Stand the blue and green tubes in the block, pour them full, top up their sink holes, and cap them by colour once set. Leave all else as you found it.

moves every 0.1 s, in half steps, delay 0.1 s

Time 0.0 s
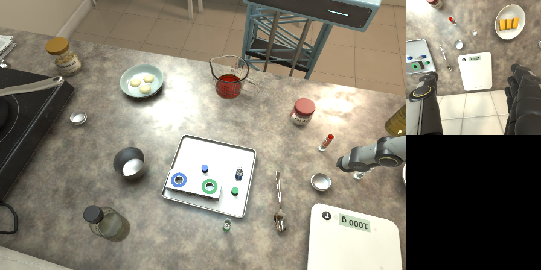C560 R571590279500600499591500458153t500408676i530590678m500590678r470590678e546475383

hold
Ri500503499r500503499
Ri500513494r500513494
Ri500520490r500520490
Ri500528482r500528482
Ri500522485r500522485
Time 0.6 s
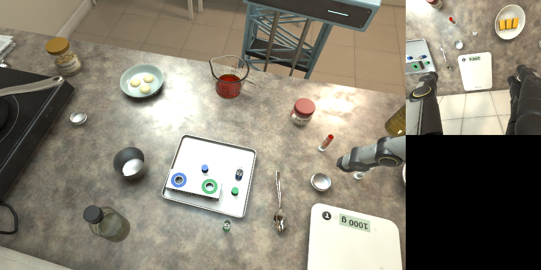C560 R571590279500600499591500458153t500408676i530605671m500590678r470605671e546475383

Ri500515489r500515489
Ri500507494r500507494
hold
hold
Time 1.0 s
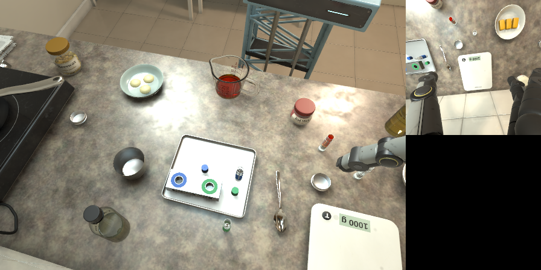C560 R571590279500600499591500458153t500407676i530623659m500590678r470623659e546475383

R496502501t500504500m500497500
R489504500t500507500m500493500
R475510500t500510500m500490500
R460516499t500511500m500490500
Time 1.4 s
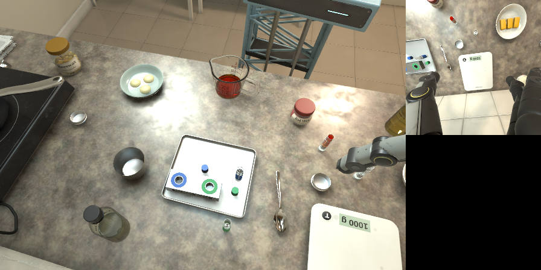C560 R570591279500600499591500458149t500413676i530621660m500585679r470621660e546475383

R446524499499500499500t500510499m500490499
R438528499t500508499m500490499
R432530499t500506499m500489499
R431528497500500497500t500506500m500489500
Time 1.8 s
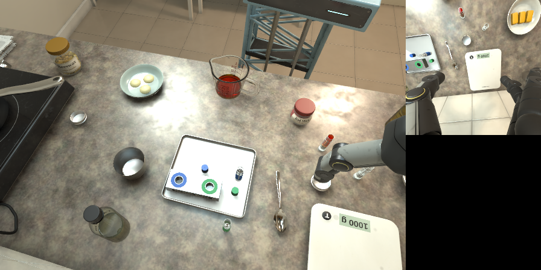C560 R558596279500600499591499458124t500424676i530621660m500571678r470621660e541476382

R431528498t500507500m500489500
R432530499t500508500m500489500
R432530499t500508500m500489500
R432530499499498499500t500509500m500489500
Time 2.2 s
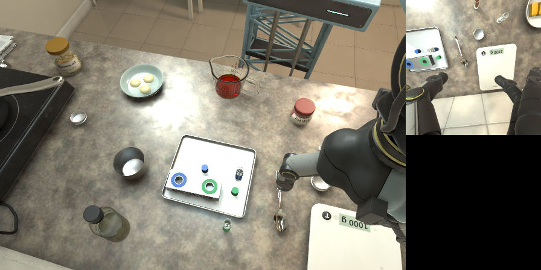C560 R544603279502600499591498458104t500431676i530621660m500558678r470621660e534479381

R429530499t500509500m500488500
R429530499t500509500m500488500
R432530499t500509500m500488500
R432530499499500499500t500509500m500488500
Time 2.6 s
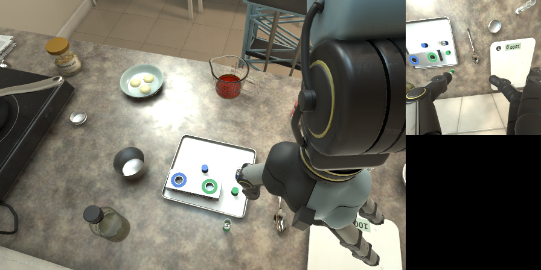C560 R529609278503600499591497459081t500441676i530621660m500544678r470621660e527482380

R432530499t500509500m500488500
R432530499t500509500m500488500
R438528499500500500500t500510500m500490500
R445524498t500511500m500496500
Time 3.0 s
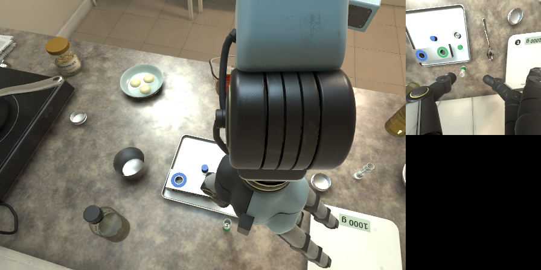C560 R515615278504600498591496459057t500450676i530621660m500530678r470621660e519486378

R459518501t500512500m500497500
R472512500499500499500t500512500
R486506500t500512500
Rt500501500m500498500
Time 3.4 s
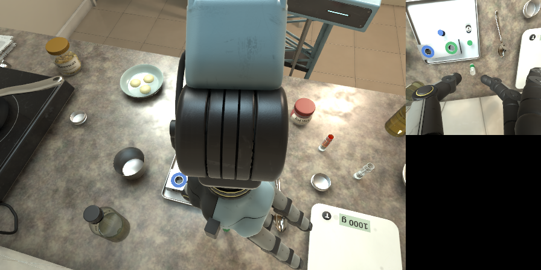C560 R507619277505600498591495459040t500463676i530621660m500526678r470621660e514490378

Rt500509497i500502498m500484495r500502498
Rt500502500i500504496m500500501r500504496
Rt500505500i500504496m500503501r500504496
Rt500503501
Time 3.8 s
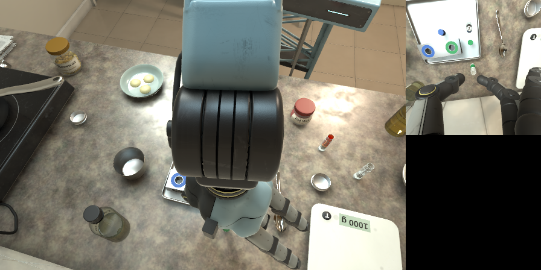C560 R507619277505600498591495459028t500469675i530620661m500520677r470620661e514490378

hold
R500504500
R499514499
R499530499
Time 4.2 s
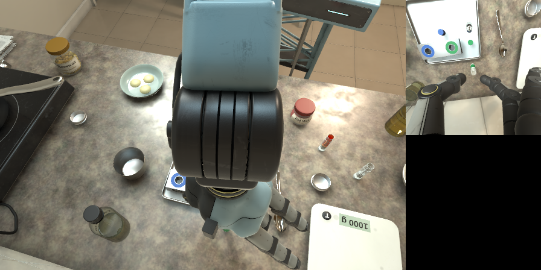C560 R507620277505600498591495459030t500472676i530620661m500525678r470620661e514490377

R500544497
R500550497
R499548499
R499538499t500504500m500496500
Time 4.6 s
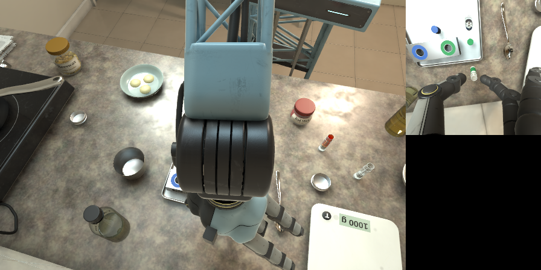C560 R507629277505600498591495459030t500472676i530620661m500525678r470620661e512494374

R500528500t500507500m500493500
R501518501t500510500m500490500
Rt500503499i500504496m500496499r500504496
R499500501t500501500i500505496m500499500r500505496
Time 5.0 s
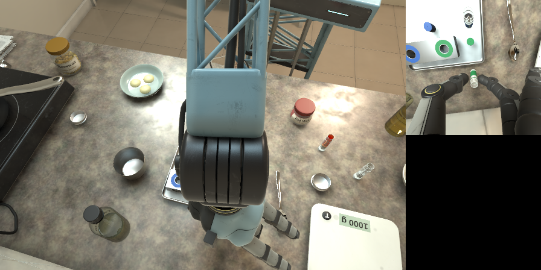C560 R507635277505600498591495459016t500479676i530620661m500518678r470620661e511497372

Rt500502500m500498500
Rt500502500m500497500
Rt500505498i500501499m500492497r500501499
Rt500501500i500502498m500499500r500502498
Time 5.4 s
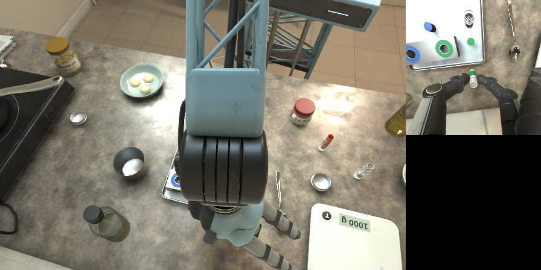C560 R507634277505600498591495459014t500480676i530623659m500517678r470623659e511497372

Rt500504499i500501499m500494498r500501499
Rt500507498i500498502m500489496r500498502
R500490500t500509496i500493505m500486494r500493505
R500476500t500509497i500491507r500491507
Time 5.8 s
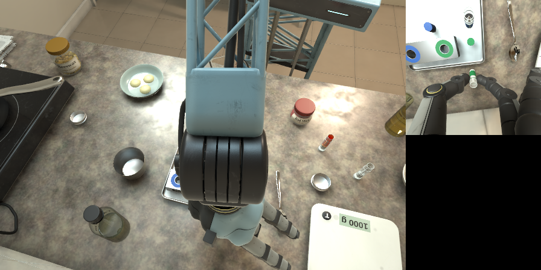C560 R507634277505600498591495459011t500481675i530620661m500515677r470620661e511497372

R494462517500498500500i500492506r500492506
R482456542i500497502m500487495r500497502
R472462569500496500500i500499501r500499501
R466478583500494500500
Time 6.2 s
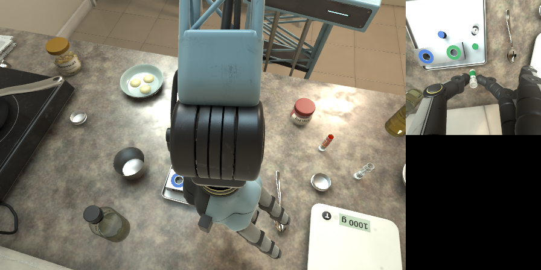C560 R504627283504600498592495460011t500482675i530608671m500515677r470608671e512492377

R471492576500494500500
R478498555
R488500528503498500500
R496500510
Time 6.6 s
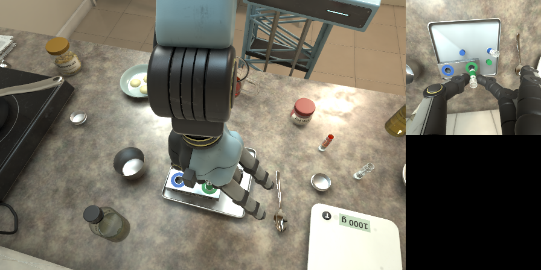C560 R499625296504600497593495463011t500482675i530608670m500515677r470608670e510484388

hold
R501500501500500500500
hold
R500500500
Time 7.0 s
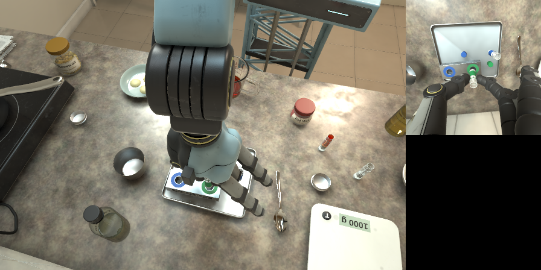C560 R498625297504600498593496464011t500482675i530609670m500515677r470609670e510484388

hold
R501502499
R503506500
R501508501
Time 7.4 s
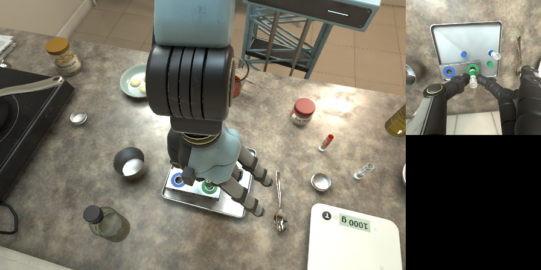C560 R499625297504600498593496464011t500482675i530609670m500515677r470609670e510484388

R503510503
R501510501499500499500
R501510501
R499510501
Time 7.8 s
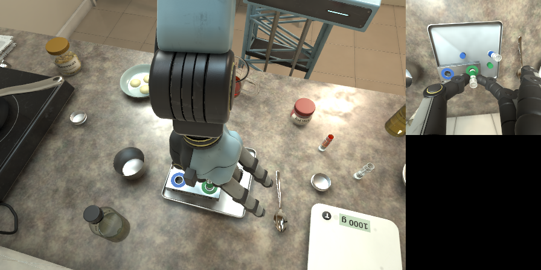C560 R499627297505600498593495464011t500482675i530609670m500515677r470609670e510485388

R500510500
R501510499
R500510500
R499508501
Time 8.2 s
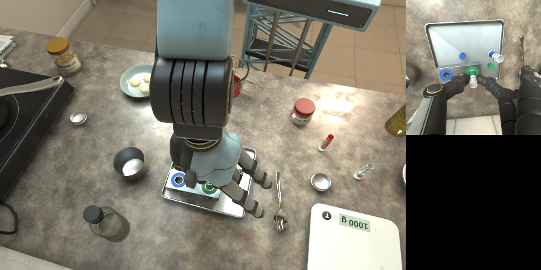C560 R499629297505600498593495464011t500482675i530609670m500515677r470609670e509486387

R500510500
R500510500
R500510500
R499510501
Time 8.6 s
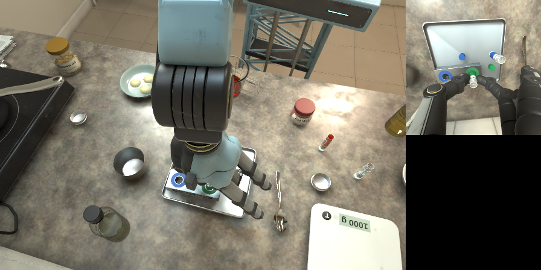C560 R499631297505600498593495464011t500482675i530609670m500515677r470609670e508487386

R500510500
R500508500
R500500500
hold
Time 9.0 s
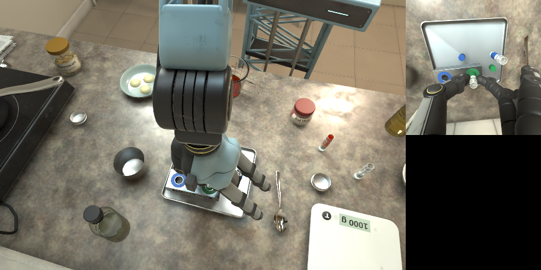C560 R499633297505600498593495464010t500482675i530609670m500515677r470609670e508488385

hold
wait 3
Ri500499500m500488496r500499500
Rt500504499m500494498
Rt500499500i500501500m500499500r500501500
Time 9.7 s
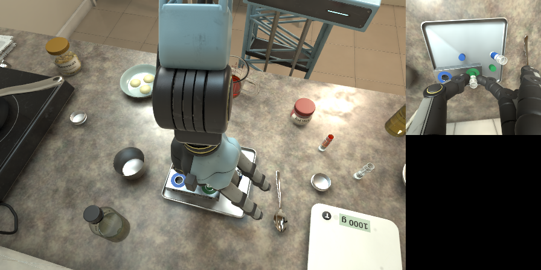C560 R499633297505600498593495464011t500482675i530608670m500515677r470608670e508487386

Ri500501500m500501500r500501500
Rt500499500i500500501r500500501
Rt500499500i500500501m500501500r500500501
Rt500498500m500501500
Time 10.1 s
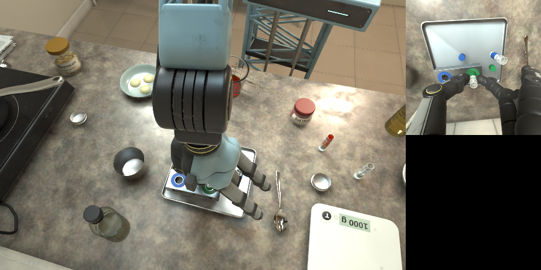C560 R499633297505600498593495464014t500480676i530609670m500517678r470609670e508487386

Rt500494500i500502498m500506500r500502498
Rt500492500i500510493m500508500r500510493
Rt500494500i500513490r500513490
Ri500512490r500512490
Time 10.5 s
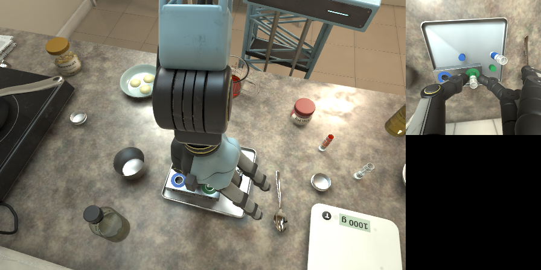C560 R499633297505600498593495464023t500476676i530610668m500521678r470610668e508488385

Ri500506495r500506495
Ri500503497r500503497
R500492500i500504497r500504497
R501480501i500505495r500505495
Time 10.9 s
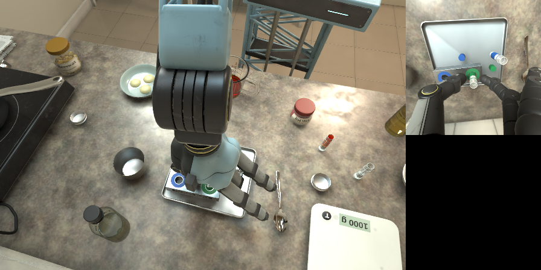C560 R499633297505600498593495464030t500472676i530620662m500525678r470620662e508488385

R513462507
R531450515
R552452522501498501500
R569464528
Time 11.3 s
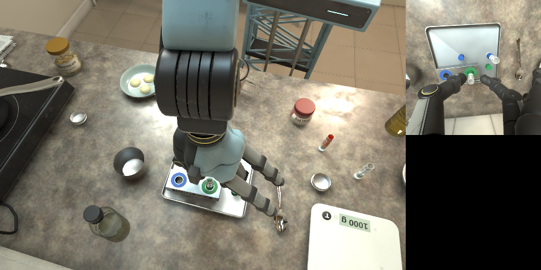C560 R502626299505600498593495464030t500472676i530624657m500525678r470624657e511483389

R563478525
R544486519
R524494510501498499500
hold
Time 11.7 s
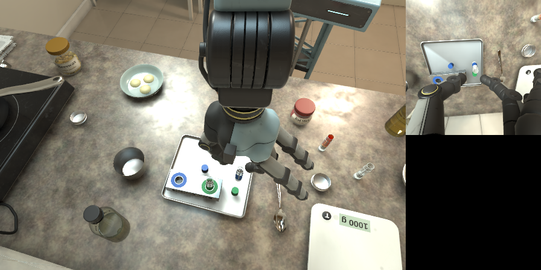C560 R514620304504600498593496464030t500472676i530624657m500525678r470624657e519477394

hold
hold
R501506501
R504516501
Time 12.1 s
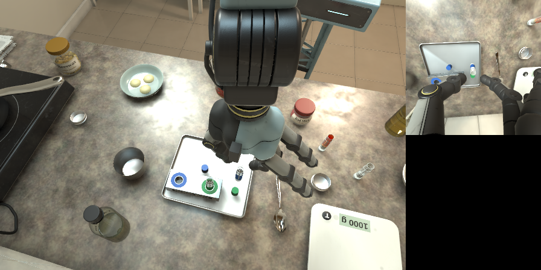C560 R515620304504600499594495465030t500472676i530624657m500525678r470624657e519476394

R507530502
R507540502
R504544501
R501540501t500501500m500499500
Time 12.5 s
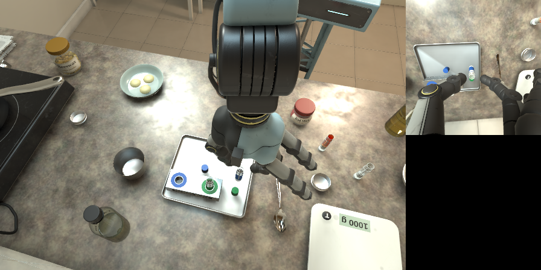C560 R516626304505600499594495465030t500472676i530624657m500525678r470624657e518478391

R501532501t500505500m500495500
R501522501t500508500m500492500
R500510500t500501500m500499500
Rt500504499i500498503m500494498r500498503
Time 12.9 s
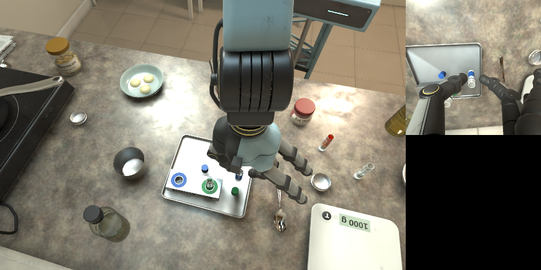C560 R517633305505600499594495465023t500476676i530624657m500522678r470624657e517481387

Rt500502500i500501500m500498500r500501500
R500500500t500504500m500496500
Rt500504500i500501499m500497501r500501499
Rt500501500m500499500
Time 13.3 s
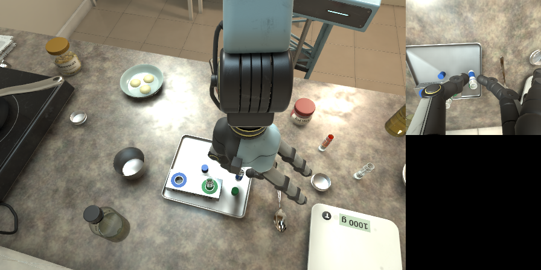C560 R517633305505600499594495465016t500479676i530625657m500518678r470625657e517482387

Rt500504499i500497503m500494498r500497503
Rt500506498i500493506m500490496r500493506
R500498500t500503499m500495498
R500482500t500504499i500492506m500496499r500492506
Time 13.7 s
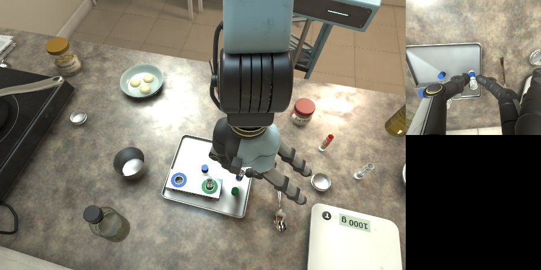C560 R517633305505600499594495465011t500481675i530623659m500515677r470623659e517482387

R499462501i500492506m500496499r500492506
R494432500i500492506m500495499r500492506
R484412498500496500500i500492505m500494498r500492505
R460426497500478500500t500505498i500492505m500492497r500492505
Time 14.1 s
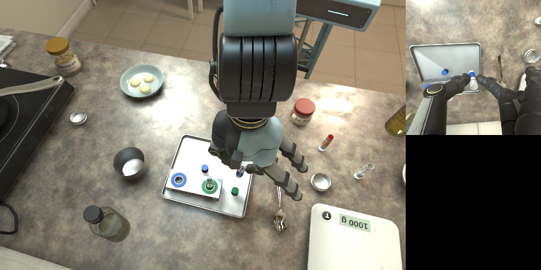C560 R516625305504600498594495465011t500482675i530613667m500516678r470613667e518478391

R438458493500456500500t500506498i500492505m500491497r500492505
R417486492501444499500i500492505m500490496r500492505
R410496490501440499500t500508497i500493504m500489496r500493504
R405500491500438500500m500488495
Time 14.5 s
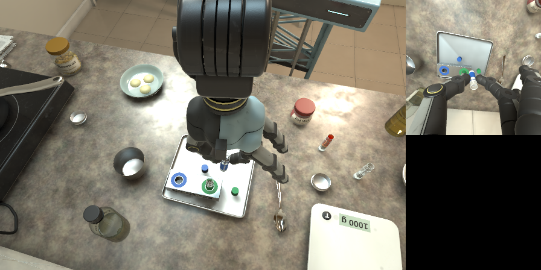C560 R504615303505600500600495491010t500482675i530603672m500515677r470603672e513478397

R407506490500440500500t500509497i500497501m500487495r500497501
R422524492500450500500i500497501r500497501
R441542493500462500500i500497501r500497501
R467548498499480501500i500497501r500497501
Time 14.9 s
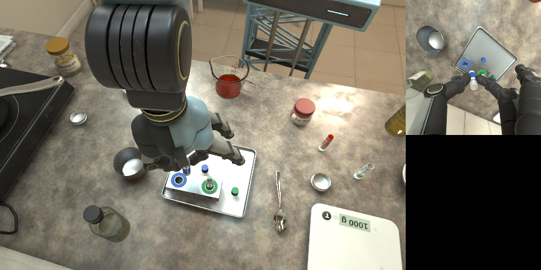C560 R486616301505600502594495533009t500482675i530598675m500515677r470598675e499486397

R490542498
R501524501
hold
hold
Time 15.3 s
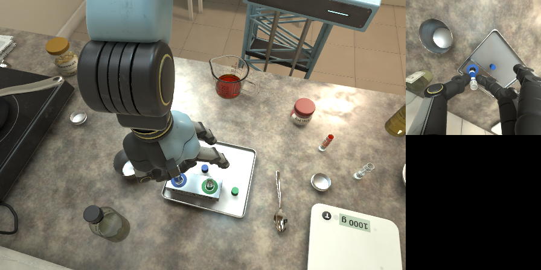C560 R482625301504600502591495541009t500482675i530595676m500515677r470595676e494491395

hold
R501500499
hold
hold
R499502501500500497500
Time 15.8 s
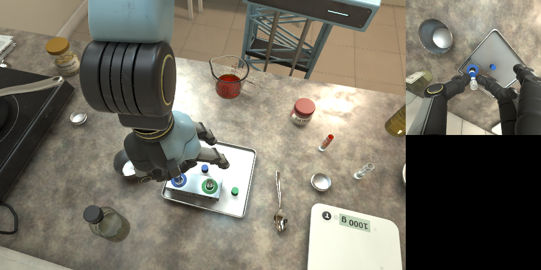C560 R482625301504600502591495541009t500482675i530595676m500515677r470595676e495491395

R497506503500500494500
R496510504500500494500
R499510504500500494500
R500510503500500494500
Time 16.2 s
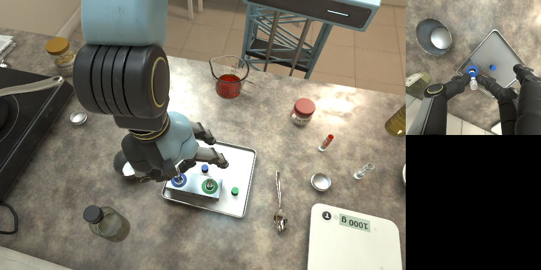C560 R481626302507600502591493541009t500482675i530595676m500515677r470595676e493492395

R497510503
R499510501
R500508500
R500510500
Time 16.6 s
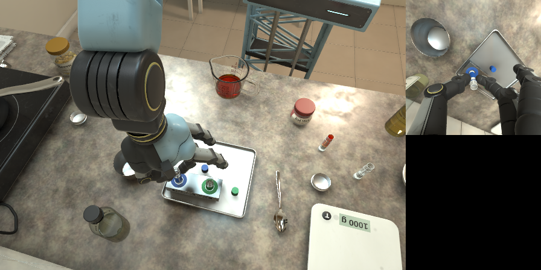C560 R481628302509600502591491541009t500482675i530595676m500515677r470595676e491494395

R500510500
R500510500
R500510500
R500498500
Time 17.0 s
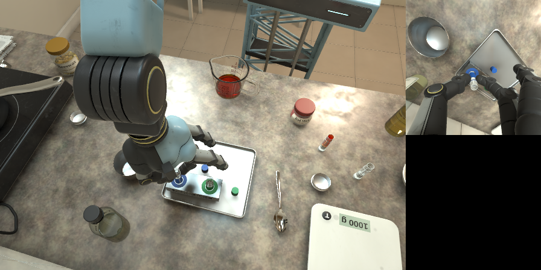C560 R481630302509600502591491541009t500483675i530595676m500515677r470595676e490495394

hold
hold
hold
hold
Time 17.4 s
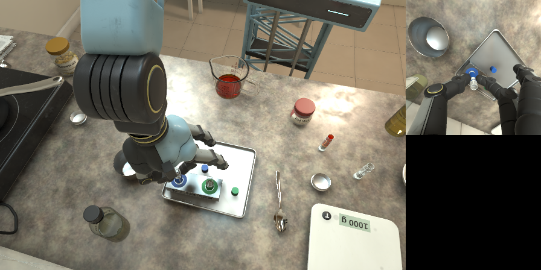C560 R481629302509600502591491541009t500483675i530595676m500515677r470595676e490494395

hold
R500502500
R500508500
R500510500
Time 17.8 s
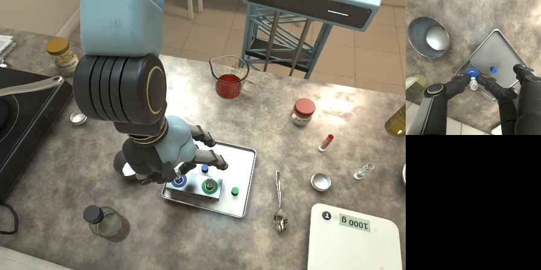C560 R481630302509600502591491541009t500483675i530595676m500515677r470595676e490495395

R500510500
R500510500
R500510500
R500508500
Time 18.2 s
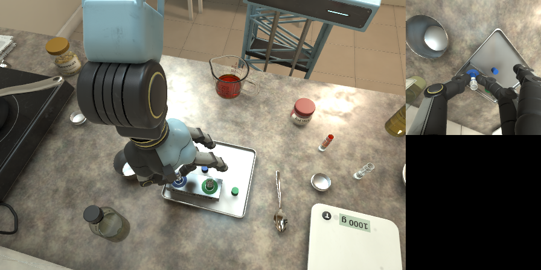C560 R481632302509600502591491541009t500483675i530595676m500515677r470595676e490496394

hold
hold
R500500500
hold
hold
hold
R500500500
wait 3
Rt500506498m500491497
Rt500502499m500497499
Rt500499500m500501500
hold
Rt500499500
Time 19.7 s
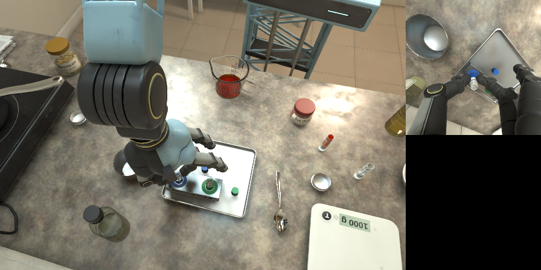C560 R481632302509600502591491541012t500481675i530595676m500517678r470595676e489496394

Rt500499500m500501500
Rt500496500m500503500
Rt500491500i500511494m500508500r500511494
Ri500517491m500508500r500517491
Ri500517490r500517490
Ri500516490r500516490
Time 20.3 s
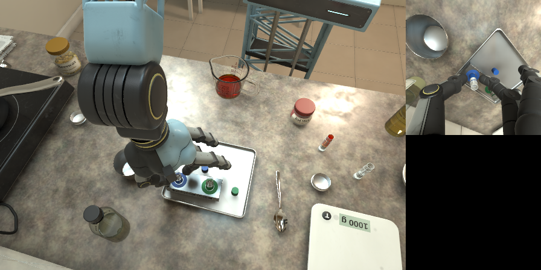C560 R481632302509600502591491541027t500474676i530607670m500524678r470607670e489496394

Ri500513490r500513490
R500496500t500498500i500511492m500502500r500511492
R500484500t500494500m500506500
R503466506t500491500i500504497m500509500r500504497
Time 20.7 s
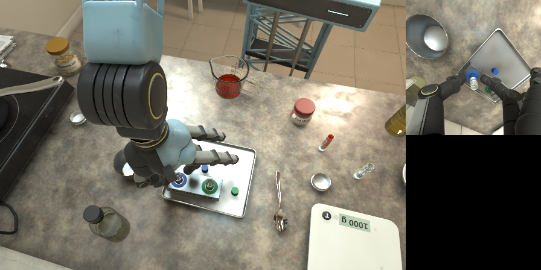C560 R481632302509600502591491541032t500472676i530622659m500526678r470622659e489496394

R510442521501498501500t500489500m500511500
R521430544t500488500m500512500
R537448576501496504500t500488500m500512500
R546476603503496506500t500488500m500512500
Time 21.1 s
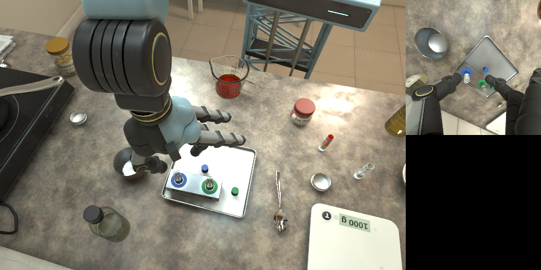C560 R484620308508600503590492542056t500460676i530624657m500539678r470624657e494488400

R553492615503496506500t500487500m500512500
R553492615503496506500t500487500m500512500
R553492615504494504500t500487500m500512500
R553492615506494506500t500487500m500512500
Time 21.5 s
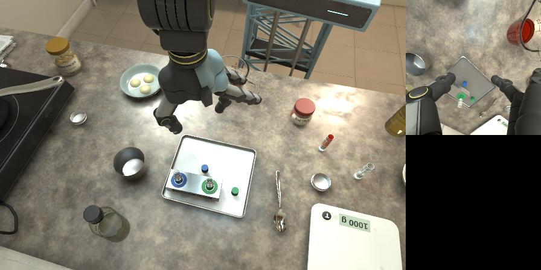C560 R495618332503600504589496545084t500446676i530624658m500553678r470624658e506474414

R553494615506494506500t500487500m500511500
R553492615504496504500t500488500m500511500
R551492610504496504500t500490500m500509500
R544492597504496504500t500494500
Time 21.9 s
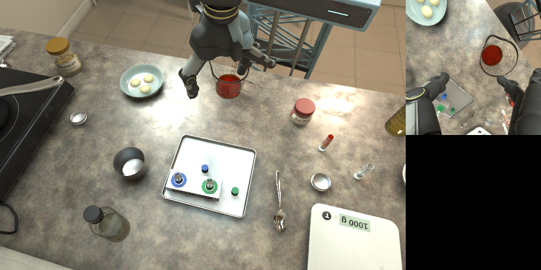C560 R506616357498600506588499548112t500432676i530624658m500567678r470624658e523463427

R534494570503496503500
R521498544
R508500520
hold
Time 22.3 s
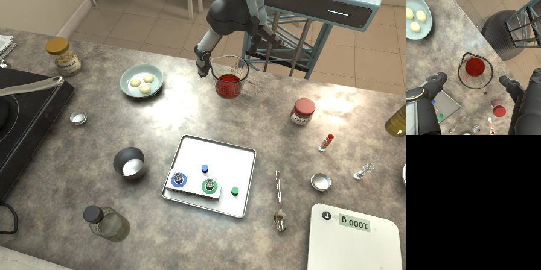C560 R512615370495600507586501550119t500428676i530624658m500570678r470624658e539457435

hold
hold
Rt500498500i500498501m500502500r500498501
Rt500492501i500490508m500507501r500490508
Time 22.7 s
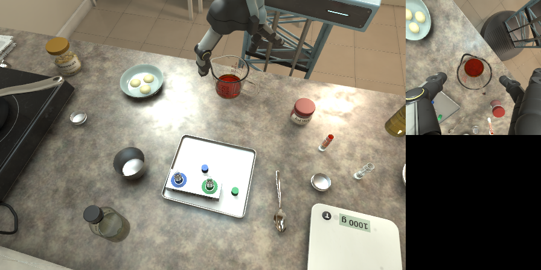C560 R512615370496600507586500550120t500428676i530624658m500570678r470624658e539457435

Rt500487501i500484512m500511501r500484512
Rt500483500i500479513m500514500r500479513
Rt500489500i500484509m500510500r500484509
Rt500493499i500492503m500509499r500492503
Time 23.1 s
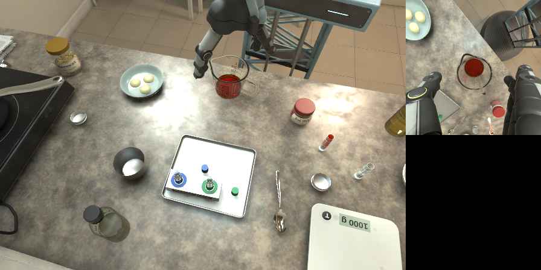C560 R512615370496600507586500550148t500413677i530600675m500584679r470600675e539457435

Rt500496499i500500499r500500499
hold
Rt500499500i500500498m500499500r500500498
R500506500501502501500t500504500i500497498m500496500r500497498
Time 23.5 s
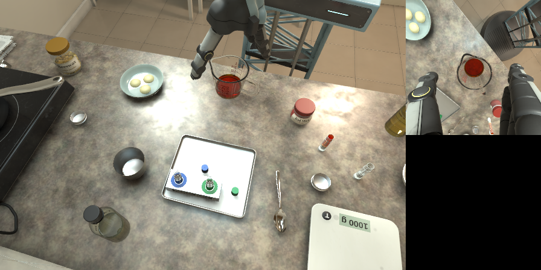C560 R512615370496600507586500550153t500408676i530590680m500591678r470590680e539457435

R503514500501504501500t500508500i500493498m500492500r500493498
R503528500500508500500t500511500i500492498m500491500r500492498
R503540500500510500500t500510500i500491499m500490500r500491499
R500548500500508500500t500509499i500491499m500490499r500491499
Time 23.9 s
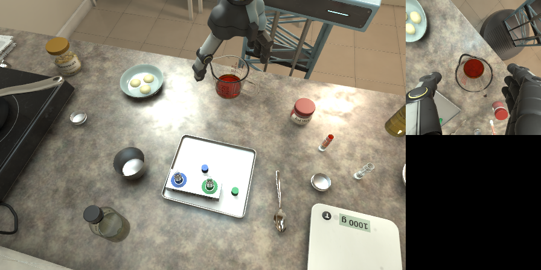C560 R512620370496600508589500547141t500417676i530581679m500581678r470581679e536458433

R500550500t500507500i500490500m500489500r500490500
R500542500t500506500i500490500m500489500r500490500
R501530501t500506500i500489500m500489500r500489500
R500518500t500507500i500489500m500489500r500489500
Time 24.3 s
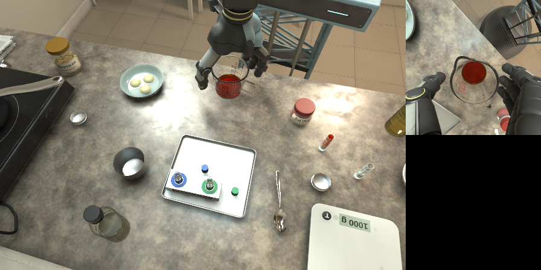C560 R512629370496600508590500544119t500425677i530569678m500568678r470569678e526462426

Rt500507499i500489500m500489500r500489500
R500500500t500508499i500489500m500489500r500489500
Rt500508499i500488500m500488500r500488500
Rt500509500i500488500m500489500r500488500
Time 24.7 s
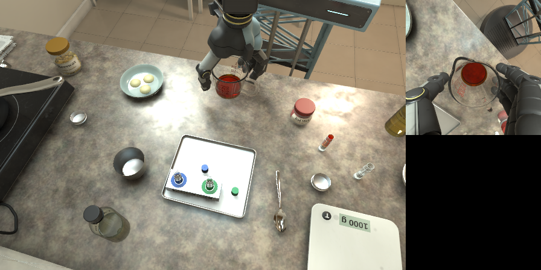C560 R512631370496600508590500544098t500434676i530556678m500555678r470556678e524463424

Rt500510500i500495500m500502500r500495500
Rt500511500i500495500r500495500
Rt500499500i500499500m500499500r500499500
Rt500507500i500495499m500491499r500495499
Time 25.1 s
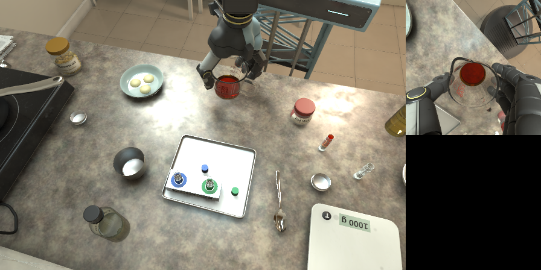C560 R512631370496600508590500544088t500443676i530547678m500555678r470547678e524463424

Rt500515499i500491499m500486499r500491499
Rt500524498i500488499m500485499r500488499
Ri500491499
Rt500525497i500486498m500479498r500485498
R500494500m500478498
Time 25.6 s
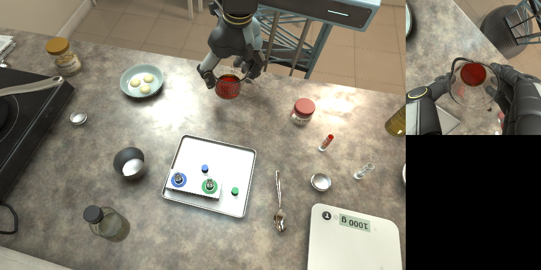C560 R512631370496600508590500544083t500446676i530543678m500552678r470543678e524463424

R500486500
R500468500t500524497i500487498
R500448500
R501426499t500523497i500488498r500486498
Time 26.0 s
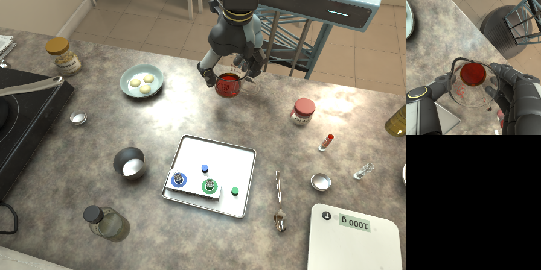C560 R512628370496600508590500544082t500446676i530542678m500552679r470543678e527461427

R500410494
R497414480499506499500
R492432460494514497500
R485458436493522496500
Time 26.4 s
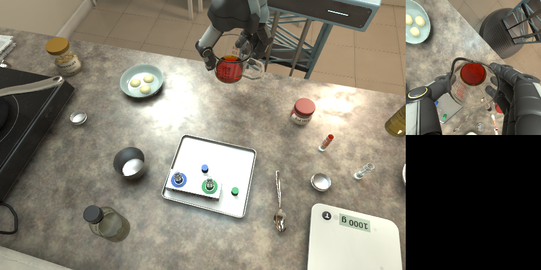C560 R512611369496600507590500543082t500446676i530542678m500552679r470543678e543456436

R480480419490530496500t500522498m500480498r500487498
R480494408489534494500
R479498403489536494500
R480498402487536496500
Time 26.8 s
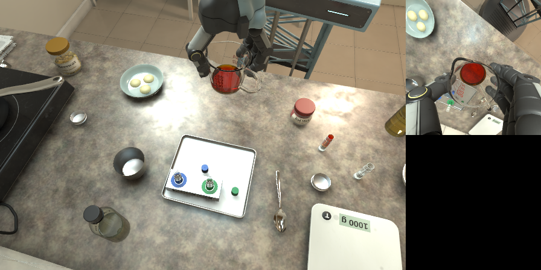C560 R509606353500600501597499524083t500446676i530542678m500552679r470543678e536458432

R480498402487536496500
R480498402487536496500
R480498402486534497500
R480498402486534497500
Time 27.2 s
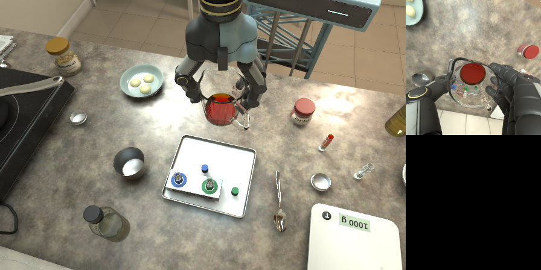C560 R505606332503600493600496498083t500446676i530542678m500552679r470543678e525463423

R482496404486536497500
R480498402487536496500
R480498402487536496500
R480498402486536497500
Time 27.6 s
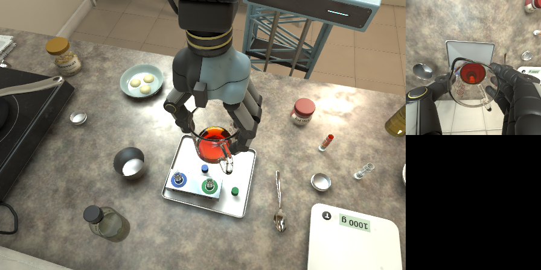C560 R501606311503599484596492472083t500446676i530542678m500552679r470543678e519468413

R482496404486536497500
R483500408486534497500
R484502415486532497500
R487508438484526498500
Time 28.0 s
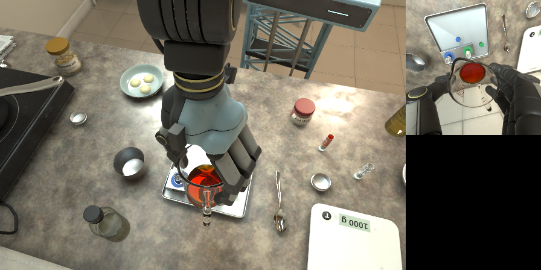C560 R497606290501597475585486449083t500446676i530542678m500552679r470543678e516474401

R492514466480516500500
R496520490476506504500
R499522501474502505500
R501524507473500507500
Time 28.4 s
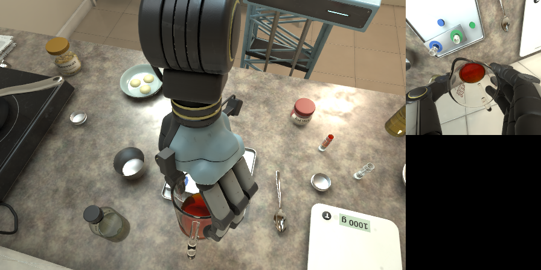C560 R495610281498593464578478441083t500446676i530542678m500552679r470543678e516476397

R501528510473500507500
R501530513474500505500
R501532513474500505500
R501526513477498505500
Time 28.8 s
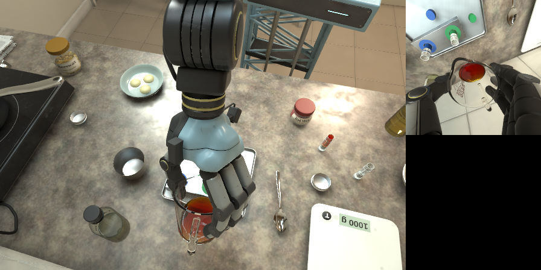C560 R496616282495585447578471445083t500446676i530542678m500552679r470543678e514476400

R501518510483498503500
R501508507490500501500
hold
hold
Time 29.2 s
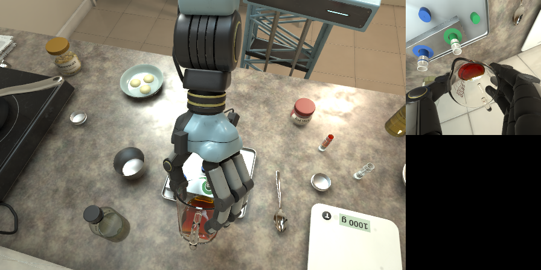C560 R496620283494578437579466450083t500446676i530542678m500552679r470543678e511477400

hold
hold
hold
hold
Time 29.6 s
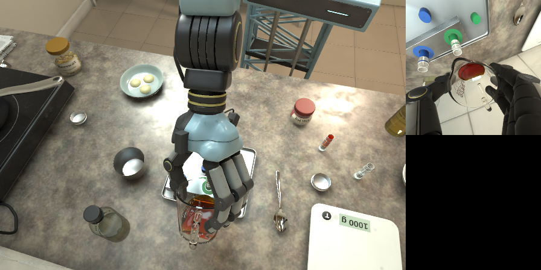C560 R496620283493578437579466449083t500446676i530542678m500552679r470543678e511477400

hold
hold
hold
hold
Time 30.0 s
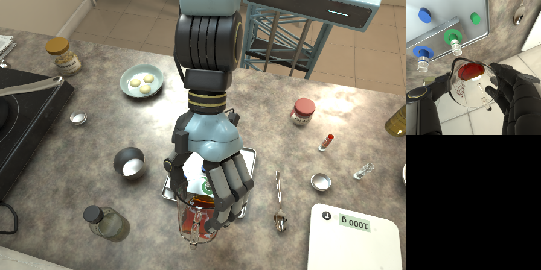C560 R496620283493578437579466449083t500446676i530542678m500552679r470543678e511477400

hold
hold
hold
hold
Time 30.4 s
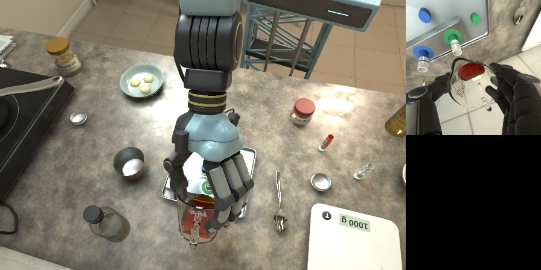C560 R496620283493578437579466449083t500446676i530542678m500552679r470543678e511477400

hold
hold
hold
hold
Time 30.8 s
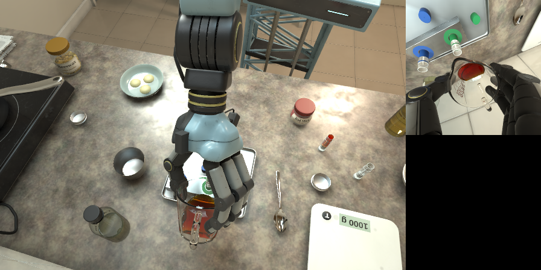C560 R496620283493578437579466449083t500446676i530542678m500552679r470543678e511477400

hold
hold
R501498501497500500500
R501498501494500500500
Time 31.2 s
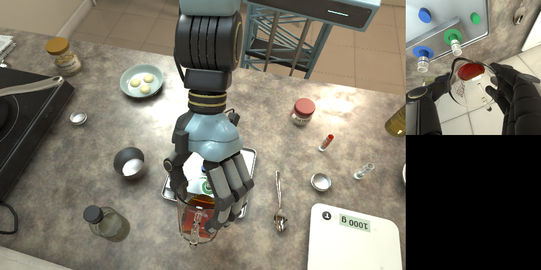C560 R496620283493578437579466449083t500446676i530542678m500552679r470543678e511477400

R500498503492500500500
R501498504489500500500
R503498503487500498500
R506498503489500497500
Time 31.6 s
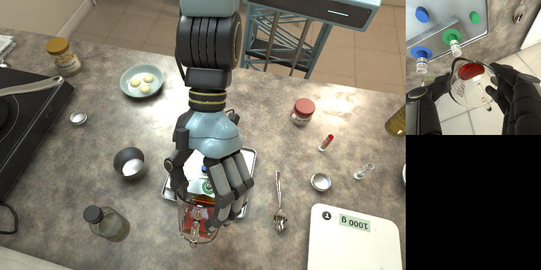C560 R496620283494574433579463451083t500446676i530542678m500552679r470543678e509478401

R500498503492500500500
R503498503493500498500
R503498503492500500500
R499496504490500501500
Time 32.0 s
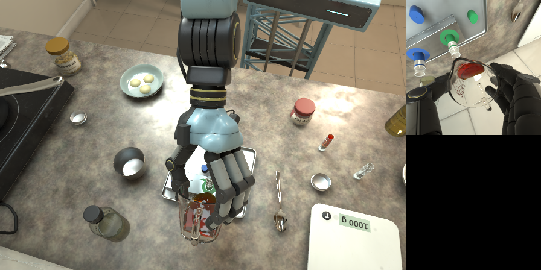C560 R497620284494570429579459454083t500446676i530542678m500552679r470543678e506479403

hold
R501496501496500501500
R501498501
hold
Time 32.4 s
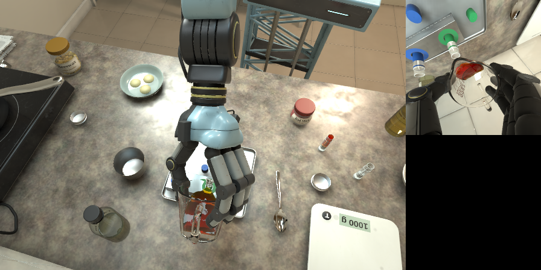C560 R497619284494566425579457456083t500446676i530542678m500552679r470543678e504479403

hold
hold
hold
hold
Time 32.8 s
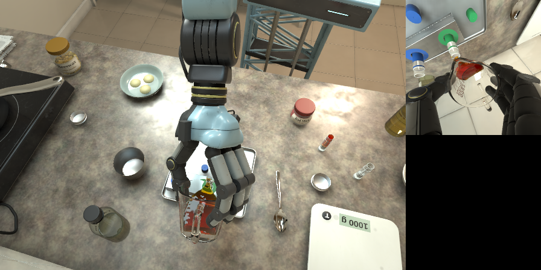C560 R497619284494566425579457456083t500446676i530542678m500552679r470543678e504479403

hold
hold
hold
R500496503
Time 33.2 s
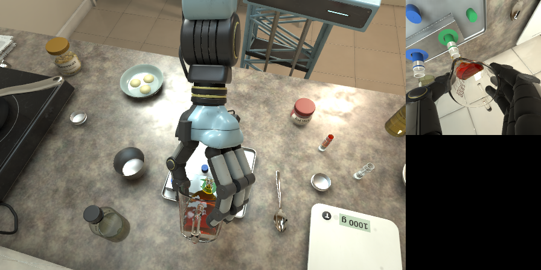C560 R497619284494566425579457456083t500446676i530542678m500552679r470543678e504479403

hold
hold
hold
hold
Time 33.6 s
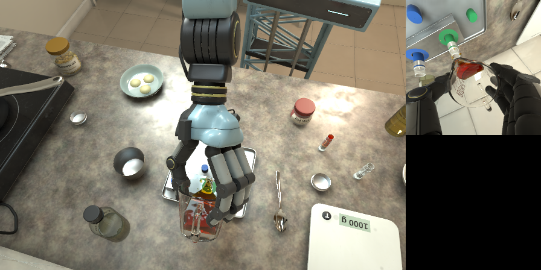C560 R497619284494566425579457456083t500446676i530542678m500552679r470543678e505479403

hold
hold
hold
hold
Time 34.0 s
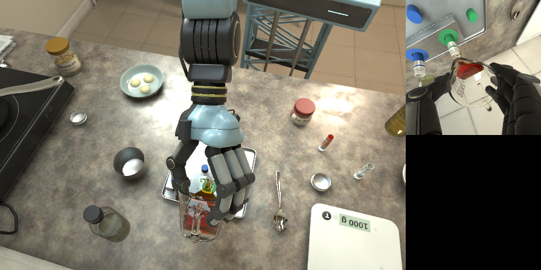C560 R497619284494566425579457456083t500446676i530542678m500552679r470543678e505479403

hold
hold
R500498500497500500500
hold
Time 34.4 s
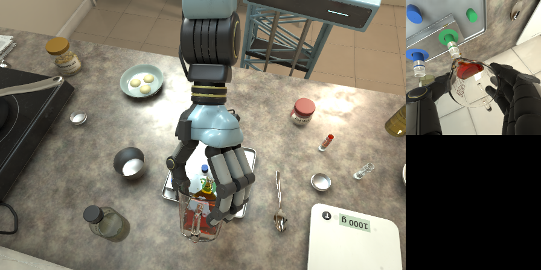C560 R497619284494566425579457456083t500446676i530542678m500552679r470543678e504479403

hold
R501496501
hold
hold
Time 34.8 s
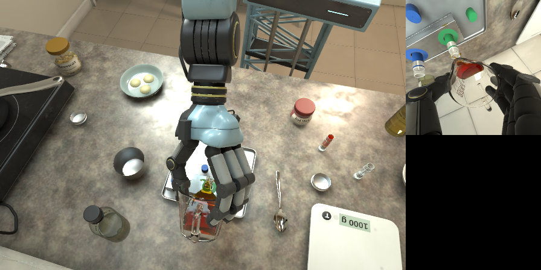C560 R497619284494565425579457456083t500446676i530542678m500552679r470543678e504479403

hold
hold
hold
hold
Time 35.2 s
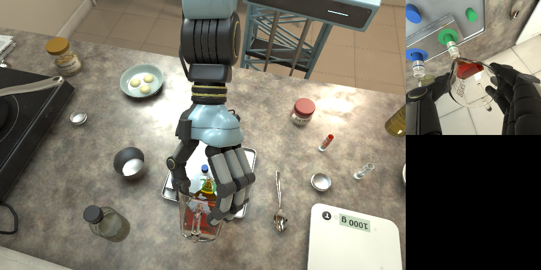C560 R497619284494565425579457456083t500446676i530542678m500552679r470543678e504479404

hold
R500498503499500501500
hold
R501498501497500500500
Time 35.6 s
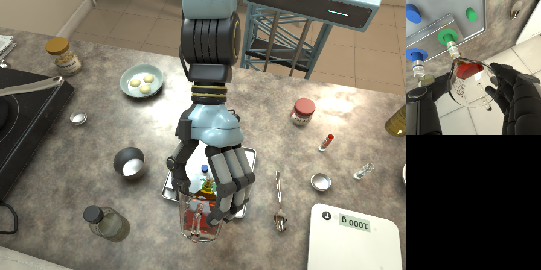C560 R497619284494565424579457456083t500446676i530542678m500552679r470543678e504479403

R500498500
hold
hold
hold
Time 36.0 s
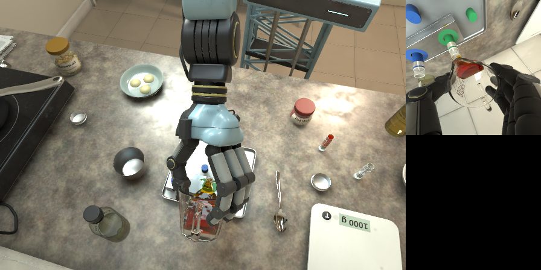C560 R497619284494565424579456457083t500446676i530542678m500552679r470543678e504479403

hold
hold
hold
hold
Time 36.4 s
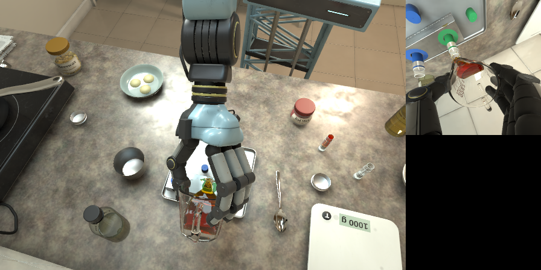C560 R497619284494565424579456457083t500446676i530542678m500552679r470543678e504479403

hold
hold
hold
hold
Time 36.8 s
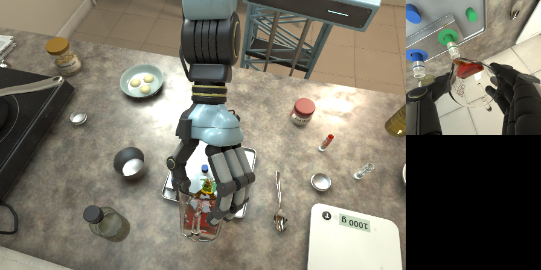C560 R497619284494565424579456457083t500446676i530542678m500552679r470543678e504479403

hold
hold
hold
hold
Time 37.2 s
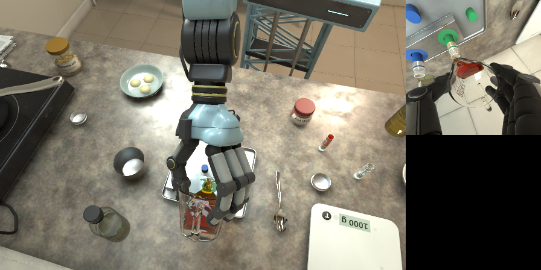C560 R497619284494565424579456457083t500446676i530542678m500552679r470543678e504479403

hold
hold
hold
hold
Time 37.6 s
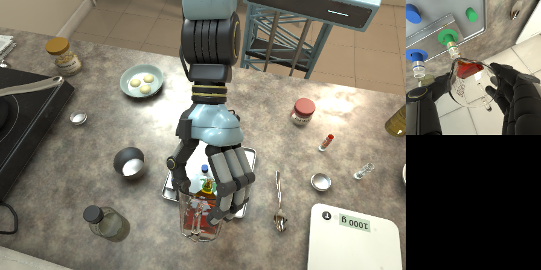C560 R497619284494565424579456457083t500446676i530542678m500552679r470543678e504479403

hold
Rm500480497r500486497
hold
hold
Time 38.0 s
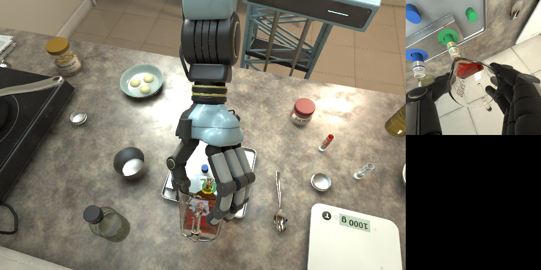C560 R497619284494565424579456457083t500446676i530542678m500552679r470543678e504479403

hold
hold
hold
hold
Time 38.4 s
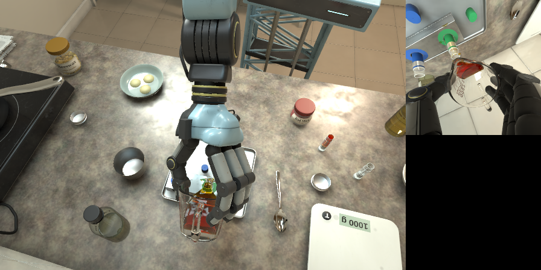C560 R497619284494565424579456457082t500446676i530542678m500552678r470542678e504479403

R500496500500500500500
R500498500503500500500
R499500499507500499500
R500502497510500499500
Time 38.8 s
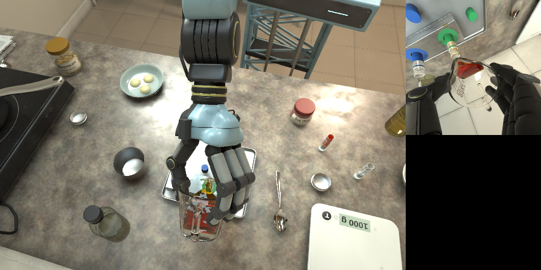C560 R497619284494565424579457456082t500446676i530542678m500552678r470542678e504479403

R500500497507500499500
hold
hold
hold
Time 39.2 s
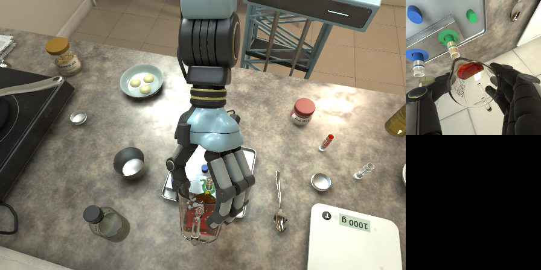C560 R497620284494569428579458454082t500446676i530542678m500552678r470542678e505479403

R501498501
hold
hold
R496496501500500500500
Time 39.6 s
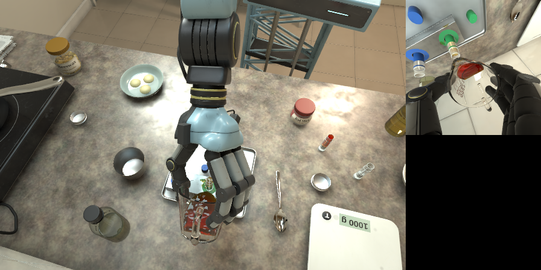C560 R497620284494569428579458454082t500446676i530542678m500552678r470542678e505479403

R489494503
R476488504503500500500
R465486507504500499500
R452488508504500499500
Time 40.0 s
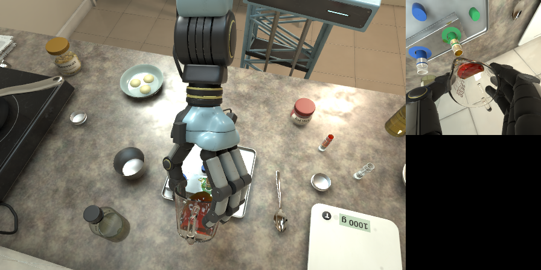C560 R494619284494570429579459454082t500446676i530542678m500552678r470542678e504479404

R445496509
R449502508
R459504506
R472506505500500500500
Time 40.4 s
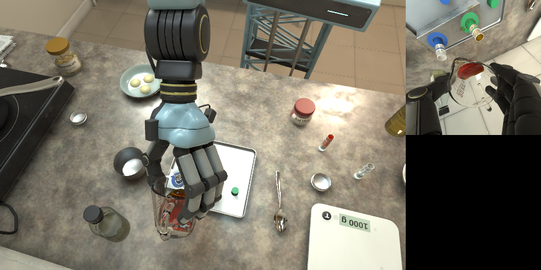C560 R484618285495571430578460453082t500446676i530542678m500552678r470542678e496482410

R483504503
R493500501
hold
hold
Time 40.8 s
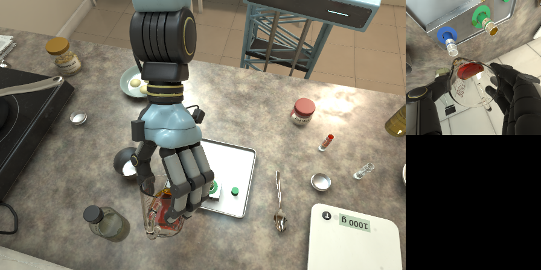C560 R479619286495572430578460453082t500446676i530542678m500552678r470542678e492484411

hold
hold
hold
hold
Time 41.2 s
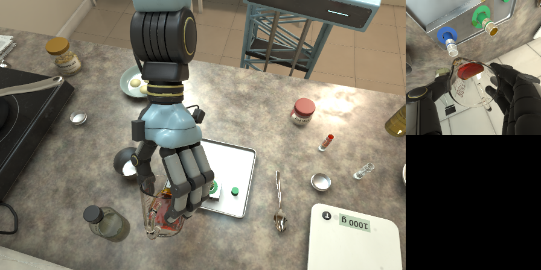C560 R479619286495572430578460453082t500446676i530542678m500552678r470542678e493484411

hold
hold
hold
hold
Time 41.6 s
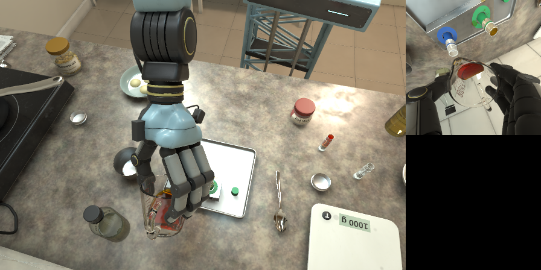C560 R479619286495572430578460453082t500446676i530542678m500552678r470542678e493484411

hold
hold
R501498504496500501500
R501498507493500501500
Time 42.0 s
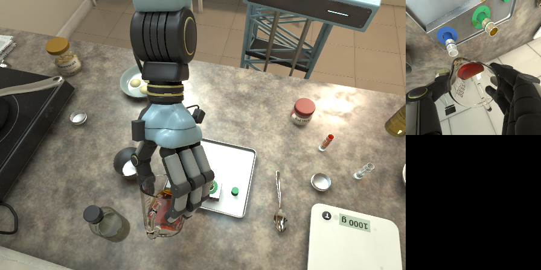C560 R479619286495572430578460453082t500446676i530542678m500552678r470542678e493484411

R501498510491500503500
R503498509490500501500
R503496506490500501500
R500494506490500501500
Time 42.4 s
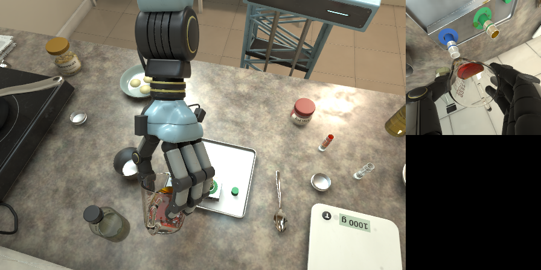C560 R480619287494568427579458455082t500446676i530542678m500552678r470542678e492484413

R500496506493500501500
R500498503496500501500
R500498500
R501496501497500500500
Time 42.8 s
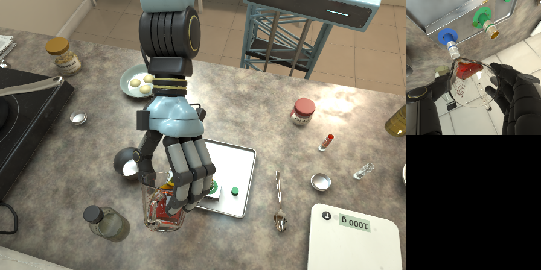C560 R480619288493564423579456457082t500446676i530542678m500552678r470542678e491484414

R501496501
hold
hold
hold
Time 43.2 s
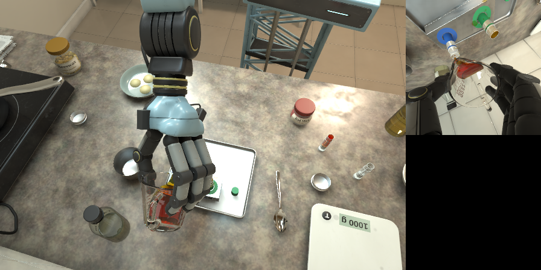C560 R480618288493563423579456457082t500446676i530542678m500552678r470542678e490484414

hold
hold
hold
hold
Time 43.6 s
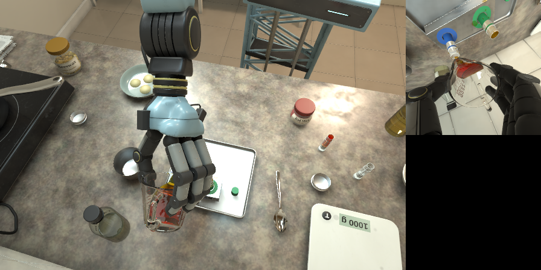C560 R480619288494563423579456457082t500446676i530542678m500552678r470542678e490484414

hold
hold
hold
hold
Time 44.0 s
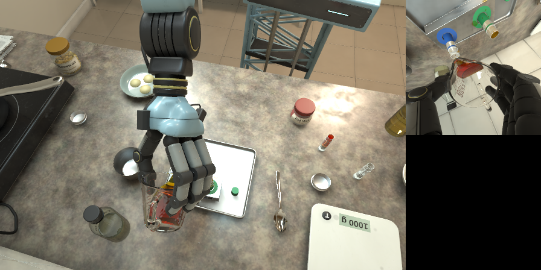C560 R480619288494563423579456457082t500446676i530542678m500552678r470542678e490484414

hold
hold
hold
hold
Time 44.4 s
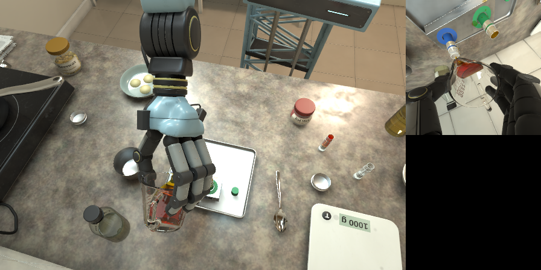C560 R480619288494563423579456457082t500446676i530542678m500552678r470542678e490484414

hold
hold
hold
hold
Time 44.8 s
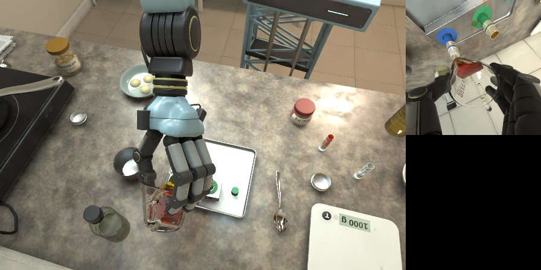C560 R480619288494563423579456457082t500446676i530542678m500552678r470542678e490484414

hold
hold
hold
hold
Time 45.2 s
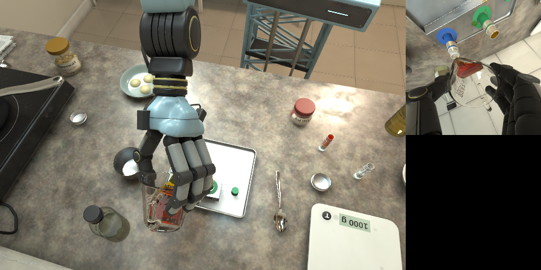C560 R480619288494563423579456457082t500446676i530542678m500552678r470542678e490484414

hold
hold
hold
R500498500500500500500
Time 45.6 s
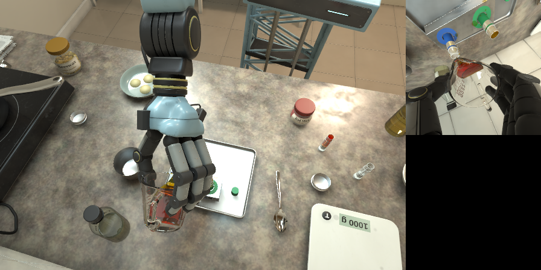C560 R480619288494563423579456457082t500446676i530542678m500552678r470542678e490484414

R500500497507500499500
R500502497511500497500
R500500497
R500500500503500500500
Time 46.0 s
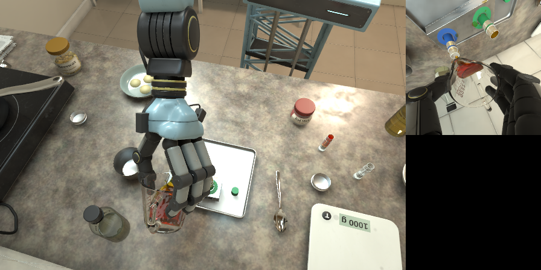C560 R480619287494567426579457456082t500446676i530542678m500552678r470542678e491484413

hold
hold
hold
hold
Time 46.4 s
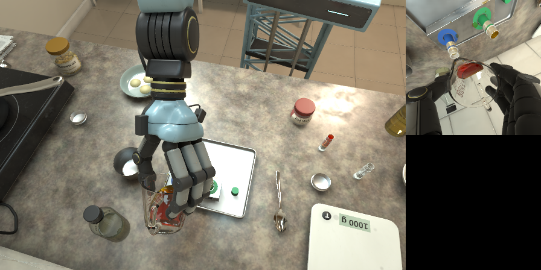C560 R480619287494568427579458455082t500446676i530542678m500552678r470542678e492484413

hold
hold
R500496503497500500500
R500496503496500501500
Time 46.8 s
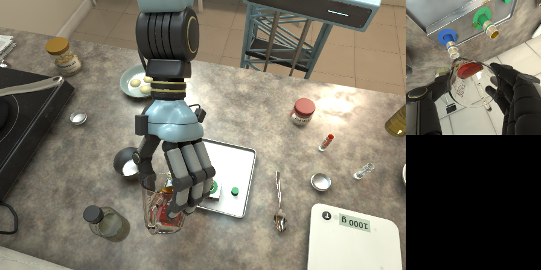C560 R480619287494568427579458455082t500446676i530542678m500552678r470542678e492484413

R500496503496500501500
R503496503493500501500
R501494504490500501500
hold
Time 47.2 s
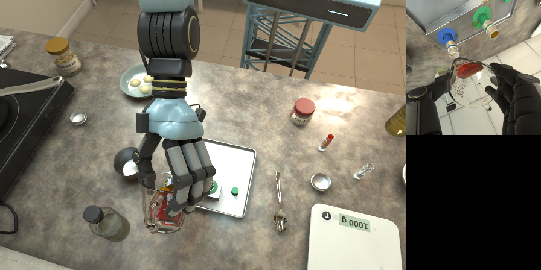C560 R480619288494565424579457456082t500446676i530542678m500552678r470542678e491484413

R500496503
hold
hold
R500502497507500499500
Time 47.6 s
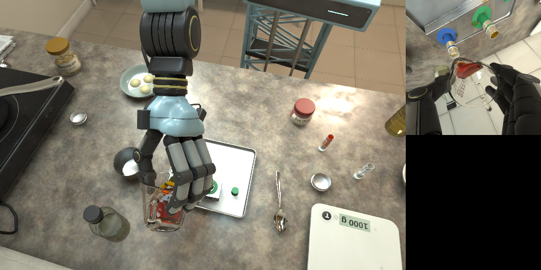C560 R480618288494563423579456458082t500446676i530542678m500552678r470542678e491484414

R500504494517500497500
R500502494
R500498500504500499500
R499498501
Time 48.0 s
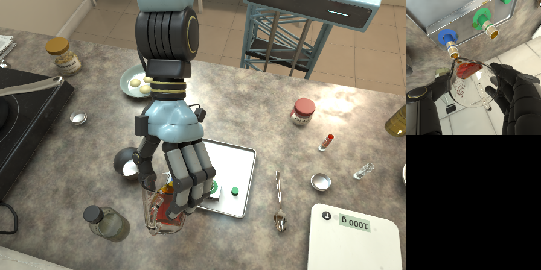C560 R480620287494569428579459454082t500446676i530542678m500552678r470542678e492484412

hold
hold
hold
hold
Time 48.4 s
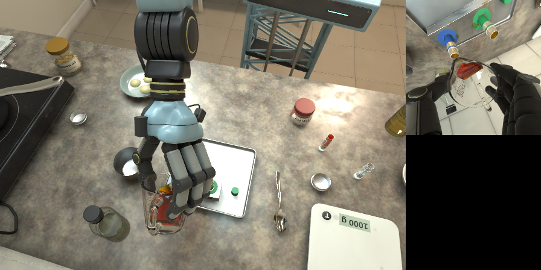C560 R480620287495569428579458454082t500446676i530542678m500552678r470542678e492484412

R500496500503500500500
R500496497507500499500
R500496497507500499500
R500498497507500499500
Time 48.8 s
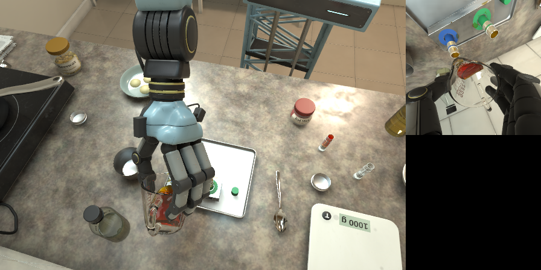C560 R480619287495571430578459453082t500446676i530542678m500552678r470542678e492483412

hold
hold
hold
hold
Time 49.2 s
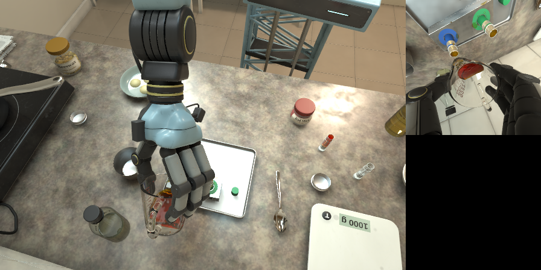C560 R480620287495573432578460452082t500446676i530542678m500552678r470542678e493483411

hold
hold
hold
hold
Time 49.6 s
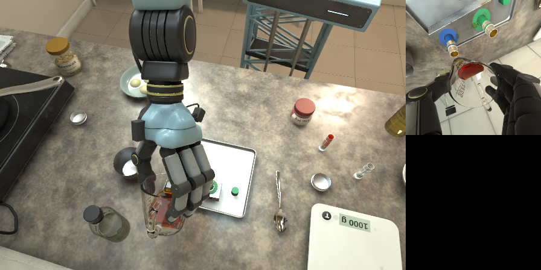C560 R480620287495573432578460452082t500446676i530542678m500552678r470542678e493483411

hold
hold
hold
hold
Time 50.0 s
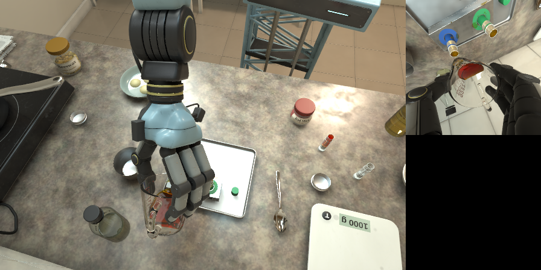C560 R480620287495573432578460452082t500446676i530542678m500552678r470542678e493483411

hold
hold
hold
hold
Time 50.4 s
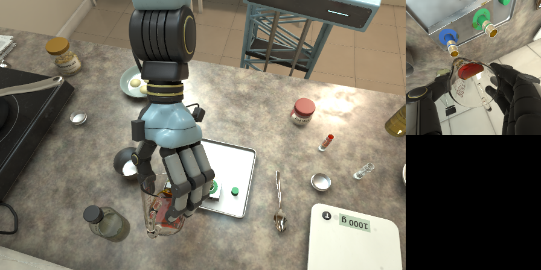C560 R480620287495573432578460452082t500446676i530542678m500552678r470542678e493483411

hold
hold
hold
hold
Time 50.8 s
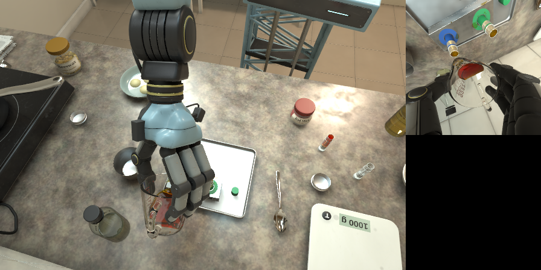C560 R480620287495573432578460452082t500446676i530542678m500552678r470542678e493483411

hold
hold
hold
hold
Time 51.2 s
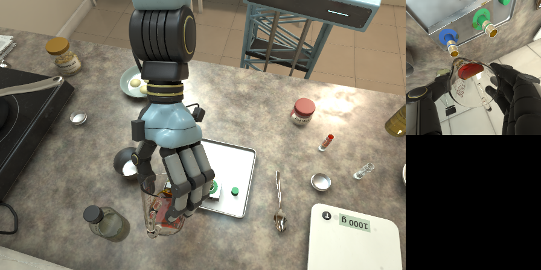C560 R480620287495573432578460452082t500446676i530542678m500552678r470542678e493483411

hold
hold
hold
hold
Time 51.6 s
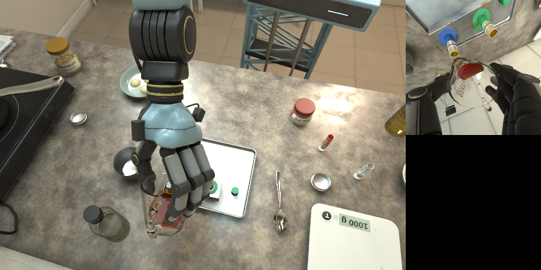C560 R480620287495573432578460452082t500446676i530542678m500552678r470542678e493483411

hold
hold
hold
hold
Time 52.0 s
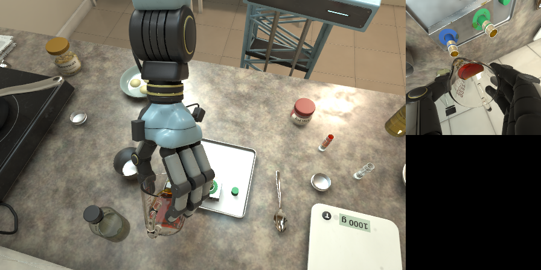C560 R480620287495573432578460452082t500446676i530542678m500552678r470542678e493483411

hold
hold
hold
hold
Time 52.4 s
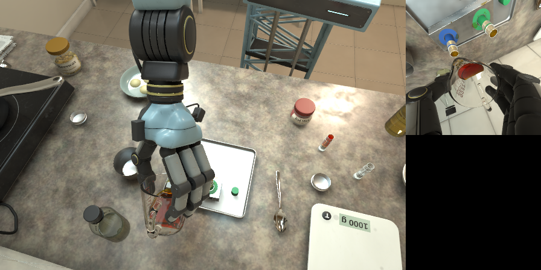C560 R480620287495573432578460452082t500446676i530542678m500552678r470542678e493483411

hold
hold
hold
hold
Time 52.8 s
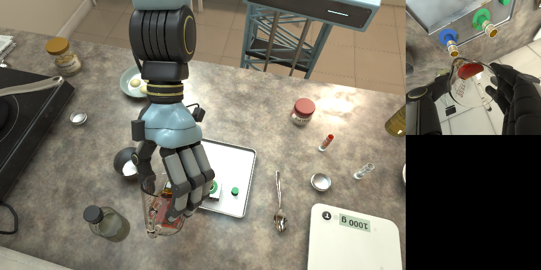C560 R480620287495573432578460452082t500446676i530542678m500552678r470542678e493483411

hold
hold
hold
hold
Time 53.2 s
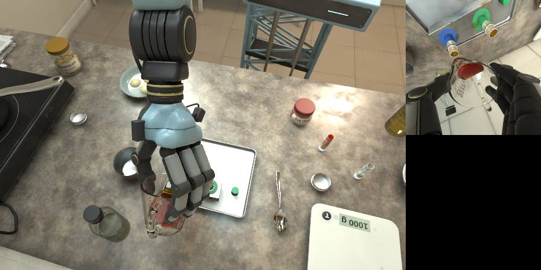C560 R480620287495573432578460452082t500446676i530542678m500552678r470542678e493483411

hold
hold
hold
hold
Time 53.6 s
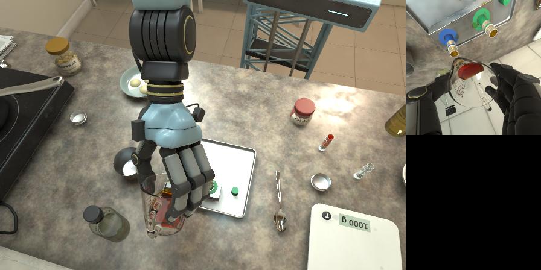C560 R480620287495573432578460452082t500446676i530542678m500552678r470542678e493483411

hold
hold
hold
hold
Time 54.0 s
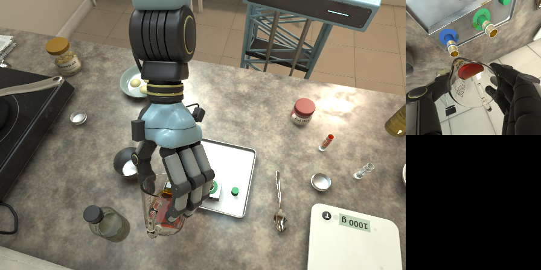C560 R480620287495573432578460452082t500446676i530542678m500552678r470542678e493483411

hold
hold
hold
hold
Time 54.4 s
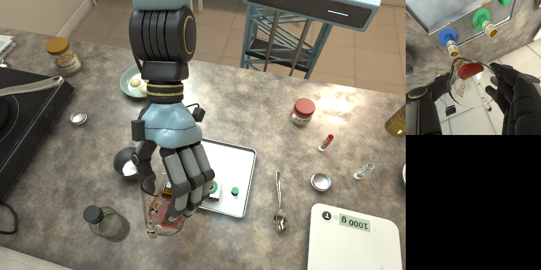C560 R480620287495573432578460452082t500446676i530542678m500552678r470542678e493483411

hold
hold
hold
hold
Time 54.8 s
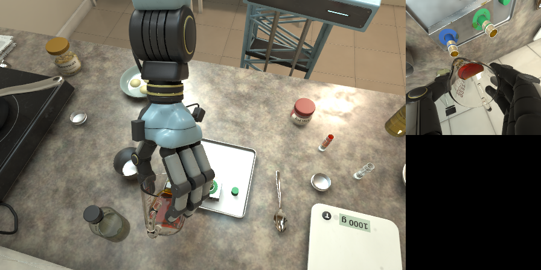C560 R480620287495573432578460452082t500446676i530542678m500552678r470542678e493483411

hold
hold
hold
hold
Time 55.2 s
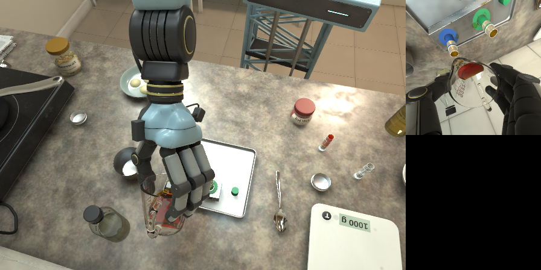C560 R480620287495573432578460452082t500446676i530542678m500552678r470542678e493483411

hold
hold
hold
hold
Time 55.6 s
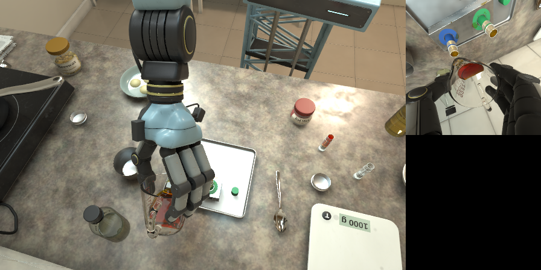C560 R480620287495573432578460452082t500446676i530542678m500552678r470542678e493483411

hold
hold
Rr500485496
hold
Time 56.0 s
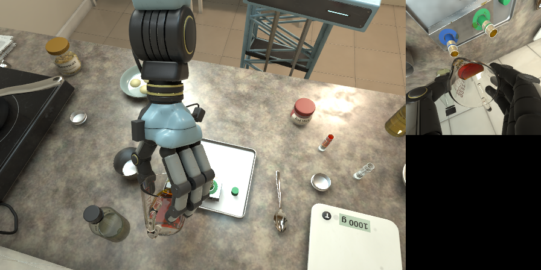C560 R480620287495573432578460452082t500446676i530542678m500552678r470542678e493483411

hold
hold
hold
hold
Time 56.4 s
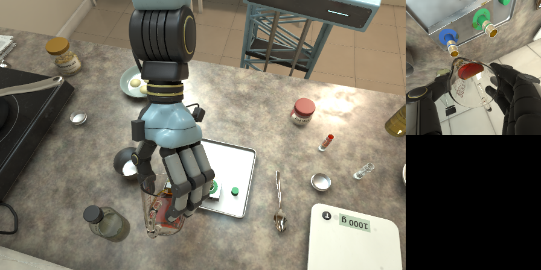C560 R480620287495573432578460452082t500446676i530542678m500552678r470542678e493483411

hold
hold
hold
hold
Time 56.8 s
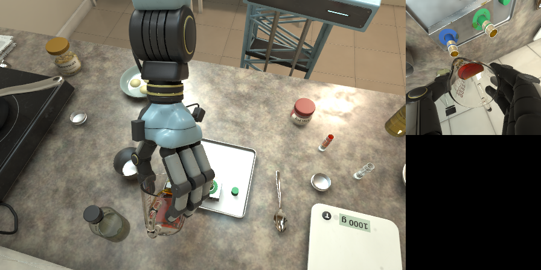C560 R480620287495573432578460452082t500446676i530542678m500552678r470542678e493483411

hold
hold
hold
hold
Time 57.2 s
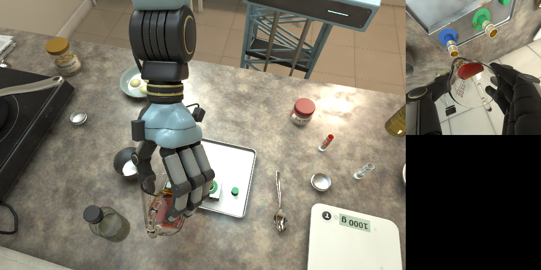C560 R480620287495573432578460452082t500446676i530542678m500552678r470542678e493483411

hold
hold
hold
hold
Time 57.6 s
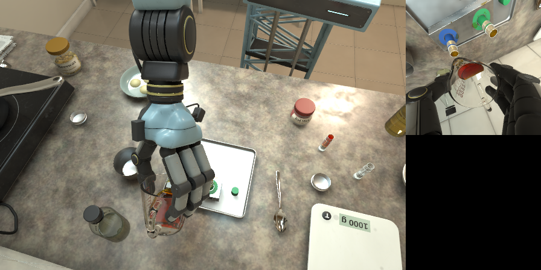C560 R480620287495573432578460452082t500446676i530542678m500552678r470542678e493483411

hold
hold
hold
hold
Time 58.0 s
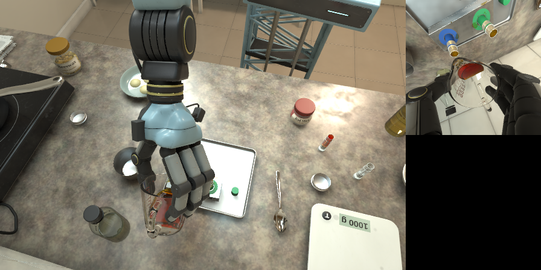C560 R480620287495573432578460452082t500446676i530542678m500552678r470542678e493483411

hold
hold
hold
hold
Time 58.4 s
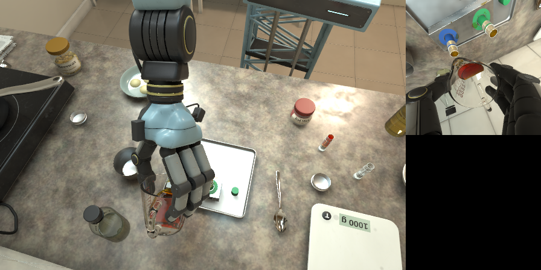C560 R480620287495573432578460452082t500446676i530542678m500552678r470542678e493483411

hold
hold
hold
hold
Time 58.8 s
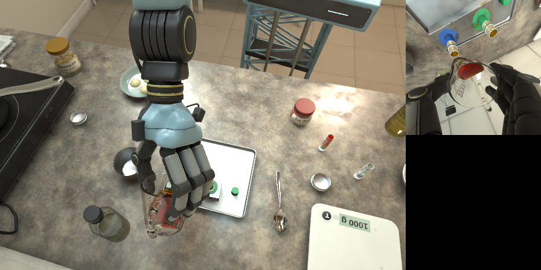C560 R480620287495573432578460452082t500446676i530542678m500552678r470542678e493483411

hold
hold
hold
hold
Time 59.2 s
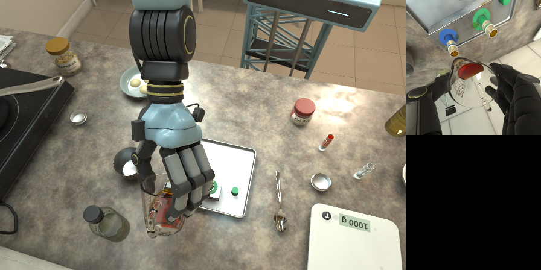C560 R480620287495573432578460452082t500446676i530542678m500552678r470542678e493483411

hold
hold
hold
hold
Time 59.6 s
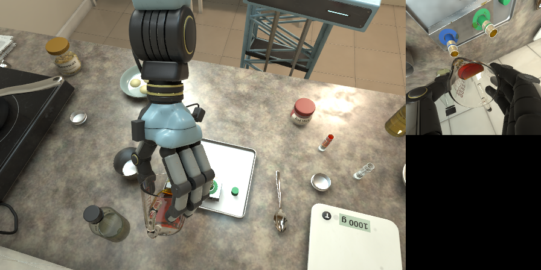C560 R480620287495573432578460452082t500446676i530542678m500552678r470542678e493483411

hold
hold
hold
hold
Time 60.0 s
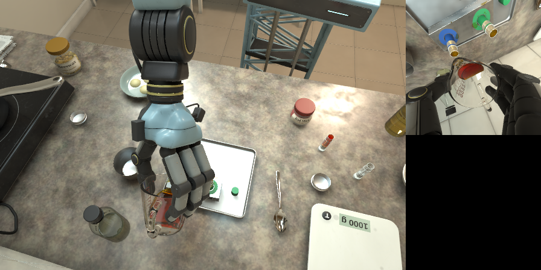C560 R480620287495573432578460452082t500446676i530542678m500552678r470542678e493483411

hold
hold
hold
hold
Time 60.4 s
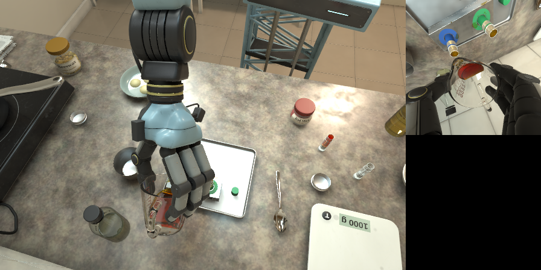C560 R480620287495573432578460452082t500446676i530542678m500552678r470542678e493483411

hold
hold
hold
hold
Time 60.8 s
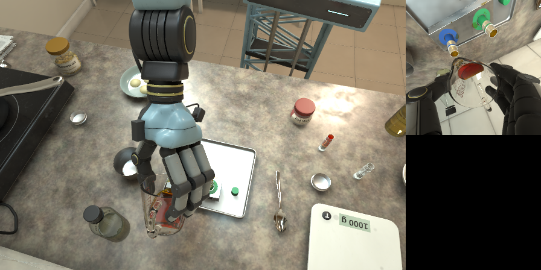C560 R480620287495573432578460452082t500446676i530542678m500552678r470542678e493483411

hold
hold
hold
hold
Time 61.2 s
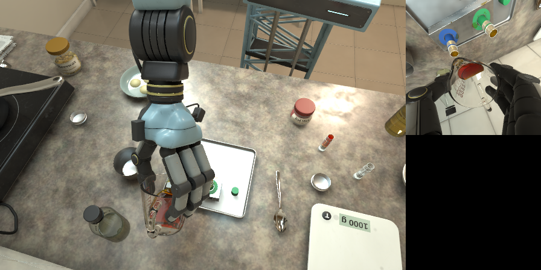C560 R480620287495573432578460452082t500446676i530542678m500552678r470542678e493483411

hold
hold
hold
hold
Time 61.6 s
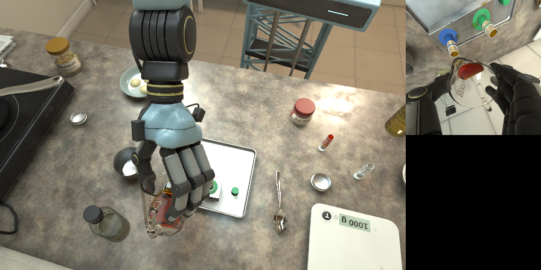C560 R480620287495573432578460452082t500446676i530542678m500552678r470542678e493483411

hold
hold
hold
hold
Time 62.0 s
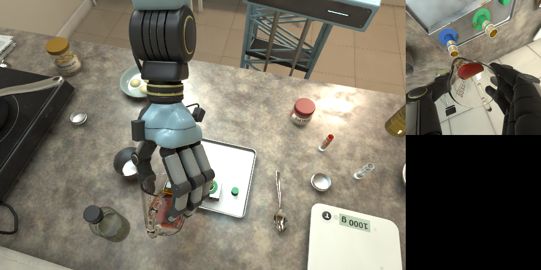C560 R480620287495573432578460452082t500446676i530542678m500552678r470542678e493483411

hold
hold
hold
hold
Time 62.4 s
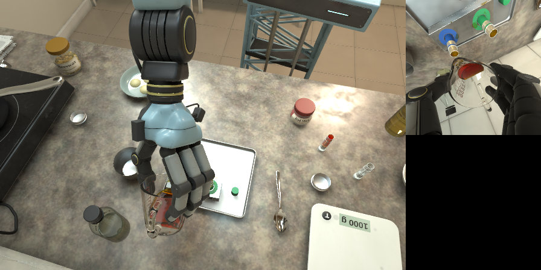C560 R480620287495573432578460452082t500446676i530542678m500552678r470542678e493483411

hold
hold
hold
hold
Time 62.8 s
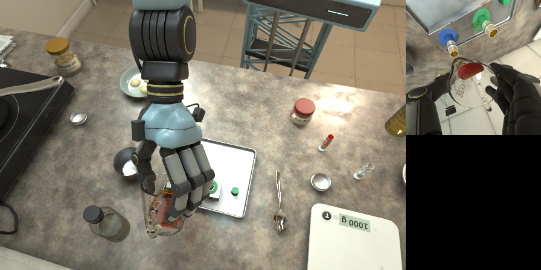C560 R480620287495573432578460452082t500446676i530542678m500552678r470542678e493483411

hold
hold
hold
hold
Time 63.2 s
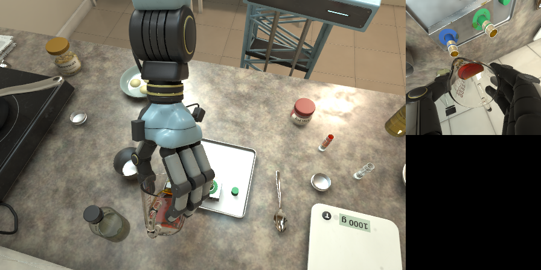C560 R480620287495573432578460452082t500446676i530542678m500552678r470542678e493483411

hold
hold
hold
hold
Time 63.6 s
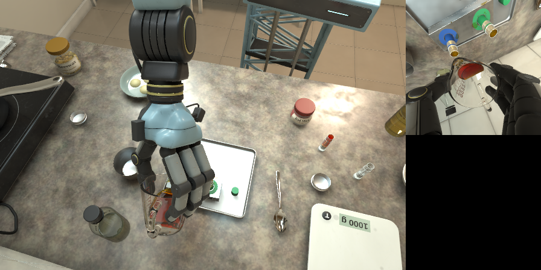C560 R480620287495573432578460452082t500446676i530542678m500552678r470542678e493483411

hold
hold
hold
hold
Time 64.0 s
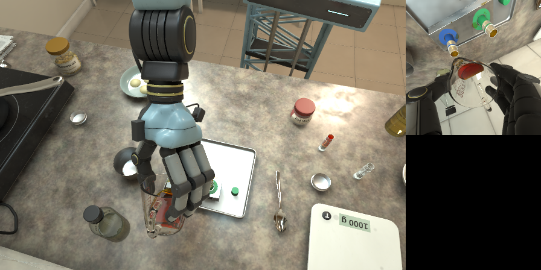C560 R480620287495573432578460452082t500446676i530542678m500552678r470542678e493483411

hold
hold
hold
hold
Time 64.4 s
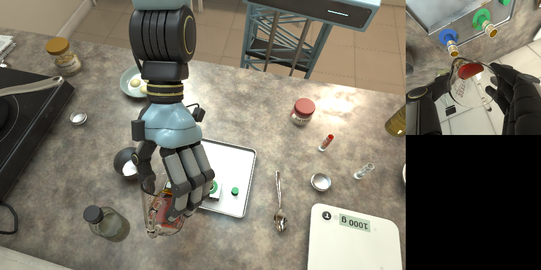C560 R480620287495573432578460452082t500446676i530542678m500552678r470542678e493483411

hold
hold
hold
hold
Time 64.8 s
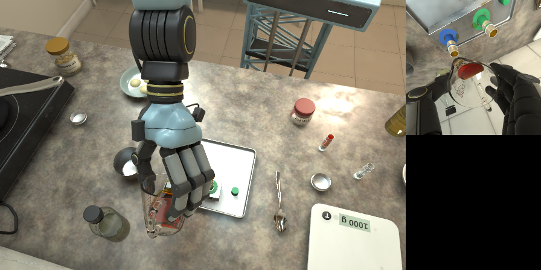C560 R480620287495573432578460452082t500446676i530542678m500552678r470542678e493483411

hold
hold
hold
hold
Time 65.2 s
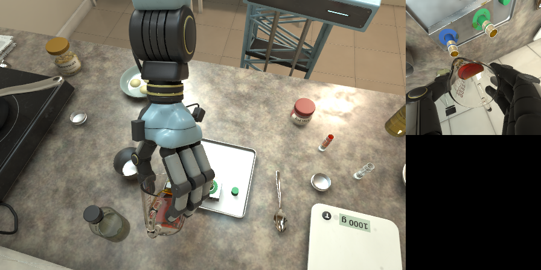C560 R480620287495573432578460452082t500446676i530542678m500552678r470542678e493483411

hold
hold
hold
hold
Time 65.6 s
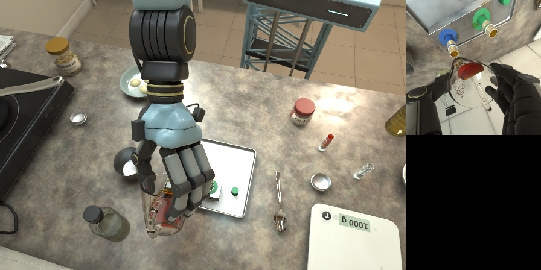C560 R480620287495573432578460452082t500446676i530542678m500552678r470542678e493483411

hold
hold
hold
hold
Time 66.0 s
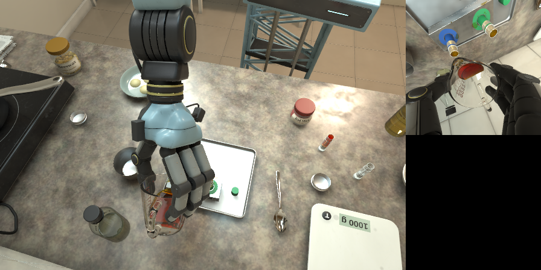C560 R480620287495573432578460452082t500446676i530542678m500552678r470542678e493483411

hold
hold
hold
hold
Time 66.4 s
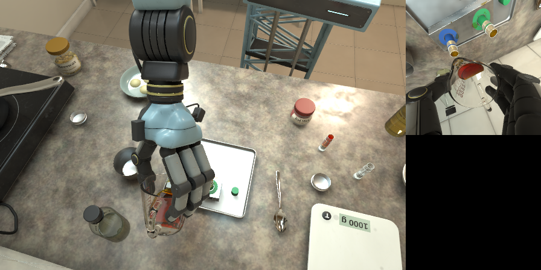C560 R480620287495573432578460452082t500446676i530542678m500552678r470542678e493483411

hold
hold
hold
hold
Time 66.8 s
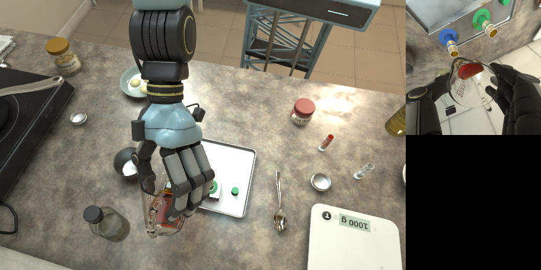C560 R480620287495573432578460452082t500446676i530542678m500552678r470542678e493483411

hold
hold
hold
hold
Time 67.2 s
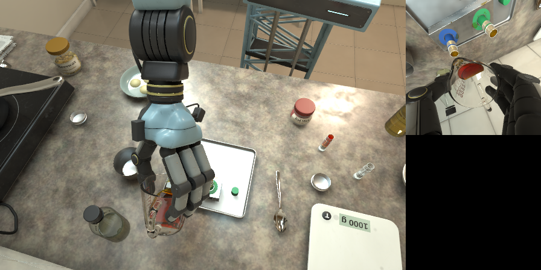C560 R480620287495573432578460452082t500446676i530542678m500552678r470542678e493483411

hold
Ri500487497r500486497
hold
hold
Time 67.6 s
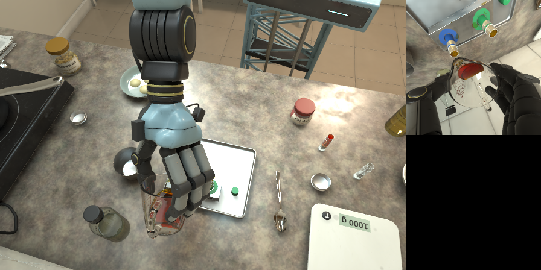C560 R480620287495573432578460452082t500446676i530542678m500552678r470542678e493483411

hold
hold
hold
hold
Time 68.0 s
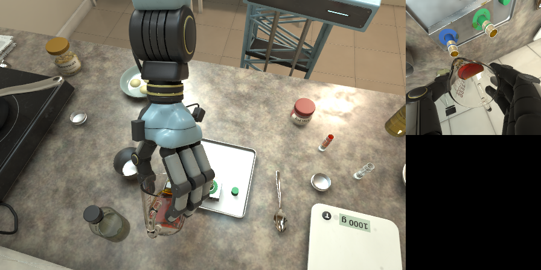C560 R480620287495573432578460452082t500446676i530541678m500552678r470542678e493483411

hold
hold
hold
hold
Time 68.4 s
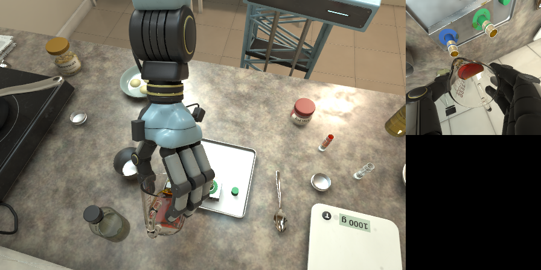C560 R480620287495573432578460452082t500446676i530541678m500552678r470542678e493483411

hold
hold
hold
hold
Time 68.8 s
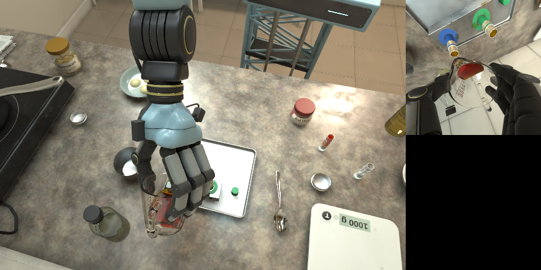C560 R480620287495573432578460452082t500446676i530541678m500552678r470542678e493483411

hold
hold
hold
hold
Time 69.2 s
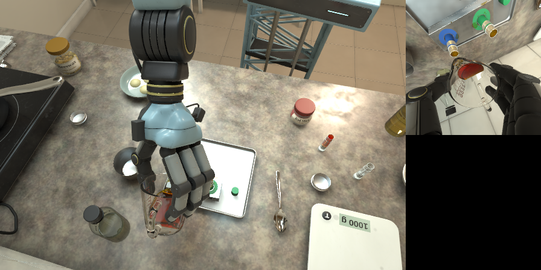C560 R480620287495573432578460452082t500446676i530541678m500552678r470542678e493483411

hold
hold
hold
hold
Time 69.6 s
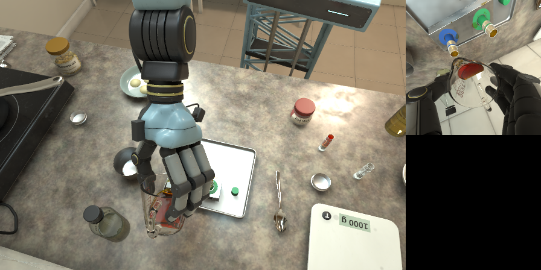C560 R480620287495573432578460452082t500446676i530541678m500552678r470542678e493483411

hold
hold
hold
hold
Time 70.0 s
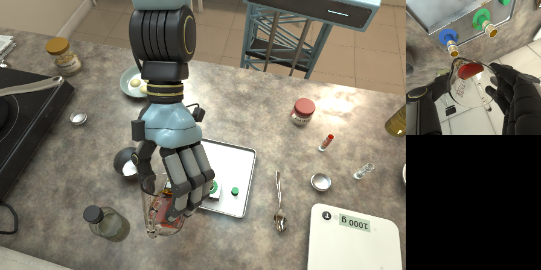C560 R480620287495573432578460452082t500446676i530541678m500552678r470542678e493483411

hold
hold
hold
hold
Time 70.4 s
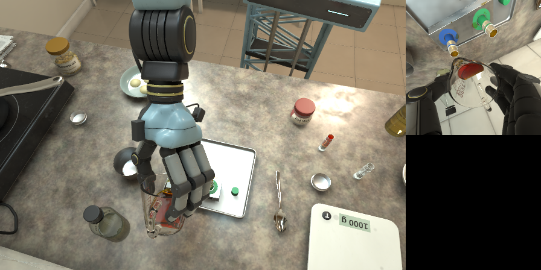C560 R480620287495573432578460452082t500446676i530541678m500552678r470542678e493483411

hold
hold
hold
hold
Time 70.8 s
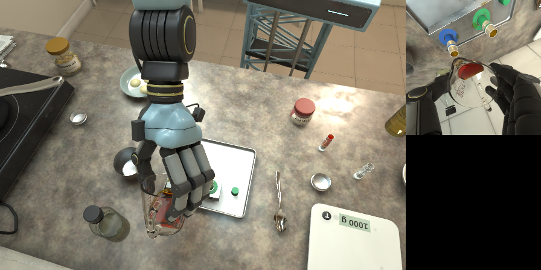C560 R480620287495573432578460452082t500446676i530541678m500552678r470542678e493483411

hold
hold
hold
hold
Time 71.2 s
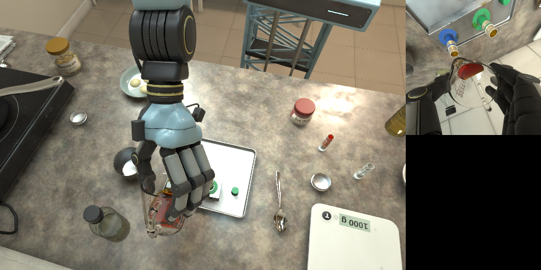C560 R480620287495573432578460452082t500446676i530541678m500552678r470542678e493483411

hold
hold
hold
hold
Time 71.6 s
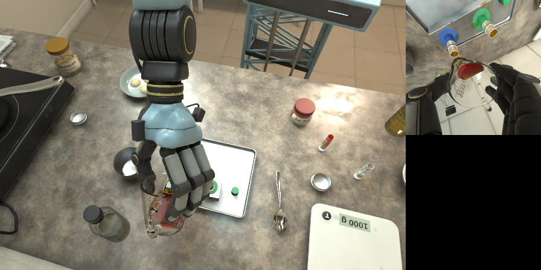C560 R480620287495573432578460452082t500446676i530541678m500552678r470542678e493483411

hold
hold
hold
hold
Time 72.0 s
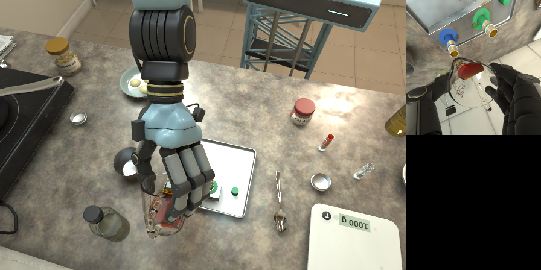C560 R480620287495573432578460452082t500446676i530541678m500552678r470542678e493483411

hold
hold
hold
hold
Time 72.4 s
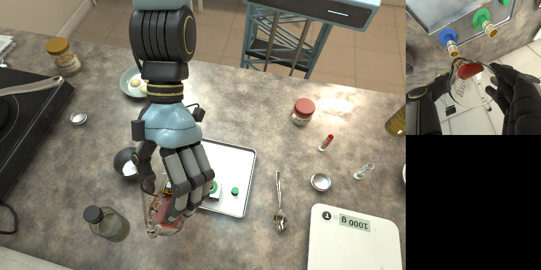C560 R480620287495573432578460452082t500446676i530541678m500552678r470542678e493483411

hold
hold
hold
hold
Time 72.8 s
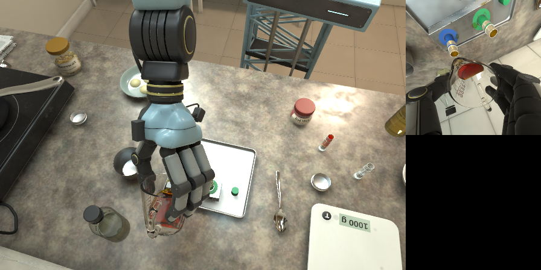C560 R480620287495573432578460452082t500446676i530541678m500552678r470542678e493483411

hold
hold
hold
hold
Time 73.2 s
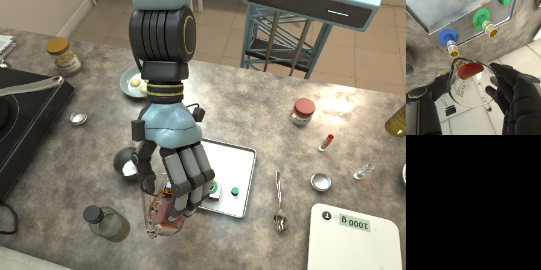C560 R480620287495573432578460452082t500446676i530541678m500552678r470542678e493483411

hold
hold
hold
hold
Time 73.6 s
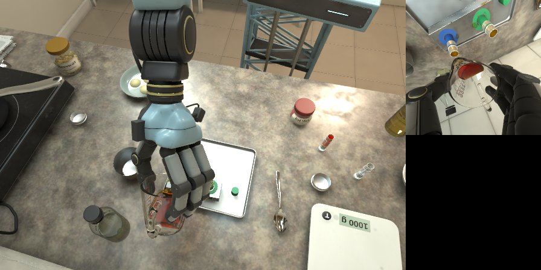C560 R480620287495573432578460452082t500446676i530541678m500552678r470542678e493483411

hold
hold
hold
hold
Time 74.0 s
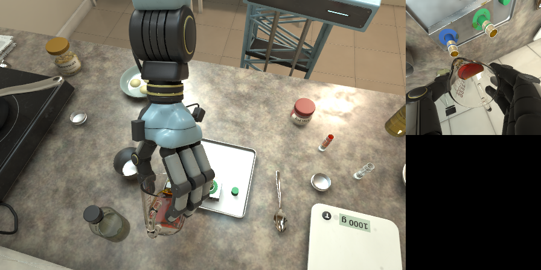C560 R480620287495573432578460452082t500446676i530541678m500552678r470542678e493483411

hold
hold
hold
hold
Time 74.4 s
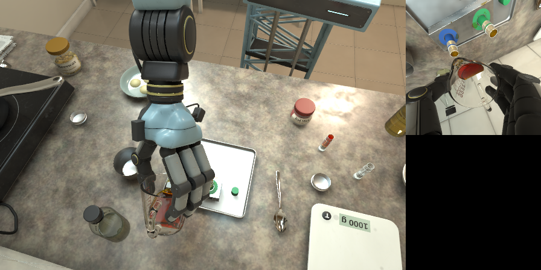C560 R480620287495573432578460452082t500446676i530541678m500552678r470542678e493483411

hold
hold
hold
hold
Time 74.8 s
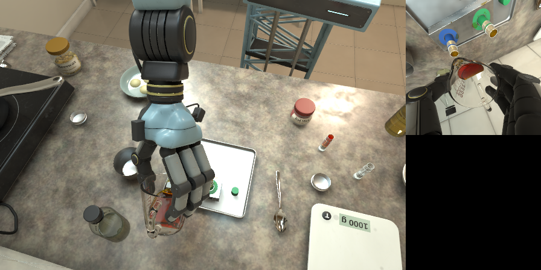C560 R480620287495573432578460452082t500446676i530541678m500552678r470542678e493483411

hold
hold
hold
hold
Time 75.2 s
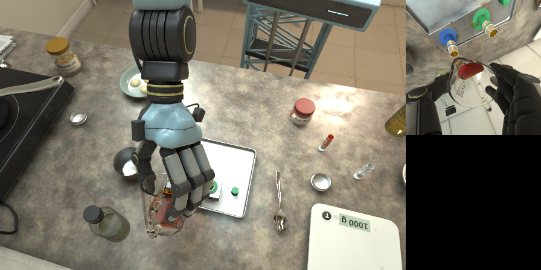C560 R480620287495573432578460452082t500446676i530541678m500552678r470542678e493483411

hold
hold
hold
hold
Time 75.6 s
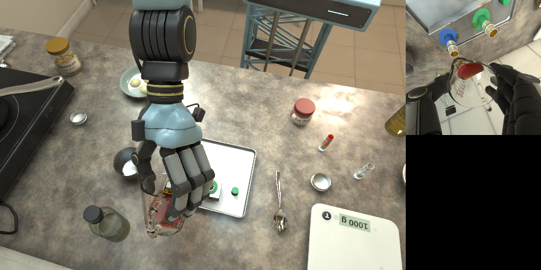C560 R480620287495573432578460452082t500446676i530541678m500552678r470542678e493483411

hold
hold
hold
hold
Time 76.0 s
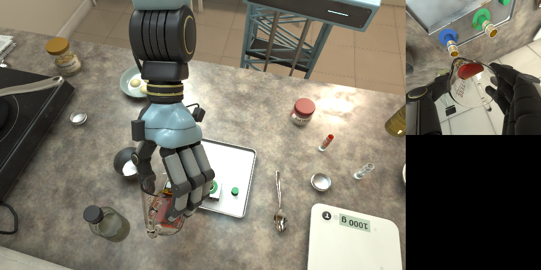C560 R480620287495573432578460452082t500446676i530541678m500552678r470542678e493483411

hold
hold
hold
hold
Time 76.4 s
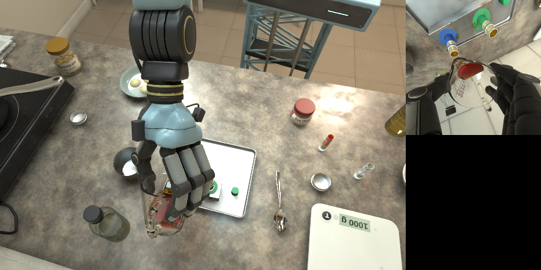C560 R480620287495573432578460452082t500446676i530541678m500552678r470542678e493483411

hold
hold
hold
hold
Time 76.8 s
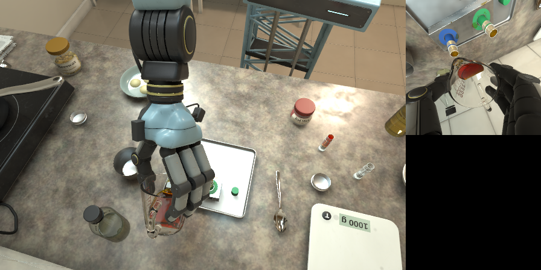C560 R480620287495573432578460452082t500446676i530541678m500552678r470542678e493483411

hold
hold
hold
hold
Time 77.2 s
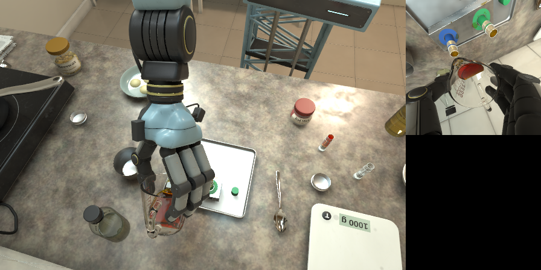C560 R480620287495573432578460452082t500446676i530541678m500552678r470542678e493483411

hold
hold
hold
hold
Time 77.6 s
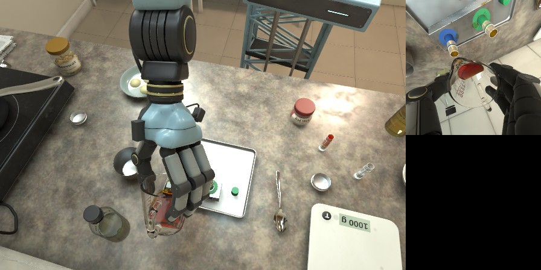C560 R480620287495573432578460452082t500446676i530541678m500552678r470542678e493483411

hold
hold
hold
hold
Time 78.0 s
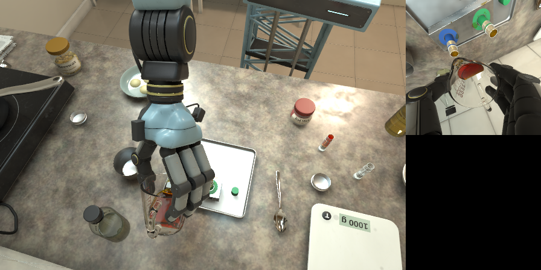C560 R480620287495573432578460452082t500446676i530541678m500552678r470542678e493483411

hold
hold
hold
hold
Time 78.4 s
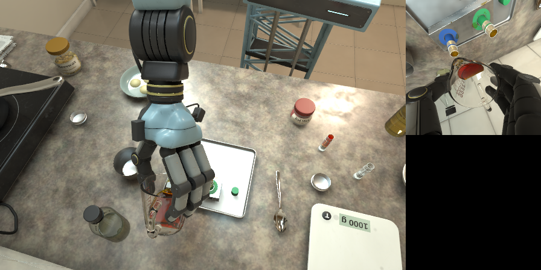C560 R480620287495573432578460452082t500446676i530541678m500552678r470542678e493483411

hold
hold
hold
hold
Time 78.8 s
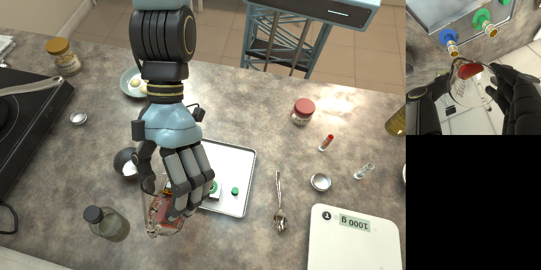C560 R480620287495573432578460452082t500446676i530541678m500552678r470542678e493483411

hold
hold
hold
hold
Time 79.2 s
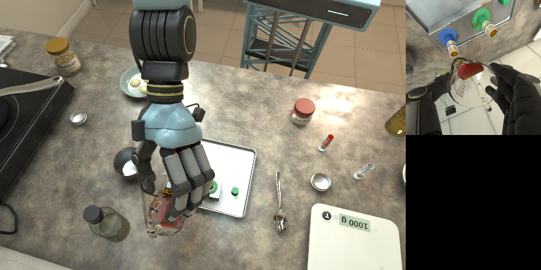C560 R480620287495573432578460452082t500446676i530541678m500552678r470542678e493483411

hold
hold
hold
hold
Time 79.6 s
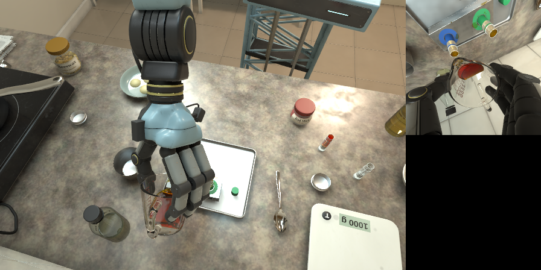C560 R480620287495573432578460452082t500446676i530541678m500552678r470542678e493483411

hold
hold
hold
hold
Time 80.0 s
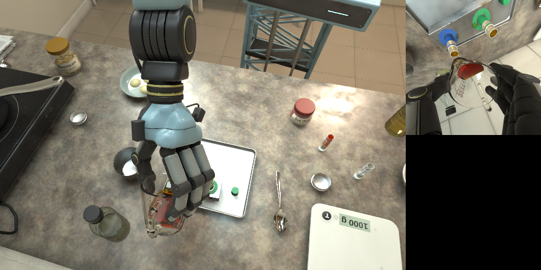C560 R480620287495573432578460452082t500446676i530541678m500552678r470542678e493483411

hold
hold
hold
hold
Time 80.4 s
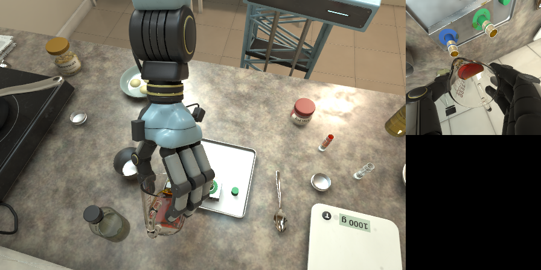C560 R480620287495573432578460452082t500446676i530541678m500552678r470542678e493483411

hold
hold
hold
hold
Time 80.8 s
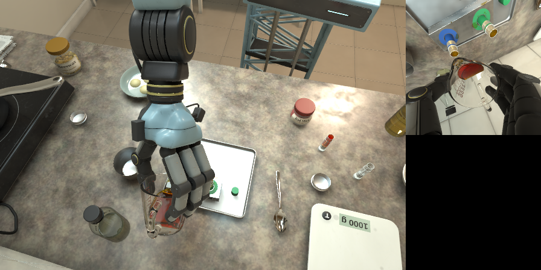C560 R480620287495573432578460452082t500446676i530541678m500552678r470542678e493483411

hold
hold
hold
hold
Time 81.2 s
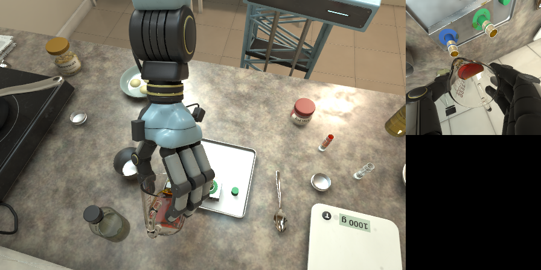C560 R480620287495573432578460452082t500446676i530541678m500552678r470542678e493483411

hold
hold
hold
hold
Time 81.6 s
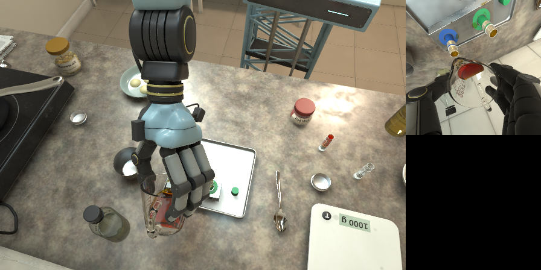C560 R480619287495573432578460452082t500446676i530541678m500552678r470542678e493483411

hold
hold
hold
hold
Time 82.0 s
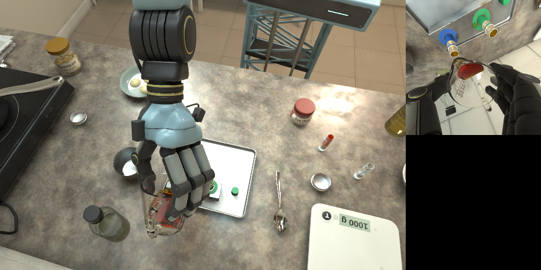C560 R480620287495573432578460452082t500446676i530541678m500552678r470542678e493483411

hold
hold
hold
hold
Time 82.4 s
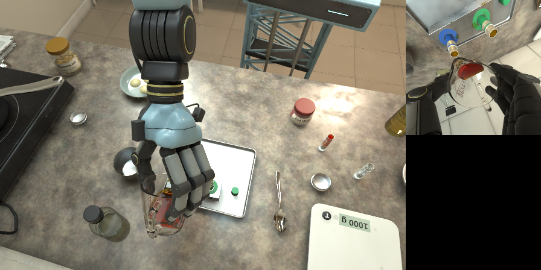C560 R480620287495573432578460452082t500446676i530541678m500552678r470542678e493483411

hold
hold
hold
hold
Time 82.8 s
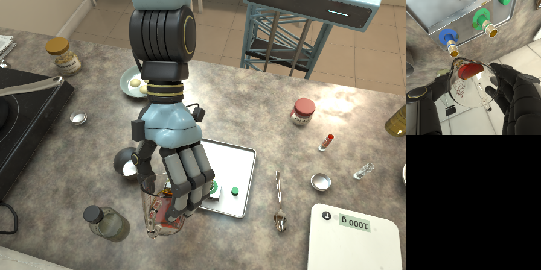C560 R480620287495573432578460452082t500446676i530541678m500552678r470542678e493483411

hold
hold
hold
hold
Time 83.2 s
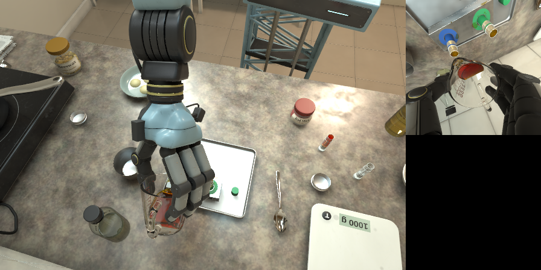C560 R480620287495573432578460452082t500446676i530541678m500552678r470542678e493483411

hold
hold
hold
hold
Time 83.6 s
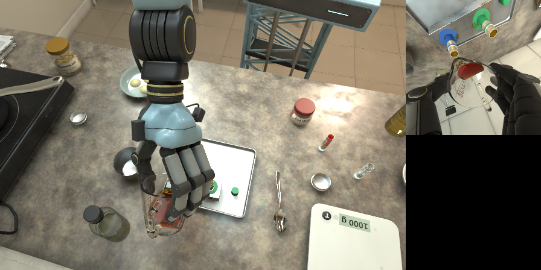C560 R480620287495573432578460452082t500446676i530541678m500552678r470542678e493483411

hold
hold
hold
hold
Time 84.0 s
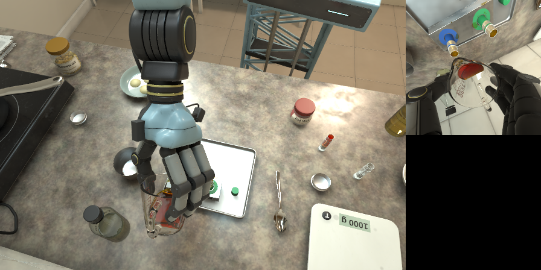C560 R480620287495573432578460452082t500446676i530541678m500552678r470542678e493483411

hold
hold
hold
hold
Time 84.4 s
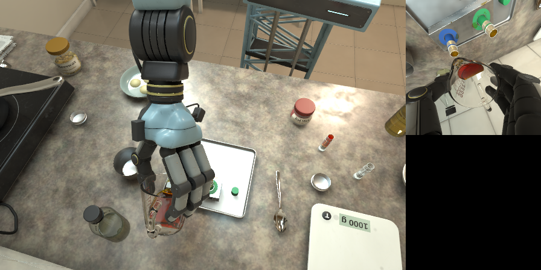C560 R480620287495573432578460452082t500446676i530541678m500552678r470542678e493483411

hold
hold
hold
hold
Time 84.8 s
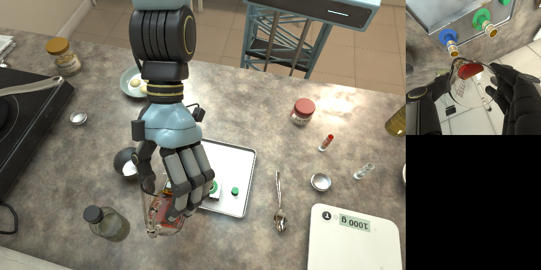C560 R480620287495573432578460452082t500446676i530541678m500552678r470542678e493483411

hold
hold
hold
hold
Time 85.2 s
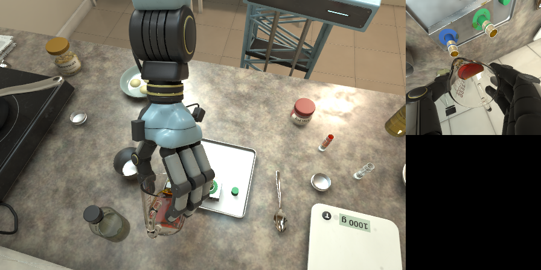C560 R480620287495573432578460452082t500446676i530541678m500552678r470542678e493483411

hold
hold
hold
hold
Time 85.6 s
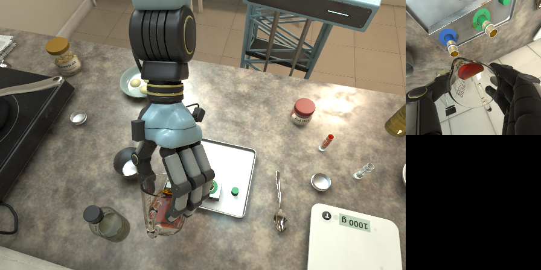C560 R480620287495573432578460452082t500446676i530541678m500552678r470542678e493483411

hold
hold
hold
hold
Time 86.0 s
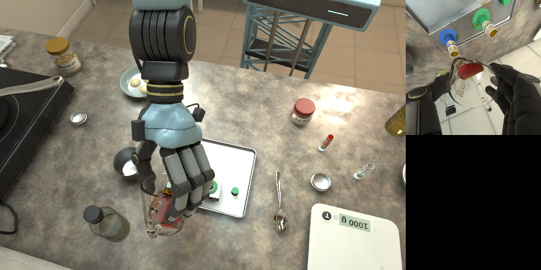C560 R480620287495573432578460452082t500446676i530541678m500552678r470542678e493483411

hold
hold
hold
hold
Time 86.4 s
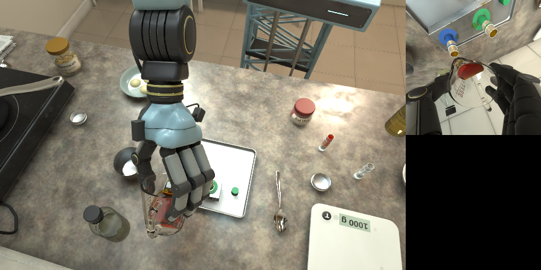C560 R480620287495573432578460452082t500446676i530541678m500552678r470542678e493483411

hold
hold
hold
hold
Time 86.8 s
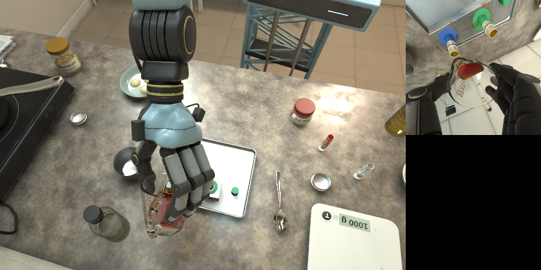C560 R480620287495573432578460452082t500446676i530541678m500552678r470542678e493483411

hold
hold
hold
hold
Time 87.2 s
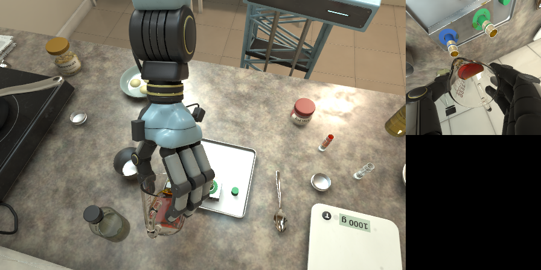C560 R480620287495573432578460452082t500446676i530541678m500552678r470542678e493483411

hold
hold
hold
hold
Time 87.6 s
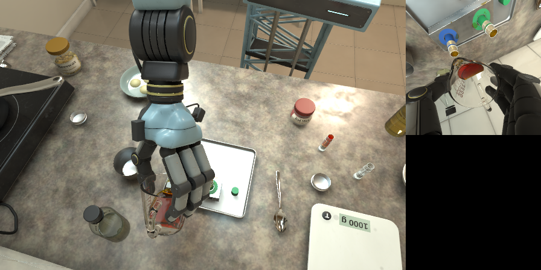C560 R480620287495573432578460452082t500446676i530541678m500552678r470542678e493483411

hold
hold
hold
hold
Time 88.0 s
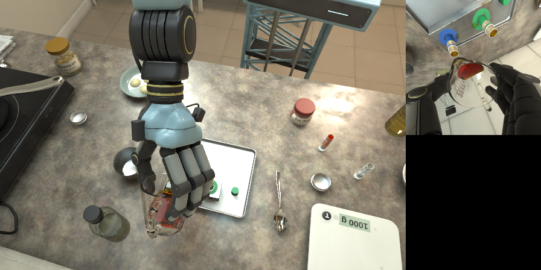C560 R480620287495573432578460452082t500446676i530541678m500552678r470542678e493483411

hold
hold
hold
hold
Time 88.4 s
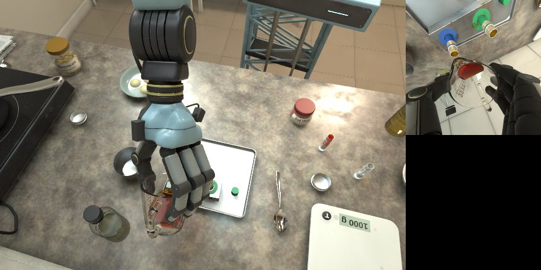C560 R480620287495573432578460452082t500446676i530541678m500552678r470542678e493483411

hold
hold
hold
hold
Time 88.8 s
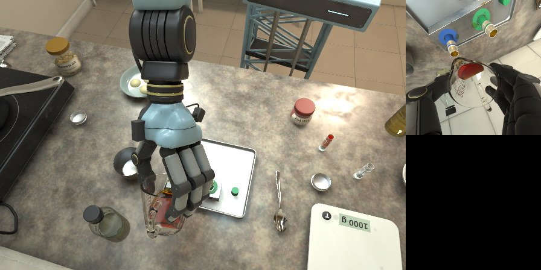C560 R480620287495573432578460452082t500446676i530541678m500552678r470542678e493483411

hold
hold
hold
hold
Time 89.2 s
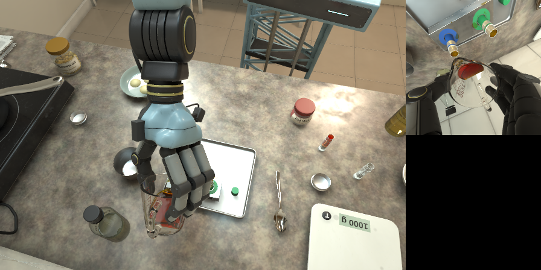C560 R480620287495573432578460452082t500446676i530541678m500552678r470542678e493483411

hold
hold
hold
hold
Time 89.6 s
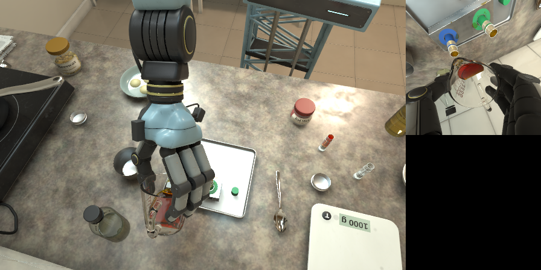C560 R480620287495573432578460452082t500446676i530541678m500552678r470542678e493483411

hold
hold
hold
hold
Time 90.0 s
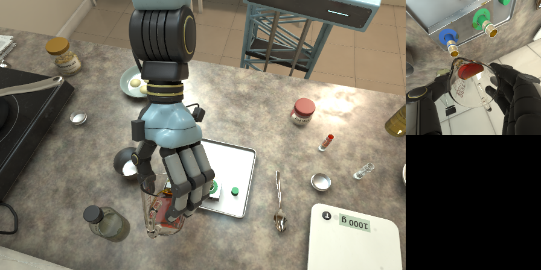C560 R480620287495573432578460452082t500446676i530541678m500552678r470542678e493483411

hold
hold
hold
hold
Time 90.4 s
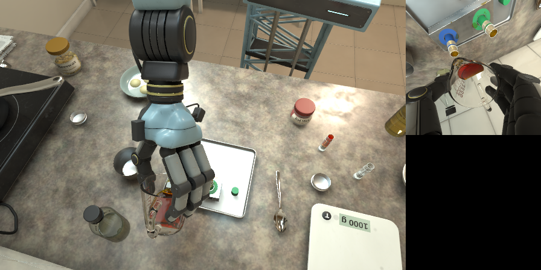C560 R480620287495573432578460452082t500446676i530541678m500552678r470542678e493483411

hold
hold
hold
hold
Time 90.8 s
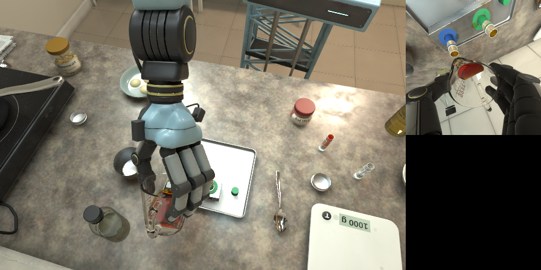C560 R480620287495573432578460452082t500446676i530541678m500552678r470542678e493483411

hold
hold
hold
hold
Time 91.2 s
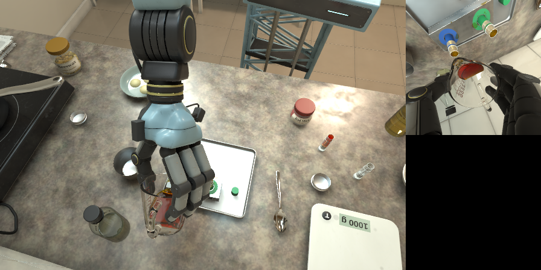C560 R480620287495573432578460452082t500446676i530541678m500552678r470542678e493483411

hold
hold
hold
hold
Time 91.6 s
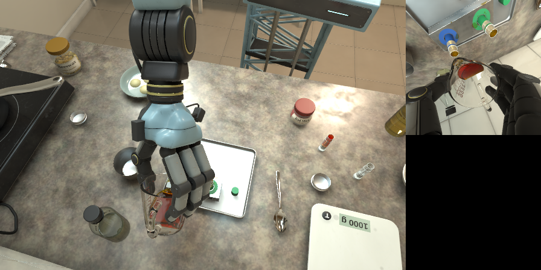C560 R480620287495573432578460452082t500446676i530541678m500552678r470542678e493483411

hold
hold
hold
hold
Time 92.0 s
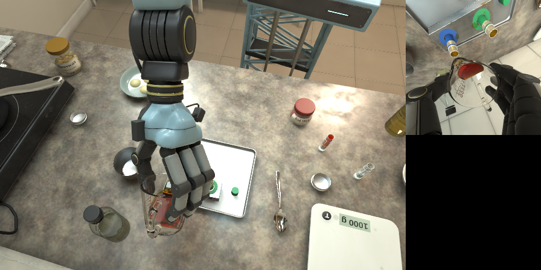C560 R480620287495573432578460452082t500446676i530541678m500552678r470542678e493483411

hold
hold
hold
hold
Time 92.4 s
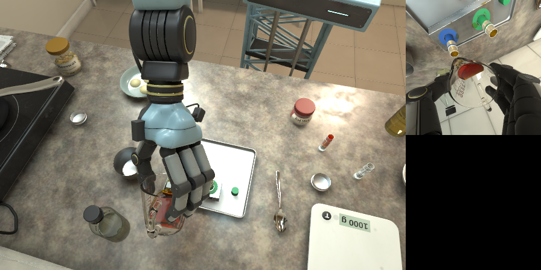C560 R480620287495573432578460452082t500446676i530541678m500552678r470542678e493483411

hold
hold
hold
hold
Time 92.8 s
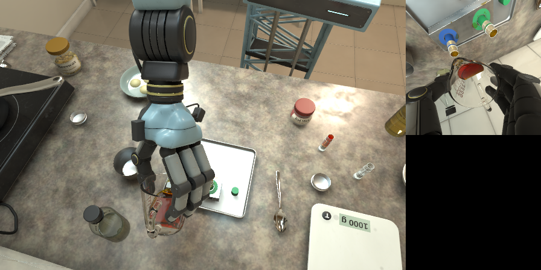C560 R480620287495573432578460452082t500446676i530541678m500552678r470542678e493483411

hold
hold
hold
hold
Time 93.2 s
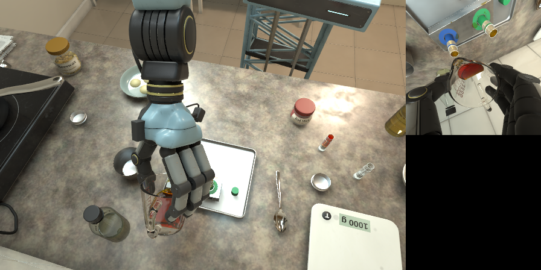C560 R480620287495573432578460452082t500446676i530541678m500552678r470542678e493483411

hold
hold
hold
hold
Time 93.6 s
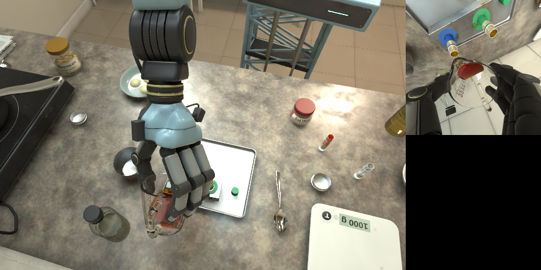C560 R480620287495573432578460452082t500446676i530541678m500552678r470542678e493483411

hold
hold
hold
hold
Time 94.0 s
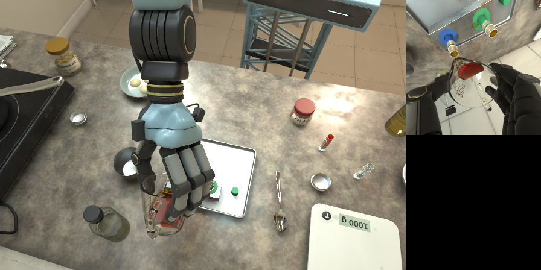C560 R480620287495573432578460452082t500446676i530541678m500552678r470542678e493483411

hold
hold
hold
hold
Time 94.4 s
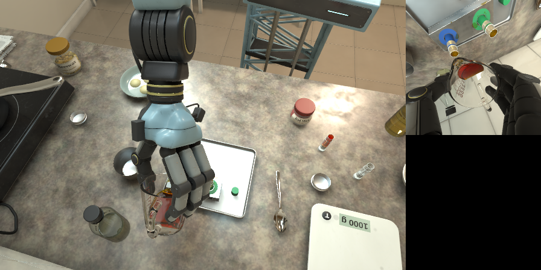C560 R480620287495573432578460452082t500446676i530541678m500552678r470542678e493483411

hold
hold
hold
hold
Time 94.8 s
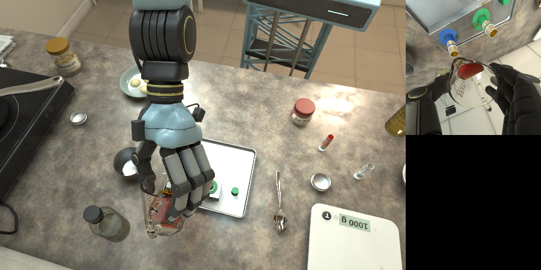C560 R480620287495573432578460452082t500446676i530541678m500552678r470542678e493483411

hold
hold
hold
hold
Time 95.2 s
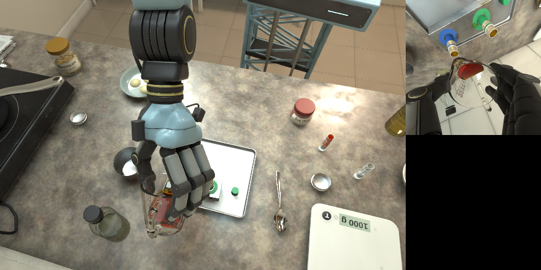C560 R480620287495573432578460452082t500446676i530541678m500552678r470542678e493483411

hold
hold
hold
hold
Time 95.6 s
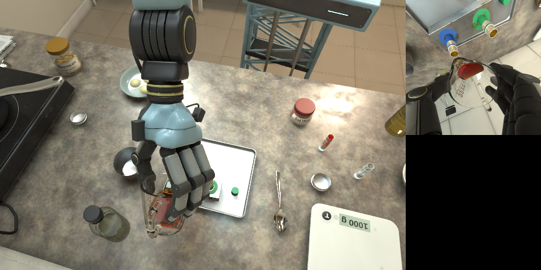C560 R480620287495573432578460452082t500446676i530541678m500552678r470542678e493483411

hold
hold
hold
hold
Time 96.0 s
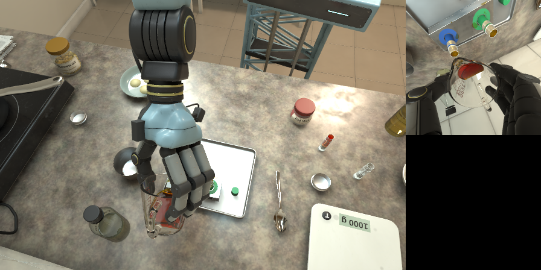C560 R480620287495573432578460452082t500446676i530541678m500552678r470542678e493483411

hold
hold
hold
hold
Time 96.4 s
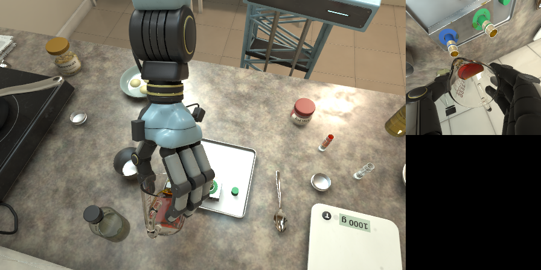C560 R480620287495573432578460452082t500446676i530541678m500552678r470542678e493483411

hold
hold
hold
hold
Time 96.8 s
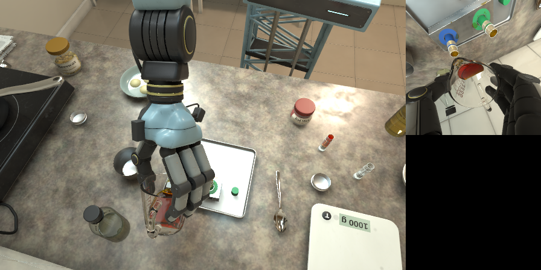C560 R480620287495573432578460452082t500446676i530541678m500552678r470542678e493483411

hold
hold
hold
hold
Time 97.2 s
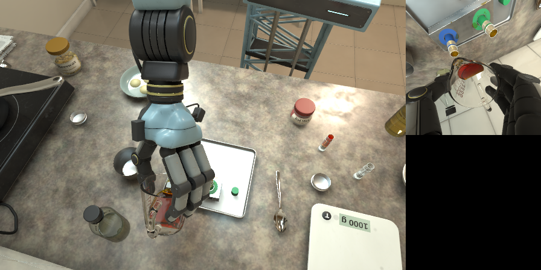C560 R480620287495573432578460452082t500446676i530541678m500552678r470542678e493483411

hold
hold
hold
hold
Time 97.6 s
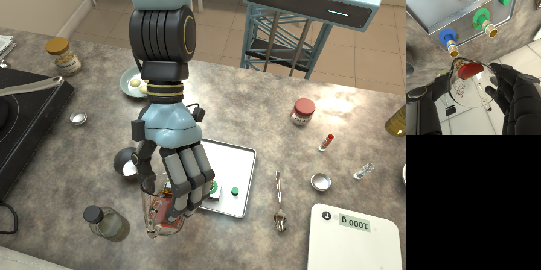C560 R480620287495573432578460452082t500446676i530541678m500552678r470542678e493483411

hold
hold
hold
hold
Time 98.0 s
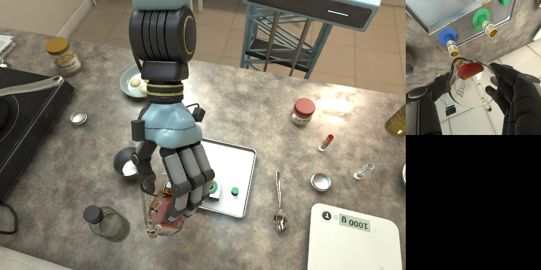C560 R480620287495573432578460452082t500446676i530541678m500552678r470542678e493483411

hold
hold
hold
hold
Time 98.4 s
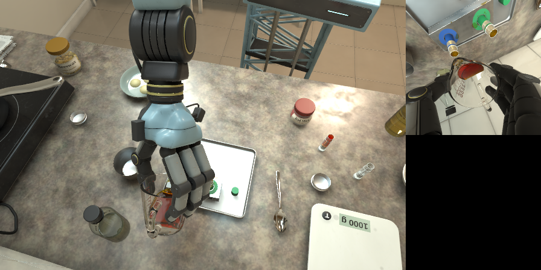C560 R480620287495573432578460452082t500446676i530541678m500552678r470542678e493483411

hold
hold
hold
hold
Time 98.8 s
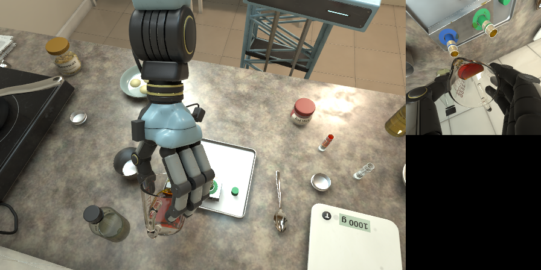C560 R480620287495573432578460452082t500446676i530541678m500552678r470542678e493483411

hold
hold
hold
hold
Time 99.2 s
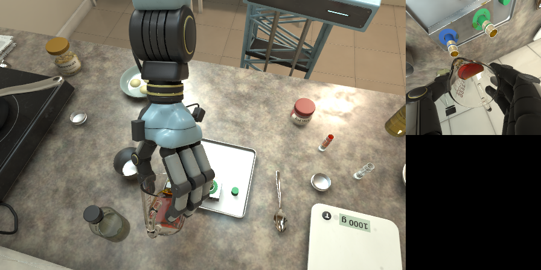C560 R480620287495573432578460452082t500446676i530541678m500552678r470542678e493483411

hold
hold
hold
hold
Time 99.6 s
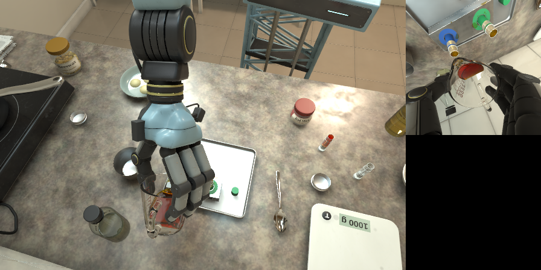C560 R480620287495573432578460452082t500446676i530541678m500552678r470542678e493483411

hold
hold
hold
hold
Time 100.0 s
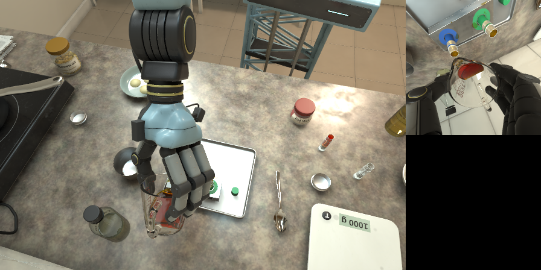C560 R480620287495573432578460452082t500446676i530541678m500552678r470542678e493483411

hold
hold
hold
hold
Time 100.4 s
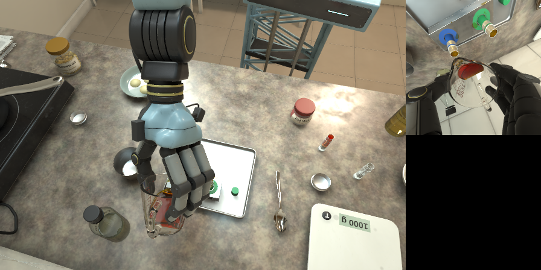C560 R480620287495573432578460452082t500446676i530541678m500552678r470542678e493483411

hold
hold
hold
hold
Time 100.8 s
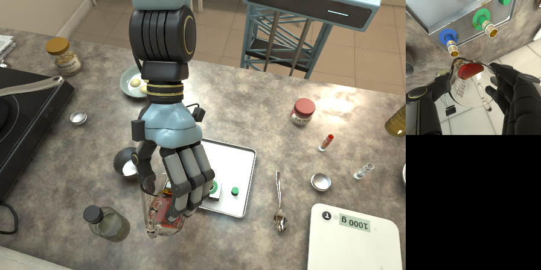C560 R480620287495573432578460452082t500446676i530541678m500552678r470542678e493483411

hold
hold
hold
hold
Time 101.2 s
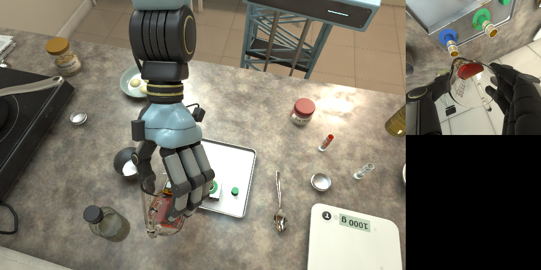C560 R480620287495573432578460452082t500446676i530541678m500552678r470542678e493483411

hold
hold
hold
hold
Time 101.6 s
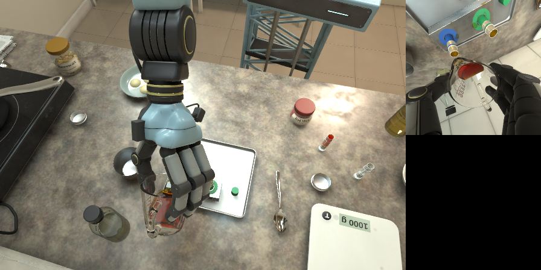C560 R480620287495573432578460452082t500446676i530541678m500552678r470542678e493483411

hold
hold
hold
hold
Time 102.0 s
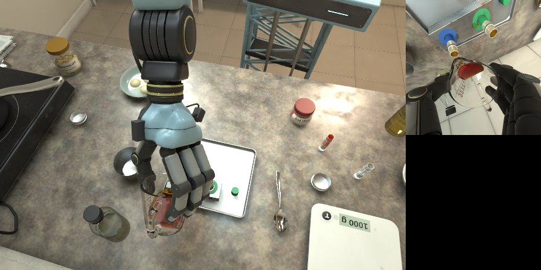C560 R480620287495573432578460452082t500446676i530541678m500552678r470542678e493483411

hold
hold
hold
hold
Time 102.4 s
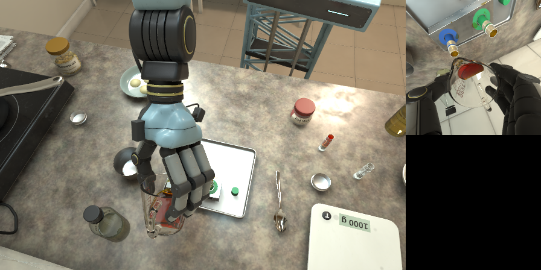C560 R480620287495573432578460452082t500446676i530541678m500552678r470542678e493483411

hold
hold
hold
hold
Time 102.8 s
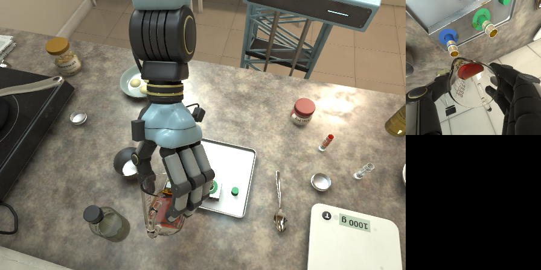C560 R480620287495573432578460452082t500446676i530541678m500552678r470542678e493483411

hold
hold
hold
hold
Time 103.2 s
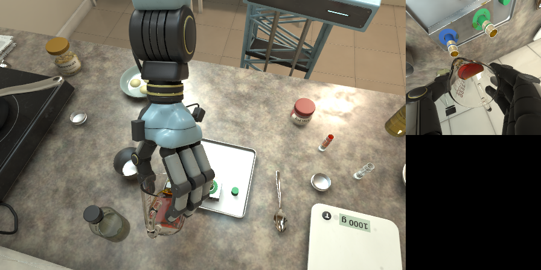C560 R480620287495573432578460452082t500446676i530541678m500552678r470542678e493483411

hold
hold
hold
hold
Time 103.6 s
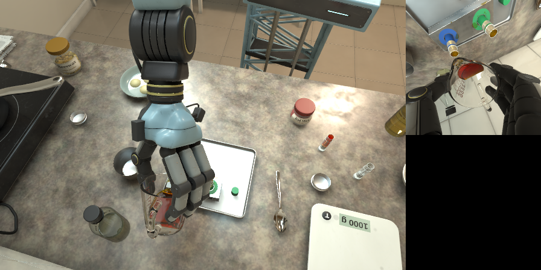C560 R480620287495573432578460452082t500446676i530541678m500552678r470542678e493483411

hold
hold
hold
hold
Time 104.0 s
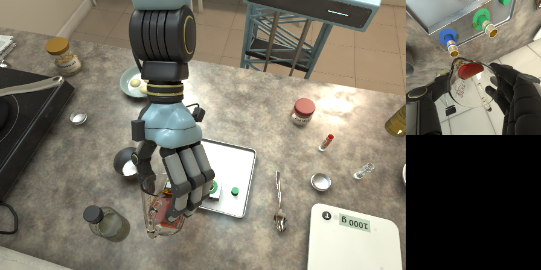C560 R480620287495573432578460452082t500446676i530541678m500552678r470542678e493483411

hold
hold
hold
hold
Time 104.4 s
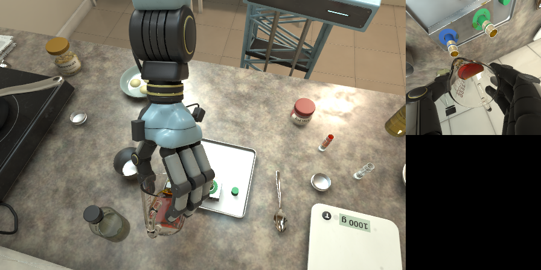C560 R480620287495573432578460452082t500446676i530541678m500552678r470542678e493483411

hold
hold
hold
hold
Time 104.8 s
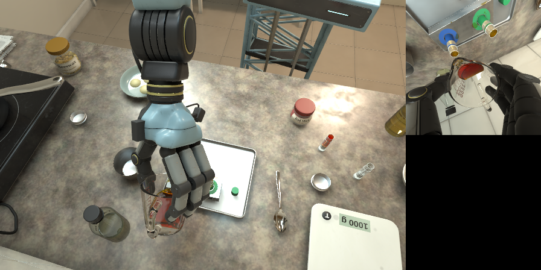C560 R480620287495573432578460452082t500446676i530541678m500552678r470542678e493483411

hold
hold
hold
hold
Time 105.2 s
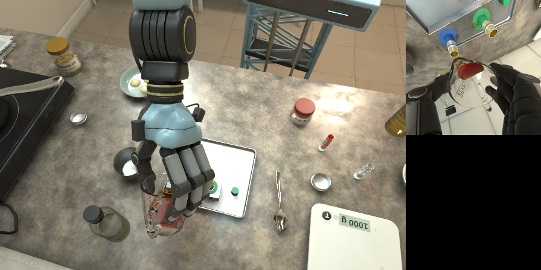C560 R480620287495573432578460452082t500446676i530541678m500552678r470542678e493483411

hold
hold
hold
hold
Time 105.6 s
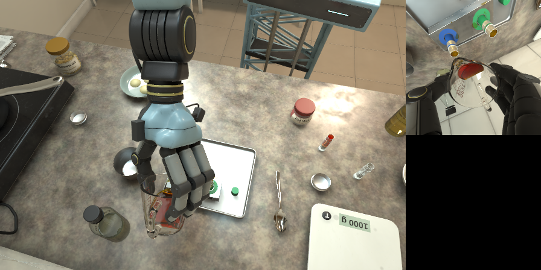C560 R480620287495573432578460452082t500446676i530541678m500552678r470542678e493483411

hold
hold
hold
hold
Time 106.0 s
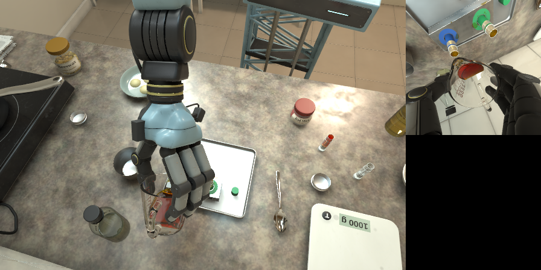C560 R480620287495573432578460452082t500446676i530541678m500552678r470542678e493483411

hold
hold
hold
hold
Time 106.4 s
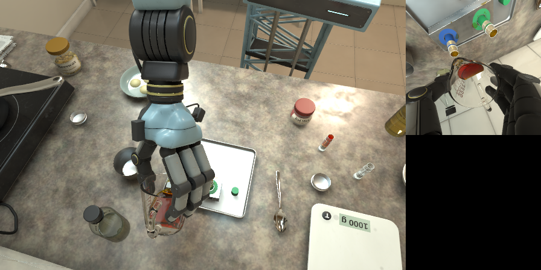C560 R480620287495573432578460452082t500446676i530541678m500552678r470542678e493483411

hold
hold
hold
hold
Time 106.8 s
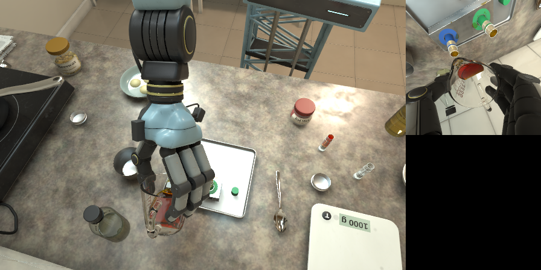C560 R480619287495573432578460452082t500446676i530541678m500552678r470542678e493483411

hold
hold
hold
hold
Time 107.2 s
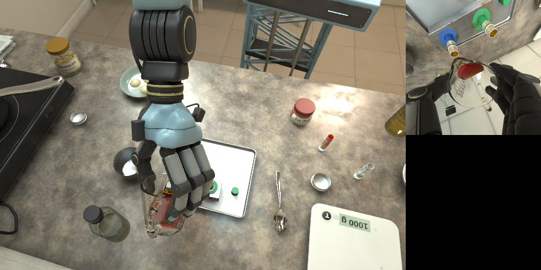C560 R480620287495573432578460452082t500446676i530541678m500552678r470542678e493483411

hold
hold
hold
hold
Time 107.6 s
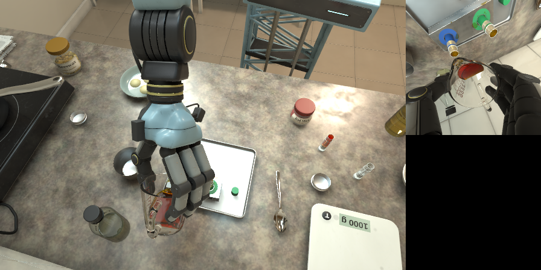C560 R480620287495573432578460452082t500446676i530541678m500552678r470542678e493483411

hold
hold
hold
hold
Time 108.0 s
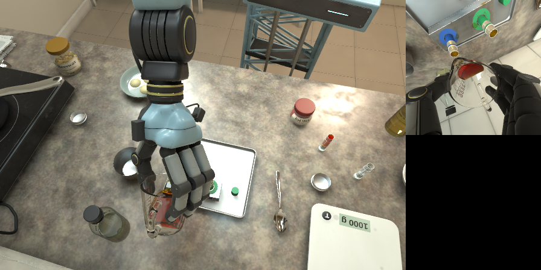C560 R480620287495573432578460452082t500446676i530541678m500552678r470542678e493483411

hold
hold
hold
hold
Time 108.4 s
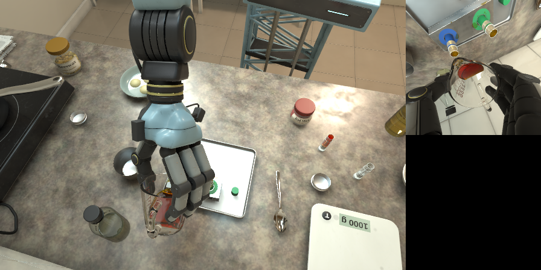C560 R480620287495573432578460452082t500446676i530541678m500552678r470542678e493483411

hold
hold
hold
hold
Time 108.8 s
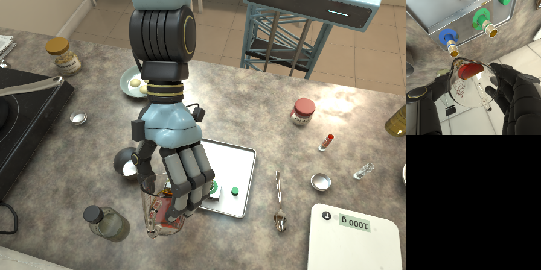C560 R480620287495573432578460452082t500446676i530541678m500552678r470542678e493483411

hold
hold
hold
hold
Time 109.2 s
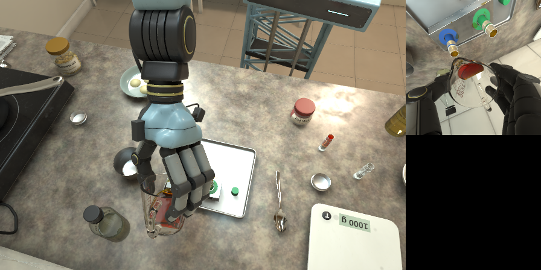C560 R480620287495573432578460452082t500446676i530541678m500552678r470542678e493483411

hold
hold
hold
hold
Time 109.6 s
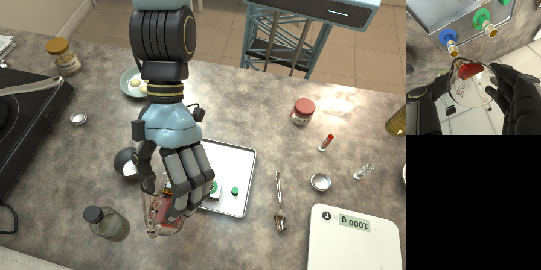C560 R480620287495573432578460452082t500446676i530541678m500552678r470542678e493483411

hold
hold
hold
hold
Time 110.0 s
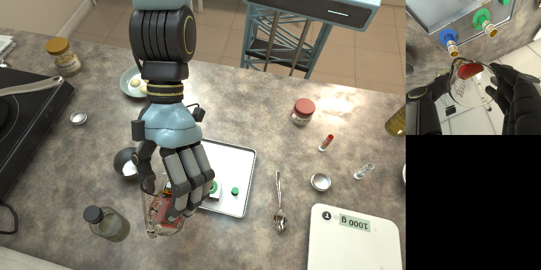C560 R480620287495573432578460452082t500446676i530541678m500552678r470542678e493483411

hold
hold
hold
hold
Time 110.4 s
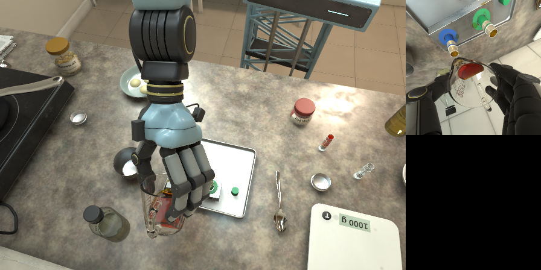C560 R480620287495573432578460452082t500446676i530541678m500552678r470542678e493483411

hold
hold
hold
hold
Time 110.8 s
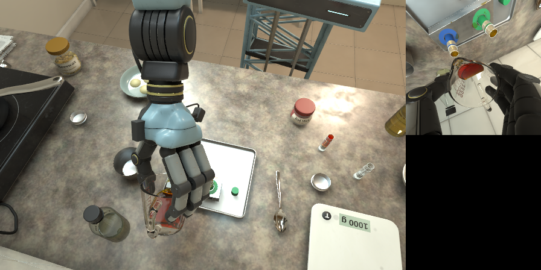C560 R480620287495573432578460452082t500446676i530541678m500552678r470542678e493483411

hold
hold
hold
hold
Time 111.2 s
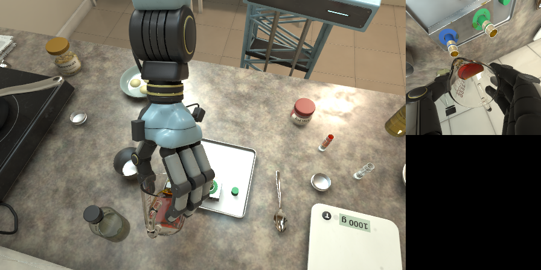C560 R480620287495573432578460452082t500446676i530541678m500552678r470542678e493483411

hold
hold
hold
hold
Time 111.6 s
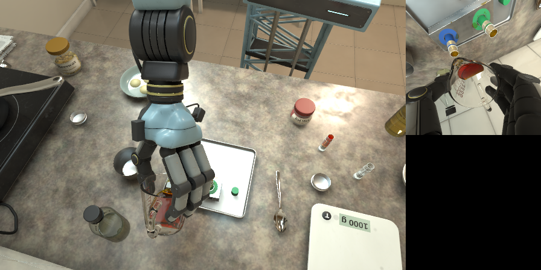C560 R480620287495573432578460452082t500446676i530541678m500552678r470542678e493483411

hold
hold
hold
hold
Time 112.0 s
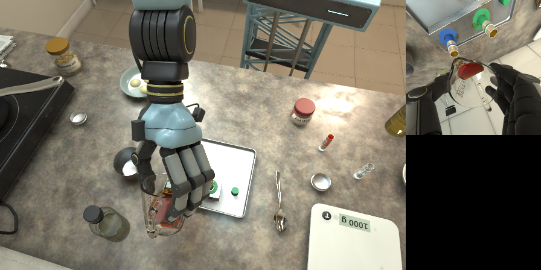C560 R480620287495573432578460452082t500446676i530541678m500552678r470542678e493483411

hold
hold
hold
hold
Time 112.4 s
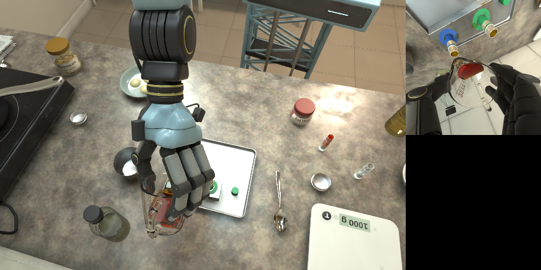C560 R480620287495573432578460452082t500446676i530541678m500552678r470542678e493483411

hold
hold
hold
hold
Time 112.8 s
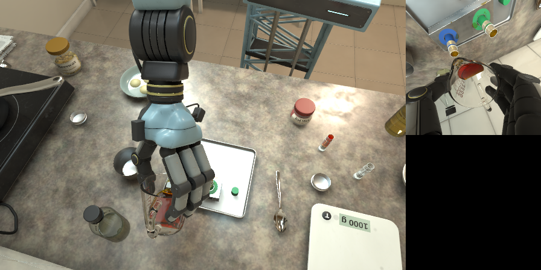C560 R480620287495573432578460452082t500446676i530541678m500552678r470542678e493483411

hold
hold
hold
hold
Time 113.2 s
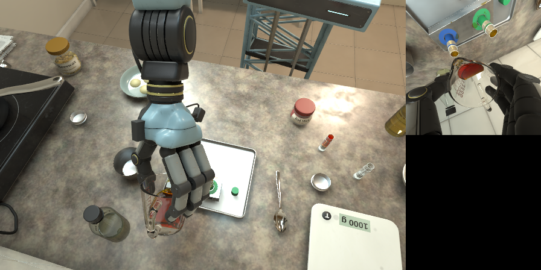C560 R480620287495573432578460452082t500446676i530541678m500552678r470542678e493483411

hold
hold
hold
hold
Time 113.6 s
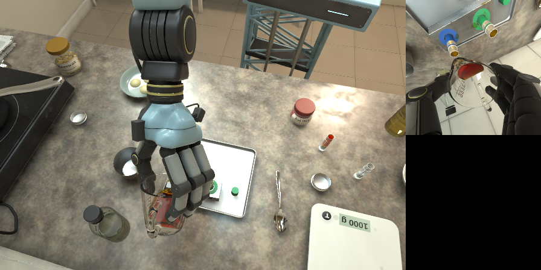C560 R480620287495573432578460452082t500446676i530541678m500552678r470542678e493483411

hold
hold
hold
hold
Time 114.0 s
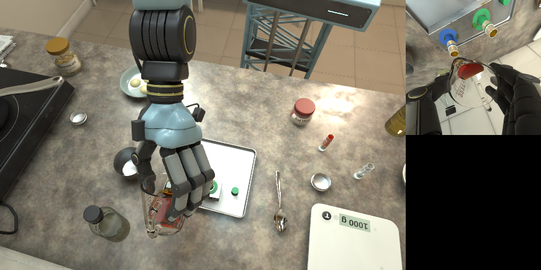C560 R480620287495573432578460452082t500446676i530541678m500552678r470542678e493483411

hold
hold
hold
hold
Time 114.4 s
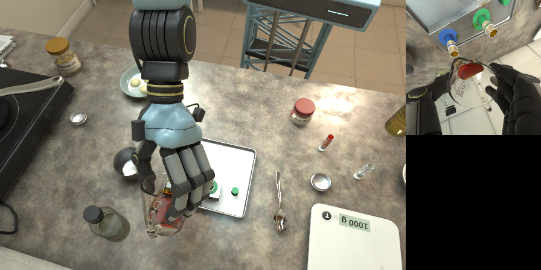C560 R480620287495573432578460452082t500446676i530541678m500552678r470542678e493483411

hold
hold
hold
hold
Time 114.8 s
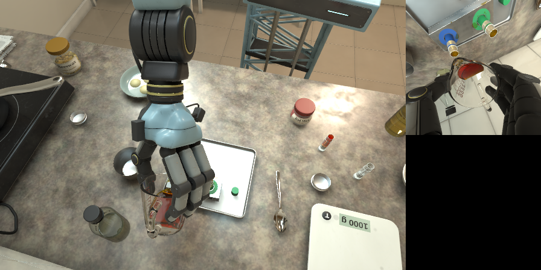C560 R480620287495573432578460452082t500446676i530541678m500552678r470542678e493483411

hold
hold
hold
hold
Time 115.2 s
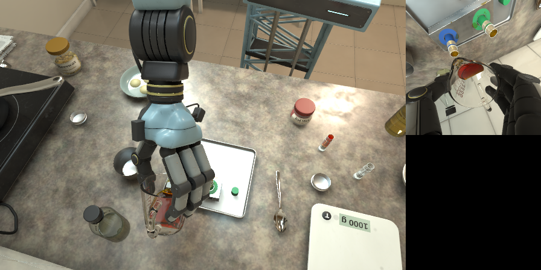C560 R480620287495573432578460452082t500446676i530541678m500552678r470542678e493483411

hold
hold
hold
hold
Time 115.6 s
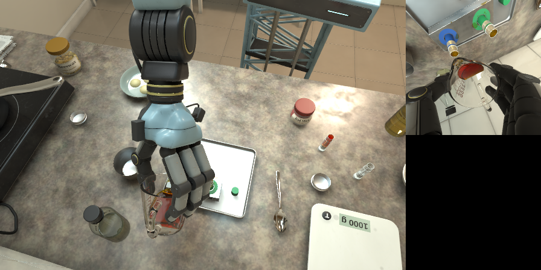C560 R480620287495573432578460452082t500446676i530541678m500552678r470542678e493483411

hold
hold
hold
hold
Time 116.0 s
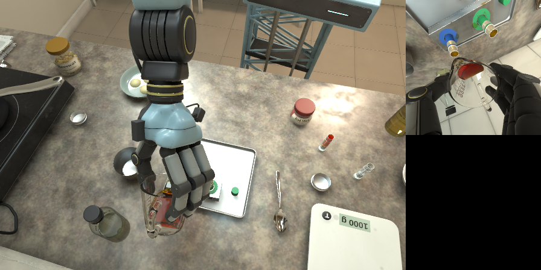C560 R480620287495573432578460452082t500446676i530541678m500552678r470542678e493483411

hold
hold
hold
hold
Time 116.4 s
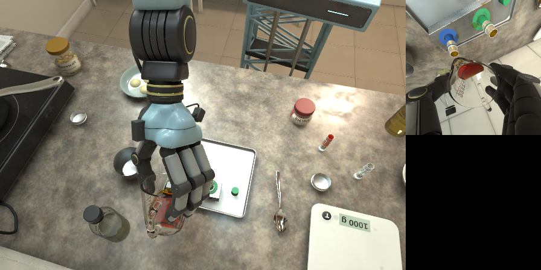C560 R480620287495573432578460452082t500446676i530541678m500552678r470542678e493483411

hold
hold
hold
hold
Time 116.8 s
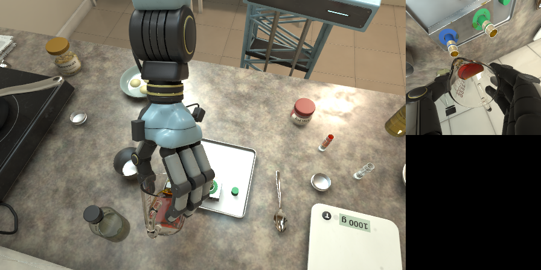C560 R480620287495573432578460452082t500446676i530541678m500552678r470542678e493483411

hold
hold
hold
hold
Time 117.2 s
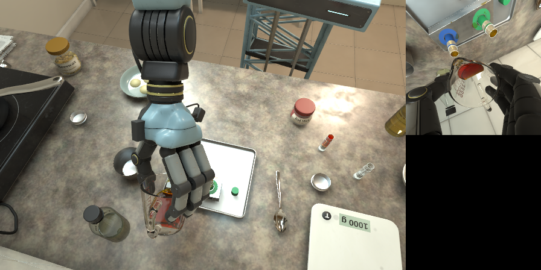C560 R480620287495573432578460452082t500446676i530541678m500552678r470542678e493483411

hold
hold
hold
hold
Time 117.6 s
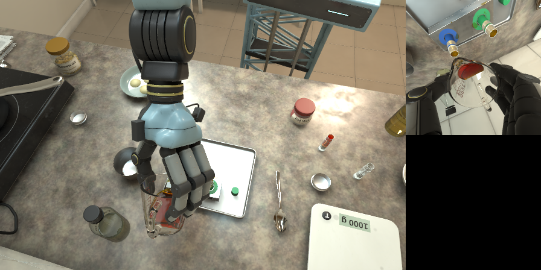C560 R480620287495573432578460452082t500446676i530541678m500552678r470542678e493483411

hold
hold
hold
hold
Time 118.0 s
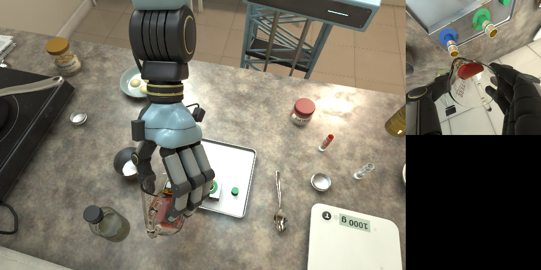C560 R480620287495573432578460452082t500446676i530541678m500552678r470542678e493483411

hold
hold
hold
hold
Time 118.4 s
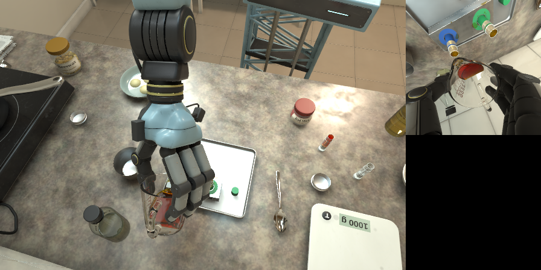C560 R480620287495573432578460452082t500446676i530541678m500552678r470542678e493483411

hold
hold
hold
hold
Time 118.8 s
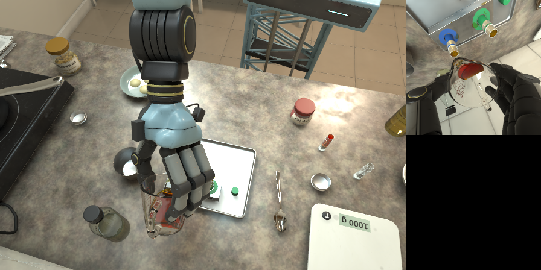C560 R480620287495573432578460452082t500446676i530541678m500552678r470542678e493483411

hold
hold
hold
hold
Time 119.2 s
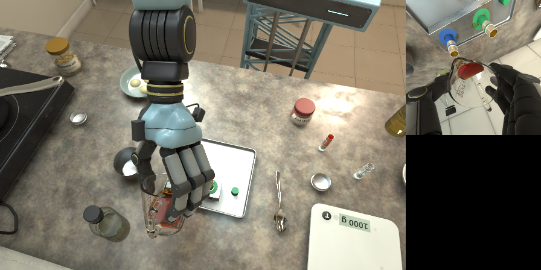C560 R480620287495573432578460452082t500446676i530541678m500552678r470542678e493483411

hold
hold
hold
hold
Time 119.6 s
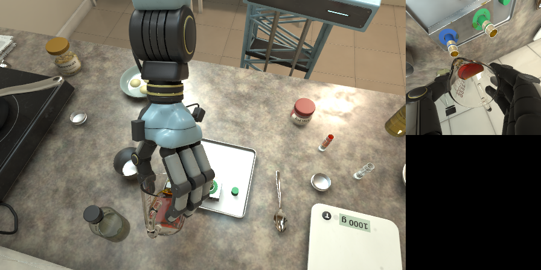C560 R480620287495573432578460452082t500446676i530541678m500552678r470542678e493483411

hold
hold
hold
hold
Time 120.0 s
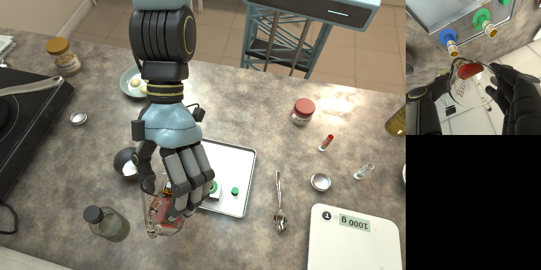C560 R480620287495573432578460452082t500446676i530541678m500552678r470542678e493483411

hold
hold
hold
hold
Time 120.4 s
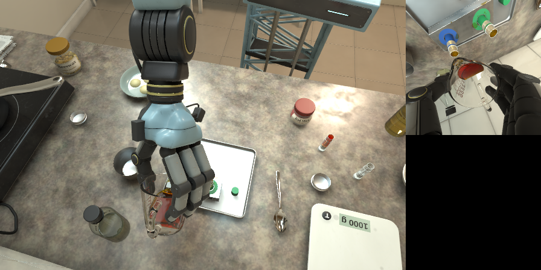C560 R480620287495573432578460452082t500446676i530541678m500552678r470542678e493483411

hold
hold
hold
hold
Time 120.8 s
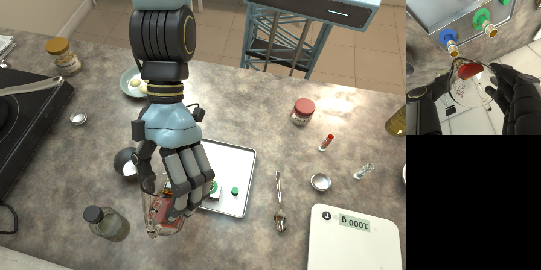C560 R480620287495573432578460452082t500446676i530541678m500552678r470542678e493483411

hold
hold
hold
hold
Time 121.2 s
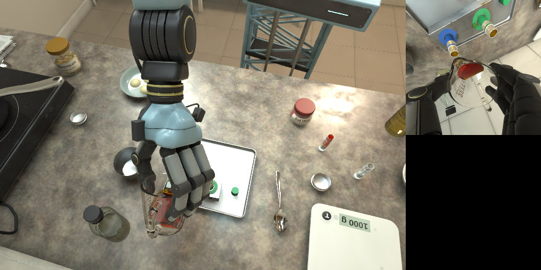C560 R480620287495573432578460452082t500446676i530541678m500552678r470542678e493483411

hold
hold
hold
hold
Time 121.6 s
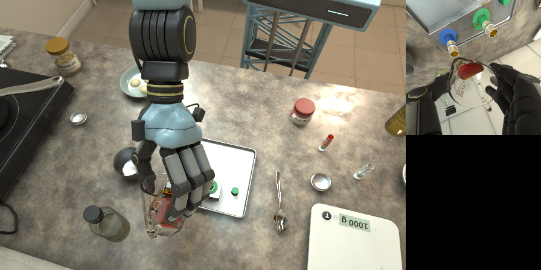C560 R480620287495573432578460452082t500446676i530541678m500552678r470542678e493483411

hold
hold
hold
hold
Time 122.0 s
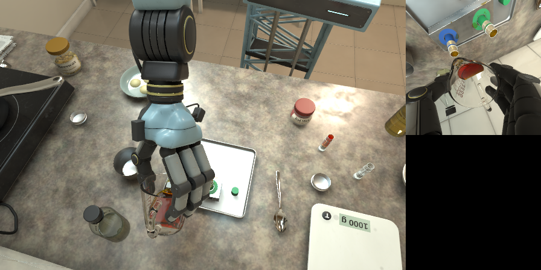C560 R480620287495573432578460452082t500446676i530541678m500552678r470542678e493483411

hold
hold
hold
hold
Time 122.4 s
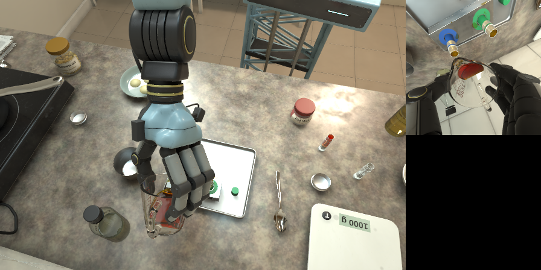C560 R480620287495573432578460452082t500446676i530541678m500552678r470542678e493483411

hold
hold
hold
hold
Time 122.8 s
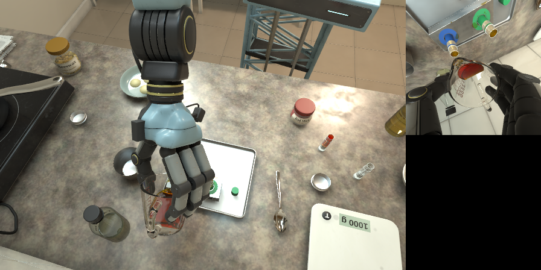C560 R480620287495573432578460452082t500446676i530541678m500552678r470542678e493483411

hold
hold
hold
hold
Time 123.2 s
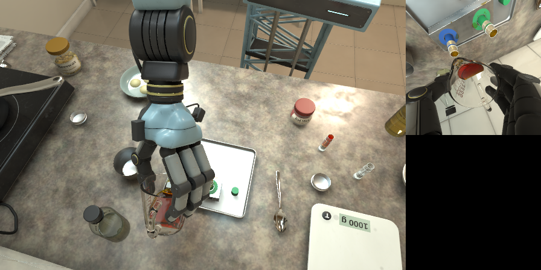C560 R480620287495573432578460452082t500446676i530541678m500552678r470542678e493483411

hold
hold
hold
hold
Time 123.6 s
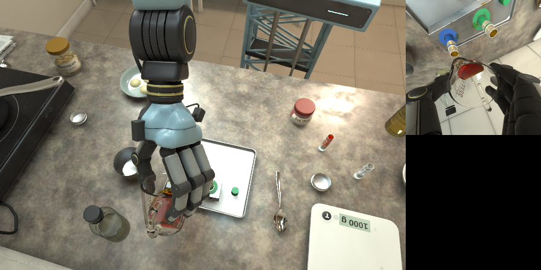C560 R480620287495573432578460452082t500446676i530541678m500552678r470542678e493483411

hold
hold
hold
hold
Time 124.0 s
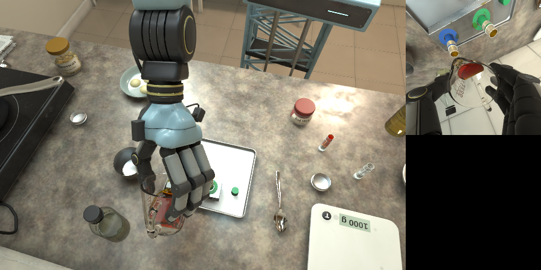C560 R480620287495573432578460452082t500446676i530541678m500552678r470542678e493483411

hold
hold
hold
hold
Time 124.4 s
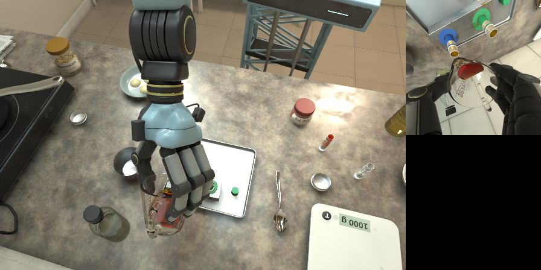C560 R480620287495573432578460452082t500446676i530541678m500552678r470542678e493483411

hold
hold
hold
hold
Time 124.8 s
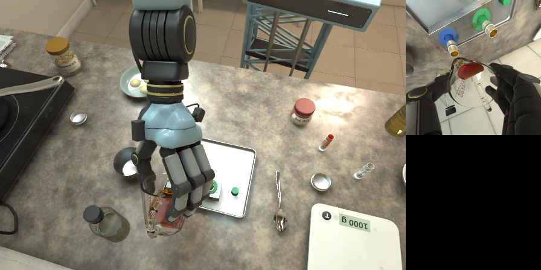C560 R480620287495573432578460452082t500446676i530541678m500552678r470542678e493483411

hold
hold
hold
hold
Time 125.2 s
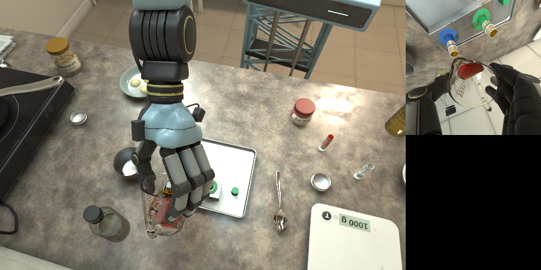C560 R480620287495573432578460452082t500446676i530541678m500552678r470542678e493483411

hold
hold
hold
hold
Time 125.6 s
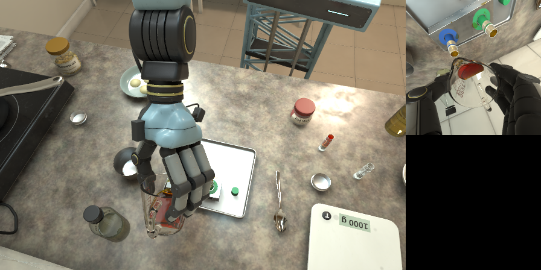C560 R480619287495573432578460452082t500446676i530541678m500552678r470542678e493483411

hold
hold
hold
hold
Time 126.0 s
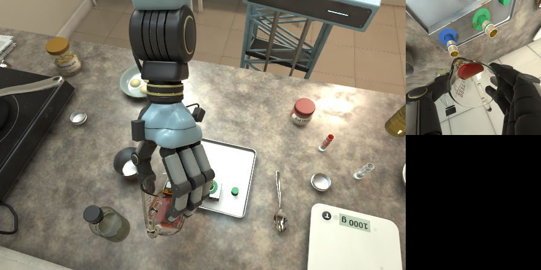C560 R480620287495573432578460452082t500446676i530541678m500552678r470542678e493483411

hold
hold
hold
hold
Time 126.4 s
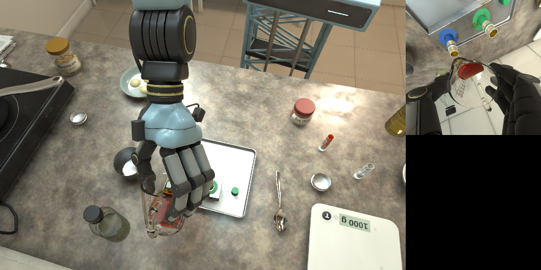C560 R480620287495573432578460452082t500446676i530541678m500552678r470542678e493483411

hold
hold
hold
hold
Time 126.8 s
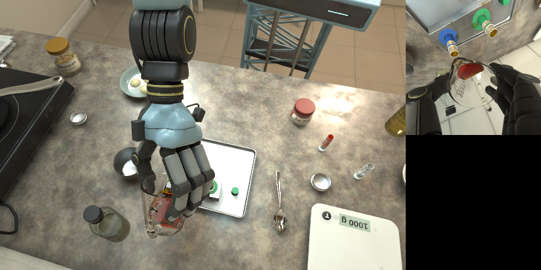C560 R480620287495573432578460452082t500446676i530541678m500552678r470542678e493483411

hold
hold
hold
hold
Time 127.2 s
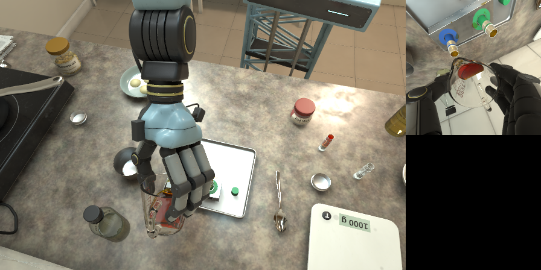C560 R480620287495573432578460452082t500446676i530541678m500552678r470542678e493483411

hold
hold
hold
hold
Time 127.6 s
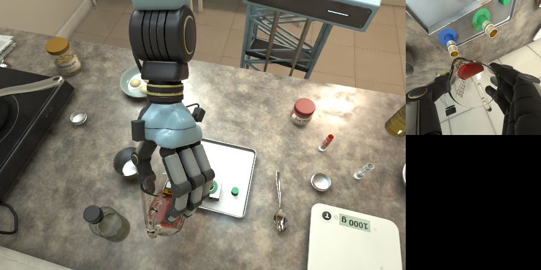C560 R480620287495573432578460452082t500446676i530541678m500552678r470542678e493483411

hold
hold
hold
hold
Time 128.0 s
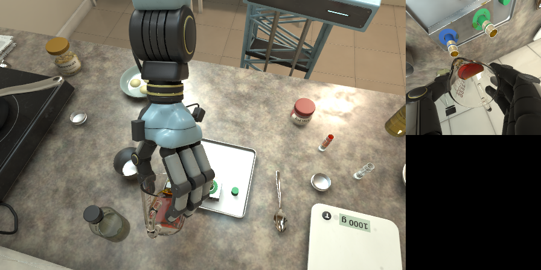C560 R480620287495573432578460452082t500446676i530541678m500552678r470542678e493483411

hold
hold
hold
hold
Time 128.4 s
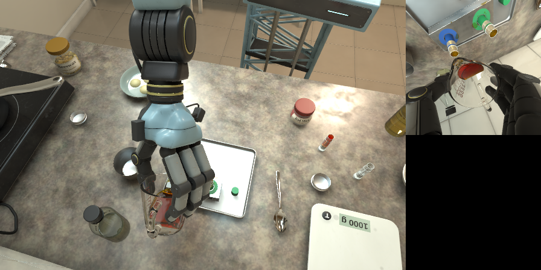C560 R480620287495573432578460452082t500446676i530541678m500552678r470542678e493483411

hold
hold
hold
hold
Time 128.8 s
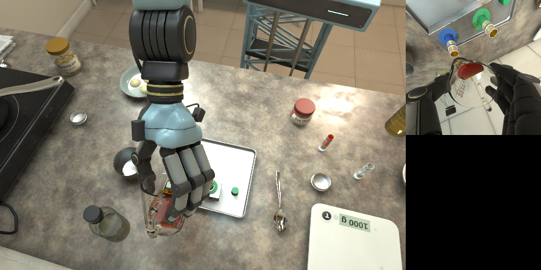C560 R480620287495573432578460452082t500446676i530541678m500552678r470542678e493483411

hold
hold
hold
hold
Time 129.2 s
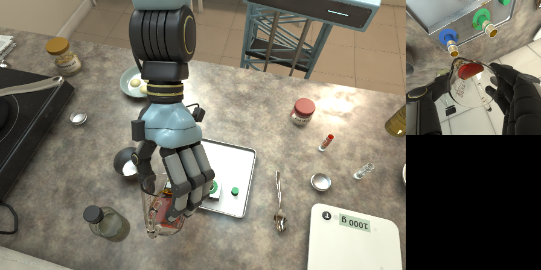C560 R480620287495573432578460452082t500446676i530541678m500552678r470542678e493483411

hold
hold
hold
hold
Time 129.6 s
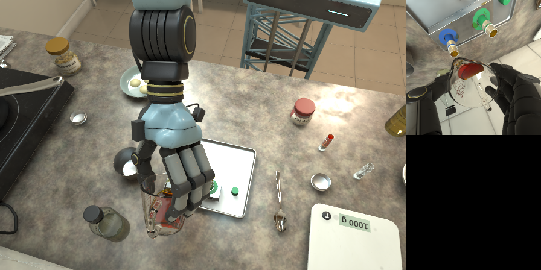C560 R480620287495573432578460452082t500446676i530541678m500552678r470542678e493483411

hold
hold
hold
hold
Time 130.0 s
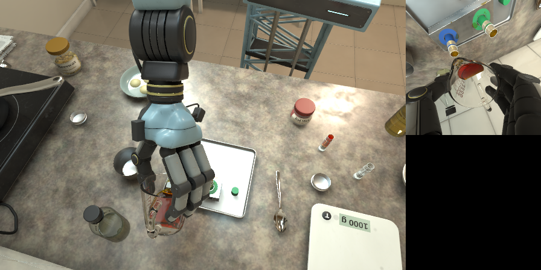C560 R480620287495573432578460452082t500446676i530541678m500552678r470542678e493483411

hold
hold
hold
hold
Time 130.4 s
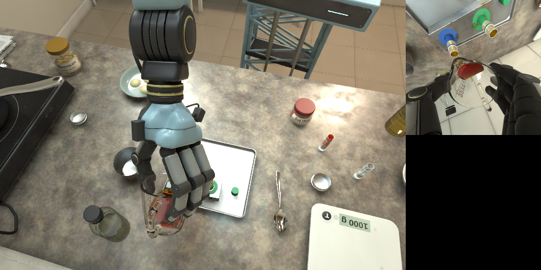C560 R480620287495573432578460452082t500446676i530541678m500552678r470542678e493483411

hold
hold
hold
hold
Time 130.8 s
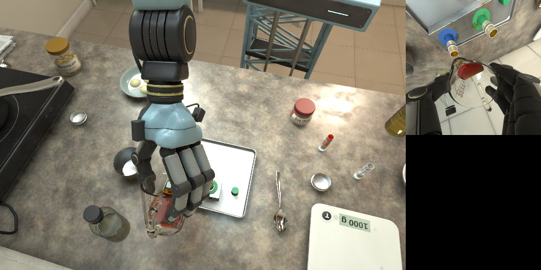C560 R480620287495573432578460452082t500446676i530541678m500552678r470542678e493483411

hold
hold
hold
hold
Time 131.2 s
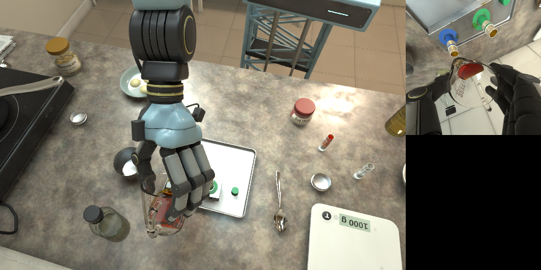C560 R480619287495573432578460452082t500446676i530541678m500552678r470542678e493483411

hold
hold
hold
hold
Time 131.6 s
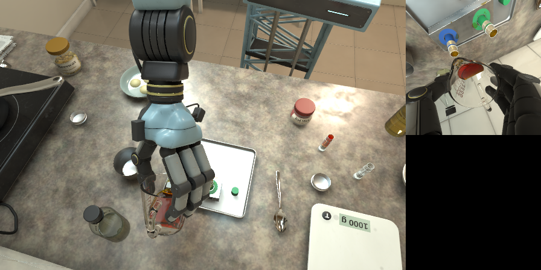C560 R480620287495573432578460452082t500446676i530541678m500552678r470542678e493483411

hold
hold
hold
hold
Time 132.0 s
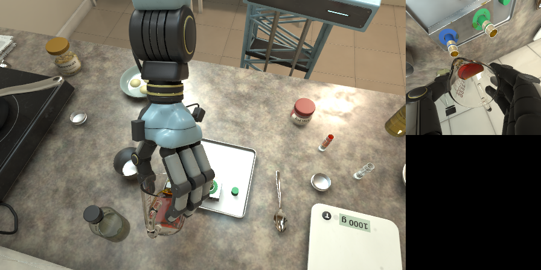C560 R480620287495573432578460452082t500446676i530541678m500552678r470542678e493483411

hold
hold
hold
hold
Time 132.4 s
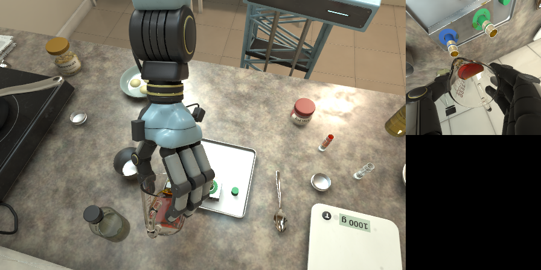C560 R480620287495573432578460452082t500446676i530541678m500552678r470542678e493483411

hold
hold
hold
hold
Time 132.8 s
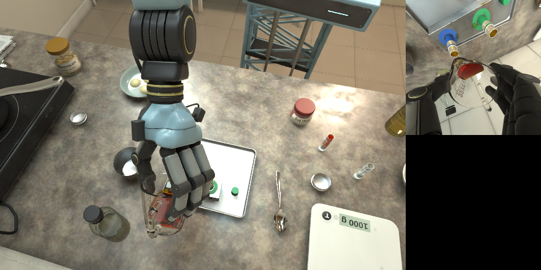C560 R480620287495573432578460452082t500446676i530541678m500552678r470542678e493483411

hold
hold
hold
hold
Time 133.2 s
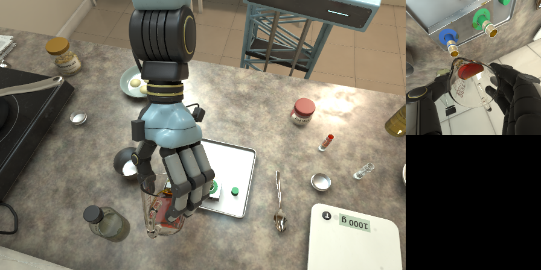C560 R480620287495573432578460452082t500446676i530541678m500552678r470542678e493483411

hold
hold
hold
hold
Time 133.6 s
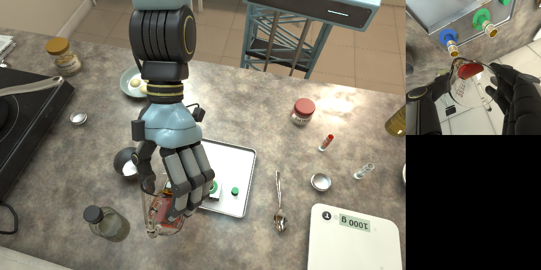C560 R480620287495573432578460452082t500446676i530541678m500552678r470542678e493483411

hold
hold
hold
hold
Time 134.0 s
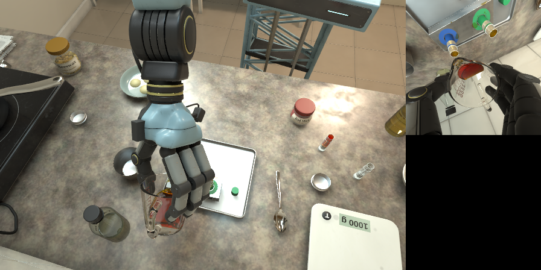C560 R480620287495573432578460452082t500446676i530541678m500552678r470542678e493483411

hold
hold
hold
hold
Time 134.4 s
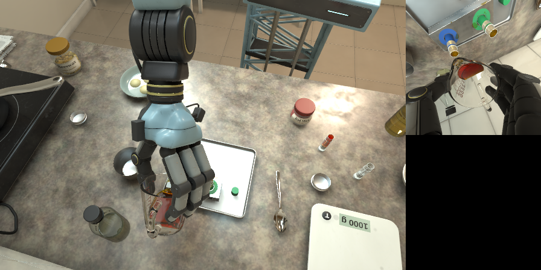C560 R480620287495573432578460452082t500446676i530541678m500552678r470542678e493483411

hold
hold
hold
hold
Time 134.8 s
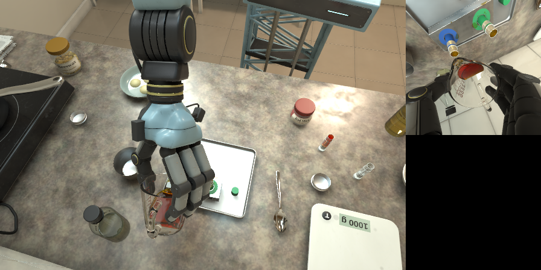C560 R480620287495573432578460452082t500446676i530541678m500552678r470542678e493483411

hold
hold
hold
hold
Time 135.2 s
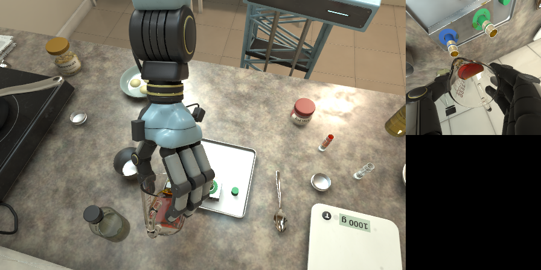C560 R480620287495573432578460452082t500446676i530541678m500552678r470542678e493483411

hold
hold
hold
hold
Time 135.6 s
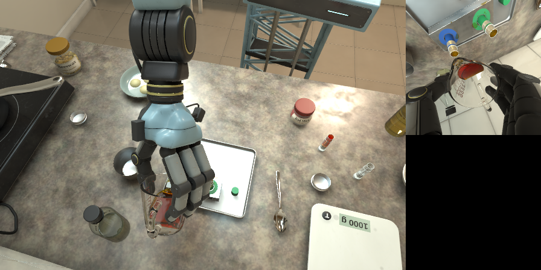C560 R480620287495573432578460452082t500446676i530541678m500552678r470542678e493483411

hold
hold
hold
hold
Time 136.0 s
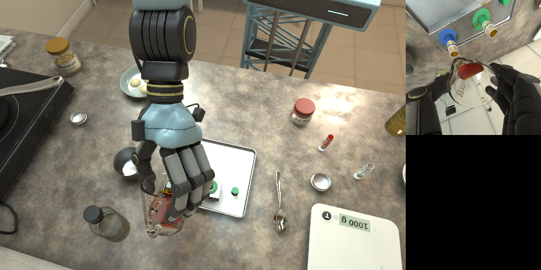C560 R480620287495573432578460452082t500446676i530541678m500552678r470542678e493483411

hold
hold
hold
hold
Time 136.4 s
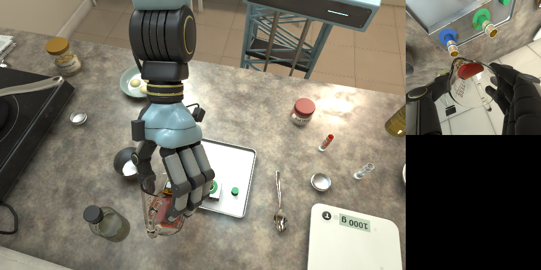C560 R480620287495573432578460452082t500446676i530541678m500552678r470542678e493483411

hold
hold
hold
hold
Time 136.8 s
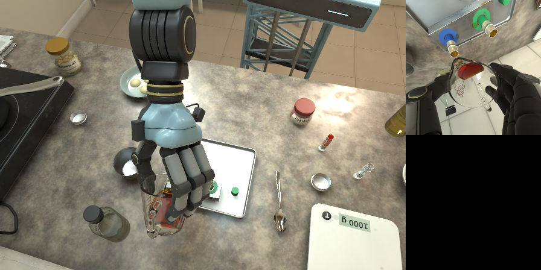C560 R480620287495573432578460452082t500446676i530541678m500552678r470542678e493483411

hold
hold
hold
hold
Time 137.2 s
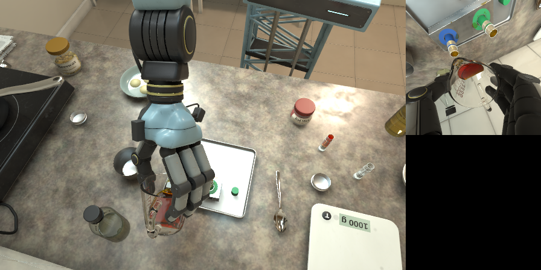C560 R480619287495573432578460452082t500446676i530541678m500552678r470542678e493483411

hold
hold
hold
hold
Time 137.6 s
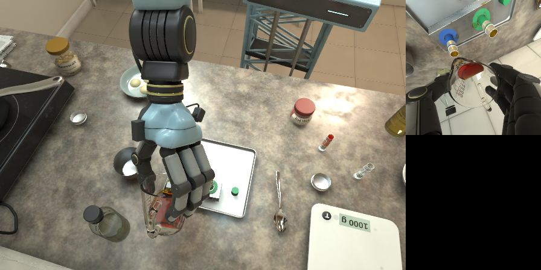C560 R480620287495573432578460452082t500446676i530541678m500552678r470542678e493483411

hold
hold
hold
hold
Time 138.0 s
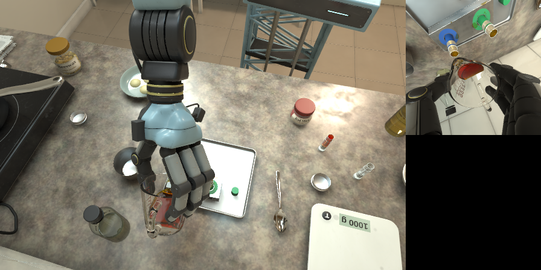C560 R480620287495573432578460452082t500446676i530541678m500552678r470542678e493483411

hold
hold
hold
hold
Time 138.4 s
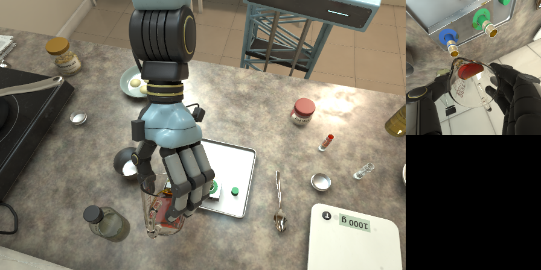C560 R480620287495573432578460452082t500446676i530541678m500552678r470542678e493483411

hold
hold
hold
hold
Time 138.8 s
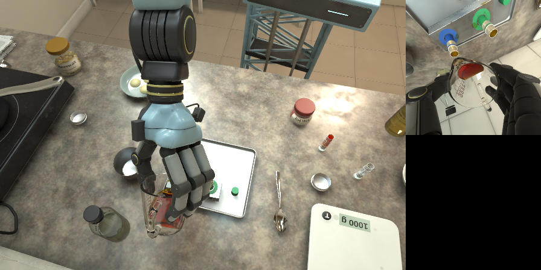C560 R480620287495573432578460452082t500446676i530541678m500552678r470542678e493483411

hold
hold
hold
hold
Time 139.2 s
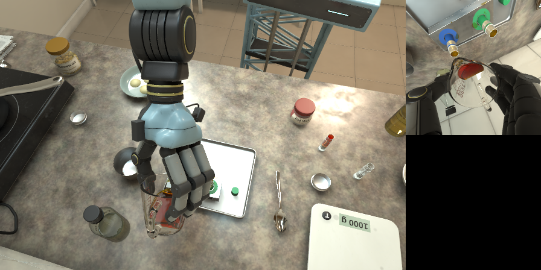C560 R480620287495573432578460452082t500446676i530541678m500552678r470542678e493483411

hold
hold
hold
hold
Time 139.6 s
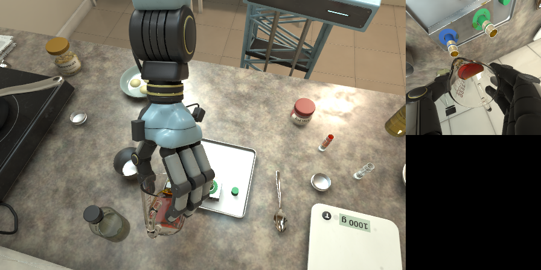C560 R480620287495573432578460452082t500446676i530541678m500552678r470542678e493483411

hold
hold
hold
hold
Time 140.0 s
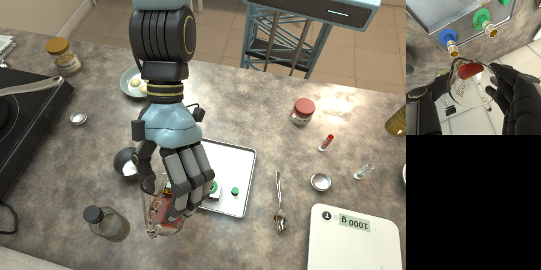C560 R480620287495573432578460452082t500446676i530541678m500552678r470542678e493483411

hold
hold
hold
hold
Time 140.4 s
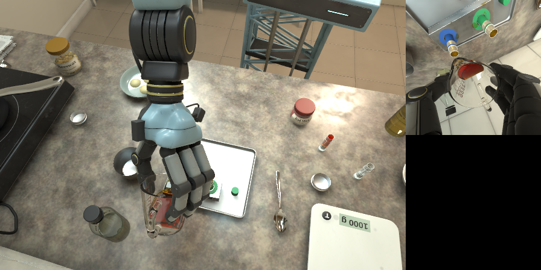C560 R480620287495573432578460452082t500446676i530541678m500552678r470542678e493483411

hold
hold
hold
hold
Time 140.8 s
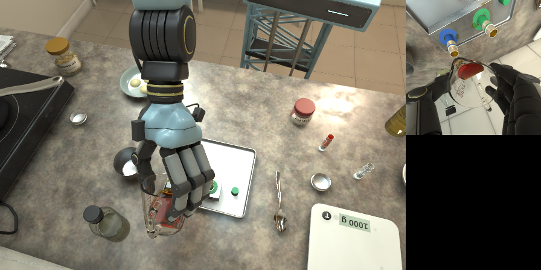C560 R480620287495573432578460452082t500446676i530541678m500552678r470542678e493483411

hold
hold
hold
hold
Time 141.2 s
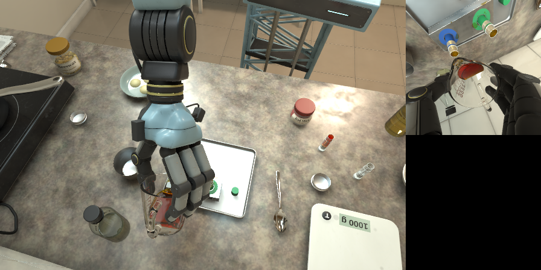C560 R480620287495573432578460452082t500446676i530541678m500552678r470542678e493483411

hold
hold
hold
hold
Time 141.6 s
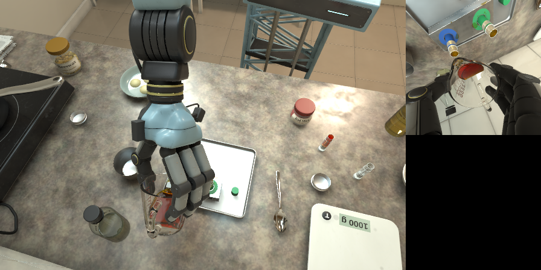C560 R480620287495573432578460452082t500446676i530541678m500552678r470542678e493483411

hold
hold
hold
hold
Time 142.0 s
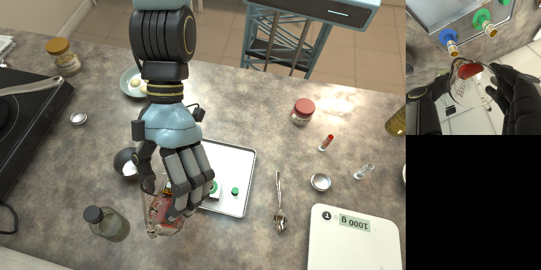C560 R480620287495573432578460452082t500446676i530541678m500552678r470542678e493483411

hold
hold
hold
hold
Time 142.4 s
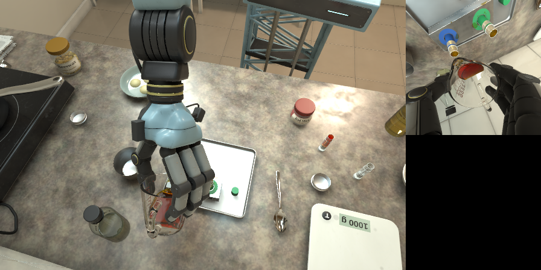C560 R480620287495573432578460452082t500446676i530541678m500552678r470542678e493483411

hold
hold
hold
hold
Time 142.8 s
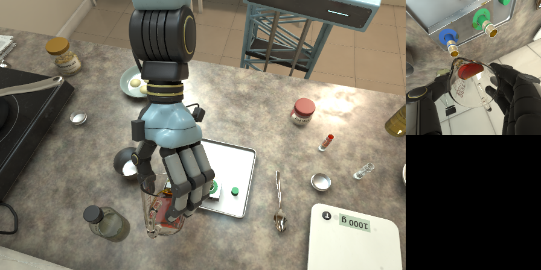C560 R480620287495573432578460452082t500446676i530541678m500552678r470542678e493483411

hold
hold
hold
hold
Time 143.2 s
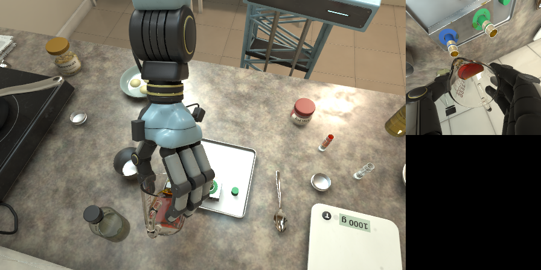C560 R480620287495573432578460452082t500446676i530541678m500552678r470542678e493483411

hold
hold
hold
hold
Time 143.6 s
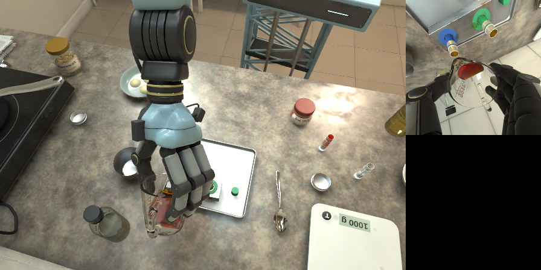C560 R480620287495573432578460452082t500446676i530541678m500552678r470542678e493483411

hold
hold
hold
hold
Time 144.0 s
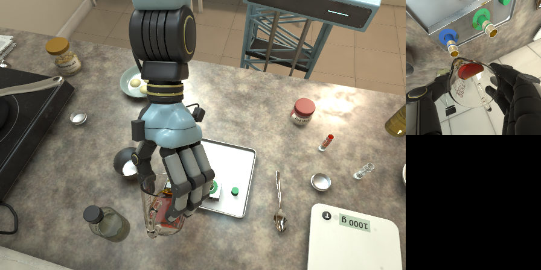C560 R480620287495573432578460452082t500446676i530541678m500552678r470542678e493483411

hold
hold
hold
hold
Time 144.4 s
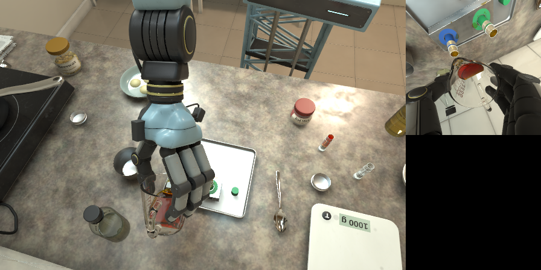C560 R480620287495573432578460452082t500446676i530541678m500552678r470542678e493483411

hold
hold
hold
hold
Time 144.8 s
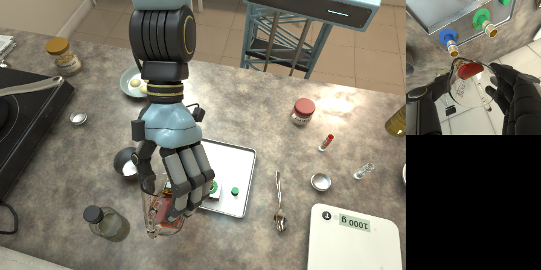C560 R480620287495573432578460452082t500446676i530541678m500552678r470542678e493483411

hold
hold
hold
hold
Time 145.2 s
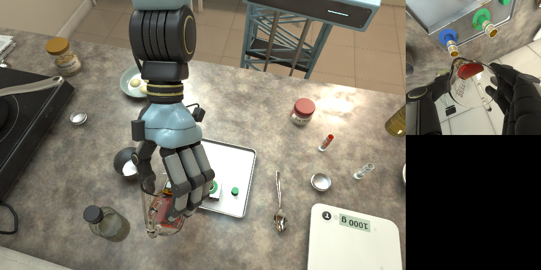C560 R480619287495573432578460452082t500446676i530541678m500552678r470542678e493483411

hold
hold
hold
hold
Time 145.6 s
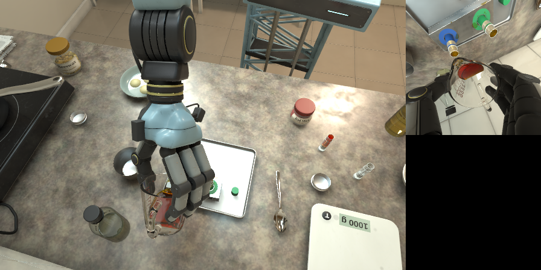C560 R480620287495573432578460452082t500446676i530541678m500552678r470542678e493483411

hold
hold
hold
hold
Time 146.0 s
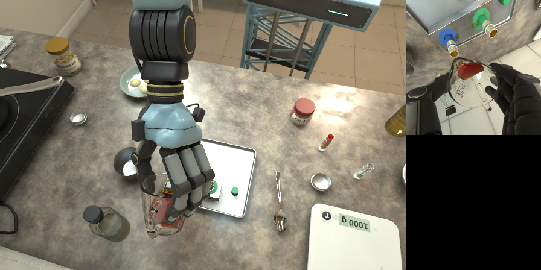C560 R480620287495573432578460452082t500446676i530541678m500552678r470542678e493483411

hold
hold
hold
hold
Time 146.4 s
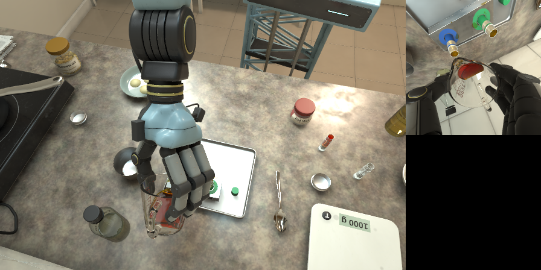C560 R480620287495573432578460452082t500446676i530541678m500552678r470542678e493483411

hold
hold
hold
hold
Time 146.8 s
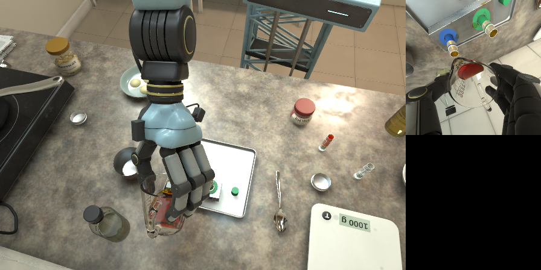C560 R480620287495573432578460452082t500446676i530541678m500552678r470542678e493483411

hold
hold
hold
hold
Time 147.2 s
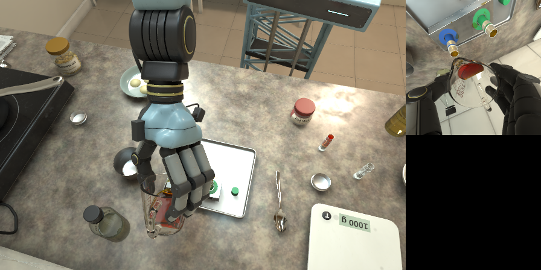C560 R480620287495573432578460452082t500446676i530541678m500552678r470542678e493483411

hold
hold
hold
hold
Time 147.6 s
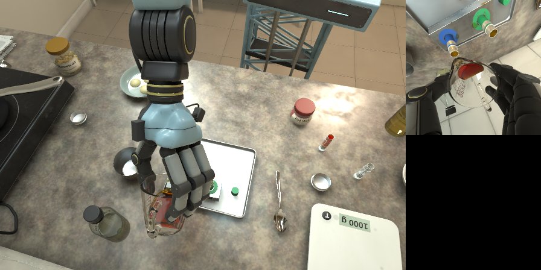C560 R480620287495573432578460452082t500446676i530541678m500552678r470542678e493483411

hold
hold
hold
hold
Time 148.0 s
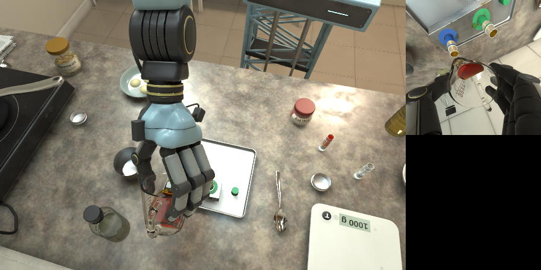C560 R480620287495573432578460452082t500446676i530541678m500552678r470542678e493483411

hold
hold
hold
hold
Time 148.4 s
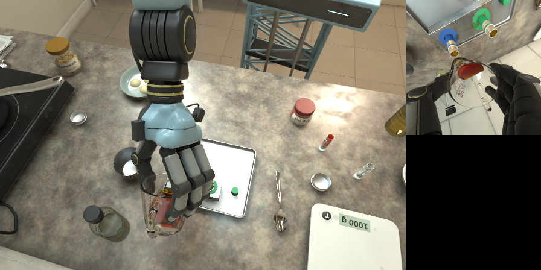C560 R480620287495573432578460452082t500446676i530541678m500552678r470542678e493483411

hold
hold
hold
hold
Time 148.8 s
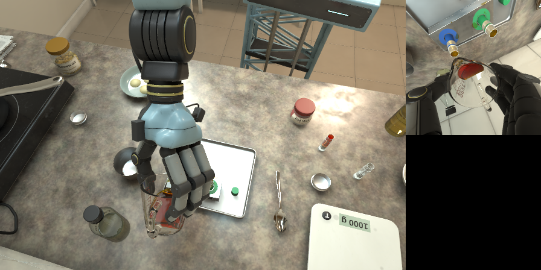C560 R480620287495573432578460452082t500446676i530541678m500552678r470542678e493483411

hold
hold
hold
hold
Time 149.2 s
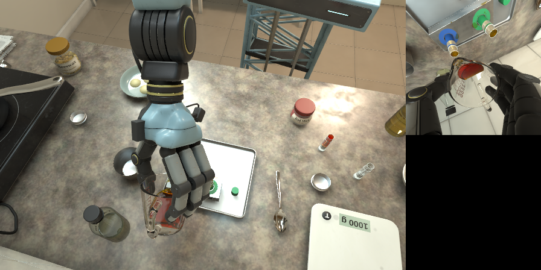C560 R480620287495573432578460452082t500446676i530541678m500552678r470542678e493483411

hold
hold
hold
hold
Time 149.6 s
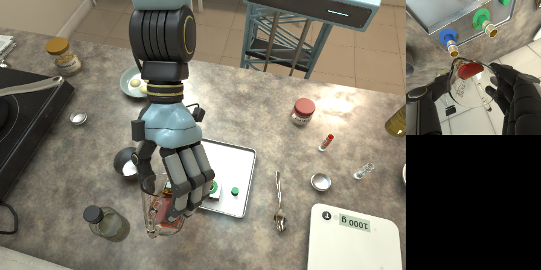C560 R480620287495573432578460452082t500446676i530541678m500552678r470542678e493483411

hold
hold
hold
hold
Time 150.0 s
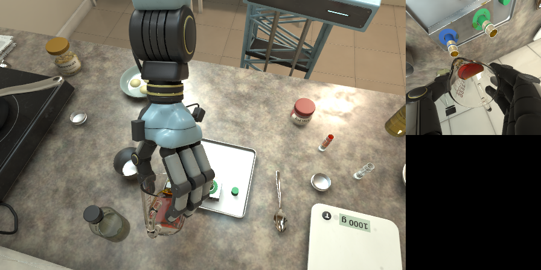C560 R480620287495573432578460452082t500446676i530541678m500552678r470542678e493483411

hold
hold
hold
hold
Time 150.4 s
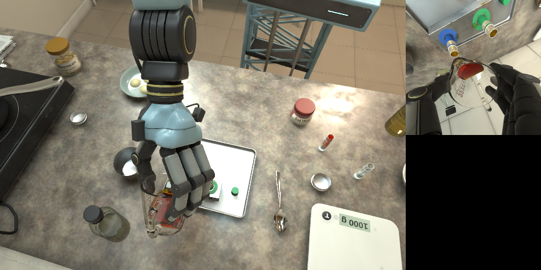C560 R480620287495573432578460452082t500446676i530541678m500552678r470542678e493483411

hold
hold
hold
hold
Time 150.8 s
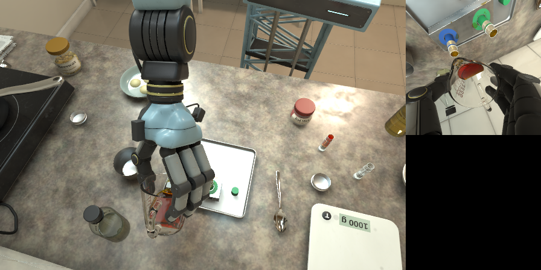C560 R480620287495573432578460452082t500446676i530541678m500552678r470542678e493483411

hold
hold
hold
hold
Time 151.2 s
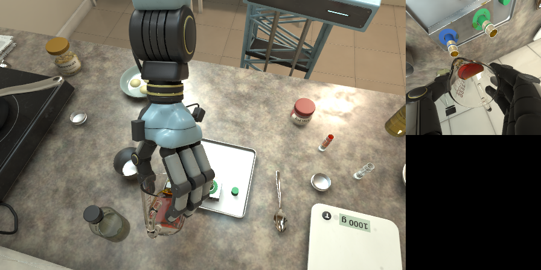C560 R480620287495573432578460452082t500446676i530541678m500552678r470542678e493483411

hold
hold
hold
hold
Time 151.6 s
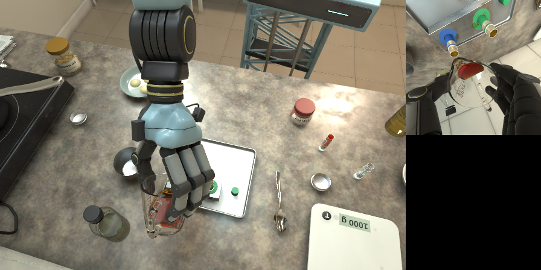C560 R480620287495573432578460452082t500446676i530541678m500552678r470542678e493483411

hold
hold
hold
hold
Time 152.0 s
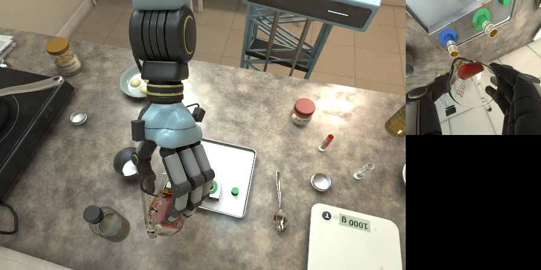C560 R480620287495573432578460452082t500446676i530541678m500552678r470542678e493483411

hold
hold
hold
hold
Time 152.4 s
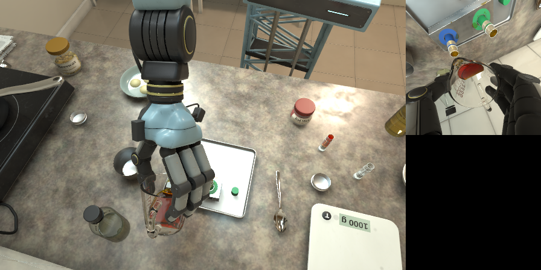C560 R480620287495573432578460452082t500446676i530541678m500552678r470542678e493483411

hold
hold
hold
hold
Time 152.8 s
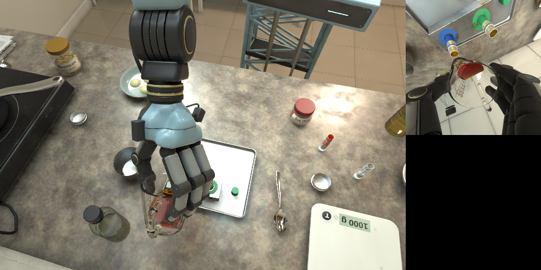C560 R480620287495573432578460452082t500446676i530541678m500552678r470542678e493483411

hold
hold
hold
hold
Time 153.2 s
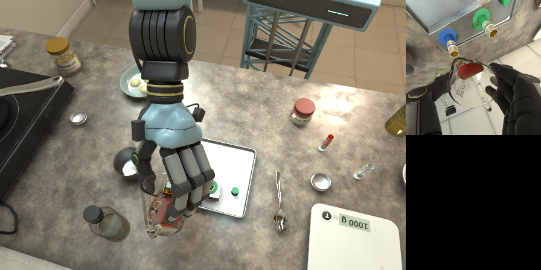C560 R480620287495573432578460452082t500446676i530541678m500552678r470542678e493483411

hold
hold
hold
hold
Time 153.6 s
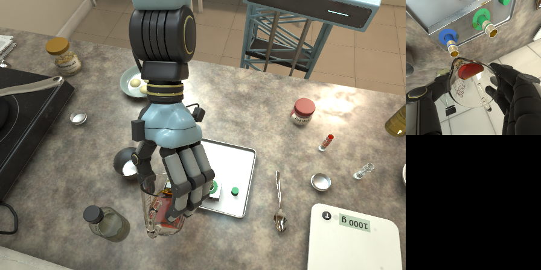C560 R480620287495573432578460452082t500446676i530541678m500552678r470542678e493483411

hold
hold
hold
hold
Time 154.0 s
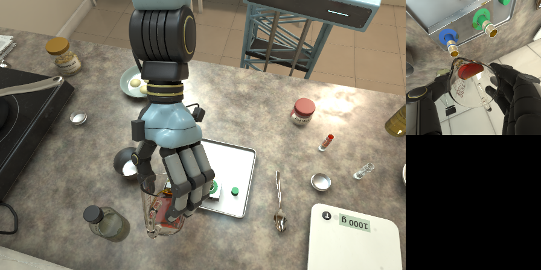C560 R480620287495573432578460452082t500446676i530541678m500552678r470542678e493483411

hold
hold
hold
hold
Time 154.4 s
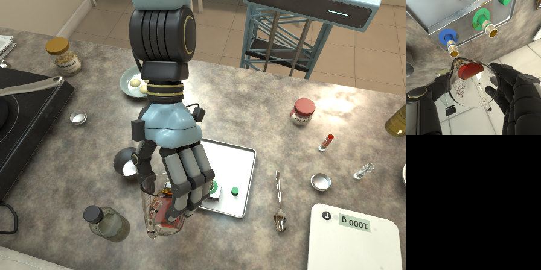C560 R480620287495573432578460452082t500446676i530541678m500552678r470542678e493483411

hold
hold
hold
hold
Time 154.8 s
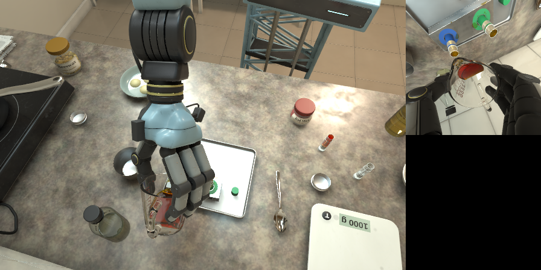C560 R480620287495573432578460452082t500446676i530541678m500552678r470542678e493483411

hold
hold
hold
hold
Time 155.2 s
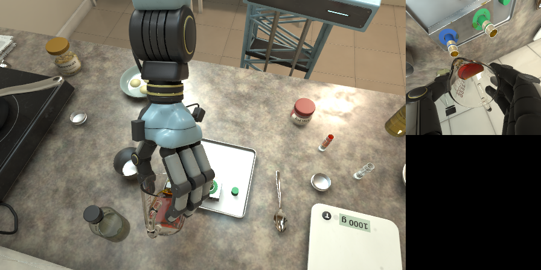C560 R480620287495573432578460452082t500446676i530541678m500552678r470542678e493483411

hold
hold
hold
hold
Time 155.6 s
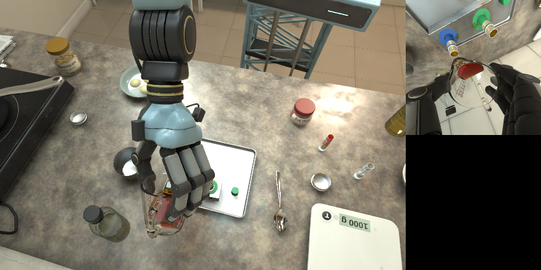C560 R480620287495573432578460452082t500446676i530541678m500552678r470542678e493483411

hold
hold
hold
hold
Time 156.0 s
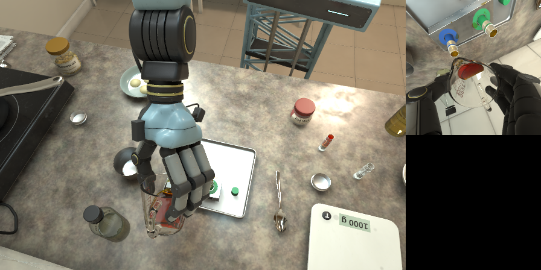C560 R480620287495573432578460452082t500446676i530541678m500552678r470542678e493483411

hold
hold
hold
hold
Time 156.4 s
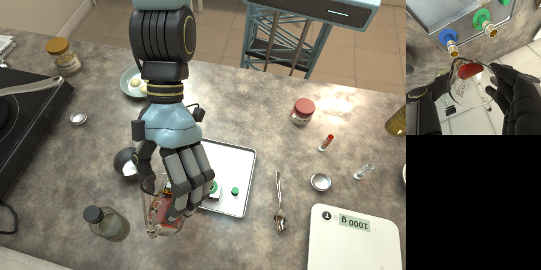C560 R480620287495573432578460452082t500446676i530541678m500552678r470542678e493483411

hold
hold
hold
hold
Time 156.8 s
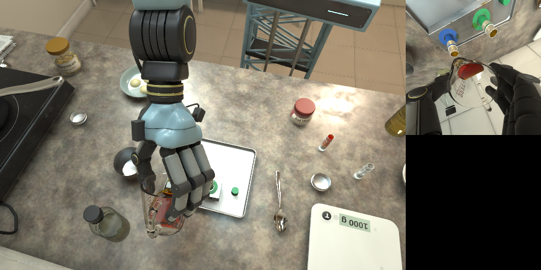C560 R480619287495573432578460452082t500446676i530541678m500552678r470542678e493483411

hold
hold
hold
hold
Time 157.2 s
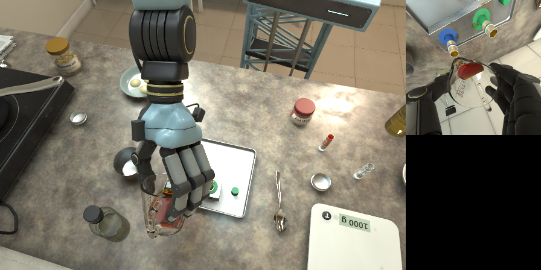C560 R480620287495573432578460452082t500446676i530541678m500552678r470542678e493483411

hold
hold
hold
hold
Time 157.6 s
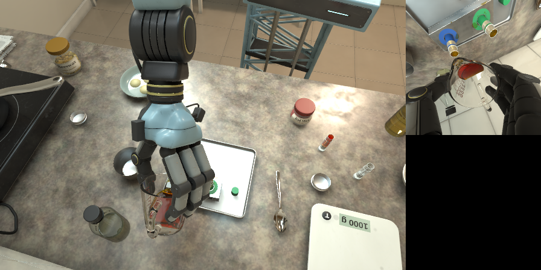C560 R480620287495573432578460452082t500446676i530541678m500552678r470542678e493483411

hold
hold
hold
hold
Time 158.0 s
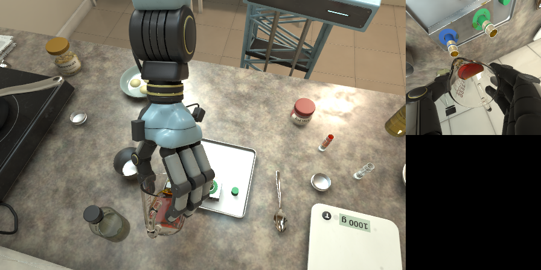C560 R480620287495573432578460452082t500446676i530541678m500552678r470542678e493483411

hold
hold
hold
hold
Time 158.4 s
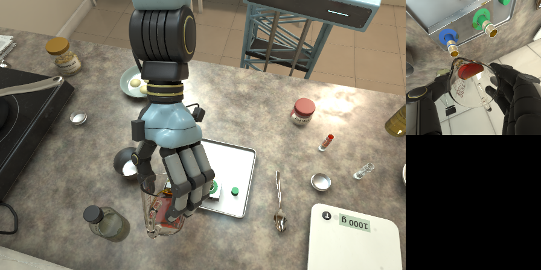C560 R480620287495573432578460452082t500446676i530541678m500552678r470542678e493483411

hold
hold
hold
hold
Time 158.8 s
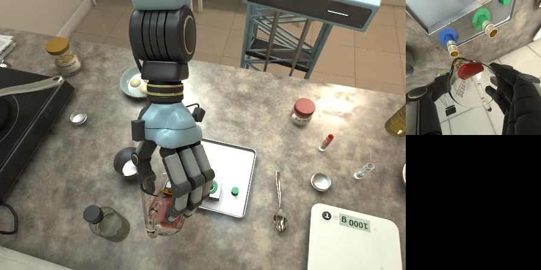C560 R480620287495573432578460452082t500446676i530541678m500552678r470542678e493483411

hold
hold
hold
hold
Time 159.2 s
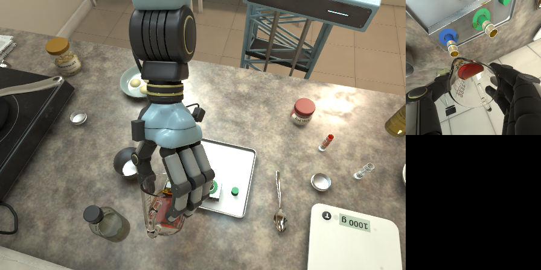C560 R480620287495573432578460452082t500446676i530541678m500552678r470542678e493483411

hold
hold
hold
hold
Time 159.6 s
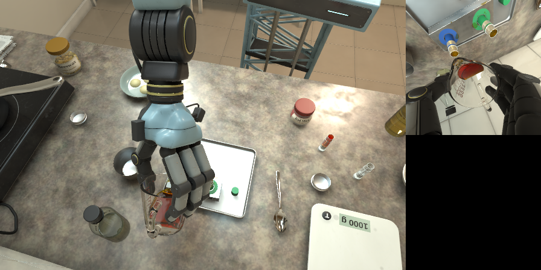C560 R480620287495573432578460452082t500446676i530541678m500552678r470542678e493483411

hold
hold
hold
hold
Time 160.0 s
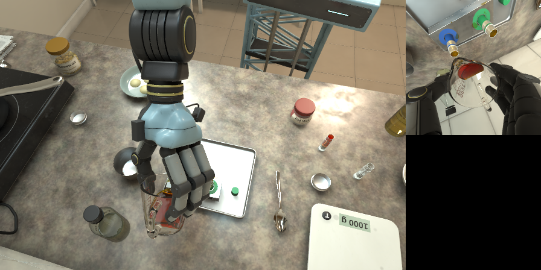C560 R480620287495573432578460452082t500446676i530541678m500552678r470542678e493483411

hold
hold
hold
hold
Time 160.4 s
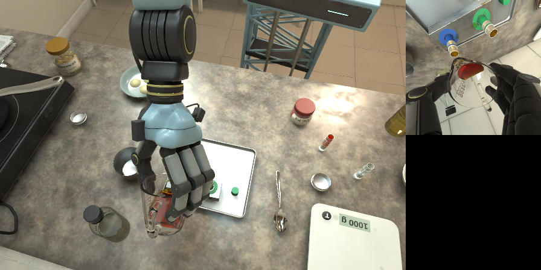C560 R480620287495573432578460452082t500446676i530541678m500552678r470542678e493483411

hold
hold
hold
hold
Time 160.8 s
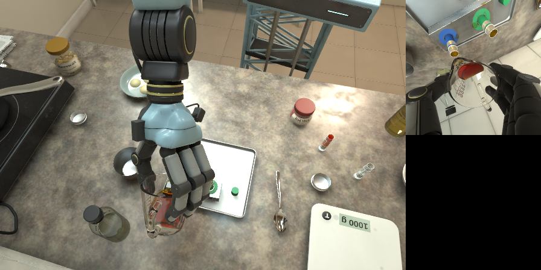C560 R480620287495573432578460452082t500446676i530541678m500552678r470542678e493483411

hold
hold
hold
hold
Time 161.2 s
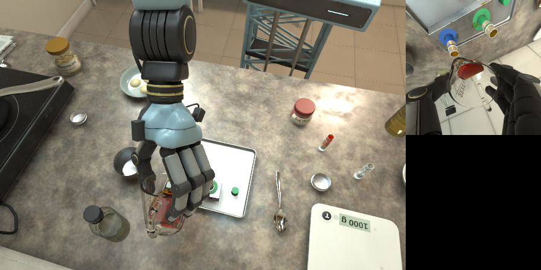C560 R480619287495573432578460452082t500446676i530541678m500552678r470542678e493483411

hold
hold
hold
hold
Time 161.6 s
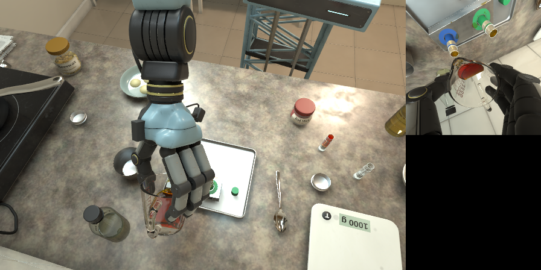C560 R480620287495573432578460452082t500446676i530541678m500552678r470542678e493483411

hold
hold
hold
hold
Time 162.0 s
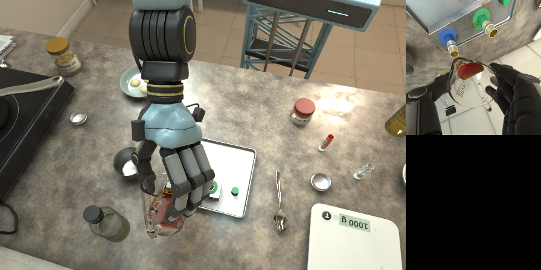C560 R480620287495573432578460452082t500446676i530541678m500552678r470542678e493483411

hold
hold
hold
hold
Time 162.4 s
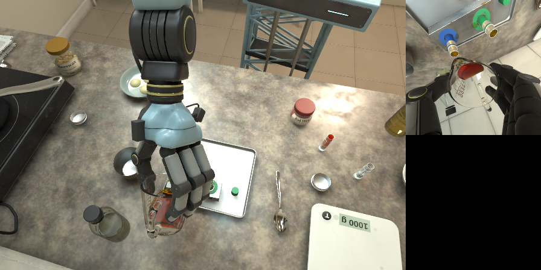C560 R480620287495573432578460452082t500446676i530541678m500552678r470542678e493483411

hold
hold
hold
hold
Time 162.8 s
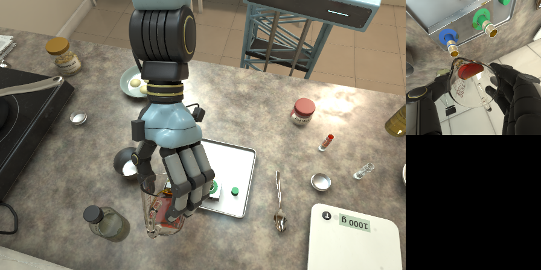C560 R480620287495573432578460452082t500446676i530541678m500552678r470542678e493483411

hold
hold
hold
hold
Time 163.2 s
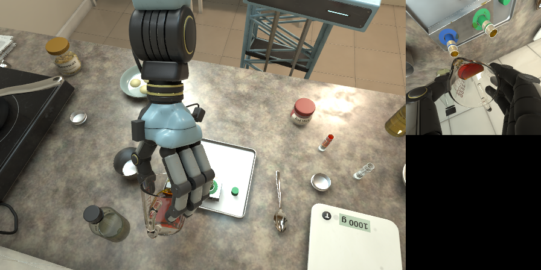C560 R480620287495573432578460452082t500446676i530541678m500552678r470542678e493483411

hold
hold
hold
hold
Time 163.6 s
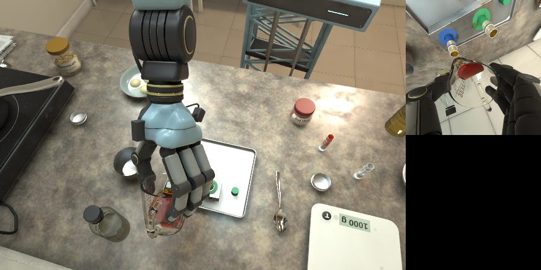C560 R480620287495573432578460452082t500446676i530541678m500552678r470542678e493483411

hold
hold
hold
hold
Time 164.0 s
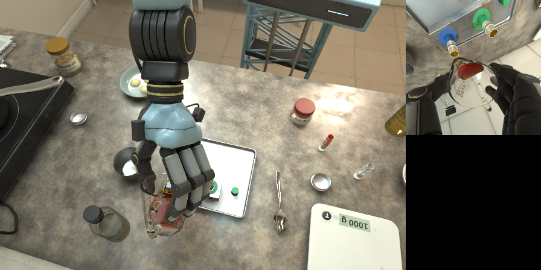C560 R480619287495573432578460452082t500446676i530541678m500552678r470542678e493483411

hold
hold
hold
hold
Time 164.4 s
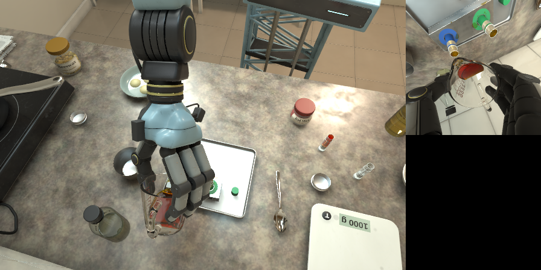C560 R480620287495573432578460452082t500446676i530541678m500552678r470542678e493483411

hold
hold
hold
hold
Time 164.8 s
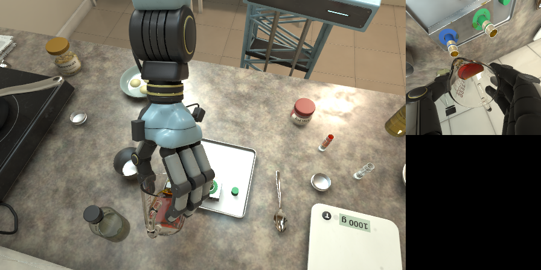C560 R480620287495573432578460452082t500446676i530541678m500552678r470542678e493483411

hold
hold
hold
hold
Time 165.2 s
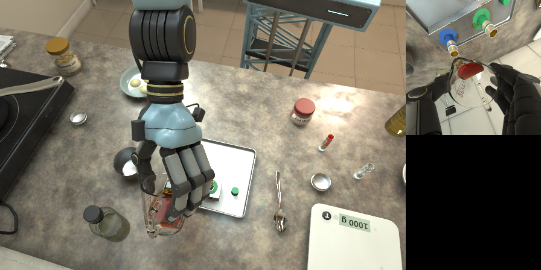C560 R480620287495573432578460452082t500446676i530541678m500552678r470542678e493483411

hold
hold
hold
hold
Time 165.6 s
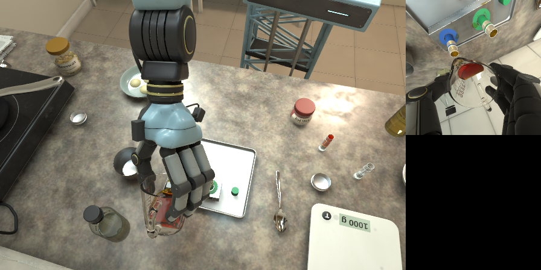C560 R480620287495573432578460452082t500446676i530541678m500552678r470542678e493483411

hold
hold
hold
hold
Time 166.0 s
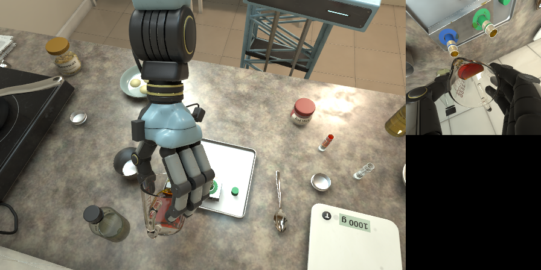C560 R480620287495573432578460452082t500446676i530541678m500552678r470542678e493483411

hold
hold
hold
hold
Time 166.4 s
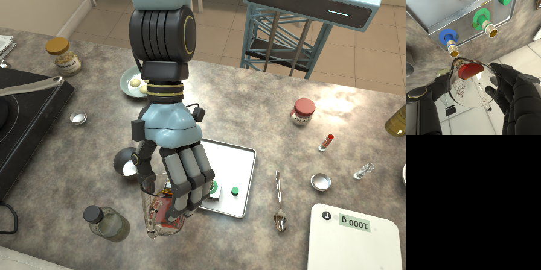C560 R480620287495573432578460452082t500446676i530541678m500552678r470542678e493483411

hold
hold
hold
hold
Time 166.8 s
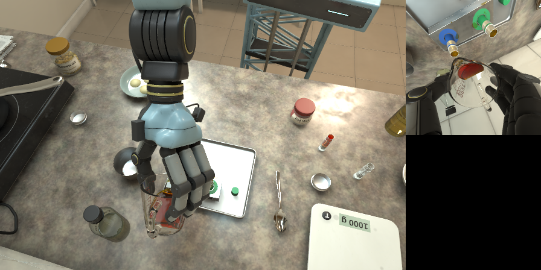C560 R480620287495573432578460452082t500446676i530541678m500552678r470542678e493483411

hold
hold
hold
hold
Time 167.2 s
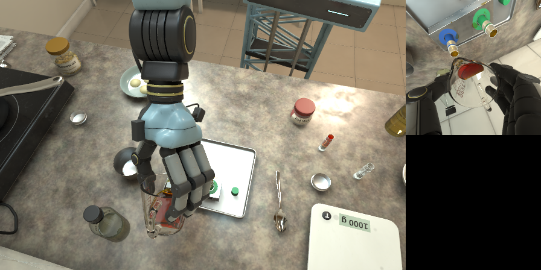C560 R480620287495573432578460452082t500446676i530541678m500552678r470542678e493483411

hold
hold
hold
hold
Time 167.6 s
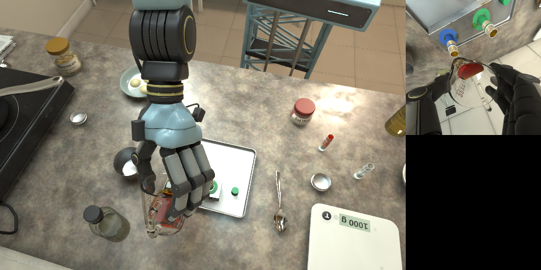C560 R480620287495573432578460452082t500446676i530541678m500552678r470542678e493483411

hold
hold
hold
hold
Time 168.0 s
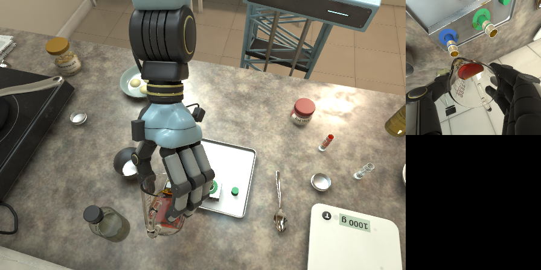C560 R480620287495573432578460452082t500446676i530541678m500552678r470542678e493483411

hold
hold
hold
hold
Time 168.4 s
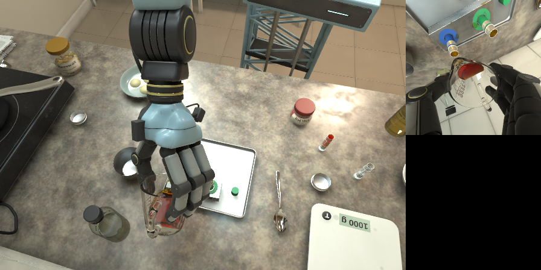C560 R480619287495573432578460452082t500446676i530541678m500552678r470542678e493483411

hold
hold
hold
hold
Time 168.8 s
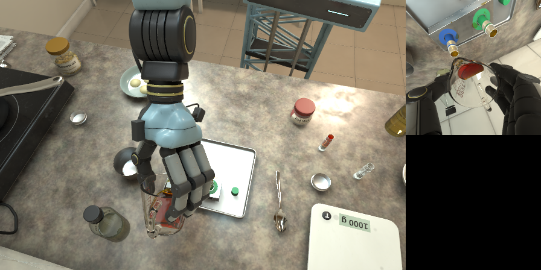C560 R480620287495573432578460452082t500446676i530541678m500552678r470542678e493483411

hold
hold
hold
hold
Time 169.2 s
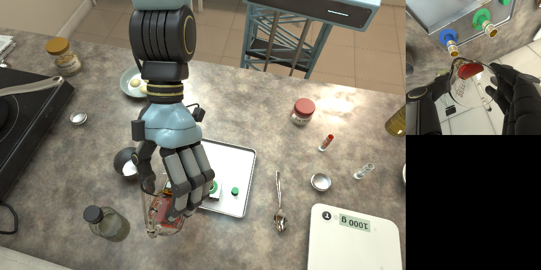C560 R480620287495573432578460452082t500446676i530541678m500552678r470542678e493483411

hold
hold
hold
hold
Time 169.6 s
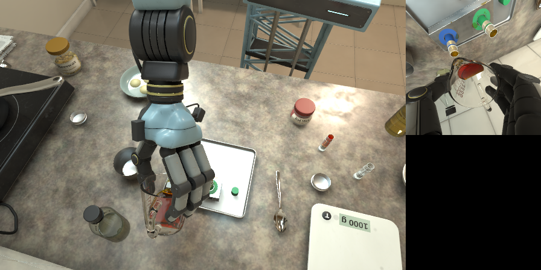C560 R480620287495573432578460452082t500446676i530541678m500552678r470542678e493483411

hold
hold
hold
hold
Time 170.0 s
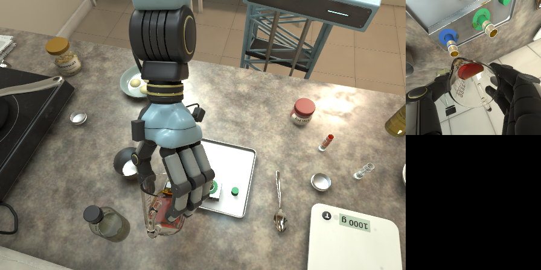C560 R480620287495573432578460452082t500446676i530541678m500552678r470542678e493483411

hold
hold
hold
hold
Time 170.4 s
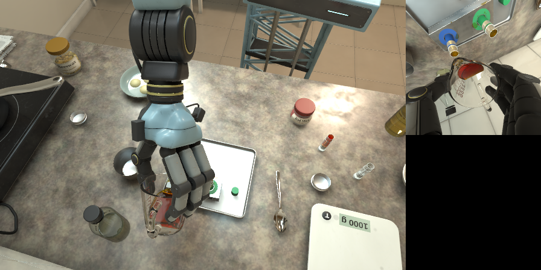C560 R480620287495573432578460452082t500446676i530541678m500552678r470542678e493483411

hold
hold
hold
hold
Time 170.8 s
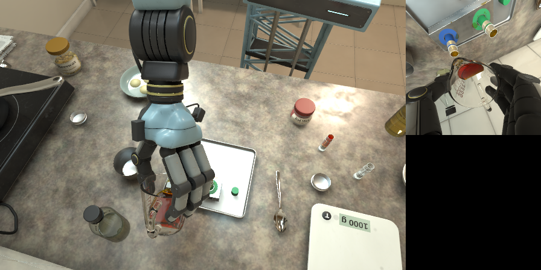C560 R480620287495573432578460452082t500446676i530541678m500552678r470542678e493483411

hold
hold
hold
hold
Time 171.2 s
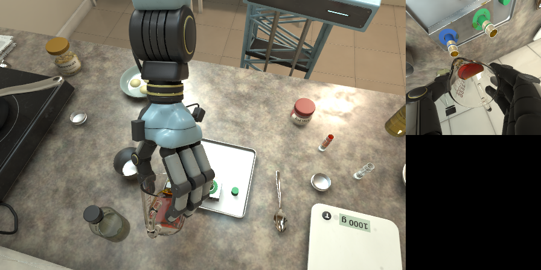C560 R480620287495573432578460452082t500446676i530541678m500552678r470542678e493483411

hold
hold
hold
hold
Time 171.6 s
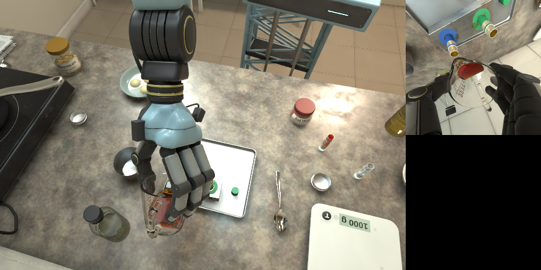C560 R480620287495573432578460452082t500446676i530541678m500552678r470542678e493483411

hold
hold
hold
hold
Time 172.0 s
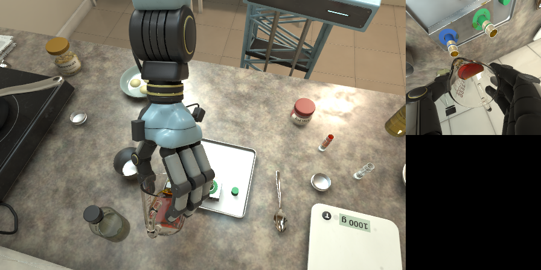C560 R480619287495573432578460452082t500446676i530541678m500552678r470542678e493483411

hold
hold
hold
hold
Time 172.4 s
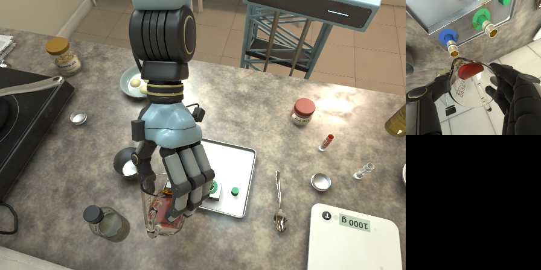C560 R480620287495573432578460452082t500446676i530541678m500552678r470542678e493483411

hold
hold
hold
hold
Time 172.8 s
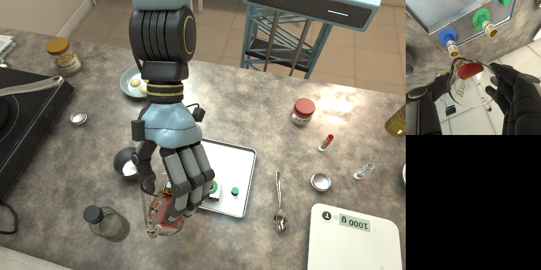C560 R480620287495573432578460452082t500446676i530541678m500552678r470542678e493483411

hold
hold
hold
hold
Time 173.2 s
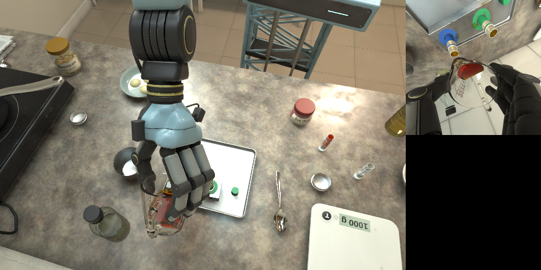C560 R480620287495573432578460452082t500446676i530541678m500552678r470542678e493483411

hold
hold
hold
hold
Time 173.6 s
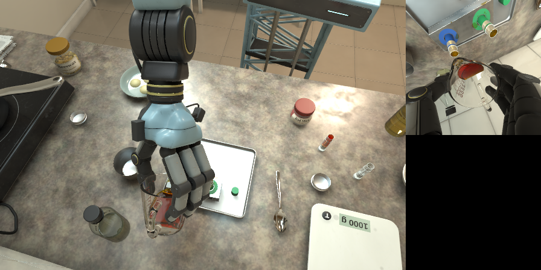C560 R480620287495573432578460452082t500446676i530541678m500552678r470542678e493483411

hold
hold
hold
hold
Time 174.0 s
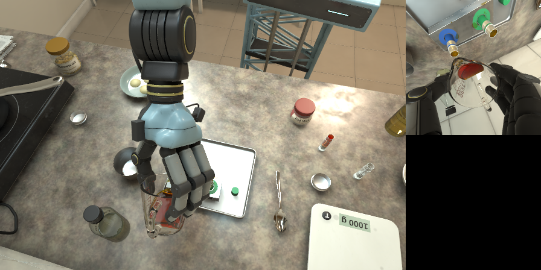C560 R480620287495573432578460452082t500446676i530541678m500552678r470542678e493483411

hold
hold
hold
hold
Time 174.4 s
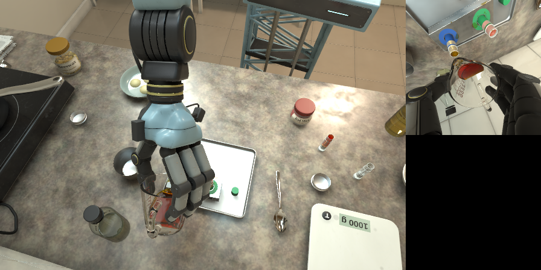C560 R480620287495573432578460452082t500446676i530541678m500552678r470542678e493483411

hold
hold
hold
hold
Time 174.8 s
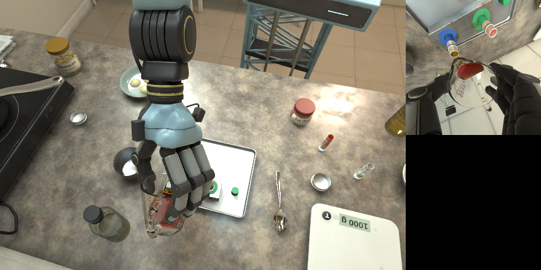C560 R480620287495573432578460452082t500446676i530541678m500552678r470542678e493483411

hold
hold
hold
hold
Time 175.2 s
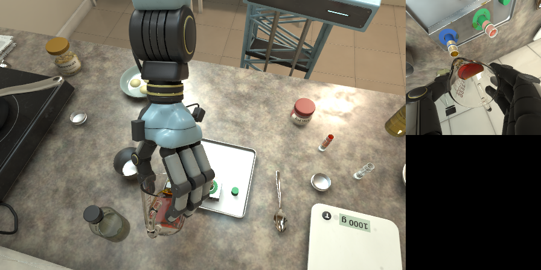C560 R480620287495573432578460452082t500446676i530541678m500552678r470542678e493483411

hold
hold
hold
hold
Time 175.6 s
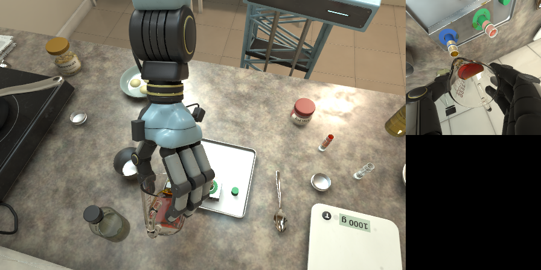C560 R480620287495573432578460452082t500446676i530541678m500552678r470542678e493483411

hold
hold
hold
hold
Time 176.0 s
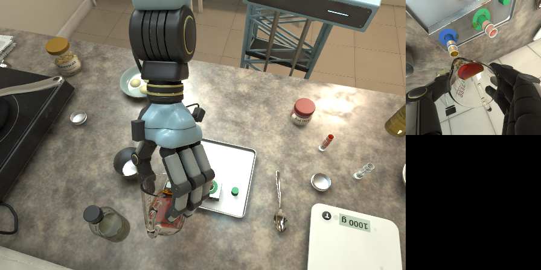C560 R480620287495573432578460452082t500446676i530541678m500552678r470542678e493483411

hold
hold
hold
hold
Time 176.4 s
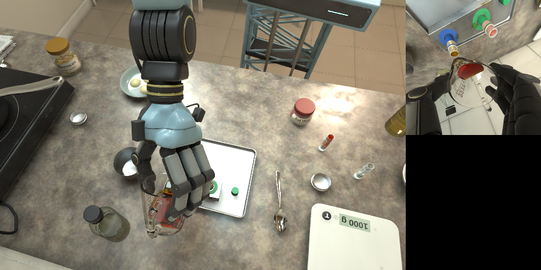C560 R480620287495573432578460452082t500446676i530541678m500552678r470542678e493483411

hold
hold
hold
hold
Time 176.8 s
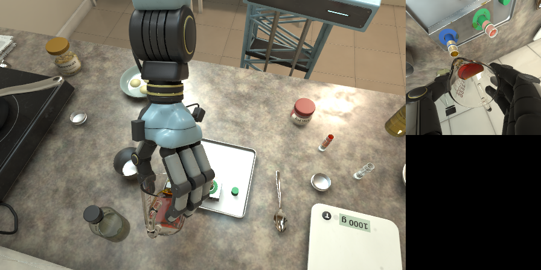C560 R480620287495573432578460452082t500446676i530541678m500552678r470542678e493483411

hold
hold
hold
hold
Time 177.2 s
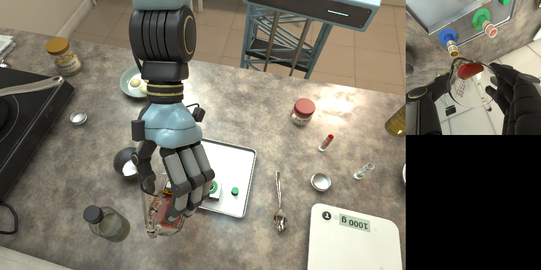C560 R480620287495573432578460452082t500446676i530541678m500552678r470542678e493483411

hold
hold
hold
hold
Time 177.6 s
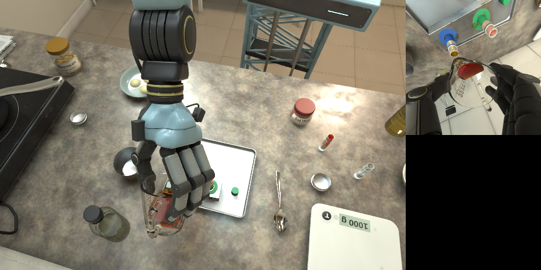C560 R480620287495573432578460452082t500446676i530541678m500552678r470542678e493483411

hold
hold
hold
hold
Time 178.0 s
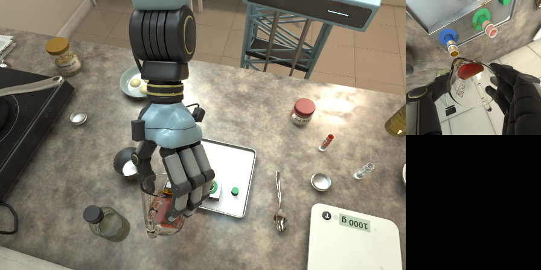C560 R480620287495573432578460452082t500446676i530541678m500552678r470542678e493483411

hold
hold
hold
hold
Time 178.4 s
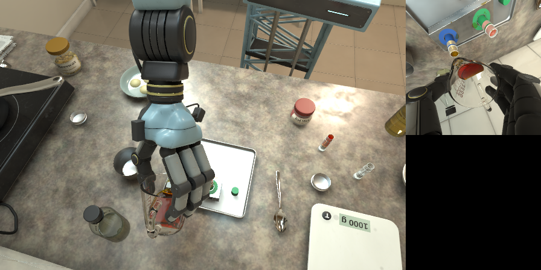C560 R480620287495573432578460452082t500446676i530541678m500552678r470542678e493483411

hold
hold
hold
hold
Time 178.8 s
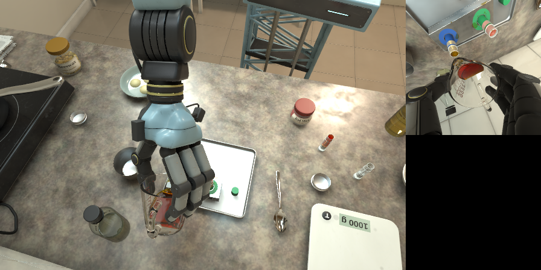C560 R480620287495573432578460452082t500446676i530541678m500552678r470542678e493483411

hold
hold
hold
hold
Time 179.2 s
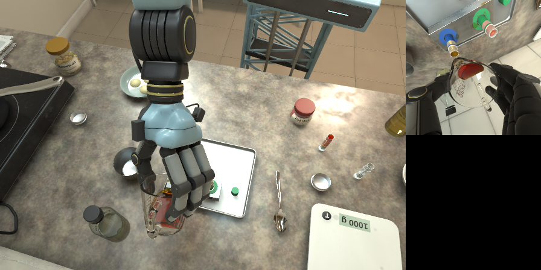C560 R480620287495573432578460452082t500446676i530541678m500552678r470542678e493483411

hold
hold
hold
hold
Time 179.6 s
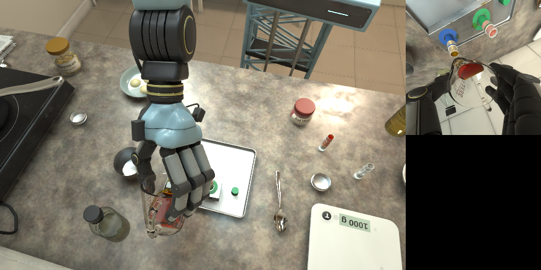C560 R480620287495573432578460452082t500446676i530541678m500552678r470542678e493483411

hold
hold
hold
hold
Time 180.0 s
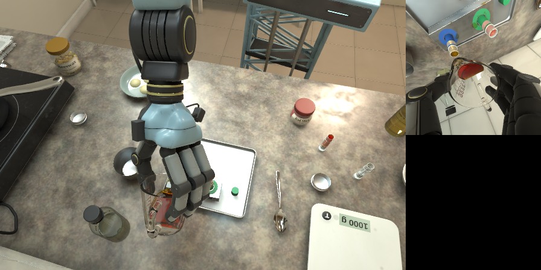C560 R480620287495573432578460452082t500446676i530541678m500552678r470542678e493483411

hold
hold
hold
hold
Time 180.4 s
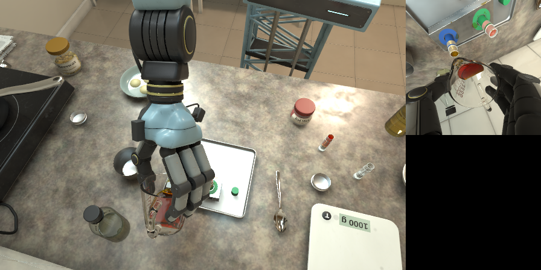C560 R480620287495573432578460452082t500446676i530541678m500552678r470542678e493483411

hold
hold
hold
hold
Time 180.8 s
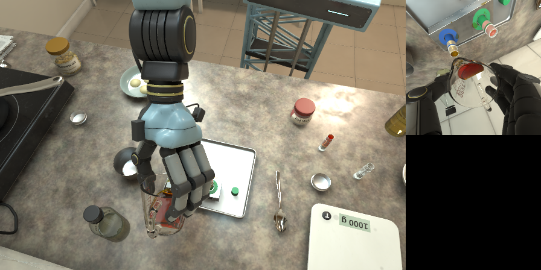C560 R480620287495573432578460452082t500446676i530541678m500552678r470542678e493483411

hold
hold
hold
hold
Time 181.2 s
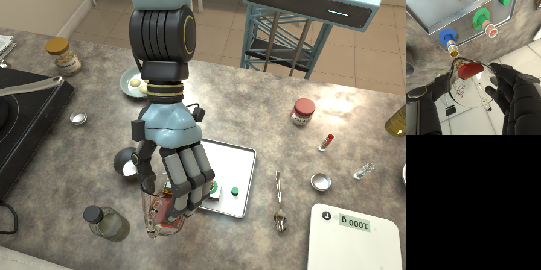C560 R480620287495573432578460452082t500446676i530541678m500552678r470542678e493483411

hold
hold
hold
hold
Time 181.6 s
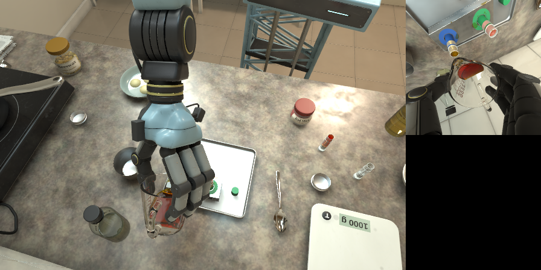C560 R480620287495573432578460452082t500446676i530541678m500552678r470542678e493483411

hold
Rt500523498i500487497m500480496r500487498
hold
hold
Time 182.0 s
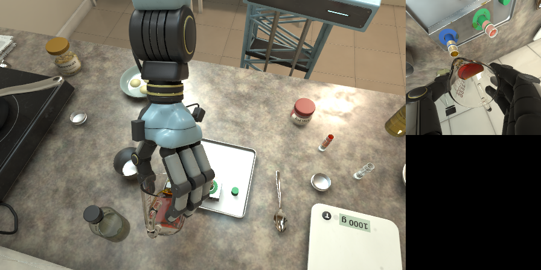C560 R480620287495573432578460452082t500446676i530541677m500552678r470542678e493483411

hold
hold
hold
hold
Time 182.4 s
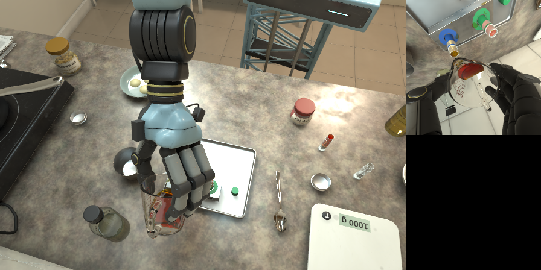C560 R480620287495573432578460452083t500446676i530541677m500552678r470542678e493483411

hold
hold
hold
hold
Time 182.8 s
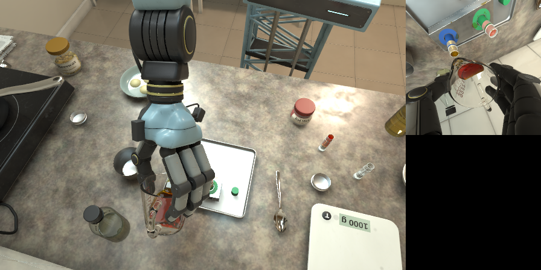C560 R480620287495573432578460452083t500446676i530541677m500552678r470542678e493483411

hold
hold
hold
hold
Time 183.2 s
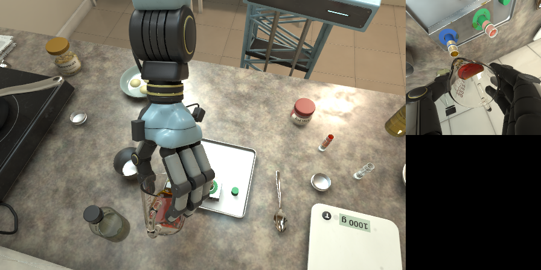C560 R480620287495573432578460452083t500446676i530541677m500552678r470542678e493483411

hold
hold
hold
hold
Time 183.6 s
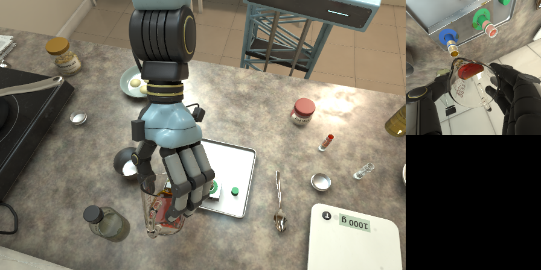C560 R480620287495573432578460452083t500446676i530541677m500552678r470542678e493483411

hold
hold
hold
hold
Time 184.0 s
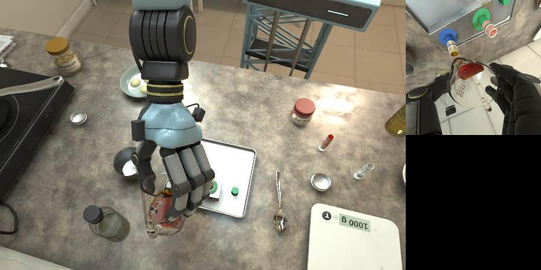C560 R480620287495573432578460452083t500446676i530541677m500552678r470542678e493483411

hold
hold
hold
hold
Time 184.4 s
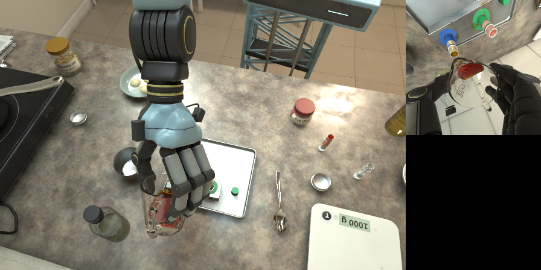C560 R480620287495573432578460452083t500446676i530541677m500552678r470542678e493483411

hold
hold
hold
hold
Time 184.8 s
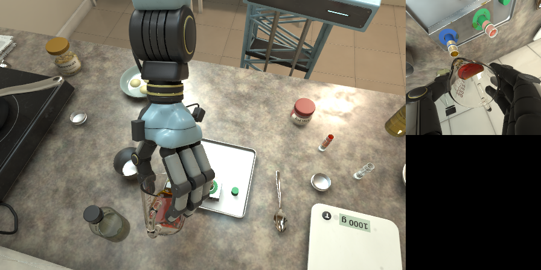C560 R480620287495573432578460452083t500446676i530541677m500552678r470542678e493483411

hold
hold
hold
hold
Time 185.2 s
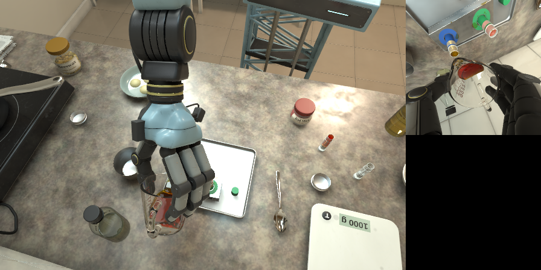C560 R480620287495573432578460452083t500446676i530541677m500552678r470542678e493483411

hold
hold
hold
hold
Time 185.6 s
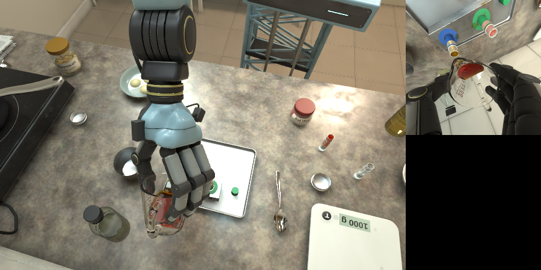C560 R480620287495573432578460452083t500446676i530541677m500552678r470542678e493483411

hold
hold
hold
hold
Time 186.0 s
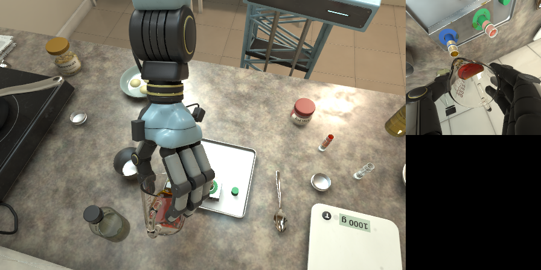C560 R480620287495573432578460452083t500446676i530541677m500552678r470542678e493483411

hold
hold
hold
hold
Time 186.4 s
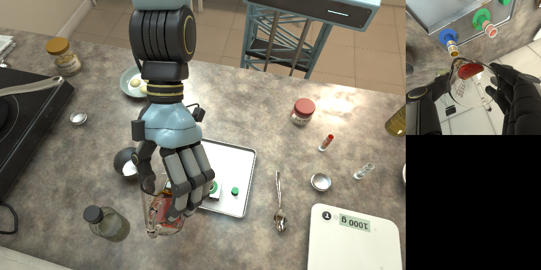C560 R480620287495573432578460452083t500446676i530541677m500552678r470542678e493483411

hold
hold
hold
hold
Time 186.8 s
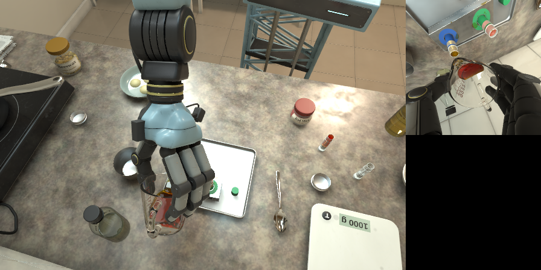C560 R480620287495573432578460452083t500446676i530541677m500552678r470542678e493483411

hold
hold
hold
hold
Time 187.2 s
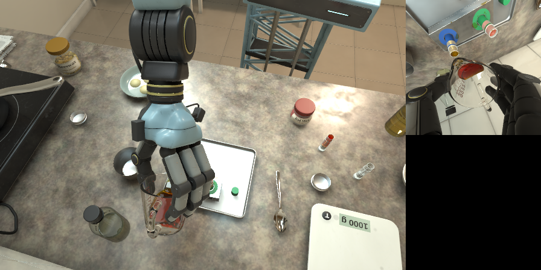C560 R480620287495573432578460452083t500446676i530541677m500552678r470542678e493483411

hold
hold
hold
hold
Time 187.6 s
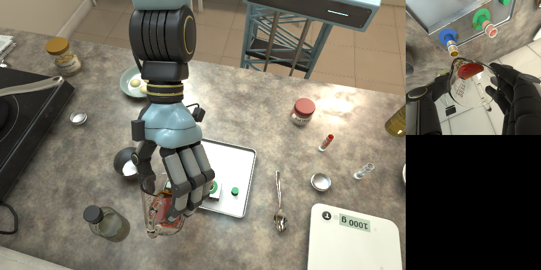C560 R480620287495573432578460452083t500446676i530541677m500552678r470542678e493483411

hold
hold
hold
hold
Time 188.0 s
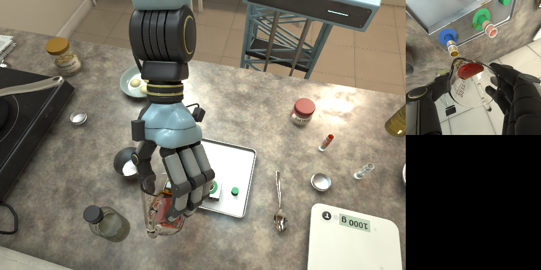C560 R480620287495573432578460452083t500446676i530541677m500552678r470542678e493483411

hold
hold
hold
hold
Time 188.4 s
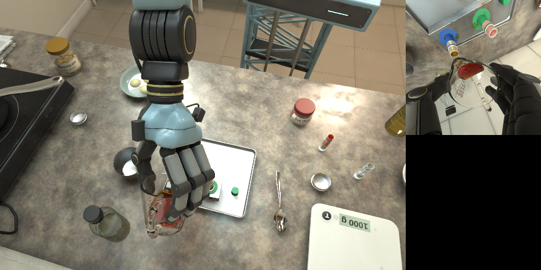C560 R480620287495573432578460452083t500446676i530541677m500552678r470542678e493483411

hold
hold
hold
hold
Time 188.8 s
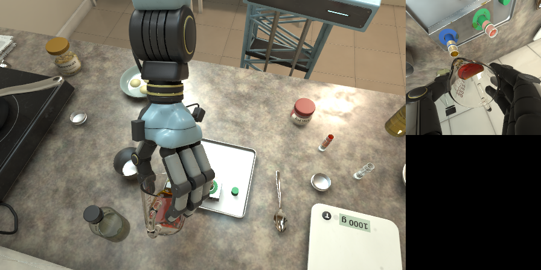C560 R480620287495573432578460452083t500446676i530541677m500552678r470542678e493483411

hold
hold
hold
hold
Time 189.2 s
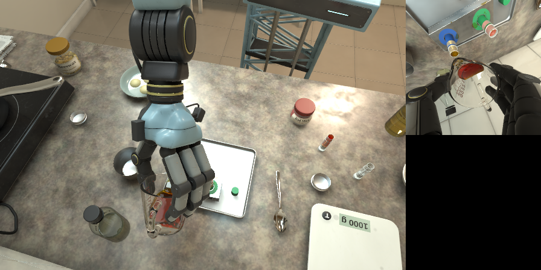C560 R480620287495573432578460452083t500446676i530541677m500552678r470542678e493483411

hold
hold
hold
hold
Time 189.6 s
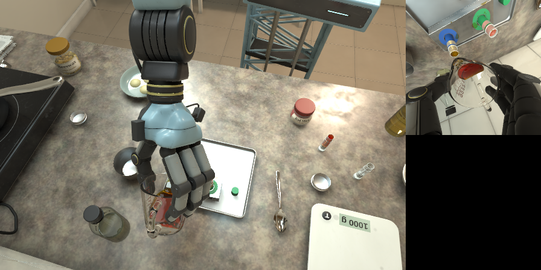C560 R480620287495573432578460452083t500446676i530541677m500552678r470542678e493483411

hold
hold
hold
hold
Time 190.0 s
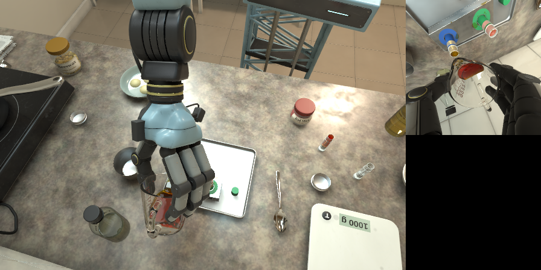C560 R480620287495573432578460452083t500446676i530541677m500552678r470542678e493483411

hold
hold
hold
hold
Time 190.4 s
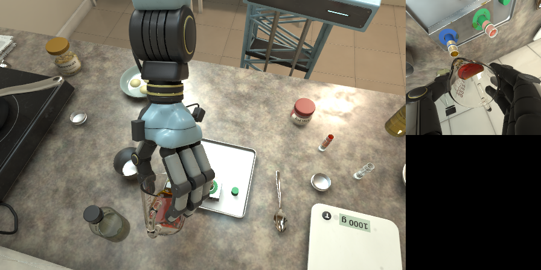C560 R480620287495573432578460452083t500446676i530541677m500552678r470542678e493483411

hold
hold
hold
hold
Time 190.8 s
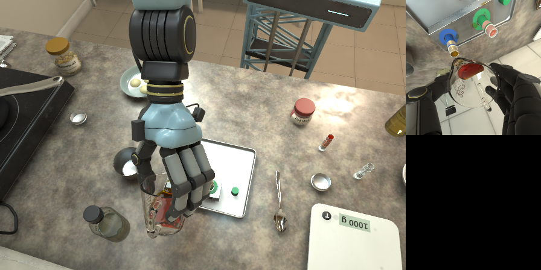C560 R480620287495573432578460452083t500446676i530541677m500552678r470542678e493483411

hold
hold
hold
hold
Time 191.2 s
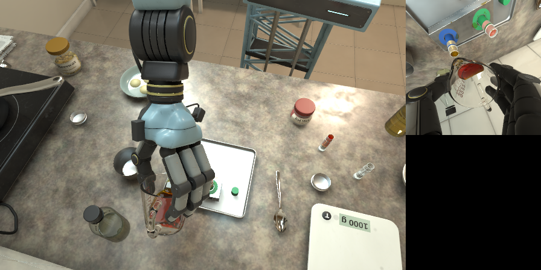C560 R480620287495573432578460452083t500446676i530541677m500552678r470542678e493483411

hold
hold
hold
hold
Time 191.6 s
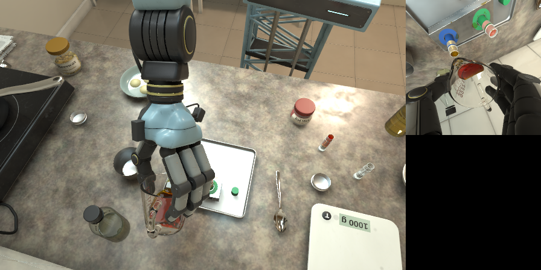C560 R480620287495573432578460452083t500446676i530541677m500552678r470542678e493483411

hold
hold
hold
hold
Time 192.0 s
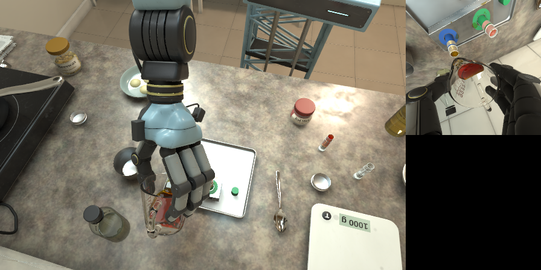C560 R480620287495573432578460452083t500446676i530541677m500552678r470542678e493483411

hold
hold
hold
hold
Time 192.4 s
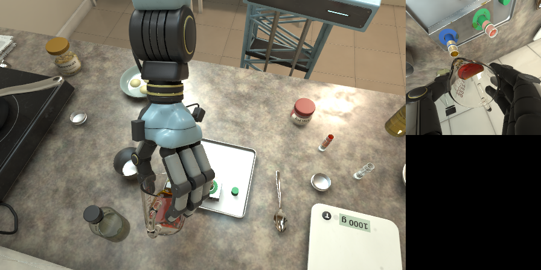C560 R480620287495573432578460452083t500446676i530541677m500552678r470542678e493483411

hold
hold
hold
hold
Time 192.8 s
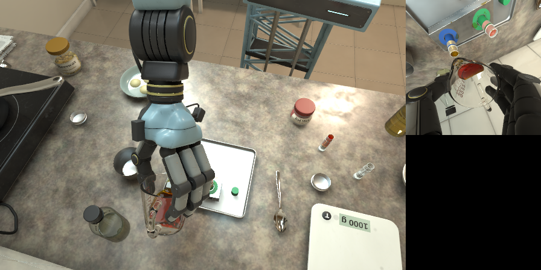C560 R480620287495573432578460452083t500446676i530541677m500552678r470542678e493483411

hold
hold
hold
hold
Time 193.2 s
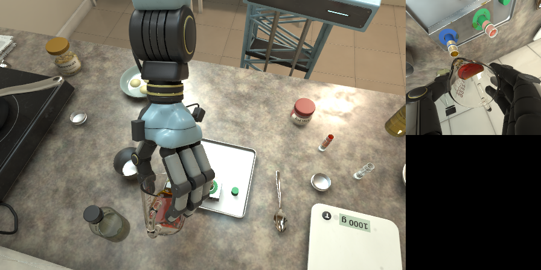C560 R480620287495573432578460452083t500446676i530541677m500552678r470542678e493483411

hold
hold
hold
hold
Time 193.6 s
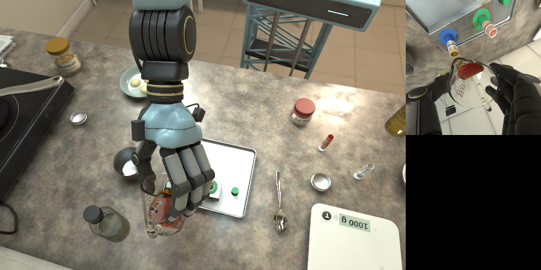C560 R480620287495573432578460452083t500446676i530541677m500552678r470542678e493483411

hold
hold
hold
hold
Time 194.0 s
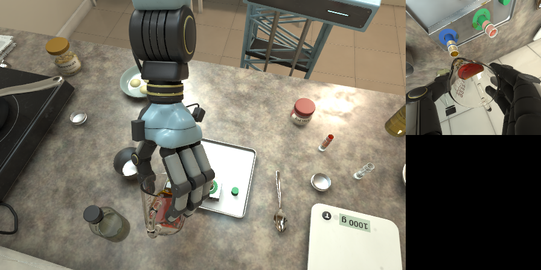C560 R480620287495573432578460452083t500446676i530541677m500552678r470542678e493483411

hold
hold
hold
hold
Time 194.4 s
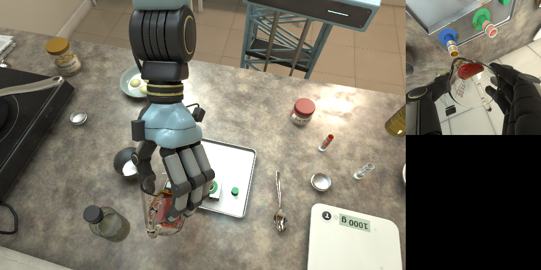C560 R480620287495573432578460452083t500446676i530541677m500552678r470542678e493483411

hold
hold
hold
Rm500480497r500486497
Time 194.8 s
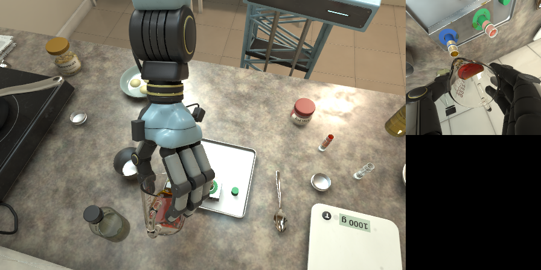C560 R480620287495573432578460452083t500446676i530541677m500552678r470542678e493483411

hold
hold
hold
hold
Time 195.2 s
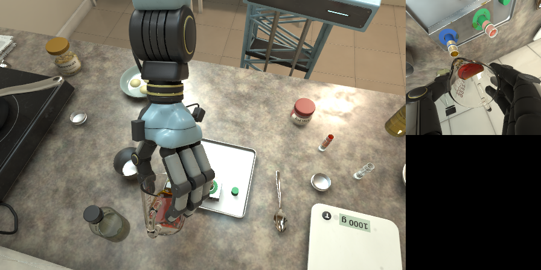C560 R480620287495573432578460452083t500446676i530541677m500552678r470542678e493483411

hold
hold
hold
hold
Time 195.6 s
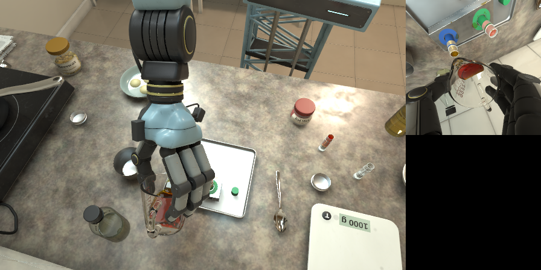C560 R480620287495573432578460452083t500446676i530541677m500552678r470542678e493483411

hold
hold
hold
hold
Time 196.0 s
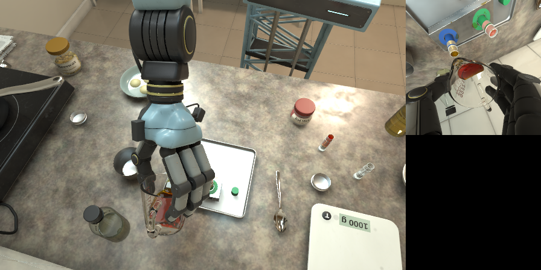C560 R480620287495573432578460452083t500446676i530541677m500552678r470542678e493483411

hold
hold
hold
hold
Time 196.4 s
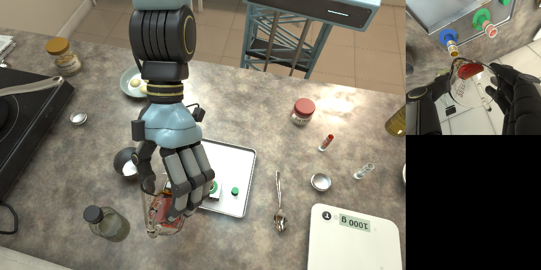C560 R480620287495573432578460452083t500446676i530541677m500552678r470542678e493483411

hold
hold
hold
hold
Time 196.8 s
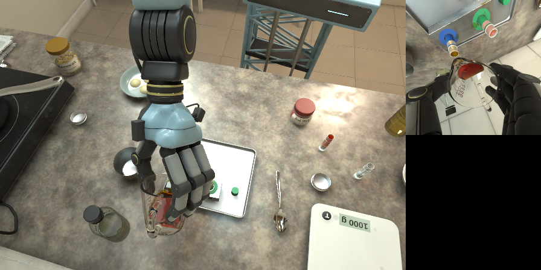C560 R480620287495573432578460452083t500446676i530541677m500552678r470542678e493483411

hold
hold
hold
hold
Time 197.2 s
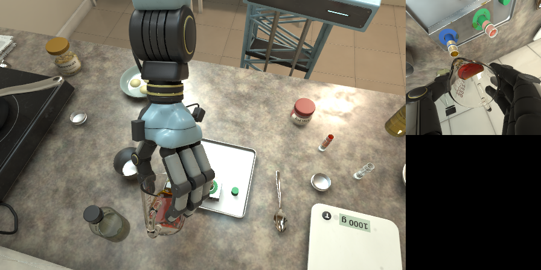C560 R480620287495573432578460452083t500446676i530541677m500552678r470542678e493483411

hold
hold
hold
hold
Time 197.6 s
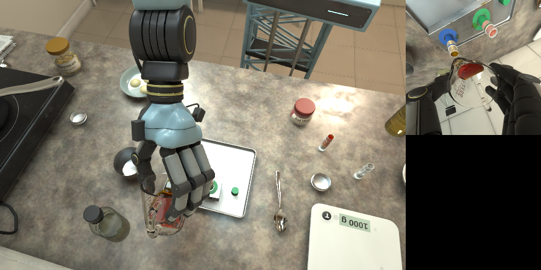C560 R480620287495573432578460452083t500446676i530541677m500552678r470542678e493483411

hold
hold
hold
hold
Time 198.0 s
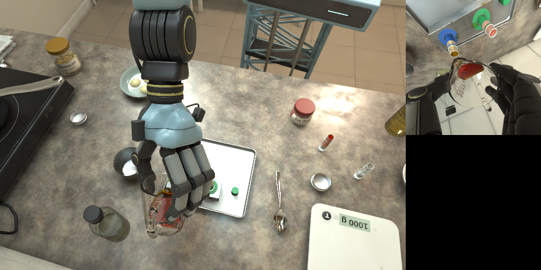C560 R480620287495573432578460452083t500446676i530541677m500552678r470542678e493483411

hold
hold
hold
hold
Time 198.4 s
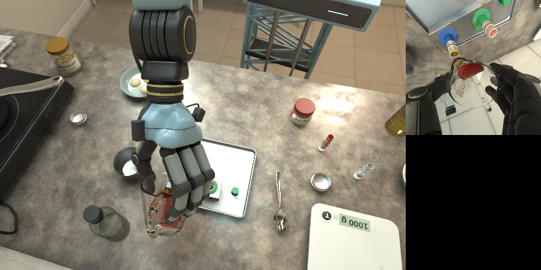C560 R480620287495573432578460452083t500446676i530541677m500552678r470542678e493483411

hold
hold
hold
hold
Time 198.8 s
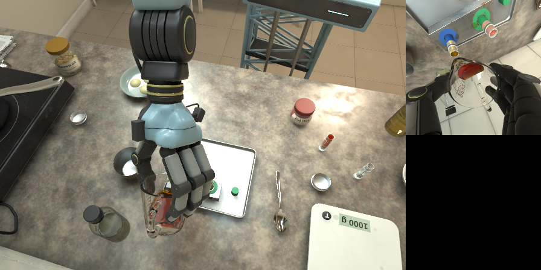C560 R480620287495573432578460452083t500446676i530541677m500552678r470542678e493483411

hold
hold
hold
hold
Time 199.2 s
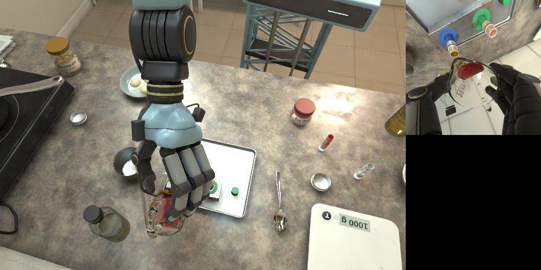C560 R480620287495573432578460452083t500446676i530541677m500552678r470542678e493483411

hold
hold
hold
hold
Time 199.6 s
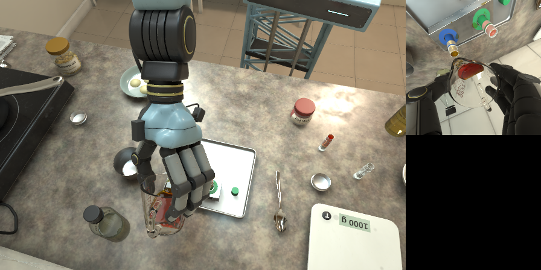C560 R480620287495573432578460452083t500446676i530541677m500552678r470542678e493483411

hold
hold
hold
hold
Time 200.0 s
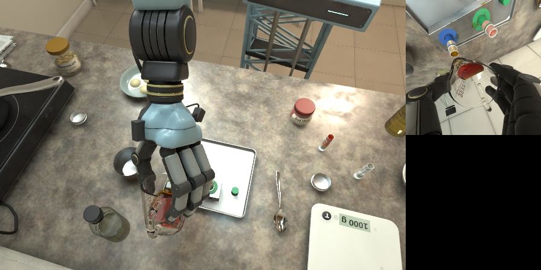C560 R480620287495573432578460452083t500446676i530541677m500552678r470542678e493483411

hold
hold
hold
hold
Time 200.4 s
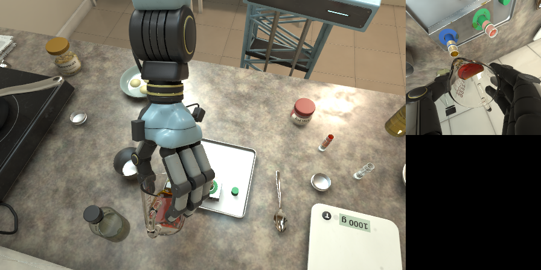C560 R480620287495573432578460452083t500446676i530541677m500552678r470542678e493483411

hold
hold
hold
hold
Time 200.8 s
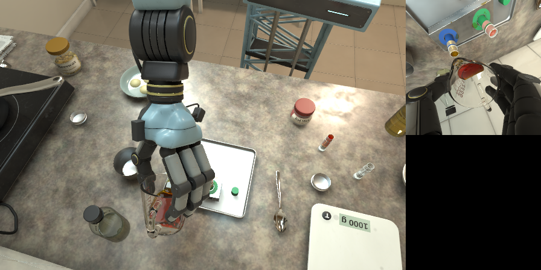C560 R480620287495573432578460452083t500446676i530541677m500552678r470542678e493483411

hold
hold
hold
hold
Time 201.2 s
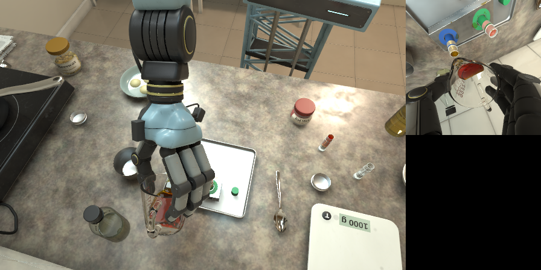C560 R480620287495573432578460452083t500446676i530541677m500552678r470542678e493483411

hold
hold
hold
hold
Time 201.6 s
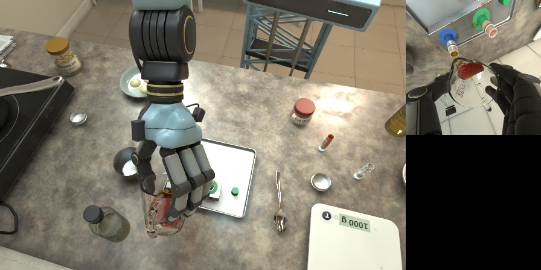C560 R480620287495573432578460452083t500446676i530541677m500552678r470542678e493483411

hold
hold
hold
hold
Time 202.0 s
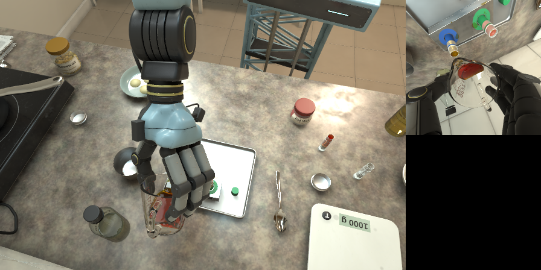C560 R480620287495573432578460452083t500446676i530541677m500552678r470542678e493483411

hold
hold
hold
hold
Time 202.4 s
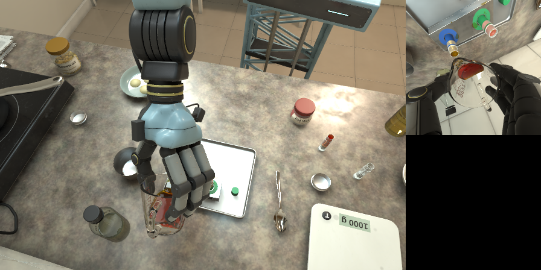C560 R480620287495573432578460452083t500446676i530541677m500552678r470542678e493483411

hold
hold
hold
hold
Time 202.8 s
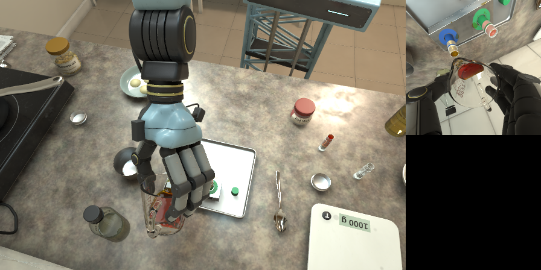C560 R480620287495573432578460452083t500446676i530541677m500552678r470542678e493483411

hold
hold
hold
hold
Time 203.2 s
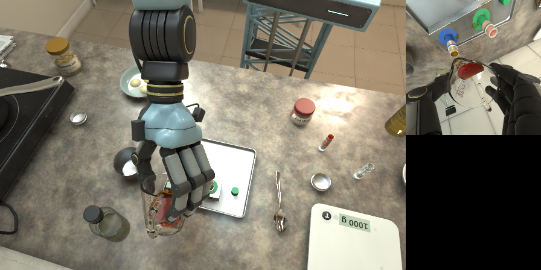C560 R480620287495573432578460452083t500446676i530541677m500552678r470542678e493483411

hold
hold
hold
hold
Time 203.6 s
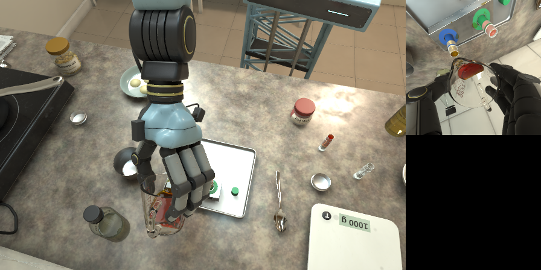C560 R480620287495573432578460452083t500446676i530541677m500552678r470542678e493483411

hold
hold
hold
hold
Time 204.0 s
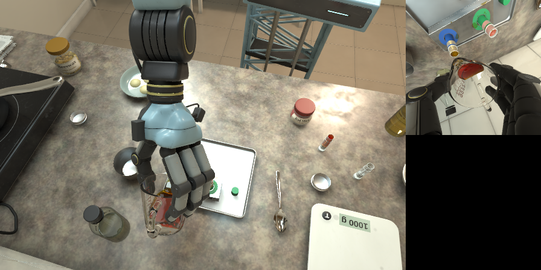C560 R480620287495573432578460452083t500446676i530541677m500552678r470542678e493483411

hold
hold
hold
hold
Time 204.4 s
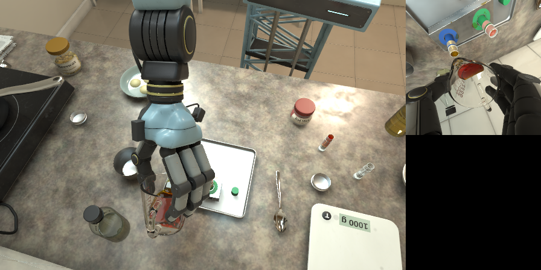C560 R480620287495573432578460452083t500446676i530541677m500552678r470542678e493483411

hold
hold
hold
hold
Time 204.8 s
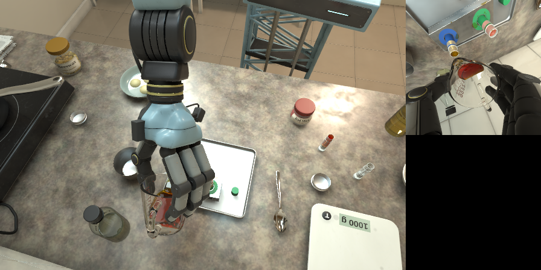C560 R480620287495573432578460452083t500446676i530541677m500552678r470542678e493483411

hold
hold
hold
hold
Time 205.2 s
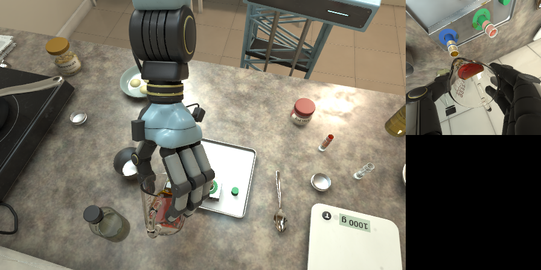C560 R480620287495573432578460452083t500446676i530541677m500552678r470542678e493483411

hold
hold
hold
hold
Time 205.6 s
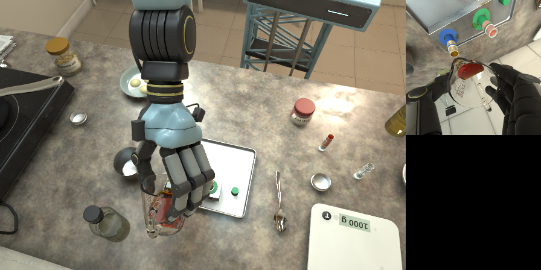C560 R480620287495573432578460452083t500446676i530541677m500552678r470542678e493483411

hold
hold
hold
hold
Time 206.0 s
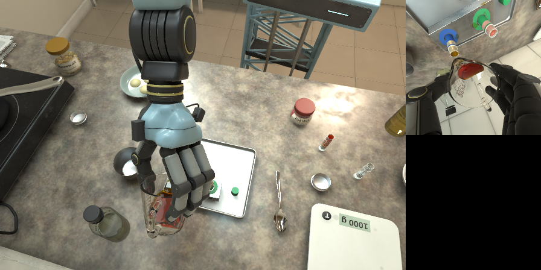C560 R480620287495573432578460452083t500446676i530541677m500552678r470542678e493483411

hold
hold
hold
hold
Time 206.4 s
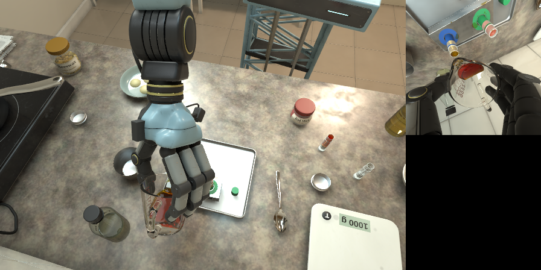C560 R480620287495573432578460452083t500446676i530541677m500552678r470542678e493483411

hold
hold
hold
hold
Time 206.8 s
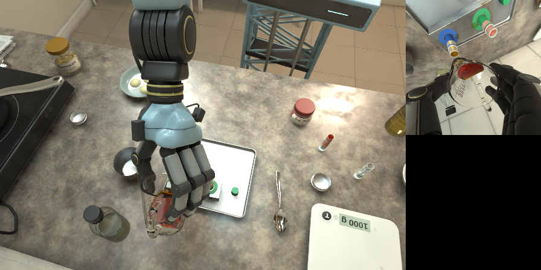C560 R480620287495573432578460452083t500446676i530541677m500552678r470542678e493483411

hold
hold
hold
hold
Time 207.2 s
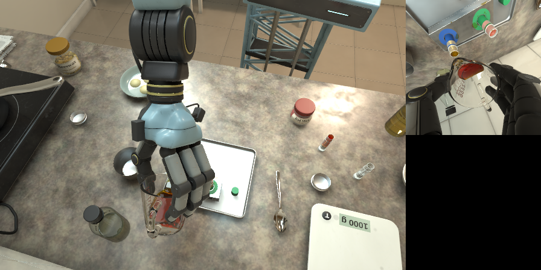C560 R480620287495573432578460452083t500446676i530541677m500552678r470542678e493483411

hold
hold
hold
hold
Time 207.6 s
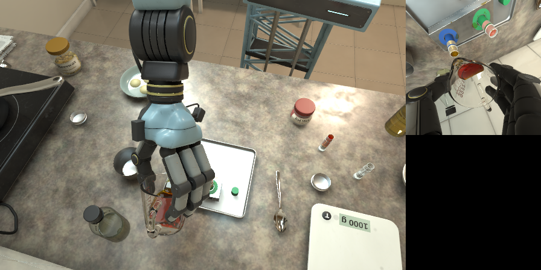C560 R480620287495573432578460452083t500446676i530541677m500552678r470542678e493483411

hold
hold
hold
hold
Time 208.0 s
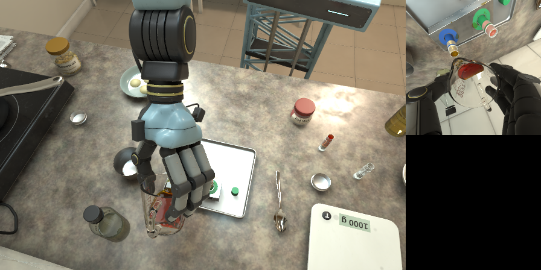C560 R480619287495573432578460452083t500446676i530541677m500552678r470542678e493483411

hold
hold
hold
hold
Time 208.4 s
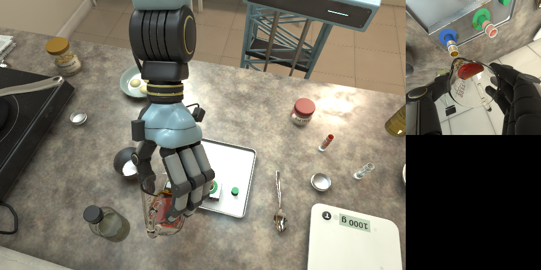C560 R480620287495573432578460452083t500446676i530541677m500552678r470542678e493483411

hold
hold
hold
hold
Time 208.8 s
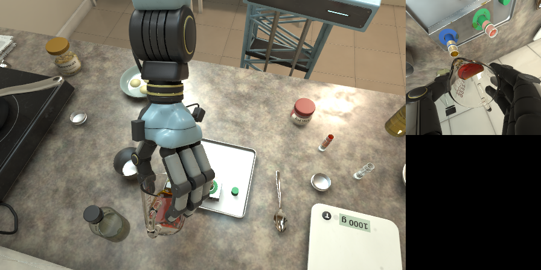C560 R480620287495573432578460452083t500446676i530541677m500552678r470542678e493483411

hold
hold
hold
hold
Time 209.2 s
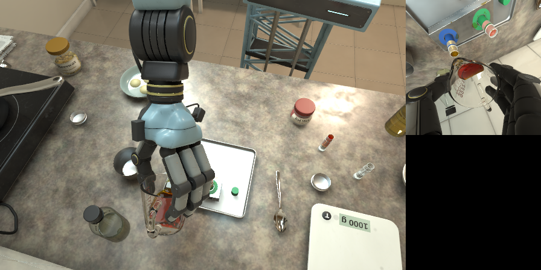C560 R480620287495573432578460452083t500446676i530541677m500552678r470542678e493483411

hold
hold
hold
hold
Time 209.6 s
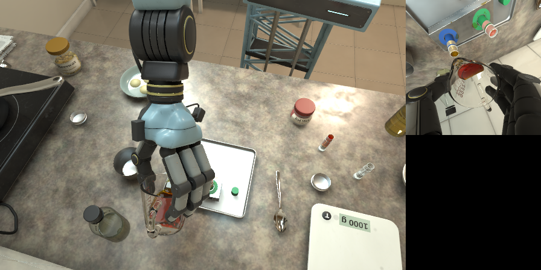C560 R480620287495573432578460452083t500446676i530541677m500552678r470542678e493483411

hold
hold
hold
hold
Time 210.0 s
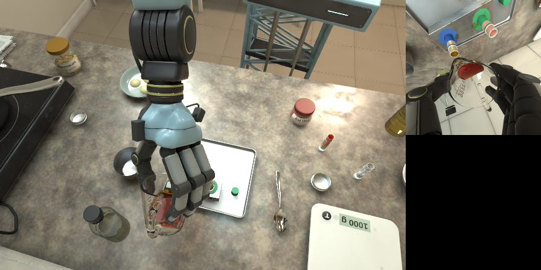C560 R480620287495573432578460452083t500446676i530541677m500552678r470542678e493483411

hold
hold
hold
hold
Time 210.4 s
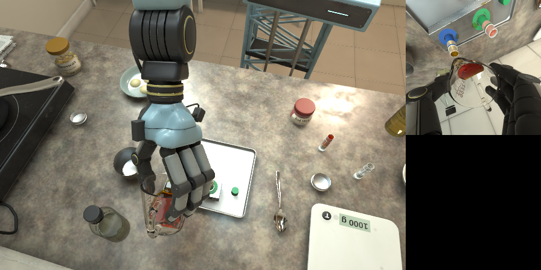C560 R480620287495573432578460452083t500446676i530541677m500552678r470542678e493483411

hold
hold
hold
hold
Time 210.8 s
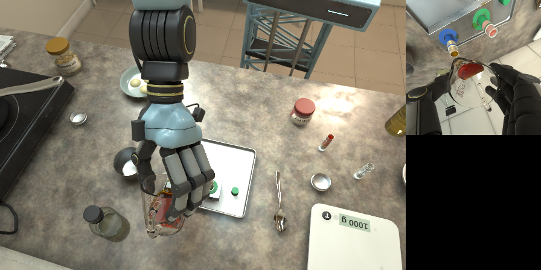C560 R480620287495573432578460452083t500446676i530541677m500552678r470542678e493483411

hold
hold
hold
hold
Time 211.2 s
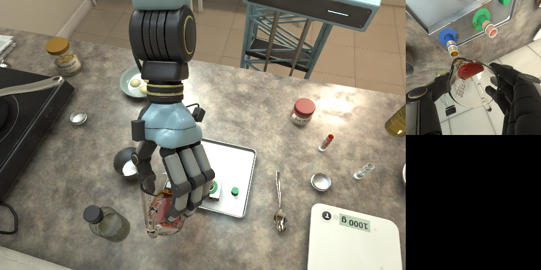C560 R480619287495573432578460452083t500446676i530541677m500552678r470542678e493483411

hold
hold
hold
hold
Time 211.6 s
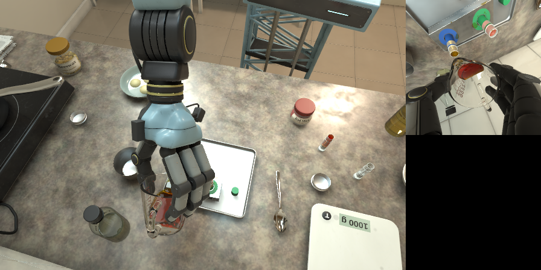C560 R480620287495573432578460452083t500446676i530541677m500552678r470542678e493483411

hold
hold
hold
hold
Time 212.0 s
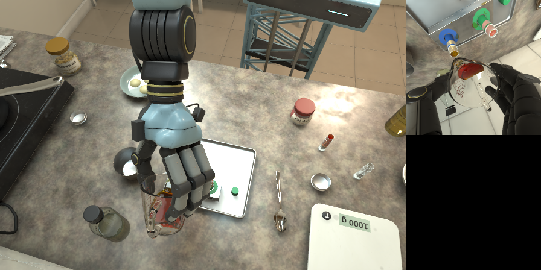C560 R480620287495573432578460452083t500446676i530541677m500552678r470542678e493483411

hold
hold
hold
hold
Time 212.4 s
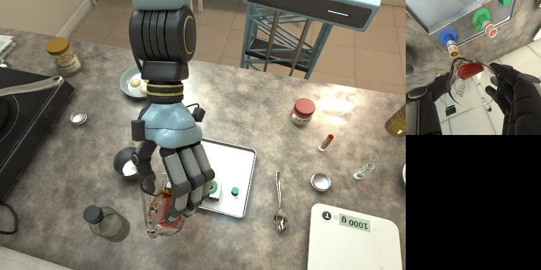C560 R480620287495573432578460452083t500446676i530541677m500552678r470542678e493483411

hold
hold
hold
hold
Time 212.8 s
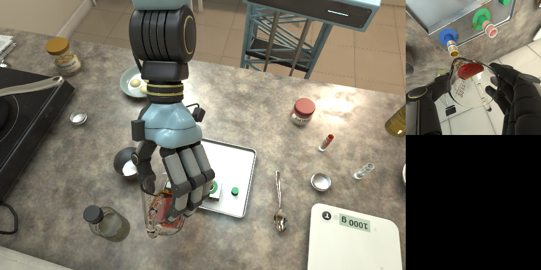C560 R480620287495573432578460452083t500446676i530541677m500552678r470542678e493483411

hold
hold
hold
hold
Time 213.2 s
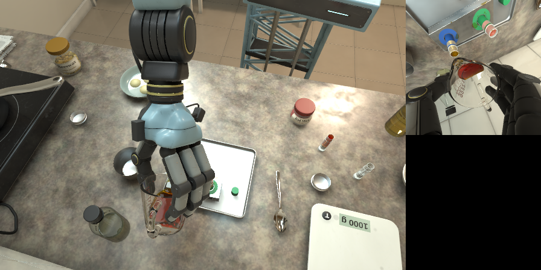C560 R480620287495573432578460452083t500446676i530541677m500552678r470542678e493483411

hold
hold
hold
hold
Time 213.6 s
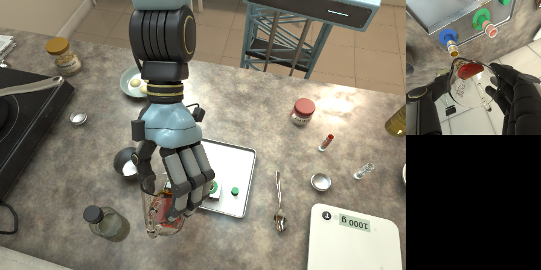C560 R480620287495573432578460452083t500446676i530541677m500552678r470542678e493483411

hold
hold
hold
hold
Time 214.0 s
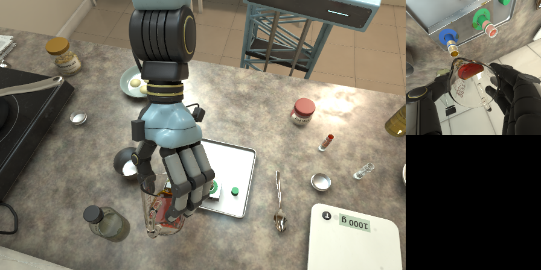C560 R480620287495573432578460452083t500446676i530541677m500552678r470542678e493483411

hold
hold
hold
hold
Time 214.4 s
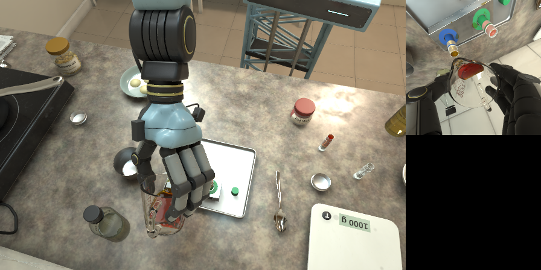C560 R480620287495573432578460452083t500446676i530541677m500552678r470542678e493483411

hold
hold
hold
hold
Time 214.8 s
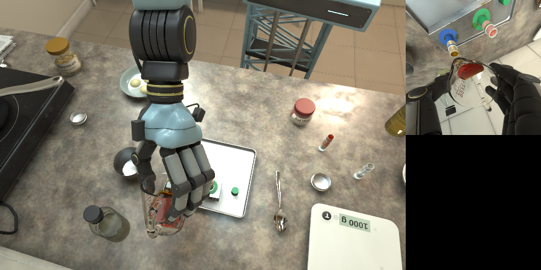C560 R480620287495573432578460452083t500446676i530541677m500552678r470542678e493483411

hold
hold
hold
hold
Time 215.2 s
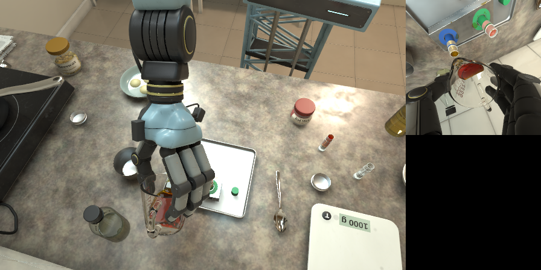C560 R480620287495573432578460452083t500446676i530541677m500552678r470542678e493483411

hold
hold
hold
hold
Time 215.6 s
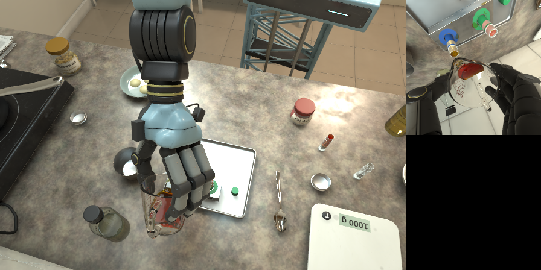C560 R480620287495573432578460452083t500446676i530541677m500552678r470542678e493483411

hold
hold
hold
hold
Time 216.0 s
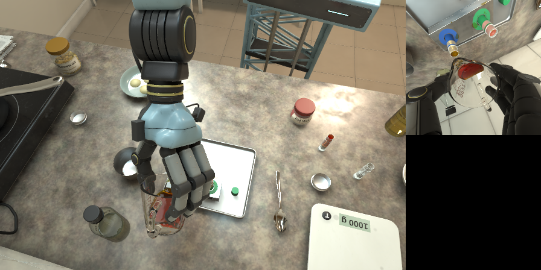C560 R480620287495573432578460452083t500446676i530541677m500552678r470542678e493483411

hold
hold
hold
hold
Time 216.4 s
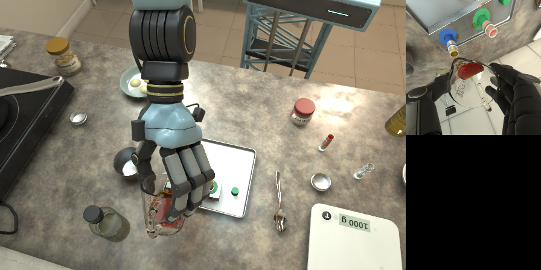C560 R480620287495573432578460452083t500446676i530541677m500552678r470542678e493483411

hold
hold
hold
hold
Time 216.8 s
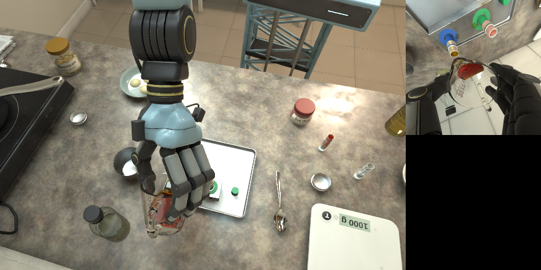C560 R480619287495573432578460452083t500446676i530541677m500552678r470542678e493483411

hold
hold
hold
hold
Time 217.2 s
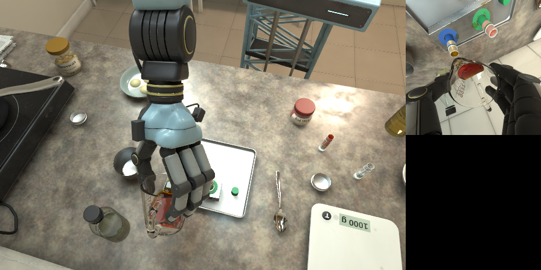C560 R480620287495573432578460452083t500446676i530541677m500552678r470542678e493483411

hold
hold
hold
hold
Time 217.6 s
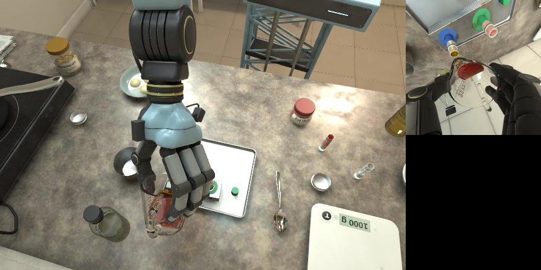C560 R480620287495573432578460452083t500446676i530541677m500552678r470542678e493483411

hold
hold
hold
hold
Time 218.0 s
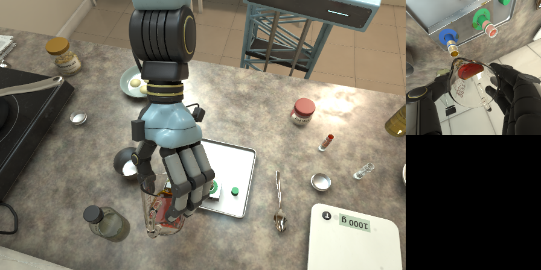C560 R480620287495573432578460452083t500446676i530541677m500552678r470542678e493483411

hold
Rm500480498r500485496
hold
hold
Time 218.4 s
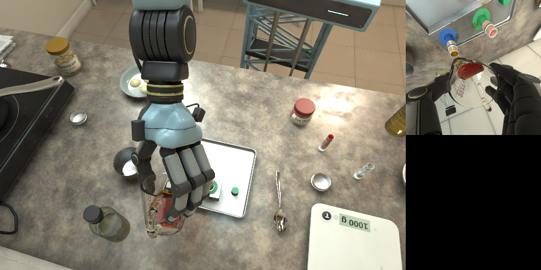C560 R480619287495573432578460452083t500446676i530541677m500552678r470542677e493483411

hold
hold
hold
hold
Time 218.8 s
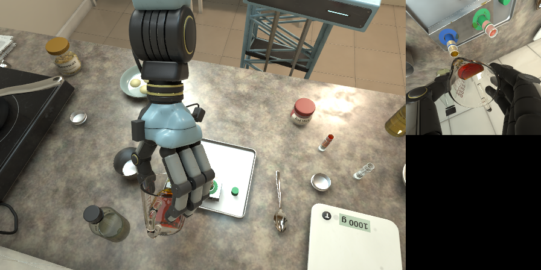C560 R480620287495573432578460452083t500446676i530541677m500552678r470542677e493483411

hold
hold
hold
hold
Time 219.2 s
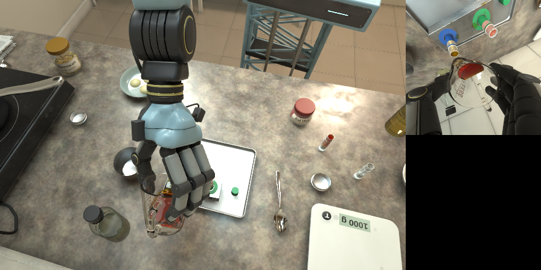C560 R480620287495573432578460452083t500446676i530541677m500552678r470542677e493483411

hold
hold
hold
hold
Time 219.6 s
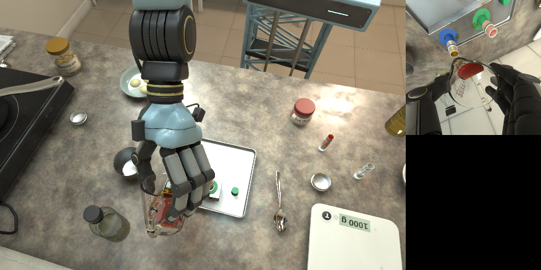C560 R480620287495573432578460452083t500446676i530541677m500552678r470542677e493483411

hold
hold
hold
hold
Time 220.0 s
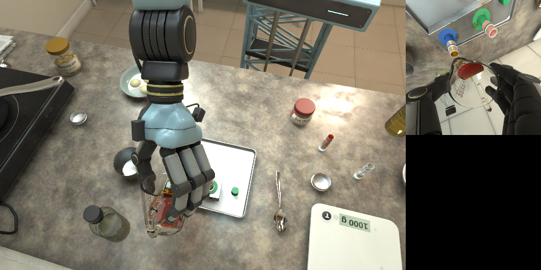C560 R480620287495573432578460452083t500446676i530541677m500552678r470542677e493483411

hold
hold
hold
hold
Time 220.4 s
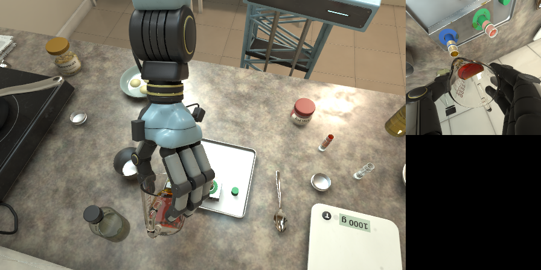C560 R480620287495573432578460452083t500446676i530541677m500552678r470542677e493483411

hold
hold
hold
hold
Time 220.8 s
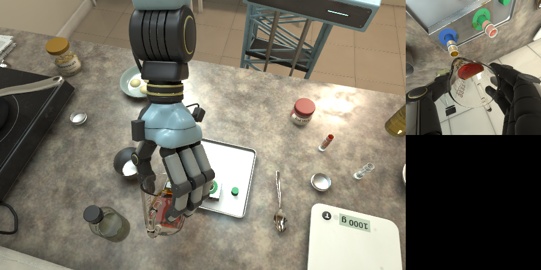C560 R480620287495573432578460452083t500446676i530541677m500552678r470542677e493483411

hold
hold
hold
hold
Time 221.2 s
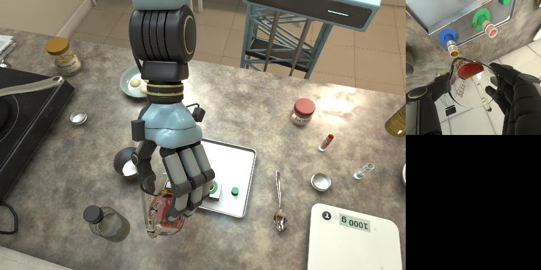C560 R480620287495573432578460452083t500446676i530541677m500552678r470542677e493483411

hold
hold
hold
hold
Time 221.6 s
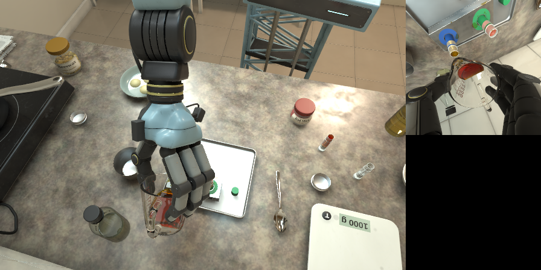C560 R480620287495573432578460452083t500446676i530541677m500552678r470542677e493483411

hold
hold
hold
hold
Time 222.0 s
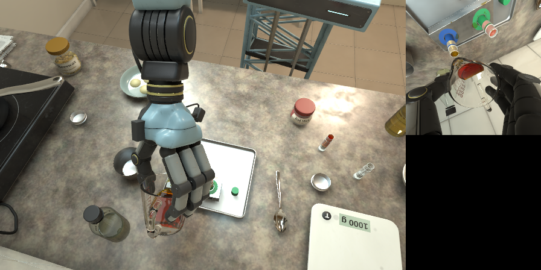C560 R480620287495573432578460452083t500446676i530541677m500552678r470542677e493483411

hold
hold
hold
hold
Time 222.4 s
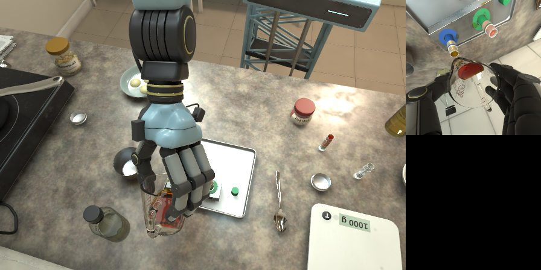C560 R480620287495573432578460452083t500446676i530541677m500552678r470542677e493483411

hold
hold
hold
hold
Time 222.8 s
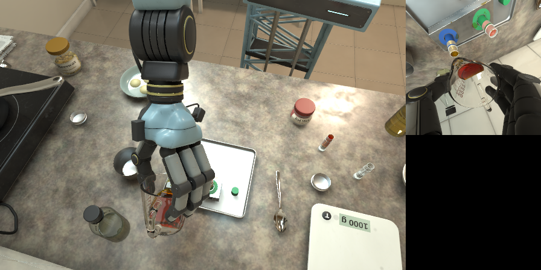C560 R480620287495573432578460452083t500446676i530541677m500552678r470542677e493483411

hold
hold
hold
hold
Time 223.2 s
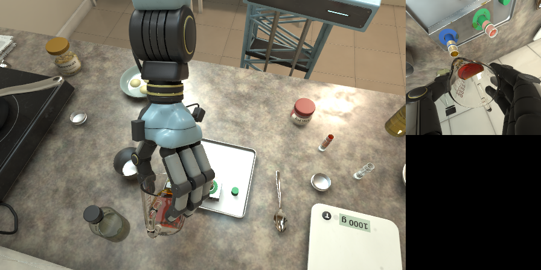C560 R480620287495573432578460452083t500446676i530541677m500552678r470542677e493483411

hold
hold
hold
hold
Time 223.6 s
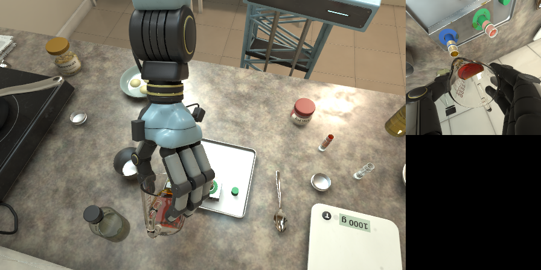C560 R480620287495573432578460452083t500446676i530541677m500552678r470542677e493483411

hold
hold
hold
hold
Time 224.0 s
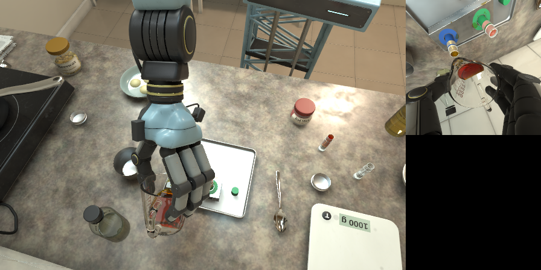C560 R480620287495573432578460452083t500446676i530541677m500552678r470542677e493483411

hold
hold
hold
hold
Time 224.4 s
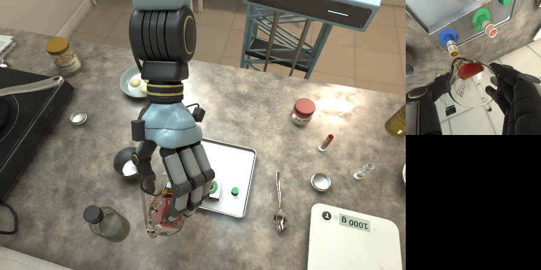C560 R480620287495573432578460452083t500446676i530541677m500552678r470542677e493483411

hold
hold
hold
hold
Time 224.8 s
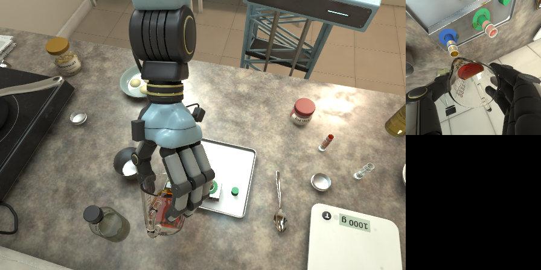C560 R480620287495573432578460452083t500446676i530541677m500552678r470542677e493483411

hold
hold
hold
hold
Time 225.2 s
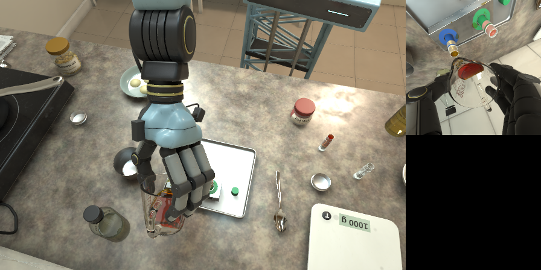C560 R480620287495573432578460452083t500446676i530541677m500552678r470542677e493483411

hold
hold
hold
hold
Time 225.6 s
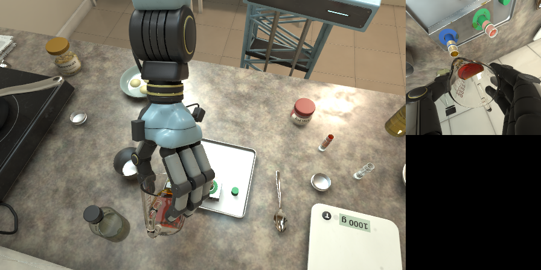C560 R480620287495573432578460452083t500446676i530541677m500552678r470542677e493483411

hold
hold
hold
hold
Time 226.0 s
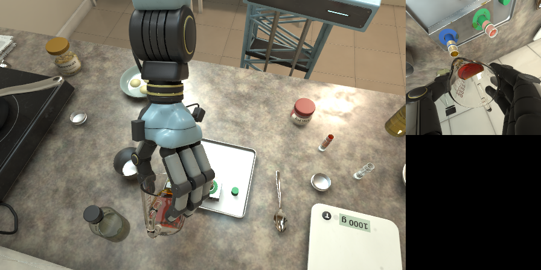C560 R480620287495573432578460452083t500446676i530541677m500552678r470542677e493483411

hold
hold
hold
hold
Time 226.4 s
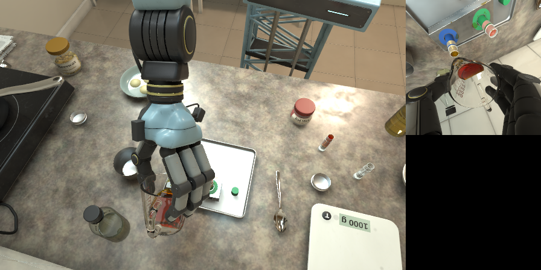C560 R480620287495573432578460452083t500446676i530541677m500552678r470542677e493483411

hold
hold
hold
hold
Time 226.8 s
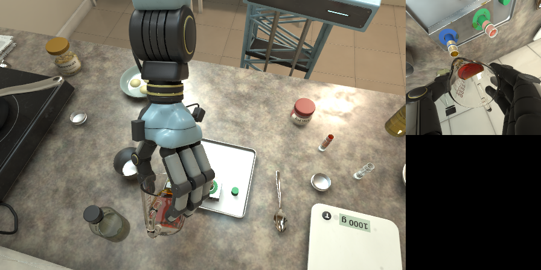C560 R480620287495573432578460452083t500446676i530541677m500552678r470542677e493483411

hold
hold
hold
hold
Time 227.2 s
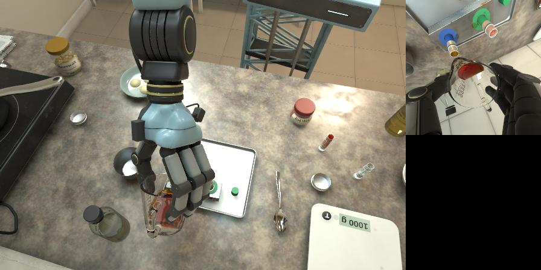C560 R480620287495573432578460452083t500446676i530541677m500552678r470542677e493483411

hold
hold
hold
hold
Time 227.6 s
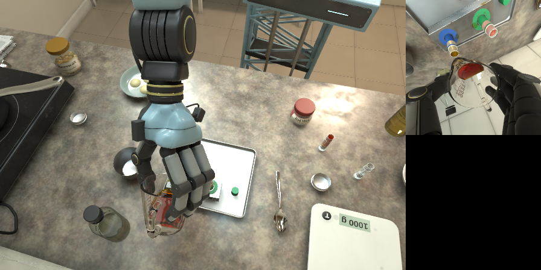C560 R480620287495573432578460452083t500446676i530541677m500552678r470542677e493483411

hold
hold
hold
hold
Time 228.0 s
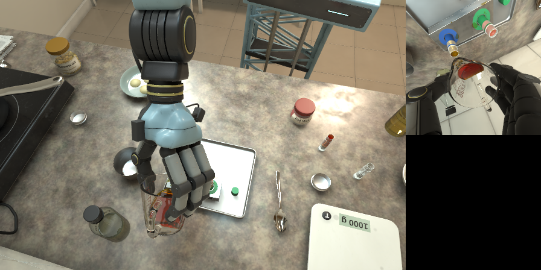C560 R480620287495573432578460452083t500446676i530541677m500552678r470542677e493483411

hold
hold
hold
hold
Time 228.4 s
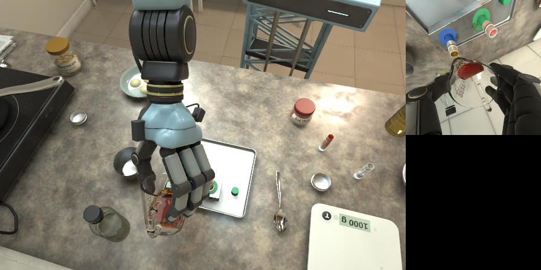C560 R480620287495573432578460452083t500446676i530541677m500552678r470542677e493483411

hold
hold
hold
hold
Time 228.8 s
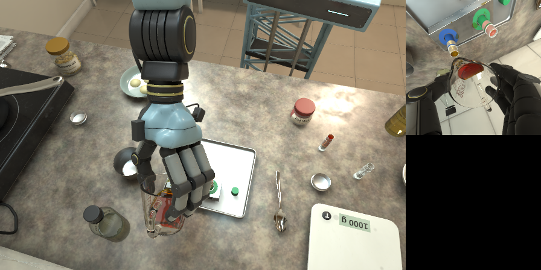C560 R480620287495573432578460452083t500446676i530541677m500552678r470542677e493483411

hold
hold
hold
hold
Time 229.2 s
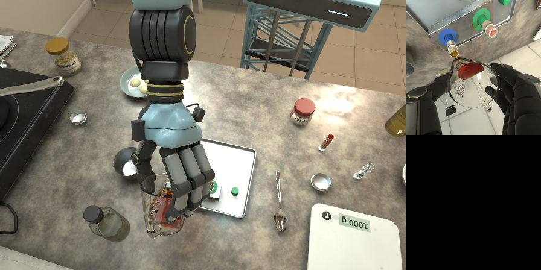C560 R480620287495573432578460452083t500446676i530541677m500552678r470542677e493483411

hold
hold
hold
hold
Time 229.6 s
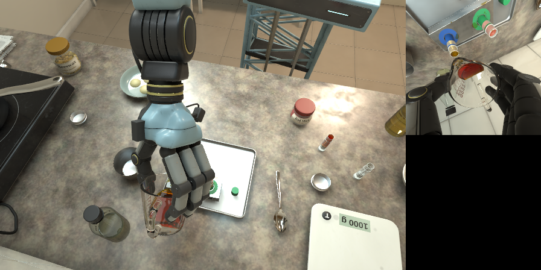C560 R480620287495573432578460452083t500446676i530541677m500552678r470542677e493483411

hold
hold
hold
hold
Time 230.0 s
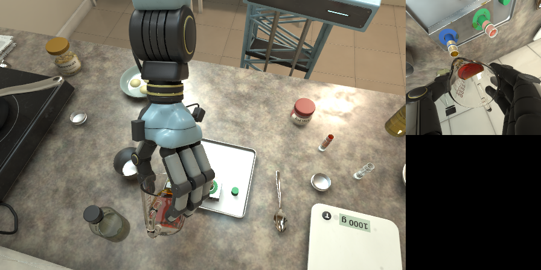C560 R480620287495573432578460452083t500446676i530541677m500552678r470542677e493483411

hold
hold
hold
hold
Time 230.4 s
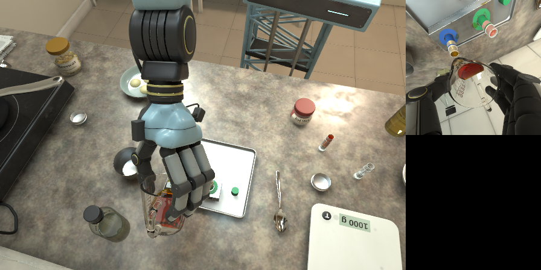C560 R480620287495573432578460452083t500446676i530541677m500552678r470542677e493483411

hold
hold
hold
hold
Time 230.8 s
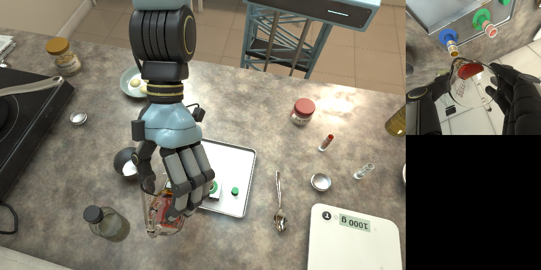C560 R480620287495573432578460452083t500446676i530541677m500552678r470542677e493483411

hold
hold
hold
hold
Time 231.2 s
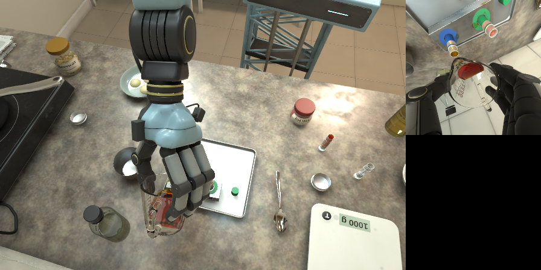C560 R480620287495573432578460452083t500446676i530541677m500552678r470542677e493483411

hold
hold
hold
hold
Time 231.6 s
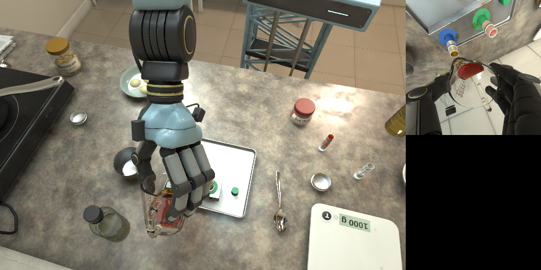C560 R480620287495573432578460452083t500446676i530541677m500552678r470542677e493483411

hold
hold
hold
hold
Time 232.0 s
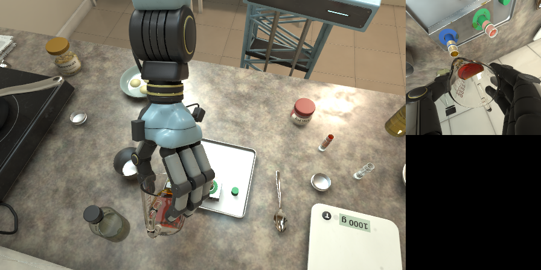C560 R480620287495573432578460452083t500446676i530541677m500552678r470542677e493483411

hold
hold
hold
hold
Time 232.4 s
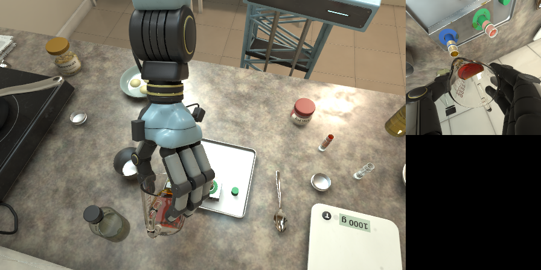C560 R480620287495573432578460452083t500446676i530541677m500552678r470542677e493483411

hold
hold
hold
hold
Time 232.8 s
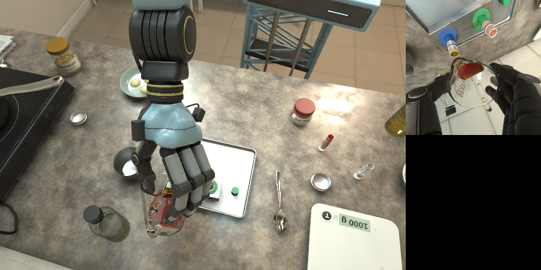C560 R480620287495573432578460452083t500446676i530541677m500552678r470542677e493483411

hold
hold
hold
hold
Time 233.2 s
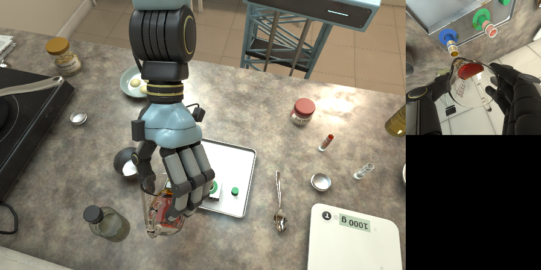C560 R480620287495573432578460452083t500446676i530541677m500552678r470542677e493483411

hold
hold
hold
hold
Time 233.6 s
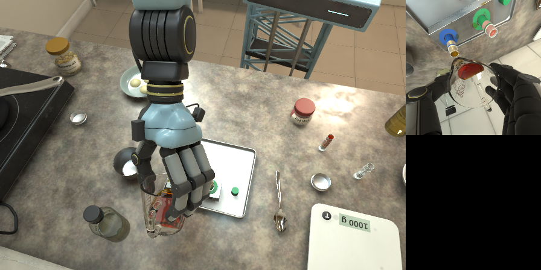C560 R480620287495573432578460452083t500446676i530541677m500552678r470542677e493483411

hold
hold
hold
hold
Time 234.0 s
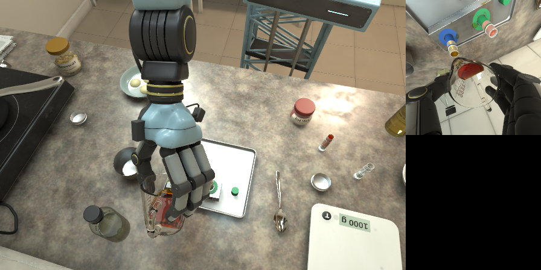C560 R480620287495573432578460452083t500446676i530541677m500552678r470542677e493483411

hold
hold
hold
hold
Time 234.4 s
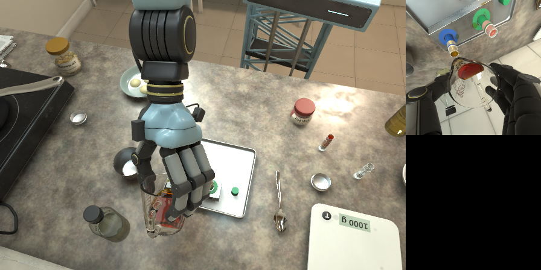C560 R480620287495573432578460452083t500446676i530541677m500552678r470542677e493483411

hold
hold
hold
hold
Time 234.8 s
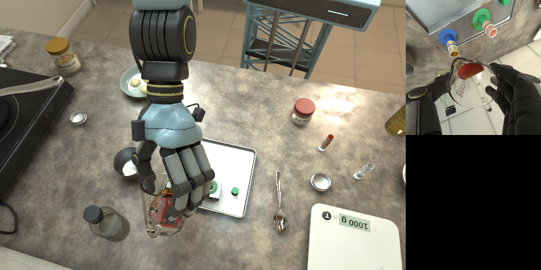C560 R480620287495573432578460452083t500446676i530541677m500552678r470542677e493483411

hold
hold
hold
hold
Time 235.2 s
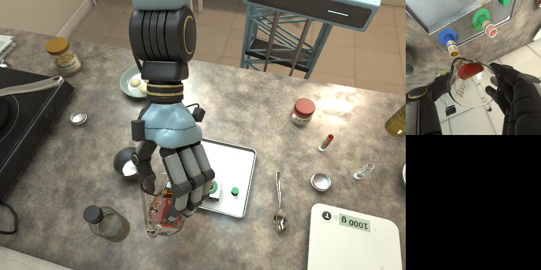C560 R480620287495573432578460452083t500446676i530541677m500552678r470542677e493483411

hold
hold
hold
hold
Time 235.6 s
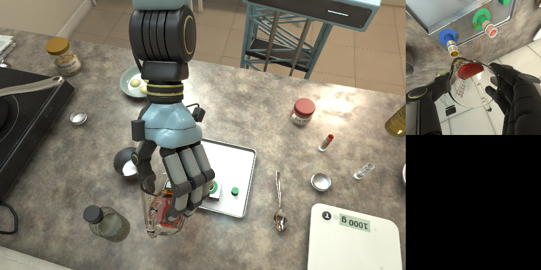C560 R480620287495573432578460452083t500446676i530541677m500552678r470542677e493483411

hold
hold
hold
hold
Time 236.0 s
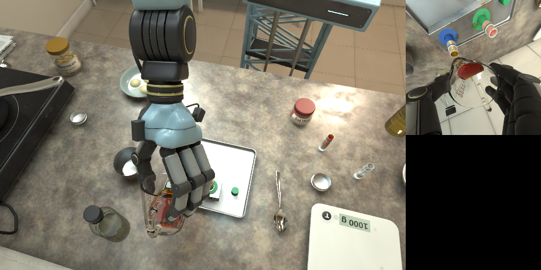C560 R480620287495573432578460452083t500446676i530541677m500552678r470542677e493483411

hold
hold
Rt500524498i500486497m500479498r500486498
hold
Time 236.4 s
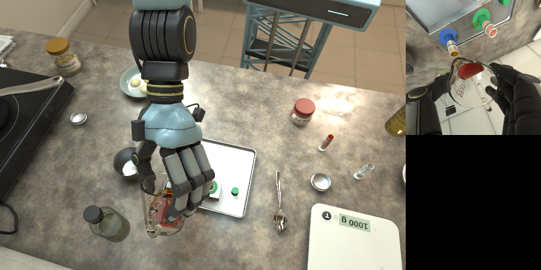C560 R480620287495573432578460452083t500446676i530541677m500552678r470542677e493483411

hold
hold
hold
hold
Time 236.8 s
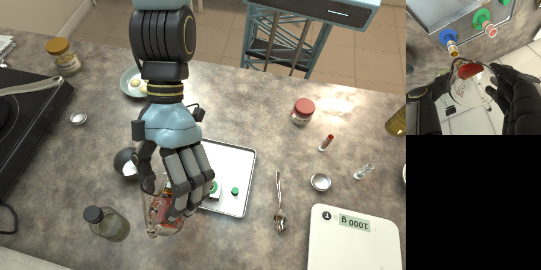C560 R480620287495573432578460452083t500446676i530541677m500552678r470542678e493483411

hold
hold
hold
hold
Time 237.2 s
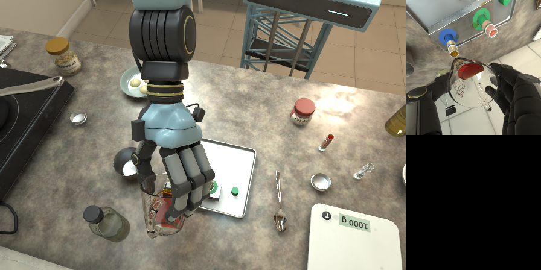C560 R480620287495573432578460452083t500446676i530541677m500552678r470542678e493483411

hold
hold
hold
hold
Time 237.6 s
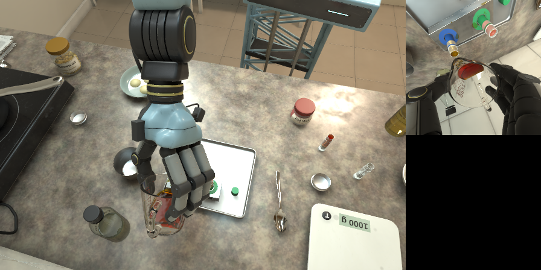C560 R480620287495573432578460452083t500446676i530541677m500552678r470542678e493483411

hold
hold
hold
hold
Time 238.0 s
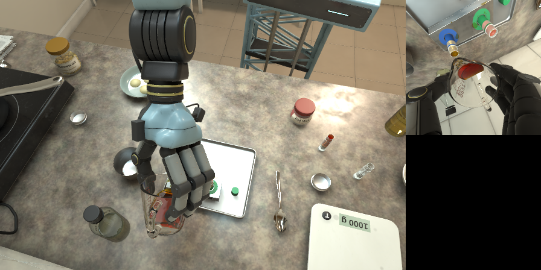C560 R480620287495573432578460452083t500446676i530541677m500552678r470542678e493483411

hold
hold
hold
hold
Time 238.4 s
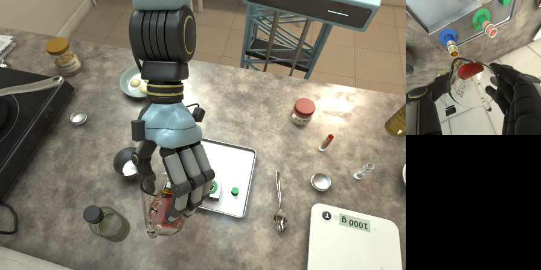C560 R480620287495573432578460452083t500446676i530541677m500552678r470542678e493483411

hold
hold
hold
hold
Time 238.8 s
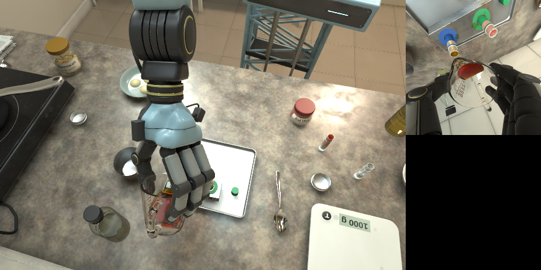C560 R480620287495573432578460452083t500446676i530541677m500552678r470542678e493483411

hold
hold
hold
hold
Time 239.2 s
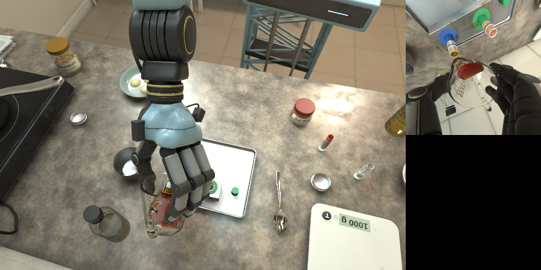C560 R480620287495573432578460452083t500446676i530541677m500552678r470542678e493483411

hold
hold
hold
hold
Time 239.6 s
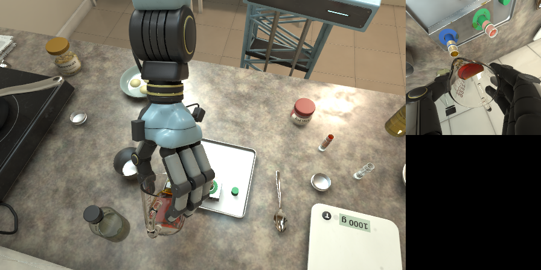C560 R480620287495573432578460452083t500446676i530541677m500552678r470542678e493483411

hold
hold
hold
hold
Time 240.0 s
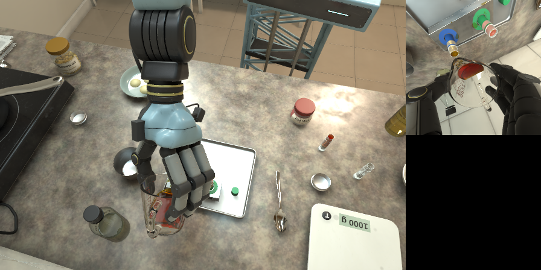C560 R480620287495573432578460452083t500446676i530541677m500552678r470542678e493483411

hold
hold
hold
hold
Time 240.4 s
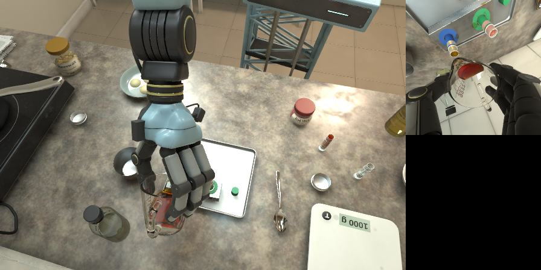C560 R480620287495573432578460452083t500446676i530541677m500552678r470542678e493483411

hold
hold
hold
hold
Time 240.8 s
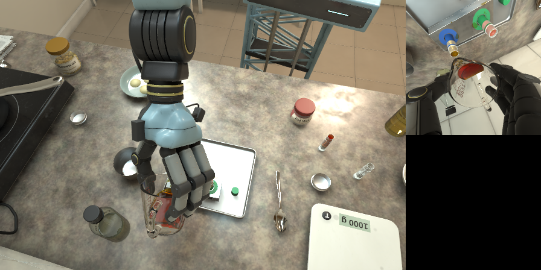C560 R480620287495573432578460452083t500446676i530541677m500552678r470542678e493483411

hold
hold
hold
hold
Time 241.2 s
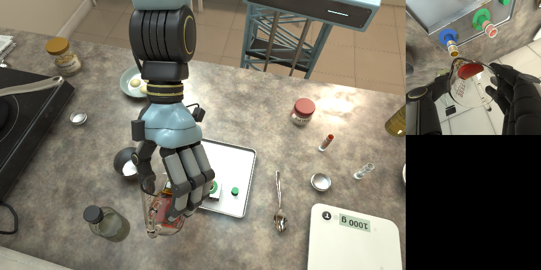C560 R480620287495573432578460452083t500446676i530541677m500552678r470542678e493483411

hold
hold
hold
hold
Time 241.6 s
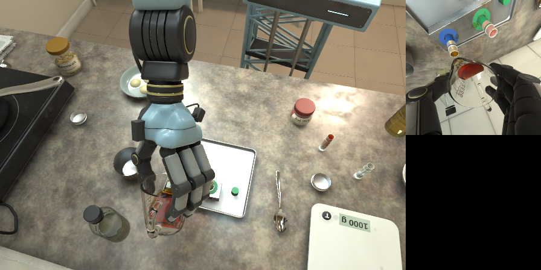C560 R480620287495573432578460452083t500446676i530541677m500552678r470542678e493483411

hold
hold
hold
hold
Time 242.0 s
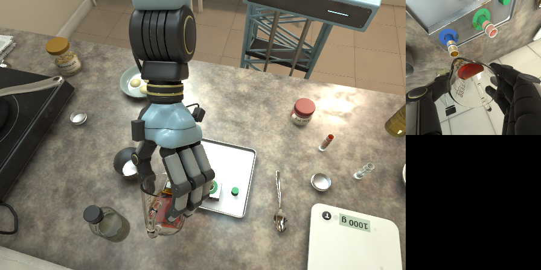C560 R480620287495573432578460452083t500446676i530541677m500552678r470542678e493483411

hold
hold
hold
hold
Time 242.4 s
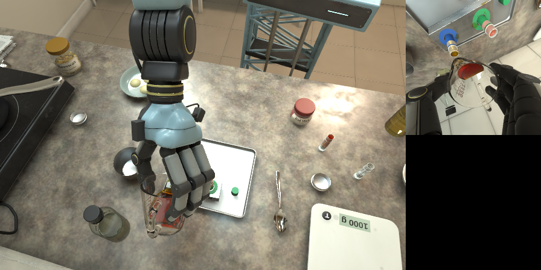C560 R480620287495573432578460452083t500446676i530541677m500552678r470542678e493483411

hold
hold
hold
hold
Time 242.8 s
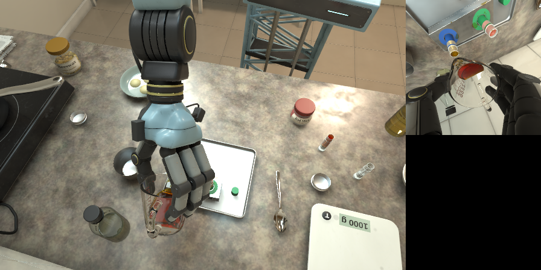C560 R480620287495573432578460452083t500446676i530541677m500552678r470542678e493483411

hold
hold
hold
hold
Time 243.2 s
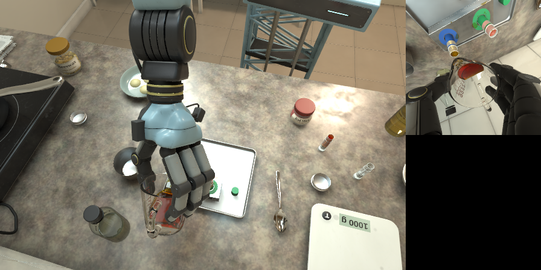C560 R480620287495573432578460452083t500446676i530541677m500552678r470542678e493483411

hold
hold
hold
hold
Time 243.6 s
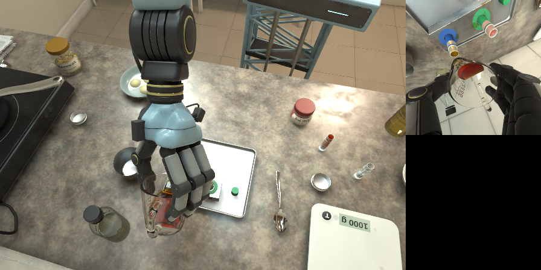C560 R480620287495573432578460452083t500446676i530541677m500552678r470542678e493483411

hold
hold
hold
hold
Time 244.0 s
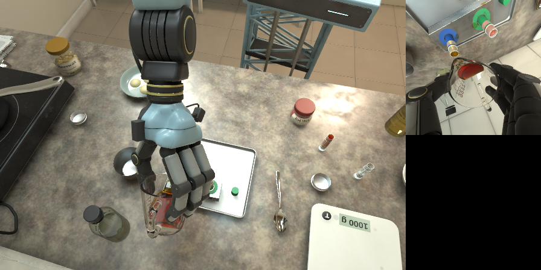C560 R480620287495573432578460452083t500446676i530541677m500552678r470542678e493483411

hold
hold
hold
hold
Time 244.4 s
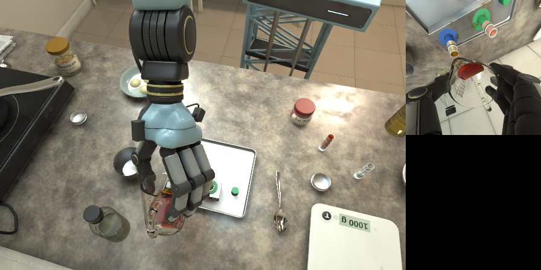C560 R480620287495573432578460452083t500446676i530541677m500552678r470542678e493483411

hold
hold
hold
hold
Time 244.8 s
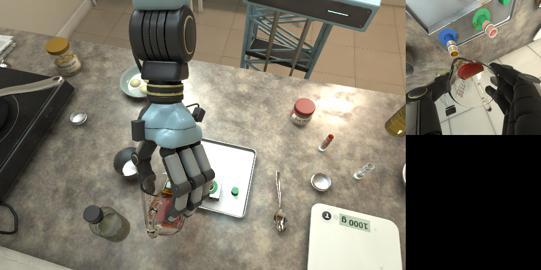C560 R480620287495573432578460452083t500446676i530541677m500552678r470542678e493483411

hold
hold
hold
hold
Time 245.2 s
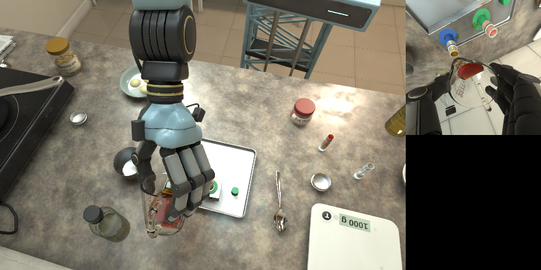C560 R480620287495573432578460452083t500446676i530541677m500552678r470542678e493483411

hold
hold
hold
hold
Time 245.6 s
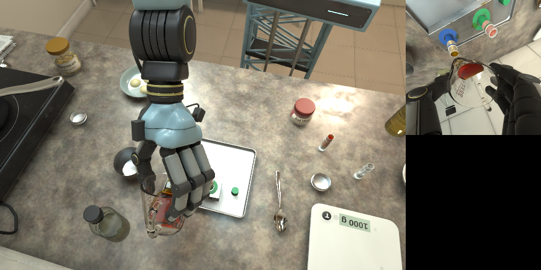C560 R480620287495573432578460452083t500446676i530541677m500552678r470542678e493483411

hold
hold
hold
hold
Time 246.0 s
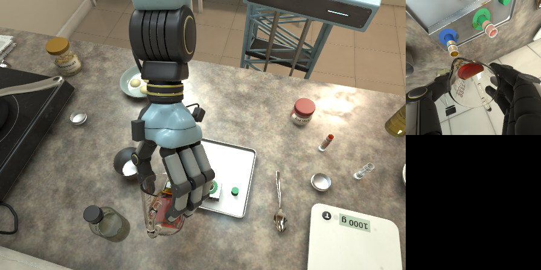C560 R480620287495573432578460452083t500446676i530541677m500552678r470542678e493483411

hold
hold
hold
hold
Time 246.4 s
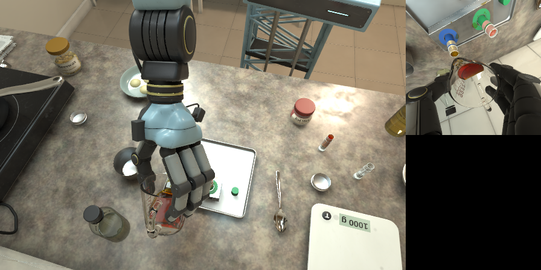C560 R480620287495573432578460452083t500446676i530541677m500552678r470542678e493483411

hold
hold
hold
hold
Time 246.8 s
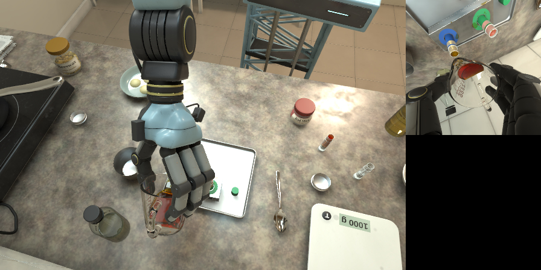C560 R480620287495573432578460452083t500446676i530541677m500552678r470542678e493483411

hold
hold
hold
hold
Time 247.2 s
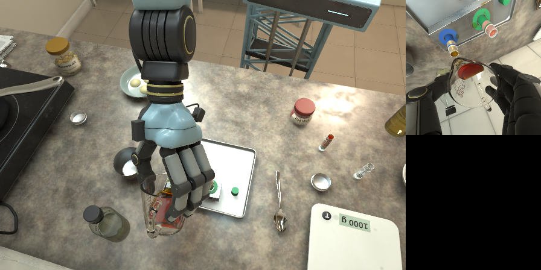C560 R480620287495573432578460452083t500446676i530541677m500552678r470542678e493483411

hold
hold
hold
hold
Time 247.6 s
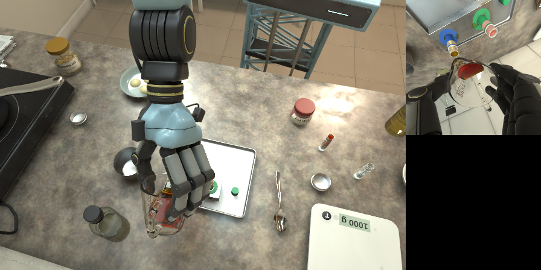C560 R480620287495573432578460452083t500446676i530541677m500552678r470542678e493483411

hold
hold
hold
hold
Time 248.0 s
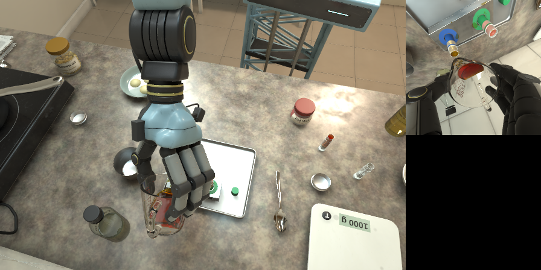C560 R480620287495573432578460452083t500446676i530541677m500552678r470542678e493483411

hold
hold
hold
hold
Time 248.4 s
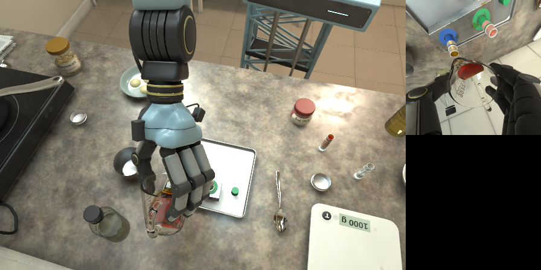C560 R480620287495573432578460452083t500446676i530541677m500552678r470542678e493483411

hold
hold
hold
hold
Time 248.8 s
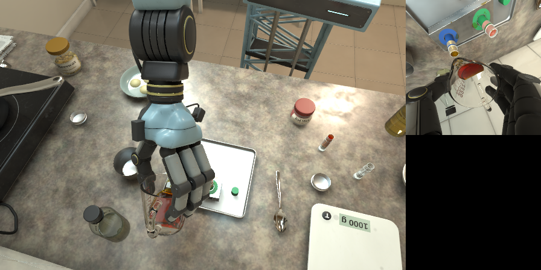C560 R480620287495573432578460452083t500446676i530541677m500552678r470542678e493483411

hold
hold
hold
hold
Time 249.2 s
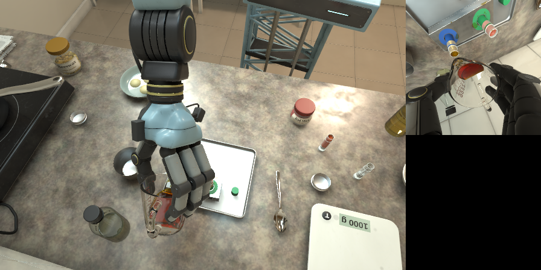C560 R480620287495573432578460452083t500446676i530541677m500552678r470542678e493483411

hold
hold
hold
hold
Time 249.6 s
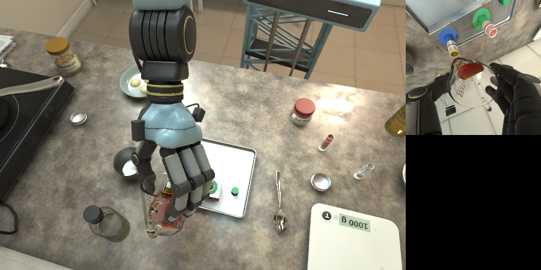C560 R480620287495573432578460452083t500446676i530541677m500552678r470542678e493483411

hold
hold
hold
hold
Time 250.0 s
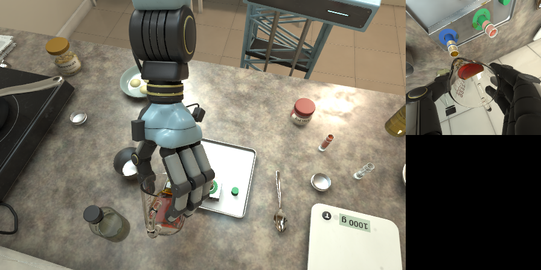C560 R480620287495573432578460452083t500446676i530541677m500552678r470542678e493483411

hold
hold
hold
hold
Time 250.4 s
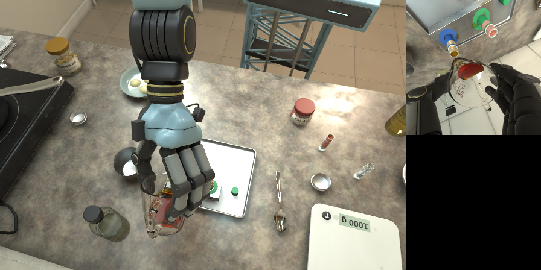C560 R480620287495573432578460452083t500446676i530541677m500552678r470542678e493483411

hold
hold
hold
hold
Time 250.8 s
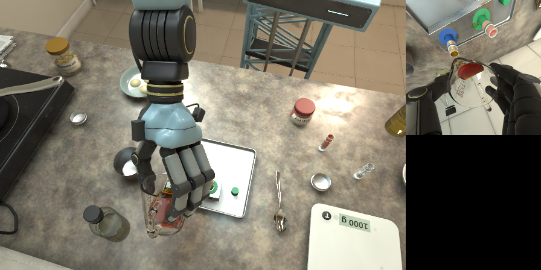C560 R480620287495573432578460452083t500446676i530541677m500552678r470542678e493483411

hold
hold
hold
hold
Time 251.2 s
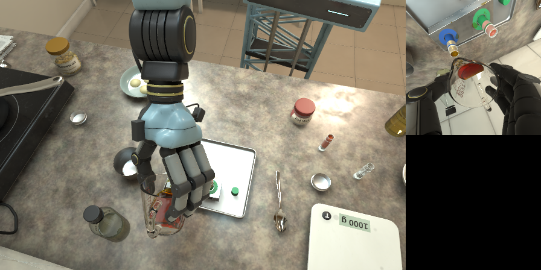C560 R480620287495573432578460452083t500446676i530541677m500552678r470542678e493483411

hold
hold
hold
hold
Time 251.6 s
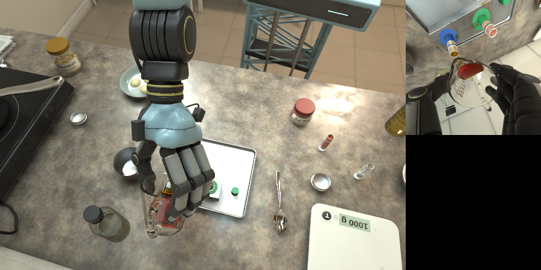C560 R480620287495573432578460452083t500446676i530541677m500552678r470542678e493483411

hold
hold
hold
hold
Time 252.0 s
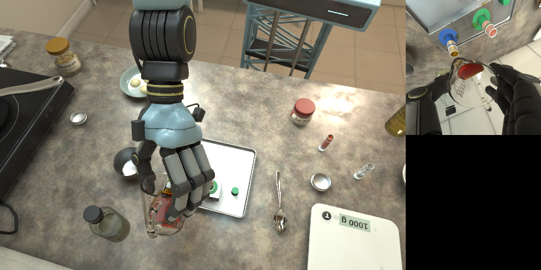C560 R480620287495573432578460452083t500446676i530541677m500552678r470542678e493483411

hold
hold
hold
hold
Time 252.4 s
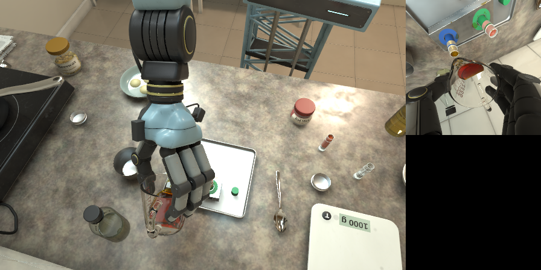C560 R480620287495573432578460452083t500446676i530541677m500552678r470542678e493483411

hold
hold
hold
hold
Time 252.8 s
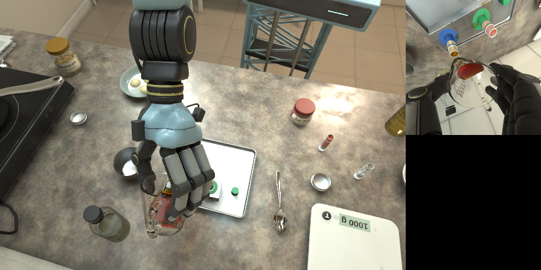C560 R480620287495573432578460452083t500446676i530541677m500552678r470542678e493483411

hold
hold
hold
hold
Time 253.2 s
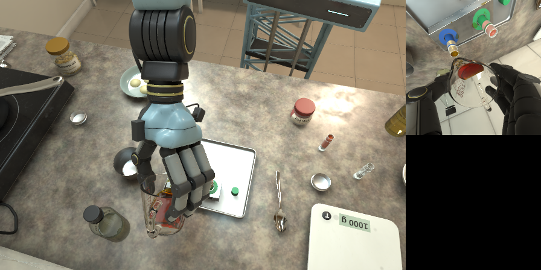C560 R480620287495573432578460452083t500446676i530541677m500552678r470542678e493483411

hold
hold
hold
hold
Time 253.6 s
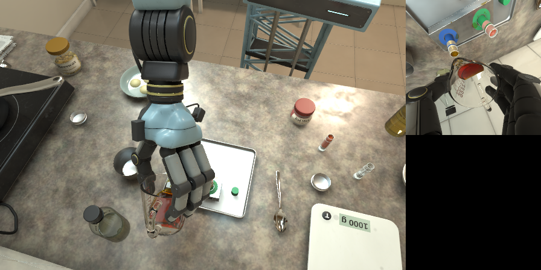C560 R480620287495573432578460452083t500446676i530541677m500552678r470542678e493483411

hold
hold
hold
hold
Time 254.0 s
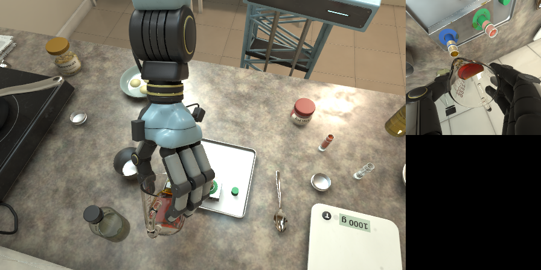C560 R480620287495573432578460452083t500446676i530541677m500552678r470542678e493483411

hold
hold
hold
hold
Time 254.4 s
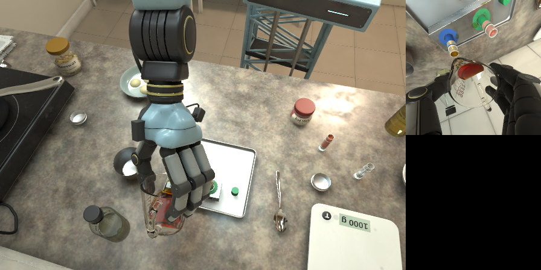C560 R480620287495573432578460452083t500446676i530541677m500552678r470542678e493483411

hold
hold
hold
hold
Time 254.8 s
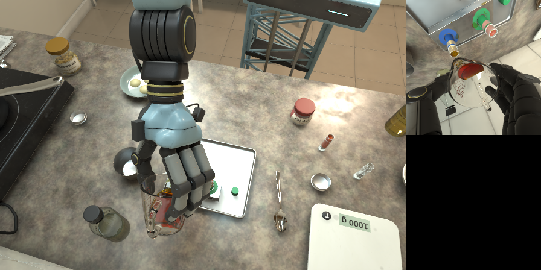C560 R480620287495573432578460452083t500446676i530541677m500552678r470542678e493483411

hold
hold
hold
hold
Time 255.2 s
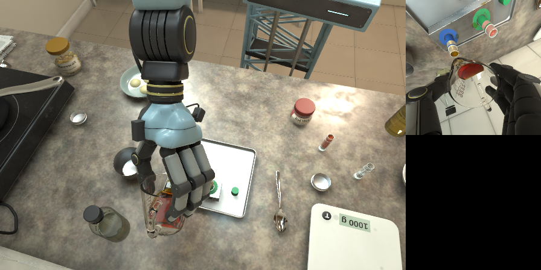C560 R480620287495573432578460452083t500446676i530541677m500552678r470542678e493483411

hold
hold
hold
hold
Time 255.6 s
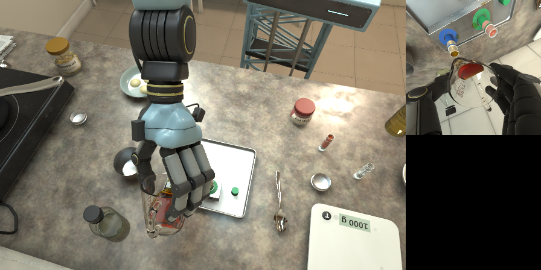C560 R480620287495573432578460452083t500446676i530541677m500552678r470542678e493483411

hold
hold
hold
hold
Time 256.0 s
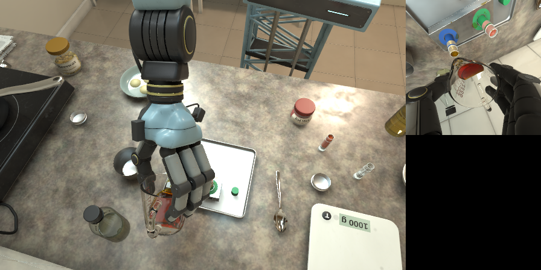C560 R480620287495573432578460452083t500446676i530541677m500552678r470542678e493483411

hold
hold
hold
hold
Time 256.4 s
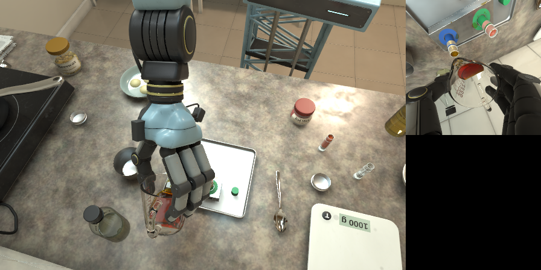C560 R480620287495573432578460452083t500446676i530541677m500552678r470542678e493483411

hold
hold
hold
hold
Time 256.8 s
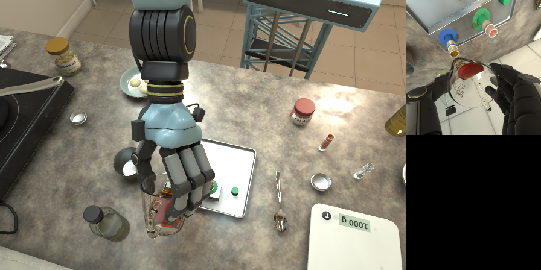C560 R480620287495573432578460452083t500446676i530541677m500552678r470542678e493483411

hold
hold
hold
hold
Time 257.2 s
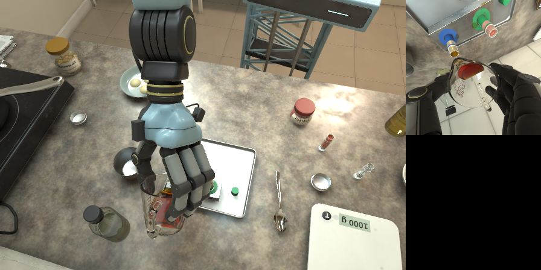C560 R480620287495573432578460452083t500446676i530541677m500552678r470542678e493483411

hold
hold
hold
hold
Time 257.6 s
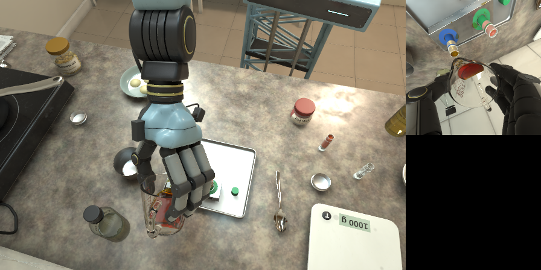C560 R480620287495573432578460452083t500446676i530541677m500552678r470542678e493483411

hold
hold
hold
hold
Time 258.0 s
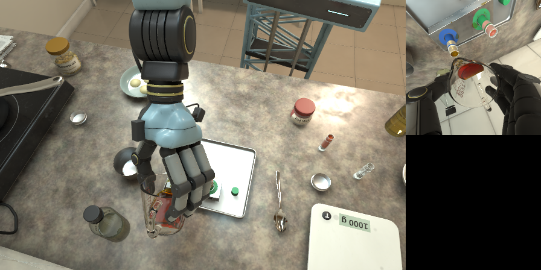C560 R480620287495573432578460452083t500446676i530541677m500552678r470542678e493483411

hold
hold
hold
hold
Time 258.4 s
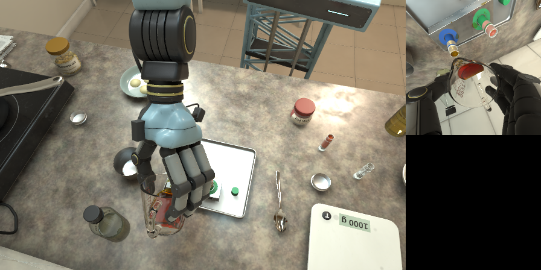C560 R480620287495573432578460452083t500446676i530541677m500552678r470542678e493483411

hold
hold
hold
hold
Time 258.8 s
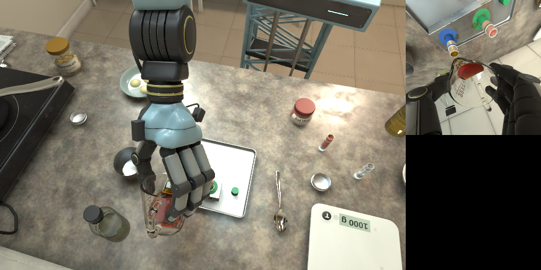C560 R480620287495573432578460452083t500446676i530541677m500552678r470542678e493483411

hold
hold
hold
hold
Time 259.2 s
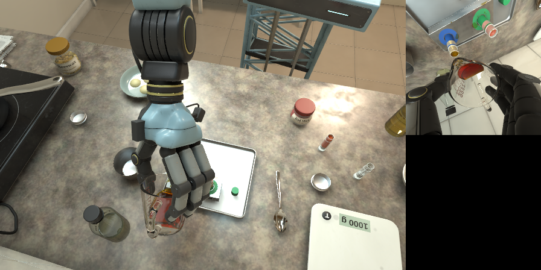C560 R480620287495573432578460452083t500446676i530541677m500552678r470542678e493483411

hold
hold
hold
hold
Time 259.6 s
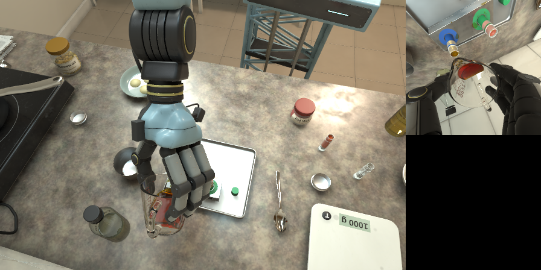C560 R480620287495573432578460452083t500446676i530541677m500552678r470542678e493483411

hold
hold
hold
hold
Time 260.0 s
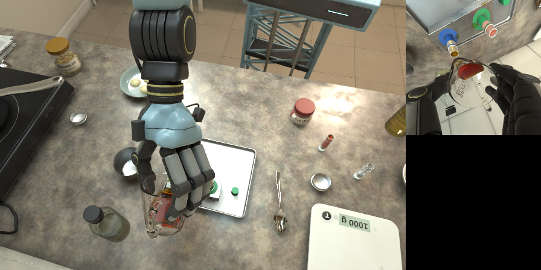C560 R480620287495573432578460452083t500446676i530541677m500552678r470542678e493483411

hold
hold
Ri500487498r500485497
hold
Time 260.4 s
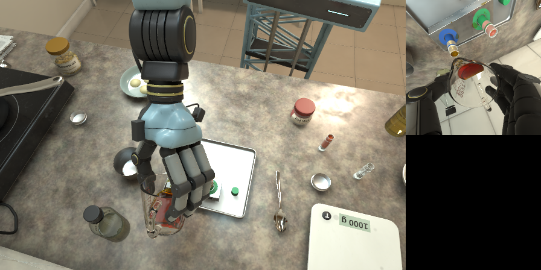C560 R480620287495573432578460452083t500446676i530541677m500552678r470542678e493483411

hold
hold
hold
hold
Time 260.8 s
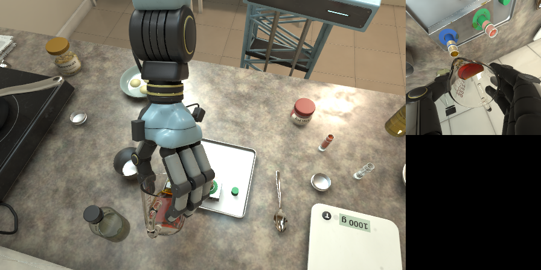C560 R480620287495573432578460452083t500446676i530541677m500552678r470542678e493483411

hold
hold
hold
hold
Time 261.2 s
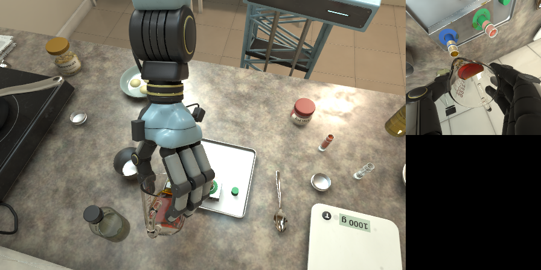C560 R480620287495573432578460452083t500446676i530541677m500552678r470542678e493483411

hold
hold
hold
hold
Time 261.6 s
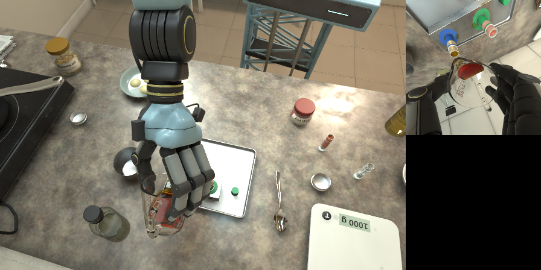C560 R480620287495573432578460452083t500446676i530541677m500552678r470542678e493483411

hold
hold
hold
hold
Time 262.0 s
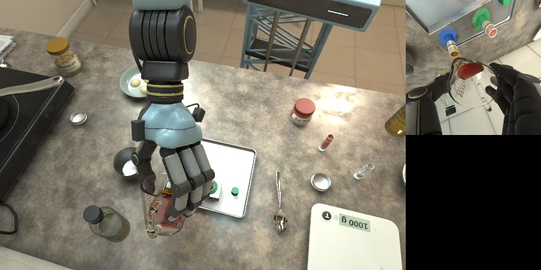C560 R480620287495573432578460452083t500446676i530541677m500552678r470542678e493483411

hold
hold
hold
hold
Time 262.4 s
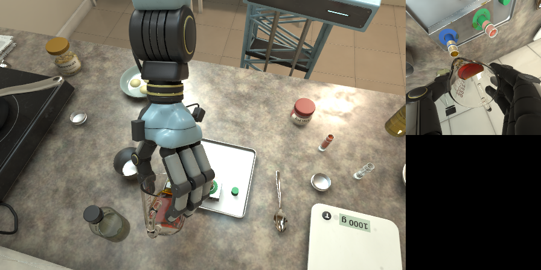C560 R480620287495573432578460452083t500446676i530541677m500552678r470542678e493483411

hold
hold
hold
hold
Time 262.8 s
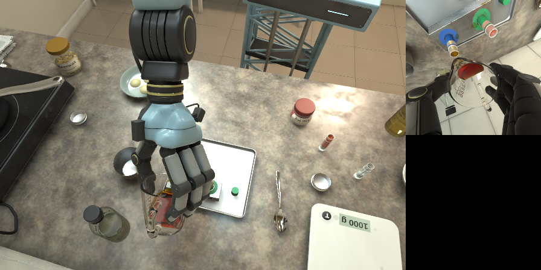C560 R480620287495573432578460452083t500446676i530541677m500552678r470542678e493483411

hold
hold
hold
hold
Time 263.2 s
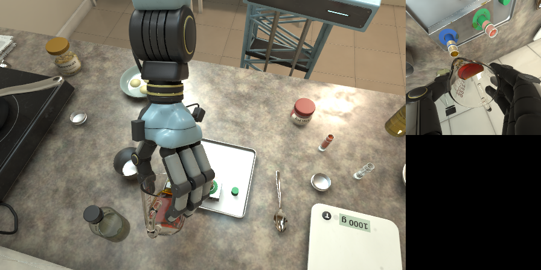C560 R480620287495573432578460452083t500446676i530541677m500552678r470542678e493483411

hold
hold
hold
hold
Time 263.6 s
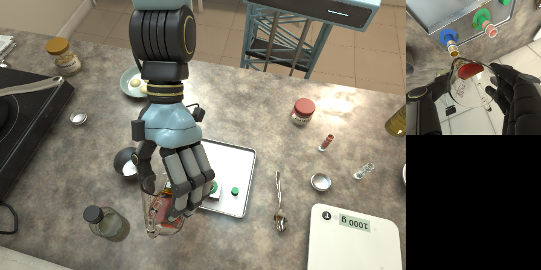C560 R480620287495573432578460452083t500446676i530541677m500552678r470542678e493483411

hold
hold
hold
hold
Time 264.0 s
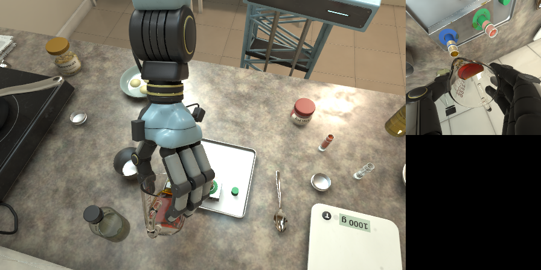C560 R480620287495573432578460452083t500446676i530541677m500552678r470542678e493483411

hold
hold
hold
hold
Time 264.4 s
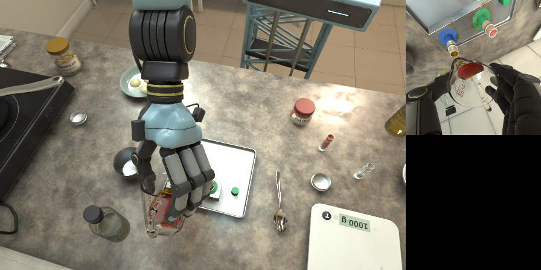C560 R480620287495573432578460452083t500446676i530541677m500552678r470542678e493483411

hold
hold
hold
hold
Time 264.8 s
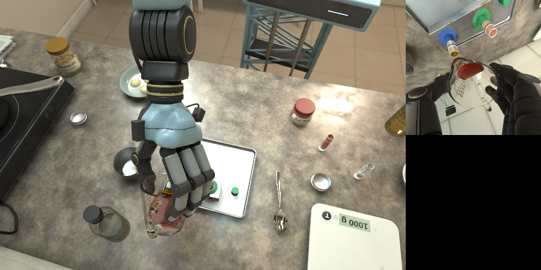C560 R480620287495573432578460452083t500446676i530541677m500552678r470542678e493483411

hold
hold
hold
hold
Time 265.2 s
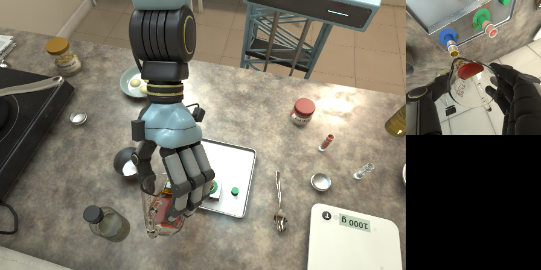C560 R480620287495573432578460452083t500446676i530541677m500552678r470542678e493483411

hold
hold
hold
hold
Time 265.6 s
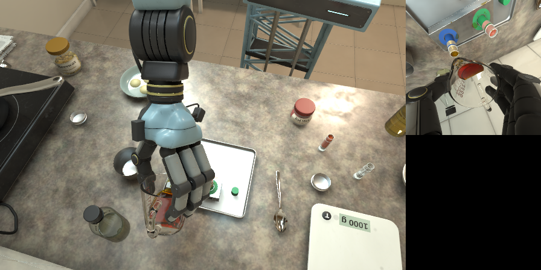C560 R480620287495573432578460452083t500446676i530541677m500552678r470542678e493483411

hold
hold
hold
hold
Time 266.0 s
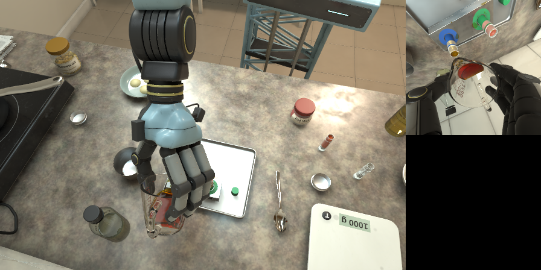C560 R480620287495573432578460452083t500446676i530541677m500552678r470542678e493483411

hold
hold
hold
hold
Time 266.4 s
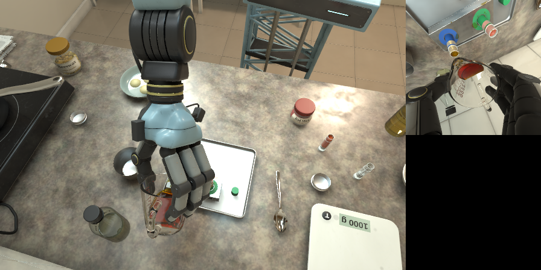C560 R480620287495573432578460452083t500446676i530541677m500552678r470542678e493483411

hold
hold
hold
hold
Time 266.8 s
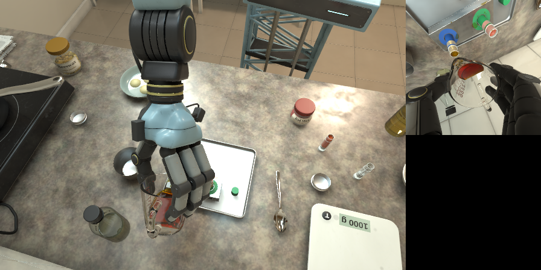C560 R480620287495573432578460452083t500446676i530541677m500552678r470542678e493483411

hold
hold
hold
hold
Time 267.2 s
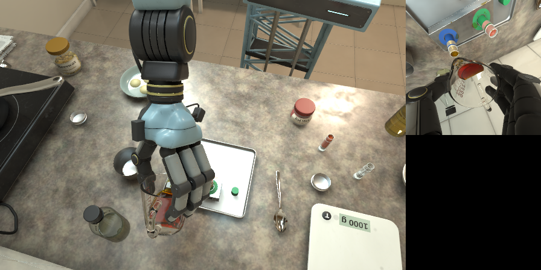C560 R480620287495573432578460452083t500446676i530541677m500552678r470542678e493483411

hold
hold
hold
hold
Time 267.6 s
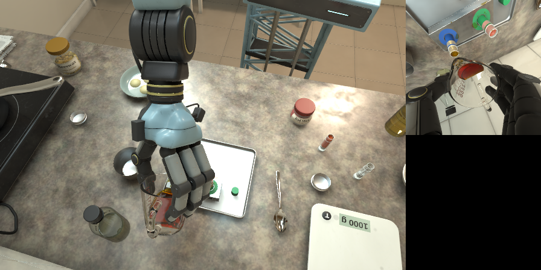C560 R480620287495573432578460452083t500446676i530541677m500552678r470542678e493483411

hold
hold
hold
hold
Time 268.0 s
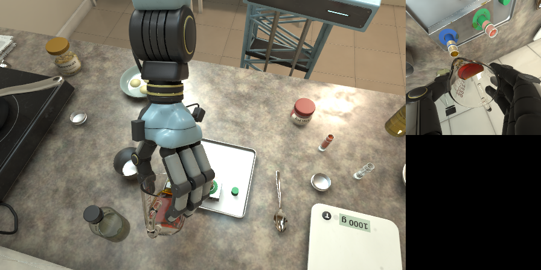C560 R480620287495573432578460452083t500446676i530541677m500552678r470542678e493483411

hold
hold
hold
hold
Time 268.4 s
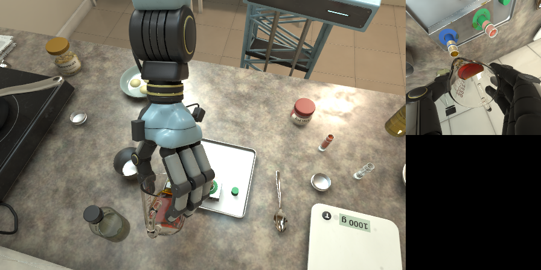C560 R480620287495573432578460452083t500446676i530541677m500552678r470542678e493483411

hold
hold
hold
hold
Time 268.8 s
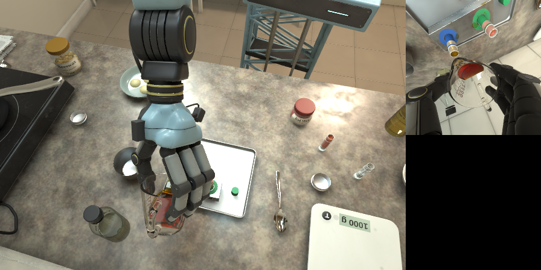C560 R480620287495573432578460452083t500446676i530541677m500552678r470542678e493483411

hold
hold
hold
hold
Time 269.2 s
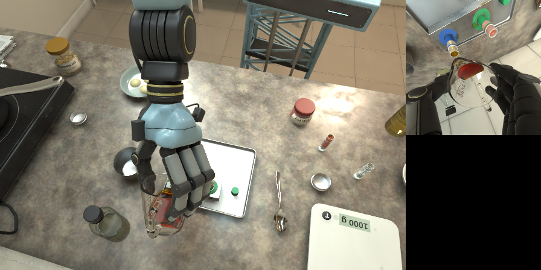C560 R480620287495573432578460452083t500446676i530541677m500552678r470542678e493483411

hold
hold
hold
hold
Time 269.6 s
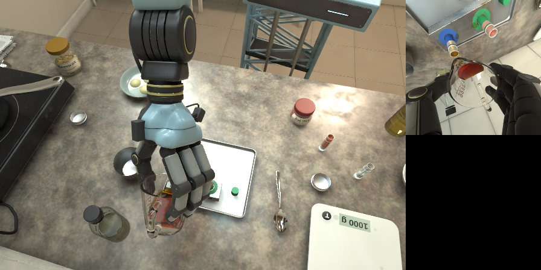C560 R480620287495573432578460452083t500446676i530541677m500552678r470542678e493483411

hold
hold
hold
hold
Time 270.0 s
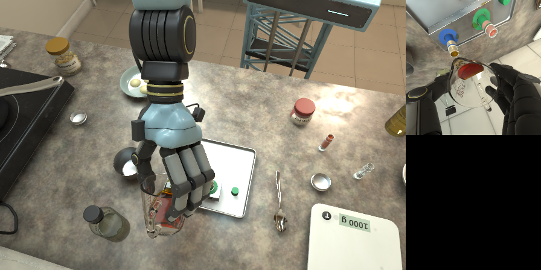C560 R480620287495573432578460452083t500446676i530541677m500552678r470542678e493483411

hold
hold
hold
hold
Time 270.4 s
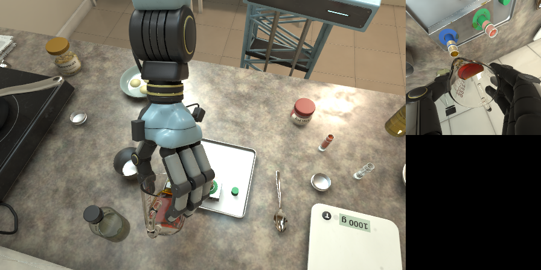C560 R480620287495573432578460452083t500446676i530541677m500552678r470542678e493483411

hold
hold
hold
hold
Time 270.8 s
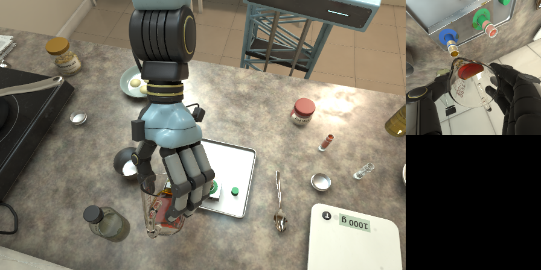C560 R480620287495573432578460452083t500446676i530541677m500552678r470542678e493483411

hold
hold
hold
hold
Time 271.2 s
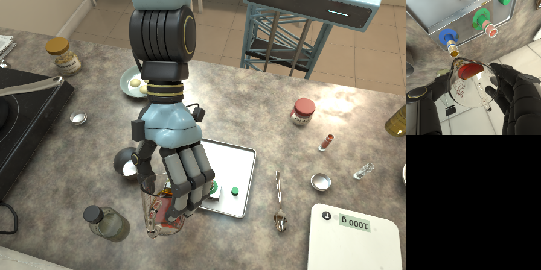C560 R480620287495573432578460452083t500446676i530541677m500552678r470542678e493483411

hold
hold
hold
hold
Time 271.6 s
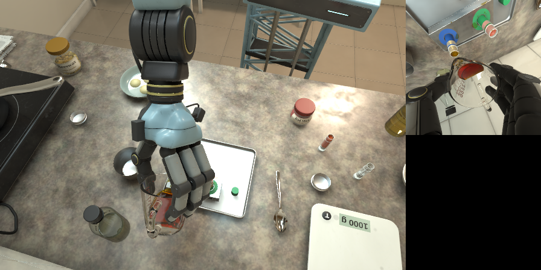C560 R480620287495573432578460452083t500446676i530541677m500552678r470542678e493483411

hold
hold
hold
hold
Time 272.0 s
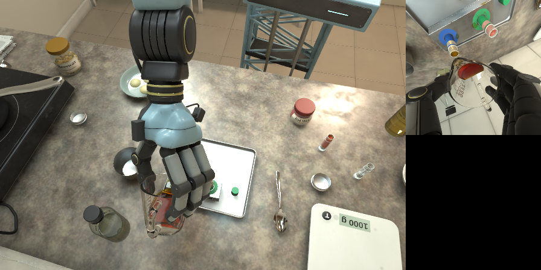C560 R480620287495573432578460452083t500446676i530541677m500552678r470542678e493483411

hold
hold
hold
hold
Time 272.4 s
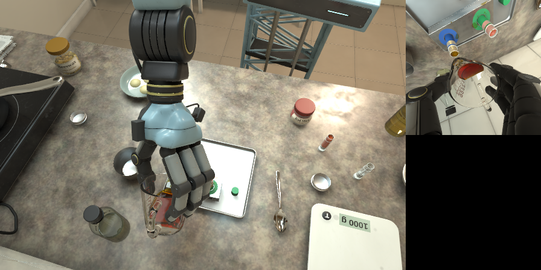C560 R480620287495573432578460452083t500446676i530541677m500552678r470542678e493483411

hold
hold
hold
hold
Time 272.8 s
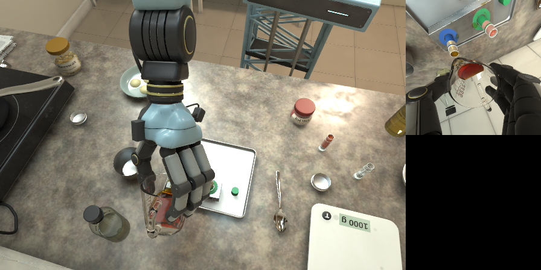C560 R480620287495573432578460452083t500446676i530541677m500552678r470542678e493483411

hold
hold
hold
hold
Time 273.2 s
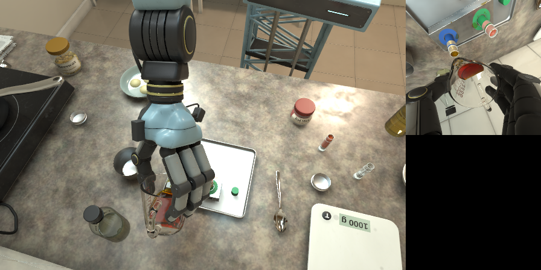C560 R480620287495573432578460452083t500446676i530541677m500552678r470542678e493483411

hold
hold
hold
hold
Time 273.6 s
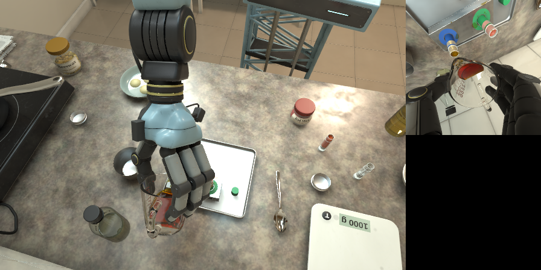C560 R480620287495573432578460452083t500446676i530541677m500552678r470542678e493483411

hold
hold
hold
hold
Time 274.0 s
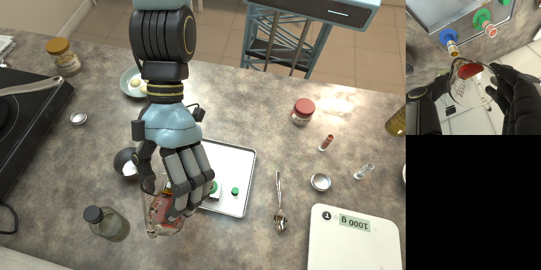C560 R480620287495573432578460452083t500446676i530541677m500552678r470542678e493483411

hold
hold
hold
hold
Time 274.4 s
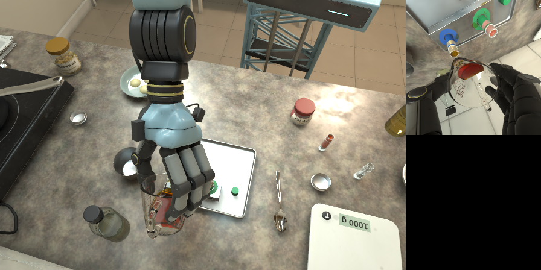C560 R480620287495573432578460452083t500446676i530541677m500552678r470542678e493483411

hold
hold
hold
hold
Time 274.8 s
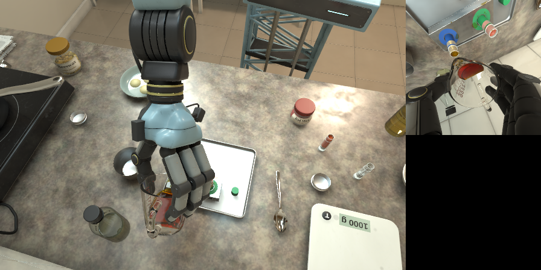C560 R480620287495573432578460452083t500446676i530541677m500552678r470542678e493483411

hold
hold
hold
hold
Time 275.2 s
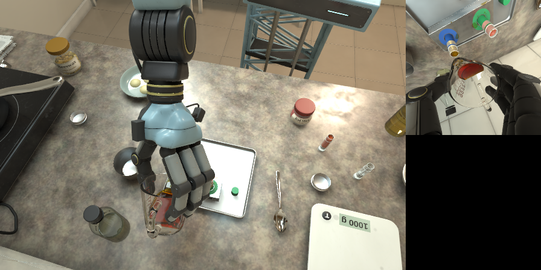C560 R480620287495573432578460452083t500446676i530541677m500552678r470542678e493483411

hold
hold
hold
hold
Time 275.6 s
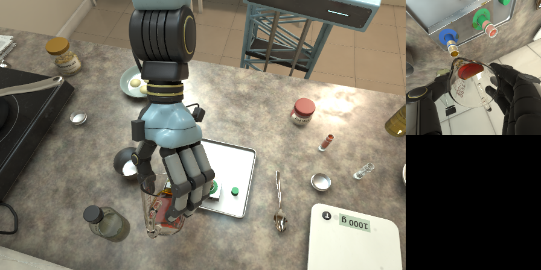C560 R480620287495573432578460452083t500446676i530541677m500552678r470542678e493483411

hold
hold
hold
hold
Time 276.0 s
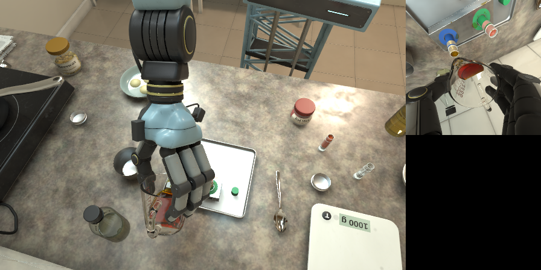C560 R480620287495573432578460452083t500446676i530541677m500552678r470542678e493483411

hold
hold
hold
hold
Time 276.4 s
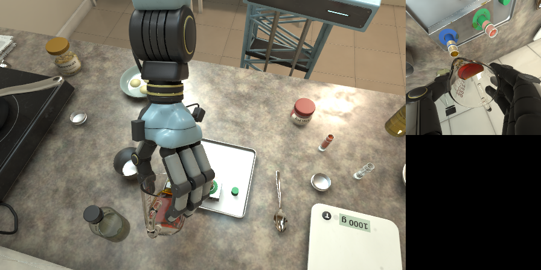C560 R480620287495573432578460452083t500446676i530541677m500552678r470542678e493483411

hold
hold
hold
hold
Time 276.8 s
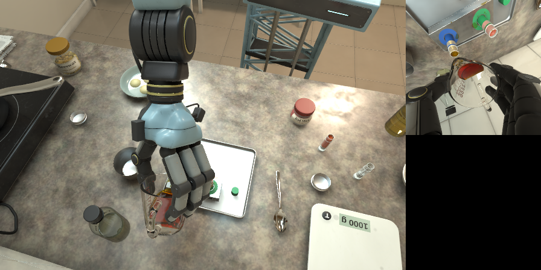C560 R480620287495573432578460452083t500446676i530541677m500552678r470542678e493483411

hold
hold
hold
hold
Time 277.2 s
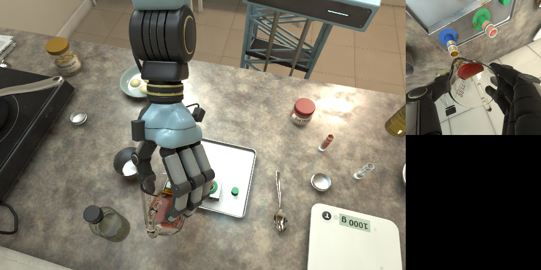C560 R480620287495573432578460452083t500446676i530541677m500552678r470542678e493483411

hold
hold
hold
hold
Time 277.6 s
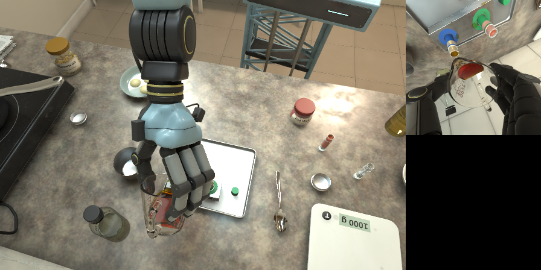C560 R480620287495573432578460452083t500446676i530541677m500552678r470542678e493483411

hold
hold
hold
hold
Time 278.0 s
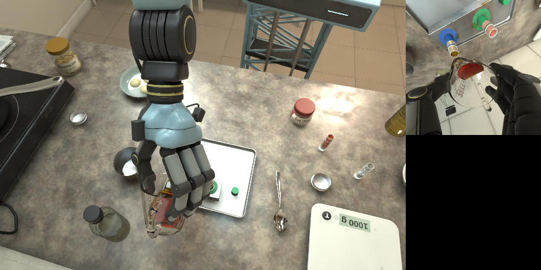C560 R480620287495573432578460452083t500446676i530541677m500552678r470542678e493483411

hold
hold
hold
hold
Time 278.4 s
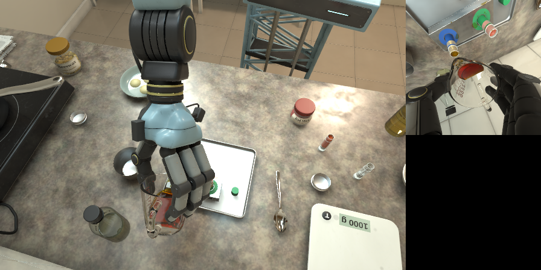C560 R480620287495573432578460452083t500446676i530541677m500552678r470542678e493483411

hold
hold
hold
hold
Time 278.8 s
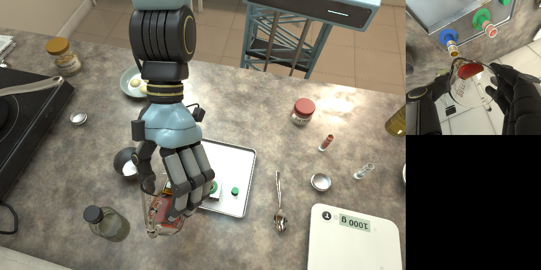C560 R480620287495573432578460452083t500446676i530541677m500552678r470542678e493483411

hold
hold
hold
hold
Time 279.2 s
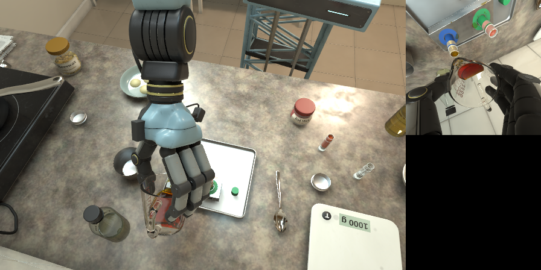C560 R480620287495573432578460452083t500446676i530541677m500552678r470542678e493483411

hold
hold
hold
hold
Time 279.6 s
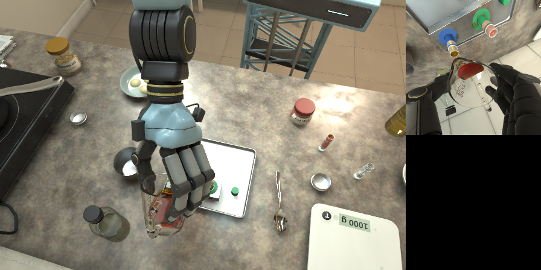C560 R480620287495573432578460452083t500446676i530541677m500552678r470542678e493483411

hold
hold
hold
hold
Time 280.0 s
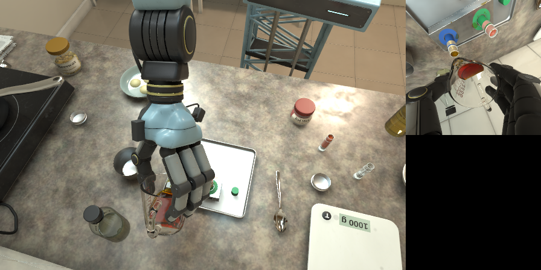C560 R480620287495573432578460452083t500446676i530541677m500552678r470542678e493483411

hold
hold
hold
hold
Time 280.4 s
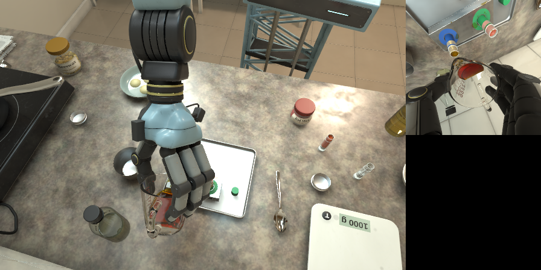C560 R480620287495573432578460452083t500446676i530541677m500552678r470542678e493483411

hold
hold
hold
hold
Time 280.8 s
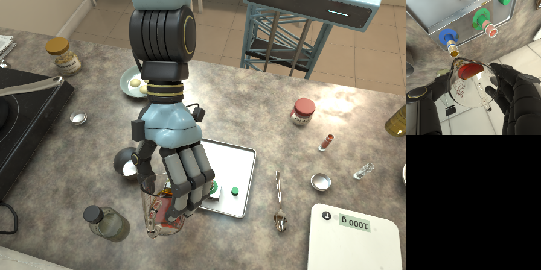C560 R480620287495573432578460452083t500446676i530541677m500552678r470542678e493483411

hold
hold
hold
hold
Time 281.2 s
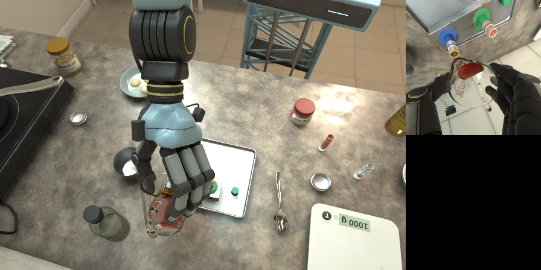C560 R480620287495573432578460452083t500446676i530541677m500552678r470542678e493483411

hold
hold
hold
hold
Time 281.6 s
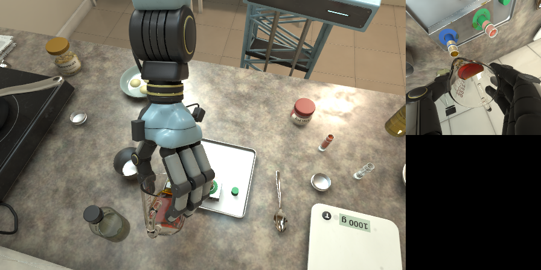C560 R480620287495573432578460452083t500446676i530541677m500552678r470542678e493483411

hold
hold
hold
hold
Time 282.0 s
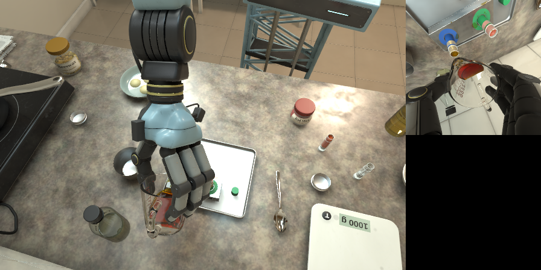C560 R480620287495573432578460452083t500446676i530541677m500552678r470542678e493483411

hold
hold
hold
hold
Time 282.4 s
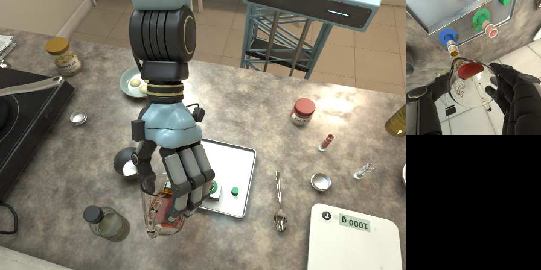C560 R480620287495573432578460452083t500446676i530541677m500552678r470542678e493483411

hold
hold
hold
hold
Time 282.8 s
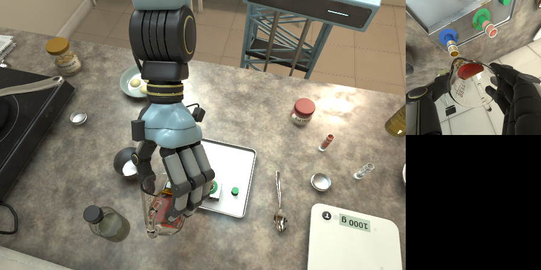C560 R480620287495573432578460452083t500446676i530541677m500552678r470542678e493483411

hold
hold
hold
hold
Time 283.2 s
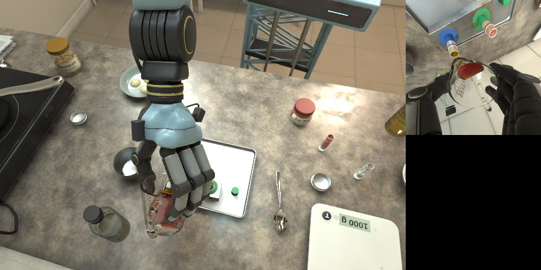C560 R480620287495573432578460452083t500446676i530541677m500552678r470542678e493483411

hold
hold
hold
hold
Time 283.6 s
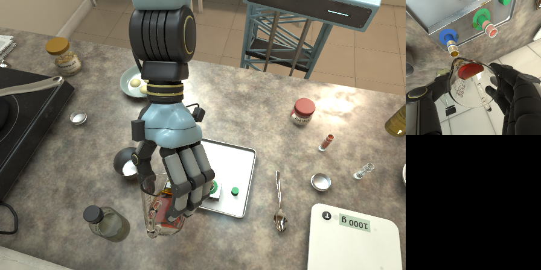C560 R480620287495573432578460452083t500446676i530541677m500552678r470542678e493483411

hold
hold
hold
hold
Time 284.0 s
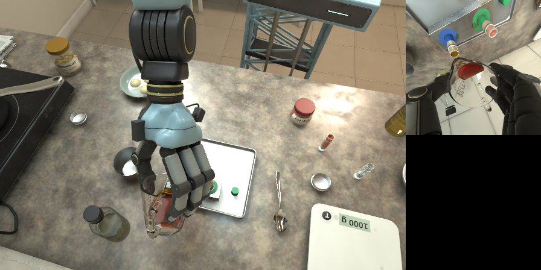C560 R480620287495573432578460452083t500446676i530541677m500552678r470542678e493483411

hold
hold
hold
hold
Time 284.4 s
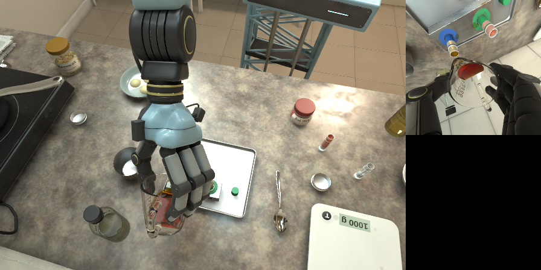C560 R480620287495573432578460452083t500446676i530541677m500552678r470542678e493483411

hold
hold
hold
hold
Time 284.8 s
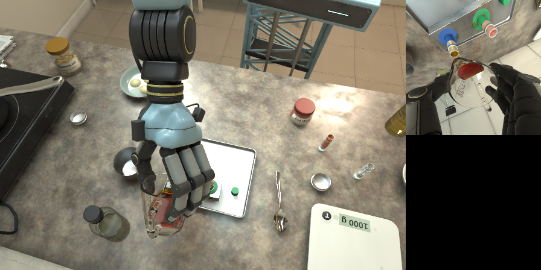C560 R480620287495573432578460452083t500446676i530541677m500552678r470542678e493483411

hold
hold
hold
hold
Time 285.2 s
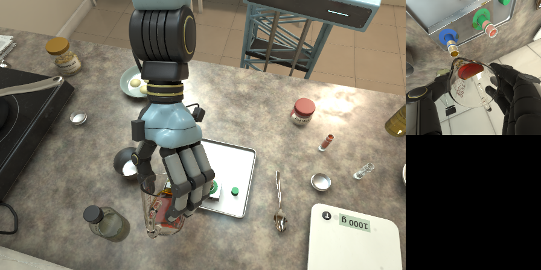C560 R480620287495573432578460452083t500446676i530541677m500552678r470542678e493483411

hold
hold
hold
hold
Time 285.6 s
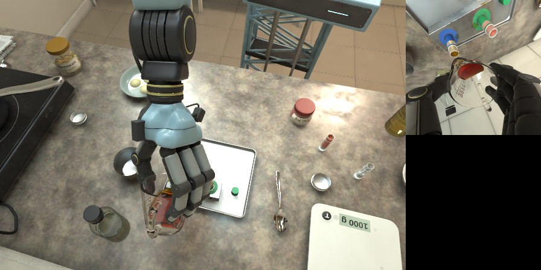C560 R480620287495573432578460452083t500446676i530541677m500552678r470542678e493483411

hold
hold
hold
hold
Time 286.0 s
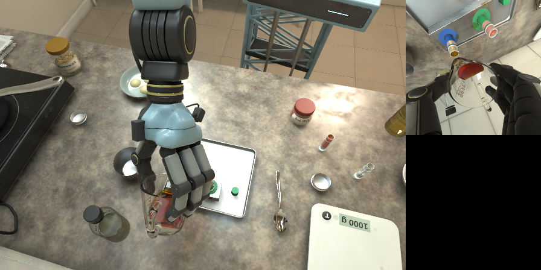C560 R480620287495573432578460452083t500446676i530541677m500552678r470542678e493483411

hold
hold
hold
hold
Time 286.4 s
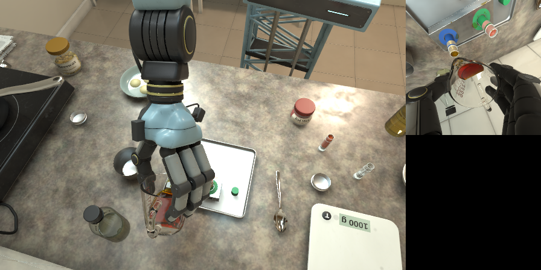C560 R480620287495573432578460452083t500446676i530541677m500552678r470542678e493483411

hold
hold
hold
hold
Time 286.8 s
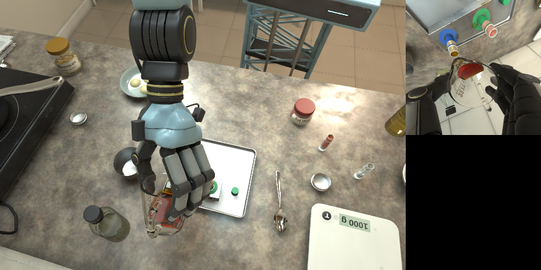C560 R480620287495573432578460452083t500446676i530541677m500552678r470542678e493483411

hold
hold
hold
hold
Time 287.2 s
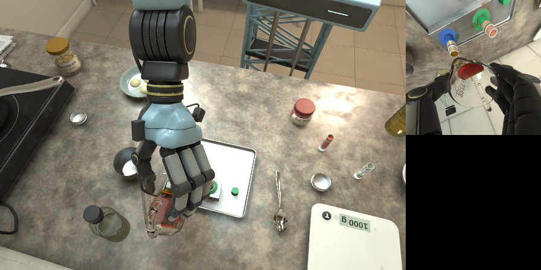C560 R480620287495573432578460452083t500446676i530541677m500552678r470542678e493483411

hold
hold
hold
hold
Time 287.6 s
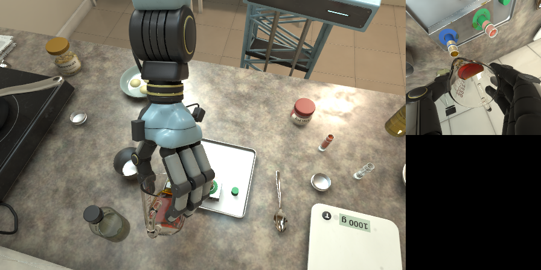C560 R480620287495573432578460452083t500446676i530541677m500552678r470542678e493483411

hold
hold
hold
hold
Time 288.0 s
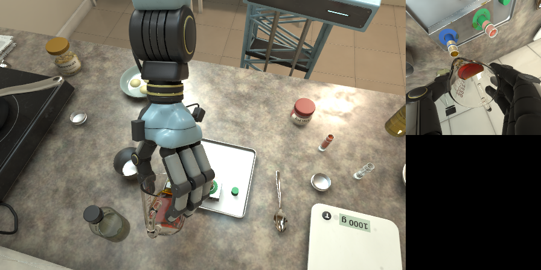C560 R480620287495573432578460452083t500446676i530541677m500552678r470542678e493483411

hold
hold
hold
hold
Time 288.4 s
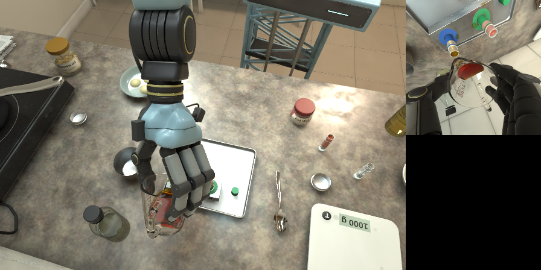C560 R480620287495573432578460452083t500446676i530541677m500552678r470542678e493483411

hold
hold
hold
hold
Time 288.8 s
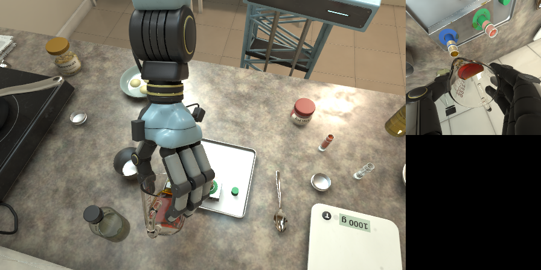C560 R480620287495573432578460452083t500446676i530541677m500552678r470542678e493483411

hold
hold
hold
hold
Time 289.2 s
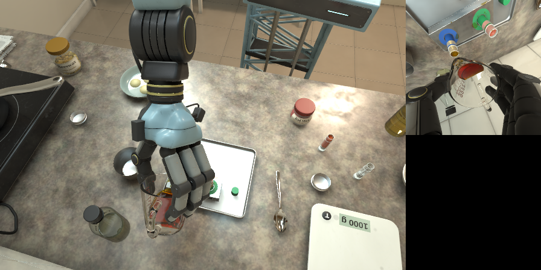C560 R480620287495573432578460452083t500446676i530541677m500552678r470542678e493483411

hold
hold
hold
hold
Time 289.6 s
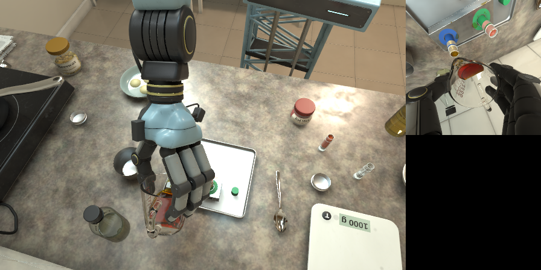C560 R480620287495573432578460452083t500446676i530541677m500552678r470542678e493483411

hold
hold
hold
hold
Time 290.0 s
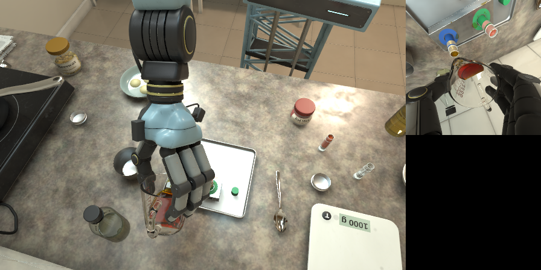C560 R480620287495573432578460452083t500446676i530541677m500552678r470542678e493483411

hold
hold
hold
hold
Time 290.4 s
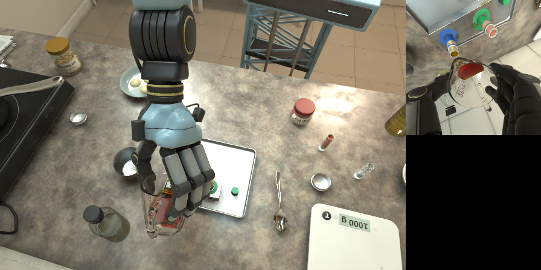C560 R480620287495573432578460452083t500446676i530541677m500552678r470542678e493483411

hold
hold
hold
hold
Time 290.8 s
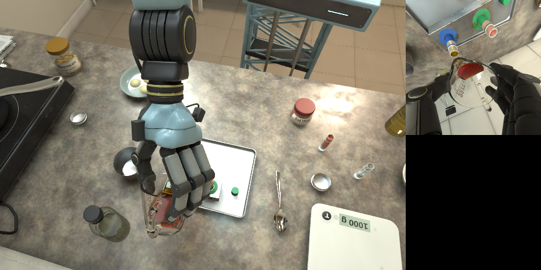C560 R480620287495573432578460452083t500446676i530541677m500552678r470542678e493483411

hold
hold
hold
hold
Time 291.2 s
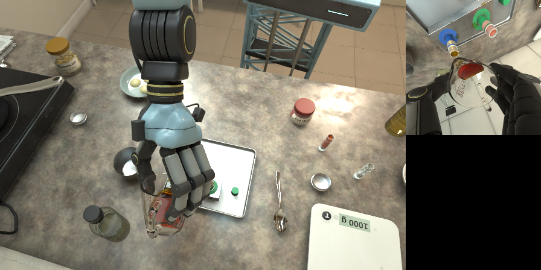C560 R480620287495573432578460452083t500446676i530541677m500552678r470542678e493483411

hold
hold
hold
hold
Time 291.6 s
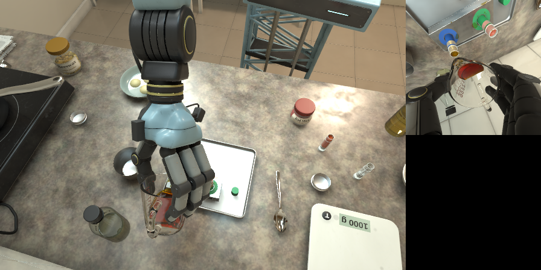C560 R480620287495573432578460452083t500446676i530541677m500552678r470542678e493483411

hold
hold
hold
hold
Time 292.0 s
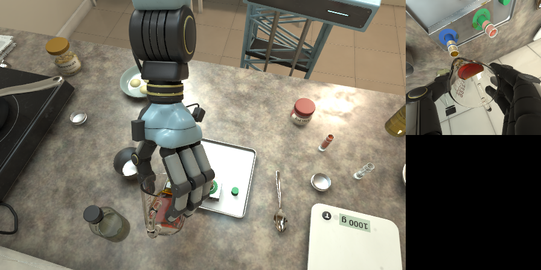C560 R480620287495573432578460452083t500446676i530541677m500552678r470542678e493483411

hold
hold
hold
hold
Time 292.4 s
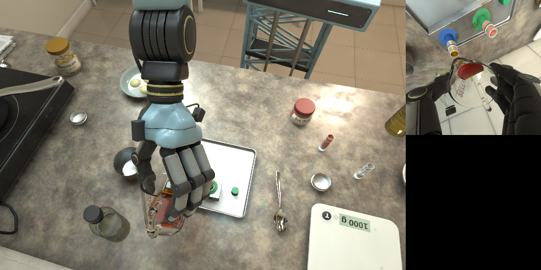C560 R480620287495573432578460452083t500446676i530541677m500552678r470542678e493483411

hold
hold
hold
hold
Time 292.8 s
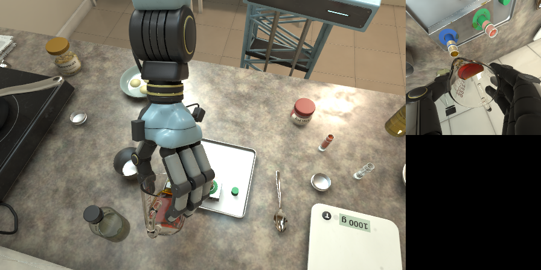C560 R480620287495573432578460452083t500446676i530541677m500552678r470542678e493483411

hold
hold
hold
hold
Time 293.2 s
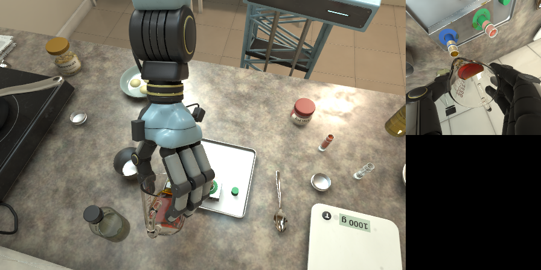C560 R480620287495573432578460452083t500446676i530541677m500552678r470542678e493483411

hold
hold
hold
hold
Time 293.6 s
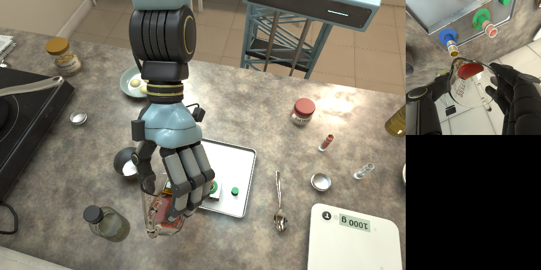C560 R480620287495573432578460452083t500446676i530541677m500552678r470542678e493483411

hold
hold
hold
hold
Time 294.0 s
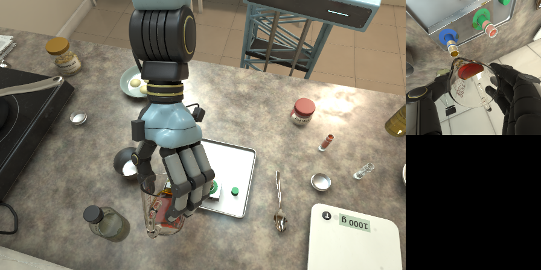C560 R480620287495573432578460452083t500446676i530541677m500552678r470542678e493483411

hold
hold
hold
hold
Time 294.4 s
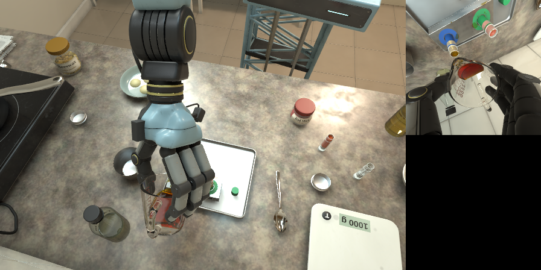C560 R480620287495573432578460452083t500446676i530541677m500552678r470542678e493483411

hold
hold
hold
hold
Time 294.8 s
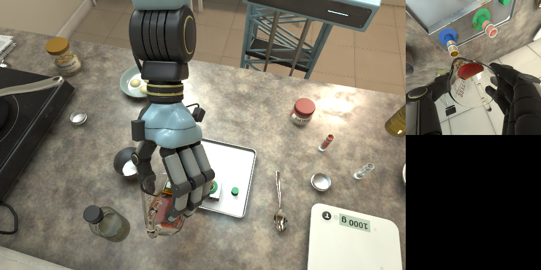C560 R480620287495573432578460452083t500446676i530541677m500552678r470542678e493483411

hold
hold
hold
hold
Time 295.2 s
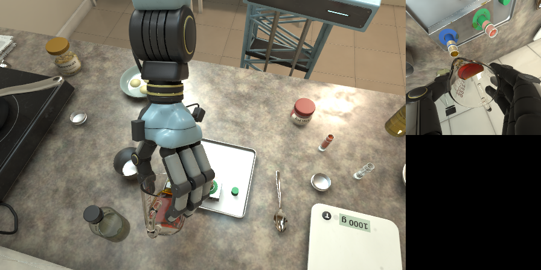C560 R480620287495573432578460452083t500446676i530541677m500552678r470542678e493483411

hold
hold
hold
hold
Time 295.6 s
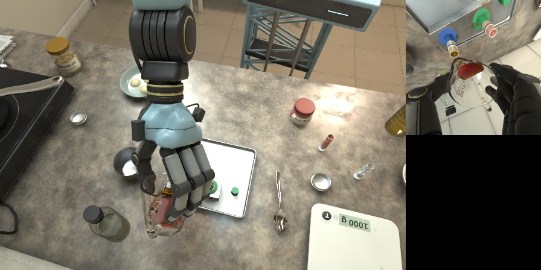C560 R480620287495573432578460452083t500446676i530541677m500552678r470542678e493483411

hold
hold
hold
hold
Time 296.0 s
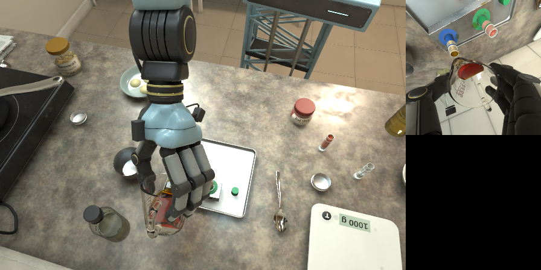C560 R480620287495573432578460452083t500446676i530541677m500552678r470542678e493483411

hold
hold
hold
hold
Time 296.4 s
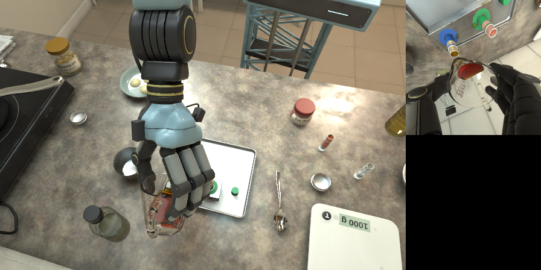C560 R480620287495573432578460452083t500446676i530541677m500552678r470542678e493483411

hold
hold
hold
hold
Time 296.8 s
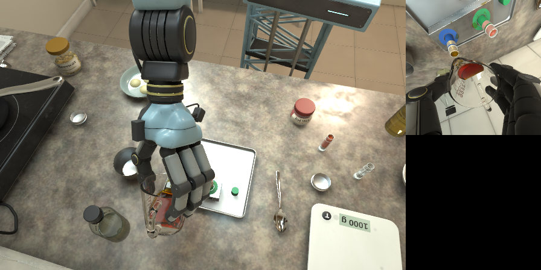C560 R480620287495573432578460452083t500446676i530541677m500552678r470542678e493483411

hold
hold
hold
hold
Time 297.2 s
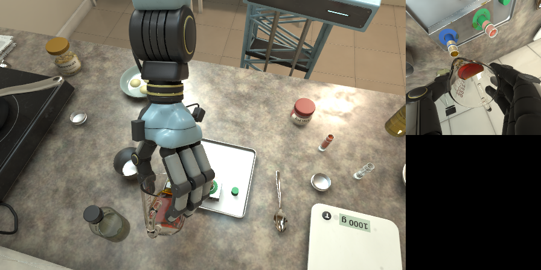C560 R480620287495573432578460452083t500446676i530541677m500552678r470542678e493483411

hold
hold
hold
hold
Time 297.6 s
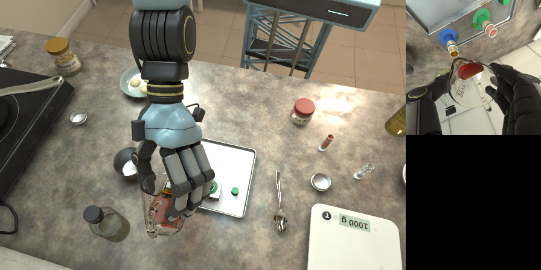C560 R480620287495573432578460452083t500446676i530541677m500552678r470542678e493483411

hold
hold
hold
hold
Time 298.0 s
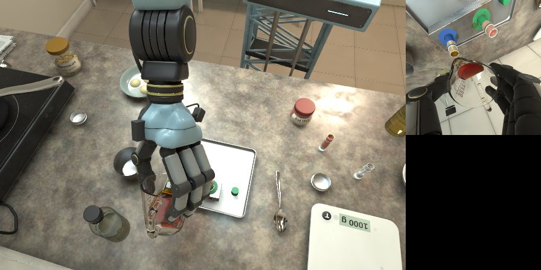C560 R480620287495573432578460452083t500446676i530541677m500552678r470542678e493483411

hold
hold
hold
hold
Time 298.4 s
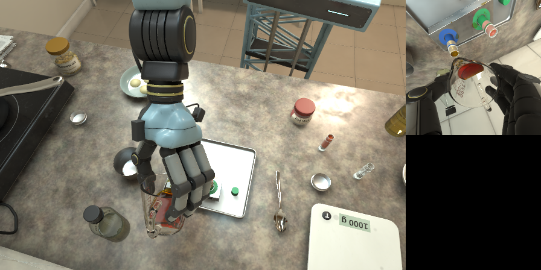C560 R480620287495573432578460452083t500446676i530541677m500552678r470542678e493483411

hold
hold
hold
hold
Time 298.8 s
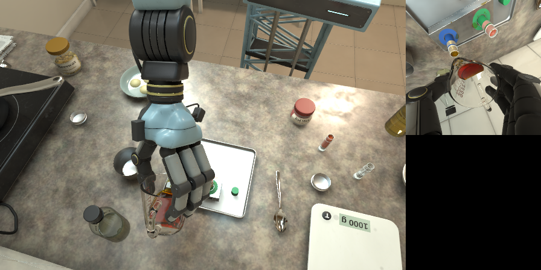C560 R480620287495573432578460452083t500446676i530541677m500552678r470542678e493483411

hold
hold
hold
hold
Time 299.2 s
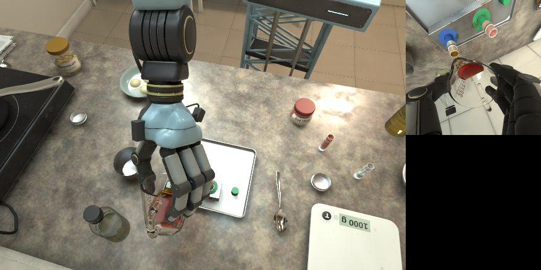C560 R480620287495573432578460452083t500446676i530541677m500552678r470542678e493483411

hold
hold
hold
hold
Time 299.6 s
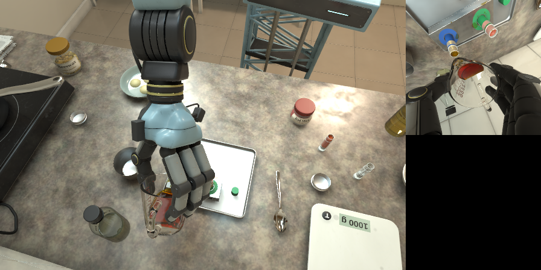C560 R480620287495573432578460452083t500446676i530541677m500552678r470542678e493483411

hold
hold
hold
hold
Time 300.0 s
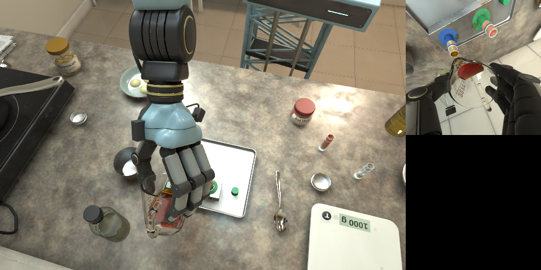C560 R480620287495573432578460452083t500446676i530541677m500552678r470542678e493483411

hold
hold
hold
hold
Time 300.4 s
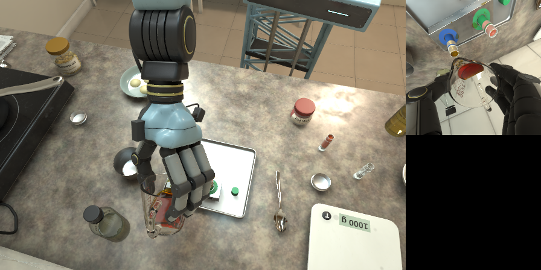C560 R480620287495573432578460452083t500446676i530541677m500552678r470542678e493483411

hold
hold
hold
hold
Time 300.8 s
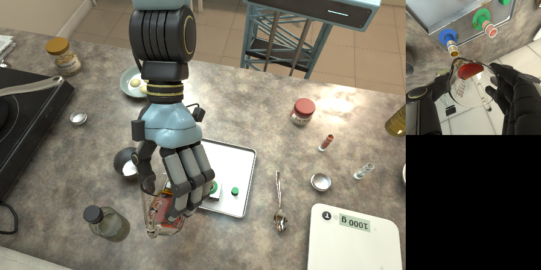C560 R480620287495573432578460452083t500446676i530541677m500552678r470542678e493483411

hold
hold
hold
hold
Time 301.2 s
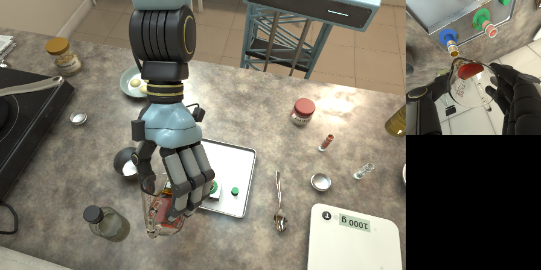C560 R480620287495573432578460452083t500446676i530541677m500552678r470542678e493483411

hold
hold
hold
hold
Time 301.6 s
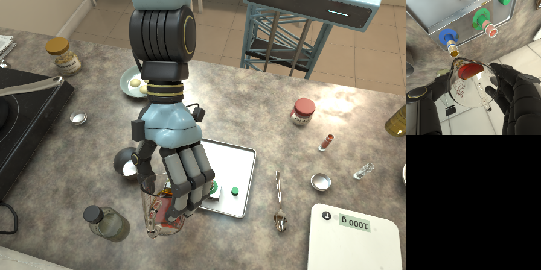C560 R480620287495573432578460452083t500446676i530541677m500552678r470542678e493483411

hold
hold
hold
hold
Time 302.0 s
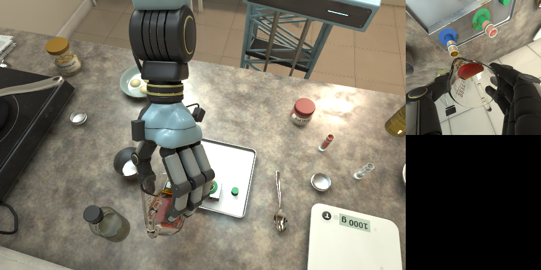C560 R480620287495573432578460452083t500446676i530541677m500552678r470542678e493483411

hold
hold
hold
hold
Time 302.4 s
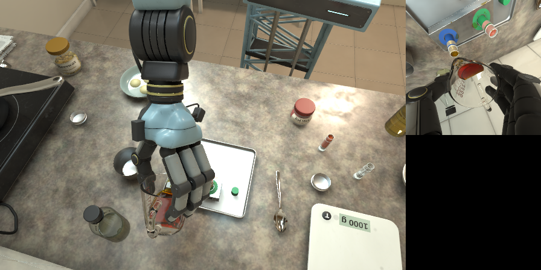C560 R480620287495573432578460452083t500446676i530541677m500552678r470542678e493483411

hold
hold
hold
hold
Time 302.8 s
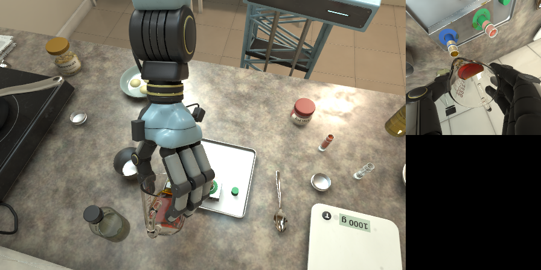C560 R480620287495573432578460452083t500446676i530541677m500552678r470542678e493483411

hold
hold
hold
hold
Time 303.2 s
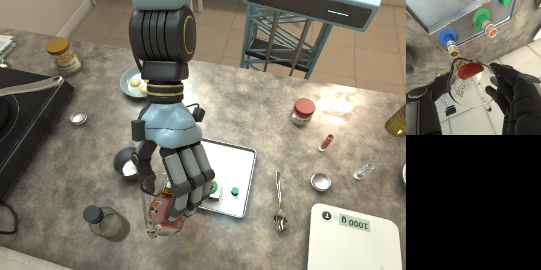C560 R480620287495573432578460452083t500446676i530541677m500552678r470542678e493483411

hold
hold
hold
hold
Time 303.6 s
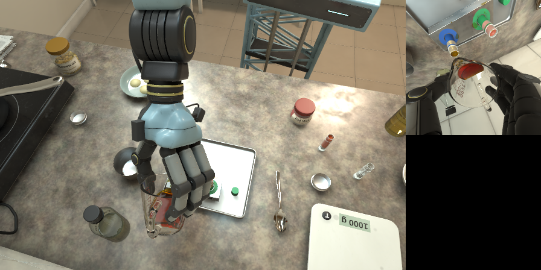C560 R480620287495573432578460452083t500446676i530541677m500552678r470542678e493483411

hold
hold
hold
hold
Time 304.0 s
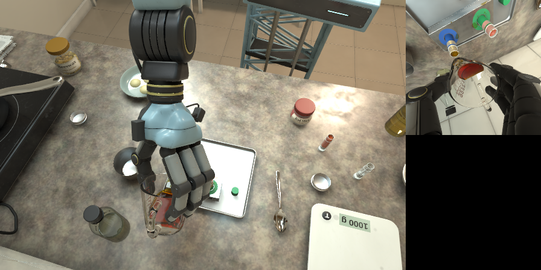C560 R480620287495573432578460452083t500446676i530541677m500552678r470542678e493483411

hold
hold
hold
hold
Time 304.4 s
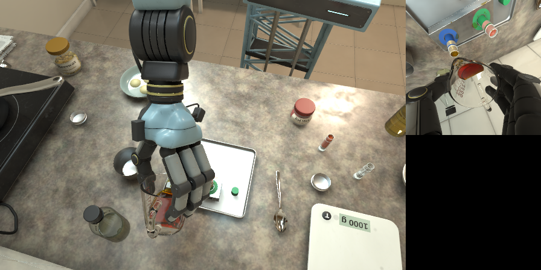C560 R480620287495573432578460452083t500446676i530541677m500552678r470542678e493483411

hold
hold
hold
hold
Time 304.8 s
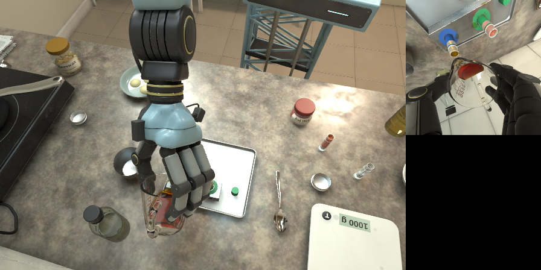C560 R480620287495573432578460452083t500446676i530541677m500552678r470542678e493483411

hold
hold
hold
hold
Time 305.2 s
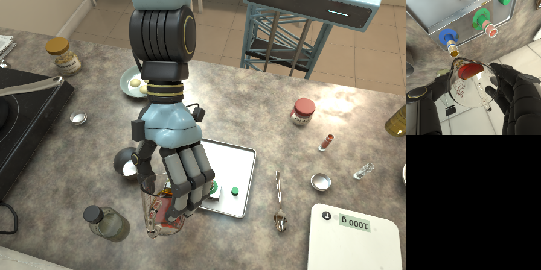C560 R480620287495573432578460452083t500446676i530541677m500552678r470542678e493483411

hold
hold
hold
hold
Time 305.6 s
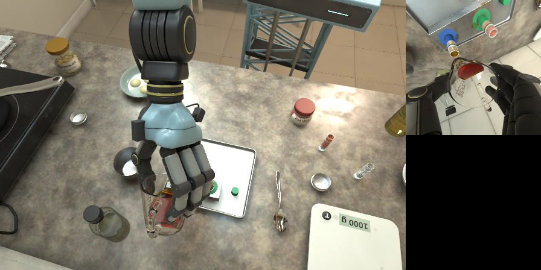C560 R480620287495573432578460452083t500446676i530541677m500552678r470542678e493483411

hold
hold
hold
hold
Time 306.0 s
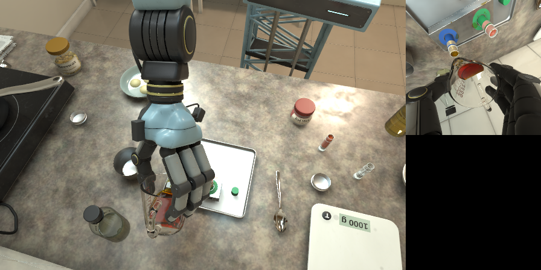C560 R480620287495573432578460452083t500446676i530541677m500552678r470542678e493483411

hold
hold
hold
hold
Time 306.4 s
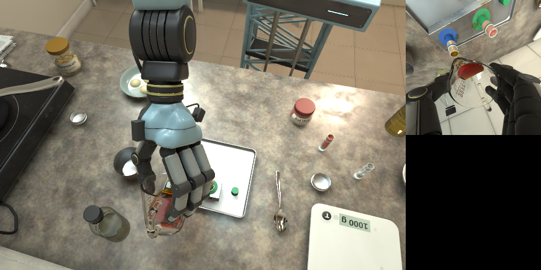C560 R480620287495573432578460452083t500446676i530541677m500552678r470542678e493483411

hold
hold
hold
hold
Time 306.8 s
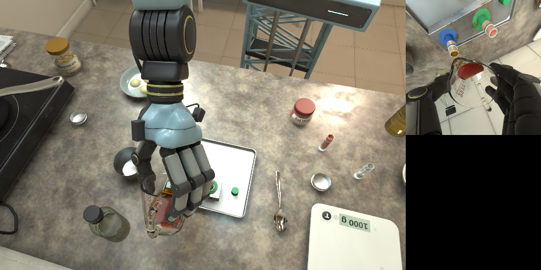C560 R480620287495573432578460452083t500446676i530541677m500552678r470542678e493483411

hold
hold
hold
hold
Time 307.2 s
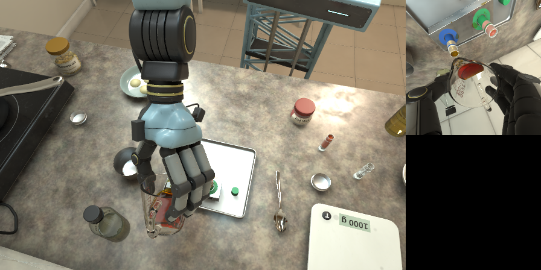C560 R480620287495573432578460452083t500446676i530541677m500552678r470542678e493483411

hold
hold
hold
hold
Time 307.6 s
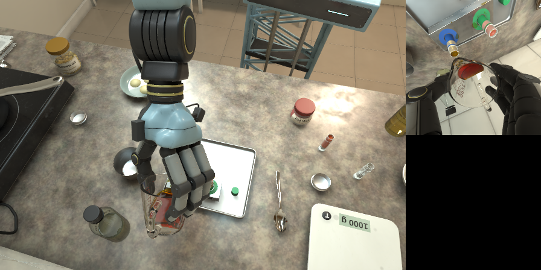C560 R480620287495573432578460452083t500446676i530541677m500552678r470542678e493483411

hold
hold
hold
hold
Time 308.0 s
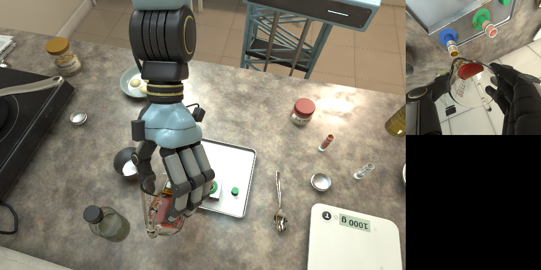C560 R480620287495573432578460452083t500446676i530541677m500552678r470542678e493483411

hold
hold
hold
hold
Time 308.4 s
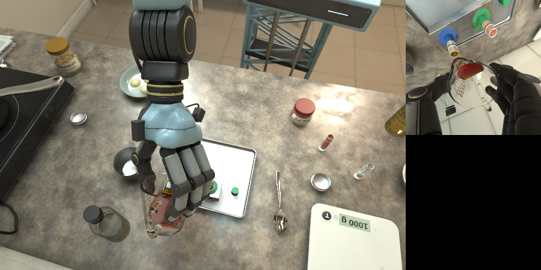C560 R480620287495573432578460452083t500446676i530541677m500552678r470542678e493483411

hold
hold
hold
hold
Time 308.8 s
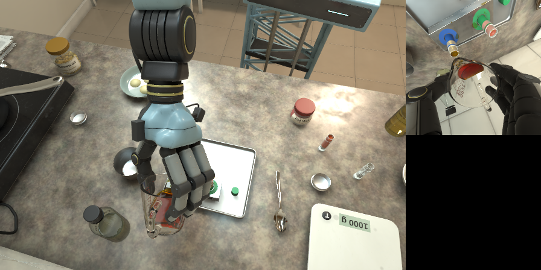C560 R480620287495573432578460452083t500446676i530541677m500552678r470542678e493483411

hold
hold
hold
hold
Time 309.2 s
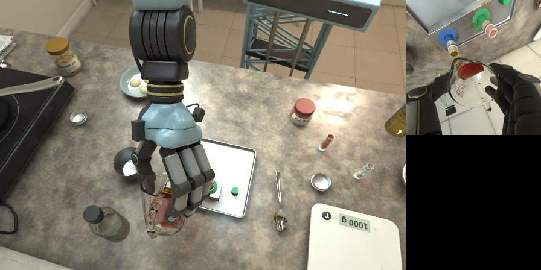C560 R480620287495573432578460452083t500446676i530541677m500552678r470542678e493483411

hold
hold
hold
hold
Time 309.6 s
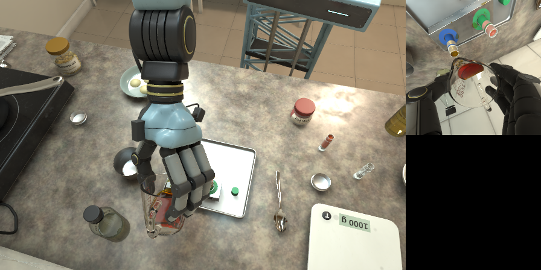C560 R480620287495573432578460452083t500446676i530541677m500552678r470542678e493483411

hold
hold
hold
hold
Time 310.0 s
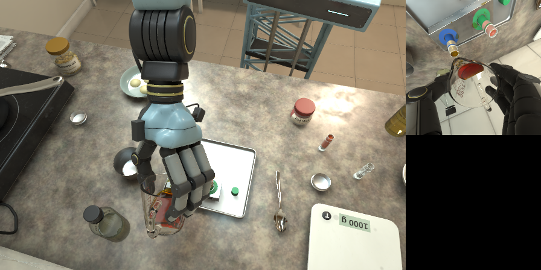C560 R480620287495573432578460452083t500446676i530541677m500552678r470542678e493483411

hold
hold
hold
hold
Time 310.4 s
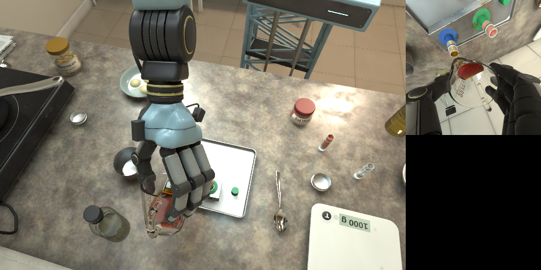C560 R480620287495573432578460452083t500446676i530541677m500552678r470542678e493483411

hold
hold
hold
hold
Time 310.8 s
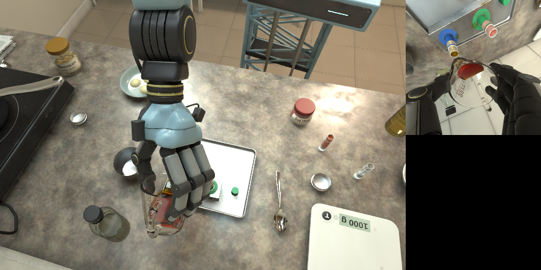C560 R480620287495573432578460452083t500446676i530541677m500552678r470542678e493483411

hold
hold
hold
hold
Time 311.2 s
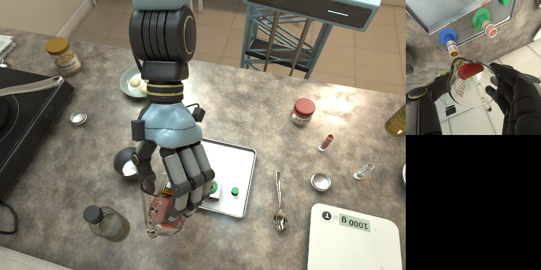C560 R480620287495573432578460452083t500446676i530541677m500552678r470542678e493483411

hold
hold
hold
hold
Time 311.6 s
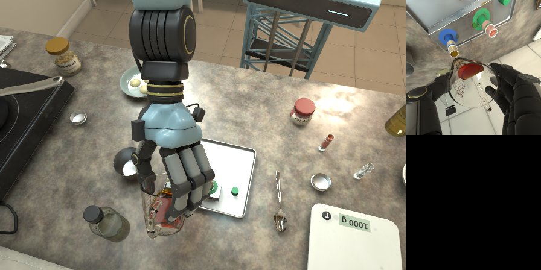C560 R480620287495573432578460452083t500446676i530541677m500552678r470542678e493483411

hold
hold
hold
hold
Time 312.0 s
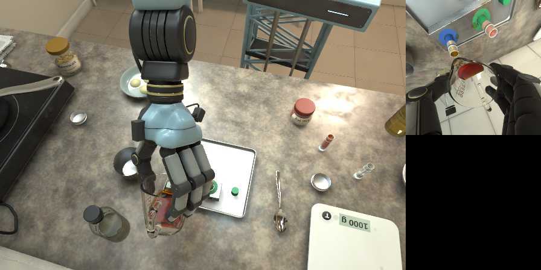C560 R480620287495573432578460452083t500446676i530541677m500552678r470542678e493483411

hold
hold
hold
hold
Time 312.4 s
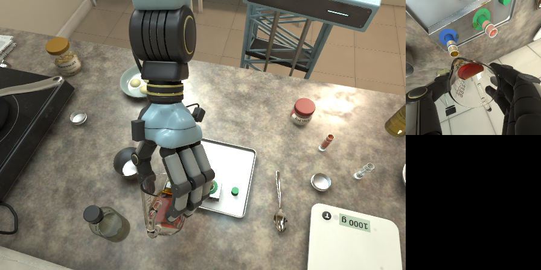C560 R480620287495573432578460452083t500446676i530541677m500552678r470542678e493483411

hold
hold
hold
hold
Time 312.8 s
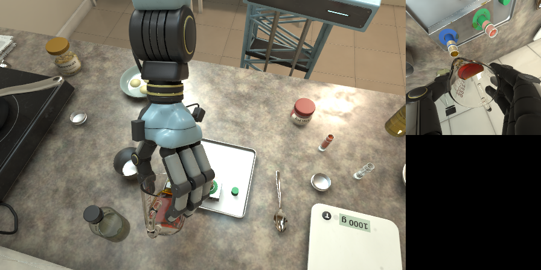C560 R480620287495573432578460452083t500446676i530541677m500552678r470542678e493483411

hold
hold
hold
hold
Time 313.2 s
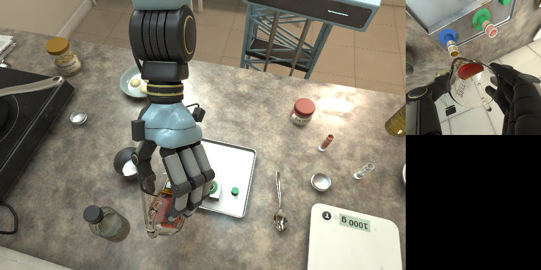C560 R480620287495573432578460452083t500446676i530541677m500552678r470542678e493483411

hold
hold
hold
hold
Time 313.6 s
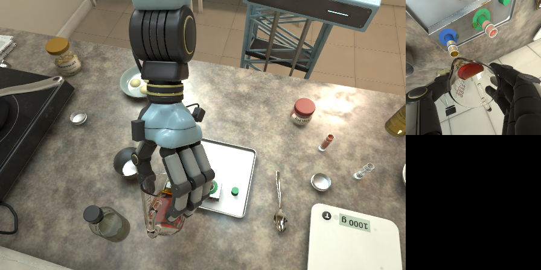C560 R480620287495573432578460452083t500446676i530541677m500552678r470542678e493483411

hold
hold
hold
hold
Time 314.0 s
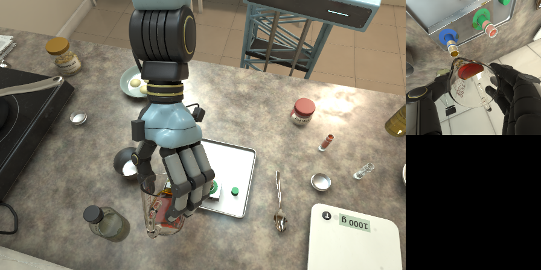C560 R480620287495573432578460452083t500446676i530541677m500552678r470542678e493483411

hold
hold
hold
hold
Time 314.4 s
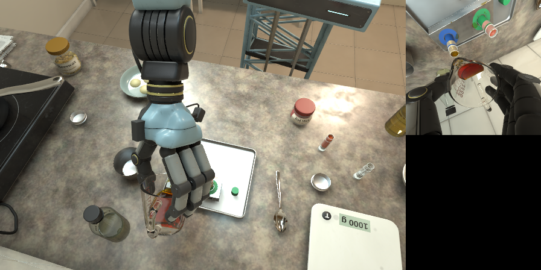C560 R480620287495573432578460452083t500446676i530541677m500552678r470542678e493483411

hold
hold
hold
hold
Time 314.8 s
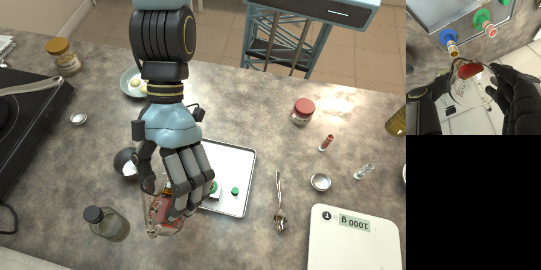C560 R480620287495573432578460452083t500446676i530541677m500552678r470542678e493483411

hold
hold
hold
hold
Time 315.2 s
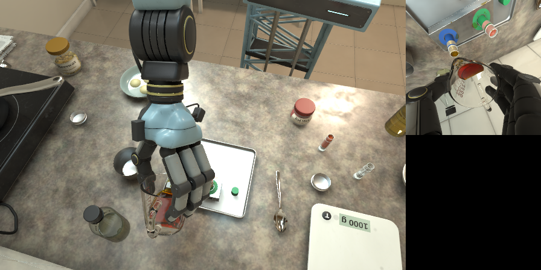C560 R480620287495573432578460452083t500446676i530541677m500552678r470542678e493483411

hold
hold
hold
hold
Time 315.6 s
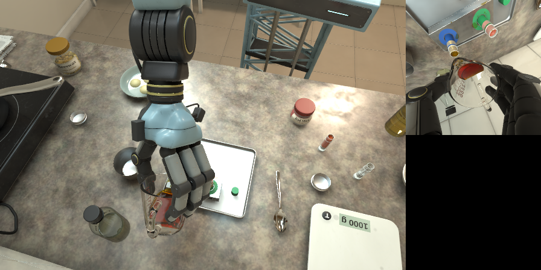C560 R480620287495573432578460452083t500446676i530541677m500552678r470542678e493483411

hold
hold
hold
hold
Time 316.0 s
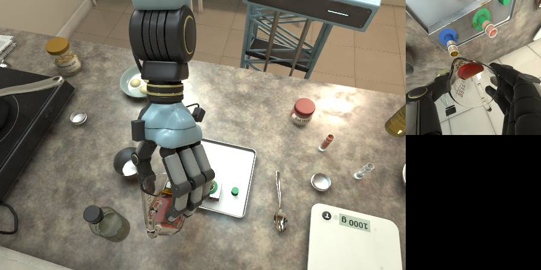C560 R480620287495573432578460452083t500446676i530541677m500552678r470542678e493483411

hold
hold
hold
hold
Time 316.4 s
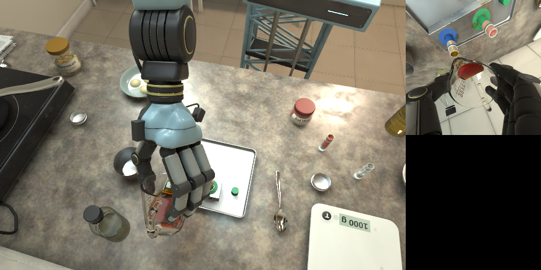C560 R480620287495573432578460452083t500446676i530541677m500552678r470542678e493483411

hold
hold
hold
hold
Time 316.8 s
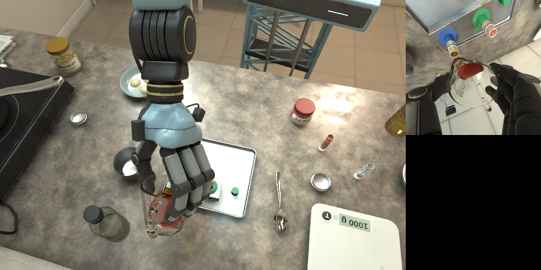C560 R480620287495573432578460452083t500446676i530541677m500552678r470542678e493483411

hold
hold
hold
hold
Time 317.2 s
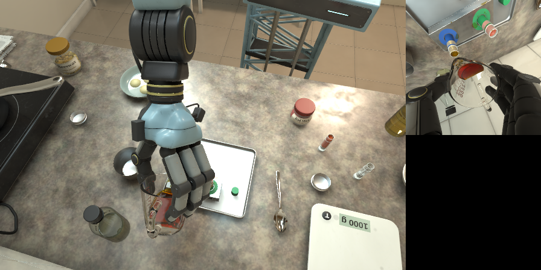C560 R480620287495573432578460452083t500446676i530541677m500552678r470542678e493483411

hold
hold
hold
hold
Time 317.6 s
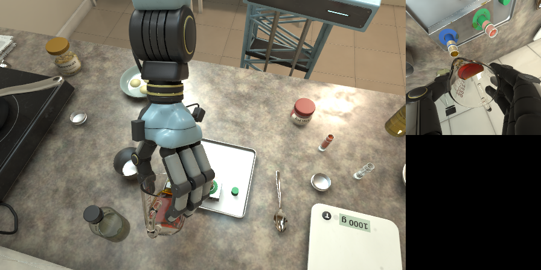C560 R480620287495573432578460452083t500446676i530541677m500552678r470542678e493483411

hold
hold
hold
hold
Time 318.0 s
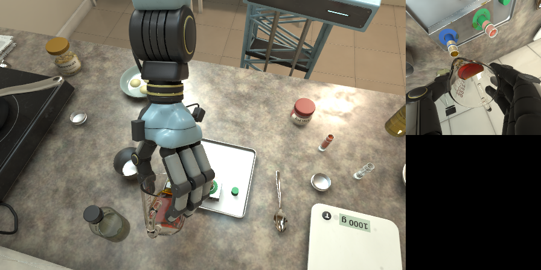C560 R480620287495573432578460452083t500446676i530541677m500552678r470542678e493483411

hold
hold
hold
hold
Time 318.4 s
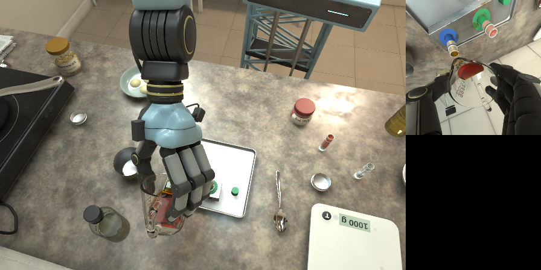C560 R480620287495573432578460452083t500446676i530541677m500552678r470542678e493483411

hold
hold
hold
hold
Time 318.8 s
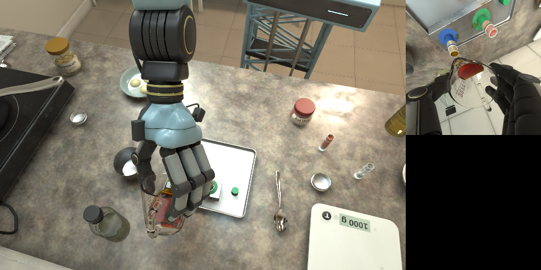C560 R480620287495573432578460452083t500446676i530541677m500552678r470542678e493483411

hold
hold
hold
hold
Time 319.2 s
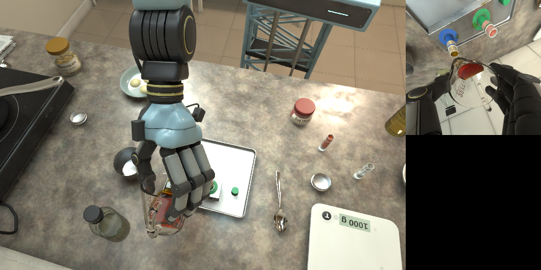C560 R480620287495573432578460452083t500446676i530541677m500552678r470542678e493483411

hold
hold
hold
hold
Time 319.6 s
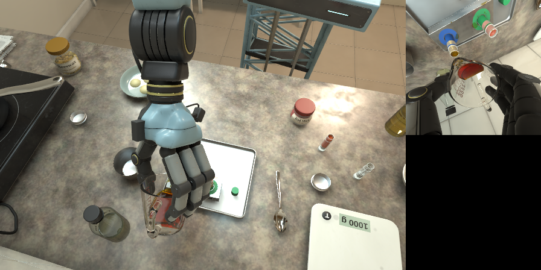C560 R480620287495573432578460452083t500446676i530541677m500552678r470542678e493483411

hold
hold
hold
hold
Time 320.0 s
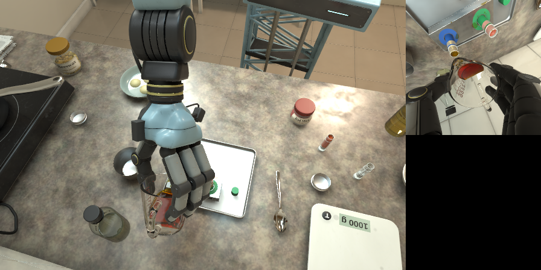C560 R480620287495573432578460452083t500446676i530541677m500552678r470542678e493483411

hold
hold
hold
hold
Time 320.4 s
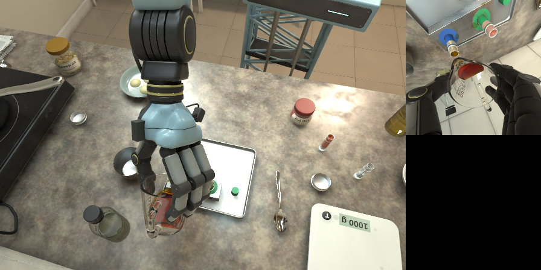C560 R480620287495573432578460452083t500446676i530541677m500552678r470542678e493483411

hold
hold
hold
hold
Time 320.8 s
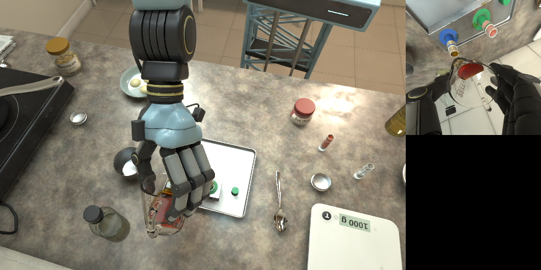C560 R480620287495573432578460452083t500446676i530541677m500552678r470542678e493483411

hold
hold
hold
hold
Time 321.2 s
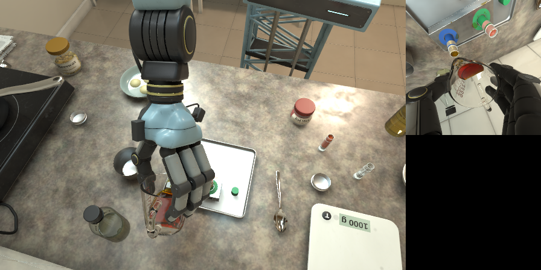C560 R480620287495573432578460452083t500446676i530541677m500552678r470542678e493483411

hold
hold
hold
hold
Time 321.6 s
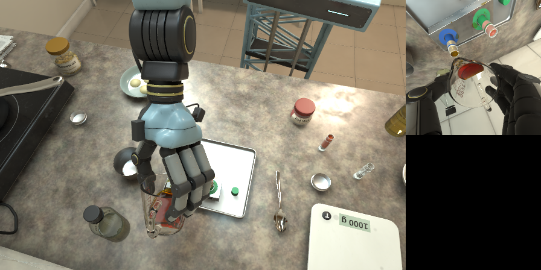C560 R480620287495573432578460452083t500446676i530541677m500552678r470542678e493483411

hold
hold
hold
hold
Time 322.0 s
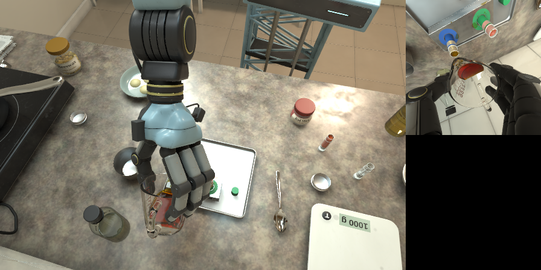C560 R480620287495573432578460452083t500446676i530541677m500552678r470542678e493483411

hold
hold
hold
hold
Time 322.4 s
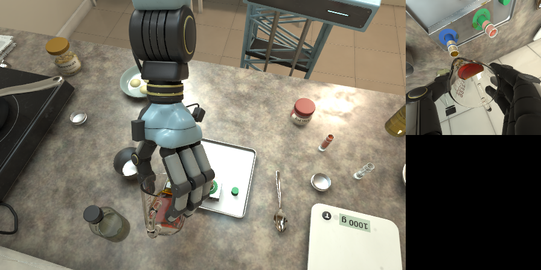C560 R480620287495573432578460452083t500446676i530541677m500552678r470542678e493483411

hold
hold
hold
hold
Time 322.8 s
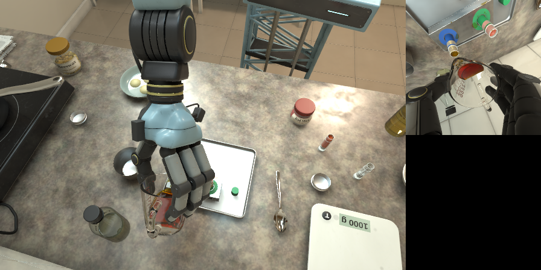C560 R480620287495573432578460452083t500446676i530541677m500552678r470542678e493483411

hold
hold
hold
hold
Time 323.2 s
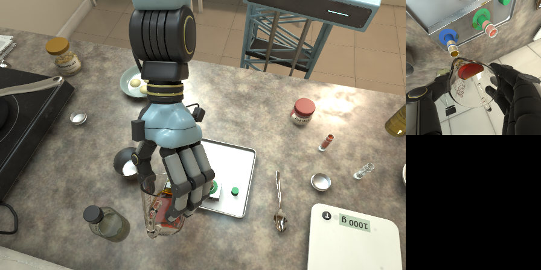C560 R480620287495573432578460452083t500446676i530541677m500552678r470542678e493483411

hold
hold
hold
hold
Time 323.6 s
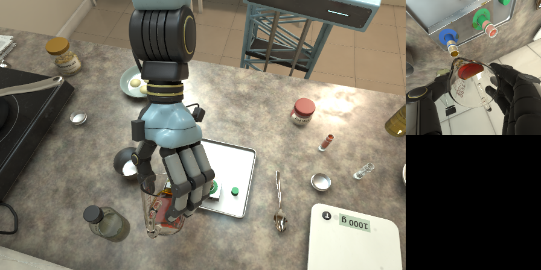C560 R480620287495573432578460452083t500446676i530541677m500552678r470542678e493483411

hold
hold
hold
hold
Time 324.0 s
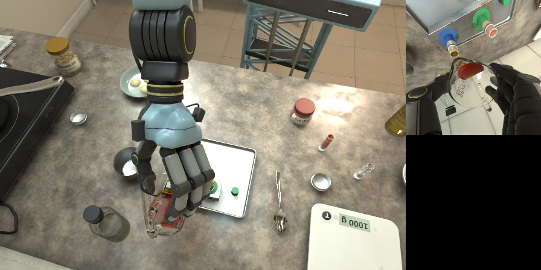C560 R480620287495573432578460452083t500446676i530541677m500552678r470542678e493483411

hold
hold
hold
hold
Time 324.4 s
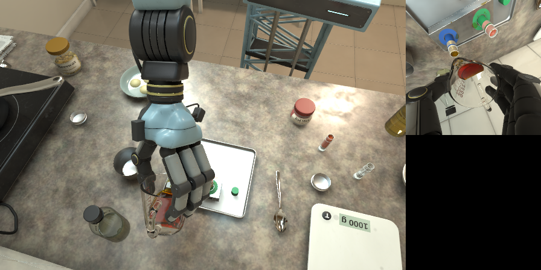C560 R480620287495573432578460452083t500446676i530541677m500552678r470542678e493483411

hold
hold
hold
hold
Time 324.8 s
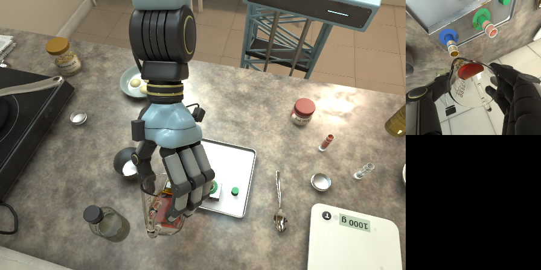C560 R480620287495573432578460452083t500446676i530541677m500552678r470542678e493483411

hold
hold
hold
hold
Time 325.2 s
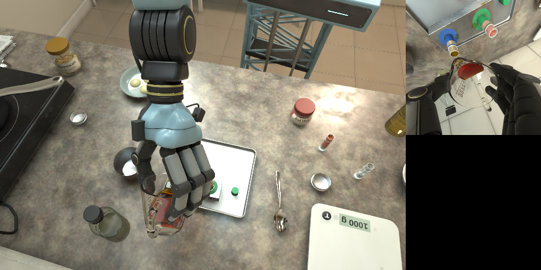C560 R480620287495573432578460452083t500446676i530541677m500552678r470542678e493483411

hold
hold
hold
hold
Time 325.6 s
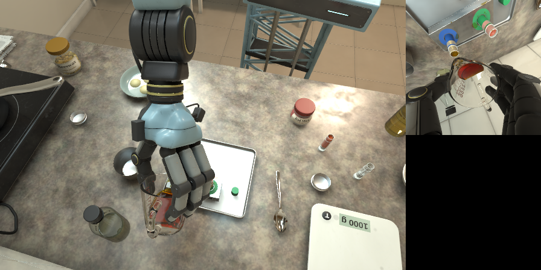C560 R480620287495573432578460452083t500446676i530541677m500552678r470542678e493483411

hold
hold
hold
hold
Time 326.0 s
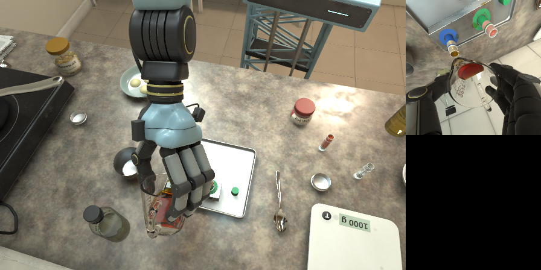C560 R480620287495573432578460452083t500446676i530541677m500552678r470542678e493483411

hold
hold
hold
hold
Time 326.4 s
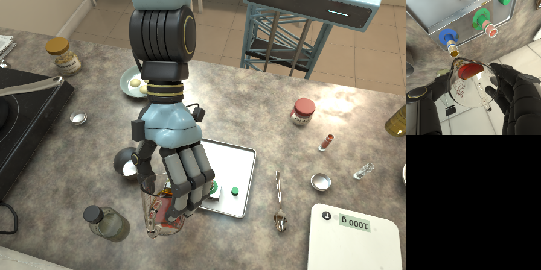C560 R480620287495573432578460452083t500446676i530541677m500552678r470542678e493483411

hold
hold
hold
hold
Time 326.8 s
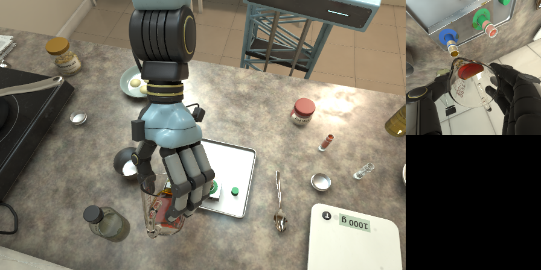C560 R480620287495573432578460452083t500446676i530541677m500552678r470542678e493483411

hold
hold
hold
hold
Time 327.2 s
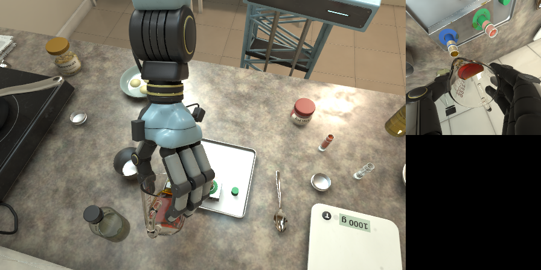C560 R480620287495573432578460452083t500446676i530541677m500552678r470542678e493483411

hold
hold
hold
hold
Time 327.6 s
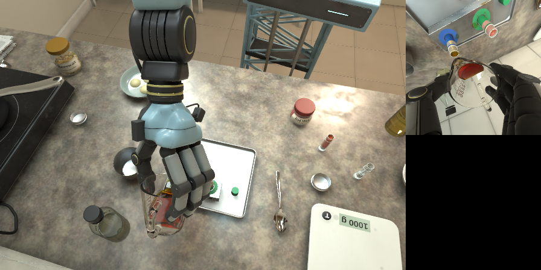C560 R480620287495573432578460452083t500446676i530541677m500552678r470542678e493483411

hold
hold
hold
hold
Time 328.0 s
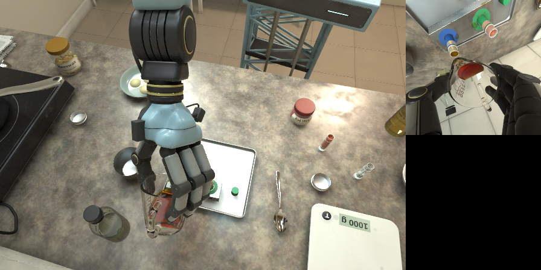C560 R480620287495573432578460452083t500446676i530541677m500552678r470542678e493483411

hold
hold
hold
hold
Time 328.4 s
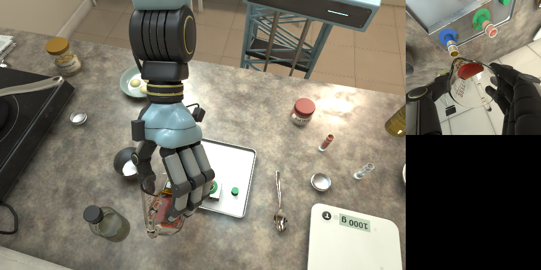C560 R480620287495573432578460452083t500446676i530541677m500552678r470542678e493483411

hold
hold
hold
hold
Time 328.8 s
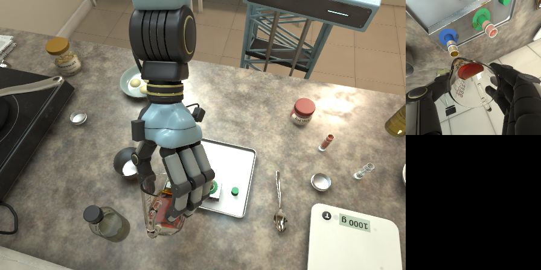C560 R480620287495573432578460452083t500446676i530541677m500552678r470542678e493483411

hold
hold
hold
hold
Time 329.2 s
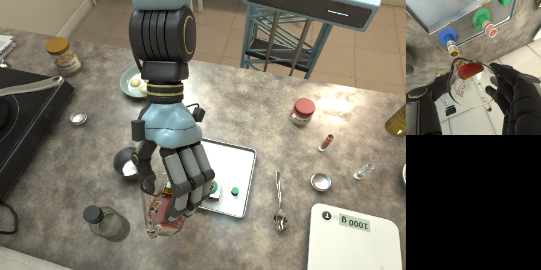C560 R480620287495573432578460452083t500446676i530541677m500552678r470542678e493483411

hold
hold
hold
hold
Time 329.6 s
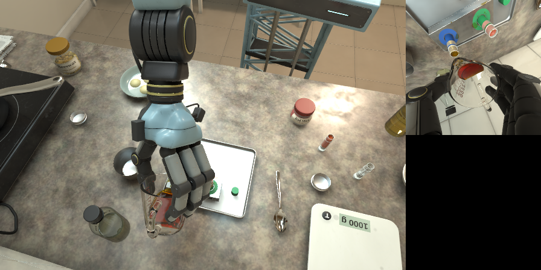C560 R480620287495573432578460452083t500446676i530541677m500552678r470542678e493483411

hold
hold
hold
hold
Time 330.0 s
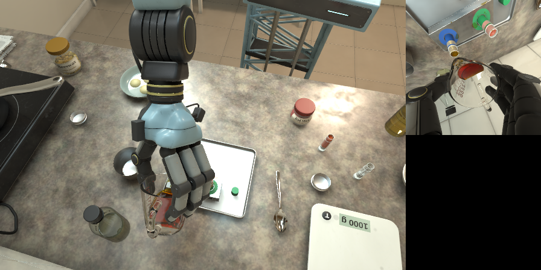C560 R480620287495573432578460452083t500446676i530541677m500552678r470542678e493483411

hold
hold
hold
hold
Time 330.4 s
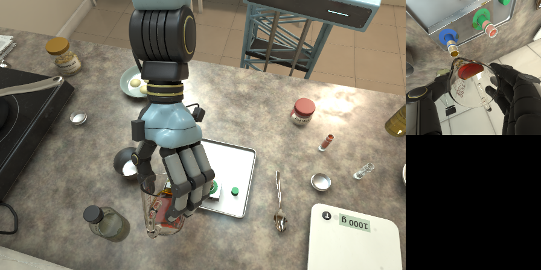C560 R480620287495573432578460452083t500446676i530541677m500552678r470542678e493483411

hold
hold
hold
hold
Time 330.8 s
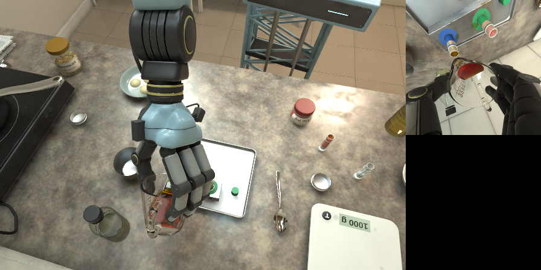C560 R480620287495573432578460452083t500446676i530541677m500552678r470542678e493483411

hold
hold
hold
hold
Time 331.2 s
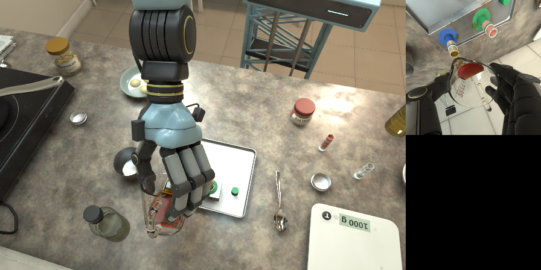C560 R480620287495573432578460452083t500446676i530541677m500552678r470542678e493483411

hold
hold
hold
hold
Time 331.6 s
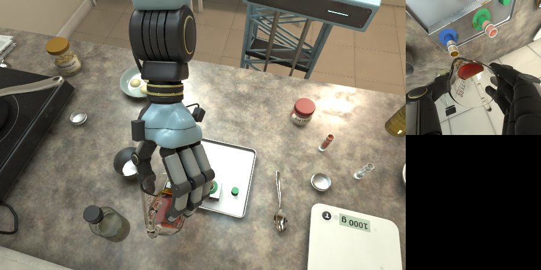C560 R480620287495573432578460452083t500446676i530541677m500552678r470542678e493483411

hold
hold
hold
hold
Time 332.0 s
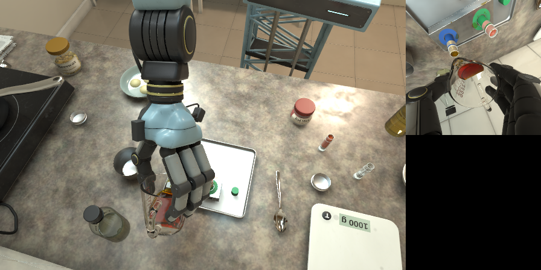C560 R480620287495573432578460452083t500446676i530541677m500552678r470542678e493483411

hold
hold
hold
hold
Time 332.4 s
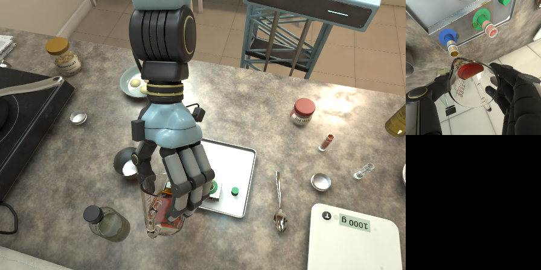C560 R480620287495573432578460452083t500446676i530541677m500552678r470542678e493483411

hold
hold
hold
hold
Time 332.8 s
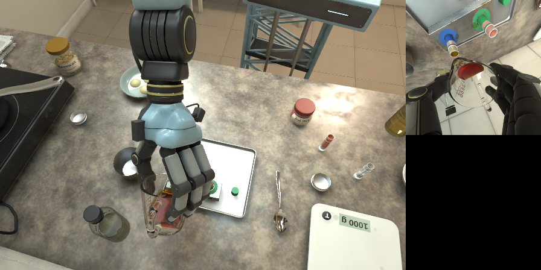C560 R480620287495573432578460452083t500446676i530541677m500552678r470542678e493483411

hold
hold
hold
hold
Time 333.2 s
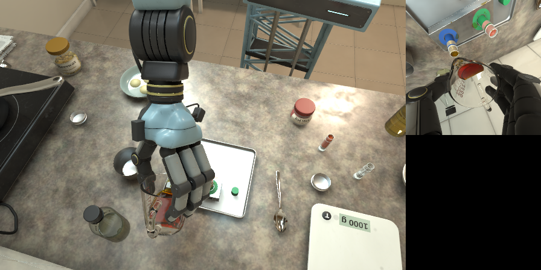C560 R480620287495573432578460452083t500446676i530541677m500552678r470542678e493483411

hold
hold
hold
hold
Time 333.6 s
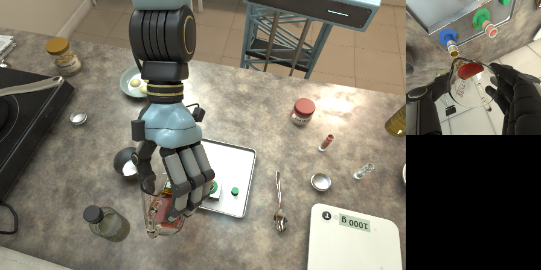C560 R480620287495573432578460452083t500446676i530541677m500552678r470542678e493483411

hold
hold
hold
hold
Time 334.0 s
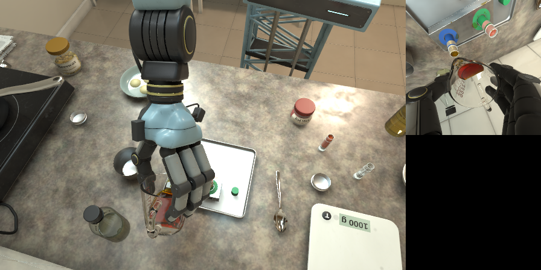C560 R480620287495573432578460452083t500446676i530541677m500552678r470542678e493483411

hold
hold
hold
hold
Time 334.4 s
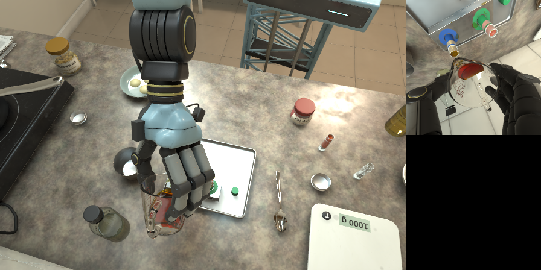C560 R480620287495573432578460452083t500446676i530541677m500552678r470542678e493483411

hold
hold
hold
hold
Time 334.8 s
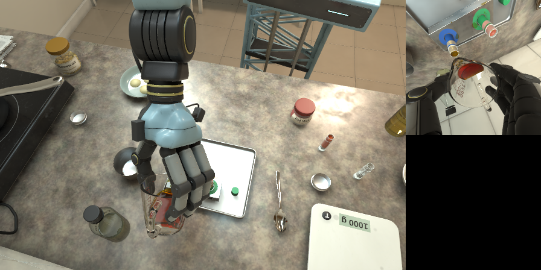C560 R480620287495573432578460452083t500446676i530541677m500552678r470542678e493483411

hold
hold
hold
hold
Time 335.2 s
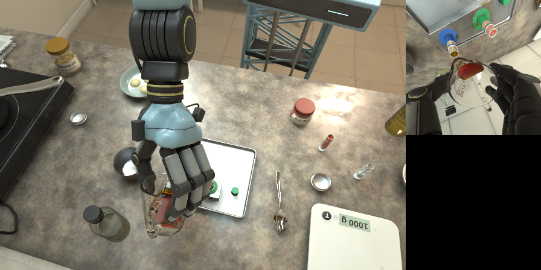C560 R480620287495573432578460452083t500446676i530541677m500552678r470542678e493483411

hold
hold
hold
hold
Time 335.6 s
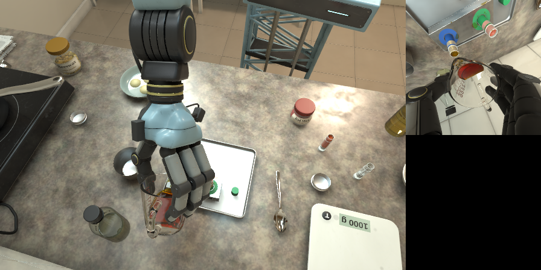C560 R480620287495573432578460452083t500446676i530541677m500552678r470542678e493483411

hold
hold
hold
hold
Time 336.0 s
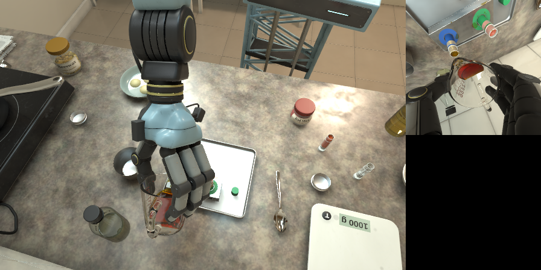C560 R480620287495573432578460452083t500446676i530541677m500552678r470542678e493483411

hold
hold
hold
hold
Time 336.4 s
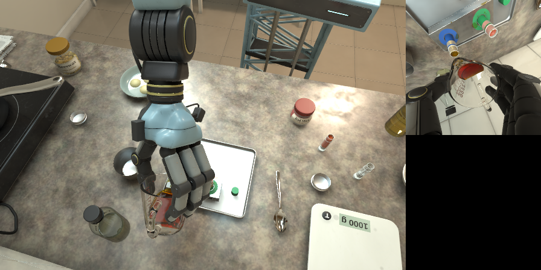C560 R480620287495573432578460452083t500446676i530541677m500552678r470542678e493483411

hold
hold
hold
hold
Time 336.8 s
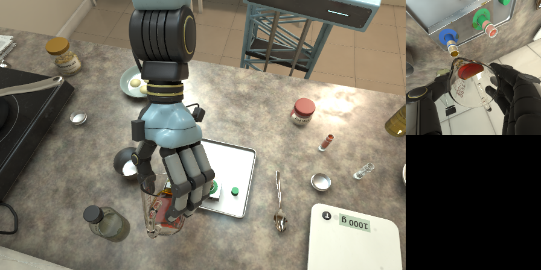C560 R480620287495573432578460452083t500446676i530541677m500552678r470542678e493483411

hold
hold
hold
hold
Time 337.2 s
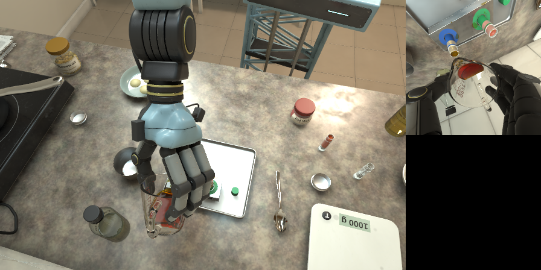C560 R480620287495573432578460452083t500446676i530541677m500552678r470542678e493483411

hold
hold
hold
hold
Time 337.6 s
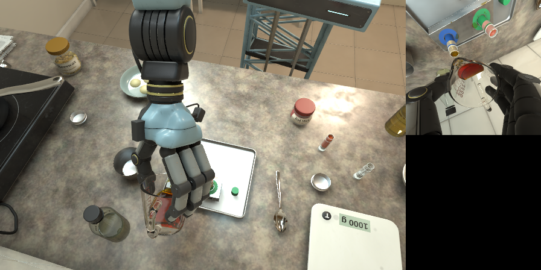C560 R480620287495573432578460452083t500446676i530541677m500552678r470542678e493483411

hold
hold
hold
hold
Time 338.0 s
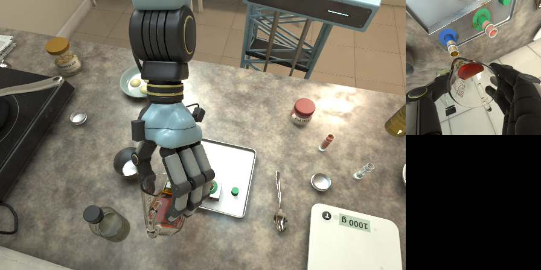C560 R480620287495573432578460452083t500446676i530541677m500552678r470542678e493483411

hold
hold
hold
hold
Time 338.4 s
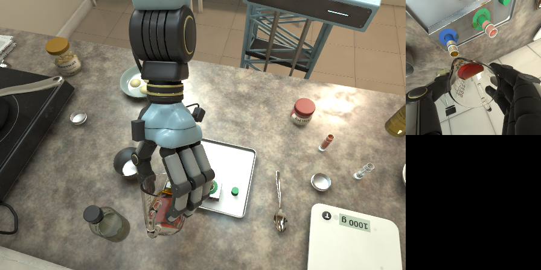C560 R480620287495573432578460452083t500446676i530541677m500552678r470542678e493483411

hold
hold
hold
hold
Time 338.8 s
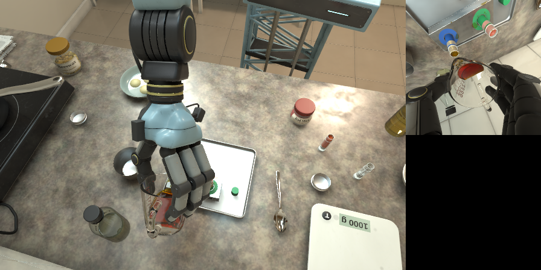C560 R480620287495573432578460452083t500446676i530541677m500552678r470542678e493483411

hold
hold
hold
hold
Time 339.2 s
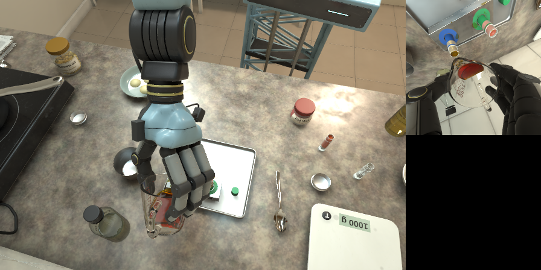C560 R480620287495573432578460452083t500446676i530541677m500552678r470542678e493483411

hold
hold
hold
hold
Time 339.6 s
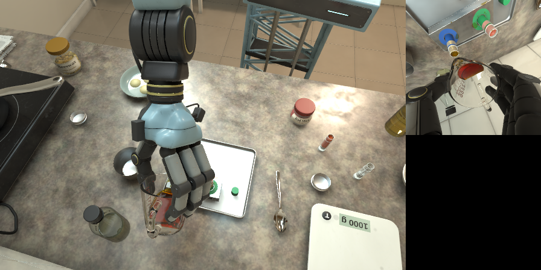C560 R480620287495573432578460452083t500446676i530541677m500552678r470542678e493483411

hold
hold
hold
hold
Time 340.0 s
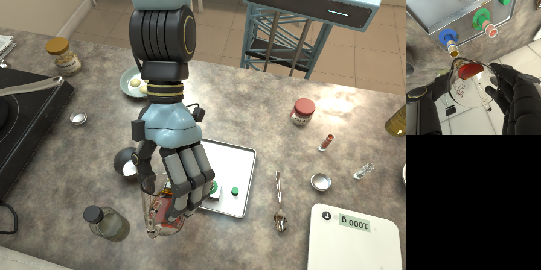C560 R480620287495573432578460452083t500446676i530541677m500552678r470542678e493483411

hold
hold
hold
hold
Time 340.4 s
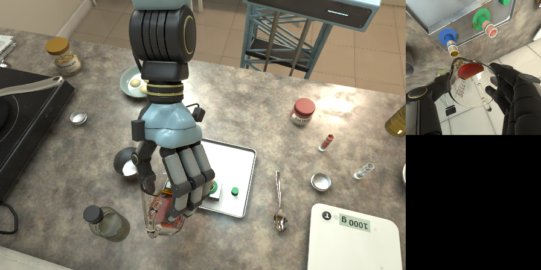C560 R480620287495573432578460452083t500446676i530541677m500552678r470542678e493483411

hold
hold
hold
hold
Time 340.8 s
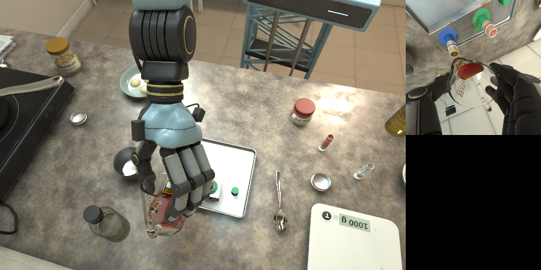C560 R480620287495573432578460452083t500446676i530541677m500552678r470542678e493483411

hold
hold
hold
hold
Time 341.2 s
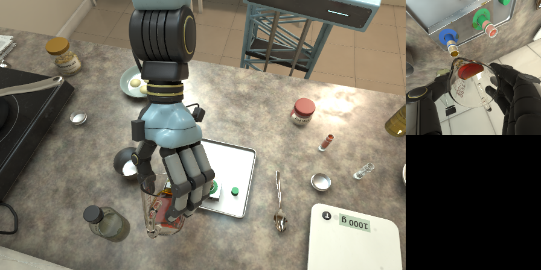C560 R480620287495573432578460452083t500446676i530541677m500552678r470542678e493483411

hold
hold
hold
hold
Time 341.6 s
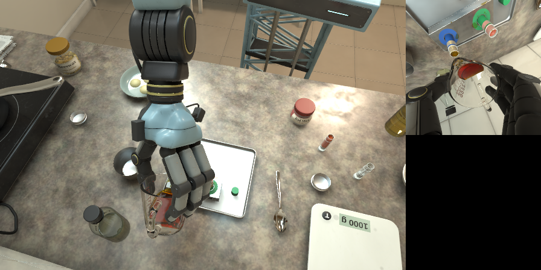C560 R480620287495573432578460452083t500446676i530541677m500552678r470542678e493483411

hold
hold
hold
hold
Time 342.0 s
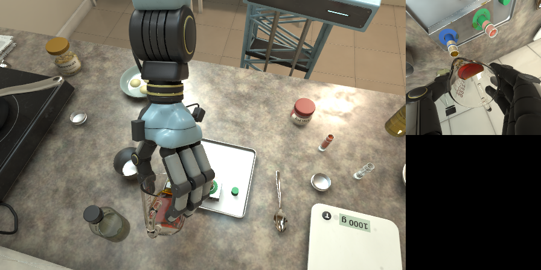C560 R480620287495573432578460452083t500446676i530541677m500552678r470542678e493483411

hold
hold
hold
hold
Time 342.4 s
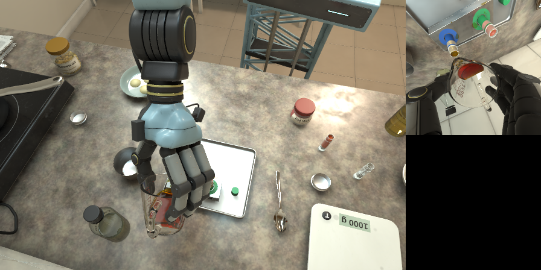C560 R480620287495573432578460452083t500446676i530541677m500552678r470542678e493483411

hold
hold
hold
hold
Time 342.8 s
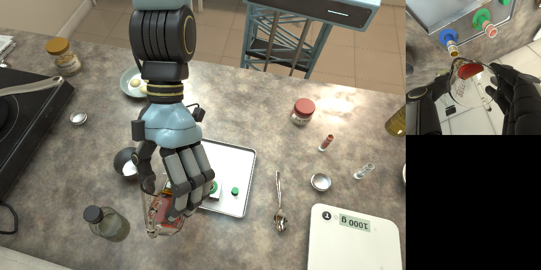C560 R480620287495573432578460452083t500446676i530541677m500552678r470542678e493483411

hold
hold
hold
hold
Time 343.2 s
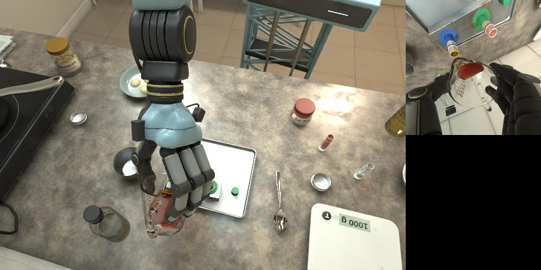C560 R480620287495573432578460452083t500446676i530541677m500552678r470542678e493483411

hold
hold
hold
hold
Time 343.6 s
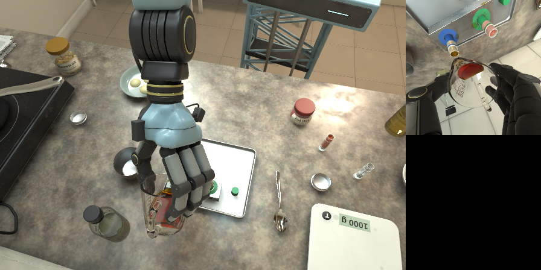C560 R480620287495573432578460452083t500446676i530541677m500552678r470542678e493483411

hold
hold
hold
hold
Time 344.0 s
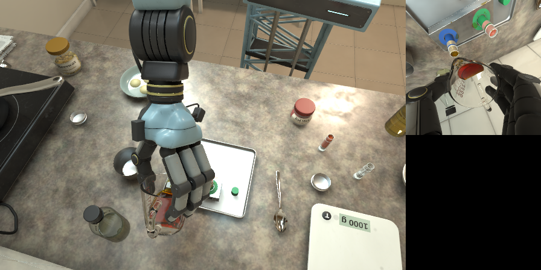C560 R480620287495573432578460452083t500446676i530541677m500552678r470542678e493483411

hold
hold
hold
hold
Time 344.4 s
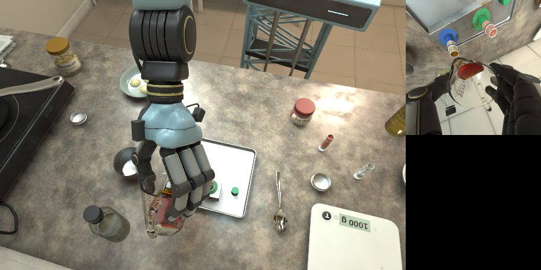C560 R480620287495573432578460452083t500446676i530541677m500552678r470542678e493483411

hold
hold
hold
hold
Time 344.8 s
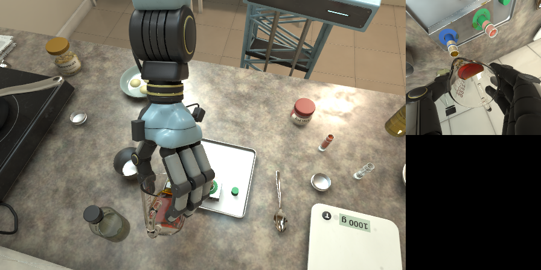C560 R480620287495573432578460452083t500446676i530541677m500552678r470542678e493483411

hold
hold
hold
hold
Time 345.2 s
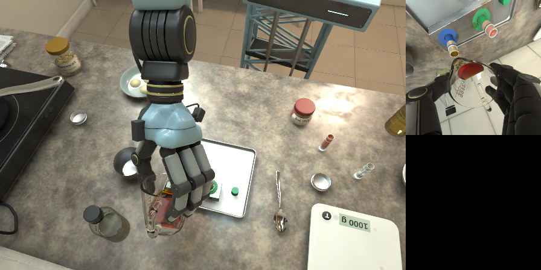C560 R480620287495573432578460452083t500446676i530541677m500552678r470542678e493483411

hold
hold
hold
hold
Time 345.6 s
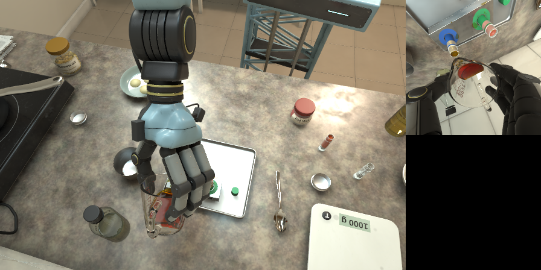C560 R480620287495573432578460452083t500446676i530541677m500552678r470542678e493483411

hold
hold
hold
hold
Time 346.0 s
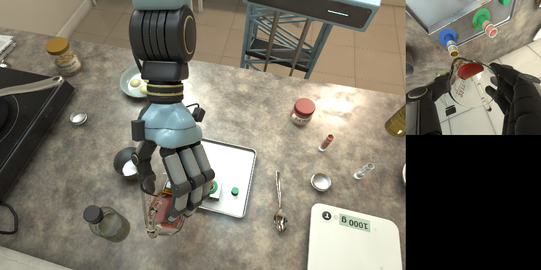C560 R480620287495573432578460452083t500446676i530541677m500552678r470542678e493483411

hold
hold
hold
hold
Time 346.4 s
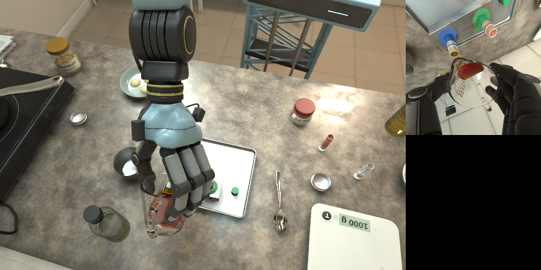C560 R480620287495573432578460452083t500446676i530541677m500552678r470542678e493483411

hold
hold
hold
hold
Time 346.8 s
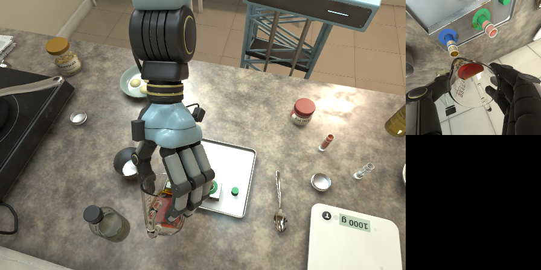C560 R480620287495573432578460452083t500446676i530541677m500552678r470542678e493483411

hold
hold
hold
hold
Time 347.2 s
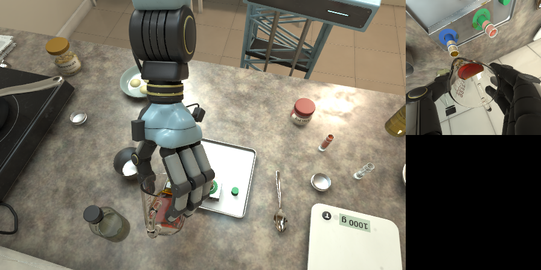C560 R480620287495573432578460452083t500446676i530541677m500552678r470542678e493483411

hold
hold
hold
hold
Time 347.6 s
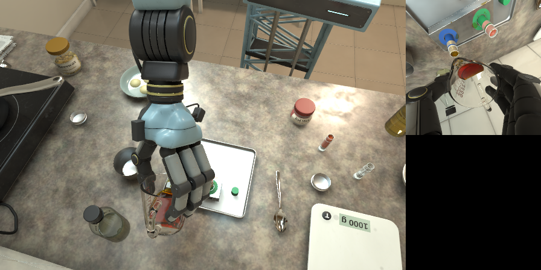C560 R480620287495573432578460452083t500446676i530541677m500552678r470542678e493483411

hold
hold
hold
hold
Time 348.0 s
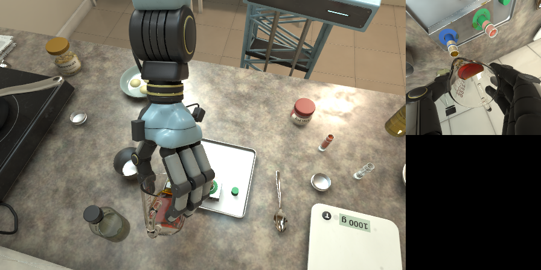C560 R480620287495573432578460452083t500446676i530541677m500552678r470542678e493483411

hold
hold
hold
hold
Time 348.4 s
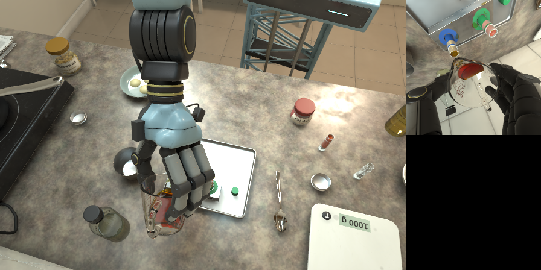C560 R480620287495573432578460452083t500446676i530541677m500552678r470542678e493483411

hold
hold
hold
hold
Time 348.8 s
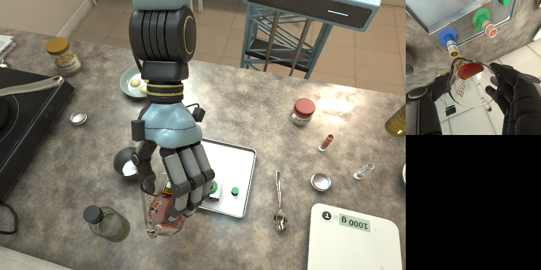C560 R480620287495573432578460452083t500446676i530541677m500552678r470542678e493483411

hold
hold
hold
hold
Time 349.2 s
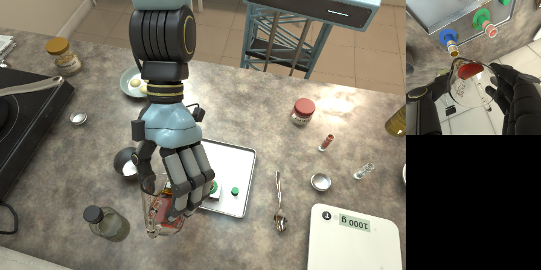C560 R480620287495573432578460452083t500446676i530541677m500552678r470542678e493483411

hold
hold
hold
hold
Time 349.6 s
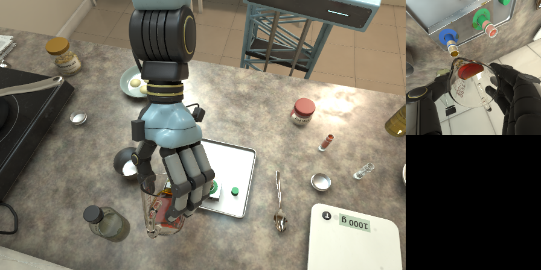C560 R480620287495573432578460452083t500446676i530541677m500552678r470542678e493483411

hold
hold
hold
hold
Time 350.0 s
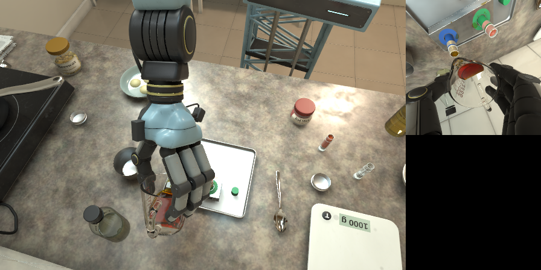C560 R480620287495573432578460452083t500446676i530541677m500552678r470542678e493483411

hold
hold
hold
hold
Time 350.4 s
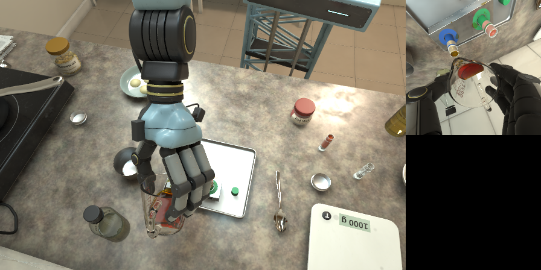C560 R480620287495573432578460452083t500446676i530541677m500552678r470542678e493483411

hold
hold
hold
hold
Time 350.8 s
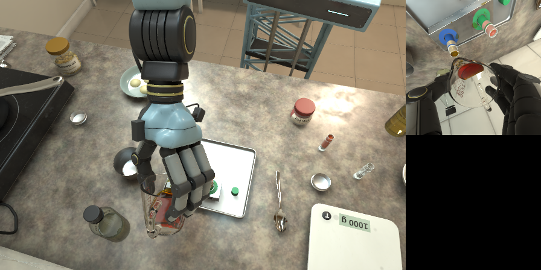C560 R480620287495573432578460452083t500446676i530541677m500552678r470542678e493483411

hold
hold
hold
hold
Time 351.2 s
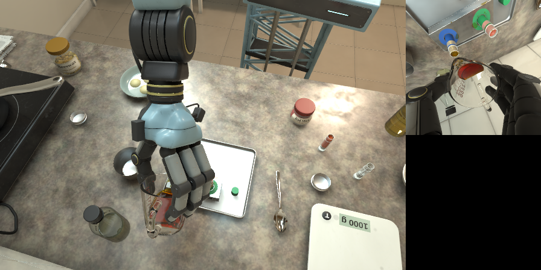C560 R480620287495573432578460452083t500446676i530541677m500552678r470542678e493483411

hold
hold
hold
hold
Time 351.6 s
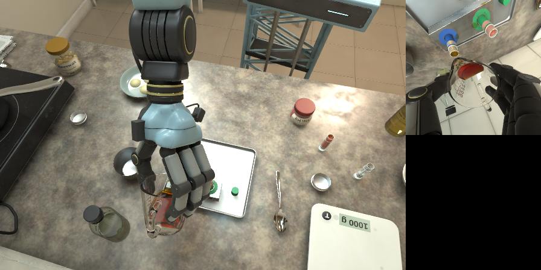C560 R480620287495573432578460452083t500446676i530541677m500552678r470542678e493483411

hold
hold
hold
hold
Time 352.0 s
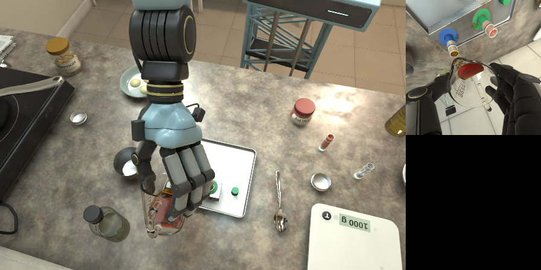C560 R480620287495573432578460452083t500446676i530541677m500552678r470542678e493483411

hold
hold
hold
hold
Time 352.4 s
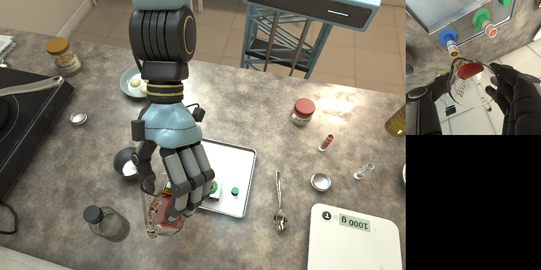C560 R480620287495573432578460452083t500446676i530541677m500552678r470542678e493483411

hold
hold
hold
hold
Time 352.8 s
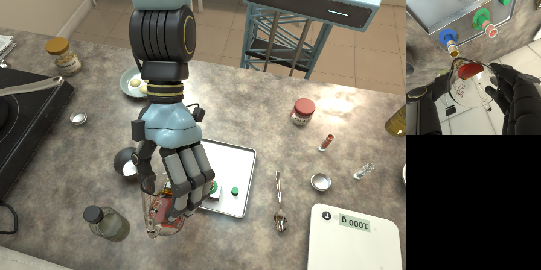C560 R480620287495573432578460452083t500446676i530541677m500552678r470542678e493483411

hold
hold
hold
hold
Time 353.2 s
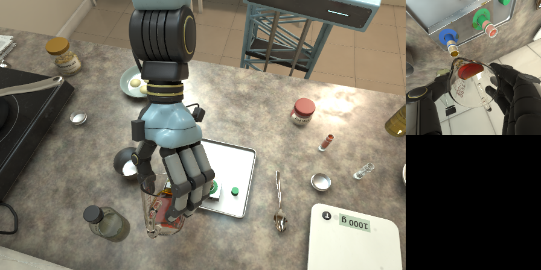C560 R480620287495573432578460452083t500446676i530541677m500552678r470542678e493483411

hold
hold
hold
hold
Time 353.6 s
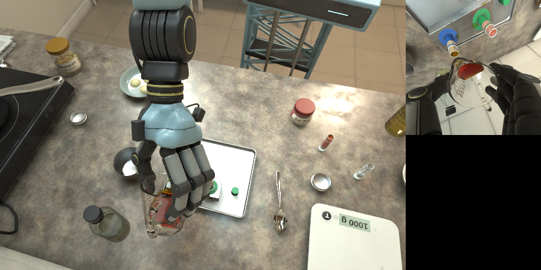C560 R480620287495573432578460452083t500446676i530541677m500552678r470542678e493483411

hold
hold
hold
hold
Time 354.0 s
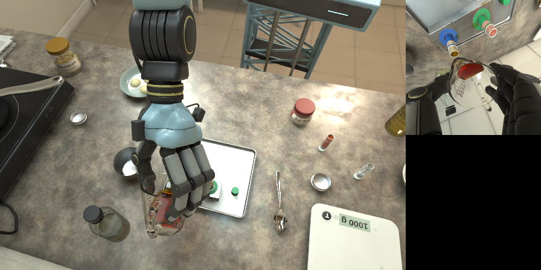C560 R480620287495573432578460452083t500446676i530541677m500552678r470542678e493483411

hold
hold
hold
hold
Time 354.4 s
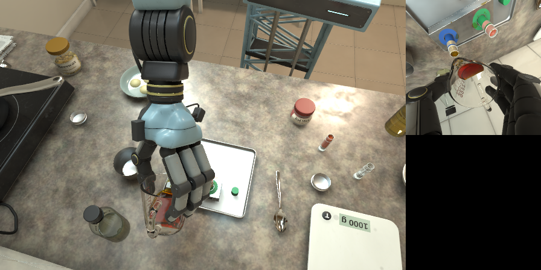C560 R480620287495573432578460452083t500446676i530541677m500552678r470542678e493483411

hold
hold
hold
hold
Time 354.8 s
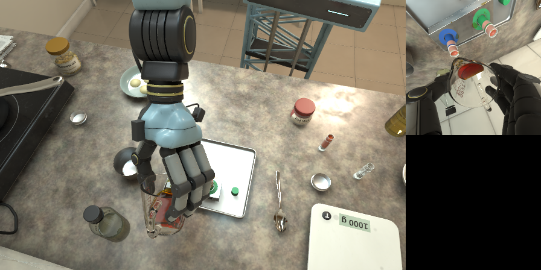C560 R480620287495573432578460452083t500446676i530541677m500552678r470542678e493483411

hold
hold
hold
hold
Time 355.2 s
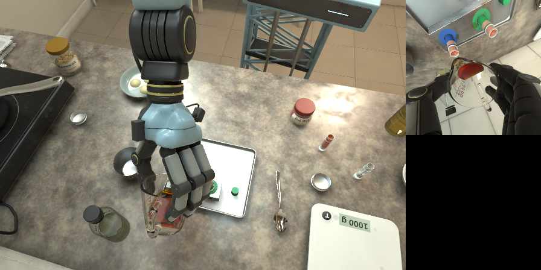C560 R480620287495573432578460452083t500446676i530541677m500552678r470542678e493483411

hold
hold
hold
hold
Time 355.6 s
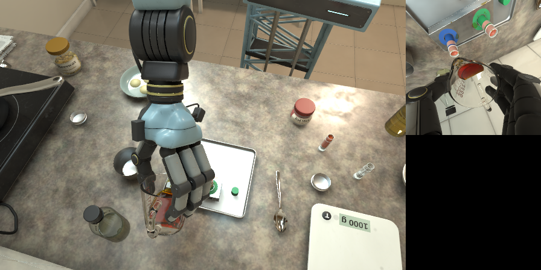C560 R480620287495573432578460452083t500446676i530541677m500552678r470542678e493483411

hold
hold
R501496501497500500500
R501496504493500501500
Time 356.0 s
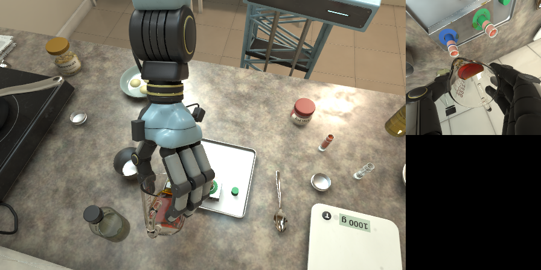C560 R480620287495573432578460452083t500446676i530541677m500552678r470542678e493483411

R500498506489500503500
R500498506489500503500
R503498506489500503500
R501496504490500501500
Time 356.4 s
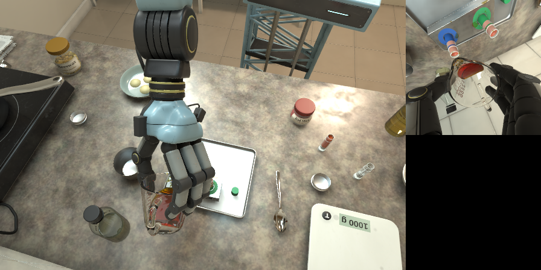C560 R480619287494569428579458454083t500446676i530541677m500552678r470542678e492484412

R500496506490500501500
R500494506489500503500
hold
hold
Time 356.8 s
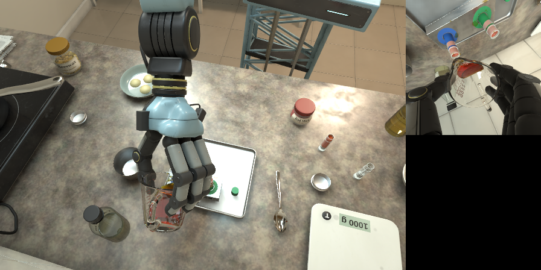C560 R480618288493563423579456457083t500446676i530541677m500552678r470542678e491484414

R501498501
R501500501
R500502497509500497500
R499504493516500496500
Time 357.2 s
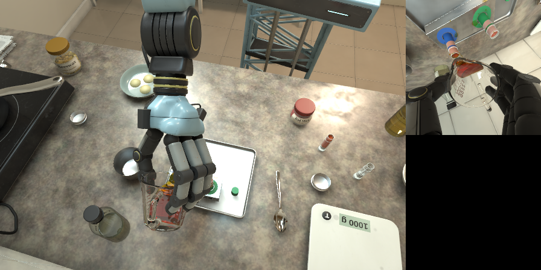C560 R480618288493562422579456458083t500446676i530541677m500552678r470542678e491484414

R500502494514500497500
hold
hold
hold
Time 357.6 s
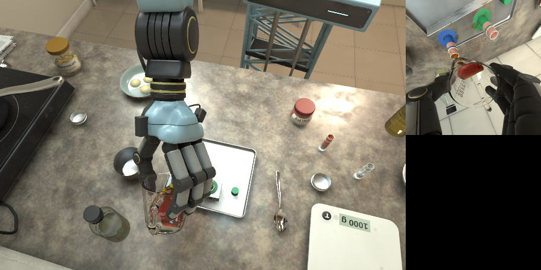C560 R480620287495569428579458454083t500446676i530541677m500552678r470542678e492484412

hold
hold
hold
hold
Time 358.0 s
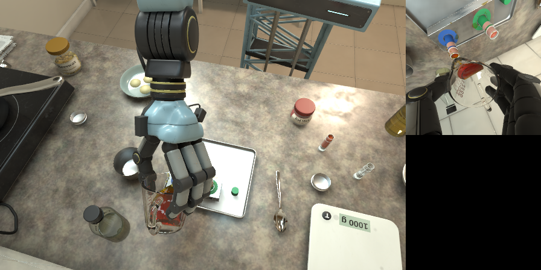C560 R480620287494569428578458454083t500446676i530541677m500552678r470542678e492484412

R504496499
R511492497
R523488495500500500500
R534486492503500500500
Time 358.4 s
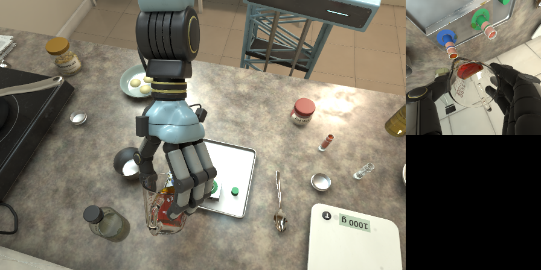C560 R481619287495569428578458454083t500446676i530541677m500552678r470542678e493483412

R547488488
R554494487
R551500489
R541504494
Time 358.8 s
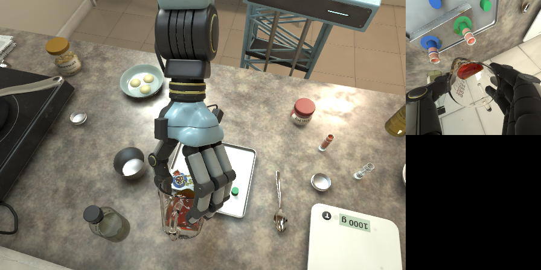C560 R490617285495570429578459454083t500446676i530541677m500552678r470542678e501479407

R528506495
R518504496
hold
hold
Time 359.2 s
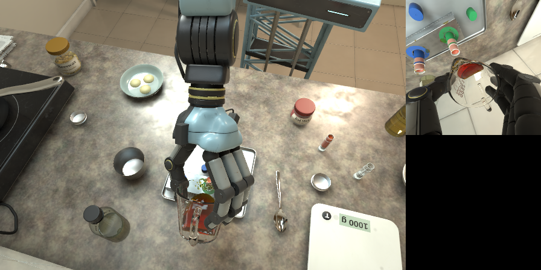C560 R497619283495570429578459454083t500446676i530541677m500552678r470542678e507478403

hold
hold
hold
hold
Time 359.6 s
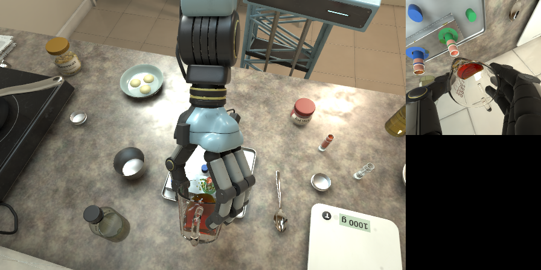C560 R497619283495570429578459454083t500446676i530541677m500552678r470542678e507478403

hold
hold
hold
hold
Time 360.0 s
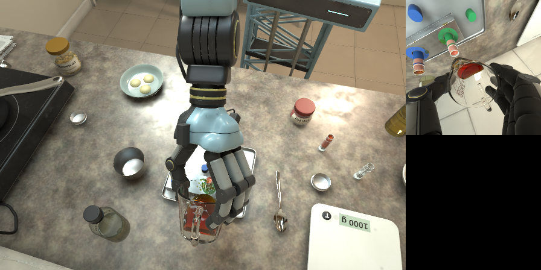C560 R497619283495570429578459454083t500446676i530541677m500552678r470542678e507478403

hold
hold
hold
hold
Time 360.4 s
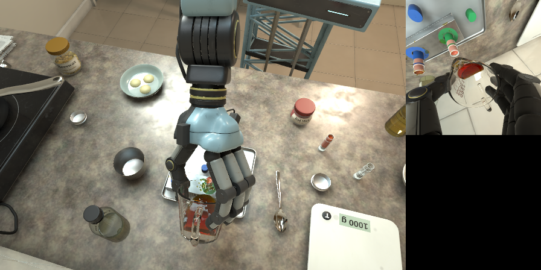C560 R497619283495570429578459454083t500446676i530541677m500552678r470542678e507478403

hold
hold
hold
R501498501496500501500
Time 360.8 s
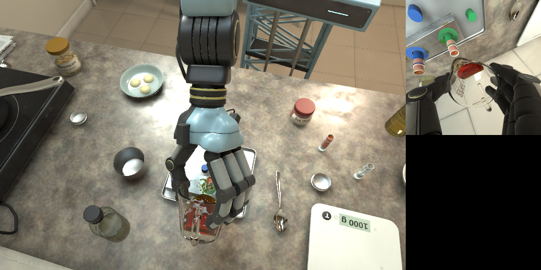C560 R497619283495570429578459454083t500446676i530541677m500552678r470542678e507478403

R503498503493500501500
R503498506490500501500e487506504
R500498506490500501500
R500498506490500501500
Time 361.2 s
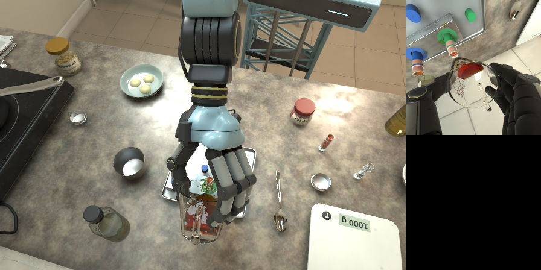C560 R497619284494567426579458455083t500446676i530541677m500552678r470542678e506479403

R503496506490500501500
R501496504493500501500
R500496503496500501500
hold
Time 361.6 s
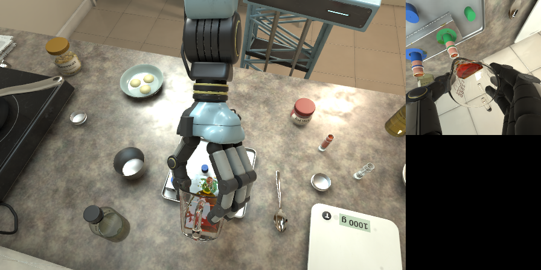C560 R497618284494562422579456458083t500446676i530541677m500552678r470542678e504479404

R500500500500500500500
R499502496510500499500
R499504493517500497500
R500500494514500497500
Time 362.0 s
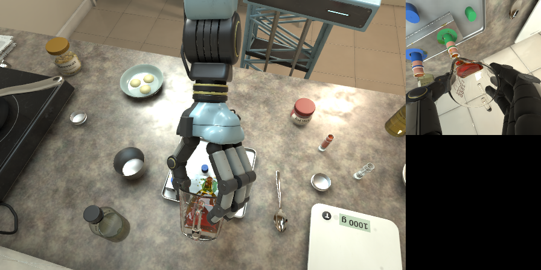C560 R497619284494564424579456457083t500446676i530541677m500552678r470542678e505479403

hold
hold
R501498501
hold
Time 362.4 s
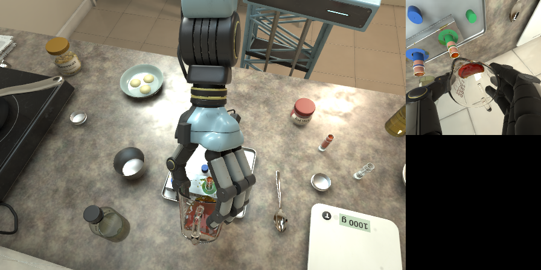C560 R497619284494569428579458454083t500446676i530541677m500552678r470542678e506479403

hold
hold
hold
hold
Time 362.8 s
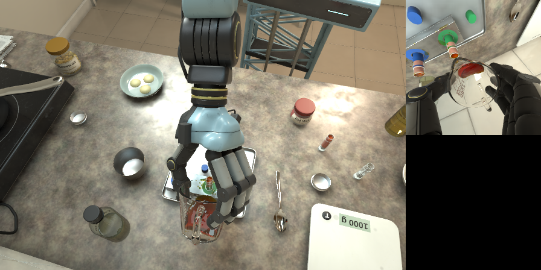C560 R497620284494569428579458454083t500446676i530541677m500552678r470542678e506479402

hold
R499498499501500499500
R500496497504500499500
R500496497507500499500
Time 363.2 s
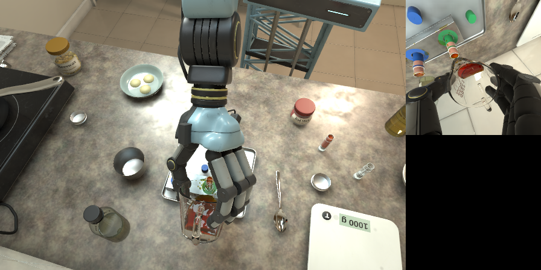C560 R497620283495569428578458454083t500446676i530541677m500552678r470542678e506479403

R501496499507500499500
hold
hold
R500498500500500500500
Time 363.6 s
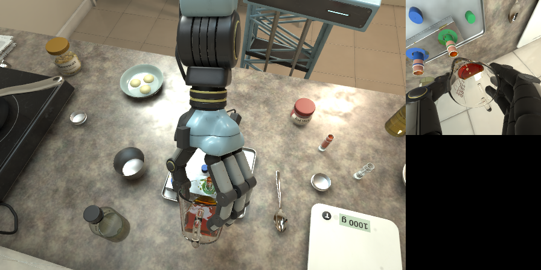C560 R497619283495573431578460452083t500446676i530541677m500552678r470542678e507478402

hold
hold
hold
hold
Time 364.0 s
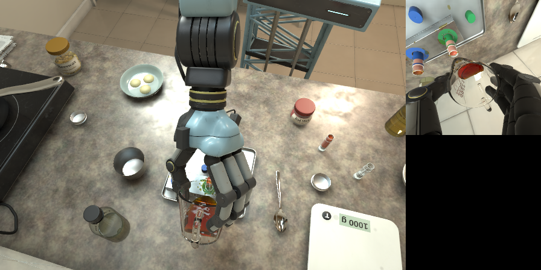C560 R497619283495573432578460452083t500446676i530541677m500552678r470542678e507478402

hold
hold
hold
hold
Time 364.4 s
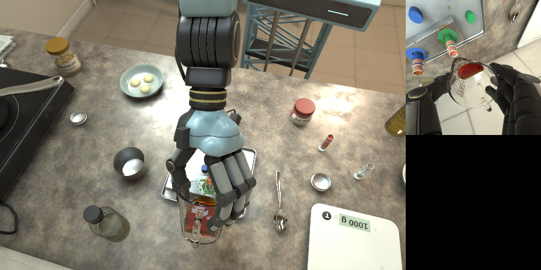C560 R497619283495573432578460452083t500446676i530541677m500552678r470542678e507478402

hold
hold
hold
hold
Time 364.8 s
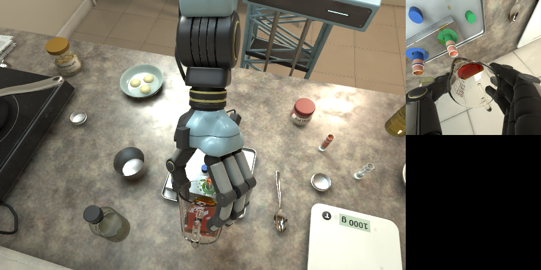C560 R497619283495573432578460452083t500446676i530541677m500552678r470542678e507478402

hold
hold
hold
hold
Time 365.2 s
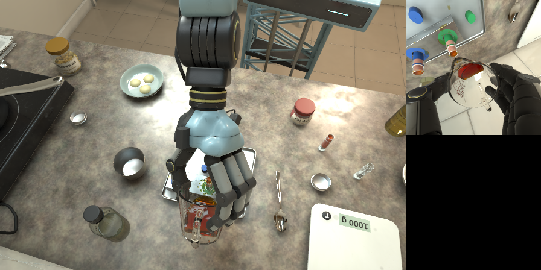C560 R497619283495573432578460452083t500446676i530541677m500552678r470542678e507478402

hold
hold
hold
hold
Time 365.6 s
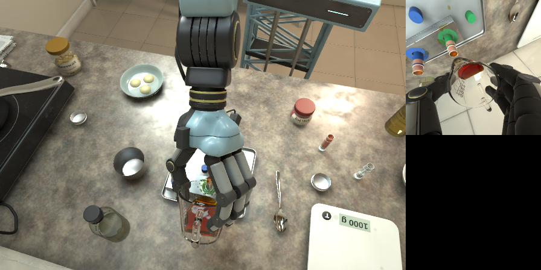C560 R497619283495573432578460452083t500446676i530541677m500552678r470542678e507478402

hold
hold
hold
hold
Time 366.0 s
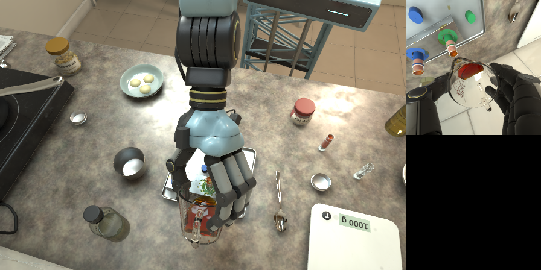C560 R497619283495573432578460452083t500446676i530541677m500552678r470542678e507478402

hold
hold
hold
hold
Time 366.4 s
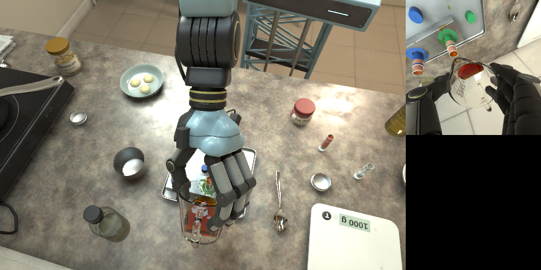C560 R497619283495573432578460452083t500446676i530541677m500552678r470542678e507478402

hold
hold
hold
hold
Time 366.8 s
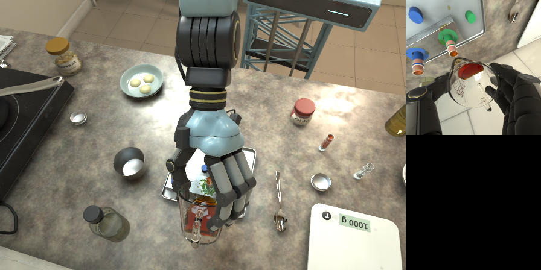C560 R497619283495573432578460452083t500446676i530541677m500552678r470542678e507478402

hold
hold
hold
hold
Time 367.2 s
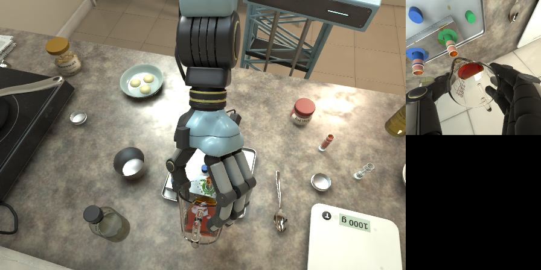C560 R497619283495573432578460452083t500446676i530541677m500552678r470542678e507478402

hold
hold
hold
hold
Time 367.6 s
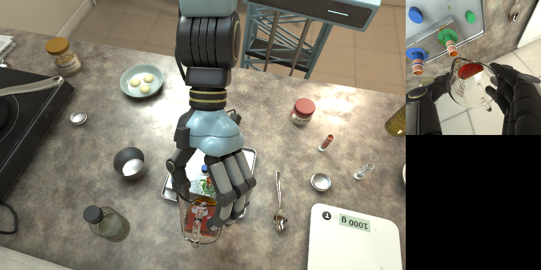C560 R497619283495573432578460452083t500446676i530541677m500552678r470542678e507478402

hold
hold
hold
hold
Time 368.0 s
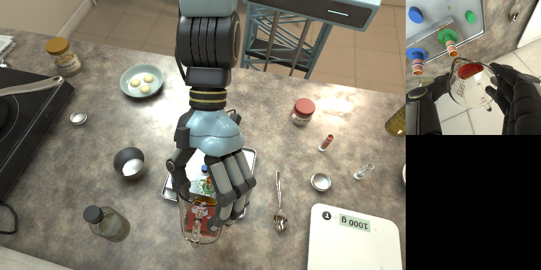C560 R497619283495573432578460452083t500446676i530541677m500552678r470542678e507478402

hold
hold
hold
hold
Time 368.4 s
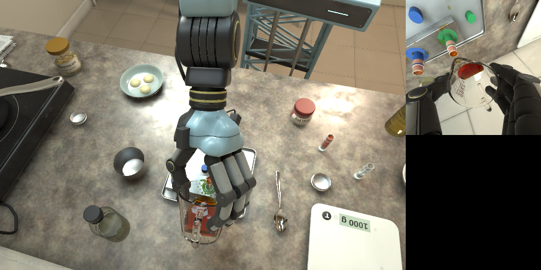C560 R497619283495573432578460452083t500446676i530541677m500552678r470542678e507478402

hold
hold
hold
hold
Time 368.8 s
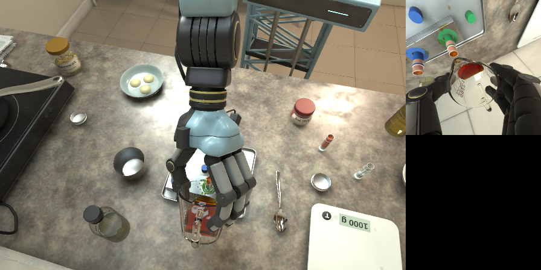C560 R497619283495573432578460452083t500446676i530541677m500552678r470542678e507478402

hold
hold
hold
hold
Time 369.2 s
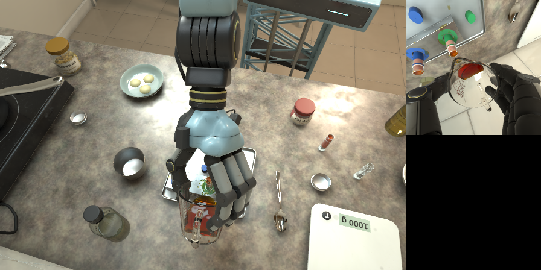C560 R497619283495573432578460452083t500446676i530541677m500552678r470542678e507478402

hold
hold
hold
hold
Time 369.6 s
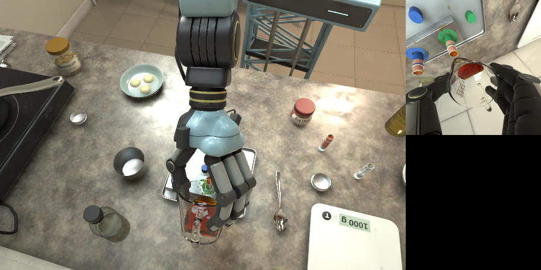C560 R497619283495573432578460452083t500446676i530541677m500552678r470542678e507478402

hold
hold
hold
hold
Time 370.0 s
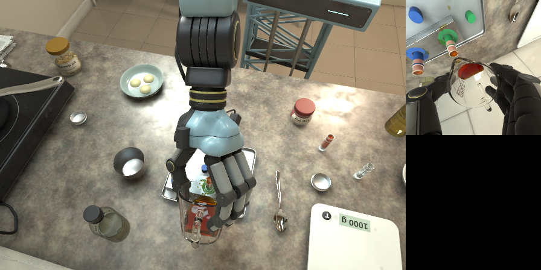C560 R497619283495573432578460452083t500446676i530541677m500552678r470542678e507478402

hold
hold
hold
hold
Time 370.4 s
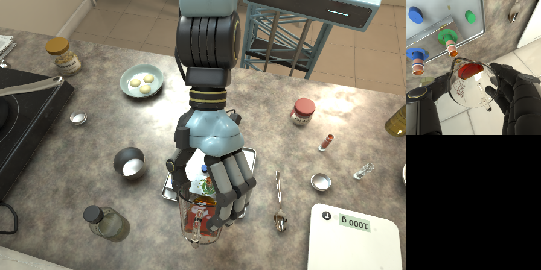C560 R497619283495573432578460452083t500446676i530541677m500552678r470542678e507478402

hold
hold
hold
hold
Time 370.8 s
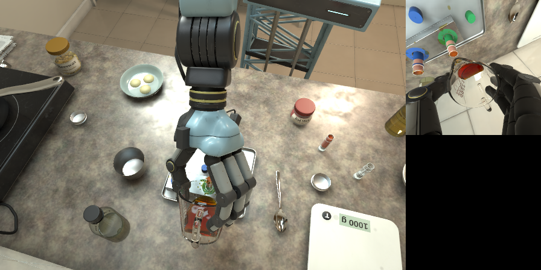C560 R497619283495573432578460452083t500446676i530541677m500552678r470542678e507478402

hold
hold
hold
hold
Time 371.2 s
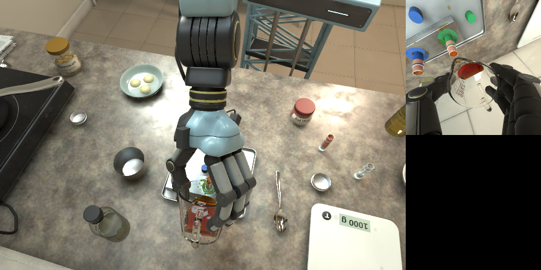C560 R497619283495573432578460452083t500446676i530541677m500552678r470542678e507478402

hold
hold
hold
hold
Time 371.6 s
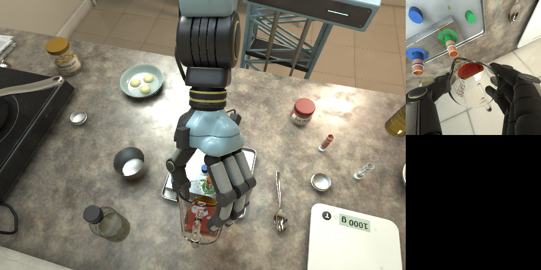C560 R497619283495573432578460452083t500446676i530541677m500552678r470542678e507478402

hold
hold
hold
hold
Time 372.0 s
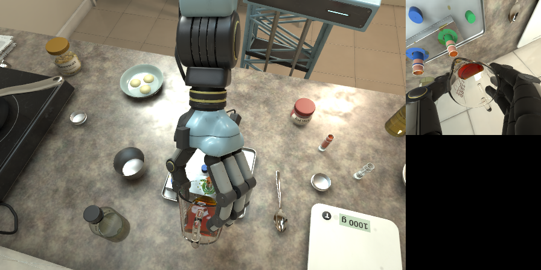C560 R497619283495573432578460452083t500446676i530541677m500552678r470542678e507478402

hold
hold
hold
hold
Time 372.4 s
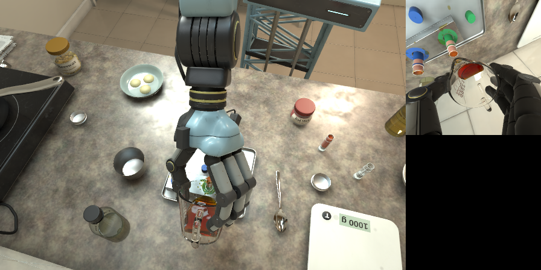C560 R497619283495573432578460452083t500446676i530541677m500552678r470542678e507478402

hold
hold
hold
hold
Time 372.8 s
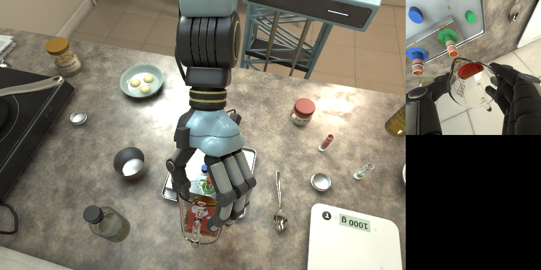C560 R497619283495573432578460452083t500446676i530541677m500552678r470542678e507478402

hold
hold
hold
hold
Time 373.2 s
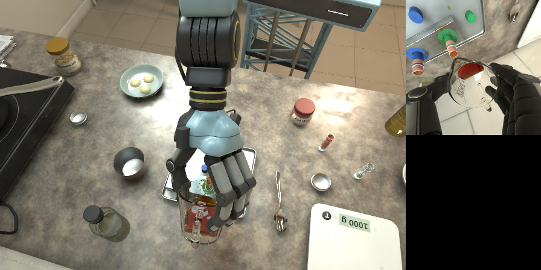C560 R497619283495573432578460452083t500446676i530541677m500552678r470542678e507478402

hold
hold
hold
hold
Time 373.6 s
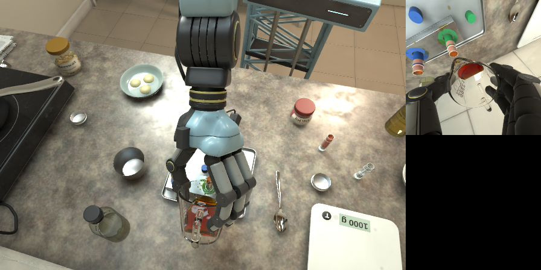C560 R497619283495573432578460452083t500446676i530541677m500552678r470542678e507478402

hold
hold
hold
hold
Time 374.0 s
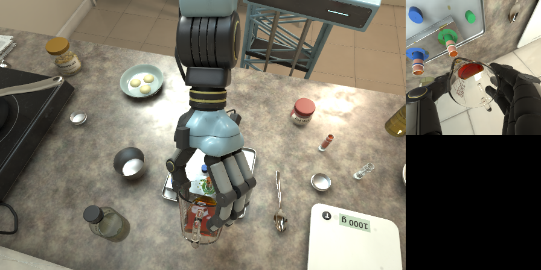C560 R497619283495573432578460452083t500446676i530541677m500552678r470542678e507478402

hold
hold
hold
hold
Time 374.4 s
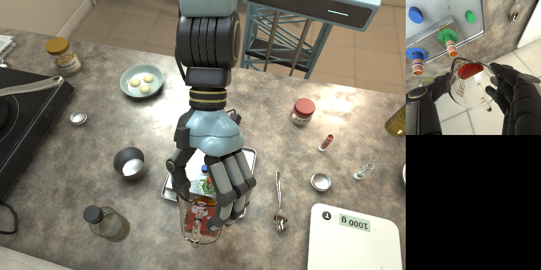C560 R497619283495573432578460452083t500446676i530541677m500552678r470542678e507478402

hold
hold
hold
hold
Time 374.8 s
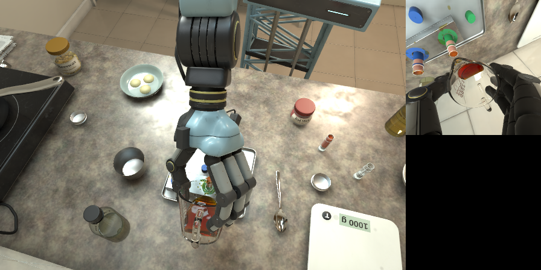C560 R497619283495573432578460452083t500446676i530541677m500552678r470542678e507478402

hold
hold
hold
hold
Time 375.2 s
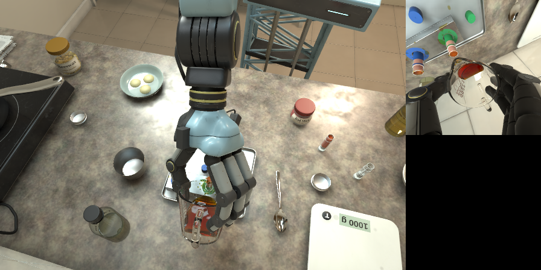C560 R497619283495573432578460452083t500446676i530541677m500552678r470542678e507478402

hold
hold
hold
hold
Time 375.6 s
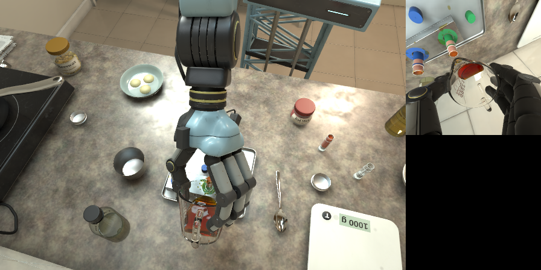C560 R497619283495573432578460452083t500446676i530541677m500552678r470542678e507478402

hold
hold
hold
hold
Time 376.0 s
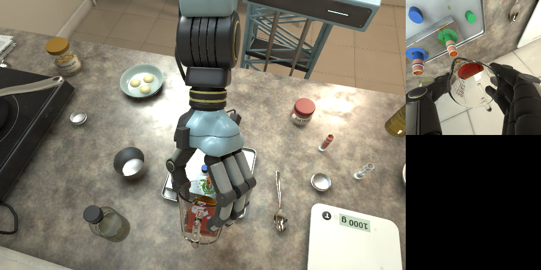C560 R497619283495573432578460452083t500446676i530541677m500552678r470542678e507478402

hold
hold
hold
hold
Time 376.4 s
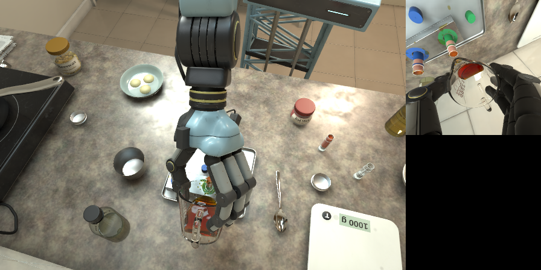C560 R497619283495573432578460452083t500446676i530541677m500552678r470542678e507478402

hold
hold
hold
hold
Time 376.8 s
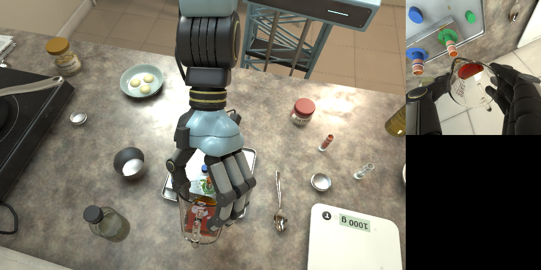C560 R497619283495573432578460452083t500446676i530541677m500552678r470542678e507478402

hold
hold
hold
hold
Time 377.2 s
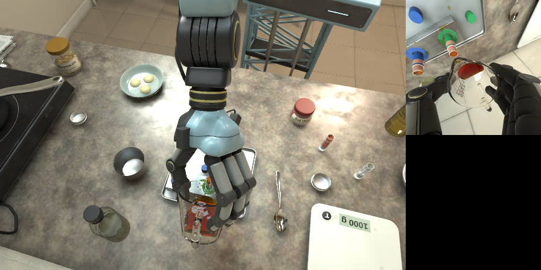C560 R497619283495573432578460452083t500446676i530541677m500552678r470542678e507478402

hold
hold
hold
hold
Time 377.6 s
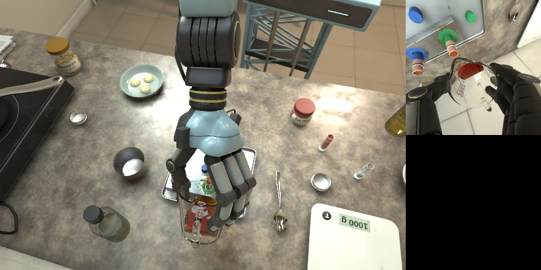C560 R497619283495573432578460452083t500446676i530541677m500552678r470542678e507478402

hold
hold
hold
hold
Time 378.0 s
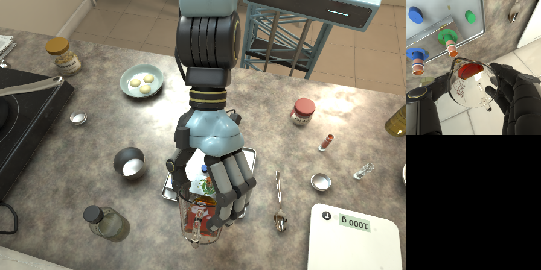C560 R497619283495573432578460452083t500446676i530541677m500552678r470542678e507478402

hold
hold
hold
hold
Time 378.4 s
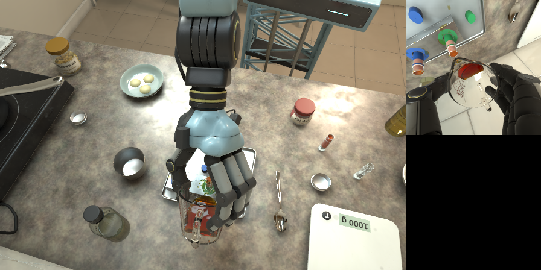C560 R497619283495573432578460452083t500446676i530541677m500552678r470542678e507478402

hold
hold
hold
hold
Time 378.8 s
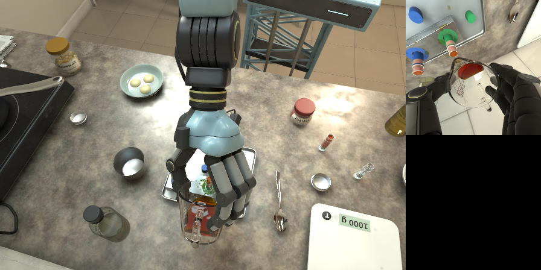C560 R497619283495573432578460452083t500446676i530541677m500552678r470542678e507478402

hold
hold
hold
hold
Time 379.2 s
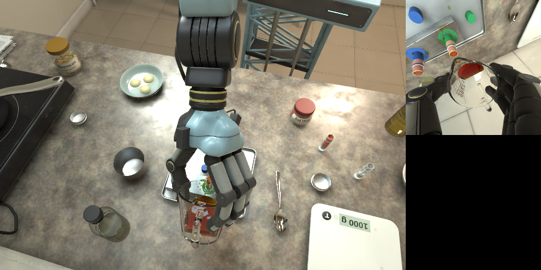C560 R497619283495573432578460452083t500446676i530541677m500552678r470542678e507478402

hold
hold
hold
hold
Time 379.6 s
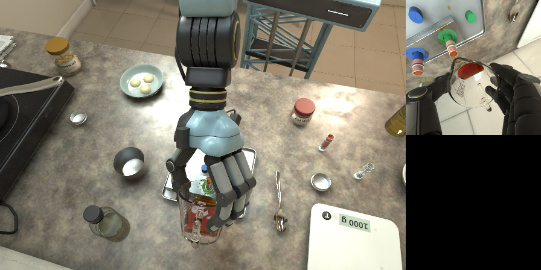C560 R497619283495573432578460452083t500446676i530541677m500552678r470542678e507478402

hold
hold
hold
hold
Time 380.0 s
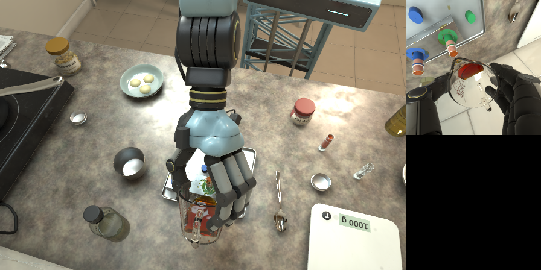C560 R497619283495573432578460452083t500446676i530541677m500552678r470542678e507478402

hold
hold
hold
hold
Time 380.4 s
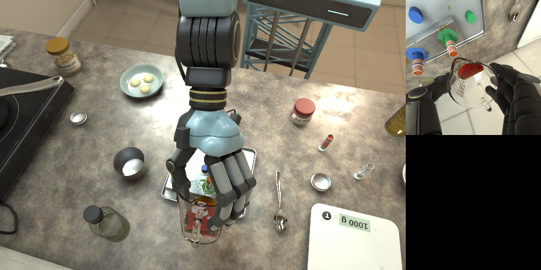C560 R497619283495573432578460452083t500446676i530541677m500552678r470542678e507478402

hold
hold
hold
hold
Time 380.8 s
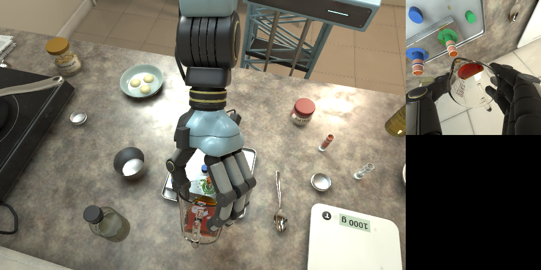C560 R497619283495573432578460452083t500446676i530541677m500552678r470542678e507478402

hold
hold
R499488499506500500500
R499476493511500497500
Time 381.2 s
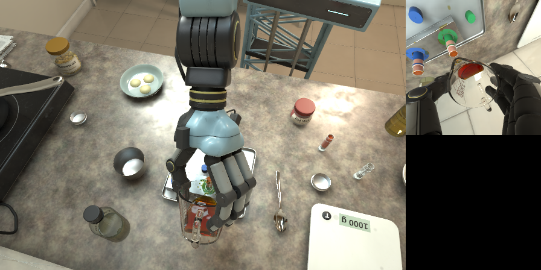C560 R497619283495573432578460452083t500446676i530541677m500552678r470542678e507478402

R499458487521500496500
R497446486528500495500
R502440493531498495500
R504448510533494496500
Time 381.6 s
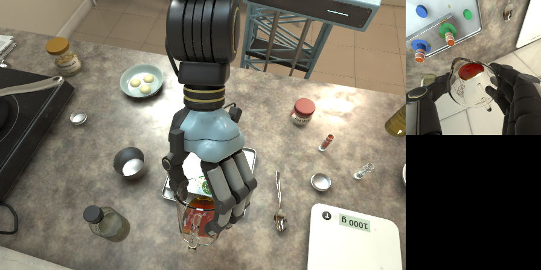C560 R496613281497582443577466447083t500446676i530541677m500552678r470542678e510476404

R508464540525482500500
R513480565520472503500
R513490588515468504500
R515494594514466506500
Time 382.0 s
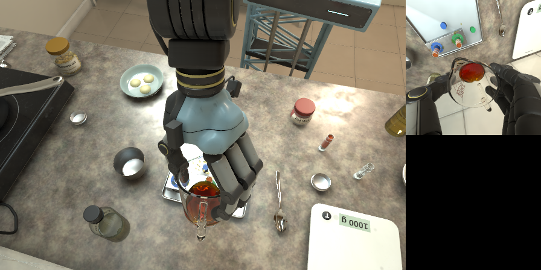C560 R498605288502591460583476450083t500446676i530541677m500552678r470542678e511473409

R518498596515464507500
R518500596517466506500
R517498595517466506500
R518498596515466504500
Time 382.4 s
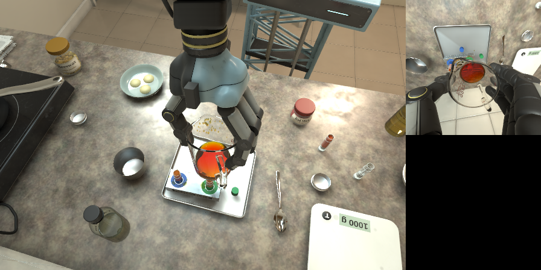C560 R501605308506595471594485470083t500446676i530541677m500552678r470542678e512469420

R518498596515466504500
R518500596517466506500
R520500595517466506500
R520498595517466506500
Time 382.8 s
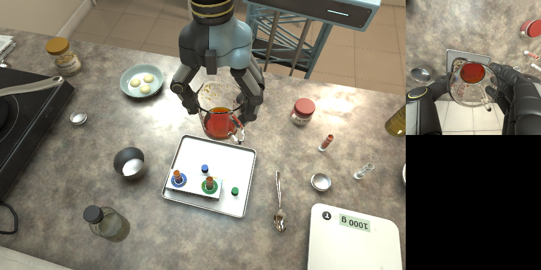C560 R505605328507598483599492493083t500446676i530541677m500552678r470542678e516465430

R518498596517466506500
R518498596517464506500
R520500595517466506500
R518502594517466506500
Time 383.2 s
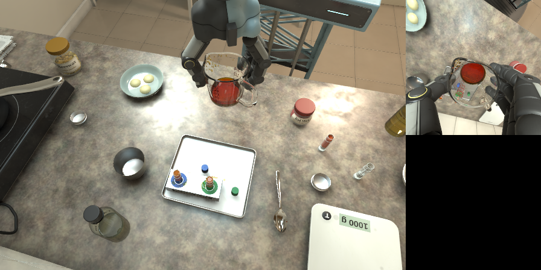C560 R509605349504600496598496517083t500446676i530541677m500552678r470542678e526460437

R517512584517468506500
R514526570515470504500
R509554550510482502500
R505580531
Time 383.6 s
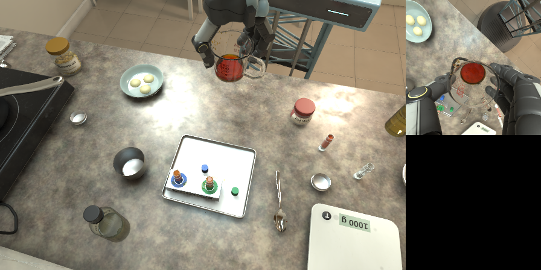C560 R512608366499600507592498539083t500446676i530541677m500552678r470542678e535457440

R503588514
R501578504
R501556501501500501500
R500534500
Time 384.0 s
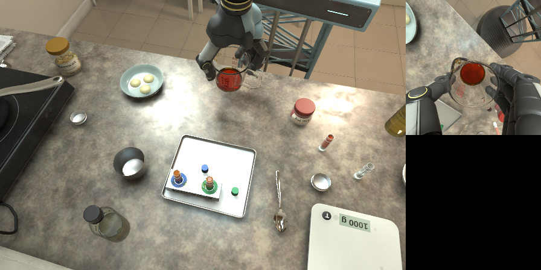C560 R513625370500600509591497542083t500446676i530541677m500552678r470542678e519463433

R500518500
R501510501
R500504500
R500500500
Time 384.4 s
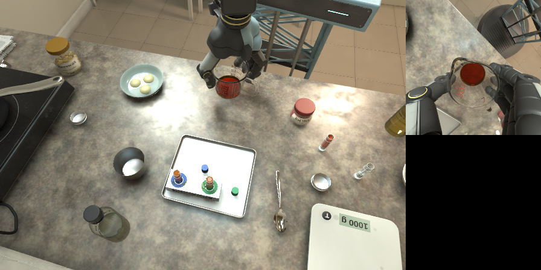C560 R513631371499600509591497542083t500446676i530541677m500552678r470542677e514466429

hold
hold
Rt500512500i500494500m500489499r500492499
Rt500501500i500499500m500499500r500499500
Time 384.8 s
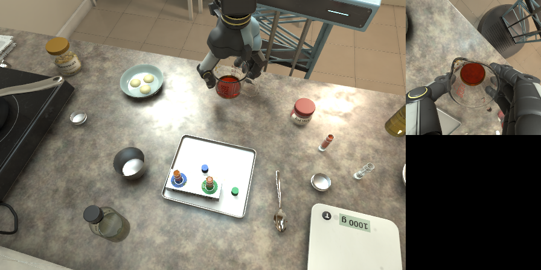C560 R513631371499600509591497542083t500446676i530541677m500552678r470542677e515466429

Rt500499500i500501500m500501500r500501500
hold
Rt500499500i500501500m500501500r500501500
R500498500
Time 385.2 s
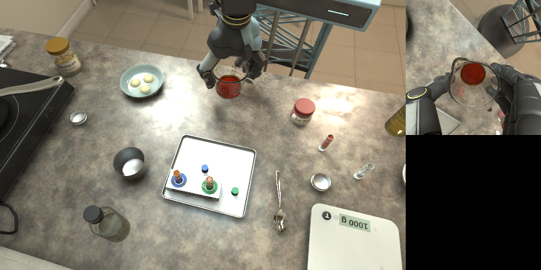C560 R513631371499600509591497542087t500444676i530543678m500554678r470544678e515466429

R500486500t500495500i500505500m500504500r500505500
R500470500t500491500i500514500m500509500r500513500
R500448500t500487500i500522499m500512500r500519500
R503432500t500487500i500519500m500511500r500517500
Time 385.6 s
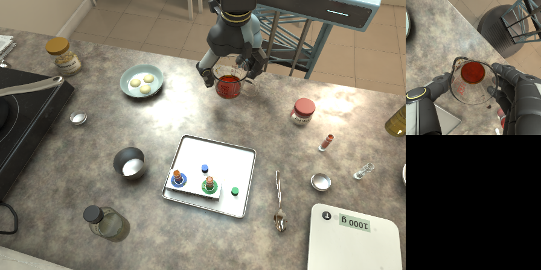C560 R513628370499600509591497542094t500440676i530549678m500558678r470549678e517464431

R501440499i500512500m500509500r500512500
R500460500t500496500m500504499
R499482499t500499500m500501500
Rt500501500m500498500
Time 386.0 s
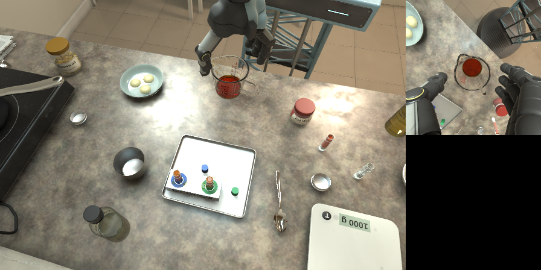C560 R513616370498600509591498542118t500429676i530567678m500570678r470567678e529459438

R500498500t500501500
hold
hold
Rt500496501i500509500m500503500r500509500
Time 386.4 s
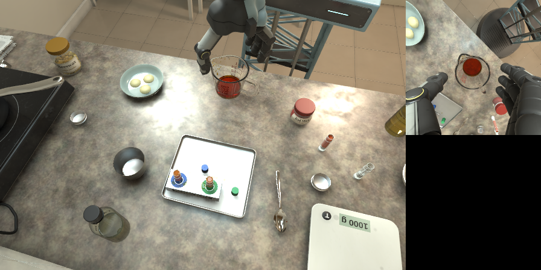C560 R513615370499600509591497542115t500430676i530568678m500568678r470567678e530459438

Rt500489502i500525496m500511501r500525496
Rt500482501i500538490m500518500r500539490
Rt500483500i500547479m500518500r500547480
Rt500490500i500534482m500512499r500534482
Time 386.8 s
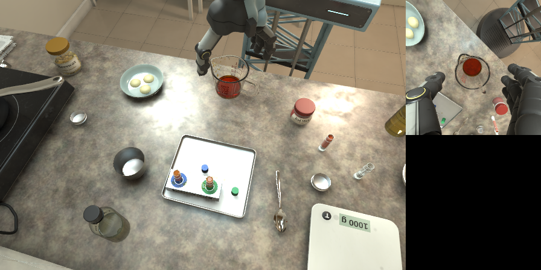C560 R513615370499600509591497542136t500420677i530590675m500579679r470590675e530459438

Rt500493498
hold
Rt500497499i500502498r500502498
Rt500501500i500501499m500498500
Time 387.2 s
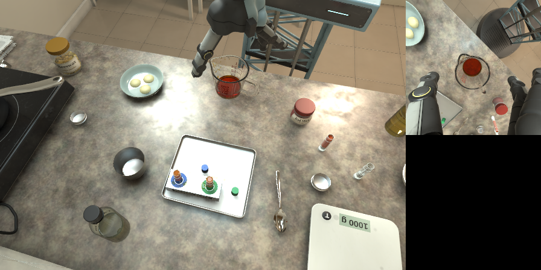C560 R513615370499600509591497542153t500409676i530624658m500591678r470622659e530459438

R500502492500506500500t500505500m500495500
R500504480500514500500t500509500m500492500
R499508462497526500500t500510500m500490500
R498510446497538500500t500510500m500490500
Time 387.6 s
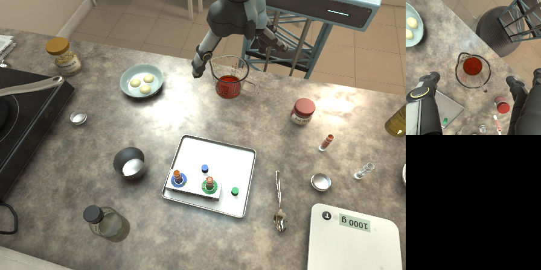C560 R513616369499600509593497537149t500413676i530625657m500585678r470622659e528459437

R500512436499548501500t500509500m500489500
R500512431497552503500t500507499m500489499
R500512428496552501500t500506499m500489499
R498512429496550501500t500506500m500490500
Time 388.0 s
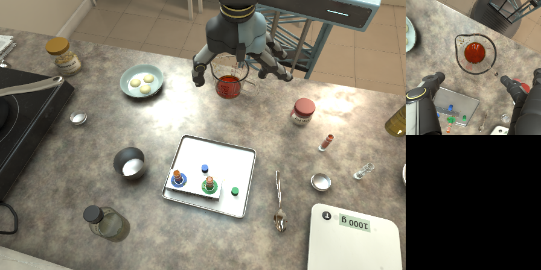C560 R513618356501600508600498505124t500424677i530625657m500571678r470622659e521463428

R498514429496550501500t500507500m500490500
R501514429496552501500t500508500m500489501
R501512429496552501500t500509500m500488500
R500512431497552503500t500509500m500488500
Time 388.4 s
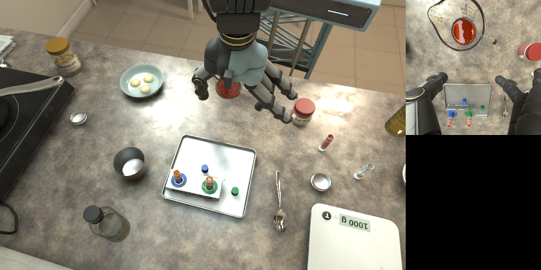C560 R513621341503600505595498468105t500431676i530625657m500559678r470622659e516468417

R500512431497550503500t500509500m500489500
R501512429496550501500t500509500m500489500
R500512428496552501500t500509500m500489500
R500514431496552501500t500509500m500488500
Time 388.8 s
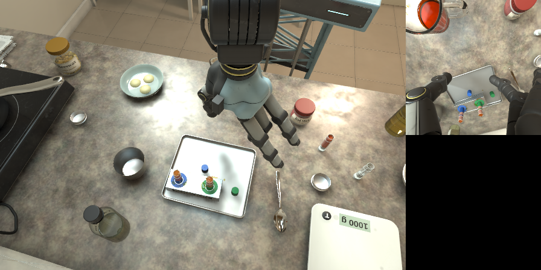C560 R513624326503600502576498435082t500440676i530625657m500545678r470622659e516472406

R501514429496552501500t500509500m500488500
R501512429496550501500t500509500m500488500
R501512429497550503500t500511500m500488500
R500514431497550503500t500512500m500495500
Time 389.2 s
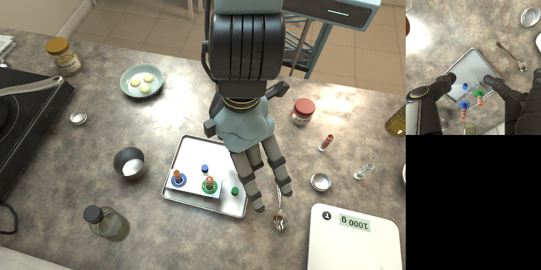C560 R513627310503600498546497411058t500450676i530625657m500531678r470622659e518477394

R501518438496546501500t500512500m500495500
R501522449496538501500t500512500m500497500
R499528470497522503500t500512500m500497500
R500528489499508501500t500513500
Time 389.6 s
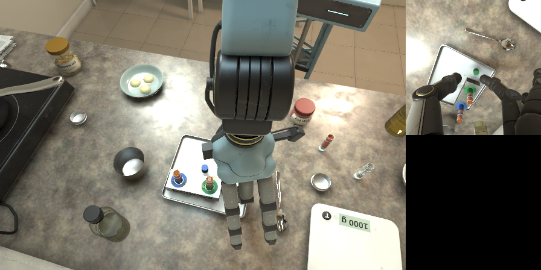C560 R513631297501600496514496401038t500463676i530625657m500524678r470622659e521482384

R499518501t500504499i500499501m500494499r500502498
Rt500509496i500495505m500483494r500499500
Rt500503500i500501500m500501500r500503497
Ri500501499m500505501r500505496
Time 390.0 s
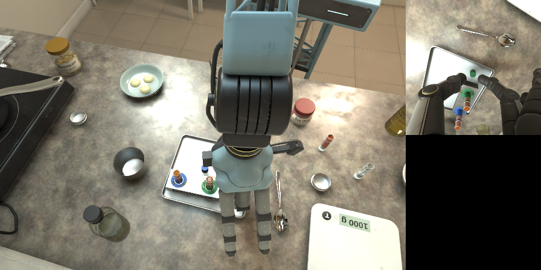C560 R513634296501600496510496401021t500473675i530624658m500517677r470621660e521484381

Rr500503497
Ri500502498r500505496
R501502501r500502498
R500508500
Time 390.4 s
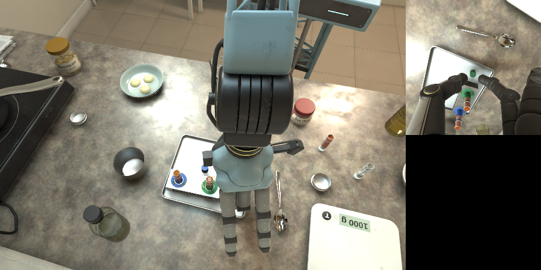C560 R513634296501600496510496401023t500475676i530622660m500521678r470623659e521484381

R501514499
R501522499
R500526500
R500524500
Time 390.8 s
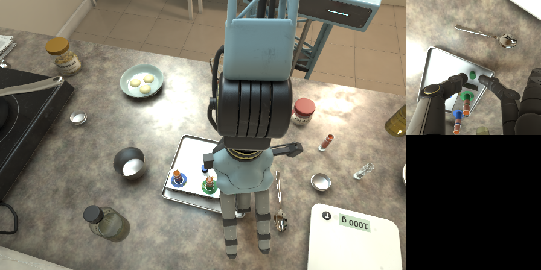C560 R513637296501600496510496401023t500475676i530623659m500522678r470625657e521485379

R500518500
R500512500
R500508500
R500504500
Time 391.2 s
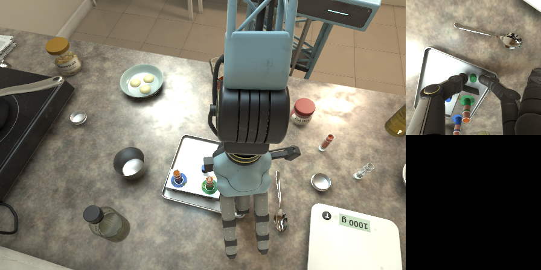C560 R513640296500600496510496401023t500476676i530623659m500522678r470625657e520487377

R500502500t500501500i500502498m500499500
Rt500505500m500496500
hold
Rm500496500
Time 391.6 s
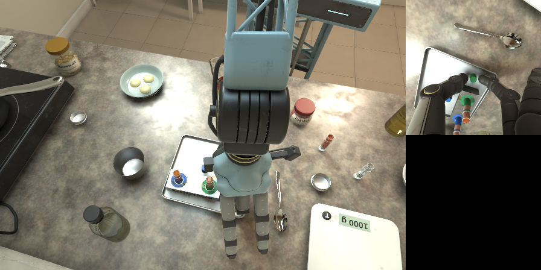C560 R513640296500600496510496401021t500477676i530622659m500521678r470625657e520486378

R500500500t500501500m500499500
Rt500504499i500502498m500494498r500498502
Rt500509497i500498502m500486495r500493506
Rt500513495i500494505m500480492
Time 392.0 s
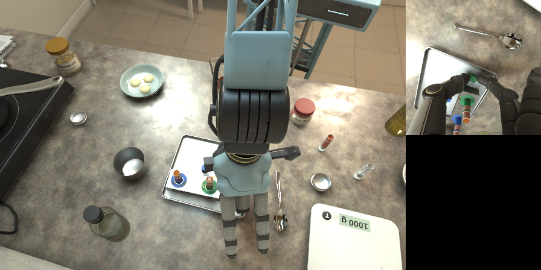C560 R513640296500600496510496401015t500480676i530622660m500518678r470624657e520486378

R500502500i500492506m500482492r500492506
Rt500511496i500491506m500485494r500492506
Rt500506498i500494505m500491497r500492506
Rt500508497i500498501m500489496r500492505
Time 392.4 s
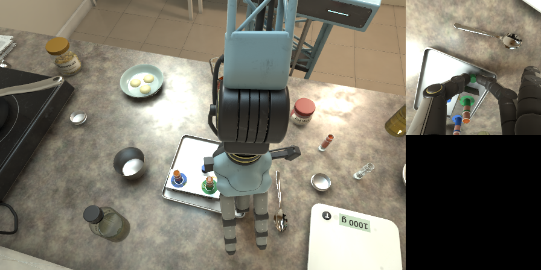C560 R513640296501600496510496401011t500482675i530611668m500515677r470615664e520486378

Rt500509497m500487495r500492505
Rt500511496i500499501m500485494r500492505
Rt500512496i500495503m500483493r500492505
Rt500512495i500495503m500482492r500492504
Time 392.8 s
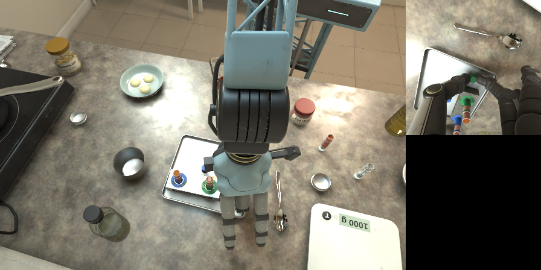C560 R513640296501600496510496401011t500482675i530608670m500516677r470606671e520486378

Ri500498501
Ri500498501r500496502
Ri500498501r500496502
R500498500
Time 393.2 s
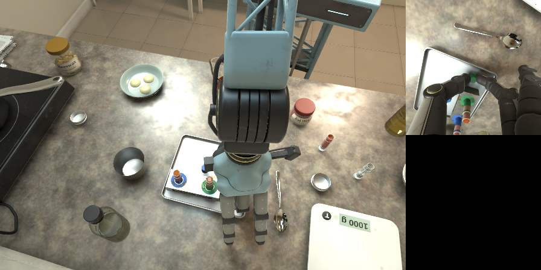C560 R513640296501600496510496401011t500482675i530604673m500516677r470598675e520486378

R500484500
R499464499t500510496i500498501m500485494
R496432499t500506498i500497501m500491497r500499500
R490414501500496500500t500504499m500493498
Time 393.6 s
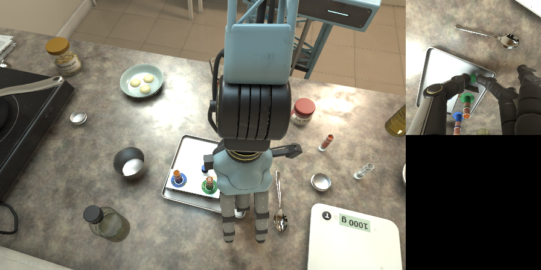C560 R513637296500600496510496401011t500482675i530602674m500516677r470595677e521485380

R476424504500478500500t500505498i500498501m500491497
R460452505500460500500t500507498i500497501m500489496
R446476505501448499500t500509497m500487495
R445488506501448499500t500510496m500485494
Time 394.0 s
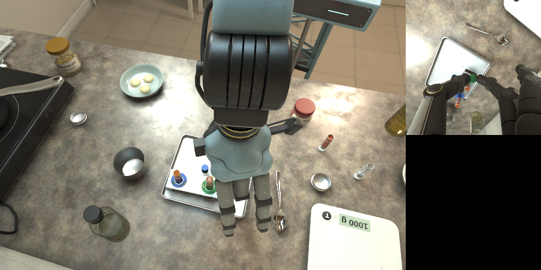C560 R508622296501600495525495403012t500481675i530598675m500516678r470594677e520479388

R456496506499460499500t500511496i500498501m500483493
R470498504499474499500t500512495m500481492
R487498501500486500500
Rt500513495m500481492
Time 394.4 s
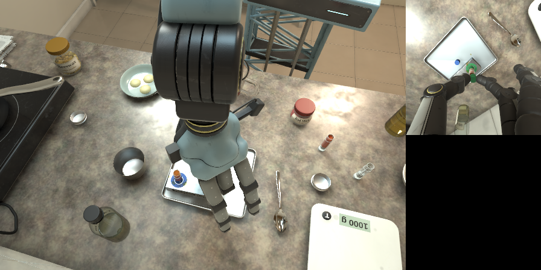C560 R499620297503600496552495415011t500482675i530595676m500516678r470594677e512481392

R500500500t500511496m500484493
Rt500507498i500499500m500490496
Rt500505498m500492497
hold
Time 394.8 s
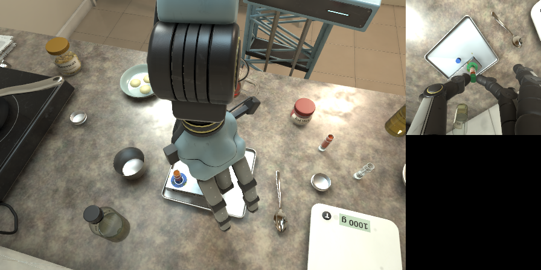C560 R499620297503600496554495416011t500482675i530594677m500516678r470594677e511481392

hold
R501506501499500501500
R501512501
R501516501497500503500
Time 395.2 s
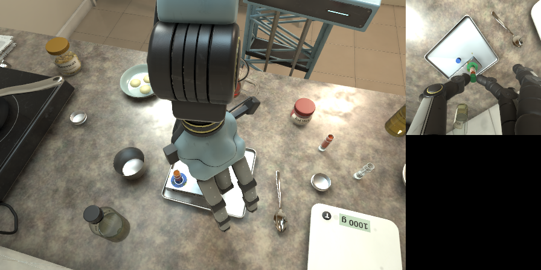C560 R499620297502600496554495416012t500481676i530594677m500516678r470594677e511481392

R501518501
R501516501
R500514500
R500510500t500508497i500501500m500490496r500501500
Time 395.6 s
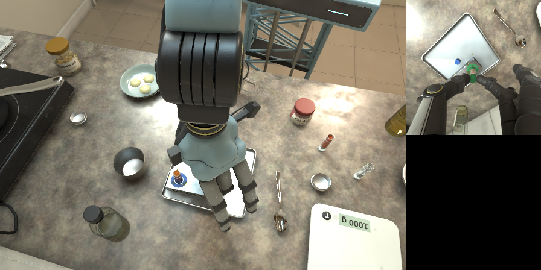C560 R499623298501600494554495416012t500481676i530594677m500516677r470594677e512482391

R501504501t500509497m500488496
Rt500511496m500486495
Rt500512495m500484494
R500504500500500500500t500513495m500482493
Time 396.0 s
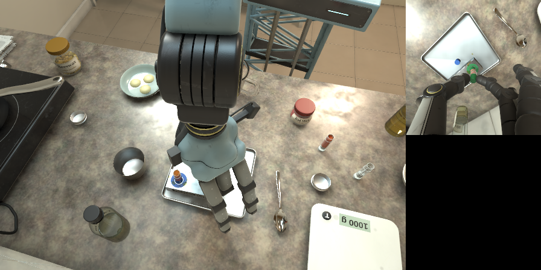C560 R499624298501600494554494416011t500481676i530595676m500516677r470595676e511482391

Rt500514495m500481493
hold
R501504501t500513495
hold
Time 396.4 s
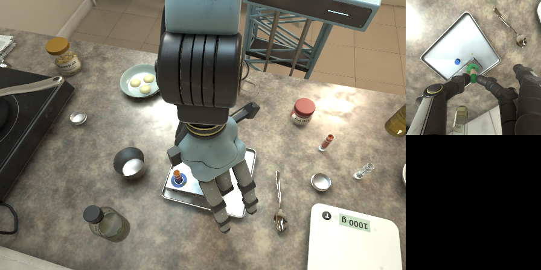C560 R499624297501600494554494416011t500482675i530595676m500516677r470595676e511482391

hold
Rt500511496m500482493r500499500
Rt500513495m500480492
hold
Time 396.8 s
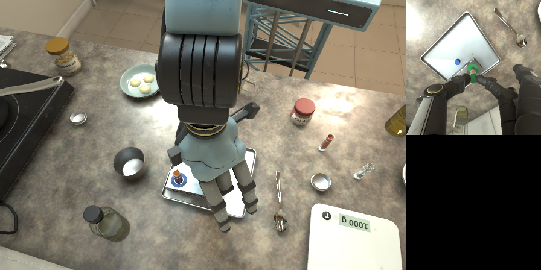C560 R499624298501600494554494416011t500482675i530595676m500516677r470595677e511482391

R501504499
hold
R500506500
hold
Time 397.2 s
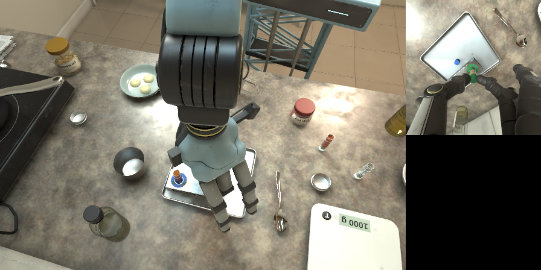C560 R499624297501600494554494416011t500482675i530595676m500516677r470594677e511482391

R501502501
R503500500
R503502497
R500502497
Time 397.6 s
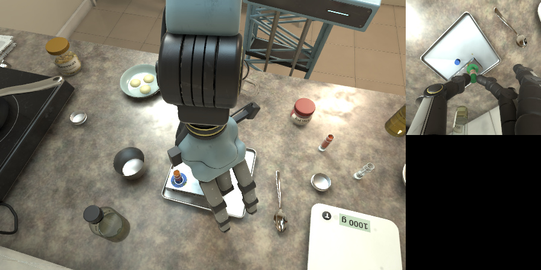C560 R499624298501600494554494416011t500482675i530595676m500516677r470594677e512482391

R497500500
hold
R500500503
R503498503t500509497i500499500m500486495
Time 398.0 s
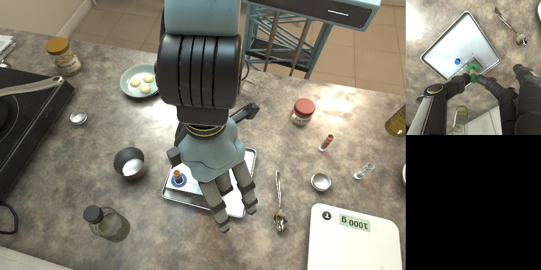C560 R499624297501600494554494416011t500482675i530595676m500516678r470594677e511482391

R503500503t500505498m500492497
R501504501
Rm500491497
R500504500
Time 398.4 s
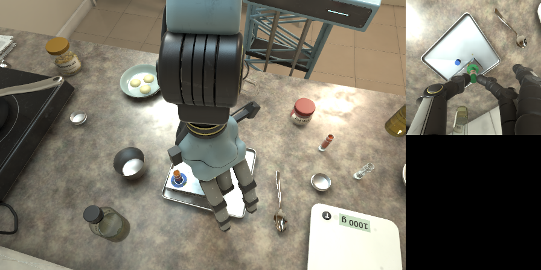C560 R499624298501600494554494416012t500482675i530594677m500517678r470594677e512482391

R500506500
R500506500
R500506500
hold
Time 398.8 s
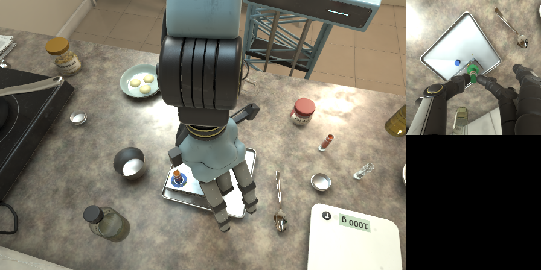C560 R499625298501600494554494416012t500482675i530594677m500517678r470594677e511482390

R500504500
R500504500
R500506500
Rt500507498i500501500m500488496r500501500
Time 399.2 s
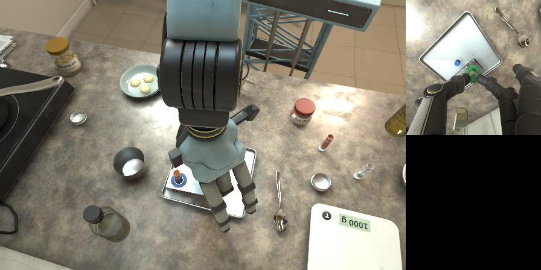C560 R499626298501600494554494416012t500482675i530594677m500517678r470594677e511482390

R500506500t500508497m500486494
Rt500509497m500484494
R500506500t500510496m500482493
R500506500t500512496m500481492
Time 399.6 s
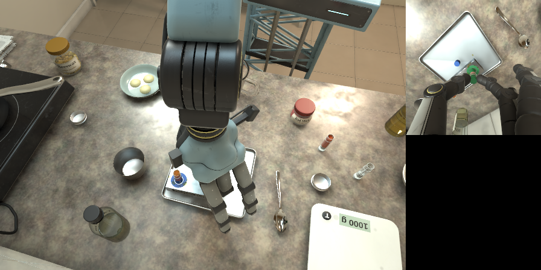C560 R499626298501600494554494416011t500482675i530595676m500516678r470595676e511483390

Rt500512495m500480491
hold
hold
R500500500
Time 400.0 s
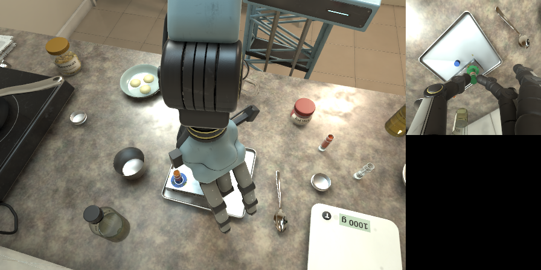C560 R499627298501600494554494416010t500483675i530595676m500516677r470595676e511483390

hold
hold
hold
hold
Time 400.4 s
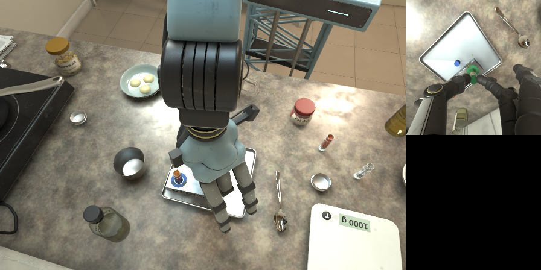C560 R499626298501600494554494416010t500483675i530595676m500516677r470595676e511483390

hold
Rt500508497m500487495
Rt500502499m500497499
Rt500499500m500501500
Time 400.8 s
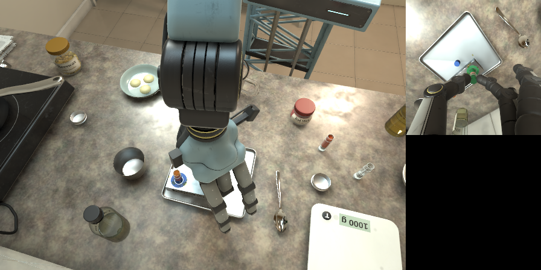C560 R499626298501600494554494416010t500483675i530595676m500516678r470595676e511483390

hold
Rt500499500
Rt500499500m500500499
Rt500496500m500503500
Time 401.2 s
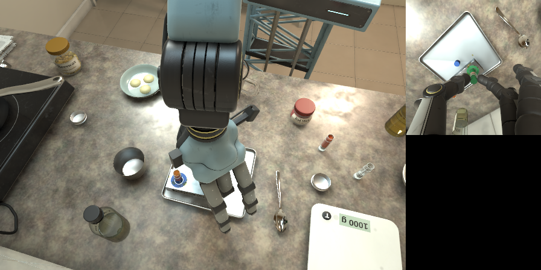C560 R499626298501600494554494416014t500481675i530595676m500519678r470595676e511483390

Rt500496500
Rm500503500
Rt500498500i500513493r500513493
R499498499t500498500i500517491m500501500r500517491
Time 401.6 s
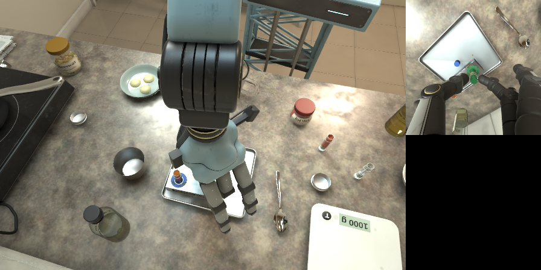C560 R499627298501600494554494416020t500478675i530595676m500521678r470595676e511483390

R499492496503500497500i500520487r500517490
R499486496t500501501i500520485m500499501r500520485
R497484497503500497500t500503501m500496501
R499484499
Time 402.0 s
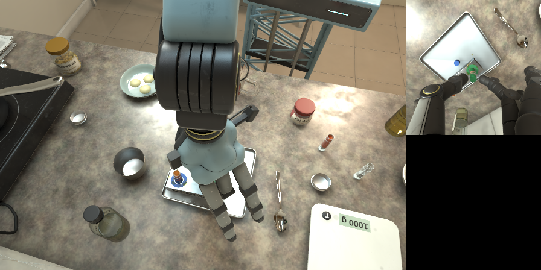C560 R499625297502600495554495416023t500476675i530616664m500522678r470615665e511483390

Rt500505500m500494500
Rt500505500m500494500
Rt500505500m500494500
Rt500505500m500494500
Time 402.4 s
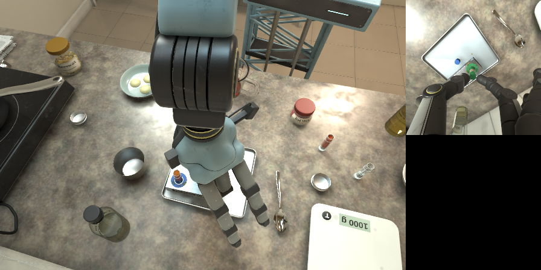C560 R499623297503600496554495416012t500481676i530624657m500516679r470624657e510483390

Rt500501500m500497499
Rt500505498i500498502m500491496r500497502
Rt500506498i500497503m500489496r500495504
R500502500i500496504m500491497r500494505
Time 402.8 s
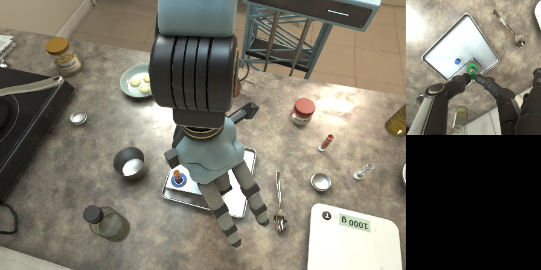C560 R499623297503600496554495416006t500483676i530624657m500513678r470624657e510483390

R501508501i500495505
R500514500t500504499i500494504m500495498r500496503
R499518501t500505498i500497503m500493497r500496503
R500522503i500498502m500492497r500496503
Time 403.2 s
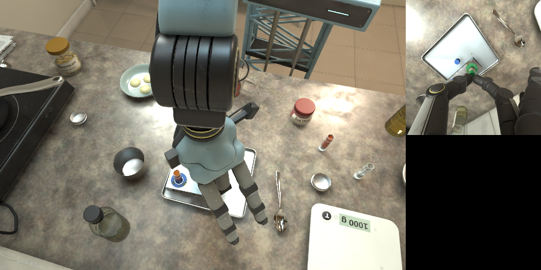C560 R499623297503600496554495416000t500486675i530619662m500508676r470618662e511483390

R501522501t500506498i500496503m500491497r500496503
R501522501t500506498i500498501m500489496
R501522501t500507497i500500499r500497502
R501524504t500508497i500505496m500487495r500497502
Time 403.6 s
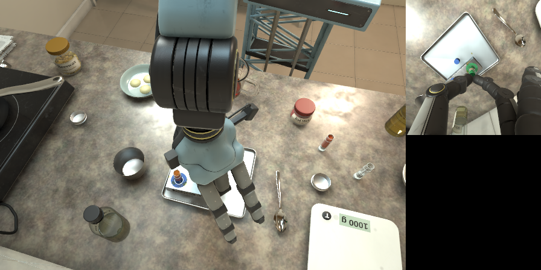C560 R498624297503600495554495416000t500487675i530612667m500508676r470614665e510483390

hold
Rt500509497i500505496m500485494r500497502
R503526503t500510496i500504497m500484493r500497502
hold
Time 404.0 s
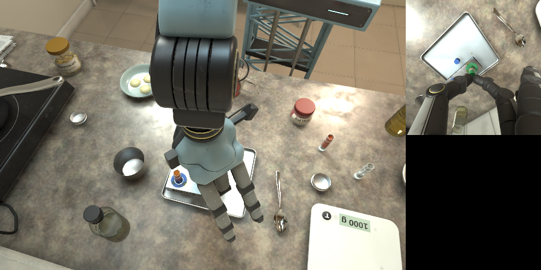C560 R498624297503600495554495416000t500487674i530612667m500508676r470611667e510483390

Rt500511495i500503498m500482492r500497502
Rt500512495i500502499m500481491r500497502
Rt500513495m500480491r500497502
Rt500513495i500499500m500479490r500497502
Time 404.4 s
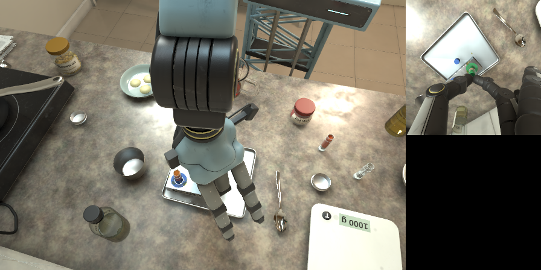C560 R499624297503600495554495416000t500487674i530614666m500508676r470608669e510483390

Rt500514494i500499501m500478489r500497502
R501526504i500497502m500477489r500497502
Rt500513494i500495503m500476488r500497501
R499500499500500500500i500498502r500498501
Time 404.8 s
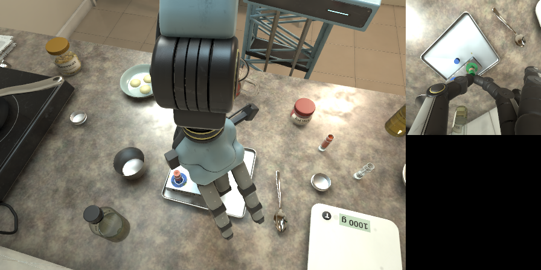C560 R498624297502600495554495416000t500489673i530614666m500508675r470604672e511483390

R500496500t500508496i500503498m500483492r500504498
R503492506501498499500t500497500i500510493m500500499r500513492
R501484516501484499500t500489502i500515488m500513502r500518488
R495480521500466500500t500488502m500515502r500516489
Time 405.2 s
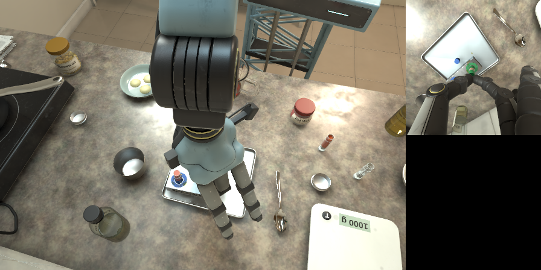C560 R499623297503600496555495416000t500488674i530611668m500507675r470607670e511483390

R493494527500452500500m500513503r500511491
R494512531500442500500i500509492
R492524532503438500500
R491526534503440500500i500505496m500501500r500503497
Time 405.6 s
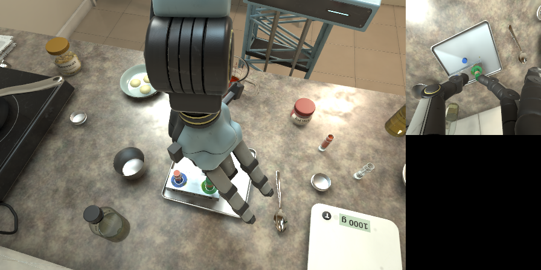C560 R497621302503600497579495438021t500477675i530619662m500521678r470622659e507482396

R491532531500446500500i500503497
R493540527500454500500i500501499
R497544517500472500500r500504496
R499542504500490500500
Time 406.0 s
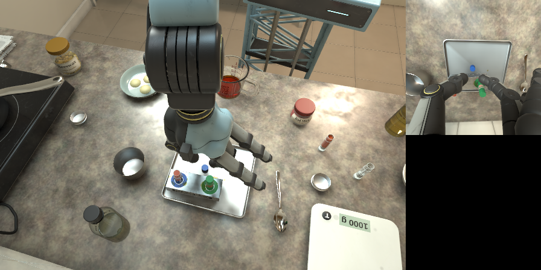C560 R496628309504600499597496474023t500476676i530624657m500522678r470622660e500485398

R500528500
hold
hold
hold
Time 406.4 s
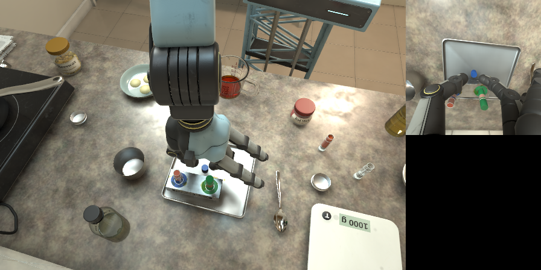C560 R496634309504600500598496479023t500476676i530625657m500522678r470622659e498487396

hold
hold
hold
hold
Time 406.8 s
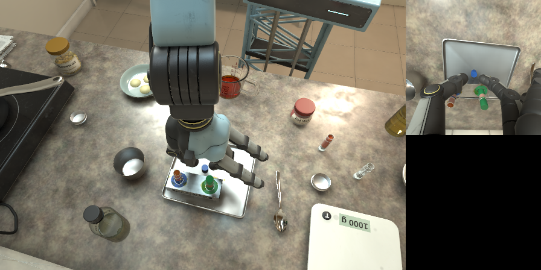C560 R496634309504600499598496479023t500476676i530625657m500522678r470622659e498487396

hold
hold
hold
hold
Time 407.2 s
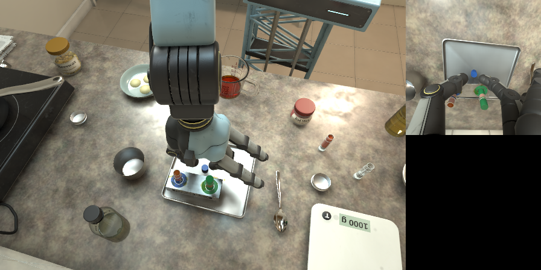C560 R496634309504600499598496479023t500476676i530625657m500522678r470622659e498487396

hold
hold
hold
hold
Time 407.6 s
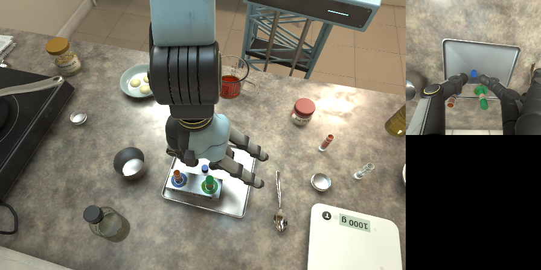C560 R496634309504600499598496479023t500476676i530625657m500522678r470622659e498487396

hold
hold
hold
hold
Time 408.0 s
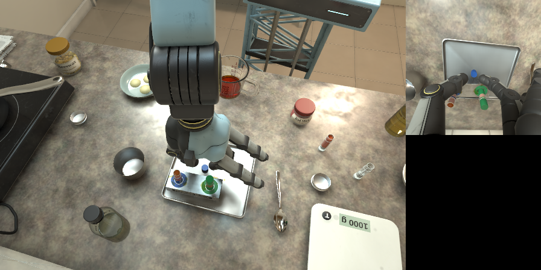C560 R496634309504600499598496479023t500476676i530625657m500522678r470622659e498487396

hold
hold
R501502501
R503508500
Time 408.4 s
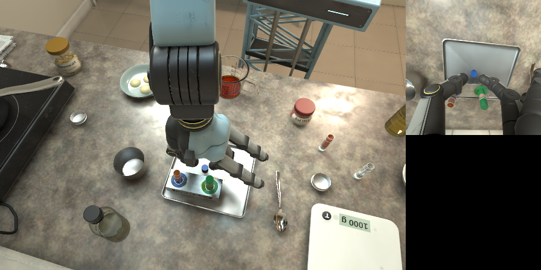C560 R496634309504600499598496479023t500476676i530625657m500522678r470622659e498487396

R503516500
R503524500
R503526500
R503524500
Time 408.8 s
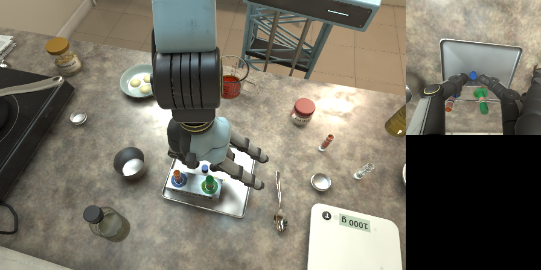C560 R496637310504600500598496479023t500476676i530625657m500522678r470622659e498489394

R501518501
R500510500
R501508501t500499501
R501504501t500498501
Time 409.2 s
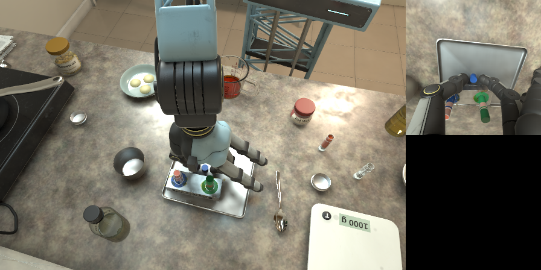C560 R496640310503600499598497479022t500477675i530625657m500522678r470622659e497490393

R501502501t500500501m500498500r500503498
R500502500t500503501m500495500
Rm500495500
Rt500504500m500495500
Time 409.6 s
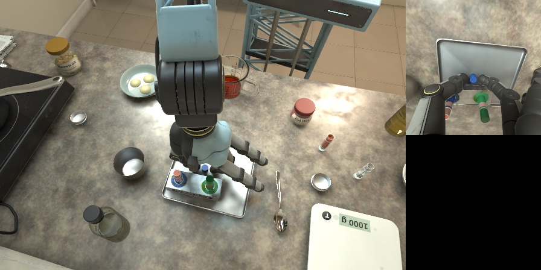C560 R496640310503600499598497479020t500477676i530625657m500520678r470623658e497490393

Rt500502500m500499500
R503502500t500505499i500498501m500493498r500499501
Rt500509497i500495505m500486494r500493506
Rt500513495i500493506m500479491
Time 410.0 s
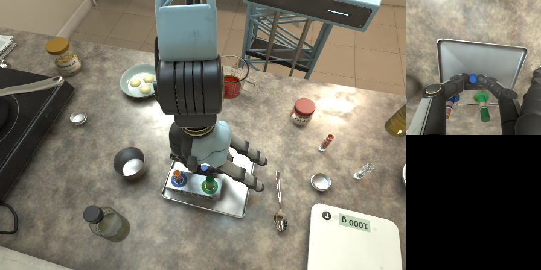C560 R496640310503600499598497479015t500479676i530624657m500517678r470624657e497490393

R500500500i500492506m500481492r500492506
Rt500513495i500492506r500492506
R500502500i500492506r500492506
Ri500492505r500492505
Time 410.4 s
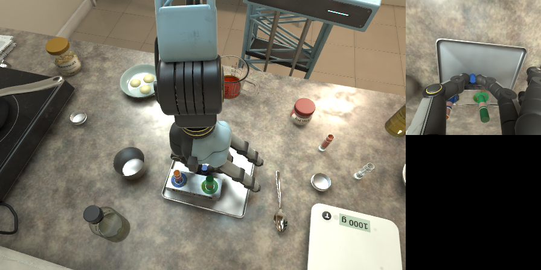C560 R496640309504600499598496479011t500481675i530615665m500514677r470615664e497490393

Ri500492505r500492505
Ri500492505r500492505
Ri500492505r500492505
Ri500492505r500492505
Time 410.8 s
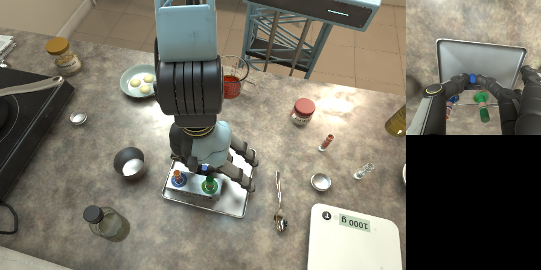C560 R496640309504600499598496479011t500481675i530606671m500514677r470606671e497490393

hold
hold
R500484500
R500464500
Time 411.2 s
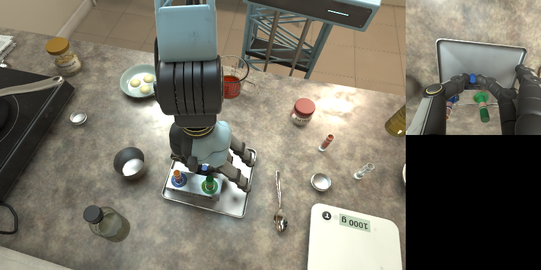C560 R496640309504600499598496479011t500481675i530599675m500515677r470598675e497490393

R493432496
R480414488
R454424472
R431448461500500497500
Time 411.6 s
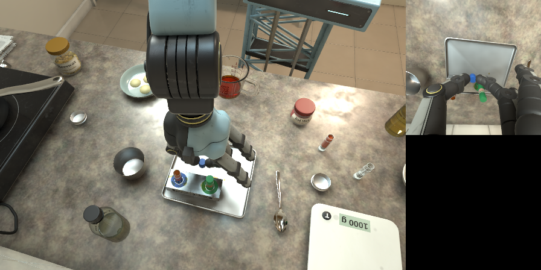C560 R495628308504600499598496479011t500481675i530598676m500515677r470598676e500485398

R436474462
R455486474
R480492488
hold
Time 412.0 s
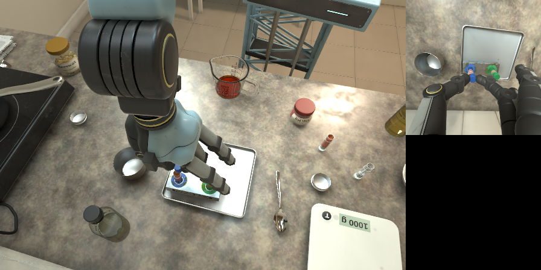C560 R483620302505600500598495479011t500481675i530598676m500515677r470598676e495488398

hold
R500502500
hold
hold
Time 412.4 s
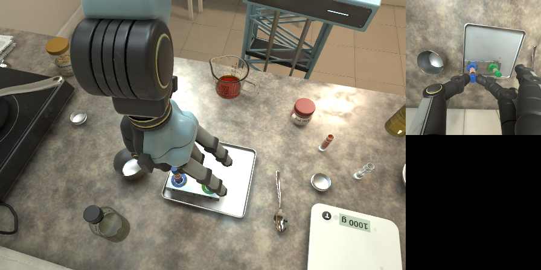C560 R482620301505600499598495479011t500481675i530598676m500515677r470598676e495488398

hold
R501506501
R501512501499500501500
R501518501497500503500
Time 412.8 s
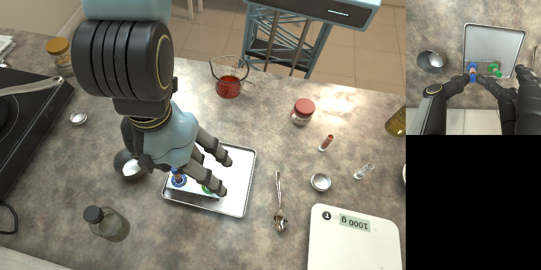C560 R482620301505600499598495479011t500481675i530598676m500515677r470598676e495488398

R500518500
R500516500
R500514500
R501510501
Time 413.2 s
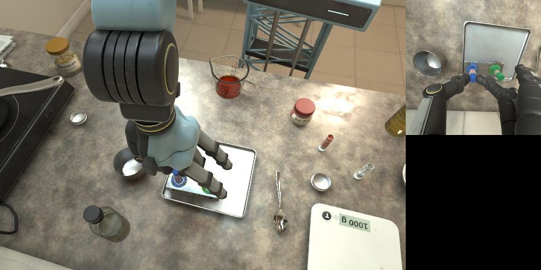C560 R482624301504600498598496479011t500481675i530598676m500515677r470598676e495489397

hold
hold
R499502501
R499504501
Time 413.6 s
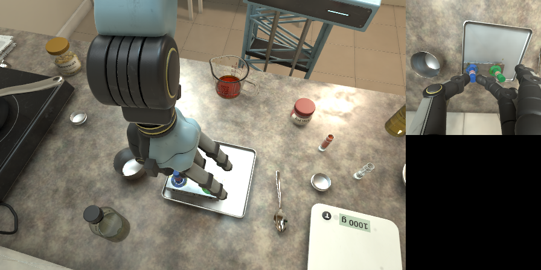C560 R482625301503600498598496479011t500481675i530598676m500515677r470598676e495490396

R500504500
R500504500
R500504500
R500504500
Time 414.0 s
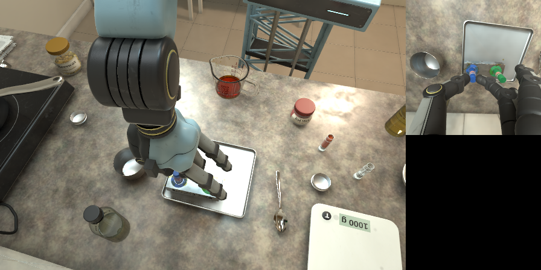C560 R482626301503600498598496479011t500481675i530598676m500515677r470598676e494490396

hold
hold
hold
R500500500t500506498m500491497
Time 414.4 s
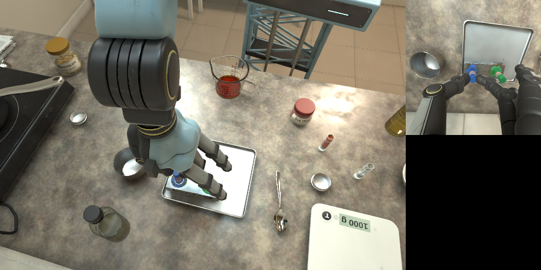C560 R482626301503600498598496479011t500481675i530598676m500515677r470598676e494490396

Rt500499500m500499500
Rm500501500
Rt500499500
hold
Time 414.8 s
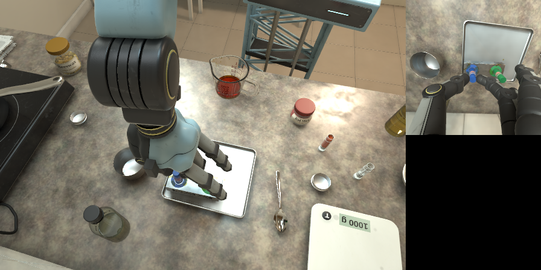C560 R482626301503600498598496479014t500479676i530598676m500516678r470598676e494490396

Rt500499500m500501500
Rt500496500m500504500
Rt500495500
Rt500497500i500502499r500502499
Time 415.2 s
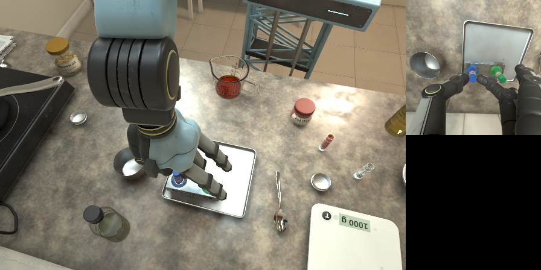C560 R482626301503600498598496479017t500478676i530598676m500518678r470598676e494490396

Rt500499500i500514492m500503500r500514492
R500496500i500515491r500515491
R499488499501500499500i500513491r500514491
R499484499t500503500i500515487m500496500r500516487
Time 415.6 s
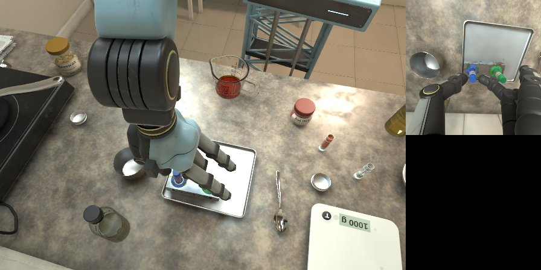C560 R482626301504600498598496479023t500475676i530609669m500522678r470608670e494490396

R499484499t500504500
R500488500t500504500
Rt500504500m500495500
Rt500504500
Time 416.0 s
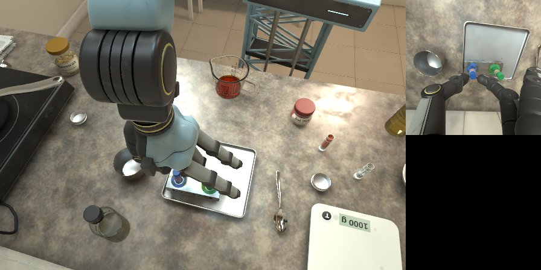C560 R482623301504600499598496479017t500478676i530618663m500518678r470623658e495489397

Rt500504500m500496500
Rt500504500m500495500
Rt500504500
Rt500504500m500495500
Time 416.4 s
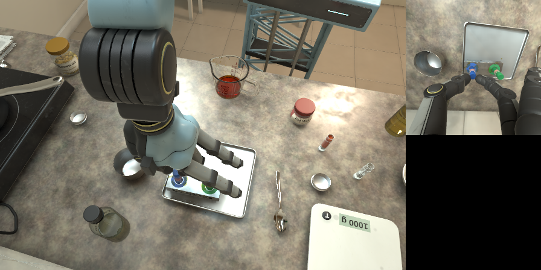C560 R482623301504600499598496479008t500482676i530619662m500514678r470624657e495489397

Rt500504500m500495500
R500502500t500504500
R500508500t500504500m500497500
R500514500t500504500
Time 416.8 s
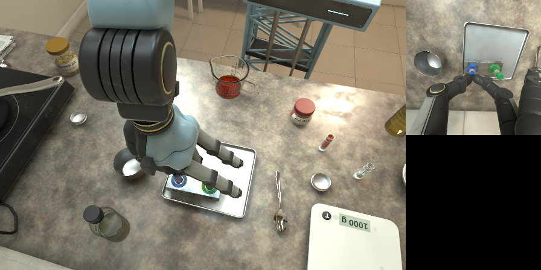C560 R482623301504600499598496479000t500486676i530619662m500509678r470624657e495489397

R500518500t500503498m500493497r500500501
R500520500t500512494i500503498m500479490r500495505
R500522500t500520489i500499501m500467481r500493506
R499522501t500523488i500495504m500464478r500491507
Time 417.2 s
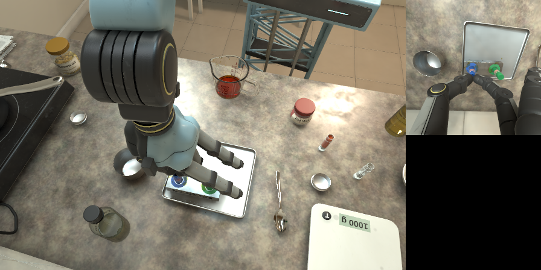C560 R482623301504600498598496479000t500488675i530619662m500508677r470624657e495489396

Ri500492506m500466479r500491507
R499524501i500492506r500494504
Ri500494504r500497502
Ri500494504
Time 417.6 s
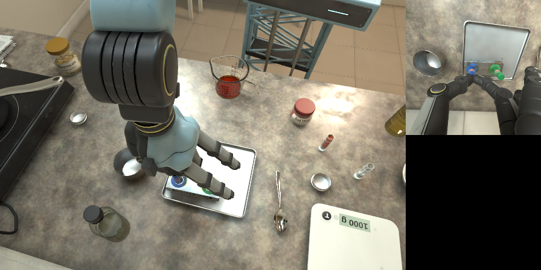C560 R482623301504600498598496479000t500489674i530613667m500507677r470609669e495489396

R501526501
Ri500494503r500502498
hold
Ri500495502
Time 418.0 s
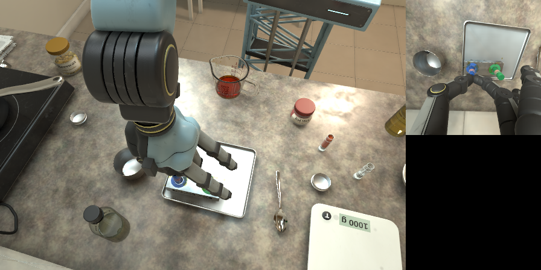C560 R482623301503600498598496479000t500489674i530606671m500507677r470605672e495489396

Ri500494503
Ri500493503
R499500499t500518491i500497502m500470483r500506497
R500494500t500499498i500509495m500494494r500514491
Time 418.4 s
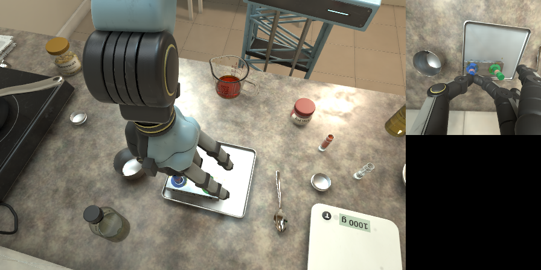C560 R482623301503600498598496479000t500489674i530599674m500507677r470602674e495489396

R501474504t500474502i500520488m500525501r500519486
R508436514t500466502i500522485m500539502r500513490
R515408527t500467502m500537503r500509493
R525406543i500510492r500507494
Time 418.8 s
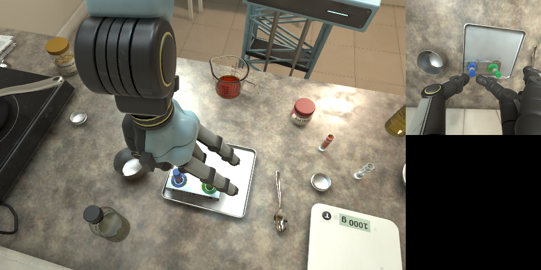C560 R482617302504600499598496479028t500473676i530614665m500524677r470618663e497486399

R528424549
R523446539
R512470524i500501499
R506488509
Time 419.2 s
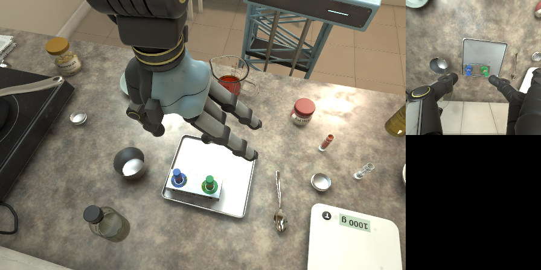C560 R487601311503600498598496479069t500453676i530624657m500545678r470624657e506475411

R500498503
hold
hold
hold
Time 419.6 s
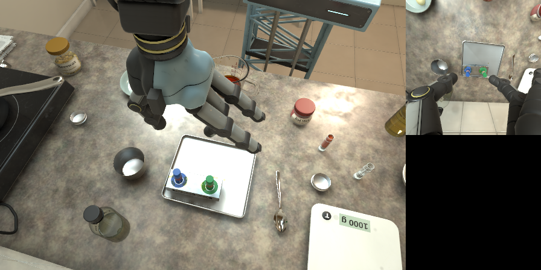C560 R488599312504600499598496479070t500452676i530625657m500546678r470625657e507474412

hold
hold
hold
hold
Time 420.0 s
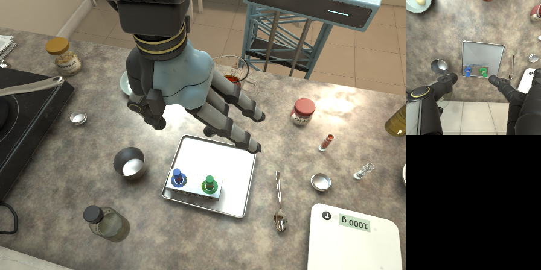C560 R488599312504600499598496479070t500452676i530625657m500546678r470625657e507474412

hold
hold
hold
hold
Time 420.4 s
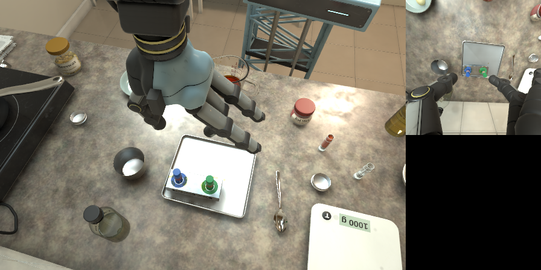C560 R488599312504600499598496479070t500452676i530625657m500546678r470625657e507474412

hold
hold
hold
hold
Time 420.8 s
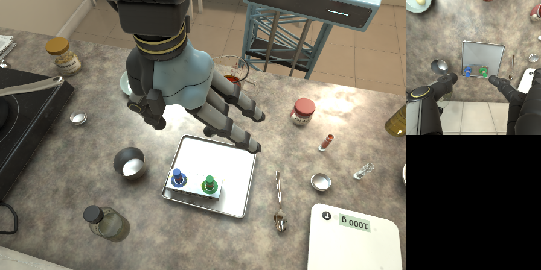C560 R488599312504600499598496479070t500452676i530625657m500546678r470625657e507474412

done
